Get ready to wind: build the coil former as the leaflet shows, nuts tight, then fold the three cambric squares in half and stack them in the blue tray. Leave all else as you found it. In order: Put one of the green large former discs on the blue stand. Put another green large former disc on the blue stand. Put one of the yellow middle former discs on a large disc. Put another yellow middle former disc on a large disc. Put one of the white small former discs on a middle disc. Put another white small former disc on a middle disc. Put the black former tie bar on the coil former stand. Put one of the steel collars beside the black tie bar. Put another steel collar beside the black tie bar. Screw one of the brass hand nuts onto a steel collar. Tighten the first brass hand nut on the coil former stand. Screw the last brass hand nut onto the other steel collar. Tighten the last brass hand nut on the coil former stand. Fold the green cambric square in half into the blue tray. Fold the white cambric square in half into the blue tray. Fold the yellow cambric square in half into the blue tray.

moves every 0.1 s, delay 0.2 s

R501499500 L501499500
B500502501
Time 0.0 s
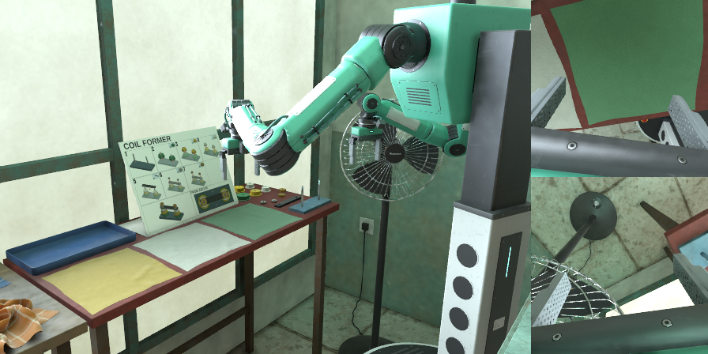C515 R596597670500600500412500453110e683578674 L483599621500600500588500547110e509558533

B502509505
L501499499 B504518509
B505527513
B506536518
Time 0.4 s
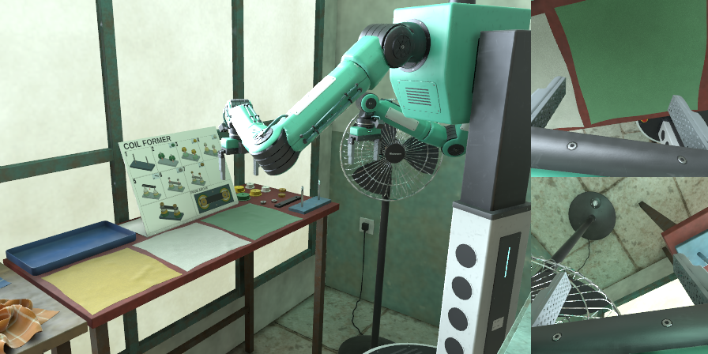C515 R594597669500600500412500452110e681578674 L481598619499600500588501548110e507558531

B508543522
B509551525
B509555528
B510560531
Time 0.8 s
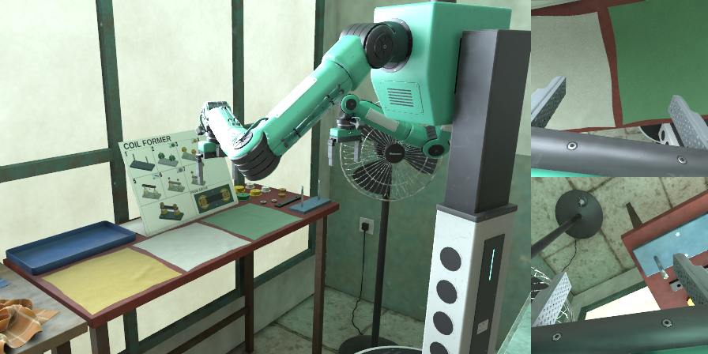C515 R572597661500600500415500447110e661578671 L462599605500600500585500553110e496558520

R501499498 B511564532
B511567533
B511568534
B511567534
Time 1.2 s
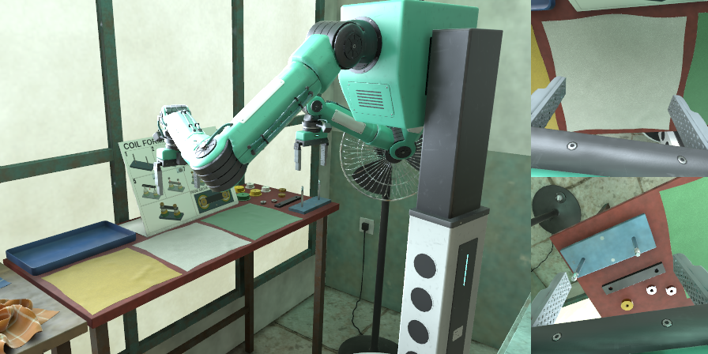C515 R539597645500600500420500440110e628578664 L435599579500600500580500560110e477558498

B511564533
B510562531
B509557529
B509553527
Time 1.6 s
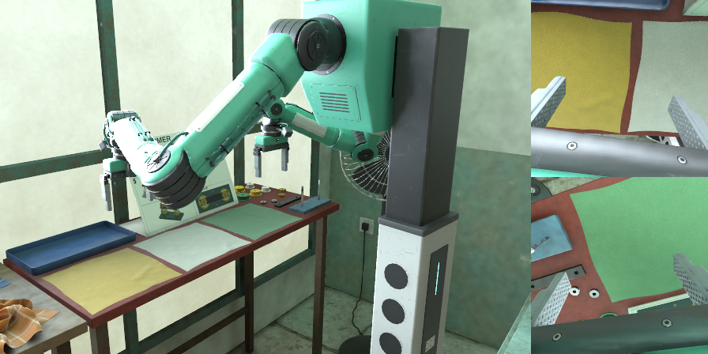C515 R504597623500600500427500432110e591578652 L408599547500600500573500568110e458558471

B508547524
B507539520
B506532516
B505523512
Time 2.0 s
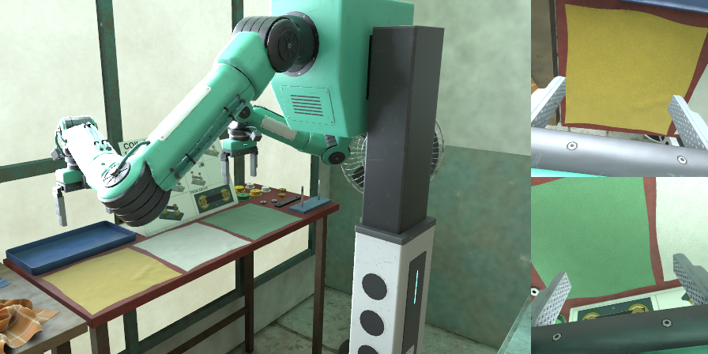C515 R480597605500600500432500427110e564578640 L389599521500600500568500573110e445558449

B503514507
hold
hold
B500500500
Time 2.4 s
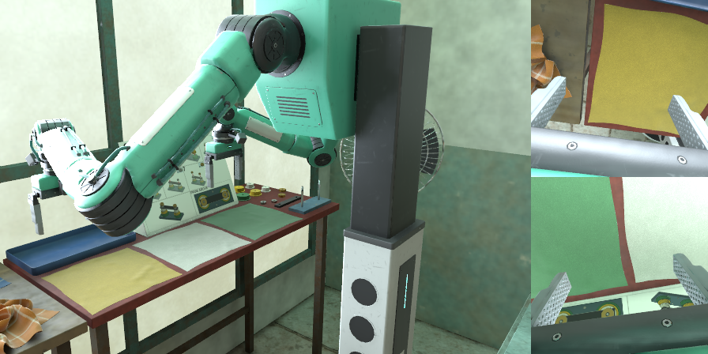C515 R471597597500600500434500424110e551578633 L383599511500600500566500576110e439558438

R502499501500499500500e498497504
R502499501500498500500e499494510
R505499505500497500500e503492515
R509499510500496500497e506490518
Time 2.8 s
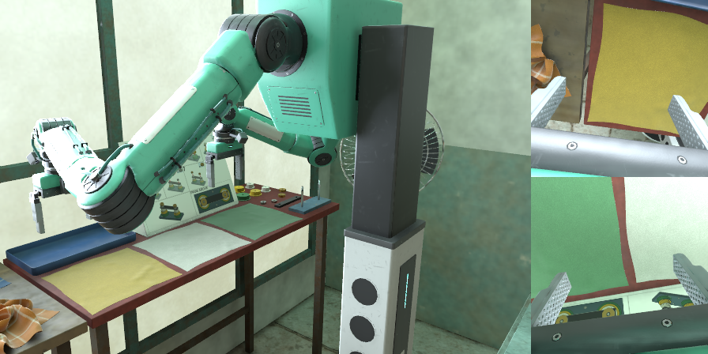C515 R471597598500600500435500424110e550578634 L383599511500600500566500576110e439558438

R512500513500494500500e508486524
R513500515500492500497e510482528
R514500519500490501500e513479532
R516501522500489500496e516475534
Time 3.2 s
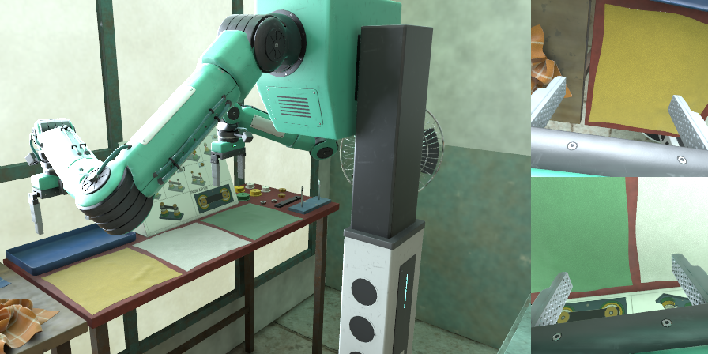C515 R475597602500600500441500419104e553573642 L383599511500600500566500576110e439558438

R518502524500487500500e518470536
R517501526499486500497e520472531
R517502527499486500500e522480522
R516503527500486500497e522484517
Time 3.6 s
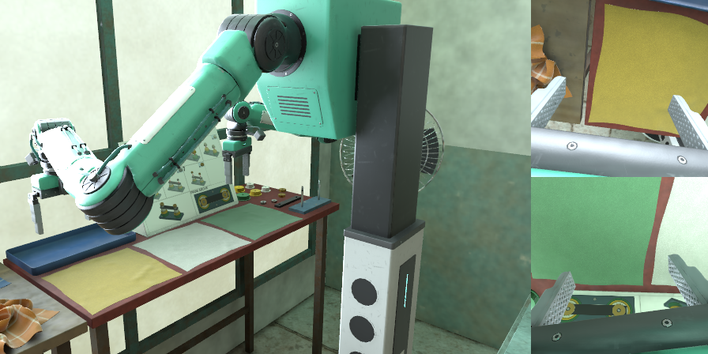C515 R481598612500600501457500410097e560562656 L383599511500600500566500576110e439558438

R514504526500486500500
R513504526500486500497
R512505527500486500500
R511505526500486500497
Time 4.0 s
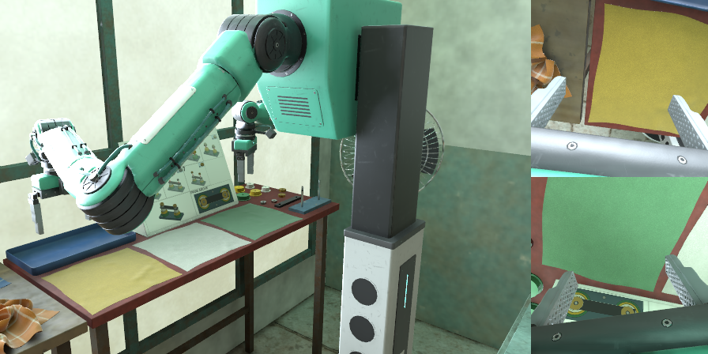C515 R487600624500600500477500403091e570555665 L383599511500600500566500576110e439558438

R510505525500486500500
R509506525500486500497
R508506525500486500500
R507506524500486500496
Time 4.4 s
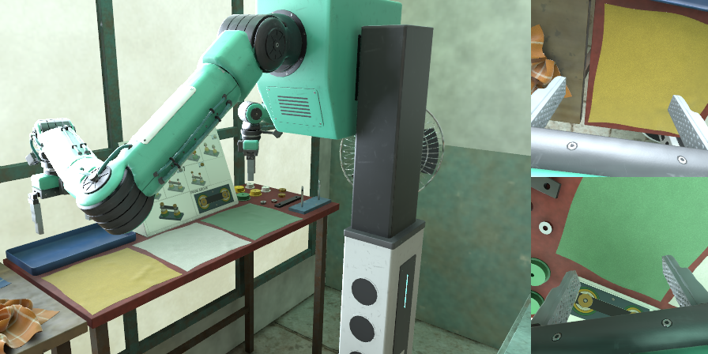C515 R492602635500600500498500400085e578549669 L383599511500600500566500576110e439558438

R506506523500487500500
R505506522500487500500
R504507523500486501500
R503508522501486501495
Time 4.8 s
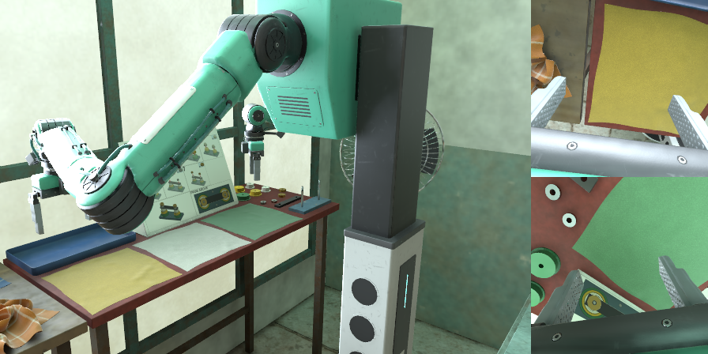C515 R494605645500600499519499402081e583545671 L383599511500600500566500576110e439558438

R502509523501486500500
R499509523500486500497
R496511525500486500500
R494513526500486500500
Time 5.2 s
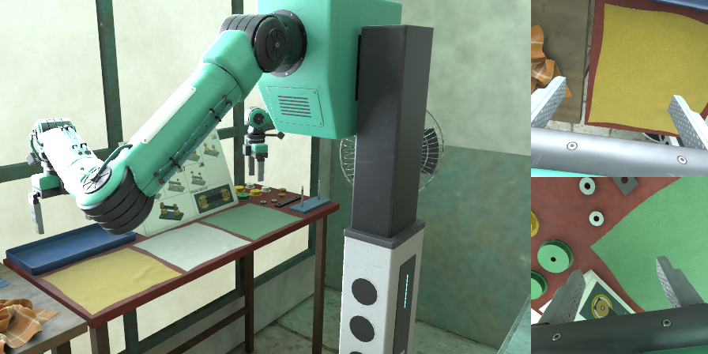C515 R495609655500600500539500408073e586542673 L383599511500600500566500576110e439558438

R492514526500486500500
R490514526500486501496
R490514525500487501500
R490513523501488500500
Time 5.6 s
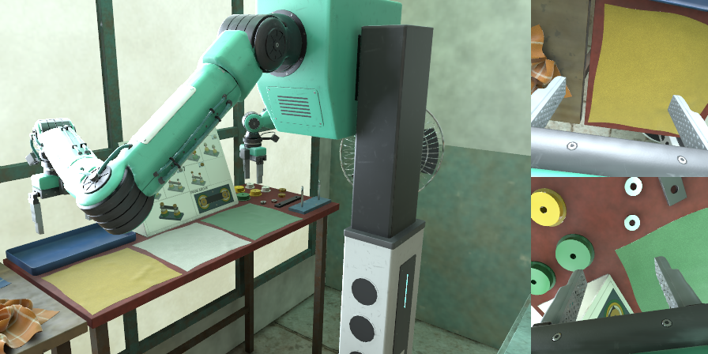C515 R491615667500600499558500418069e584541673 L383599511500600500566500576110e439558438

R490512519501490500500
R492510517500491500497
R494508513500493500500
R495505510501495501500
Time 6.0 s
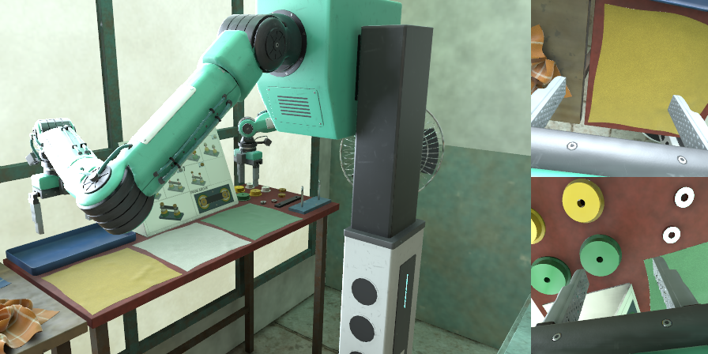C515 R487621676500600500571500429066e578542673 L383599511500600500566500576110e439558437

R496503507501497501500
R498502504500498500500
hold
hold
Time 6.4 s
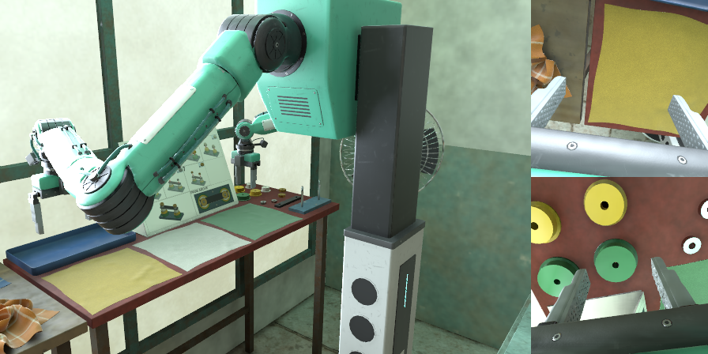C515 R484624681500600500576500435066e575543673 L383599511500600500566500576110e439558437

R501499500
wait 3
R502499499
hold
R502499500
hold
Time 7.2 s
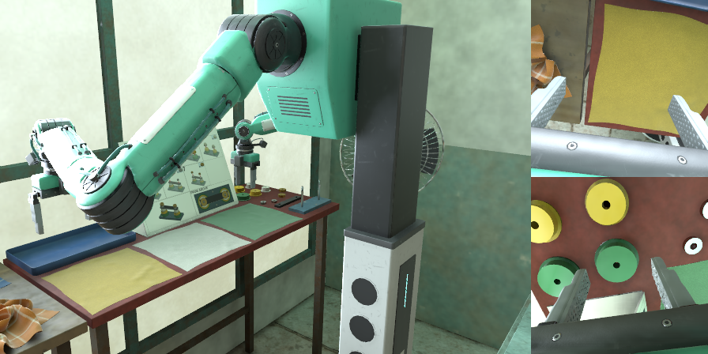C515 R484624681500600500576500435066e574543673 L383599511500600500566500576110e439558437

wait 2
R498502498
R496506497
R495511497
R495514498
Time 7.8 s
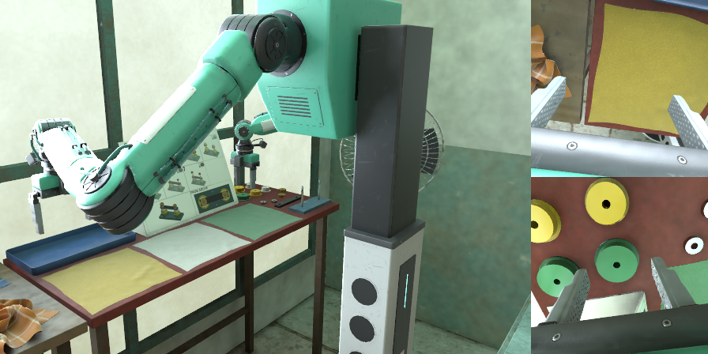C515 R484625680500600500576500435066e574543672 L383599511500600500566500576110e439558437

R497515499e491504497
R500515500
R501513500
R501510499
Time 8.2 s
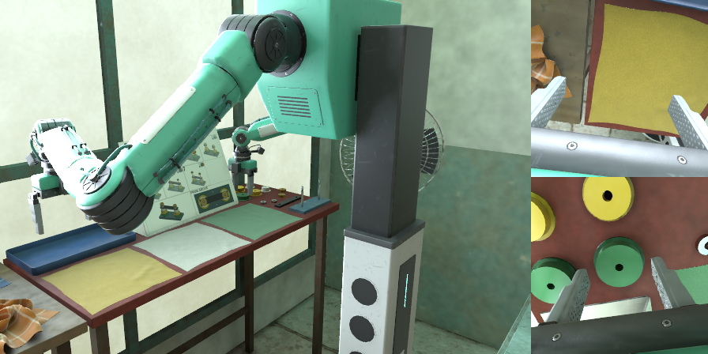C515 R482631680500600500576500435066e570546671 L383599511500600500566500576110e439558437

R502505499
hold
R501499500
hold
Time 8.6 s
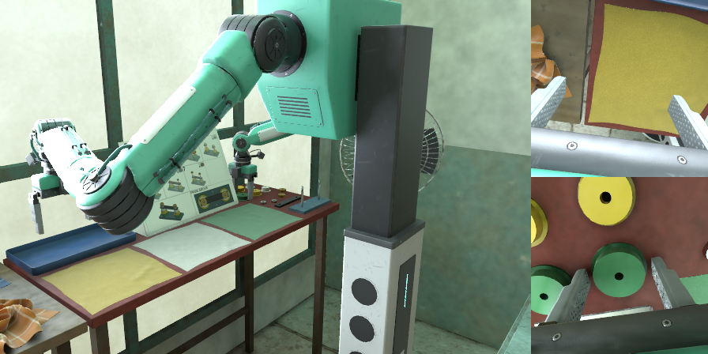C515 R482635680500600500576500435066e569547670 L383599511500600500566500576110e439558437

R501499500500500500497
hold
R501499500500500500497
hold
R501499499500500501497
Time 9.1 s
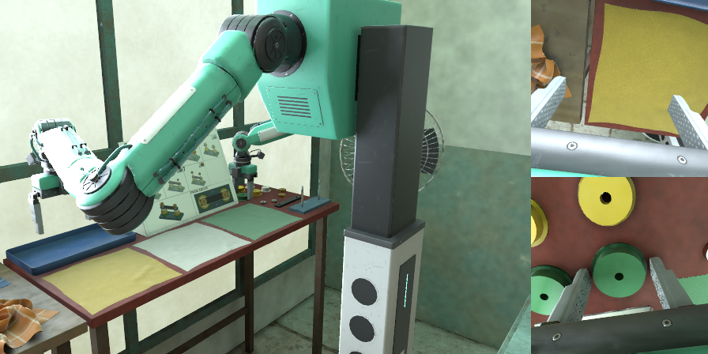C515 R482635680500600500576500435063e569547670 L383599511500600500566500576110e439558437

hold
R501500500500500500497
hold
R501499500500500500497
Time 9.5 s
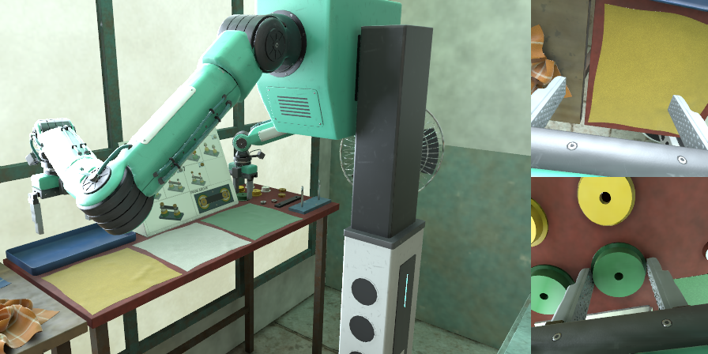C515 R482635680499600500576500435057e570547670 L383599511500600500566500576110e439558437

hold
R501499500500500500497
R501499499
R501499499500500500497
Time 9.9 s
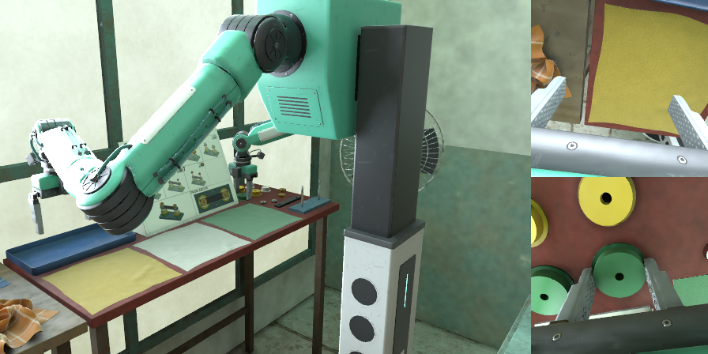C515 R482635680500600500576500435051e570547670 L383599511500600500566500576110e439558437

hold
R501499500
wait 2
R501495500
R502489500
R504482499
R507477499
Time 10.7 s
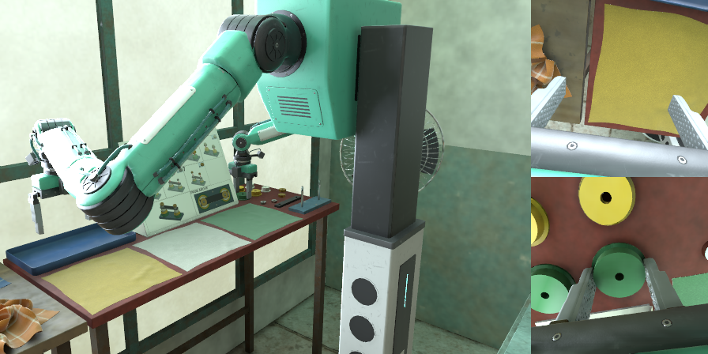C515 R482634680500600500576500435051e570547670 L383599511500600500566500576110e439558437

R514474499
R522475498
R531477497
R539479496
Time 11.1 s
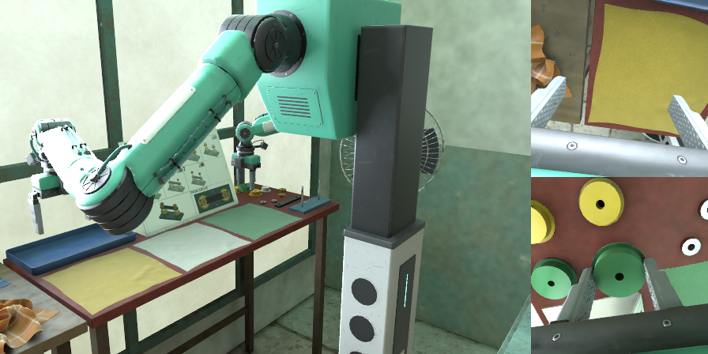C515 R486624679500600500576500435051e575543672 L383599511500600500566500576110e439558437

R545481496
R549483496
R550486495
R549488494500499500500
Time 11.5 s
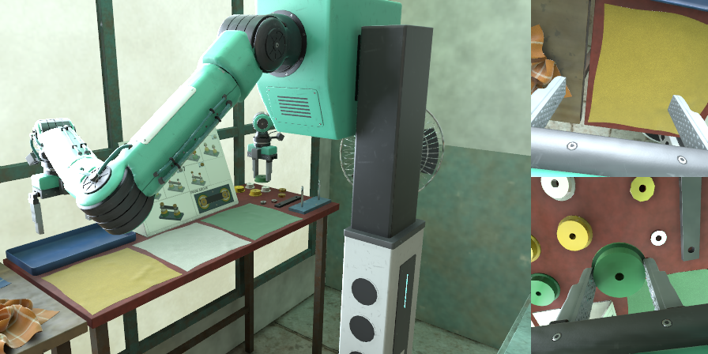C515 R503616678500600500576500435051e591536675 L383599511500600500566500576110e439558437

R547491493
R544493492
R543495491
R543495490
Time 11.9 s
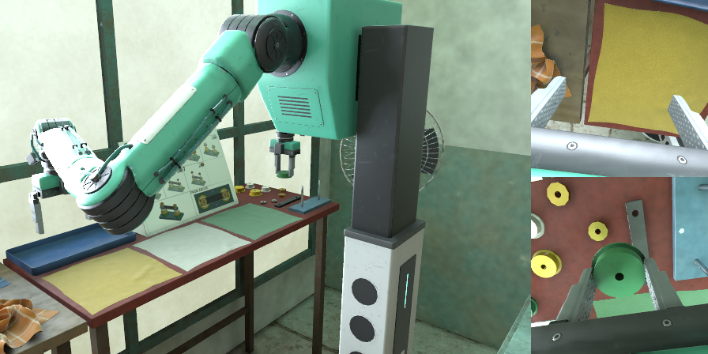C515 R524611675499600500576501435051e611527674 L383599511500600500566500576110e439558438

R542496489
R541496489
R536497490
R529498492
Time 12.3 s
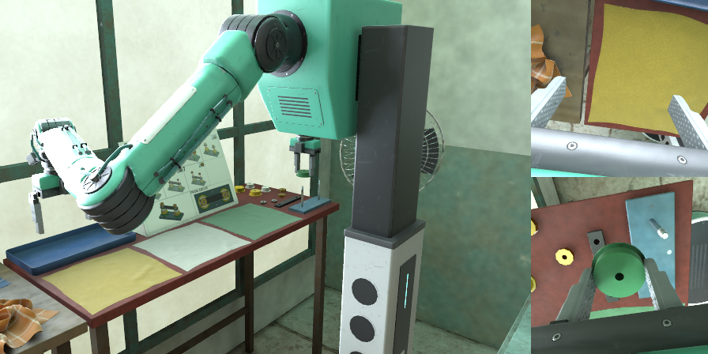C515 R542610671499600500576500435051e626516670 L383599511500600500566500576110e439558438

R519499494
R512499496
R506499498
hold
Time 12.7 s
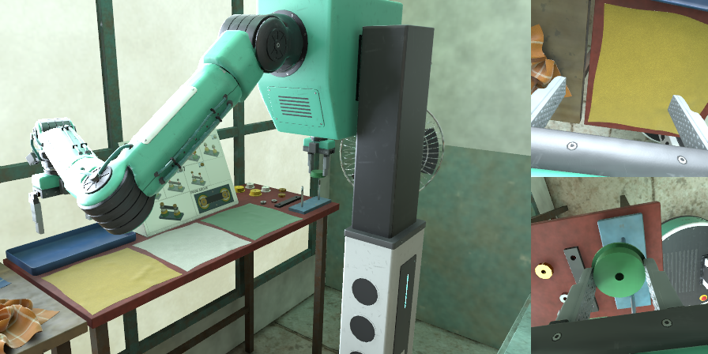C515 R553609668499600500576500435051e634508666 L383599511500600500566500576110e439558438

hold
hold
R500501499
R500504499
R501505498
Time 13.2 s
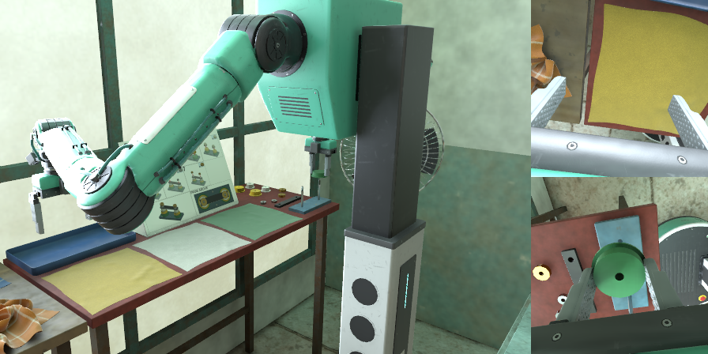C515 R554609668500600500576500435051e635507666 L383599511500600500566500576110e439558438

R501506498
R501505499
R501504499
hold
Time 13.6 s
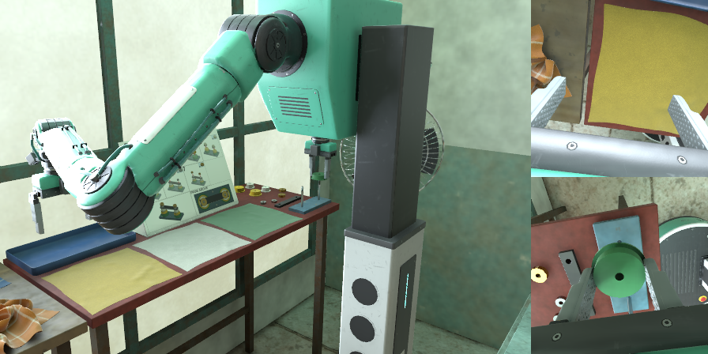C515 R554612667500600500576500435051e634508666 L383599511500600500566500576110e439558438

hold
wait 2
R500501499
R500502499
R501503500
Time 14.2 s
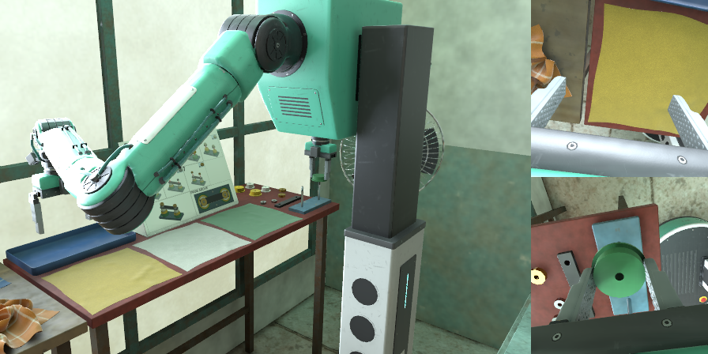C515 R554613667500600500576500435051e634509666 L383599511500600500566500576110e439558438

R501504500
R501504499
R500504499
R500503500
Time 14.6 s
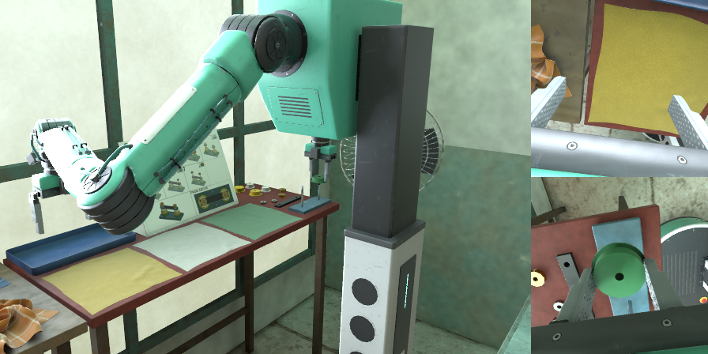C515 R554614667500600500576500435051e633510667 L383599511500600500566500576110e439558438

R501502500
hold
R501500499
hold
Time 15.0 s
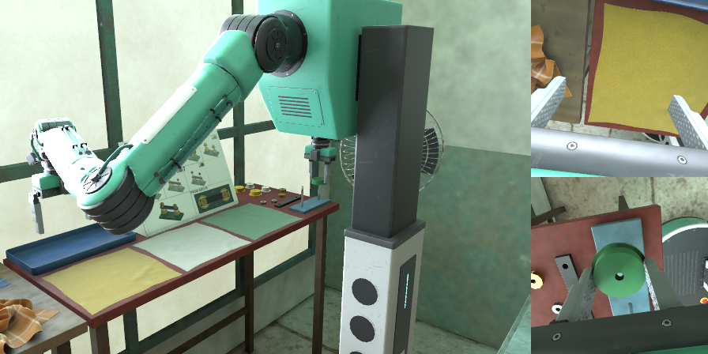C515 R554616667500600500576500435051e633511667 L383599511500600500566500576110e439558438

hold
R500501499
R500505499
R501509499
R501513499
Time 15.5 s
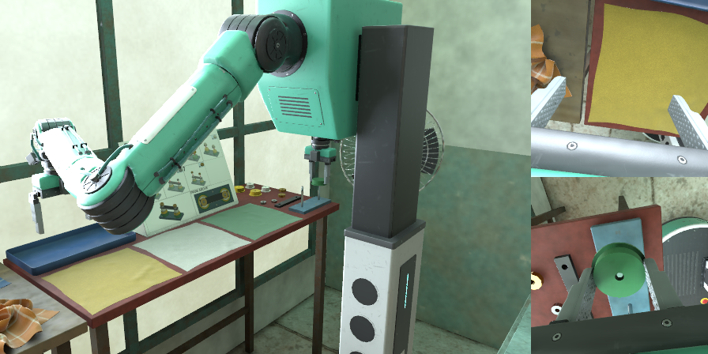C515 R554617667500600500576500435051e633511667 L383599511500600500566500576110e439558438

R501519499
R500520500e492510503
R500516500
R501514499
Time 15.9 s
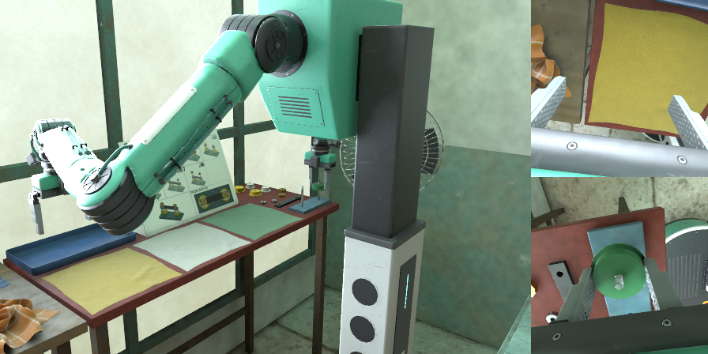C515 R554623667500600500576500435051e631514667 L383599511500600500566500576110e439558438

R501514499
R500513499
R500510499
R501507499
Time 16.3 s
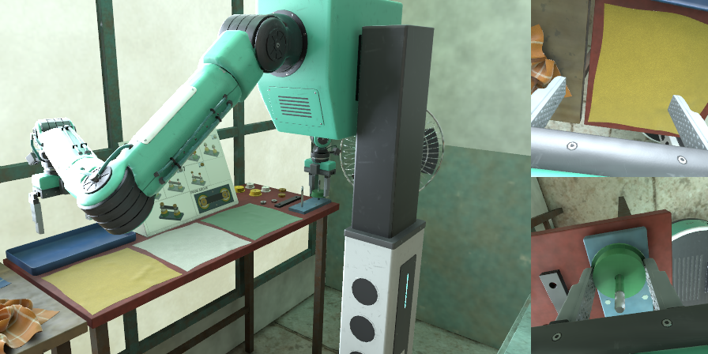C515 R554630667500600500576500435051e629517668 L383599511500600500566500576110e439558438

hold
hold
hold
hold
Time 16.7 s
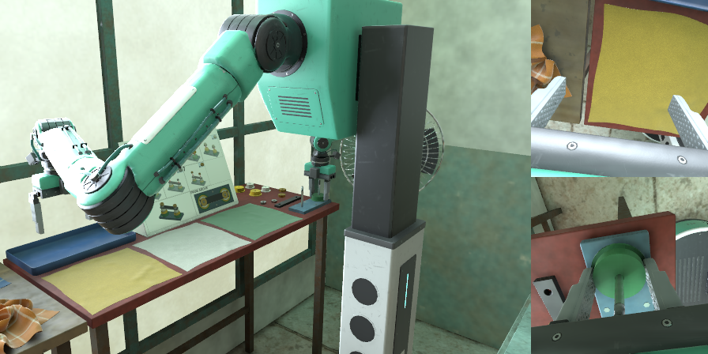C515 R554633667500600500576500435051e628520668 L383599511500600500566500576110e439558438

R500499500500500500515
hold
hold
hold
hold
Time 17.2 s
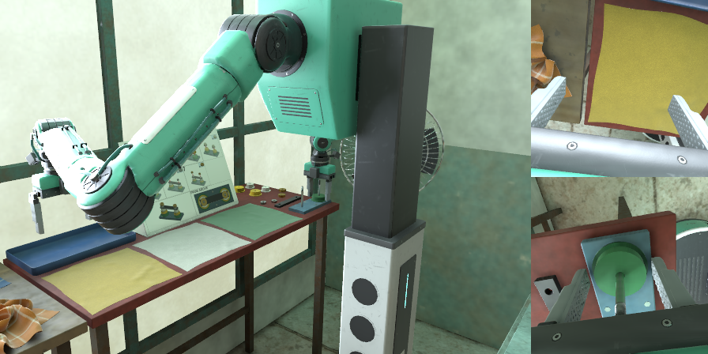C515 R554632668500600500576500435066e628520668 L383599511500600500566500576110e439558438

hold
R501496499
R501491499
R501484499
R501477500
R500471500
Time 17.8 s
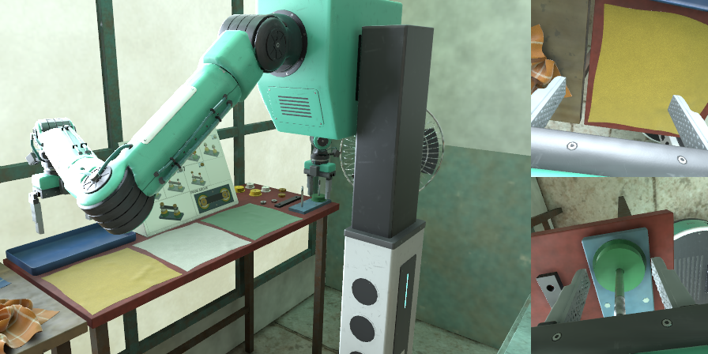C515 R554630667500600500576500435066e628519668 L383599511500600500566500576110e439558438

R500468499
R498469500
R494473501
R477479505
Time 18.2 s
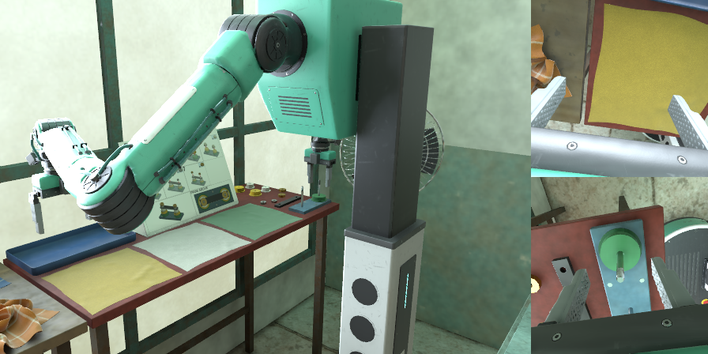C515 R554617667500600500576500435066e632512667 L383599511500600500566500576110e439558438

R461485509
R455493511499500501500
R456499511498500501500
R457501510498500502500e466523510
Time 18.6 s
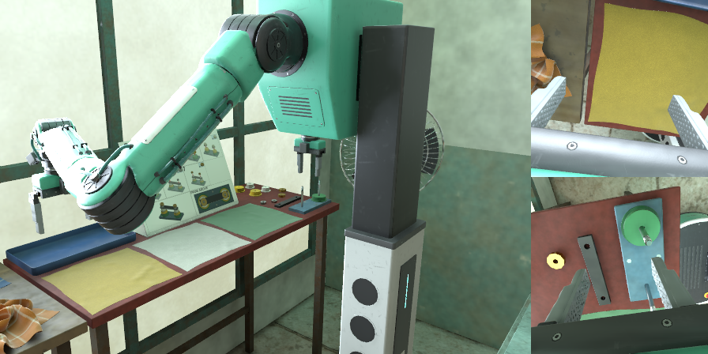C515 R542609670499600499576500435066e628514669 L383599511500600500565500576110e439558438

R457502510499500502500e465519510
R456504511499501502500e463521508
R455505511498501502500
R455506511498500502500
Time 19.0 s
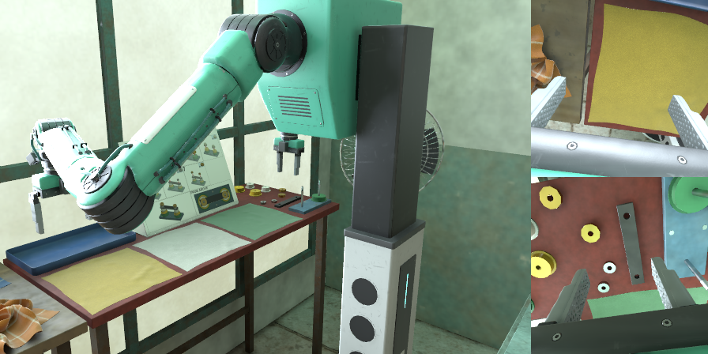C515 R523610675497600497576500435066e614523673 L383599511500600500566500576110e439558438

R456506512498500502500
R456507512498500502500
R456508512499500502500
R458509511499500502500
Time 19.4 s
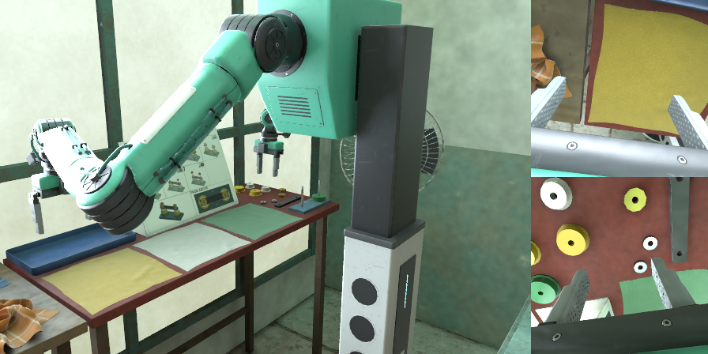C515 R503613681495600493576499435066e598532675 L383599511500600500566500576110e439558438

R459510511499500503500
R460510511498500503500
R462512511
R463514511499500501500
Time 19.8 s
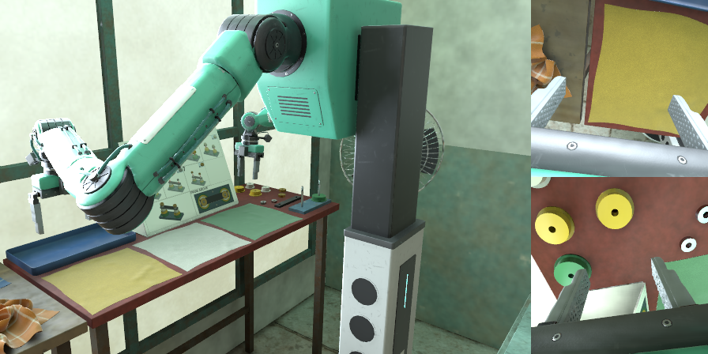C515 R484617686492599490576500435066e580539675 L383599511500600500566500576110e439558438

R465517511e455507489
R474520508500500501500e462506489
R482522505
R492522501
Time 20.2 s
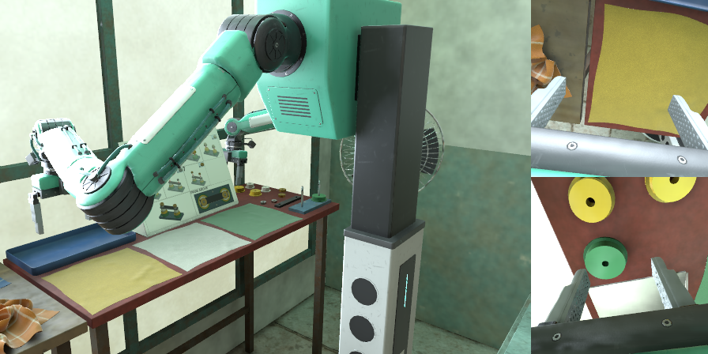C515 R468624691491599488576499435066e561543671 L383599511500600500566500576110e439558437

R498519498
R501513498
R500508499
hold
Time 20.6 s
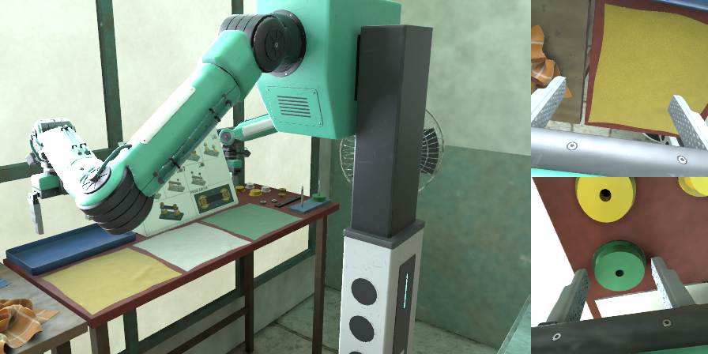C515 R464633691490599488576500435066e552547667 L383599511500600500566500576110e439558437

hold
hold
R502499499500500500497
hold
R501499500500500500497
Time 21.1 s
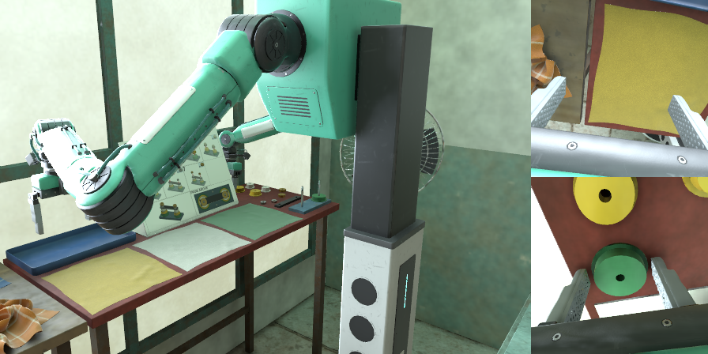C515 R464635691490599488576500435066e551548666 L383599511500600500566500576110e439558437

R501499500500500500497
R501499500500500501497
R501499500500500501497
R501499500500500500497
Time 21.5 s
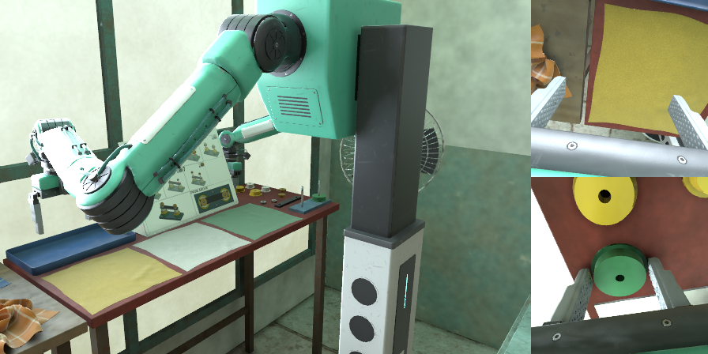C515 R464635691490599488576500435060e551548666 L383599511500600500566500576110e439558437

R501499499500500500497
R501499499500500500497
R501499500500500500497
R501499500500500500497
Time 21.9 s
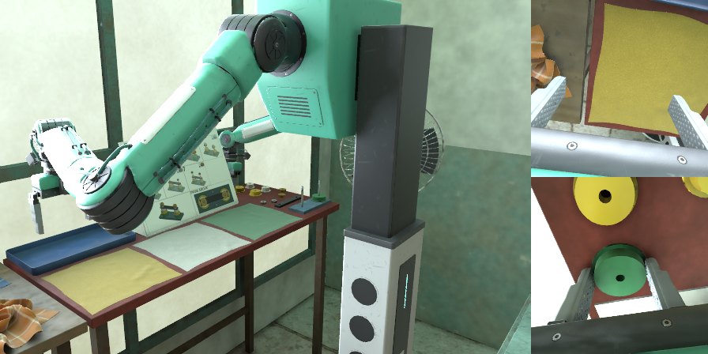C515 R464635691490599488576500435054e552548666 L383599511500600500566500576110e439558437

R501499500500500500497
hold
R501499499500500500497
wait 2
R502499500
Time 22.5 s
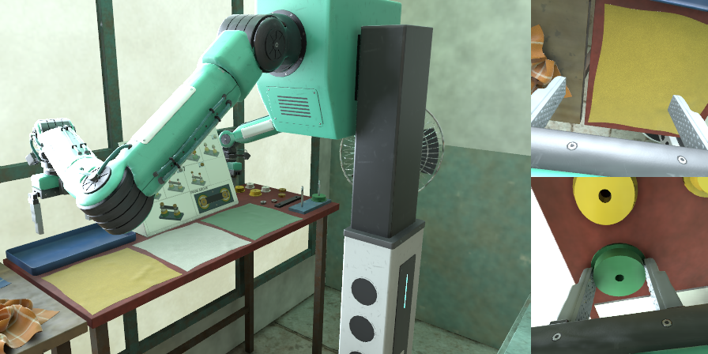C515 R464635691490599488576500435051e551548666 L383599511500600500566500576110e439558437

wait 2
R502495500
R503491501
R505484503
R508479504
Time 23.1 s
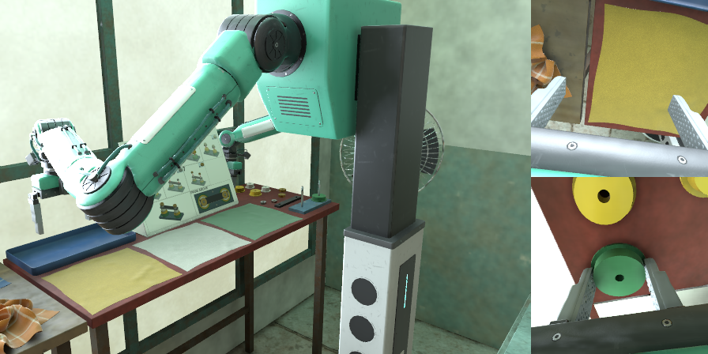C515 R464634691490599488576500435051e552548666 L383599511500600500566500576110e439558437

R513476502
R518478499
R527481493
R536484486e542491510
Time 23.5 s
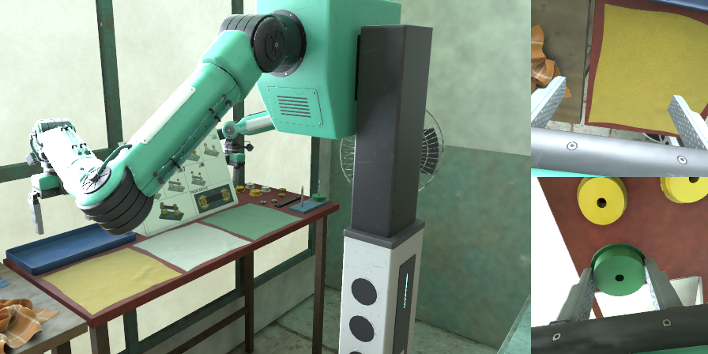C515 R468625692490599488576500435051e558545669 L383599511500600500566500576110e439558437

R542486481e546489510
R543487477500500500500
R541488475
R538489475
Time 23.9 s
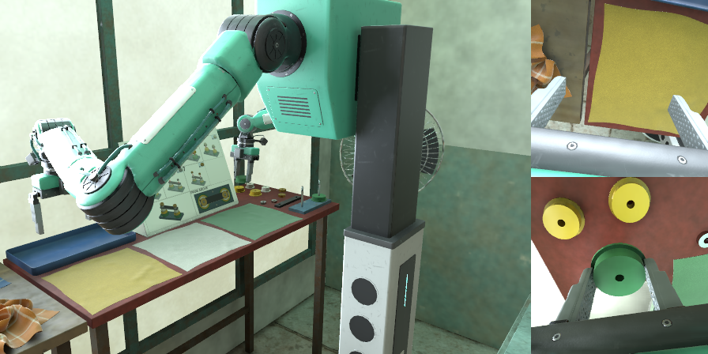C515 R483619686490599489576500435051e575540674 L383599511500600500566500576110e439558437

R537489475
R536489475
R535489475
R536489474
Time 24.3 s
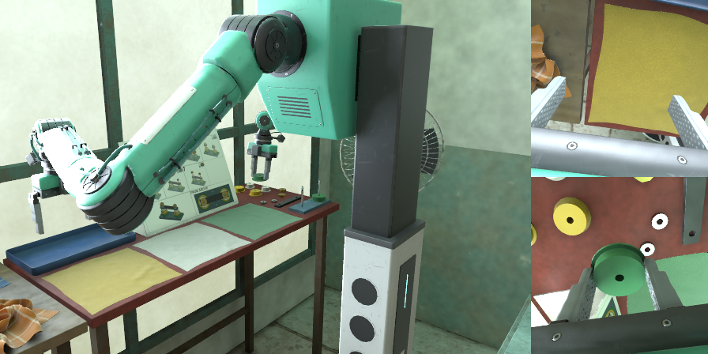C515 R500614675490599489576500435051e594536675 L383599511500600500566500576110e439558437

R536490474
R535491474
R534493473
R533496473
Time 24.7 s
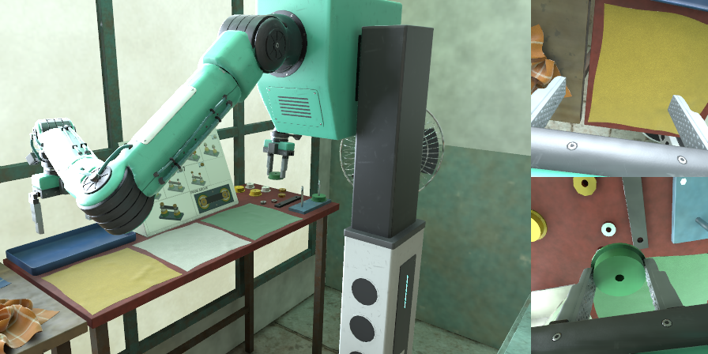C515 R515610664490599489576500435051e609530673 L383599511500600500566500576110e439558438

R531500474
R529502476
R524504480
R518506484
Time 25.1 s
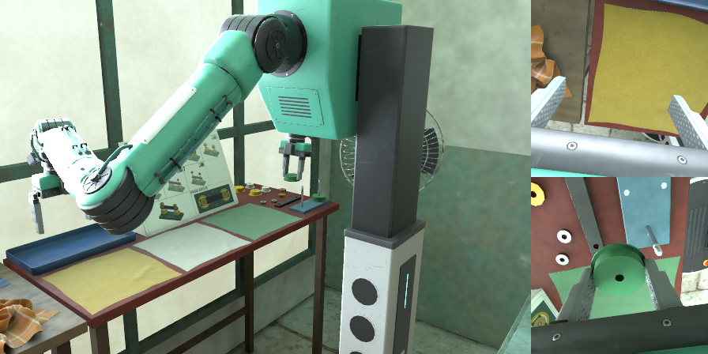C515 R529609653490599489576500435051e620523671 L383599511500600500566500576110e439558438

R512505489
R508503494
R504501497
hold
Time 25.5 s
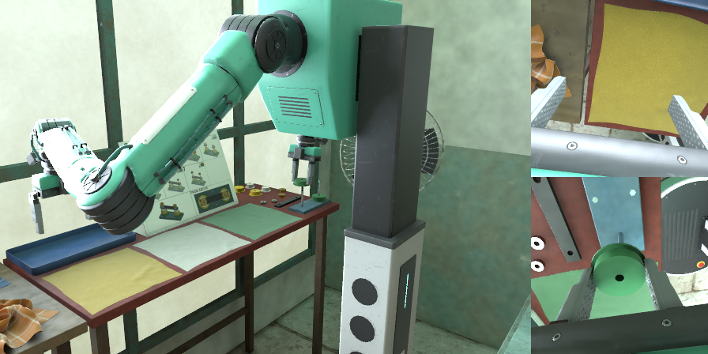C515 R536612647490599488576500435051e625521669 L383599511500600500566500576110e439558438

hold
R501500499
R500501499
R500502499
R501502499
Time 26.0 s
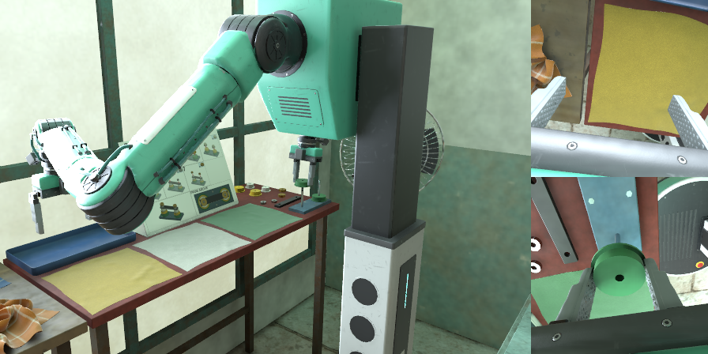C515 R536612646490599488576500435051e626520669 L383599511500600500566500576110e439558438

R501503499
R501504499
R501505500
R501505500e497500502
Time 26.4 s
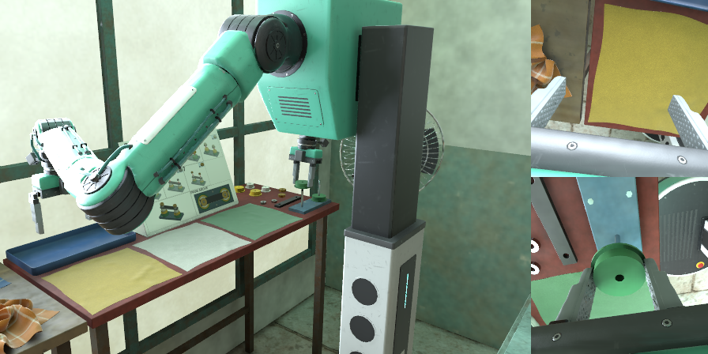C515 R536614646490599488576500435051e625521669 L383599511500600500566500576110e439558438

R501507499
R500508499
R501511499
R501512499
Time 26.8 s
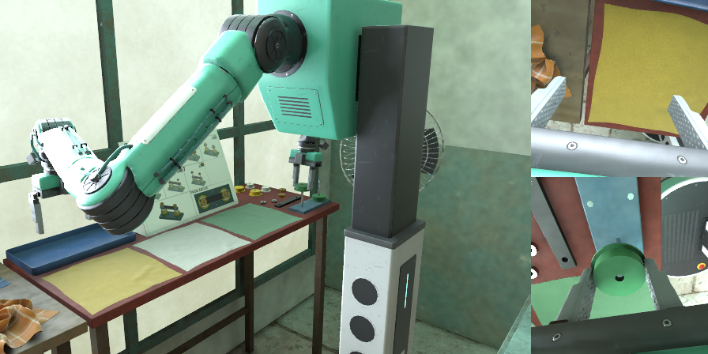C515 R536617646490599488576500435051e624522669 L383599511500600500566500576110e439558438

R501514499
R501515499
R501515499
R501515499
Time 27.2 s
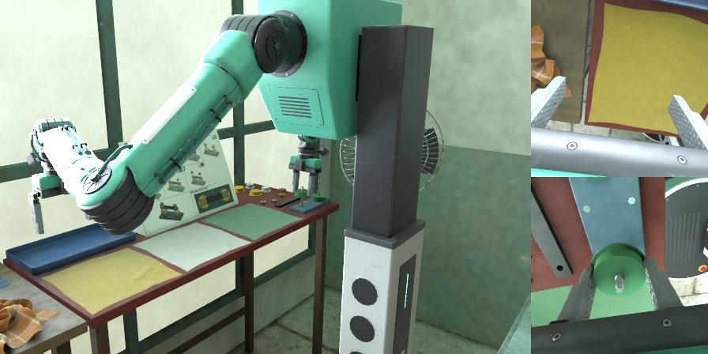C515 R536623646490599488576500435051e623525669 L383599511500600500566500576110e439558438

R501514499
R501513499
R501511499
R501509499
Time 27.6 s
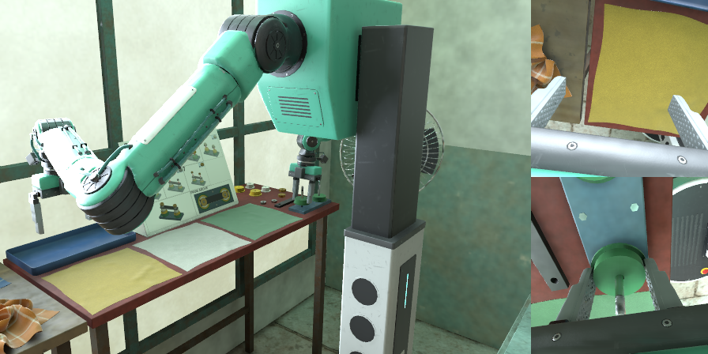C515 R536629646490599488576500435051e621528668 L383599511500600500566500576110e439558438

R501505499
hold
hold
R501500499500500500513
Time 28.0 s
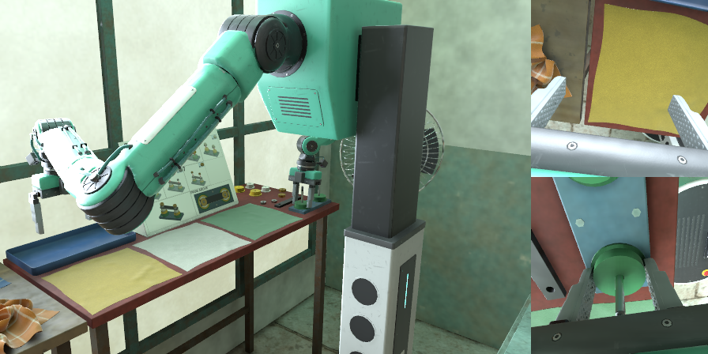C515 R536633646490599488576500435051e620531668 L383599511500600500566500576110e439558438

hold
hold
hold
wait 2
R501493500
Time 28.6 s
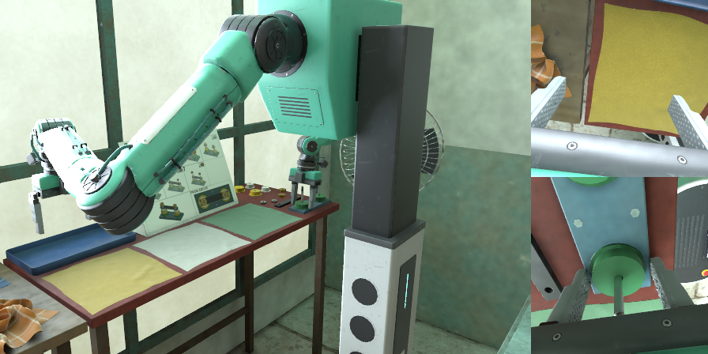C515 R536633646490599488576500435064e620531668 L383599511500600500566500576110e439558438

R501486500
R501476500
R501469499
R500464499
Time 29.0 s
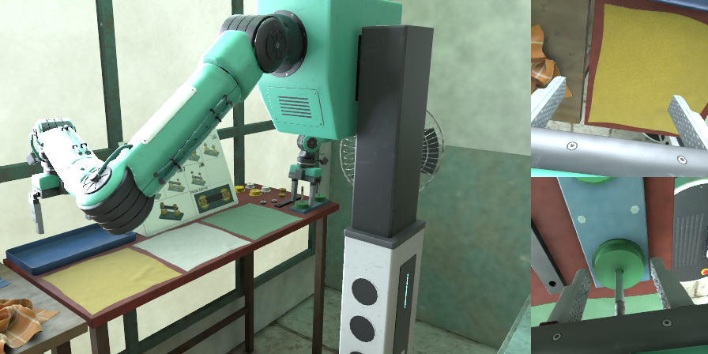C515 R536629646490599488576500435064e621529668 L383599511500600500566500576110e439558438

R499463501501500500497
R496471507504500497500
R491481515507500494497
R483490522507500494500
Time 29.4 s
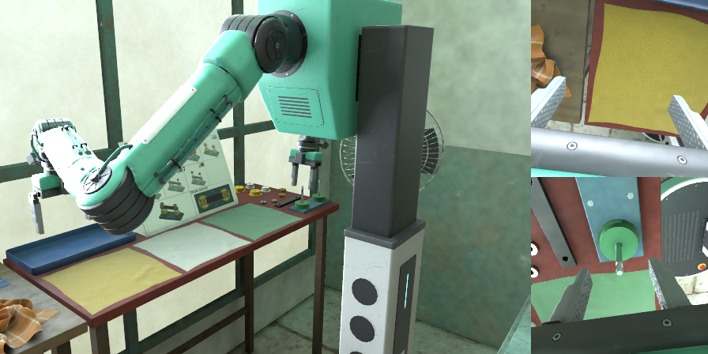C515 R536614647491599490576500435061e625522669 L383599511500600500566500576110e439558438

R477496528506500495500
R472501532504500497500
R471505534
R469508537e470512506
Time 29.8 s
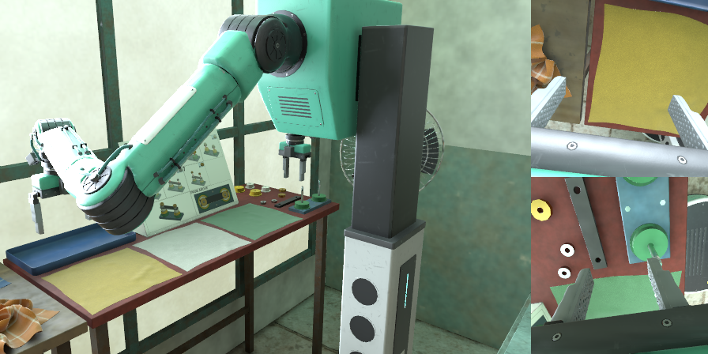C515 R528610657499600499576500435058e617526671 L383599511500600500566500576110e439558438

R467509538500500500497e467511506
R466512538
R467515537
R468516535
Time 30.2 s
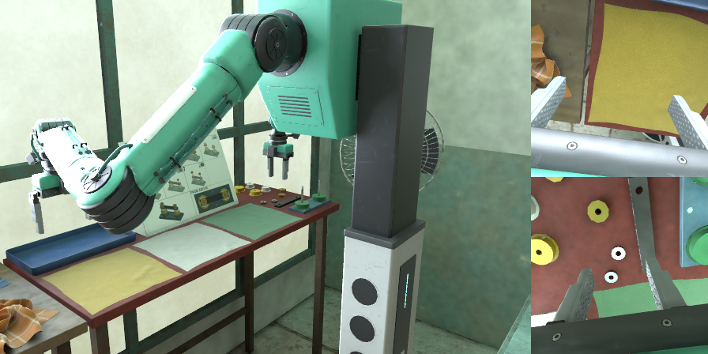C515 R513614674500600499576499435055e605531674 L383599511500600500566500576110e439558438

R469518532
R473521526
R478524521
R487526513
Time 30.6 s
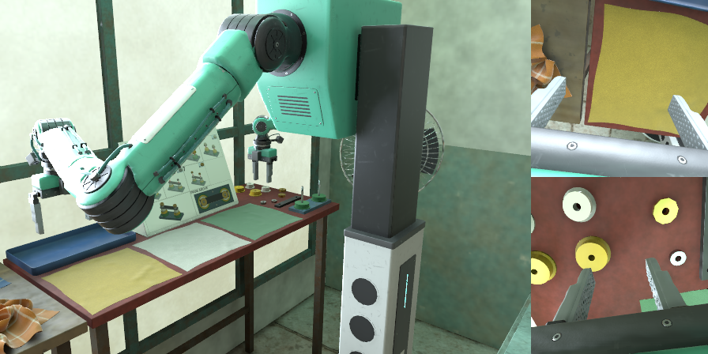C515 R499622689500600499576499435055e589538674 L383599511500600500566500576110e439558438

R495525505
R500519500
R501511499
R501506499
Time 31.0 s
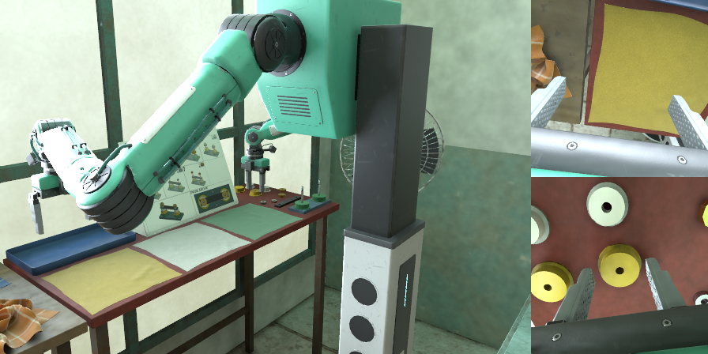C515 R494633694500600499576500435055e579544672 L383599511500600500566500576110e439558437

hold
hold
hold
R502499500500500500497
hold
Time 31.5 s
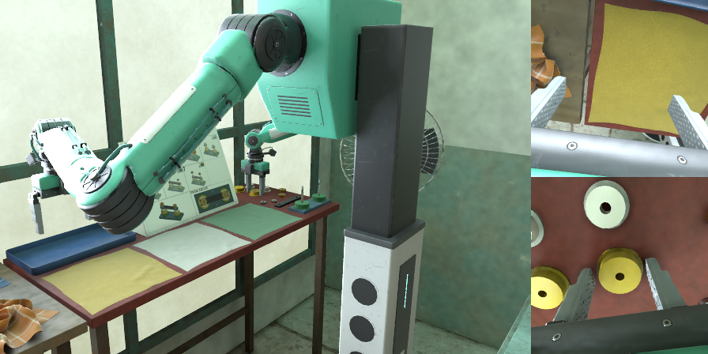C515 R494635693500600500576500435055e578545671 L383599511500600500566500576110e439558437

R501499500500500500497
R500499500500500500497
R500499499500500500497
R501499499500500500497
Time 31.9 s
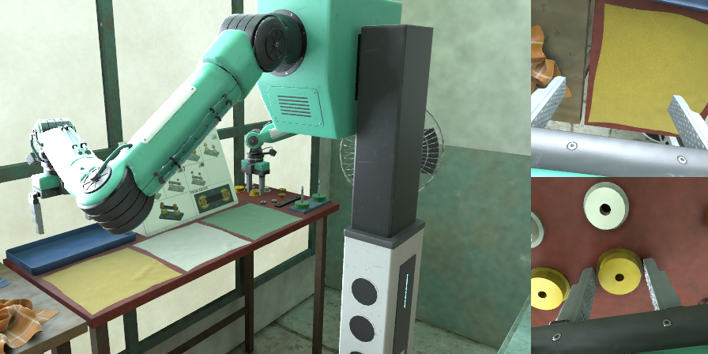C515 R494635693500600500576500435051e578545671 L383599511500600500566500576110e439558437

R501499500500500500497
R501499500500500500497
R501499499500500500497
R501499499500500500497
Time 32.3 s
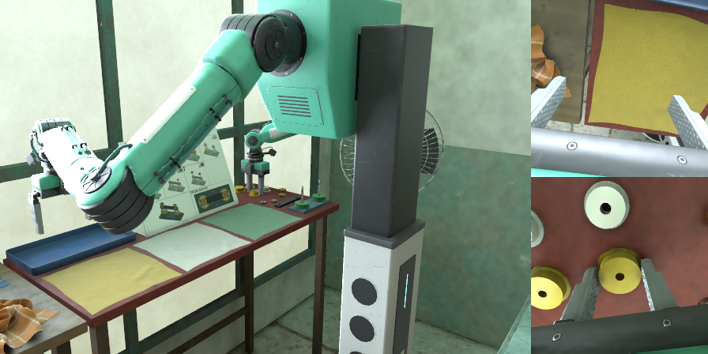C515 R494635694500600500576500435045e578545671 L383599511500600500566500576110e439558437

R501499500500500500497
hold
R501499500500500501497
hold
hold
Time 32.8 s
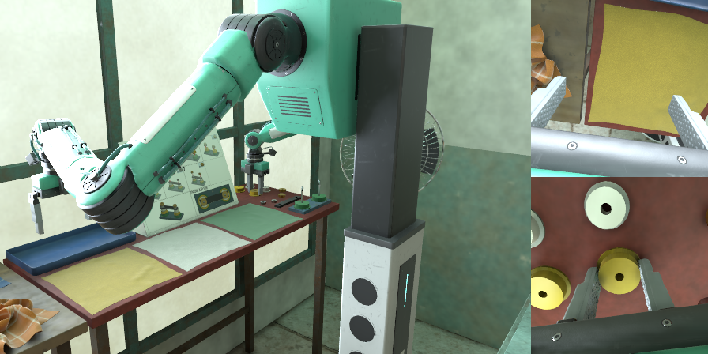C515 R494635694500600500576500435041e578545671 L383599511500600500566500576110e439558437

hold
R501495499
R501490499
R502483499500500500497
R503478498
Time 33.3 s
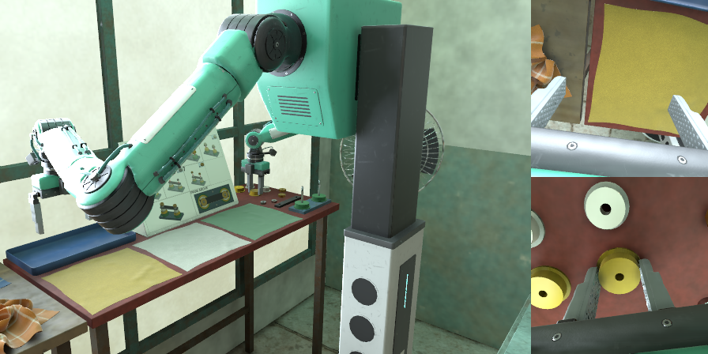C515 R494634693499600499576500435041e579545671 L383599511500600500566500576110e439558437

R506476497e508488507
R511477495
R518479492
R526480489
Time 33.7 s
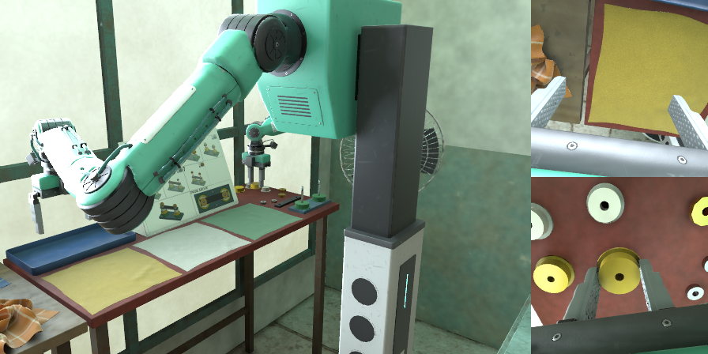C515 R495626693499600500576500435041e582541674 L383599511500600500566500576110e439558437

R533481487
R537483485500500500500
R541485484
R544486483
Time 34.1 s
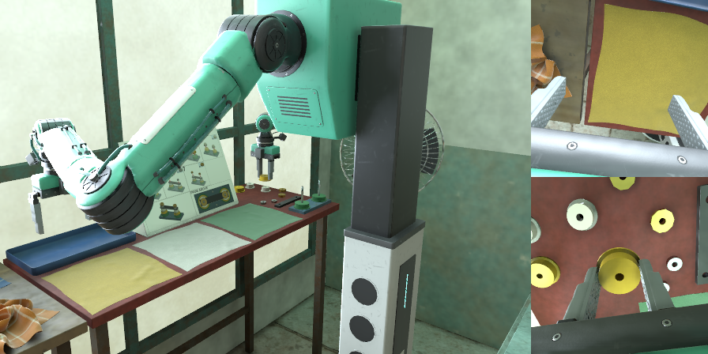C515 R505618688499600500576500435041e595535675 L383599511500600500566500576110e439558437

R545487482
R547490480
R546492481
R544494481
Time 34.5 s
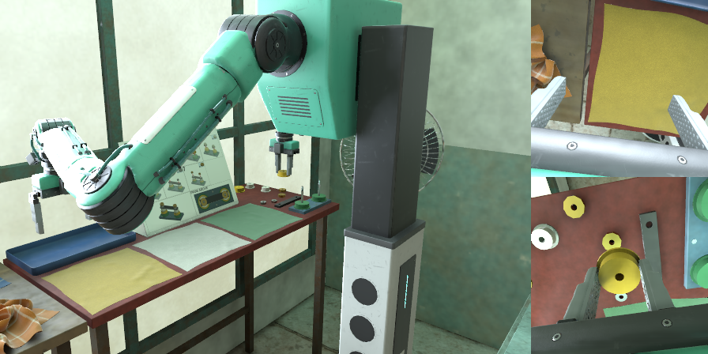C515 R524612681499600500576501435041e612526673 L383599511500600500566500576110e439558438

R539497482
R536501483
R530503486
R524504488
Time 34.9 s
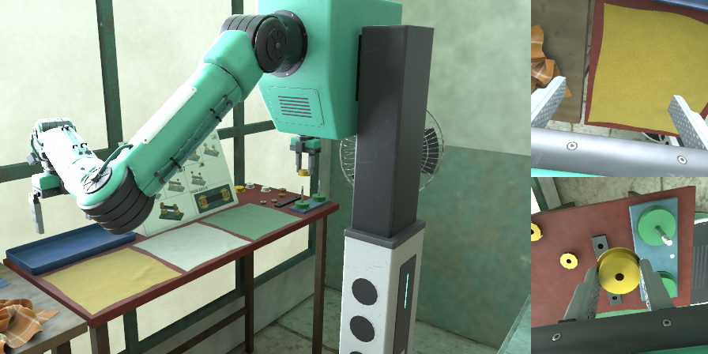C515 R542610673499600500576501435041e627515669 L383599511500600500566500576110e439558438

R516504492
R510503494
R505501497
hold
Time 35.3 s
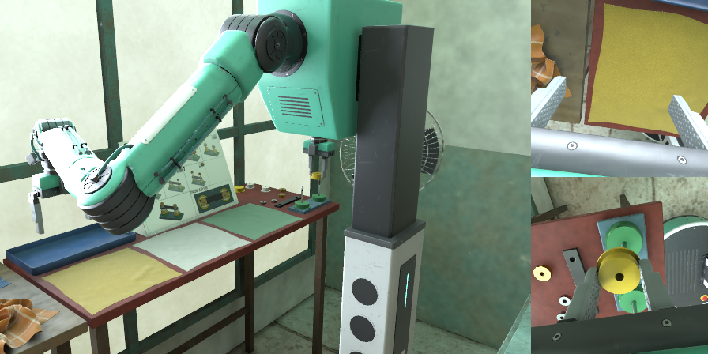C515 R553612668499600500576500435041e634509666 L383599511500600500566500576110e439558438

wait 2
R501500500
R501501500
R501502499
R500502499
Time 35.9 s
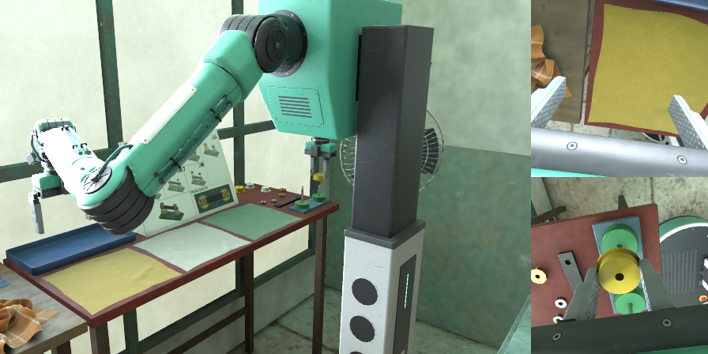C515 R554612667499600499576500435041e634508666 L383599511500600500566500576110e439558438

R500502499
R501503499
R501505499
R501506499
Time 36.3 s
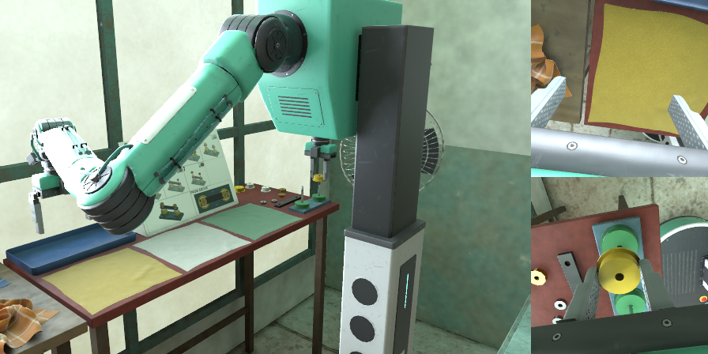C515 R554613668499600499576500435041e634509666 L383599511500600500566500576110e439558438

R501506499
R501507500
R500510500
R500512499
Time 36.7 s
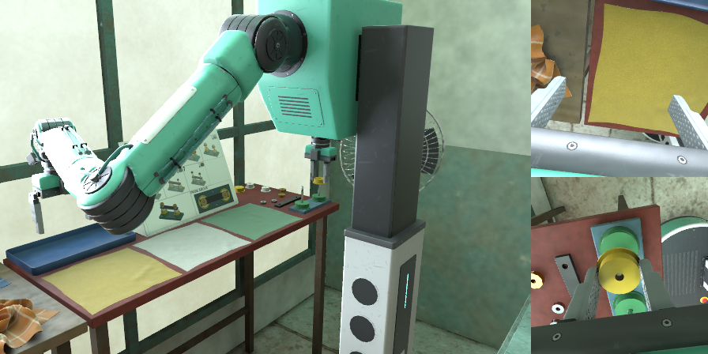C515 R554616667499600499576500435041e633511666 L383599511500600500566500576110e439558438

R500513499
R501514499
R501513499
R501512499
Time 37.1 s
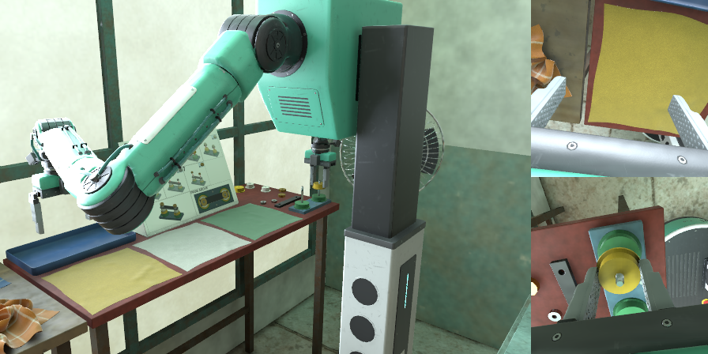C515 R554621667499600499576500435041e632514667 L383599511500600500566500576110e439558438

R501510500e494505502
R501508499
R500504499
hold
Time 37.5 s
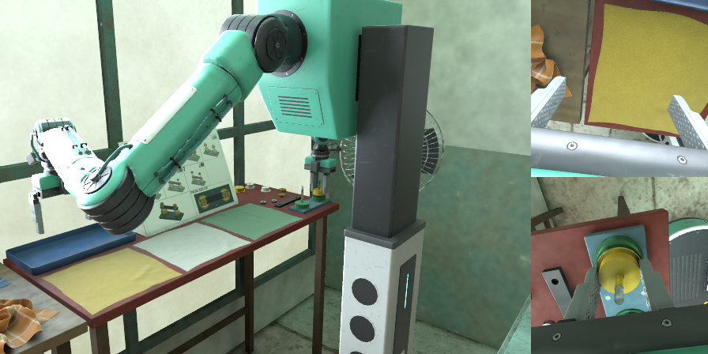C515 R554627667500600499576500435041e630517667 L383599511500600500566500576110e439558438

hold
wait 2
R501500500500500500513
hold
R501499499
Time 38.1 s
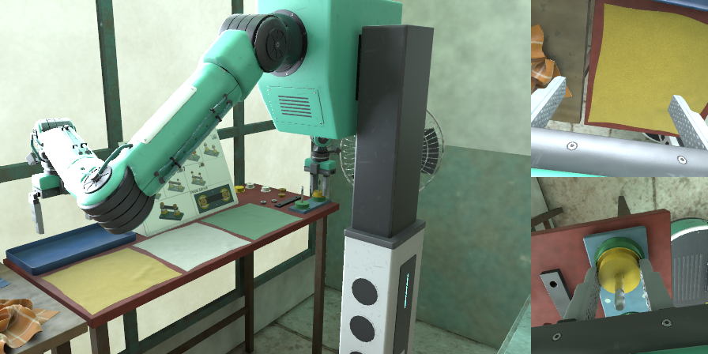C515 R554628667500600500576500435041e629517667 L383599511500600500566500576110e439558438

hold
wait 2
R500495499
R500489499
R501481500
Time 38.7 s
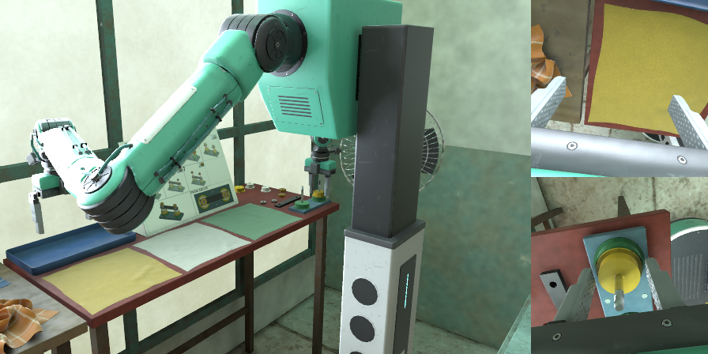C515 R554628667500600499576500435054e629517667 L383599511500600500566500576110e439558438

R501474500
R500471500
R497471500
R484476506
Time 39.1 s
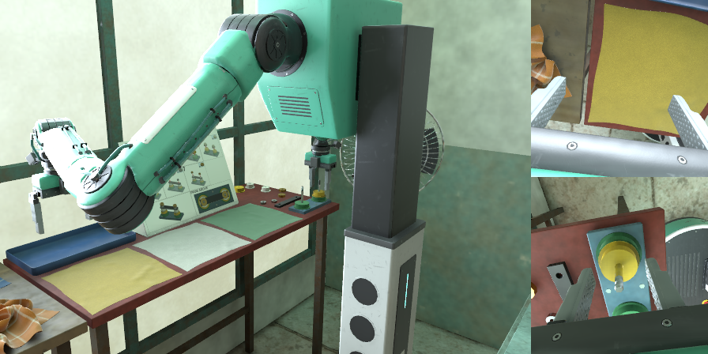C515 R554621668500600500576500435054e632513667 L383599511500600500566500576110e439558438

R468484513
R459493516
R456498518
R455501518
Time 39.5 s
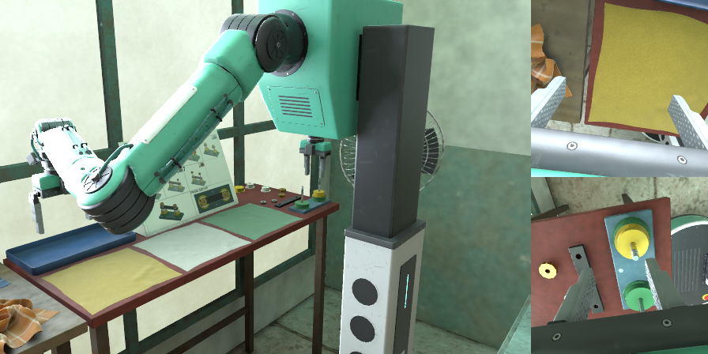C515 R547611670499600499576500435054e630512668 L383599511500600500565500576110e439558438

R454503518e461525511
R454504519501500500500
R454505520
R454506520
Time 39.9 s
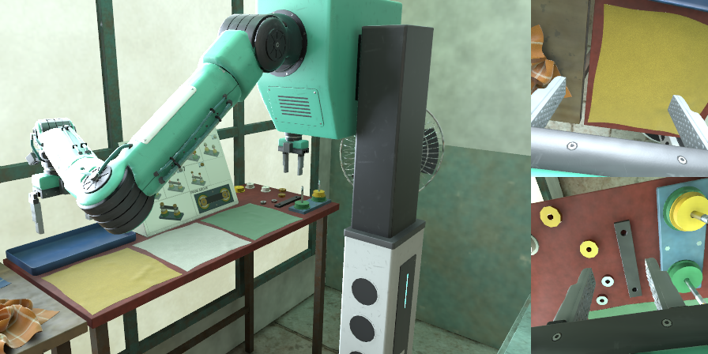C515 R527611678500600499576500435054e615524673 L383599511500600500566500576110e439558438

R455508520
R457509520
R458510520
R461511520
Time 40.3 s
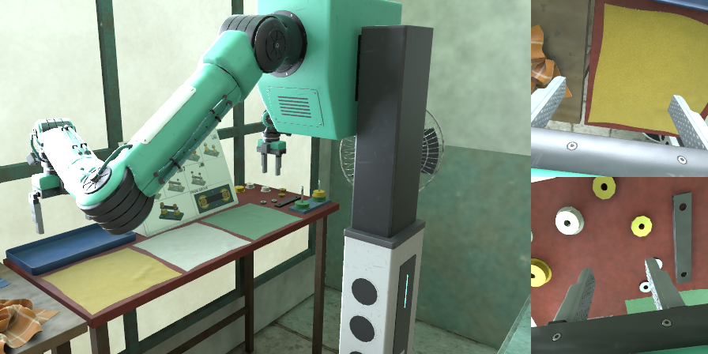C515 R507614688500600499576500435054e596533675 L383599511500600500566500576110e439558438

R463512521
R467513520
R471515519
R477520518e461506492
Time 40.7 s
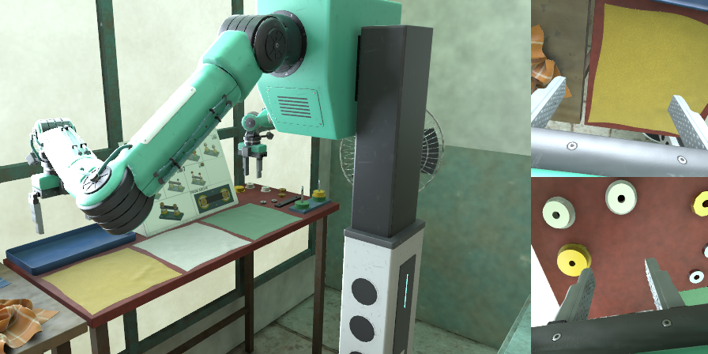C515 R489619697500600499576499435054e577540674 L383599511500600500566500576110e439558437

R482523515
R491523509
R498522503
R502516501
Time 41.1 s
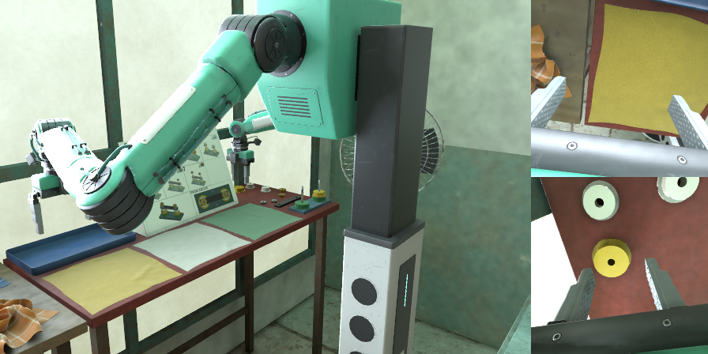C515 R478627705500600499576500435054e561543671 L383599511500600500566500576110e439558437

R502510500
hold
hold
hold
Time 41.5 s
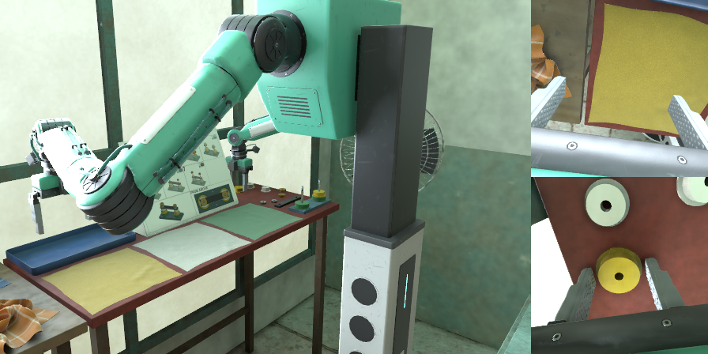C515 R477635706500600500576500435054e557546668 L383599511500600500566500576110e439558437

R501499500500500500497
hold
R501499499500500500497
hold
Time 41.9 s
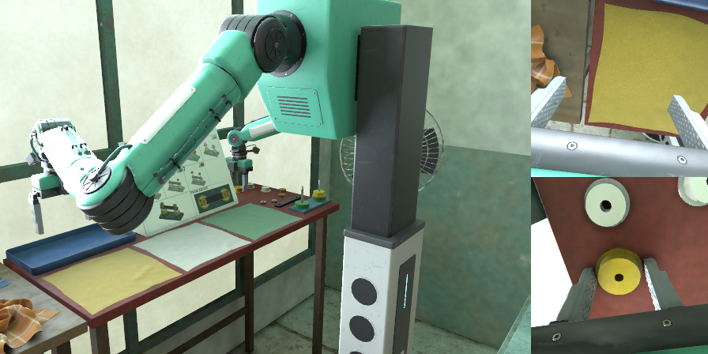C515 R477635706500600500576500435051e557546668 L383599511500600500566500576110e439558437

R501499500500500500497
hold
R501499499500500500497
R501499499
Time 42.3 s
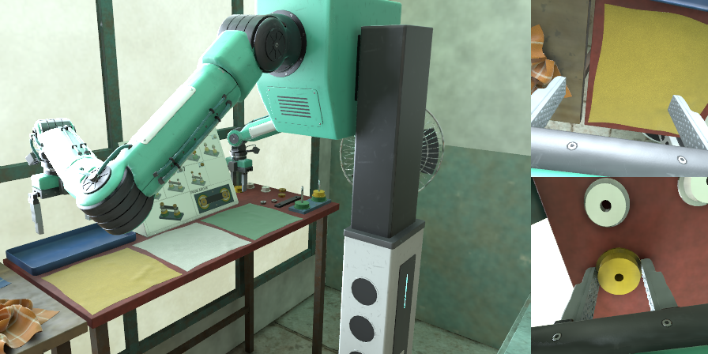C515 R477635706500600500576500435045e556546668 L383599511500600500566500576110e439558437

R501499500500500500497
R501499500
R501499499500500501497
hold
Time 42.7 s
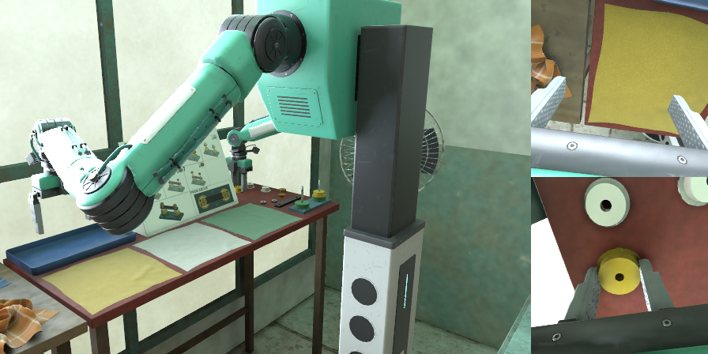C515 R477635706500600500576500435041e556546668 L383599511500600500566500576110e439558437

hold
R501499500500500500497
hold
hold
R501496499
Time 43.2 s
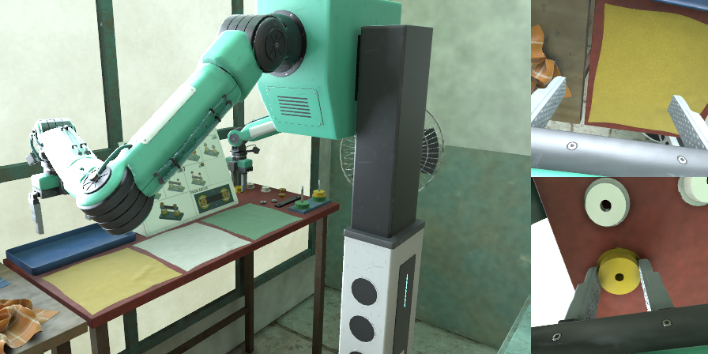C515 R477635706500600500576500435041e557546668 L383599511500600500566500576110e439558437

R501491499
R502484500
R503479499
R504478497
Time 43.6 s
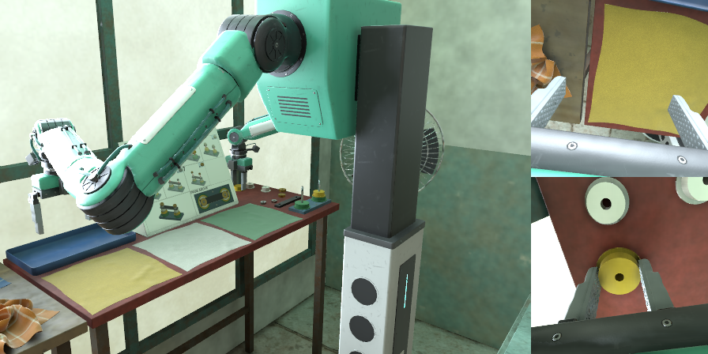C515 R477633705500600500576500435041e557545669 L383599511500600500566500576110e439558437

R507480494
R512482490
R517483484
R522483479
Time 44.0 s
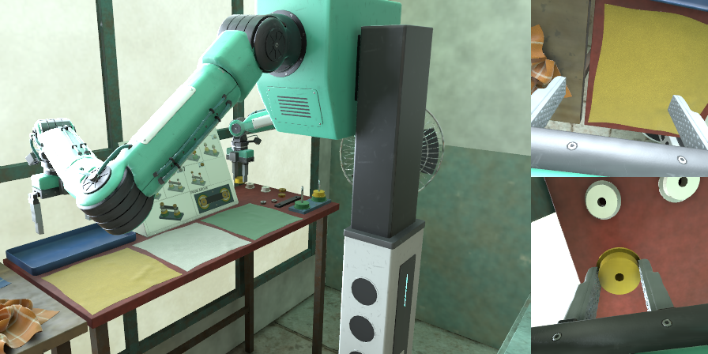C515 R479624704499600500576501435041e563542672 L383599511500600500566500576110e439558437

R526484475e531491506
R530485472e534490505
R533487469e536491503
R535488466e536492502
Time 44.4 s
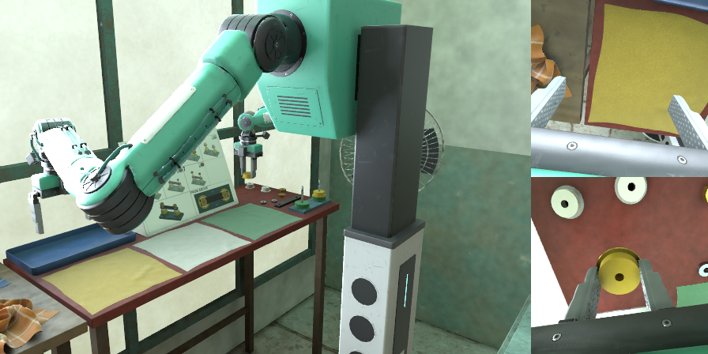C515 R488617694499600500576501435041e576539675 L383599511500600500566500576110e439558437

R536489465
R538491463
R538492463
R538493462
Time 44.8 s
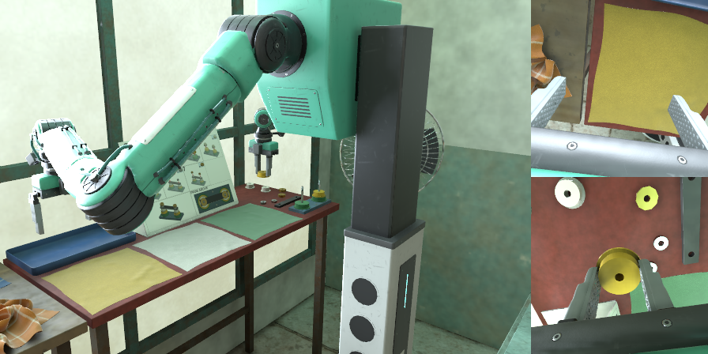C515 R503612680499600500576501435041e593535675 L383599511500600500566500576110e439558437

R538494462
R536496464
R534497467
R531499470
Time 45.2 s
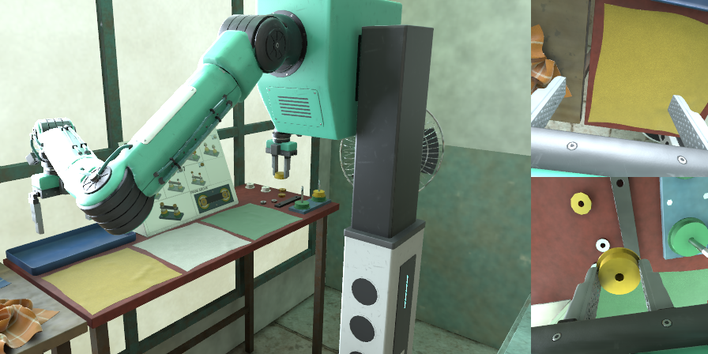C515 R520610663499600500576501435041e608530673 L383599511500600500566500576110e439558438

R528501473
R521504478
R516505483
R512504488
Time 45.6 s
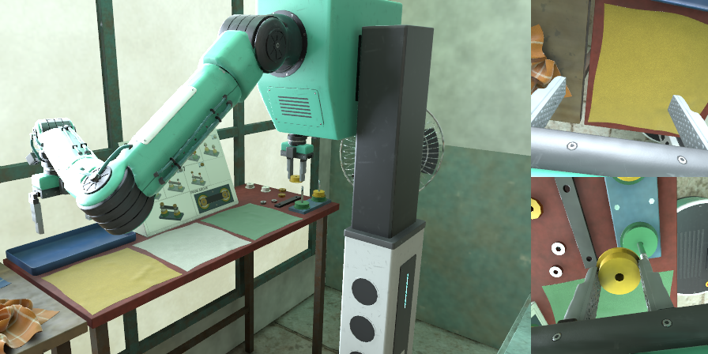C515 R532610651499600500576500435041e618526671 L383599511500600500566500576110e439558438

R508502493
R504501496
hold
hold
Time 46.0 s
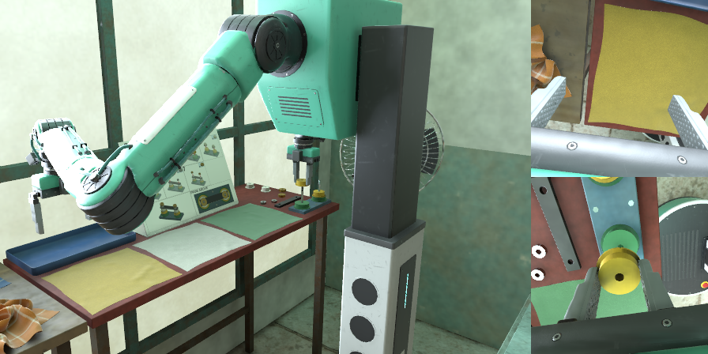C515 R536612646500600500576500435041e621525670 L383599511500600500566500576110e439558438

hold
R500500500
hold
R500501500
R500502499
R500504499
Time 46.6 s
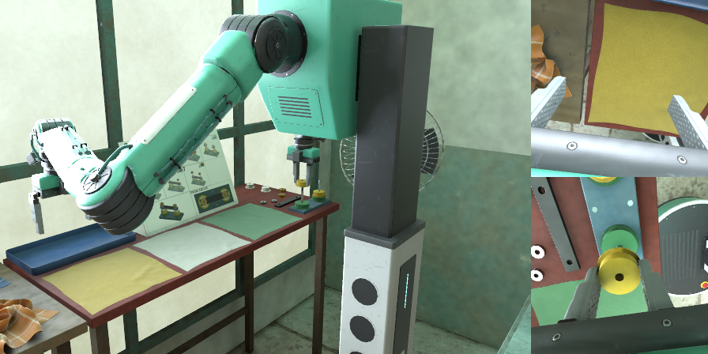C515 R536612646500600500576500435041e621525670 L383599511500600500566500576110e439558438

R501504499
R501504499
R501506499
R501507500
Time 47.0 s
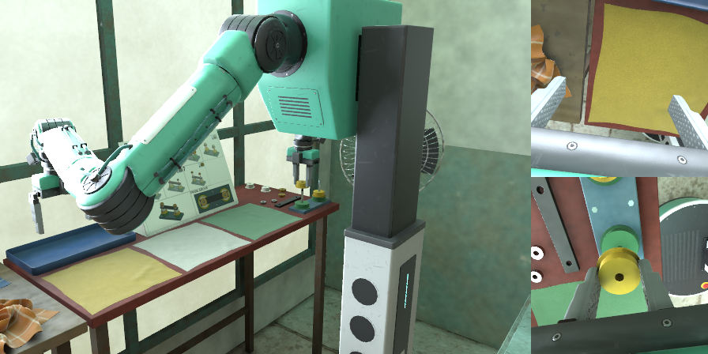C515 R536614646500600500576500435041e621526670 L383599511500600500566500576110e439558438

R501508500
R500510499
R500512499e495504501
R501514500
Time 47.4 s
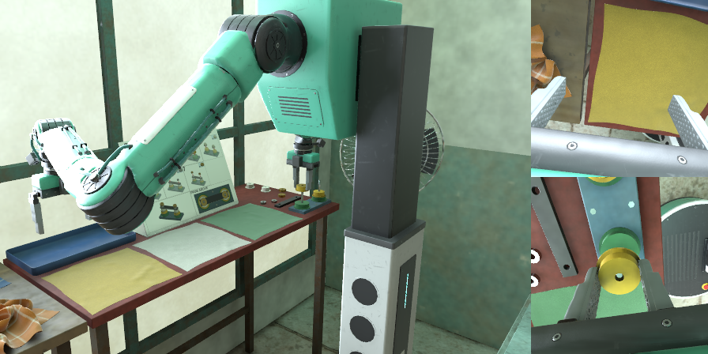C515 R536617646500600500576500435041e620528669 L383599511500600500566500576110e439558438

R501520500
R501526500
R500517500
R501509499
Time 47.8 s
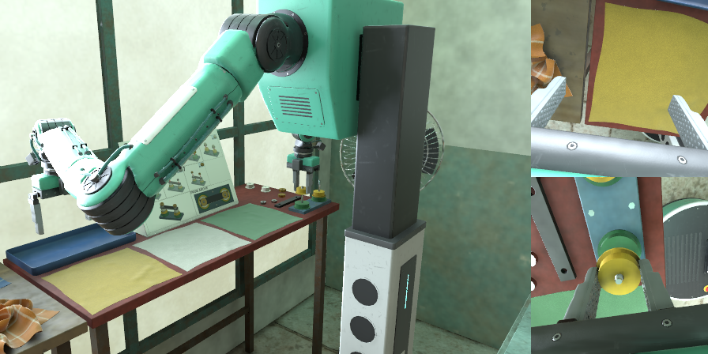C515 R536622646500600500576500435041e618529669 L383599511500600500566500576110e439558438

R501507499
hold
hold
hold
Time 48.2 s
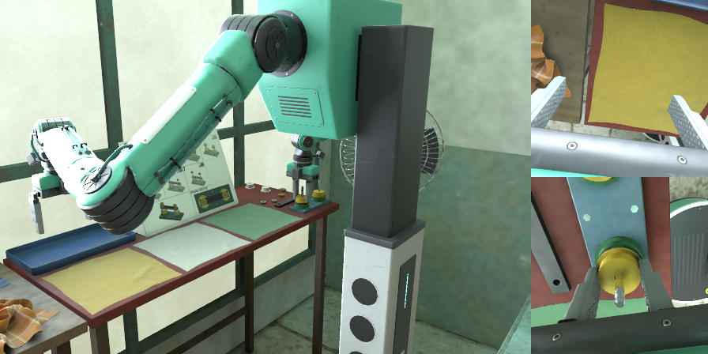C515 R536628646500600500576500435041e617532669 L383599511500600500566500576110e439558438

R500499500500500500513
hold
hold
R501500499
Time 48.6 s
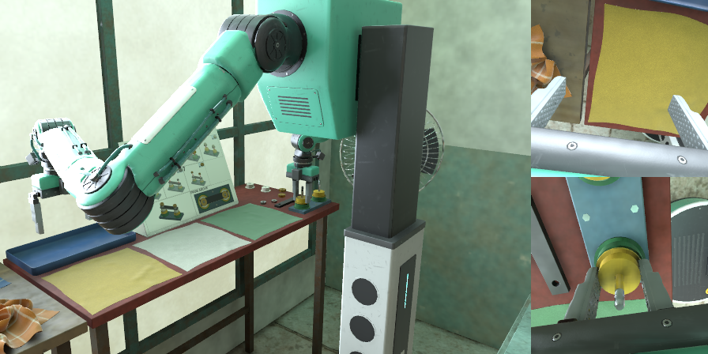C515 R536628646500600500576500435042e617532669 L383599511500600500566500576110e439558438

hold
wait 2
R501494500
R501488500
R501479500
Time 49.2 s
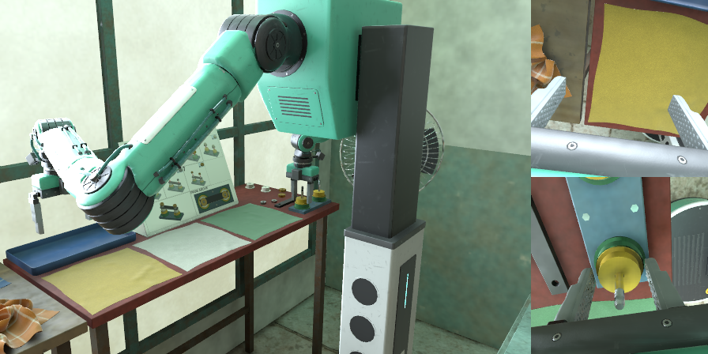C515 R536629646500600500576500435054e617533669 L383599511500600500566500576110e439558438

R501472499
R501469500
R498470504500500500497
R491478519
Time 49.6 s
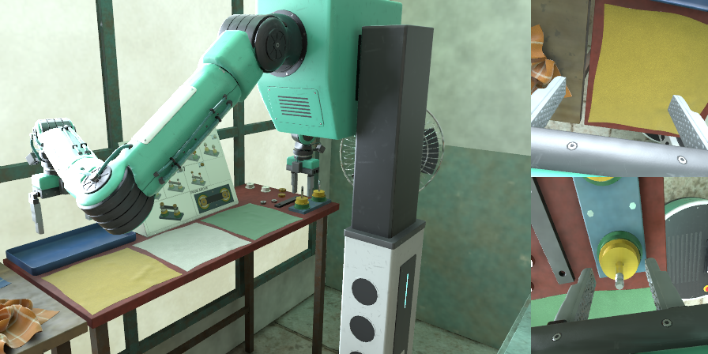C515 R536620646500600500576500435054e619529669 L383599511500600500566500576110e439558438

R483487535500500500497
R480495543
R480501544
R481504544
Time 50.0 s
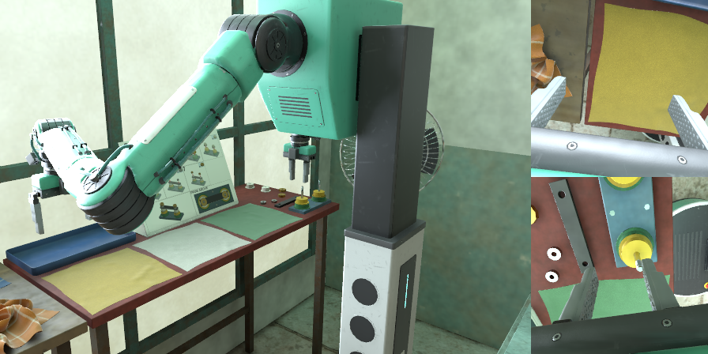C515 R532611654500600500576500435047e619525671 L383599511500600500566500576110e439558438

R481506545
R481508546
R481511545e475507506
R481512542e474509505
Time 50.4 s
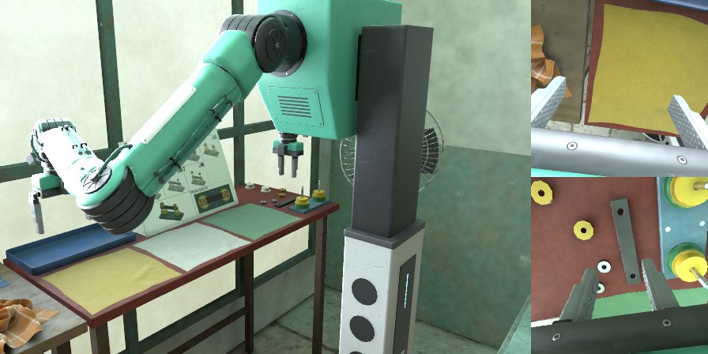C515 R523612674500600499576500435047e612527673 L383599511500600500566500576110e439558438

R480513540e472513503
R480515535e470515501
R479517531e468514501
R480521525
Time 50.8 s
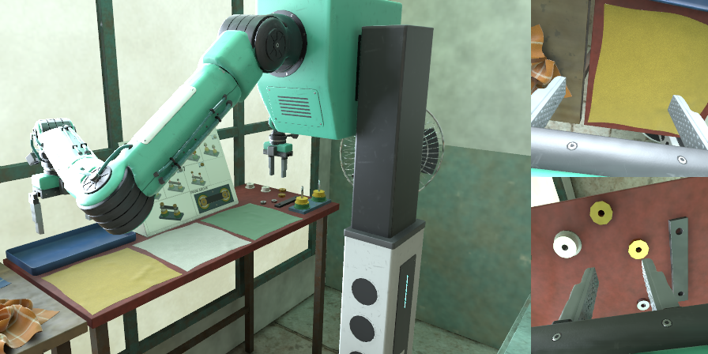C515 R515618693500600499576500435047e601531675 L383599511500600500566500576110e439558438

R481524520
R488525511
R495524504
R500518500
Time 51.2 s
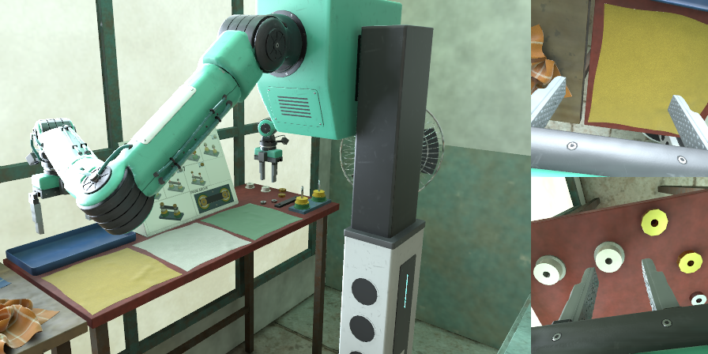C515 R506626705500600499576500435047e588538675 L383599511500600500566500576110e439558437

R501511499
R501505499
hold
hold
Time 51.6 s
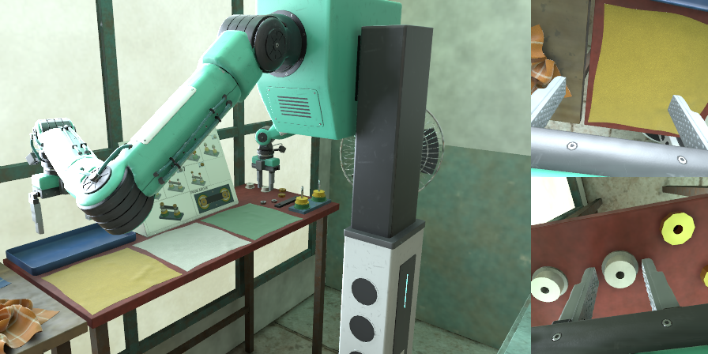C515 R504634706500600500576500435047e584542673 L383599511500600500566500576110e439558437

R501499499
R502499499500500500497
hold
R501499499500500500497
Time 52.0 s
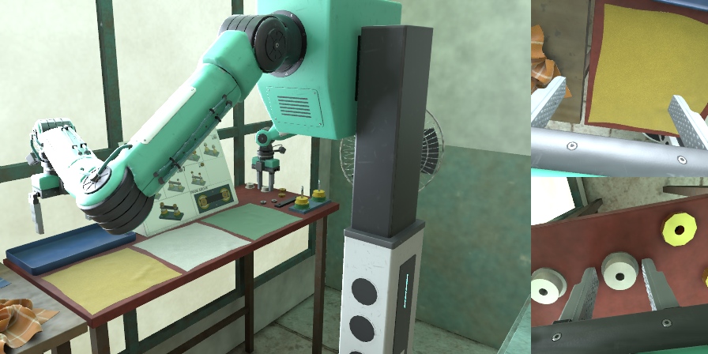C515 R504635706500600500576500435047e584542673 L383599511500600500566500576110e439558437

hold
R500499500500500500497
hold
R501499499500500500497
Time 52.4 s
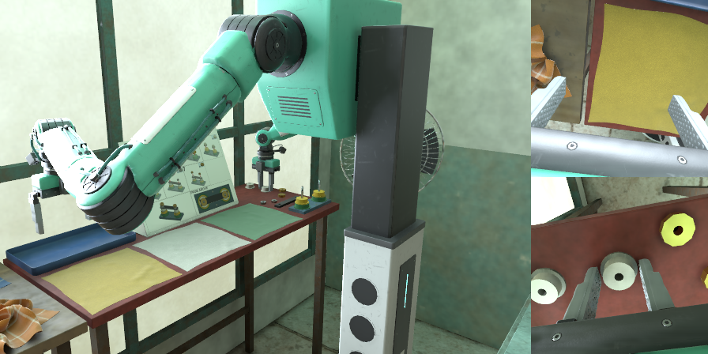C515 R504635706500600500576500435039e584542673 L383599511500600500566500576110e439558437

R501499499
R501499500500500500497
hold
R501499499500500500497
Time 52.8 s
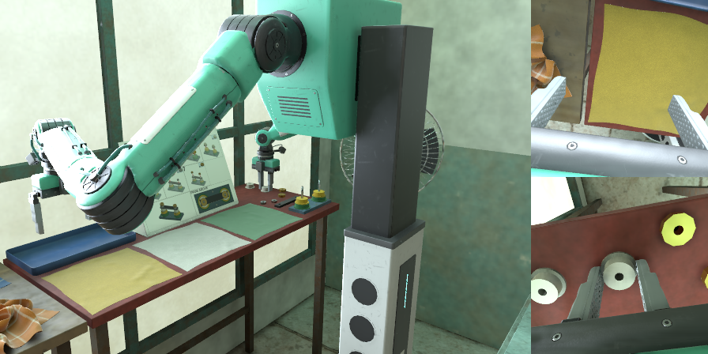C515 R504635706500600500576500435033e584542673 L383599511500600500566500576110e439558437

hold
R501499499500500500497
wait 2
R501499500500500501497
hold
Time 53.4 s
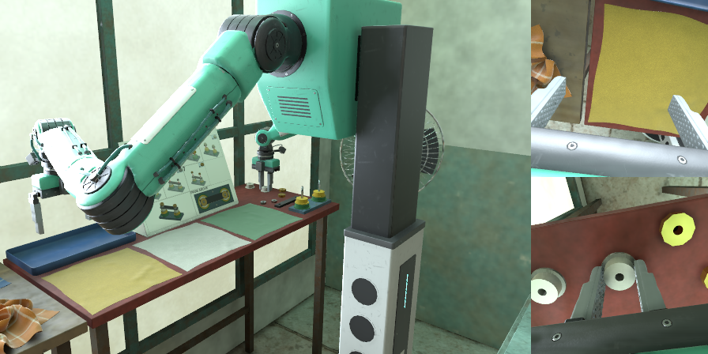C515 R504635706500600500576500435031e584542673 L383599511500600500566500576110e439558437

R501500500500500500500
hold
hold
hold
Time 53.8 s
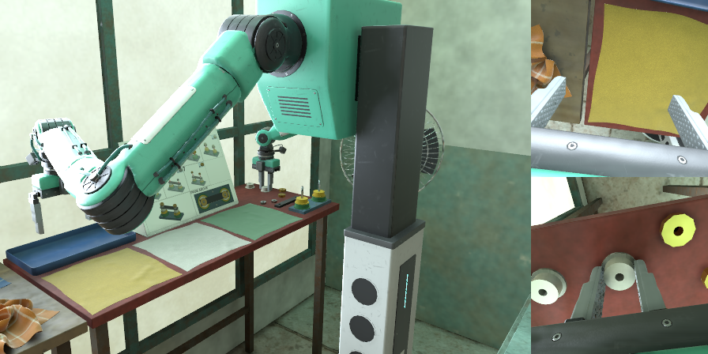C515 R504635706500600500576500435031e584542673 L383599511500600500566500576110e439558437

hold
R500495499
R501489499
R502481499
R503475497
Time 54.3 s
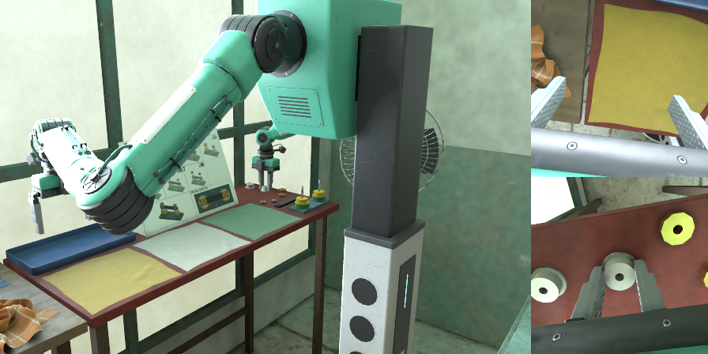C515 R504634706500600500576500435031e584542673 L383599511500600500566500576110e439558437

R508474494
R514475490
R521478485
R527479480
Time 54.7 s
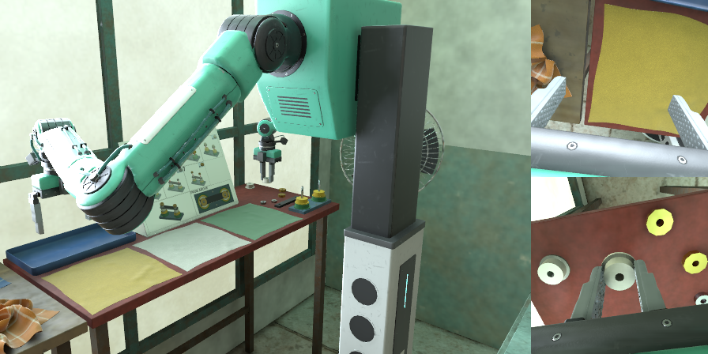C515 R507624704500600500576500435031e589538675 L383599511500600500566500576110e439558437

R532480475
R536482472e537478498
R540485470
R542487469
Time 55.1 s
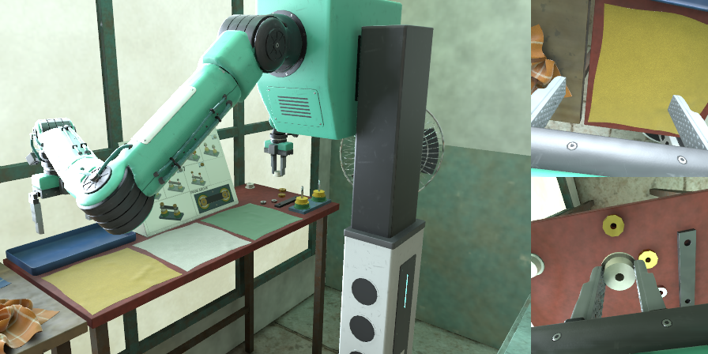C515 R518615695500600500576500435031e603531675 L383599511500600500566500576110e439558437

R541490468
R541492469
R539495471
R536498472
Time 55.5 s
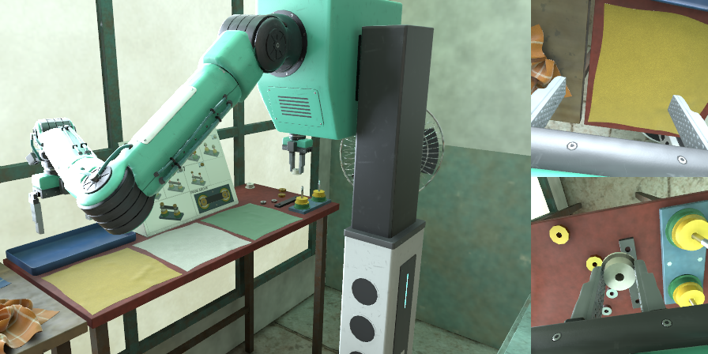C515 R536611681499600500576500435031e620520672 L383599511500600500566500576110e439558438

R530502476
R524505481
R517505487
R510503492
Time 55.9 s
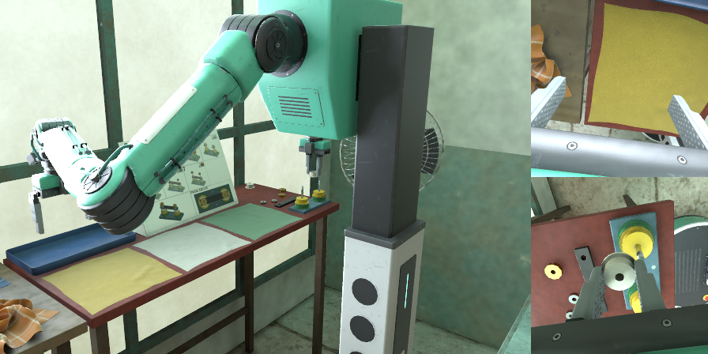C515 R550611670499600500576500435031e631511668 L383599511500600500566500576110e439558438

R505501495
R502500498
hold
hold
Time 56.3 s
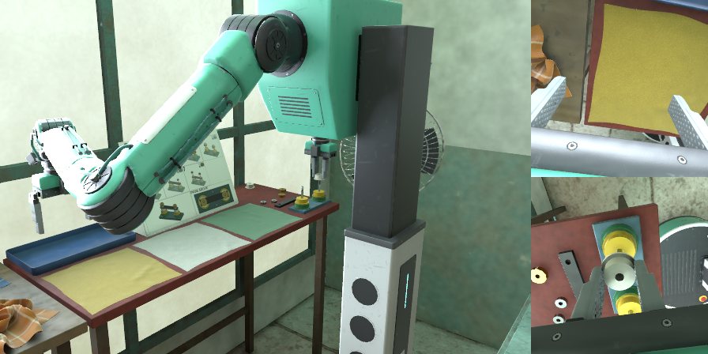C515 R554612667500600499576500435031e634508666 L383599511500600500566500576110e439558438

hold
R501501499
R501502499
R501502499
R500502500
R500503500
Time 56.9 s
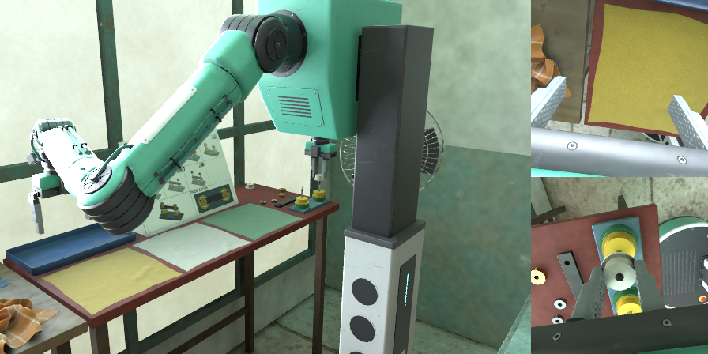C515 R554613667500600499576500435031e634509666 L383599511500600500566500576110e439558438

R501504499
R501506499
R501508499
R501510499
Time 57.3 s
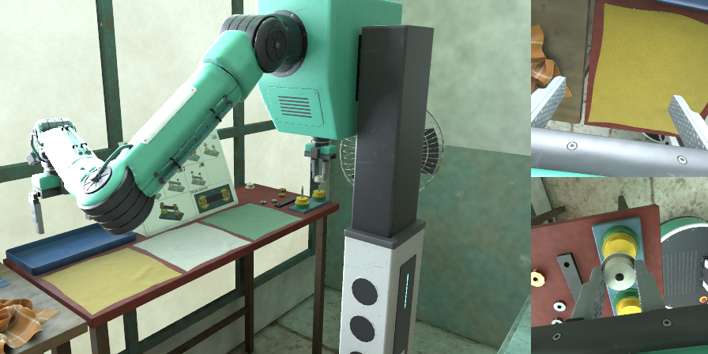C515 R554614668500600499576500435031e633510666 L383599511500600500566500576110e439558438

R501513499
R500515499
R500514499
R501511499
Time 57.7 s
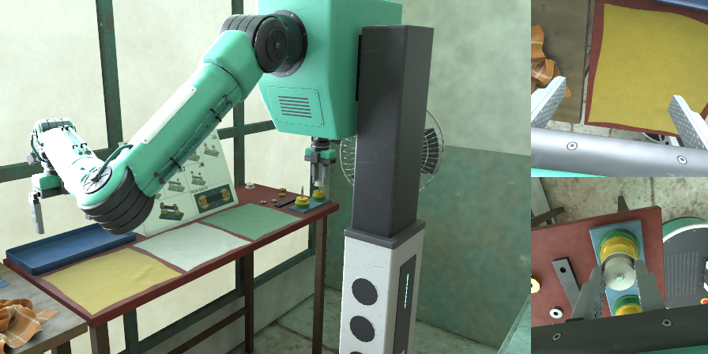C515 R554619667500600499576500435031e632512667 L383599511500600500566500576110e439558438

R501506499
hold
hold
R501499499500500500513
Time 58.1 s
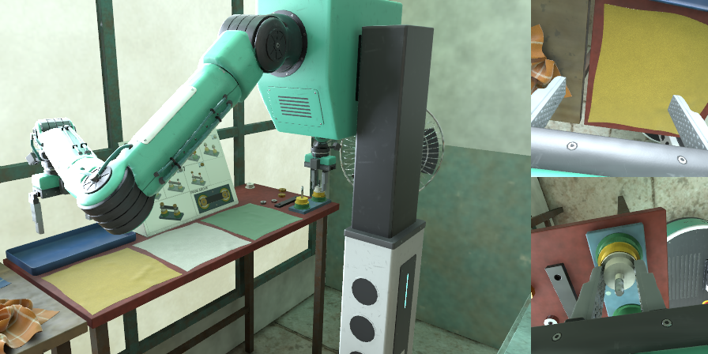C515 R554624667500600499576500435031e631515667 L383599511500600500566500576110e439558438

hold
hold
hold
hold
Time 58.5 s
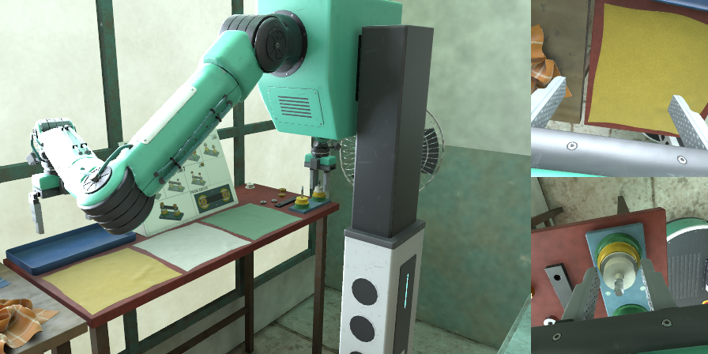C515 R554624667500600499576500435044e631515667 L383599511500600500566500576110e439558438

hold
R500495500
R500489500
R501481500
R500475500
R494474504
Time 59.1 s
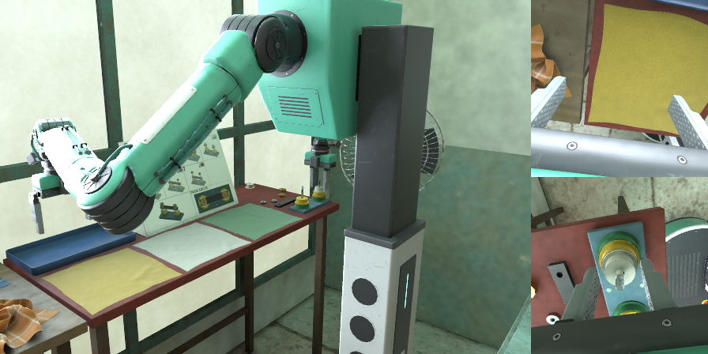C515 R554621667500600499576500435044e631514667 L383599511500600500566500576110e439558438

R486478509500500500503
R475486519
R465494526e476518511
R460499529
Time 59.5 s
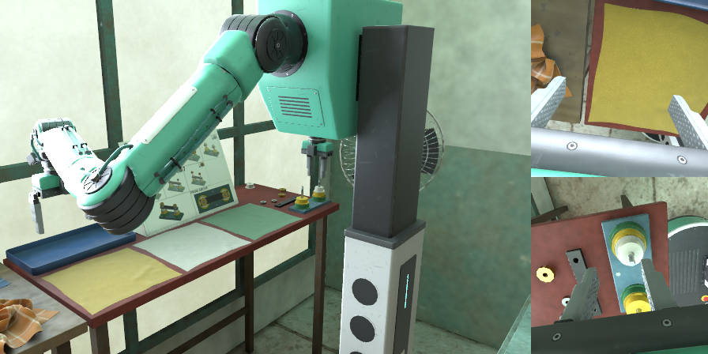C515 R550611671500600500576500435047e632510667 L383599511500600500566500576110e439558438

R459502530
R460504529
R460504529
R460505530
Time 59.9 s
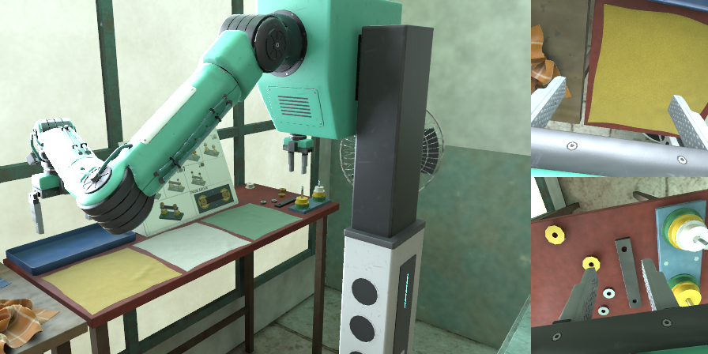C515 R533611684500600499576499435047e620520672 L383599511500600500566500576110e439558438

R460507530
R460509530
R461509530
R463511528
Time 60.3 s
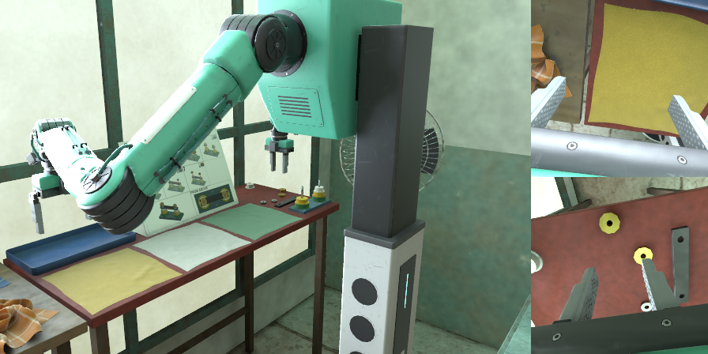C515 R515614697500600499576499435047e604529675 L383599511500600500566500576110e439558438

R466512526
R468513525e454509499
R471515524
R475518521
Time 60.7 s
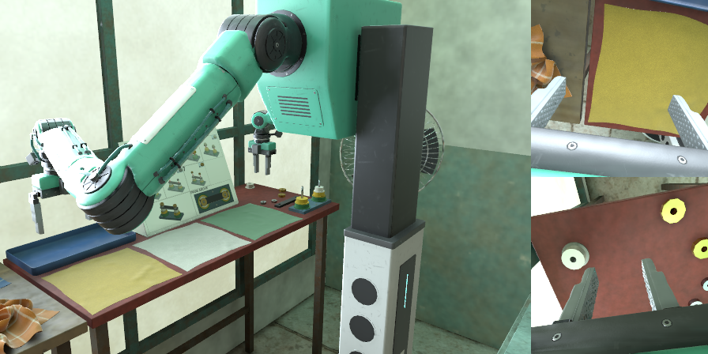C515 R499619709500600499576499435047e584536676 L383599511500600500566500576110e439558437

R480523517
R489525510
R497523503
R502517500
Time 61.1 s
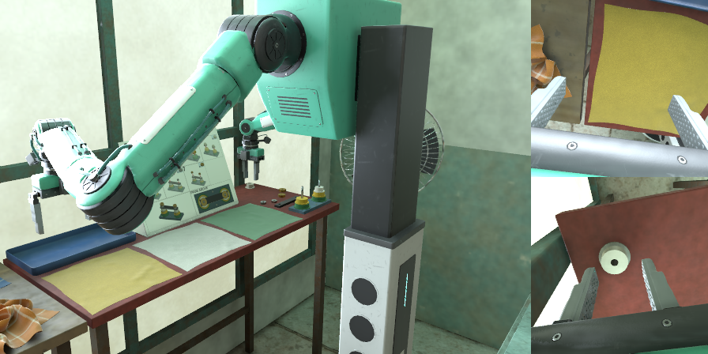C515 R488628718500600499576499435047e566540673 L383599511500600500566500576110e439558437

R502510500
R501505500
hold
hold
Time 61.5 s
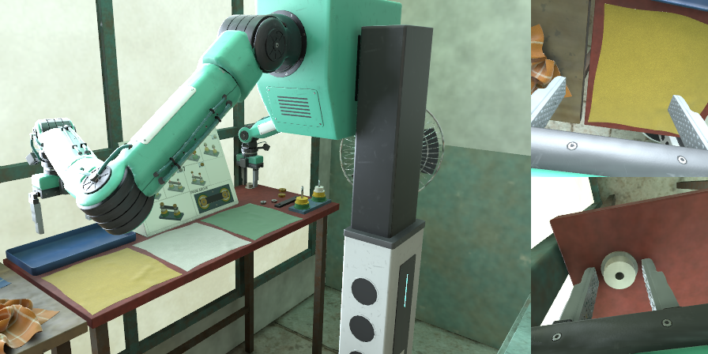C515 R488635718500600500576500435047e561544671 L383599511500600500566500576110e439558437

hold
R502498499500500500497
hold
R501499500500500500497
hold
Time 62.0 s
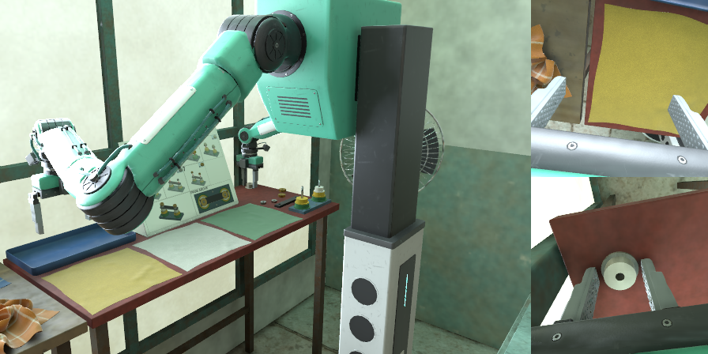C515 R488635718500600500576500435044e560544670 L383599511500600500566500576110e439558437

R500499499500500500497
R501499499
R501499499500500500497
hold
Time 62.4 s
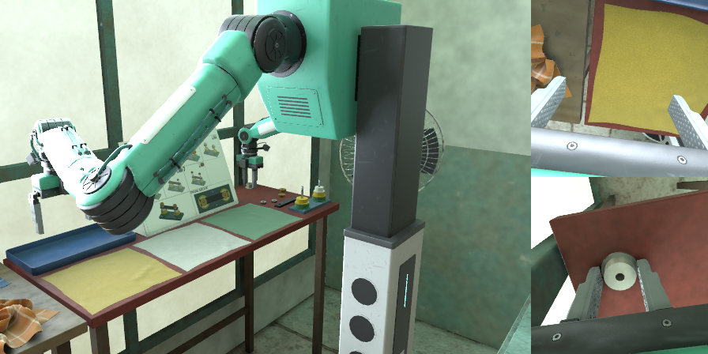C515 R488635718500600500576500435038e560544670 L383599511500600500566500576110e439558437

R501499500500500501497
hold
R502499499500500500497
R501499499
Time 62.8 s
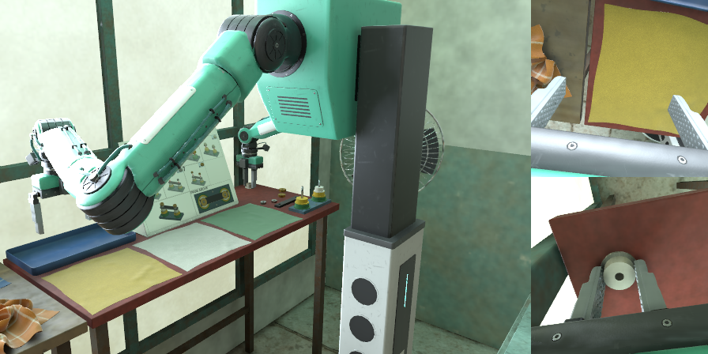C515 R488635718500600500576500435032e560544670 L383599511500600500566500576110e439558437

R501499500500500500497
hold
R501499499500500500497
hold
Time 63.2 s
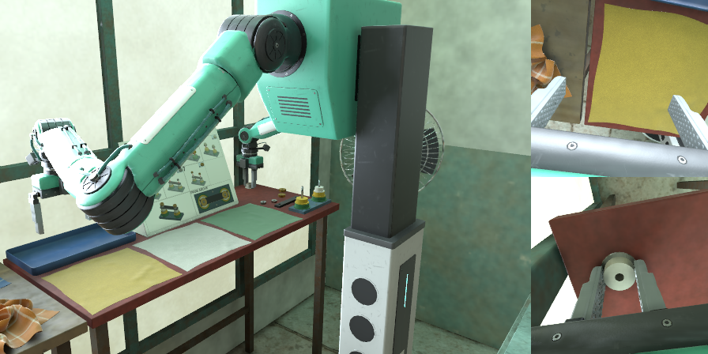C515 R488635718500600500576500435031e560544670 L383599511500600500566500576110e439558437

hold
R501496500
R501492500
R501485499
R502480498
R504480497
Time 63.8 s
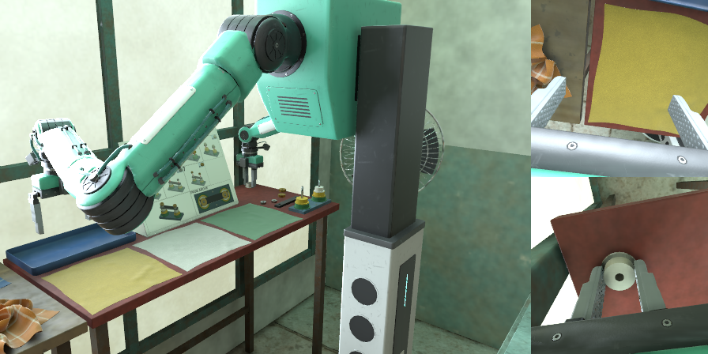C515 R488633718500600500576500435031e561544671 L383599511500600500566500576110e439558437

R505482495
R508482490
R512483485
R516484480e527491505
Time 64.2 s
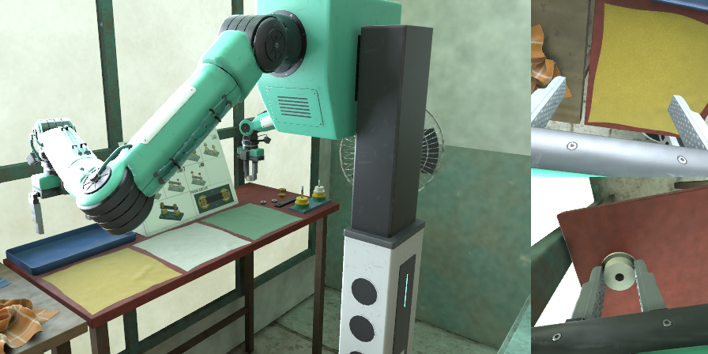C515 R489626717500600500576500435031e567541673 L383599511500600500566500576110e439558437

R519485475500500500500e529490505
R521485471
R523487467
R525488464
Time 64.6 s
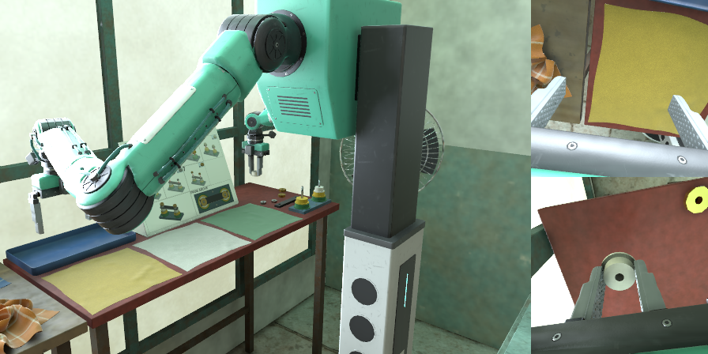C515 R495619709500600500576500435031e579537676 L383599511500600500566500576110e439558437

R527489461
R528490459
R529491458
R529492458
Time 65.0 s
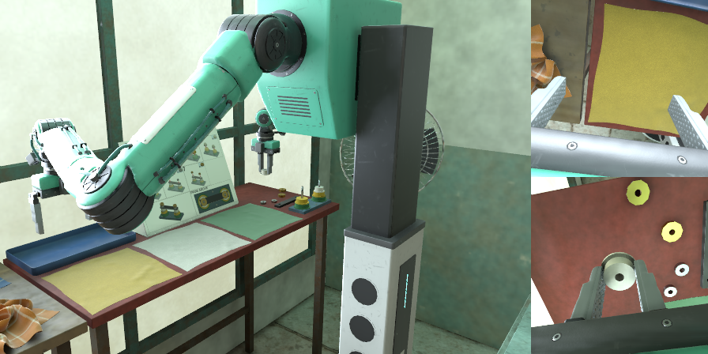C515 R505614694500600500576500435031e594533676 L383599511500600500566500576110e439558437

R529493457
R528495458500500500500
R528496458e522489496
R527497461e519489497
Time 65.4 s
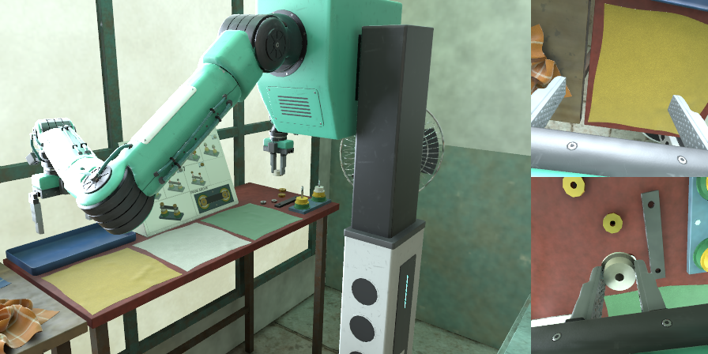C515 R517611676500600500576500435031e607529674 L383599511500600500566500576110e439558438

R524498464
R522501467
R519502471
R515504477
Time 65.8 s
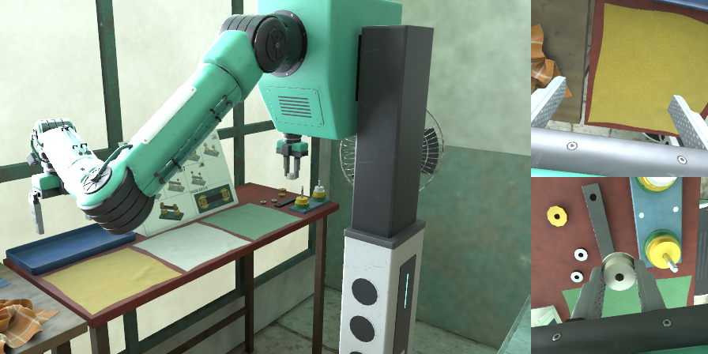C515 R528610659500600500576501435031e616525672 L383599511500600500566500576110e439558438

R511504483
R508503488
R505502493
R503501496
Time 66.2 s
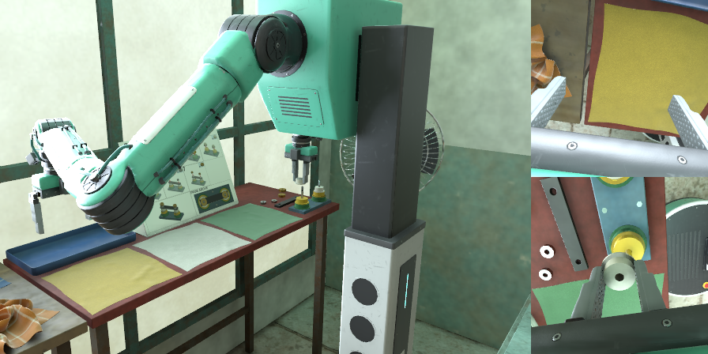C515 R535611648500600500576500435031e620524670 L383599511500600500566500576110e439558438

hold
hold
hold
hold
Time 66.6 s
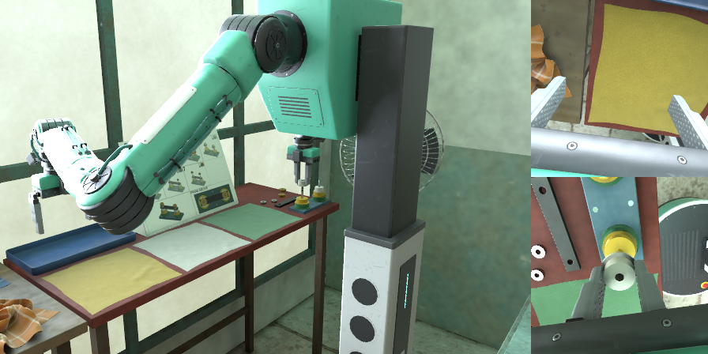C515 R536612646500600500576500435031e621525670 L383599511500600500566500576110e439558438

R501501499
R501502499
R501502499
R501503500
R501504500
R501504499
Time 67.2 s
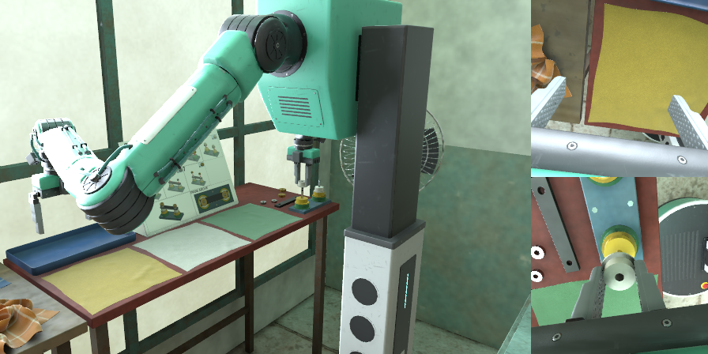C515 R536613646500600500576500435031e621525670 L383599511500600500566500576110e439558438

R501505499
R500508499
R500511499
R501513500
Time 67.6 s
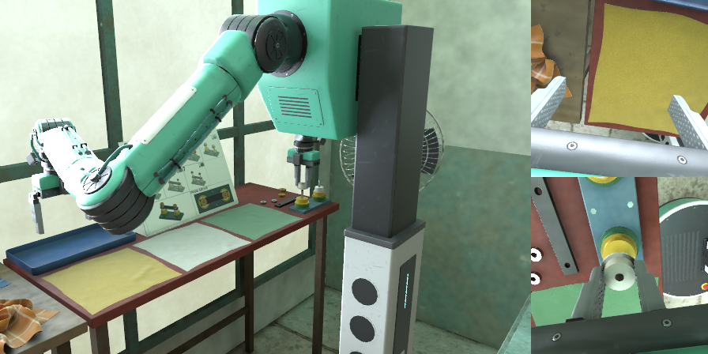C515 R536615646500600500576500435031e620526670 L383599511500600500566500576110e439558438

R501514500
R501518500
R502522500
R502523500
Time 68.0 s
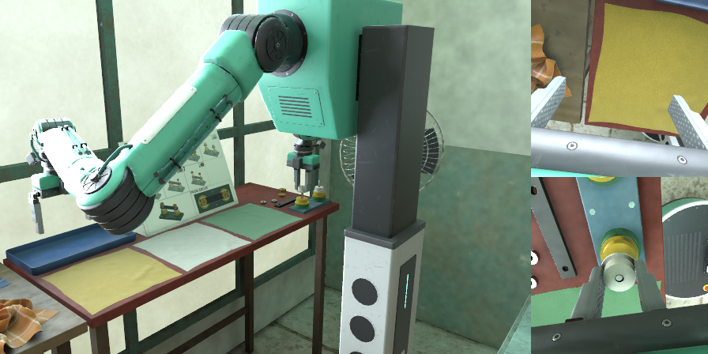C515 R536618646500600501576501435032e619528670 L383599511500600500566500576110e439558438

hold
hold
hold
R502519500
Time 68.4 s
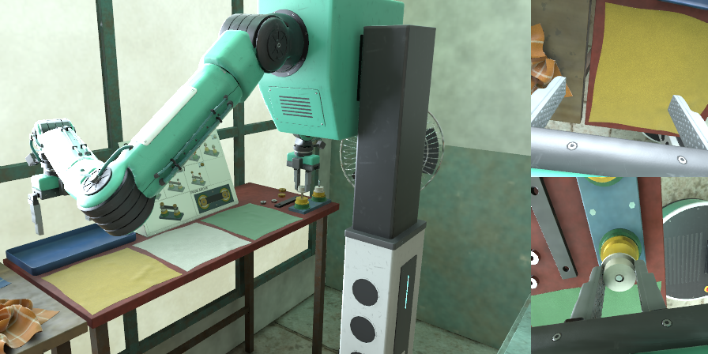C515 R536618646500600501576501435032e619528670 L383599511500600500566500576110e439558438

R502515500
R501510500
R501505500
R501501500
R501498500
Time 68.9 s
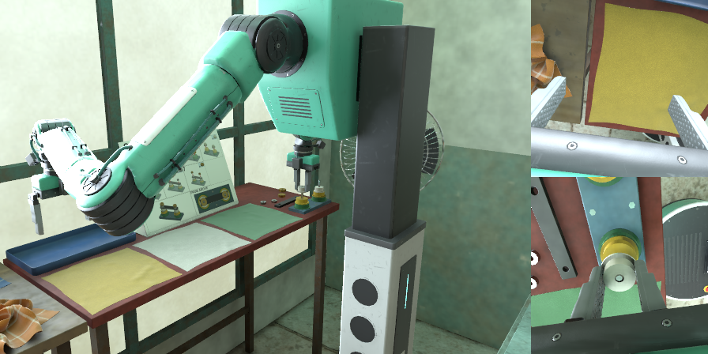C515 R536618646500600501576500435032e619528670 L383599511500600500565500576110e439559438

R501497500
hold
hold
hold
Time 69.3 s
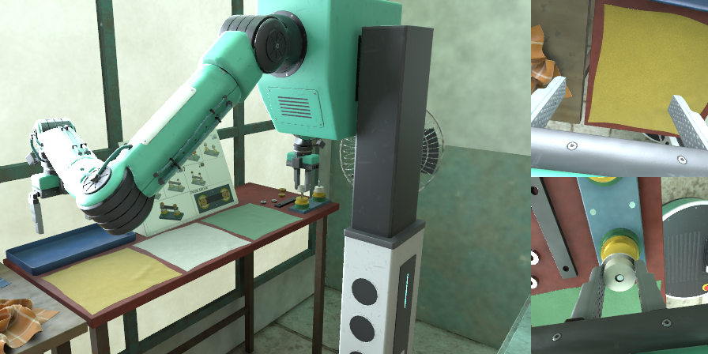C515 R536618646500600500576500435032e620528670 L383599511500600500565500576110e439559438

R501500499
R502501499
R501502499
R501503499
R501503499
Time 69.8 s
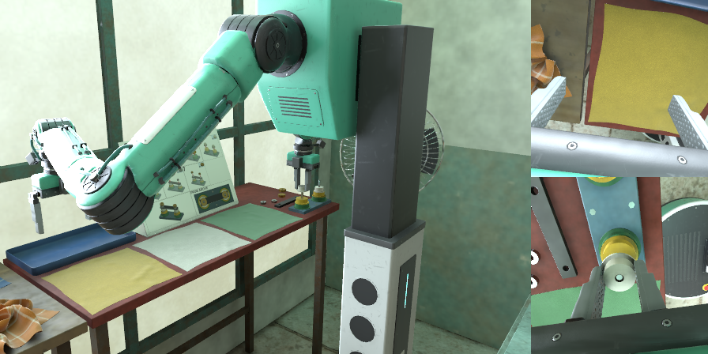C515 R536618646500600500576500435031e620527670 L383599511500600500566500576110e439558438

R501503500
hold
R501501499
hold
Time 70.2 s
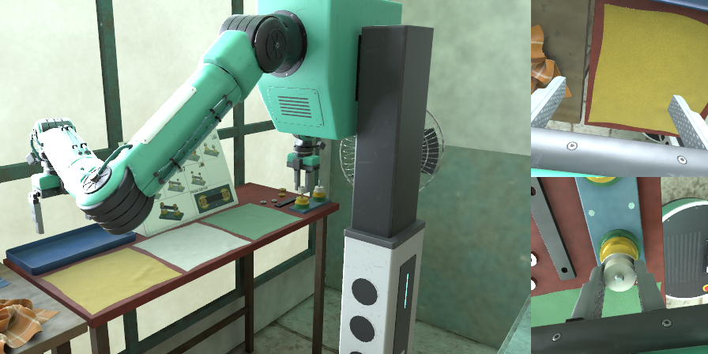C515 R536619646500600500576500435031e619528669 L383599511500600500566500576110e439558438

hold
R501502499
R501505499
R501508499
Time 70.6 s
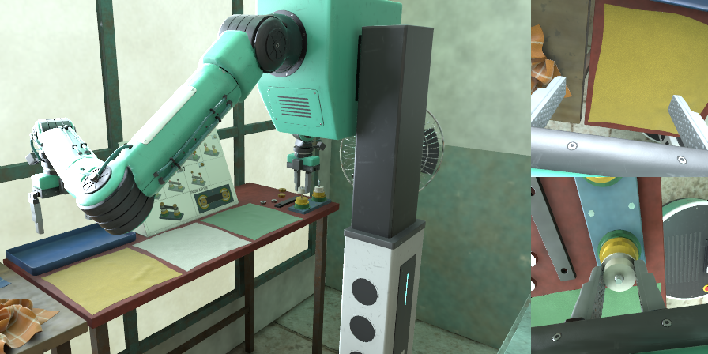C515 R536620646500600500576500435031e619528669 L383599511500600500566500576110e439558438

R501509499
R501508499
R501507499
R501504499
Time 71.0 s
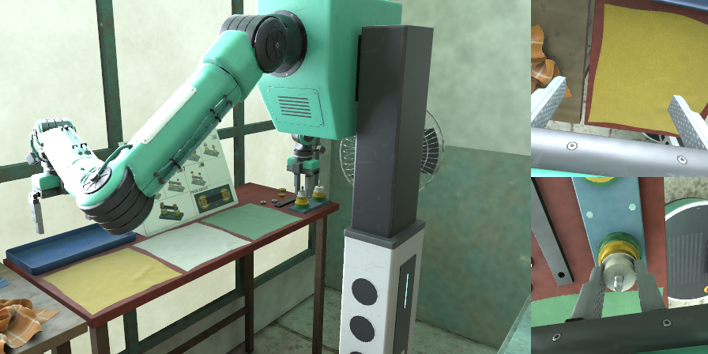C515 R536623646500600500576500435031e619530669 L383599511500600500566500576110e439558438

hold
hold
R501500499500500500512
hold
R501499500
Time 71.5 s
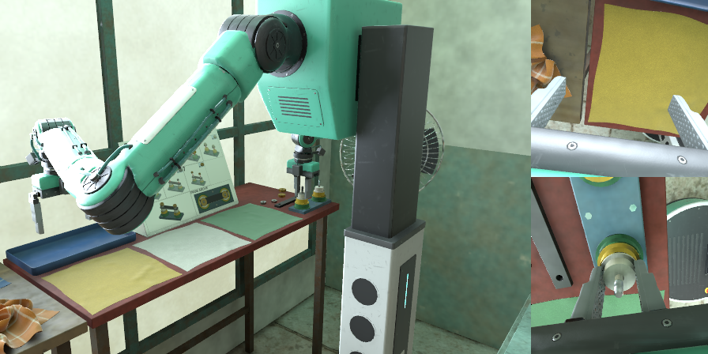C515 R536625646500600500576500435031e618531669 L383599511500600500566500576110e439558438

hold
hold
hold
R501493499
R501486499
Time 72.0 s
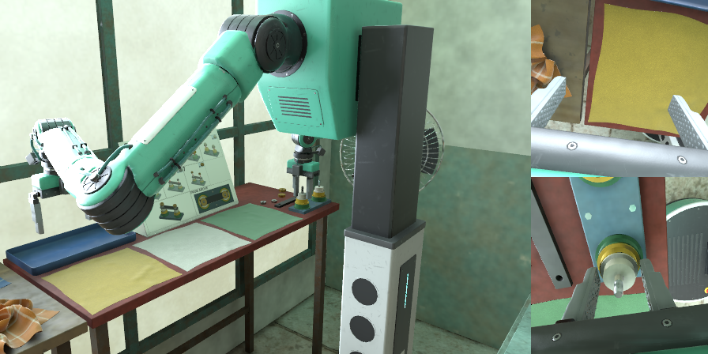C515 R536625646500600500576500435043e618531669 L383599511500600500566500576110e439558438

R501477500
R499472502500500500497
R494476510
R489484520500500500497
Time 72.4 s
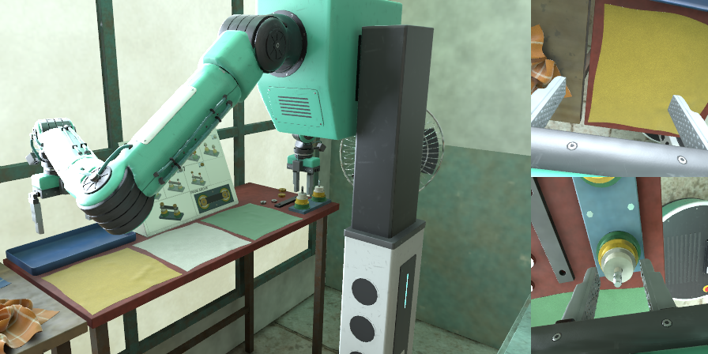C515 R537619646500600500576500435043e620528669 L383599511500600500566500576110e439558438

R485494529
R483504533500499500500
R484515532500498500500e484508504
R487524528e483510503
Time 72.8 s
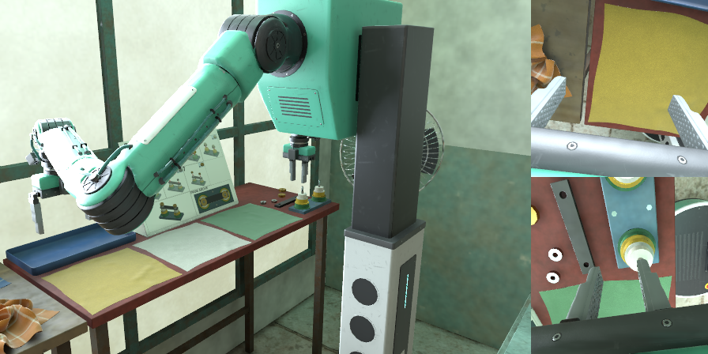C515 R532612654500600500576500435037e619525671 L383599511500600500566500576110e439558438

R491530519500499501500
R495533510
R498534504
R500531501
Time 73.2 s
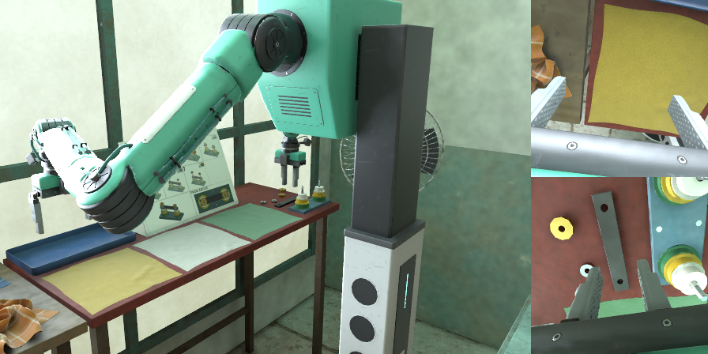C515 R526621666500600499577500437037e612530672 L383599511500600500566500576110e439558438

R501523499
R501514500
hold
R501501499
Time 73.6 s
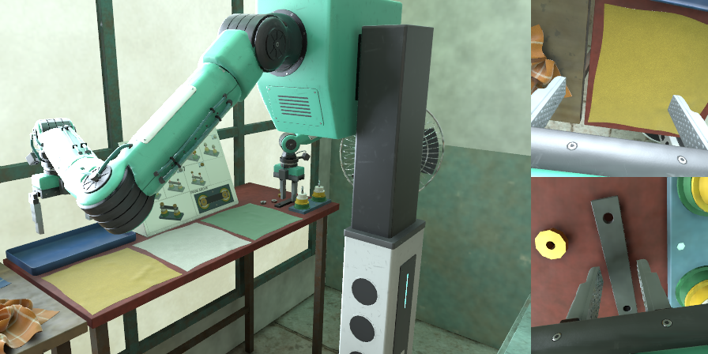C515 R525635668500600499578500437037e608536670 L383599511500600500566500576110e439558438

hold
hold
R501499500500500500496
hold
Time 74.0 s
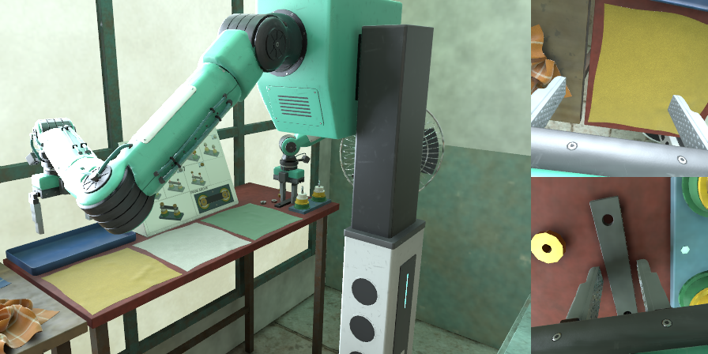C515 R525636668499600500578500437037e608537670 L383599511500600500566500576110e439558438

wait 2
R501499499500500500496
hold
R500500499500500500496
R500500500
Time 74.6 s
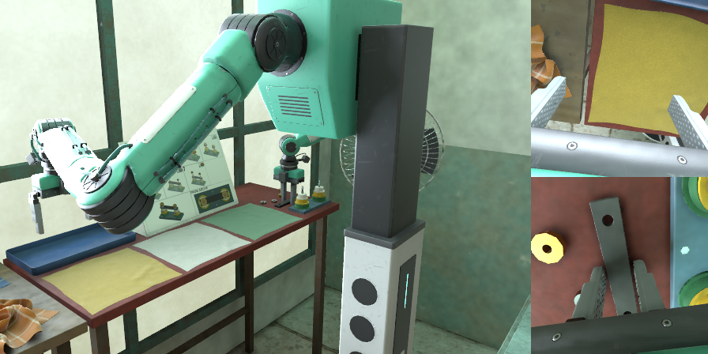C515 R525636668500600500578500437030e608537670 L383599511500600500566500576110e439558438

R501499500500500500496
hold
R501499499500500500496
hold
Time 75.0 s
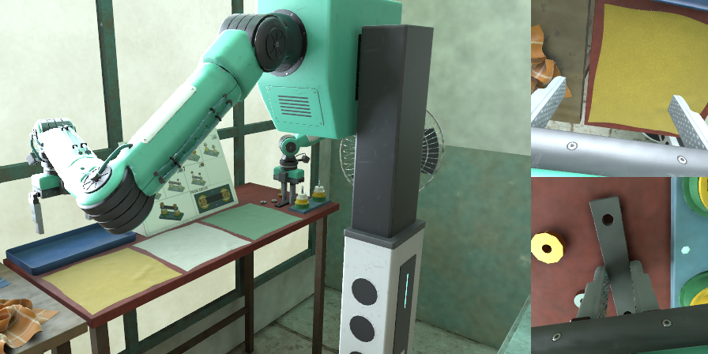C515 R525636668500600499578500437024e608537670 L383599511500600500566500576110e439558438

R500499499501500500496
hold
hold
hold
R501496500
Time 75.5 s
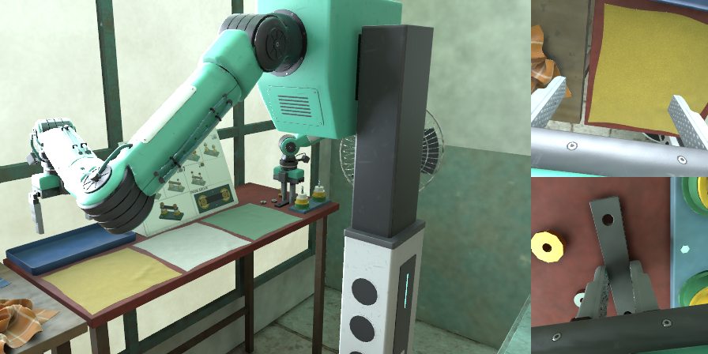C515 R525636668500600500578500437023e608537670 L383599511500600500566500576110e439558438

R501491500
R501483500
R501476499
R502472499
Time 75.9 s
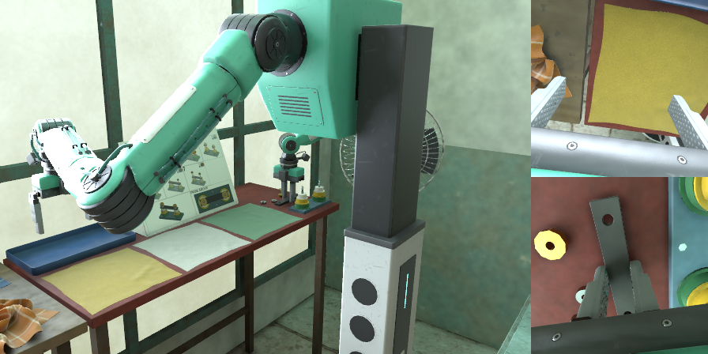C515 R525634668500600500578500437023e608536670 L383599511500600500566500576110e439558438

R504470498
R508469495499501500500
R513469493
R518473490500502500500
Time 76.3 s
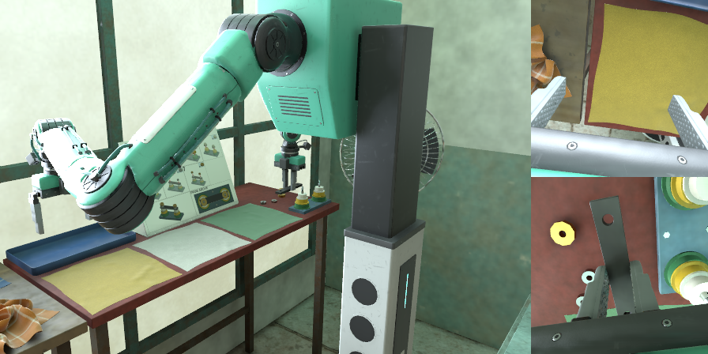C515 R526622667500600500577500437023e612531671 L383599511500600500566500576110e439558438

R520479489
R522487488500501500500
R522495488
R523501487
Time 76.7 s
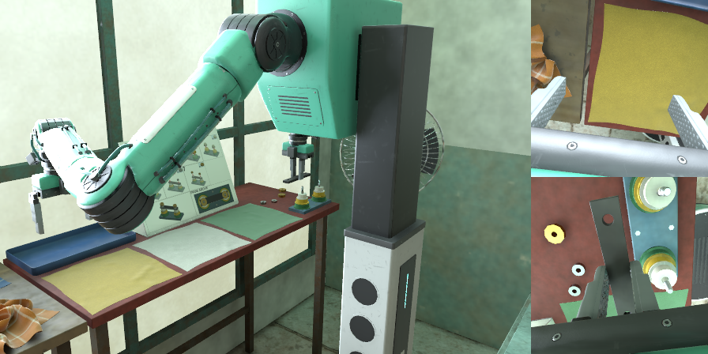C515 R534611663500600500576500435023e620523671 L383599511500600500566500576110e439558438

R522503488
R518503491
R512503494
R506502497
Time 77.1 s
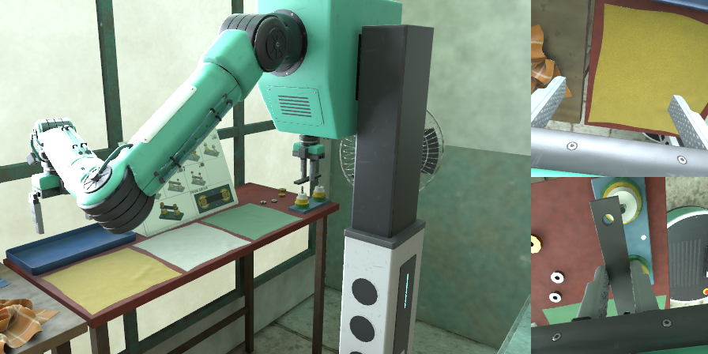C515 R543612658500600500576500435023e627518669 L383599511500600500566500576110e439558438

hold
hold
hold
hold
R501500499
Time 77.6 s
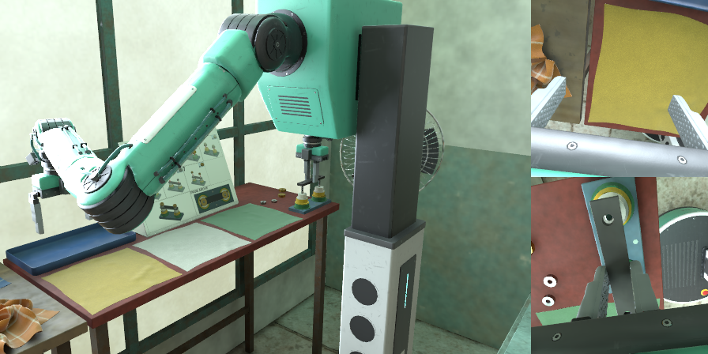C515 R545613657500600500576500435023e628516668 L383599511500600500566500576110e439558438

R500501499
R500502499
R501503499
R501503499
R501503499
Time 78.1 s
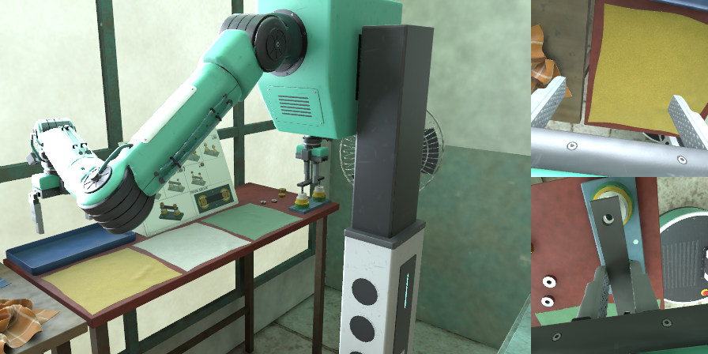C515 R545614657500600500576500435023e628517668 L383599511500600500566500576110e439558438

R501504499
R500505500
R500507500
R501509499
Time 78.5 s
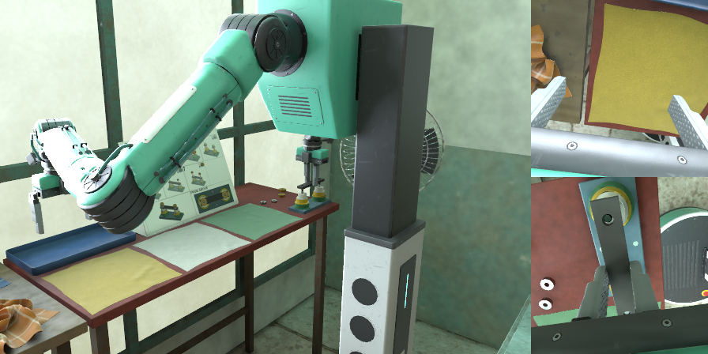C515 R545616657500600500576500435023e628518668 L383599511500600500566500576110e439558438

R501510499
R501509499
R501505499
hold
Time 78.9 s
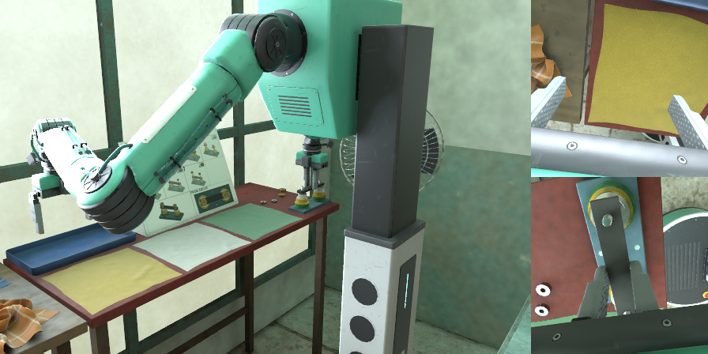C515 R545620657500600500576500435023e627520668 L383599511500600500566500576110e439558438

hold
R500500500500500500512
hold
hold
hold
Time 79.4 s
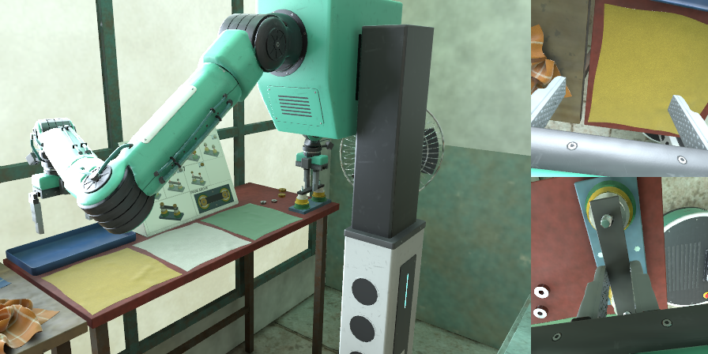C515 R545621657500600500576500435023e626521668 L383599511500600500566500576110e439558438

hold
R501499499
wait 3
R501491500
R500483500
R494477503
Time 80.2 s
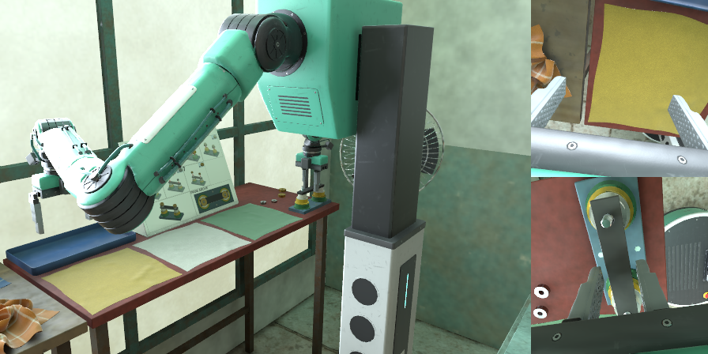C515 R545621657500600500576500435035e626521668 L383599511500600500566500576110e439558438

R486476507
R473484512e483507508
R462497515
R456511514
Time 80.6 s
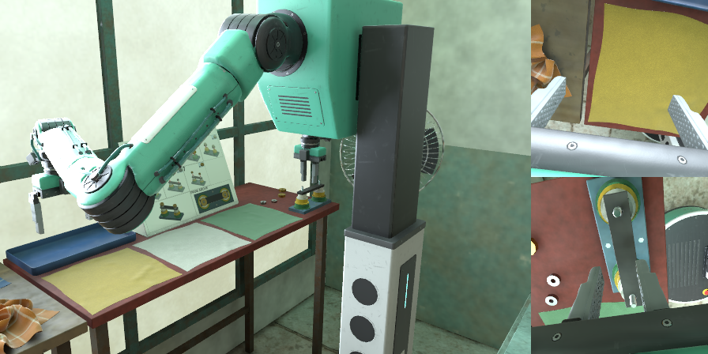C515 R542612658500600500576500435035e626518669 L383599511500600500566500576110e439558438

R457522509
R462529508
R467533509
R475535510
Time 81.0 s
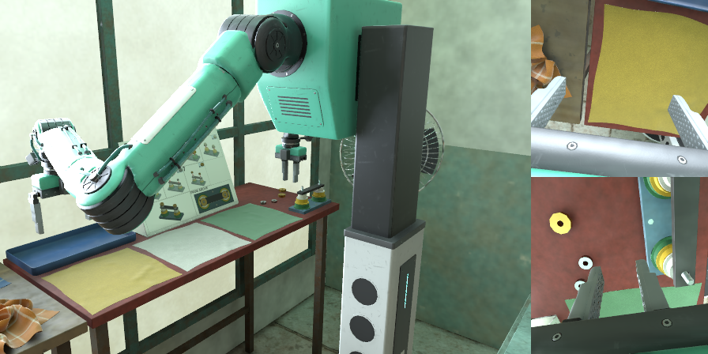C515 R524616664500600499576499435035e612529672 L383599511500600500566500576110e439558438

R484535510
R493527507
R499518502
R501509499
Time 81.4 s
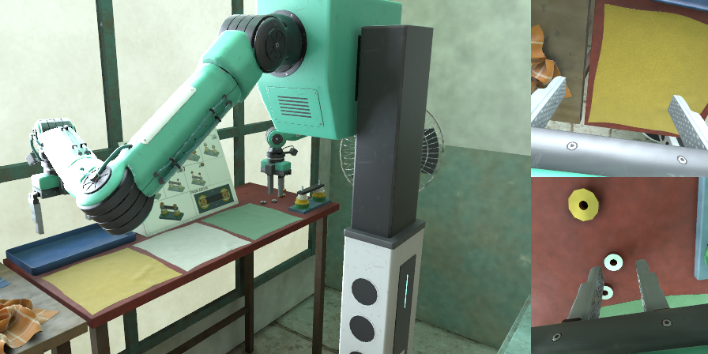C515 R512631669500600499576499435035e599540671 L383599511500600500566500576110e439558438

hold
hold
hold
R501499500500500500497
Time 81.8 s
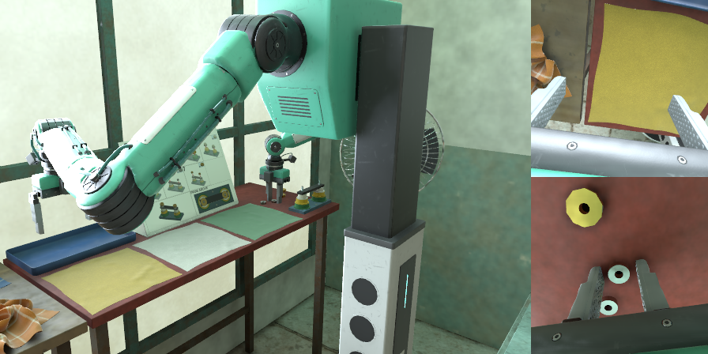C515 R512636669500600500576500435035e598543670 L383599511500600500566500576110e439558437

hold
R501499500500500500497
hold
R501499500500500501497
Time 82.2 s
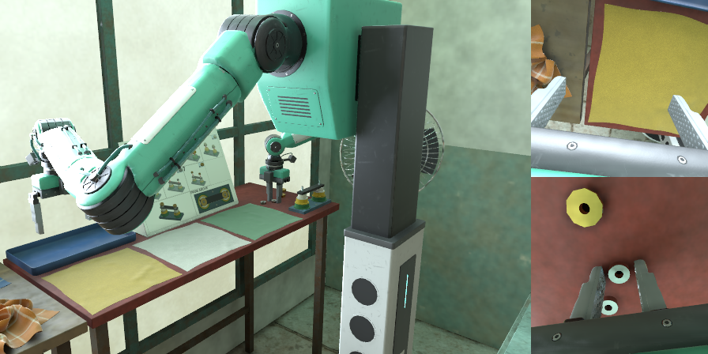C515 R512636669500600500576500435029e598543670 L383599511500600500566500576110e439558438

hold
R501499499500500500497
hold
R500499500500500500497
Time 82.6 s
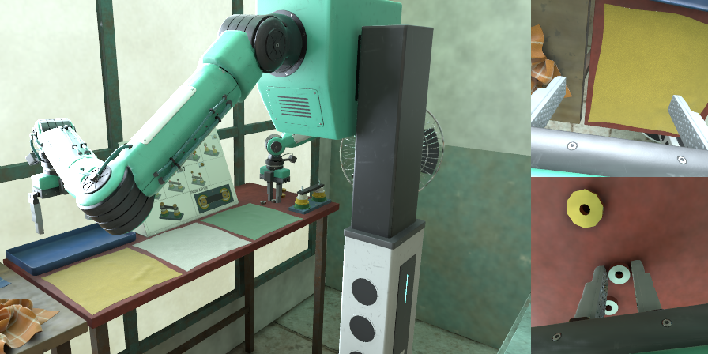C515 R512636669499600500576500435023e598543670 L383599511500600500566500576110e439558438

hold
R501499500500500500497
R501499499
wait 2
R501494499
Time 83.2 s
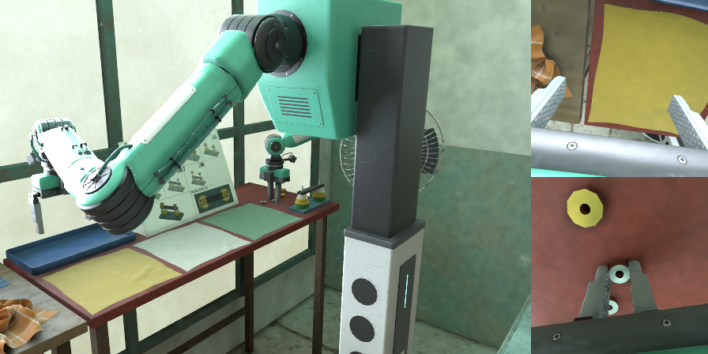C515 R512636669500600500576500435021e598543670 L383599511500600500566500576110e439558438

R501488499
R502479500
R505473499
R513470501
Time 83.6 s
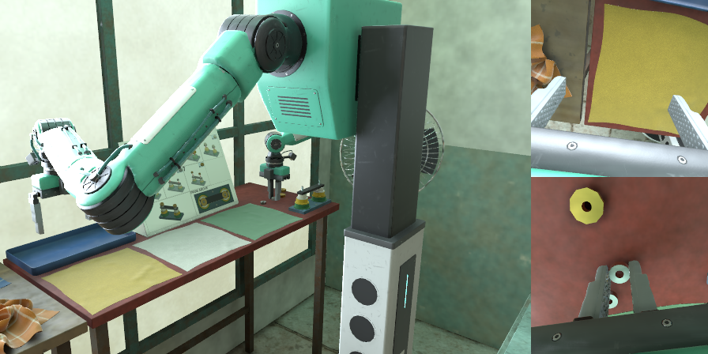C515 R512633669500600500576500435021e598542671 L383599511500600500566500576110e439558438

R522470503e521476505
R531471505
R538474506
R544478505
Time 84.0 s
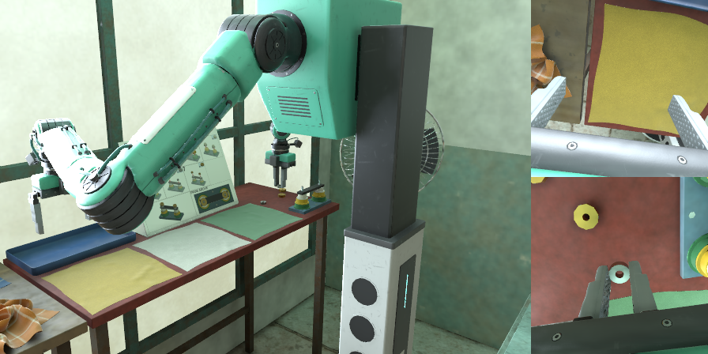C515 R519620670500600500576500435021e605534673 L383599511500600500566500576110e439558438

R544482504500499500500
R542488500
R539494496
R536500492
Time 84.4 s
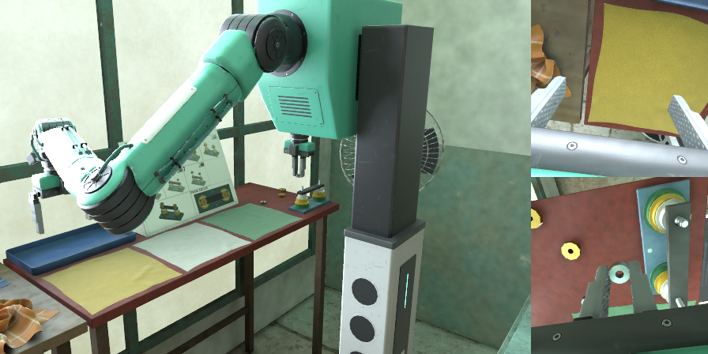C515 R537611672499600500576501435021e621520671 L383599511500600500566500576110e439558438

R531504489
R523505490
R515504493
R507502496
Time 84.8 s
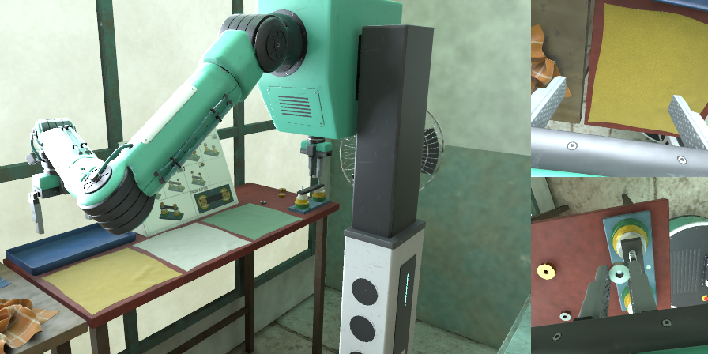C515 R551612669500600500576500435021e632510667 L383599511500600500566500576110e439558438

R502500498
hold
hold
hold
R501500500
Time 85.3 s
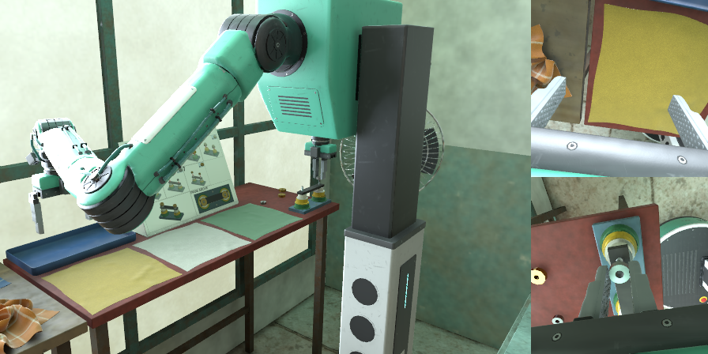C515 R554613667500600500576500435021e634509666 L383599511500600500566500576110e439558438

hold
R501501499
R501501499
R501502499
R501503499
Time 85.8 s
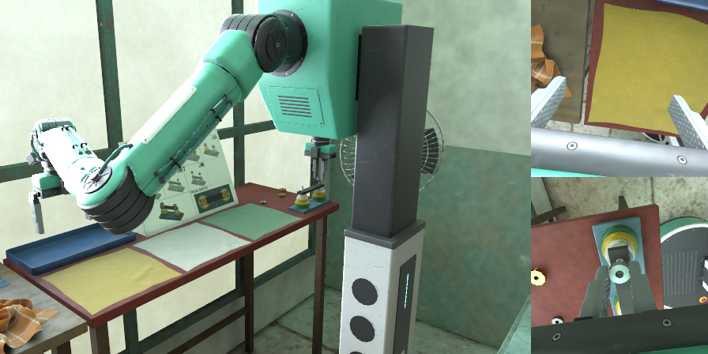C515 R554614667500600500576500435021e634509666 L383599511500600500566500576110e439558438

R500505499
R500506500
R501508500
R501509499
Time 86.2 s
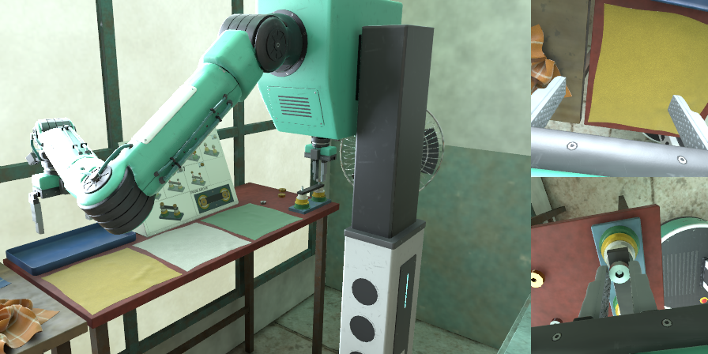C515 R554616667500600500576500435021e633510667 L383599511500600500566500576110e439558438

R501506499
hold
hold
R501500499500500500513
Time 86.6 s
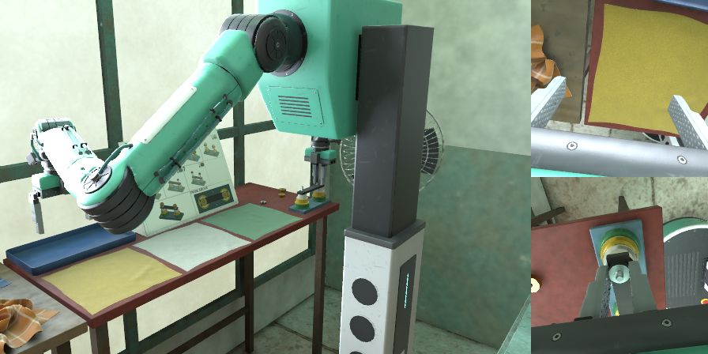C515 R554619667500600500576500435021e632512667 L383599511500600500566500576110e439558438

hold
hold
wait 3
R500494499
R500489499
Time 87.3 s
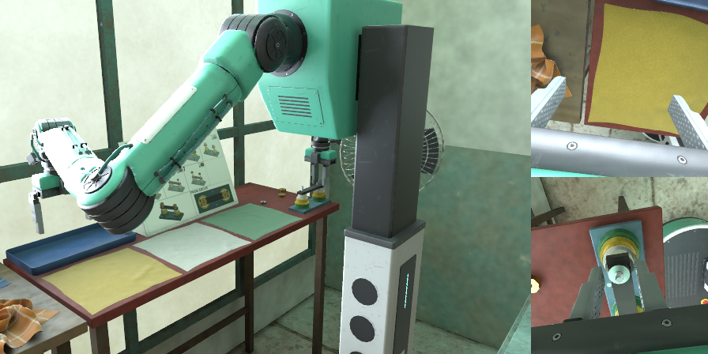C515 R554619667500600500576500435033e632512667 L383599511500600500566500576110e439558438

R498484500
R493482501
R478485503
R462491504
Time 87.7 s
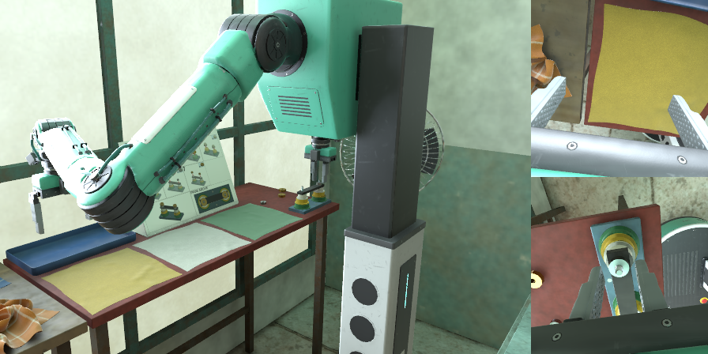C515 R554615667500600500576500435033e633510667 L383599511500600500566500576110e439558438

R456498500
R456503494
R457507489e463529509
R457510487
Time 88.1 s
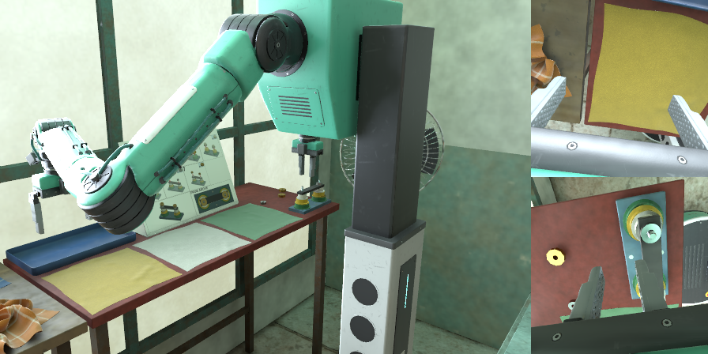C515 R540611668500600499576500435033e625518670 L383599511500600500566500576110e439558438

R457513486
R459516487
R462518491
R466520496
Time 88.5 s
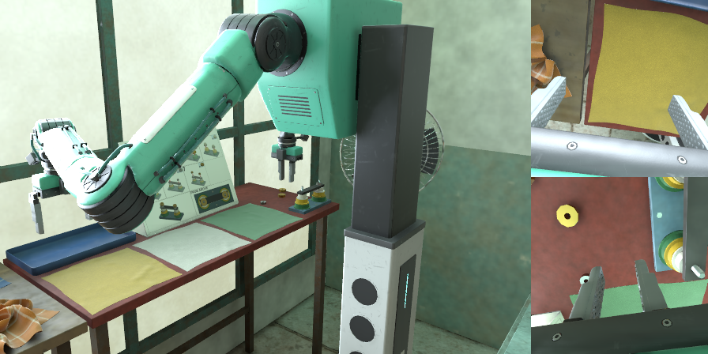C515 R521615664500600500576500435033e609531673 L383599511500600500566500576110e439558438

R473522503
R479524509
R487526508
R494526504
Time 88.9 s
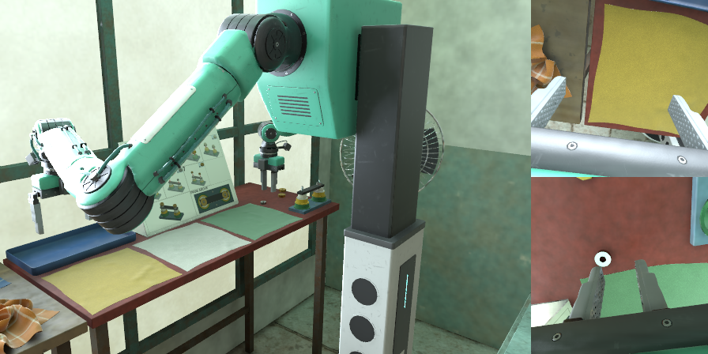C515 R505624662500600500576500435033e594541672 L383599511500600500566500576110e439558438

R499520501
R501511500
R501505500
hold
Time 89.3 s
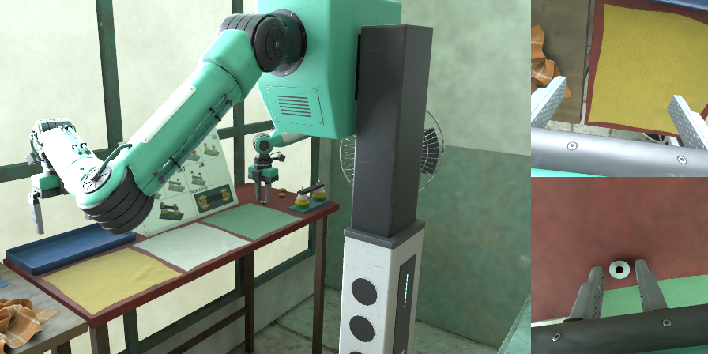C515 R501635665500600500576500436033e589546670 L383599511500600500566500576110e439558438

R501499500
hold
R501499500500501500497
hold
R501499499500500500497
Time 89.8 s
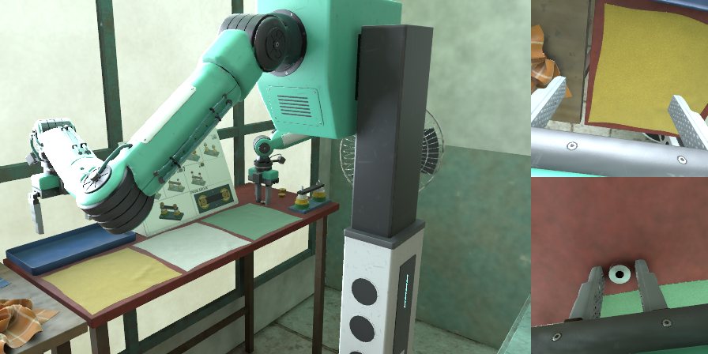C515 R501636665500600500576500436033e589547669 L383599511500600500566500576110e439558438

hold
R501499500500500500497
hold
R501499500500500501497
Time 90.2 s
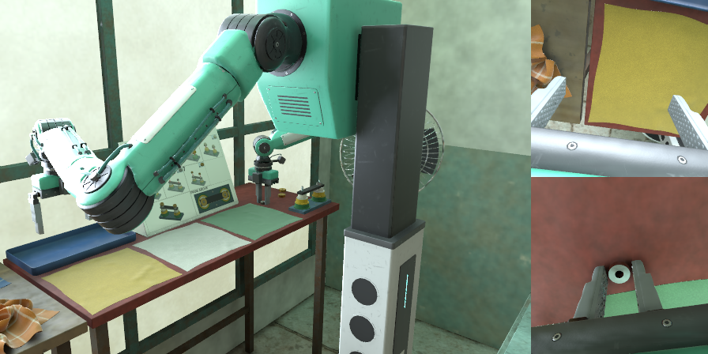C515 R501636665500600500576500435027e589547669 L383599511500600500566500576110e439558438

hold
R501499499500500500497
hold
hold
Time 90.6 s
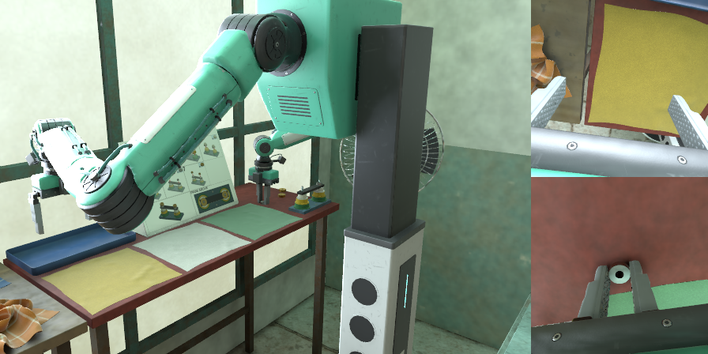C515 R501636665499600500576500435022e589547669 L383599511500600500566500576110e439558438

hold
R501493500
R501485500
R503475498
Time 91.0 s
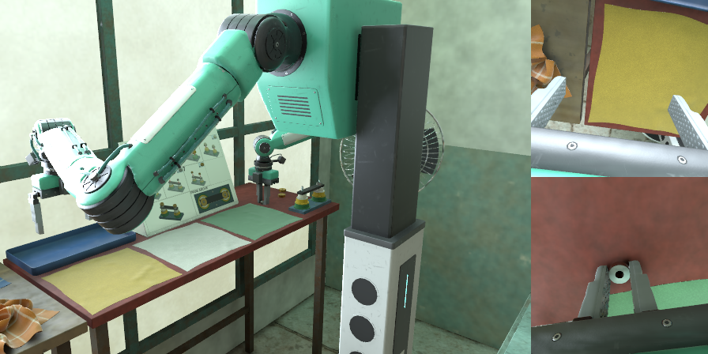C515 R501636665500600500576500435021e589547669 L383599511500600500566500576110e439558438

R508469496
R517467493e517481508
R526467489
R534469486
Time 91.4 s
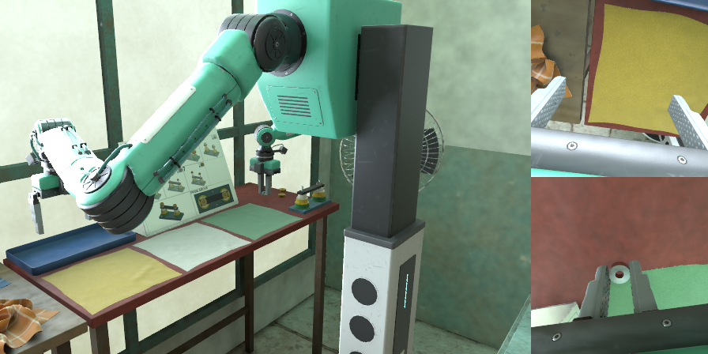C515 R504625663499600500576500435021e592543671 L383599511500600500566500576110e439558438

R540474483
R542481480
R540487479
R537496479
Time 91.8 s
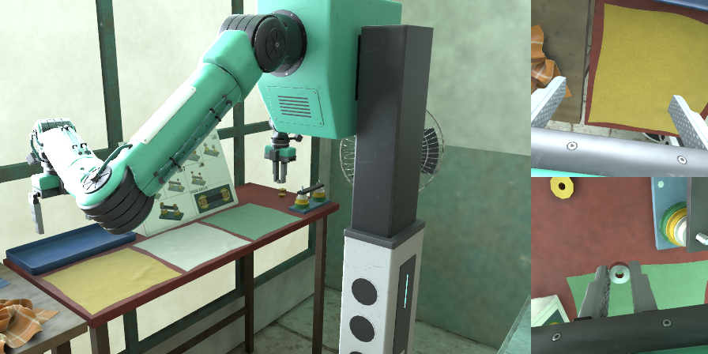C515 R519613657499600500576501435021e606533673 L383599511500600500566500576110e439558438

R533503480
R525505484
R516504489
R507503495
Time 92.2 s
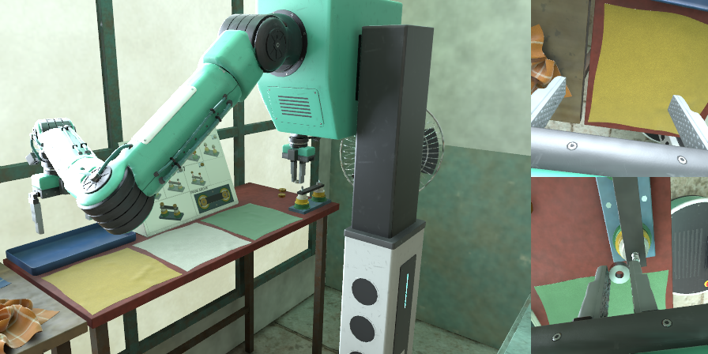C515 R534612648500600500576500435021e618526671 L383599511500600500566500576110e439558438

R502501498
hold
hold
hold
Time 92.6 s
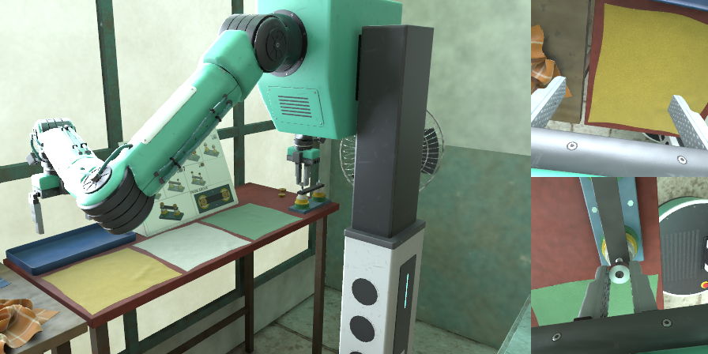C515 R536613646500600500576500435021e621525670 L383599511500600500566500576110e439558438

R501500500
R501501500
R501502500
R500503500
R500503499
R501504499
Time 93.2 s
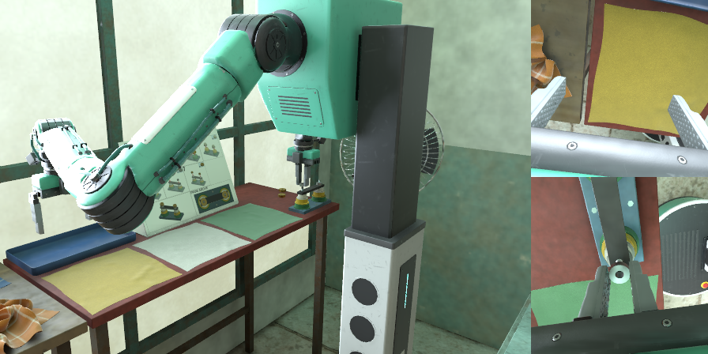C515 R536614646500600500576500435021e621525670 L383599511500600500566500576110e439558438

R501507499
R501509499
R501509499
R501506500
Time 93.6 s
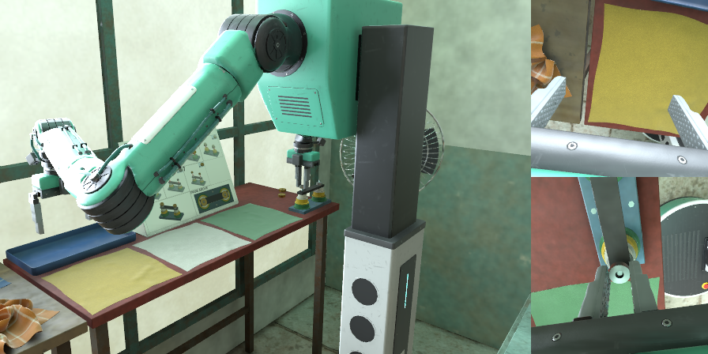C515 R536616646500600500576500435021e620527670 L383599511500600500566500576110e439558438

hold
hold
R501500500500500500512
hold
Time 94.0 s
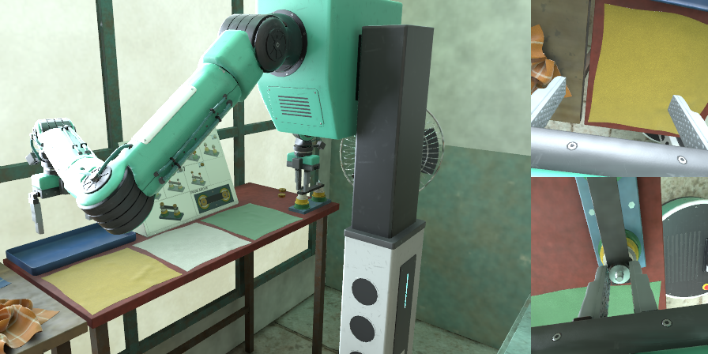C515 R536619646500600500576500435021e620528669 L383599511500600500566500576110e439558438

hold
hold
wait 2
R501495499
R500490499
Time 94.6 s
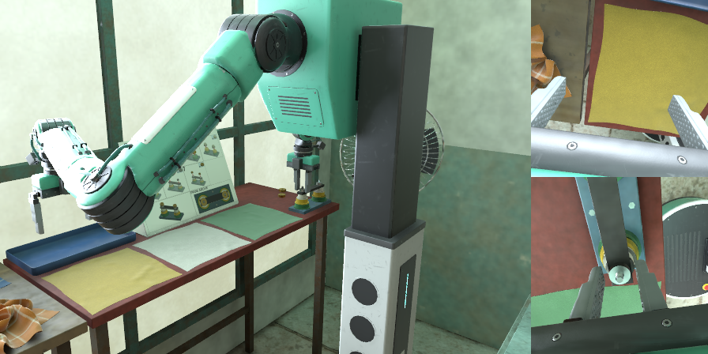C515 R536619646500600499576500435033e620528669 L383599511500600500566500576110e439558438

R500485500501499500500
R500483502500497500505
R496486507500493500500
R491490514500489500500
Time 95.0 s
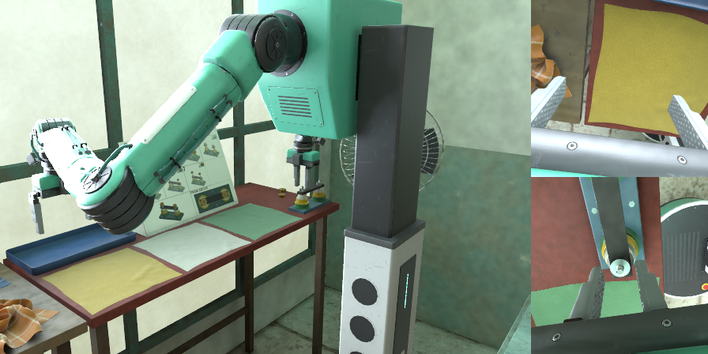C515 R536614646500600500577500436033e620526670 L383599511500600500566500576110e439558438

R488493519500486500503
R488497522500485500500
R491500522500485500500
R494501520500485500500
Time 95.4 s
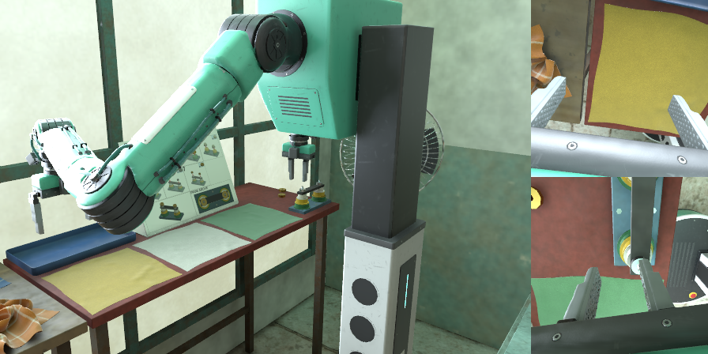C515 R532610653500600500587500450041e619525671 L383599511500600500566500576110e439558438

R496503520500485501500
R497505520500485501500
R499506521501485500500
R499508520500485500500
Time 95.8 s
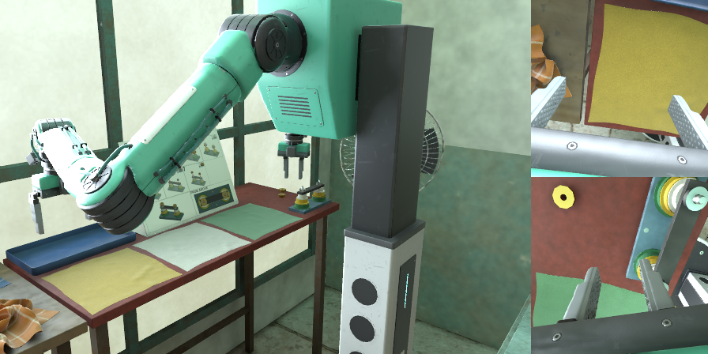C515 R529612663499600499596500471041e617524672 L383599511500600500566500576110e439558438

R498510519500485500500e493500503
R497510519500485500500
R496511519500485500500
R495514518501485500500
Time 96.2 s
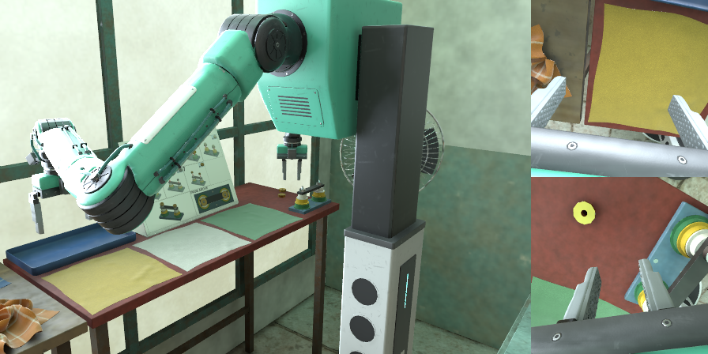C515 R528615672500600500600500494041e615524673 L383599511500600500566500576110e439558438

R493515518501485501500
R491516516500486501500
R488520515500489500500
R485523513500492500500
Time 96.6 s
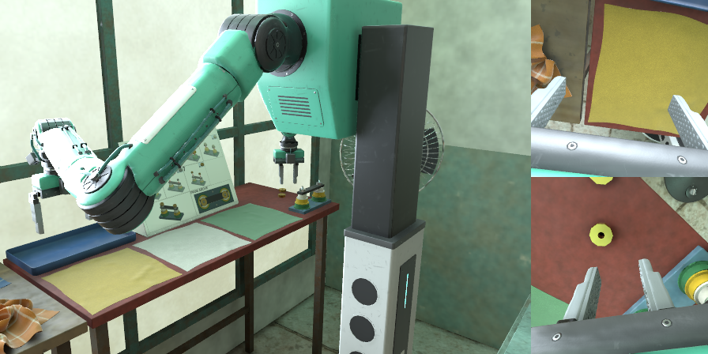C515 R525622680499600500599501517041e611527674 L383599511500600500566500576110e439558438

R490524509
R496523504
R500517500
R500509499
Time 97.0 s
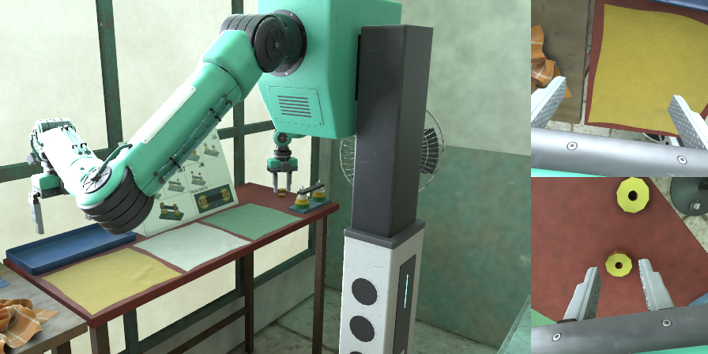C515 R520632685500600499597500526041e603533674 L383599511500600500566500576110e439558438

R501504499
R501501499
hold
hold
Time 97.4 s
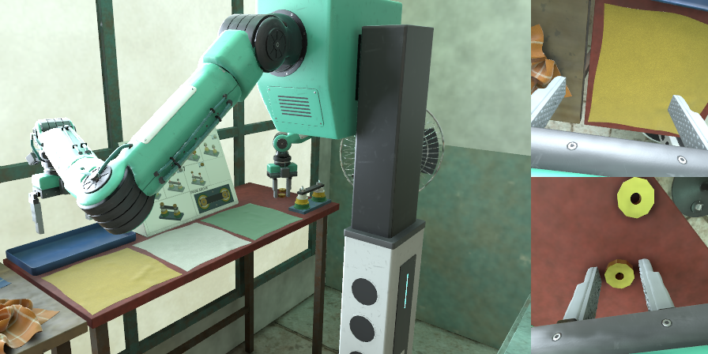C515 R520636685500600500597500526041e601536673 L383599511500600500566500576110e439558438

R501499500500500500496
hold
R501499500500500500496
hold
R500499499500500500496
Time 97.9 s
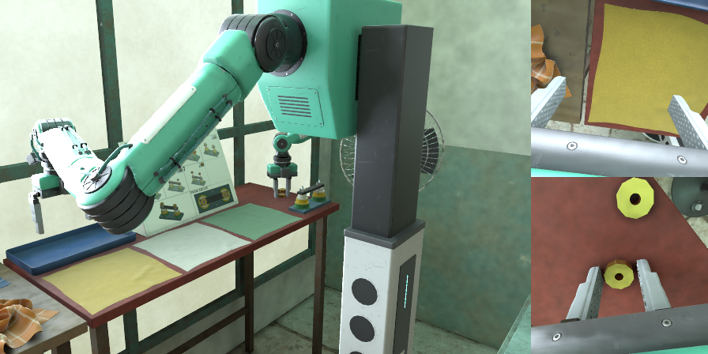C515 R520636685500600500597500526037e601536673 L383599511500600500566500576110e439558438

hold
R501499499501500500496
hold
R501499500500500500496
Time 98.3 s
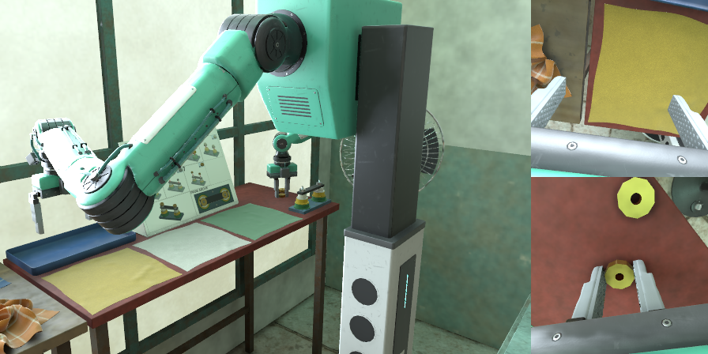C515 R520636685500600499597500526030e601536673 L383599511500600500566500576110e439558438

hold
R500499499500500500505
hold
R501499499
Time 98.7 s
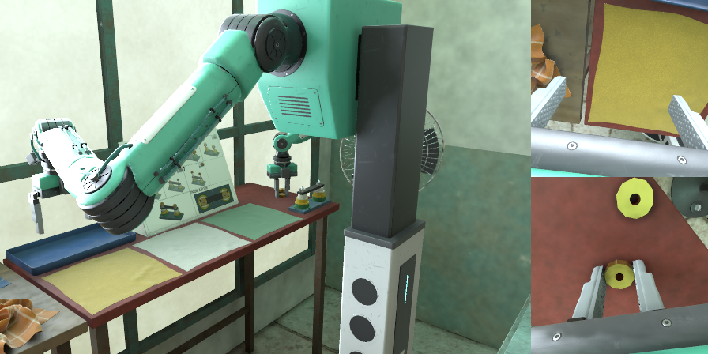C515 R520636685500600500597500526029e601536673 L383599511500600500566500576110e439558438

R501498500
R501496500500499500500
R501493500500497500500
R501489499500494500500
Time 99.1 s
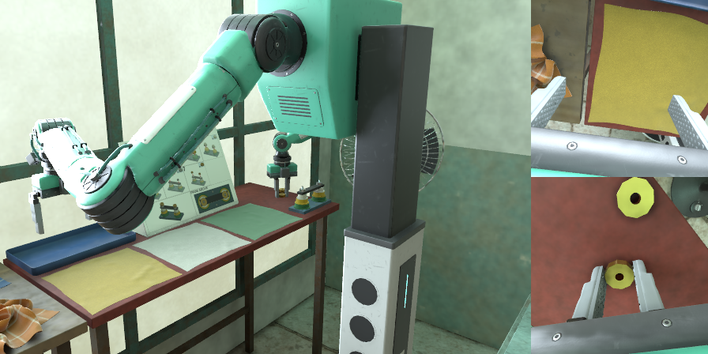C515 R520636685500600500597500526029e601536673 L383599511500600500566500576110e439558438

R501486499500492501500
R502483499500491501500
R502482497500489500500
R503482496500487500500
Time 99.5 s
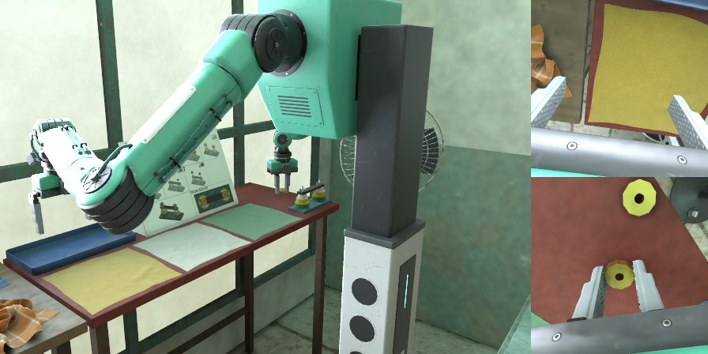C515 R520631685499600500594501535029e602533674 L383599511500600500566500576110e439558438

R504483493500486500500
R504483489500485500500
R505484487500485500500
R507484484500485500500
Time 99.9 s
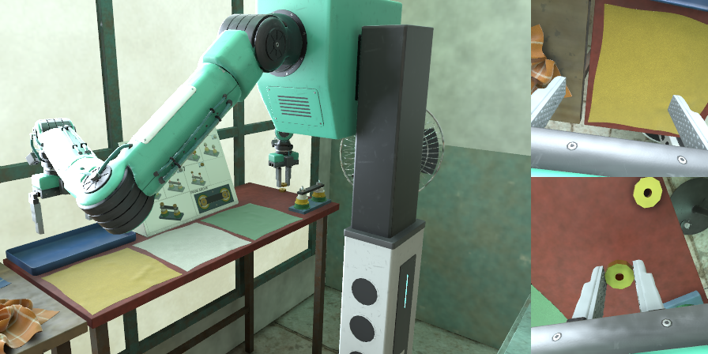C515 R521624683499600500585500553029e605529674 L383599511500600500566500576110e439558438

R508485481500486500500
R508486480499486500500
R507487479499485500500
R508488478500485500500
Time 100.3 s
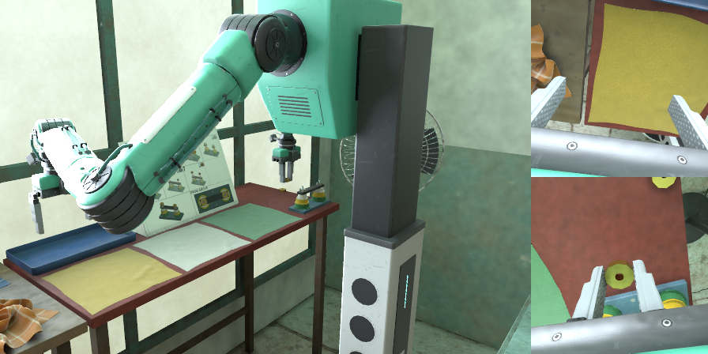C515 R524618675499600500571500570029e610525675 L383599511500600500566500576110e439558438

R508489477500485500500
R509491478500486500500
R509492478500486500500
R509494478500485500500
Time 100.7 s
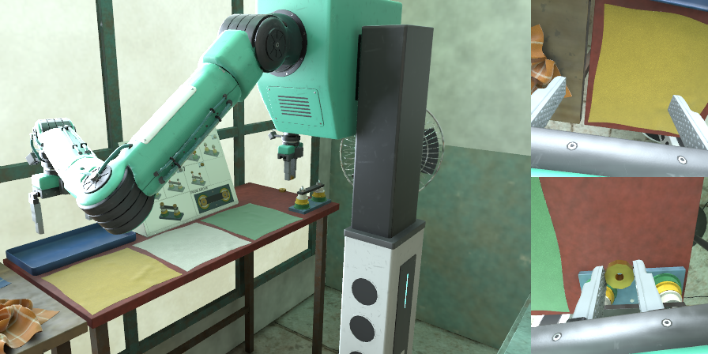C515 R527613666499600500553500585029e613523674 L383599511500600500566500576110e439558438

R509496480500485500500e502494501
R509497482500486500500e500495501
R508498483499486500500e502499499
R509501483499486500500e503501498
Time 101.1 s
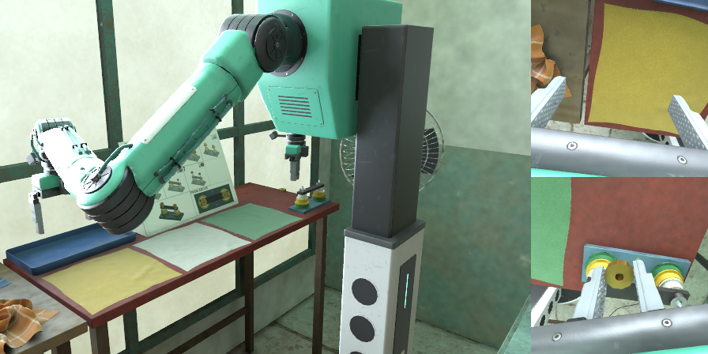C515 R531611657499600500533500594029e615520674 L383599511500600500566500576110e439558438

R509502484500486500500
R508503486500488500500
R507503489500490500500
R506503491500492500500
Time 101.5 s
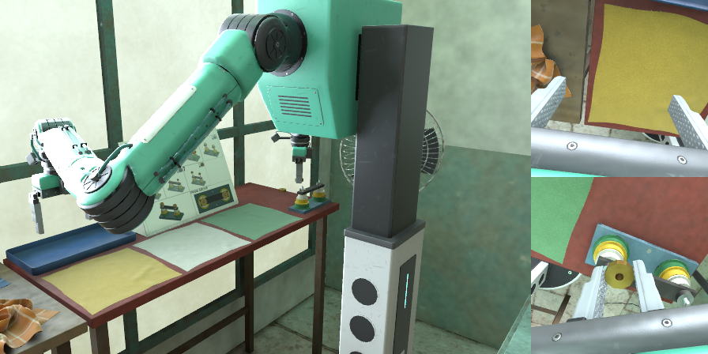C515 R534612650500600500513500599029e617520673 L383599511500600500566500576110e439558438

R505502493500494500500
R503501495500496500500
R502500497
hold
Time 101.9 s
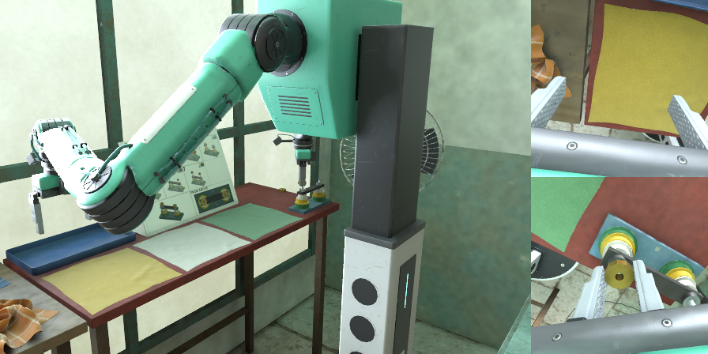C515 R536613647500600500502500600029e618520673 L383599511500600500566500576110e439558438

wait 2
R501501500
R502502500
R501503500
R501503500
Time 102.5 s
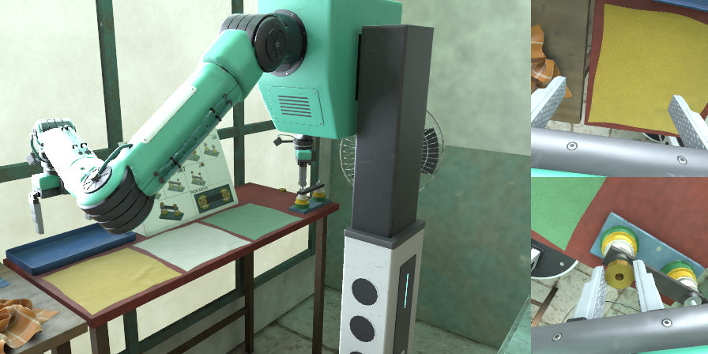C515 R536613647500600500501500600029e618520673 L383599511500600500566500576110e439558438

R501503499
R501502499
hold
hold
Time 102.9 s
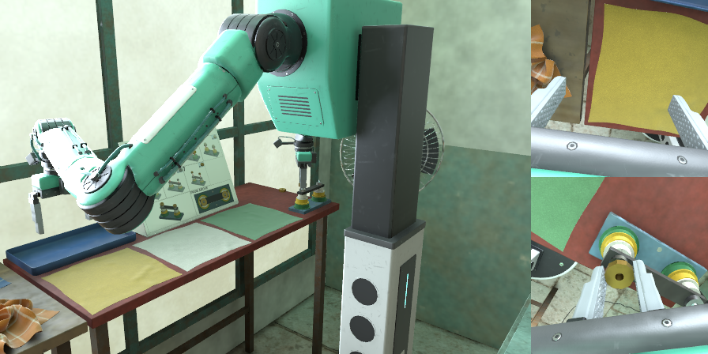C515 R536615647500600500501500600029e617521673 L383599511500600500566500576110e439558438

R500500500500506500504
R500501500500515500500
R500501500500531500500
R500501500500545500500
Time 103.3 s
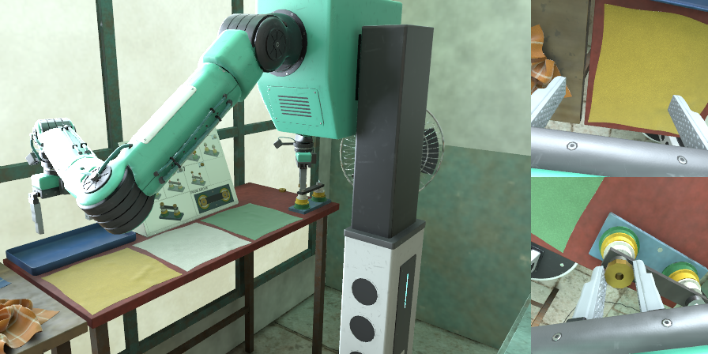C515 R536615646500600500504500600029e617521673 L383599511500600500566500576110e439558438

R501501500501552500500
R501501500501553500500
R501501500500554500500
R501501500500554500500
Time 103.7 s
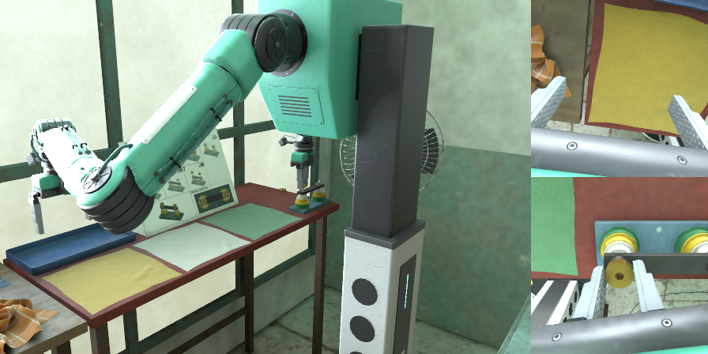C515 R536615646500600500559500581029e618523672 L383599511500600500566500576110e439558438

R501500500500553500500
R501500500500553500500e499503499
R501500500500553500500
R501500500500552500500
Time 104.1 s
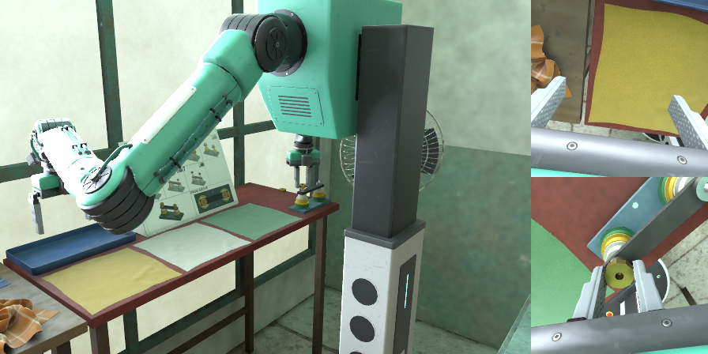C515 R536616646499600500599501514029e620525670 L383599511500600500566500576110e439558438

R501500500500552500500
R501500500500553500500
R501500500500553499500
R501500500500553500500
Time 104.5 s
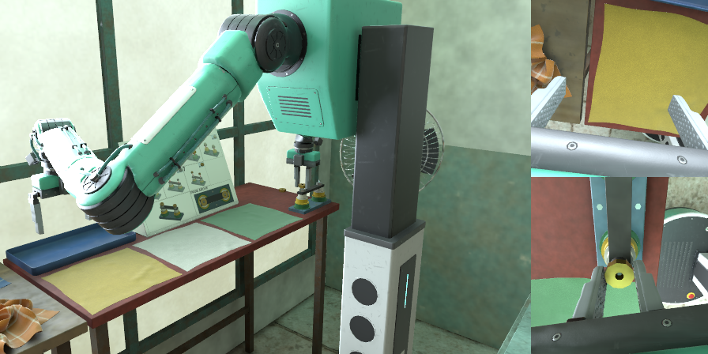C515 R536616646499600500580500440029e621526669 L383599511500600500566500576110e439558438

R501500500500553500500
R501500500500552500500
R501500500500552500500
R501500500500552500500
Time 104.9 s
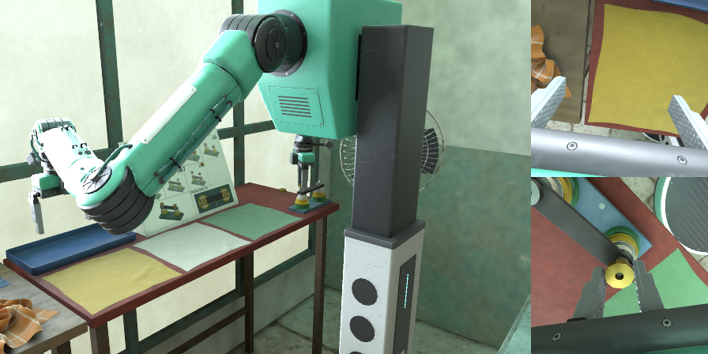C515 R536616646500600500512500401029e622529668 L383599511500600500566500576110e439558438

R501500500500552500500e501504498
R501500500500552500500
R501500500500553500500
R501500500500553500500
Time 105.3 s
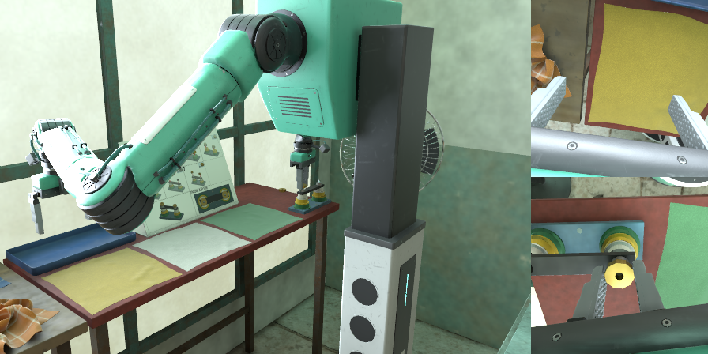C515 R536616646500600500439500421029e623531666 L383599511500600500566500576110e439558438

R501500500500553500500
R501500500500553500500
R501500500500552500500
R501500500500553500500
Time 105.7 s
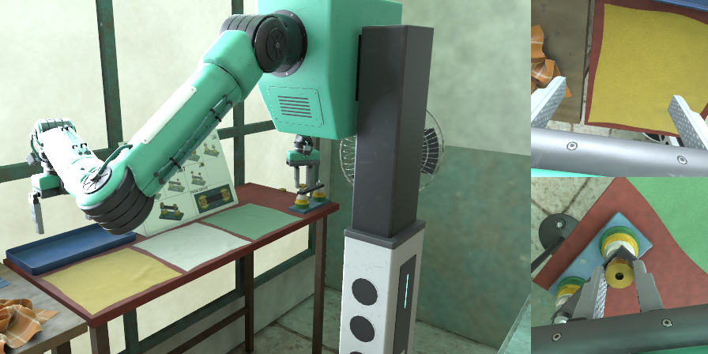C515 R536616646500600500401500488029e624534664 L383599511500600500566500576110e439558438

R501499500500553500500e502507495
R501499500500549500500
R501499500500531500500
hold
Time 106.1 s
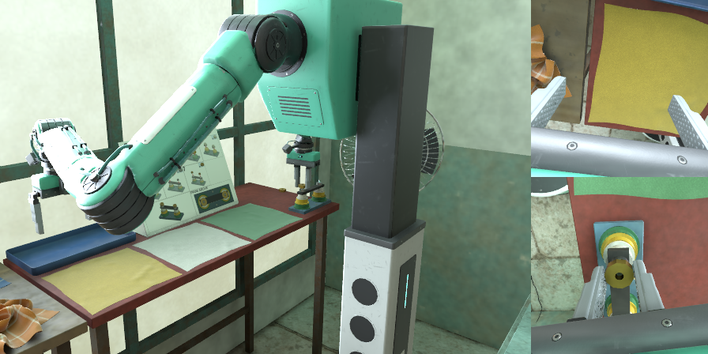C515 R536616646500600500422500562029e626538661 L383599511500600500566500576110e439558438

hold
R501499500500500500500
hold
R501500500500500500510
R501500500500500500509
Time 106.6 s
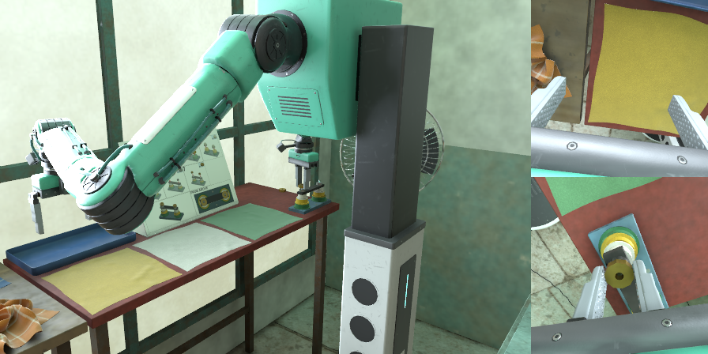C515 R536616646500600500442500581029e627539660 L383599511500600500566500576110e439558438

hold
hold
R501499499500498500500
R501500499500492500500
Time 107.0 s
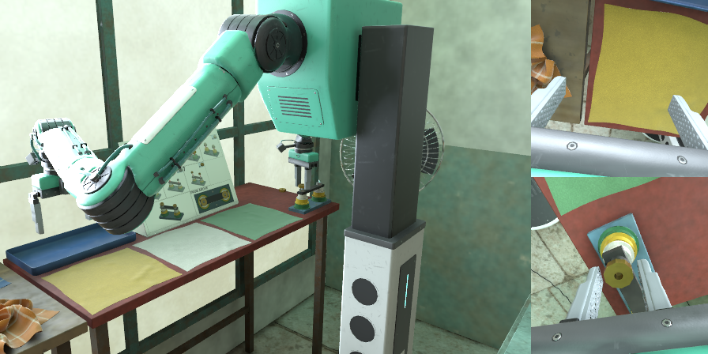C515 R536616647500600500442500581038e627539660 L383599511500600500566500576110e439558438

R500501500500483500500
R500501500500468500500
R501500499500455500500
R501499499500449500500
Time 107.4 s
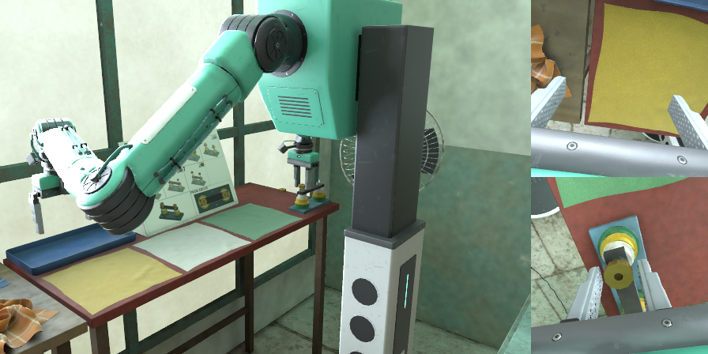C515 R536616647500600500427500569038e626539661 L383599511500600500566500576110e439558438

R501499500500447500500
R501499500500448500500
R501499499500448500500e495491507
R501499499500447500500
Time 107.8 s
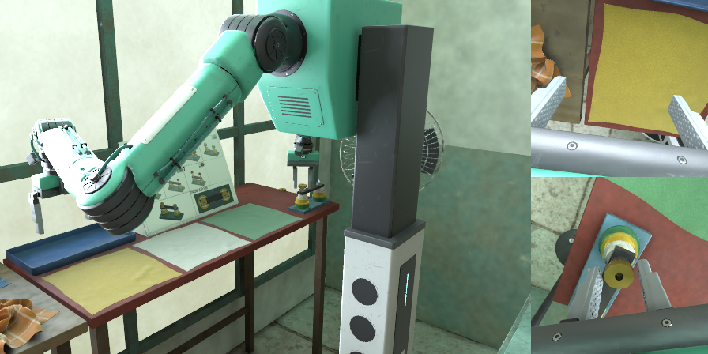C515 R536616647500600500400500500038e625536663 L383599511500600500566500576110e439558438

R501499500500448500500
R500500499499448500500
R500500499499448500500
R501499499500448500500
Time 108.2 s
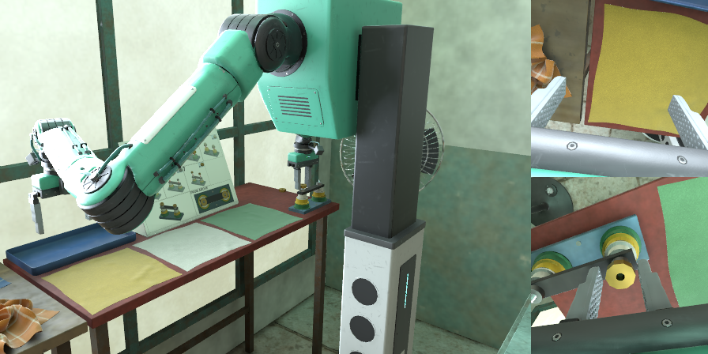C515 R536616647500600500430500429038e623532666 L383599511500600500566500576110e439558438

R501499500500448500500
R501499499500448500500
R501499500500447500500
R501499500500447500500
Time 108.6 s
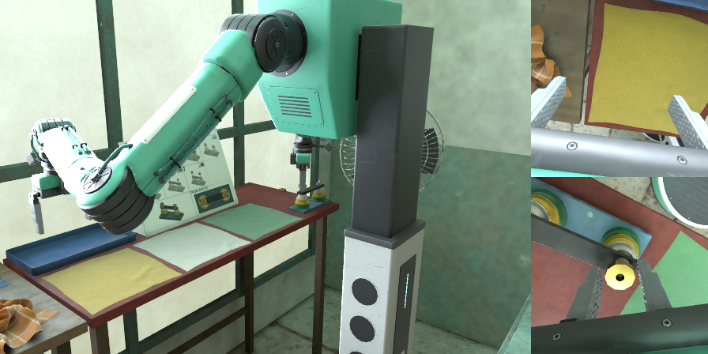C515 R536616647500600500500500400038e622530667 L383599511500600500566500576110e439558438

R501500500500448500500
R501500499500447500500e496494505
R501499499500447500500
R500499500500448501500
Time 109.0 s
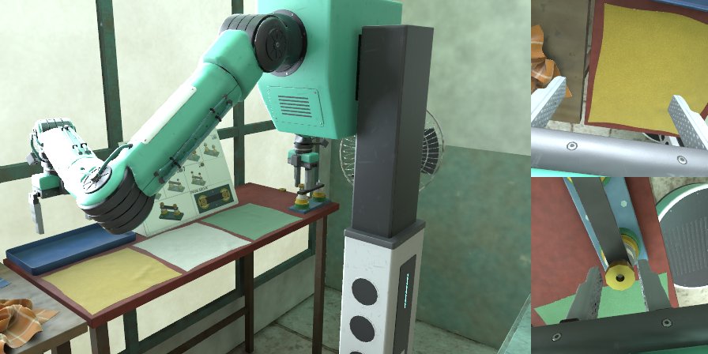C515 R536616647500600500571500430038e621528669 L383599511500600500566500576110e439558438

R501500499500448501500
R501499499500448500500
R501499499500447500500
R500499500500447500500
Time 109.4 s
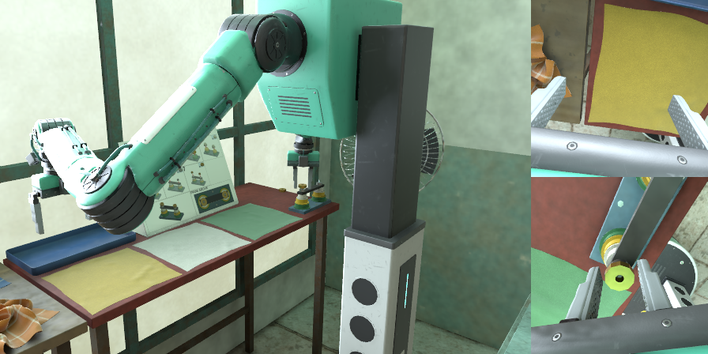C515 R536616647500600500600500501038e620526670 L383599511500600500566500576110e439558438

R501500499500447500500
R500500499500448500500
R501499499500448500500e495493505
R501499500500447500500
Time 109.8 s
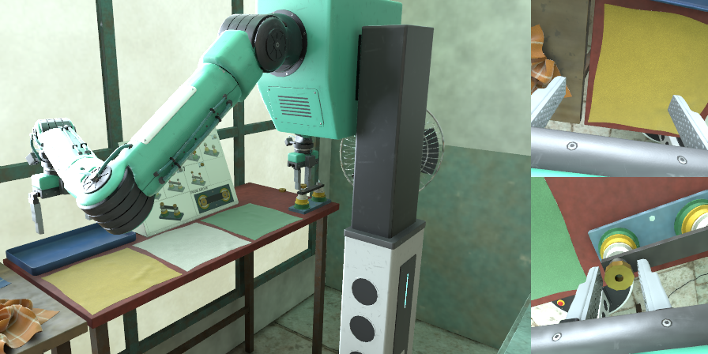C515 R536616646500600500570500572038e618524671 L383599511500600500566500576110e439558438

R501499500500451500500
R501500499500470500500
R500499499500489501500
hold
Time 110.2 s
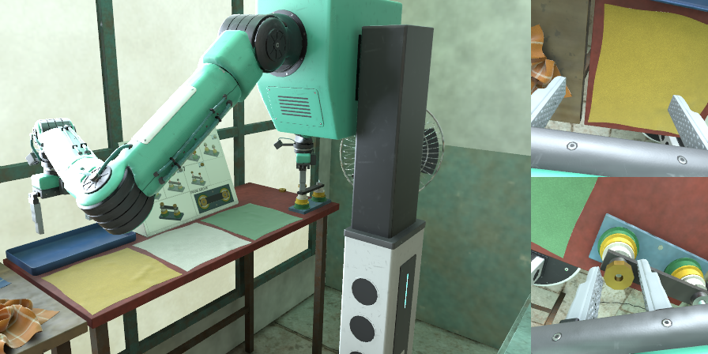C515 R536616647500600500505500600038e617522673 L383599511500600500566500576110e439558438

R501499500500500500494
hold
R501500499500500500494
hold
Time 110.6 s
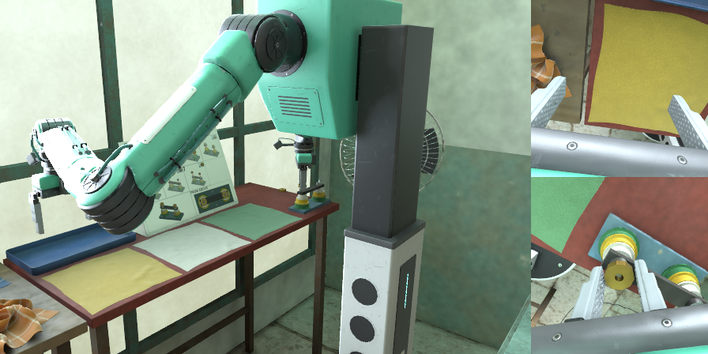C515 R536616647500600500500500600032e617521673 L383599511500600500566500576110e439558438

R501500500500504500494
R501500500500523500500
R501500500500543500500
R501500500500552500500
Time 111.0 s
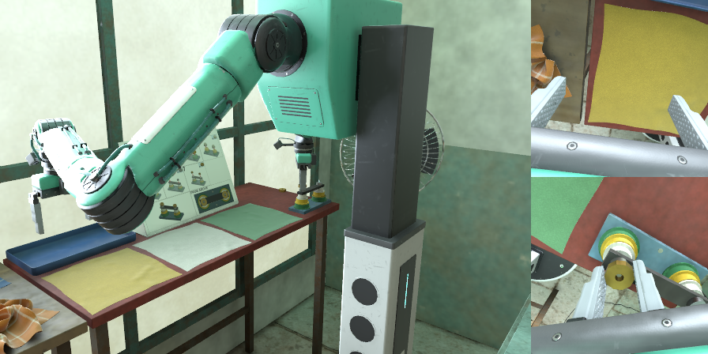C515 R536616647500600500507500600029e617521673 L383599511500600500566500576110e439558438

R501499500500553500500
R501499500500554500500
R501499500500554500500
R501499500500554500500
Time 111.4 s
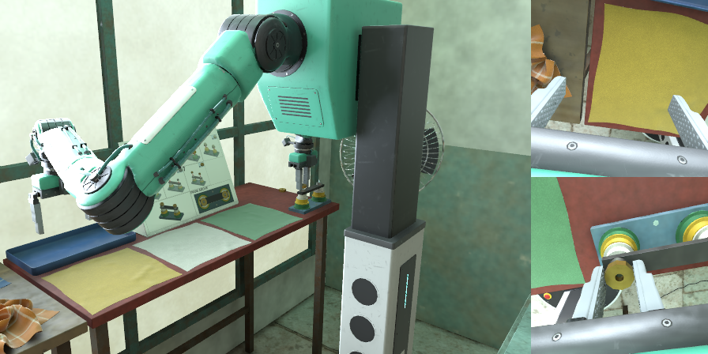C515 R536616646500600500574500567029e618523672 L383599511500600500566500576110e439558438

R501499500500554500500
R501499500500553500500
R501499500500554500500e501502499
R501499500500554500500
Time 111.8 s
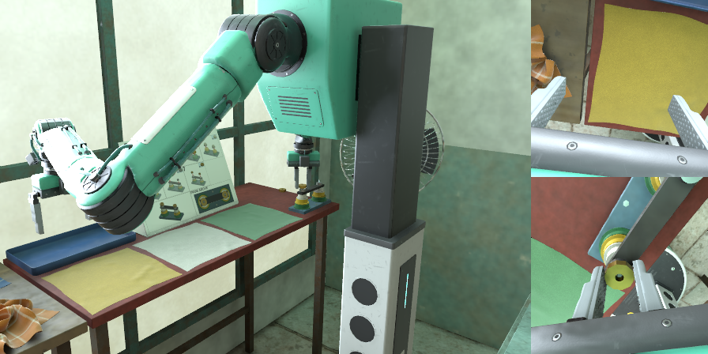C515 R536616646500600500600500493029e620526670 L383599511500600500566500576110e439558438

R501499500500554500500
R501499500500554500500
R501499500500554500500
R501499500500553500500
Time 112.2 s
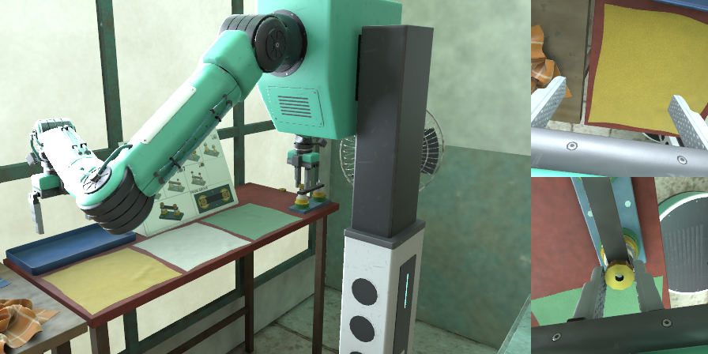C515 R536616646500600500563500423029e620527669 L383599511500600500566500576110e439558438

R501499500500554500500
R501499500501554500500
R501499500501554500500
R501499500500554500500
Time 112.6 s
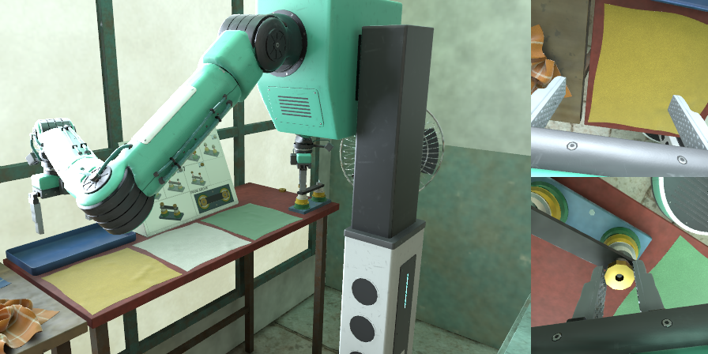C515 R536616646500600500489500401029e622530667 L383599511500600500566500576110e439558438

R501499500500554500500e500505497
R501499500500553500500
R501499500500554500500
R501499500500554500500
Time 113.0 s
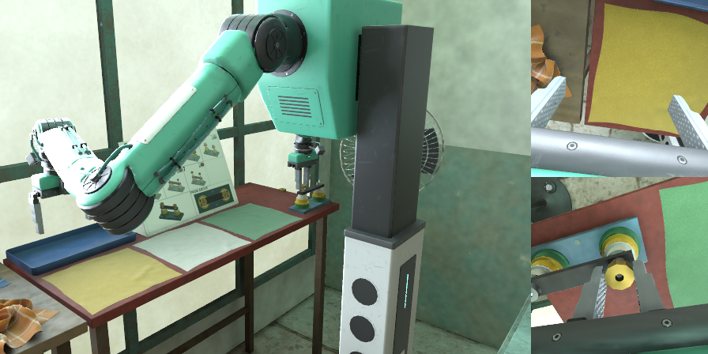C515 R536616646500600500420499440029e623532666 L383599511500600500566500576110e439558438

R501499500500554500500
R501498500500554500500
R501498500500554500500e502507495
R501498500500553500500
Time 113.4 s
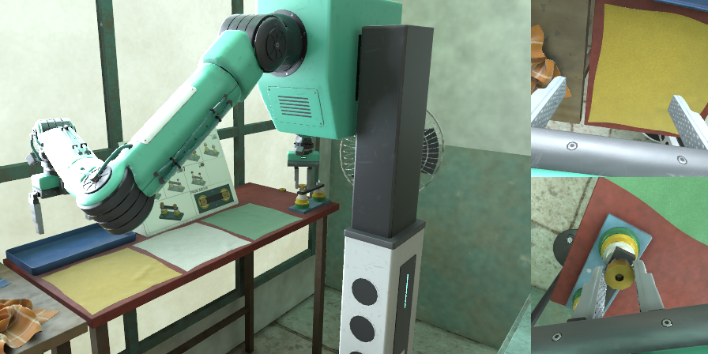C515 R536617646499600500401500516029e625535663 L383599511500600500566500576110e439558438

R501498500500550500500
R501498500500532500500
R501498500500511500500
hold
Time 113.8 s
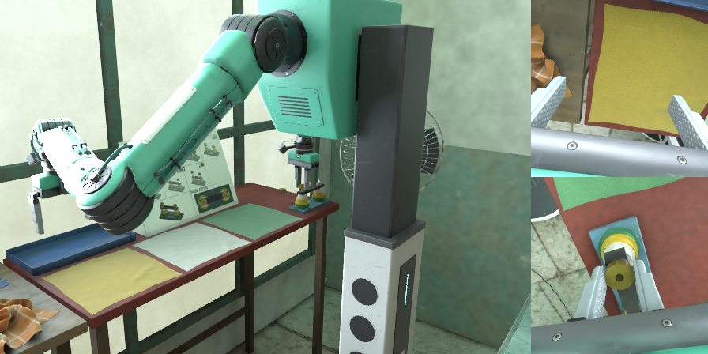C515 R536617646499600500438500579029e626539660 L383599511500600500566500576110e439558438

hold
R501498500500500500510
R501498500500500500509
hold
hold
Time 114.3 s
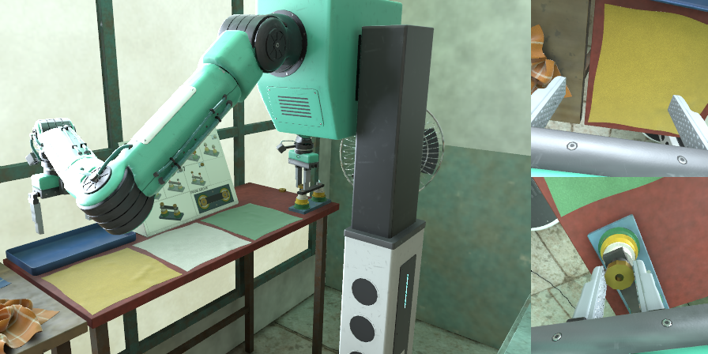C515 R536617646499600500442500582033e627539660 L383599511500600500566500576110e439558438

R501500499500495500500
R501500499500488500500
R501500500500475500500
R500500500500460500500
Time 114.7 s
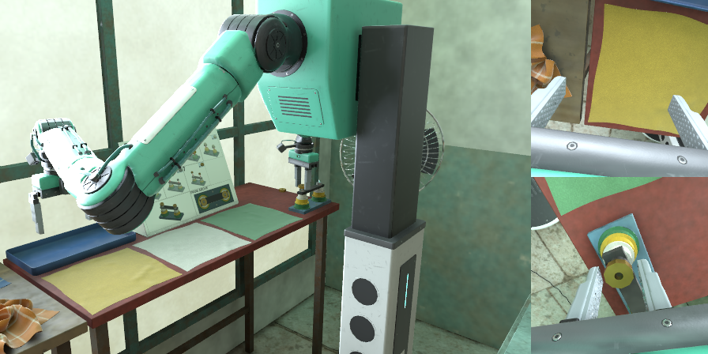C515 R536616647499600500440500580038e627539660 L383599511500600500566500576110e439558438

R500500500500451500500e494491508
R501499499500448500500
R501499499500448500500
R501500499500448500500
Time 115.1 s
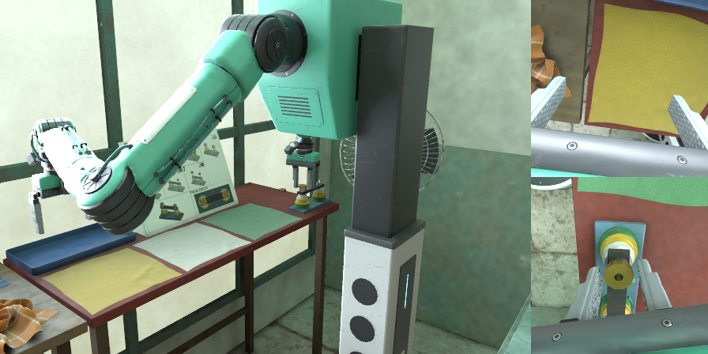C515 R536617647500600500407500538038e625536662 L383599511500600500566500576110e439558438

R501499500500447500500
R501499500500447500500
R501499499500447500500
R501499499500448500500
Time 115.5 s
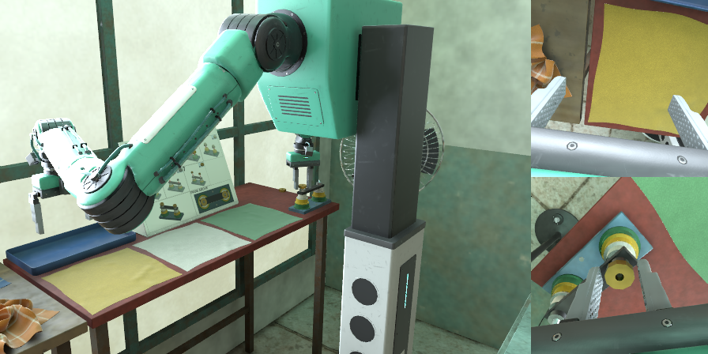C515 R536616647500600500408500462038e624533665 L383599511500600500566500576110e439558438

R501499499500448500500
R501500499500448500500
R500500500500447500500
R500499500500447500500e495493506
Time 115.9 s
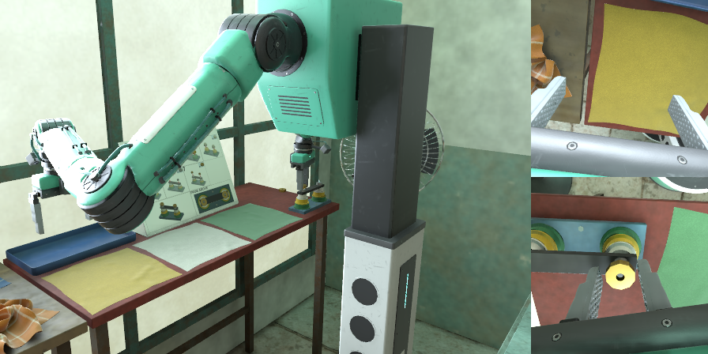C515 R536616647500600500462500408038e623531666 L383599511500600500566500576110e439558438

R501499499500448500500
R501499499500447500500
R501499499500447500500
R501499500500447500500
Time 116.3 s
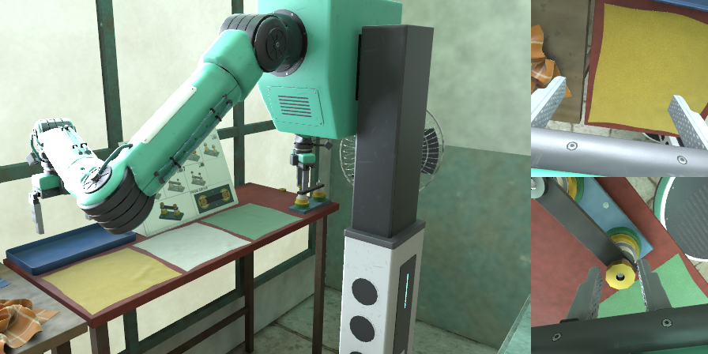C515 R536616647500600500539500408038e621528668 L383599511500600500566500576110e439558438

R501500500500448500500
R500500500500447500500
R501499499500447500500
R501499499500448500500
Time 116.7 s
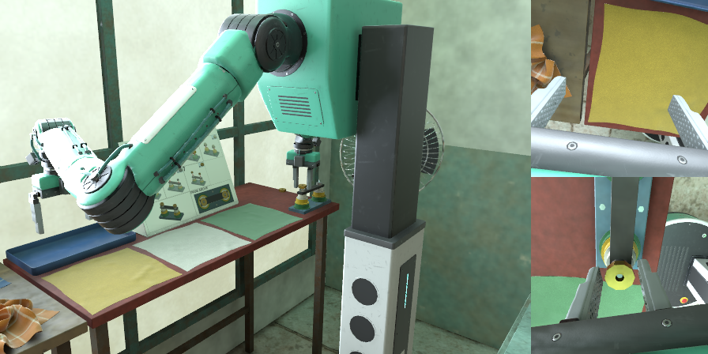C515 R536616647500600500593500462038e620526670 L383599511500600500566500576110e439558438

R501499499500448500500
R501499499500448500500
R501499500500448501500e496493504
R500500500500447501500
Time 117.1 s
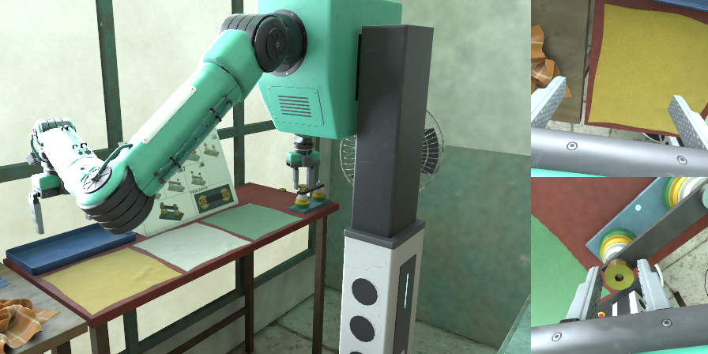C515 R536616646500600500592500540038e619525671 L383599511500600500566500576110e439558438

R500500500500448500500
R501499499500448500500
R501499499500459500500
R501499499500481500500
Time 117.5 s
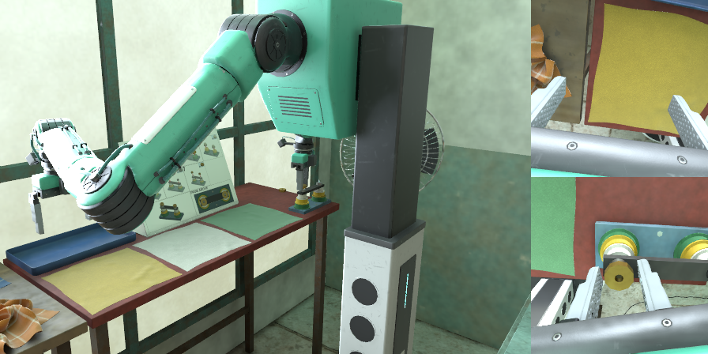C515 R536617647500600500537500593038e617522672 L383599511500600500566500576110e439558438

R501499499500495500500
hold
R500500500500500500494
hold
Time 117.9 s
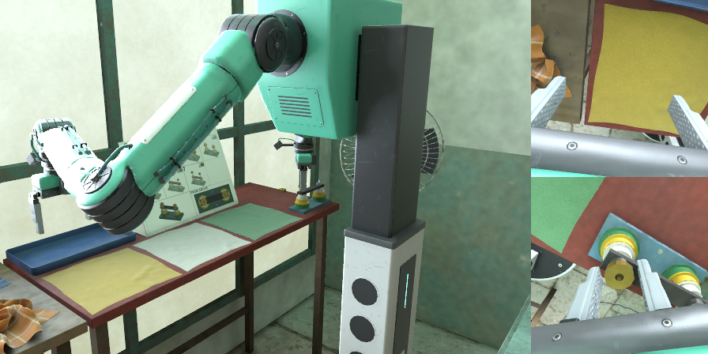C515 R536616646500600500500500600038e617522673 L383599511500600500566500576110e439558438

hold
R501499499500501500494
hold
R501499500500500500494
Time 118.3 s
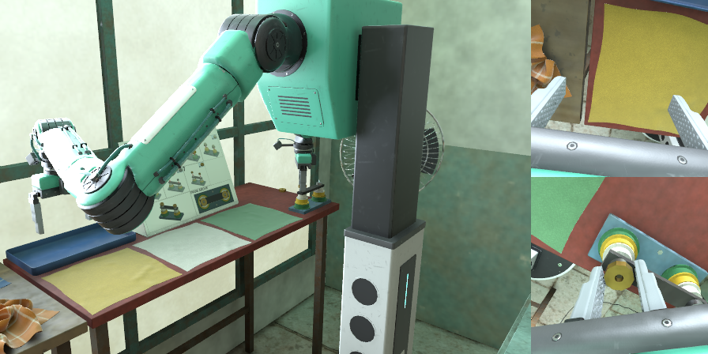C515 R536617647500600500500500600032e617522673 L383599511500600500566500576110e439558438

R501499500500512500500
R501499500500533500500
R501499500500548500500
R501499500500554500500
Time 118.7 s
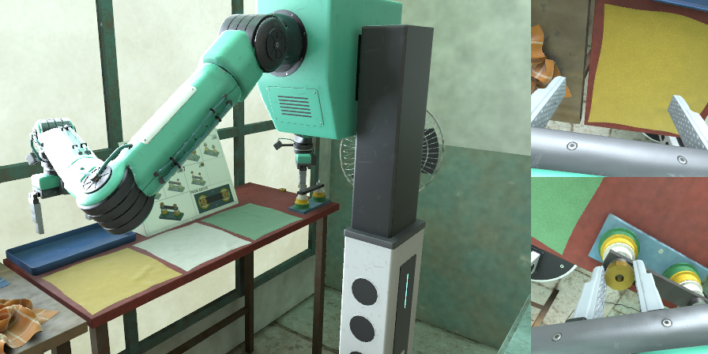C515 R536617647500600500508500600029e617522673 L383599511500600500566500576110e439558438

R501499500500554500500
R501499500500554500500
R501499500500553500500e501502499
R501499500500553500500
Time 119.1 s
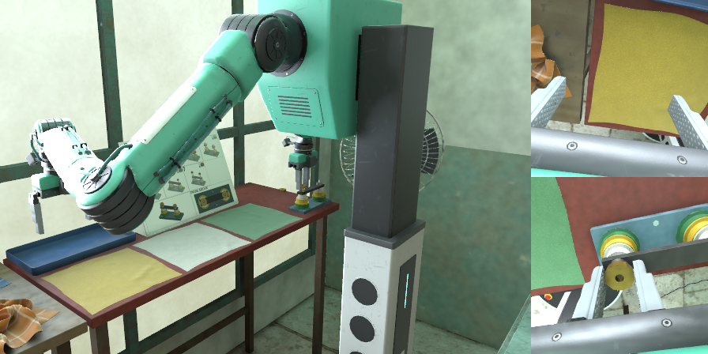C515 R536617647500600500575500567029e618524671 L383599511500600500566500576110e439558438

R501499500500554500500
R501499500500555500500
R501499500500554500500
R501498500500554500500
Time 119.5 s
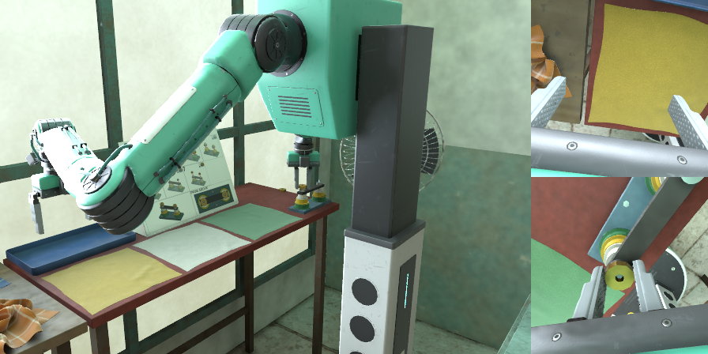C515 R536617647500600500600500493029e619525670 L383599511500600500566500576110e439558438

R501498500500554500500
R501498500500553500500
R501498500500553500500
R500498500500554500500
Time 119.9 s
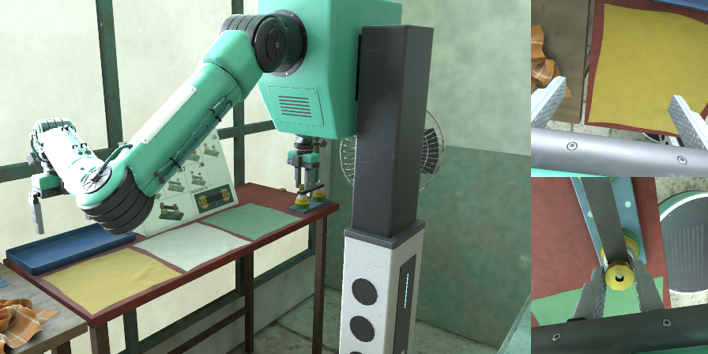C515 R536617646499600500564500423029e621528669 L383599511500600500566500576110e439558438

R500498500500555500500e500504498
R500498500500554500500
R501498500500554500500
R501498500500554500500
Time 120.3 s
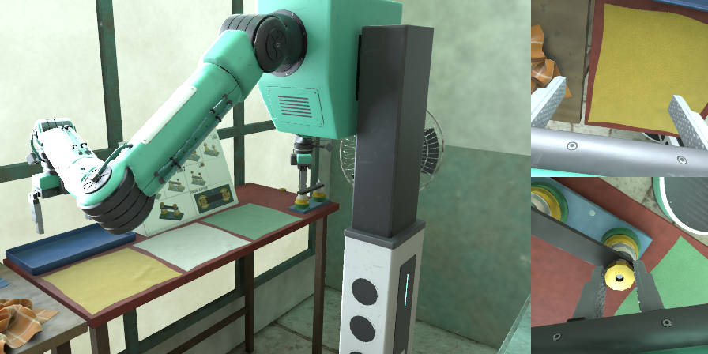C515 R536617646499600500488500401029e622530667 L383599511500600500566500576110e439558438

R501498500500553500500
R501498501500554500500
R501498501500554500500
R501498501500554500500
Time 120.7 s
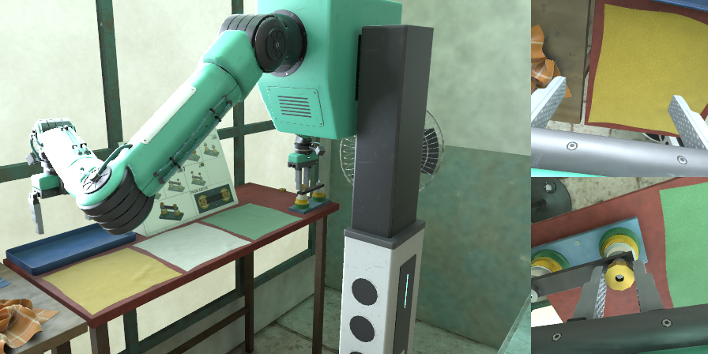C515 R536617646500600500420499440029e623533665 L383599511500600500566500576110e439558438

R501498501501553500500e501505497
R501498501501553500500
R501498501500554500500
R501498501500554500500
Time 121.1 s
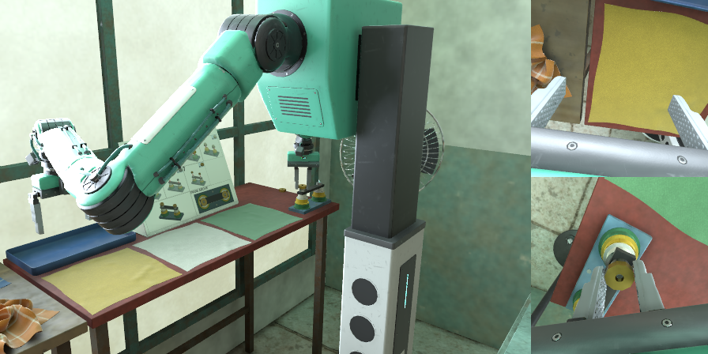C515 R536617646499600500401500516029e625535663 L383599511500600500566500576110e439558438

R501498501500542500500
R501498501501520500500
hold
hold
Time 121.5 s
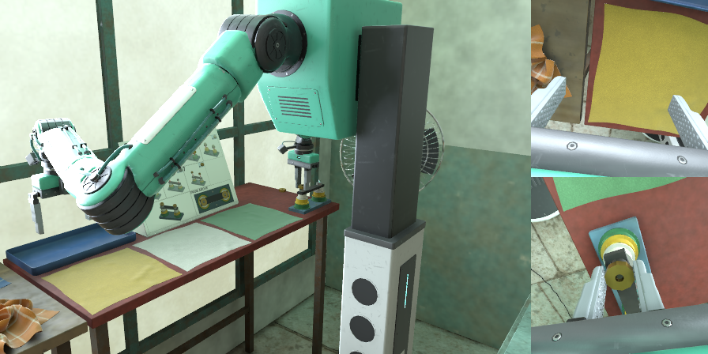C515 R536617646499600499438500579029e626539660 L383599511500600500566500576110e439558438

R501498501500500500510
R501498501500500500509
hold
hold
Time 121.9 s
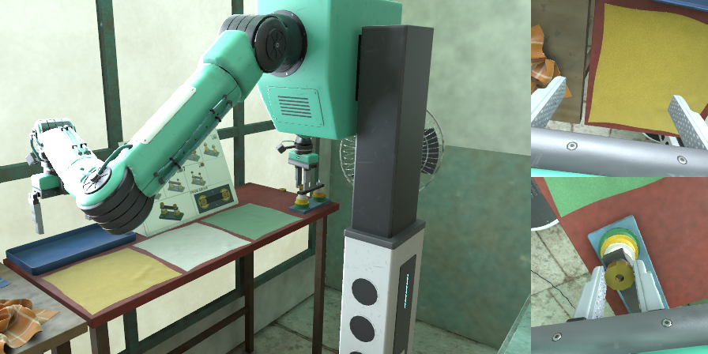C515 R536617646499600499442500581029e626539660 L383599511500600500566500576110e439558438

hold
hold
R501499499500498500500
R501500499500492500500
R501500499500483500500
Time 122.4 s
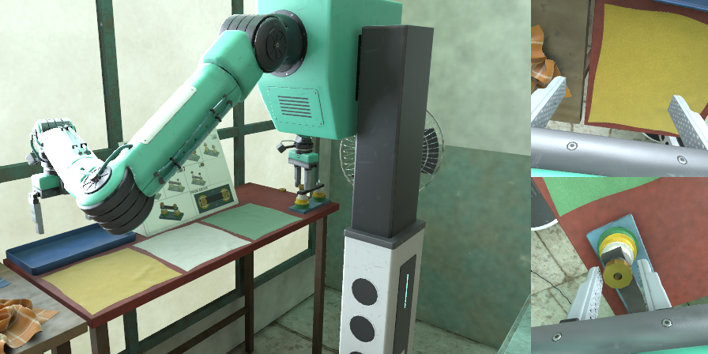C515 R536617647499600500442500581038e626539660 L383599511500600500566500576110e439558438

R501500499500467500500
R501499499500455500500
R501499499500449500500
R501499500500448500500e495491508
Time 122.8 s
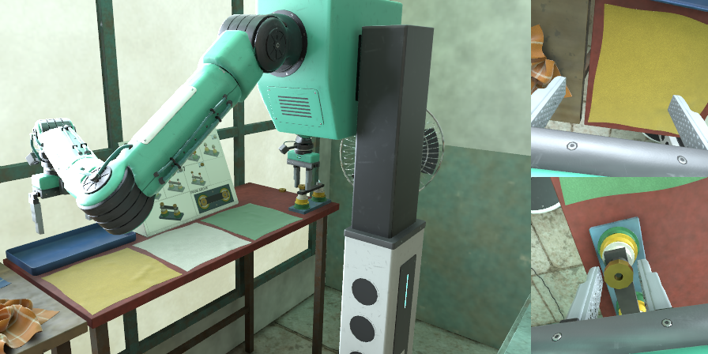C515 R536617647499600500422500563038e626538661 L383599511500600500566500576110e439558438

R501499500500448500500
R500499499500447500500
R501499499500447500500
R501500499500448500500
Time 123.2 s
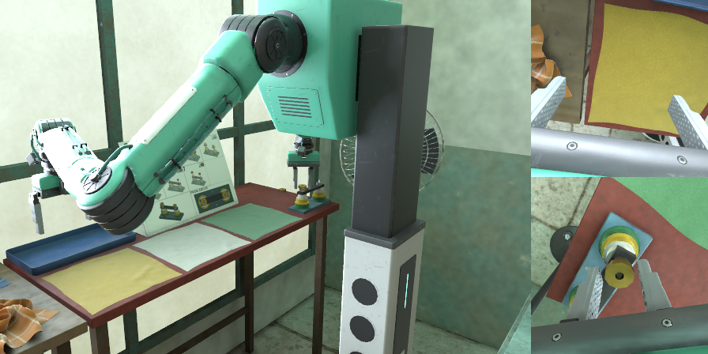C515 R536617647500600500400500490038e624534664 L383599511500600500566500576110e439558438

R501500500500447500500
R501499500500447500500
R501499499500448500500
R500499499500448500500e495494505
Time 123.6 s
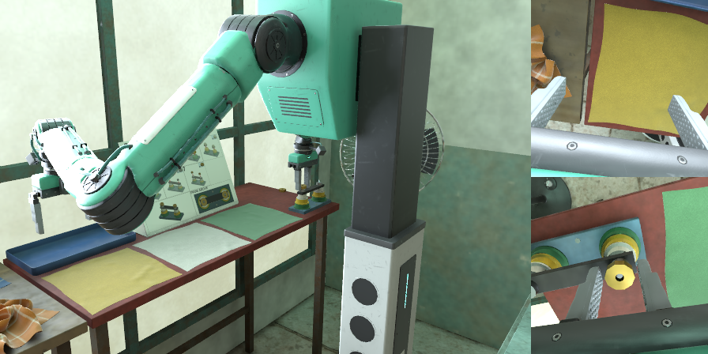C515 R536617647500600500437500422038e623532666 L383599511500600500566500576110e439558438

R501499499500447500500
R501499500500448500500
R501500499500448500500
R501500500500448500500
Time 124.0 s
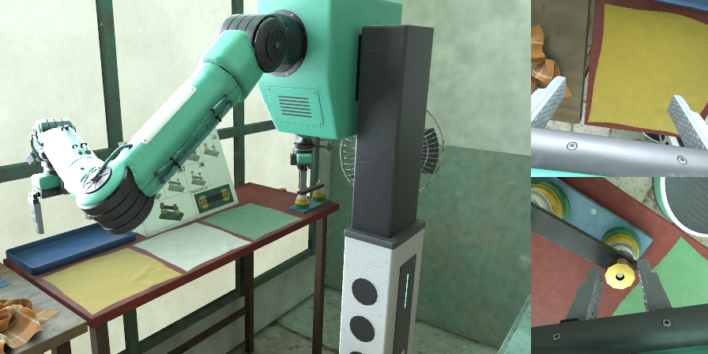C515 R536617647500600500511500401038e622529668 L383599511500600500566500576110e439558438

R501499500500447500500
R500499500500447500500
R501499499500448500500
R501499499500448500500e495494505
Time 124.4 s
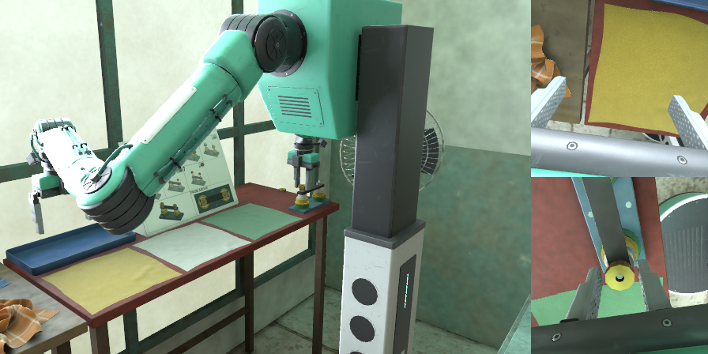C515 R536617647500600500578500438038e620527669 L383599511500600500566500576110e439558438

R501499499500448500500
R500499499500447500500
R500500499500447500500
R501500499500448501500
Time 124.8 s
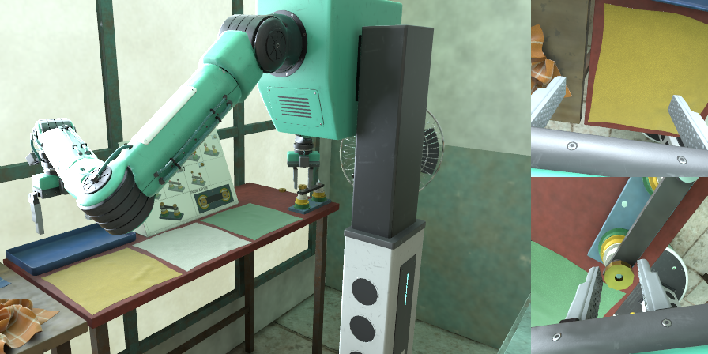C515 R536617647500600500599500511038e619525671 L383599511500600500566500576110e439558438

R501499500500448501500
R501499500500448500500
R501499499500448500500
R500500499500451500500
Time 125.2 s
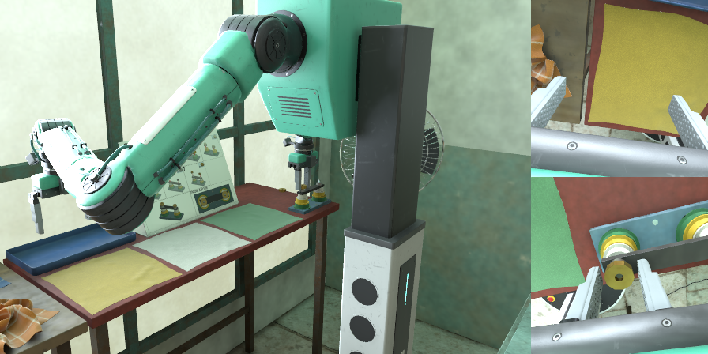C515 R536617647499600500562500579038e618523672 L383599511500600500566500576110e439558438

R500499500500469500500
hold
hold
R501500499500500500494
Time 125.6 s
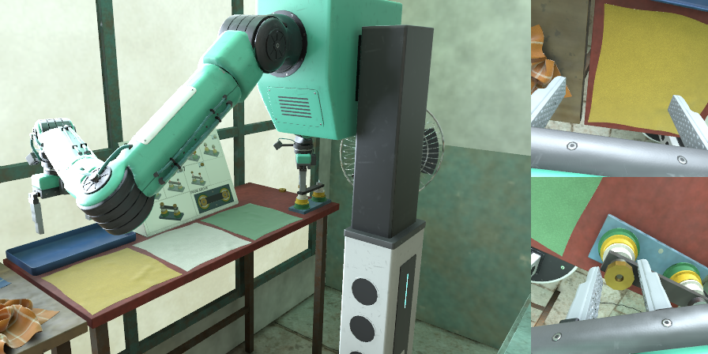C515 R536617647500600500502500600038e617522673 L383599511500600500566500576110e439558438

hold
R501499499500500500494
hold
R501499500500500500494
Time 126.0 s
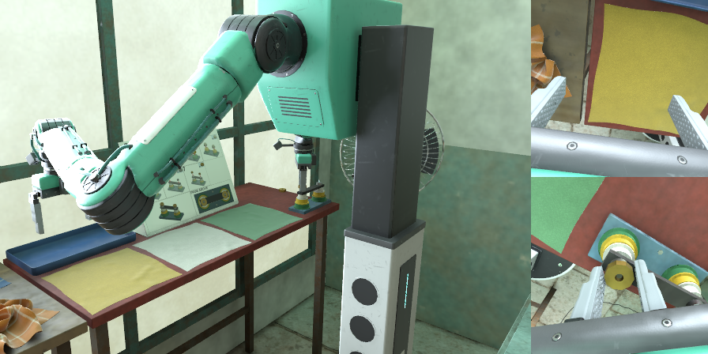C515 R536617647500600500500500600032e617522673 L383599511500600500566500576110e439558438

hold
R501499500500504500500
R501499500500523500500
R501499500500543500500e500501499
R501499500500552500500
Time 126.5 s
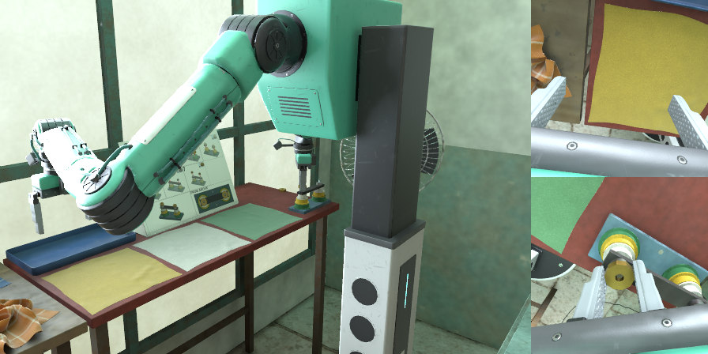C515 R536617647500600500502500600029e617522673 L383599511500600500566500576110e439558438

R501499500500553500500
R501499500500553500500
R501499500500553500500
R501499500500554500500
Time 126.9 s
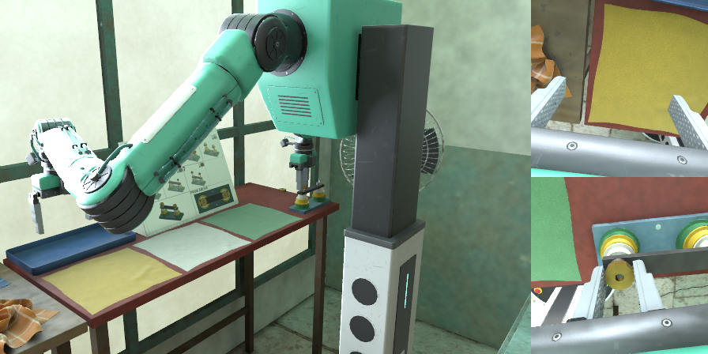C515 R536617647500600500567500574029e618523672 L383599511500600500566500576110e439558438

R501499500500554500500
R501499500500554500500
R501499500500553500500
R501499500500554500500e501503499
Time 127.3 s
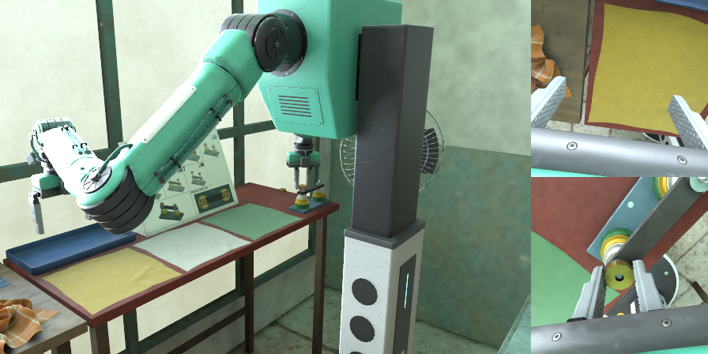C515 R536617646500600500600500503029e619525670 L383599511500600500566500576110e439558438

R501499500500554500500
R501498500500554500500
R501498500500554500500
R501498500500554500500
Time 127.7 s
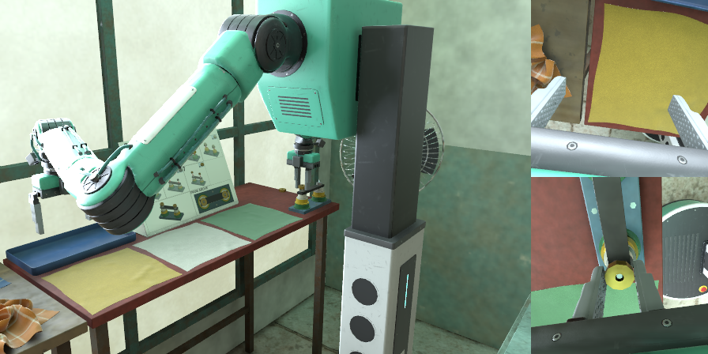C515 R536617646500600500572500430029e620527669 L383599511500600500566500576110e439558438

R501498500500554500500
R501498500500554500500
R501498500500554500500
R501498500500554500500
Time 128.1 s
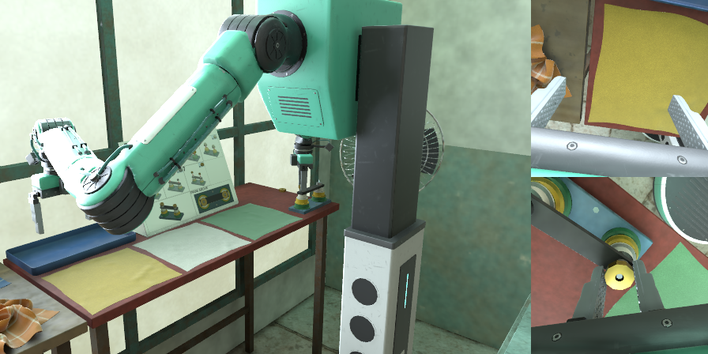C515 R536617646499600500499500400029e622530667 L383599511500600500566500576110e439558438

R501498500500554500500e501504497
R501498500500554500500
R501498500500553500500
R501498500500553500500
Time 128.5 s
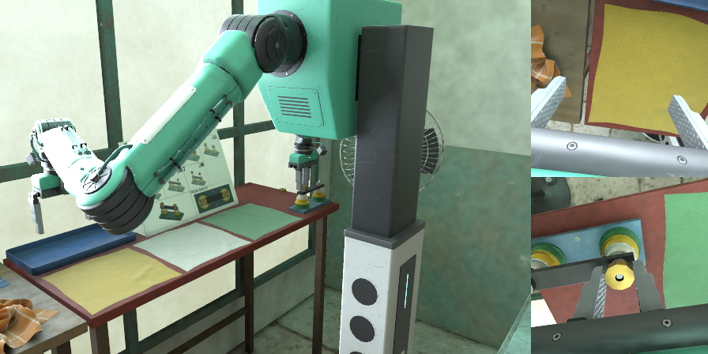C515 R536617646499600500426499432029e623532666 L383599511500600500566500576110e439558438

R501498501500554500500
R501498501500553500500
R501498501500554500500e502507495
R501498501500554500500
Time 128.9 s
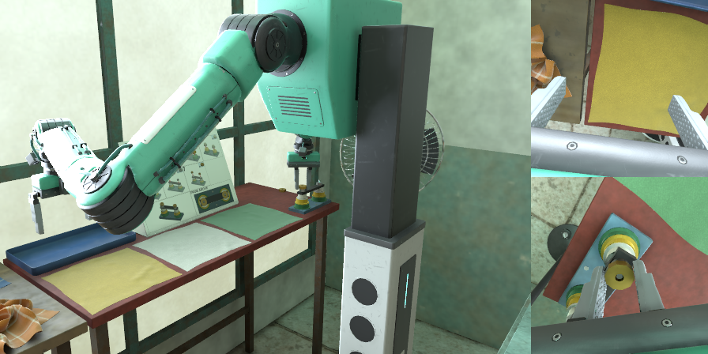C515 R536617646499600500400499506029e625535663 L383599511500600500566500576110e439558438

R501498501500550500500
R501498501501531500500
hold
hold
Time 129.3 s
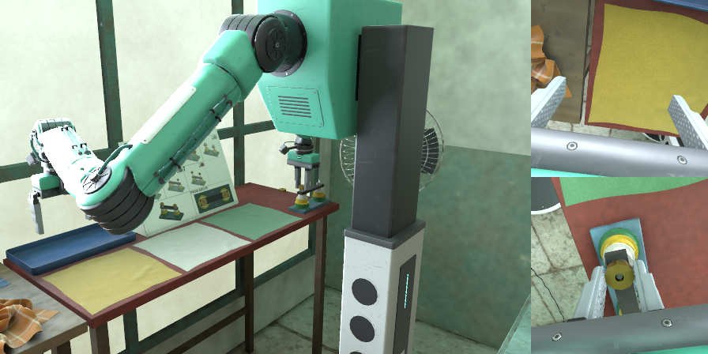C515 R536617646499600499434500575029e626539660 L383599511500600500566500576110e439558438

R501498501500500500500
hold
hold
R501498501500499500510
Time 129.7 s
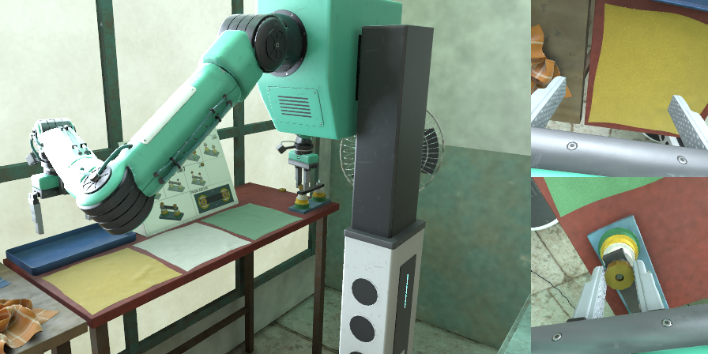C515 R536617646499600500442500581029e626539660 L383599511500600500566500576110e439558438

R501498501500499500509
R501498500
hold
R501499498500499500500
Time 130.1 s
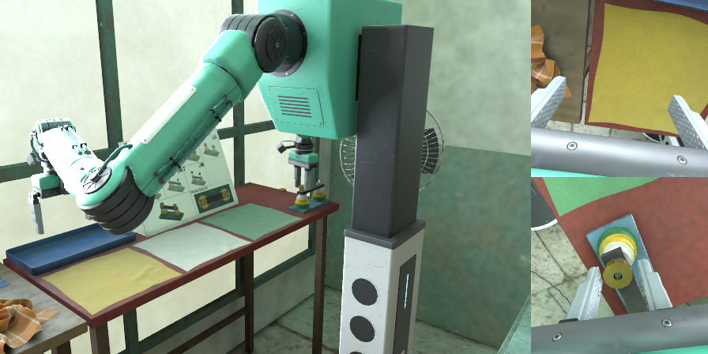C515 R536617647499600500442500581039e626539660 L383599511500600500566500576110e439558438

R501500499500492500500
R501500499500483500500
R501500499500468500500
R500499500500454500500e495492508
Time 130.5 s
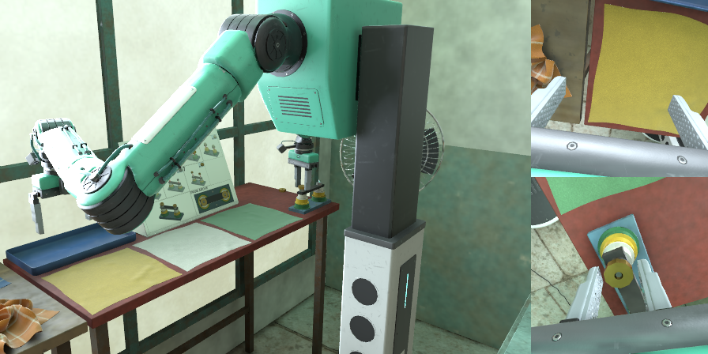C515 R536617647499600500438500578038e626539660 L383599511500600500566500576110e439558438

R501499500500449500500
R501499500500448500500
R501500499500447500500
R501500499500448500500
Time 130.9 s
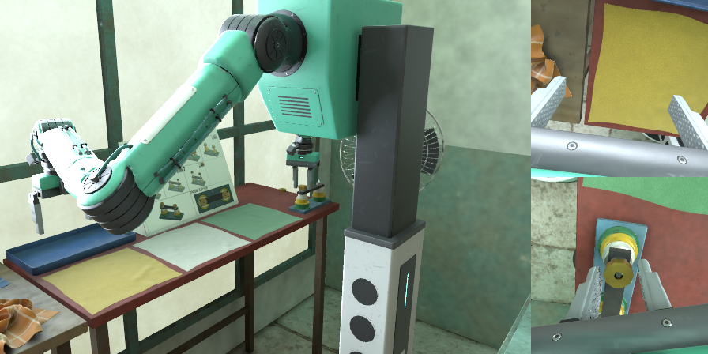C515 R536617647500600500404500529038e625536663 L383599511500600500566500576110e439558438

R501499499500448500500
R501499500500448500500
R501499500500447500500
R501500499500447500500e495492506
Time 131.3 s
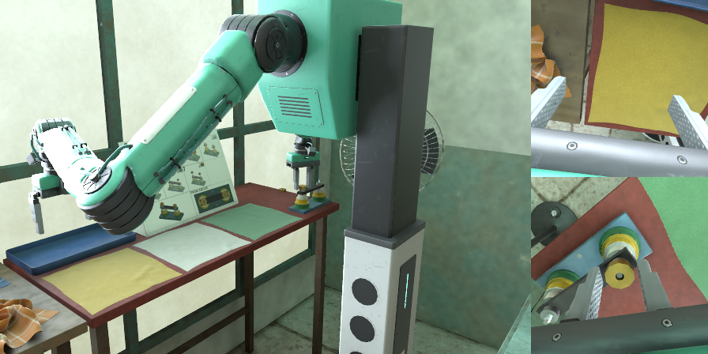C515 R536617646500600500412500453038e624533665 L383599511500600500566500576110e439558438

R500499499500447500500
R500499499500448500500
R501500499500448500500
R501499500500447500500
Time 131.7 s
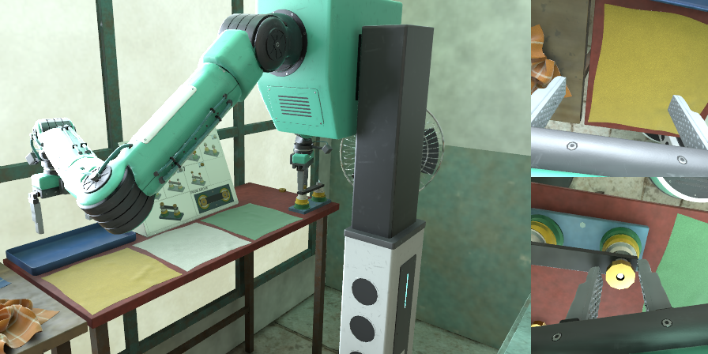C515 R536617647500600500472500404038e622530667 L383599511500600500566500576110e439558438

R501499500500447500500
R501499499500448500500
R501500499500448500500
R500499500500447500500
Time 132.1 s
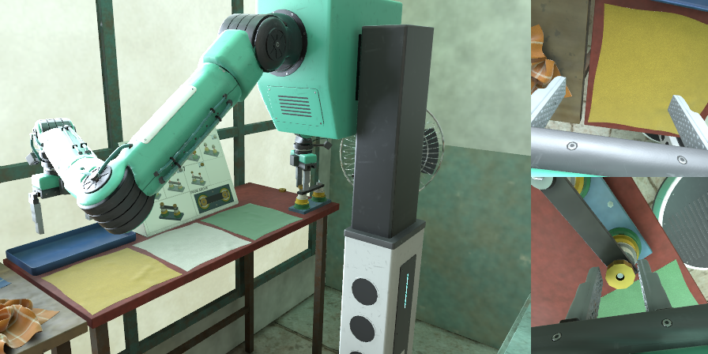C515 R536617647500600500548500412038e621528669 L383599511500600500566500576110e439558438

R501499500500447500500
R501499500500447500500
R501499499500447500500
R501500499500448500500e495494505
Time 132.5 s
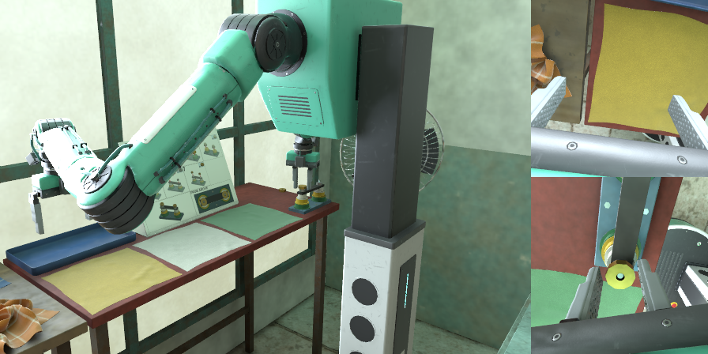C515 R536617647500600500596500472038e620526670 L383599511500600500566500576110e439558438

R501500499500447501500
R500499500500448501500
R501499499500448500500
R501499499500447500500
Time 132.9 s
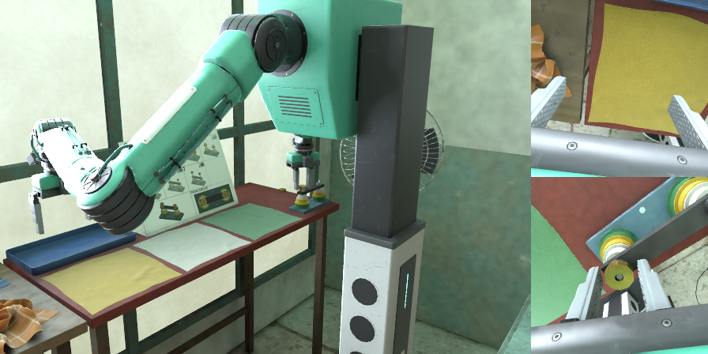C515 R536617647500600500587500548038e618524671 L383599511500600500566500576110e439558438

R500499499500447500500
R501500499500452500500
R500500500500470500500
R501499500500489500500
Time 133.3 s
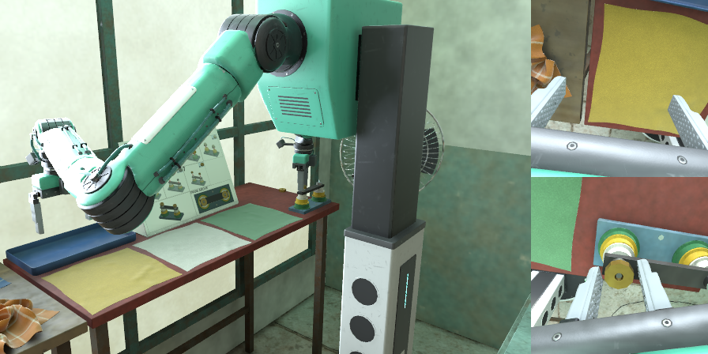C515 R536617647500600500527500596038e617522673 L383599511500600500566500576110e439558438

hold
R501499499500500500494
hold
R501500499500501500494
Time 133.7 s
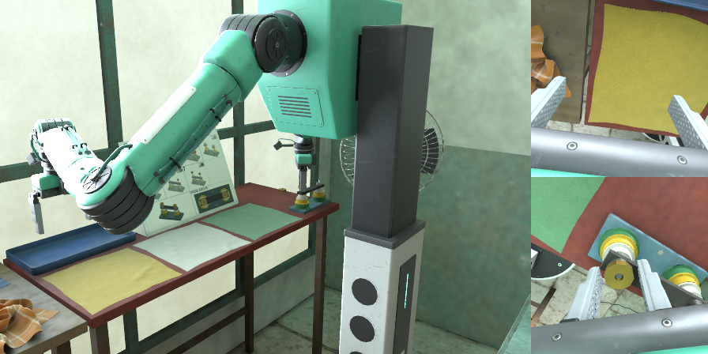C515 R536617647500600500500500600038e617522673 L383599511500600500566500576110e439558438

hold
R501500500500504500494
R501500500500522500500
R501500500500542500500
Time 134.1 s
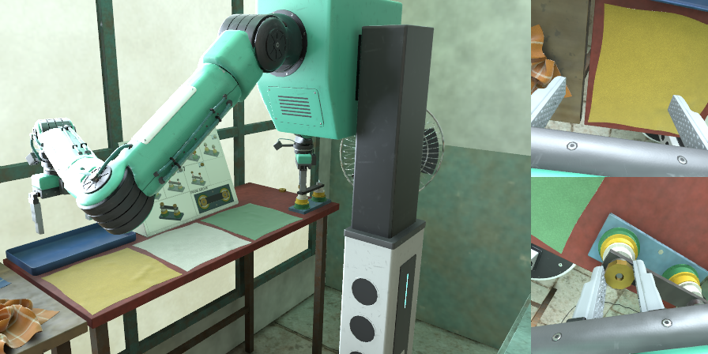C515 R536617647500600500501500600029e617522673 L383599511500600500566500576110e439558438

R501499500500552500500
R501499500500554500500
R501499500500553500500e501502499
R501499500500554500500
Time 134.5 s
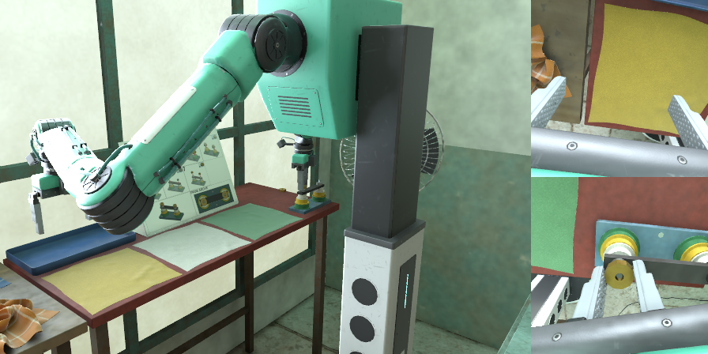C515 R536617646500600500551500586029e618523672 L383599511500600500566500576110e439558438

R501499500500554500500
R501499500500554500500
R501499500500554500500
R501499500500554500500
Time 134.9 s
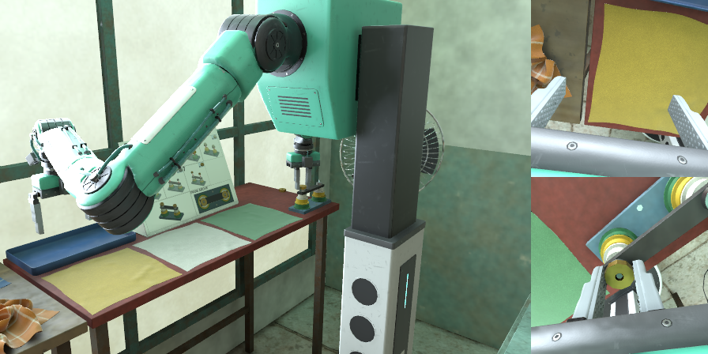C515 R536617646500600500597500523029e619525671 L383599511500600500566500576110e439558438

R501499500500554500500
R501499500500554500500
R500499499500555500500
R500499499500554500500e500504498
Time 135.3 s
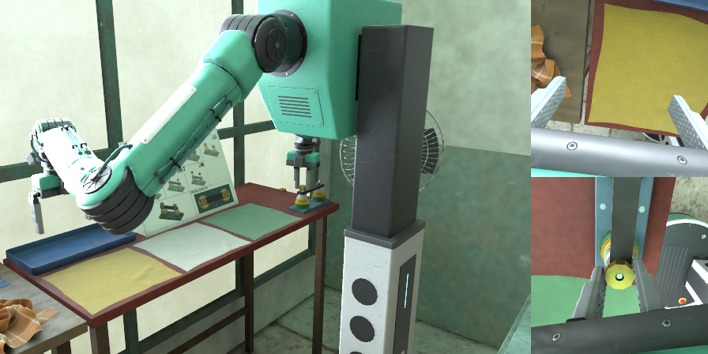C515 R536617647500600500584500446029e620527669 L383599511500600500566500576110e439558438

R500499500500555500500
R501499500500555500500
R501500500500555500500
R501500500500554500500
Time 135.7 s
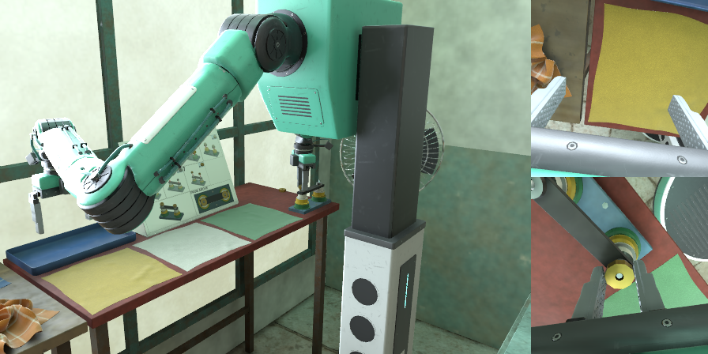C515 R536617646499600500520500402030e621529668 L383599511500600500566500576110e439558438

R501500500500555500504
R501500500500555500500
R501499500500554500504
R501499500500554500504e501505497
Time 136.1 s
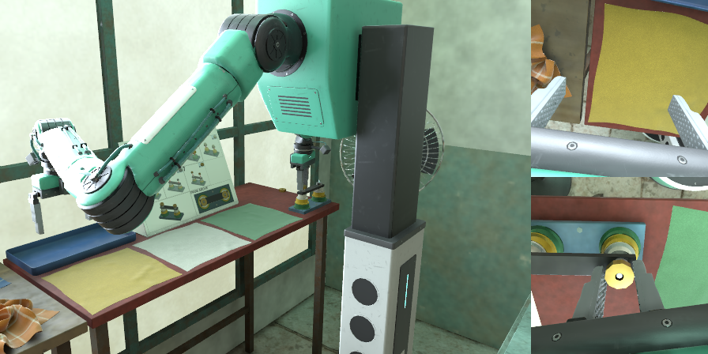C515 R536617646499600500442500419029e623532666 L383599511500600500566500576110e439558438

R501500500500554500500
R501500500500554500504
R501500499500555500504
R501499499500554500500
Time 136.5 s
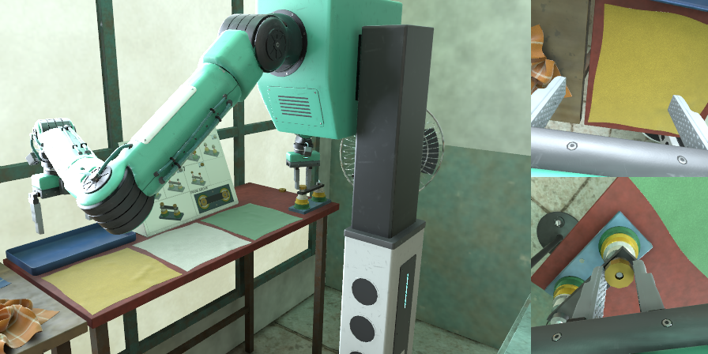C515 R536617647500600500401500485030e624534664 L383599511500600500566500576110e439558438

R501499499500554500504
R501500500501551500504e501508495
R501500500501532500500
R500500500500512500500
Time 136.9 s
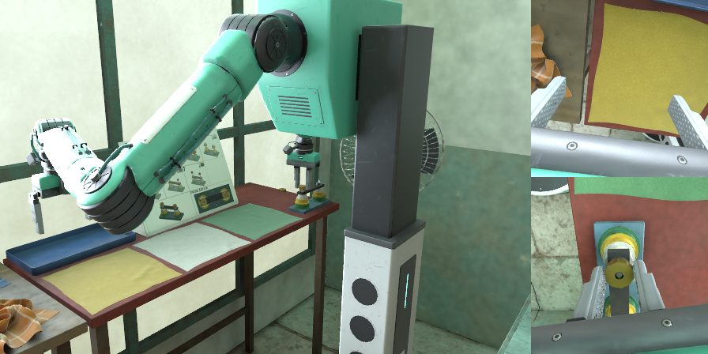C515 R536617646499600499421500561030e626538661 L383599511500600500566500576110e439558438

R500499500500503500504
hold
hold
hold
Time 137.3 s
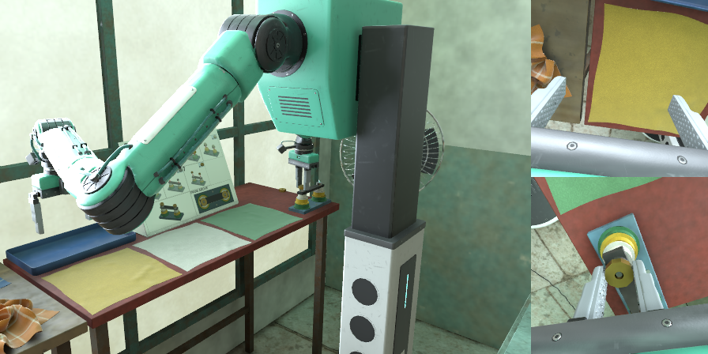C515 R537617647500600500441500581028e626538661 L383599511500600500566500576110e439558438

R500499500500501500510
hold
hold
R501500499
R501500499500496500500
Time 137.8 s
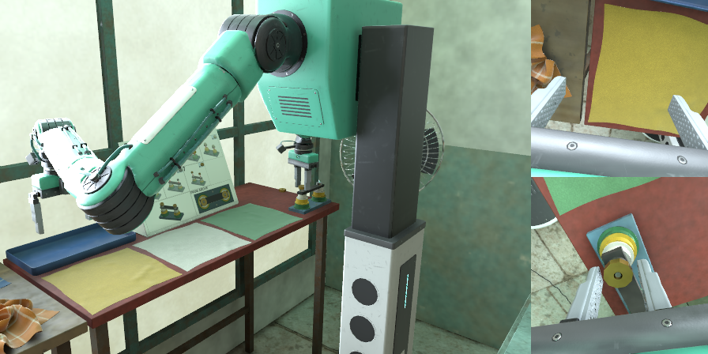C515 R536617647500600500441500581038e626539661 L383599511500600500566500576110e439558438

R501500499500488500500
R501499499500479500500
R501499499500470500500
R501499500500464500500
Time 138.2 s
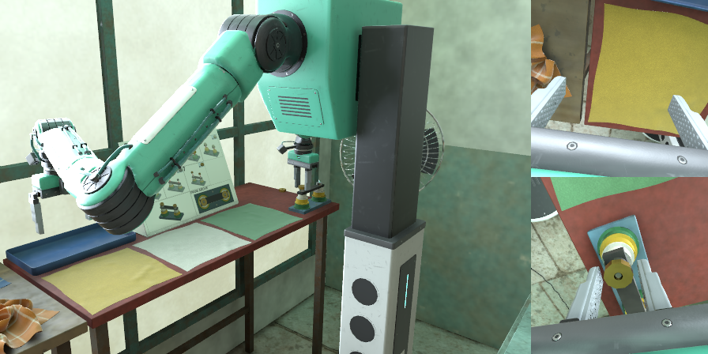C515 R536617647500600500432500573038e626538661 L383599511500600500566500576110e439558438

R501499500500463500500
R501500499500463500500
R501500499499463500500
R501499500499471500500
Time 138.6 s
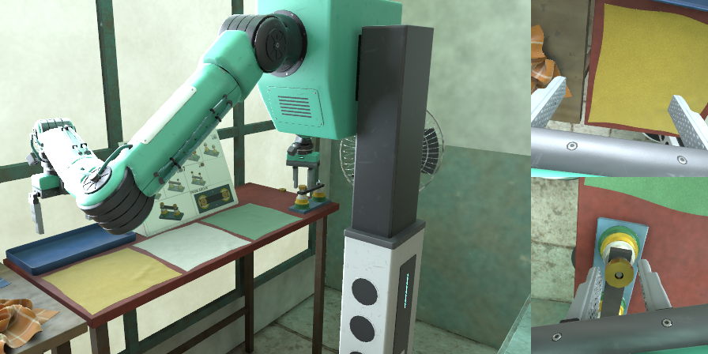C515 R536617647500600500404500529038e625536663 L383599511500600500566500576110e439558438

R501499500500486500500
hold
hold
R501499499500500500462
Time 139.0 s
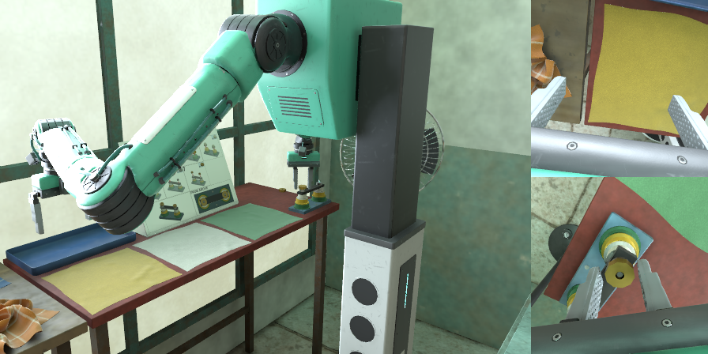C515 R536617647500600500400500496038e624535664 L383599511500600500566500576110e439558438

hold
hold
hold
R501500500500512500500
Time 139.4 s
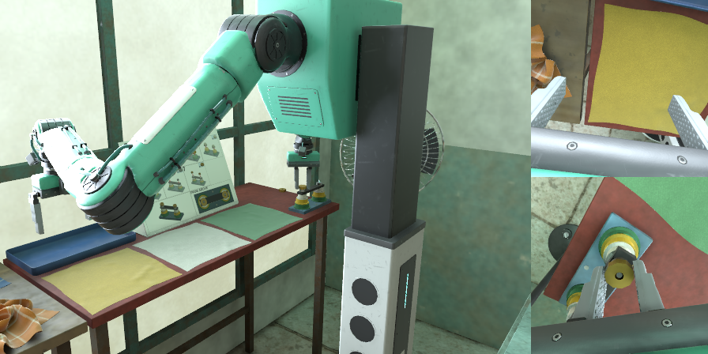C515 R536617646500600500400500496029e624535664 L383599511500600500566500576110e439558438

R501500500500533500500
R501500500500549500500e502505496
R501500500501554500500
R501500500501542500500
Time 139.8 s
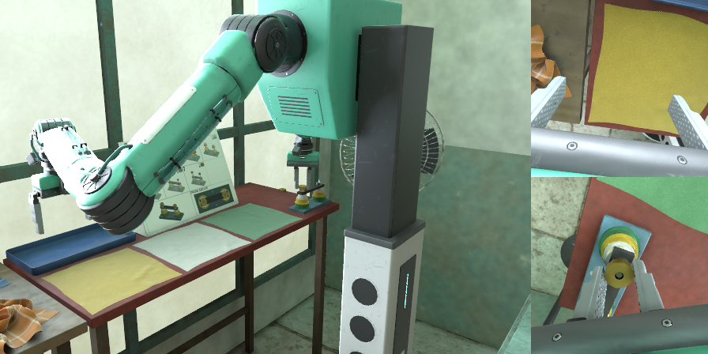C515 R536617647500600499404500528029e625536663 L383599511500600500566500576110e439558438

R501499499500522501500
hold
R501499500500502500500
hold
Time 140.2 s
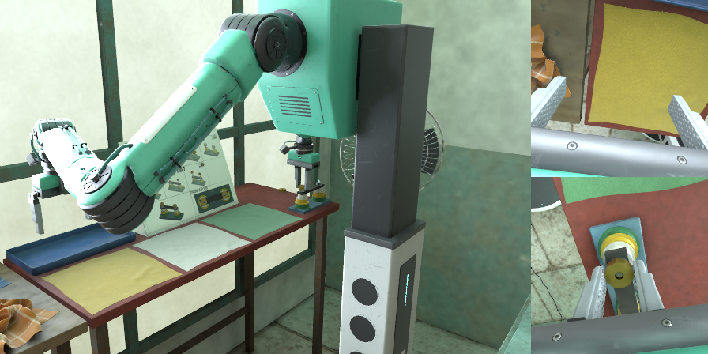C515 R536617647499600500427500568029e626538661 L383599511500600500566500576110e439558438

hold
R501499500500510500500
R501499500500518500500
R500499499500521500500
R500499499500519500500
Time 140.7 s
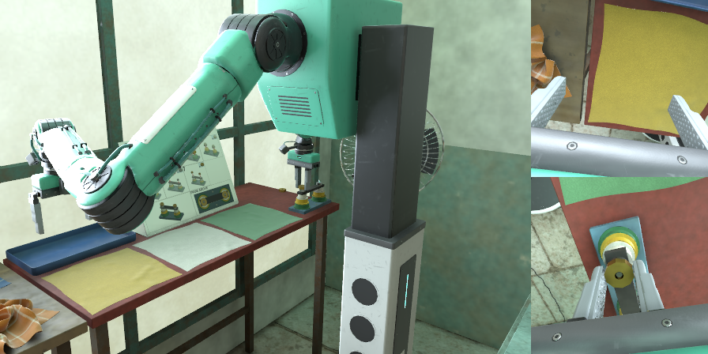C515 R536617647500600500431500572029e626538661 L383599511500600500566500576110e439558438

R500499500501512500500
hold
hold
R500500500500501500513
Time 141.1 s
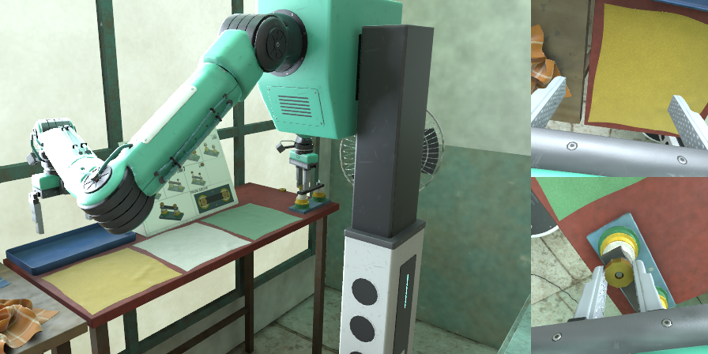C515 R537617647500600500450500587028e626539660 L383599511500600500566500576110e439558438

hold
hold
R501499499
hold
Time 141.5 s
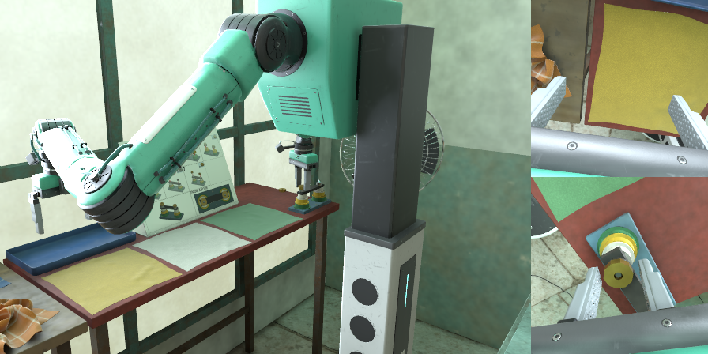C515 R536617647500600500451500587041e626540660 L383599511500600500566500576110e439558438

hold
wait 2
R501499500500499501500
R501497500500498501500
R501496499500496500500
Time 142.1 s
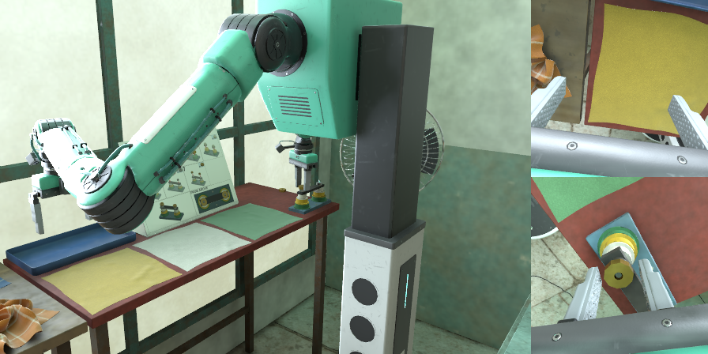C515 R536617647500600500451500587041e626540660 L383599511500600500566500576110e439558438

R501496499500494500500
R501495499500493500500
R501494500500492500500
R501494500500491500500
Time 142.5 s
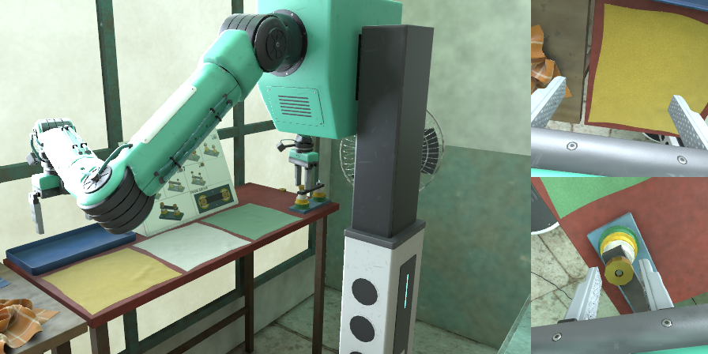C515 R536615647499600500445500584041e627538660 L383599511500600500566500576110e439558438

R501493500500490500500
R500493500500488500500
R500494499500487500500
R501495499500486500500
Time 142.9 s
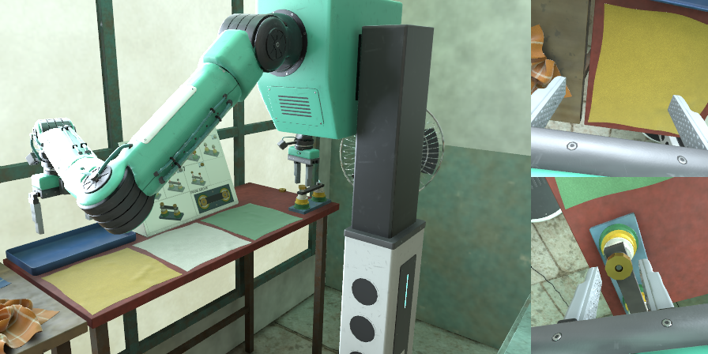C515 R536613647500600500434500575041e627537661 L383599511500600500566500576110e439558438

R501495500500484500500
R500496502500483500500
R499498504500483500500
R499499506500482500500
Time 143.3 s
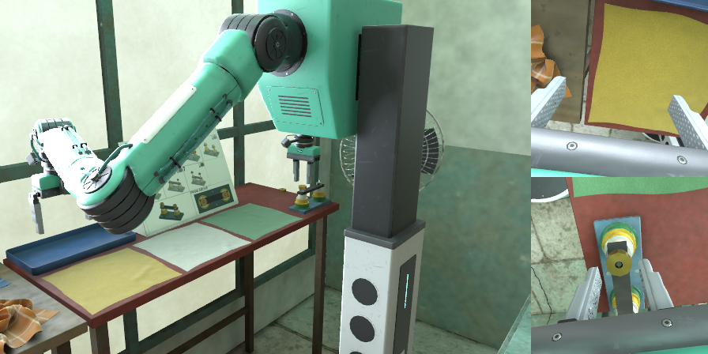C515 R536611647500600500418500558041e626535662 L383599511500600500566500576110e439558438

R499498508500482500500
R498498510500482500500
R497498512500482500500
R497498513500482500500e495494506
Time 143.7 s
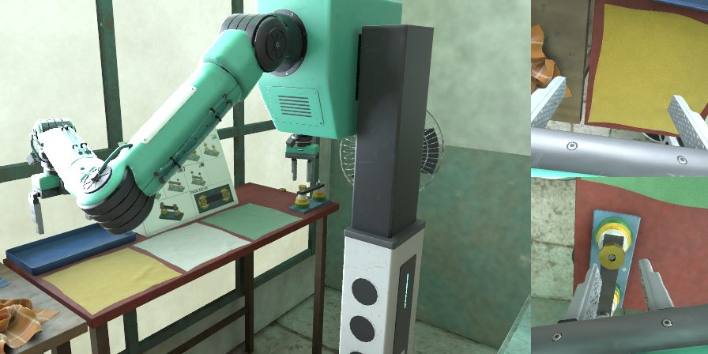C515 R535610650500600500406500534041e626533663 L383599511500600500566500576110e439558438

R497499513500482500500
R496499514500482500500
R496499514500482500500
R496499515500482500500
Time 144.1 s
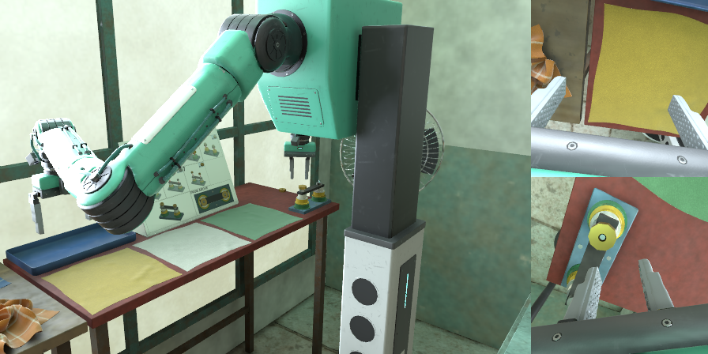C515 R534610656500600500400500507041e624531666 L383599511500600500566500576110e439558438

R497499515500483500500
R497499514500482500500
R497499514500482501500
R496501515500482501500
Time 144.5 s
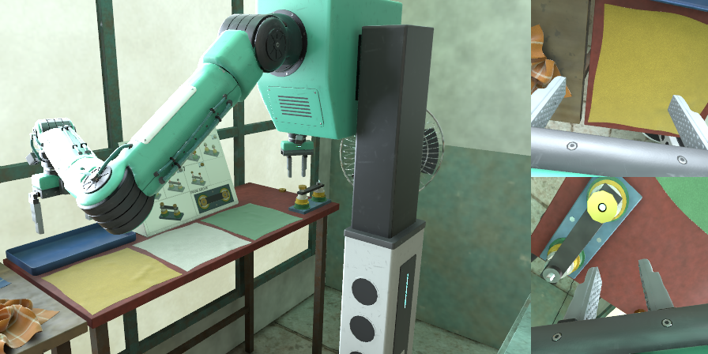C515 R532610663500600500402500480041e622531667 L383599511500600500566500576110e439558438

R496502517500483500500
R496503518500483500500
R497505519500482500500
R496506519501482500500
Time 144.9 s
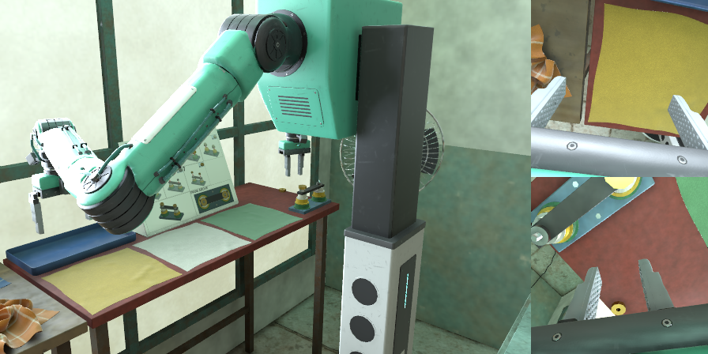C515 R530611670500600499411499455041e621530668 L383599511500600500566500576110e439558438

R496507520501482500500
R496507520500482500500
R496507520500482500500
R496508519500482500500
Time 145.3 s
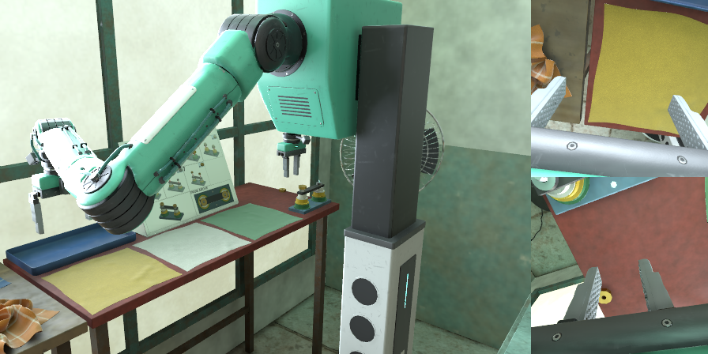C515 R528614679500600500427500432041e618531669 L383599511500600500566500576110e439558438

R496508518500482500500
R496508517500482501500
R497508516501482500500
R498507514501482500500
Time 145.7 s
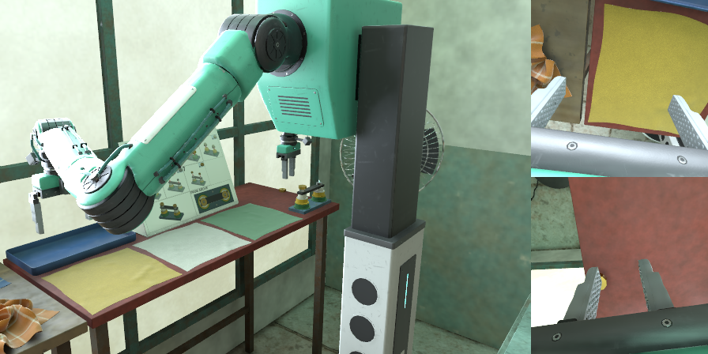C515 R526617687500600499448499415041e614533670 L383599511500600500566500576110e439558438

R497506512500482500500
R497506512500483500500
R497506511500483500500
R497505511500482501500
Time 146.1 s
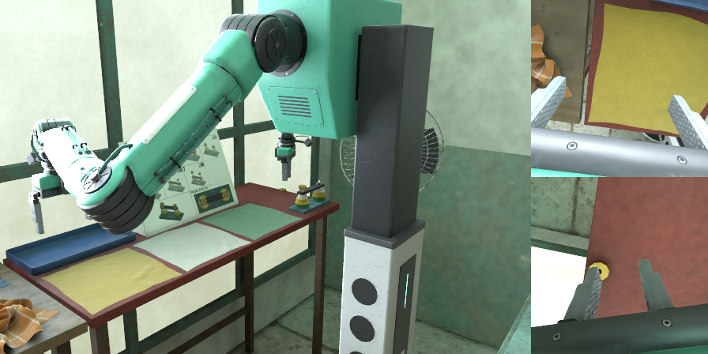C515 R524621693500600499473499404041e611535670 L383599511500600500566500576110e439558438

R496505511500482501500
R497505510501482500500
R498505509501482500500
R498506508500483500500
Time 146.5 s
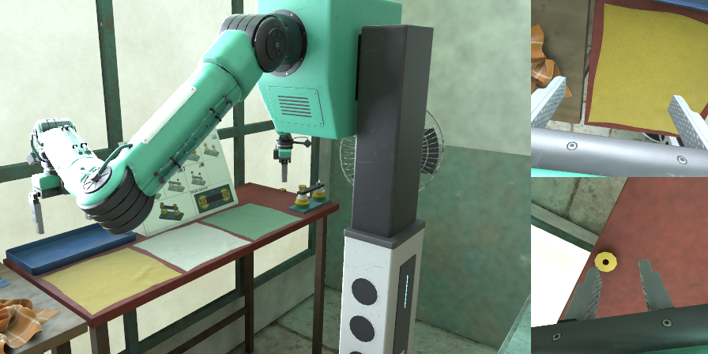C515 R523624699499600499499499400041e607536671 L383599511500600500566500576110e439558438

R498507507500484500500
R499507505500485500500
R500507503500486500500e493500502
R500507501500488500500
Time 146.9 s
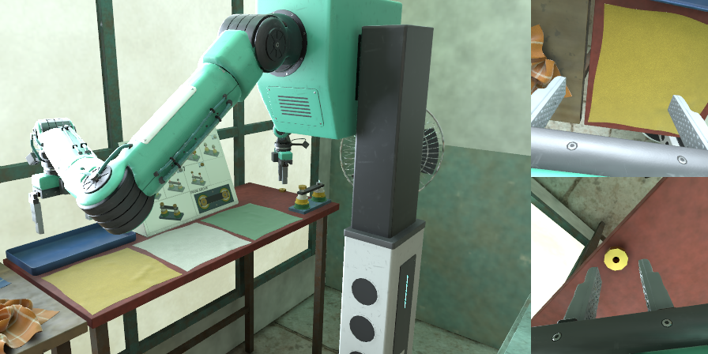C515 R521627702500600500525500403041e604538671 L383599511500600500566500576110e439558438

R500507500500490500500
R500508500500491500500
R501510500501493500500
R501511499501494500500
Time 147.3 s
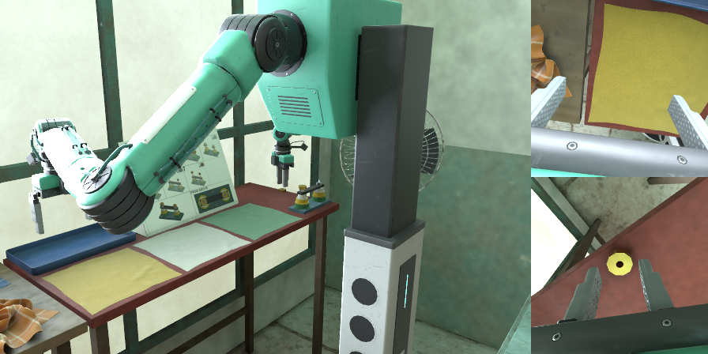C515 R521630703500600499541499409041e602538672 L383599511500600500566500576110e439558438

R501510499500496500500
R500508499500497501500
R500505499500498501500
R501502500
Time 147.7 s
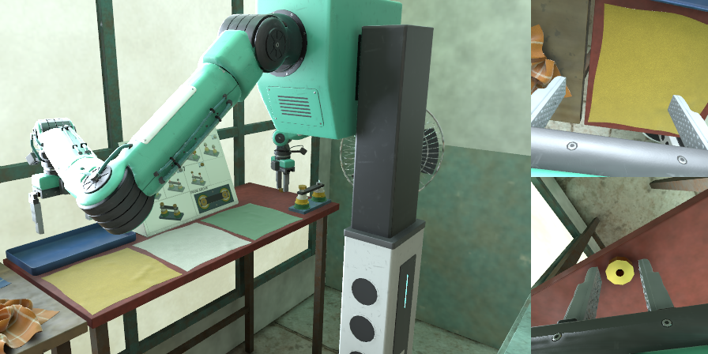C515 R521635703500600500548500413041e600540671 L383599511500600500566500576110e439558438

R501500500500499500500
hold
R500499499500500500500
hold
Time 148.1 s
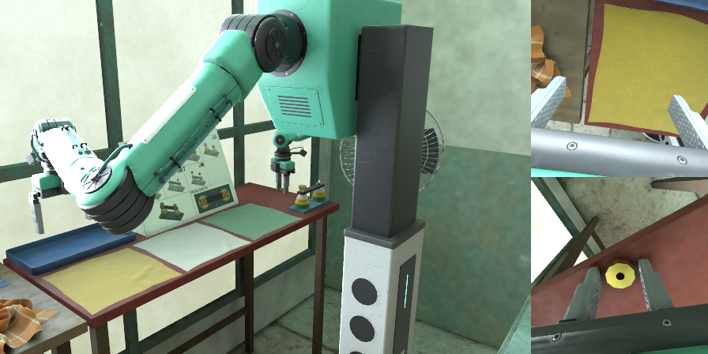C515 R521636703500600500550500414041e600541671 L383599511500600500566500576110e439558438

R501499499500500500496
hold
hold
R501499500500500500496
hold
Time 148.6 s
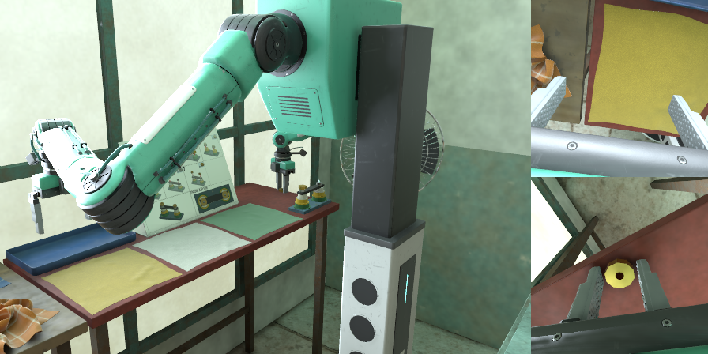C515 R521636703500600500550500414037e600541671 L383599511500600500566500576110e439558438

R500499500500500500496
hold
R500499499500500500496
hold
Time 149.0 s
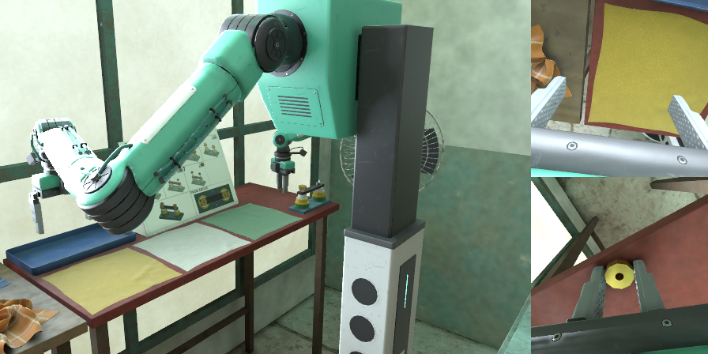C515 R521636703500600500550500414030e600541671 L383599511500600500566500576110e439558438

R501499499500500500496
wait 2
R501498499500499500505
R501497499
R500495500500497500500
R500493500500495500500
R501491499501493501500
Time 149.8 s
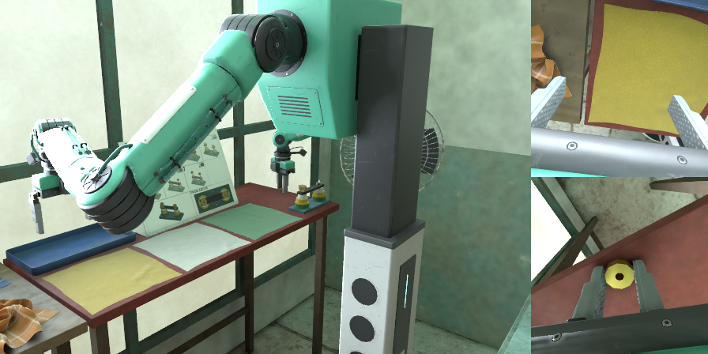C515 R521636703500600499551499414029e600541671 L383599511500600500566500576110e439558438

R501489499501491501500
R502487499500489500500
R502486499499487500500
R502487498500485500500
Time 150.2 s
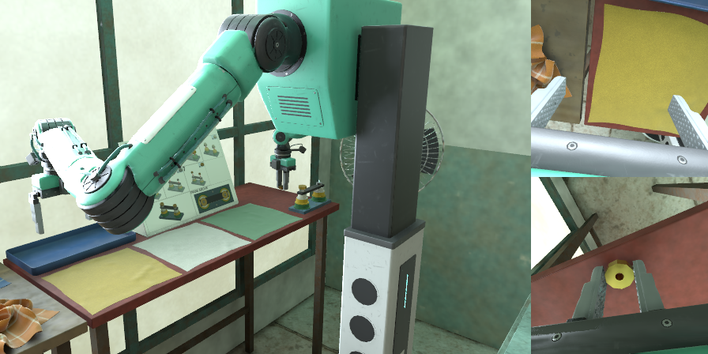C515 R521632703499600500560501420029e601539671 L383599511500600500566500576110e439558438

R502488497500484500500
R504489496500483500500
R505489495500483500500
R506488494500482500500
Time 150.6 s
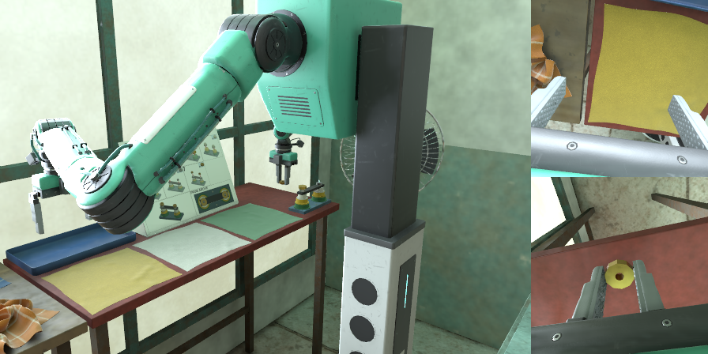C515 R522627702500600500576500435029e603536672 L383599511500600500566500576110e439558438

R508488493500482500500
R509489491500482500500
R509490490500482500500
R510490489500482500500
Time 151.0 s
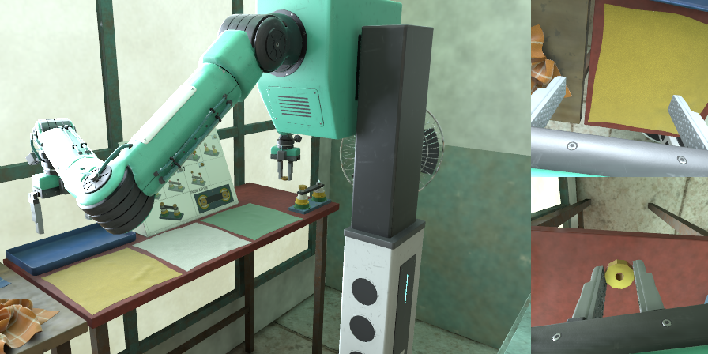C515 R524622700500600500590500457029e607532673 L383599511500600500566500576110e439558438

R510490489499482500500
R511490488499482500500
R511491488500482500500
R512492487500482500500
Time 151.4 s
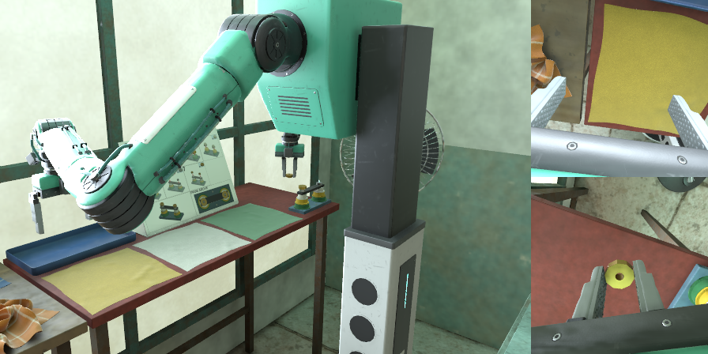C515 R528619696500600500599500484029e612528673 L383599511500600500566500576110e439558438

R513492486500482500500
R513492486500482500500
R513492487500482500500
R513493486499482500500
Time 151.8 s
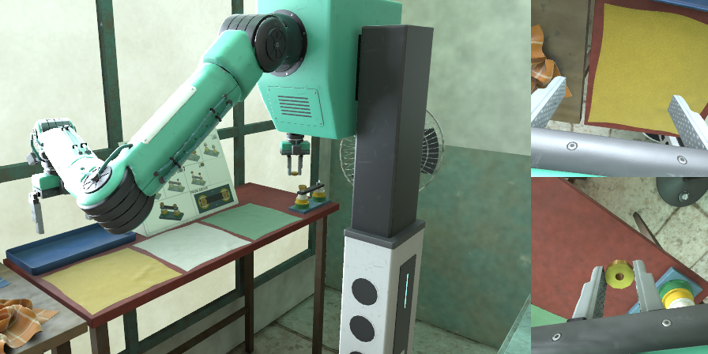C515 R533615690500600500599500511029e618523672 L383599511500600500566500576110e439558438

R513494486499482500500
R513495486500482500500
R513495486500482500500
R513496486500482500500
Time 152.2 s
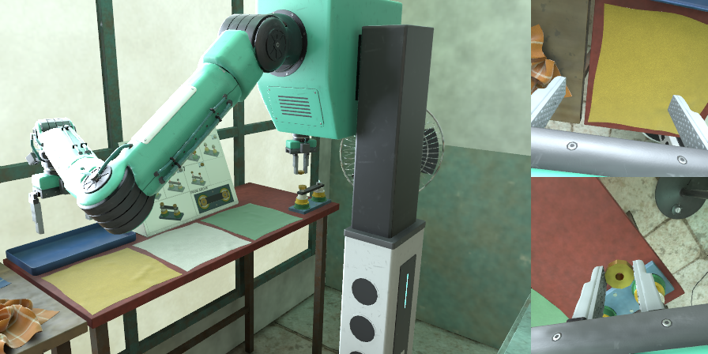C515 R539613685500600499593500538029e623519671 L383599511500600500566500576110e439558438

R512497487500482500500
R512497487500482500500
R511497487500482501500
R511499489500482500500
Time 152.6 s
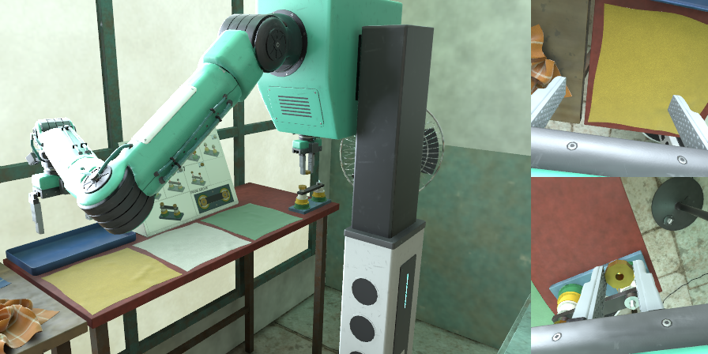C515 R544611679500600500579500561029e627515669 L383599511500600500566500576110e439558438

R511500489500482500500
R510500489499483500500
R509501490499483500500
R508502491500485500500
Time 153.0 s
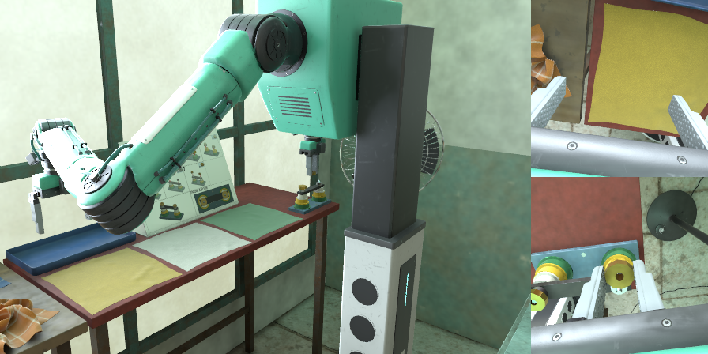C515 R548611674500600500559500581029e631511668 L383599511500600500566500576110e439558438

R508502491500487500500
R507502492500488500500
R506502494500490500500
R505501495500492500500
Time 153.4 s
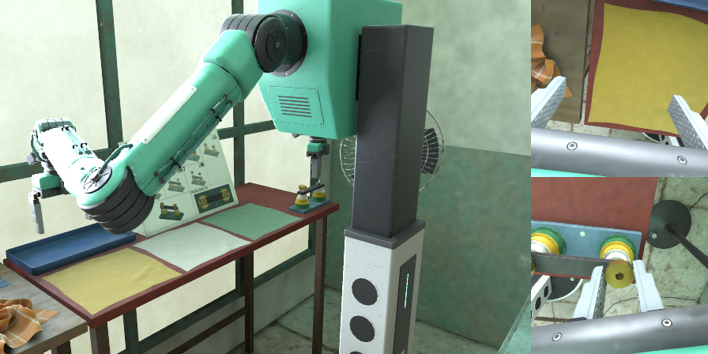C515 R552612670500600499539501592029e632510667 L383599511500600500566500576110e439558438

R504501496500494500500
R503501497500496500500
hold
R501499499500499501500
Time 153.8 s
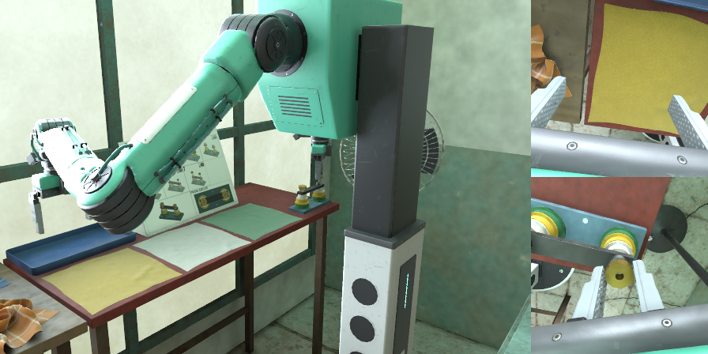C515 R554613668500600499527501596029e633509667 L383599511500600500566500576110e439558438

hold
hold
hold
hold
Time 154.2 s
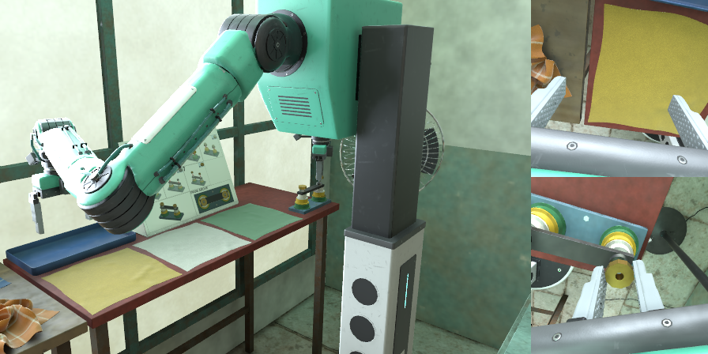C515 R554613668499600499525501597029e634508666 L383599511500600500566500576110e439558438

R500499499
hold
R500499499
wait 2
R501500498
R501501498
R501502498
R501502499
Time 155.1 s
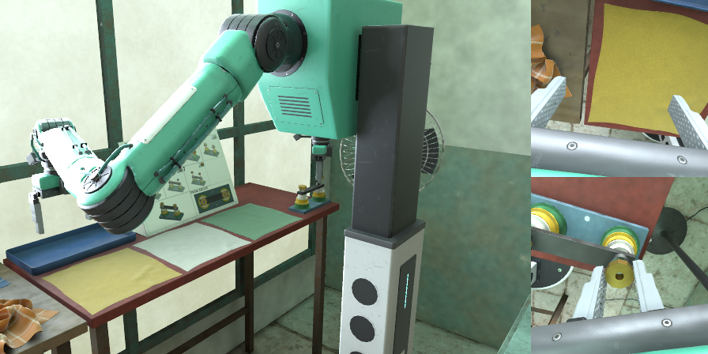C515 R554614667499600499525501597029e634509666 L383599511500600500566500576110e439558438

R500503499
R500503499
hold
R501500498500500500500
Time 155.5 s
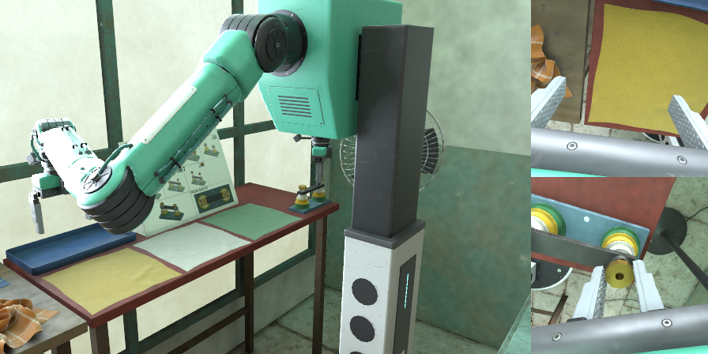C515 R554615667499600499525501597029e633509667 L383599511500600500566500576110e439558438

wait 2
R500500498500507500504
R500501498500516500500
R500501498500531500500
R500501498500545500500
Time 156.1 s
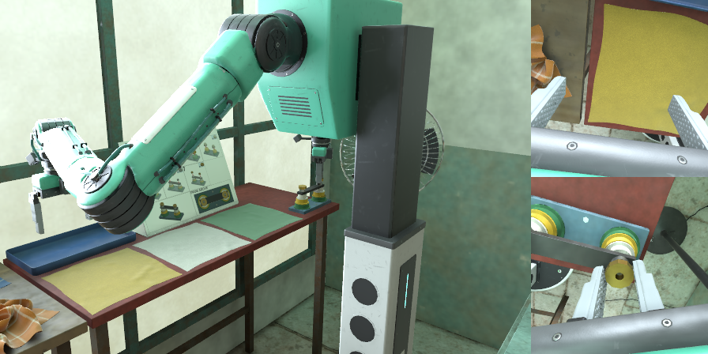C515 R554615667500600500529500596029e633510667 L383599511500600500566500576110e439558438

R501501498500551500500
R500501498500553500500
R500501498500554500500e497500502
R500501498500554500500
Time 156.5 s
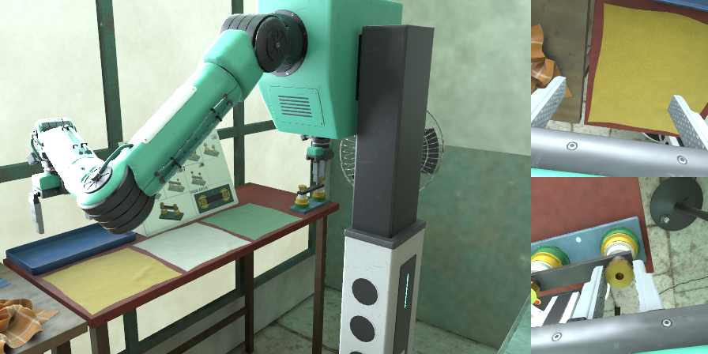C515 R554615667499600500577501564029e633510666 L383599511500600500566500576110e439558438

R500501498500553500500
R500501498500553500500
R500501498500553500500
R500501498500554500500
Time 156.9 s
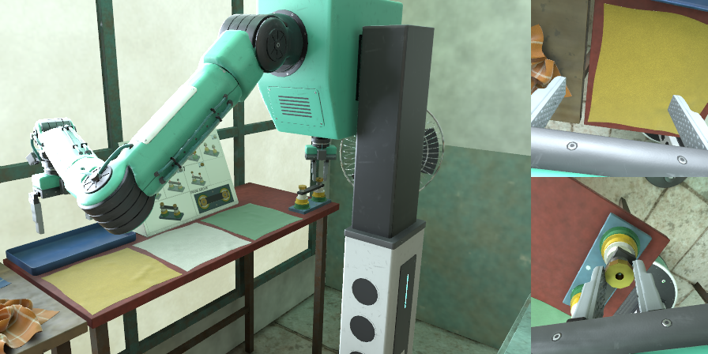C515 R554615668499600500599501490029e633510667 L383599511500600500566500576110e439558438

R500501498500554500500
R500501498500553500500
R500501498500553500500
R500500498500553500500
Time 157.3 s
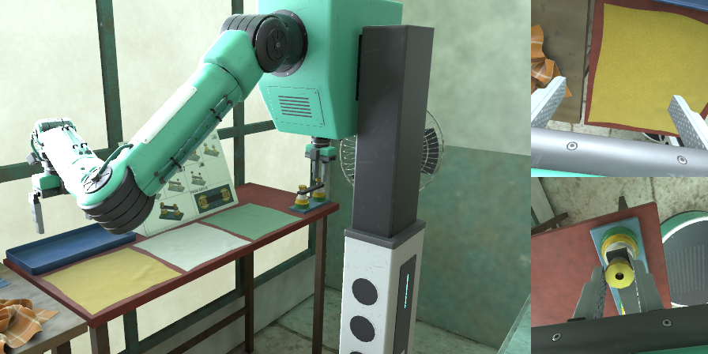C515 R554615667500600500563500422029e633510666 L383599511500600500566500576110e439558438

R500500498500553501500
R500500498500554501500
R500500499500554500500
R500500499500553500500
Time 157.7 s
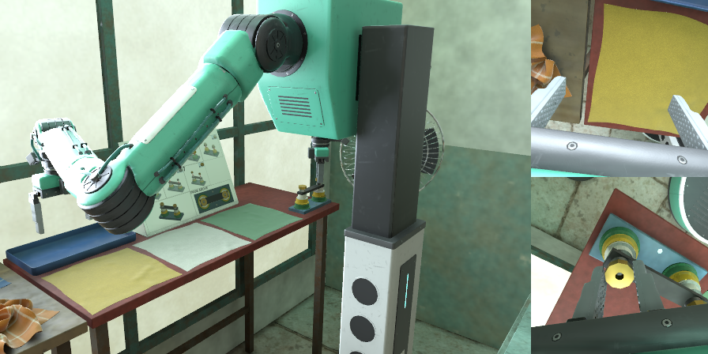C515 R554615667500600500489500401029e634511666 L383599511500600500566500576110e439558438

R500500499500553500500
R500500499500553500500
R500500499500552500500
R500500499500552500500
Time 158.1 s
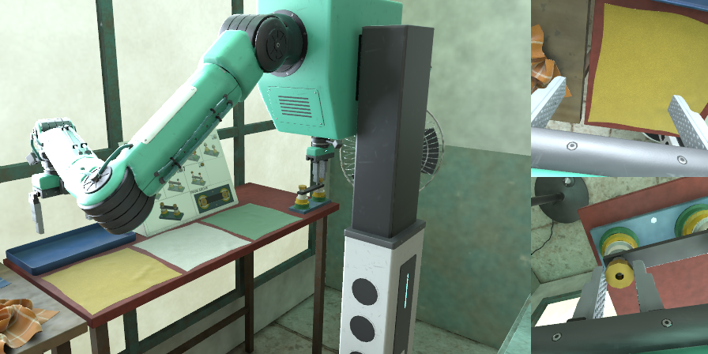C515 R554615667500600500421500439029e634512666 L383599511500600500566500576110e439558438

R500500499500553500500
R500500499500553500500
R500500499501553500500e499500501
R500500499501553500500
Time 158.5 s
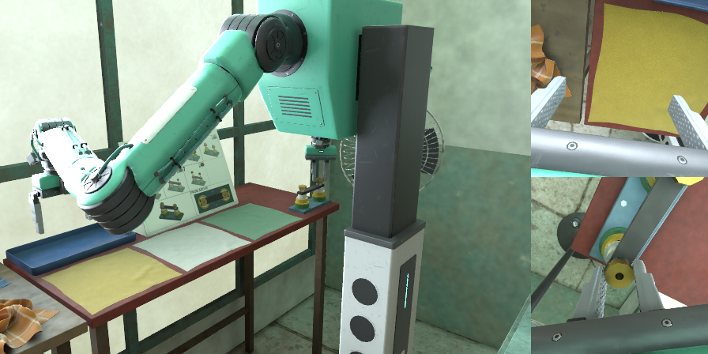C515 R554615667500600499401500513029e634512665 L383599511500600500566500576110e439558438

R500500499500552500500
R500500499500549500500
R500500499500531500500
R500500499500511500500
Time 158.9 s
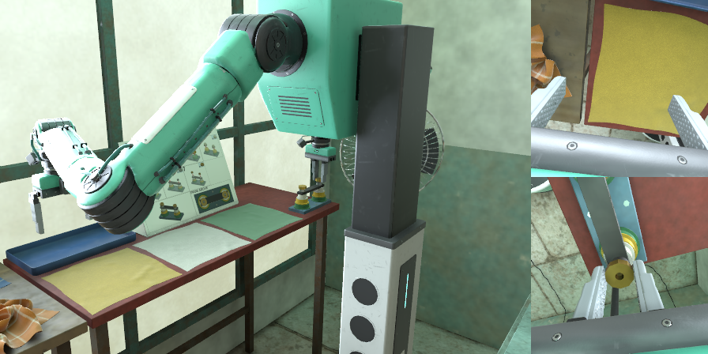C515 R554616667500600500439500579029e634512665 L383599511500600500566500576110e439558438

hold
hold
R500500499500500500510
R500500499500500500509
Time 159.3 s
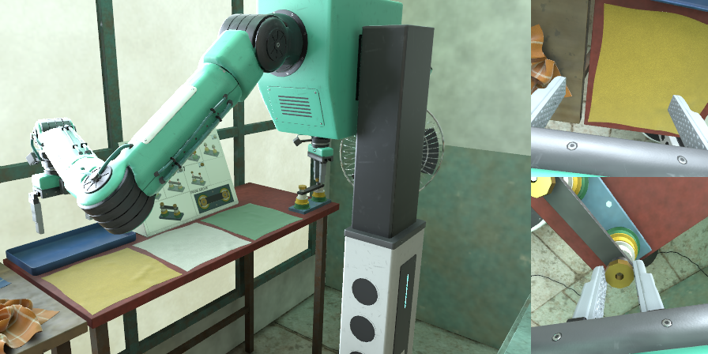C515 R554616667500600500463500593029e634513665 L383599511500600500566500576110e439558438

hold
hold
R501499499500498500500
R501500499500492500500
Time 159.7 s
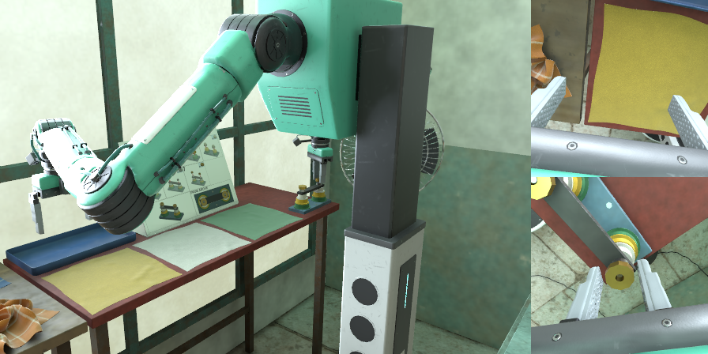C515 R554616667500600500464500593038e634513665 L383599511500600500566500576110e439558438

R501501499500483501500
R501501500500468501500
R501500500500455500500
R500499499500449500500
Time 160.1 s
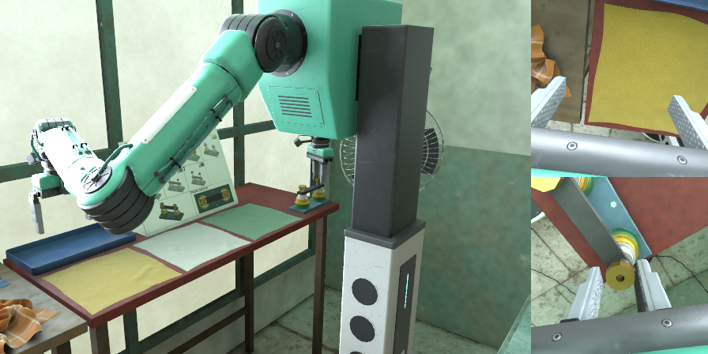C515 R554616667499600500452500588038e634513665 L383599511500600500566500576110e439558438

R501499499500447500500
R501499499500447500500
R501499499500448500500
R500499499500448500500
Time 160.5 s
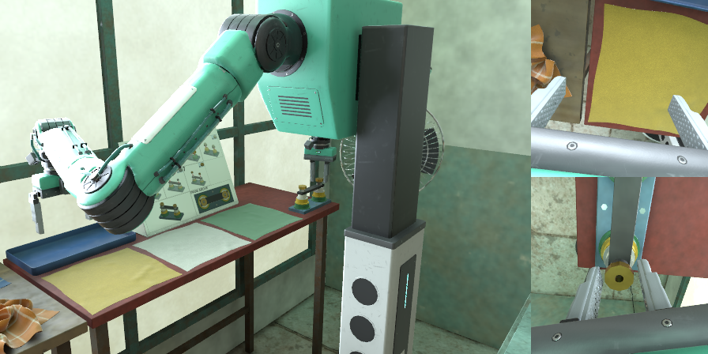C515 R554616667500600500406500533038e634513665 L383599511500600500566500576110e439558438

R500499500500448500500
R501500500500448500500
R501500499500447500500
R501499499500447500500
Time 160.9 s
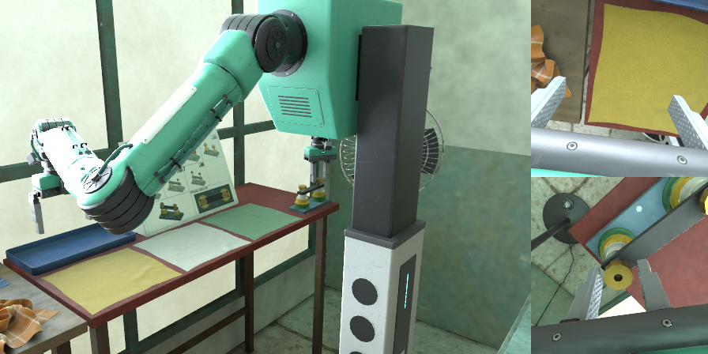C515 R554616667500600500410500457038e634512666 L383599511500600500566500576110e439558438

R500499499500448500500e497497503
R500499500500448500500
R500499500500447500500
R502500499500448500500
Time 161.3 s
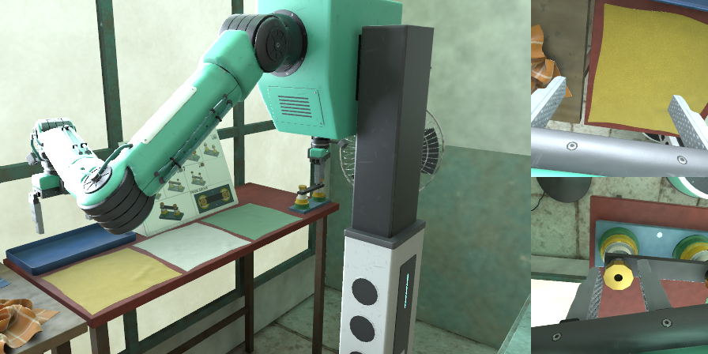C515 R554616667500600500467500406038e633512666 L383599511500600500566500576110e439558438

R501499499500448500500
R501499499500447500500
R501499499500447500500
R501500500500448500500
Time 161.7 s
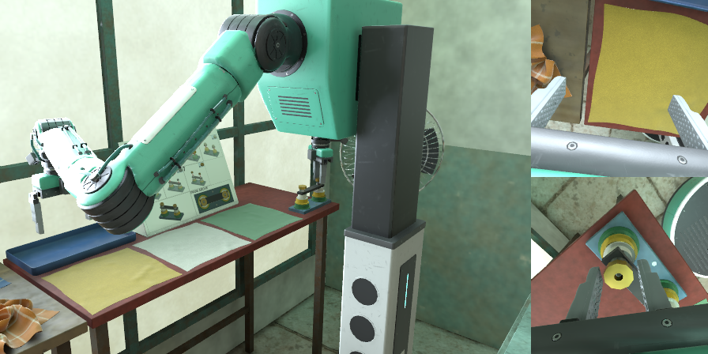C515 R554616667500600500543500410038e633511666 L383599511500600500566500576110e439558438

R500500500500448500500
R500499499500447500500
R501499499500447500500
R501499499500448500500
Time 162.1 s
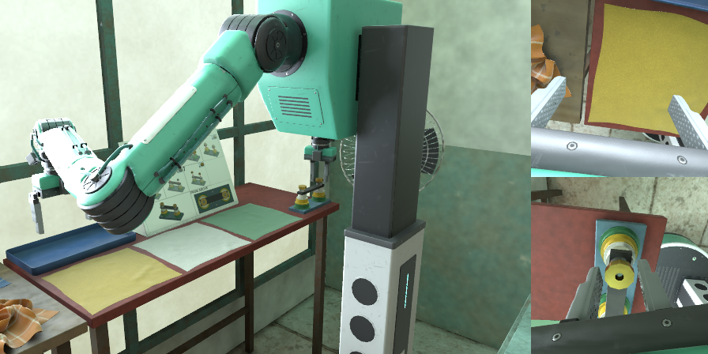C515 R554616667500600500594500467038e633511667 L383599511500600500566500576110e439558438

R501499500500447501500
R501499499500448501500
R501500499500448500500
R500500499500447500500
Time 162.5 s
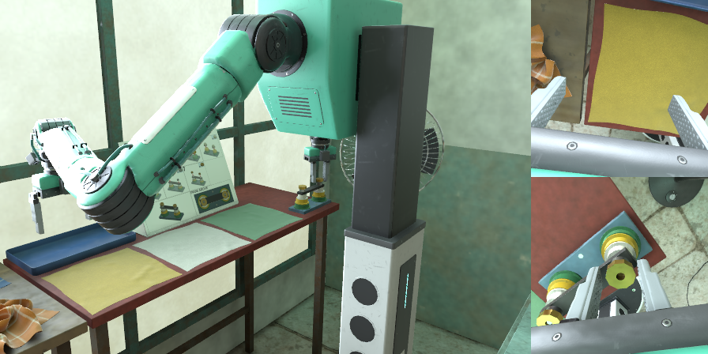C515 R554616667500600500589500545038e633511667 L383599511500600500566500576110e439558438

R500499500500452500500
R501499500500469500500
R501499499
hold
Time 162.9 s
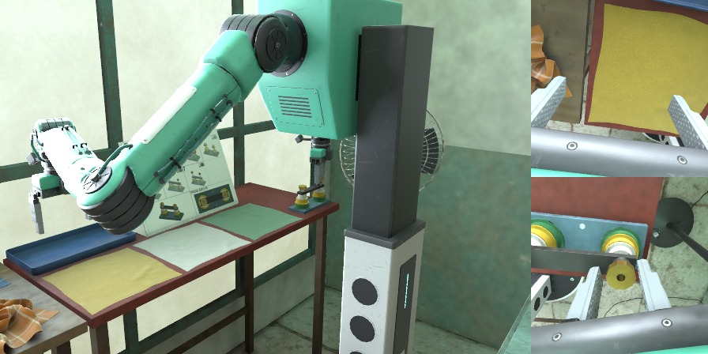C515 R554616667500600500534500594038e633511667 L383599511500600500566500576110e439558438

R500499499500500500494
hold
hold
R501499499500500500494
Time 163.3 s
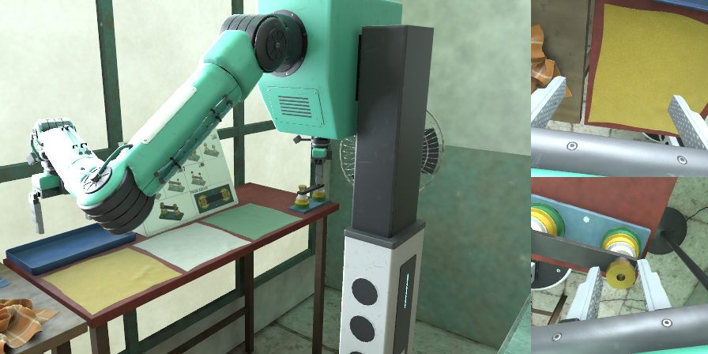C515 R554616667500600500525500597038e633510667 L383599511500600500566500576110e439558438

hold
R501499498500500500494
R501499498500504500500
R501499498500523500500
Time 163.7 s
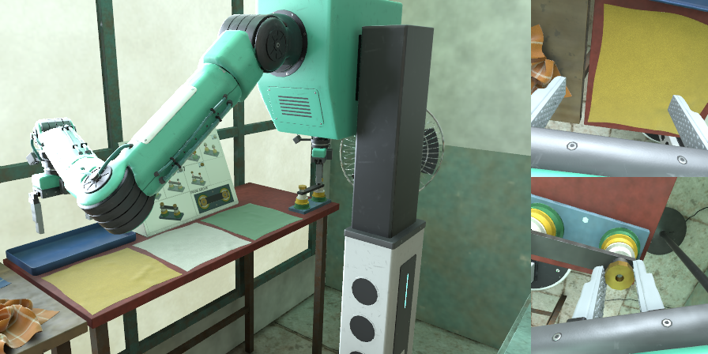C515 R554616667500600500524500597029e633510667 L383599511500600500566500576110e439558438

R501499498500543500500
R501499498500552500500
R501499498500555500500e498500501
R501499498500554500500
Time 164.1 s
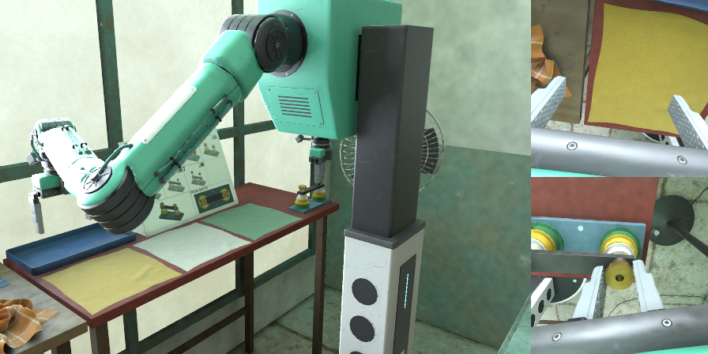C515 R554616668500600500554500584029e633511667 L383599511500600500566500576110e439558438

R500499498500554500500
R500499498500554500500
R500499498500554500500
R500499498500555500500
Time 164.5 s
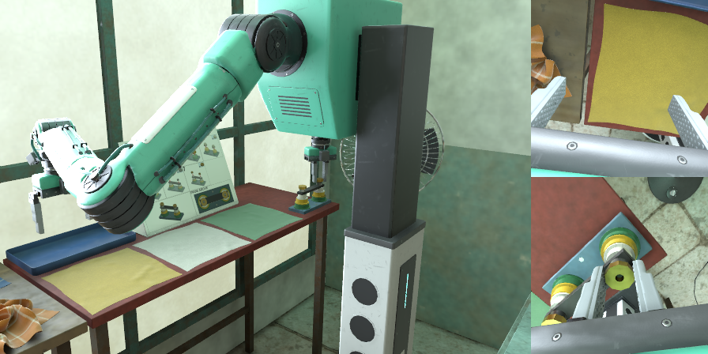C515 R554616668500600500598500519029e633510667 L383599511500600500566500576110e439558438

R500499498500554500500
R500499498500554500500
R500499498500555500500
R500499498500555500500
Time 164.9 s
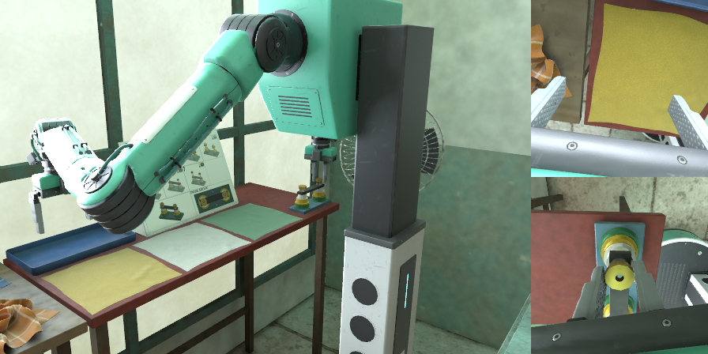C515 R554616668499600500582500443029e633511666 L383599511500600500566500576110e439558438

R499499498500555500500
R499499498500555500500
R499499498500555500500
R499499499500554500500e498501501
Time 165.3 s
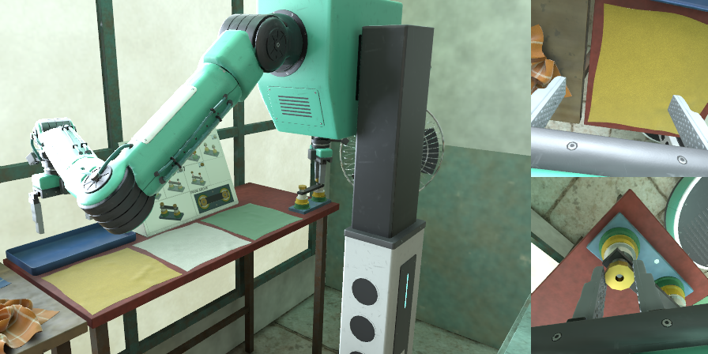C515 R554616667500600500515500401029e634512666 L383599511500600500566500576110e439558438

R499499499500555500500
R499499499500555500500
R499499499500554500500
R500499499501554500500
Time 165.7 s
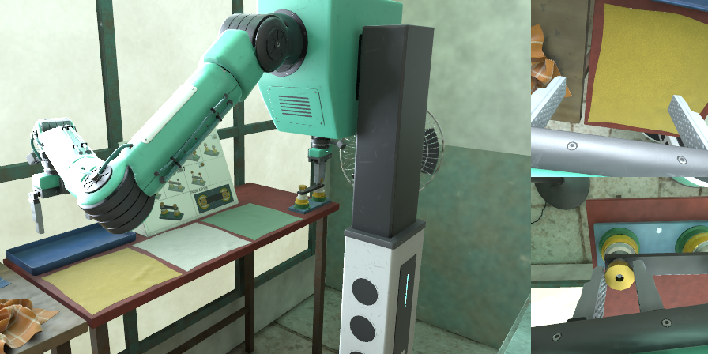C515 R554616667500600500438500421029e634512666 L383599511500600500566500576110e439558438

R500499499501554500500
R500498499500554500500
R500498499500554500500
R500498499500554500500
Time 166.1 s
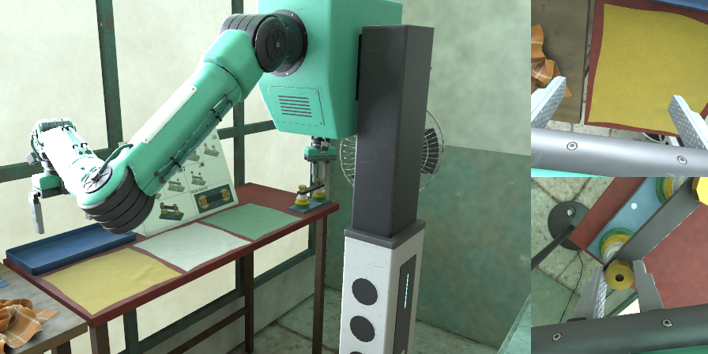C515 R554616667500600500400500490029e634512665 L383599511500600500566500576110e439558438

R500498499500554500500
R500498499500553500500
R500498499500549500500e499499501
R500498499500531500500
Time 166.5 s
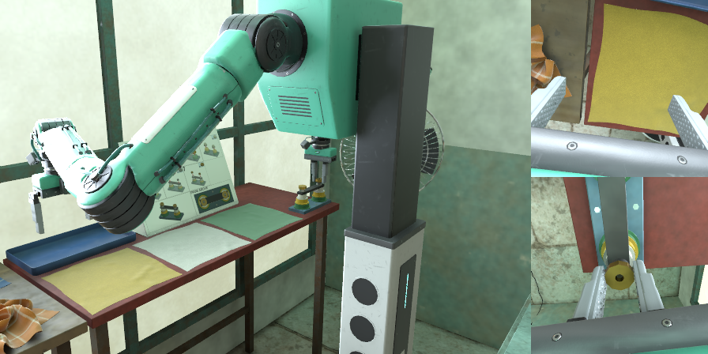C515 R554616667500600500425500566029e634513665 L383599511500600500566500576110e439558438

R501498499500512500500
hold
hold
hold
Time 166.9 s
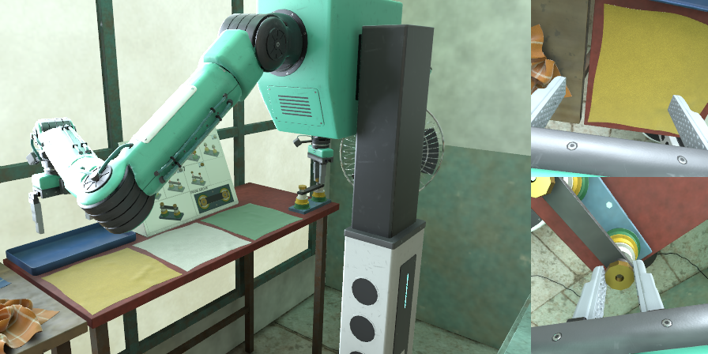C515 R554616667499600500463500593029e634513665 L383599511500600500566500576110e439558438

hold
hold
R501497499
hold
hold
R501497499500500500510
R501497499500500500509
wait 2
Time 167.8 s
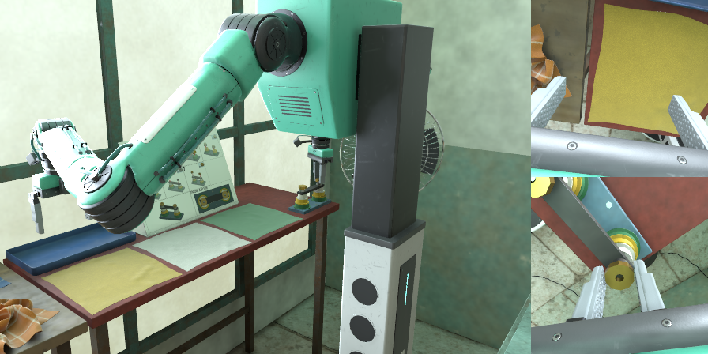C515 R554616667499600500463500593039e634513665 L383599511500600500566500576110e439558438

R501500499500496500500
R501500499500488500500
R501500499500475500500
R500500499500461500500
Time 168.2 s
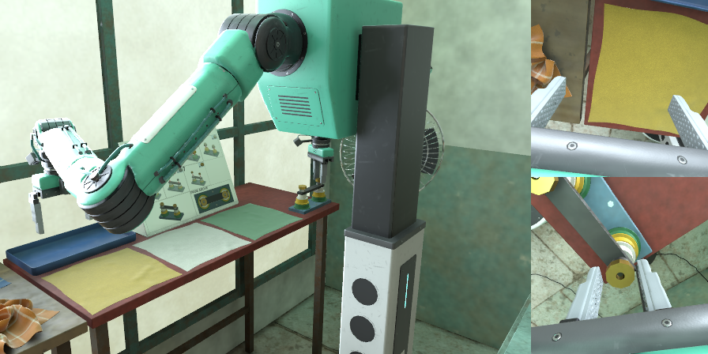C515 R554616667499600500459500591038e634512665 L383599511500600500566500576110e439558438

R500499499500452500500
R501499499500448500500
R501499499500447500500
R501499500500447500500
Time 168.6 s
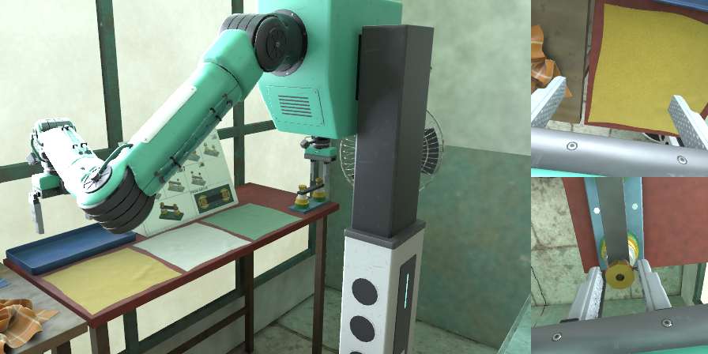C515 R554616667500600500414500552038e634512665 L383599511500600500566500576110e439558438

R500499500500447500500
R501500499500448500500
R501500499500448500500
R501499499500447500500
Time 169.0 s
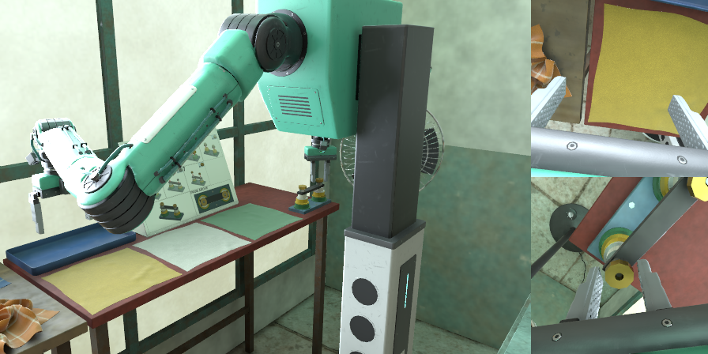C515 R554616667500600500403500475038e634512665 L383599511500600500566500576110e439558438

R500499499500448500500
R500499499500448500500
R501499500500447500500
R501499500500447500500
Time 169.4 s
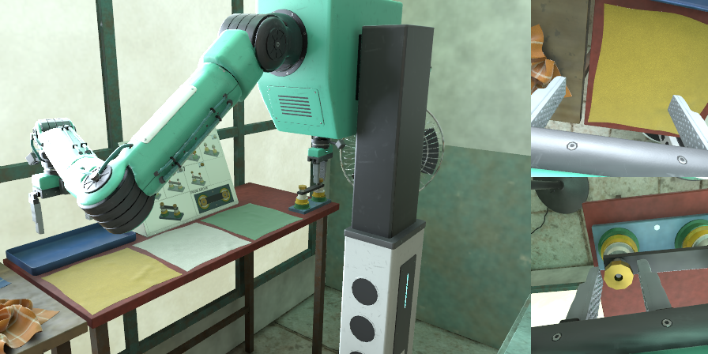C515 R554616667500600500449500414038e634512666 L383599511500600500566500576110e439558438

R501500499500447500500
R501500499500448500500
R500499499500448500500
R500499500500448500500e497497503
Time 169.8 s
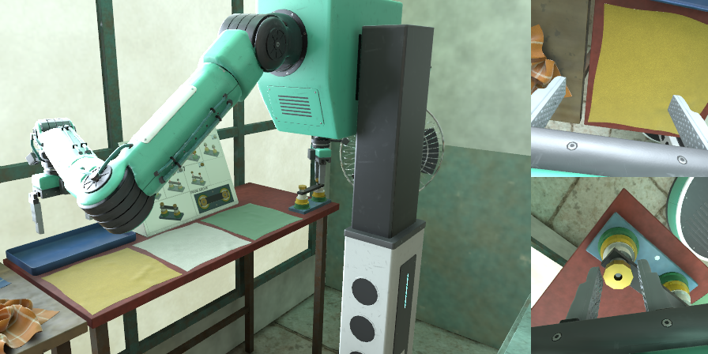C515 R554616667500600500525500403038e634512666 L383599511500600500566500576110e439558438

R501499499500448500500
R501499500500447500500
R501499499500447500500
R501499499500447500500
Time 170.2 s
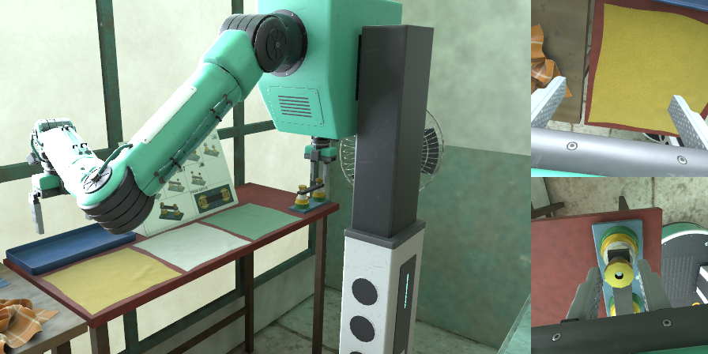C515 R554616667500600500586500449038e633511667 L383599511500600500566500576110e439558438

R501499499500448500500
R501499500500447500500
R500499500500447500500
R500500499500448500500
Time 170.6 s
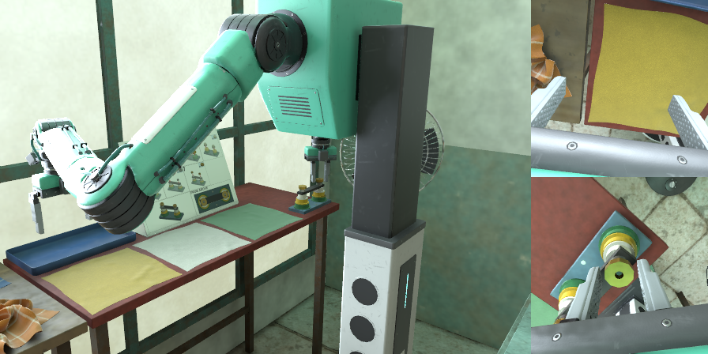C515 R554616667500600500597500526038e633510667 L383599511500600500566500576110e439558438

R501500499500448501500
R501499499500448501500
R501499499500459500500
R500499499500480500500
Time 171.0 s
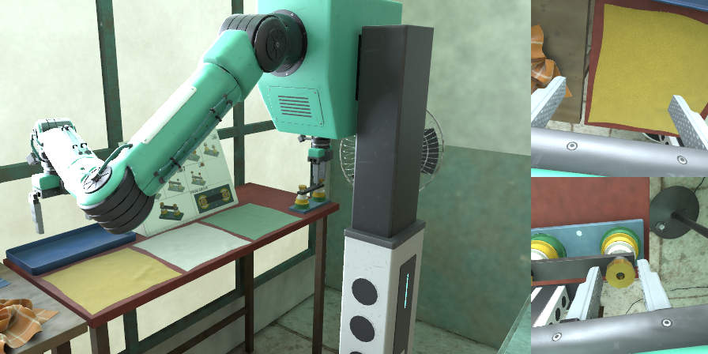C515 R554616667499600500550500586038e633510667 L383599511500600500566500576110e439558438

hold
R501499500500500500500
R501499500500500500494
hold
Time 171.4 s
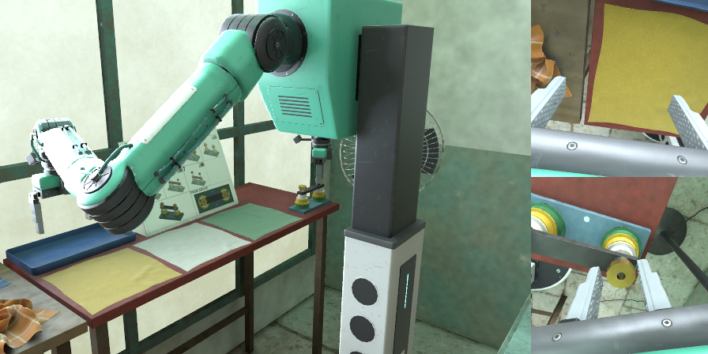C515 R554616667499600500525500597038e633510667 L383599511500600500566500576110e439558438

R500500499500500500494
hold
R500500498500500500494
hold
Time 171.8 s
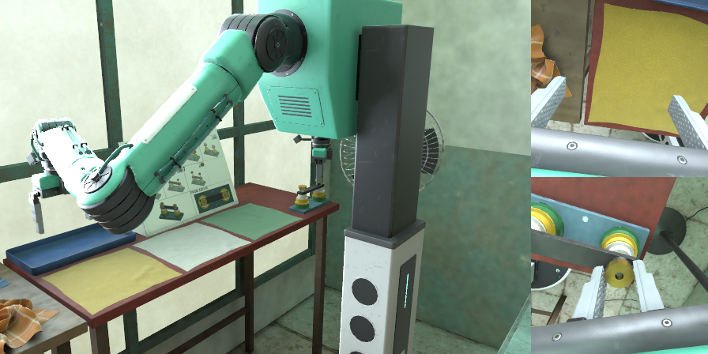C515 R554616667500600500524500597029e633510667 L383599511500600500566500576110e439558438

R500500498500512500500
R500500498500534500500
R500500498500549500500
R500500498500553500500
R500499498500555500500
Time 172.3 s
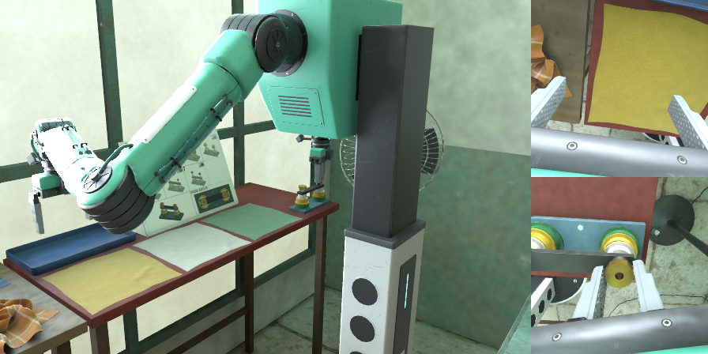C515 R554616667500600500554500584029e633510667 L383599511500600500566500576110e439558438

R500499498500554500500
R501499498500554500500
R501499498500555500500
R501499499500555500500e498500501
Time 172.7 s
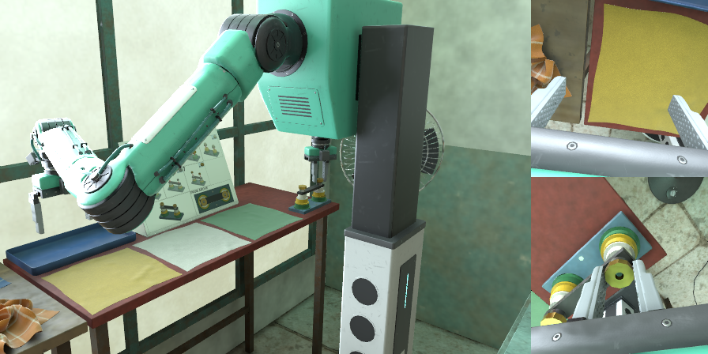C515 R554616667500600500598500520029e633511666 L383599511500600500566500576110e439558438

R501499499500555500500
R501499499500554500500
R501499498500554500500
R501499498500554500500
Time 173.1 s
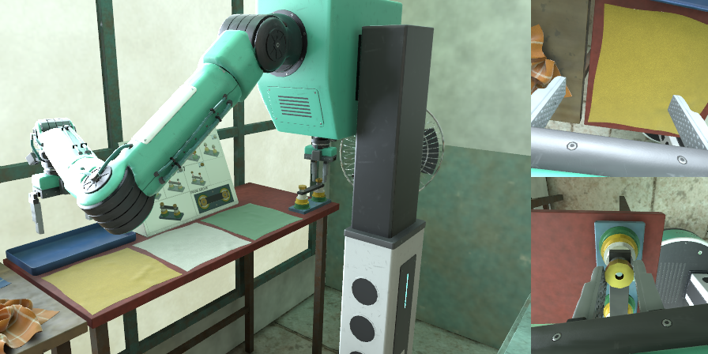C515 R554616667499600500581500442029e633511666 L383599511500600500566500576110e439558438

R501499498500554500500
R501499498500554500500
R501499498500554500500
R501499498500554500500
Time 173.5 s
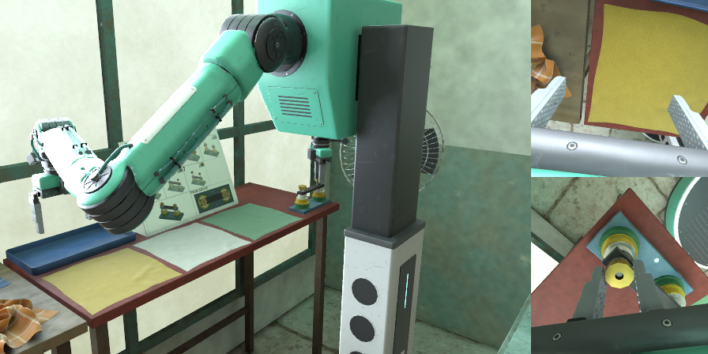C515 R554616667499600500514500401029e634511666 L383599511500600500566500576110e439558438

R501499498500554500500
R501499498500553500500
R501499498500554500500
R501499498500555500500
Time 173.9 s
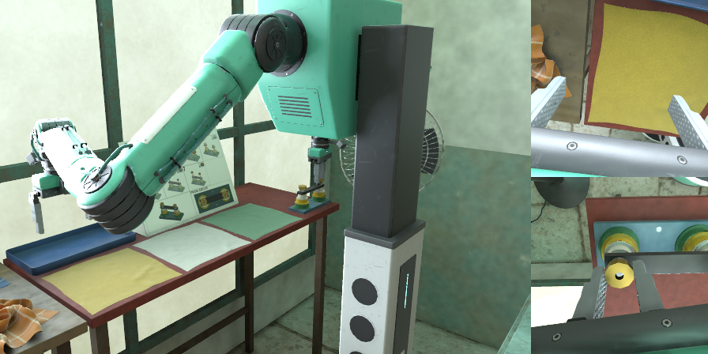C515 R554616667499600500439499421029e634512666 L383599511500600500566500576110e439558438

R501499498500554500500e498500501
R501499498500554500500
R501499498500553500500
R501499498500554500500
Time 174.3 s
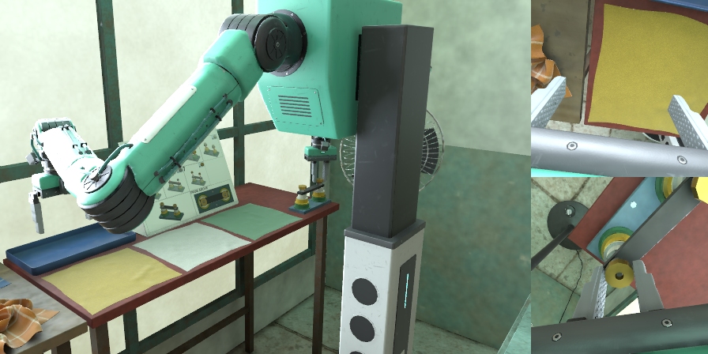C515 R554616667499600500400499490029e634512666 L383599511500600500566500576110e439558438

R501499498500554500500
R501498498500554500500
R500498498500554500500
R500498498500541500500
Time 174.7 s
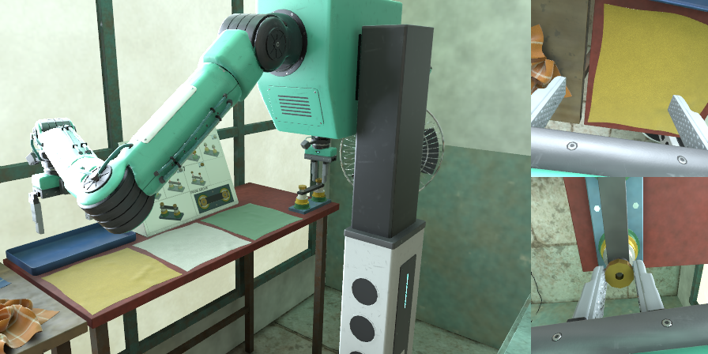C515 R554616667500600500424500565029e634512665 L383599511500600500566500576110e439558438

R500498498500520500500
hold
hold
R500498498500499500510
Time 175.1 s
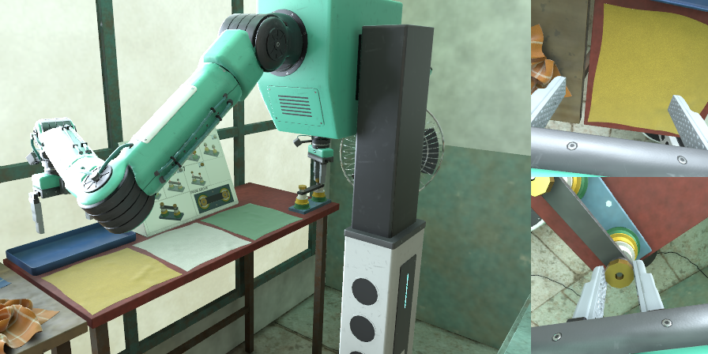C515 R554616667500600500463500593029e634513665 L383599511500600500566500576110e439558438

R500498498500499500509
hold
hold
R501500500500499500500
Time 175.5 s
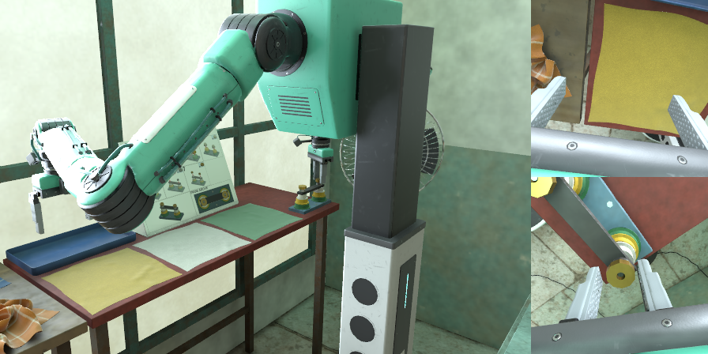C515 R554616667500600500463500593038e634513665 L383599511500600500566500576110e439558438

R501500500500492500500
R501500499500483500500
R501500499500468500500
R500499499500455500500
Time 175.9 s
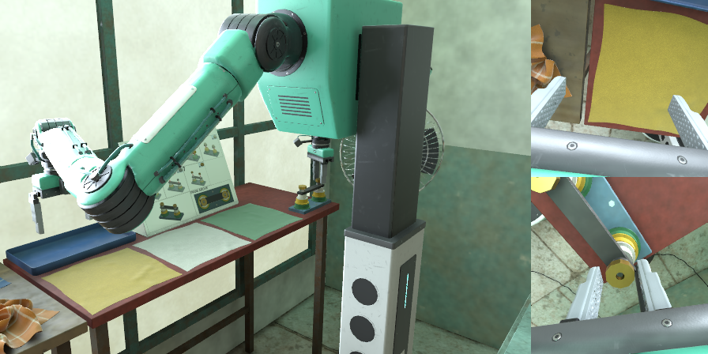C515 R554616667500600500455500589038e634513665 L383599511500600500566500576110e439558438

R500499499500449500500
R501499499499448500500
R501499500499447500500
R501499500500447500500
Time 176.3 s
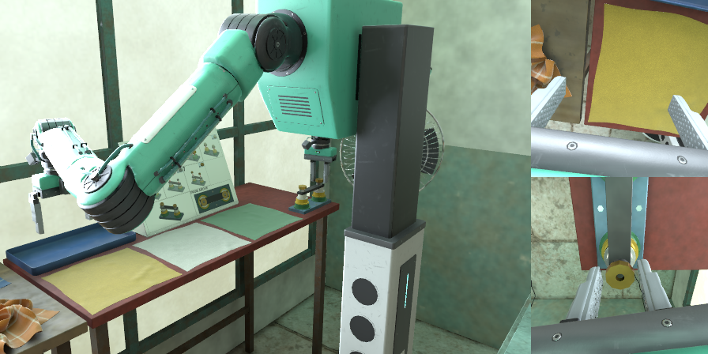C515 R554616667500600500410500543038e634513665 L383599511500600500566500576110e439558438

R501500499500447500500
R501500499500447500500
R500499499500447500500e497497503
R500499500500447500500
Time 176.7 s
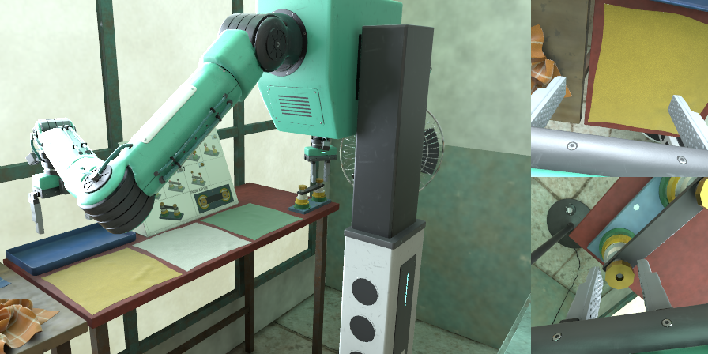C515 R554616667500600500406500466038e634513665 L383599511500600500566500576110e439558438

R500499500500448500500
R501499499500448500500
R501499499500448500500
R501499499500447500500
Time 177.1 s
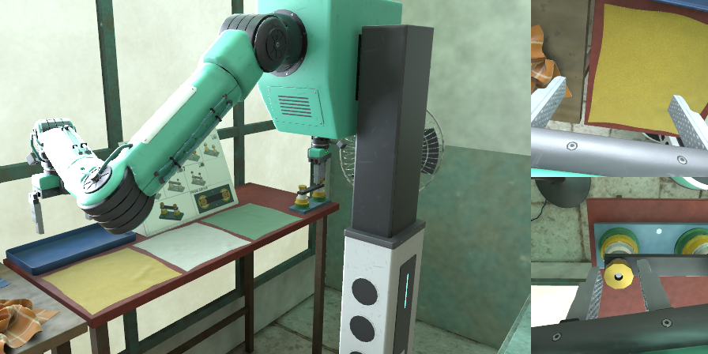C515 R554616667500600500458500409038e633512666 L383599511500600500566500576110e439558438

R501499499499448500500
R501499499500447500500
R501500500500447500500
R500500500500447500500
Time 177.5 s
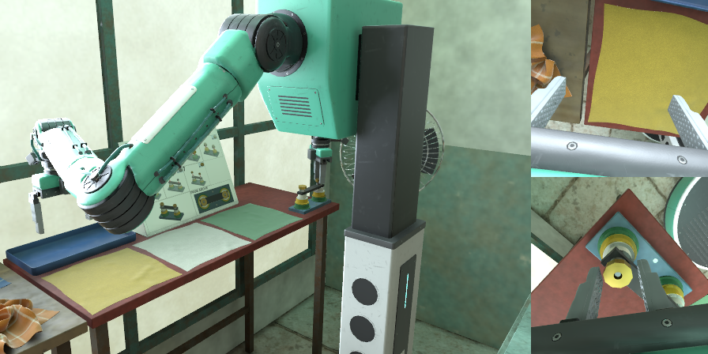C515 R554616667500600500534500406038e633511666 L383599511500600500566500576110e439558438

R500499499500448500500
R501499499500448500500
R501499499500448500500
R501499499500448500500
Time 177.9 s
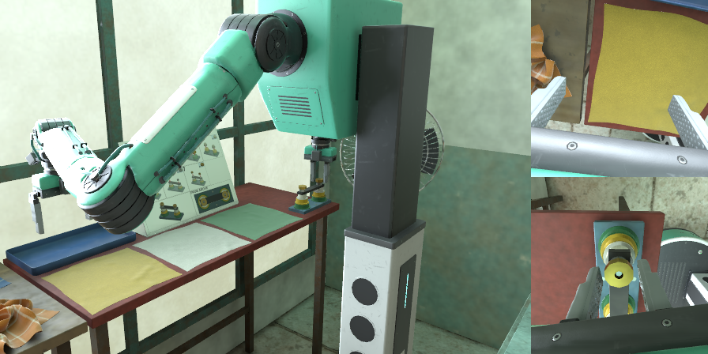C515 R554616667500600500591500458038e633511666 L383599511500600500566500576110e439558438

R501499499500448501500
R501499500500448501500
R500499500500447500500
R500500500500447500500
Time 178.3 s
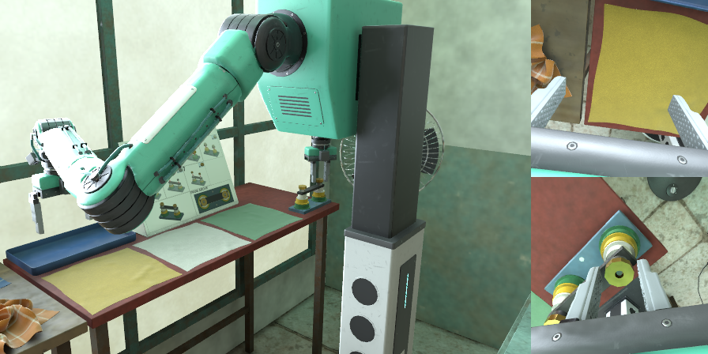C515 R554616667499600500594501534038e633511666 L383599511500600500566500576110e439558438

R501500499500447500500
R501499499500451500500
R501499499500470500500
R501499499500489500500
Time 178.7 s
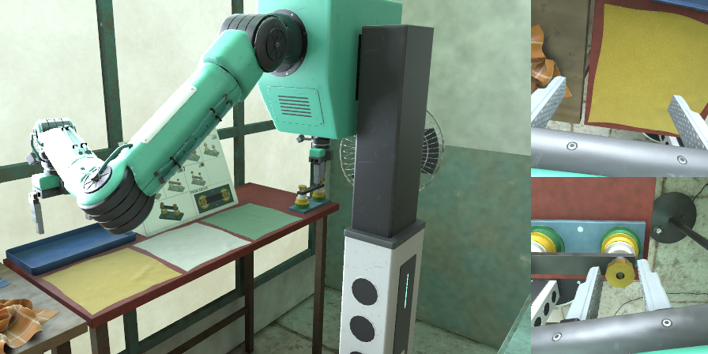C515 R554616667500600500542500591038e633510667 L383599511500600500566500576110e439558438

hold
R500499500500500500462
hold
hold
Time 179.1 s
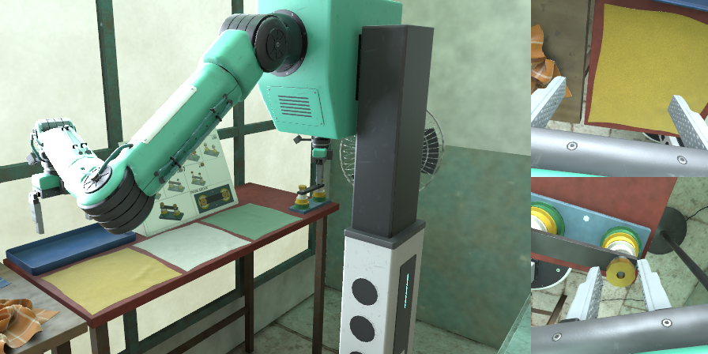C515 R554616667500600500525500597038e633510667 L383599511500600500566500576110e439558438

hold
R500500498500504500500
R500500498500523500500
R500500498500543500500e498499502
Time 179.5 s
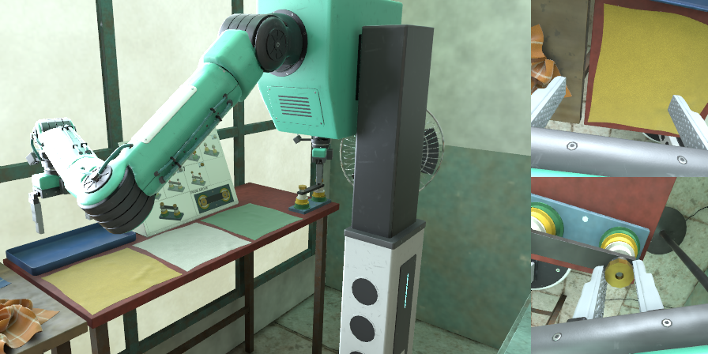C515 R554616667500600500525500597029e633510667 L383599511500600500566500576110e439558438

R500500498500552500500
R500499498500554500500
R501499498500554500500
R501499498500555500500
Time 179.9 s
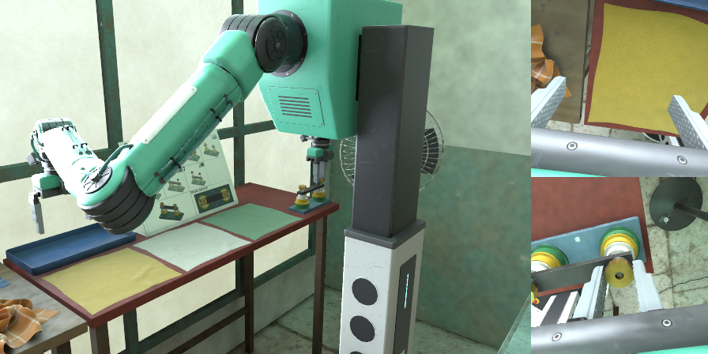C515 R554616667500600500576500565029e633510667 L383599511500600500566500576110e439558438

R501499498501555500500
R501499498501554500500
R501499498500555500500
R501499498500555500500
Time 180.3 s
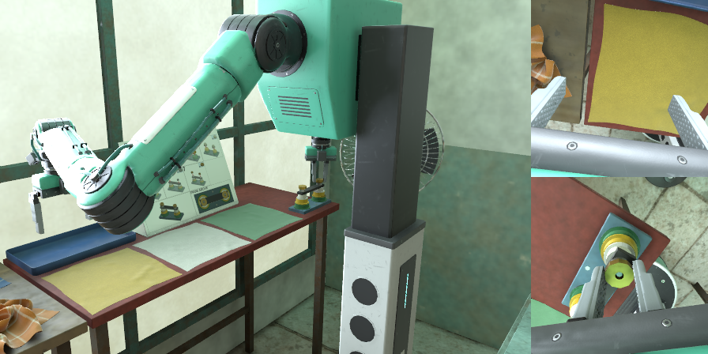C515 R554616667500600500599500490029e633510667 L383599511500600500566500576110e439558438

R501499498500554500500
R501499498500554500500
R501499498500554500500
R501499498500554500500
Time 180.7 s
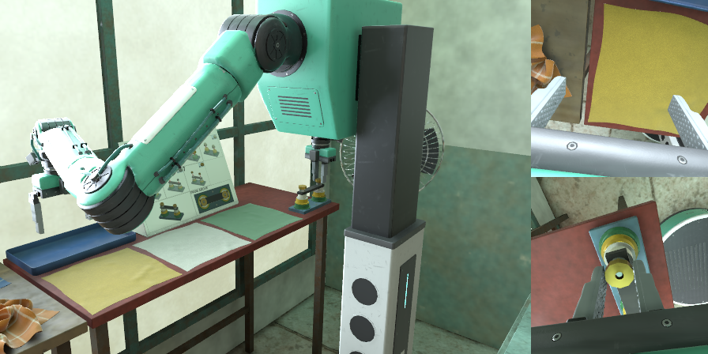C515 R554616667500600500560500420029e633511666 L383599511500600500566500576110e439558438

R501499498500554500500
R501499498500554500500
R501499498500554500500
R501499498500554500500
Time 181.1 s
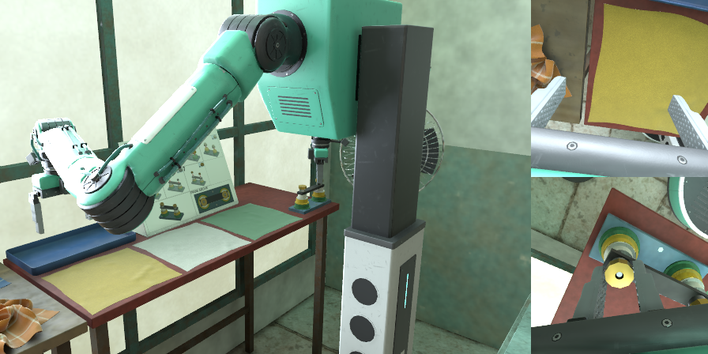C515 R554616667500600500484500401029e634512666 L383599511500600500566500576110e439558438

R501499498500554500500
R501499498500554500500e499499501
R501499498500554500500
R501499498500554500500
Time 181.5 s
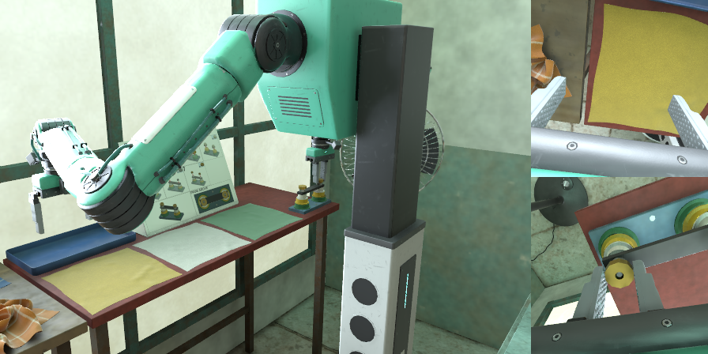C515 R554616667499600500418499443029e634512666 L383599511500600500566500576110e439558438

R501499498500554500500
R501499498500555500500
R501499498500554499500
R501498498500554499500
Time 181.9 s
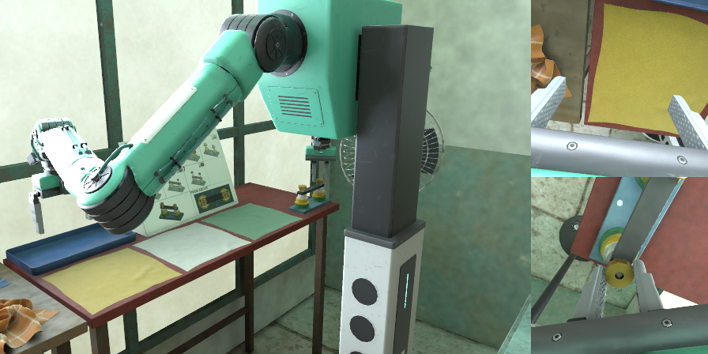C515 R554616667499600500402499520029e634512666 L383599511500600500566500576110e439558438

R501498498500554500500
R500498498500550500500
R500498498500532500500
R500498498500512500500
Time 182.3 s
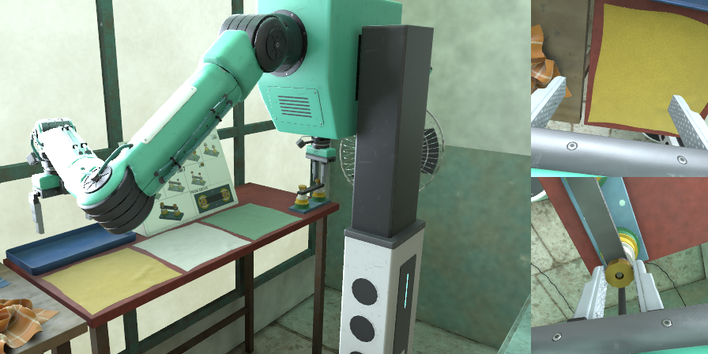C515 R554616667499600500446500584029e635513665 L383599511500600500566500576110e439558438

hold
hold
R500498498500499500510
hold
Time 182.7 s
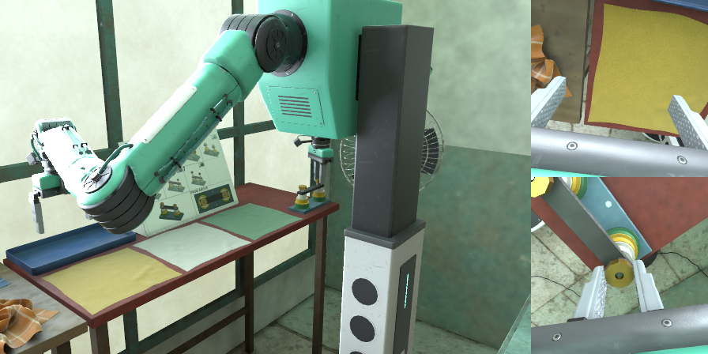C515 R554616667499600500463500593029e635513665 L383599511500600500566500576110e439558438

hold
hold
R501500500500499500500
R501500500500492500500
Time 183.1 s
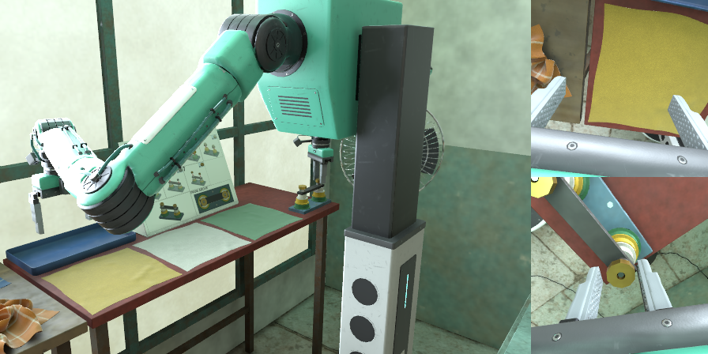C515 R554616667499600500463500593039e635513665 L383599511500600500566500576110e439558438

R501499499500483500500
R501499499500468500500
R501499499500455500500
R501499499500449500500
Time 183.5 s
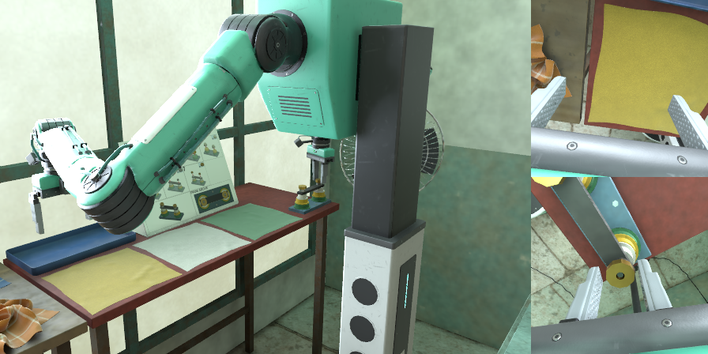C515 R554616667500600500446500584039e635513665 L383599511500600500566500576110e439558438

R500499499500447500500
R500500500500447500500
R501500500500447500500
R501499499500448500500e497496503
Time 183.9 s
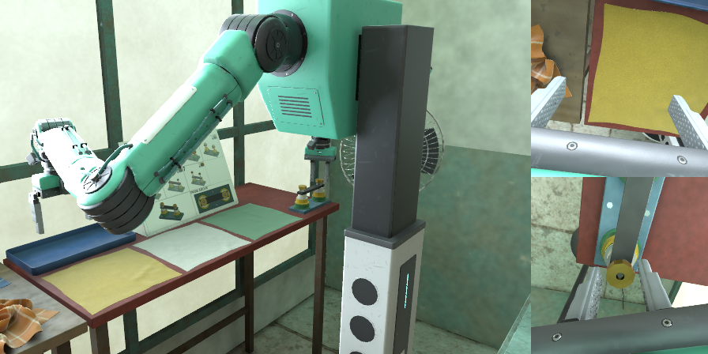C515 R554616667500600500403500523039e634513665 L383599511500600500566500576110e439558438

R501499499500448500500
R500499500500447500500
R501500499500447500500
R501499499500448500500
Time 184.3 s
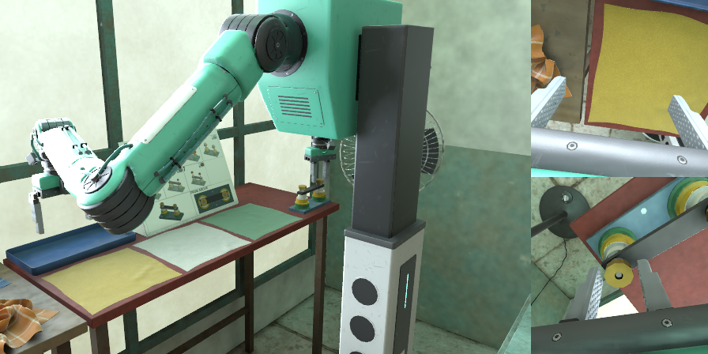C515 R554616667499600500415500447039e634511666 L383599511500600500566500576110e439558438

R501499499500452500500
R500499500500470500500
R500499500500489500500
R501499499500498500500
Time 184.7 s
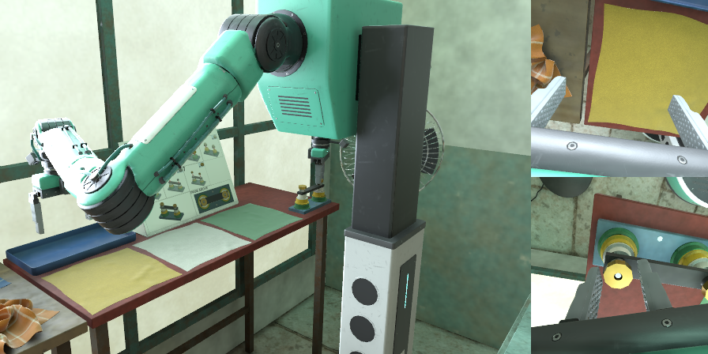C515 R554616667499600500471500404039e634511666 L383599511500600500566500576110e439558438

R501499499500500500461
hold
hold
hold
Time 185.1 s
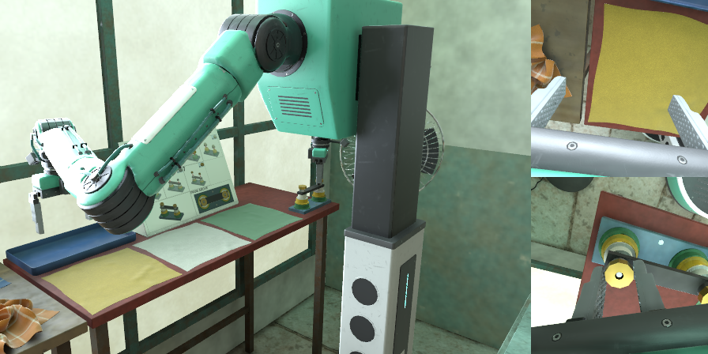C515 R554616667500600500475500403029e634511666 L383599511500600500566500576110e439558438

R500499498500504500500
R500499498500522500500
R500499498500542500500
R500499498500552500500
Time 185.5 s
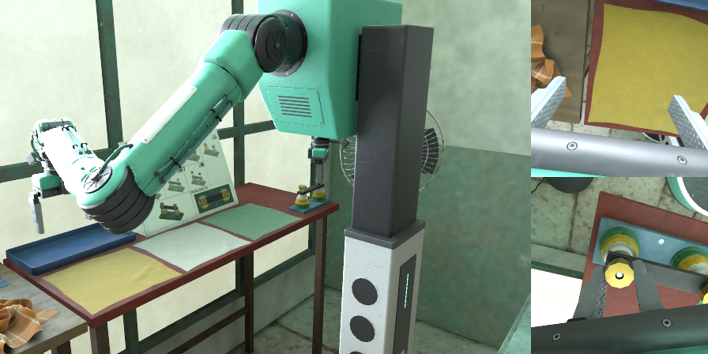C515 R554616667500600500469500405029e634511666 L383599511500600500566500576110e439558438

R500499498500553500500
R500499499500553500500
R500499499500554500500
R501499499500555500500
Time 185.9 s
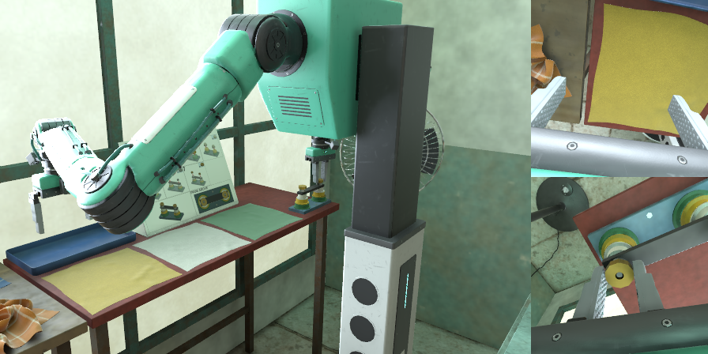C515 R554616667499600500413499451029e634512666 L383599511500600500566500576110e439558438

R501499499500549500500
R501499499500531500500
R501499499500511500500
hold
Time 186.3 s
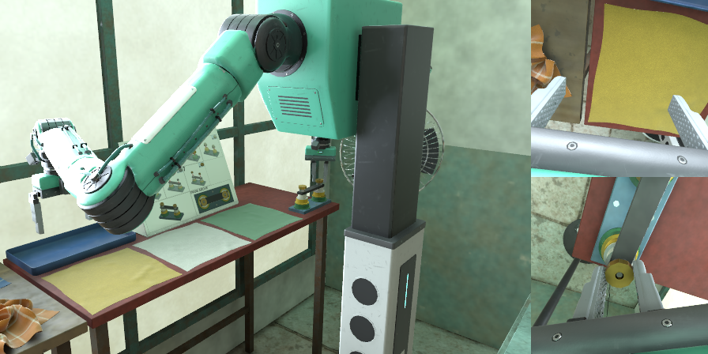C515 R554616667499600500403499523029e634512665 L383599511500600500566500576110e439558438

hold
R501499499500517500500
R501499499500533500500
R501499499500539500500
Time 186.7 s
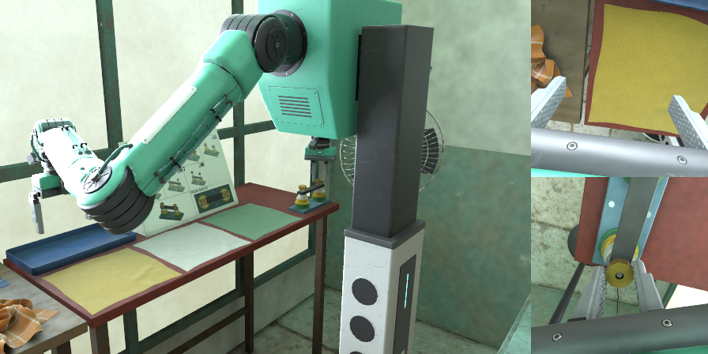C515 R554616667499600500405499530029e634512665 L383599511500600500566500576110e439558438

R501499499500540500500
R501499499500540500500
R501499499500538500500
R501499499500524500500
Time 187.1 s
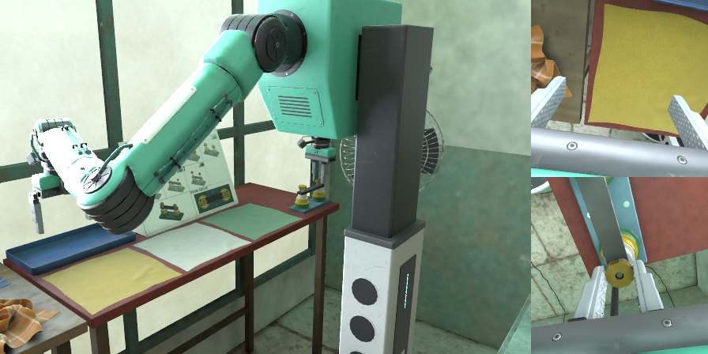C515 R554616667499600500437500578029e635513665 L383599511500600500566500576110e439558438

hold
hold
hold
R501499498500508499500e497498503
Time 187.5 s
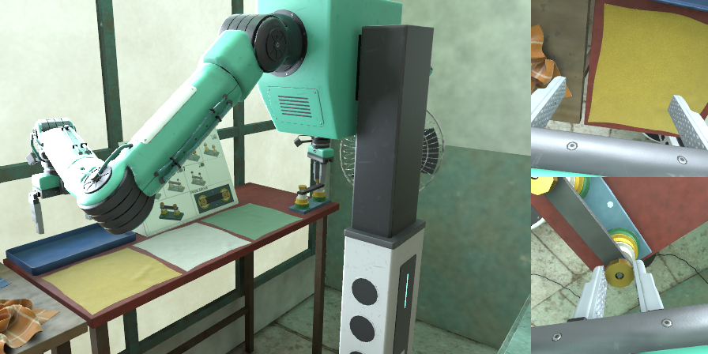C515 R554616667499600500460500592029e635513665 L383599511500600500566500576110e439558438

R501499498500514499500
R501499499500516500500
R501499499500515500500
R501499499500510500500
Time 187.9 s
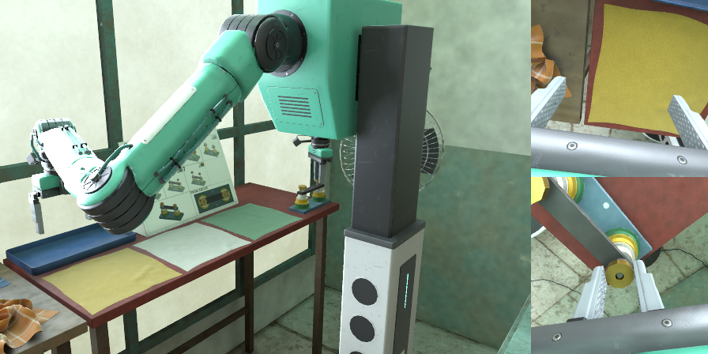C515 R554616667500600500471500596029e634513665 L383599511500600500566500576110e439558438

R501499498
hold
hold
R501499498500501500512
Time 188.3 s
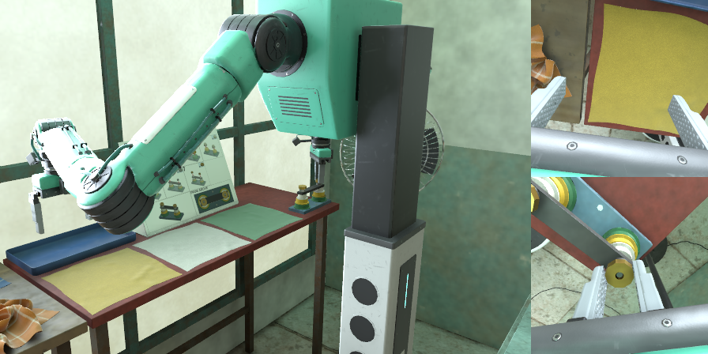C515 R554616667500600500482500598029e634513665 L383599511500600500566500576110e439558438

hold
hold
hold
hold
hold
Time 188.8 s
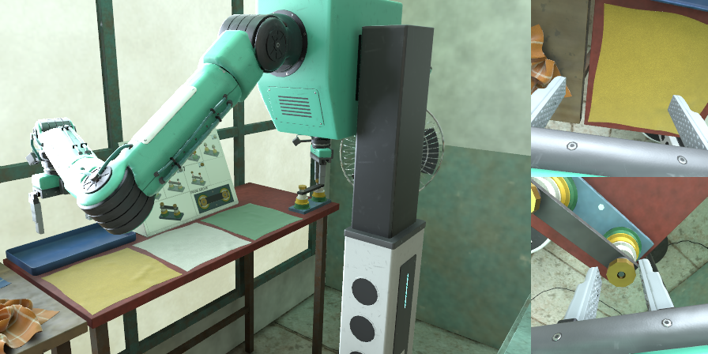C515 R554616667500600500483500599041e634513665 L383599511500600500566500576110e439558438

hold
hold
R500500500
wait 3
L502499501500501500500
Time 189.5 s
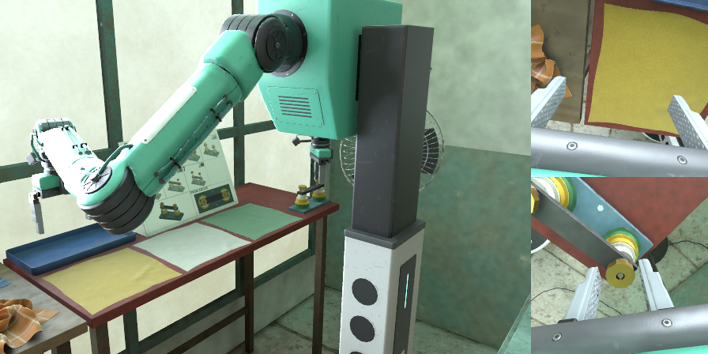C515 R554616667500600500483500599041e634513665 L383599511500600500566500576110e439558438

R501497499500499500500 L505500503500502500500
R501495500500498500500 L509501506500504500500
R501492500500497500500 L513501509500505500495
R501490499500495500500 L517501514500507500500
R501490499500494500503 L520502517500509500495
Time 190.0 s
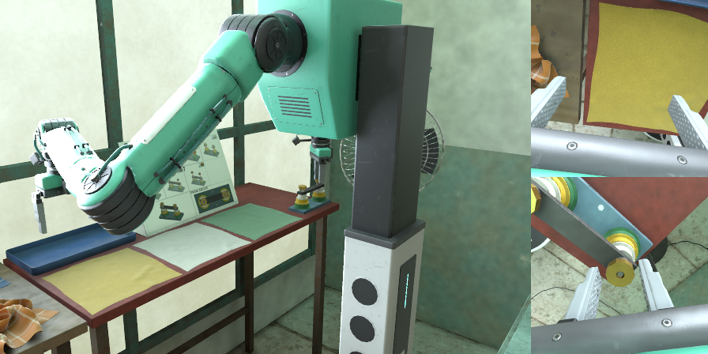C515 R554615667500600500482500598041e634512665 L385599513500600500568500573110e439559438

R500493499500494500500 L524503521500512500500
R498496499500493500503 L528504525501514500496
R495498497500492500500 L531505528501514500500
R490499495500492500503 L533506529500515500495
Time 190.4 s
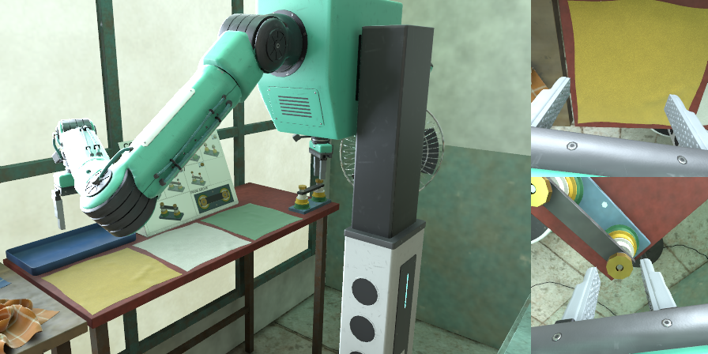C515 R554612667500600500474500596044e635510665 L393601520500600499577501563102e439561441

R485499493500492500500 L533506529500516500500
R481499491500491500504 L532506530500516500496
R479499490500491500500 L532507530500515499500
R478499489500492501503 L532507530500515499496
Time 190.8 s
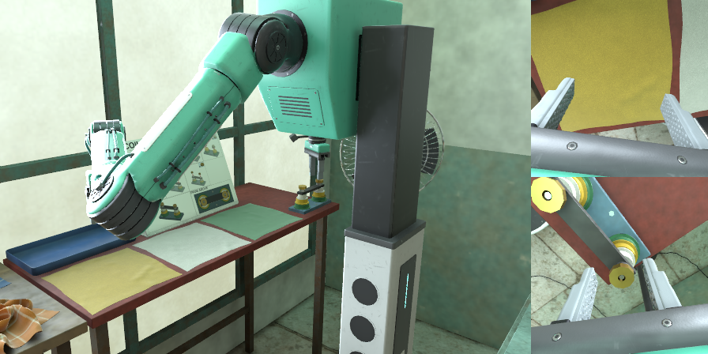C515 R550612666500600500462500593050e633514666 L407603533499600500590501544093e439565447

R476499488500492501500 L532507530501516500500
R476499487500491500503 L532507530501516500496
R478499488500491500500 L532507529500516500500
R479500488500492500500 L531508530500515500496
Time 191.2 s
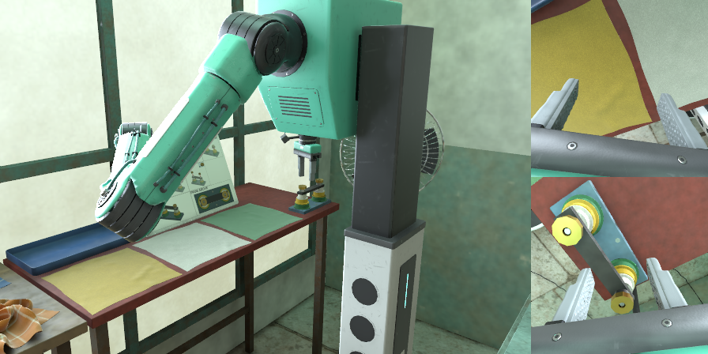C515 R540611661499600500450500587057e627522667 L421607547500600500598500522085e439570457

R480501488500493500500 L531508531500515500500
R480503486500494500500 L532508532501515500497
R479505486501495500500 L533508532501515499500
R478507485501495500500 L533507532500515499496e508511535
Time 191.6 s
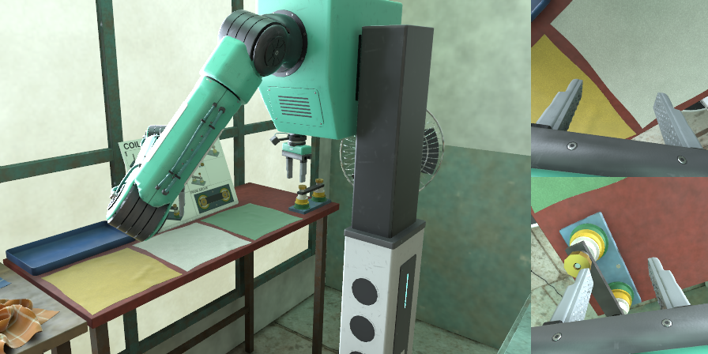C515 R530612656500600499440500580060e619531668 L434610560499600499600501499077e439575470

R478509484500495500500 L533508533500515500500
R479511484500494500500 L532509533500515500497
R480512486500494501500 L531509532501515500500
R481513486500495501500 L531510532501515500496
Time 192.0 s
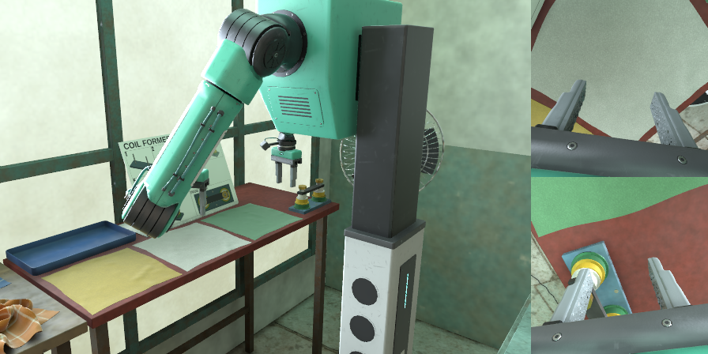C515 R521615650500600500434500575060e610540668 L449614575500600499597500476070e443580484

R484514486500495500500 L530511531501515500500
R488514488500495500500 L527512528500515500497
R491514490500496500500 L524514525500514500500
R494515492 L521515522501513499500
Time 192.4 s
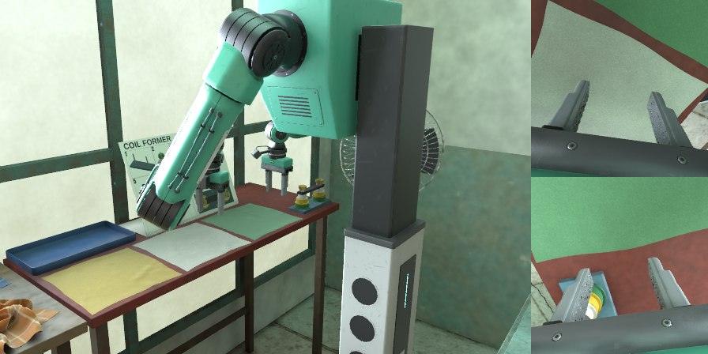C515 R512621645500600500428500569060e602548666 L462619589499600500589500455063e446581499

R496515494500499500500 L516516517501510499500
R497515495e494506497 L512518513500507500500
R498513496e495504498 L508518508500505500500
R499510497 L506515506501503500500
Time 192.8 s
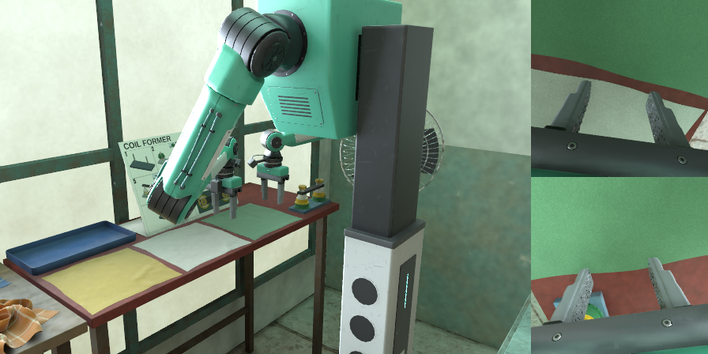C515 R509628642500600500425500566060e598553664 L471626599500600500579500438060e449581510

R500506498 L504511503501502500500
R500503498 L503506501
R500501498 L501502500
hold
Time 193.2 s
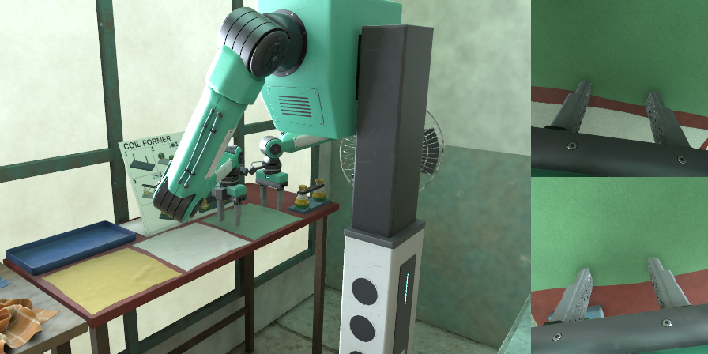C515 R509633641500600500425500566060e596554663 L474633603500600500575500434060e451582513

L500499499
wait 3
L500499498
L500498498
hold
L500499498
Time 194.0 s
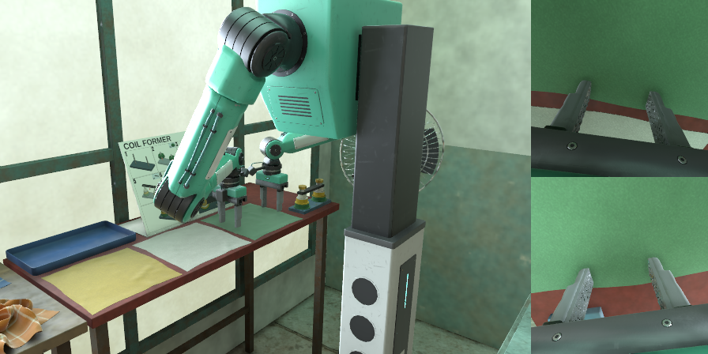C515 R509634641500600500425500566060e596554663 L474634603500600500575500434060e452582513

hold
R500499499
R500500499 L501500499
R500502499 L501502499
R500504499 L500504499
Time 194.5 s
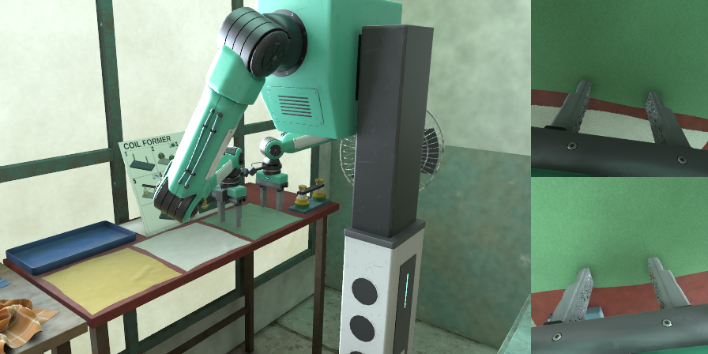C515 R509634641500600500425500566060e596554663 L474634603500600500575500434060e452582512

R500505499 L500506499
R500505499 L501506499
R500504499 L501505499
R500502499 L500503499
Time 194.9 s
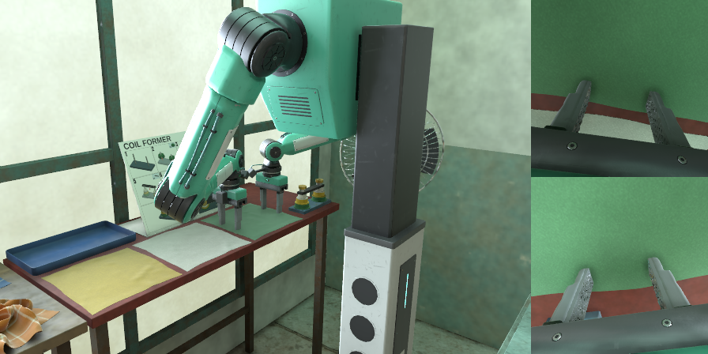C515 R508636641500600500425500566060e596555663 L474636603500600500575500434060e452582512

hold
hold
R500501498500500500496 L500502499500501500496
hold
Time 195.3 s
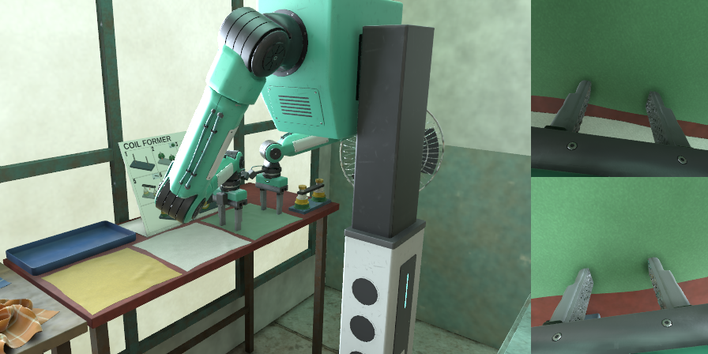C515 R508636641500600500425500566060e596555662 L474636603500600500575500434060e452582512

L500502499500500500497
R500501499500500500497
hold
hold
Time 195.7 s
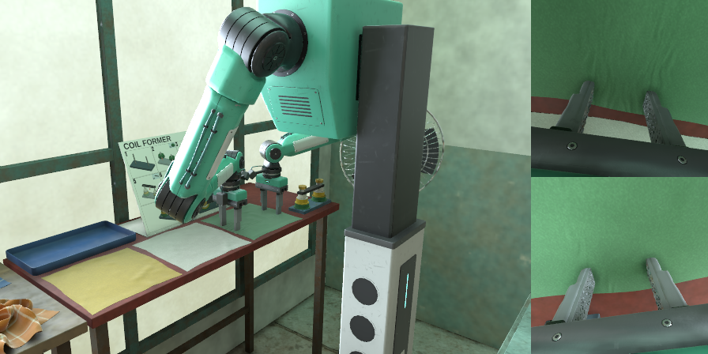C515 R508636641500600500425500566053e596556662 L474636603499600500575500434053e452582513

R500501499500500500497 L500502498500500500497
hold
R500501499500500500497
hold
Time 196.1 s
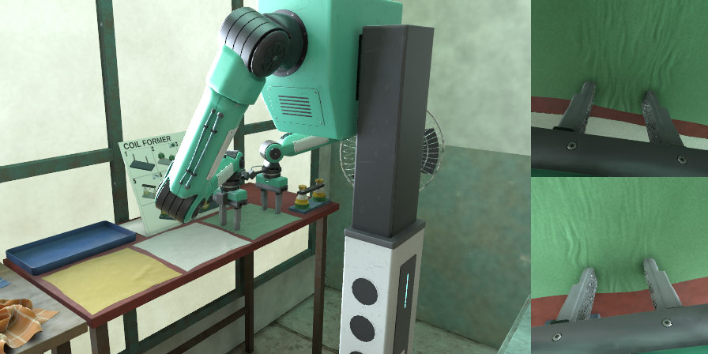C515 R508636641500600500425500566051e596556662 L474636603499600500575500434051e452582513

R500501499500500500497 L500502498500500500494
hold
hold
hold
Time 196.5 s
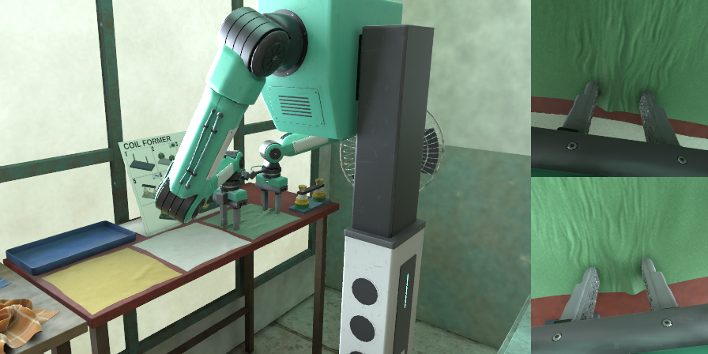C515 R508636641500600500425500566046e596556662 L474636603499600500575500434045e452582513

R500501498500500500495 L500502498500500500495
hold
R500501498500500500497
hold
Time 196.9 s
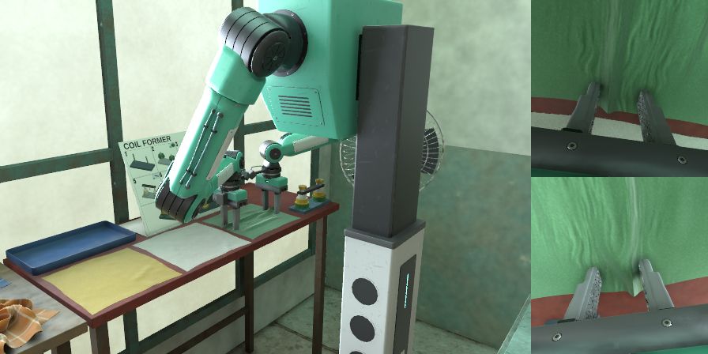C515 R508636641500600500425500566041e596556662 L474636603499600500575500434041e452582513

R500501499500500500497 L500502499500500500495
hold
R501501499500500500497 L500502498500500500497
hold
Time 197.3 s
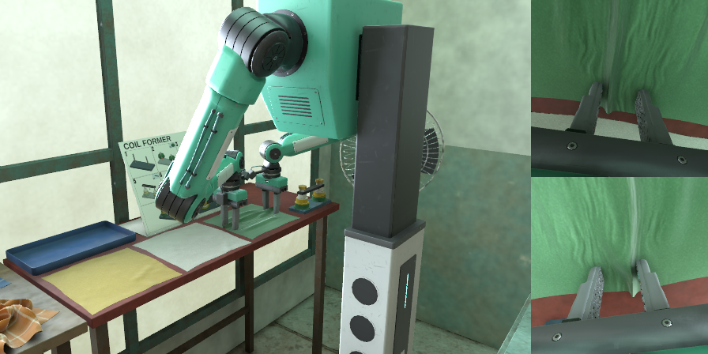C515 R508636641500600500425500566036e596556662 L474636603499600500575500434036e452582513

R500501499500500500497 L500502498500500500497
hold
L500502498500500500497
hold
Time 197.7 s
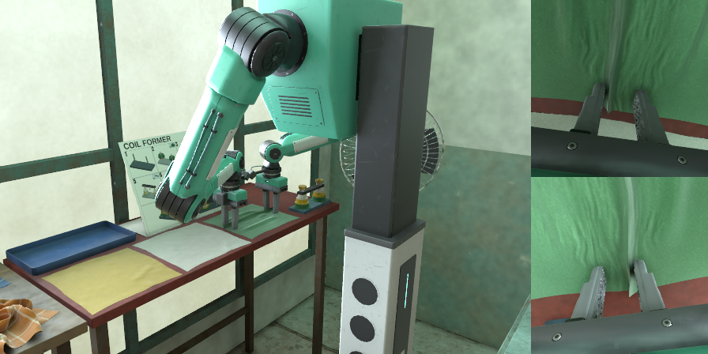C515 R508636641500600500425500566031e596556662 L475636603499600500575500434031e452582513

R501501499500500500495 L500502499500500500497
hold
R501501499500500500497 L500502498500500500497
hold
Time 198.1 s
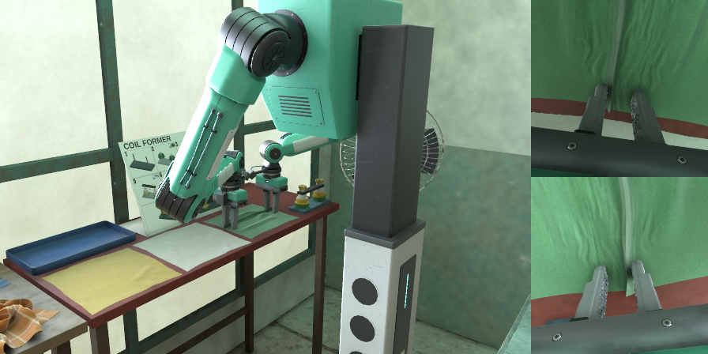C515 R508636641500600500425500566026e596556662 L475636603499600500575500434026e452582513

R500501499500500500497 L500502498500500500497
hold
hold
hold
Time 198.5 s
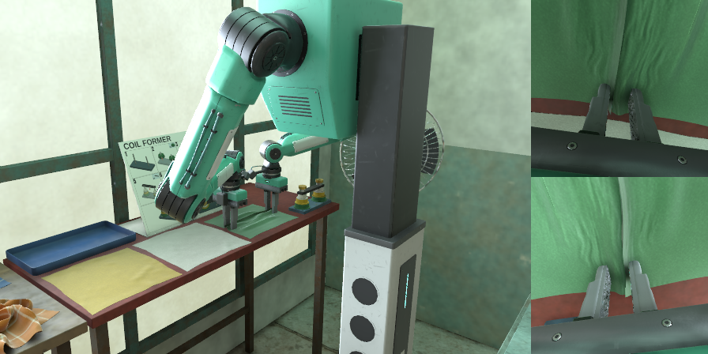C515 R508636641500600500425500566021e596556662 L475636603499600500575500434021e452582513

R500501499500500500494 L500502498500500500494
hold
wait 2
R501501499500500500494 L500502499500500500494
hold
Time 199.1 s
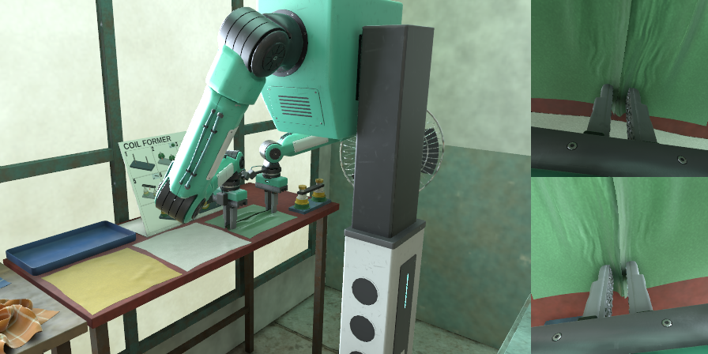C515 R508636641500600500425500566015e596556662 L475636603499600500575501434015e452582513

R500501499500500500497 L500502498500500500497
hold
R501501499500500500497 L500502498500500500497
hold
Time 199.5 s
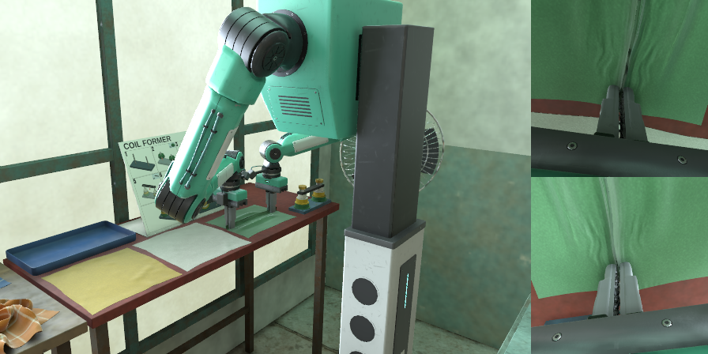C515 R508636641500600500425500566003e596556662 L475636603499600500575500434003e452582513

hold
R501501499500500500504 L500502498500500500504
hold
hold
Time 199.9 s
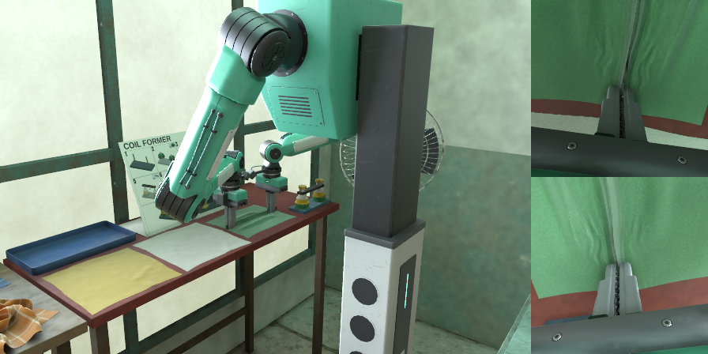C515 R508636641500600500425500566002e596556662 L475636603499600500575501434002e452582513

hold
hold
R501501499500501500513 L500502498500500500512
hold
hold
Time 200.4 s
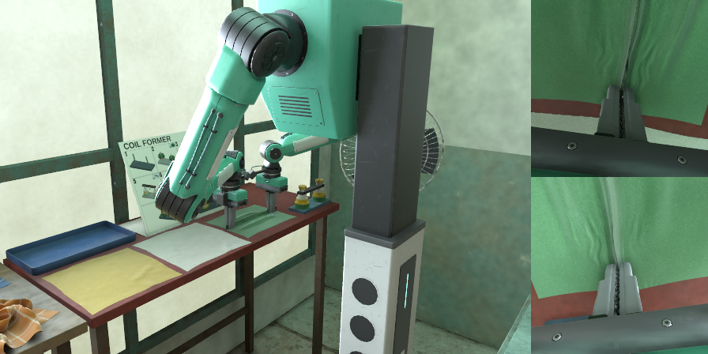C515 R508636641499600500425500566002e596556662 L475636603499600500575501434003e452582513

hold
R501501498500500500512 L500502498500500500513
hold
hold
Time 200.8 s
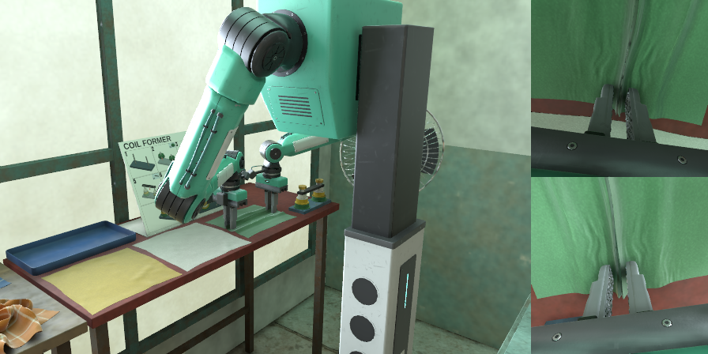C515 R508636641499600500425499566025e596556662 L475636603499600500575501434024e452582512

hold
R501501498500500500512 L500502498500500500512
hold
hold
hold
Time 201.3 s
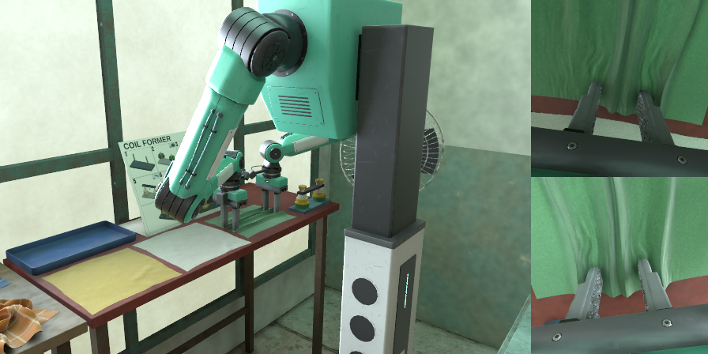C515 R508636641499600500425499566038e596556662 L474636603499600500575501433038e452582512

R501501498500500500512 L500502498500500500512
hold
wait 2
R501501498500500500510 L500502498500500500510
hold
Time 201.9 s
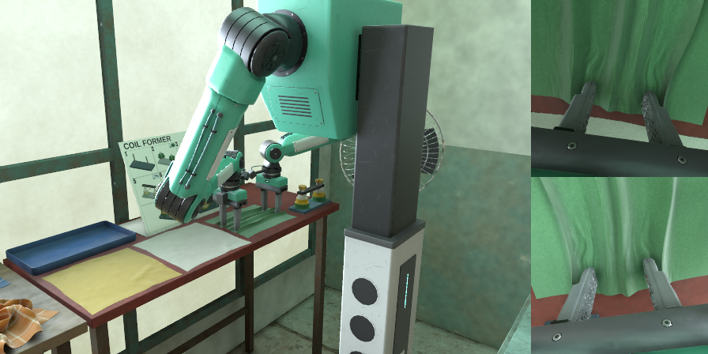C515 R508636641499600500425499566050e596556662 L474636603499600500575500434050e452582513

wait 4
R501498498 L500499498
R501495498 L500496498
R500493499500500500500 L500494499
R500494499 L500494499
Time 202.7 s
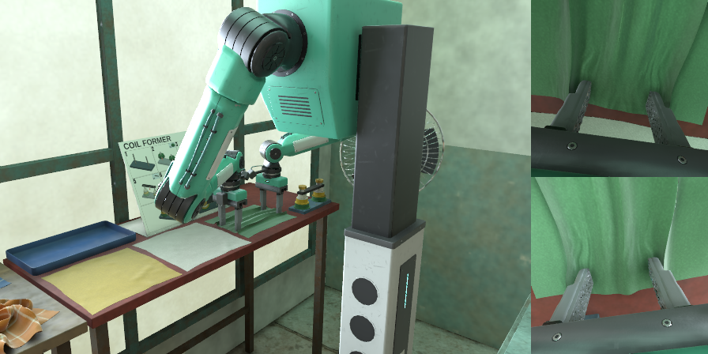C515 R508636641499600500425500566060e596556662 L474636603500600500575500433060e452582512

hold
hold
R500499499500500500493 L500499499500500500493
hold
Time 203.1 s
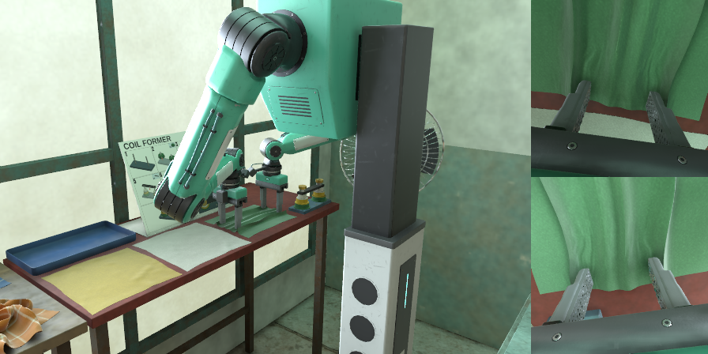C515 R508634641499600500425500566060e596555662 L474635603500600500575500433060e452582512

L500499499500500500493
R500499499500500500493
L501499499500500500493
R500499499500500500493
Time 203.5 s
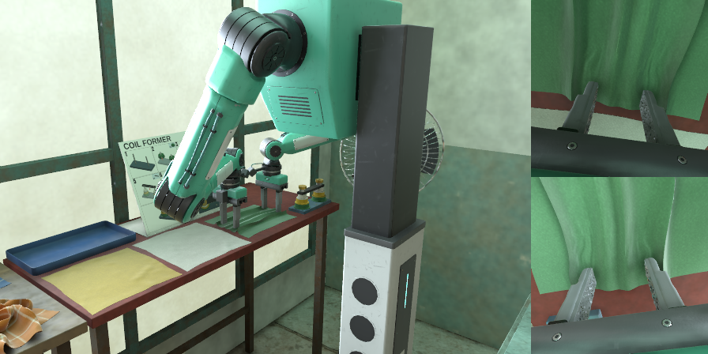C515 R508634641499600500425500566053e596555662 L474634603500600500575500433046e452582513

L500500498500500500495
R500499499500500500495
hold
L500499499
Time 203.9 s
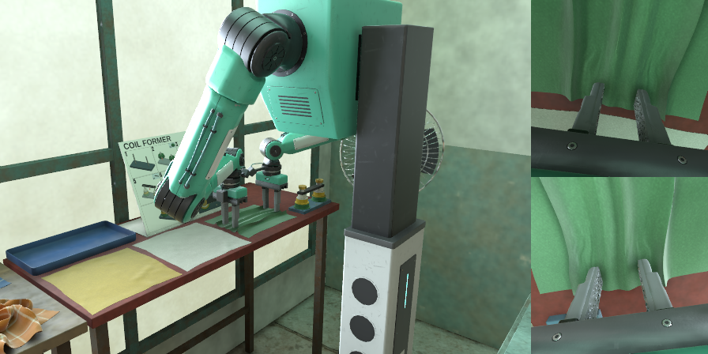C515 R508634641499600499425500566039e596555663 L475634603499600500575500433034e452582513

hold
R501502498 L500502499
R501504498 L500504499
R500505499 L501505499
R500505499 L501504499
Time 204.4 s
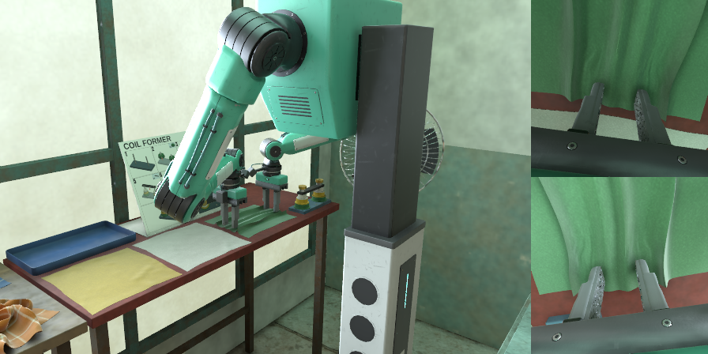C515 R508635641500600499425500566034e596555662 L474635603500600500575500434034e452582513

L500502499
hold
R500501498500500500495 L500502499500500500496
hold
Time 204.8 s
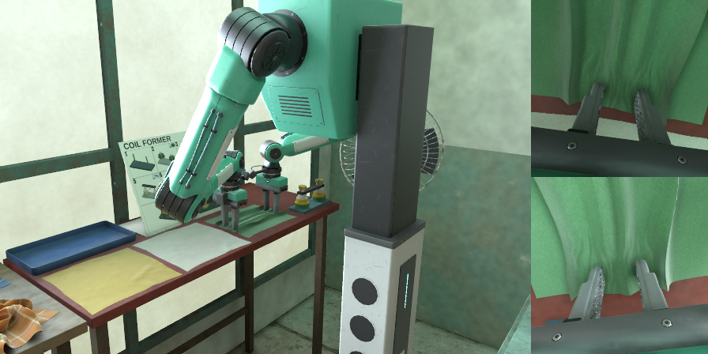C515 R508636641499600500425500566034e596556662 L474636603499600500575500434034e452582513

L500501498500500500497
hold
R500501498500500500495 L500502499500500499497
hold
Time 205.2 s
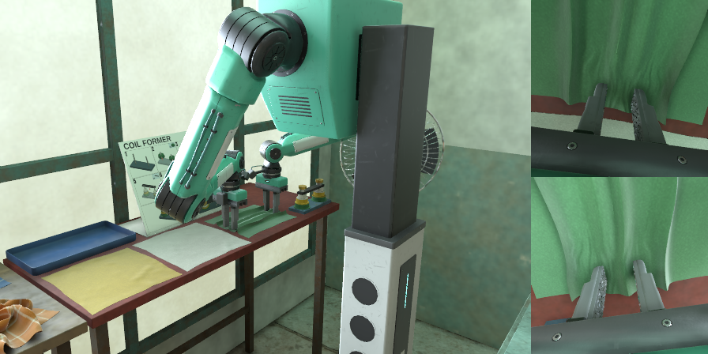C515 R508636641499600500425500566030e596556662 L474636603499600500575500434027e452582513

R501501498500500500497
hold
hold
hold
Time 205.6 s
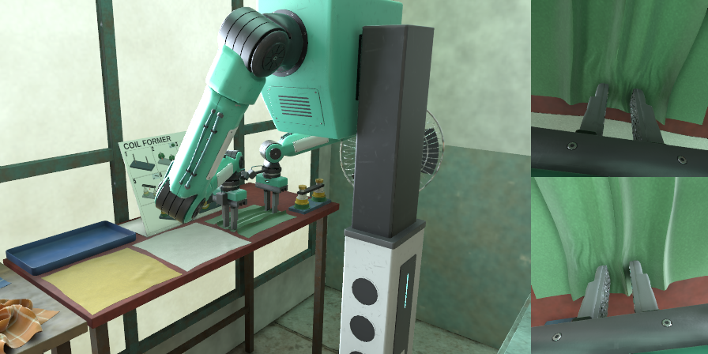C515 R508636641499600500425499566022e596556662 L474636603500600500575500434024e452582513

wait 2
R501501499500500500503
hold
R501501498500500499497
hold
L500502498500500500500
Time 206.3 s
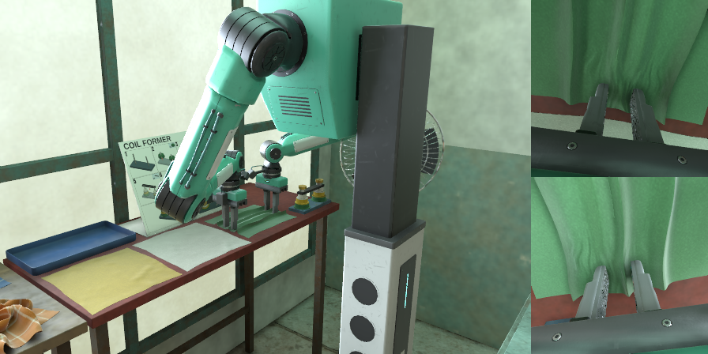C515 R508636641499600500425500566024e596556662 L474636603500600500575500434024e452582513

hold
hold
R500501499500500500497 L500501498500500500495
hold
hold
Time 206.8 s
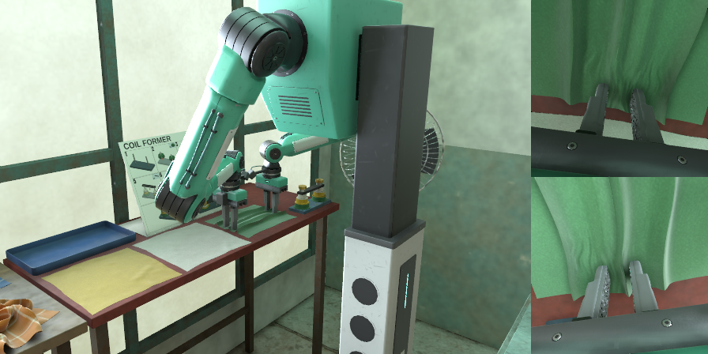C515 R508636641500600500425500566020e596556662 L474636603500600500575500434024e452582513

L500502499500500500497
L500502499500500500490
hold
L500501498500500500510
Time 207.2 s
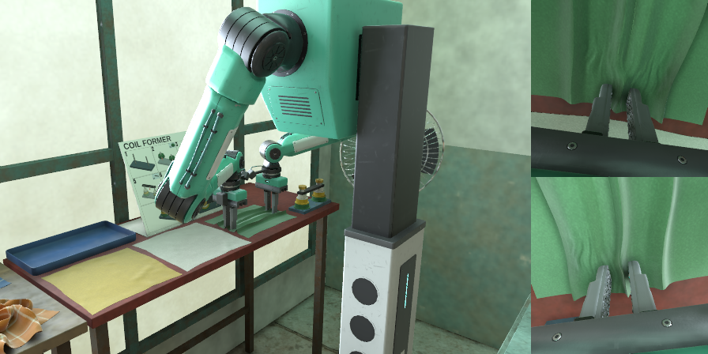C515 R508636641500600500425500566020e596556662 L474636603499600500575500434010e452582513

hold
hold
hold
R500501499500500500495 L500502499500500500495
hold
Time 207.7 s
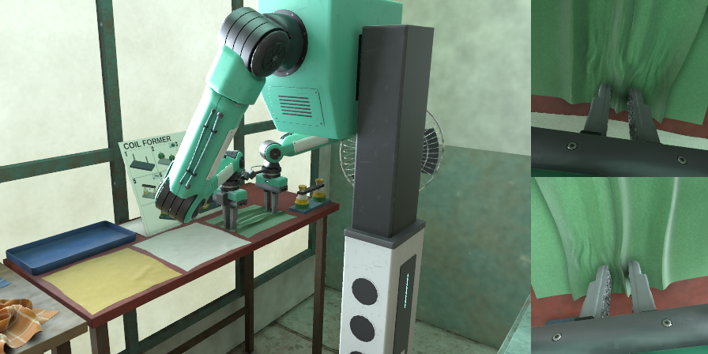C515 R508636641500600500425500566019e596556662 L474636603499600500575500434019e452582513

R501501498500500500497
hold
hold
R500501499500500500496 L500501498500500500495
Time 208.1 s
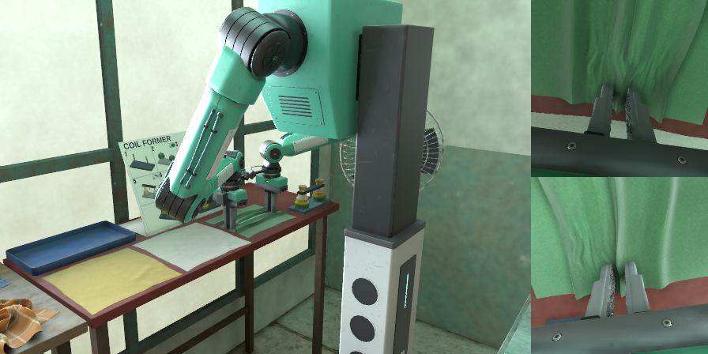C515 R508636641500600500425500566012e596556662 L474636603499600500575500434015e452582513

hold
R501501498500500500497 L500502498500500500497
hold
R501501498 L500501498500500500497
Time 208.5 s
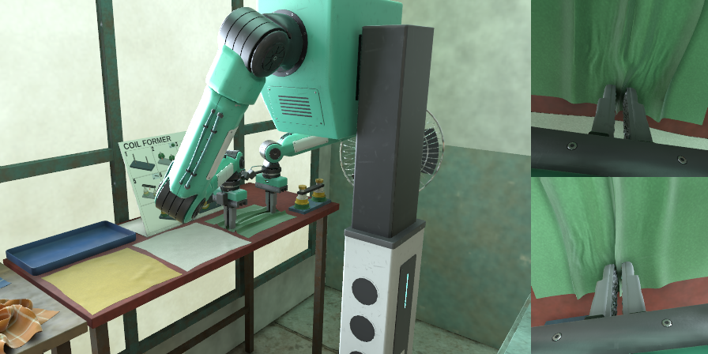C515 R508636641500600500425500566002e596556662 L474636603499600500575500434003e452582513

hold
R501501498500500500497
hold
hold
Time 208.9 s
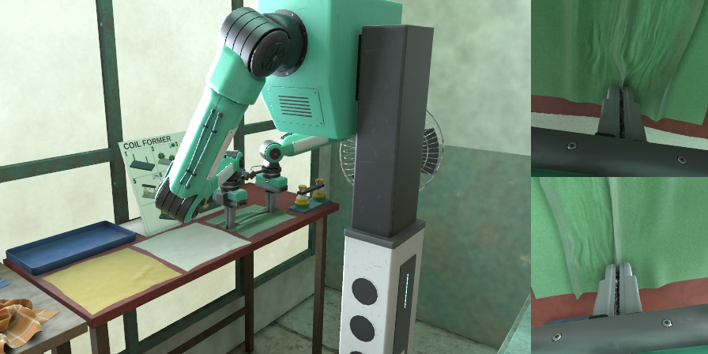C515 R508636641499600500425499566002e596556662 L474636603499600500575500434002e452582513

R501498498500500500504 L500499498500500500504
R501496498 L500496498
R501490499e498494505 L500491499
R500485499e499493506 L500485499
R500480499 L500481499
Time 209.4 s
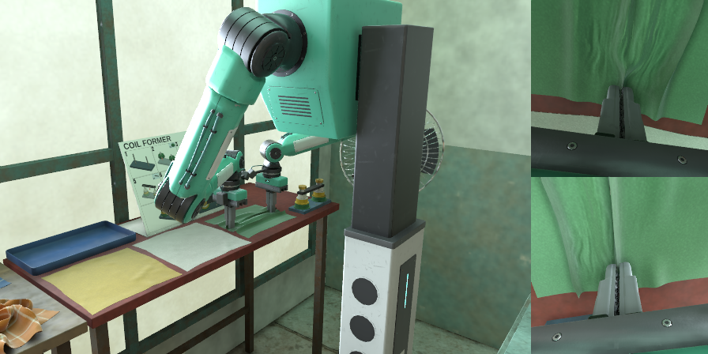C515 R508636641499600500425499566002e596556662 L474636603499600500575500434002e452582512

R500478499 L500478499
R500477499 L500477499
R500477499 L500477499
R500477499 L500477499
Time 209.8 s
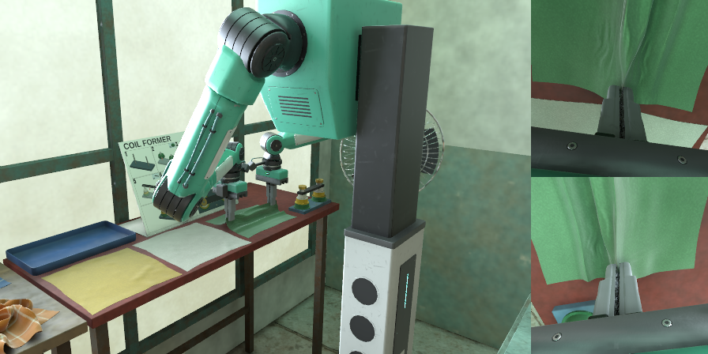C515 R508628641499600500425499566002e597553664 L475628603499600500575500434002e451581513

R500477499 L500477498
R500477498 L500477499
R500477499 L500478499
R500477499e498490507 L500477499
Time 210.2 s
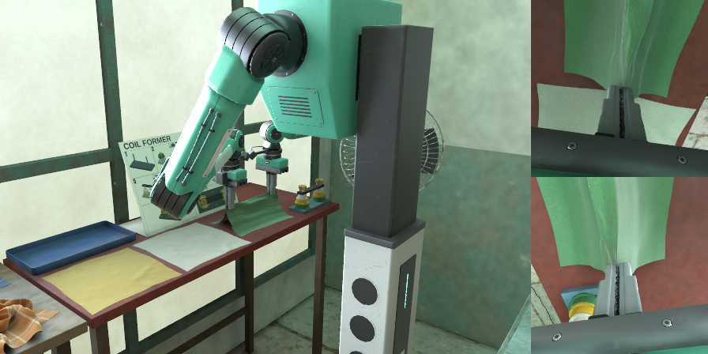C515 R508619641499600500425499566002e598550666 L475619603499600500575500434002e449580515

R500477499 L500477499e490491507
R500477499 L501477499e483486509
R500477499 L500478498e480484510
R500480498 L500480498e480484509
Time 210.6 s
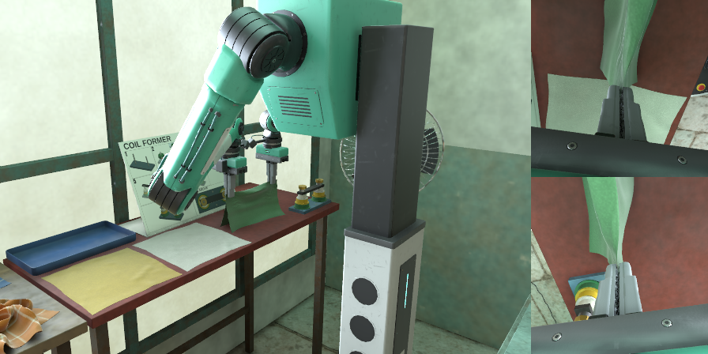C515 R508609641499600500425499566002e598546669 L475609603499600500575500434002e447578517

R500483499 L500483499e481483508
R501488499 L500488499e485486506
R500493498 L500493499e490491504
R500496498 Le495495502
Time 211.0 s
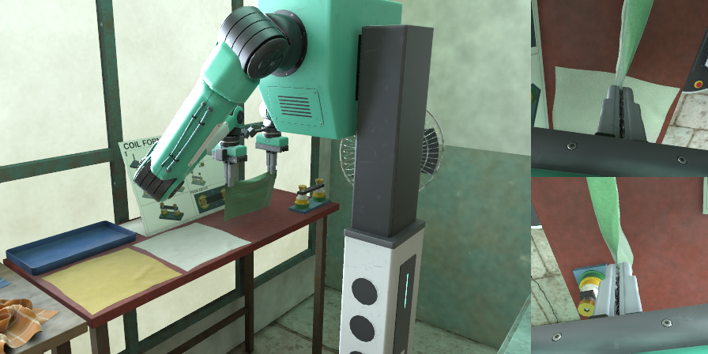C515 R508600641499600500425499566002e597543670 L475600603499600500575501434002e438571521

hold
L500499498
hold
hold
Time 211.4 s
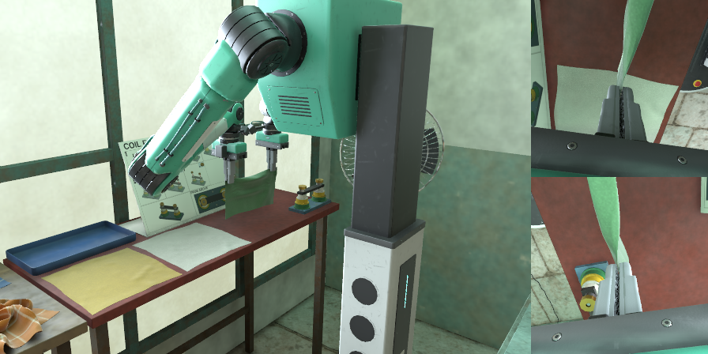C515 R508598641499600500425499566002e597542671 L475599603499600500575500434002e436568522

hold
hold
R499499498
hold
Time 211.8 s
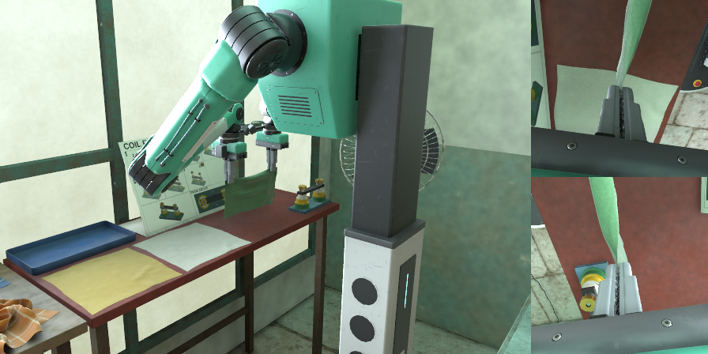C515 R509599641499600500425499566002e597542671 L475599603499600500575500434002e436568522

hold
hold
hold
hold
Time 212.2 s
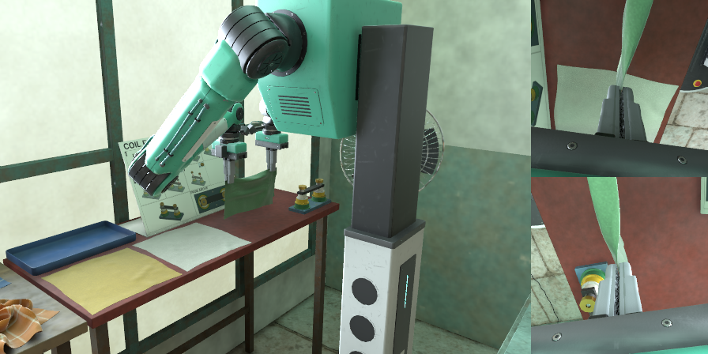C515 R508599641499600500425499566002e597542671 L474599603499600500575500434002e436568522

hold
B500506500
B500518500
B500531500
R497498495 L497499495501500499500 B500543500
B500552500
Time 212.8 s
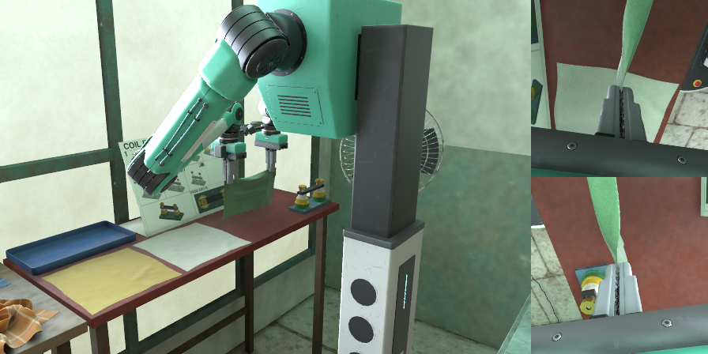C515 R507599639499600500425500566002e595542668 L473599601499600499575500434002e434568520

B500559500
B500563500
B500562500
B500558500
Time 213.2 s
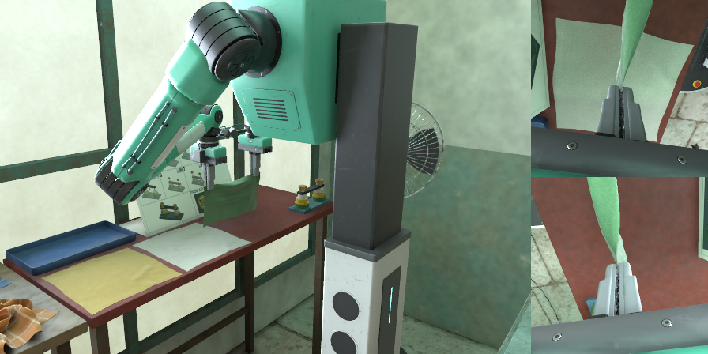C515 R492599622499600500425499566002e580543652 L458599584500600500575500434002e419568503

B500553501
B500544500
B500534500
B500521500
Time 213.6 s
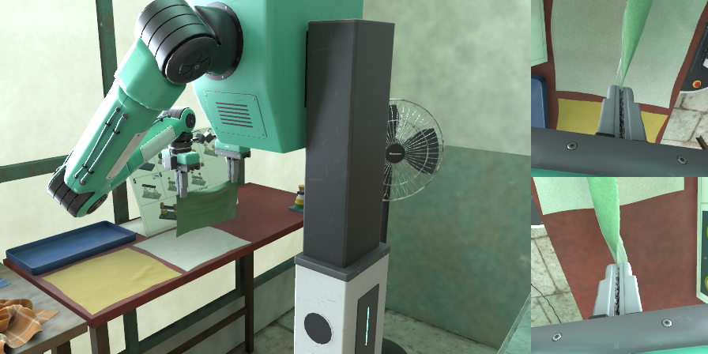C515 R475599603500600500425499566002e564542633 L441599564500600500575500434002e403568484

hold
hold
hold
hold
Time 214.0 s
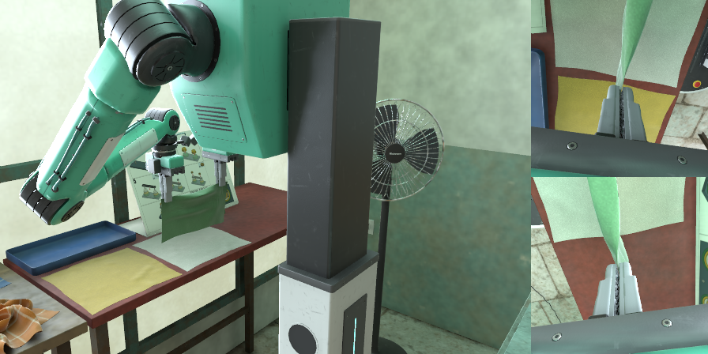C515 R468598594500600500425499566002e558542625 L434599556500600500575500434002e396568476

hold
hold
hold
hold
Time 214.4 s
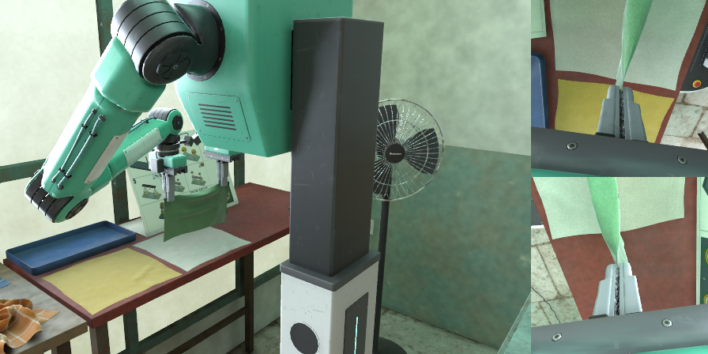C515 R469599596499600500425500566002e558542625 L436599558500600500575500434002e397568477

hold
hold
hold
hold
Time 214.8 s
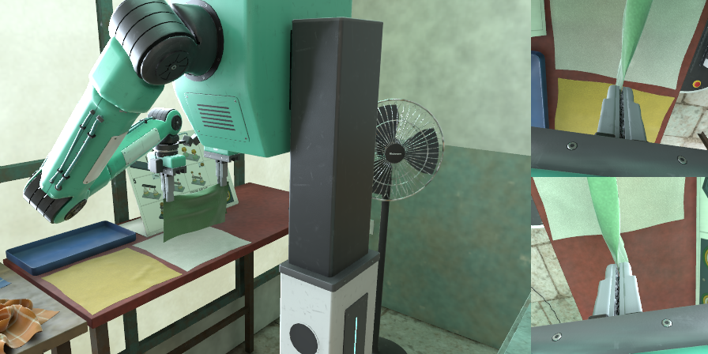C515 R469599595499600500425499566002e558542625 L435599557500600500575500434002e397568477

R499499497 L499499497e495497499
R497499495 L497499495e490493498
R493498491501500501500 L493498491501500501500e484488494
R489498487502500502500 L489498487502500502500e479484489
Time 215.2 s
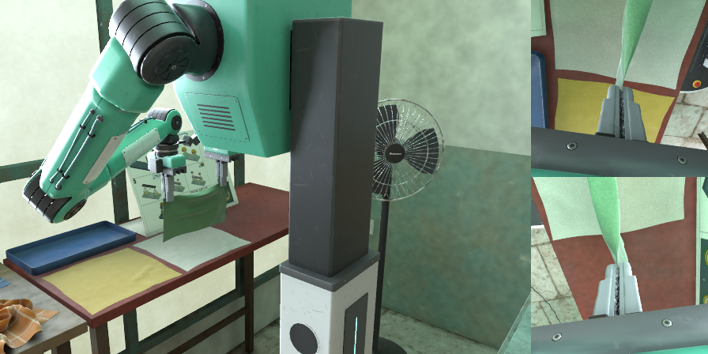C515 R469599595499600500425499566002e558543625 L435599557500600500575500434002e396568477

R486497483502500502500 L486498483502500502500e476483485
R483497480502500503500 L483498479502500502500e480488480
R479497476503500504500 L479498477503499503500e484492473
R477497474504499504500 L477498475503499504500
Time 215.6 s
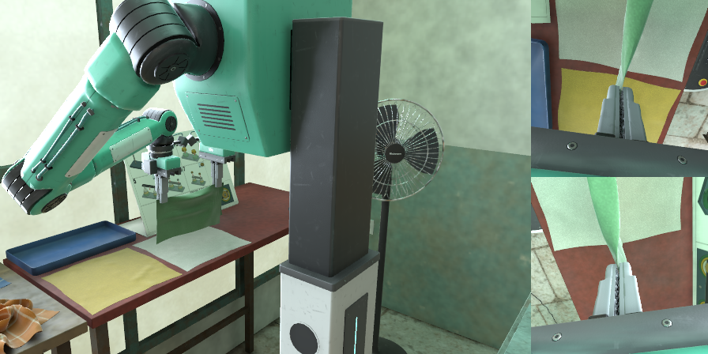C515 R464598591497600502425497566002e553546624 L431598552497600502575503434002e387562472

R475497473504499504500 L475498473503500504500
R474498473503500504500 L473498472503500504500
R473498474503500505500 L473498474504500504500
R474497476504500505500e467511489 L474499476504499504500
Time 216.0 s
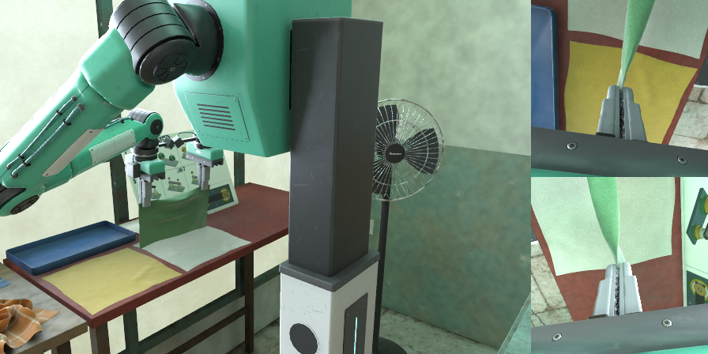C515 R455597580492599507425489565002e541553621 L421598542492599507575510434002e381558459

R475498477504499505500e467509489 L474499477504499505500
R475498478504499505500e469509488 L475498478503500505500
R477498480504500505500e471508487 L477498480503500505500
R477498482504500505500e473506487 L477499482504499505500
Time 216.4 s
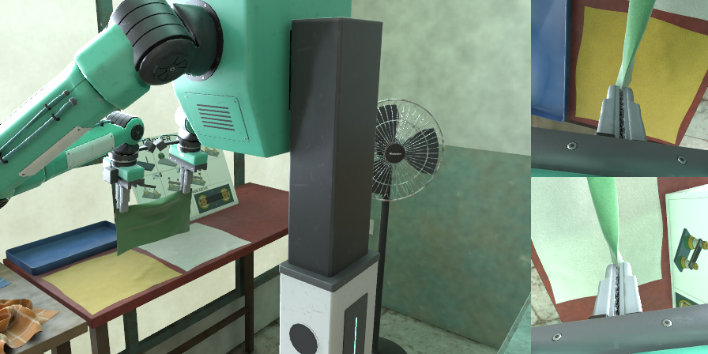C515 R443597570485598512426481564002e526558616 L409597532486598512574519436002e376554443

R478499484504500504500e475505488 L478499483504499505500
R478498485504499505500e477505487 L478499485504500505500e501493471
R475499488505499507500e482512480 L474499489505500506500e503493472
R470499492506500508500e486520473 L470498492507500508500
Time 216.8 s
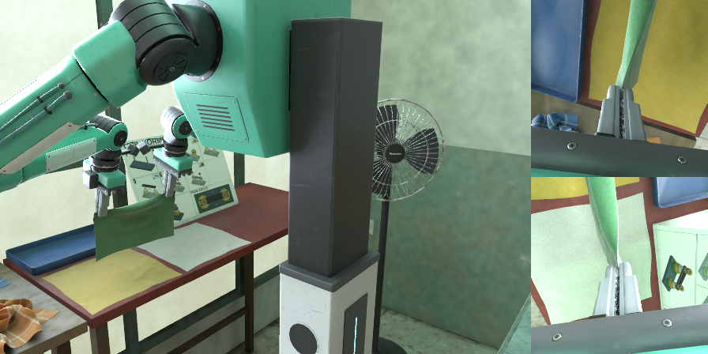C515 R432596562479596518427472562002e515561610 L398597524479596517573527438002e374549429

R465499497507500508500e486521470 L465498497507500508500
R462499502507500509500e486519470 L461499501507500508500
R461499507507500509500e489516472 L460500507507500509500
R462500511507500509500e491514473 L462500511507500509500
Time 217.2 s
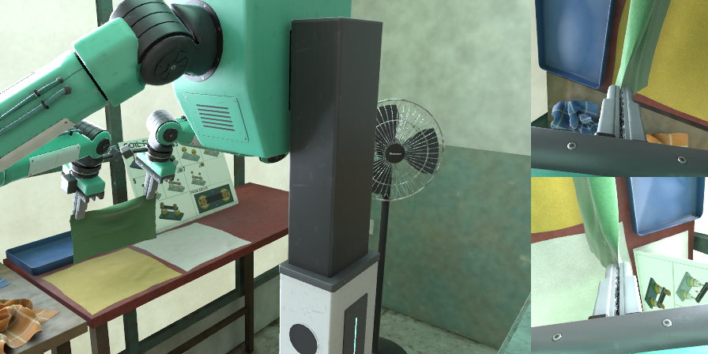C515 R419596558469592526430460559002e507568600 L385597520469592526570540441002e374545418

R466499516507500509500e495513476 L466499515507500509500
R470499520507500509500e498512480 L470498518508500509500
R473499522508500509500 L473498521508500508500
R474499523508500509500 L474499522507500508500
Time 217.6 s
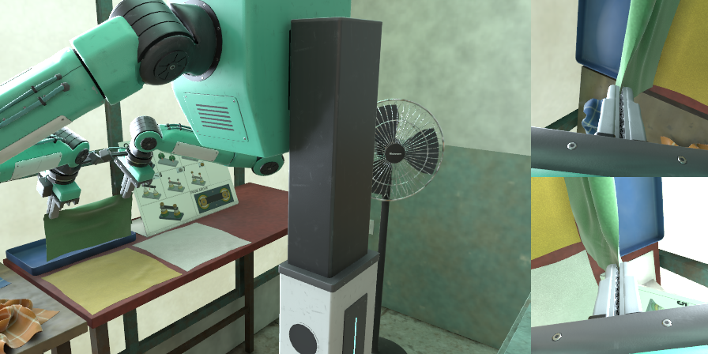C515 R402596562458584535436446554002e503575588 L368597525458584535564554445002e374543415

R474499523507500509500 L475499522506500508500
R475499521506500508500e494499497 L476499521506500508500
R479499518505500507500e496502492 L479498519506500507500
R483499516504500506500e496501493 L482498515505500506500
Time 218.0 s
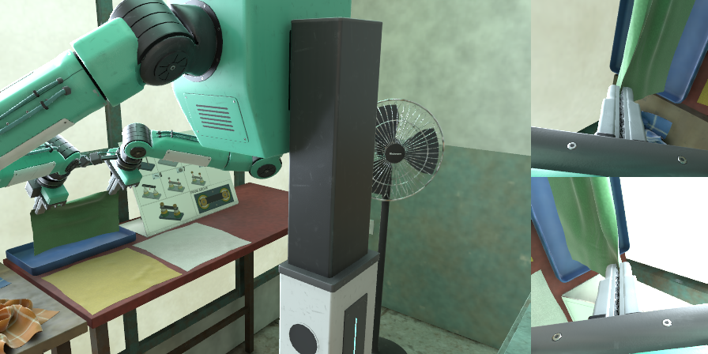C515 R390596572449574543444433548002e501575586 L356597534449575543557567452002e374545419

R487499513504500505500 L487498512504500504500
R490499510503500504500 L490498510503500504500
R493499507 L493499507
R496498505501500501500 L497499505501500501500
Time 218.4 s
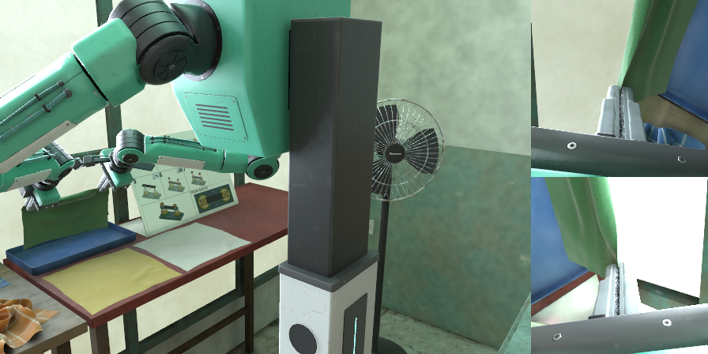C515 R381596579443566548450425543002e500575584 L347597541444567548551574457002e374547423

hold
L501498500
hold
hold
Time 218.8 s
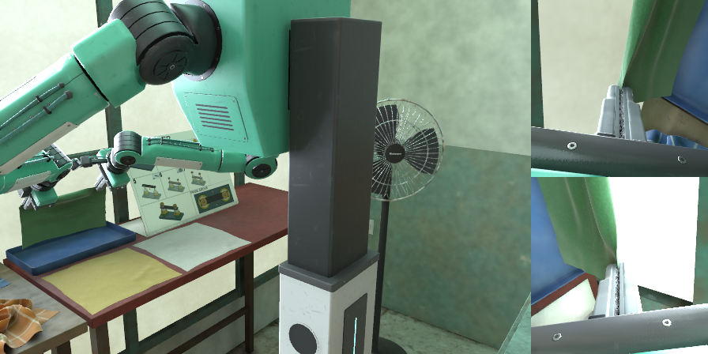C515 R378596581442564549451423542002e499575584 L345597543442565550549576458002e374548424

hold
hold
R502499501 L502499501
R503499502 L503499502
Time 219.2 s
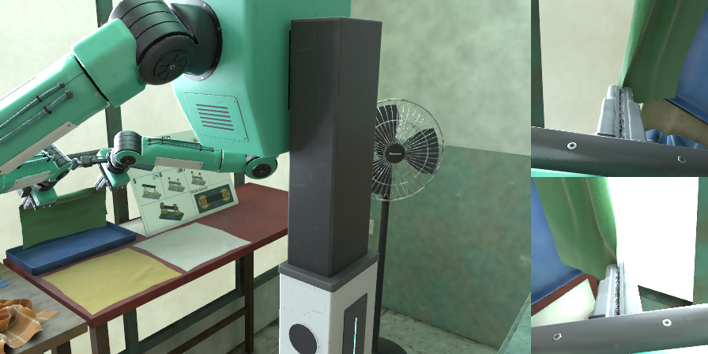C515 R379596581441564549451423542002e499575584 L345597543442565550549576458002e374548424

hold
hold
hold
hold
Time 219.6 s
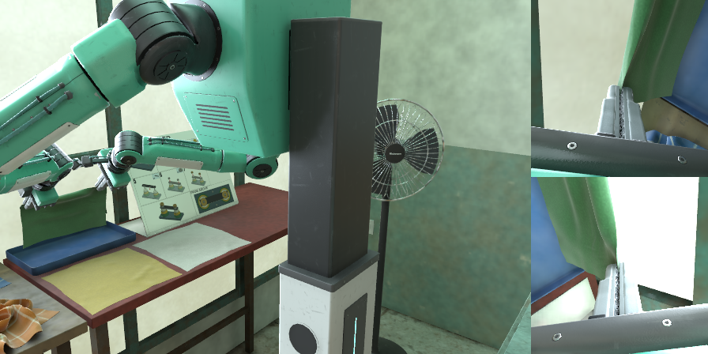C515 R379596582441564549451423542002e499575584 L345597544442565550549576458002e374548425

hold
hold
hold
hold
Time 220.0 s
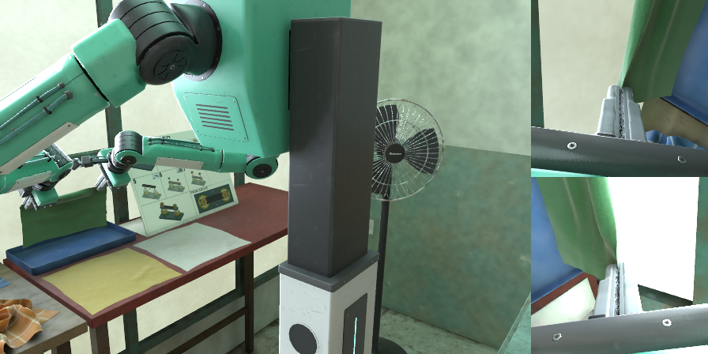C515 R379596582442564549451423542002e499575584 L345597544442565550549576458002e374548425

hold
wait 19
R501499501 L501499501
R500499502 L500498502
R498499503 L498498503500500501500
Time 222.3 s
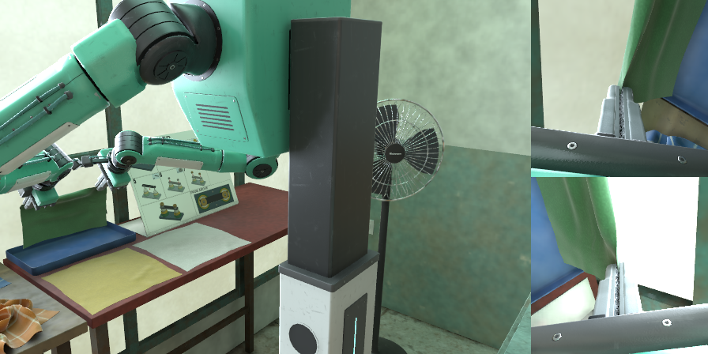C515 R379596582442564549451423542002e499575584 L345597544442565550549576458002e374548425

R496499504500500501500 L496499504
R494499506 L494499506501500501500
R492499508501500501500 L492499507
R490499509e491494504 L491499509
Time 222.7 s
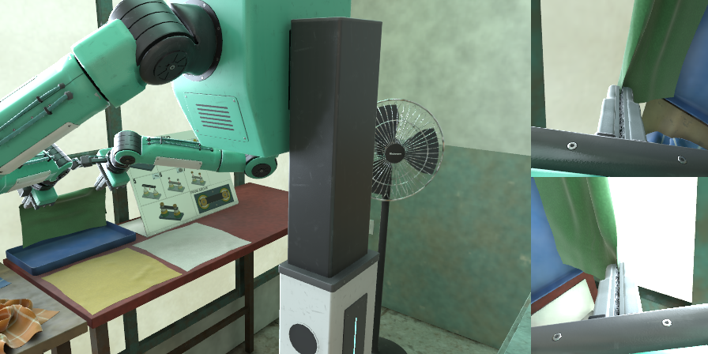C515 R378596583441564550451423542002e498575584 L344597545442564550549577458002e374548426

R490500510e491493504 L490499510501500501500
R489500511500499501500e491494502 L489499511
R488500512501500501500e490494501 L488499511
R487501512501500501500e489493500 L488500512501500501500
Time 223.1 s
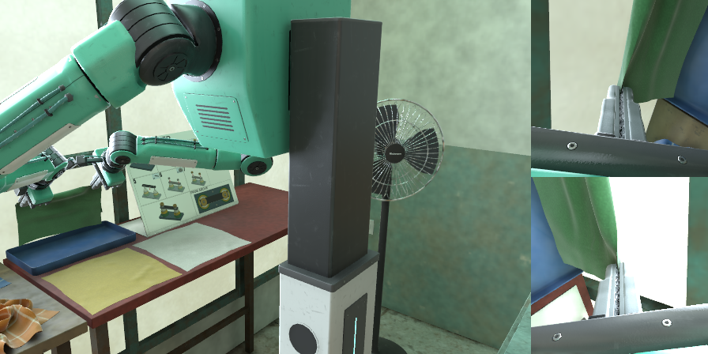C515 R373596587441563550452423541002e495573585 L339597549441563550548577459002e374549429

R487502511501500502500e490494500 L488502511501500502500
R488505511 L489506510501500502500
R490509510501500502500 L492510509501500502500
R496513505501500501500 L496514504
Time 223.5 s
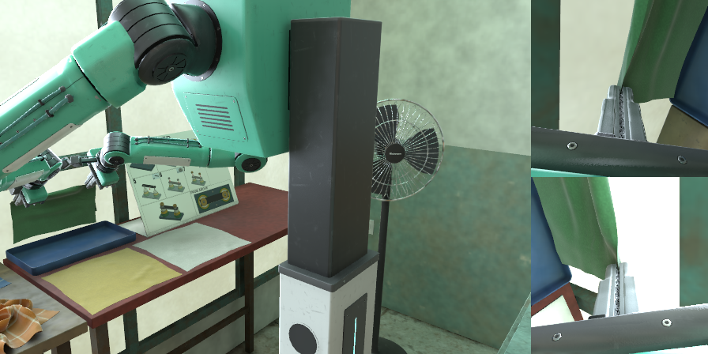C515 R367597592440562551453421540002e491570586 L333598554440562551547579460002e373549434

R502516499 L502516499
R507517495499500499500 L507516496499500499500
R509515493498500498500 L509515494498500498500
R511514492498500498500e504502499 L510514492498500497500
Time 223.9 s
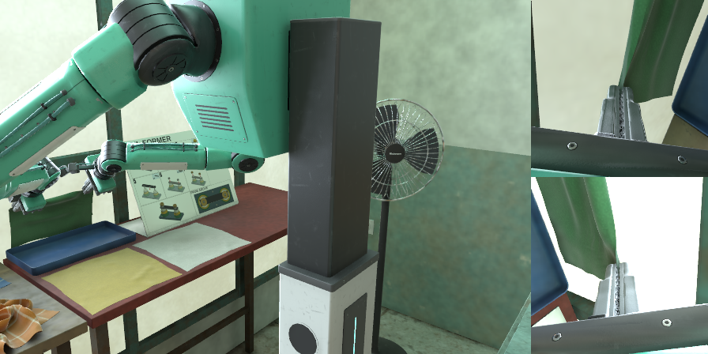C515 R364603594439560551454420539002e490570584 L331604556439561552546580461002e375552437

R512514491498500497500 L511513491498500497500
R514514490498500497500 L513512490498500498500
R515512489498500498500 L514512489498500498500
R516512489498500498500 L515512489498500497500
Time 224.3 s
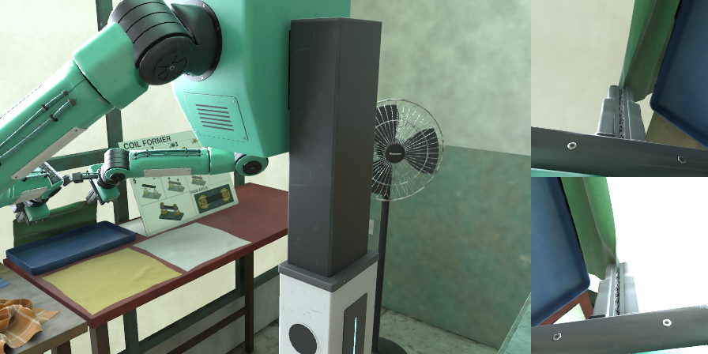C515 R368610591441564550451423542002e492572583 L335611553442564550549577458002e376554435

R515512489497500497500 L515511489498500497500e501500496
R514512490497500497500 L515512490497500497500e500500497
R514513490497500497500 L513512490497500497500
R514514490497500497500 L513513490497500497500
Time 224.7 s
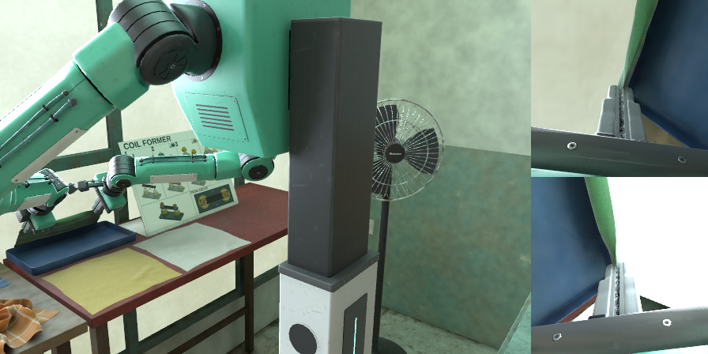C515 R374616586444568547448427544002e496576581 L340616548444568548552573456002e378555432

R513513490497500496500e504502498 L513513489497500497500
R513513489497500496500e503502498 L514513490497500496500
R513513489497500496500e504503497 L514512490497500496500
R514512489497500496500 L513511490497500497500
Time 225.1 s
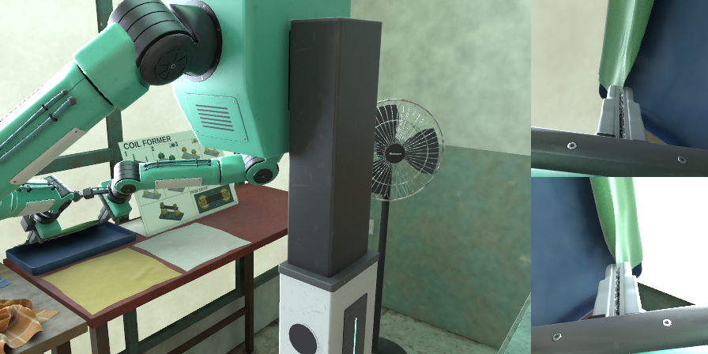C515 R379622582448573544445431547002e499578579 L345622543448573545555569453002e378556430

R514510490497500497500 L513510490497500497500
R514509490497500497500 L513509490497500496500
R513508491497500497500 L513507491497500497500
R511506492498500498500 L511505492497500498500
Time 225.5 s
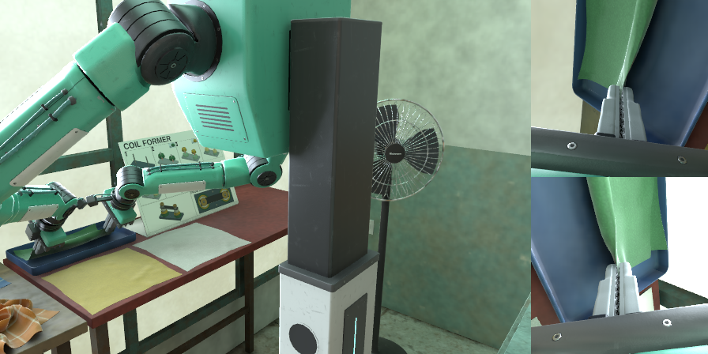C515 R384627577452577541441437550002e502580578 L351628539452577541559563450002e379556428

R510504493499500498500 L510504493498500498500
R508503494499500498500 L508502494499500498500
R507502495e501499502 L506501495499500499500
R505501497499500499500e500499502 L504501497499500499500
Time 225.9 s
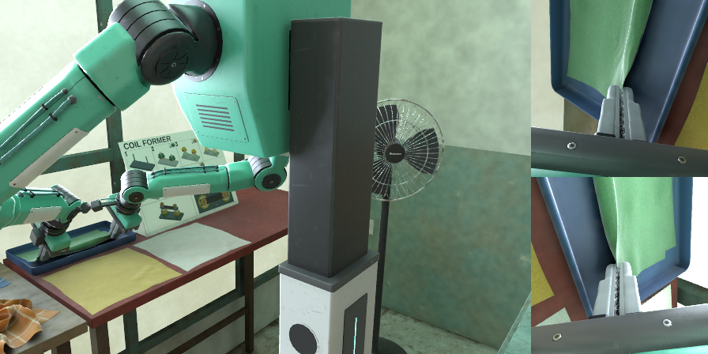C515 R389631573455580538439441552002e505582576 L355631535455581538561559448002e380557426

R503500499e500499501 L504500498
R502499499
hold
hold
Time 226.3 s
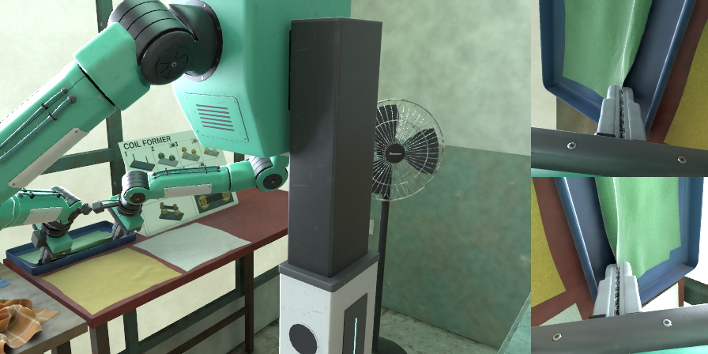C515 R391632572456582537438442553002e505582577 L357632534456582537562557447002e380556425

hold
R501499501500500500513 L501499500500500500513
hold
R501499500
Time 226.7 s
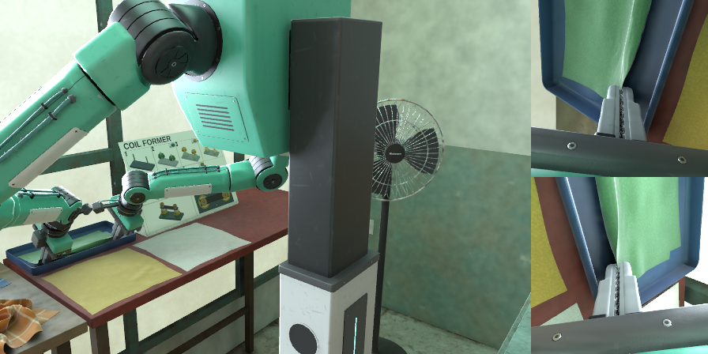C515 R391632571456582537438442553002e505582576 L357632534456582537562557447004e380556425

hold
R502497499 L502497500
R504494498 L504494499
R505491497 L505491497
R506488496 L506488496
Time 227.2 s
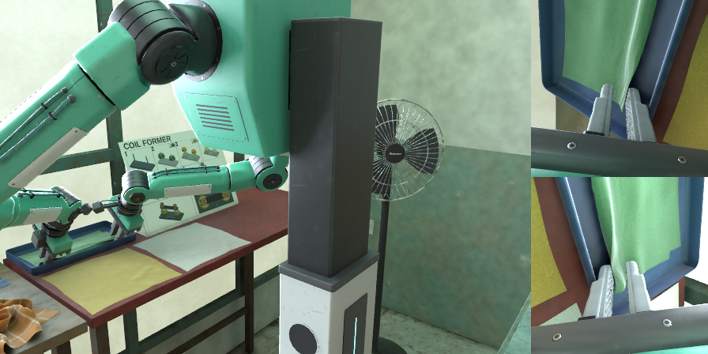C515 R391631571456582537437442553015e505582576 L357631534457582537562557447015e380556425

R507485496 L507485495
R507482495 L507482495
R507480495e502499505 L507480495
R507479495e501498506 L506478496
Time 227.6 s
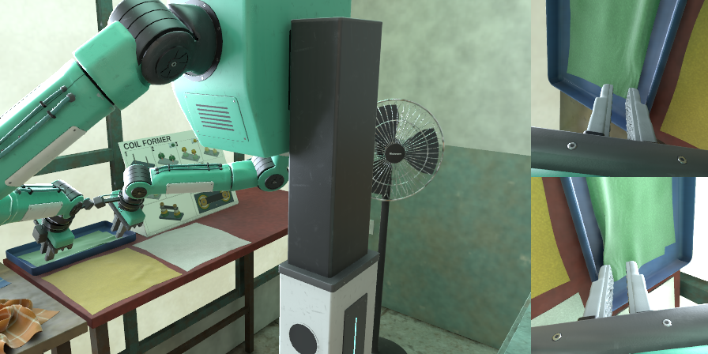C515 R393627570456582537438442553015e507582577 L359627532456582537563557447015e379555423

R505483497 L505482497
R503492499
hold
hold
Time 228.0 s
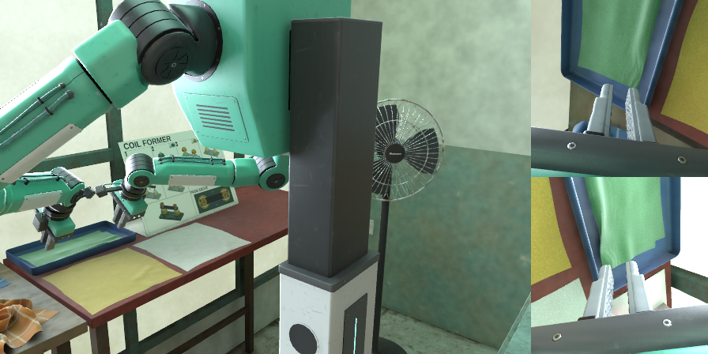C515 R395619568456582537437442553015e508582578 L361619530456582537562557447015e378552420

L501499500
R500499501
R499499502
R496499505499500500497
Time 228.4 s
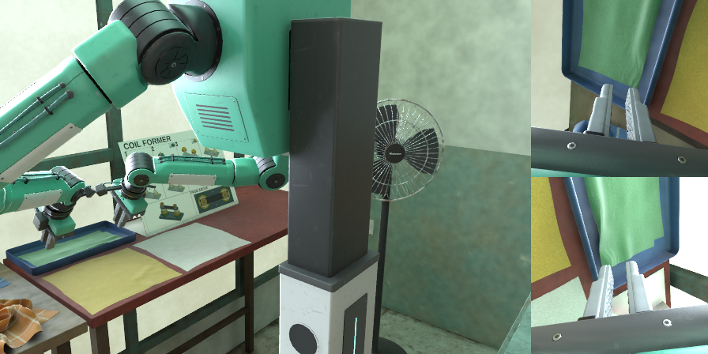C515 R395619568456582537437443553015e508582578 L361619530456582537562557447015e378552420

R493500509498500499500
R490501512498500498497
R488502513498500498500
R487503513498500498500e485492504
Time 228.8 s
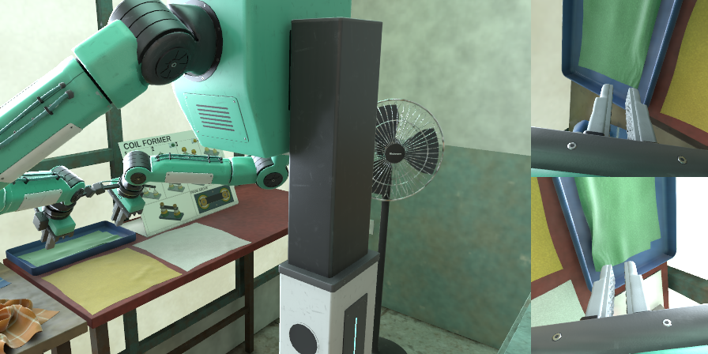C515 R392619571457583536437444554008e506581579 L361619530456582537562557447015e378552419

R487503514498500498500e484491505
R487504514498500498497
R487504513498500498500
R487505512498500498500
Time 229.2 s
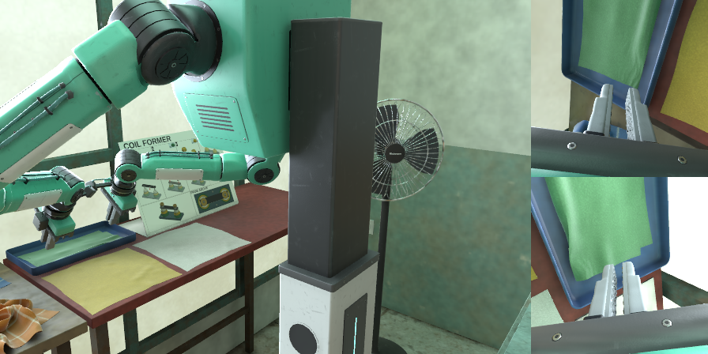C515 R386621577460585533435448555000e500578580 L361619530456582537562557447015e378552419

R487506512498500497500
R487508513498500497500
R486510513497500498500
R488512511498500498500
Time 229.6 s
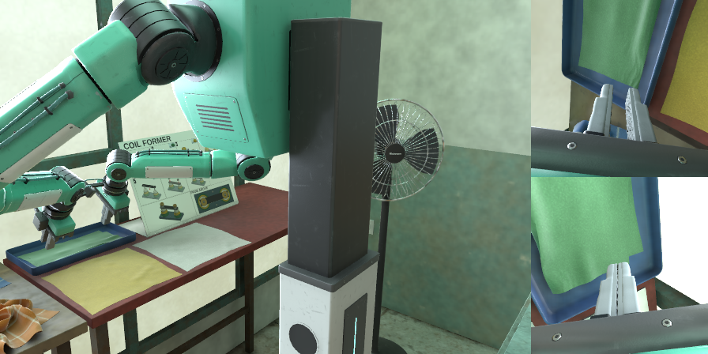C515 R380624582464588531433453557000e494575580 L361619530456582537562557447015e378552419

R491514508498499498500e484490498
R495514505
R499514502499500499500
R501511500
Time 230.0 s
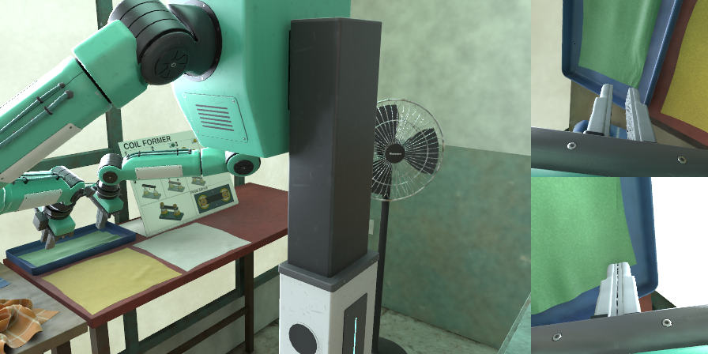C515 R375630587467590528431457558000e487571579 L361619530456582537562557447015e378552419

R502507500
R502504500
hold
hold
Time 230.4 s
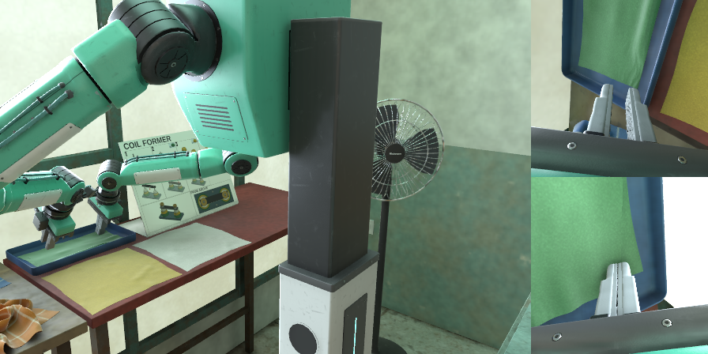C515 R374634587467590527431457558000e485571577 L361619530456582537562557447015e378551419

R502501501
R502500501
R501500501
R499500501
R497500501
R496500501
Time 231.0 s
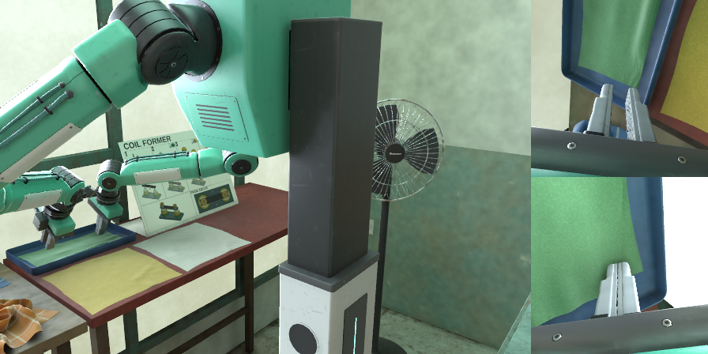C515 R374634587467591527431457558000e485571577 L361619530457582537562557447015e378552419

R497500501
R498500501
hold
hold
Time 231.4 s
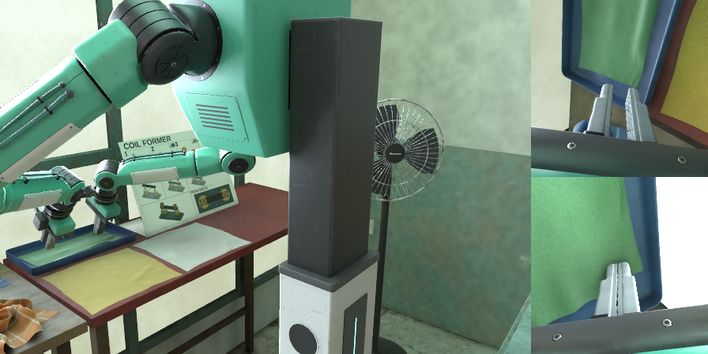C515 R372634587467591527431458558000e483570576 L361619530456582537562557447015e378552420

hold
R503500500
R504500500
R506500499
R507500499
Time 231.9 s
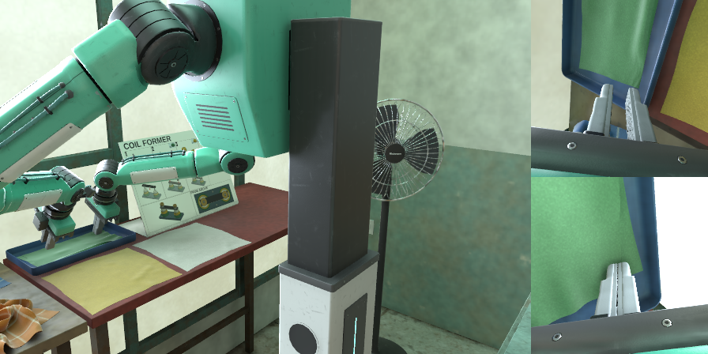C515 R372634588467590527431457558000e483569576 L361619530456582537562557447015e378552419

R507500499
R505499499
R503496500
R503493501
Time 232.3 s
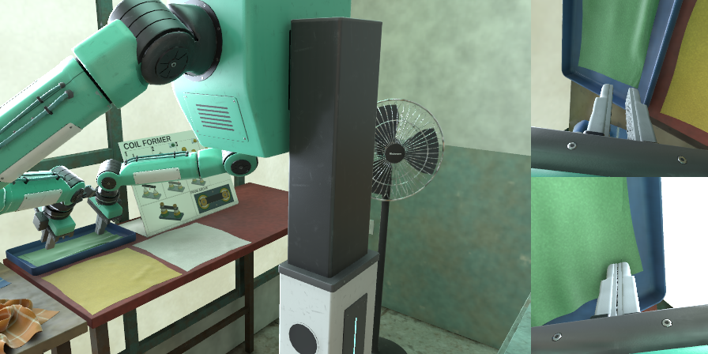C515 R374634587467590527431457558000e485571577 L361619530456582537562557447015e378552419

R504493503502500499500
R506495506504500497500
R507496509505500496500
R508496511506500495500
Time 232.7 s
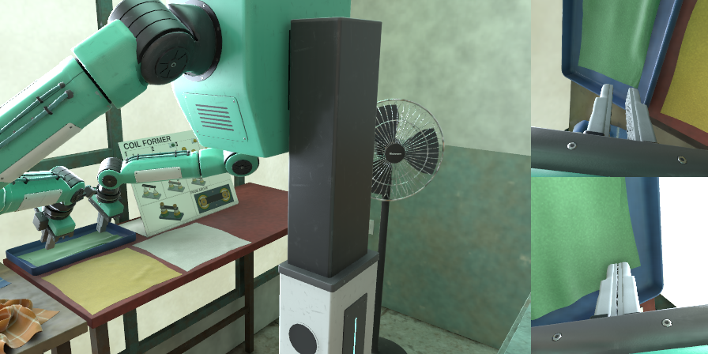C515 R375632588469590529430457558000e486571578 L361619530456582537562557447015e378552419

R508497510506500495500e495494505
R507497507505500496500
R505498504
hold
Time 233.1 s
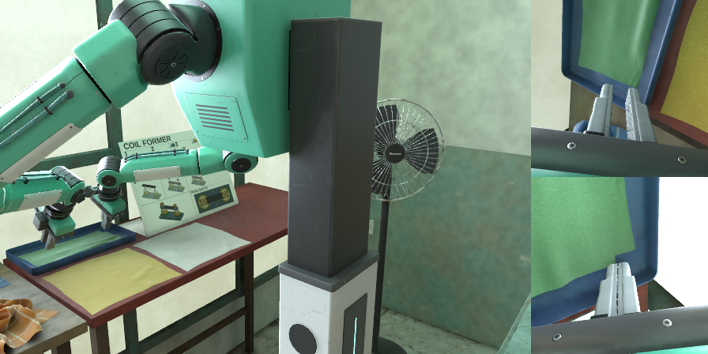C515 R378631592475590537427458554000e485569579 L361619530457582537562557447015e378552419

hold
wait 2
R501502500
R501505500
R501506500
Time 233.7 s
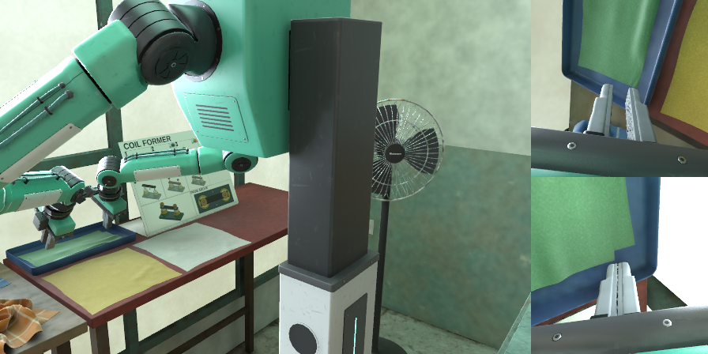C515 R378631593476589538427458554000e485569580 L361619530456582537562557447015e378552419

R501505500
R502503500
R502501500
hold
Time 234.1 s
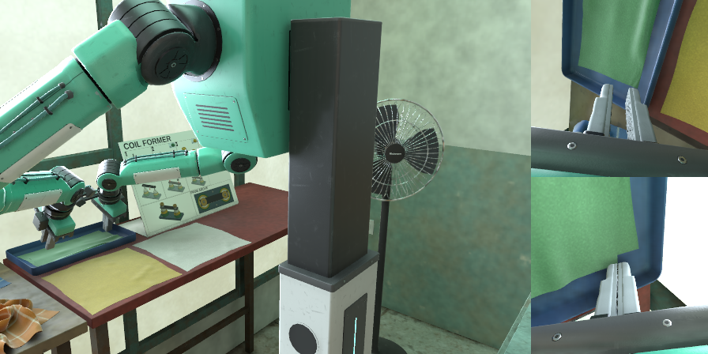C515 R378633593476589538427458554000e484569579 L361619530456582537562557447015e378552419

hold
R500501501
R499501503
R498501504
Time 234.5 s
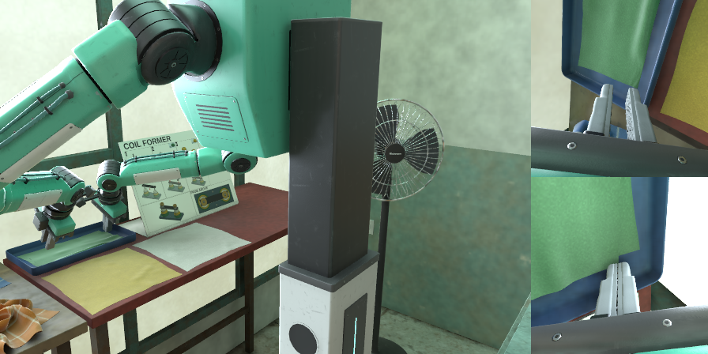C515 R378633593476589538427458554000e484569579 L361619530456582537562557447015e378552419

R498501504
R498501503
R498501503
hold
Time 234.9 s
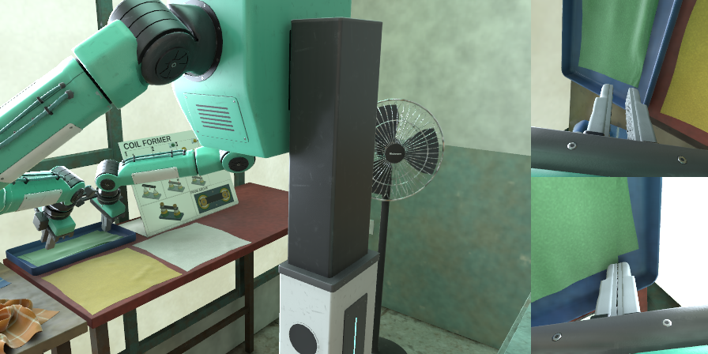C515 R377633594476589538427458554000e483569578 L361619530456582537562557447015e378552419

hold
hold
R500501502
R498501503
R497501503
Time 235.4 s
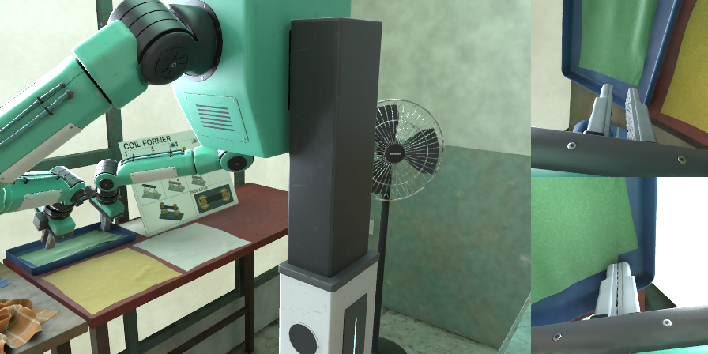C515 R376633594476589538427458554000e482568578 L361619530456582537562557447015e378552419

R498501503
R498501503
R498501503
R498501504
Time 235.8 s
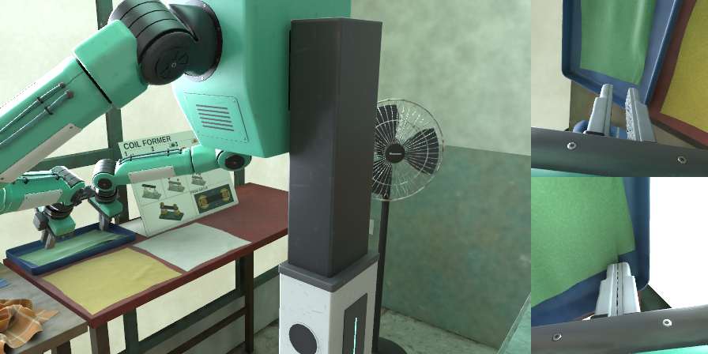C515 R374633595476589538427458554000e480567578 L361619530456582537562557447015e378552419

R498501504
R498501503
R498501503
R499501502
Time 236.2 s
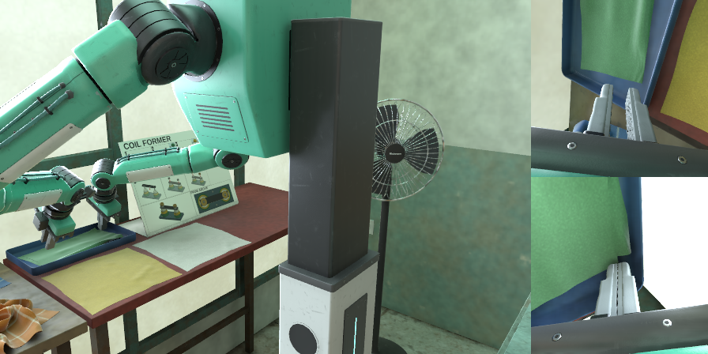C515 R373633597476589538427458554000e478566577 L361619530456582537562557447015e378552419

hold
hold
R504501500
R505501499
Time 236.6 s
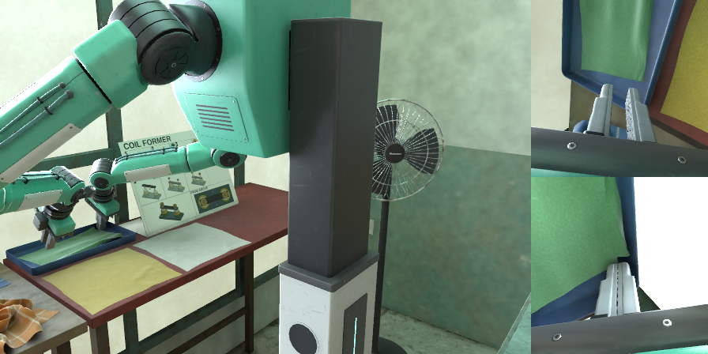C515 R372633597476589538427458554000e477565577 L361619530456582537562557447015e378552419

R507501498
R507501497
R508501496
R508501496
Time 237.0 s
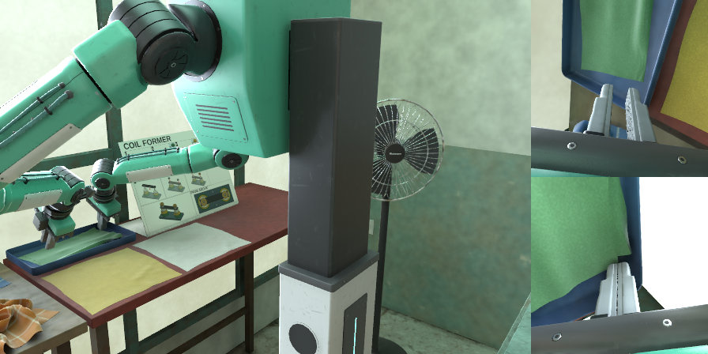C515 R373633597476589538427457553000e478566577 L361619530456582537562557447015e378552419

R508501496
R508501496
R508501496
R508500496e503501503
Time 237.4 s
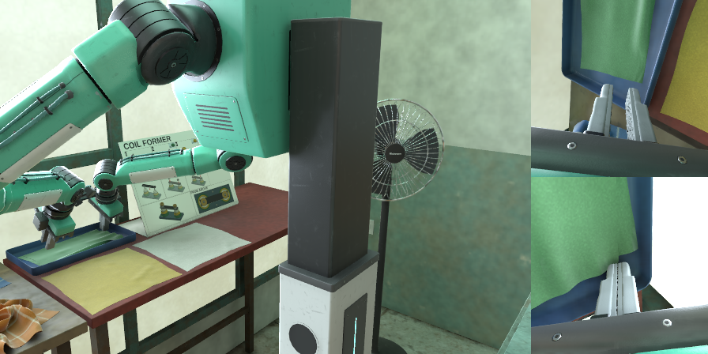C515 R375633595476589538427457553000e481568578 L361619530456582537562557447015e378552419

R508500497
R507500498
hold
hold
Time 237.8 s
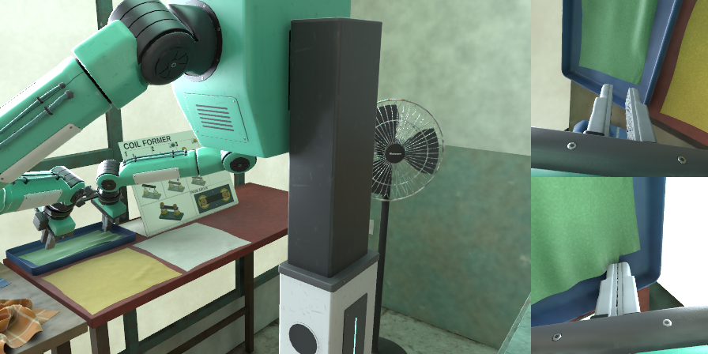C515 R378633593476589538427458553000e484569579 L361619530456582537562557447015e378552419

hold
R502497500
R502492499
R502485499499500501500
R502479497497500501500
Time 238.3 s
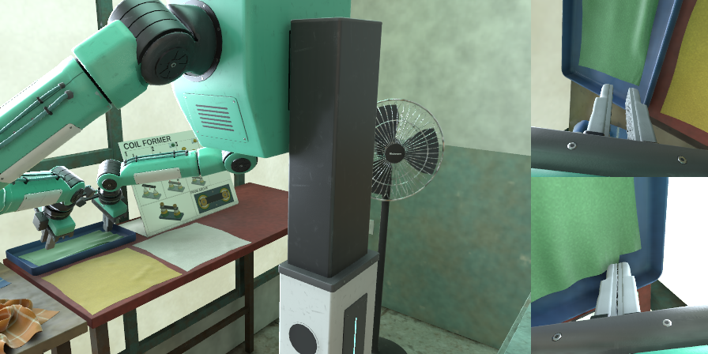C515 R378633593476589538427458554000e485569579 L361619530457582537562557447015e378552419

R503477489494500503500
R504478481491500504506
R508480478491500503500e509504503
R509480478493500501506e506503502
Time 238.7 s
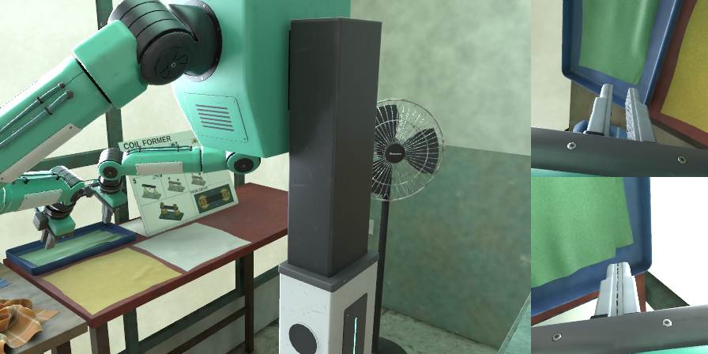C515 R379624589473591532428459556000e487570581 L361619530456582537562557447015e378552419

R512482480495501499500e503502500
R513483480496501497504
R515482480496500496500
R516483480496500496503
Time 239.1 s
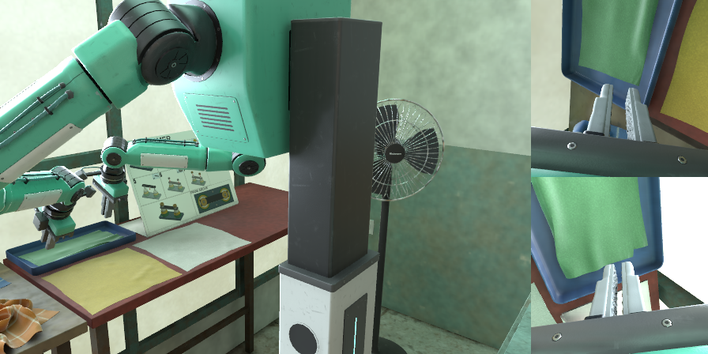C515 R383616580473593523429464561011e491572582 L361619530456582537562557447015e378552419

R516485483497500496500
R515487485497500496500
R512490488498500497500
R508494492499500498500
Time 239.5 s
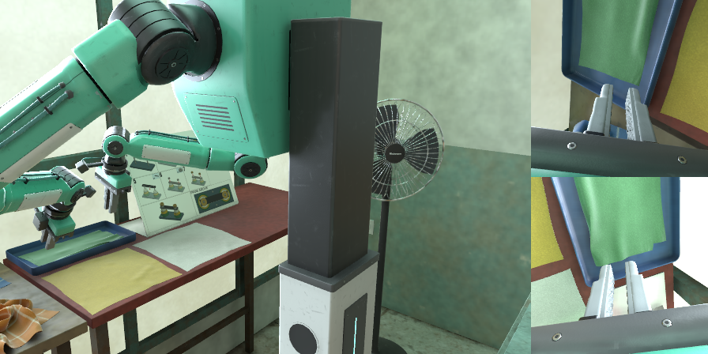C515 R389610572478596518427472562014e492573580 L361619530456582537562557447015e378552419

R505497497499500499500
hold
hold
hold
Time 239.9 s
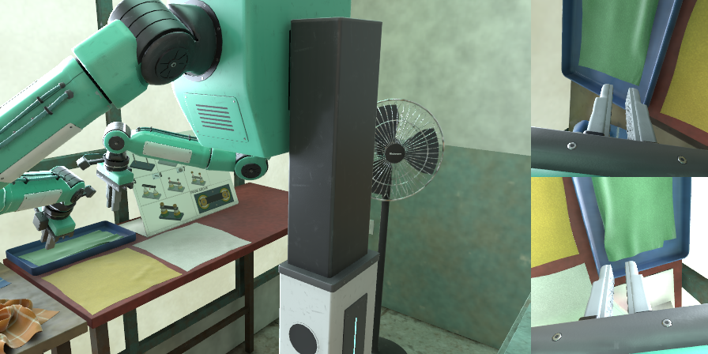C515 R392608569481597516426475563014e492574580 L361619530457582537562557447015e378552419

R505499498
R511498494499500499503e504501503
R520497490499500498500
R528495487498500498503
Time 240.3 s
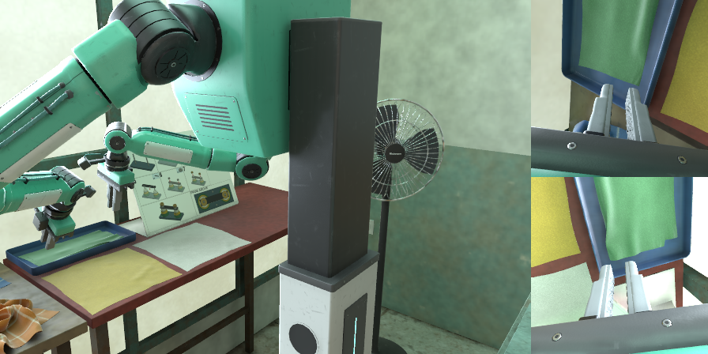C515 R393608568481597516426475563014e493575580 L361619530457582537562557447015e378552419

R537494483497500497500
R544493483496500496500e523510500
R544494486496500495500e524509502 L503499503499500499500
R542495492496500495504e524508503 L506499508497500497496
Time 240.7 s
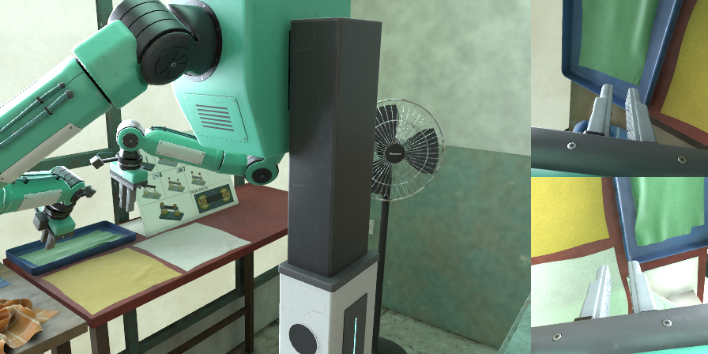C515 R406606562485598512425480563020e500578580 L361619530457582537562557447015e378552419

R538496498497500495500e523506504 L509500515495500495500
R535497504497500496500e523504506 L512502520493500493494
R534498509497501497500e525503508 L515502523492500491500
R534498513498501497505e526502510 L517503524491500489500
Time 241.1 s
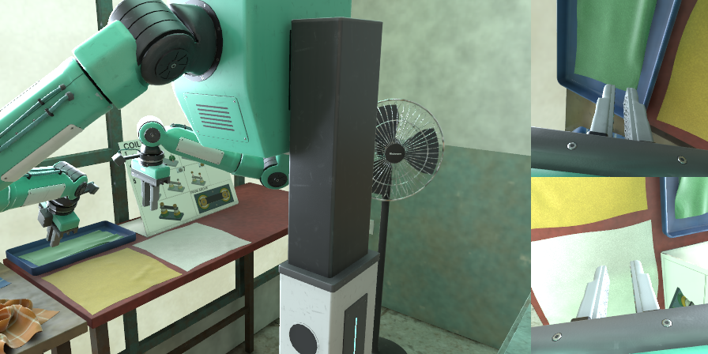C515 R423604559491599507424488564024e511582581 L364619534461586533565551444008e377552424

R535498517e528500512 L517503524491500489500
R536498521499500498500e532498514 L517503524491500490497
R537499524498501498500e535496515 L517504523491500490500
R537499528498501498504e536493516 L517505523492500490500
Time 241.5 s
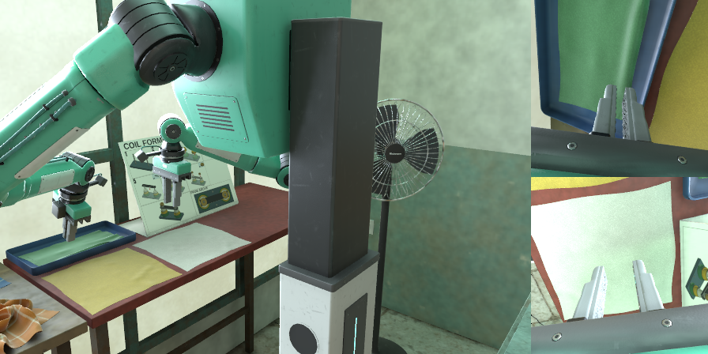C515 R437603565494600505424493565029e523583585 L370621545476595521572532439000e376555440

R538499531498500498500e538491518 L517506522492500490500
R537499532499500498500e538488518 L516509521493500491500
R532499529499501498500 L515511519494500492500
R526499525499501498500 L513511516494500493500
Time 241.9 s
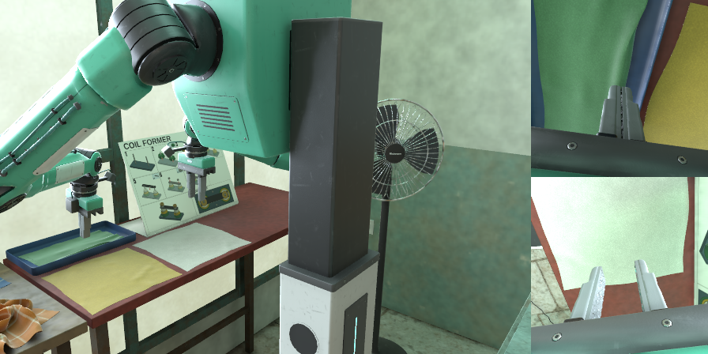C515 R453603578497600501425497565033e540580592 L378624555490599508575513436000e378556456

R517499518e517489513 L510509511495500495500
R511499511e510489513 L506506507
Re504493508 L502502502499500499500
hold
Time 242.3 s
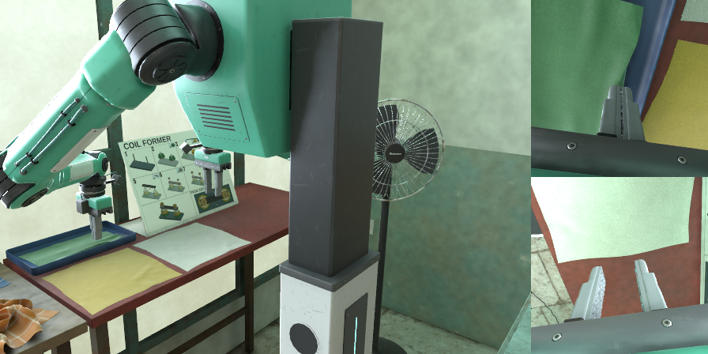C515 R463603588499600500425499566033e552575598 L383629561499600500576501435000e382558468

R500499498
hold
hold
hold
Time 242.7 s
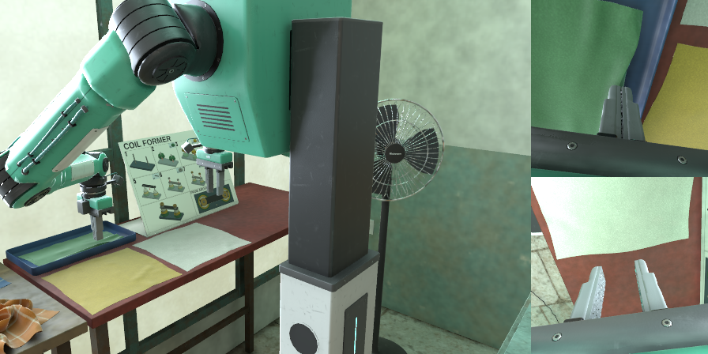C515 R464603589499600500425499566033e554573600 L383629562500600500576500435000e383558470

L500500499
R500500498 L500500498
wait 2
R500499499 L500499499
hold
L500500500
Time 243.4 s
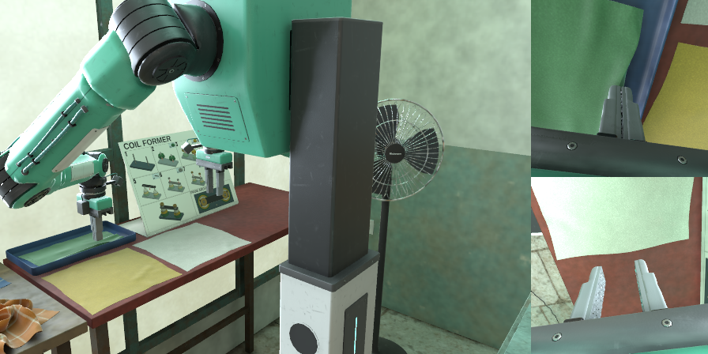C515 R464603588499600500425499566033e554573599 L382629561500600500576500435000e383558470

L501503501
L501505501
L500506500
L499505500
L499504501
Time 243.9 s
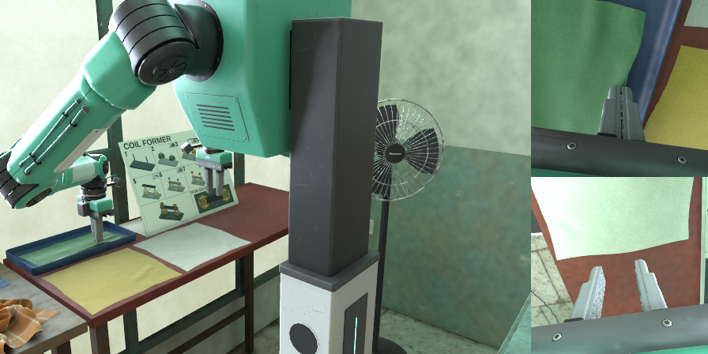C515 R464603588499600500425499566033e554573599 L382631562500600500576500435000e384558470

L498504501
L498504501
L499504501
L500503500
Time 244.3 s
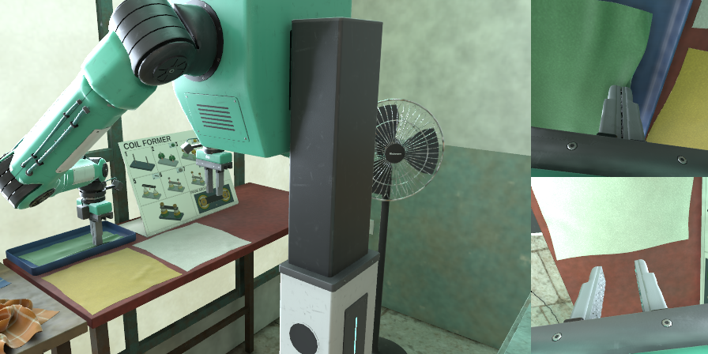C515 R464603588499600500425499566033e554573599 L381633563500600500576500435000e384559471

L500502499
hold
hold
hold
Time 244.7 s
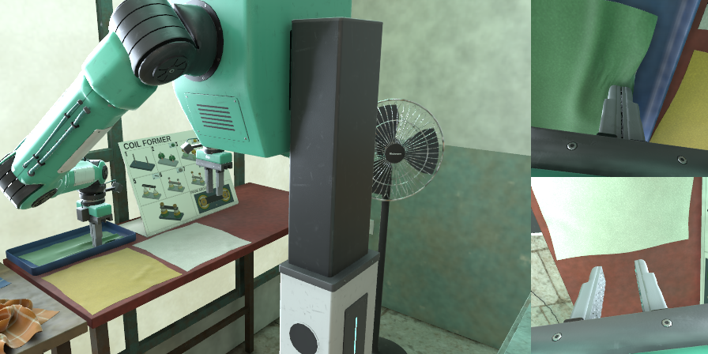C515 R464603588499600500425499566033e554573599 L381635563500600500576500435000e385559472

hold
L501494500
L502490500
L505489501
L508490503
L512493507
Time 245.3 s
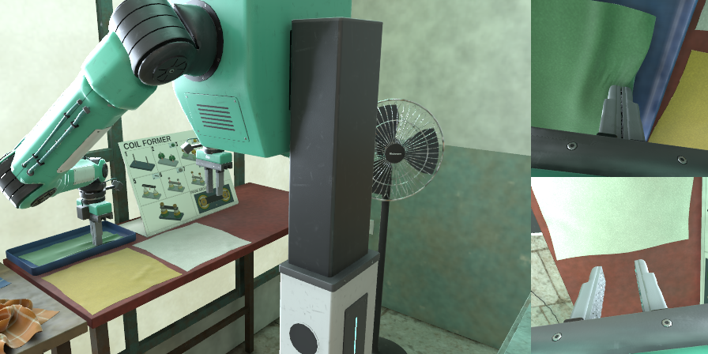C515 R464603588499600500425499566033e554573599 L381633563500600500576500435000e385559472

L514497508
L513499507
L510500505
L505500503
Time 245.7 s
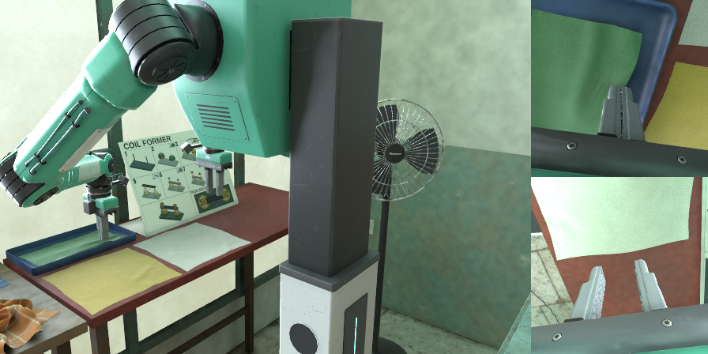C515 R464603588499600500425499566033e554573599 L386630566500600500576500435000e386559474

hold
hold
hold
L502501497
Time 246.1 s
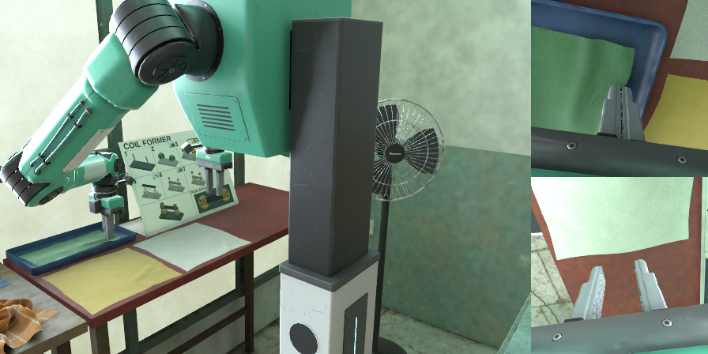C515 R464603588499600500425499566033e554573599 L388631568500600500576500435000e387559476

L504504496
L503505497
L501504499
L499502501
L497500502
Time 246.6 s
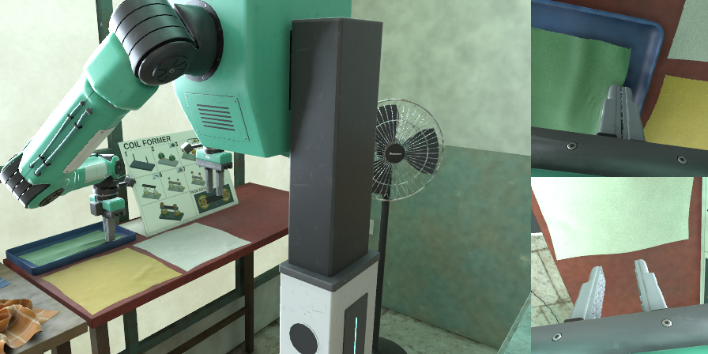C515 R464603588499600500425499566033e554573599 L389632567500600500576500435000e387560476

L496499502
L496500502
L497501503
L497501503
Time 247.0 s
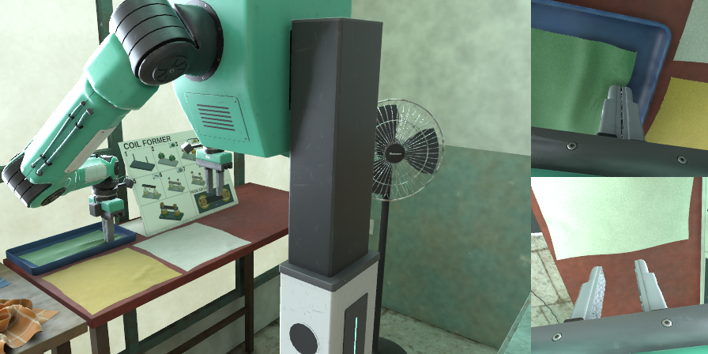C515 R464603588499600500425499566033e554573599 L388633568500600500576500435000e388560477

L497502502
L497502501
L498502500
L499501500
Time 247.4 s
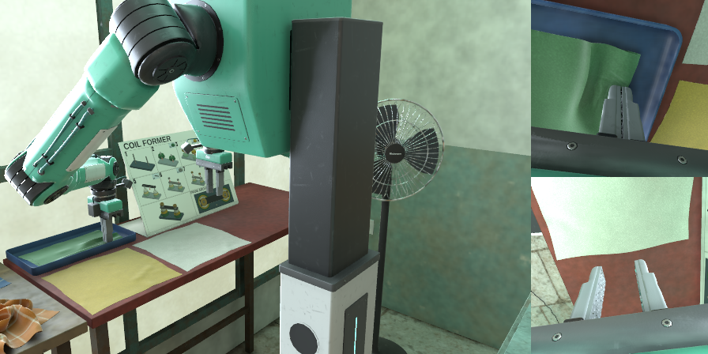C515 R464603588499600500425499566033e554573599 L387634570500600500576500435000e388560478

hold
hold
L500499499
hold
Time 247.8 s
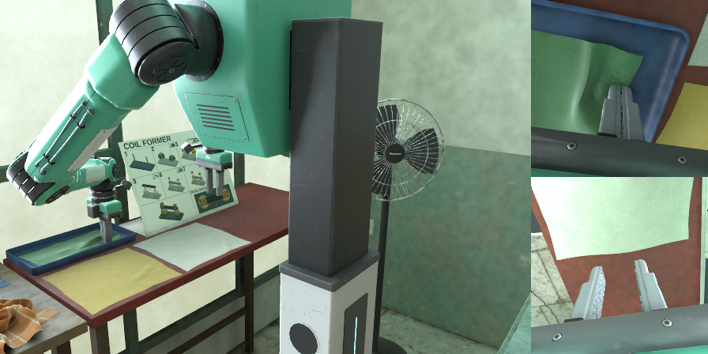C515 R464603588499600500425499566033e554573599 L386635570500600500576500435000e389560479

hold
L501500499
L501500498e499497502
L502500497
L503499496
L504499496
L504499496
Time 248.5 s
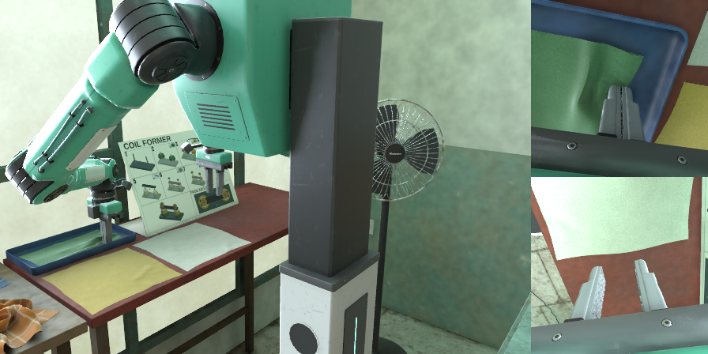C515 R464603588499600500425499566033e554573599 L386635570500600500576500435000e388559479

L503496497
L501493499
L500491500
L500490499
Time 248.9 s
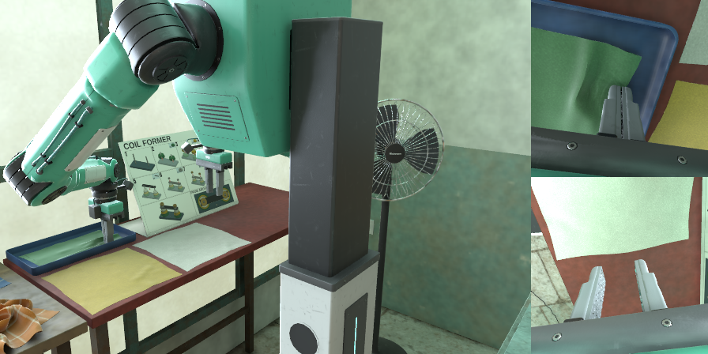C515 R464603588499600500425499566033e554573599 L388634569500600500576500435000e388560478

L501491499
L501492499
hold
hold
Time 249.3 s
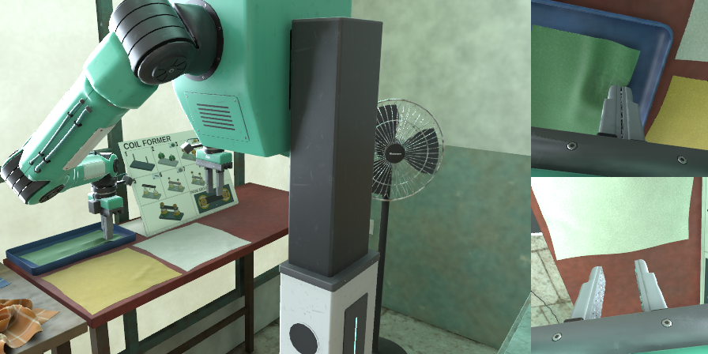C515 R464603588499600500425499566033e554573599 L388631569500600500576500435000e387559477

L500499499
hold
L501499499501500499500
L502500499506500495500
L502500499512500491500
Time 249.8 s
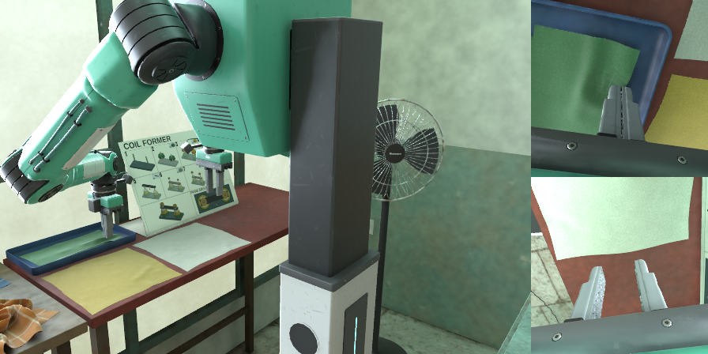C515 R464603588499600500425499566033e554573599 L388630569500600500576500435000e386558477

L502499498514500488500
L503499498514500488500
L503500499514500488500
L503501499514500489500
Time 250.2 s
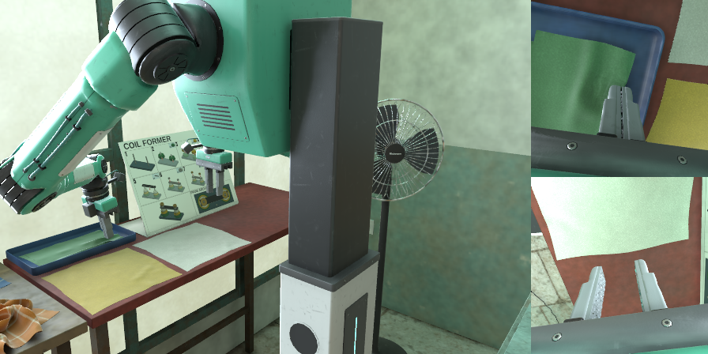C515 R464603588499600500425499566033e554573599 L388630569514598516576500435000e386561469

L502503499509500493500
L501504500
L500503501
L499502501
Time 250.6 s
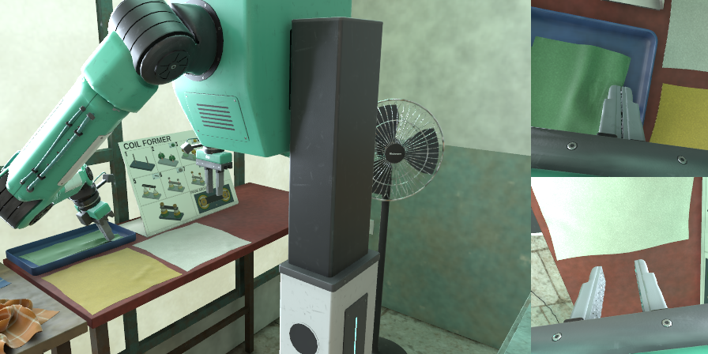C515 R464603588499600500425499566033e554573599 L389631569526591531576500435000e387565461

L498502502
L497502502
L498502501
L499502501
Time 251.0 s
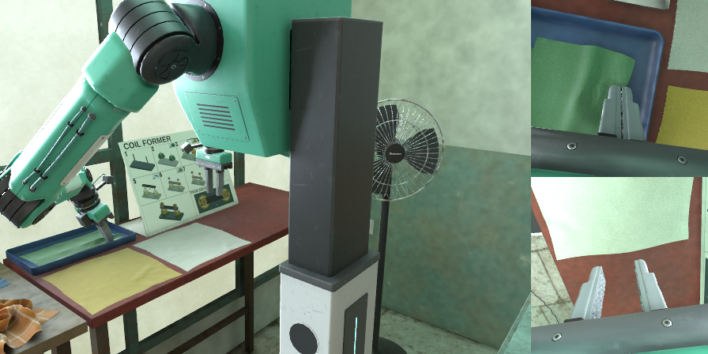C515 R464603588499600500425499566033e554573599 L388633570526591531576500435000e387565462

L499501500
hold
hold
hold
L501497499
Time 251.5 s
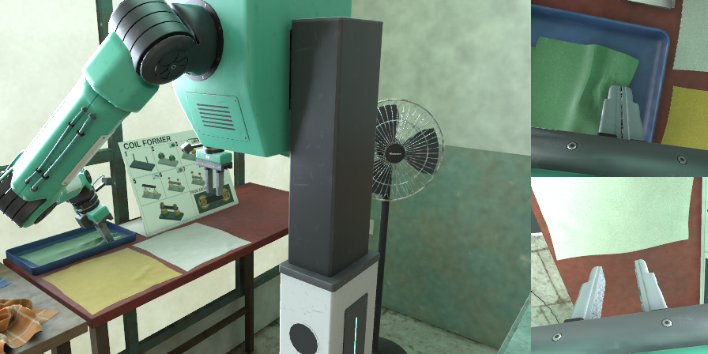C515 R464603588499600500425499566033e554573599 L388634570526591531576500435000e388565463

L500493499
L500489499499499501500
L500486500499499502500
L499488502500499505500
L498492503501498508500
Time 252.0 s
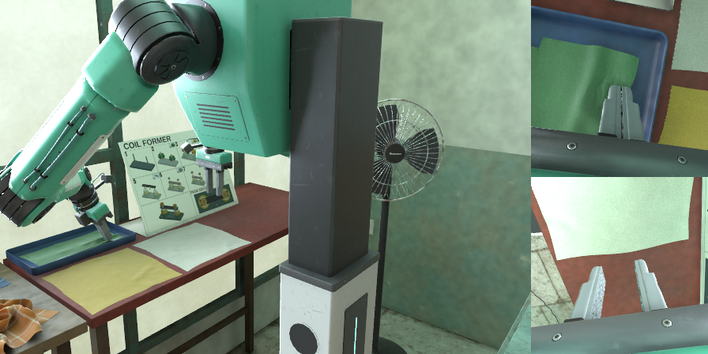C515 R464603588499600500425499566033e554573599 L388631570526592531576500435000e387564462

L497495506502498511500
L496497510502497513500
L495497513502497514500
L495497515502497514500
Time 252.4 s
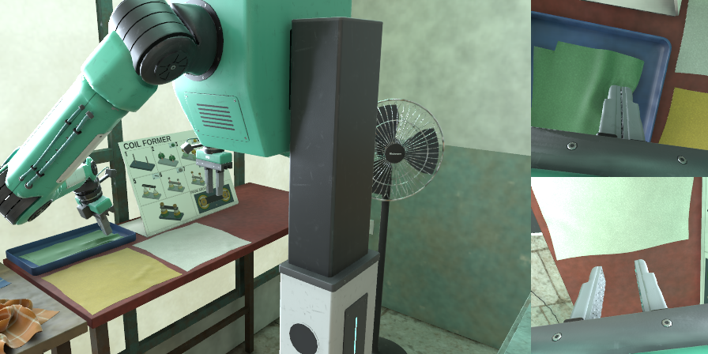C515 R464603588499600500425499566033e554573599 L386628572514594532577510437000e386563462

L494497517503496514500
L494497518503496514500
L494498516502497513500
L494498516502497512500
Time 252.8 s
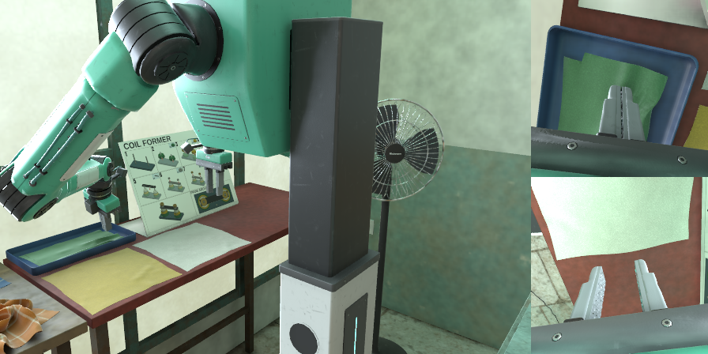C515 R464603588499600500425499566033e554573599 L384627579493593536577528442000e387563467

L495501516
L496505516501500503500
L496507514
L498507511500500500500
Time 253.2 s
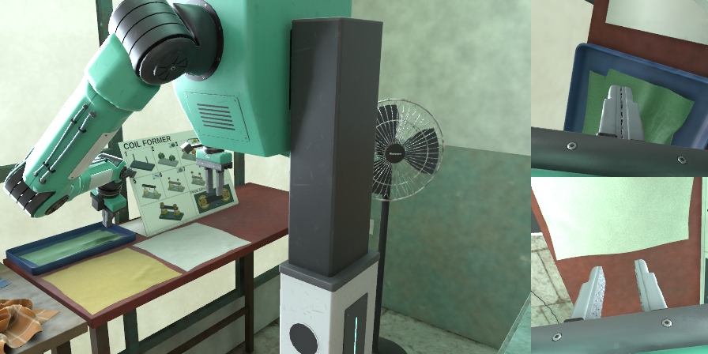C515 R464603588499600500425499566033e554573599 L381627586477590537574541446000e390564474

L498505508
L499502505
hold
hold
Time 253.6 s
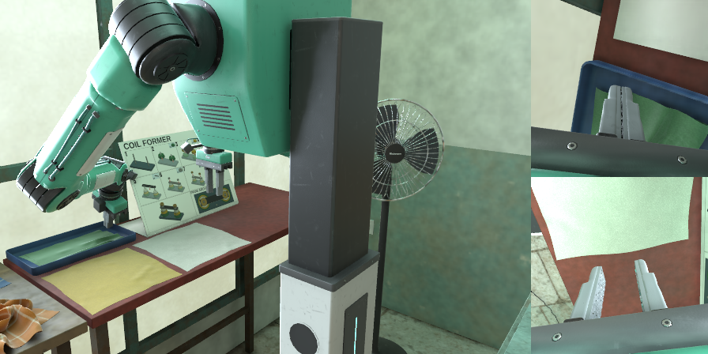C515 R464603588499600500425499566033e554573599 L380630592477590538573542446000e393563480

hold
hold
L501503500
L502506500
L502506500
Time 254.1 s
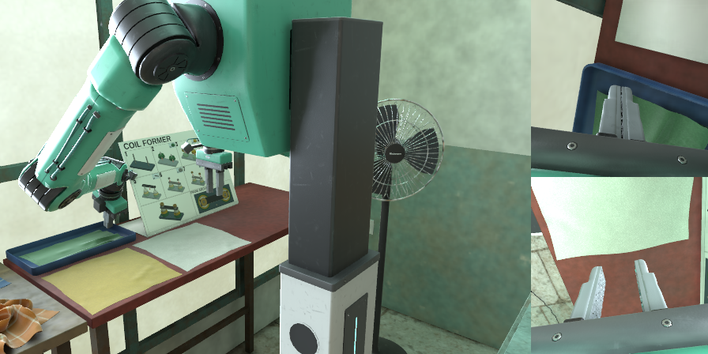C515 R464603588499600500425499566033e554573599 L380631593477590538573542446000e393563481

L500505499
L500503499
L500501499
L499500500
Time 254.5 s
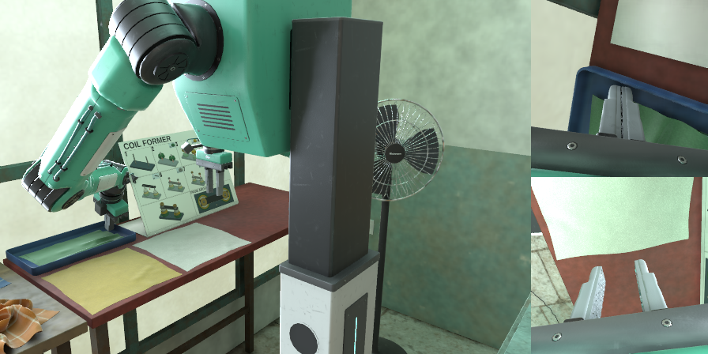C515 R464603588499600500425499566033e554573599 L380633593477590538573542446000e394564481

L497500501
L496500502e498496506
L495500502
L495500502
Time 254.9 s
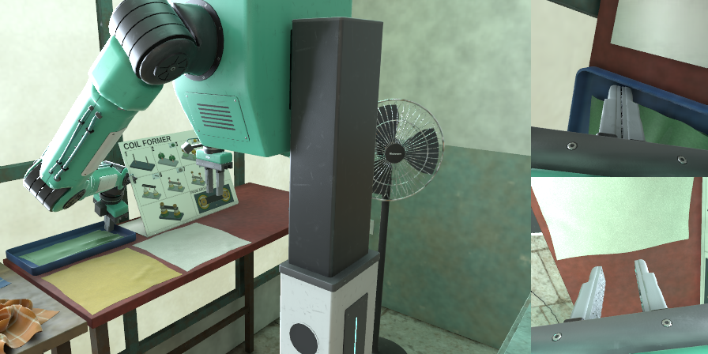C515 R464603588499600500425499566033e554573599 L380634594477590538573542446000e395564482

L496500502
hold
hold
L500500499
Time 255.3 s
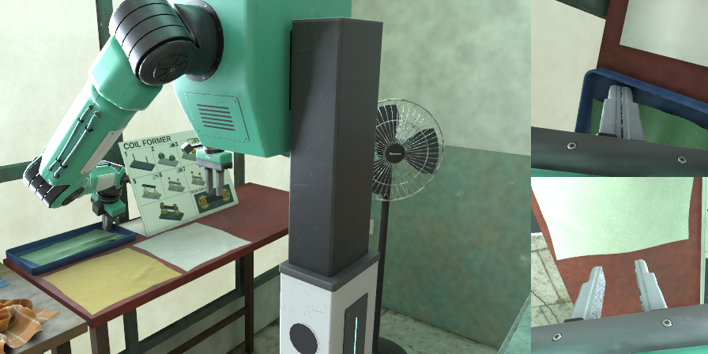C515 R464603588499600500425499566033e554573599 L377634595477590538573542446000e394563484

hold
L500499499
L501495499
L501490499
L501483497499500501500
L501477493497500502500
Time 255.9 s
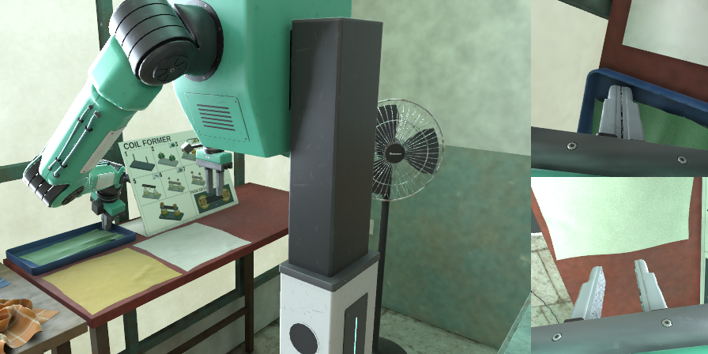C515 R464603588499600500425499566033e554573599 L377633595477590538573542446000e394562484

L502476484493500504500
L503479477489500505507
L507480475490500502500
L510480477493500498510
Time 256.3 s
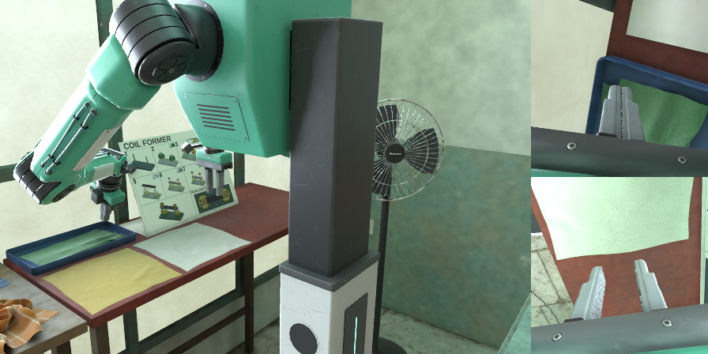C515 R464603588499600500425499566033e554573599 L378624591473591531571541443000e390560482

L513481479495500496500
L515481480495500496503
L517482480496500495500
L516484481496500495500
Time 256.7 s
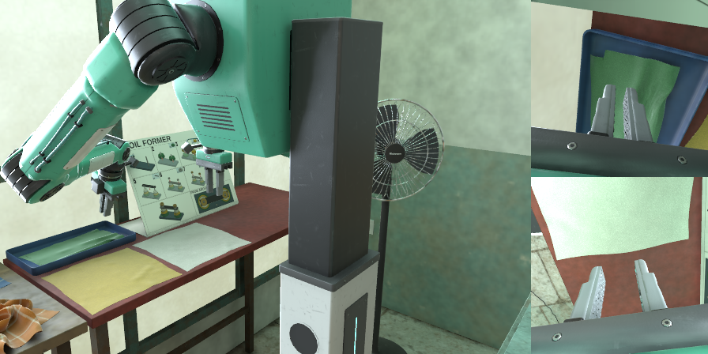C515 R464603588499600500425499566033e554573599 L382616581475594521572533439013e386558478

L513489486497500496500
L509492492498500498500
L505496495
L502498498500500500503
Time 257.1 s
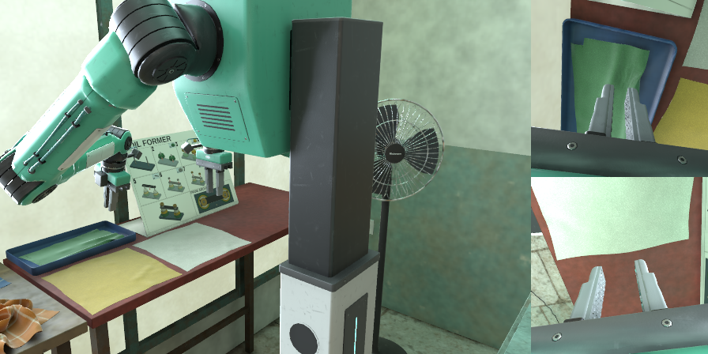C515 R464603588499600500425499566033e554573599 L389610575481597517574526438013e384558474

hold
hold
L500499499
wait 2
L506498494499500499500
L513496488498500498504
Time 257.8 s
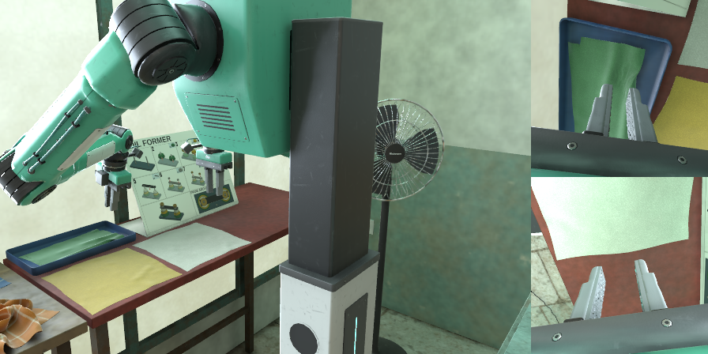C515 R464603588499600500425499566033e554573599 L389610574481597516574525437016e384558474

L524493481497500496500e499501493
L533492476496500495504e500503492
L537492474496500495500
L539493473495500495504
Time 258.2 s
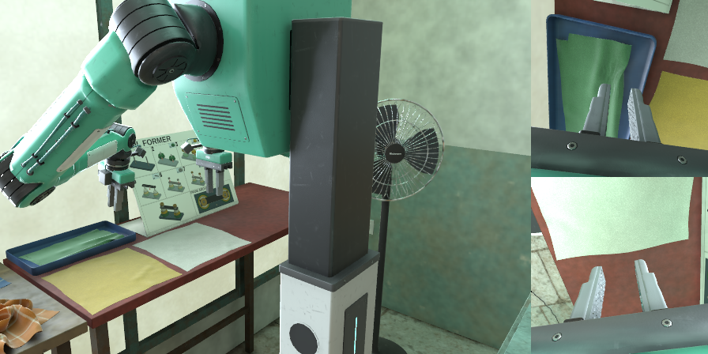C515 R464603588499600500425499566033e554573599 L395608570484598514575521437020e384558471

L539493474495500495500
L540494476495501494504
L541495478495501494500
L540496480495501495500
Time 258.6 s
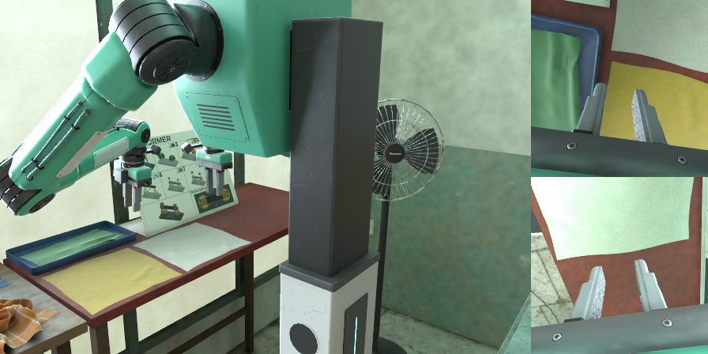C515 R464603588499600500425499566033e554573599 L411605559491599507576512436028e386562468

L532497485496501496500
L521497491498501497500
L510499495499501498500
L503499498
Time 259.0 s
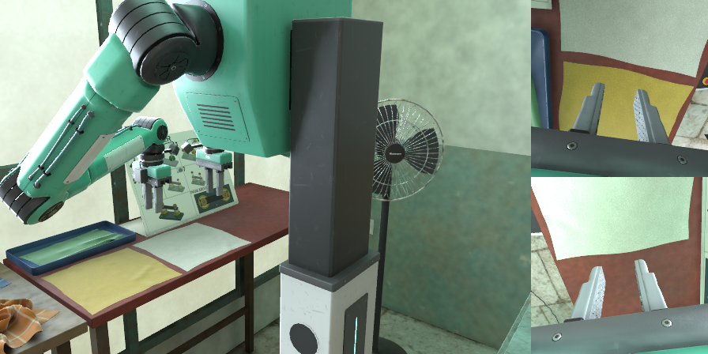C515 R464603588499600500425499566033e554573599 L427604551498600501575502434032e390566468

L500499499
hold
R501500499 L500500499
R501504499 L500504499
R501510499 L501510499
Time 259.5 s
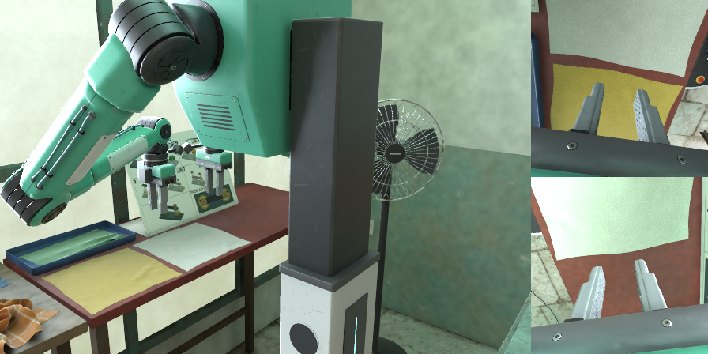C515 R464603588499600500425499566033e554573599 L430603550500600500575500433032e390566468

R501518499 L502518500
R500524499 L502525500
R500527500500500500500 L502528500
R501529500 L502529500
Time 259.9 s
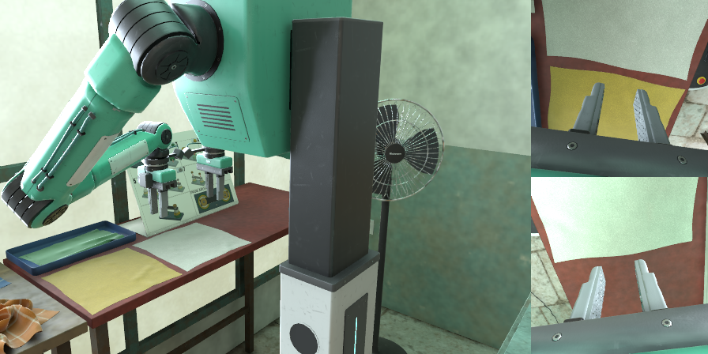C515 R464608588499600500425499566033e555574598 L430608550500600500575500434032e391567467

R502530500 L502529501
R501529500 L503529500
R501528500e501502496 L503528500
R501527499 L502527500
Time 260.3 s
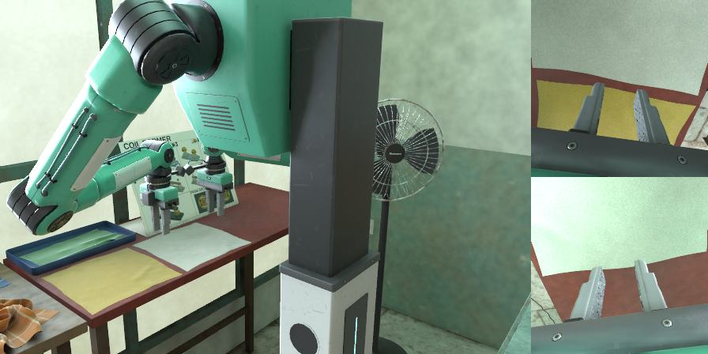C515 R464621589499600500425500566033e557576595 L430621551500600500575500434032e395571466

R501520500 L502520500
R500512499 L501513499
R500506499 L501506499
hold
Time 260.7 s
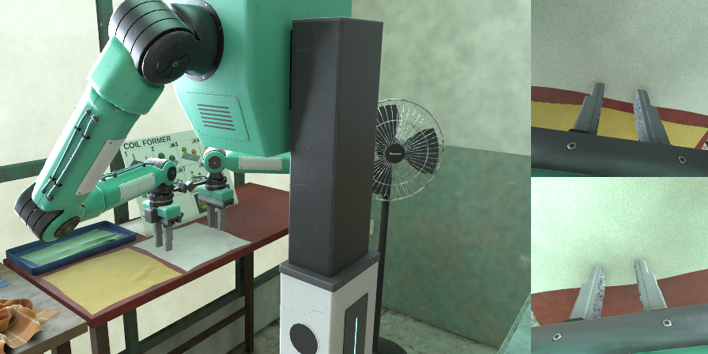C515 R464632589499600500425499566033e558577593 L431632551500600500575500434032e398573465

hold
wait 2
R501501499 L500502499
R501504499 L499505499
R501505499 L500505499
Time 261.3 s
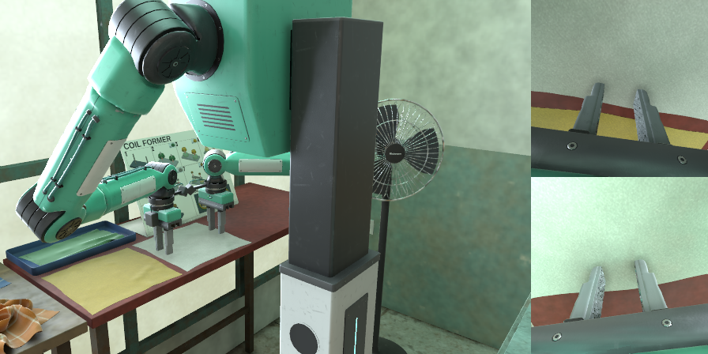C515 R464634589499600500425499566033e558577592 L432634551500600500575500433032e398574465

R501503499 L501503499
R500502499 L501502499
R500502499 L500502499
hold
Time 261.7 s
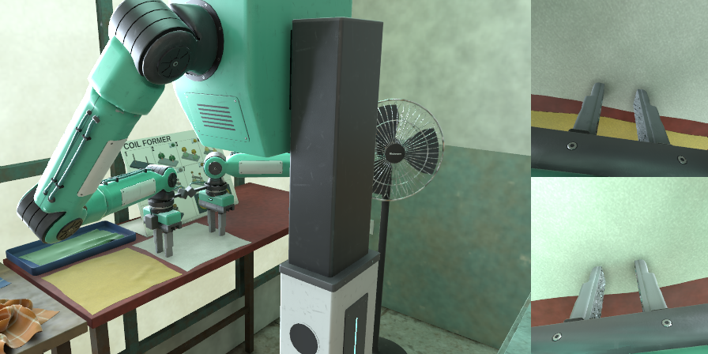C515 R464636589499600500425499566033e559577592 L431636551500600500575500434032e399574465

hold
R500500499500500500497 L500501499500500500497
hold
R500500499500500500497
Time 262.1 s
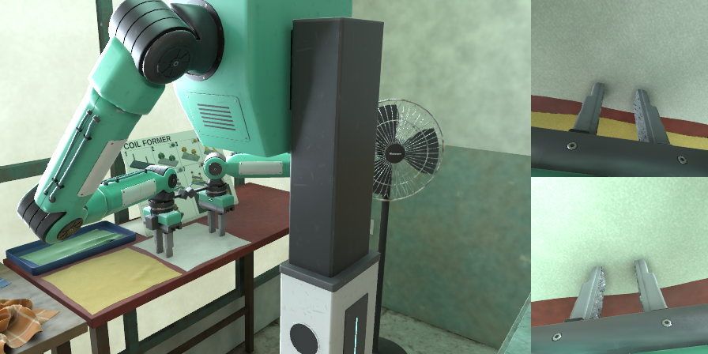C515 R464636589499600500425499566033e558578592 L431636551500600500575500434032e399574465

L500501499500500500497
hold
hold
R500500499500500500497 L500501499500500500497
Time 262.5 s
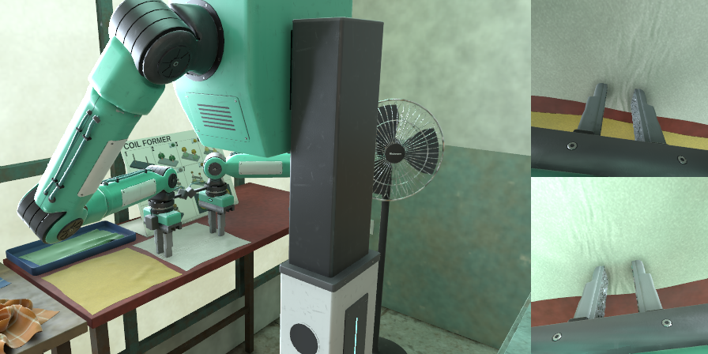C515 R464636589500600500425500566027e558578592 L431636551500600500575500434027e399574465

hold
hold
hold
R500500499500500500496 L500501499500500500496
hold
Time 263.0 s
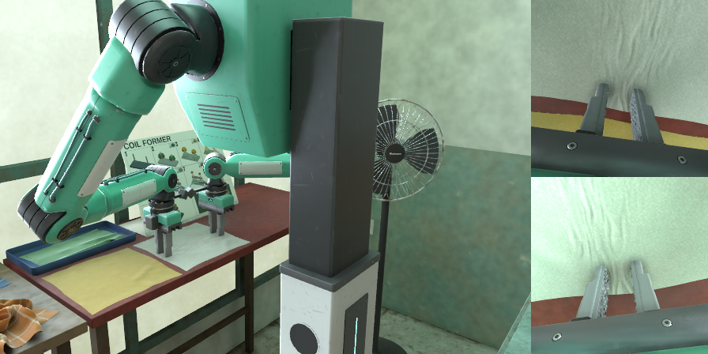C515 R464636589500600500425500566024e558578592 L431636551500600500575500434024e399574465

hold
hold
R500500499500500501495 L500501499500500500495
hold
hold
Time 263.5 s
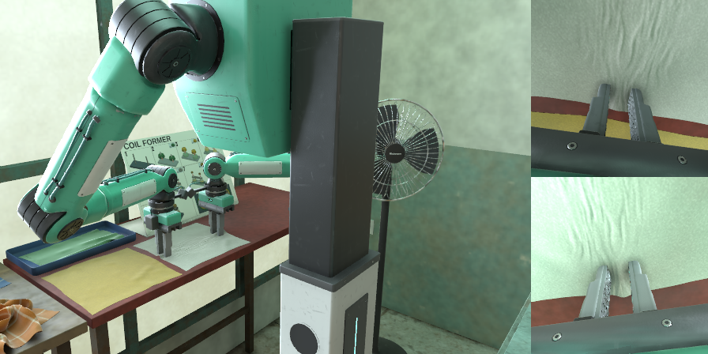C515 R464636589500600500425500566020e558578592 L431636551500600500575500433020e399574465

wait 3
R501500499500500500497 L500501498500500500496
hold
hold
R500500499500500500497
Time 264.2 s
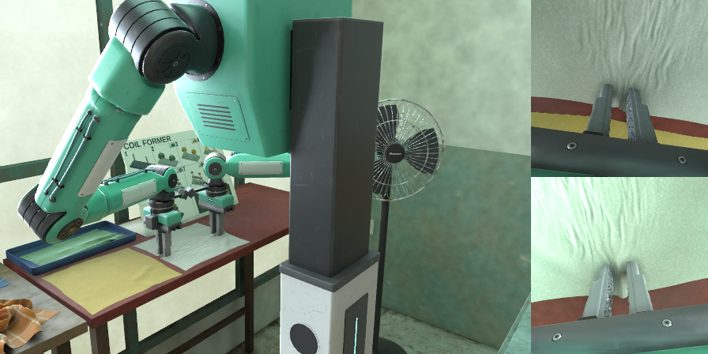C515 R464636589499600500425499566014e559578592 L431636551500600500575500433012e399574465

hold
hold
R501500499500500499497 L500500499500500500496
hold
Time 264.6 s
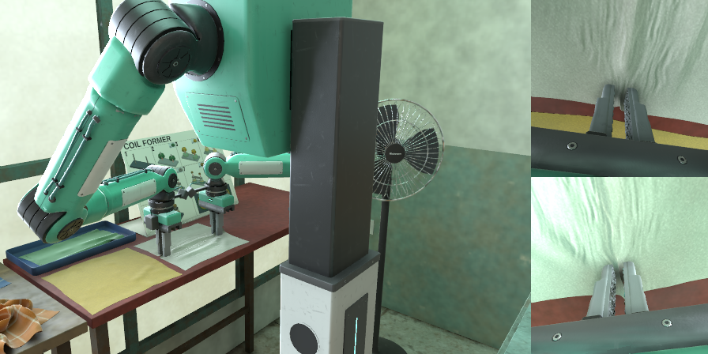C515 R464636589499600500425499566010e559578592 L431636551500600500575500433012e399574465

R501500499501500500497 L500500498500500500497
hold
hold
hold
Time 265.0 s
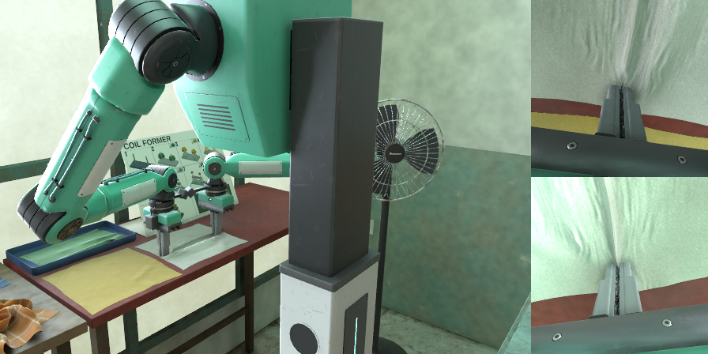C515 R464636589499600500425499566002e558578592 L431636551500600500575500433002e399574465

L500500499500500500497
R501500499500500499504
hold
L500500499500500500504
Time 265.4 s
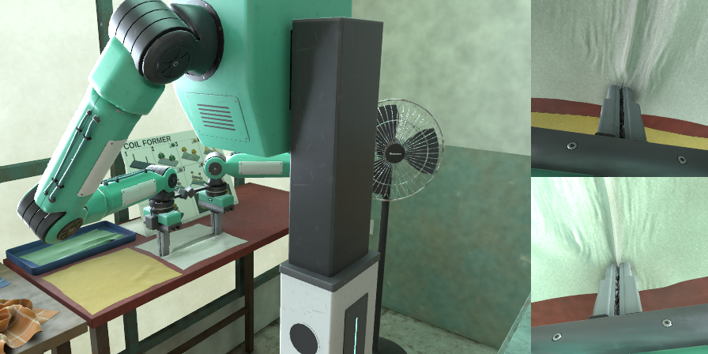C515 R464636589499600500425499566002e559578592 L431636551500600500575500433002e399574465

hold
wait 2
R501498500 L500498499
R501495500 L500495499
R500490499 L500490499
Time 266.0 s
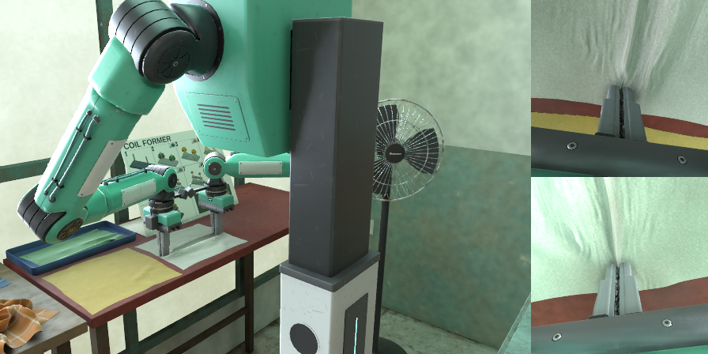C515 R464636589499600500425499566002e558578592 L431636551500600500575500433002e399574465

R500485499 L500485499
R501481499 L500481498
R501478499e499495508 L501478499
R500477499 L501477499
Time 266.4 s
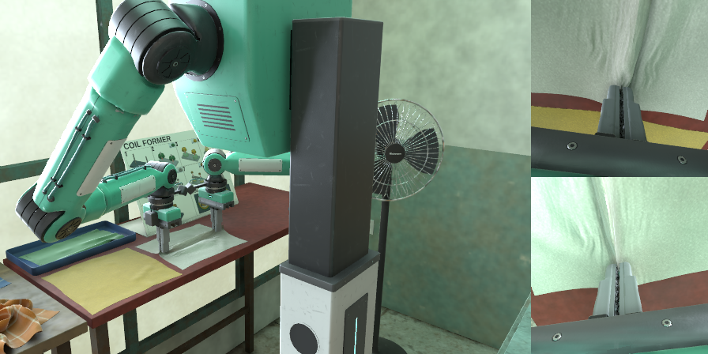C515 R464633589500600500425500566002e558577592 L431633551500600500575500434002e398573465

R500477500 L500477499
R500477500 L500477499
R501477499 L500476499
R501476499500500500500 L500476499
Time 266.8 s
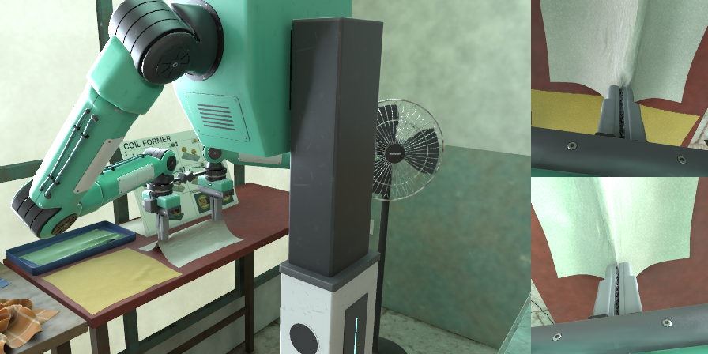C515 R464623589500600500425500566002e558575595 L431623551500600500575500433002e396571466

R500476499 L500477498
R500477499 L501477499
R500477499 L500477499
R500477499e494496508 L500477499
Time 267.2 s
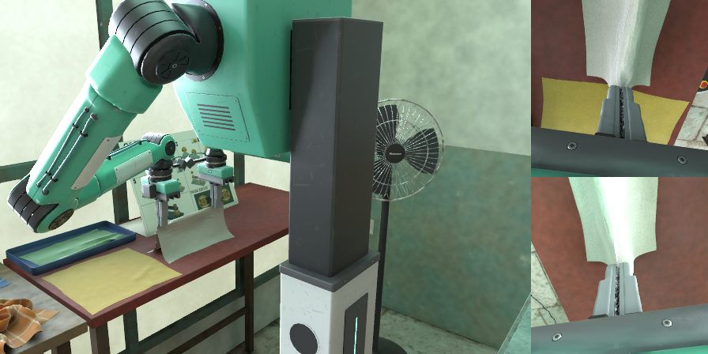C515 R464613589499600500425500566002e557574597 L431613551500600500575500433002e394569467

R501478499e494495509 L500478499e493492507
R500480499e494491513 L500480499e488486508
R500483499e495488516 L500483499e485482508
R500488499e496490512 L500488499e487484507
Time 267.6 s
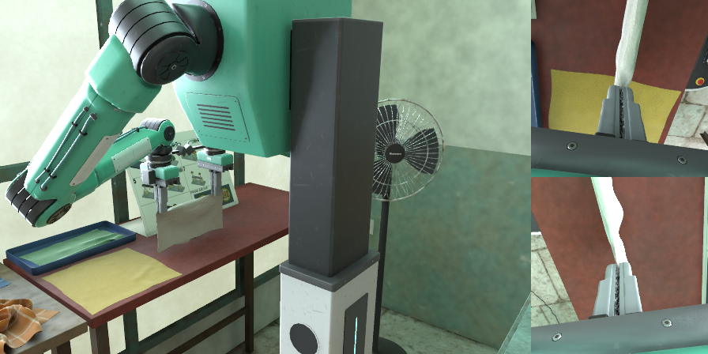C515 R464603589499600500425499566002e555573600 L431604551500600500575500433002e391567470

R501493499 L500493498e491489504
R501496499 L501496498e495494502
hold
hold
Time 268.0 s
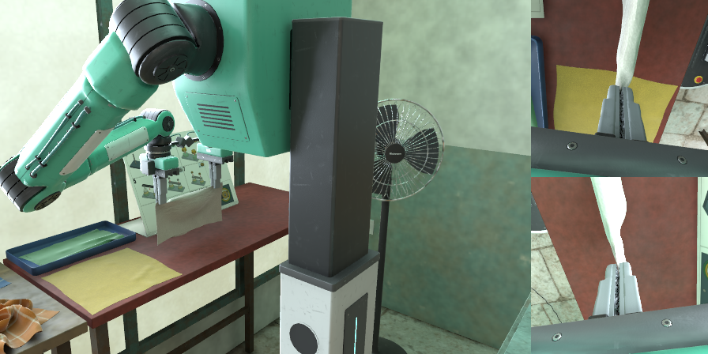C515 R464598589500600500425500566002e553569604 L431598551500600500575500433002e386560472

hold
hold
hold
hold
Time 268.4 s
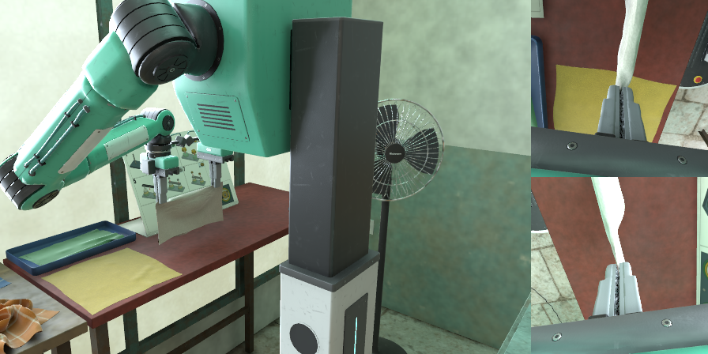C515 R464598589500600500425500566002e553569605 L432598551500600500575500433002e386560472

hold
hold
hold
hold
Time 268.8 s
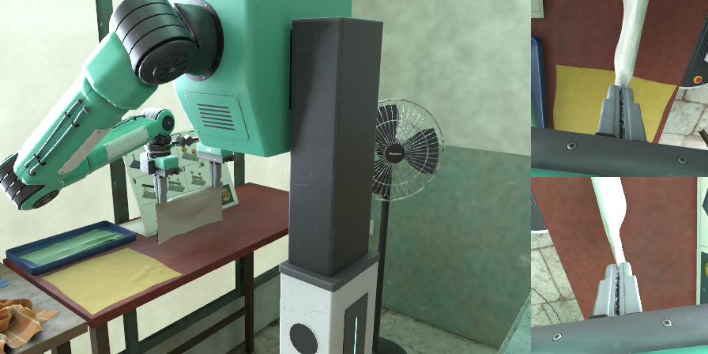C515 R464598589500600500425500566002e553569605 L432598551500600500575500433002e386560472

hold
hold
R500499498
R499499497 L498499497
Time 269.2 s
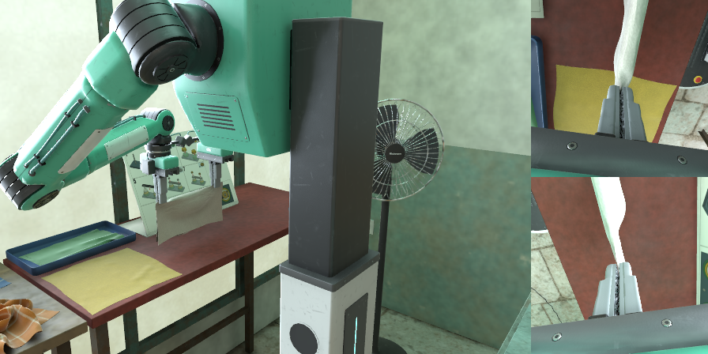C515 R464598589500600500425500566002e553569604 L432598551500600500575500433002e386560472

R497498495501500501500 L496499494501500501500
R493498491 L493499491
R489498487502499502500 L490499487501500502500
R485498484503499503500 L485498483502499503500
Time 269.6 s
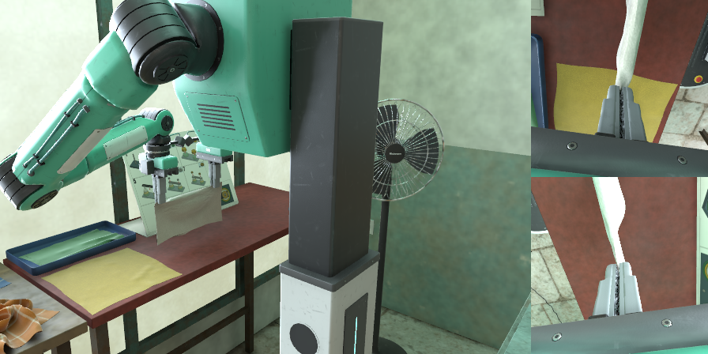C515 R464598588499600500425499566002e553570604 L431598551499600501575501434002e385560471

R482498481503500504500 L482498480503499503500
R479498477503500504500 L478499477504500504500
R476498475504500504500 L475499475504500505500
R473498475505500505500e470508490 L473498474504499505500
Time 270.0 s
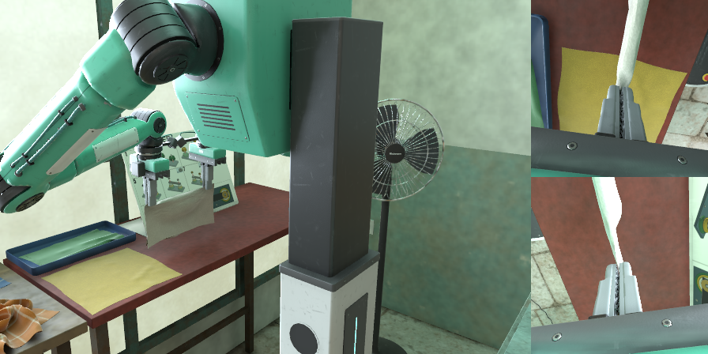C515 R457598582495600504425494566002e546573601 L425598544496600504575505434002e382558463

R472498475505499506500e470507490 L472498475504499505500
R472498477504499506500e471506489 L472499476504500505500
R473499478504500505500e473505488 L473499478504500506500
R474498480504500506500 L474498480504499506500
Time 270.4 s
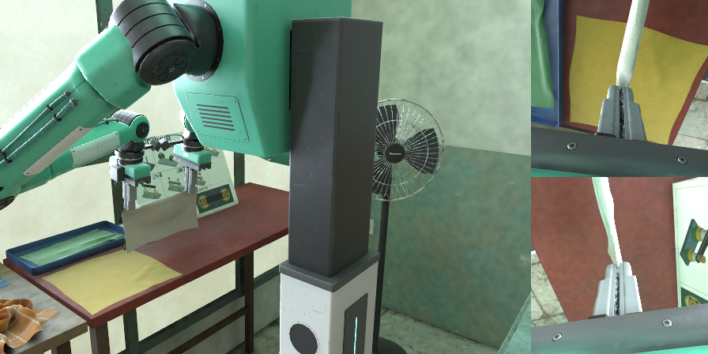C515 R446597572488599510425484564002e534577596 L413597534489599510575515435002e376554447

R474499482505499506500 L474499481505499506500
R474499486506499506500 L474499484506500506500
R471498488506500508500 L471499487506500507500
R466498492506500509500e476498494 L466499492506500508500
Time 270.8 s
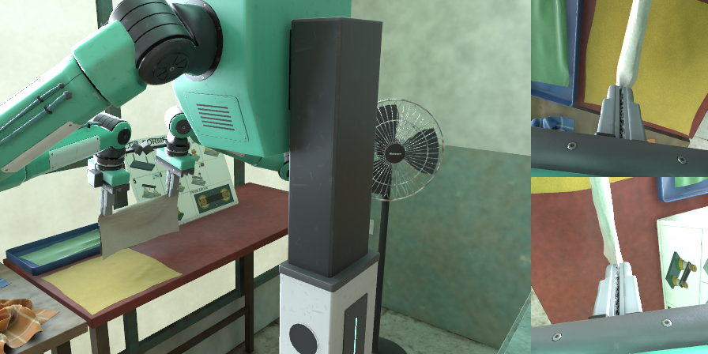C515 R434597563480597517426474563002e523579591 L401597525481597517574525437002e373549432

R462499497507500509500e474495497 L462499496507500509500
R459500503507500509500 L459499501507500509500
R458500507507500509500 L458498506507500509500
R461499512507500509500e480493500 L460498511508499509500
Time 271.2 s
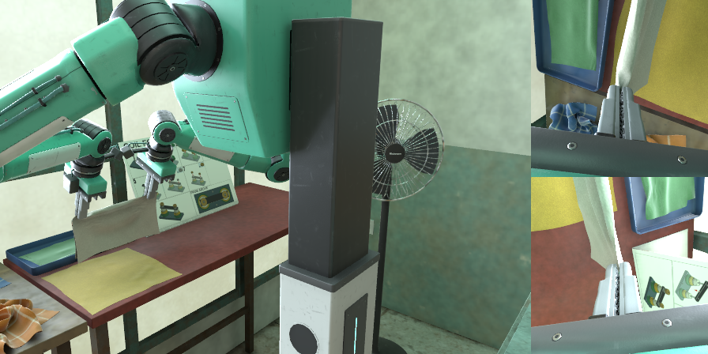C515 R419596559469592526430460559002e512578588 L386597521470592526570539440002e373543420

R465498517508500509500e484491504 L464498515508499510500
R468499521507500509500e490495500 L468499519507500510500
R470499524507500509500e495502493 L471499523507500509500
R472500525507500509500e496502494 L472499524507500509500
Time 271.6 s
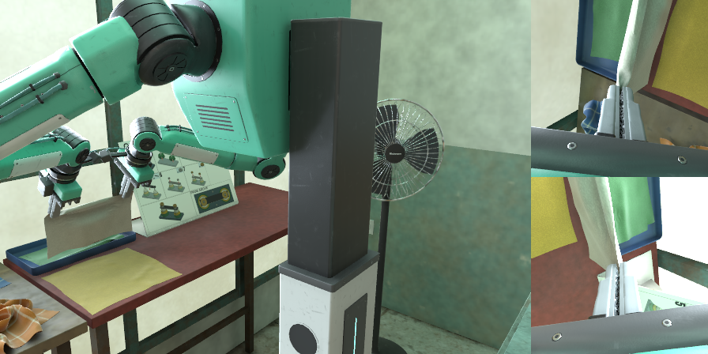C515 R401596564458584536436445554002e504576587 L368597526459584535564554446002e372541416

R472500526508500509500e494497501 L471498525508500509500
R471499527508500509500e491493504 L471498526508500509500
R471500527507500509500e490493504 L471499526507500509500
R473499526505500507500e489492504 L473499524505500507500
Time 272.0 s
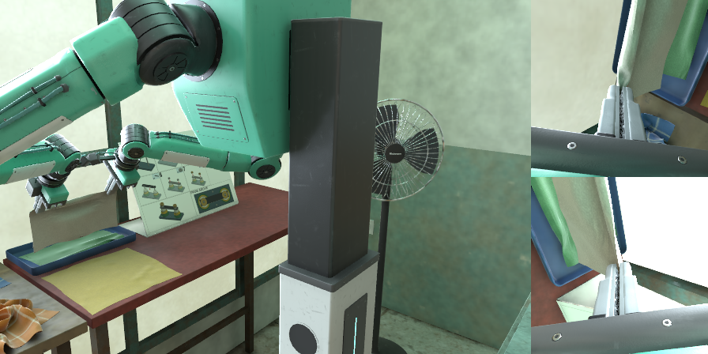C515 R387596574448573544444432547002e501575586 L355597536449574544556568452002e372543420

R476499524504500505500e487491503 L476499523504500505500
R480499521e487491502 L479499520503500503500
R483500517501500502500e488492501 L483499516
R487500514e490494501 L488499512501500501500
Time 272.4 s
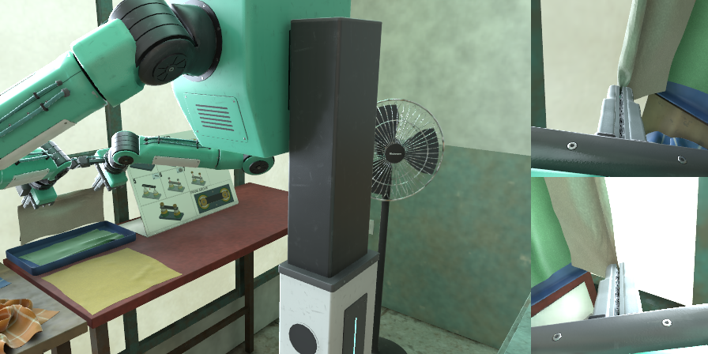C515 R375596584441564550451423541002e496572587 L343597546442564550549577458002e372546427

R491500511501500501500e492495501 L490499510
R495500507 L494499507
R497499505 L497499504
hold
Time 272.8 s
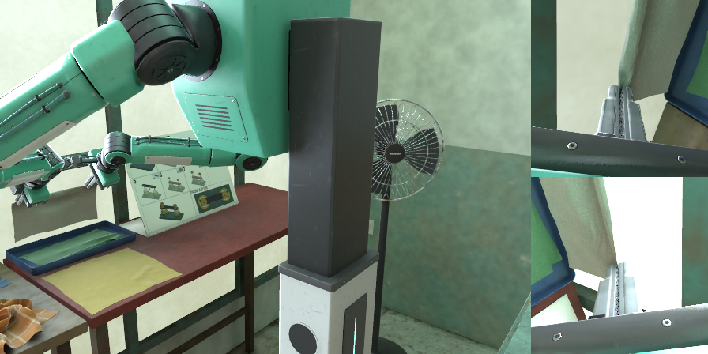C515 R368597590440562550453422540002e492569587 L336597552441563551548578459002e372547432

L501498500
hold
hold
L501499500
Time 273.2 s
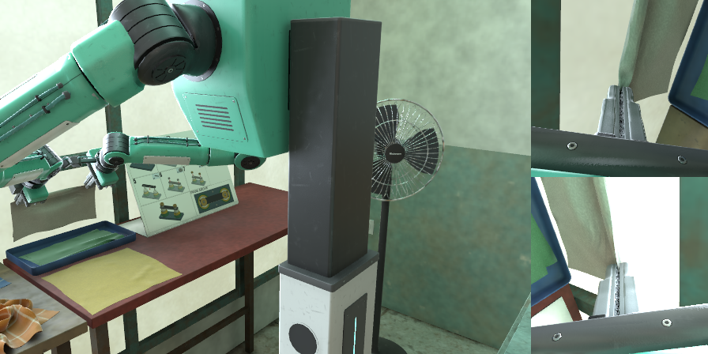C515 R367597591440562551453421540002e491569587 L335597553441563551548578459002e372547434

hold
R502498501
R503498501 L502499501
hold
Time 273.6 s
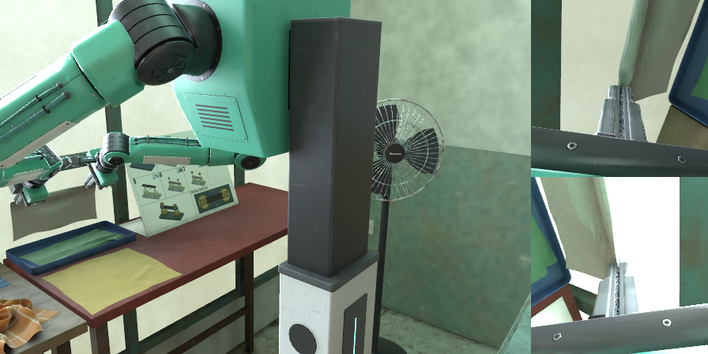C515 R367597591440562550453422540002e491569587 L335597553441563551548578459002e372547434

hold
hold
hold
hold
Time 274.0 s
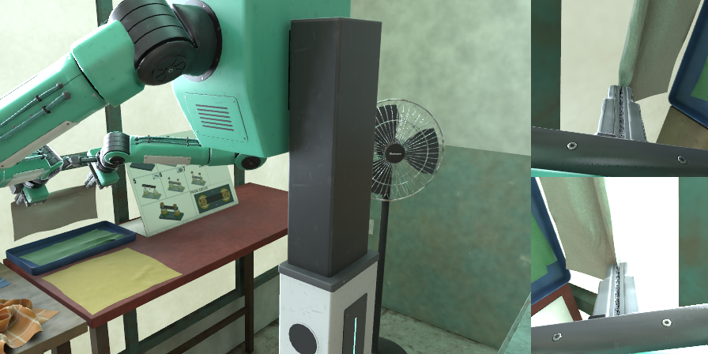C515 R367597592440562550453421540002e491569588 L335597553441563551548578459002e372547434

hold
R500499502 L500499500
R499500503 L499499502501499501500
R497502504500500501500 L497501504
R495503505501500501500 L495503505500500501500
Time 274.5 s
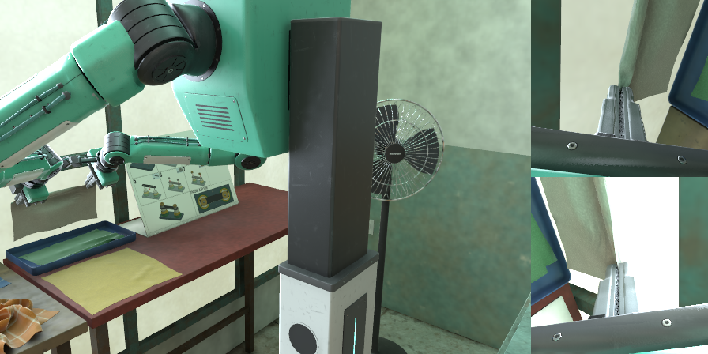C515 R367597592440562551453422540002e491569588 L335597553441563551548578459002e372547434

R495506506501500501500 L495505505500500501500
R497508504501500501500 L496509504501500501500
R501513502e500506491 L500513501
R503516499e502510486 L503515498
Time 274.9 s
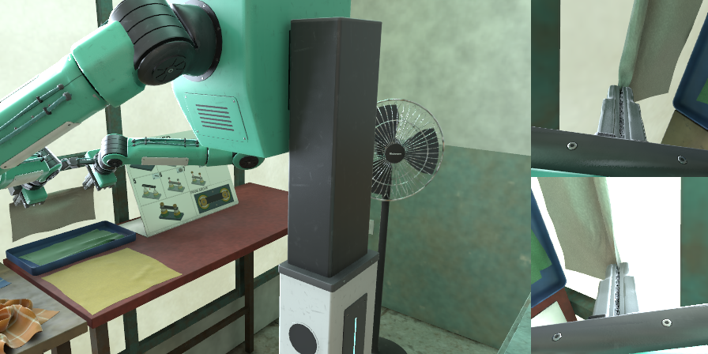C515 R365599594439561551453421539002e490568587 L332599555440561551547579460002e372548436

R506516497499500499500e503509488 L506516496499500499500
R509515494498500498500e503506492 L508515494498500498500
R511514493498501498500e503504495 L510514493497500498500
R512514491498501497500 L512514491497500498500
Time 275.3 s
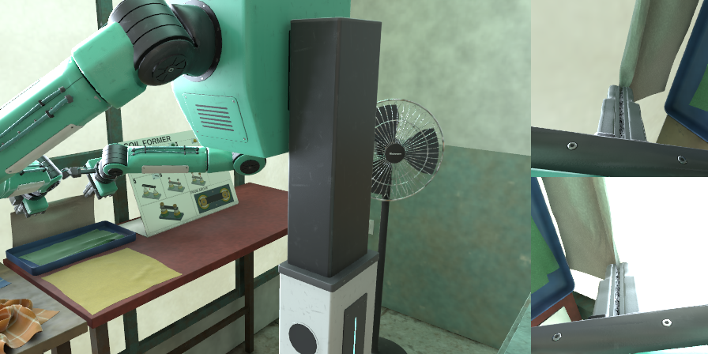C515 R365606594439561551453421539002e491572583 L333606555440562552547579460002e374551437

R513513490497500497500 L513513490497500497500
R514512489497500497500 L514512488498500497500
R515512490498500498500 L515511489498500498500
R515512490498500498500 L514512489497500498500
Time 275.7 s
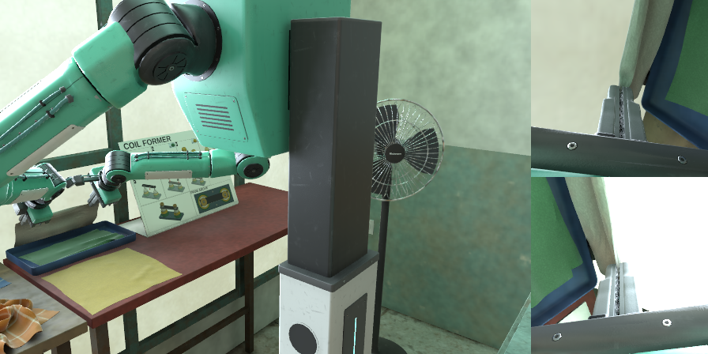C515 R369612590442566549450424542002e494574581 L337612551443566549550575457002e375552435

R515513490497500497500 L513513489497499497500
R513512490497500496500e504503499 L513512490497499496500e500500498
R513513490497500496500e503502499 L513513490497500496500e499499498
R513513491497500496500 L513513490497500496500
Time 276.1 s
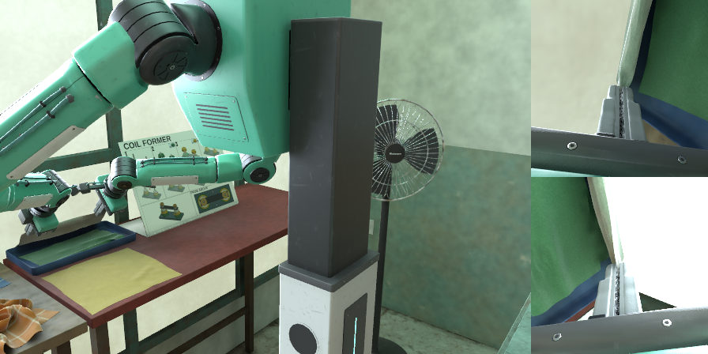C515 R375618585445569546447428545002e498577579 L343618547446570546553572455002e376553432

R514513490497500496500 L514512490497500497500
R514511490497500496500 L514511489496500497500
R515510490497500496500 L514511489496500496500
R514509490497500496500 L513510489497500496500
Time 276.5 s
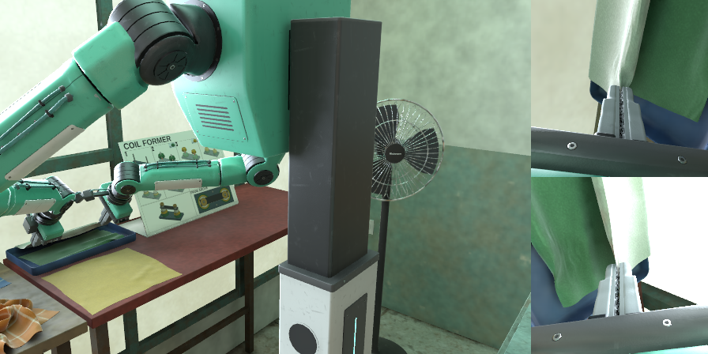C515 R380624581449575543443434548002e500579577 L348624542450575543557566452002e377554430

R513508490497500497500e504502499 L513508490497500497500
R512506491497500497500 L511505491497500498500
R511504493 L510503492498500498500
R509502494499500498500 L508503493498500498500
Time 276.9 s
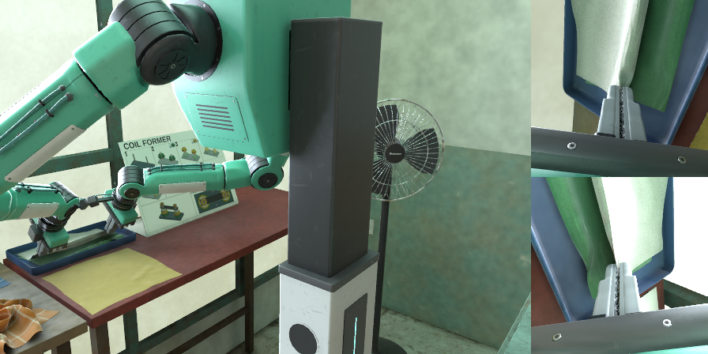C515 R385628576453579539439439551002e503581576 L353629538454580539561561449002e378554428

R506501496 L506502495
R504501498499501499500 L504500498
hold
R502499500500500500500 L502499500
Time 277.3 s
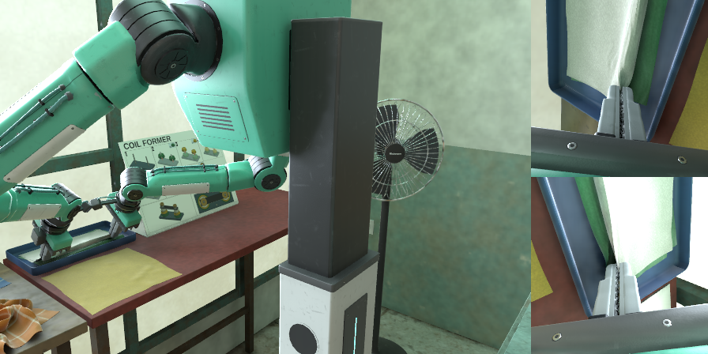C515 R389630573455581537438442552002e505582575 L356630535456582537562558447002e378554427

hold
hold
R501499500500500500513 L501499500500500500513
hold
hold
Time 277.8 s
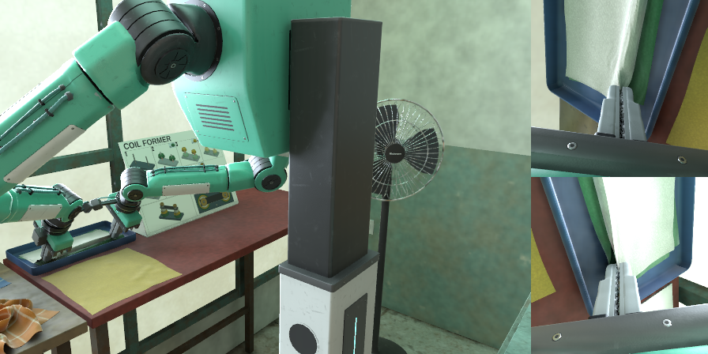C515 R389630573456582537438442553002e505582575 L357631535456582537562558447002e378554427

L501498500
hold
R503496499 L503495499
R505492498 L505492498
R506489496 L506489496
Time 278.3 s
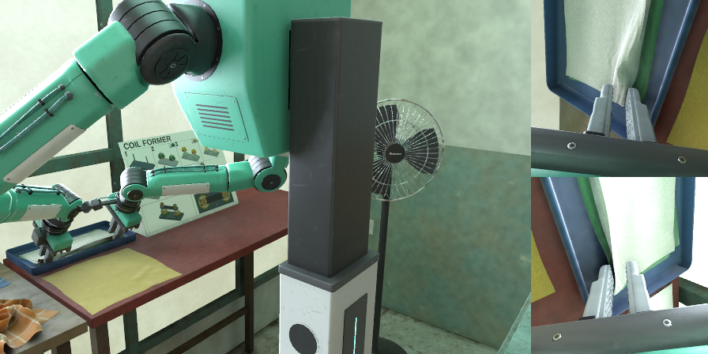C515 R389630573456582537437442553015e505582575 L357630535456582537562558447015e378554427

R506487495 L506487495
R507484495e501499504 L506484495
R507481496e501498506 L507481496
R507479496e501499504 L507479496
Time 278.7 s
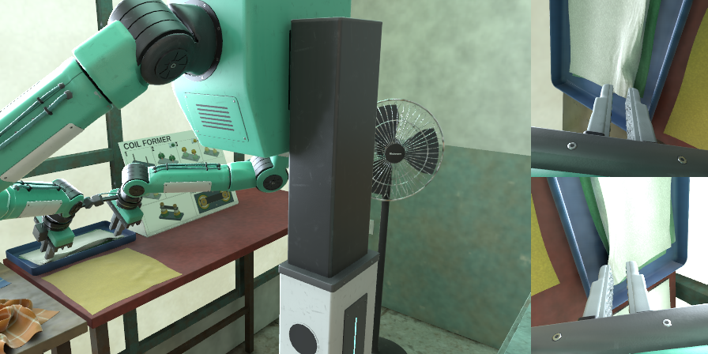C515 R391626572456582537438442553015e506582575 L359627533456582537562558447015e377553424

R506480496e500499502 L506480496
R504487498 L504487497
hold
hold
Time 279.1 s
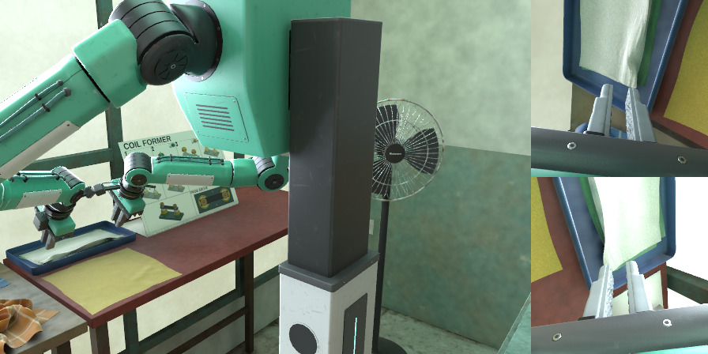C515 R393618570456582537437442553015e507582577 L361618531456582537562558447015e376549421

hold
hold
hold
R505498496499500499500 L504498497499500498500
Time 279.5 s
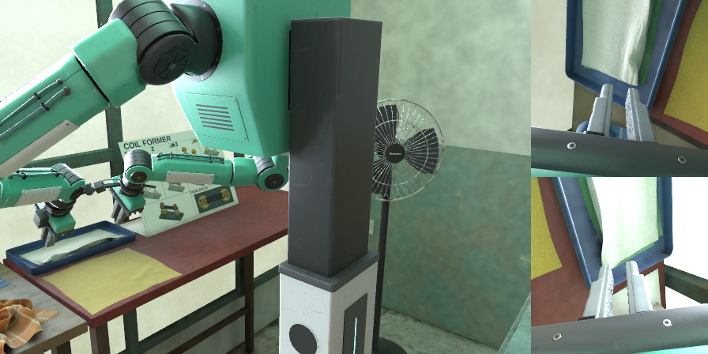C515 R393617570456582537437442553015e507582577 L361617531456582537562558447015e376549421

R509497491497500497504 L508496492497500496504
R514494485494501494500 L514494485494500494500
R520492480492501491508e497501495 L519492479492500492504
R523491476491500489500e497501495 L522491476491501490500
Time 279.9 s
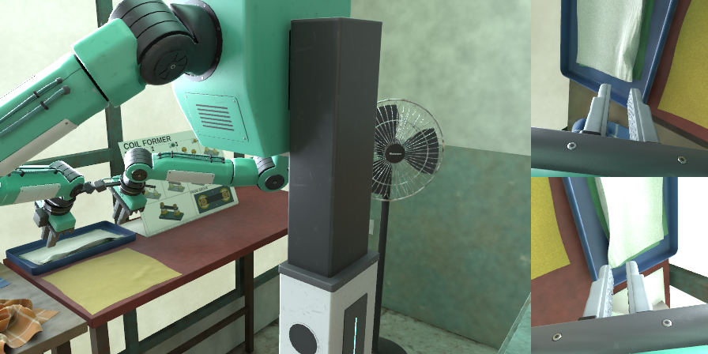C515 R396616567459584534436446555019e507582577 L363617528460585535564553445019e375548420

R524491475491500489503e497502492 L523491474490501489503
R524490474491501489500e497503489 L524491474490500488500
R525490475490501489504e496503488 L523490474490500488504
R525490474490501488500e496504487 L524490474490501489500
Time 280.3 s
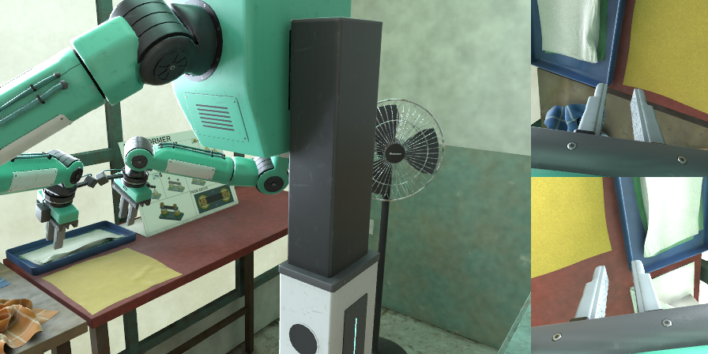C515 R405613557473593523429464561026e507583574 L372613518473594523571535438026e374543416

R525491474490500488503e496503486 L524490474490500489503
R524490475491500489500e496503486 L523490475491500489500
R522491478492501490500e497503486 L520490477491500490500
R517493483494501493500 L516492483493501492500
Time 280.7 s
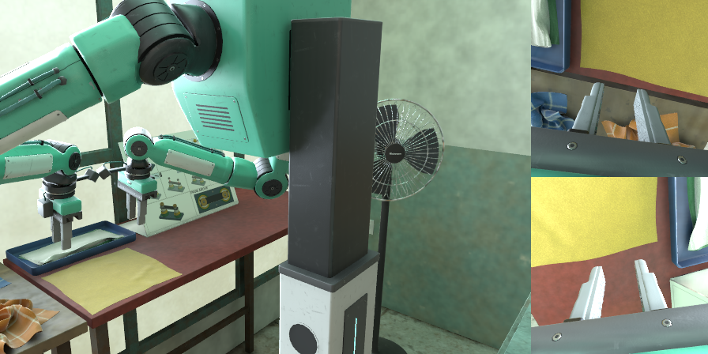C515 R415609545489599508425487565033e506585568 L382609506490599509574514435033e373539412

R510495490496500495500 L510495490496501495500
R506497495 L506498495498500498500
R503499499499500499500
hold
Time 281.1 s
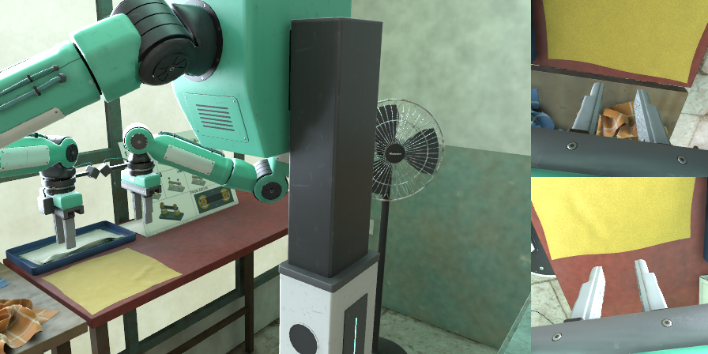C515 R421606539499600501425499566033e506586563 L387607500500600501574501433033e372536410

hold
R501505500 L501505500
R501513499 L501513501
R501523499 L502522501
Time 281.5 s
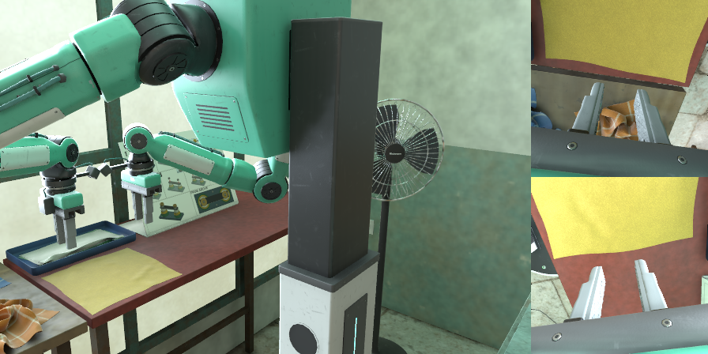C515 R421606539500600500425500566033e506586563 L388607500500600500575500434033e372536410

R501529500 L502528501
R501531500e508502501 L502531501
R502532500e508502501 L502531501500500500500
R501533500e507502499 L502532500
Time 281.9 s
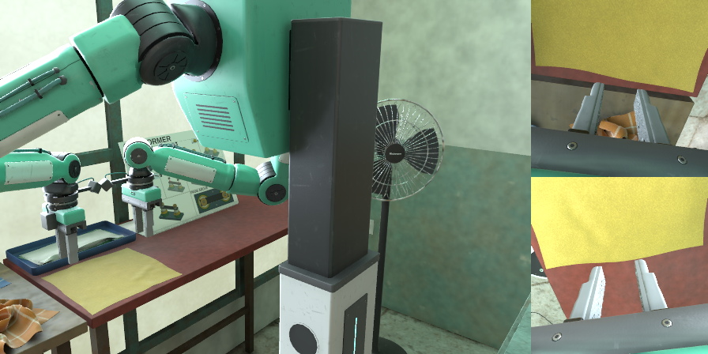C515 R421617538500600500425500566033e508588562 L388618500500600500575500434033e374540411

R501531499e505502498 L502530501
R501524499 L502524500
R501516500 L502516500
R501508500 L501507500
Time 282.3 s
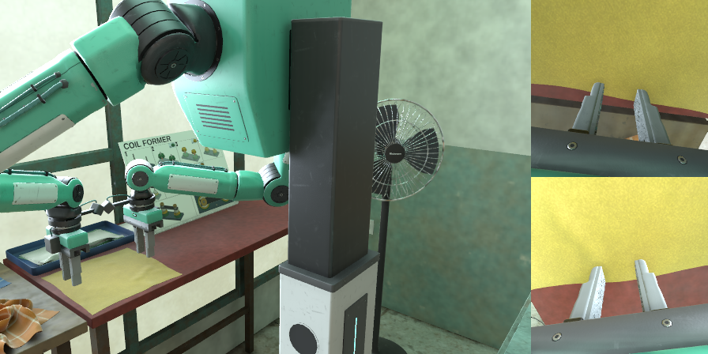C515 R421631538500600500425500566033e511588562 L388631500500600500575500434033e376545413

hold
L501499500
hold
hold
R502501500 L502501500
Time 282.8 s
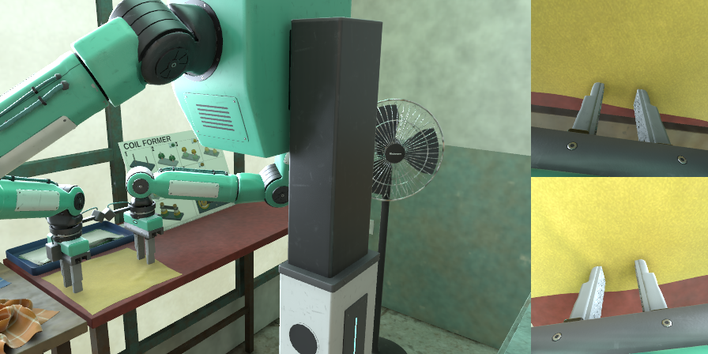C515 R421635538500600500425500566033e512589561 L388635500500600500575500434033e377547414

R502503500 L502503500
R501503500 L502504500
R501503500 L501503500
R501502500 L501502500
R501501500
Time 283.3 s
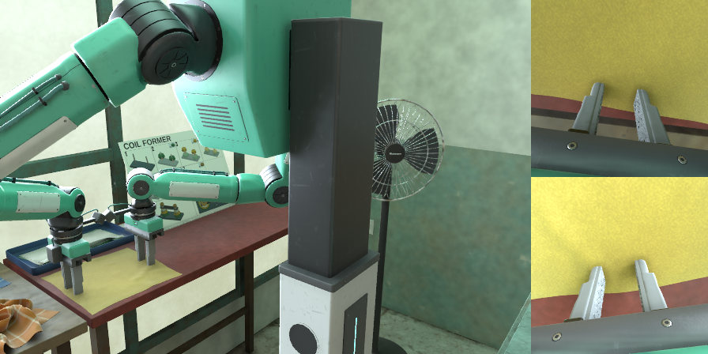C515 R421636538500600500425500566033e512589561 L388636500500600500575500434033e377548414

L501501500
hold
hold
R501501500500500500496 L501501500500500500496
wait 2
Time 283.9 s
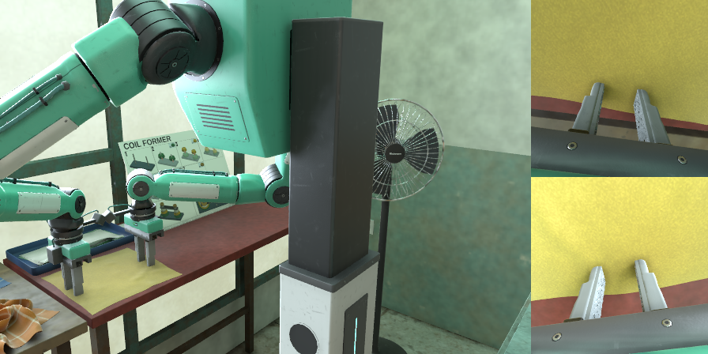C515 R421636538500600500425500566033e512589561 L388636500500600500575500434033e377548414

hold
R501500500500500500495 L501501500500500500495
hold
hold
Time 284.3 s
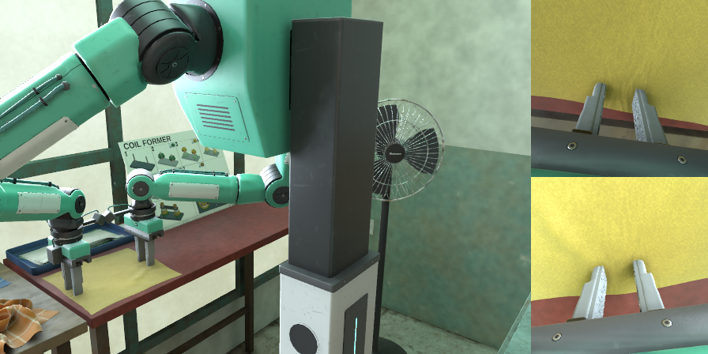C515 R421636538500600500425500566025e512589561 L388636500500600500575500434025e377548414

hold
R502500500500500501496 L501501500500500500495
hold
R501500500500500500497
R501500500500500500490
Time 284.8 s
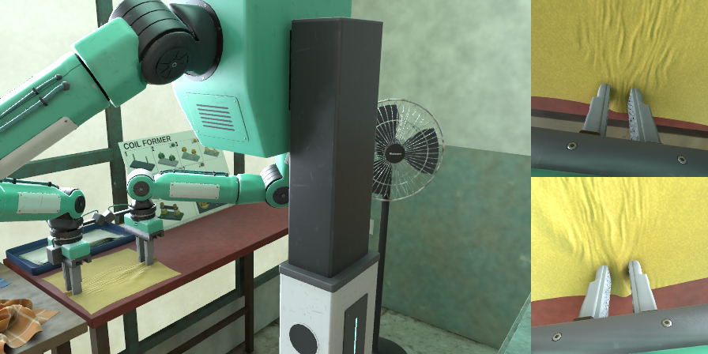C515 R421636538499600500425499566020e512589561 L388636500500600500575500434020e377548414

hold
R501500501500500500509
hold
hold
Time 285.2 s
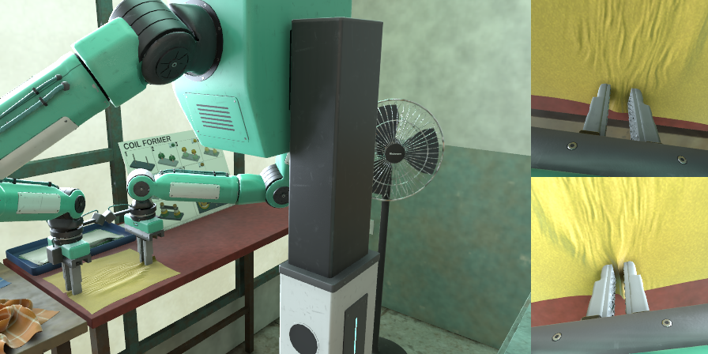C515 R421636538499600500425499566011e513589561 L388636500500600500575500434020e377548414

hold
hold
R501500500500500500496 L501501499500500500496
hold
L501501500500500500497
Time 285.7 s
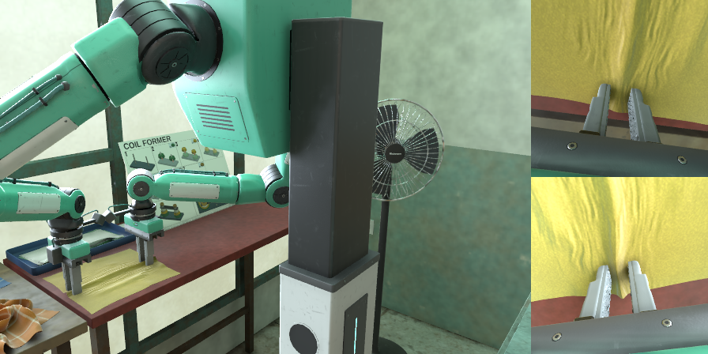C515 R421636538499600500425499566018e512589561 L388636500500600500575500434020e377548414

hold
hold
hold
R501500500500500500497 L501501499500500500497
hold
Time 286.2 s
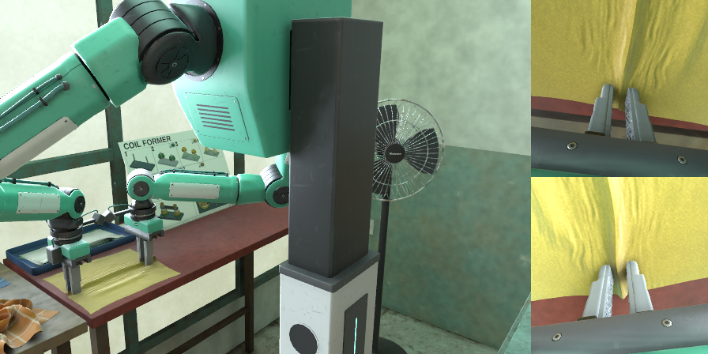C515 R421636538500600500425499566016e512589561 L388636500500600501575500434014e377548414

R501500500500500500497 L502501499499500500497
hold
R501500500500500500497 L501501500500500500497
hold
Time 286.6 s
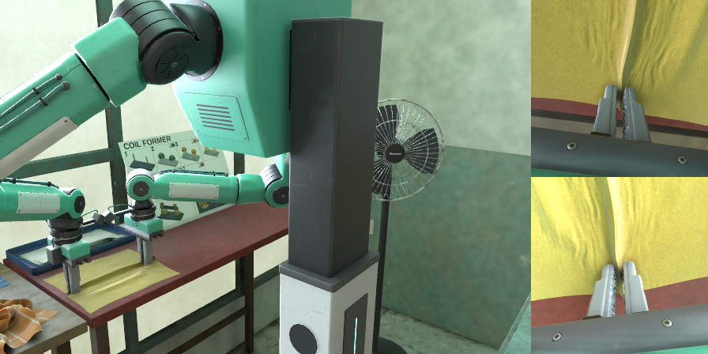C515 R421636538500600500425500566010e512589561 L388636500500600500575500434007e377548414

R501500500500500500497 L501500499500500500497
hold
hold
L501501500499500501504
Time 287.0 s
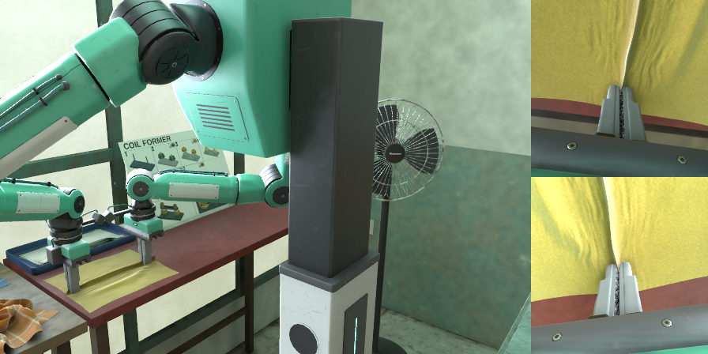C515 R421636538500600500425500566002e512589561 L388636500500600501575500434002e377548414

Le497499504
R501500500500500501504
hold
hold
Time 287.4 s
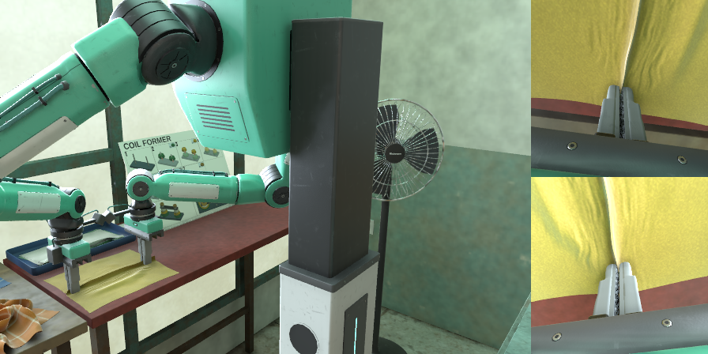C515 R421636538500600500425500566002e512589561 L388636500500600500575500434002e377548415

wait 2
R501498500 L501498500
R501495500 L501495500
R501489501 L501490500
R502484501 L501485500
R502480500 L501480500
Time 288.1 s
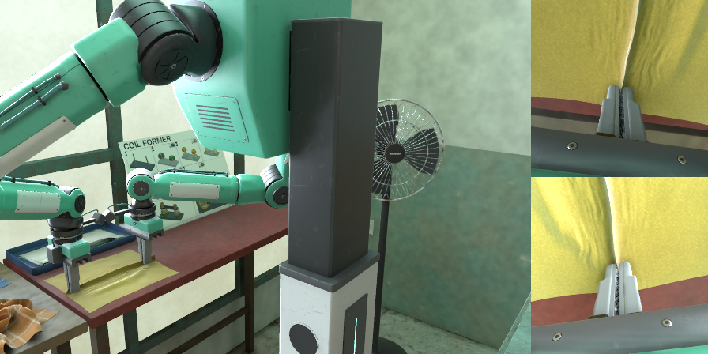C515 R421635538499600500425499566002e512589561 L388636500500600500575500434002e377547415

R502478500e494496504 L502477500
R501477500e493496505 L501476500
R501476500 L501476500
R501476500 L501476500
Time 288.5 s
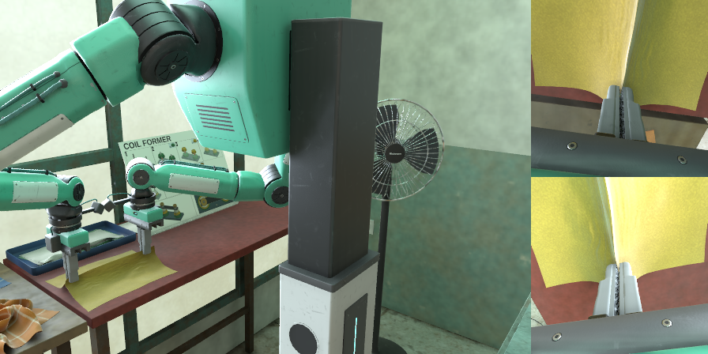C515 R421628538499600500425499566002e512589561 L388628500500600500575500434002e375544413

R501476500 L501476500
R501477501 L501476500
R501476502 L501476501
R501477502e490496504 L501477502
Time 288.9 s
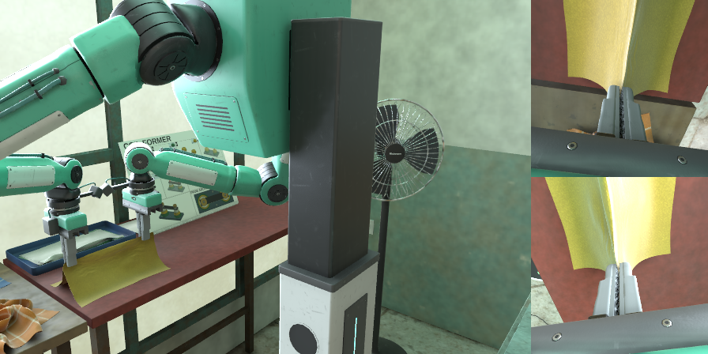C515 R421617538499600500425499566002e509588562 L388618500500600500575500434002e374540412

R501477503e489495506 L500477503
R500477504e488492513 L499476504
R499477504e485485527 L500477504
R500480504e485483533 L500480503
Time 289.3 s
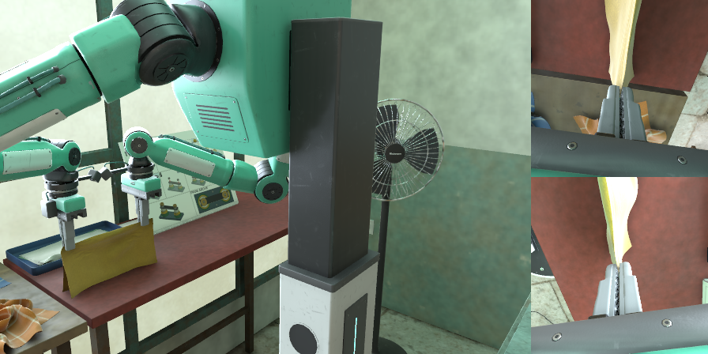C515 R421607539499600500425499566002e506586563 L388608501500600500575500434002e372537411

R500483503e487485527 L500483503
R501488502e491489518 L500488502
R501492501e494493510 L500492501
Re497497504 L501496500
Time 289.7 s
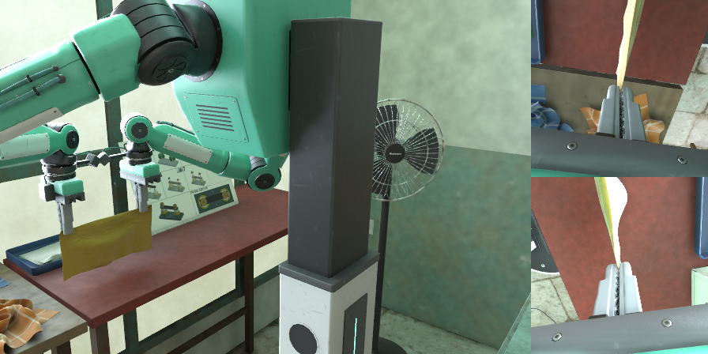C515 R420599540499600501425499566002e500580575 L387599503500600500575500434002e370534412

hold
R501499500
hold
hold
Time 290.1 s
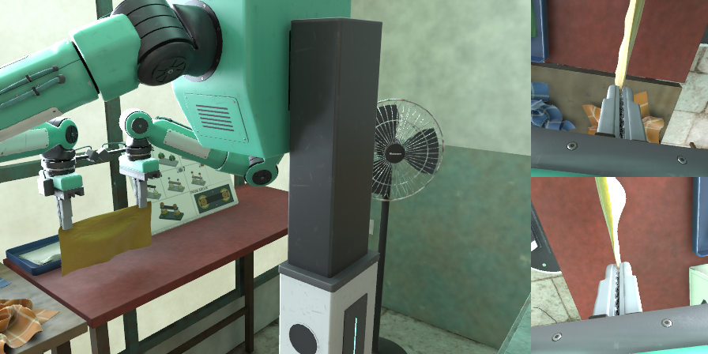C515 R420597541499600500425499566002e499579578 L387597503500600500575500434002e370534412

hold
hold
hold
hold
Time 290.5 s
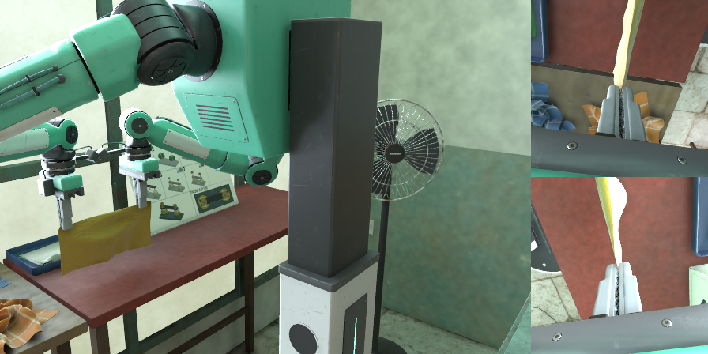C515 R420597541499600500425499566002e499579578 L387597503500600500575500434002e370534412

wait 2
R501499502 L501499501501500501500
R499499503501500502500 L499499503502500502500
R497498506503500504500 L497498505503500503500
R495498509504500505500 L495497508504500505500
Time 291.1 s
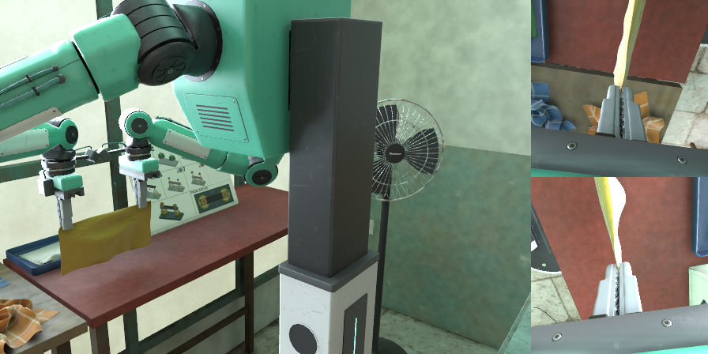C515 R420597541499600500425499566002e499579578 L387597503499600500575501434002e370534412

R492498512506499507500 L492497511506500507500
R489497514508499509500 L490498514507500509500
R486497517509500510500 L487497516508499510500
R484497520509500511500e500492515 L484497518509499511500
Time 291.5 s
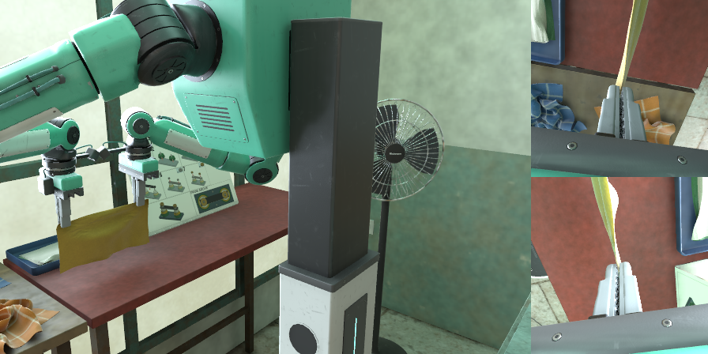C515 R417597544492599507425490565002e499578580 L384597506493599507575510434002e370534412

R482497521509499511500e500491515 L483497520510500511500
R482497521509499511500e501492513 L482497521510500512500
R481497521510499512500e501493512 L481497520510499512500
R480498521510499512500e500494511 L481497520510499511500
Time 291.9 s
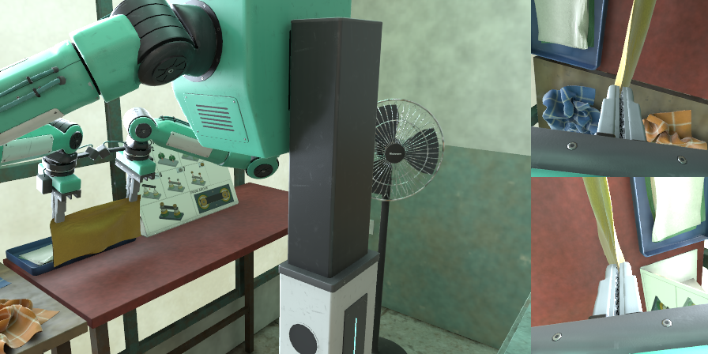C515 R410596552477595520428470562002e499575586 L377596514478595519572530437002e371535413

R479498522509500511500e500498505 L479498521509499511500
R478498523508500510500e502503496 L478498523508500510500
R477499524508500509500e501503496 L477499524508500510500
R476500525508500509500e500503494 L476499524508500510500
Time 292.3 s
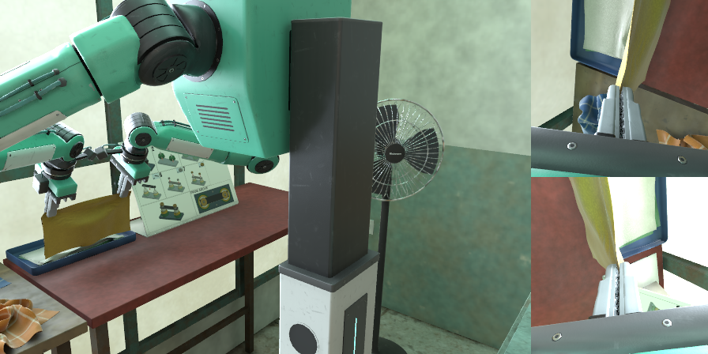C515 R401595562462587532434450556002e500573590 L368595523462587532566550444002e371538415

R474500526507500510500e500505492 L475500525508500509500
R475500525507500510500e498501496 L474499525508500509500
R474500525508500510500e494497501 L473500525508500510500
R474500524508500509500e491494503 L473500524507500509500
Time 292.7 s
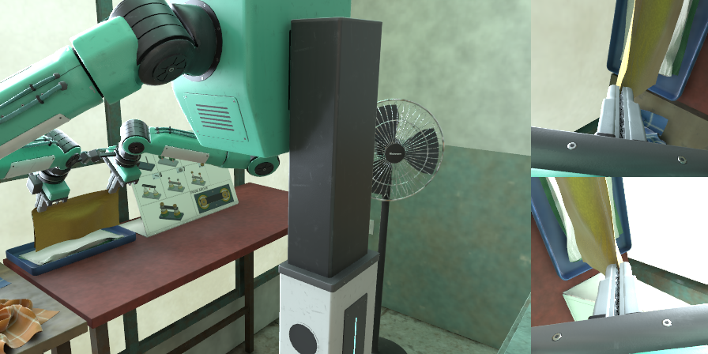C515 R389595573451577541441436549002e500574587 L357595534451577542559564450002e371541420

R474501523505500507500e489493502 L474500524506500507500
R475501522503500505500e487492501 L475500522504500505500
R477501520502500503500e486491500 L477501520502500503500
R480502518501500502500e486492500 L480501518501500502500
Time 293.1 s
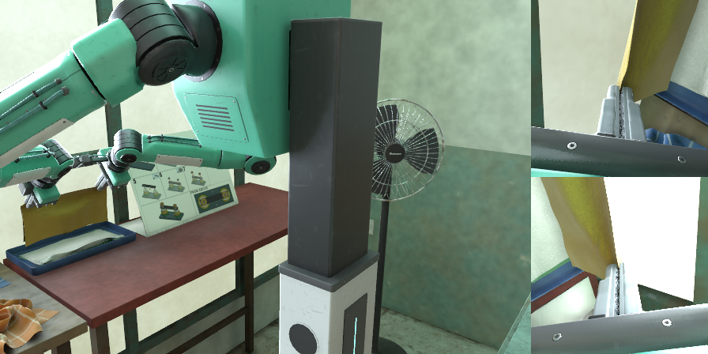C515 R377596583442565549450424542002e497572588 L345596545443565549550576458002e372545426

R484501514501500502500e488493500 L485501514501500502500
R489501510 L489500511
R493500507501500501500 L492499507501500501500
R497499504 L496499504
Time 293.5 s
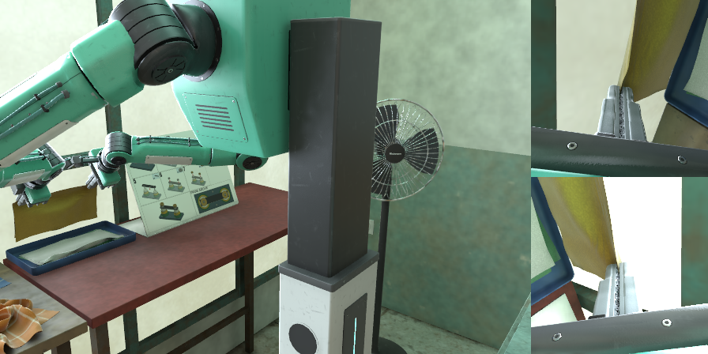C515 R368597591440562550453421540002e492569588 L336597553440562551547578459002e371546433

R500499502
hold
hold
L501499500
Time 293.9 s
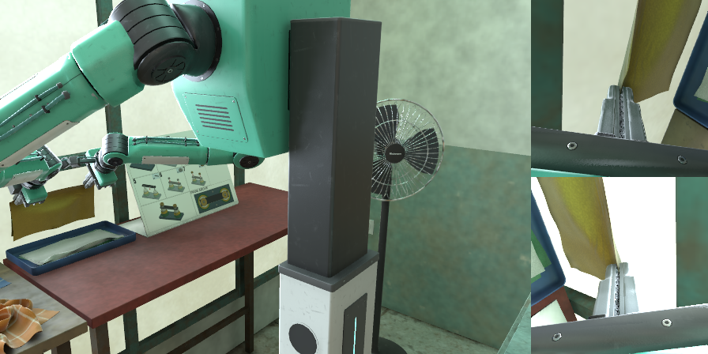C515 R365597593439561551453421539002e490568588 L333598555440561551547579460002e371546435

hold
hold
R501499500
hold
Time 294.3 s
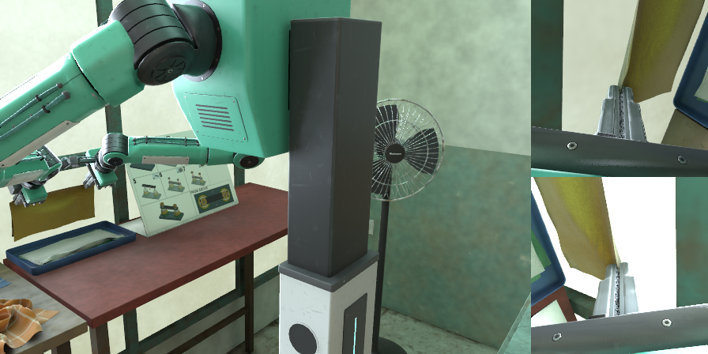C515 R365597593439561551453421539002e490568588 L333598555440561551547579460002e371546435

hold
hold
hold
hold
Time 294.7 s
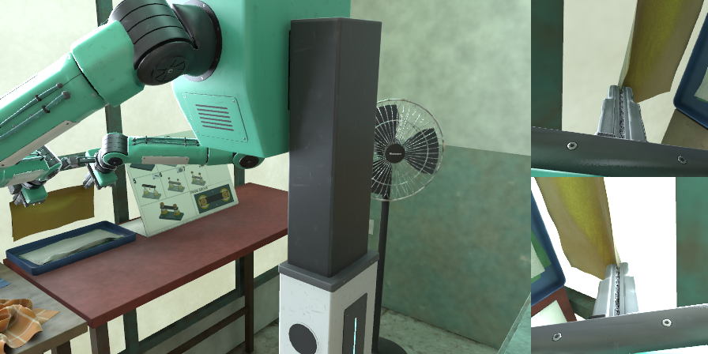C515 R365597593439561551453421539002e490568588 L333598555440561551547579460002e371546435

hold
hold
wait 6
R501500501 L501500501
R500501501 L500501502
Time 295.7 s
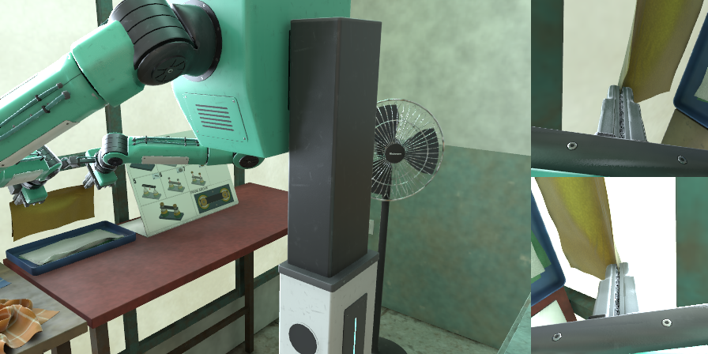C515 R365597593439561551453421539002e490568588 L333598555440561551547579460002e371546435

R499504502 L499504502
R498507503501500501500 L498506502501500501500
R499510502e499505492 L500510502
R502512500e502510486 L501512500
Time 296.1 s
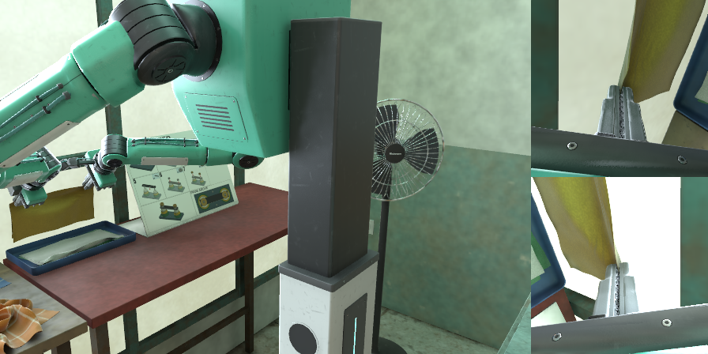C515 R364599594439561551453421539002e490568587 L332599556440561551547579460002e371547436

R505514498499500500500 L504514497499500500500
R507515496498500499500 L507515496499500499500
R509514494498500498500 L509515494498499498500
R511514492498500497500 L511513492497499497500
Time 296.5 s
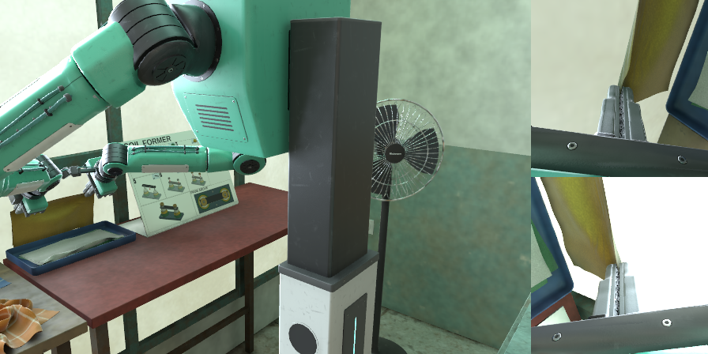C515 R365605594439561551453421540002e491571583 L333605555440561551547579460002e373549437

R513513490498500497500 L513512490497500497500
R514512489498500497500 L514512489498500497500
R515512489497500497500 L515512489498500497500e501500495
R515512489497500497500 L515512488497500497500
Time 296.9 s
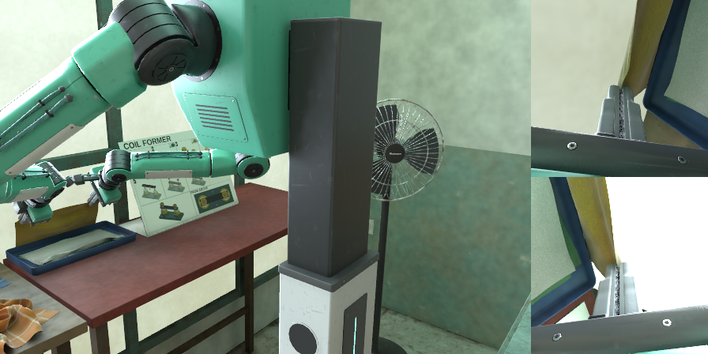C515 R369611590442565549450424542002e493574581 L337612552442566549550575457002e374551435

R515512490497500497500e506504499 L514512489497500497500
R514512490497500497500e505503499 L514512490497500497500
R514512490497500496500e504503498 L514511490497500497500
R514512489497500496500e504504496 L514512489497500496500
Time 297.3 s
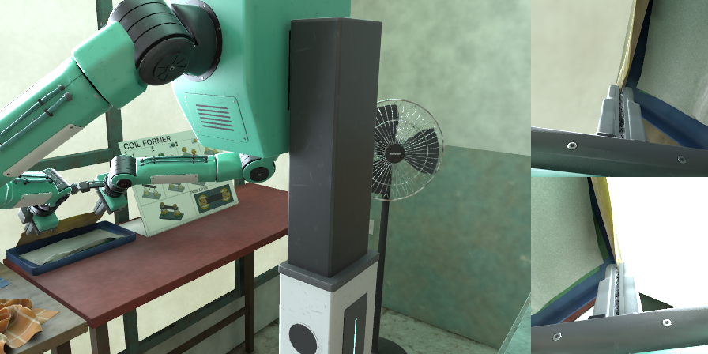C515 R375617585445570546447428545002e497577580 L343617547446570546554571455002e375552433

R514511489497500496500e504504496 L514512488496500496500
R514510489497500496500e504504497 L514510489496500496500
R515510489496500496500e505504497 L514509489497500496500
R515510489496500496500e505504496 L514509489497500496500
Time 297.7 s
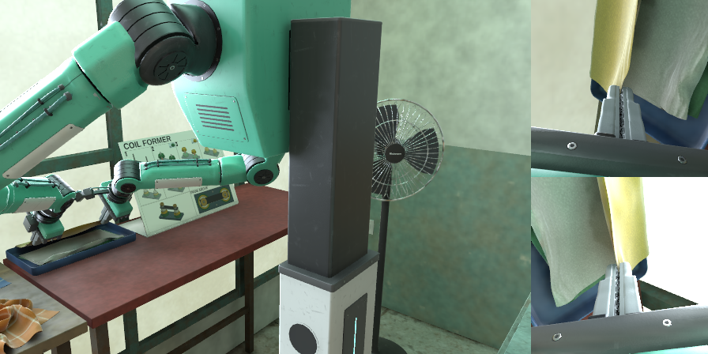C515 R380622581449575542443434548002e500578579 L348623542450575542557566451002e376552431

R514508490497500497500e504503497 L514508489497500496500
R513506490498500497500 L513507490497500497500
R511504492498500497500 L511505492498500498500
R509503494 L509503494498500499500
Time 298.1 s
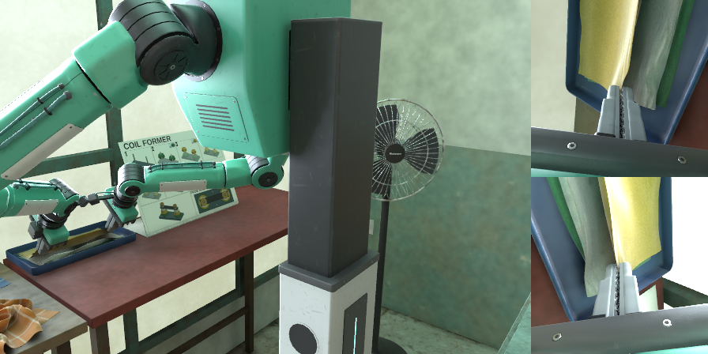C515 R386627576453580539439440551002e503580577 L354627537454580539561560448002e376552428

R506501496499501499500 L506501496499500499500
R504500498 L504500498499500499500
R502499499
hold
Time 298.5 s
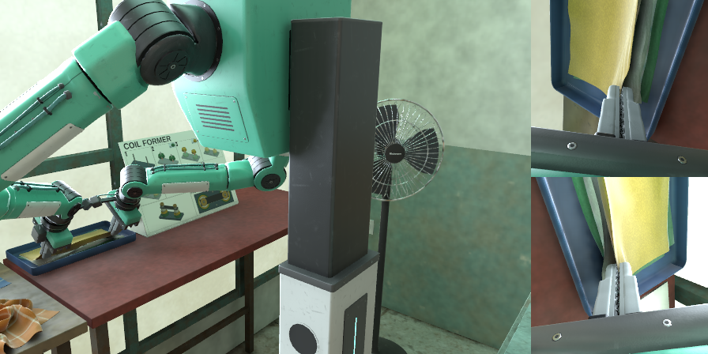C515 R389628573456582537438442553002e504582576 L357629535456582537562558447002e377553427

R502499500
hold
R501499500500500500513 L501499500500500500513
R501499500
hold
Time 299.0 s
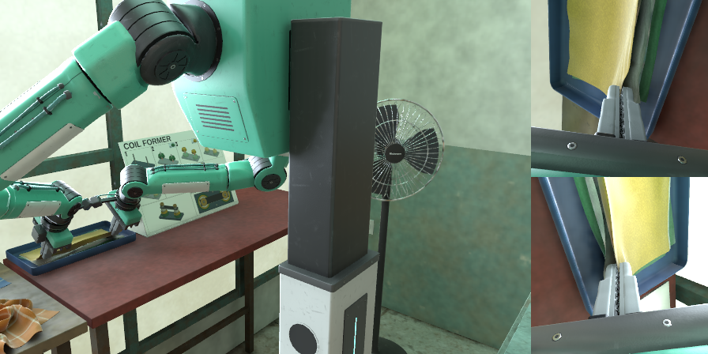C515 R389628573456582537438442553004e505582576 L357629535456582537563557447003e377553427

hold
L502498499
R503496499 L503495498
R505492498 L504492498
R506489497 L506489497
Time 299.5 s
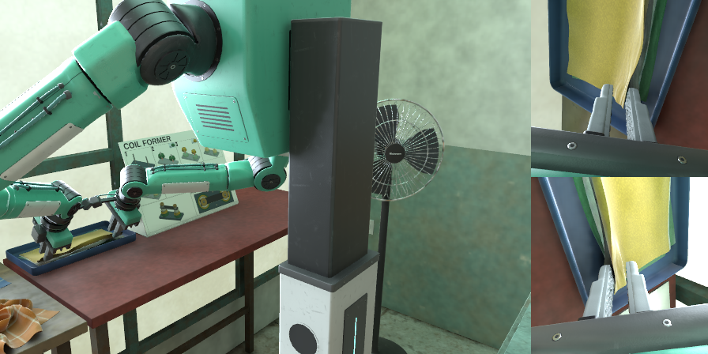C515 R389628573456582537438442553015e505582576 L357629534457582537563557447015e377553427

R506487496 L507487496
R507484495e501498505 L507484495
R507481495 L507481495
R507479496 L507479495
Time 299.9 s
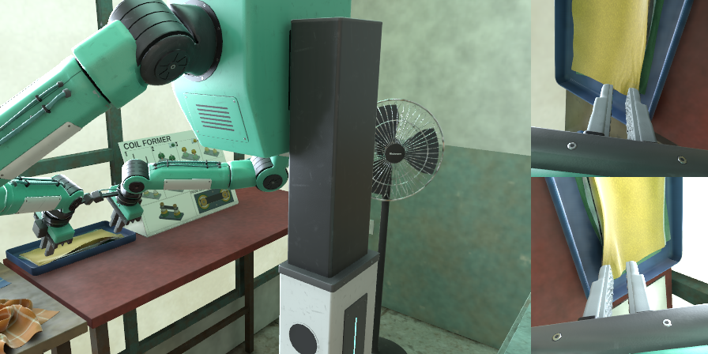C515 R391623571456582537438442553015e506582576 L359624533457582537563557447015e376551425

R506480496 L506480496
R504487497 L504487498
L502495499
hold
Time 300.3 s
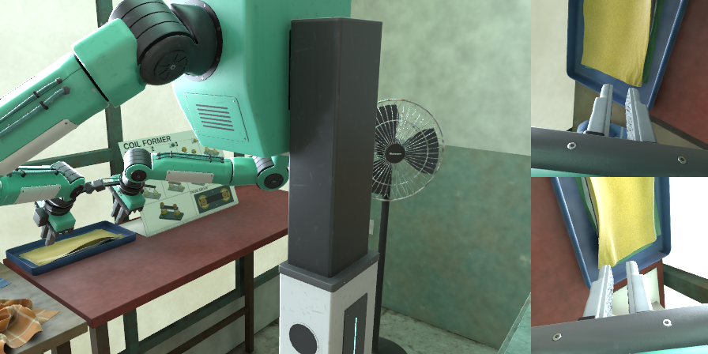C515 R394615569456582537438442553015e507582578 L361616531456582537563557447015e375548421

hold
R505496498500500500506 L505496497500500500506
R511492494499500500522 L510492492500500500521
R520487487498500499500e508502502 L517487485499500499500
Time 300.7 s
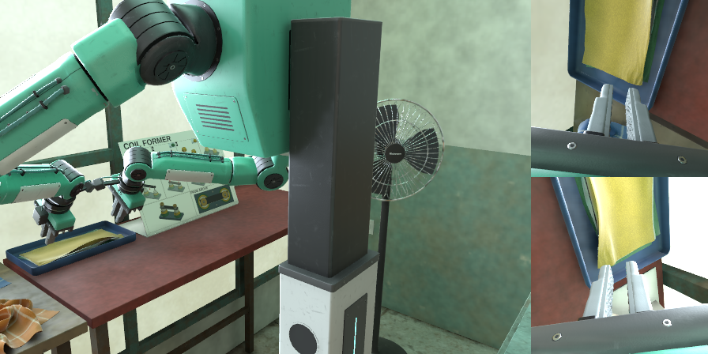C515 R394615569456582537438442553018e507582578 L361615531457582537563557447015e375548421

R526483482498500498517e509503501 L523483480498500498518
R530481480498500497500e510504499 L526480477497500497500
R531480479497500497517e510504497 L527480476497500497517
R531479478497500497500e509504496 L527479475497500497500
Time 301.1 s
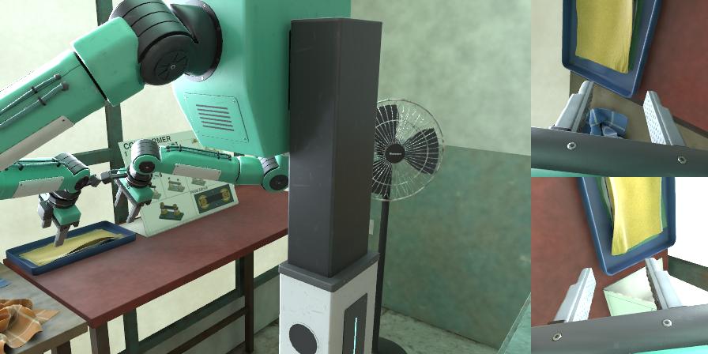C515 R402609563458584535436445554054e510583578 L369610524458584535564555446054e375545416

R532479478498500496517e507504494 L528479475498500497517
R532479479498500496500e506504493 L528479475498500497500
R532479479497500497516e506504493 L528479475497500497515
R531480479497500497500e504504492 L527480476497500497500
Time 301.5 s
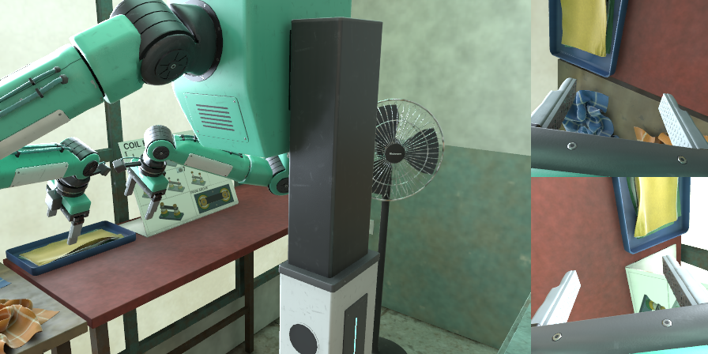C515 R416601554462587532434450556089e515585576 L380601513462587532566550444089e375540408

R528482481498501497505 L524482479497500497506
R521486486 L518486484498500498500
R513491492499500499500e502504489 L512491490499500499500
R507496496e501503491 L507496496
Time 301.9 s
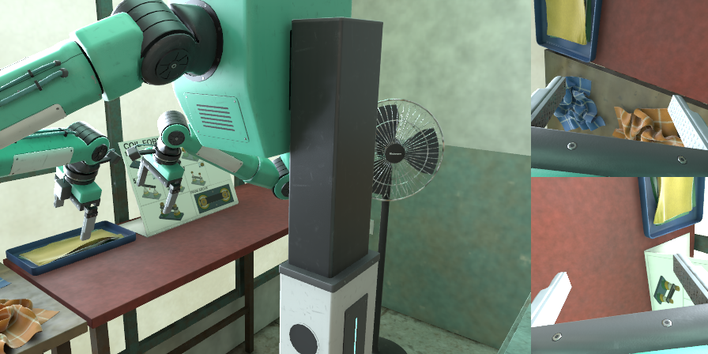C515 R428592545465589529432455558110e518587573 L391593503466589529568545442110e376535402

Re500501496 L503498499
hold
hold
hold
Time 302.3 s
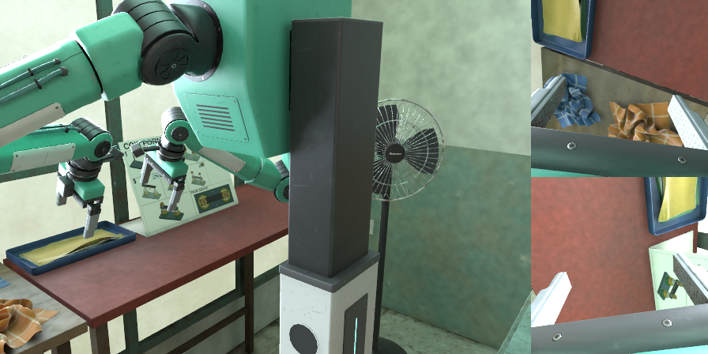C515 R430591543466590528432456558110e519588570 L393591501467590528568544442110e376534400

hold
hold
hold
hold
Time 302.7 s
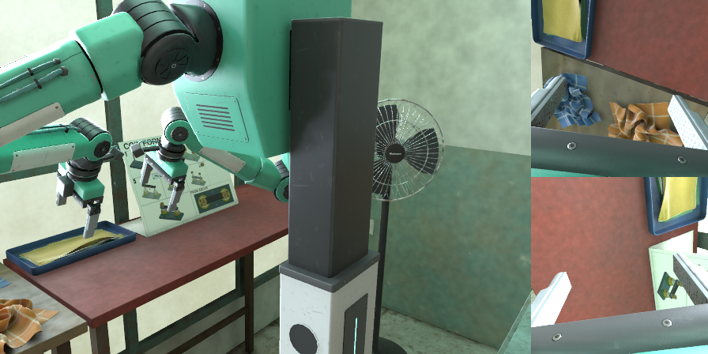C515 R430591543466590528432456558110e519588570 L393591501467590528568544442110e376534400

hold
hold
hold
hold
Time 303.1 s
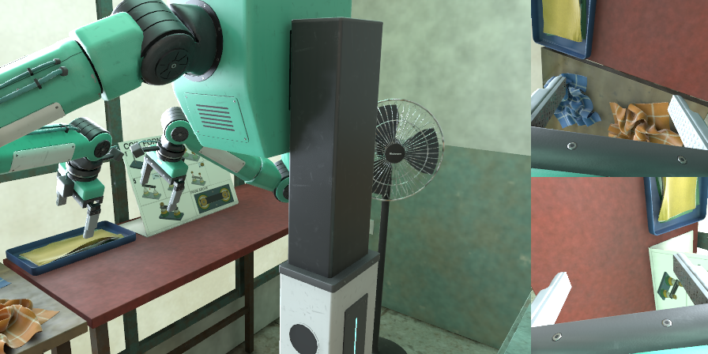C515 R430591543466590528432456558110e519588570 L393591501467590528568544442110e376534400

done
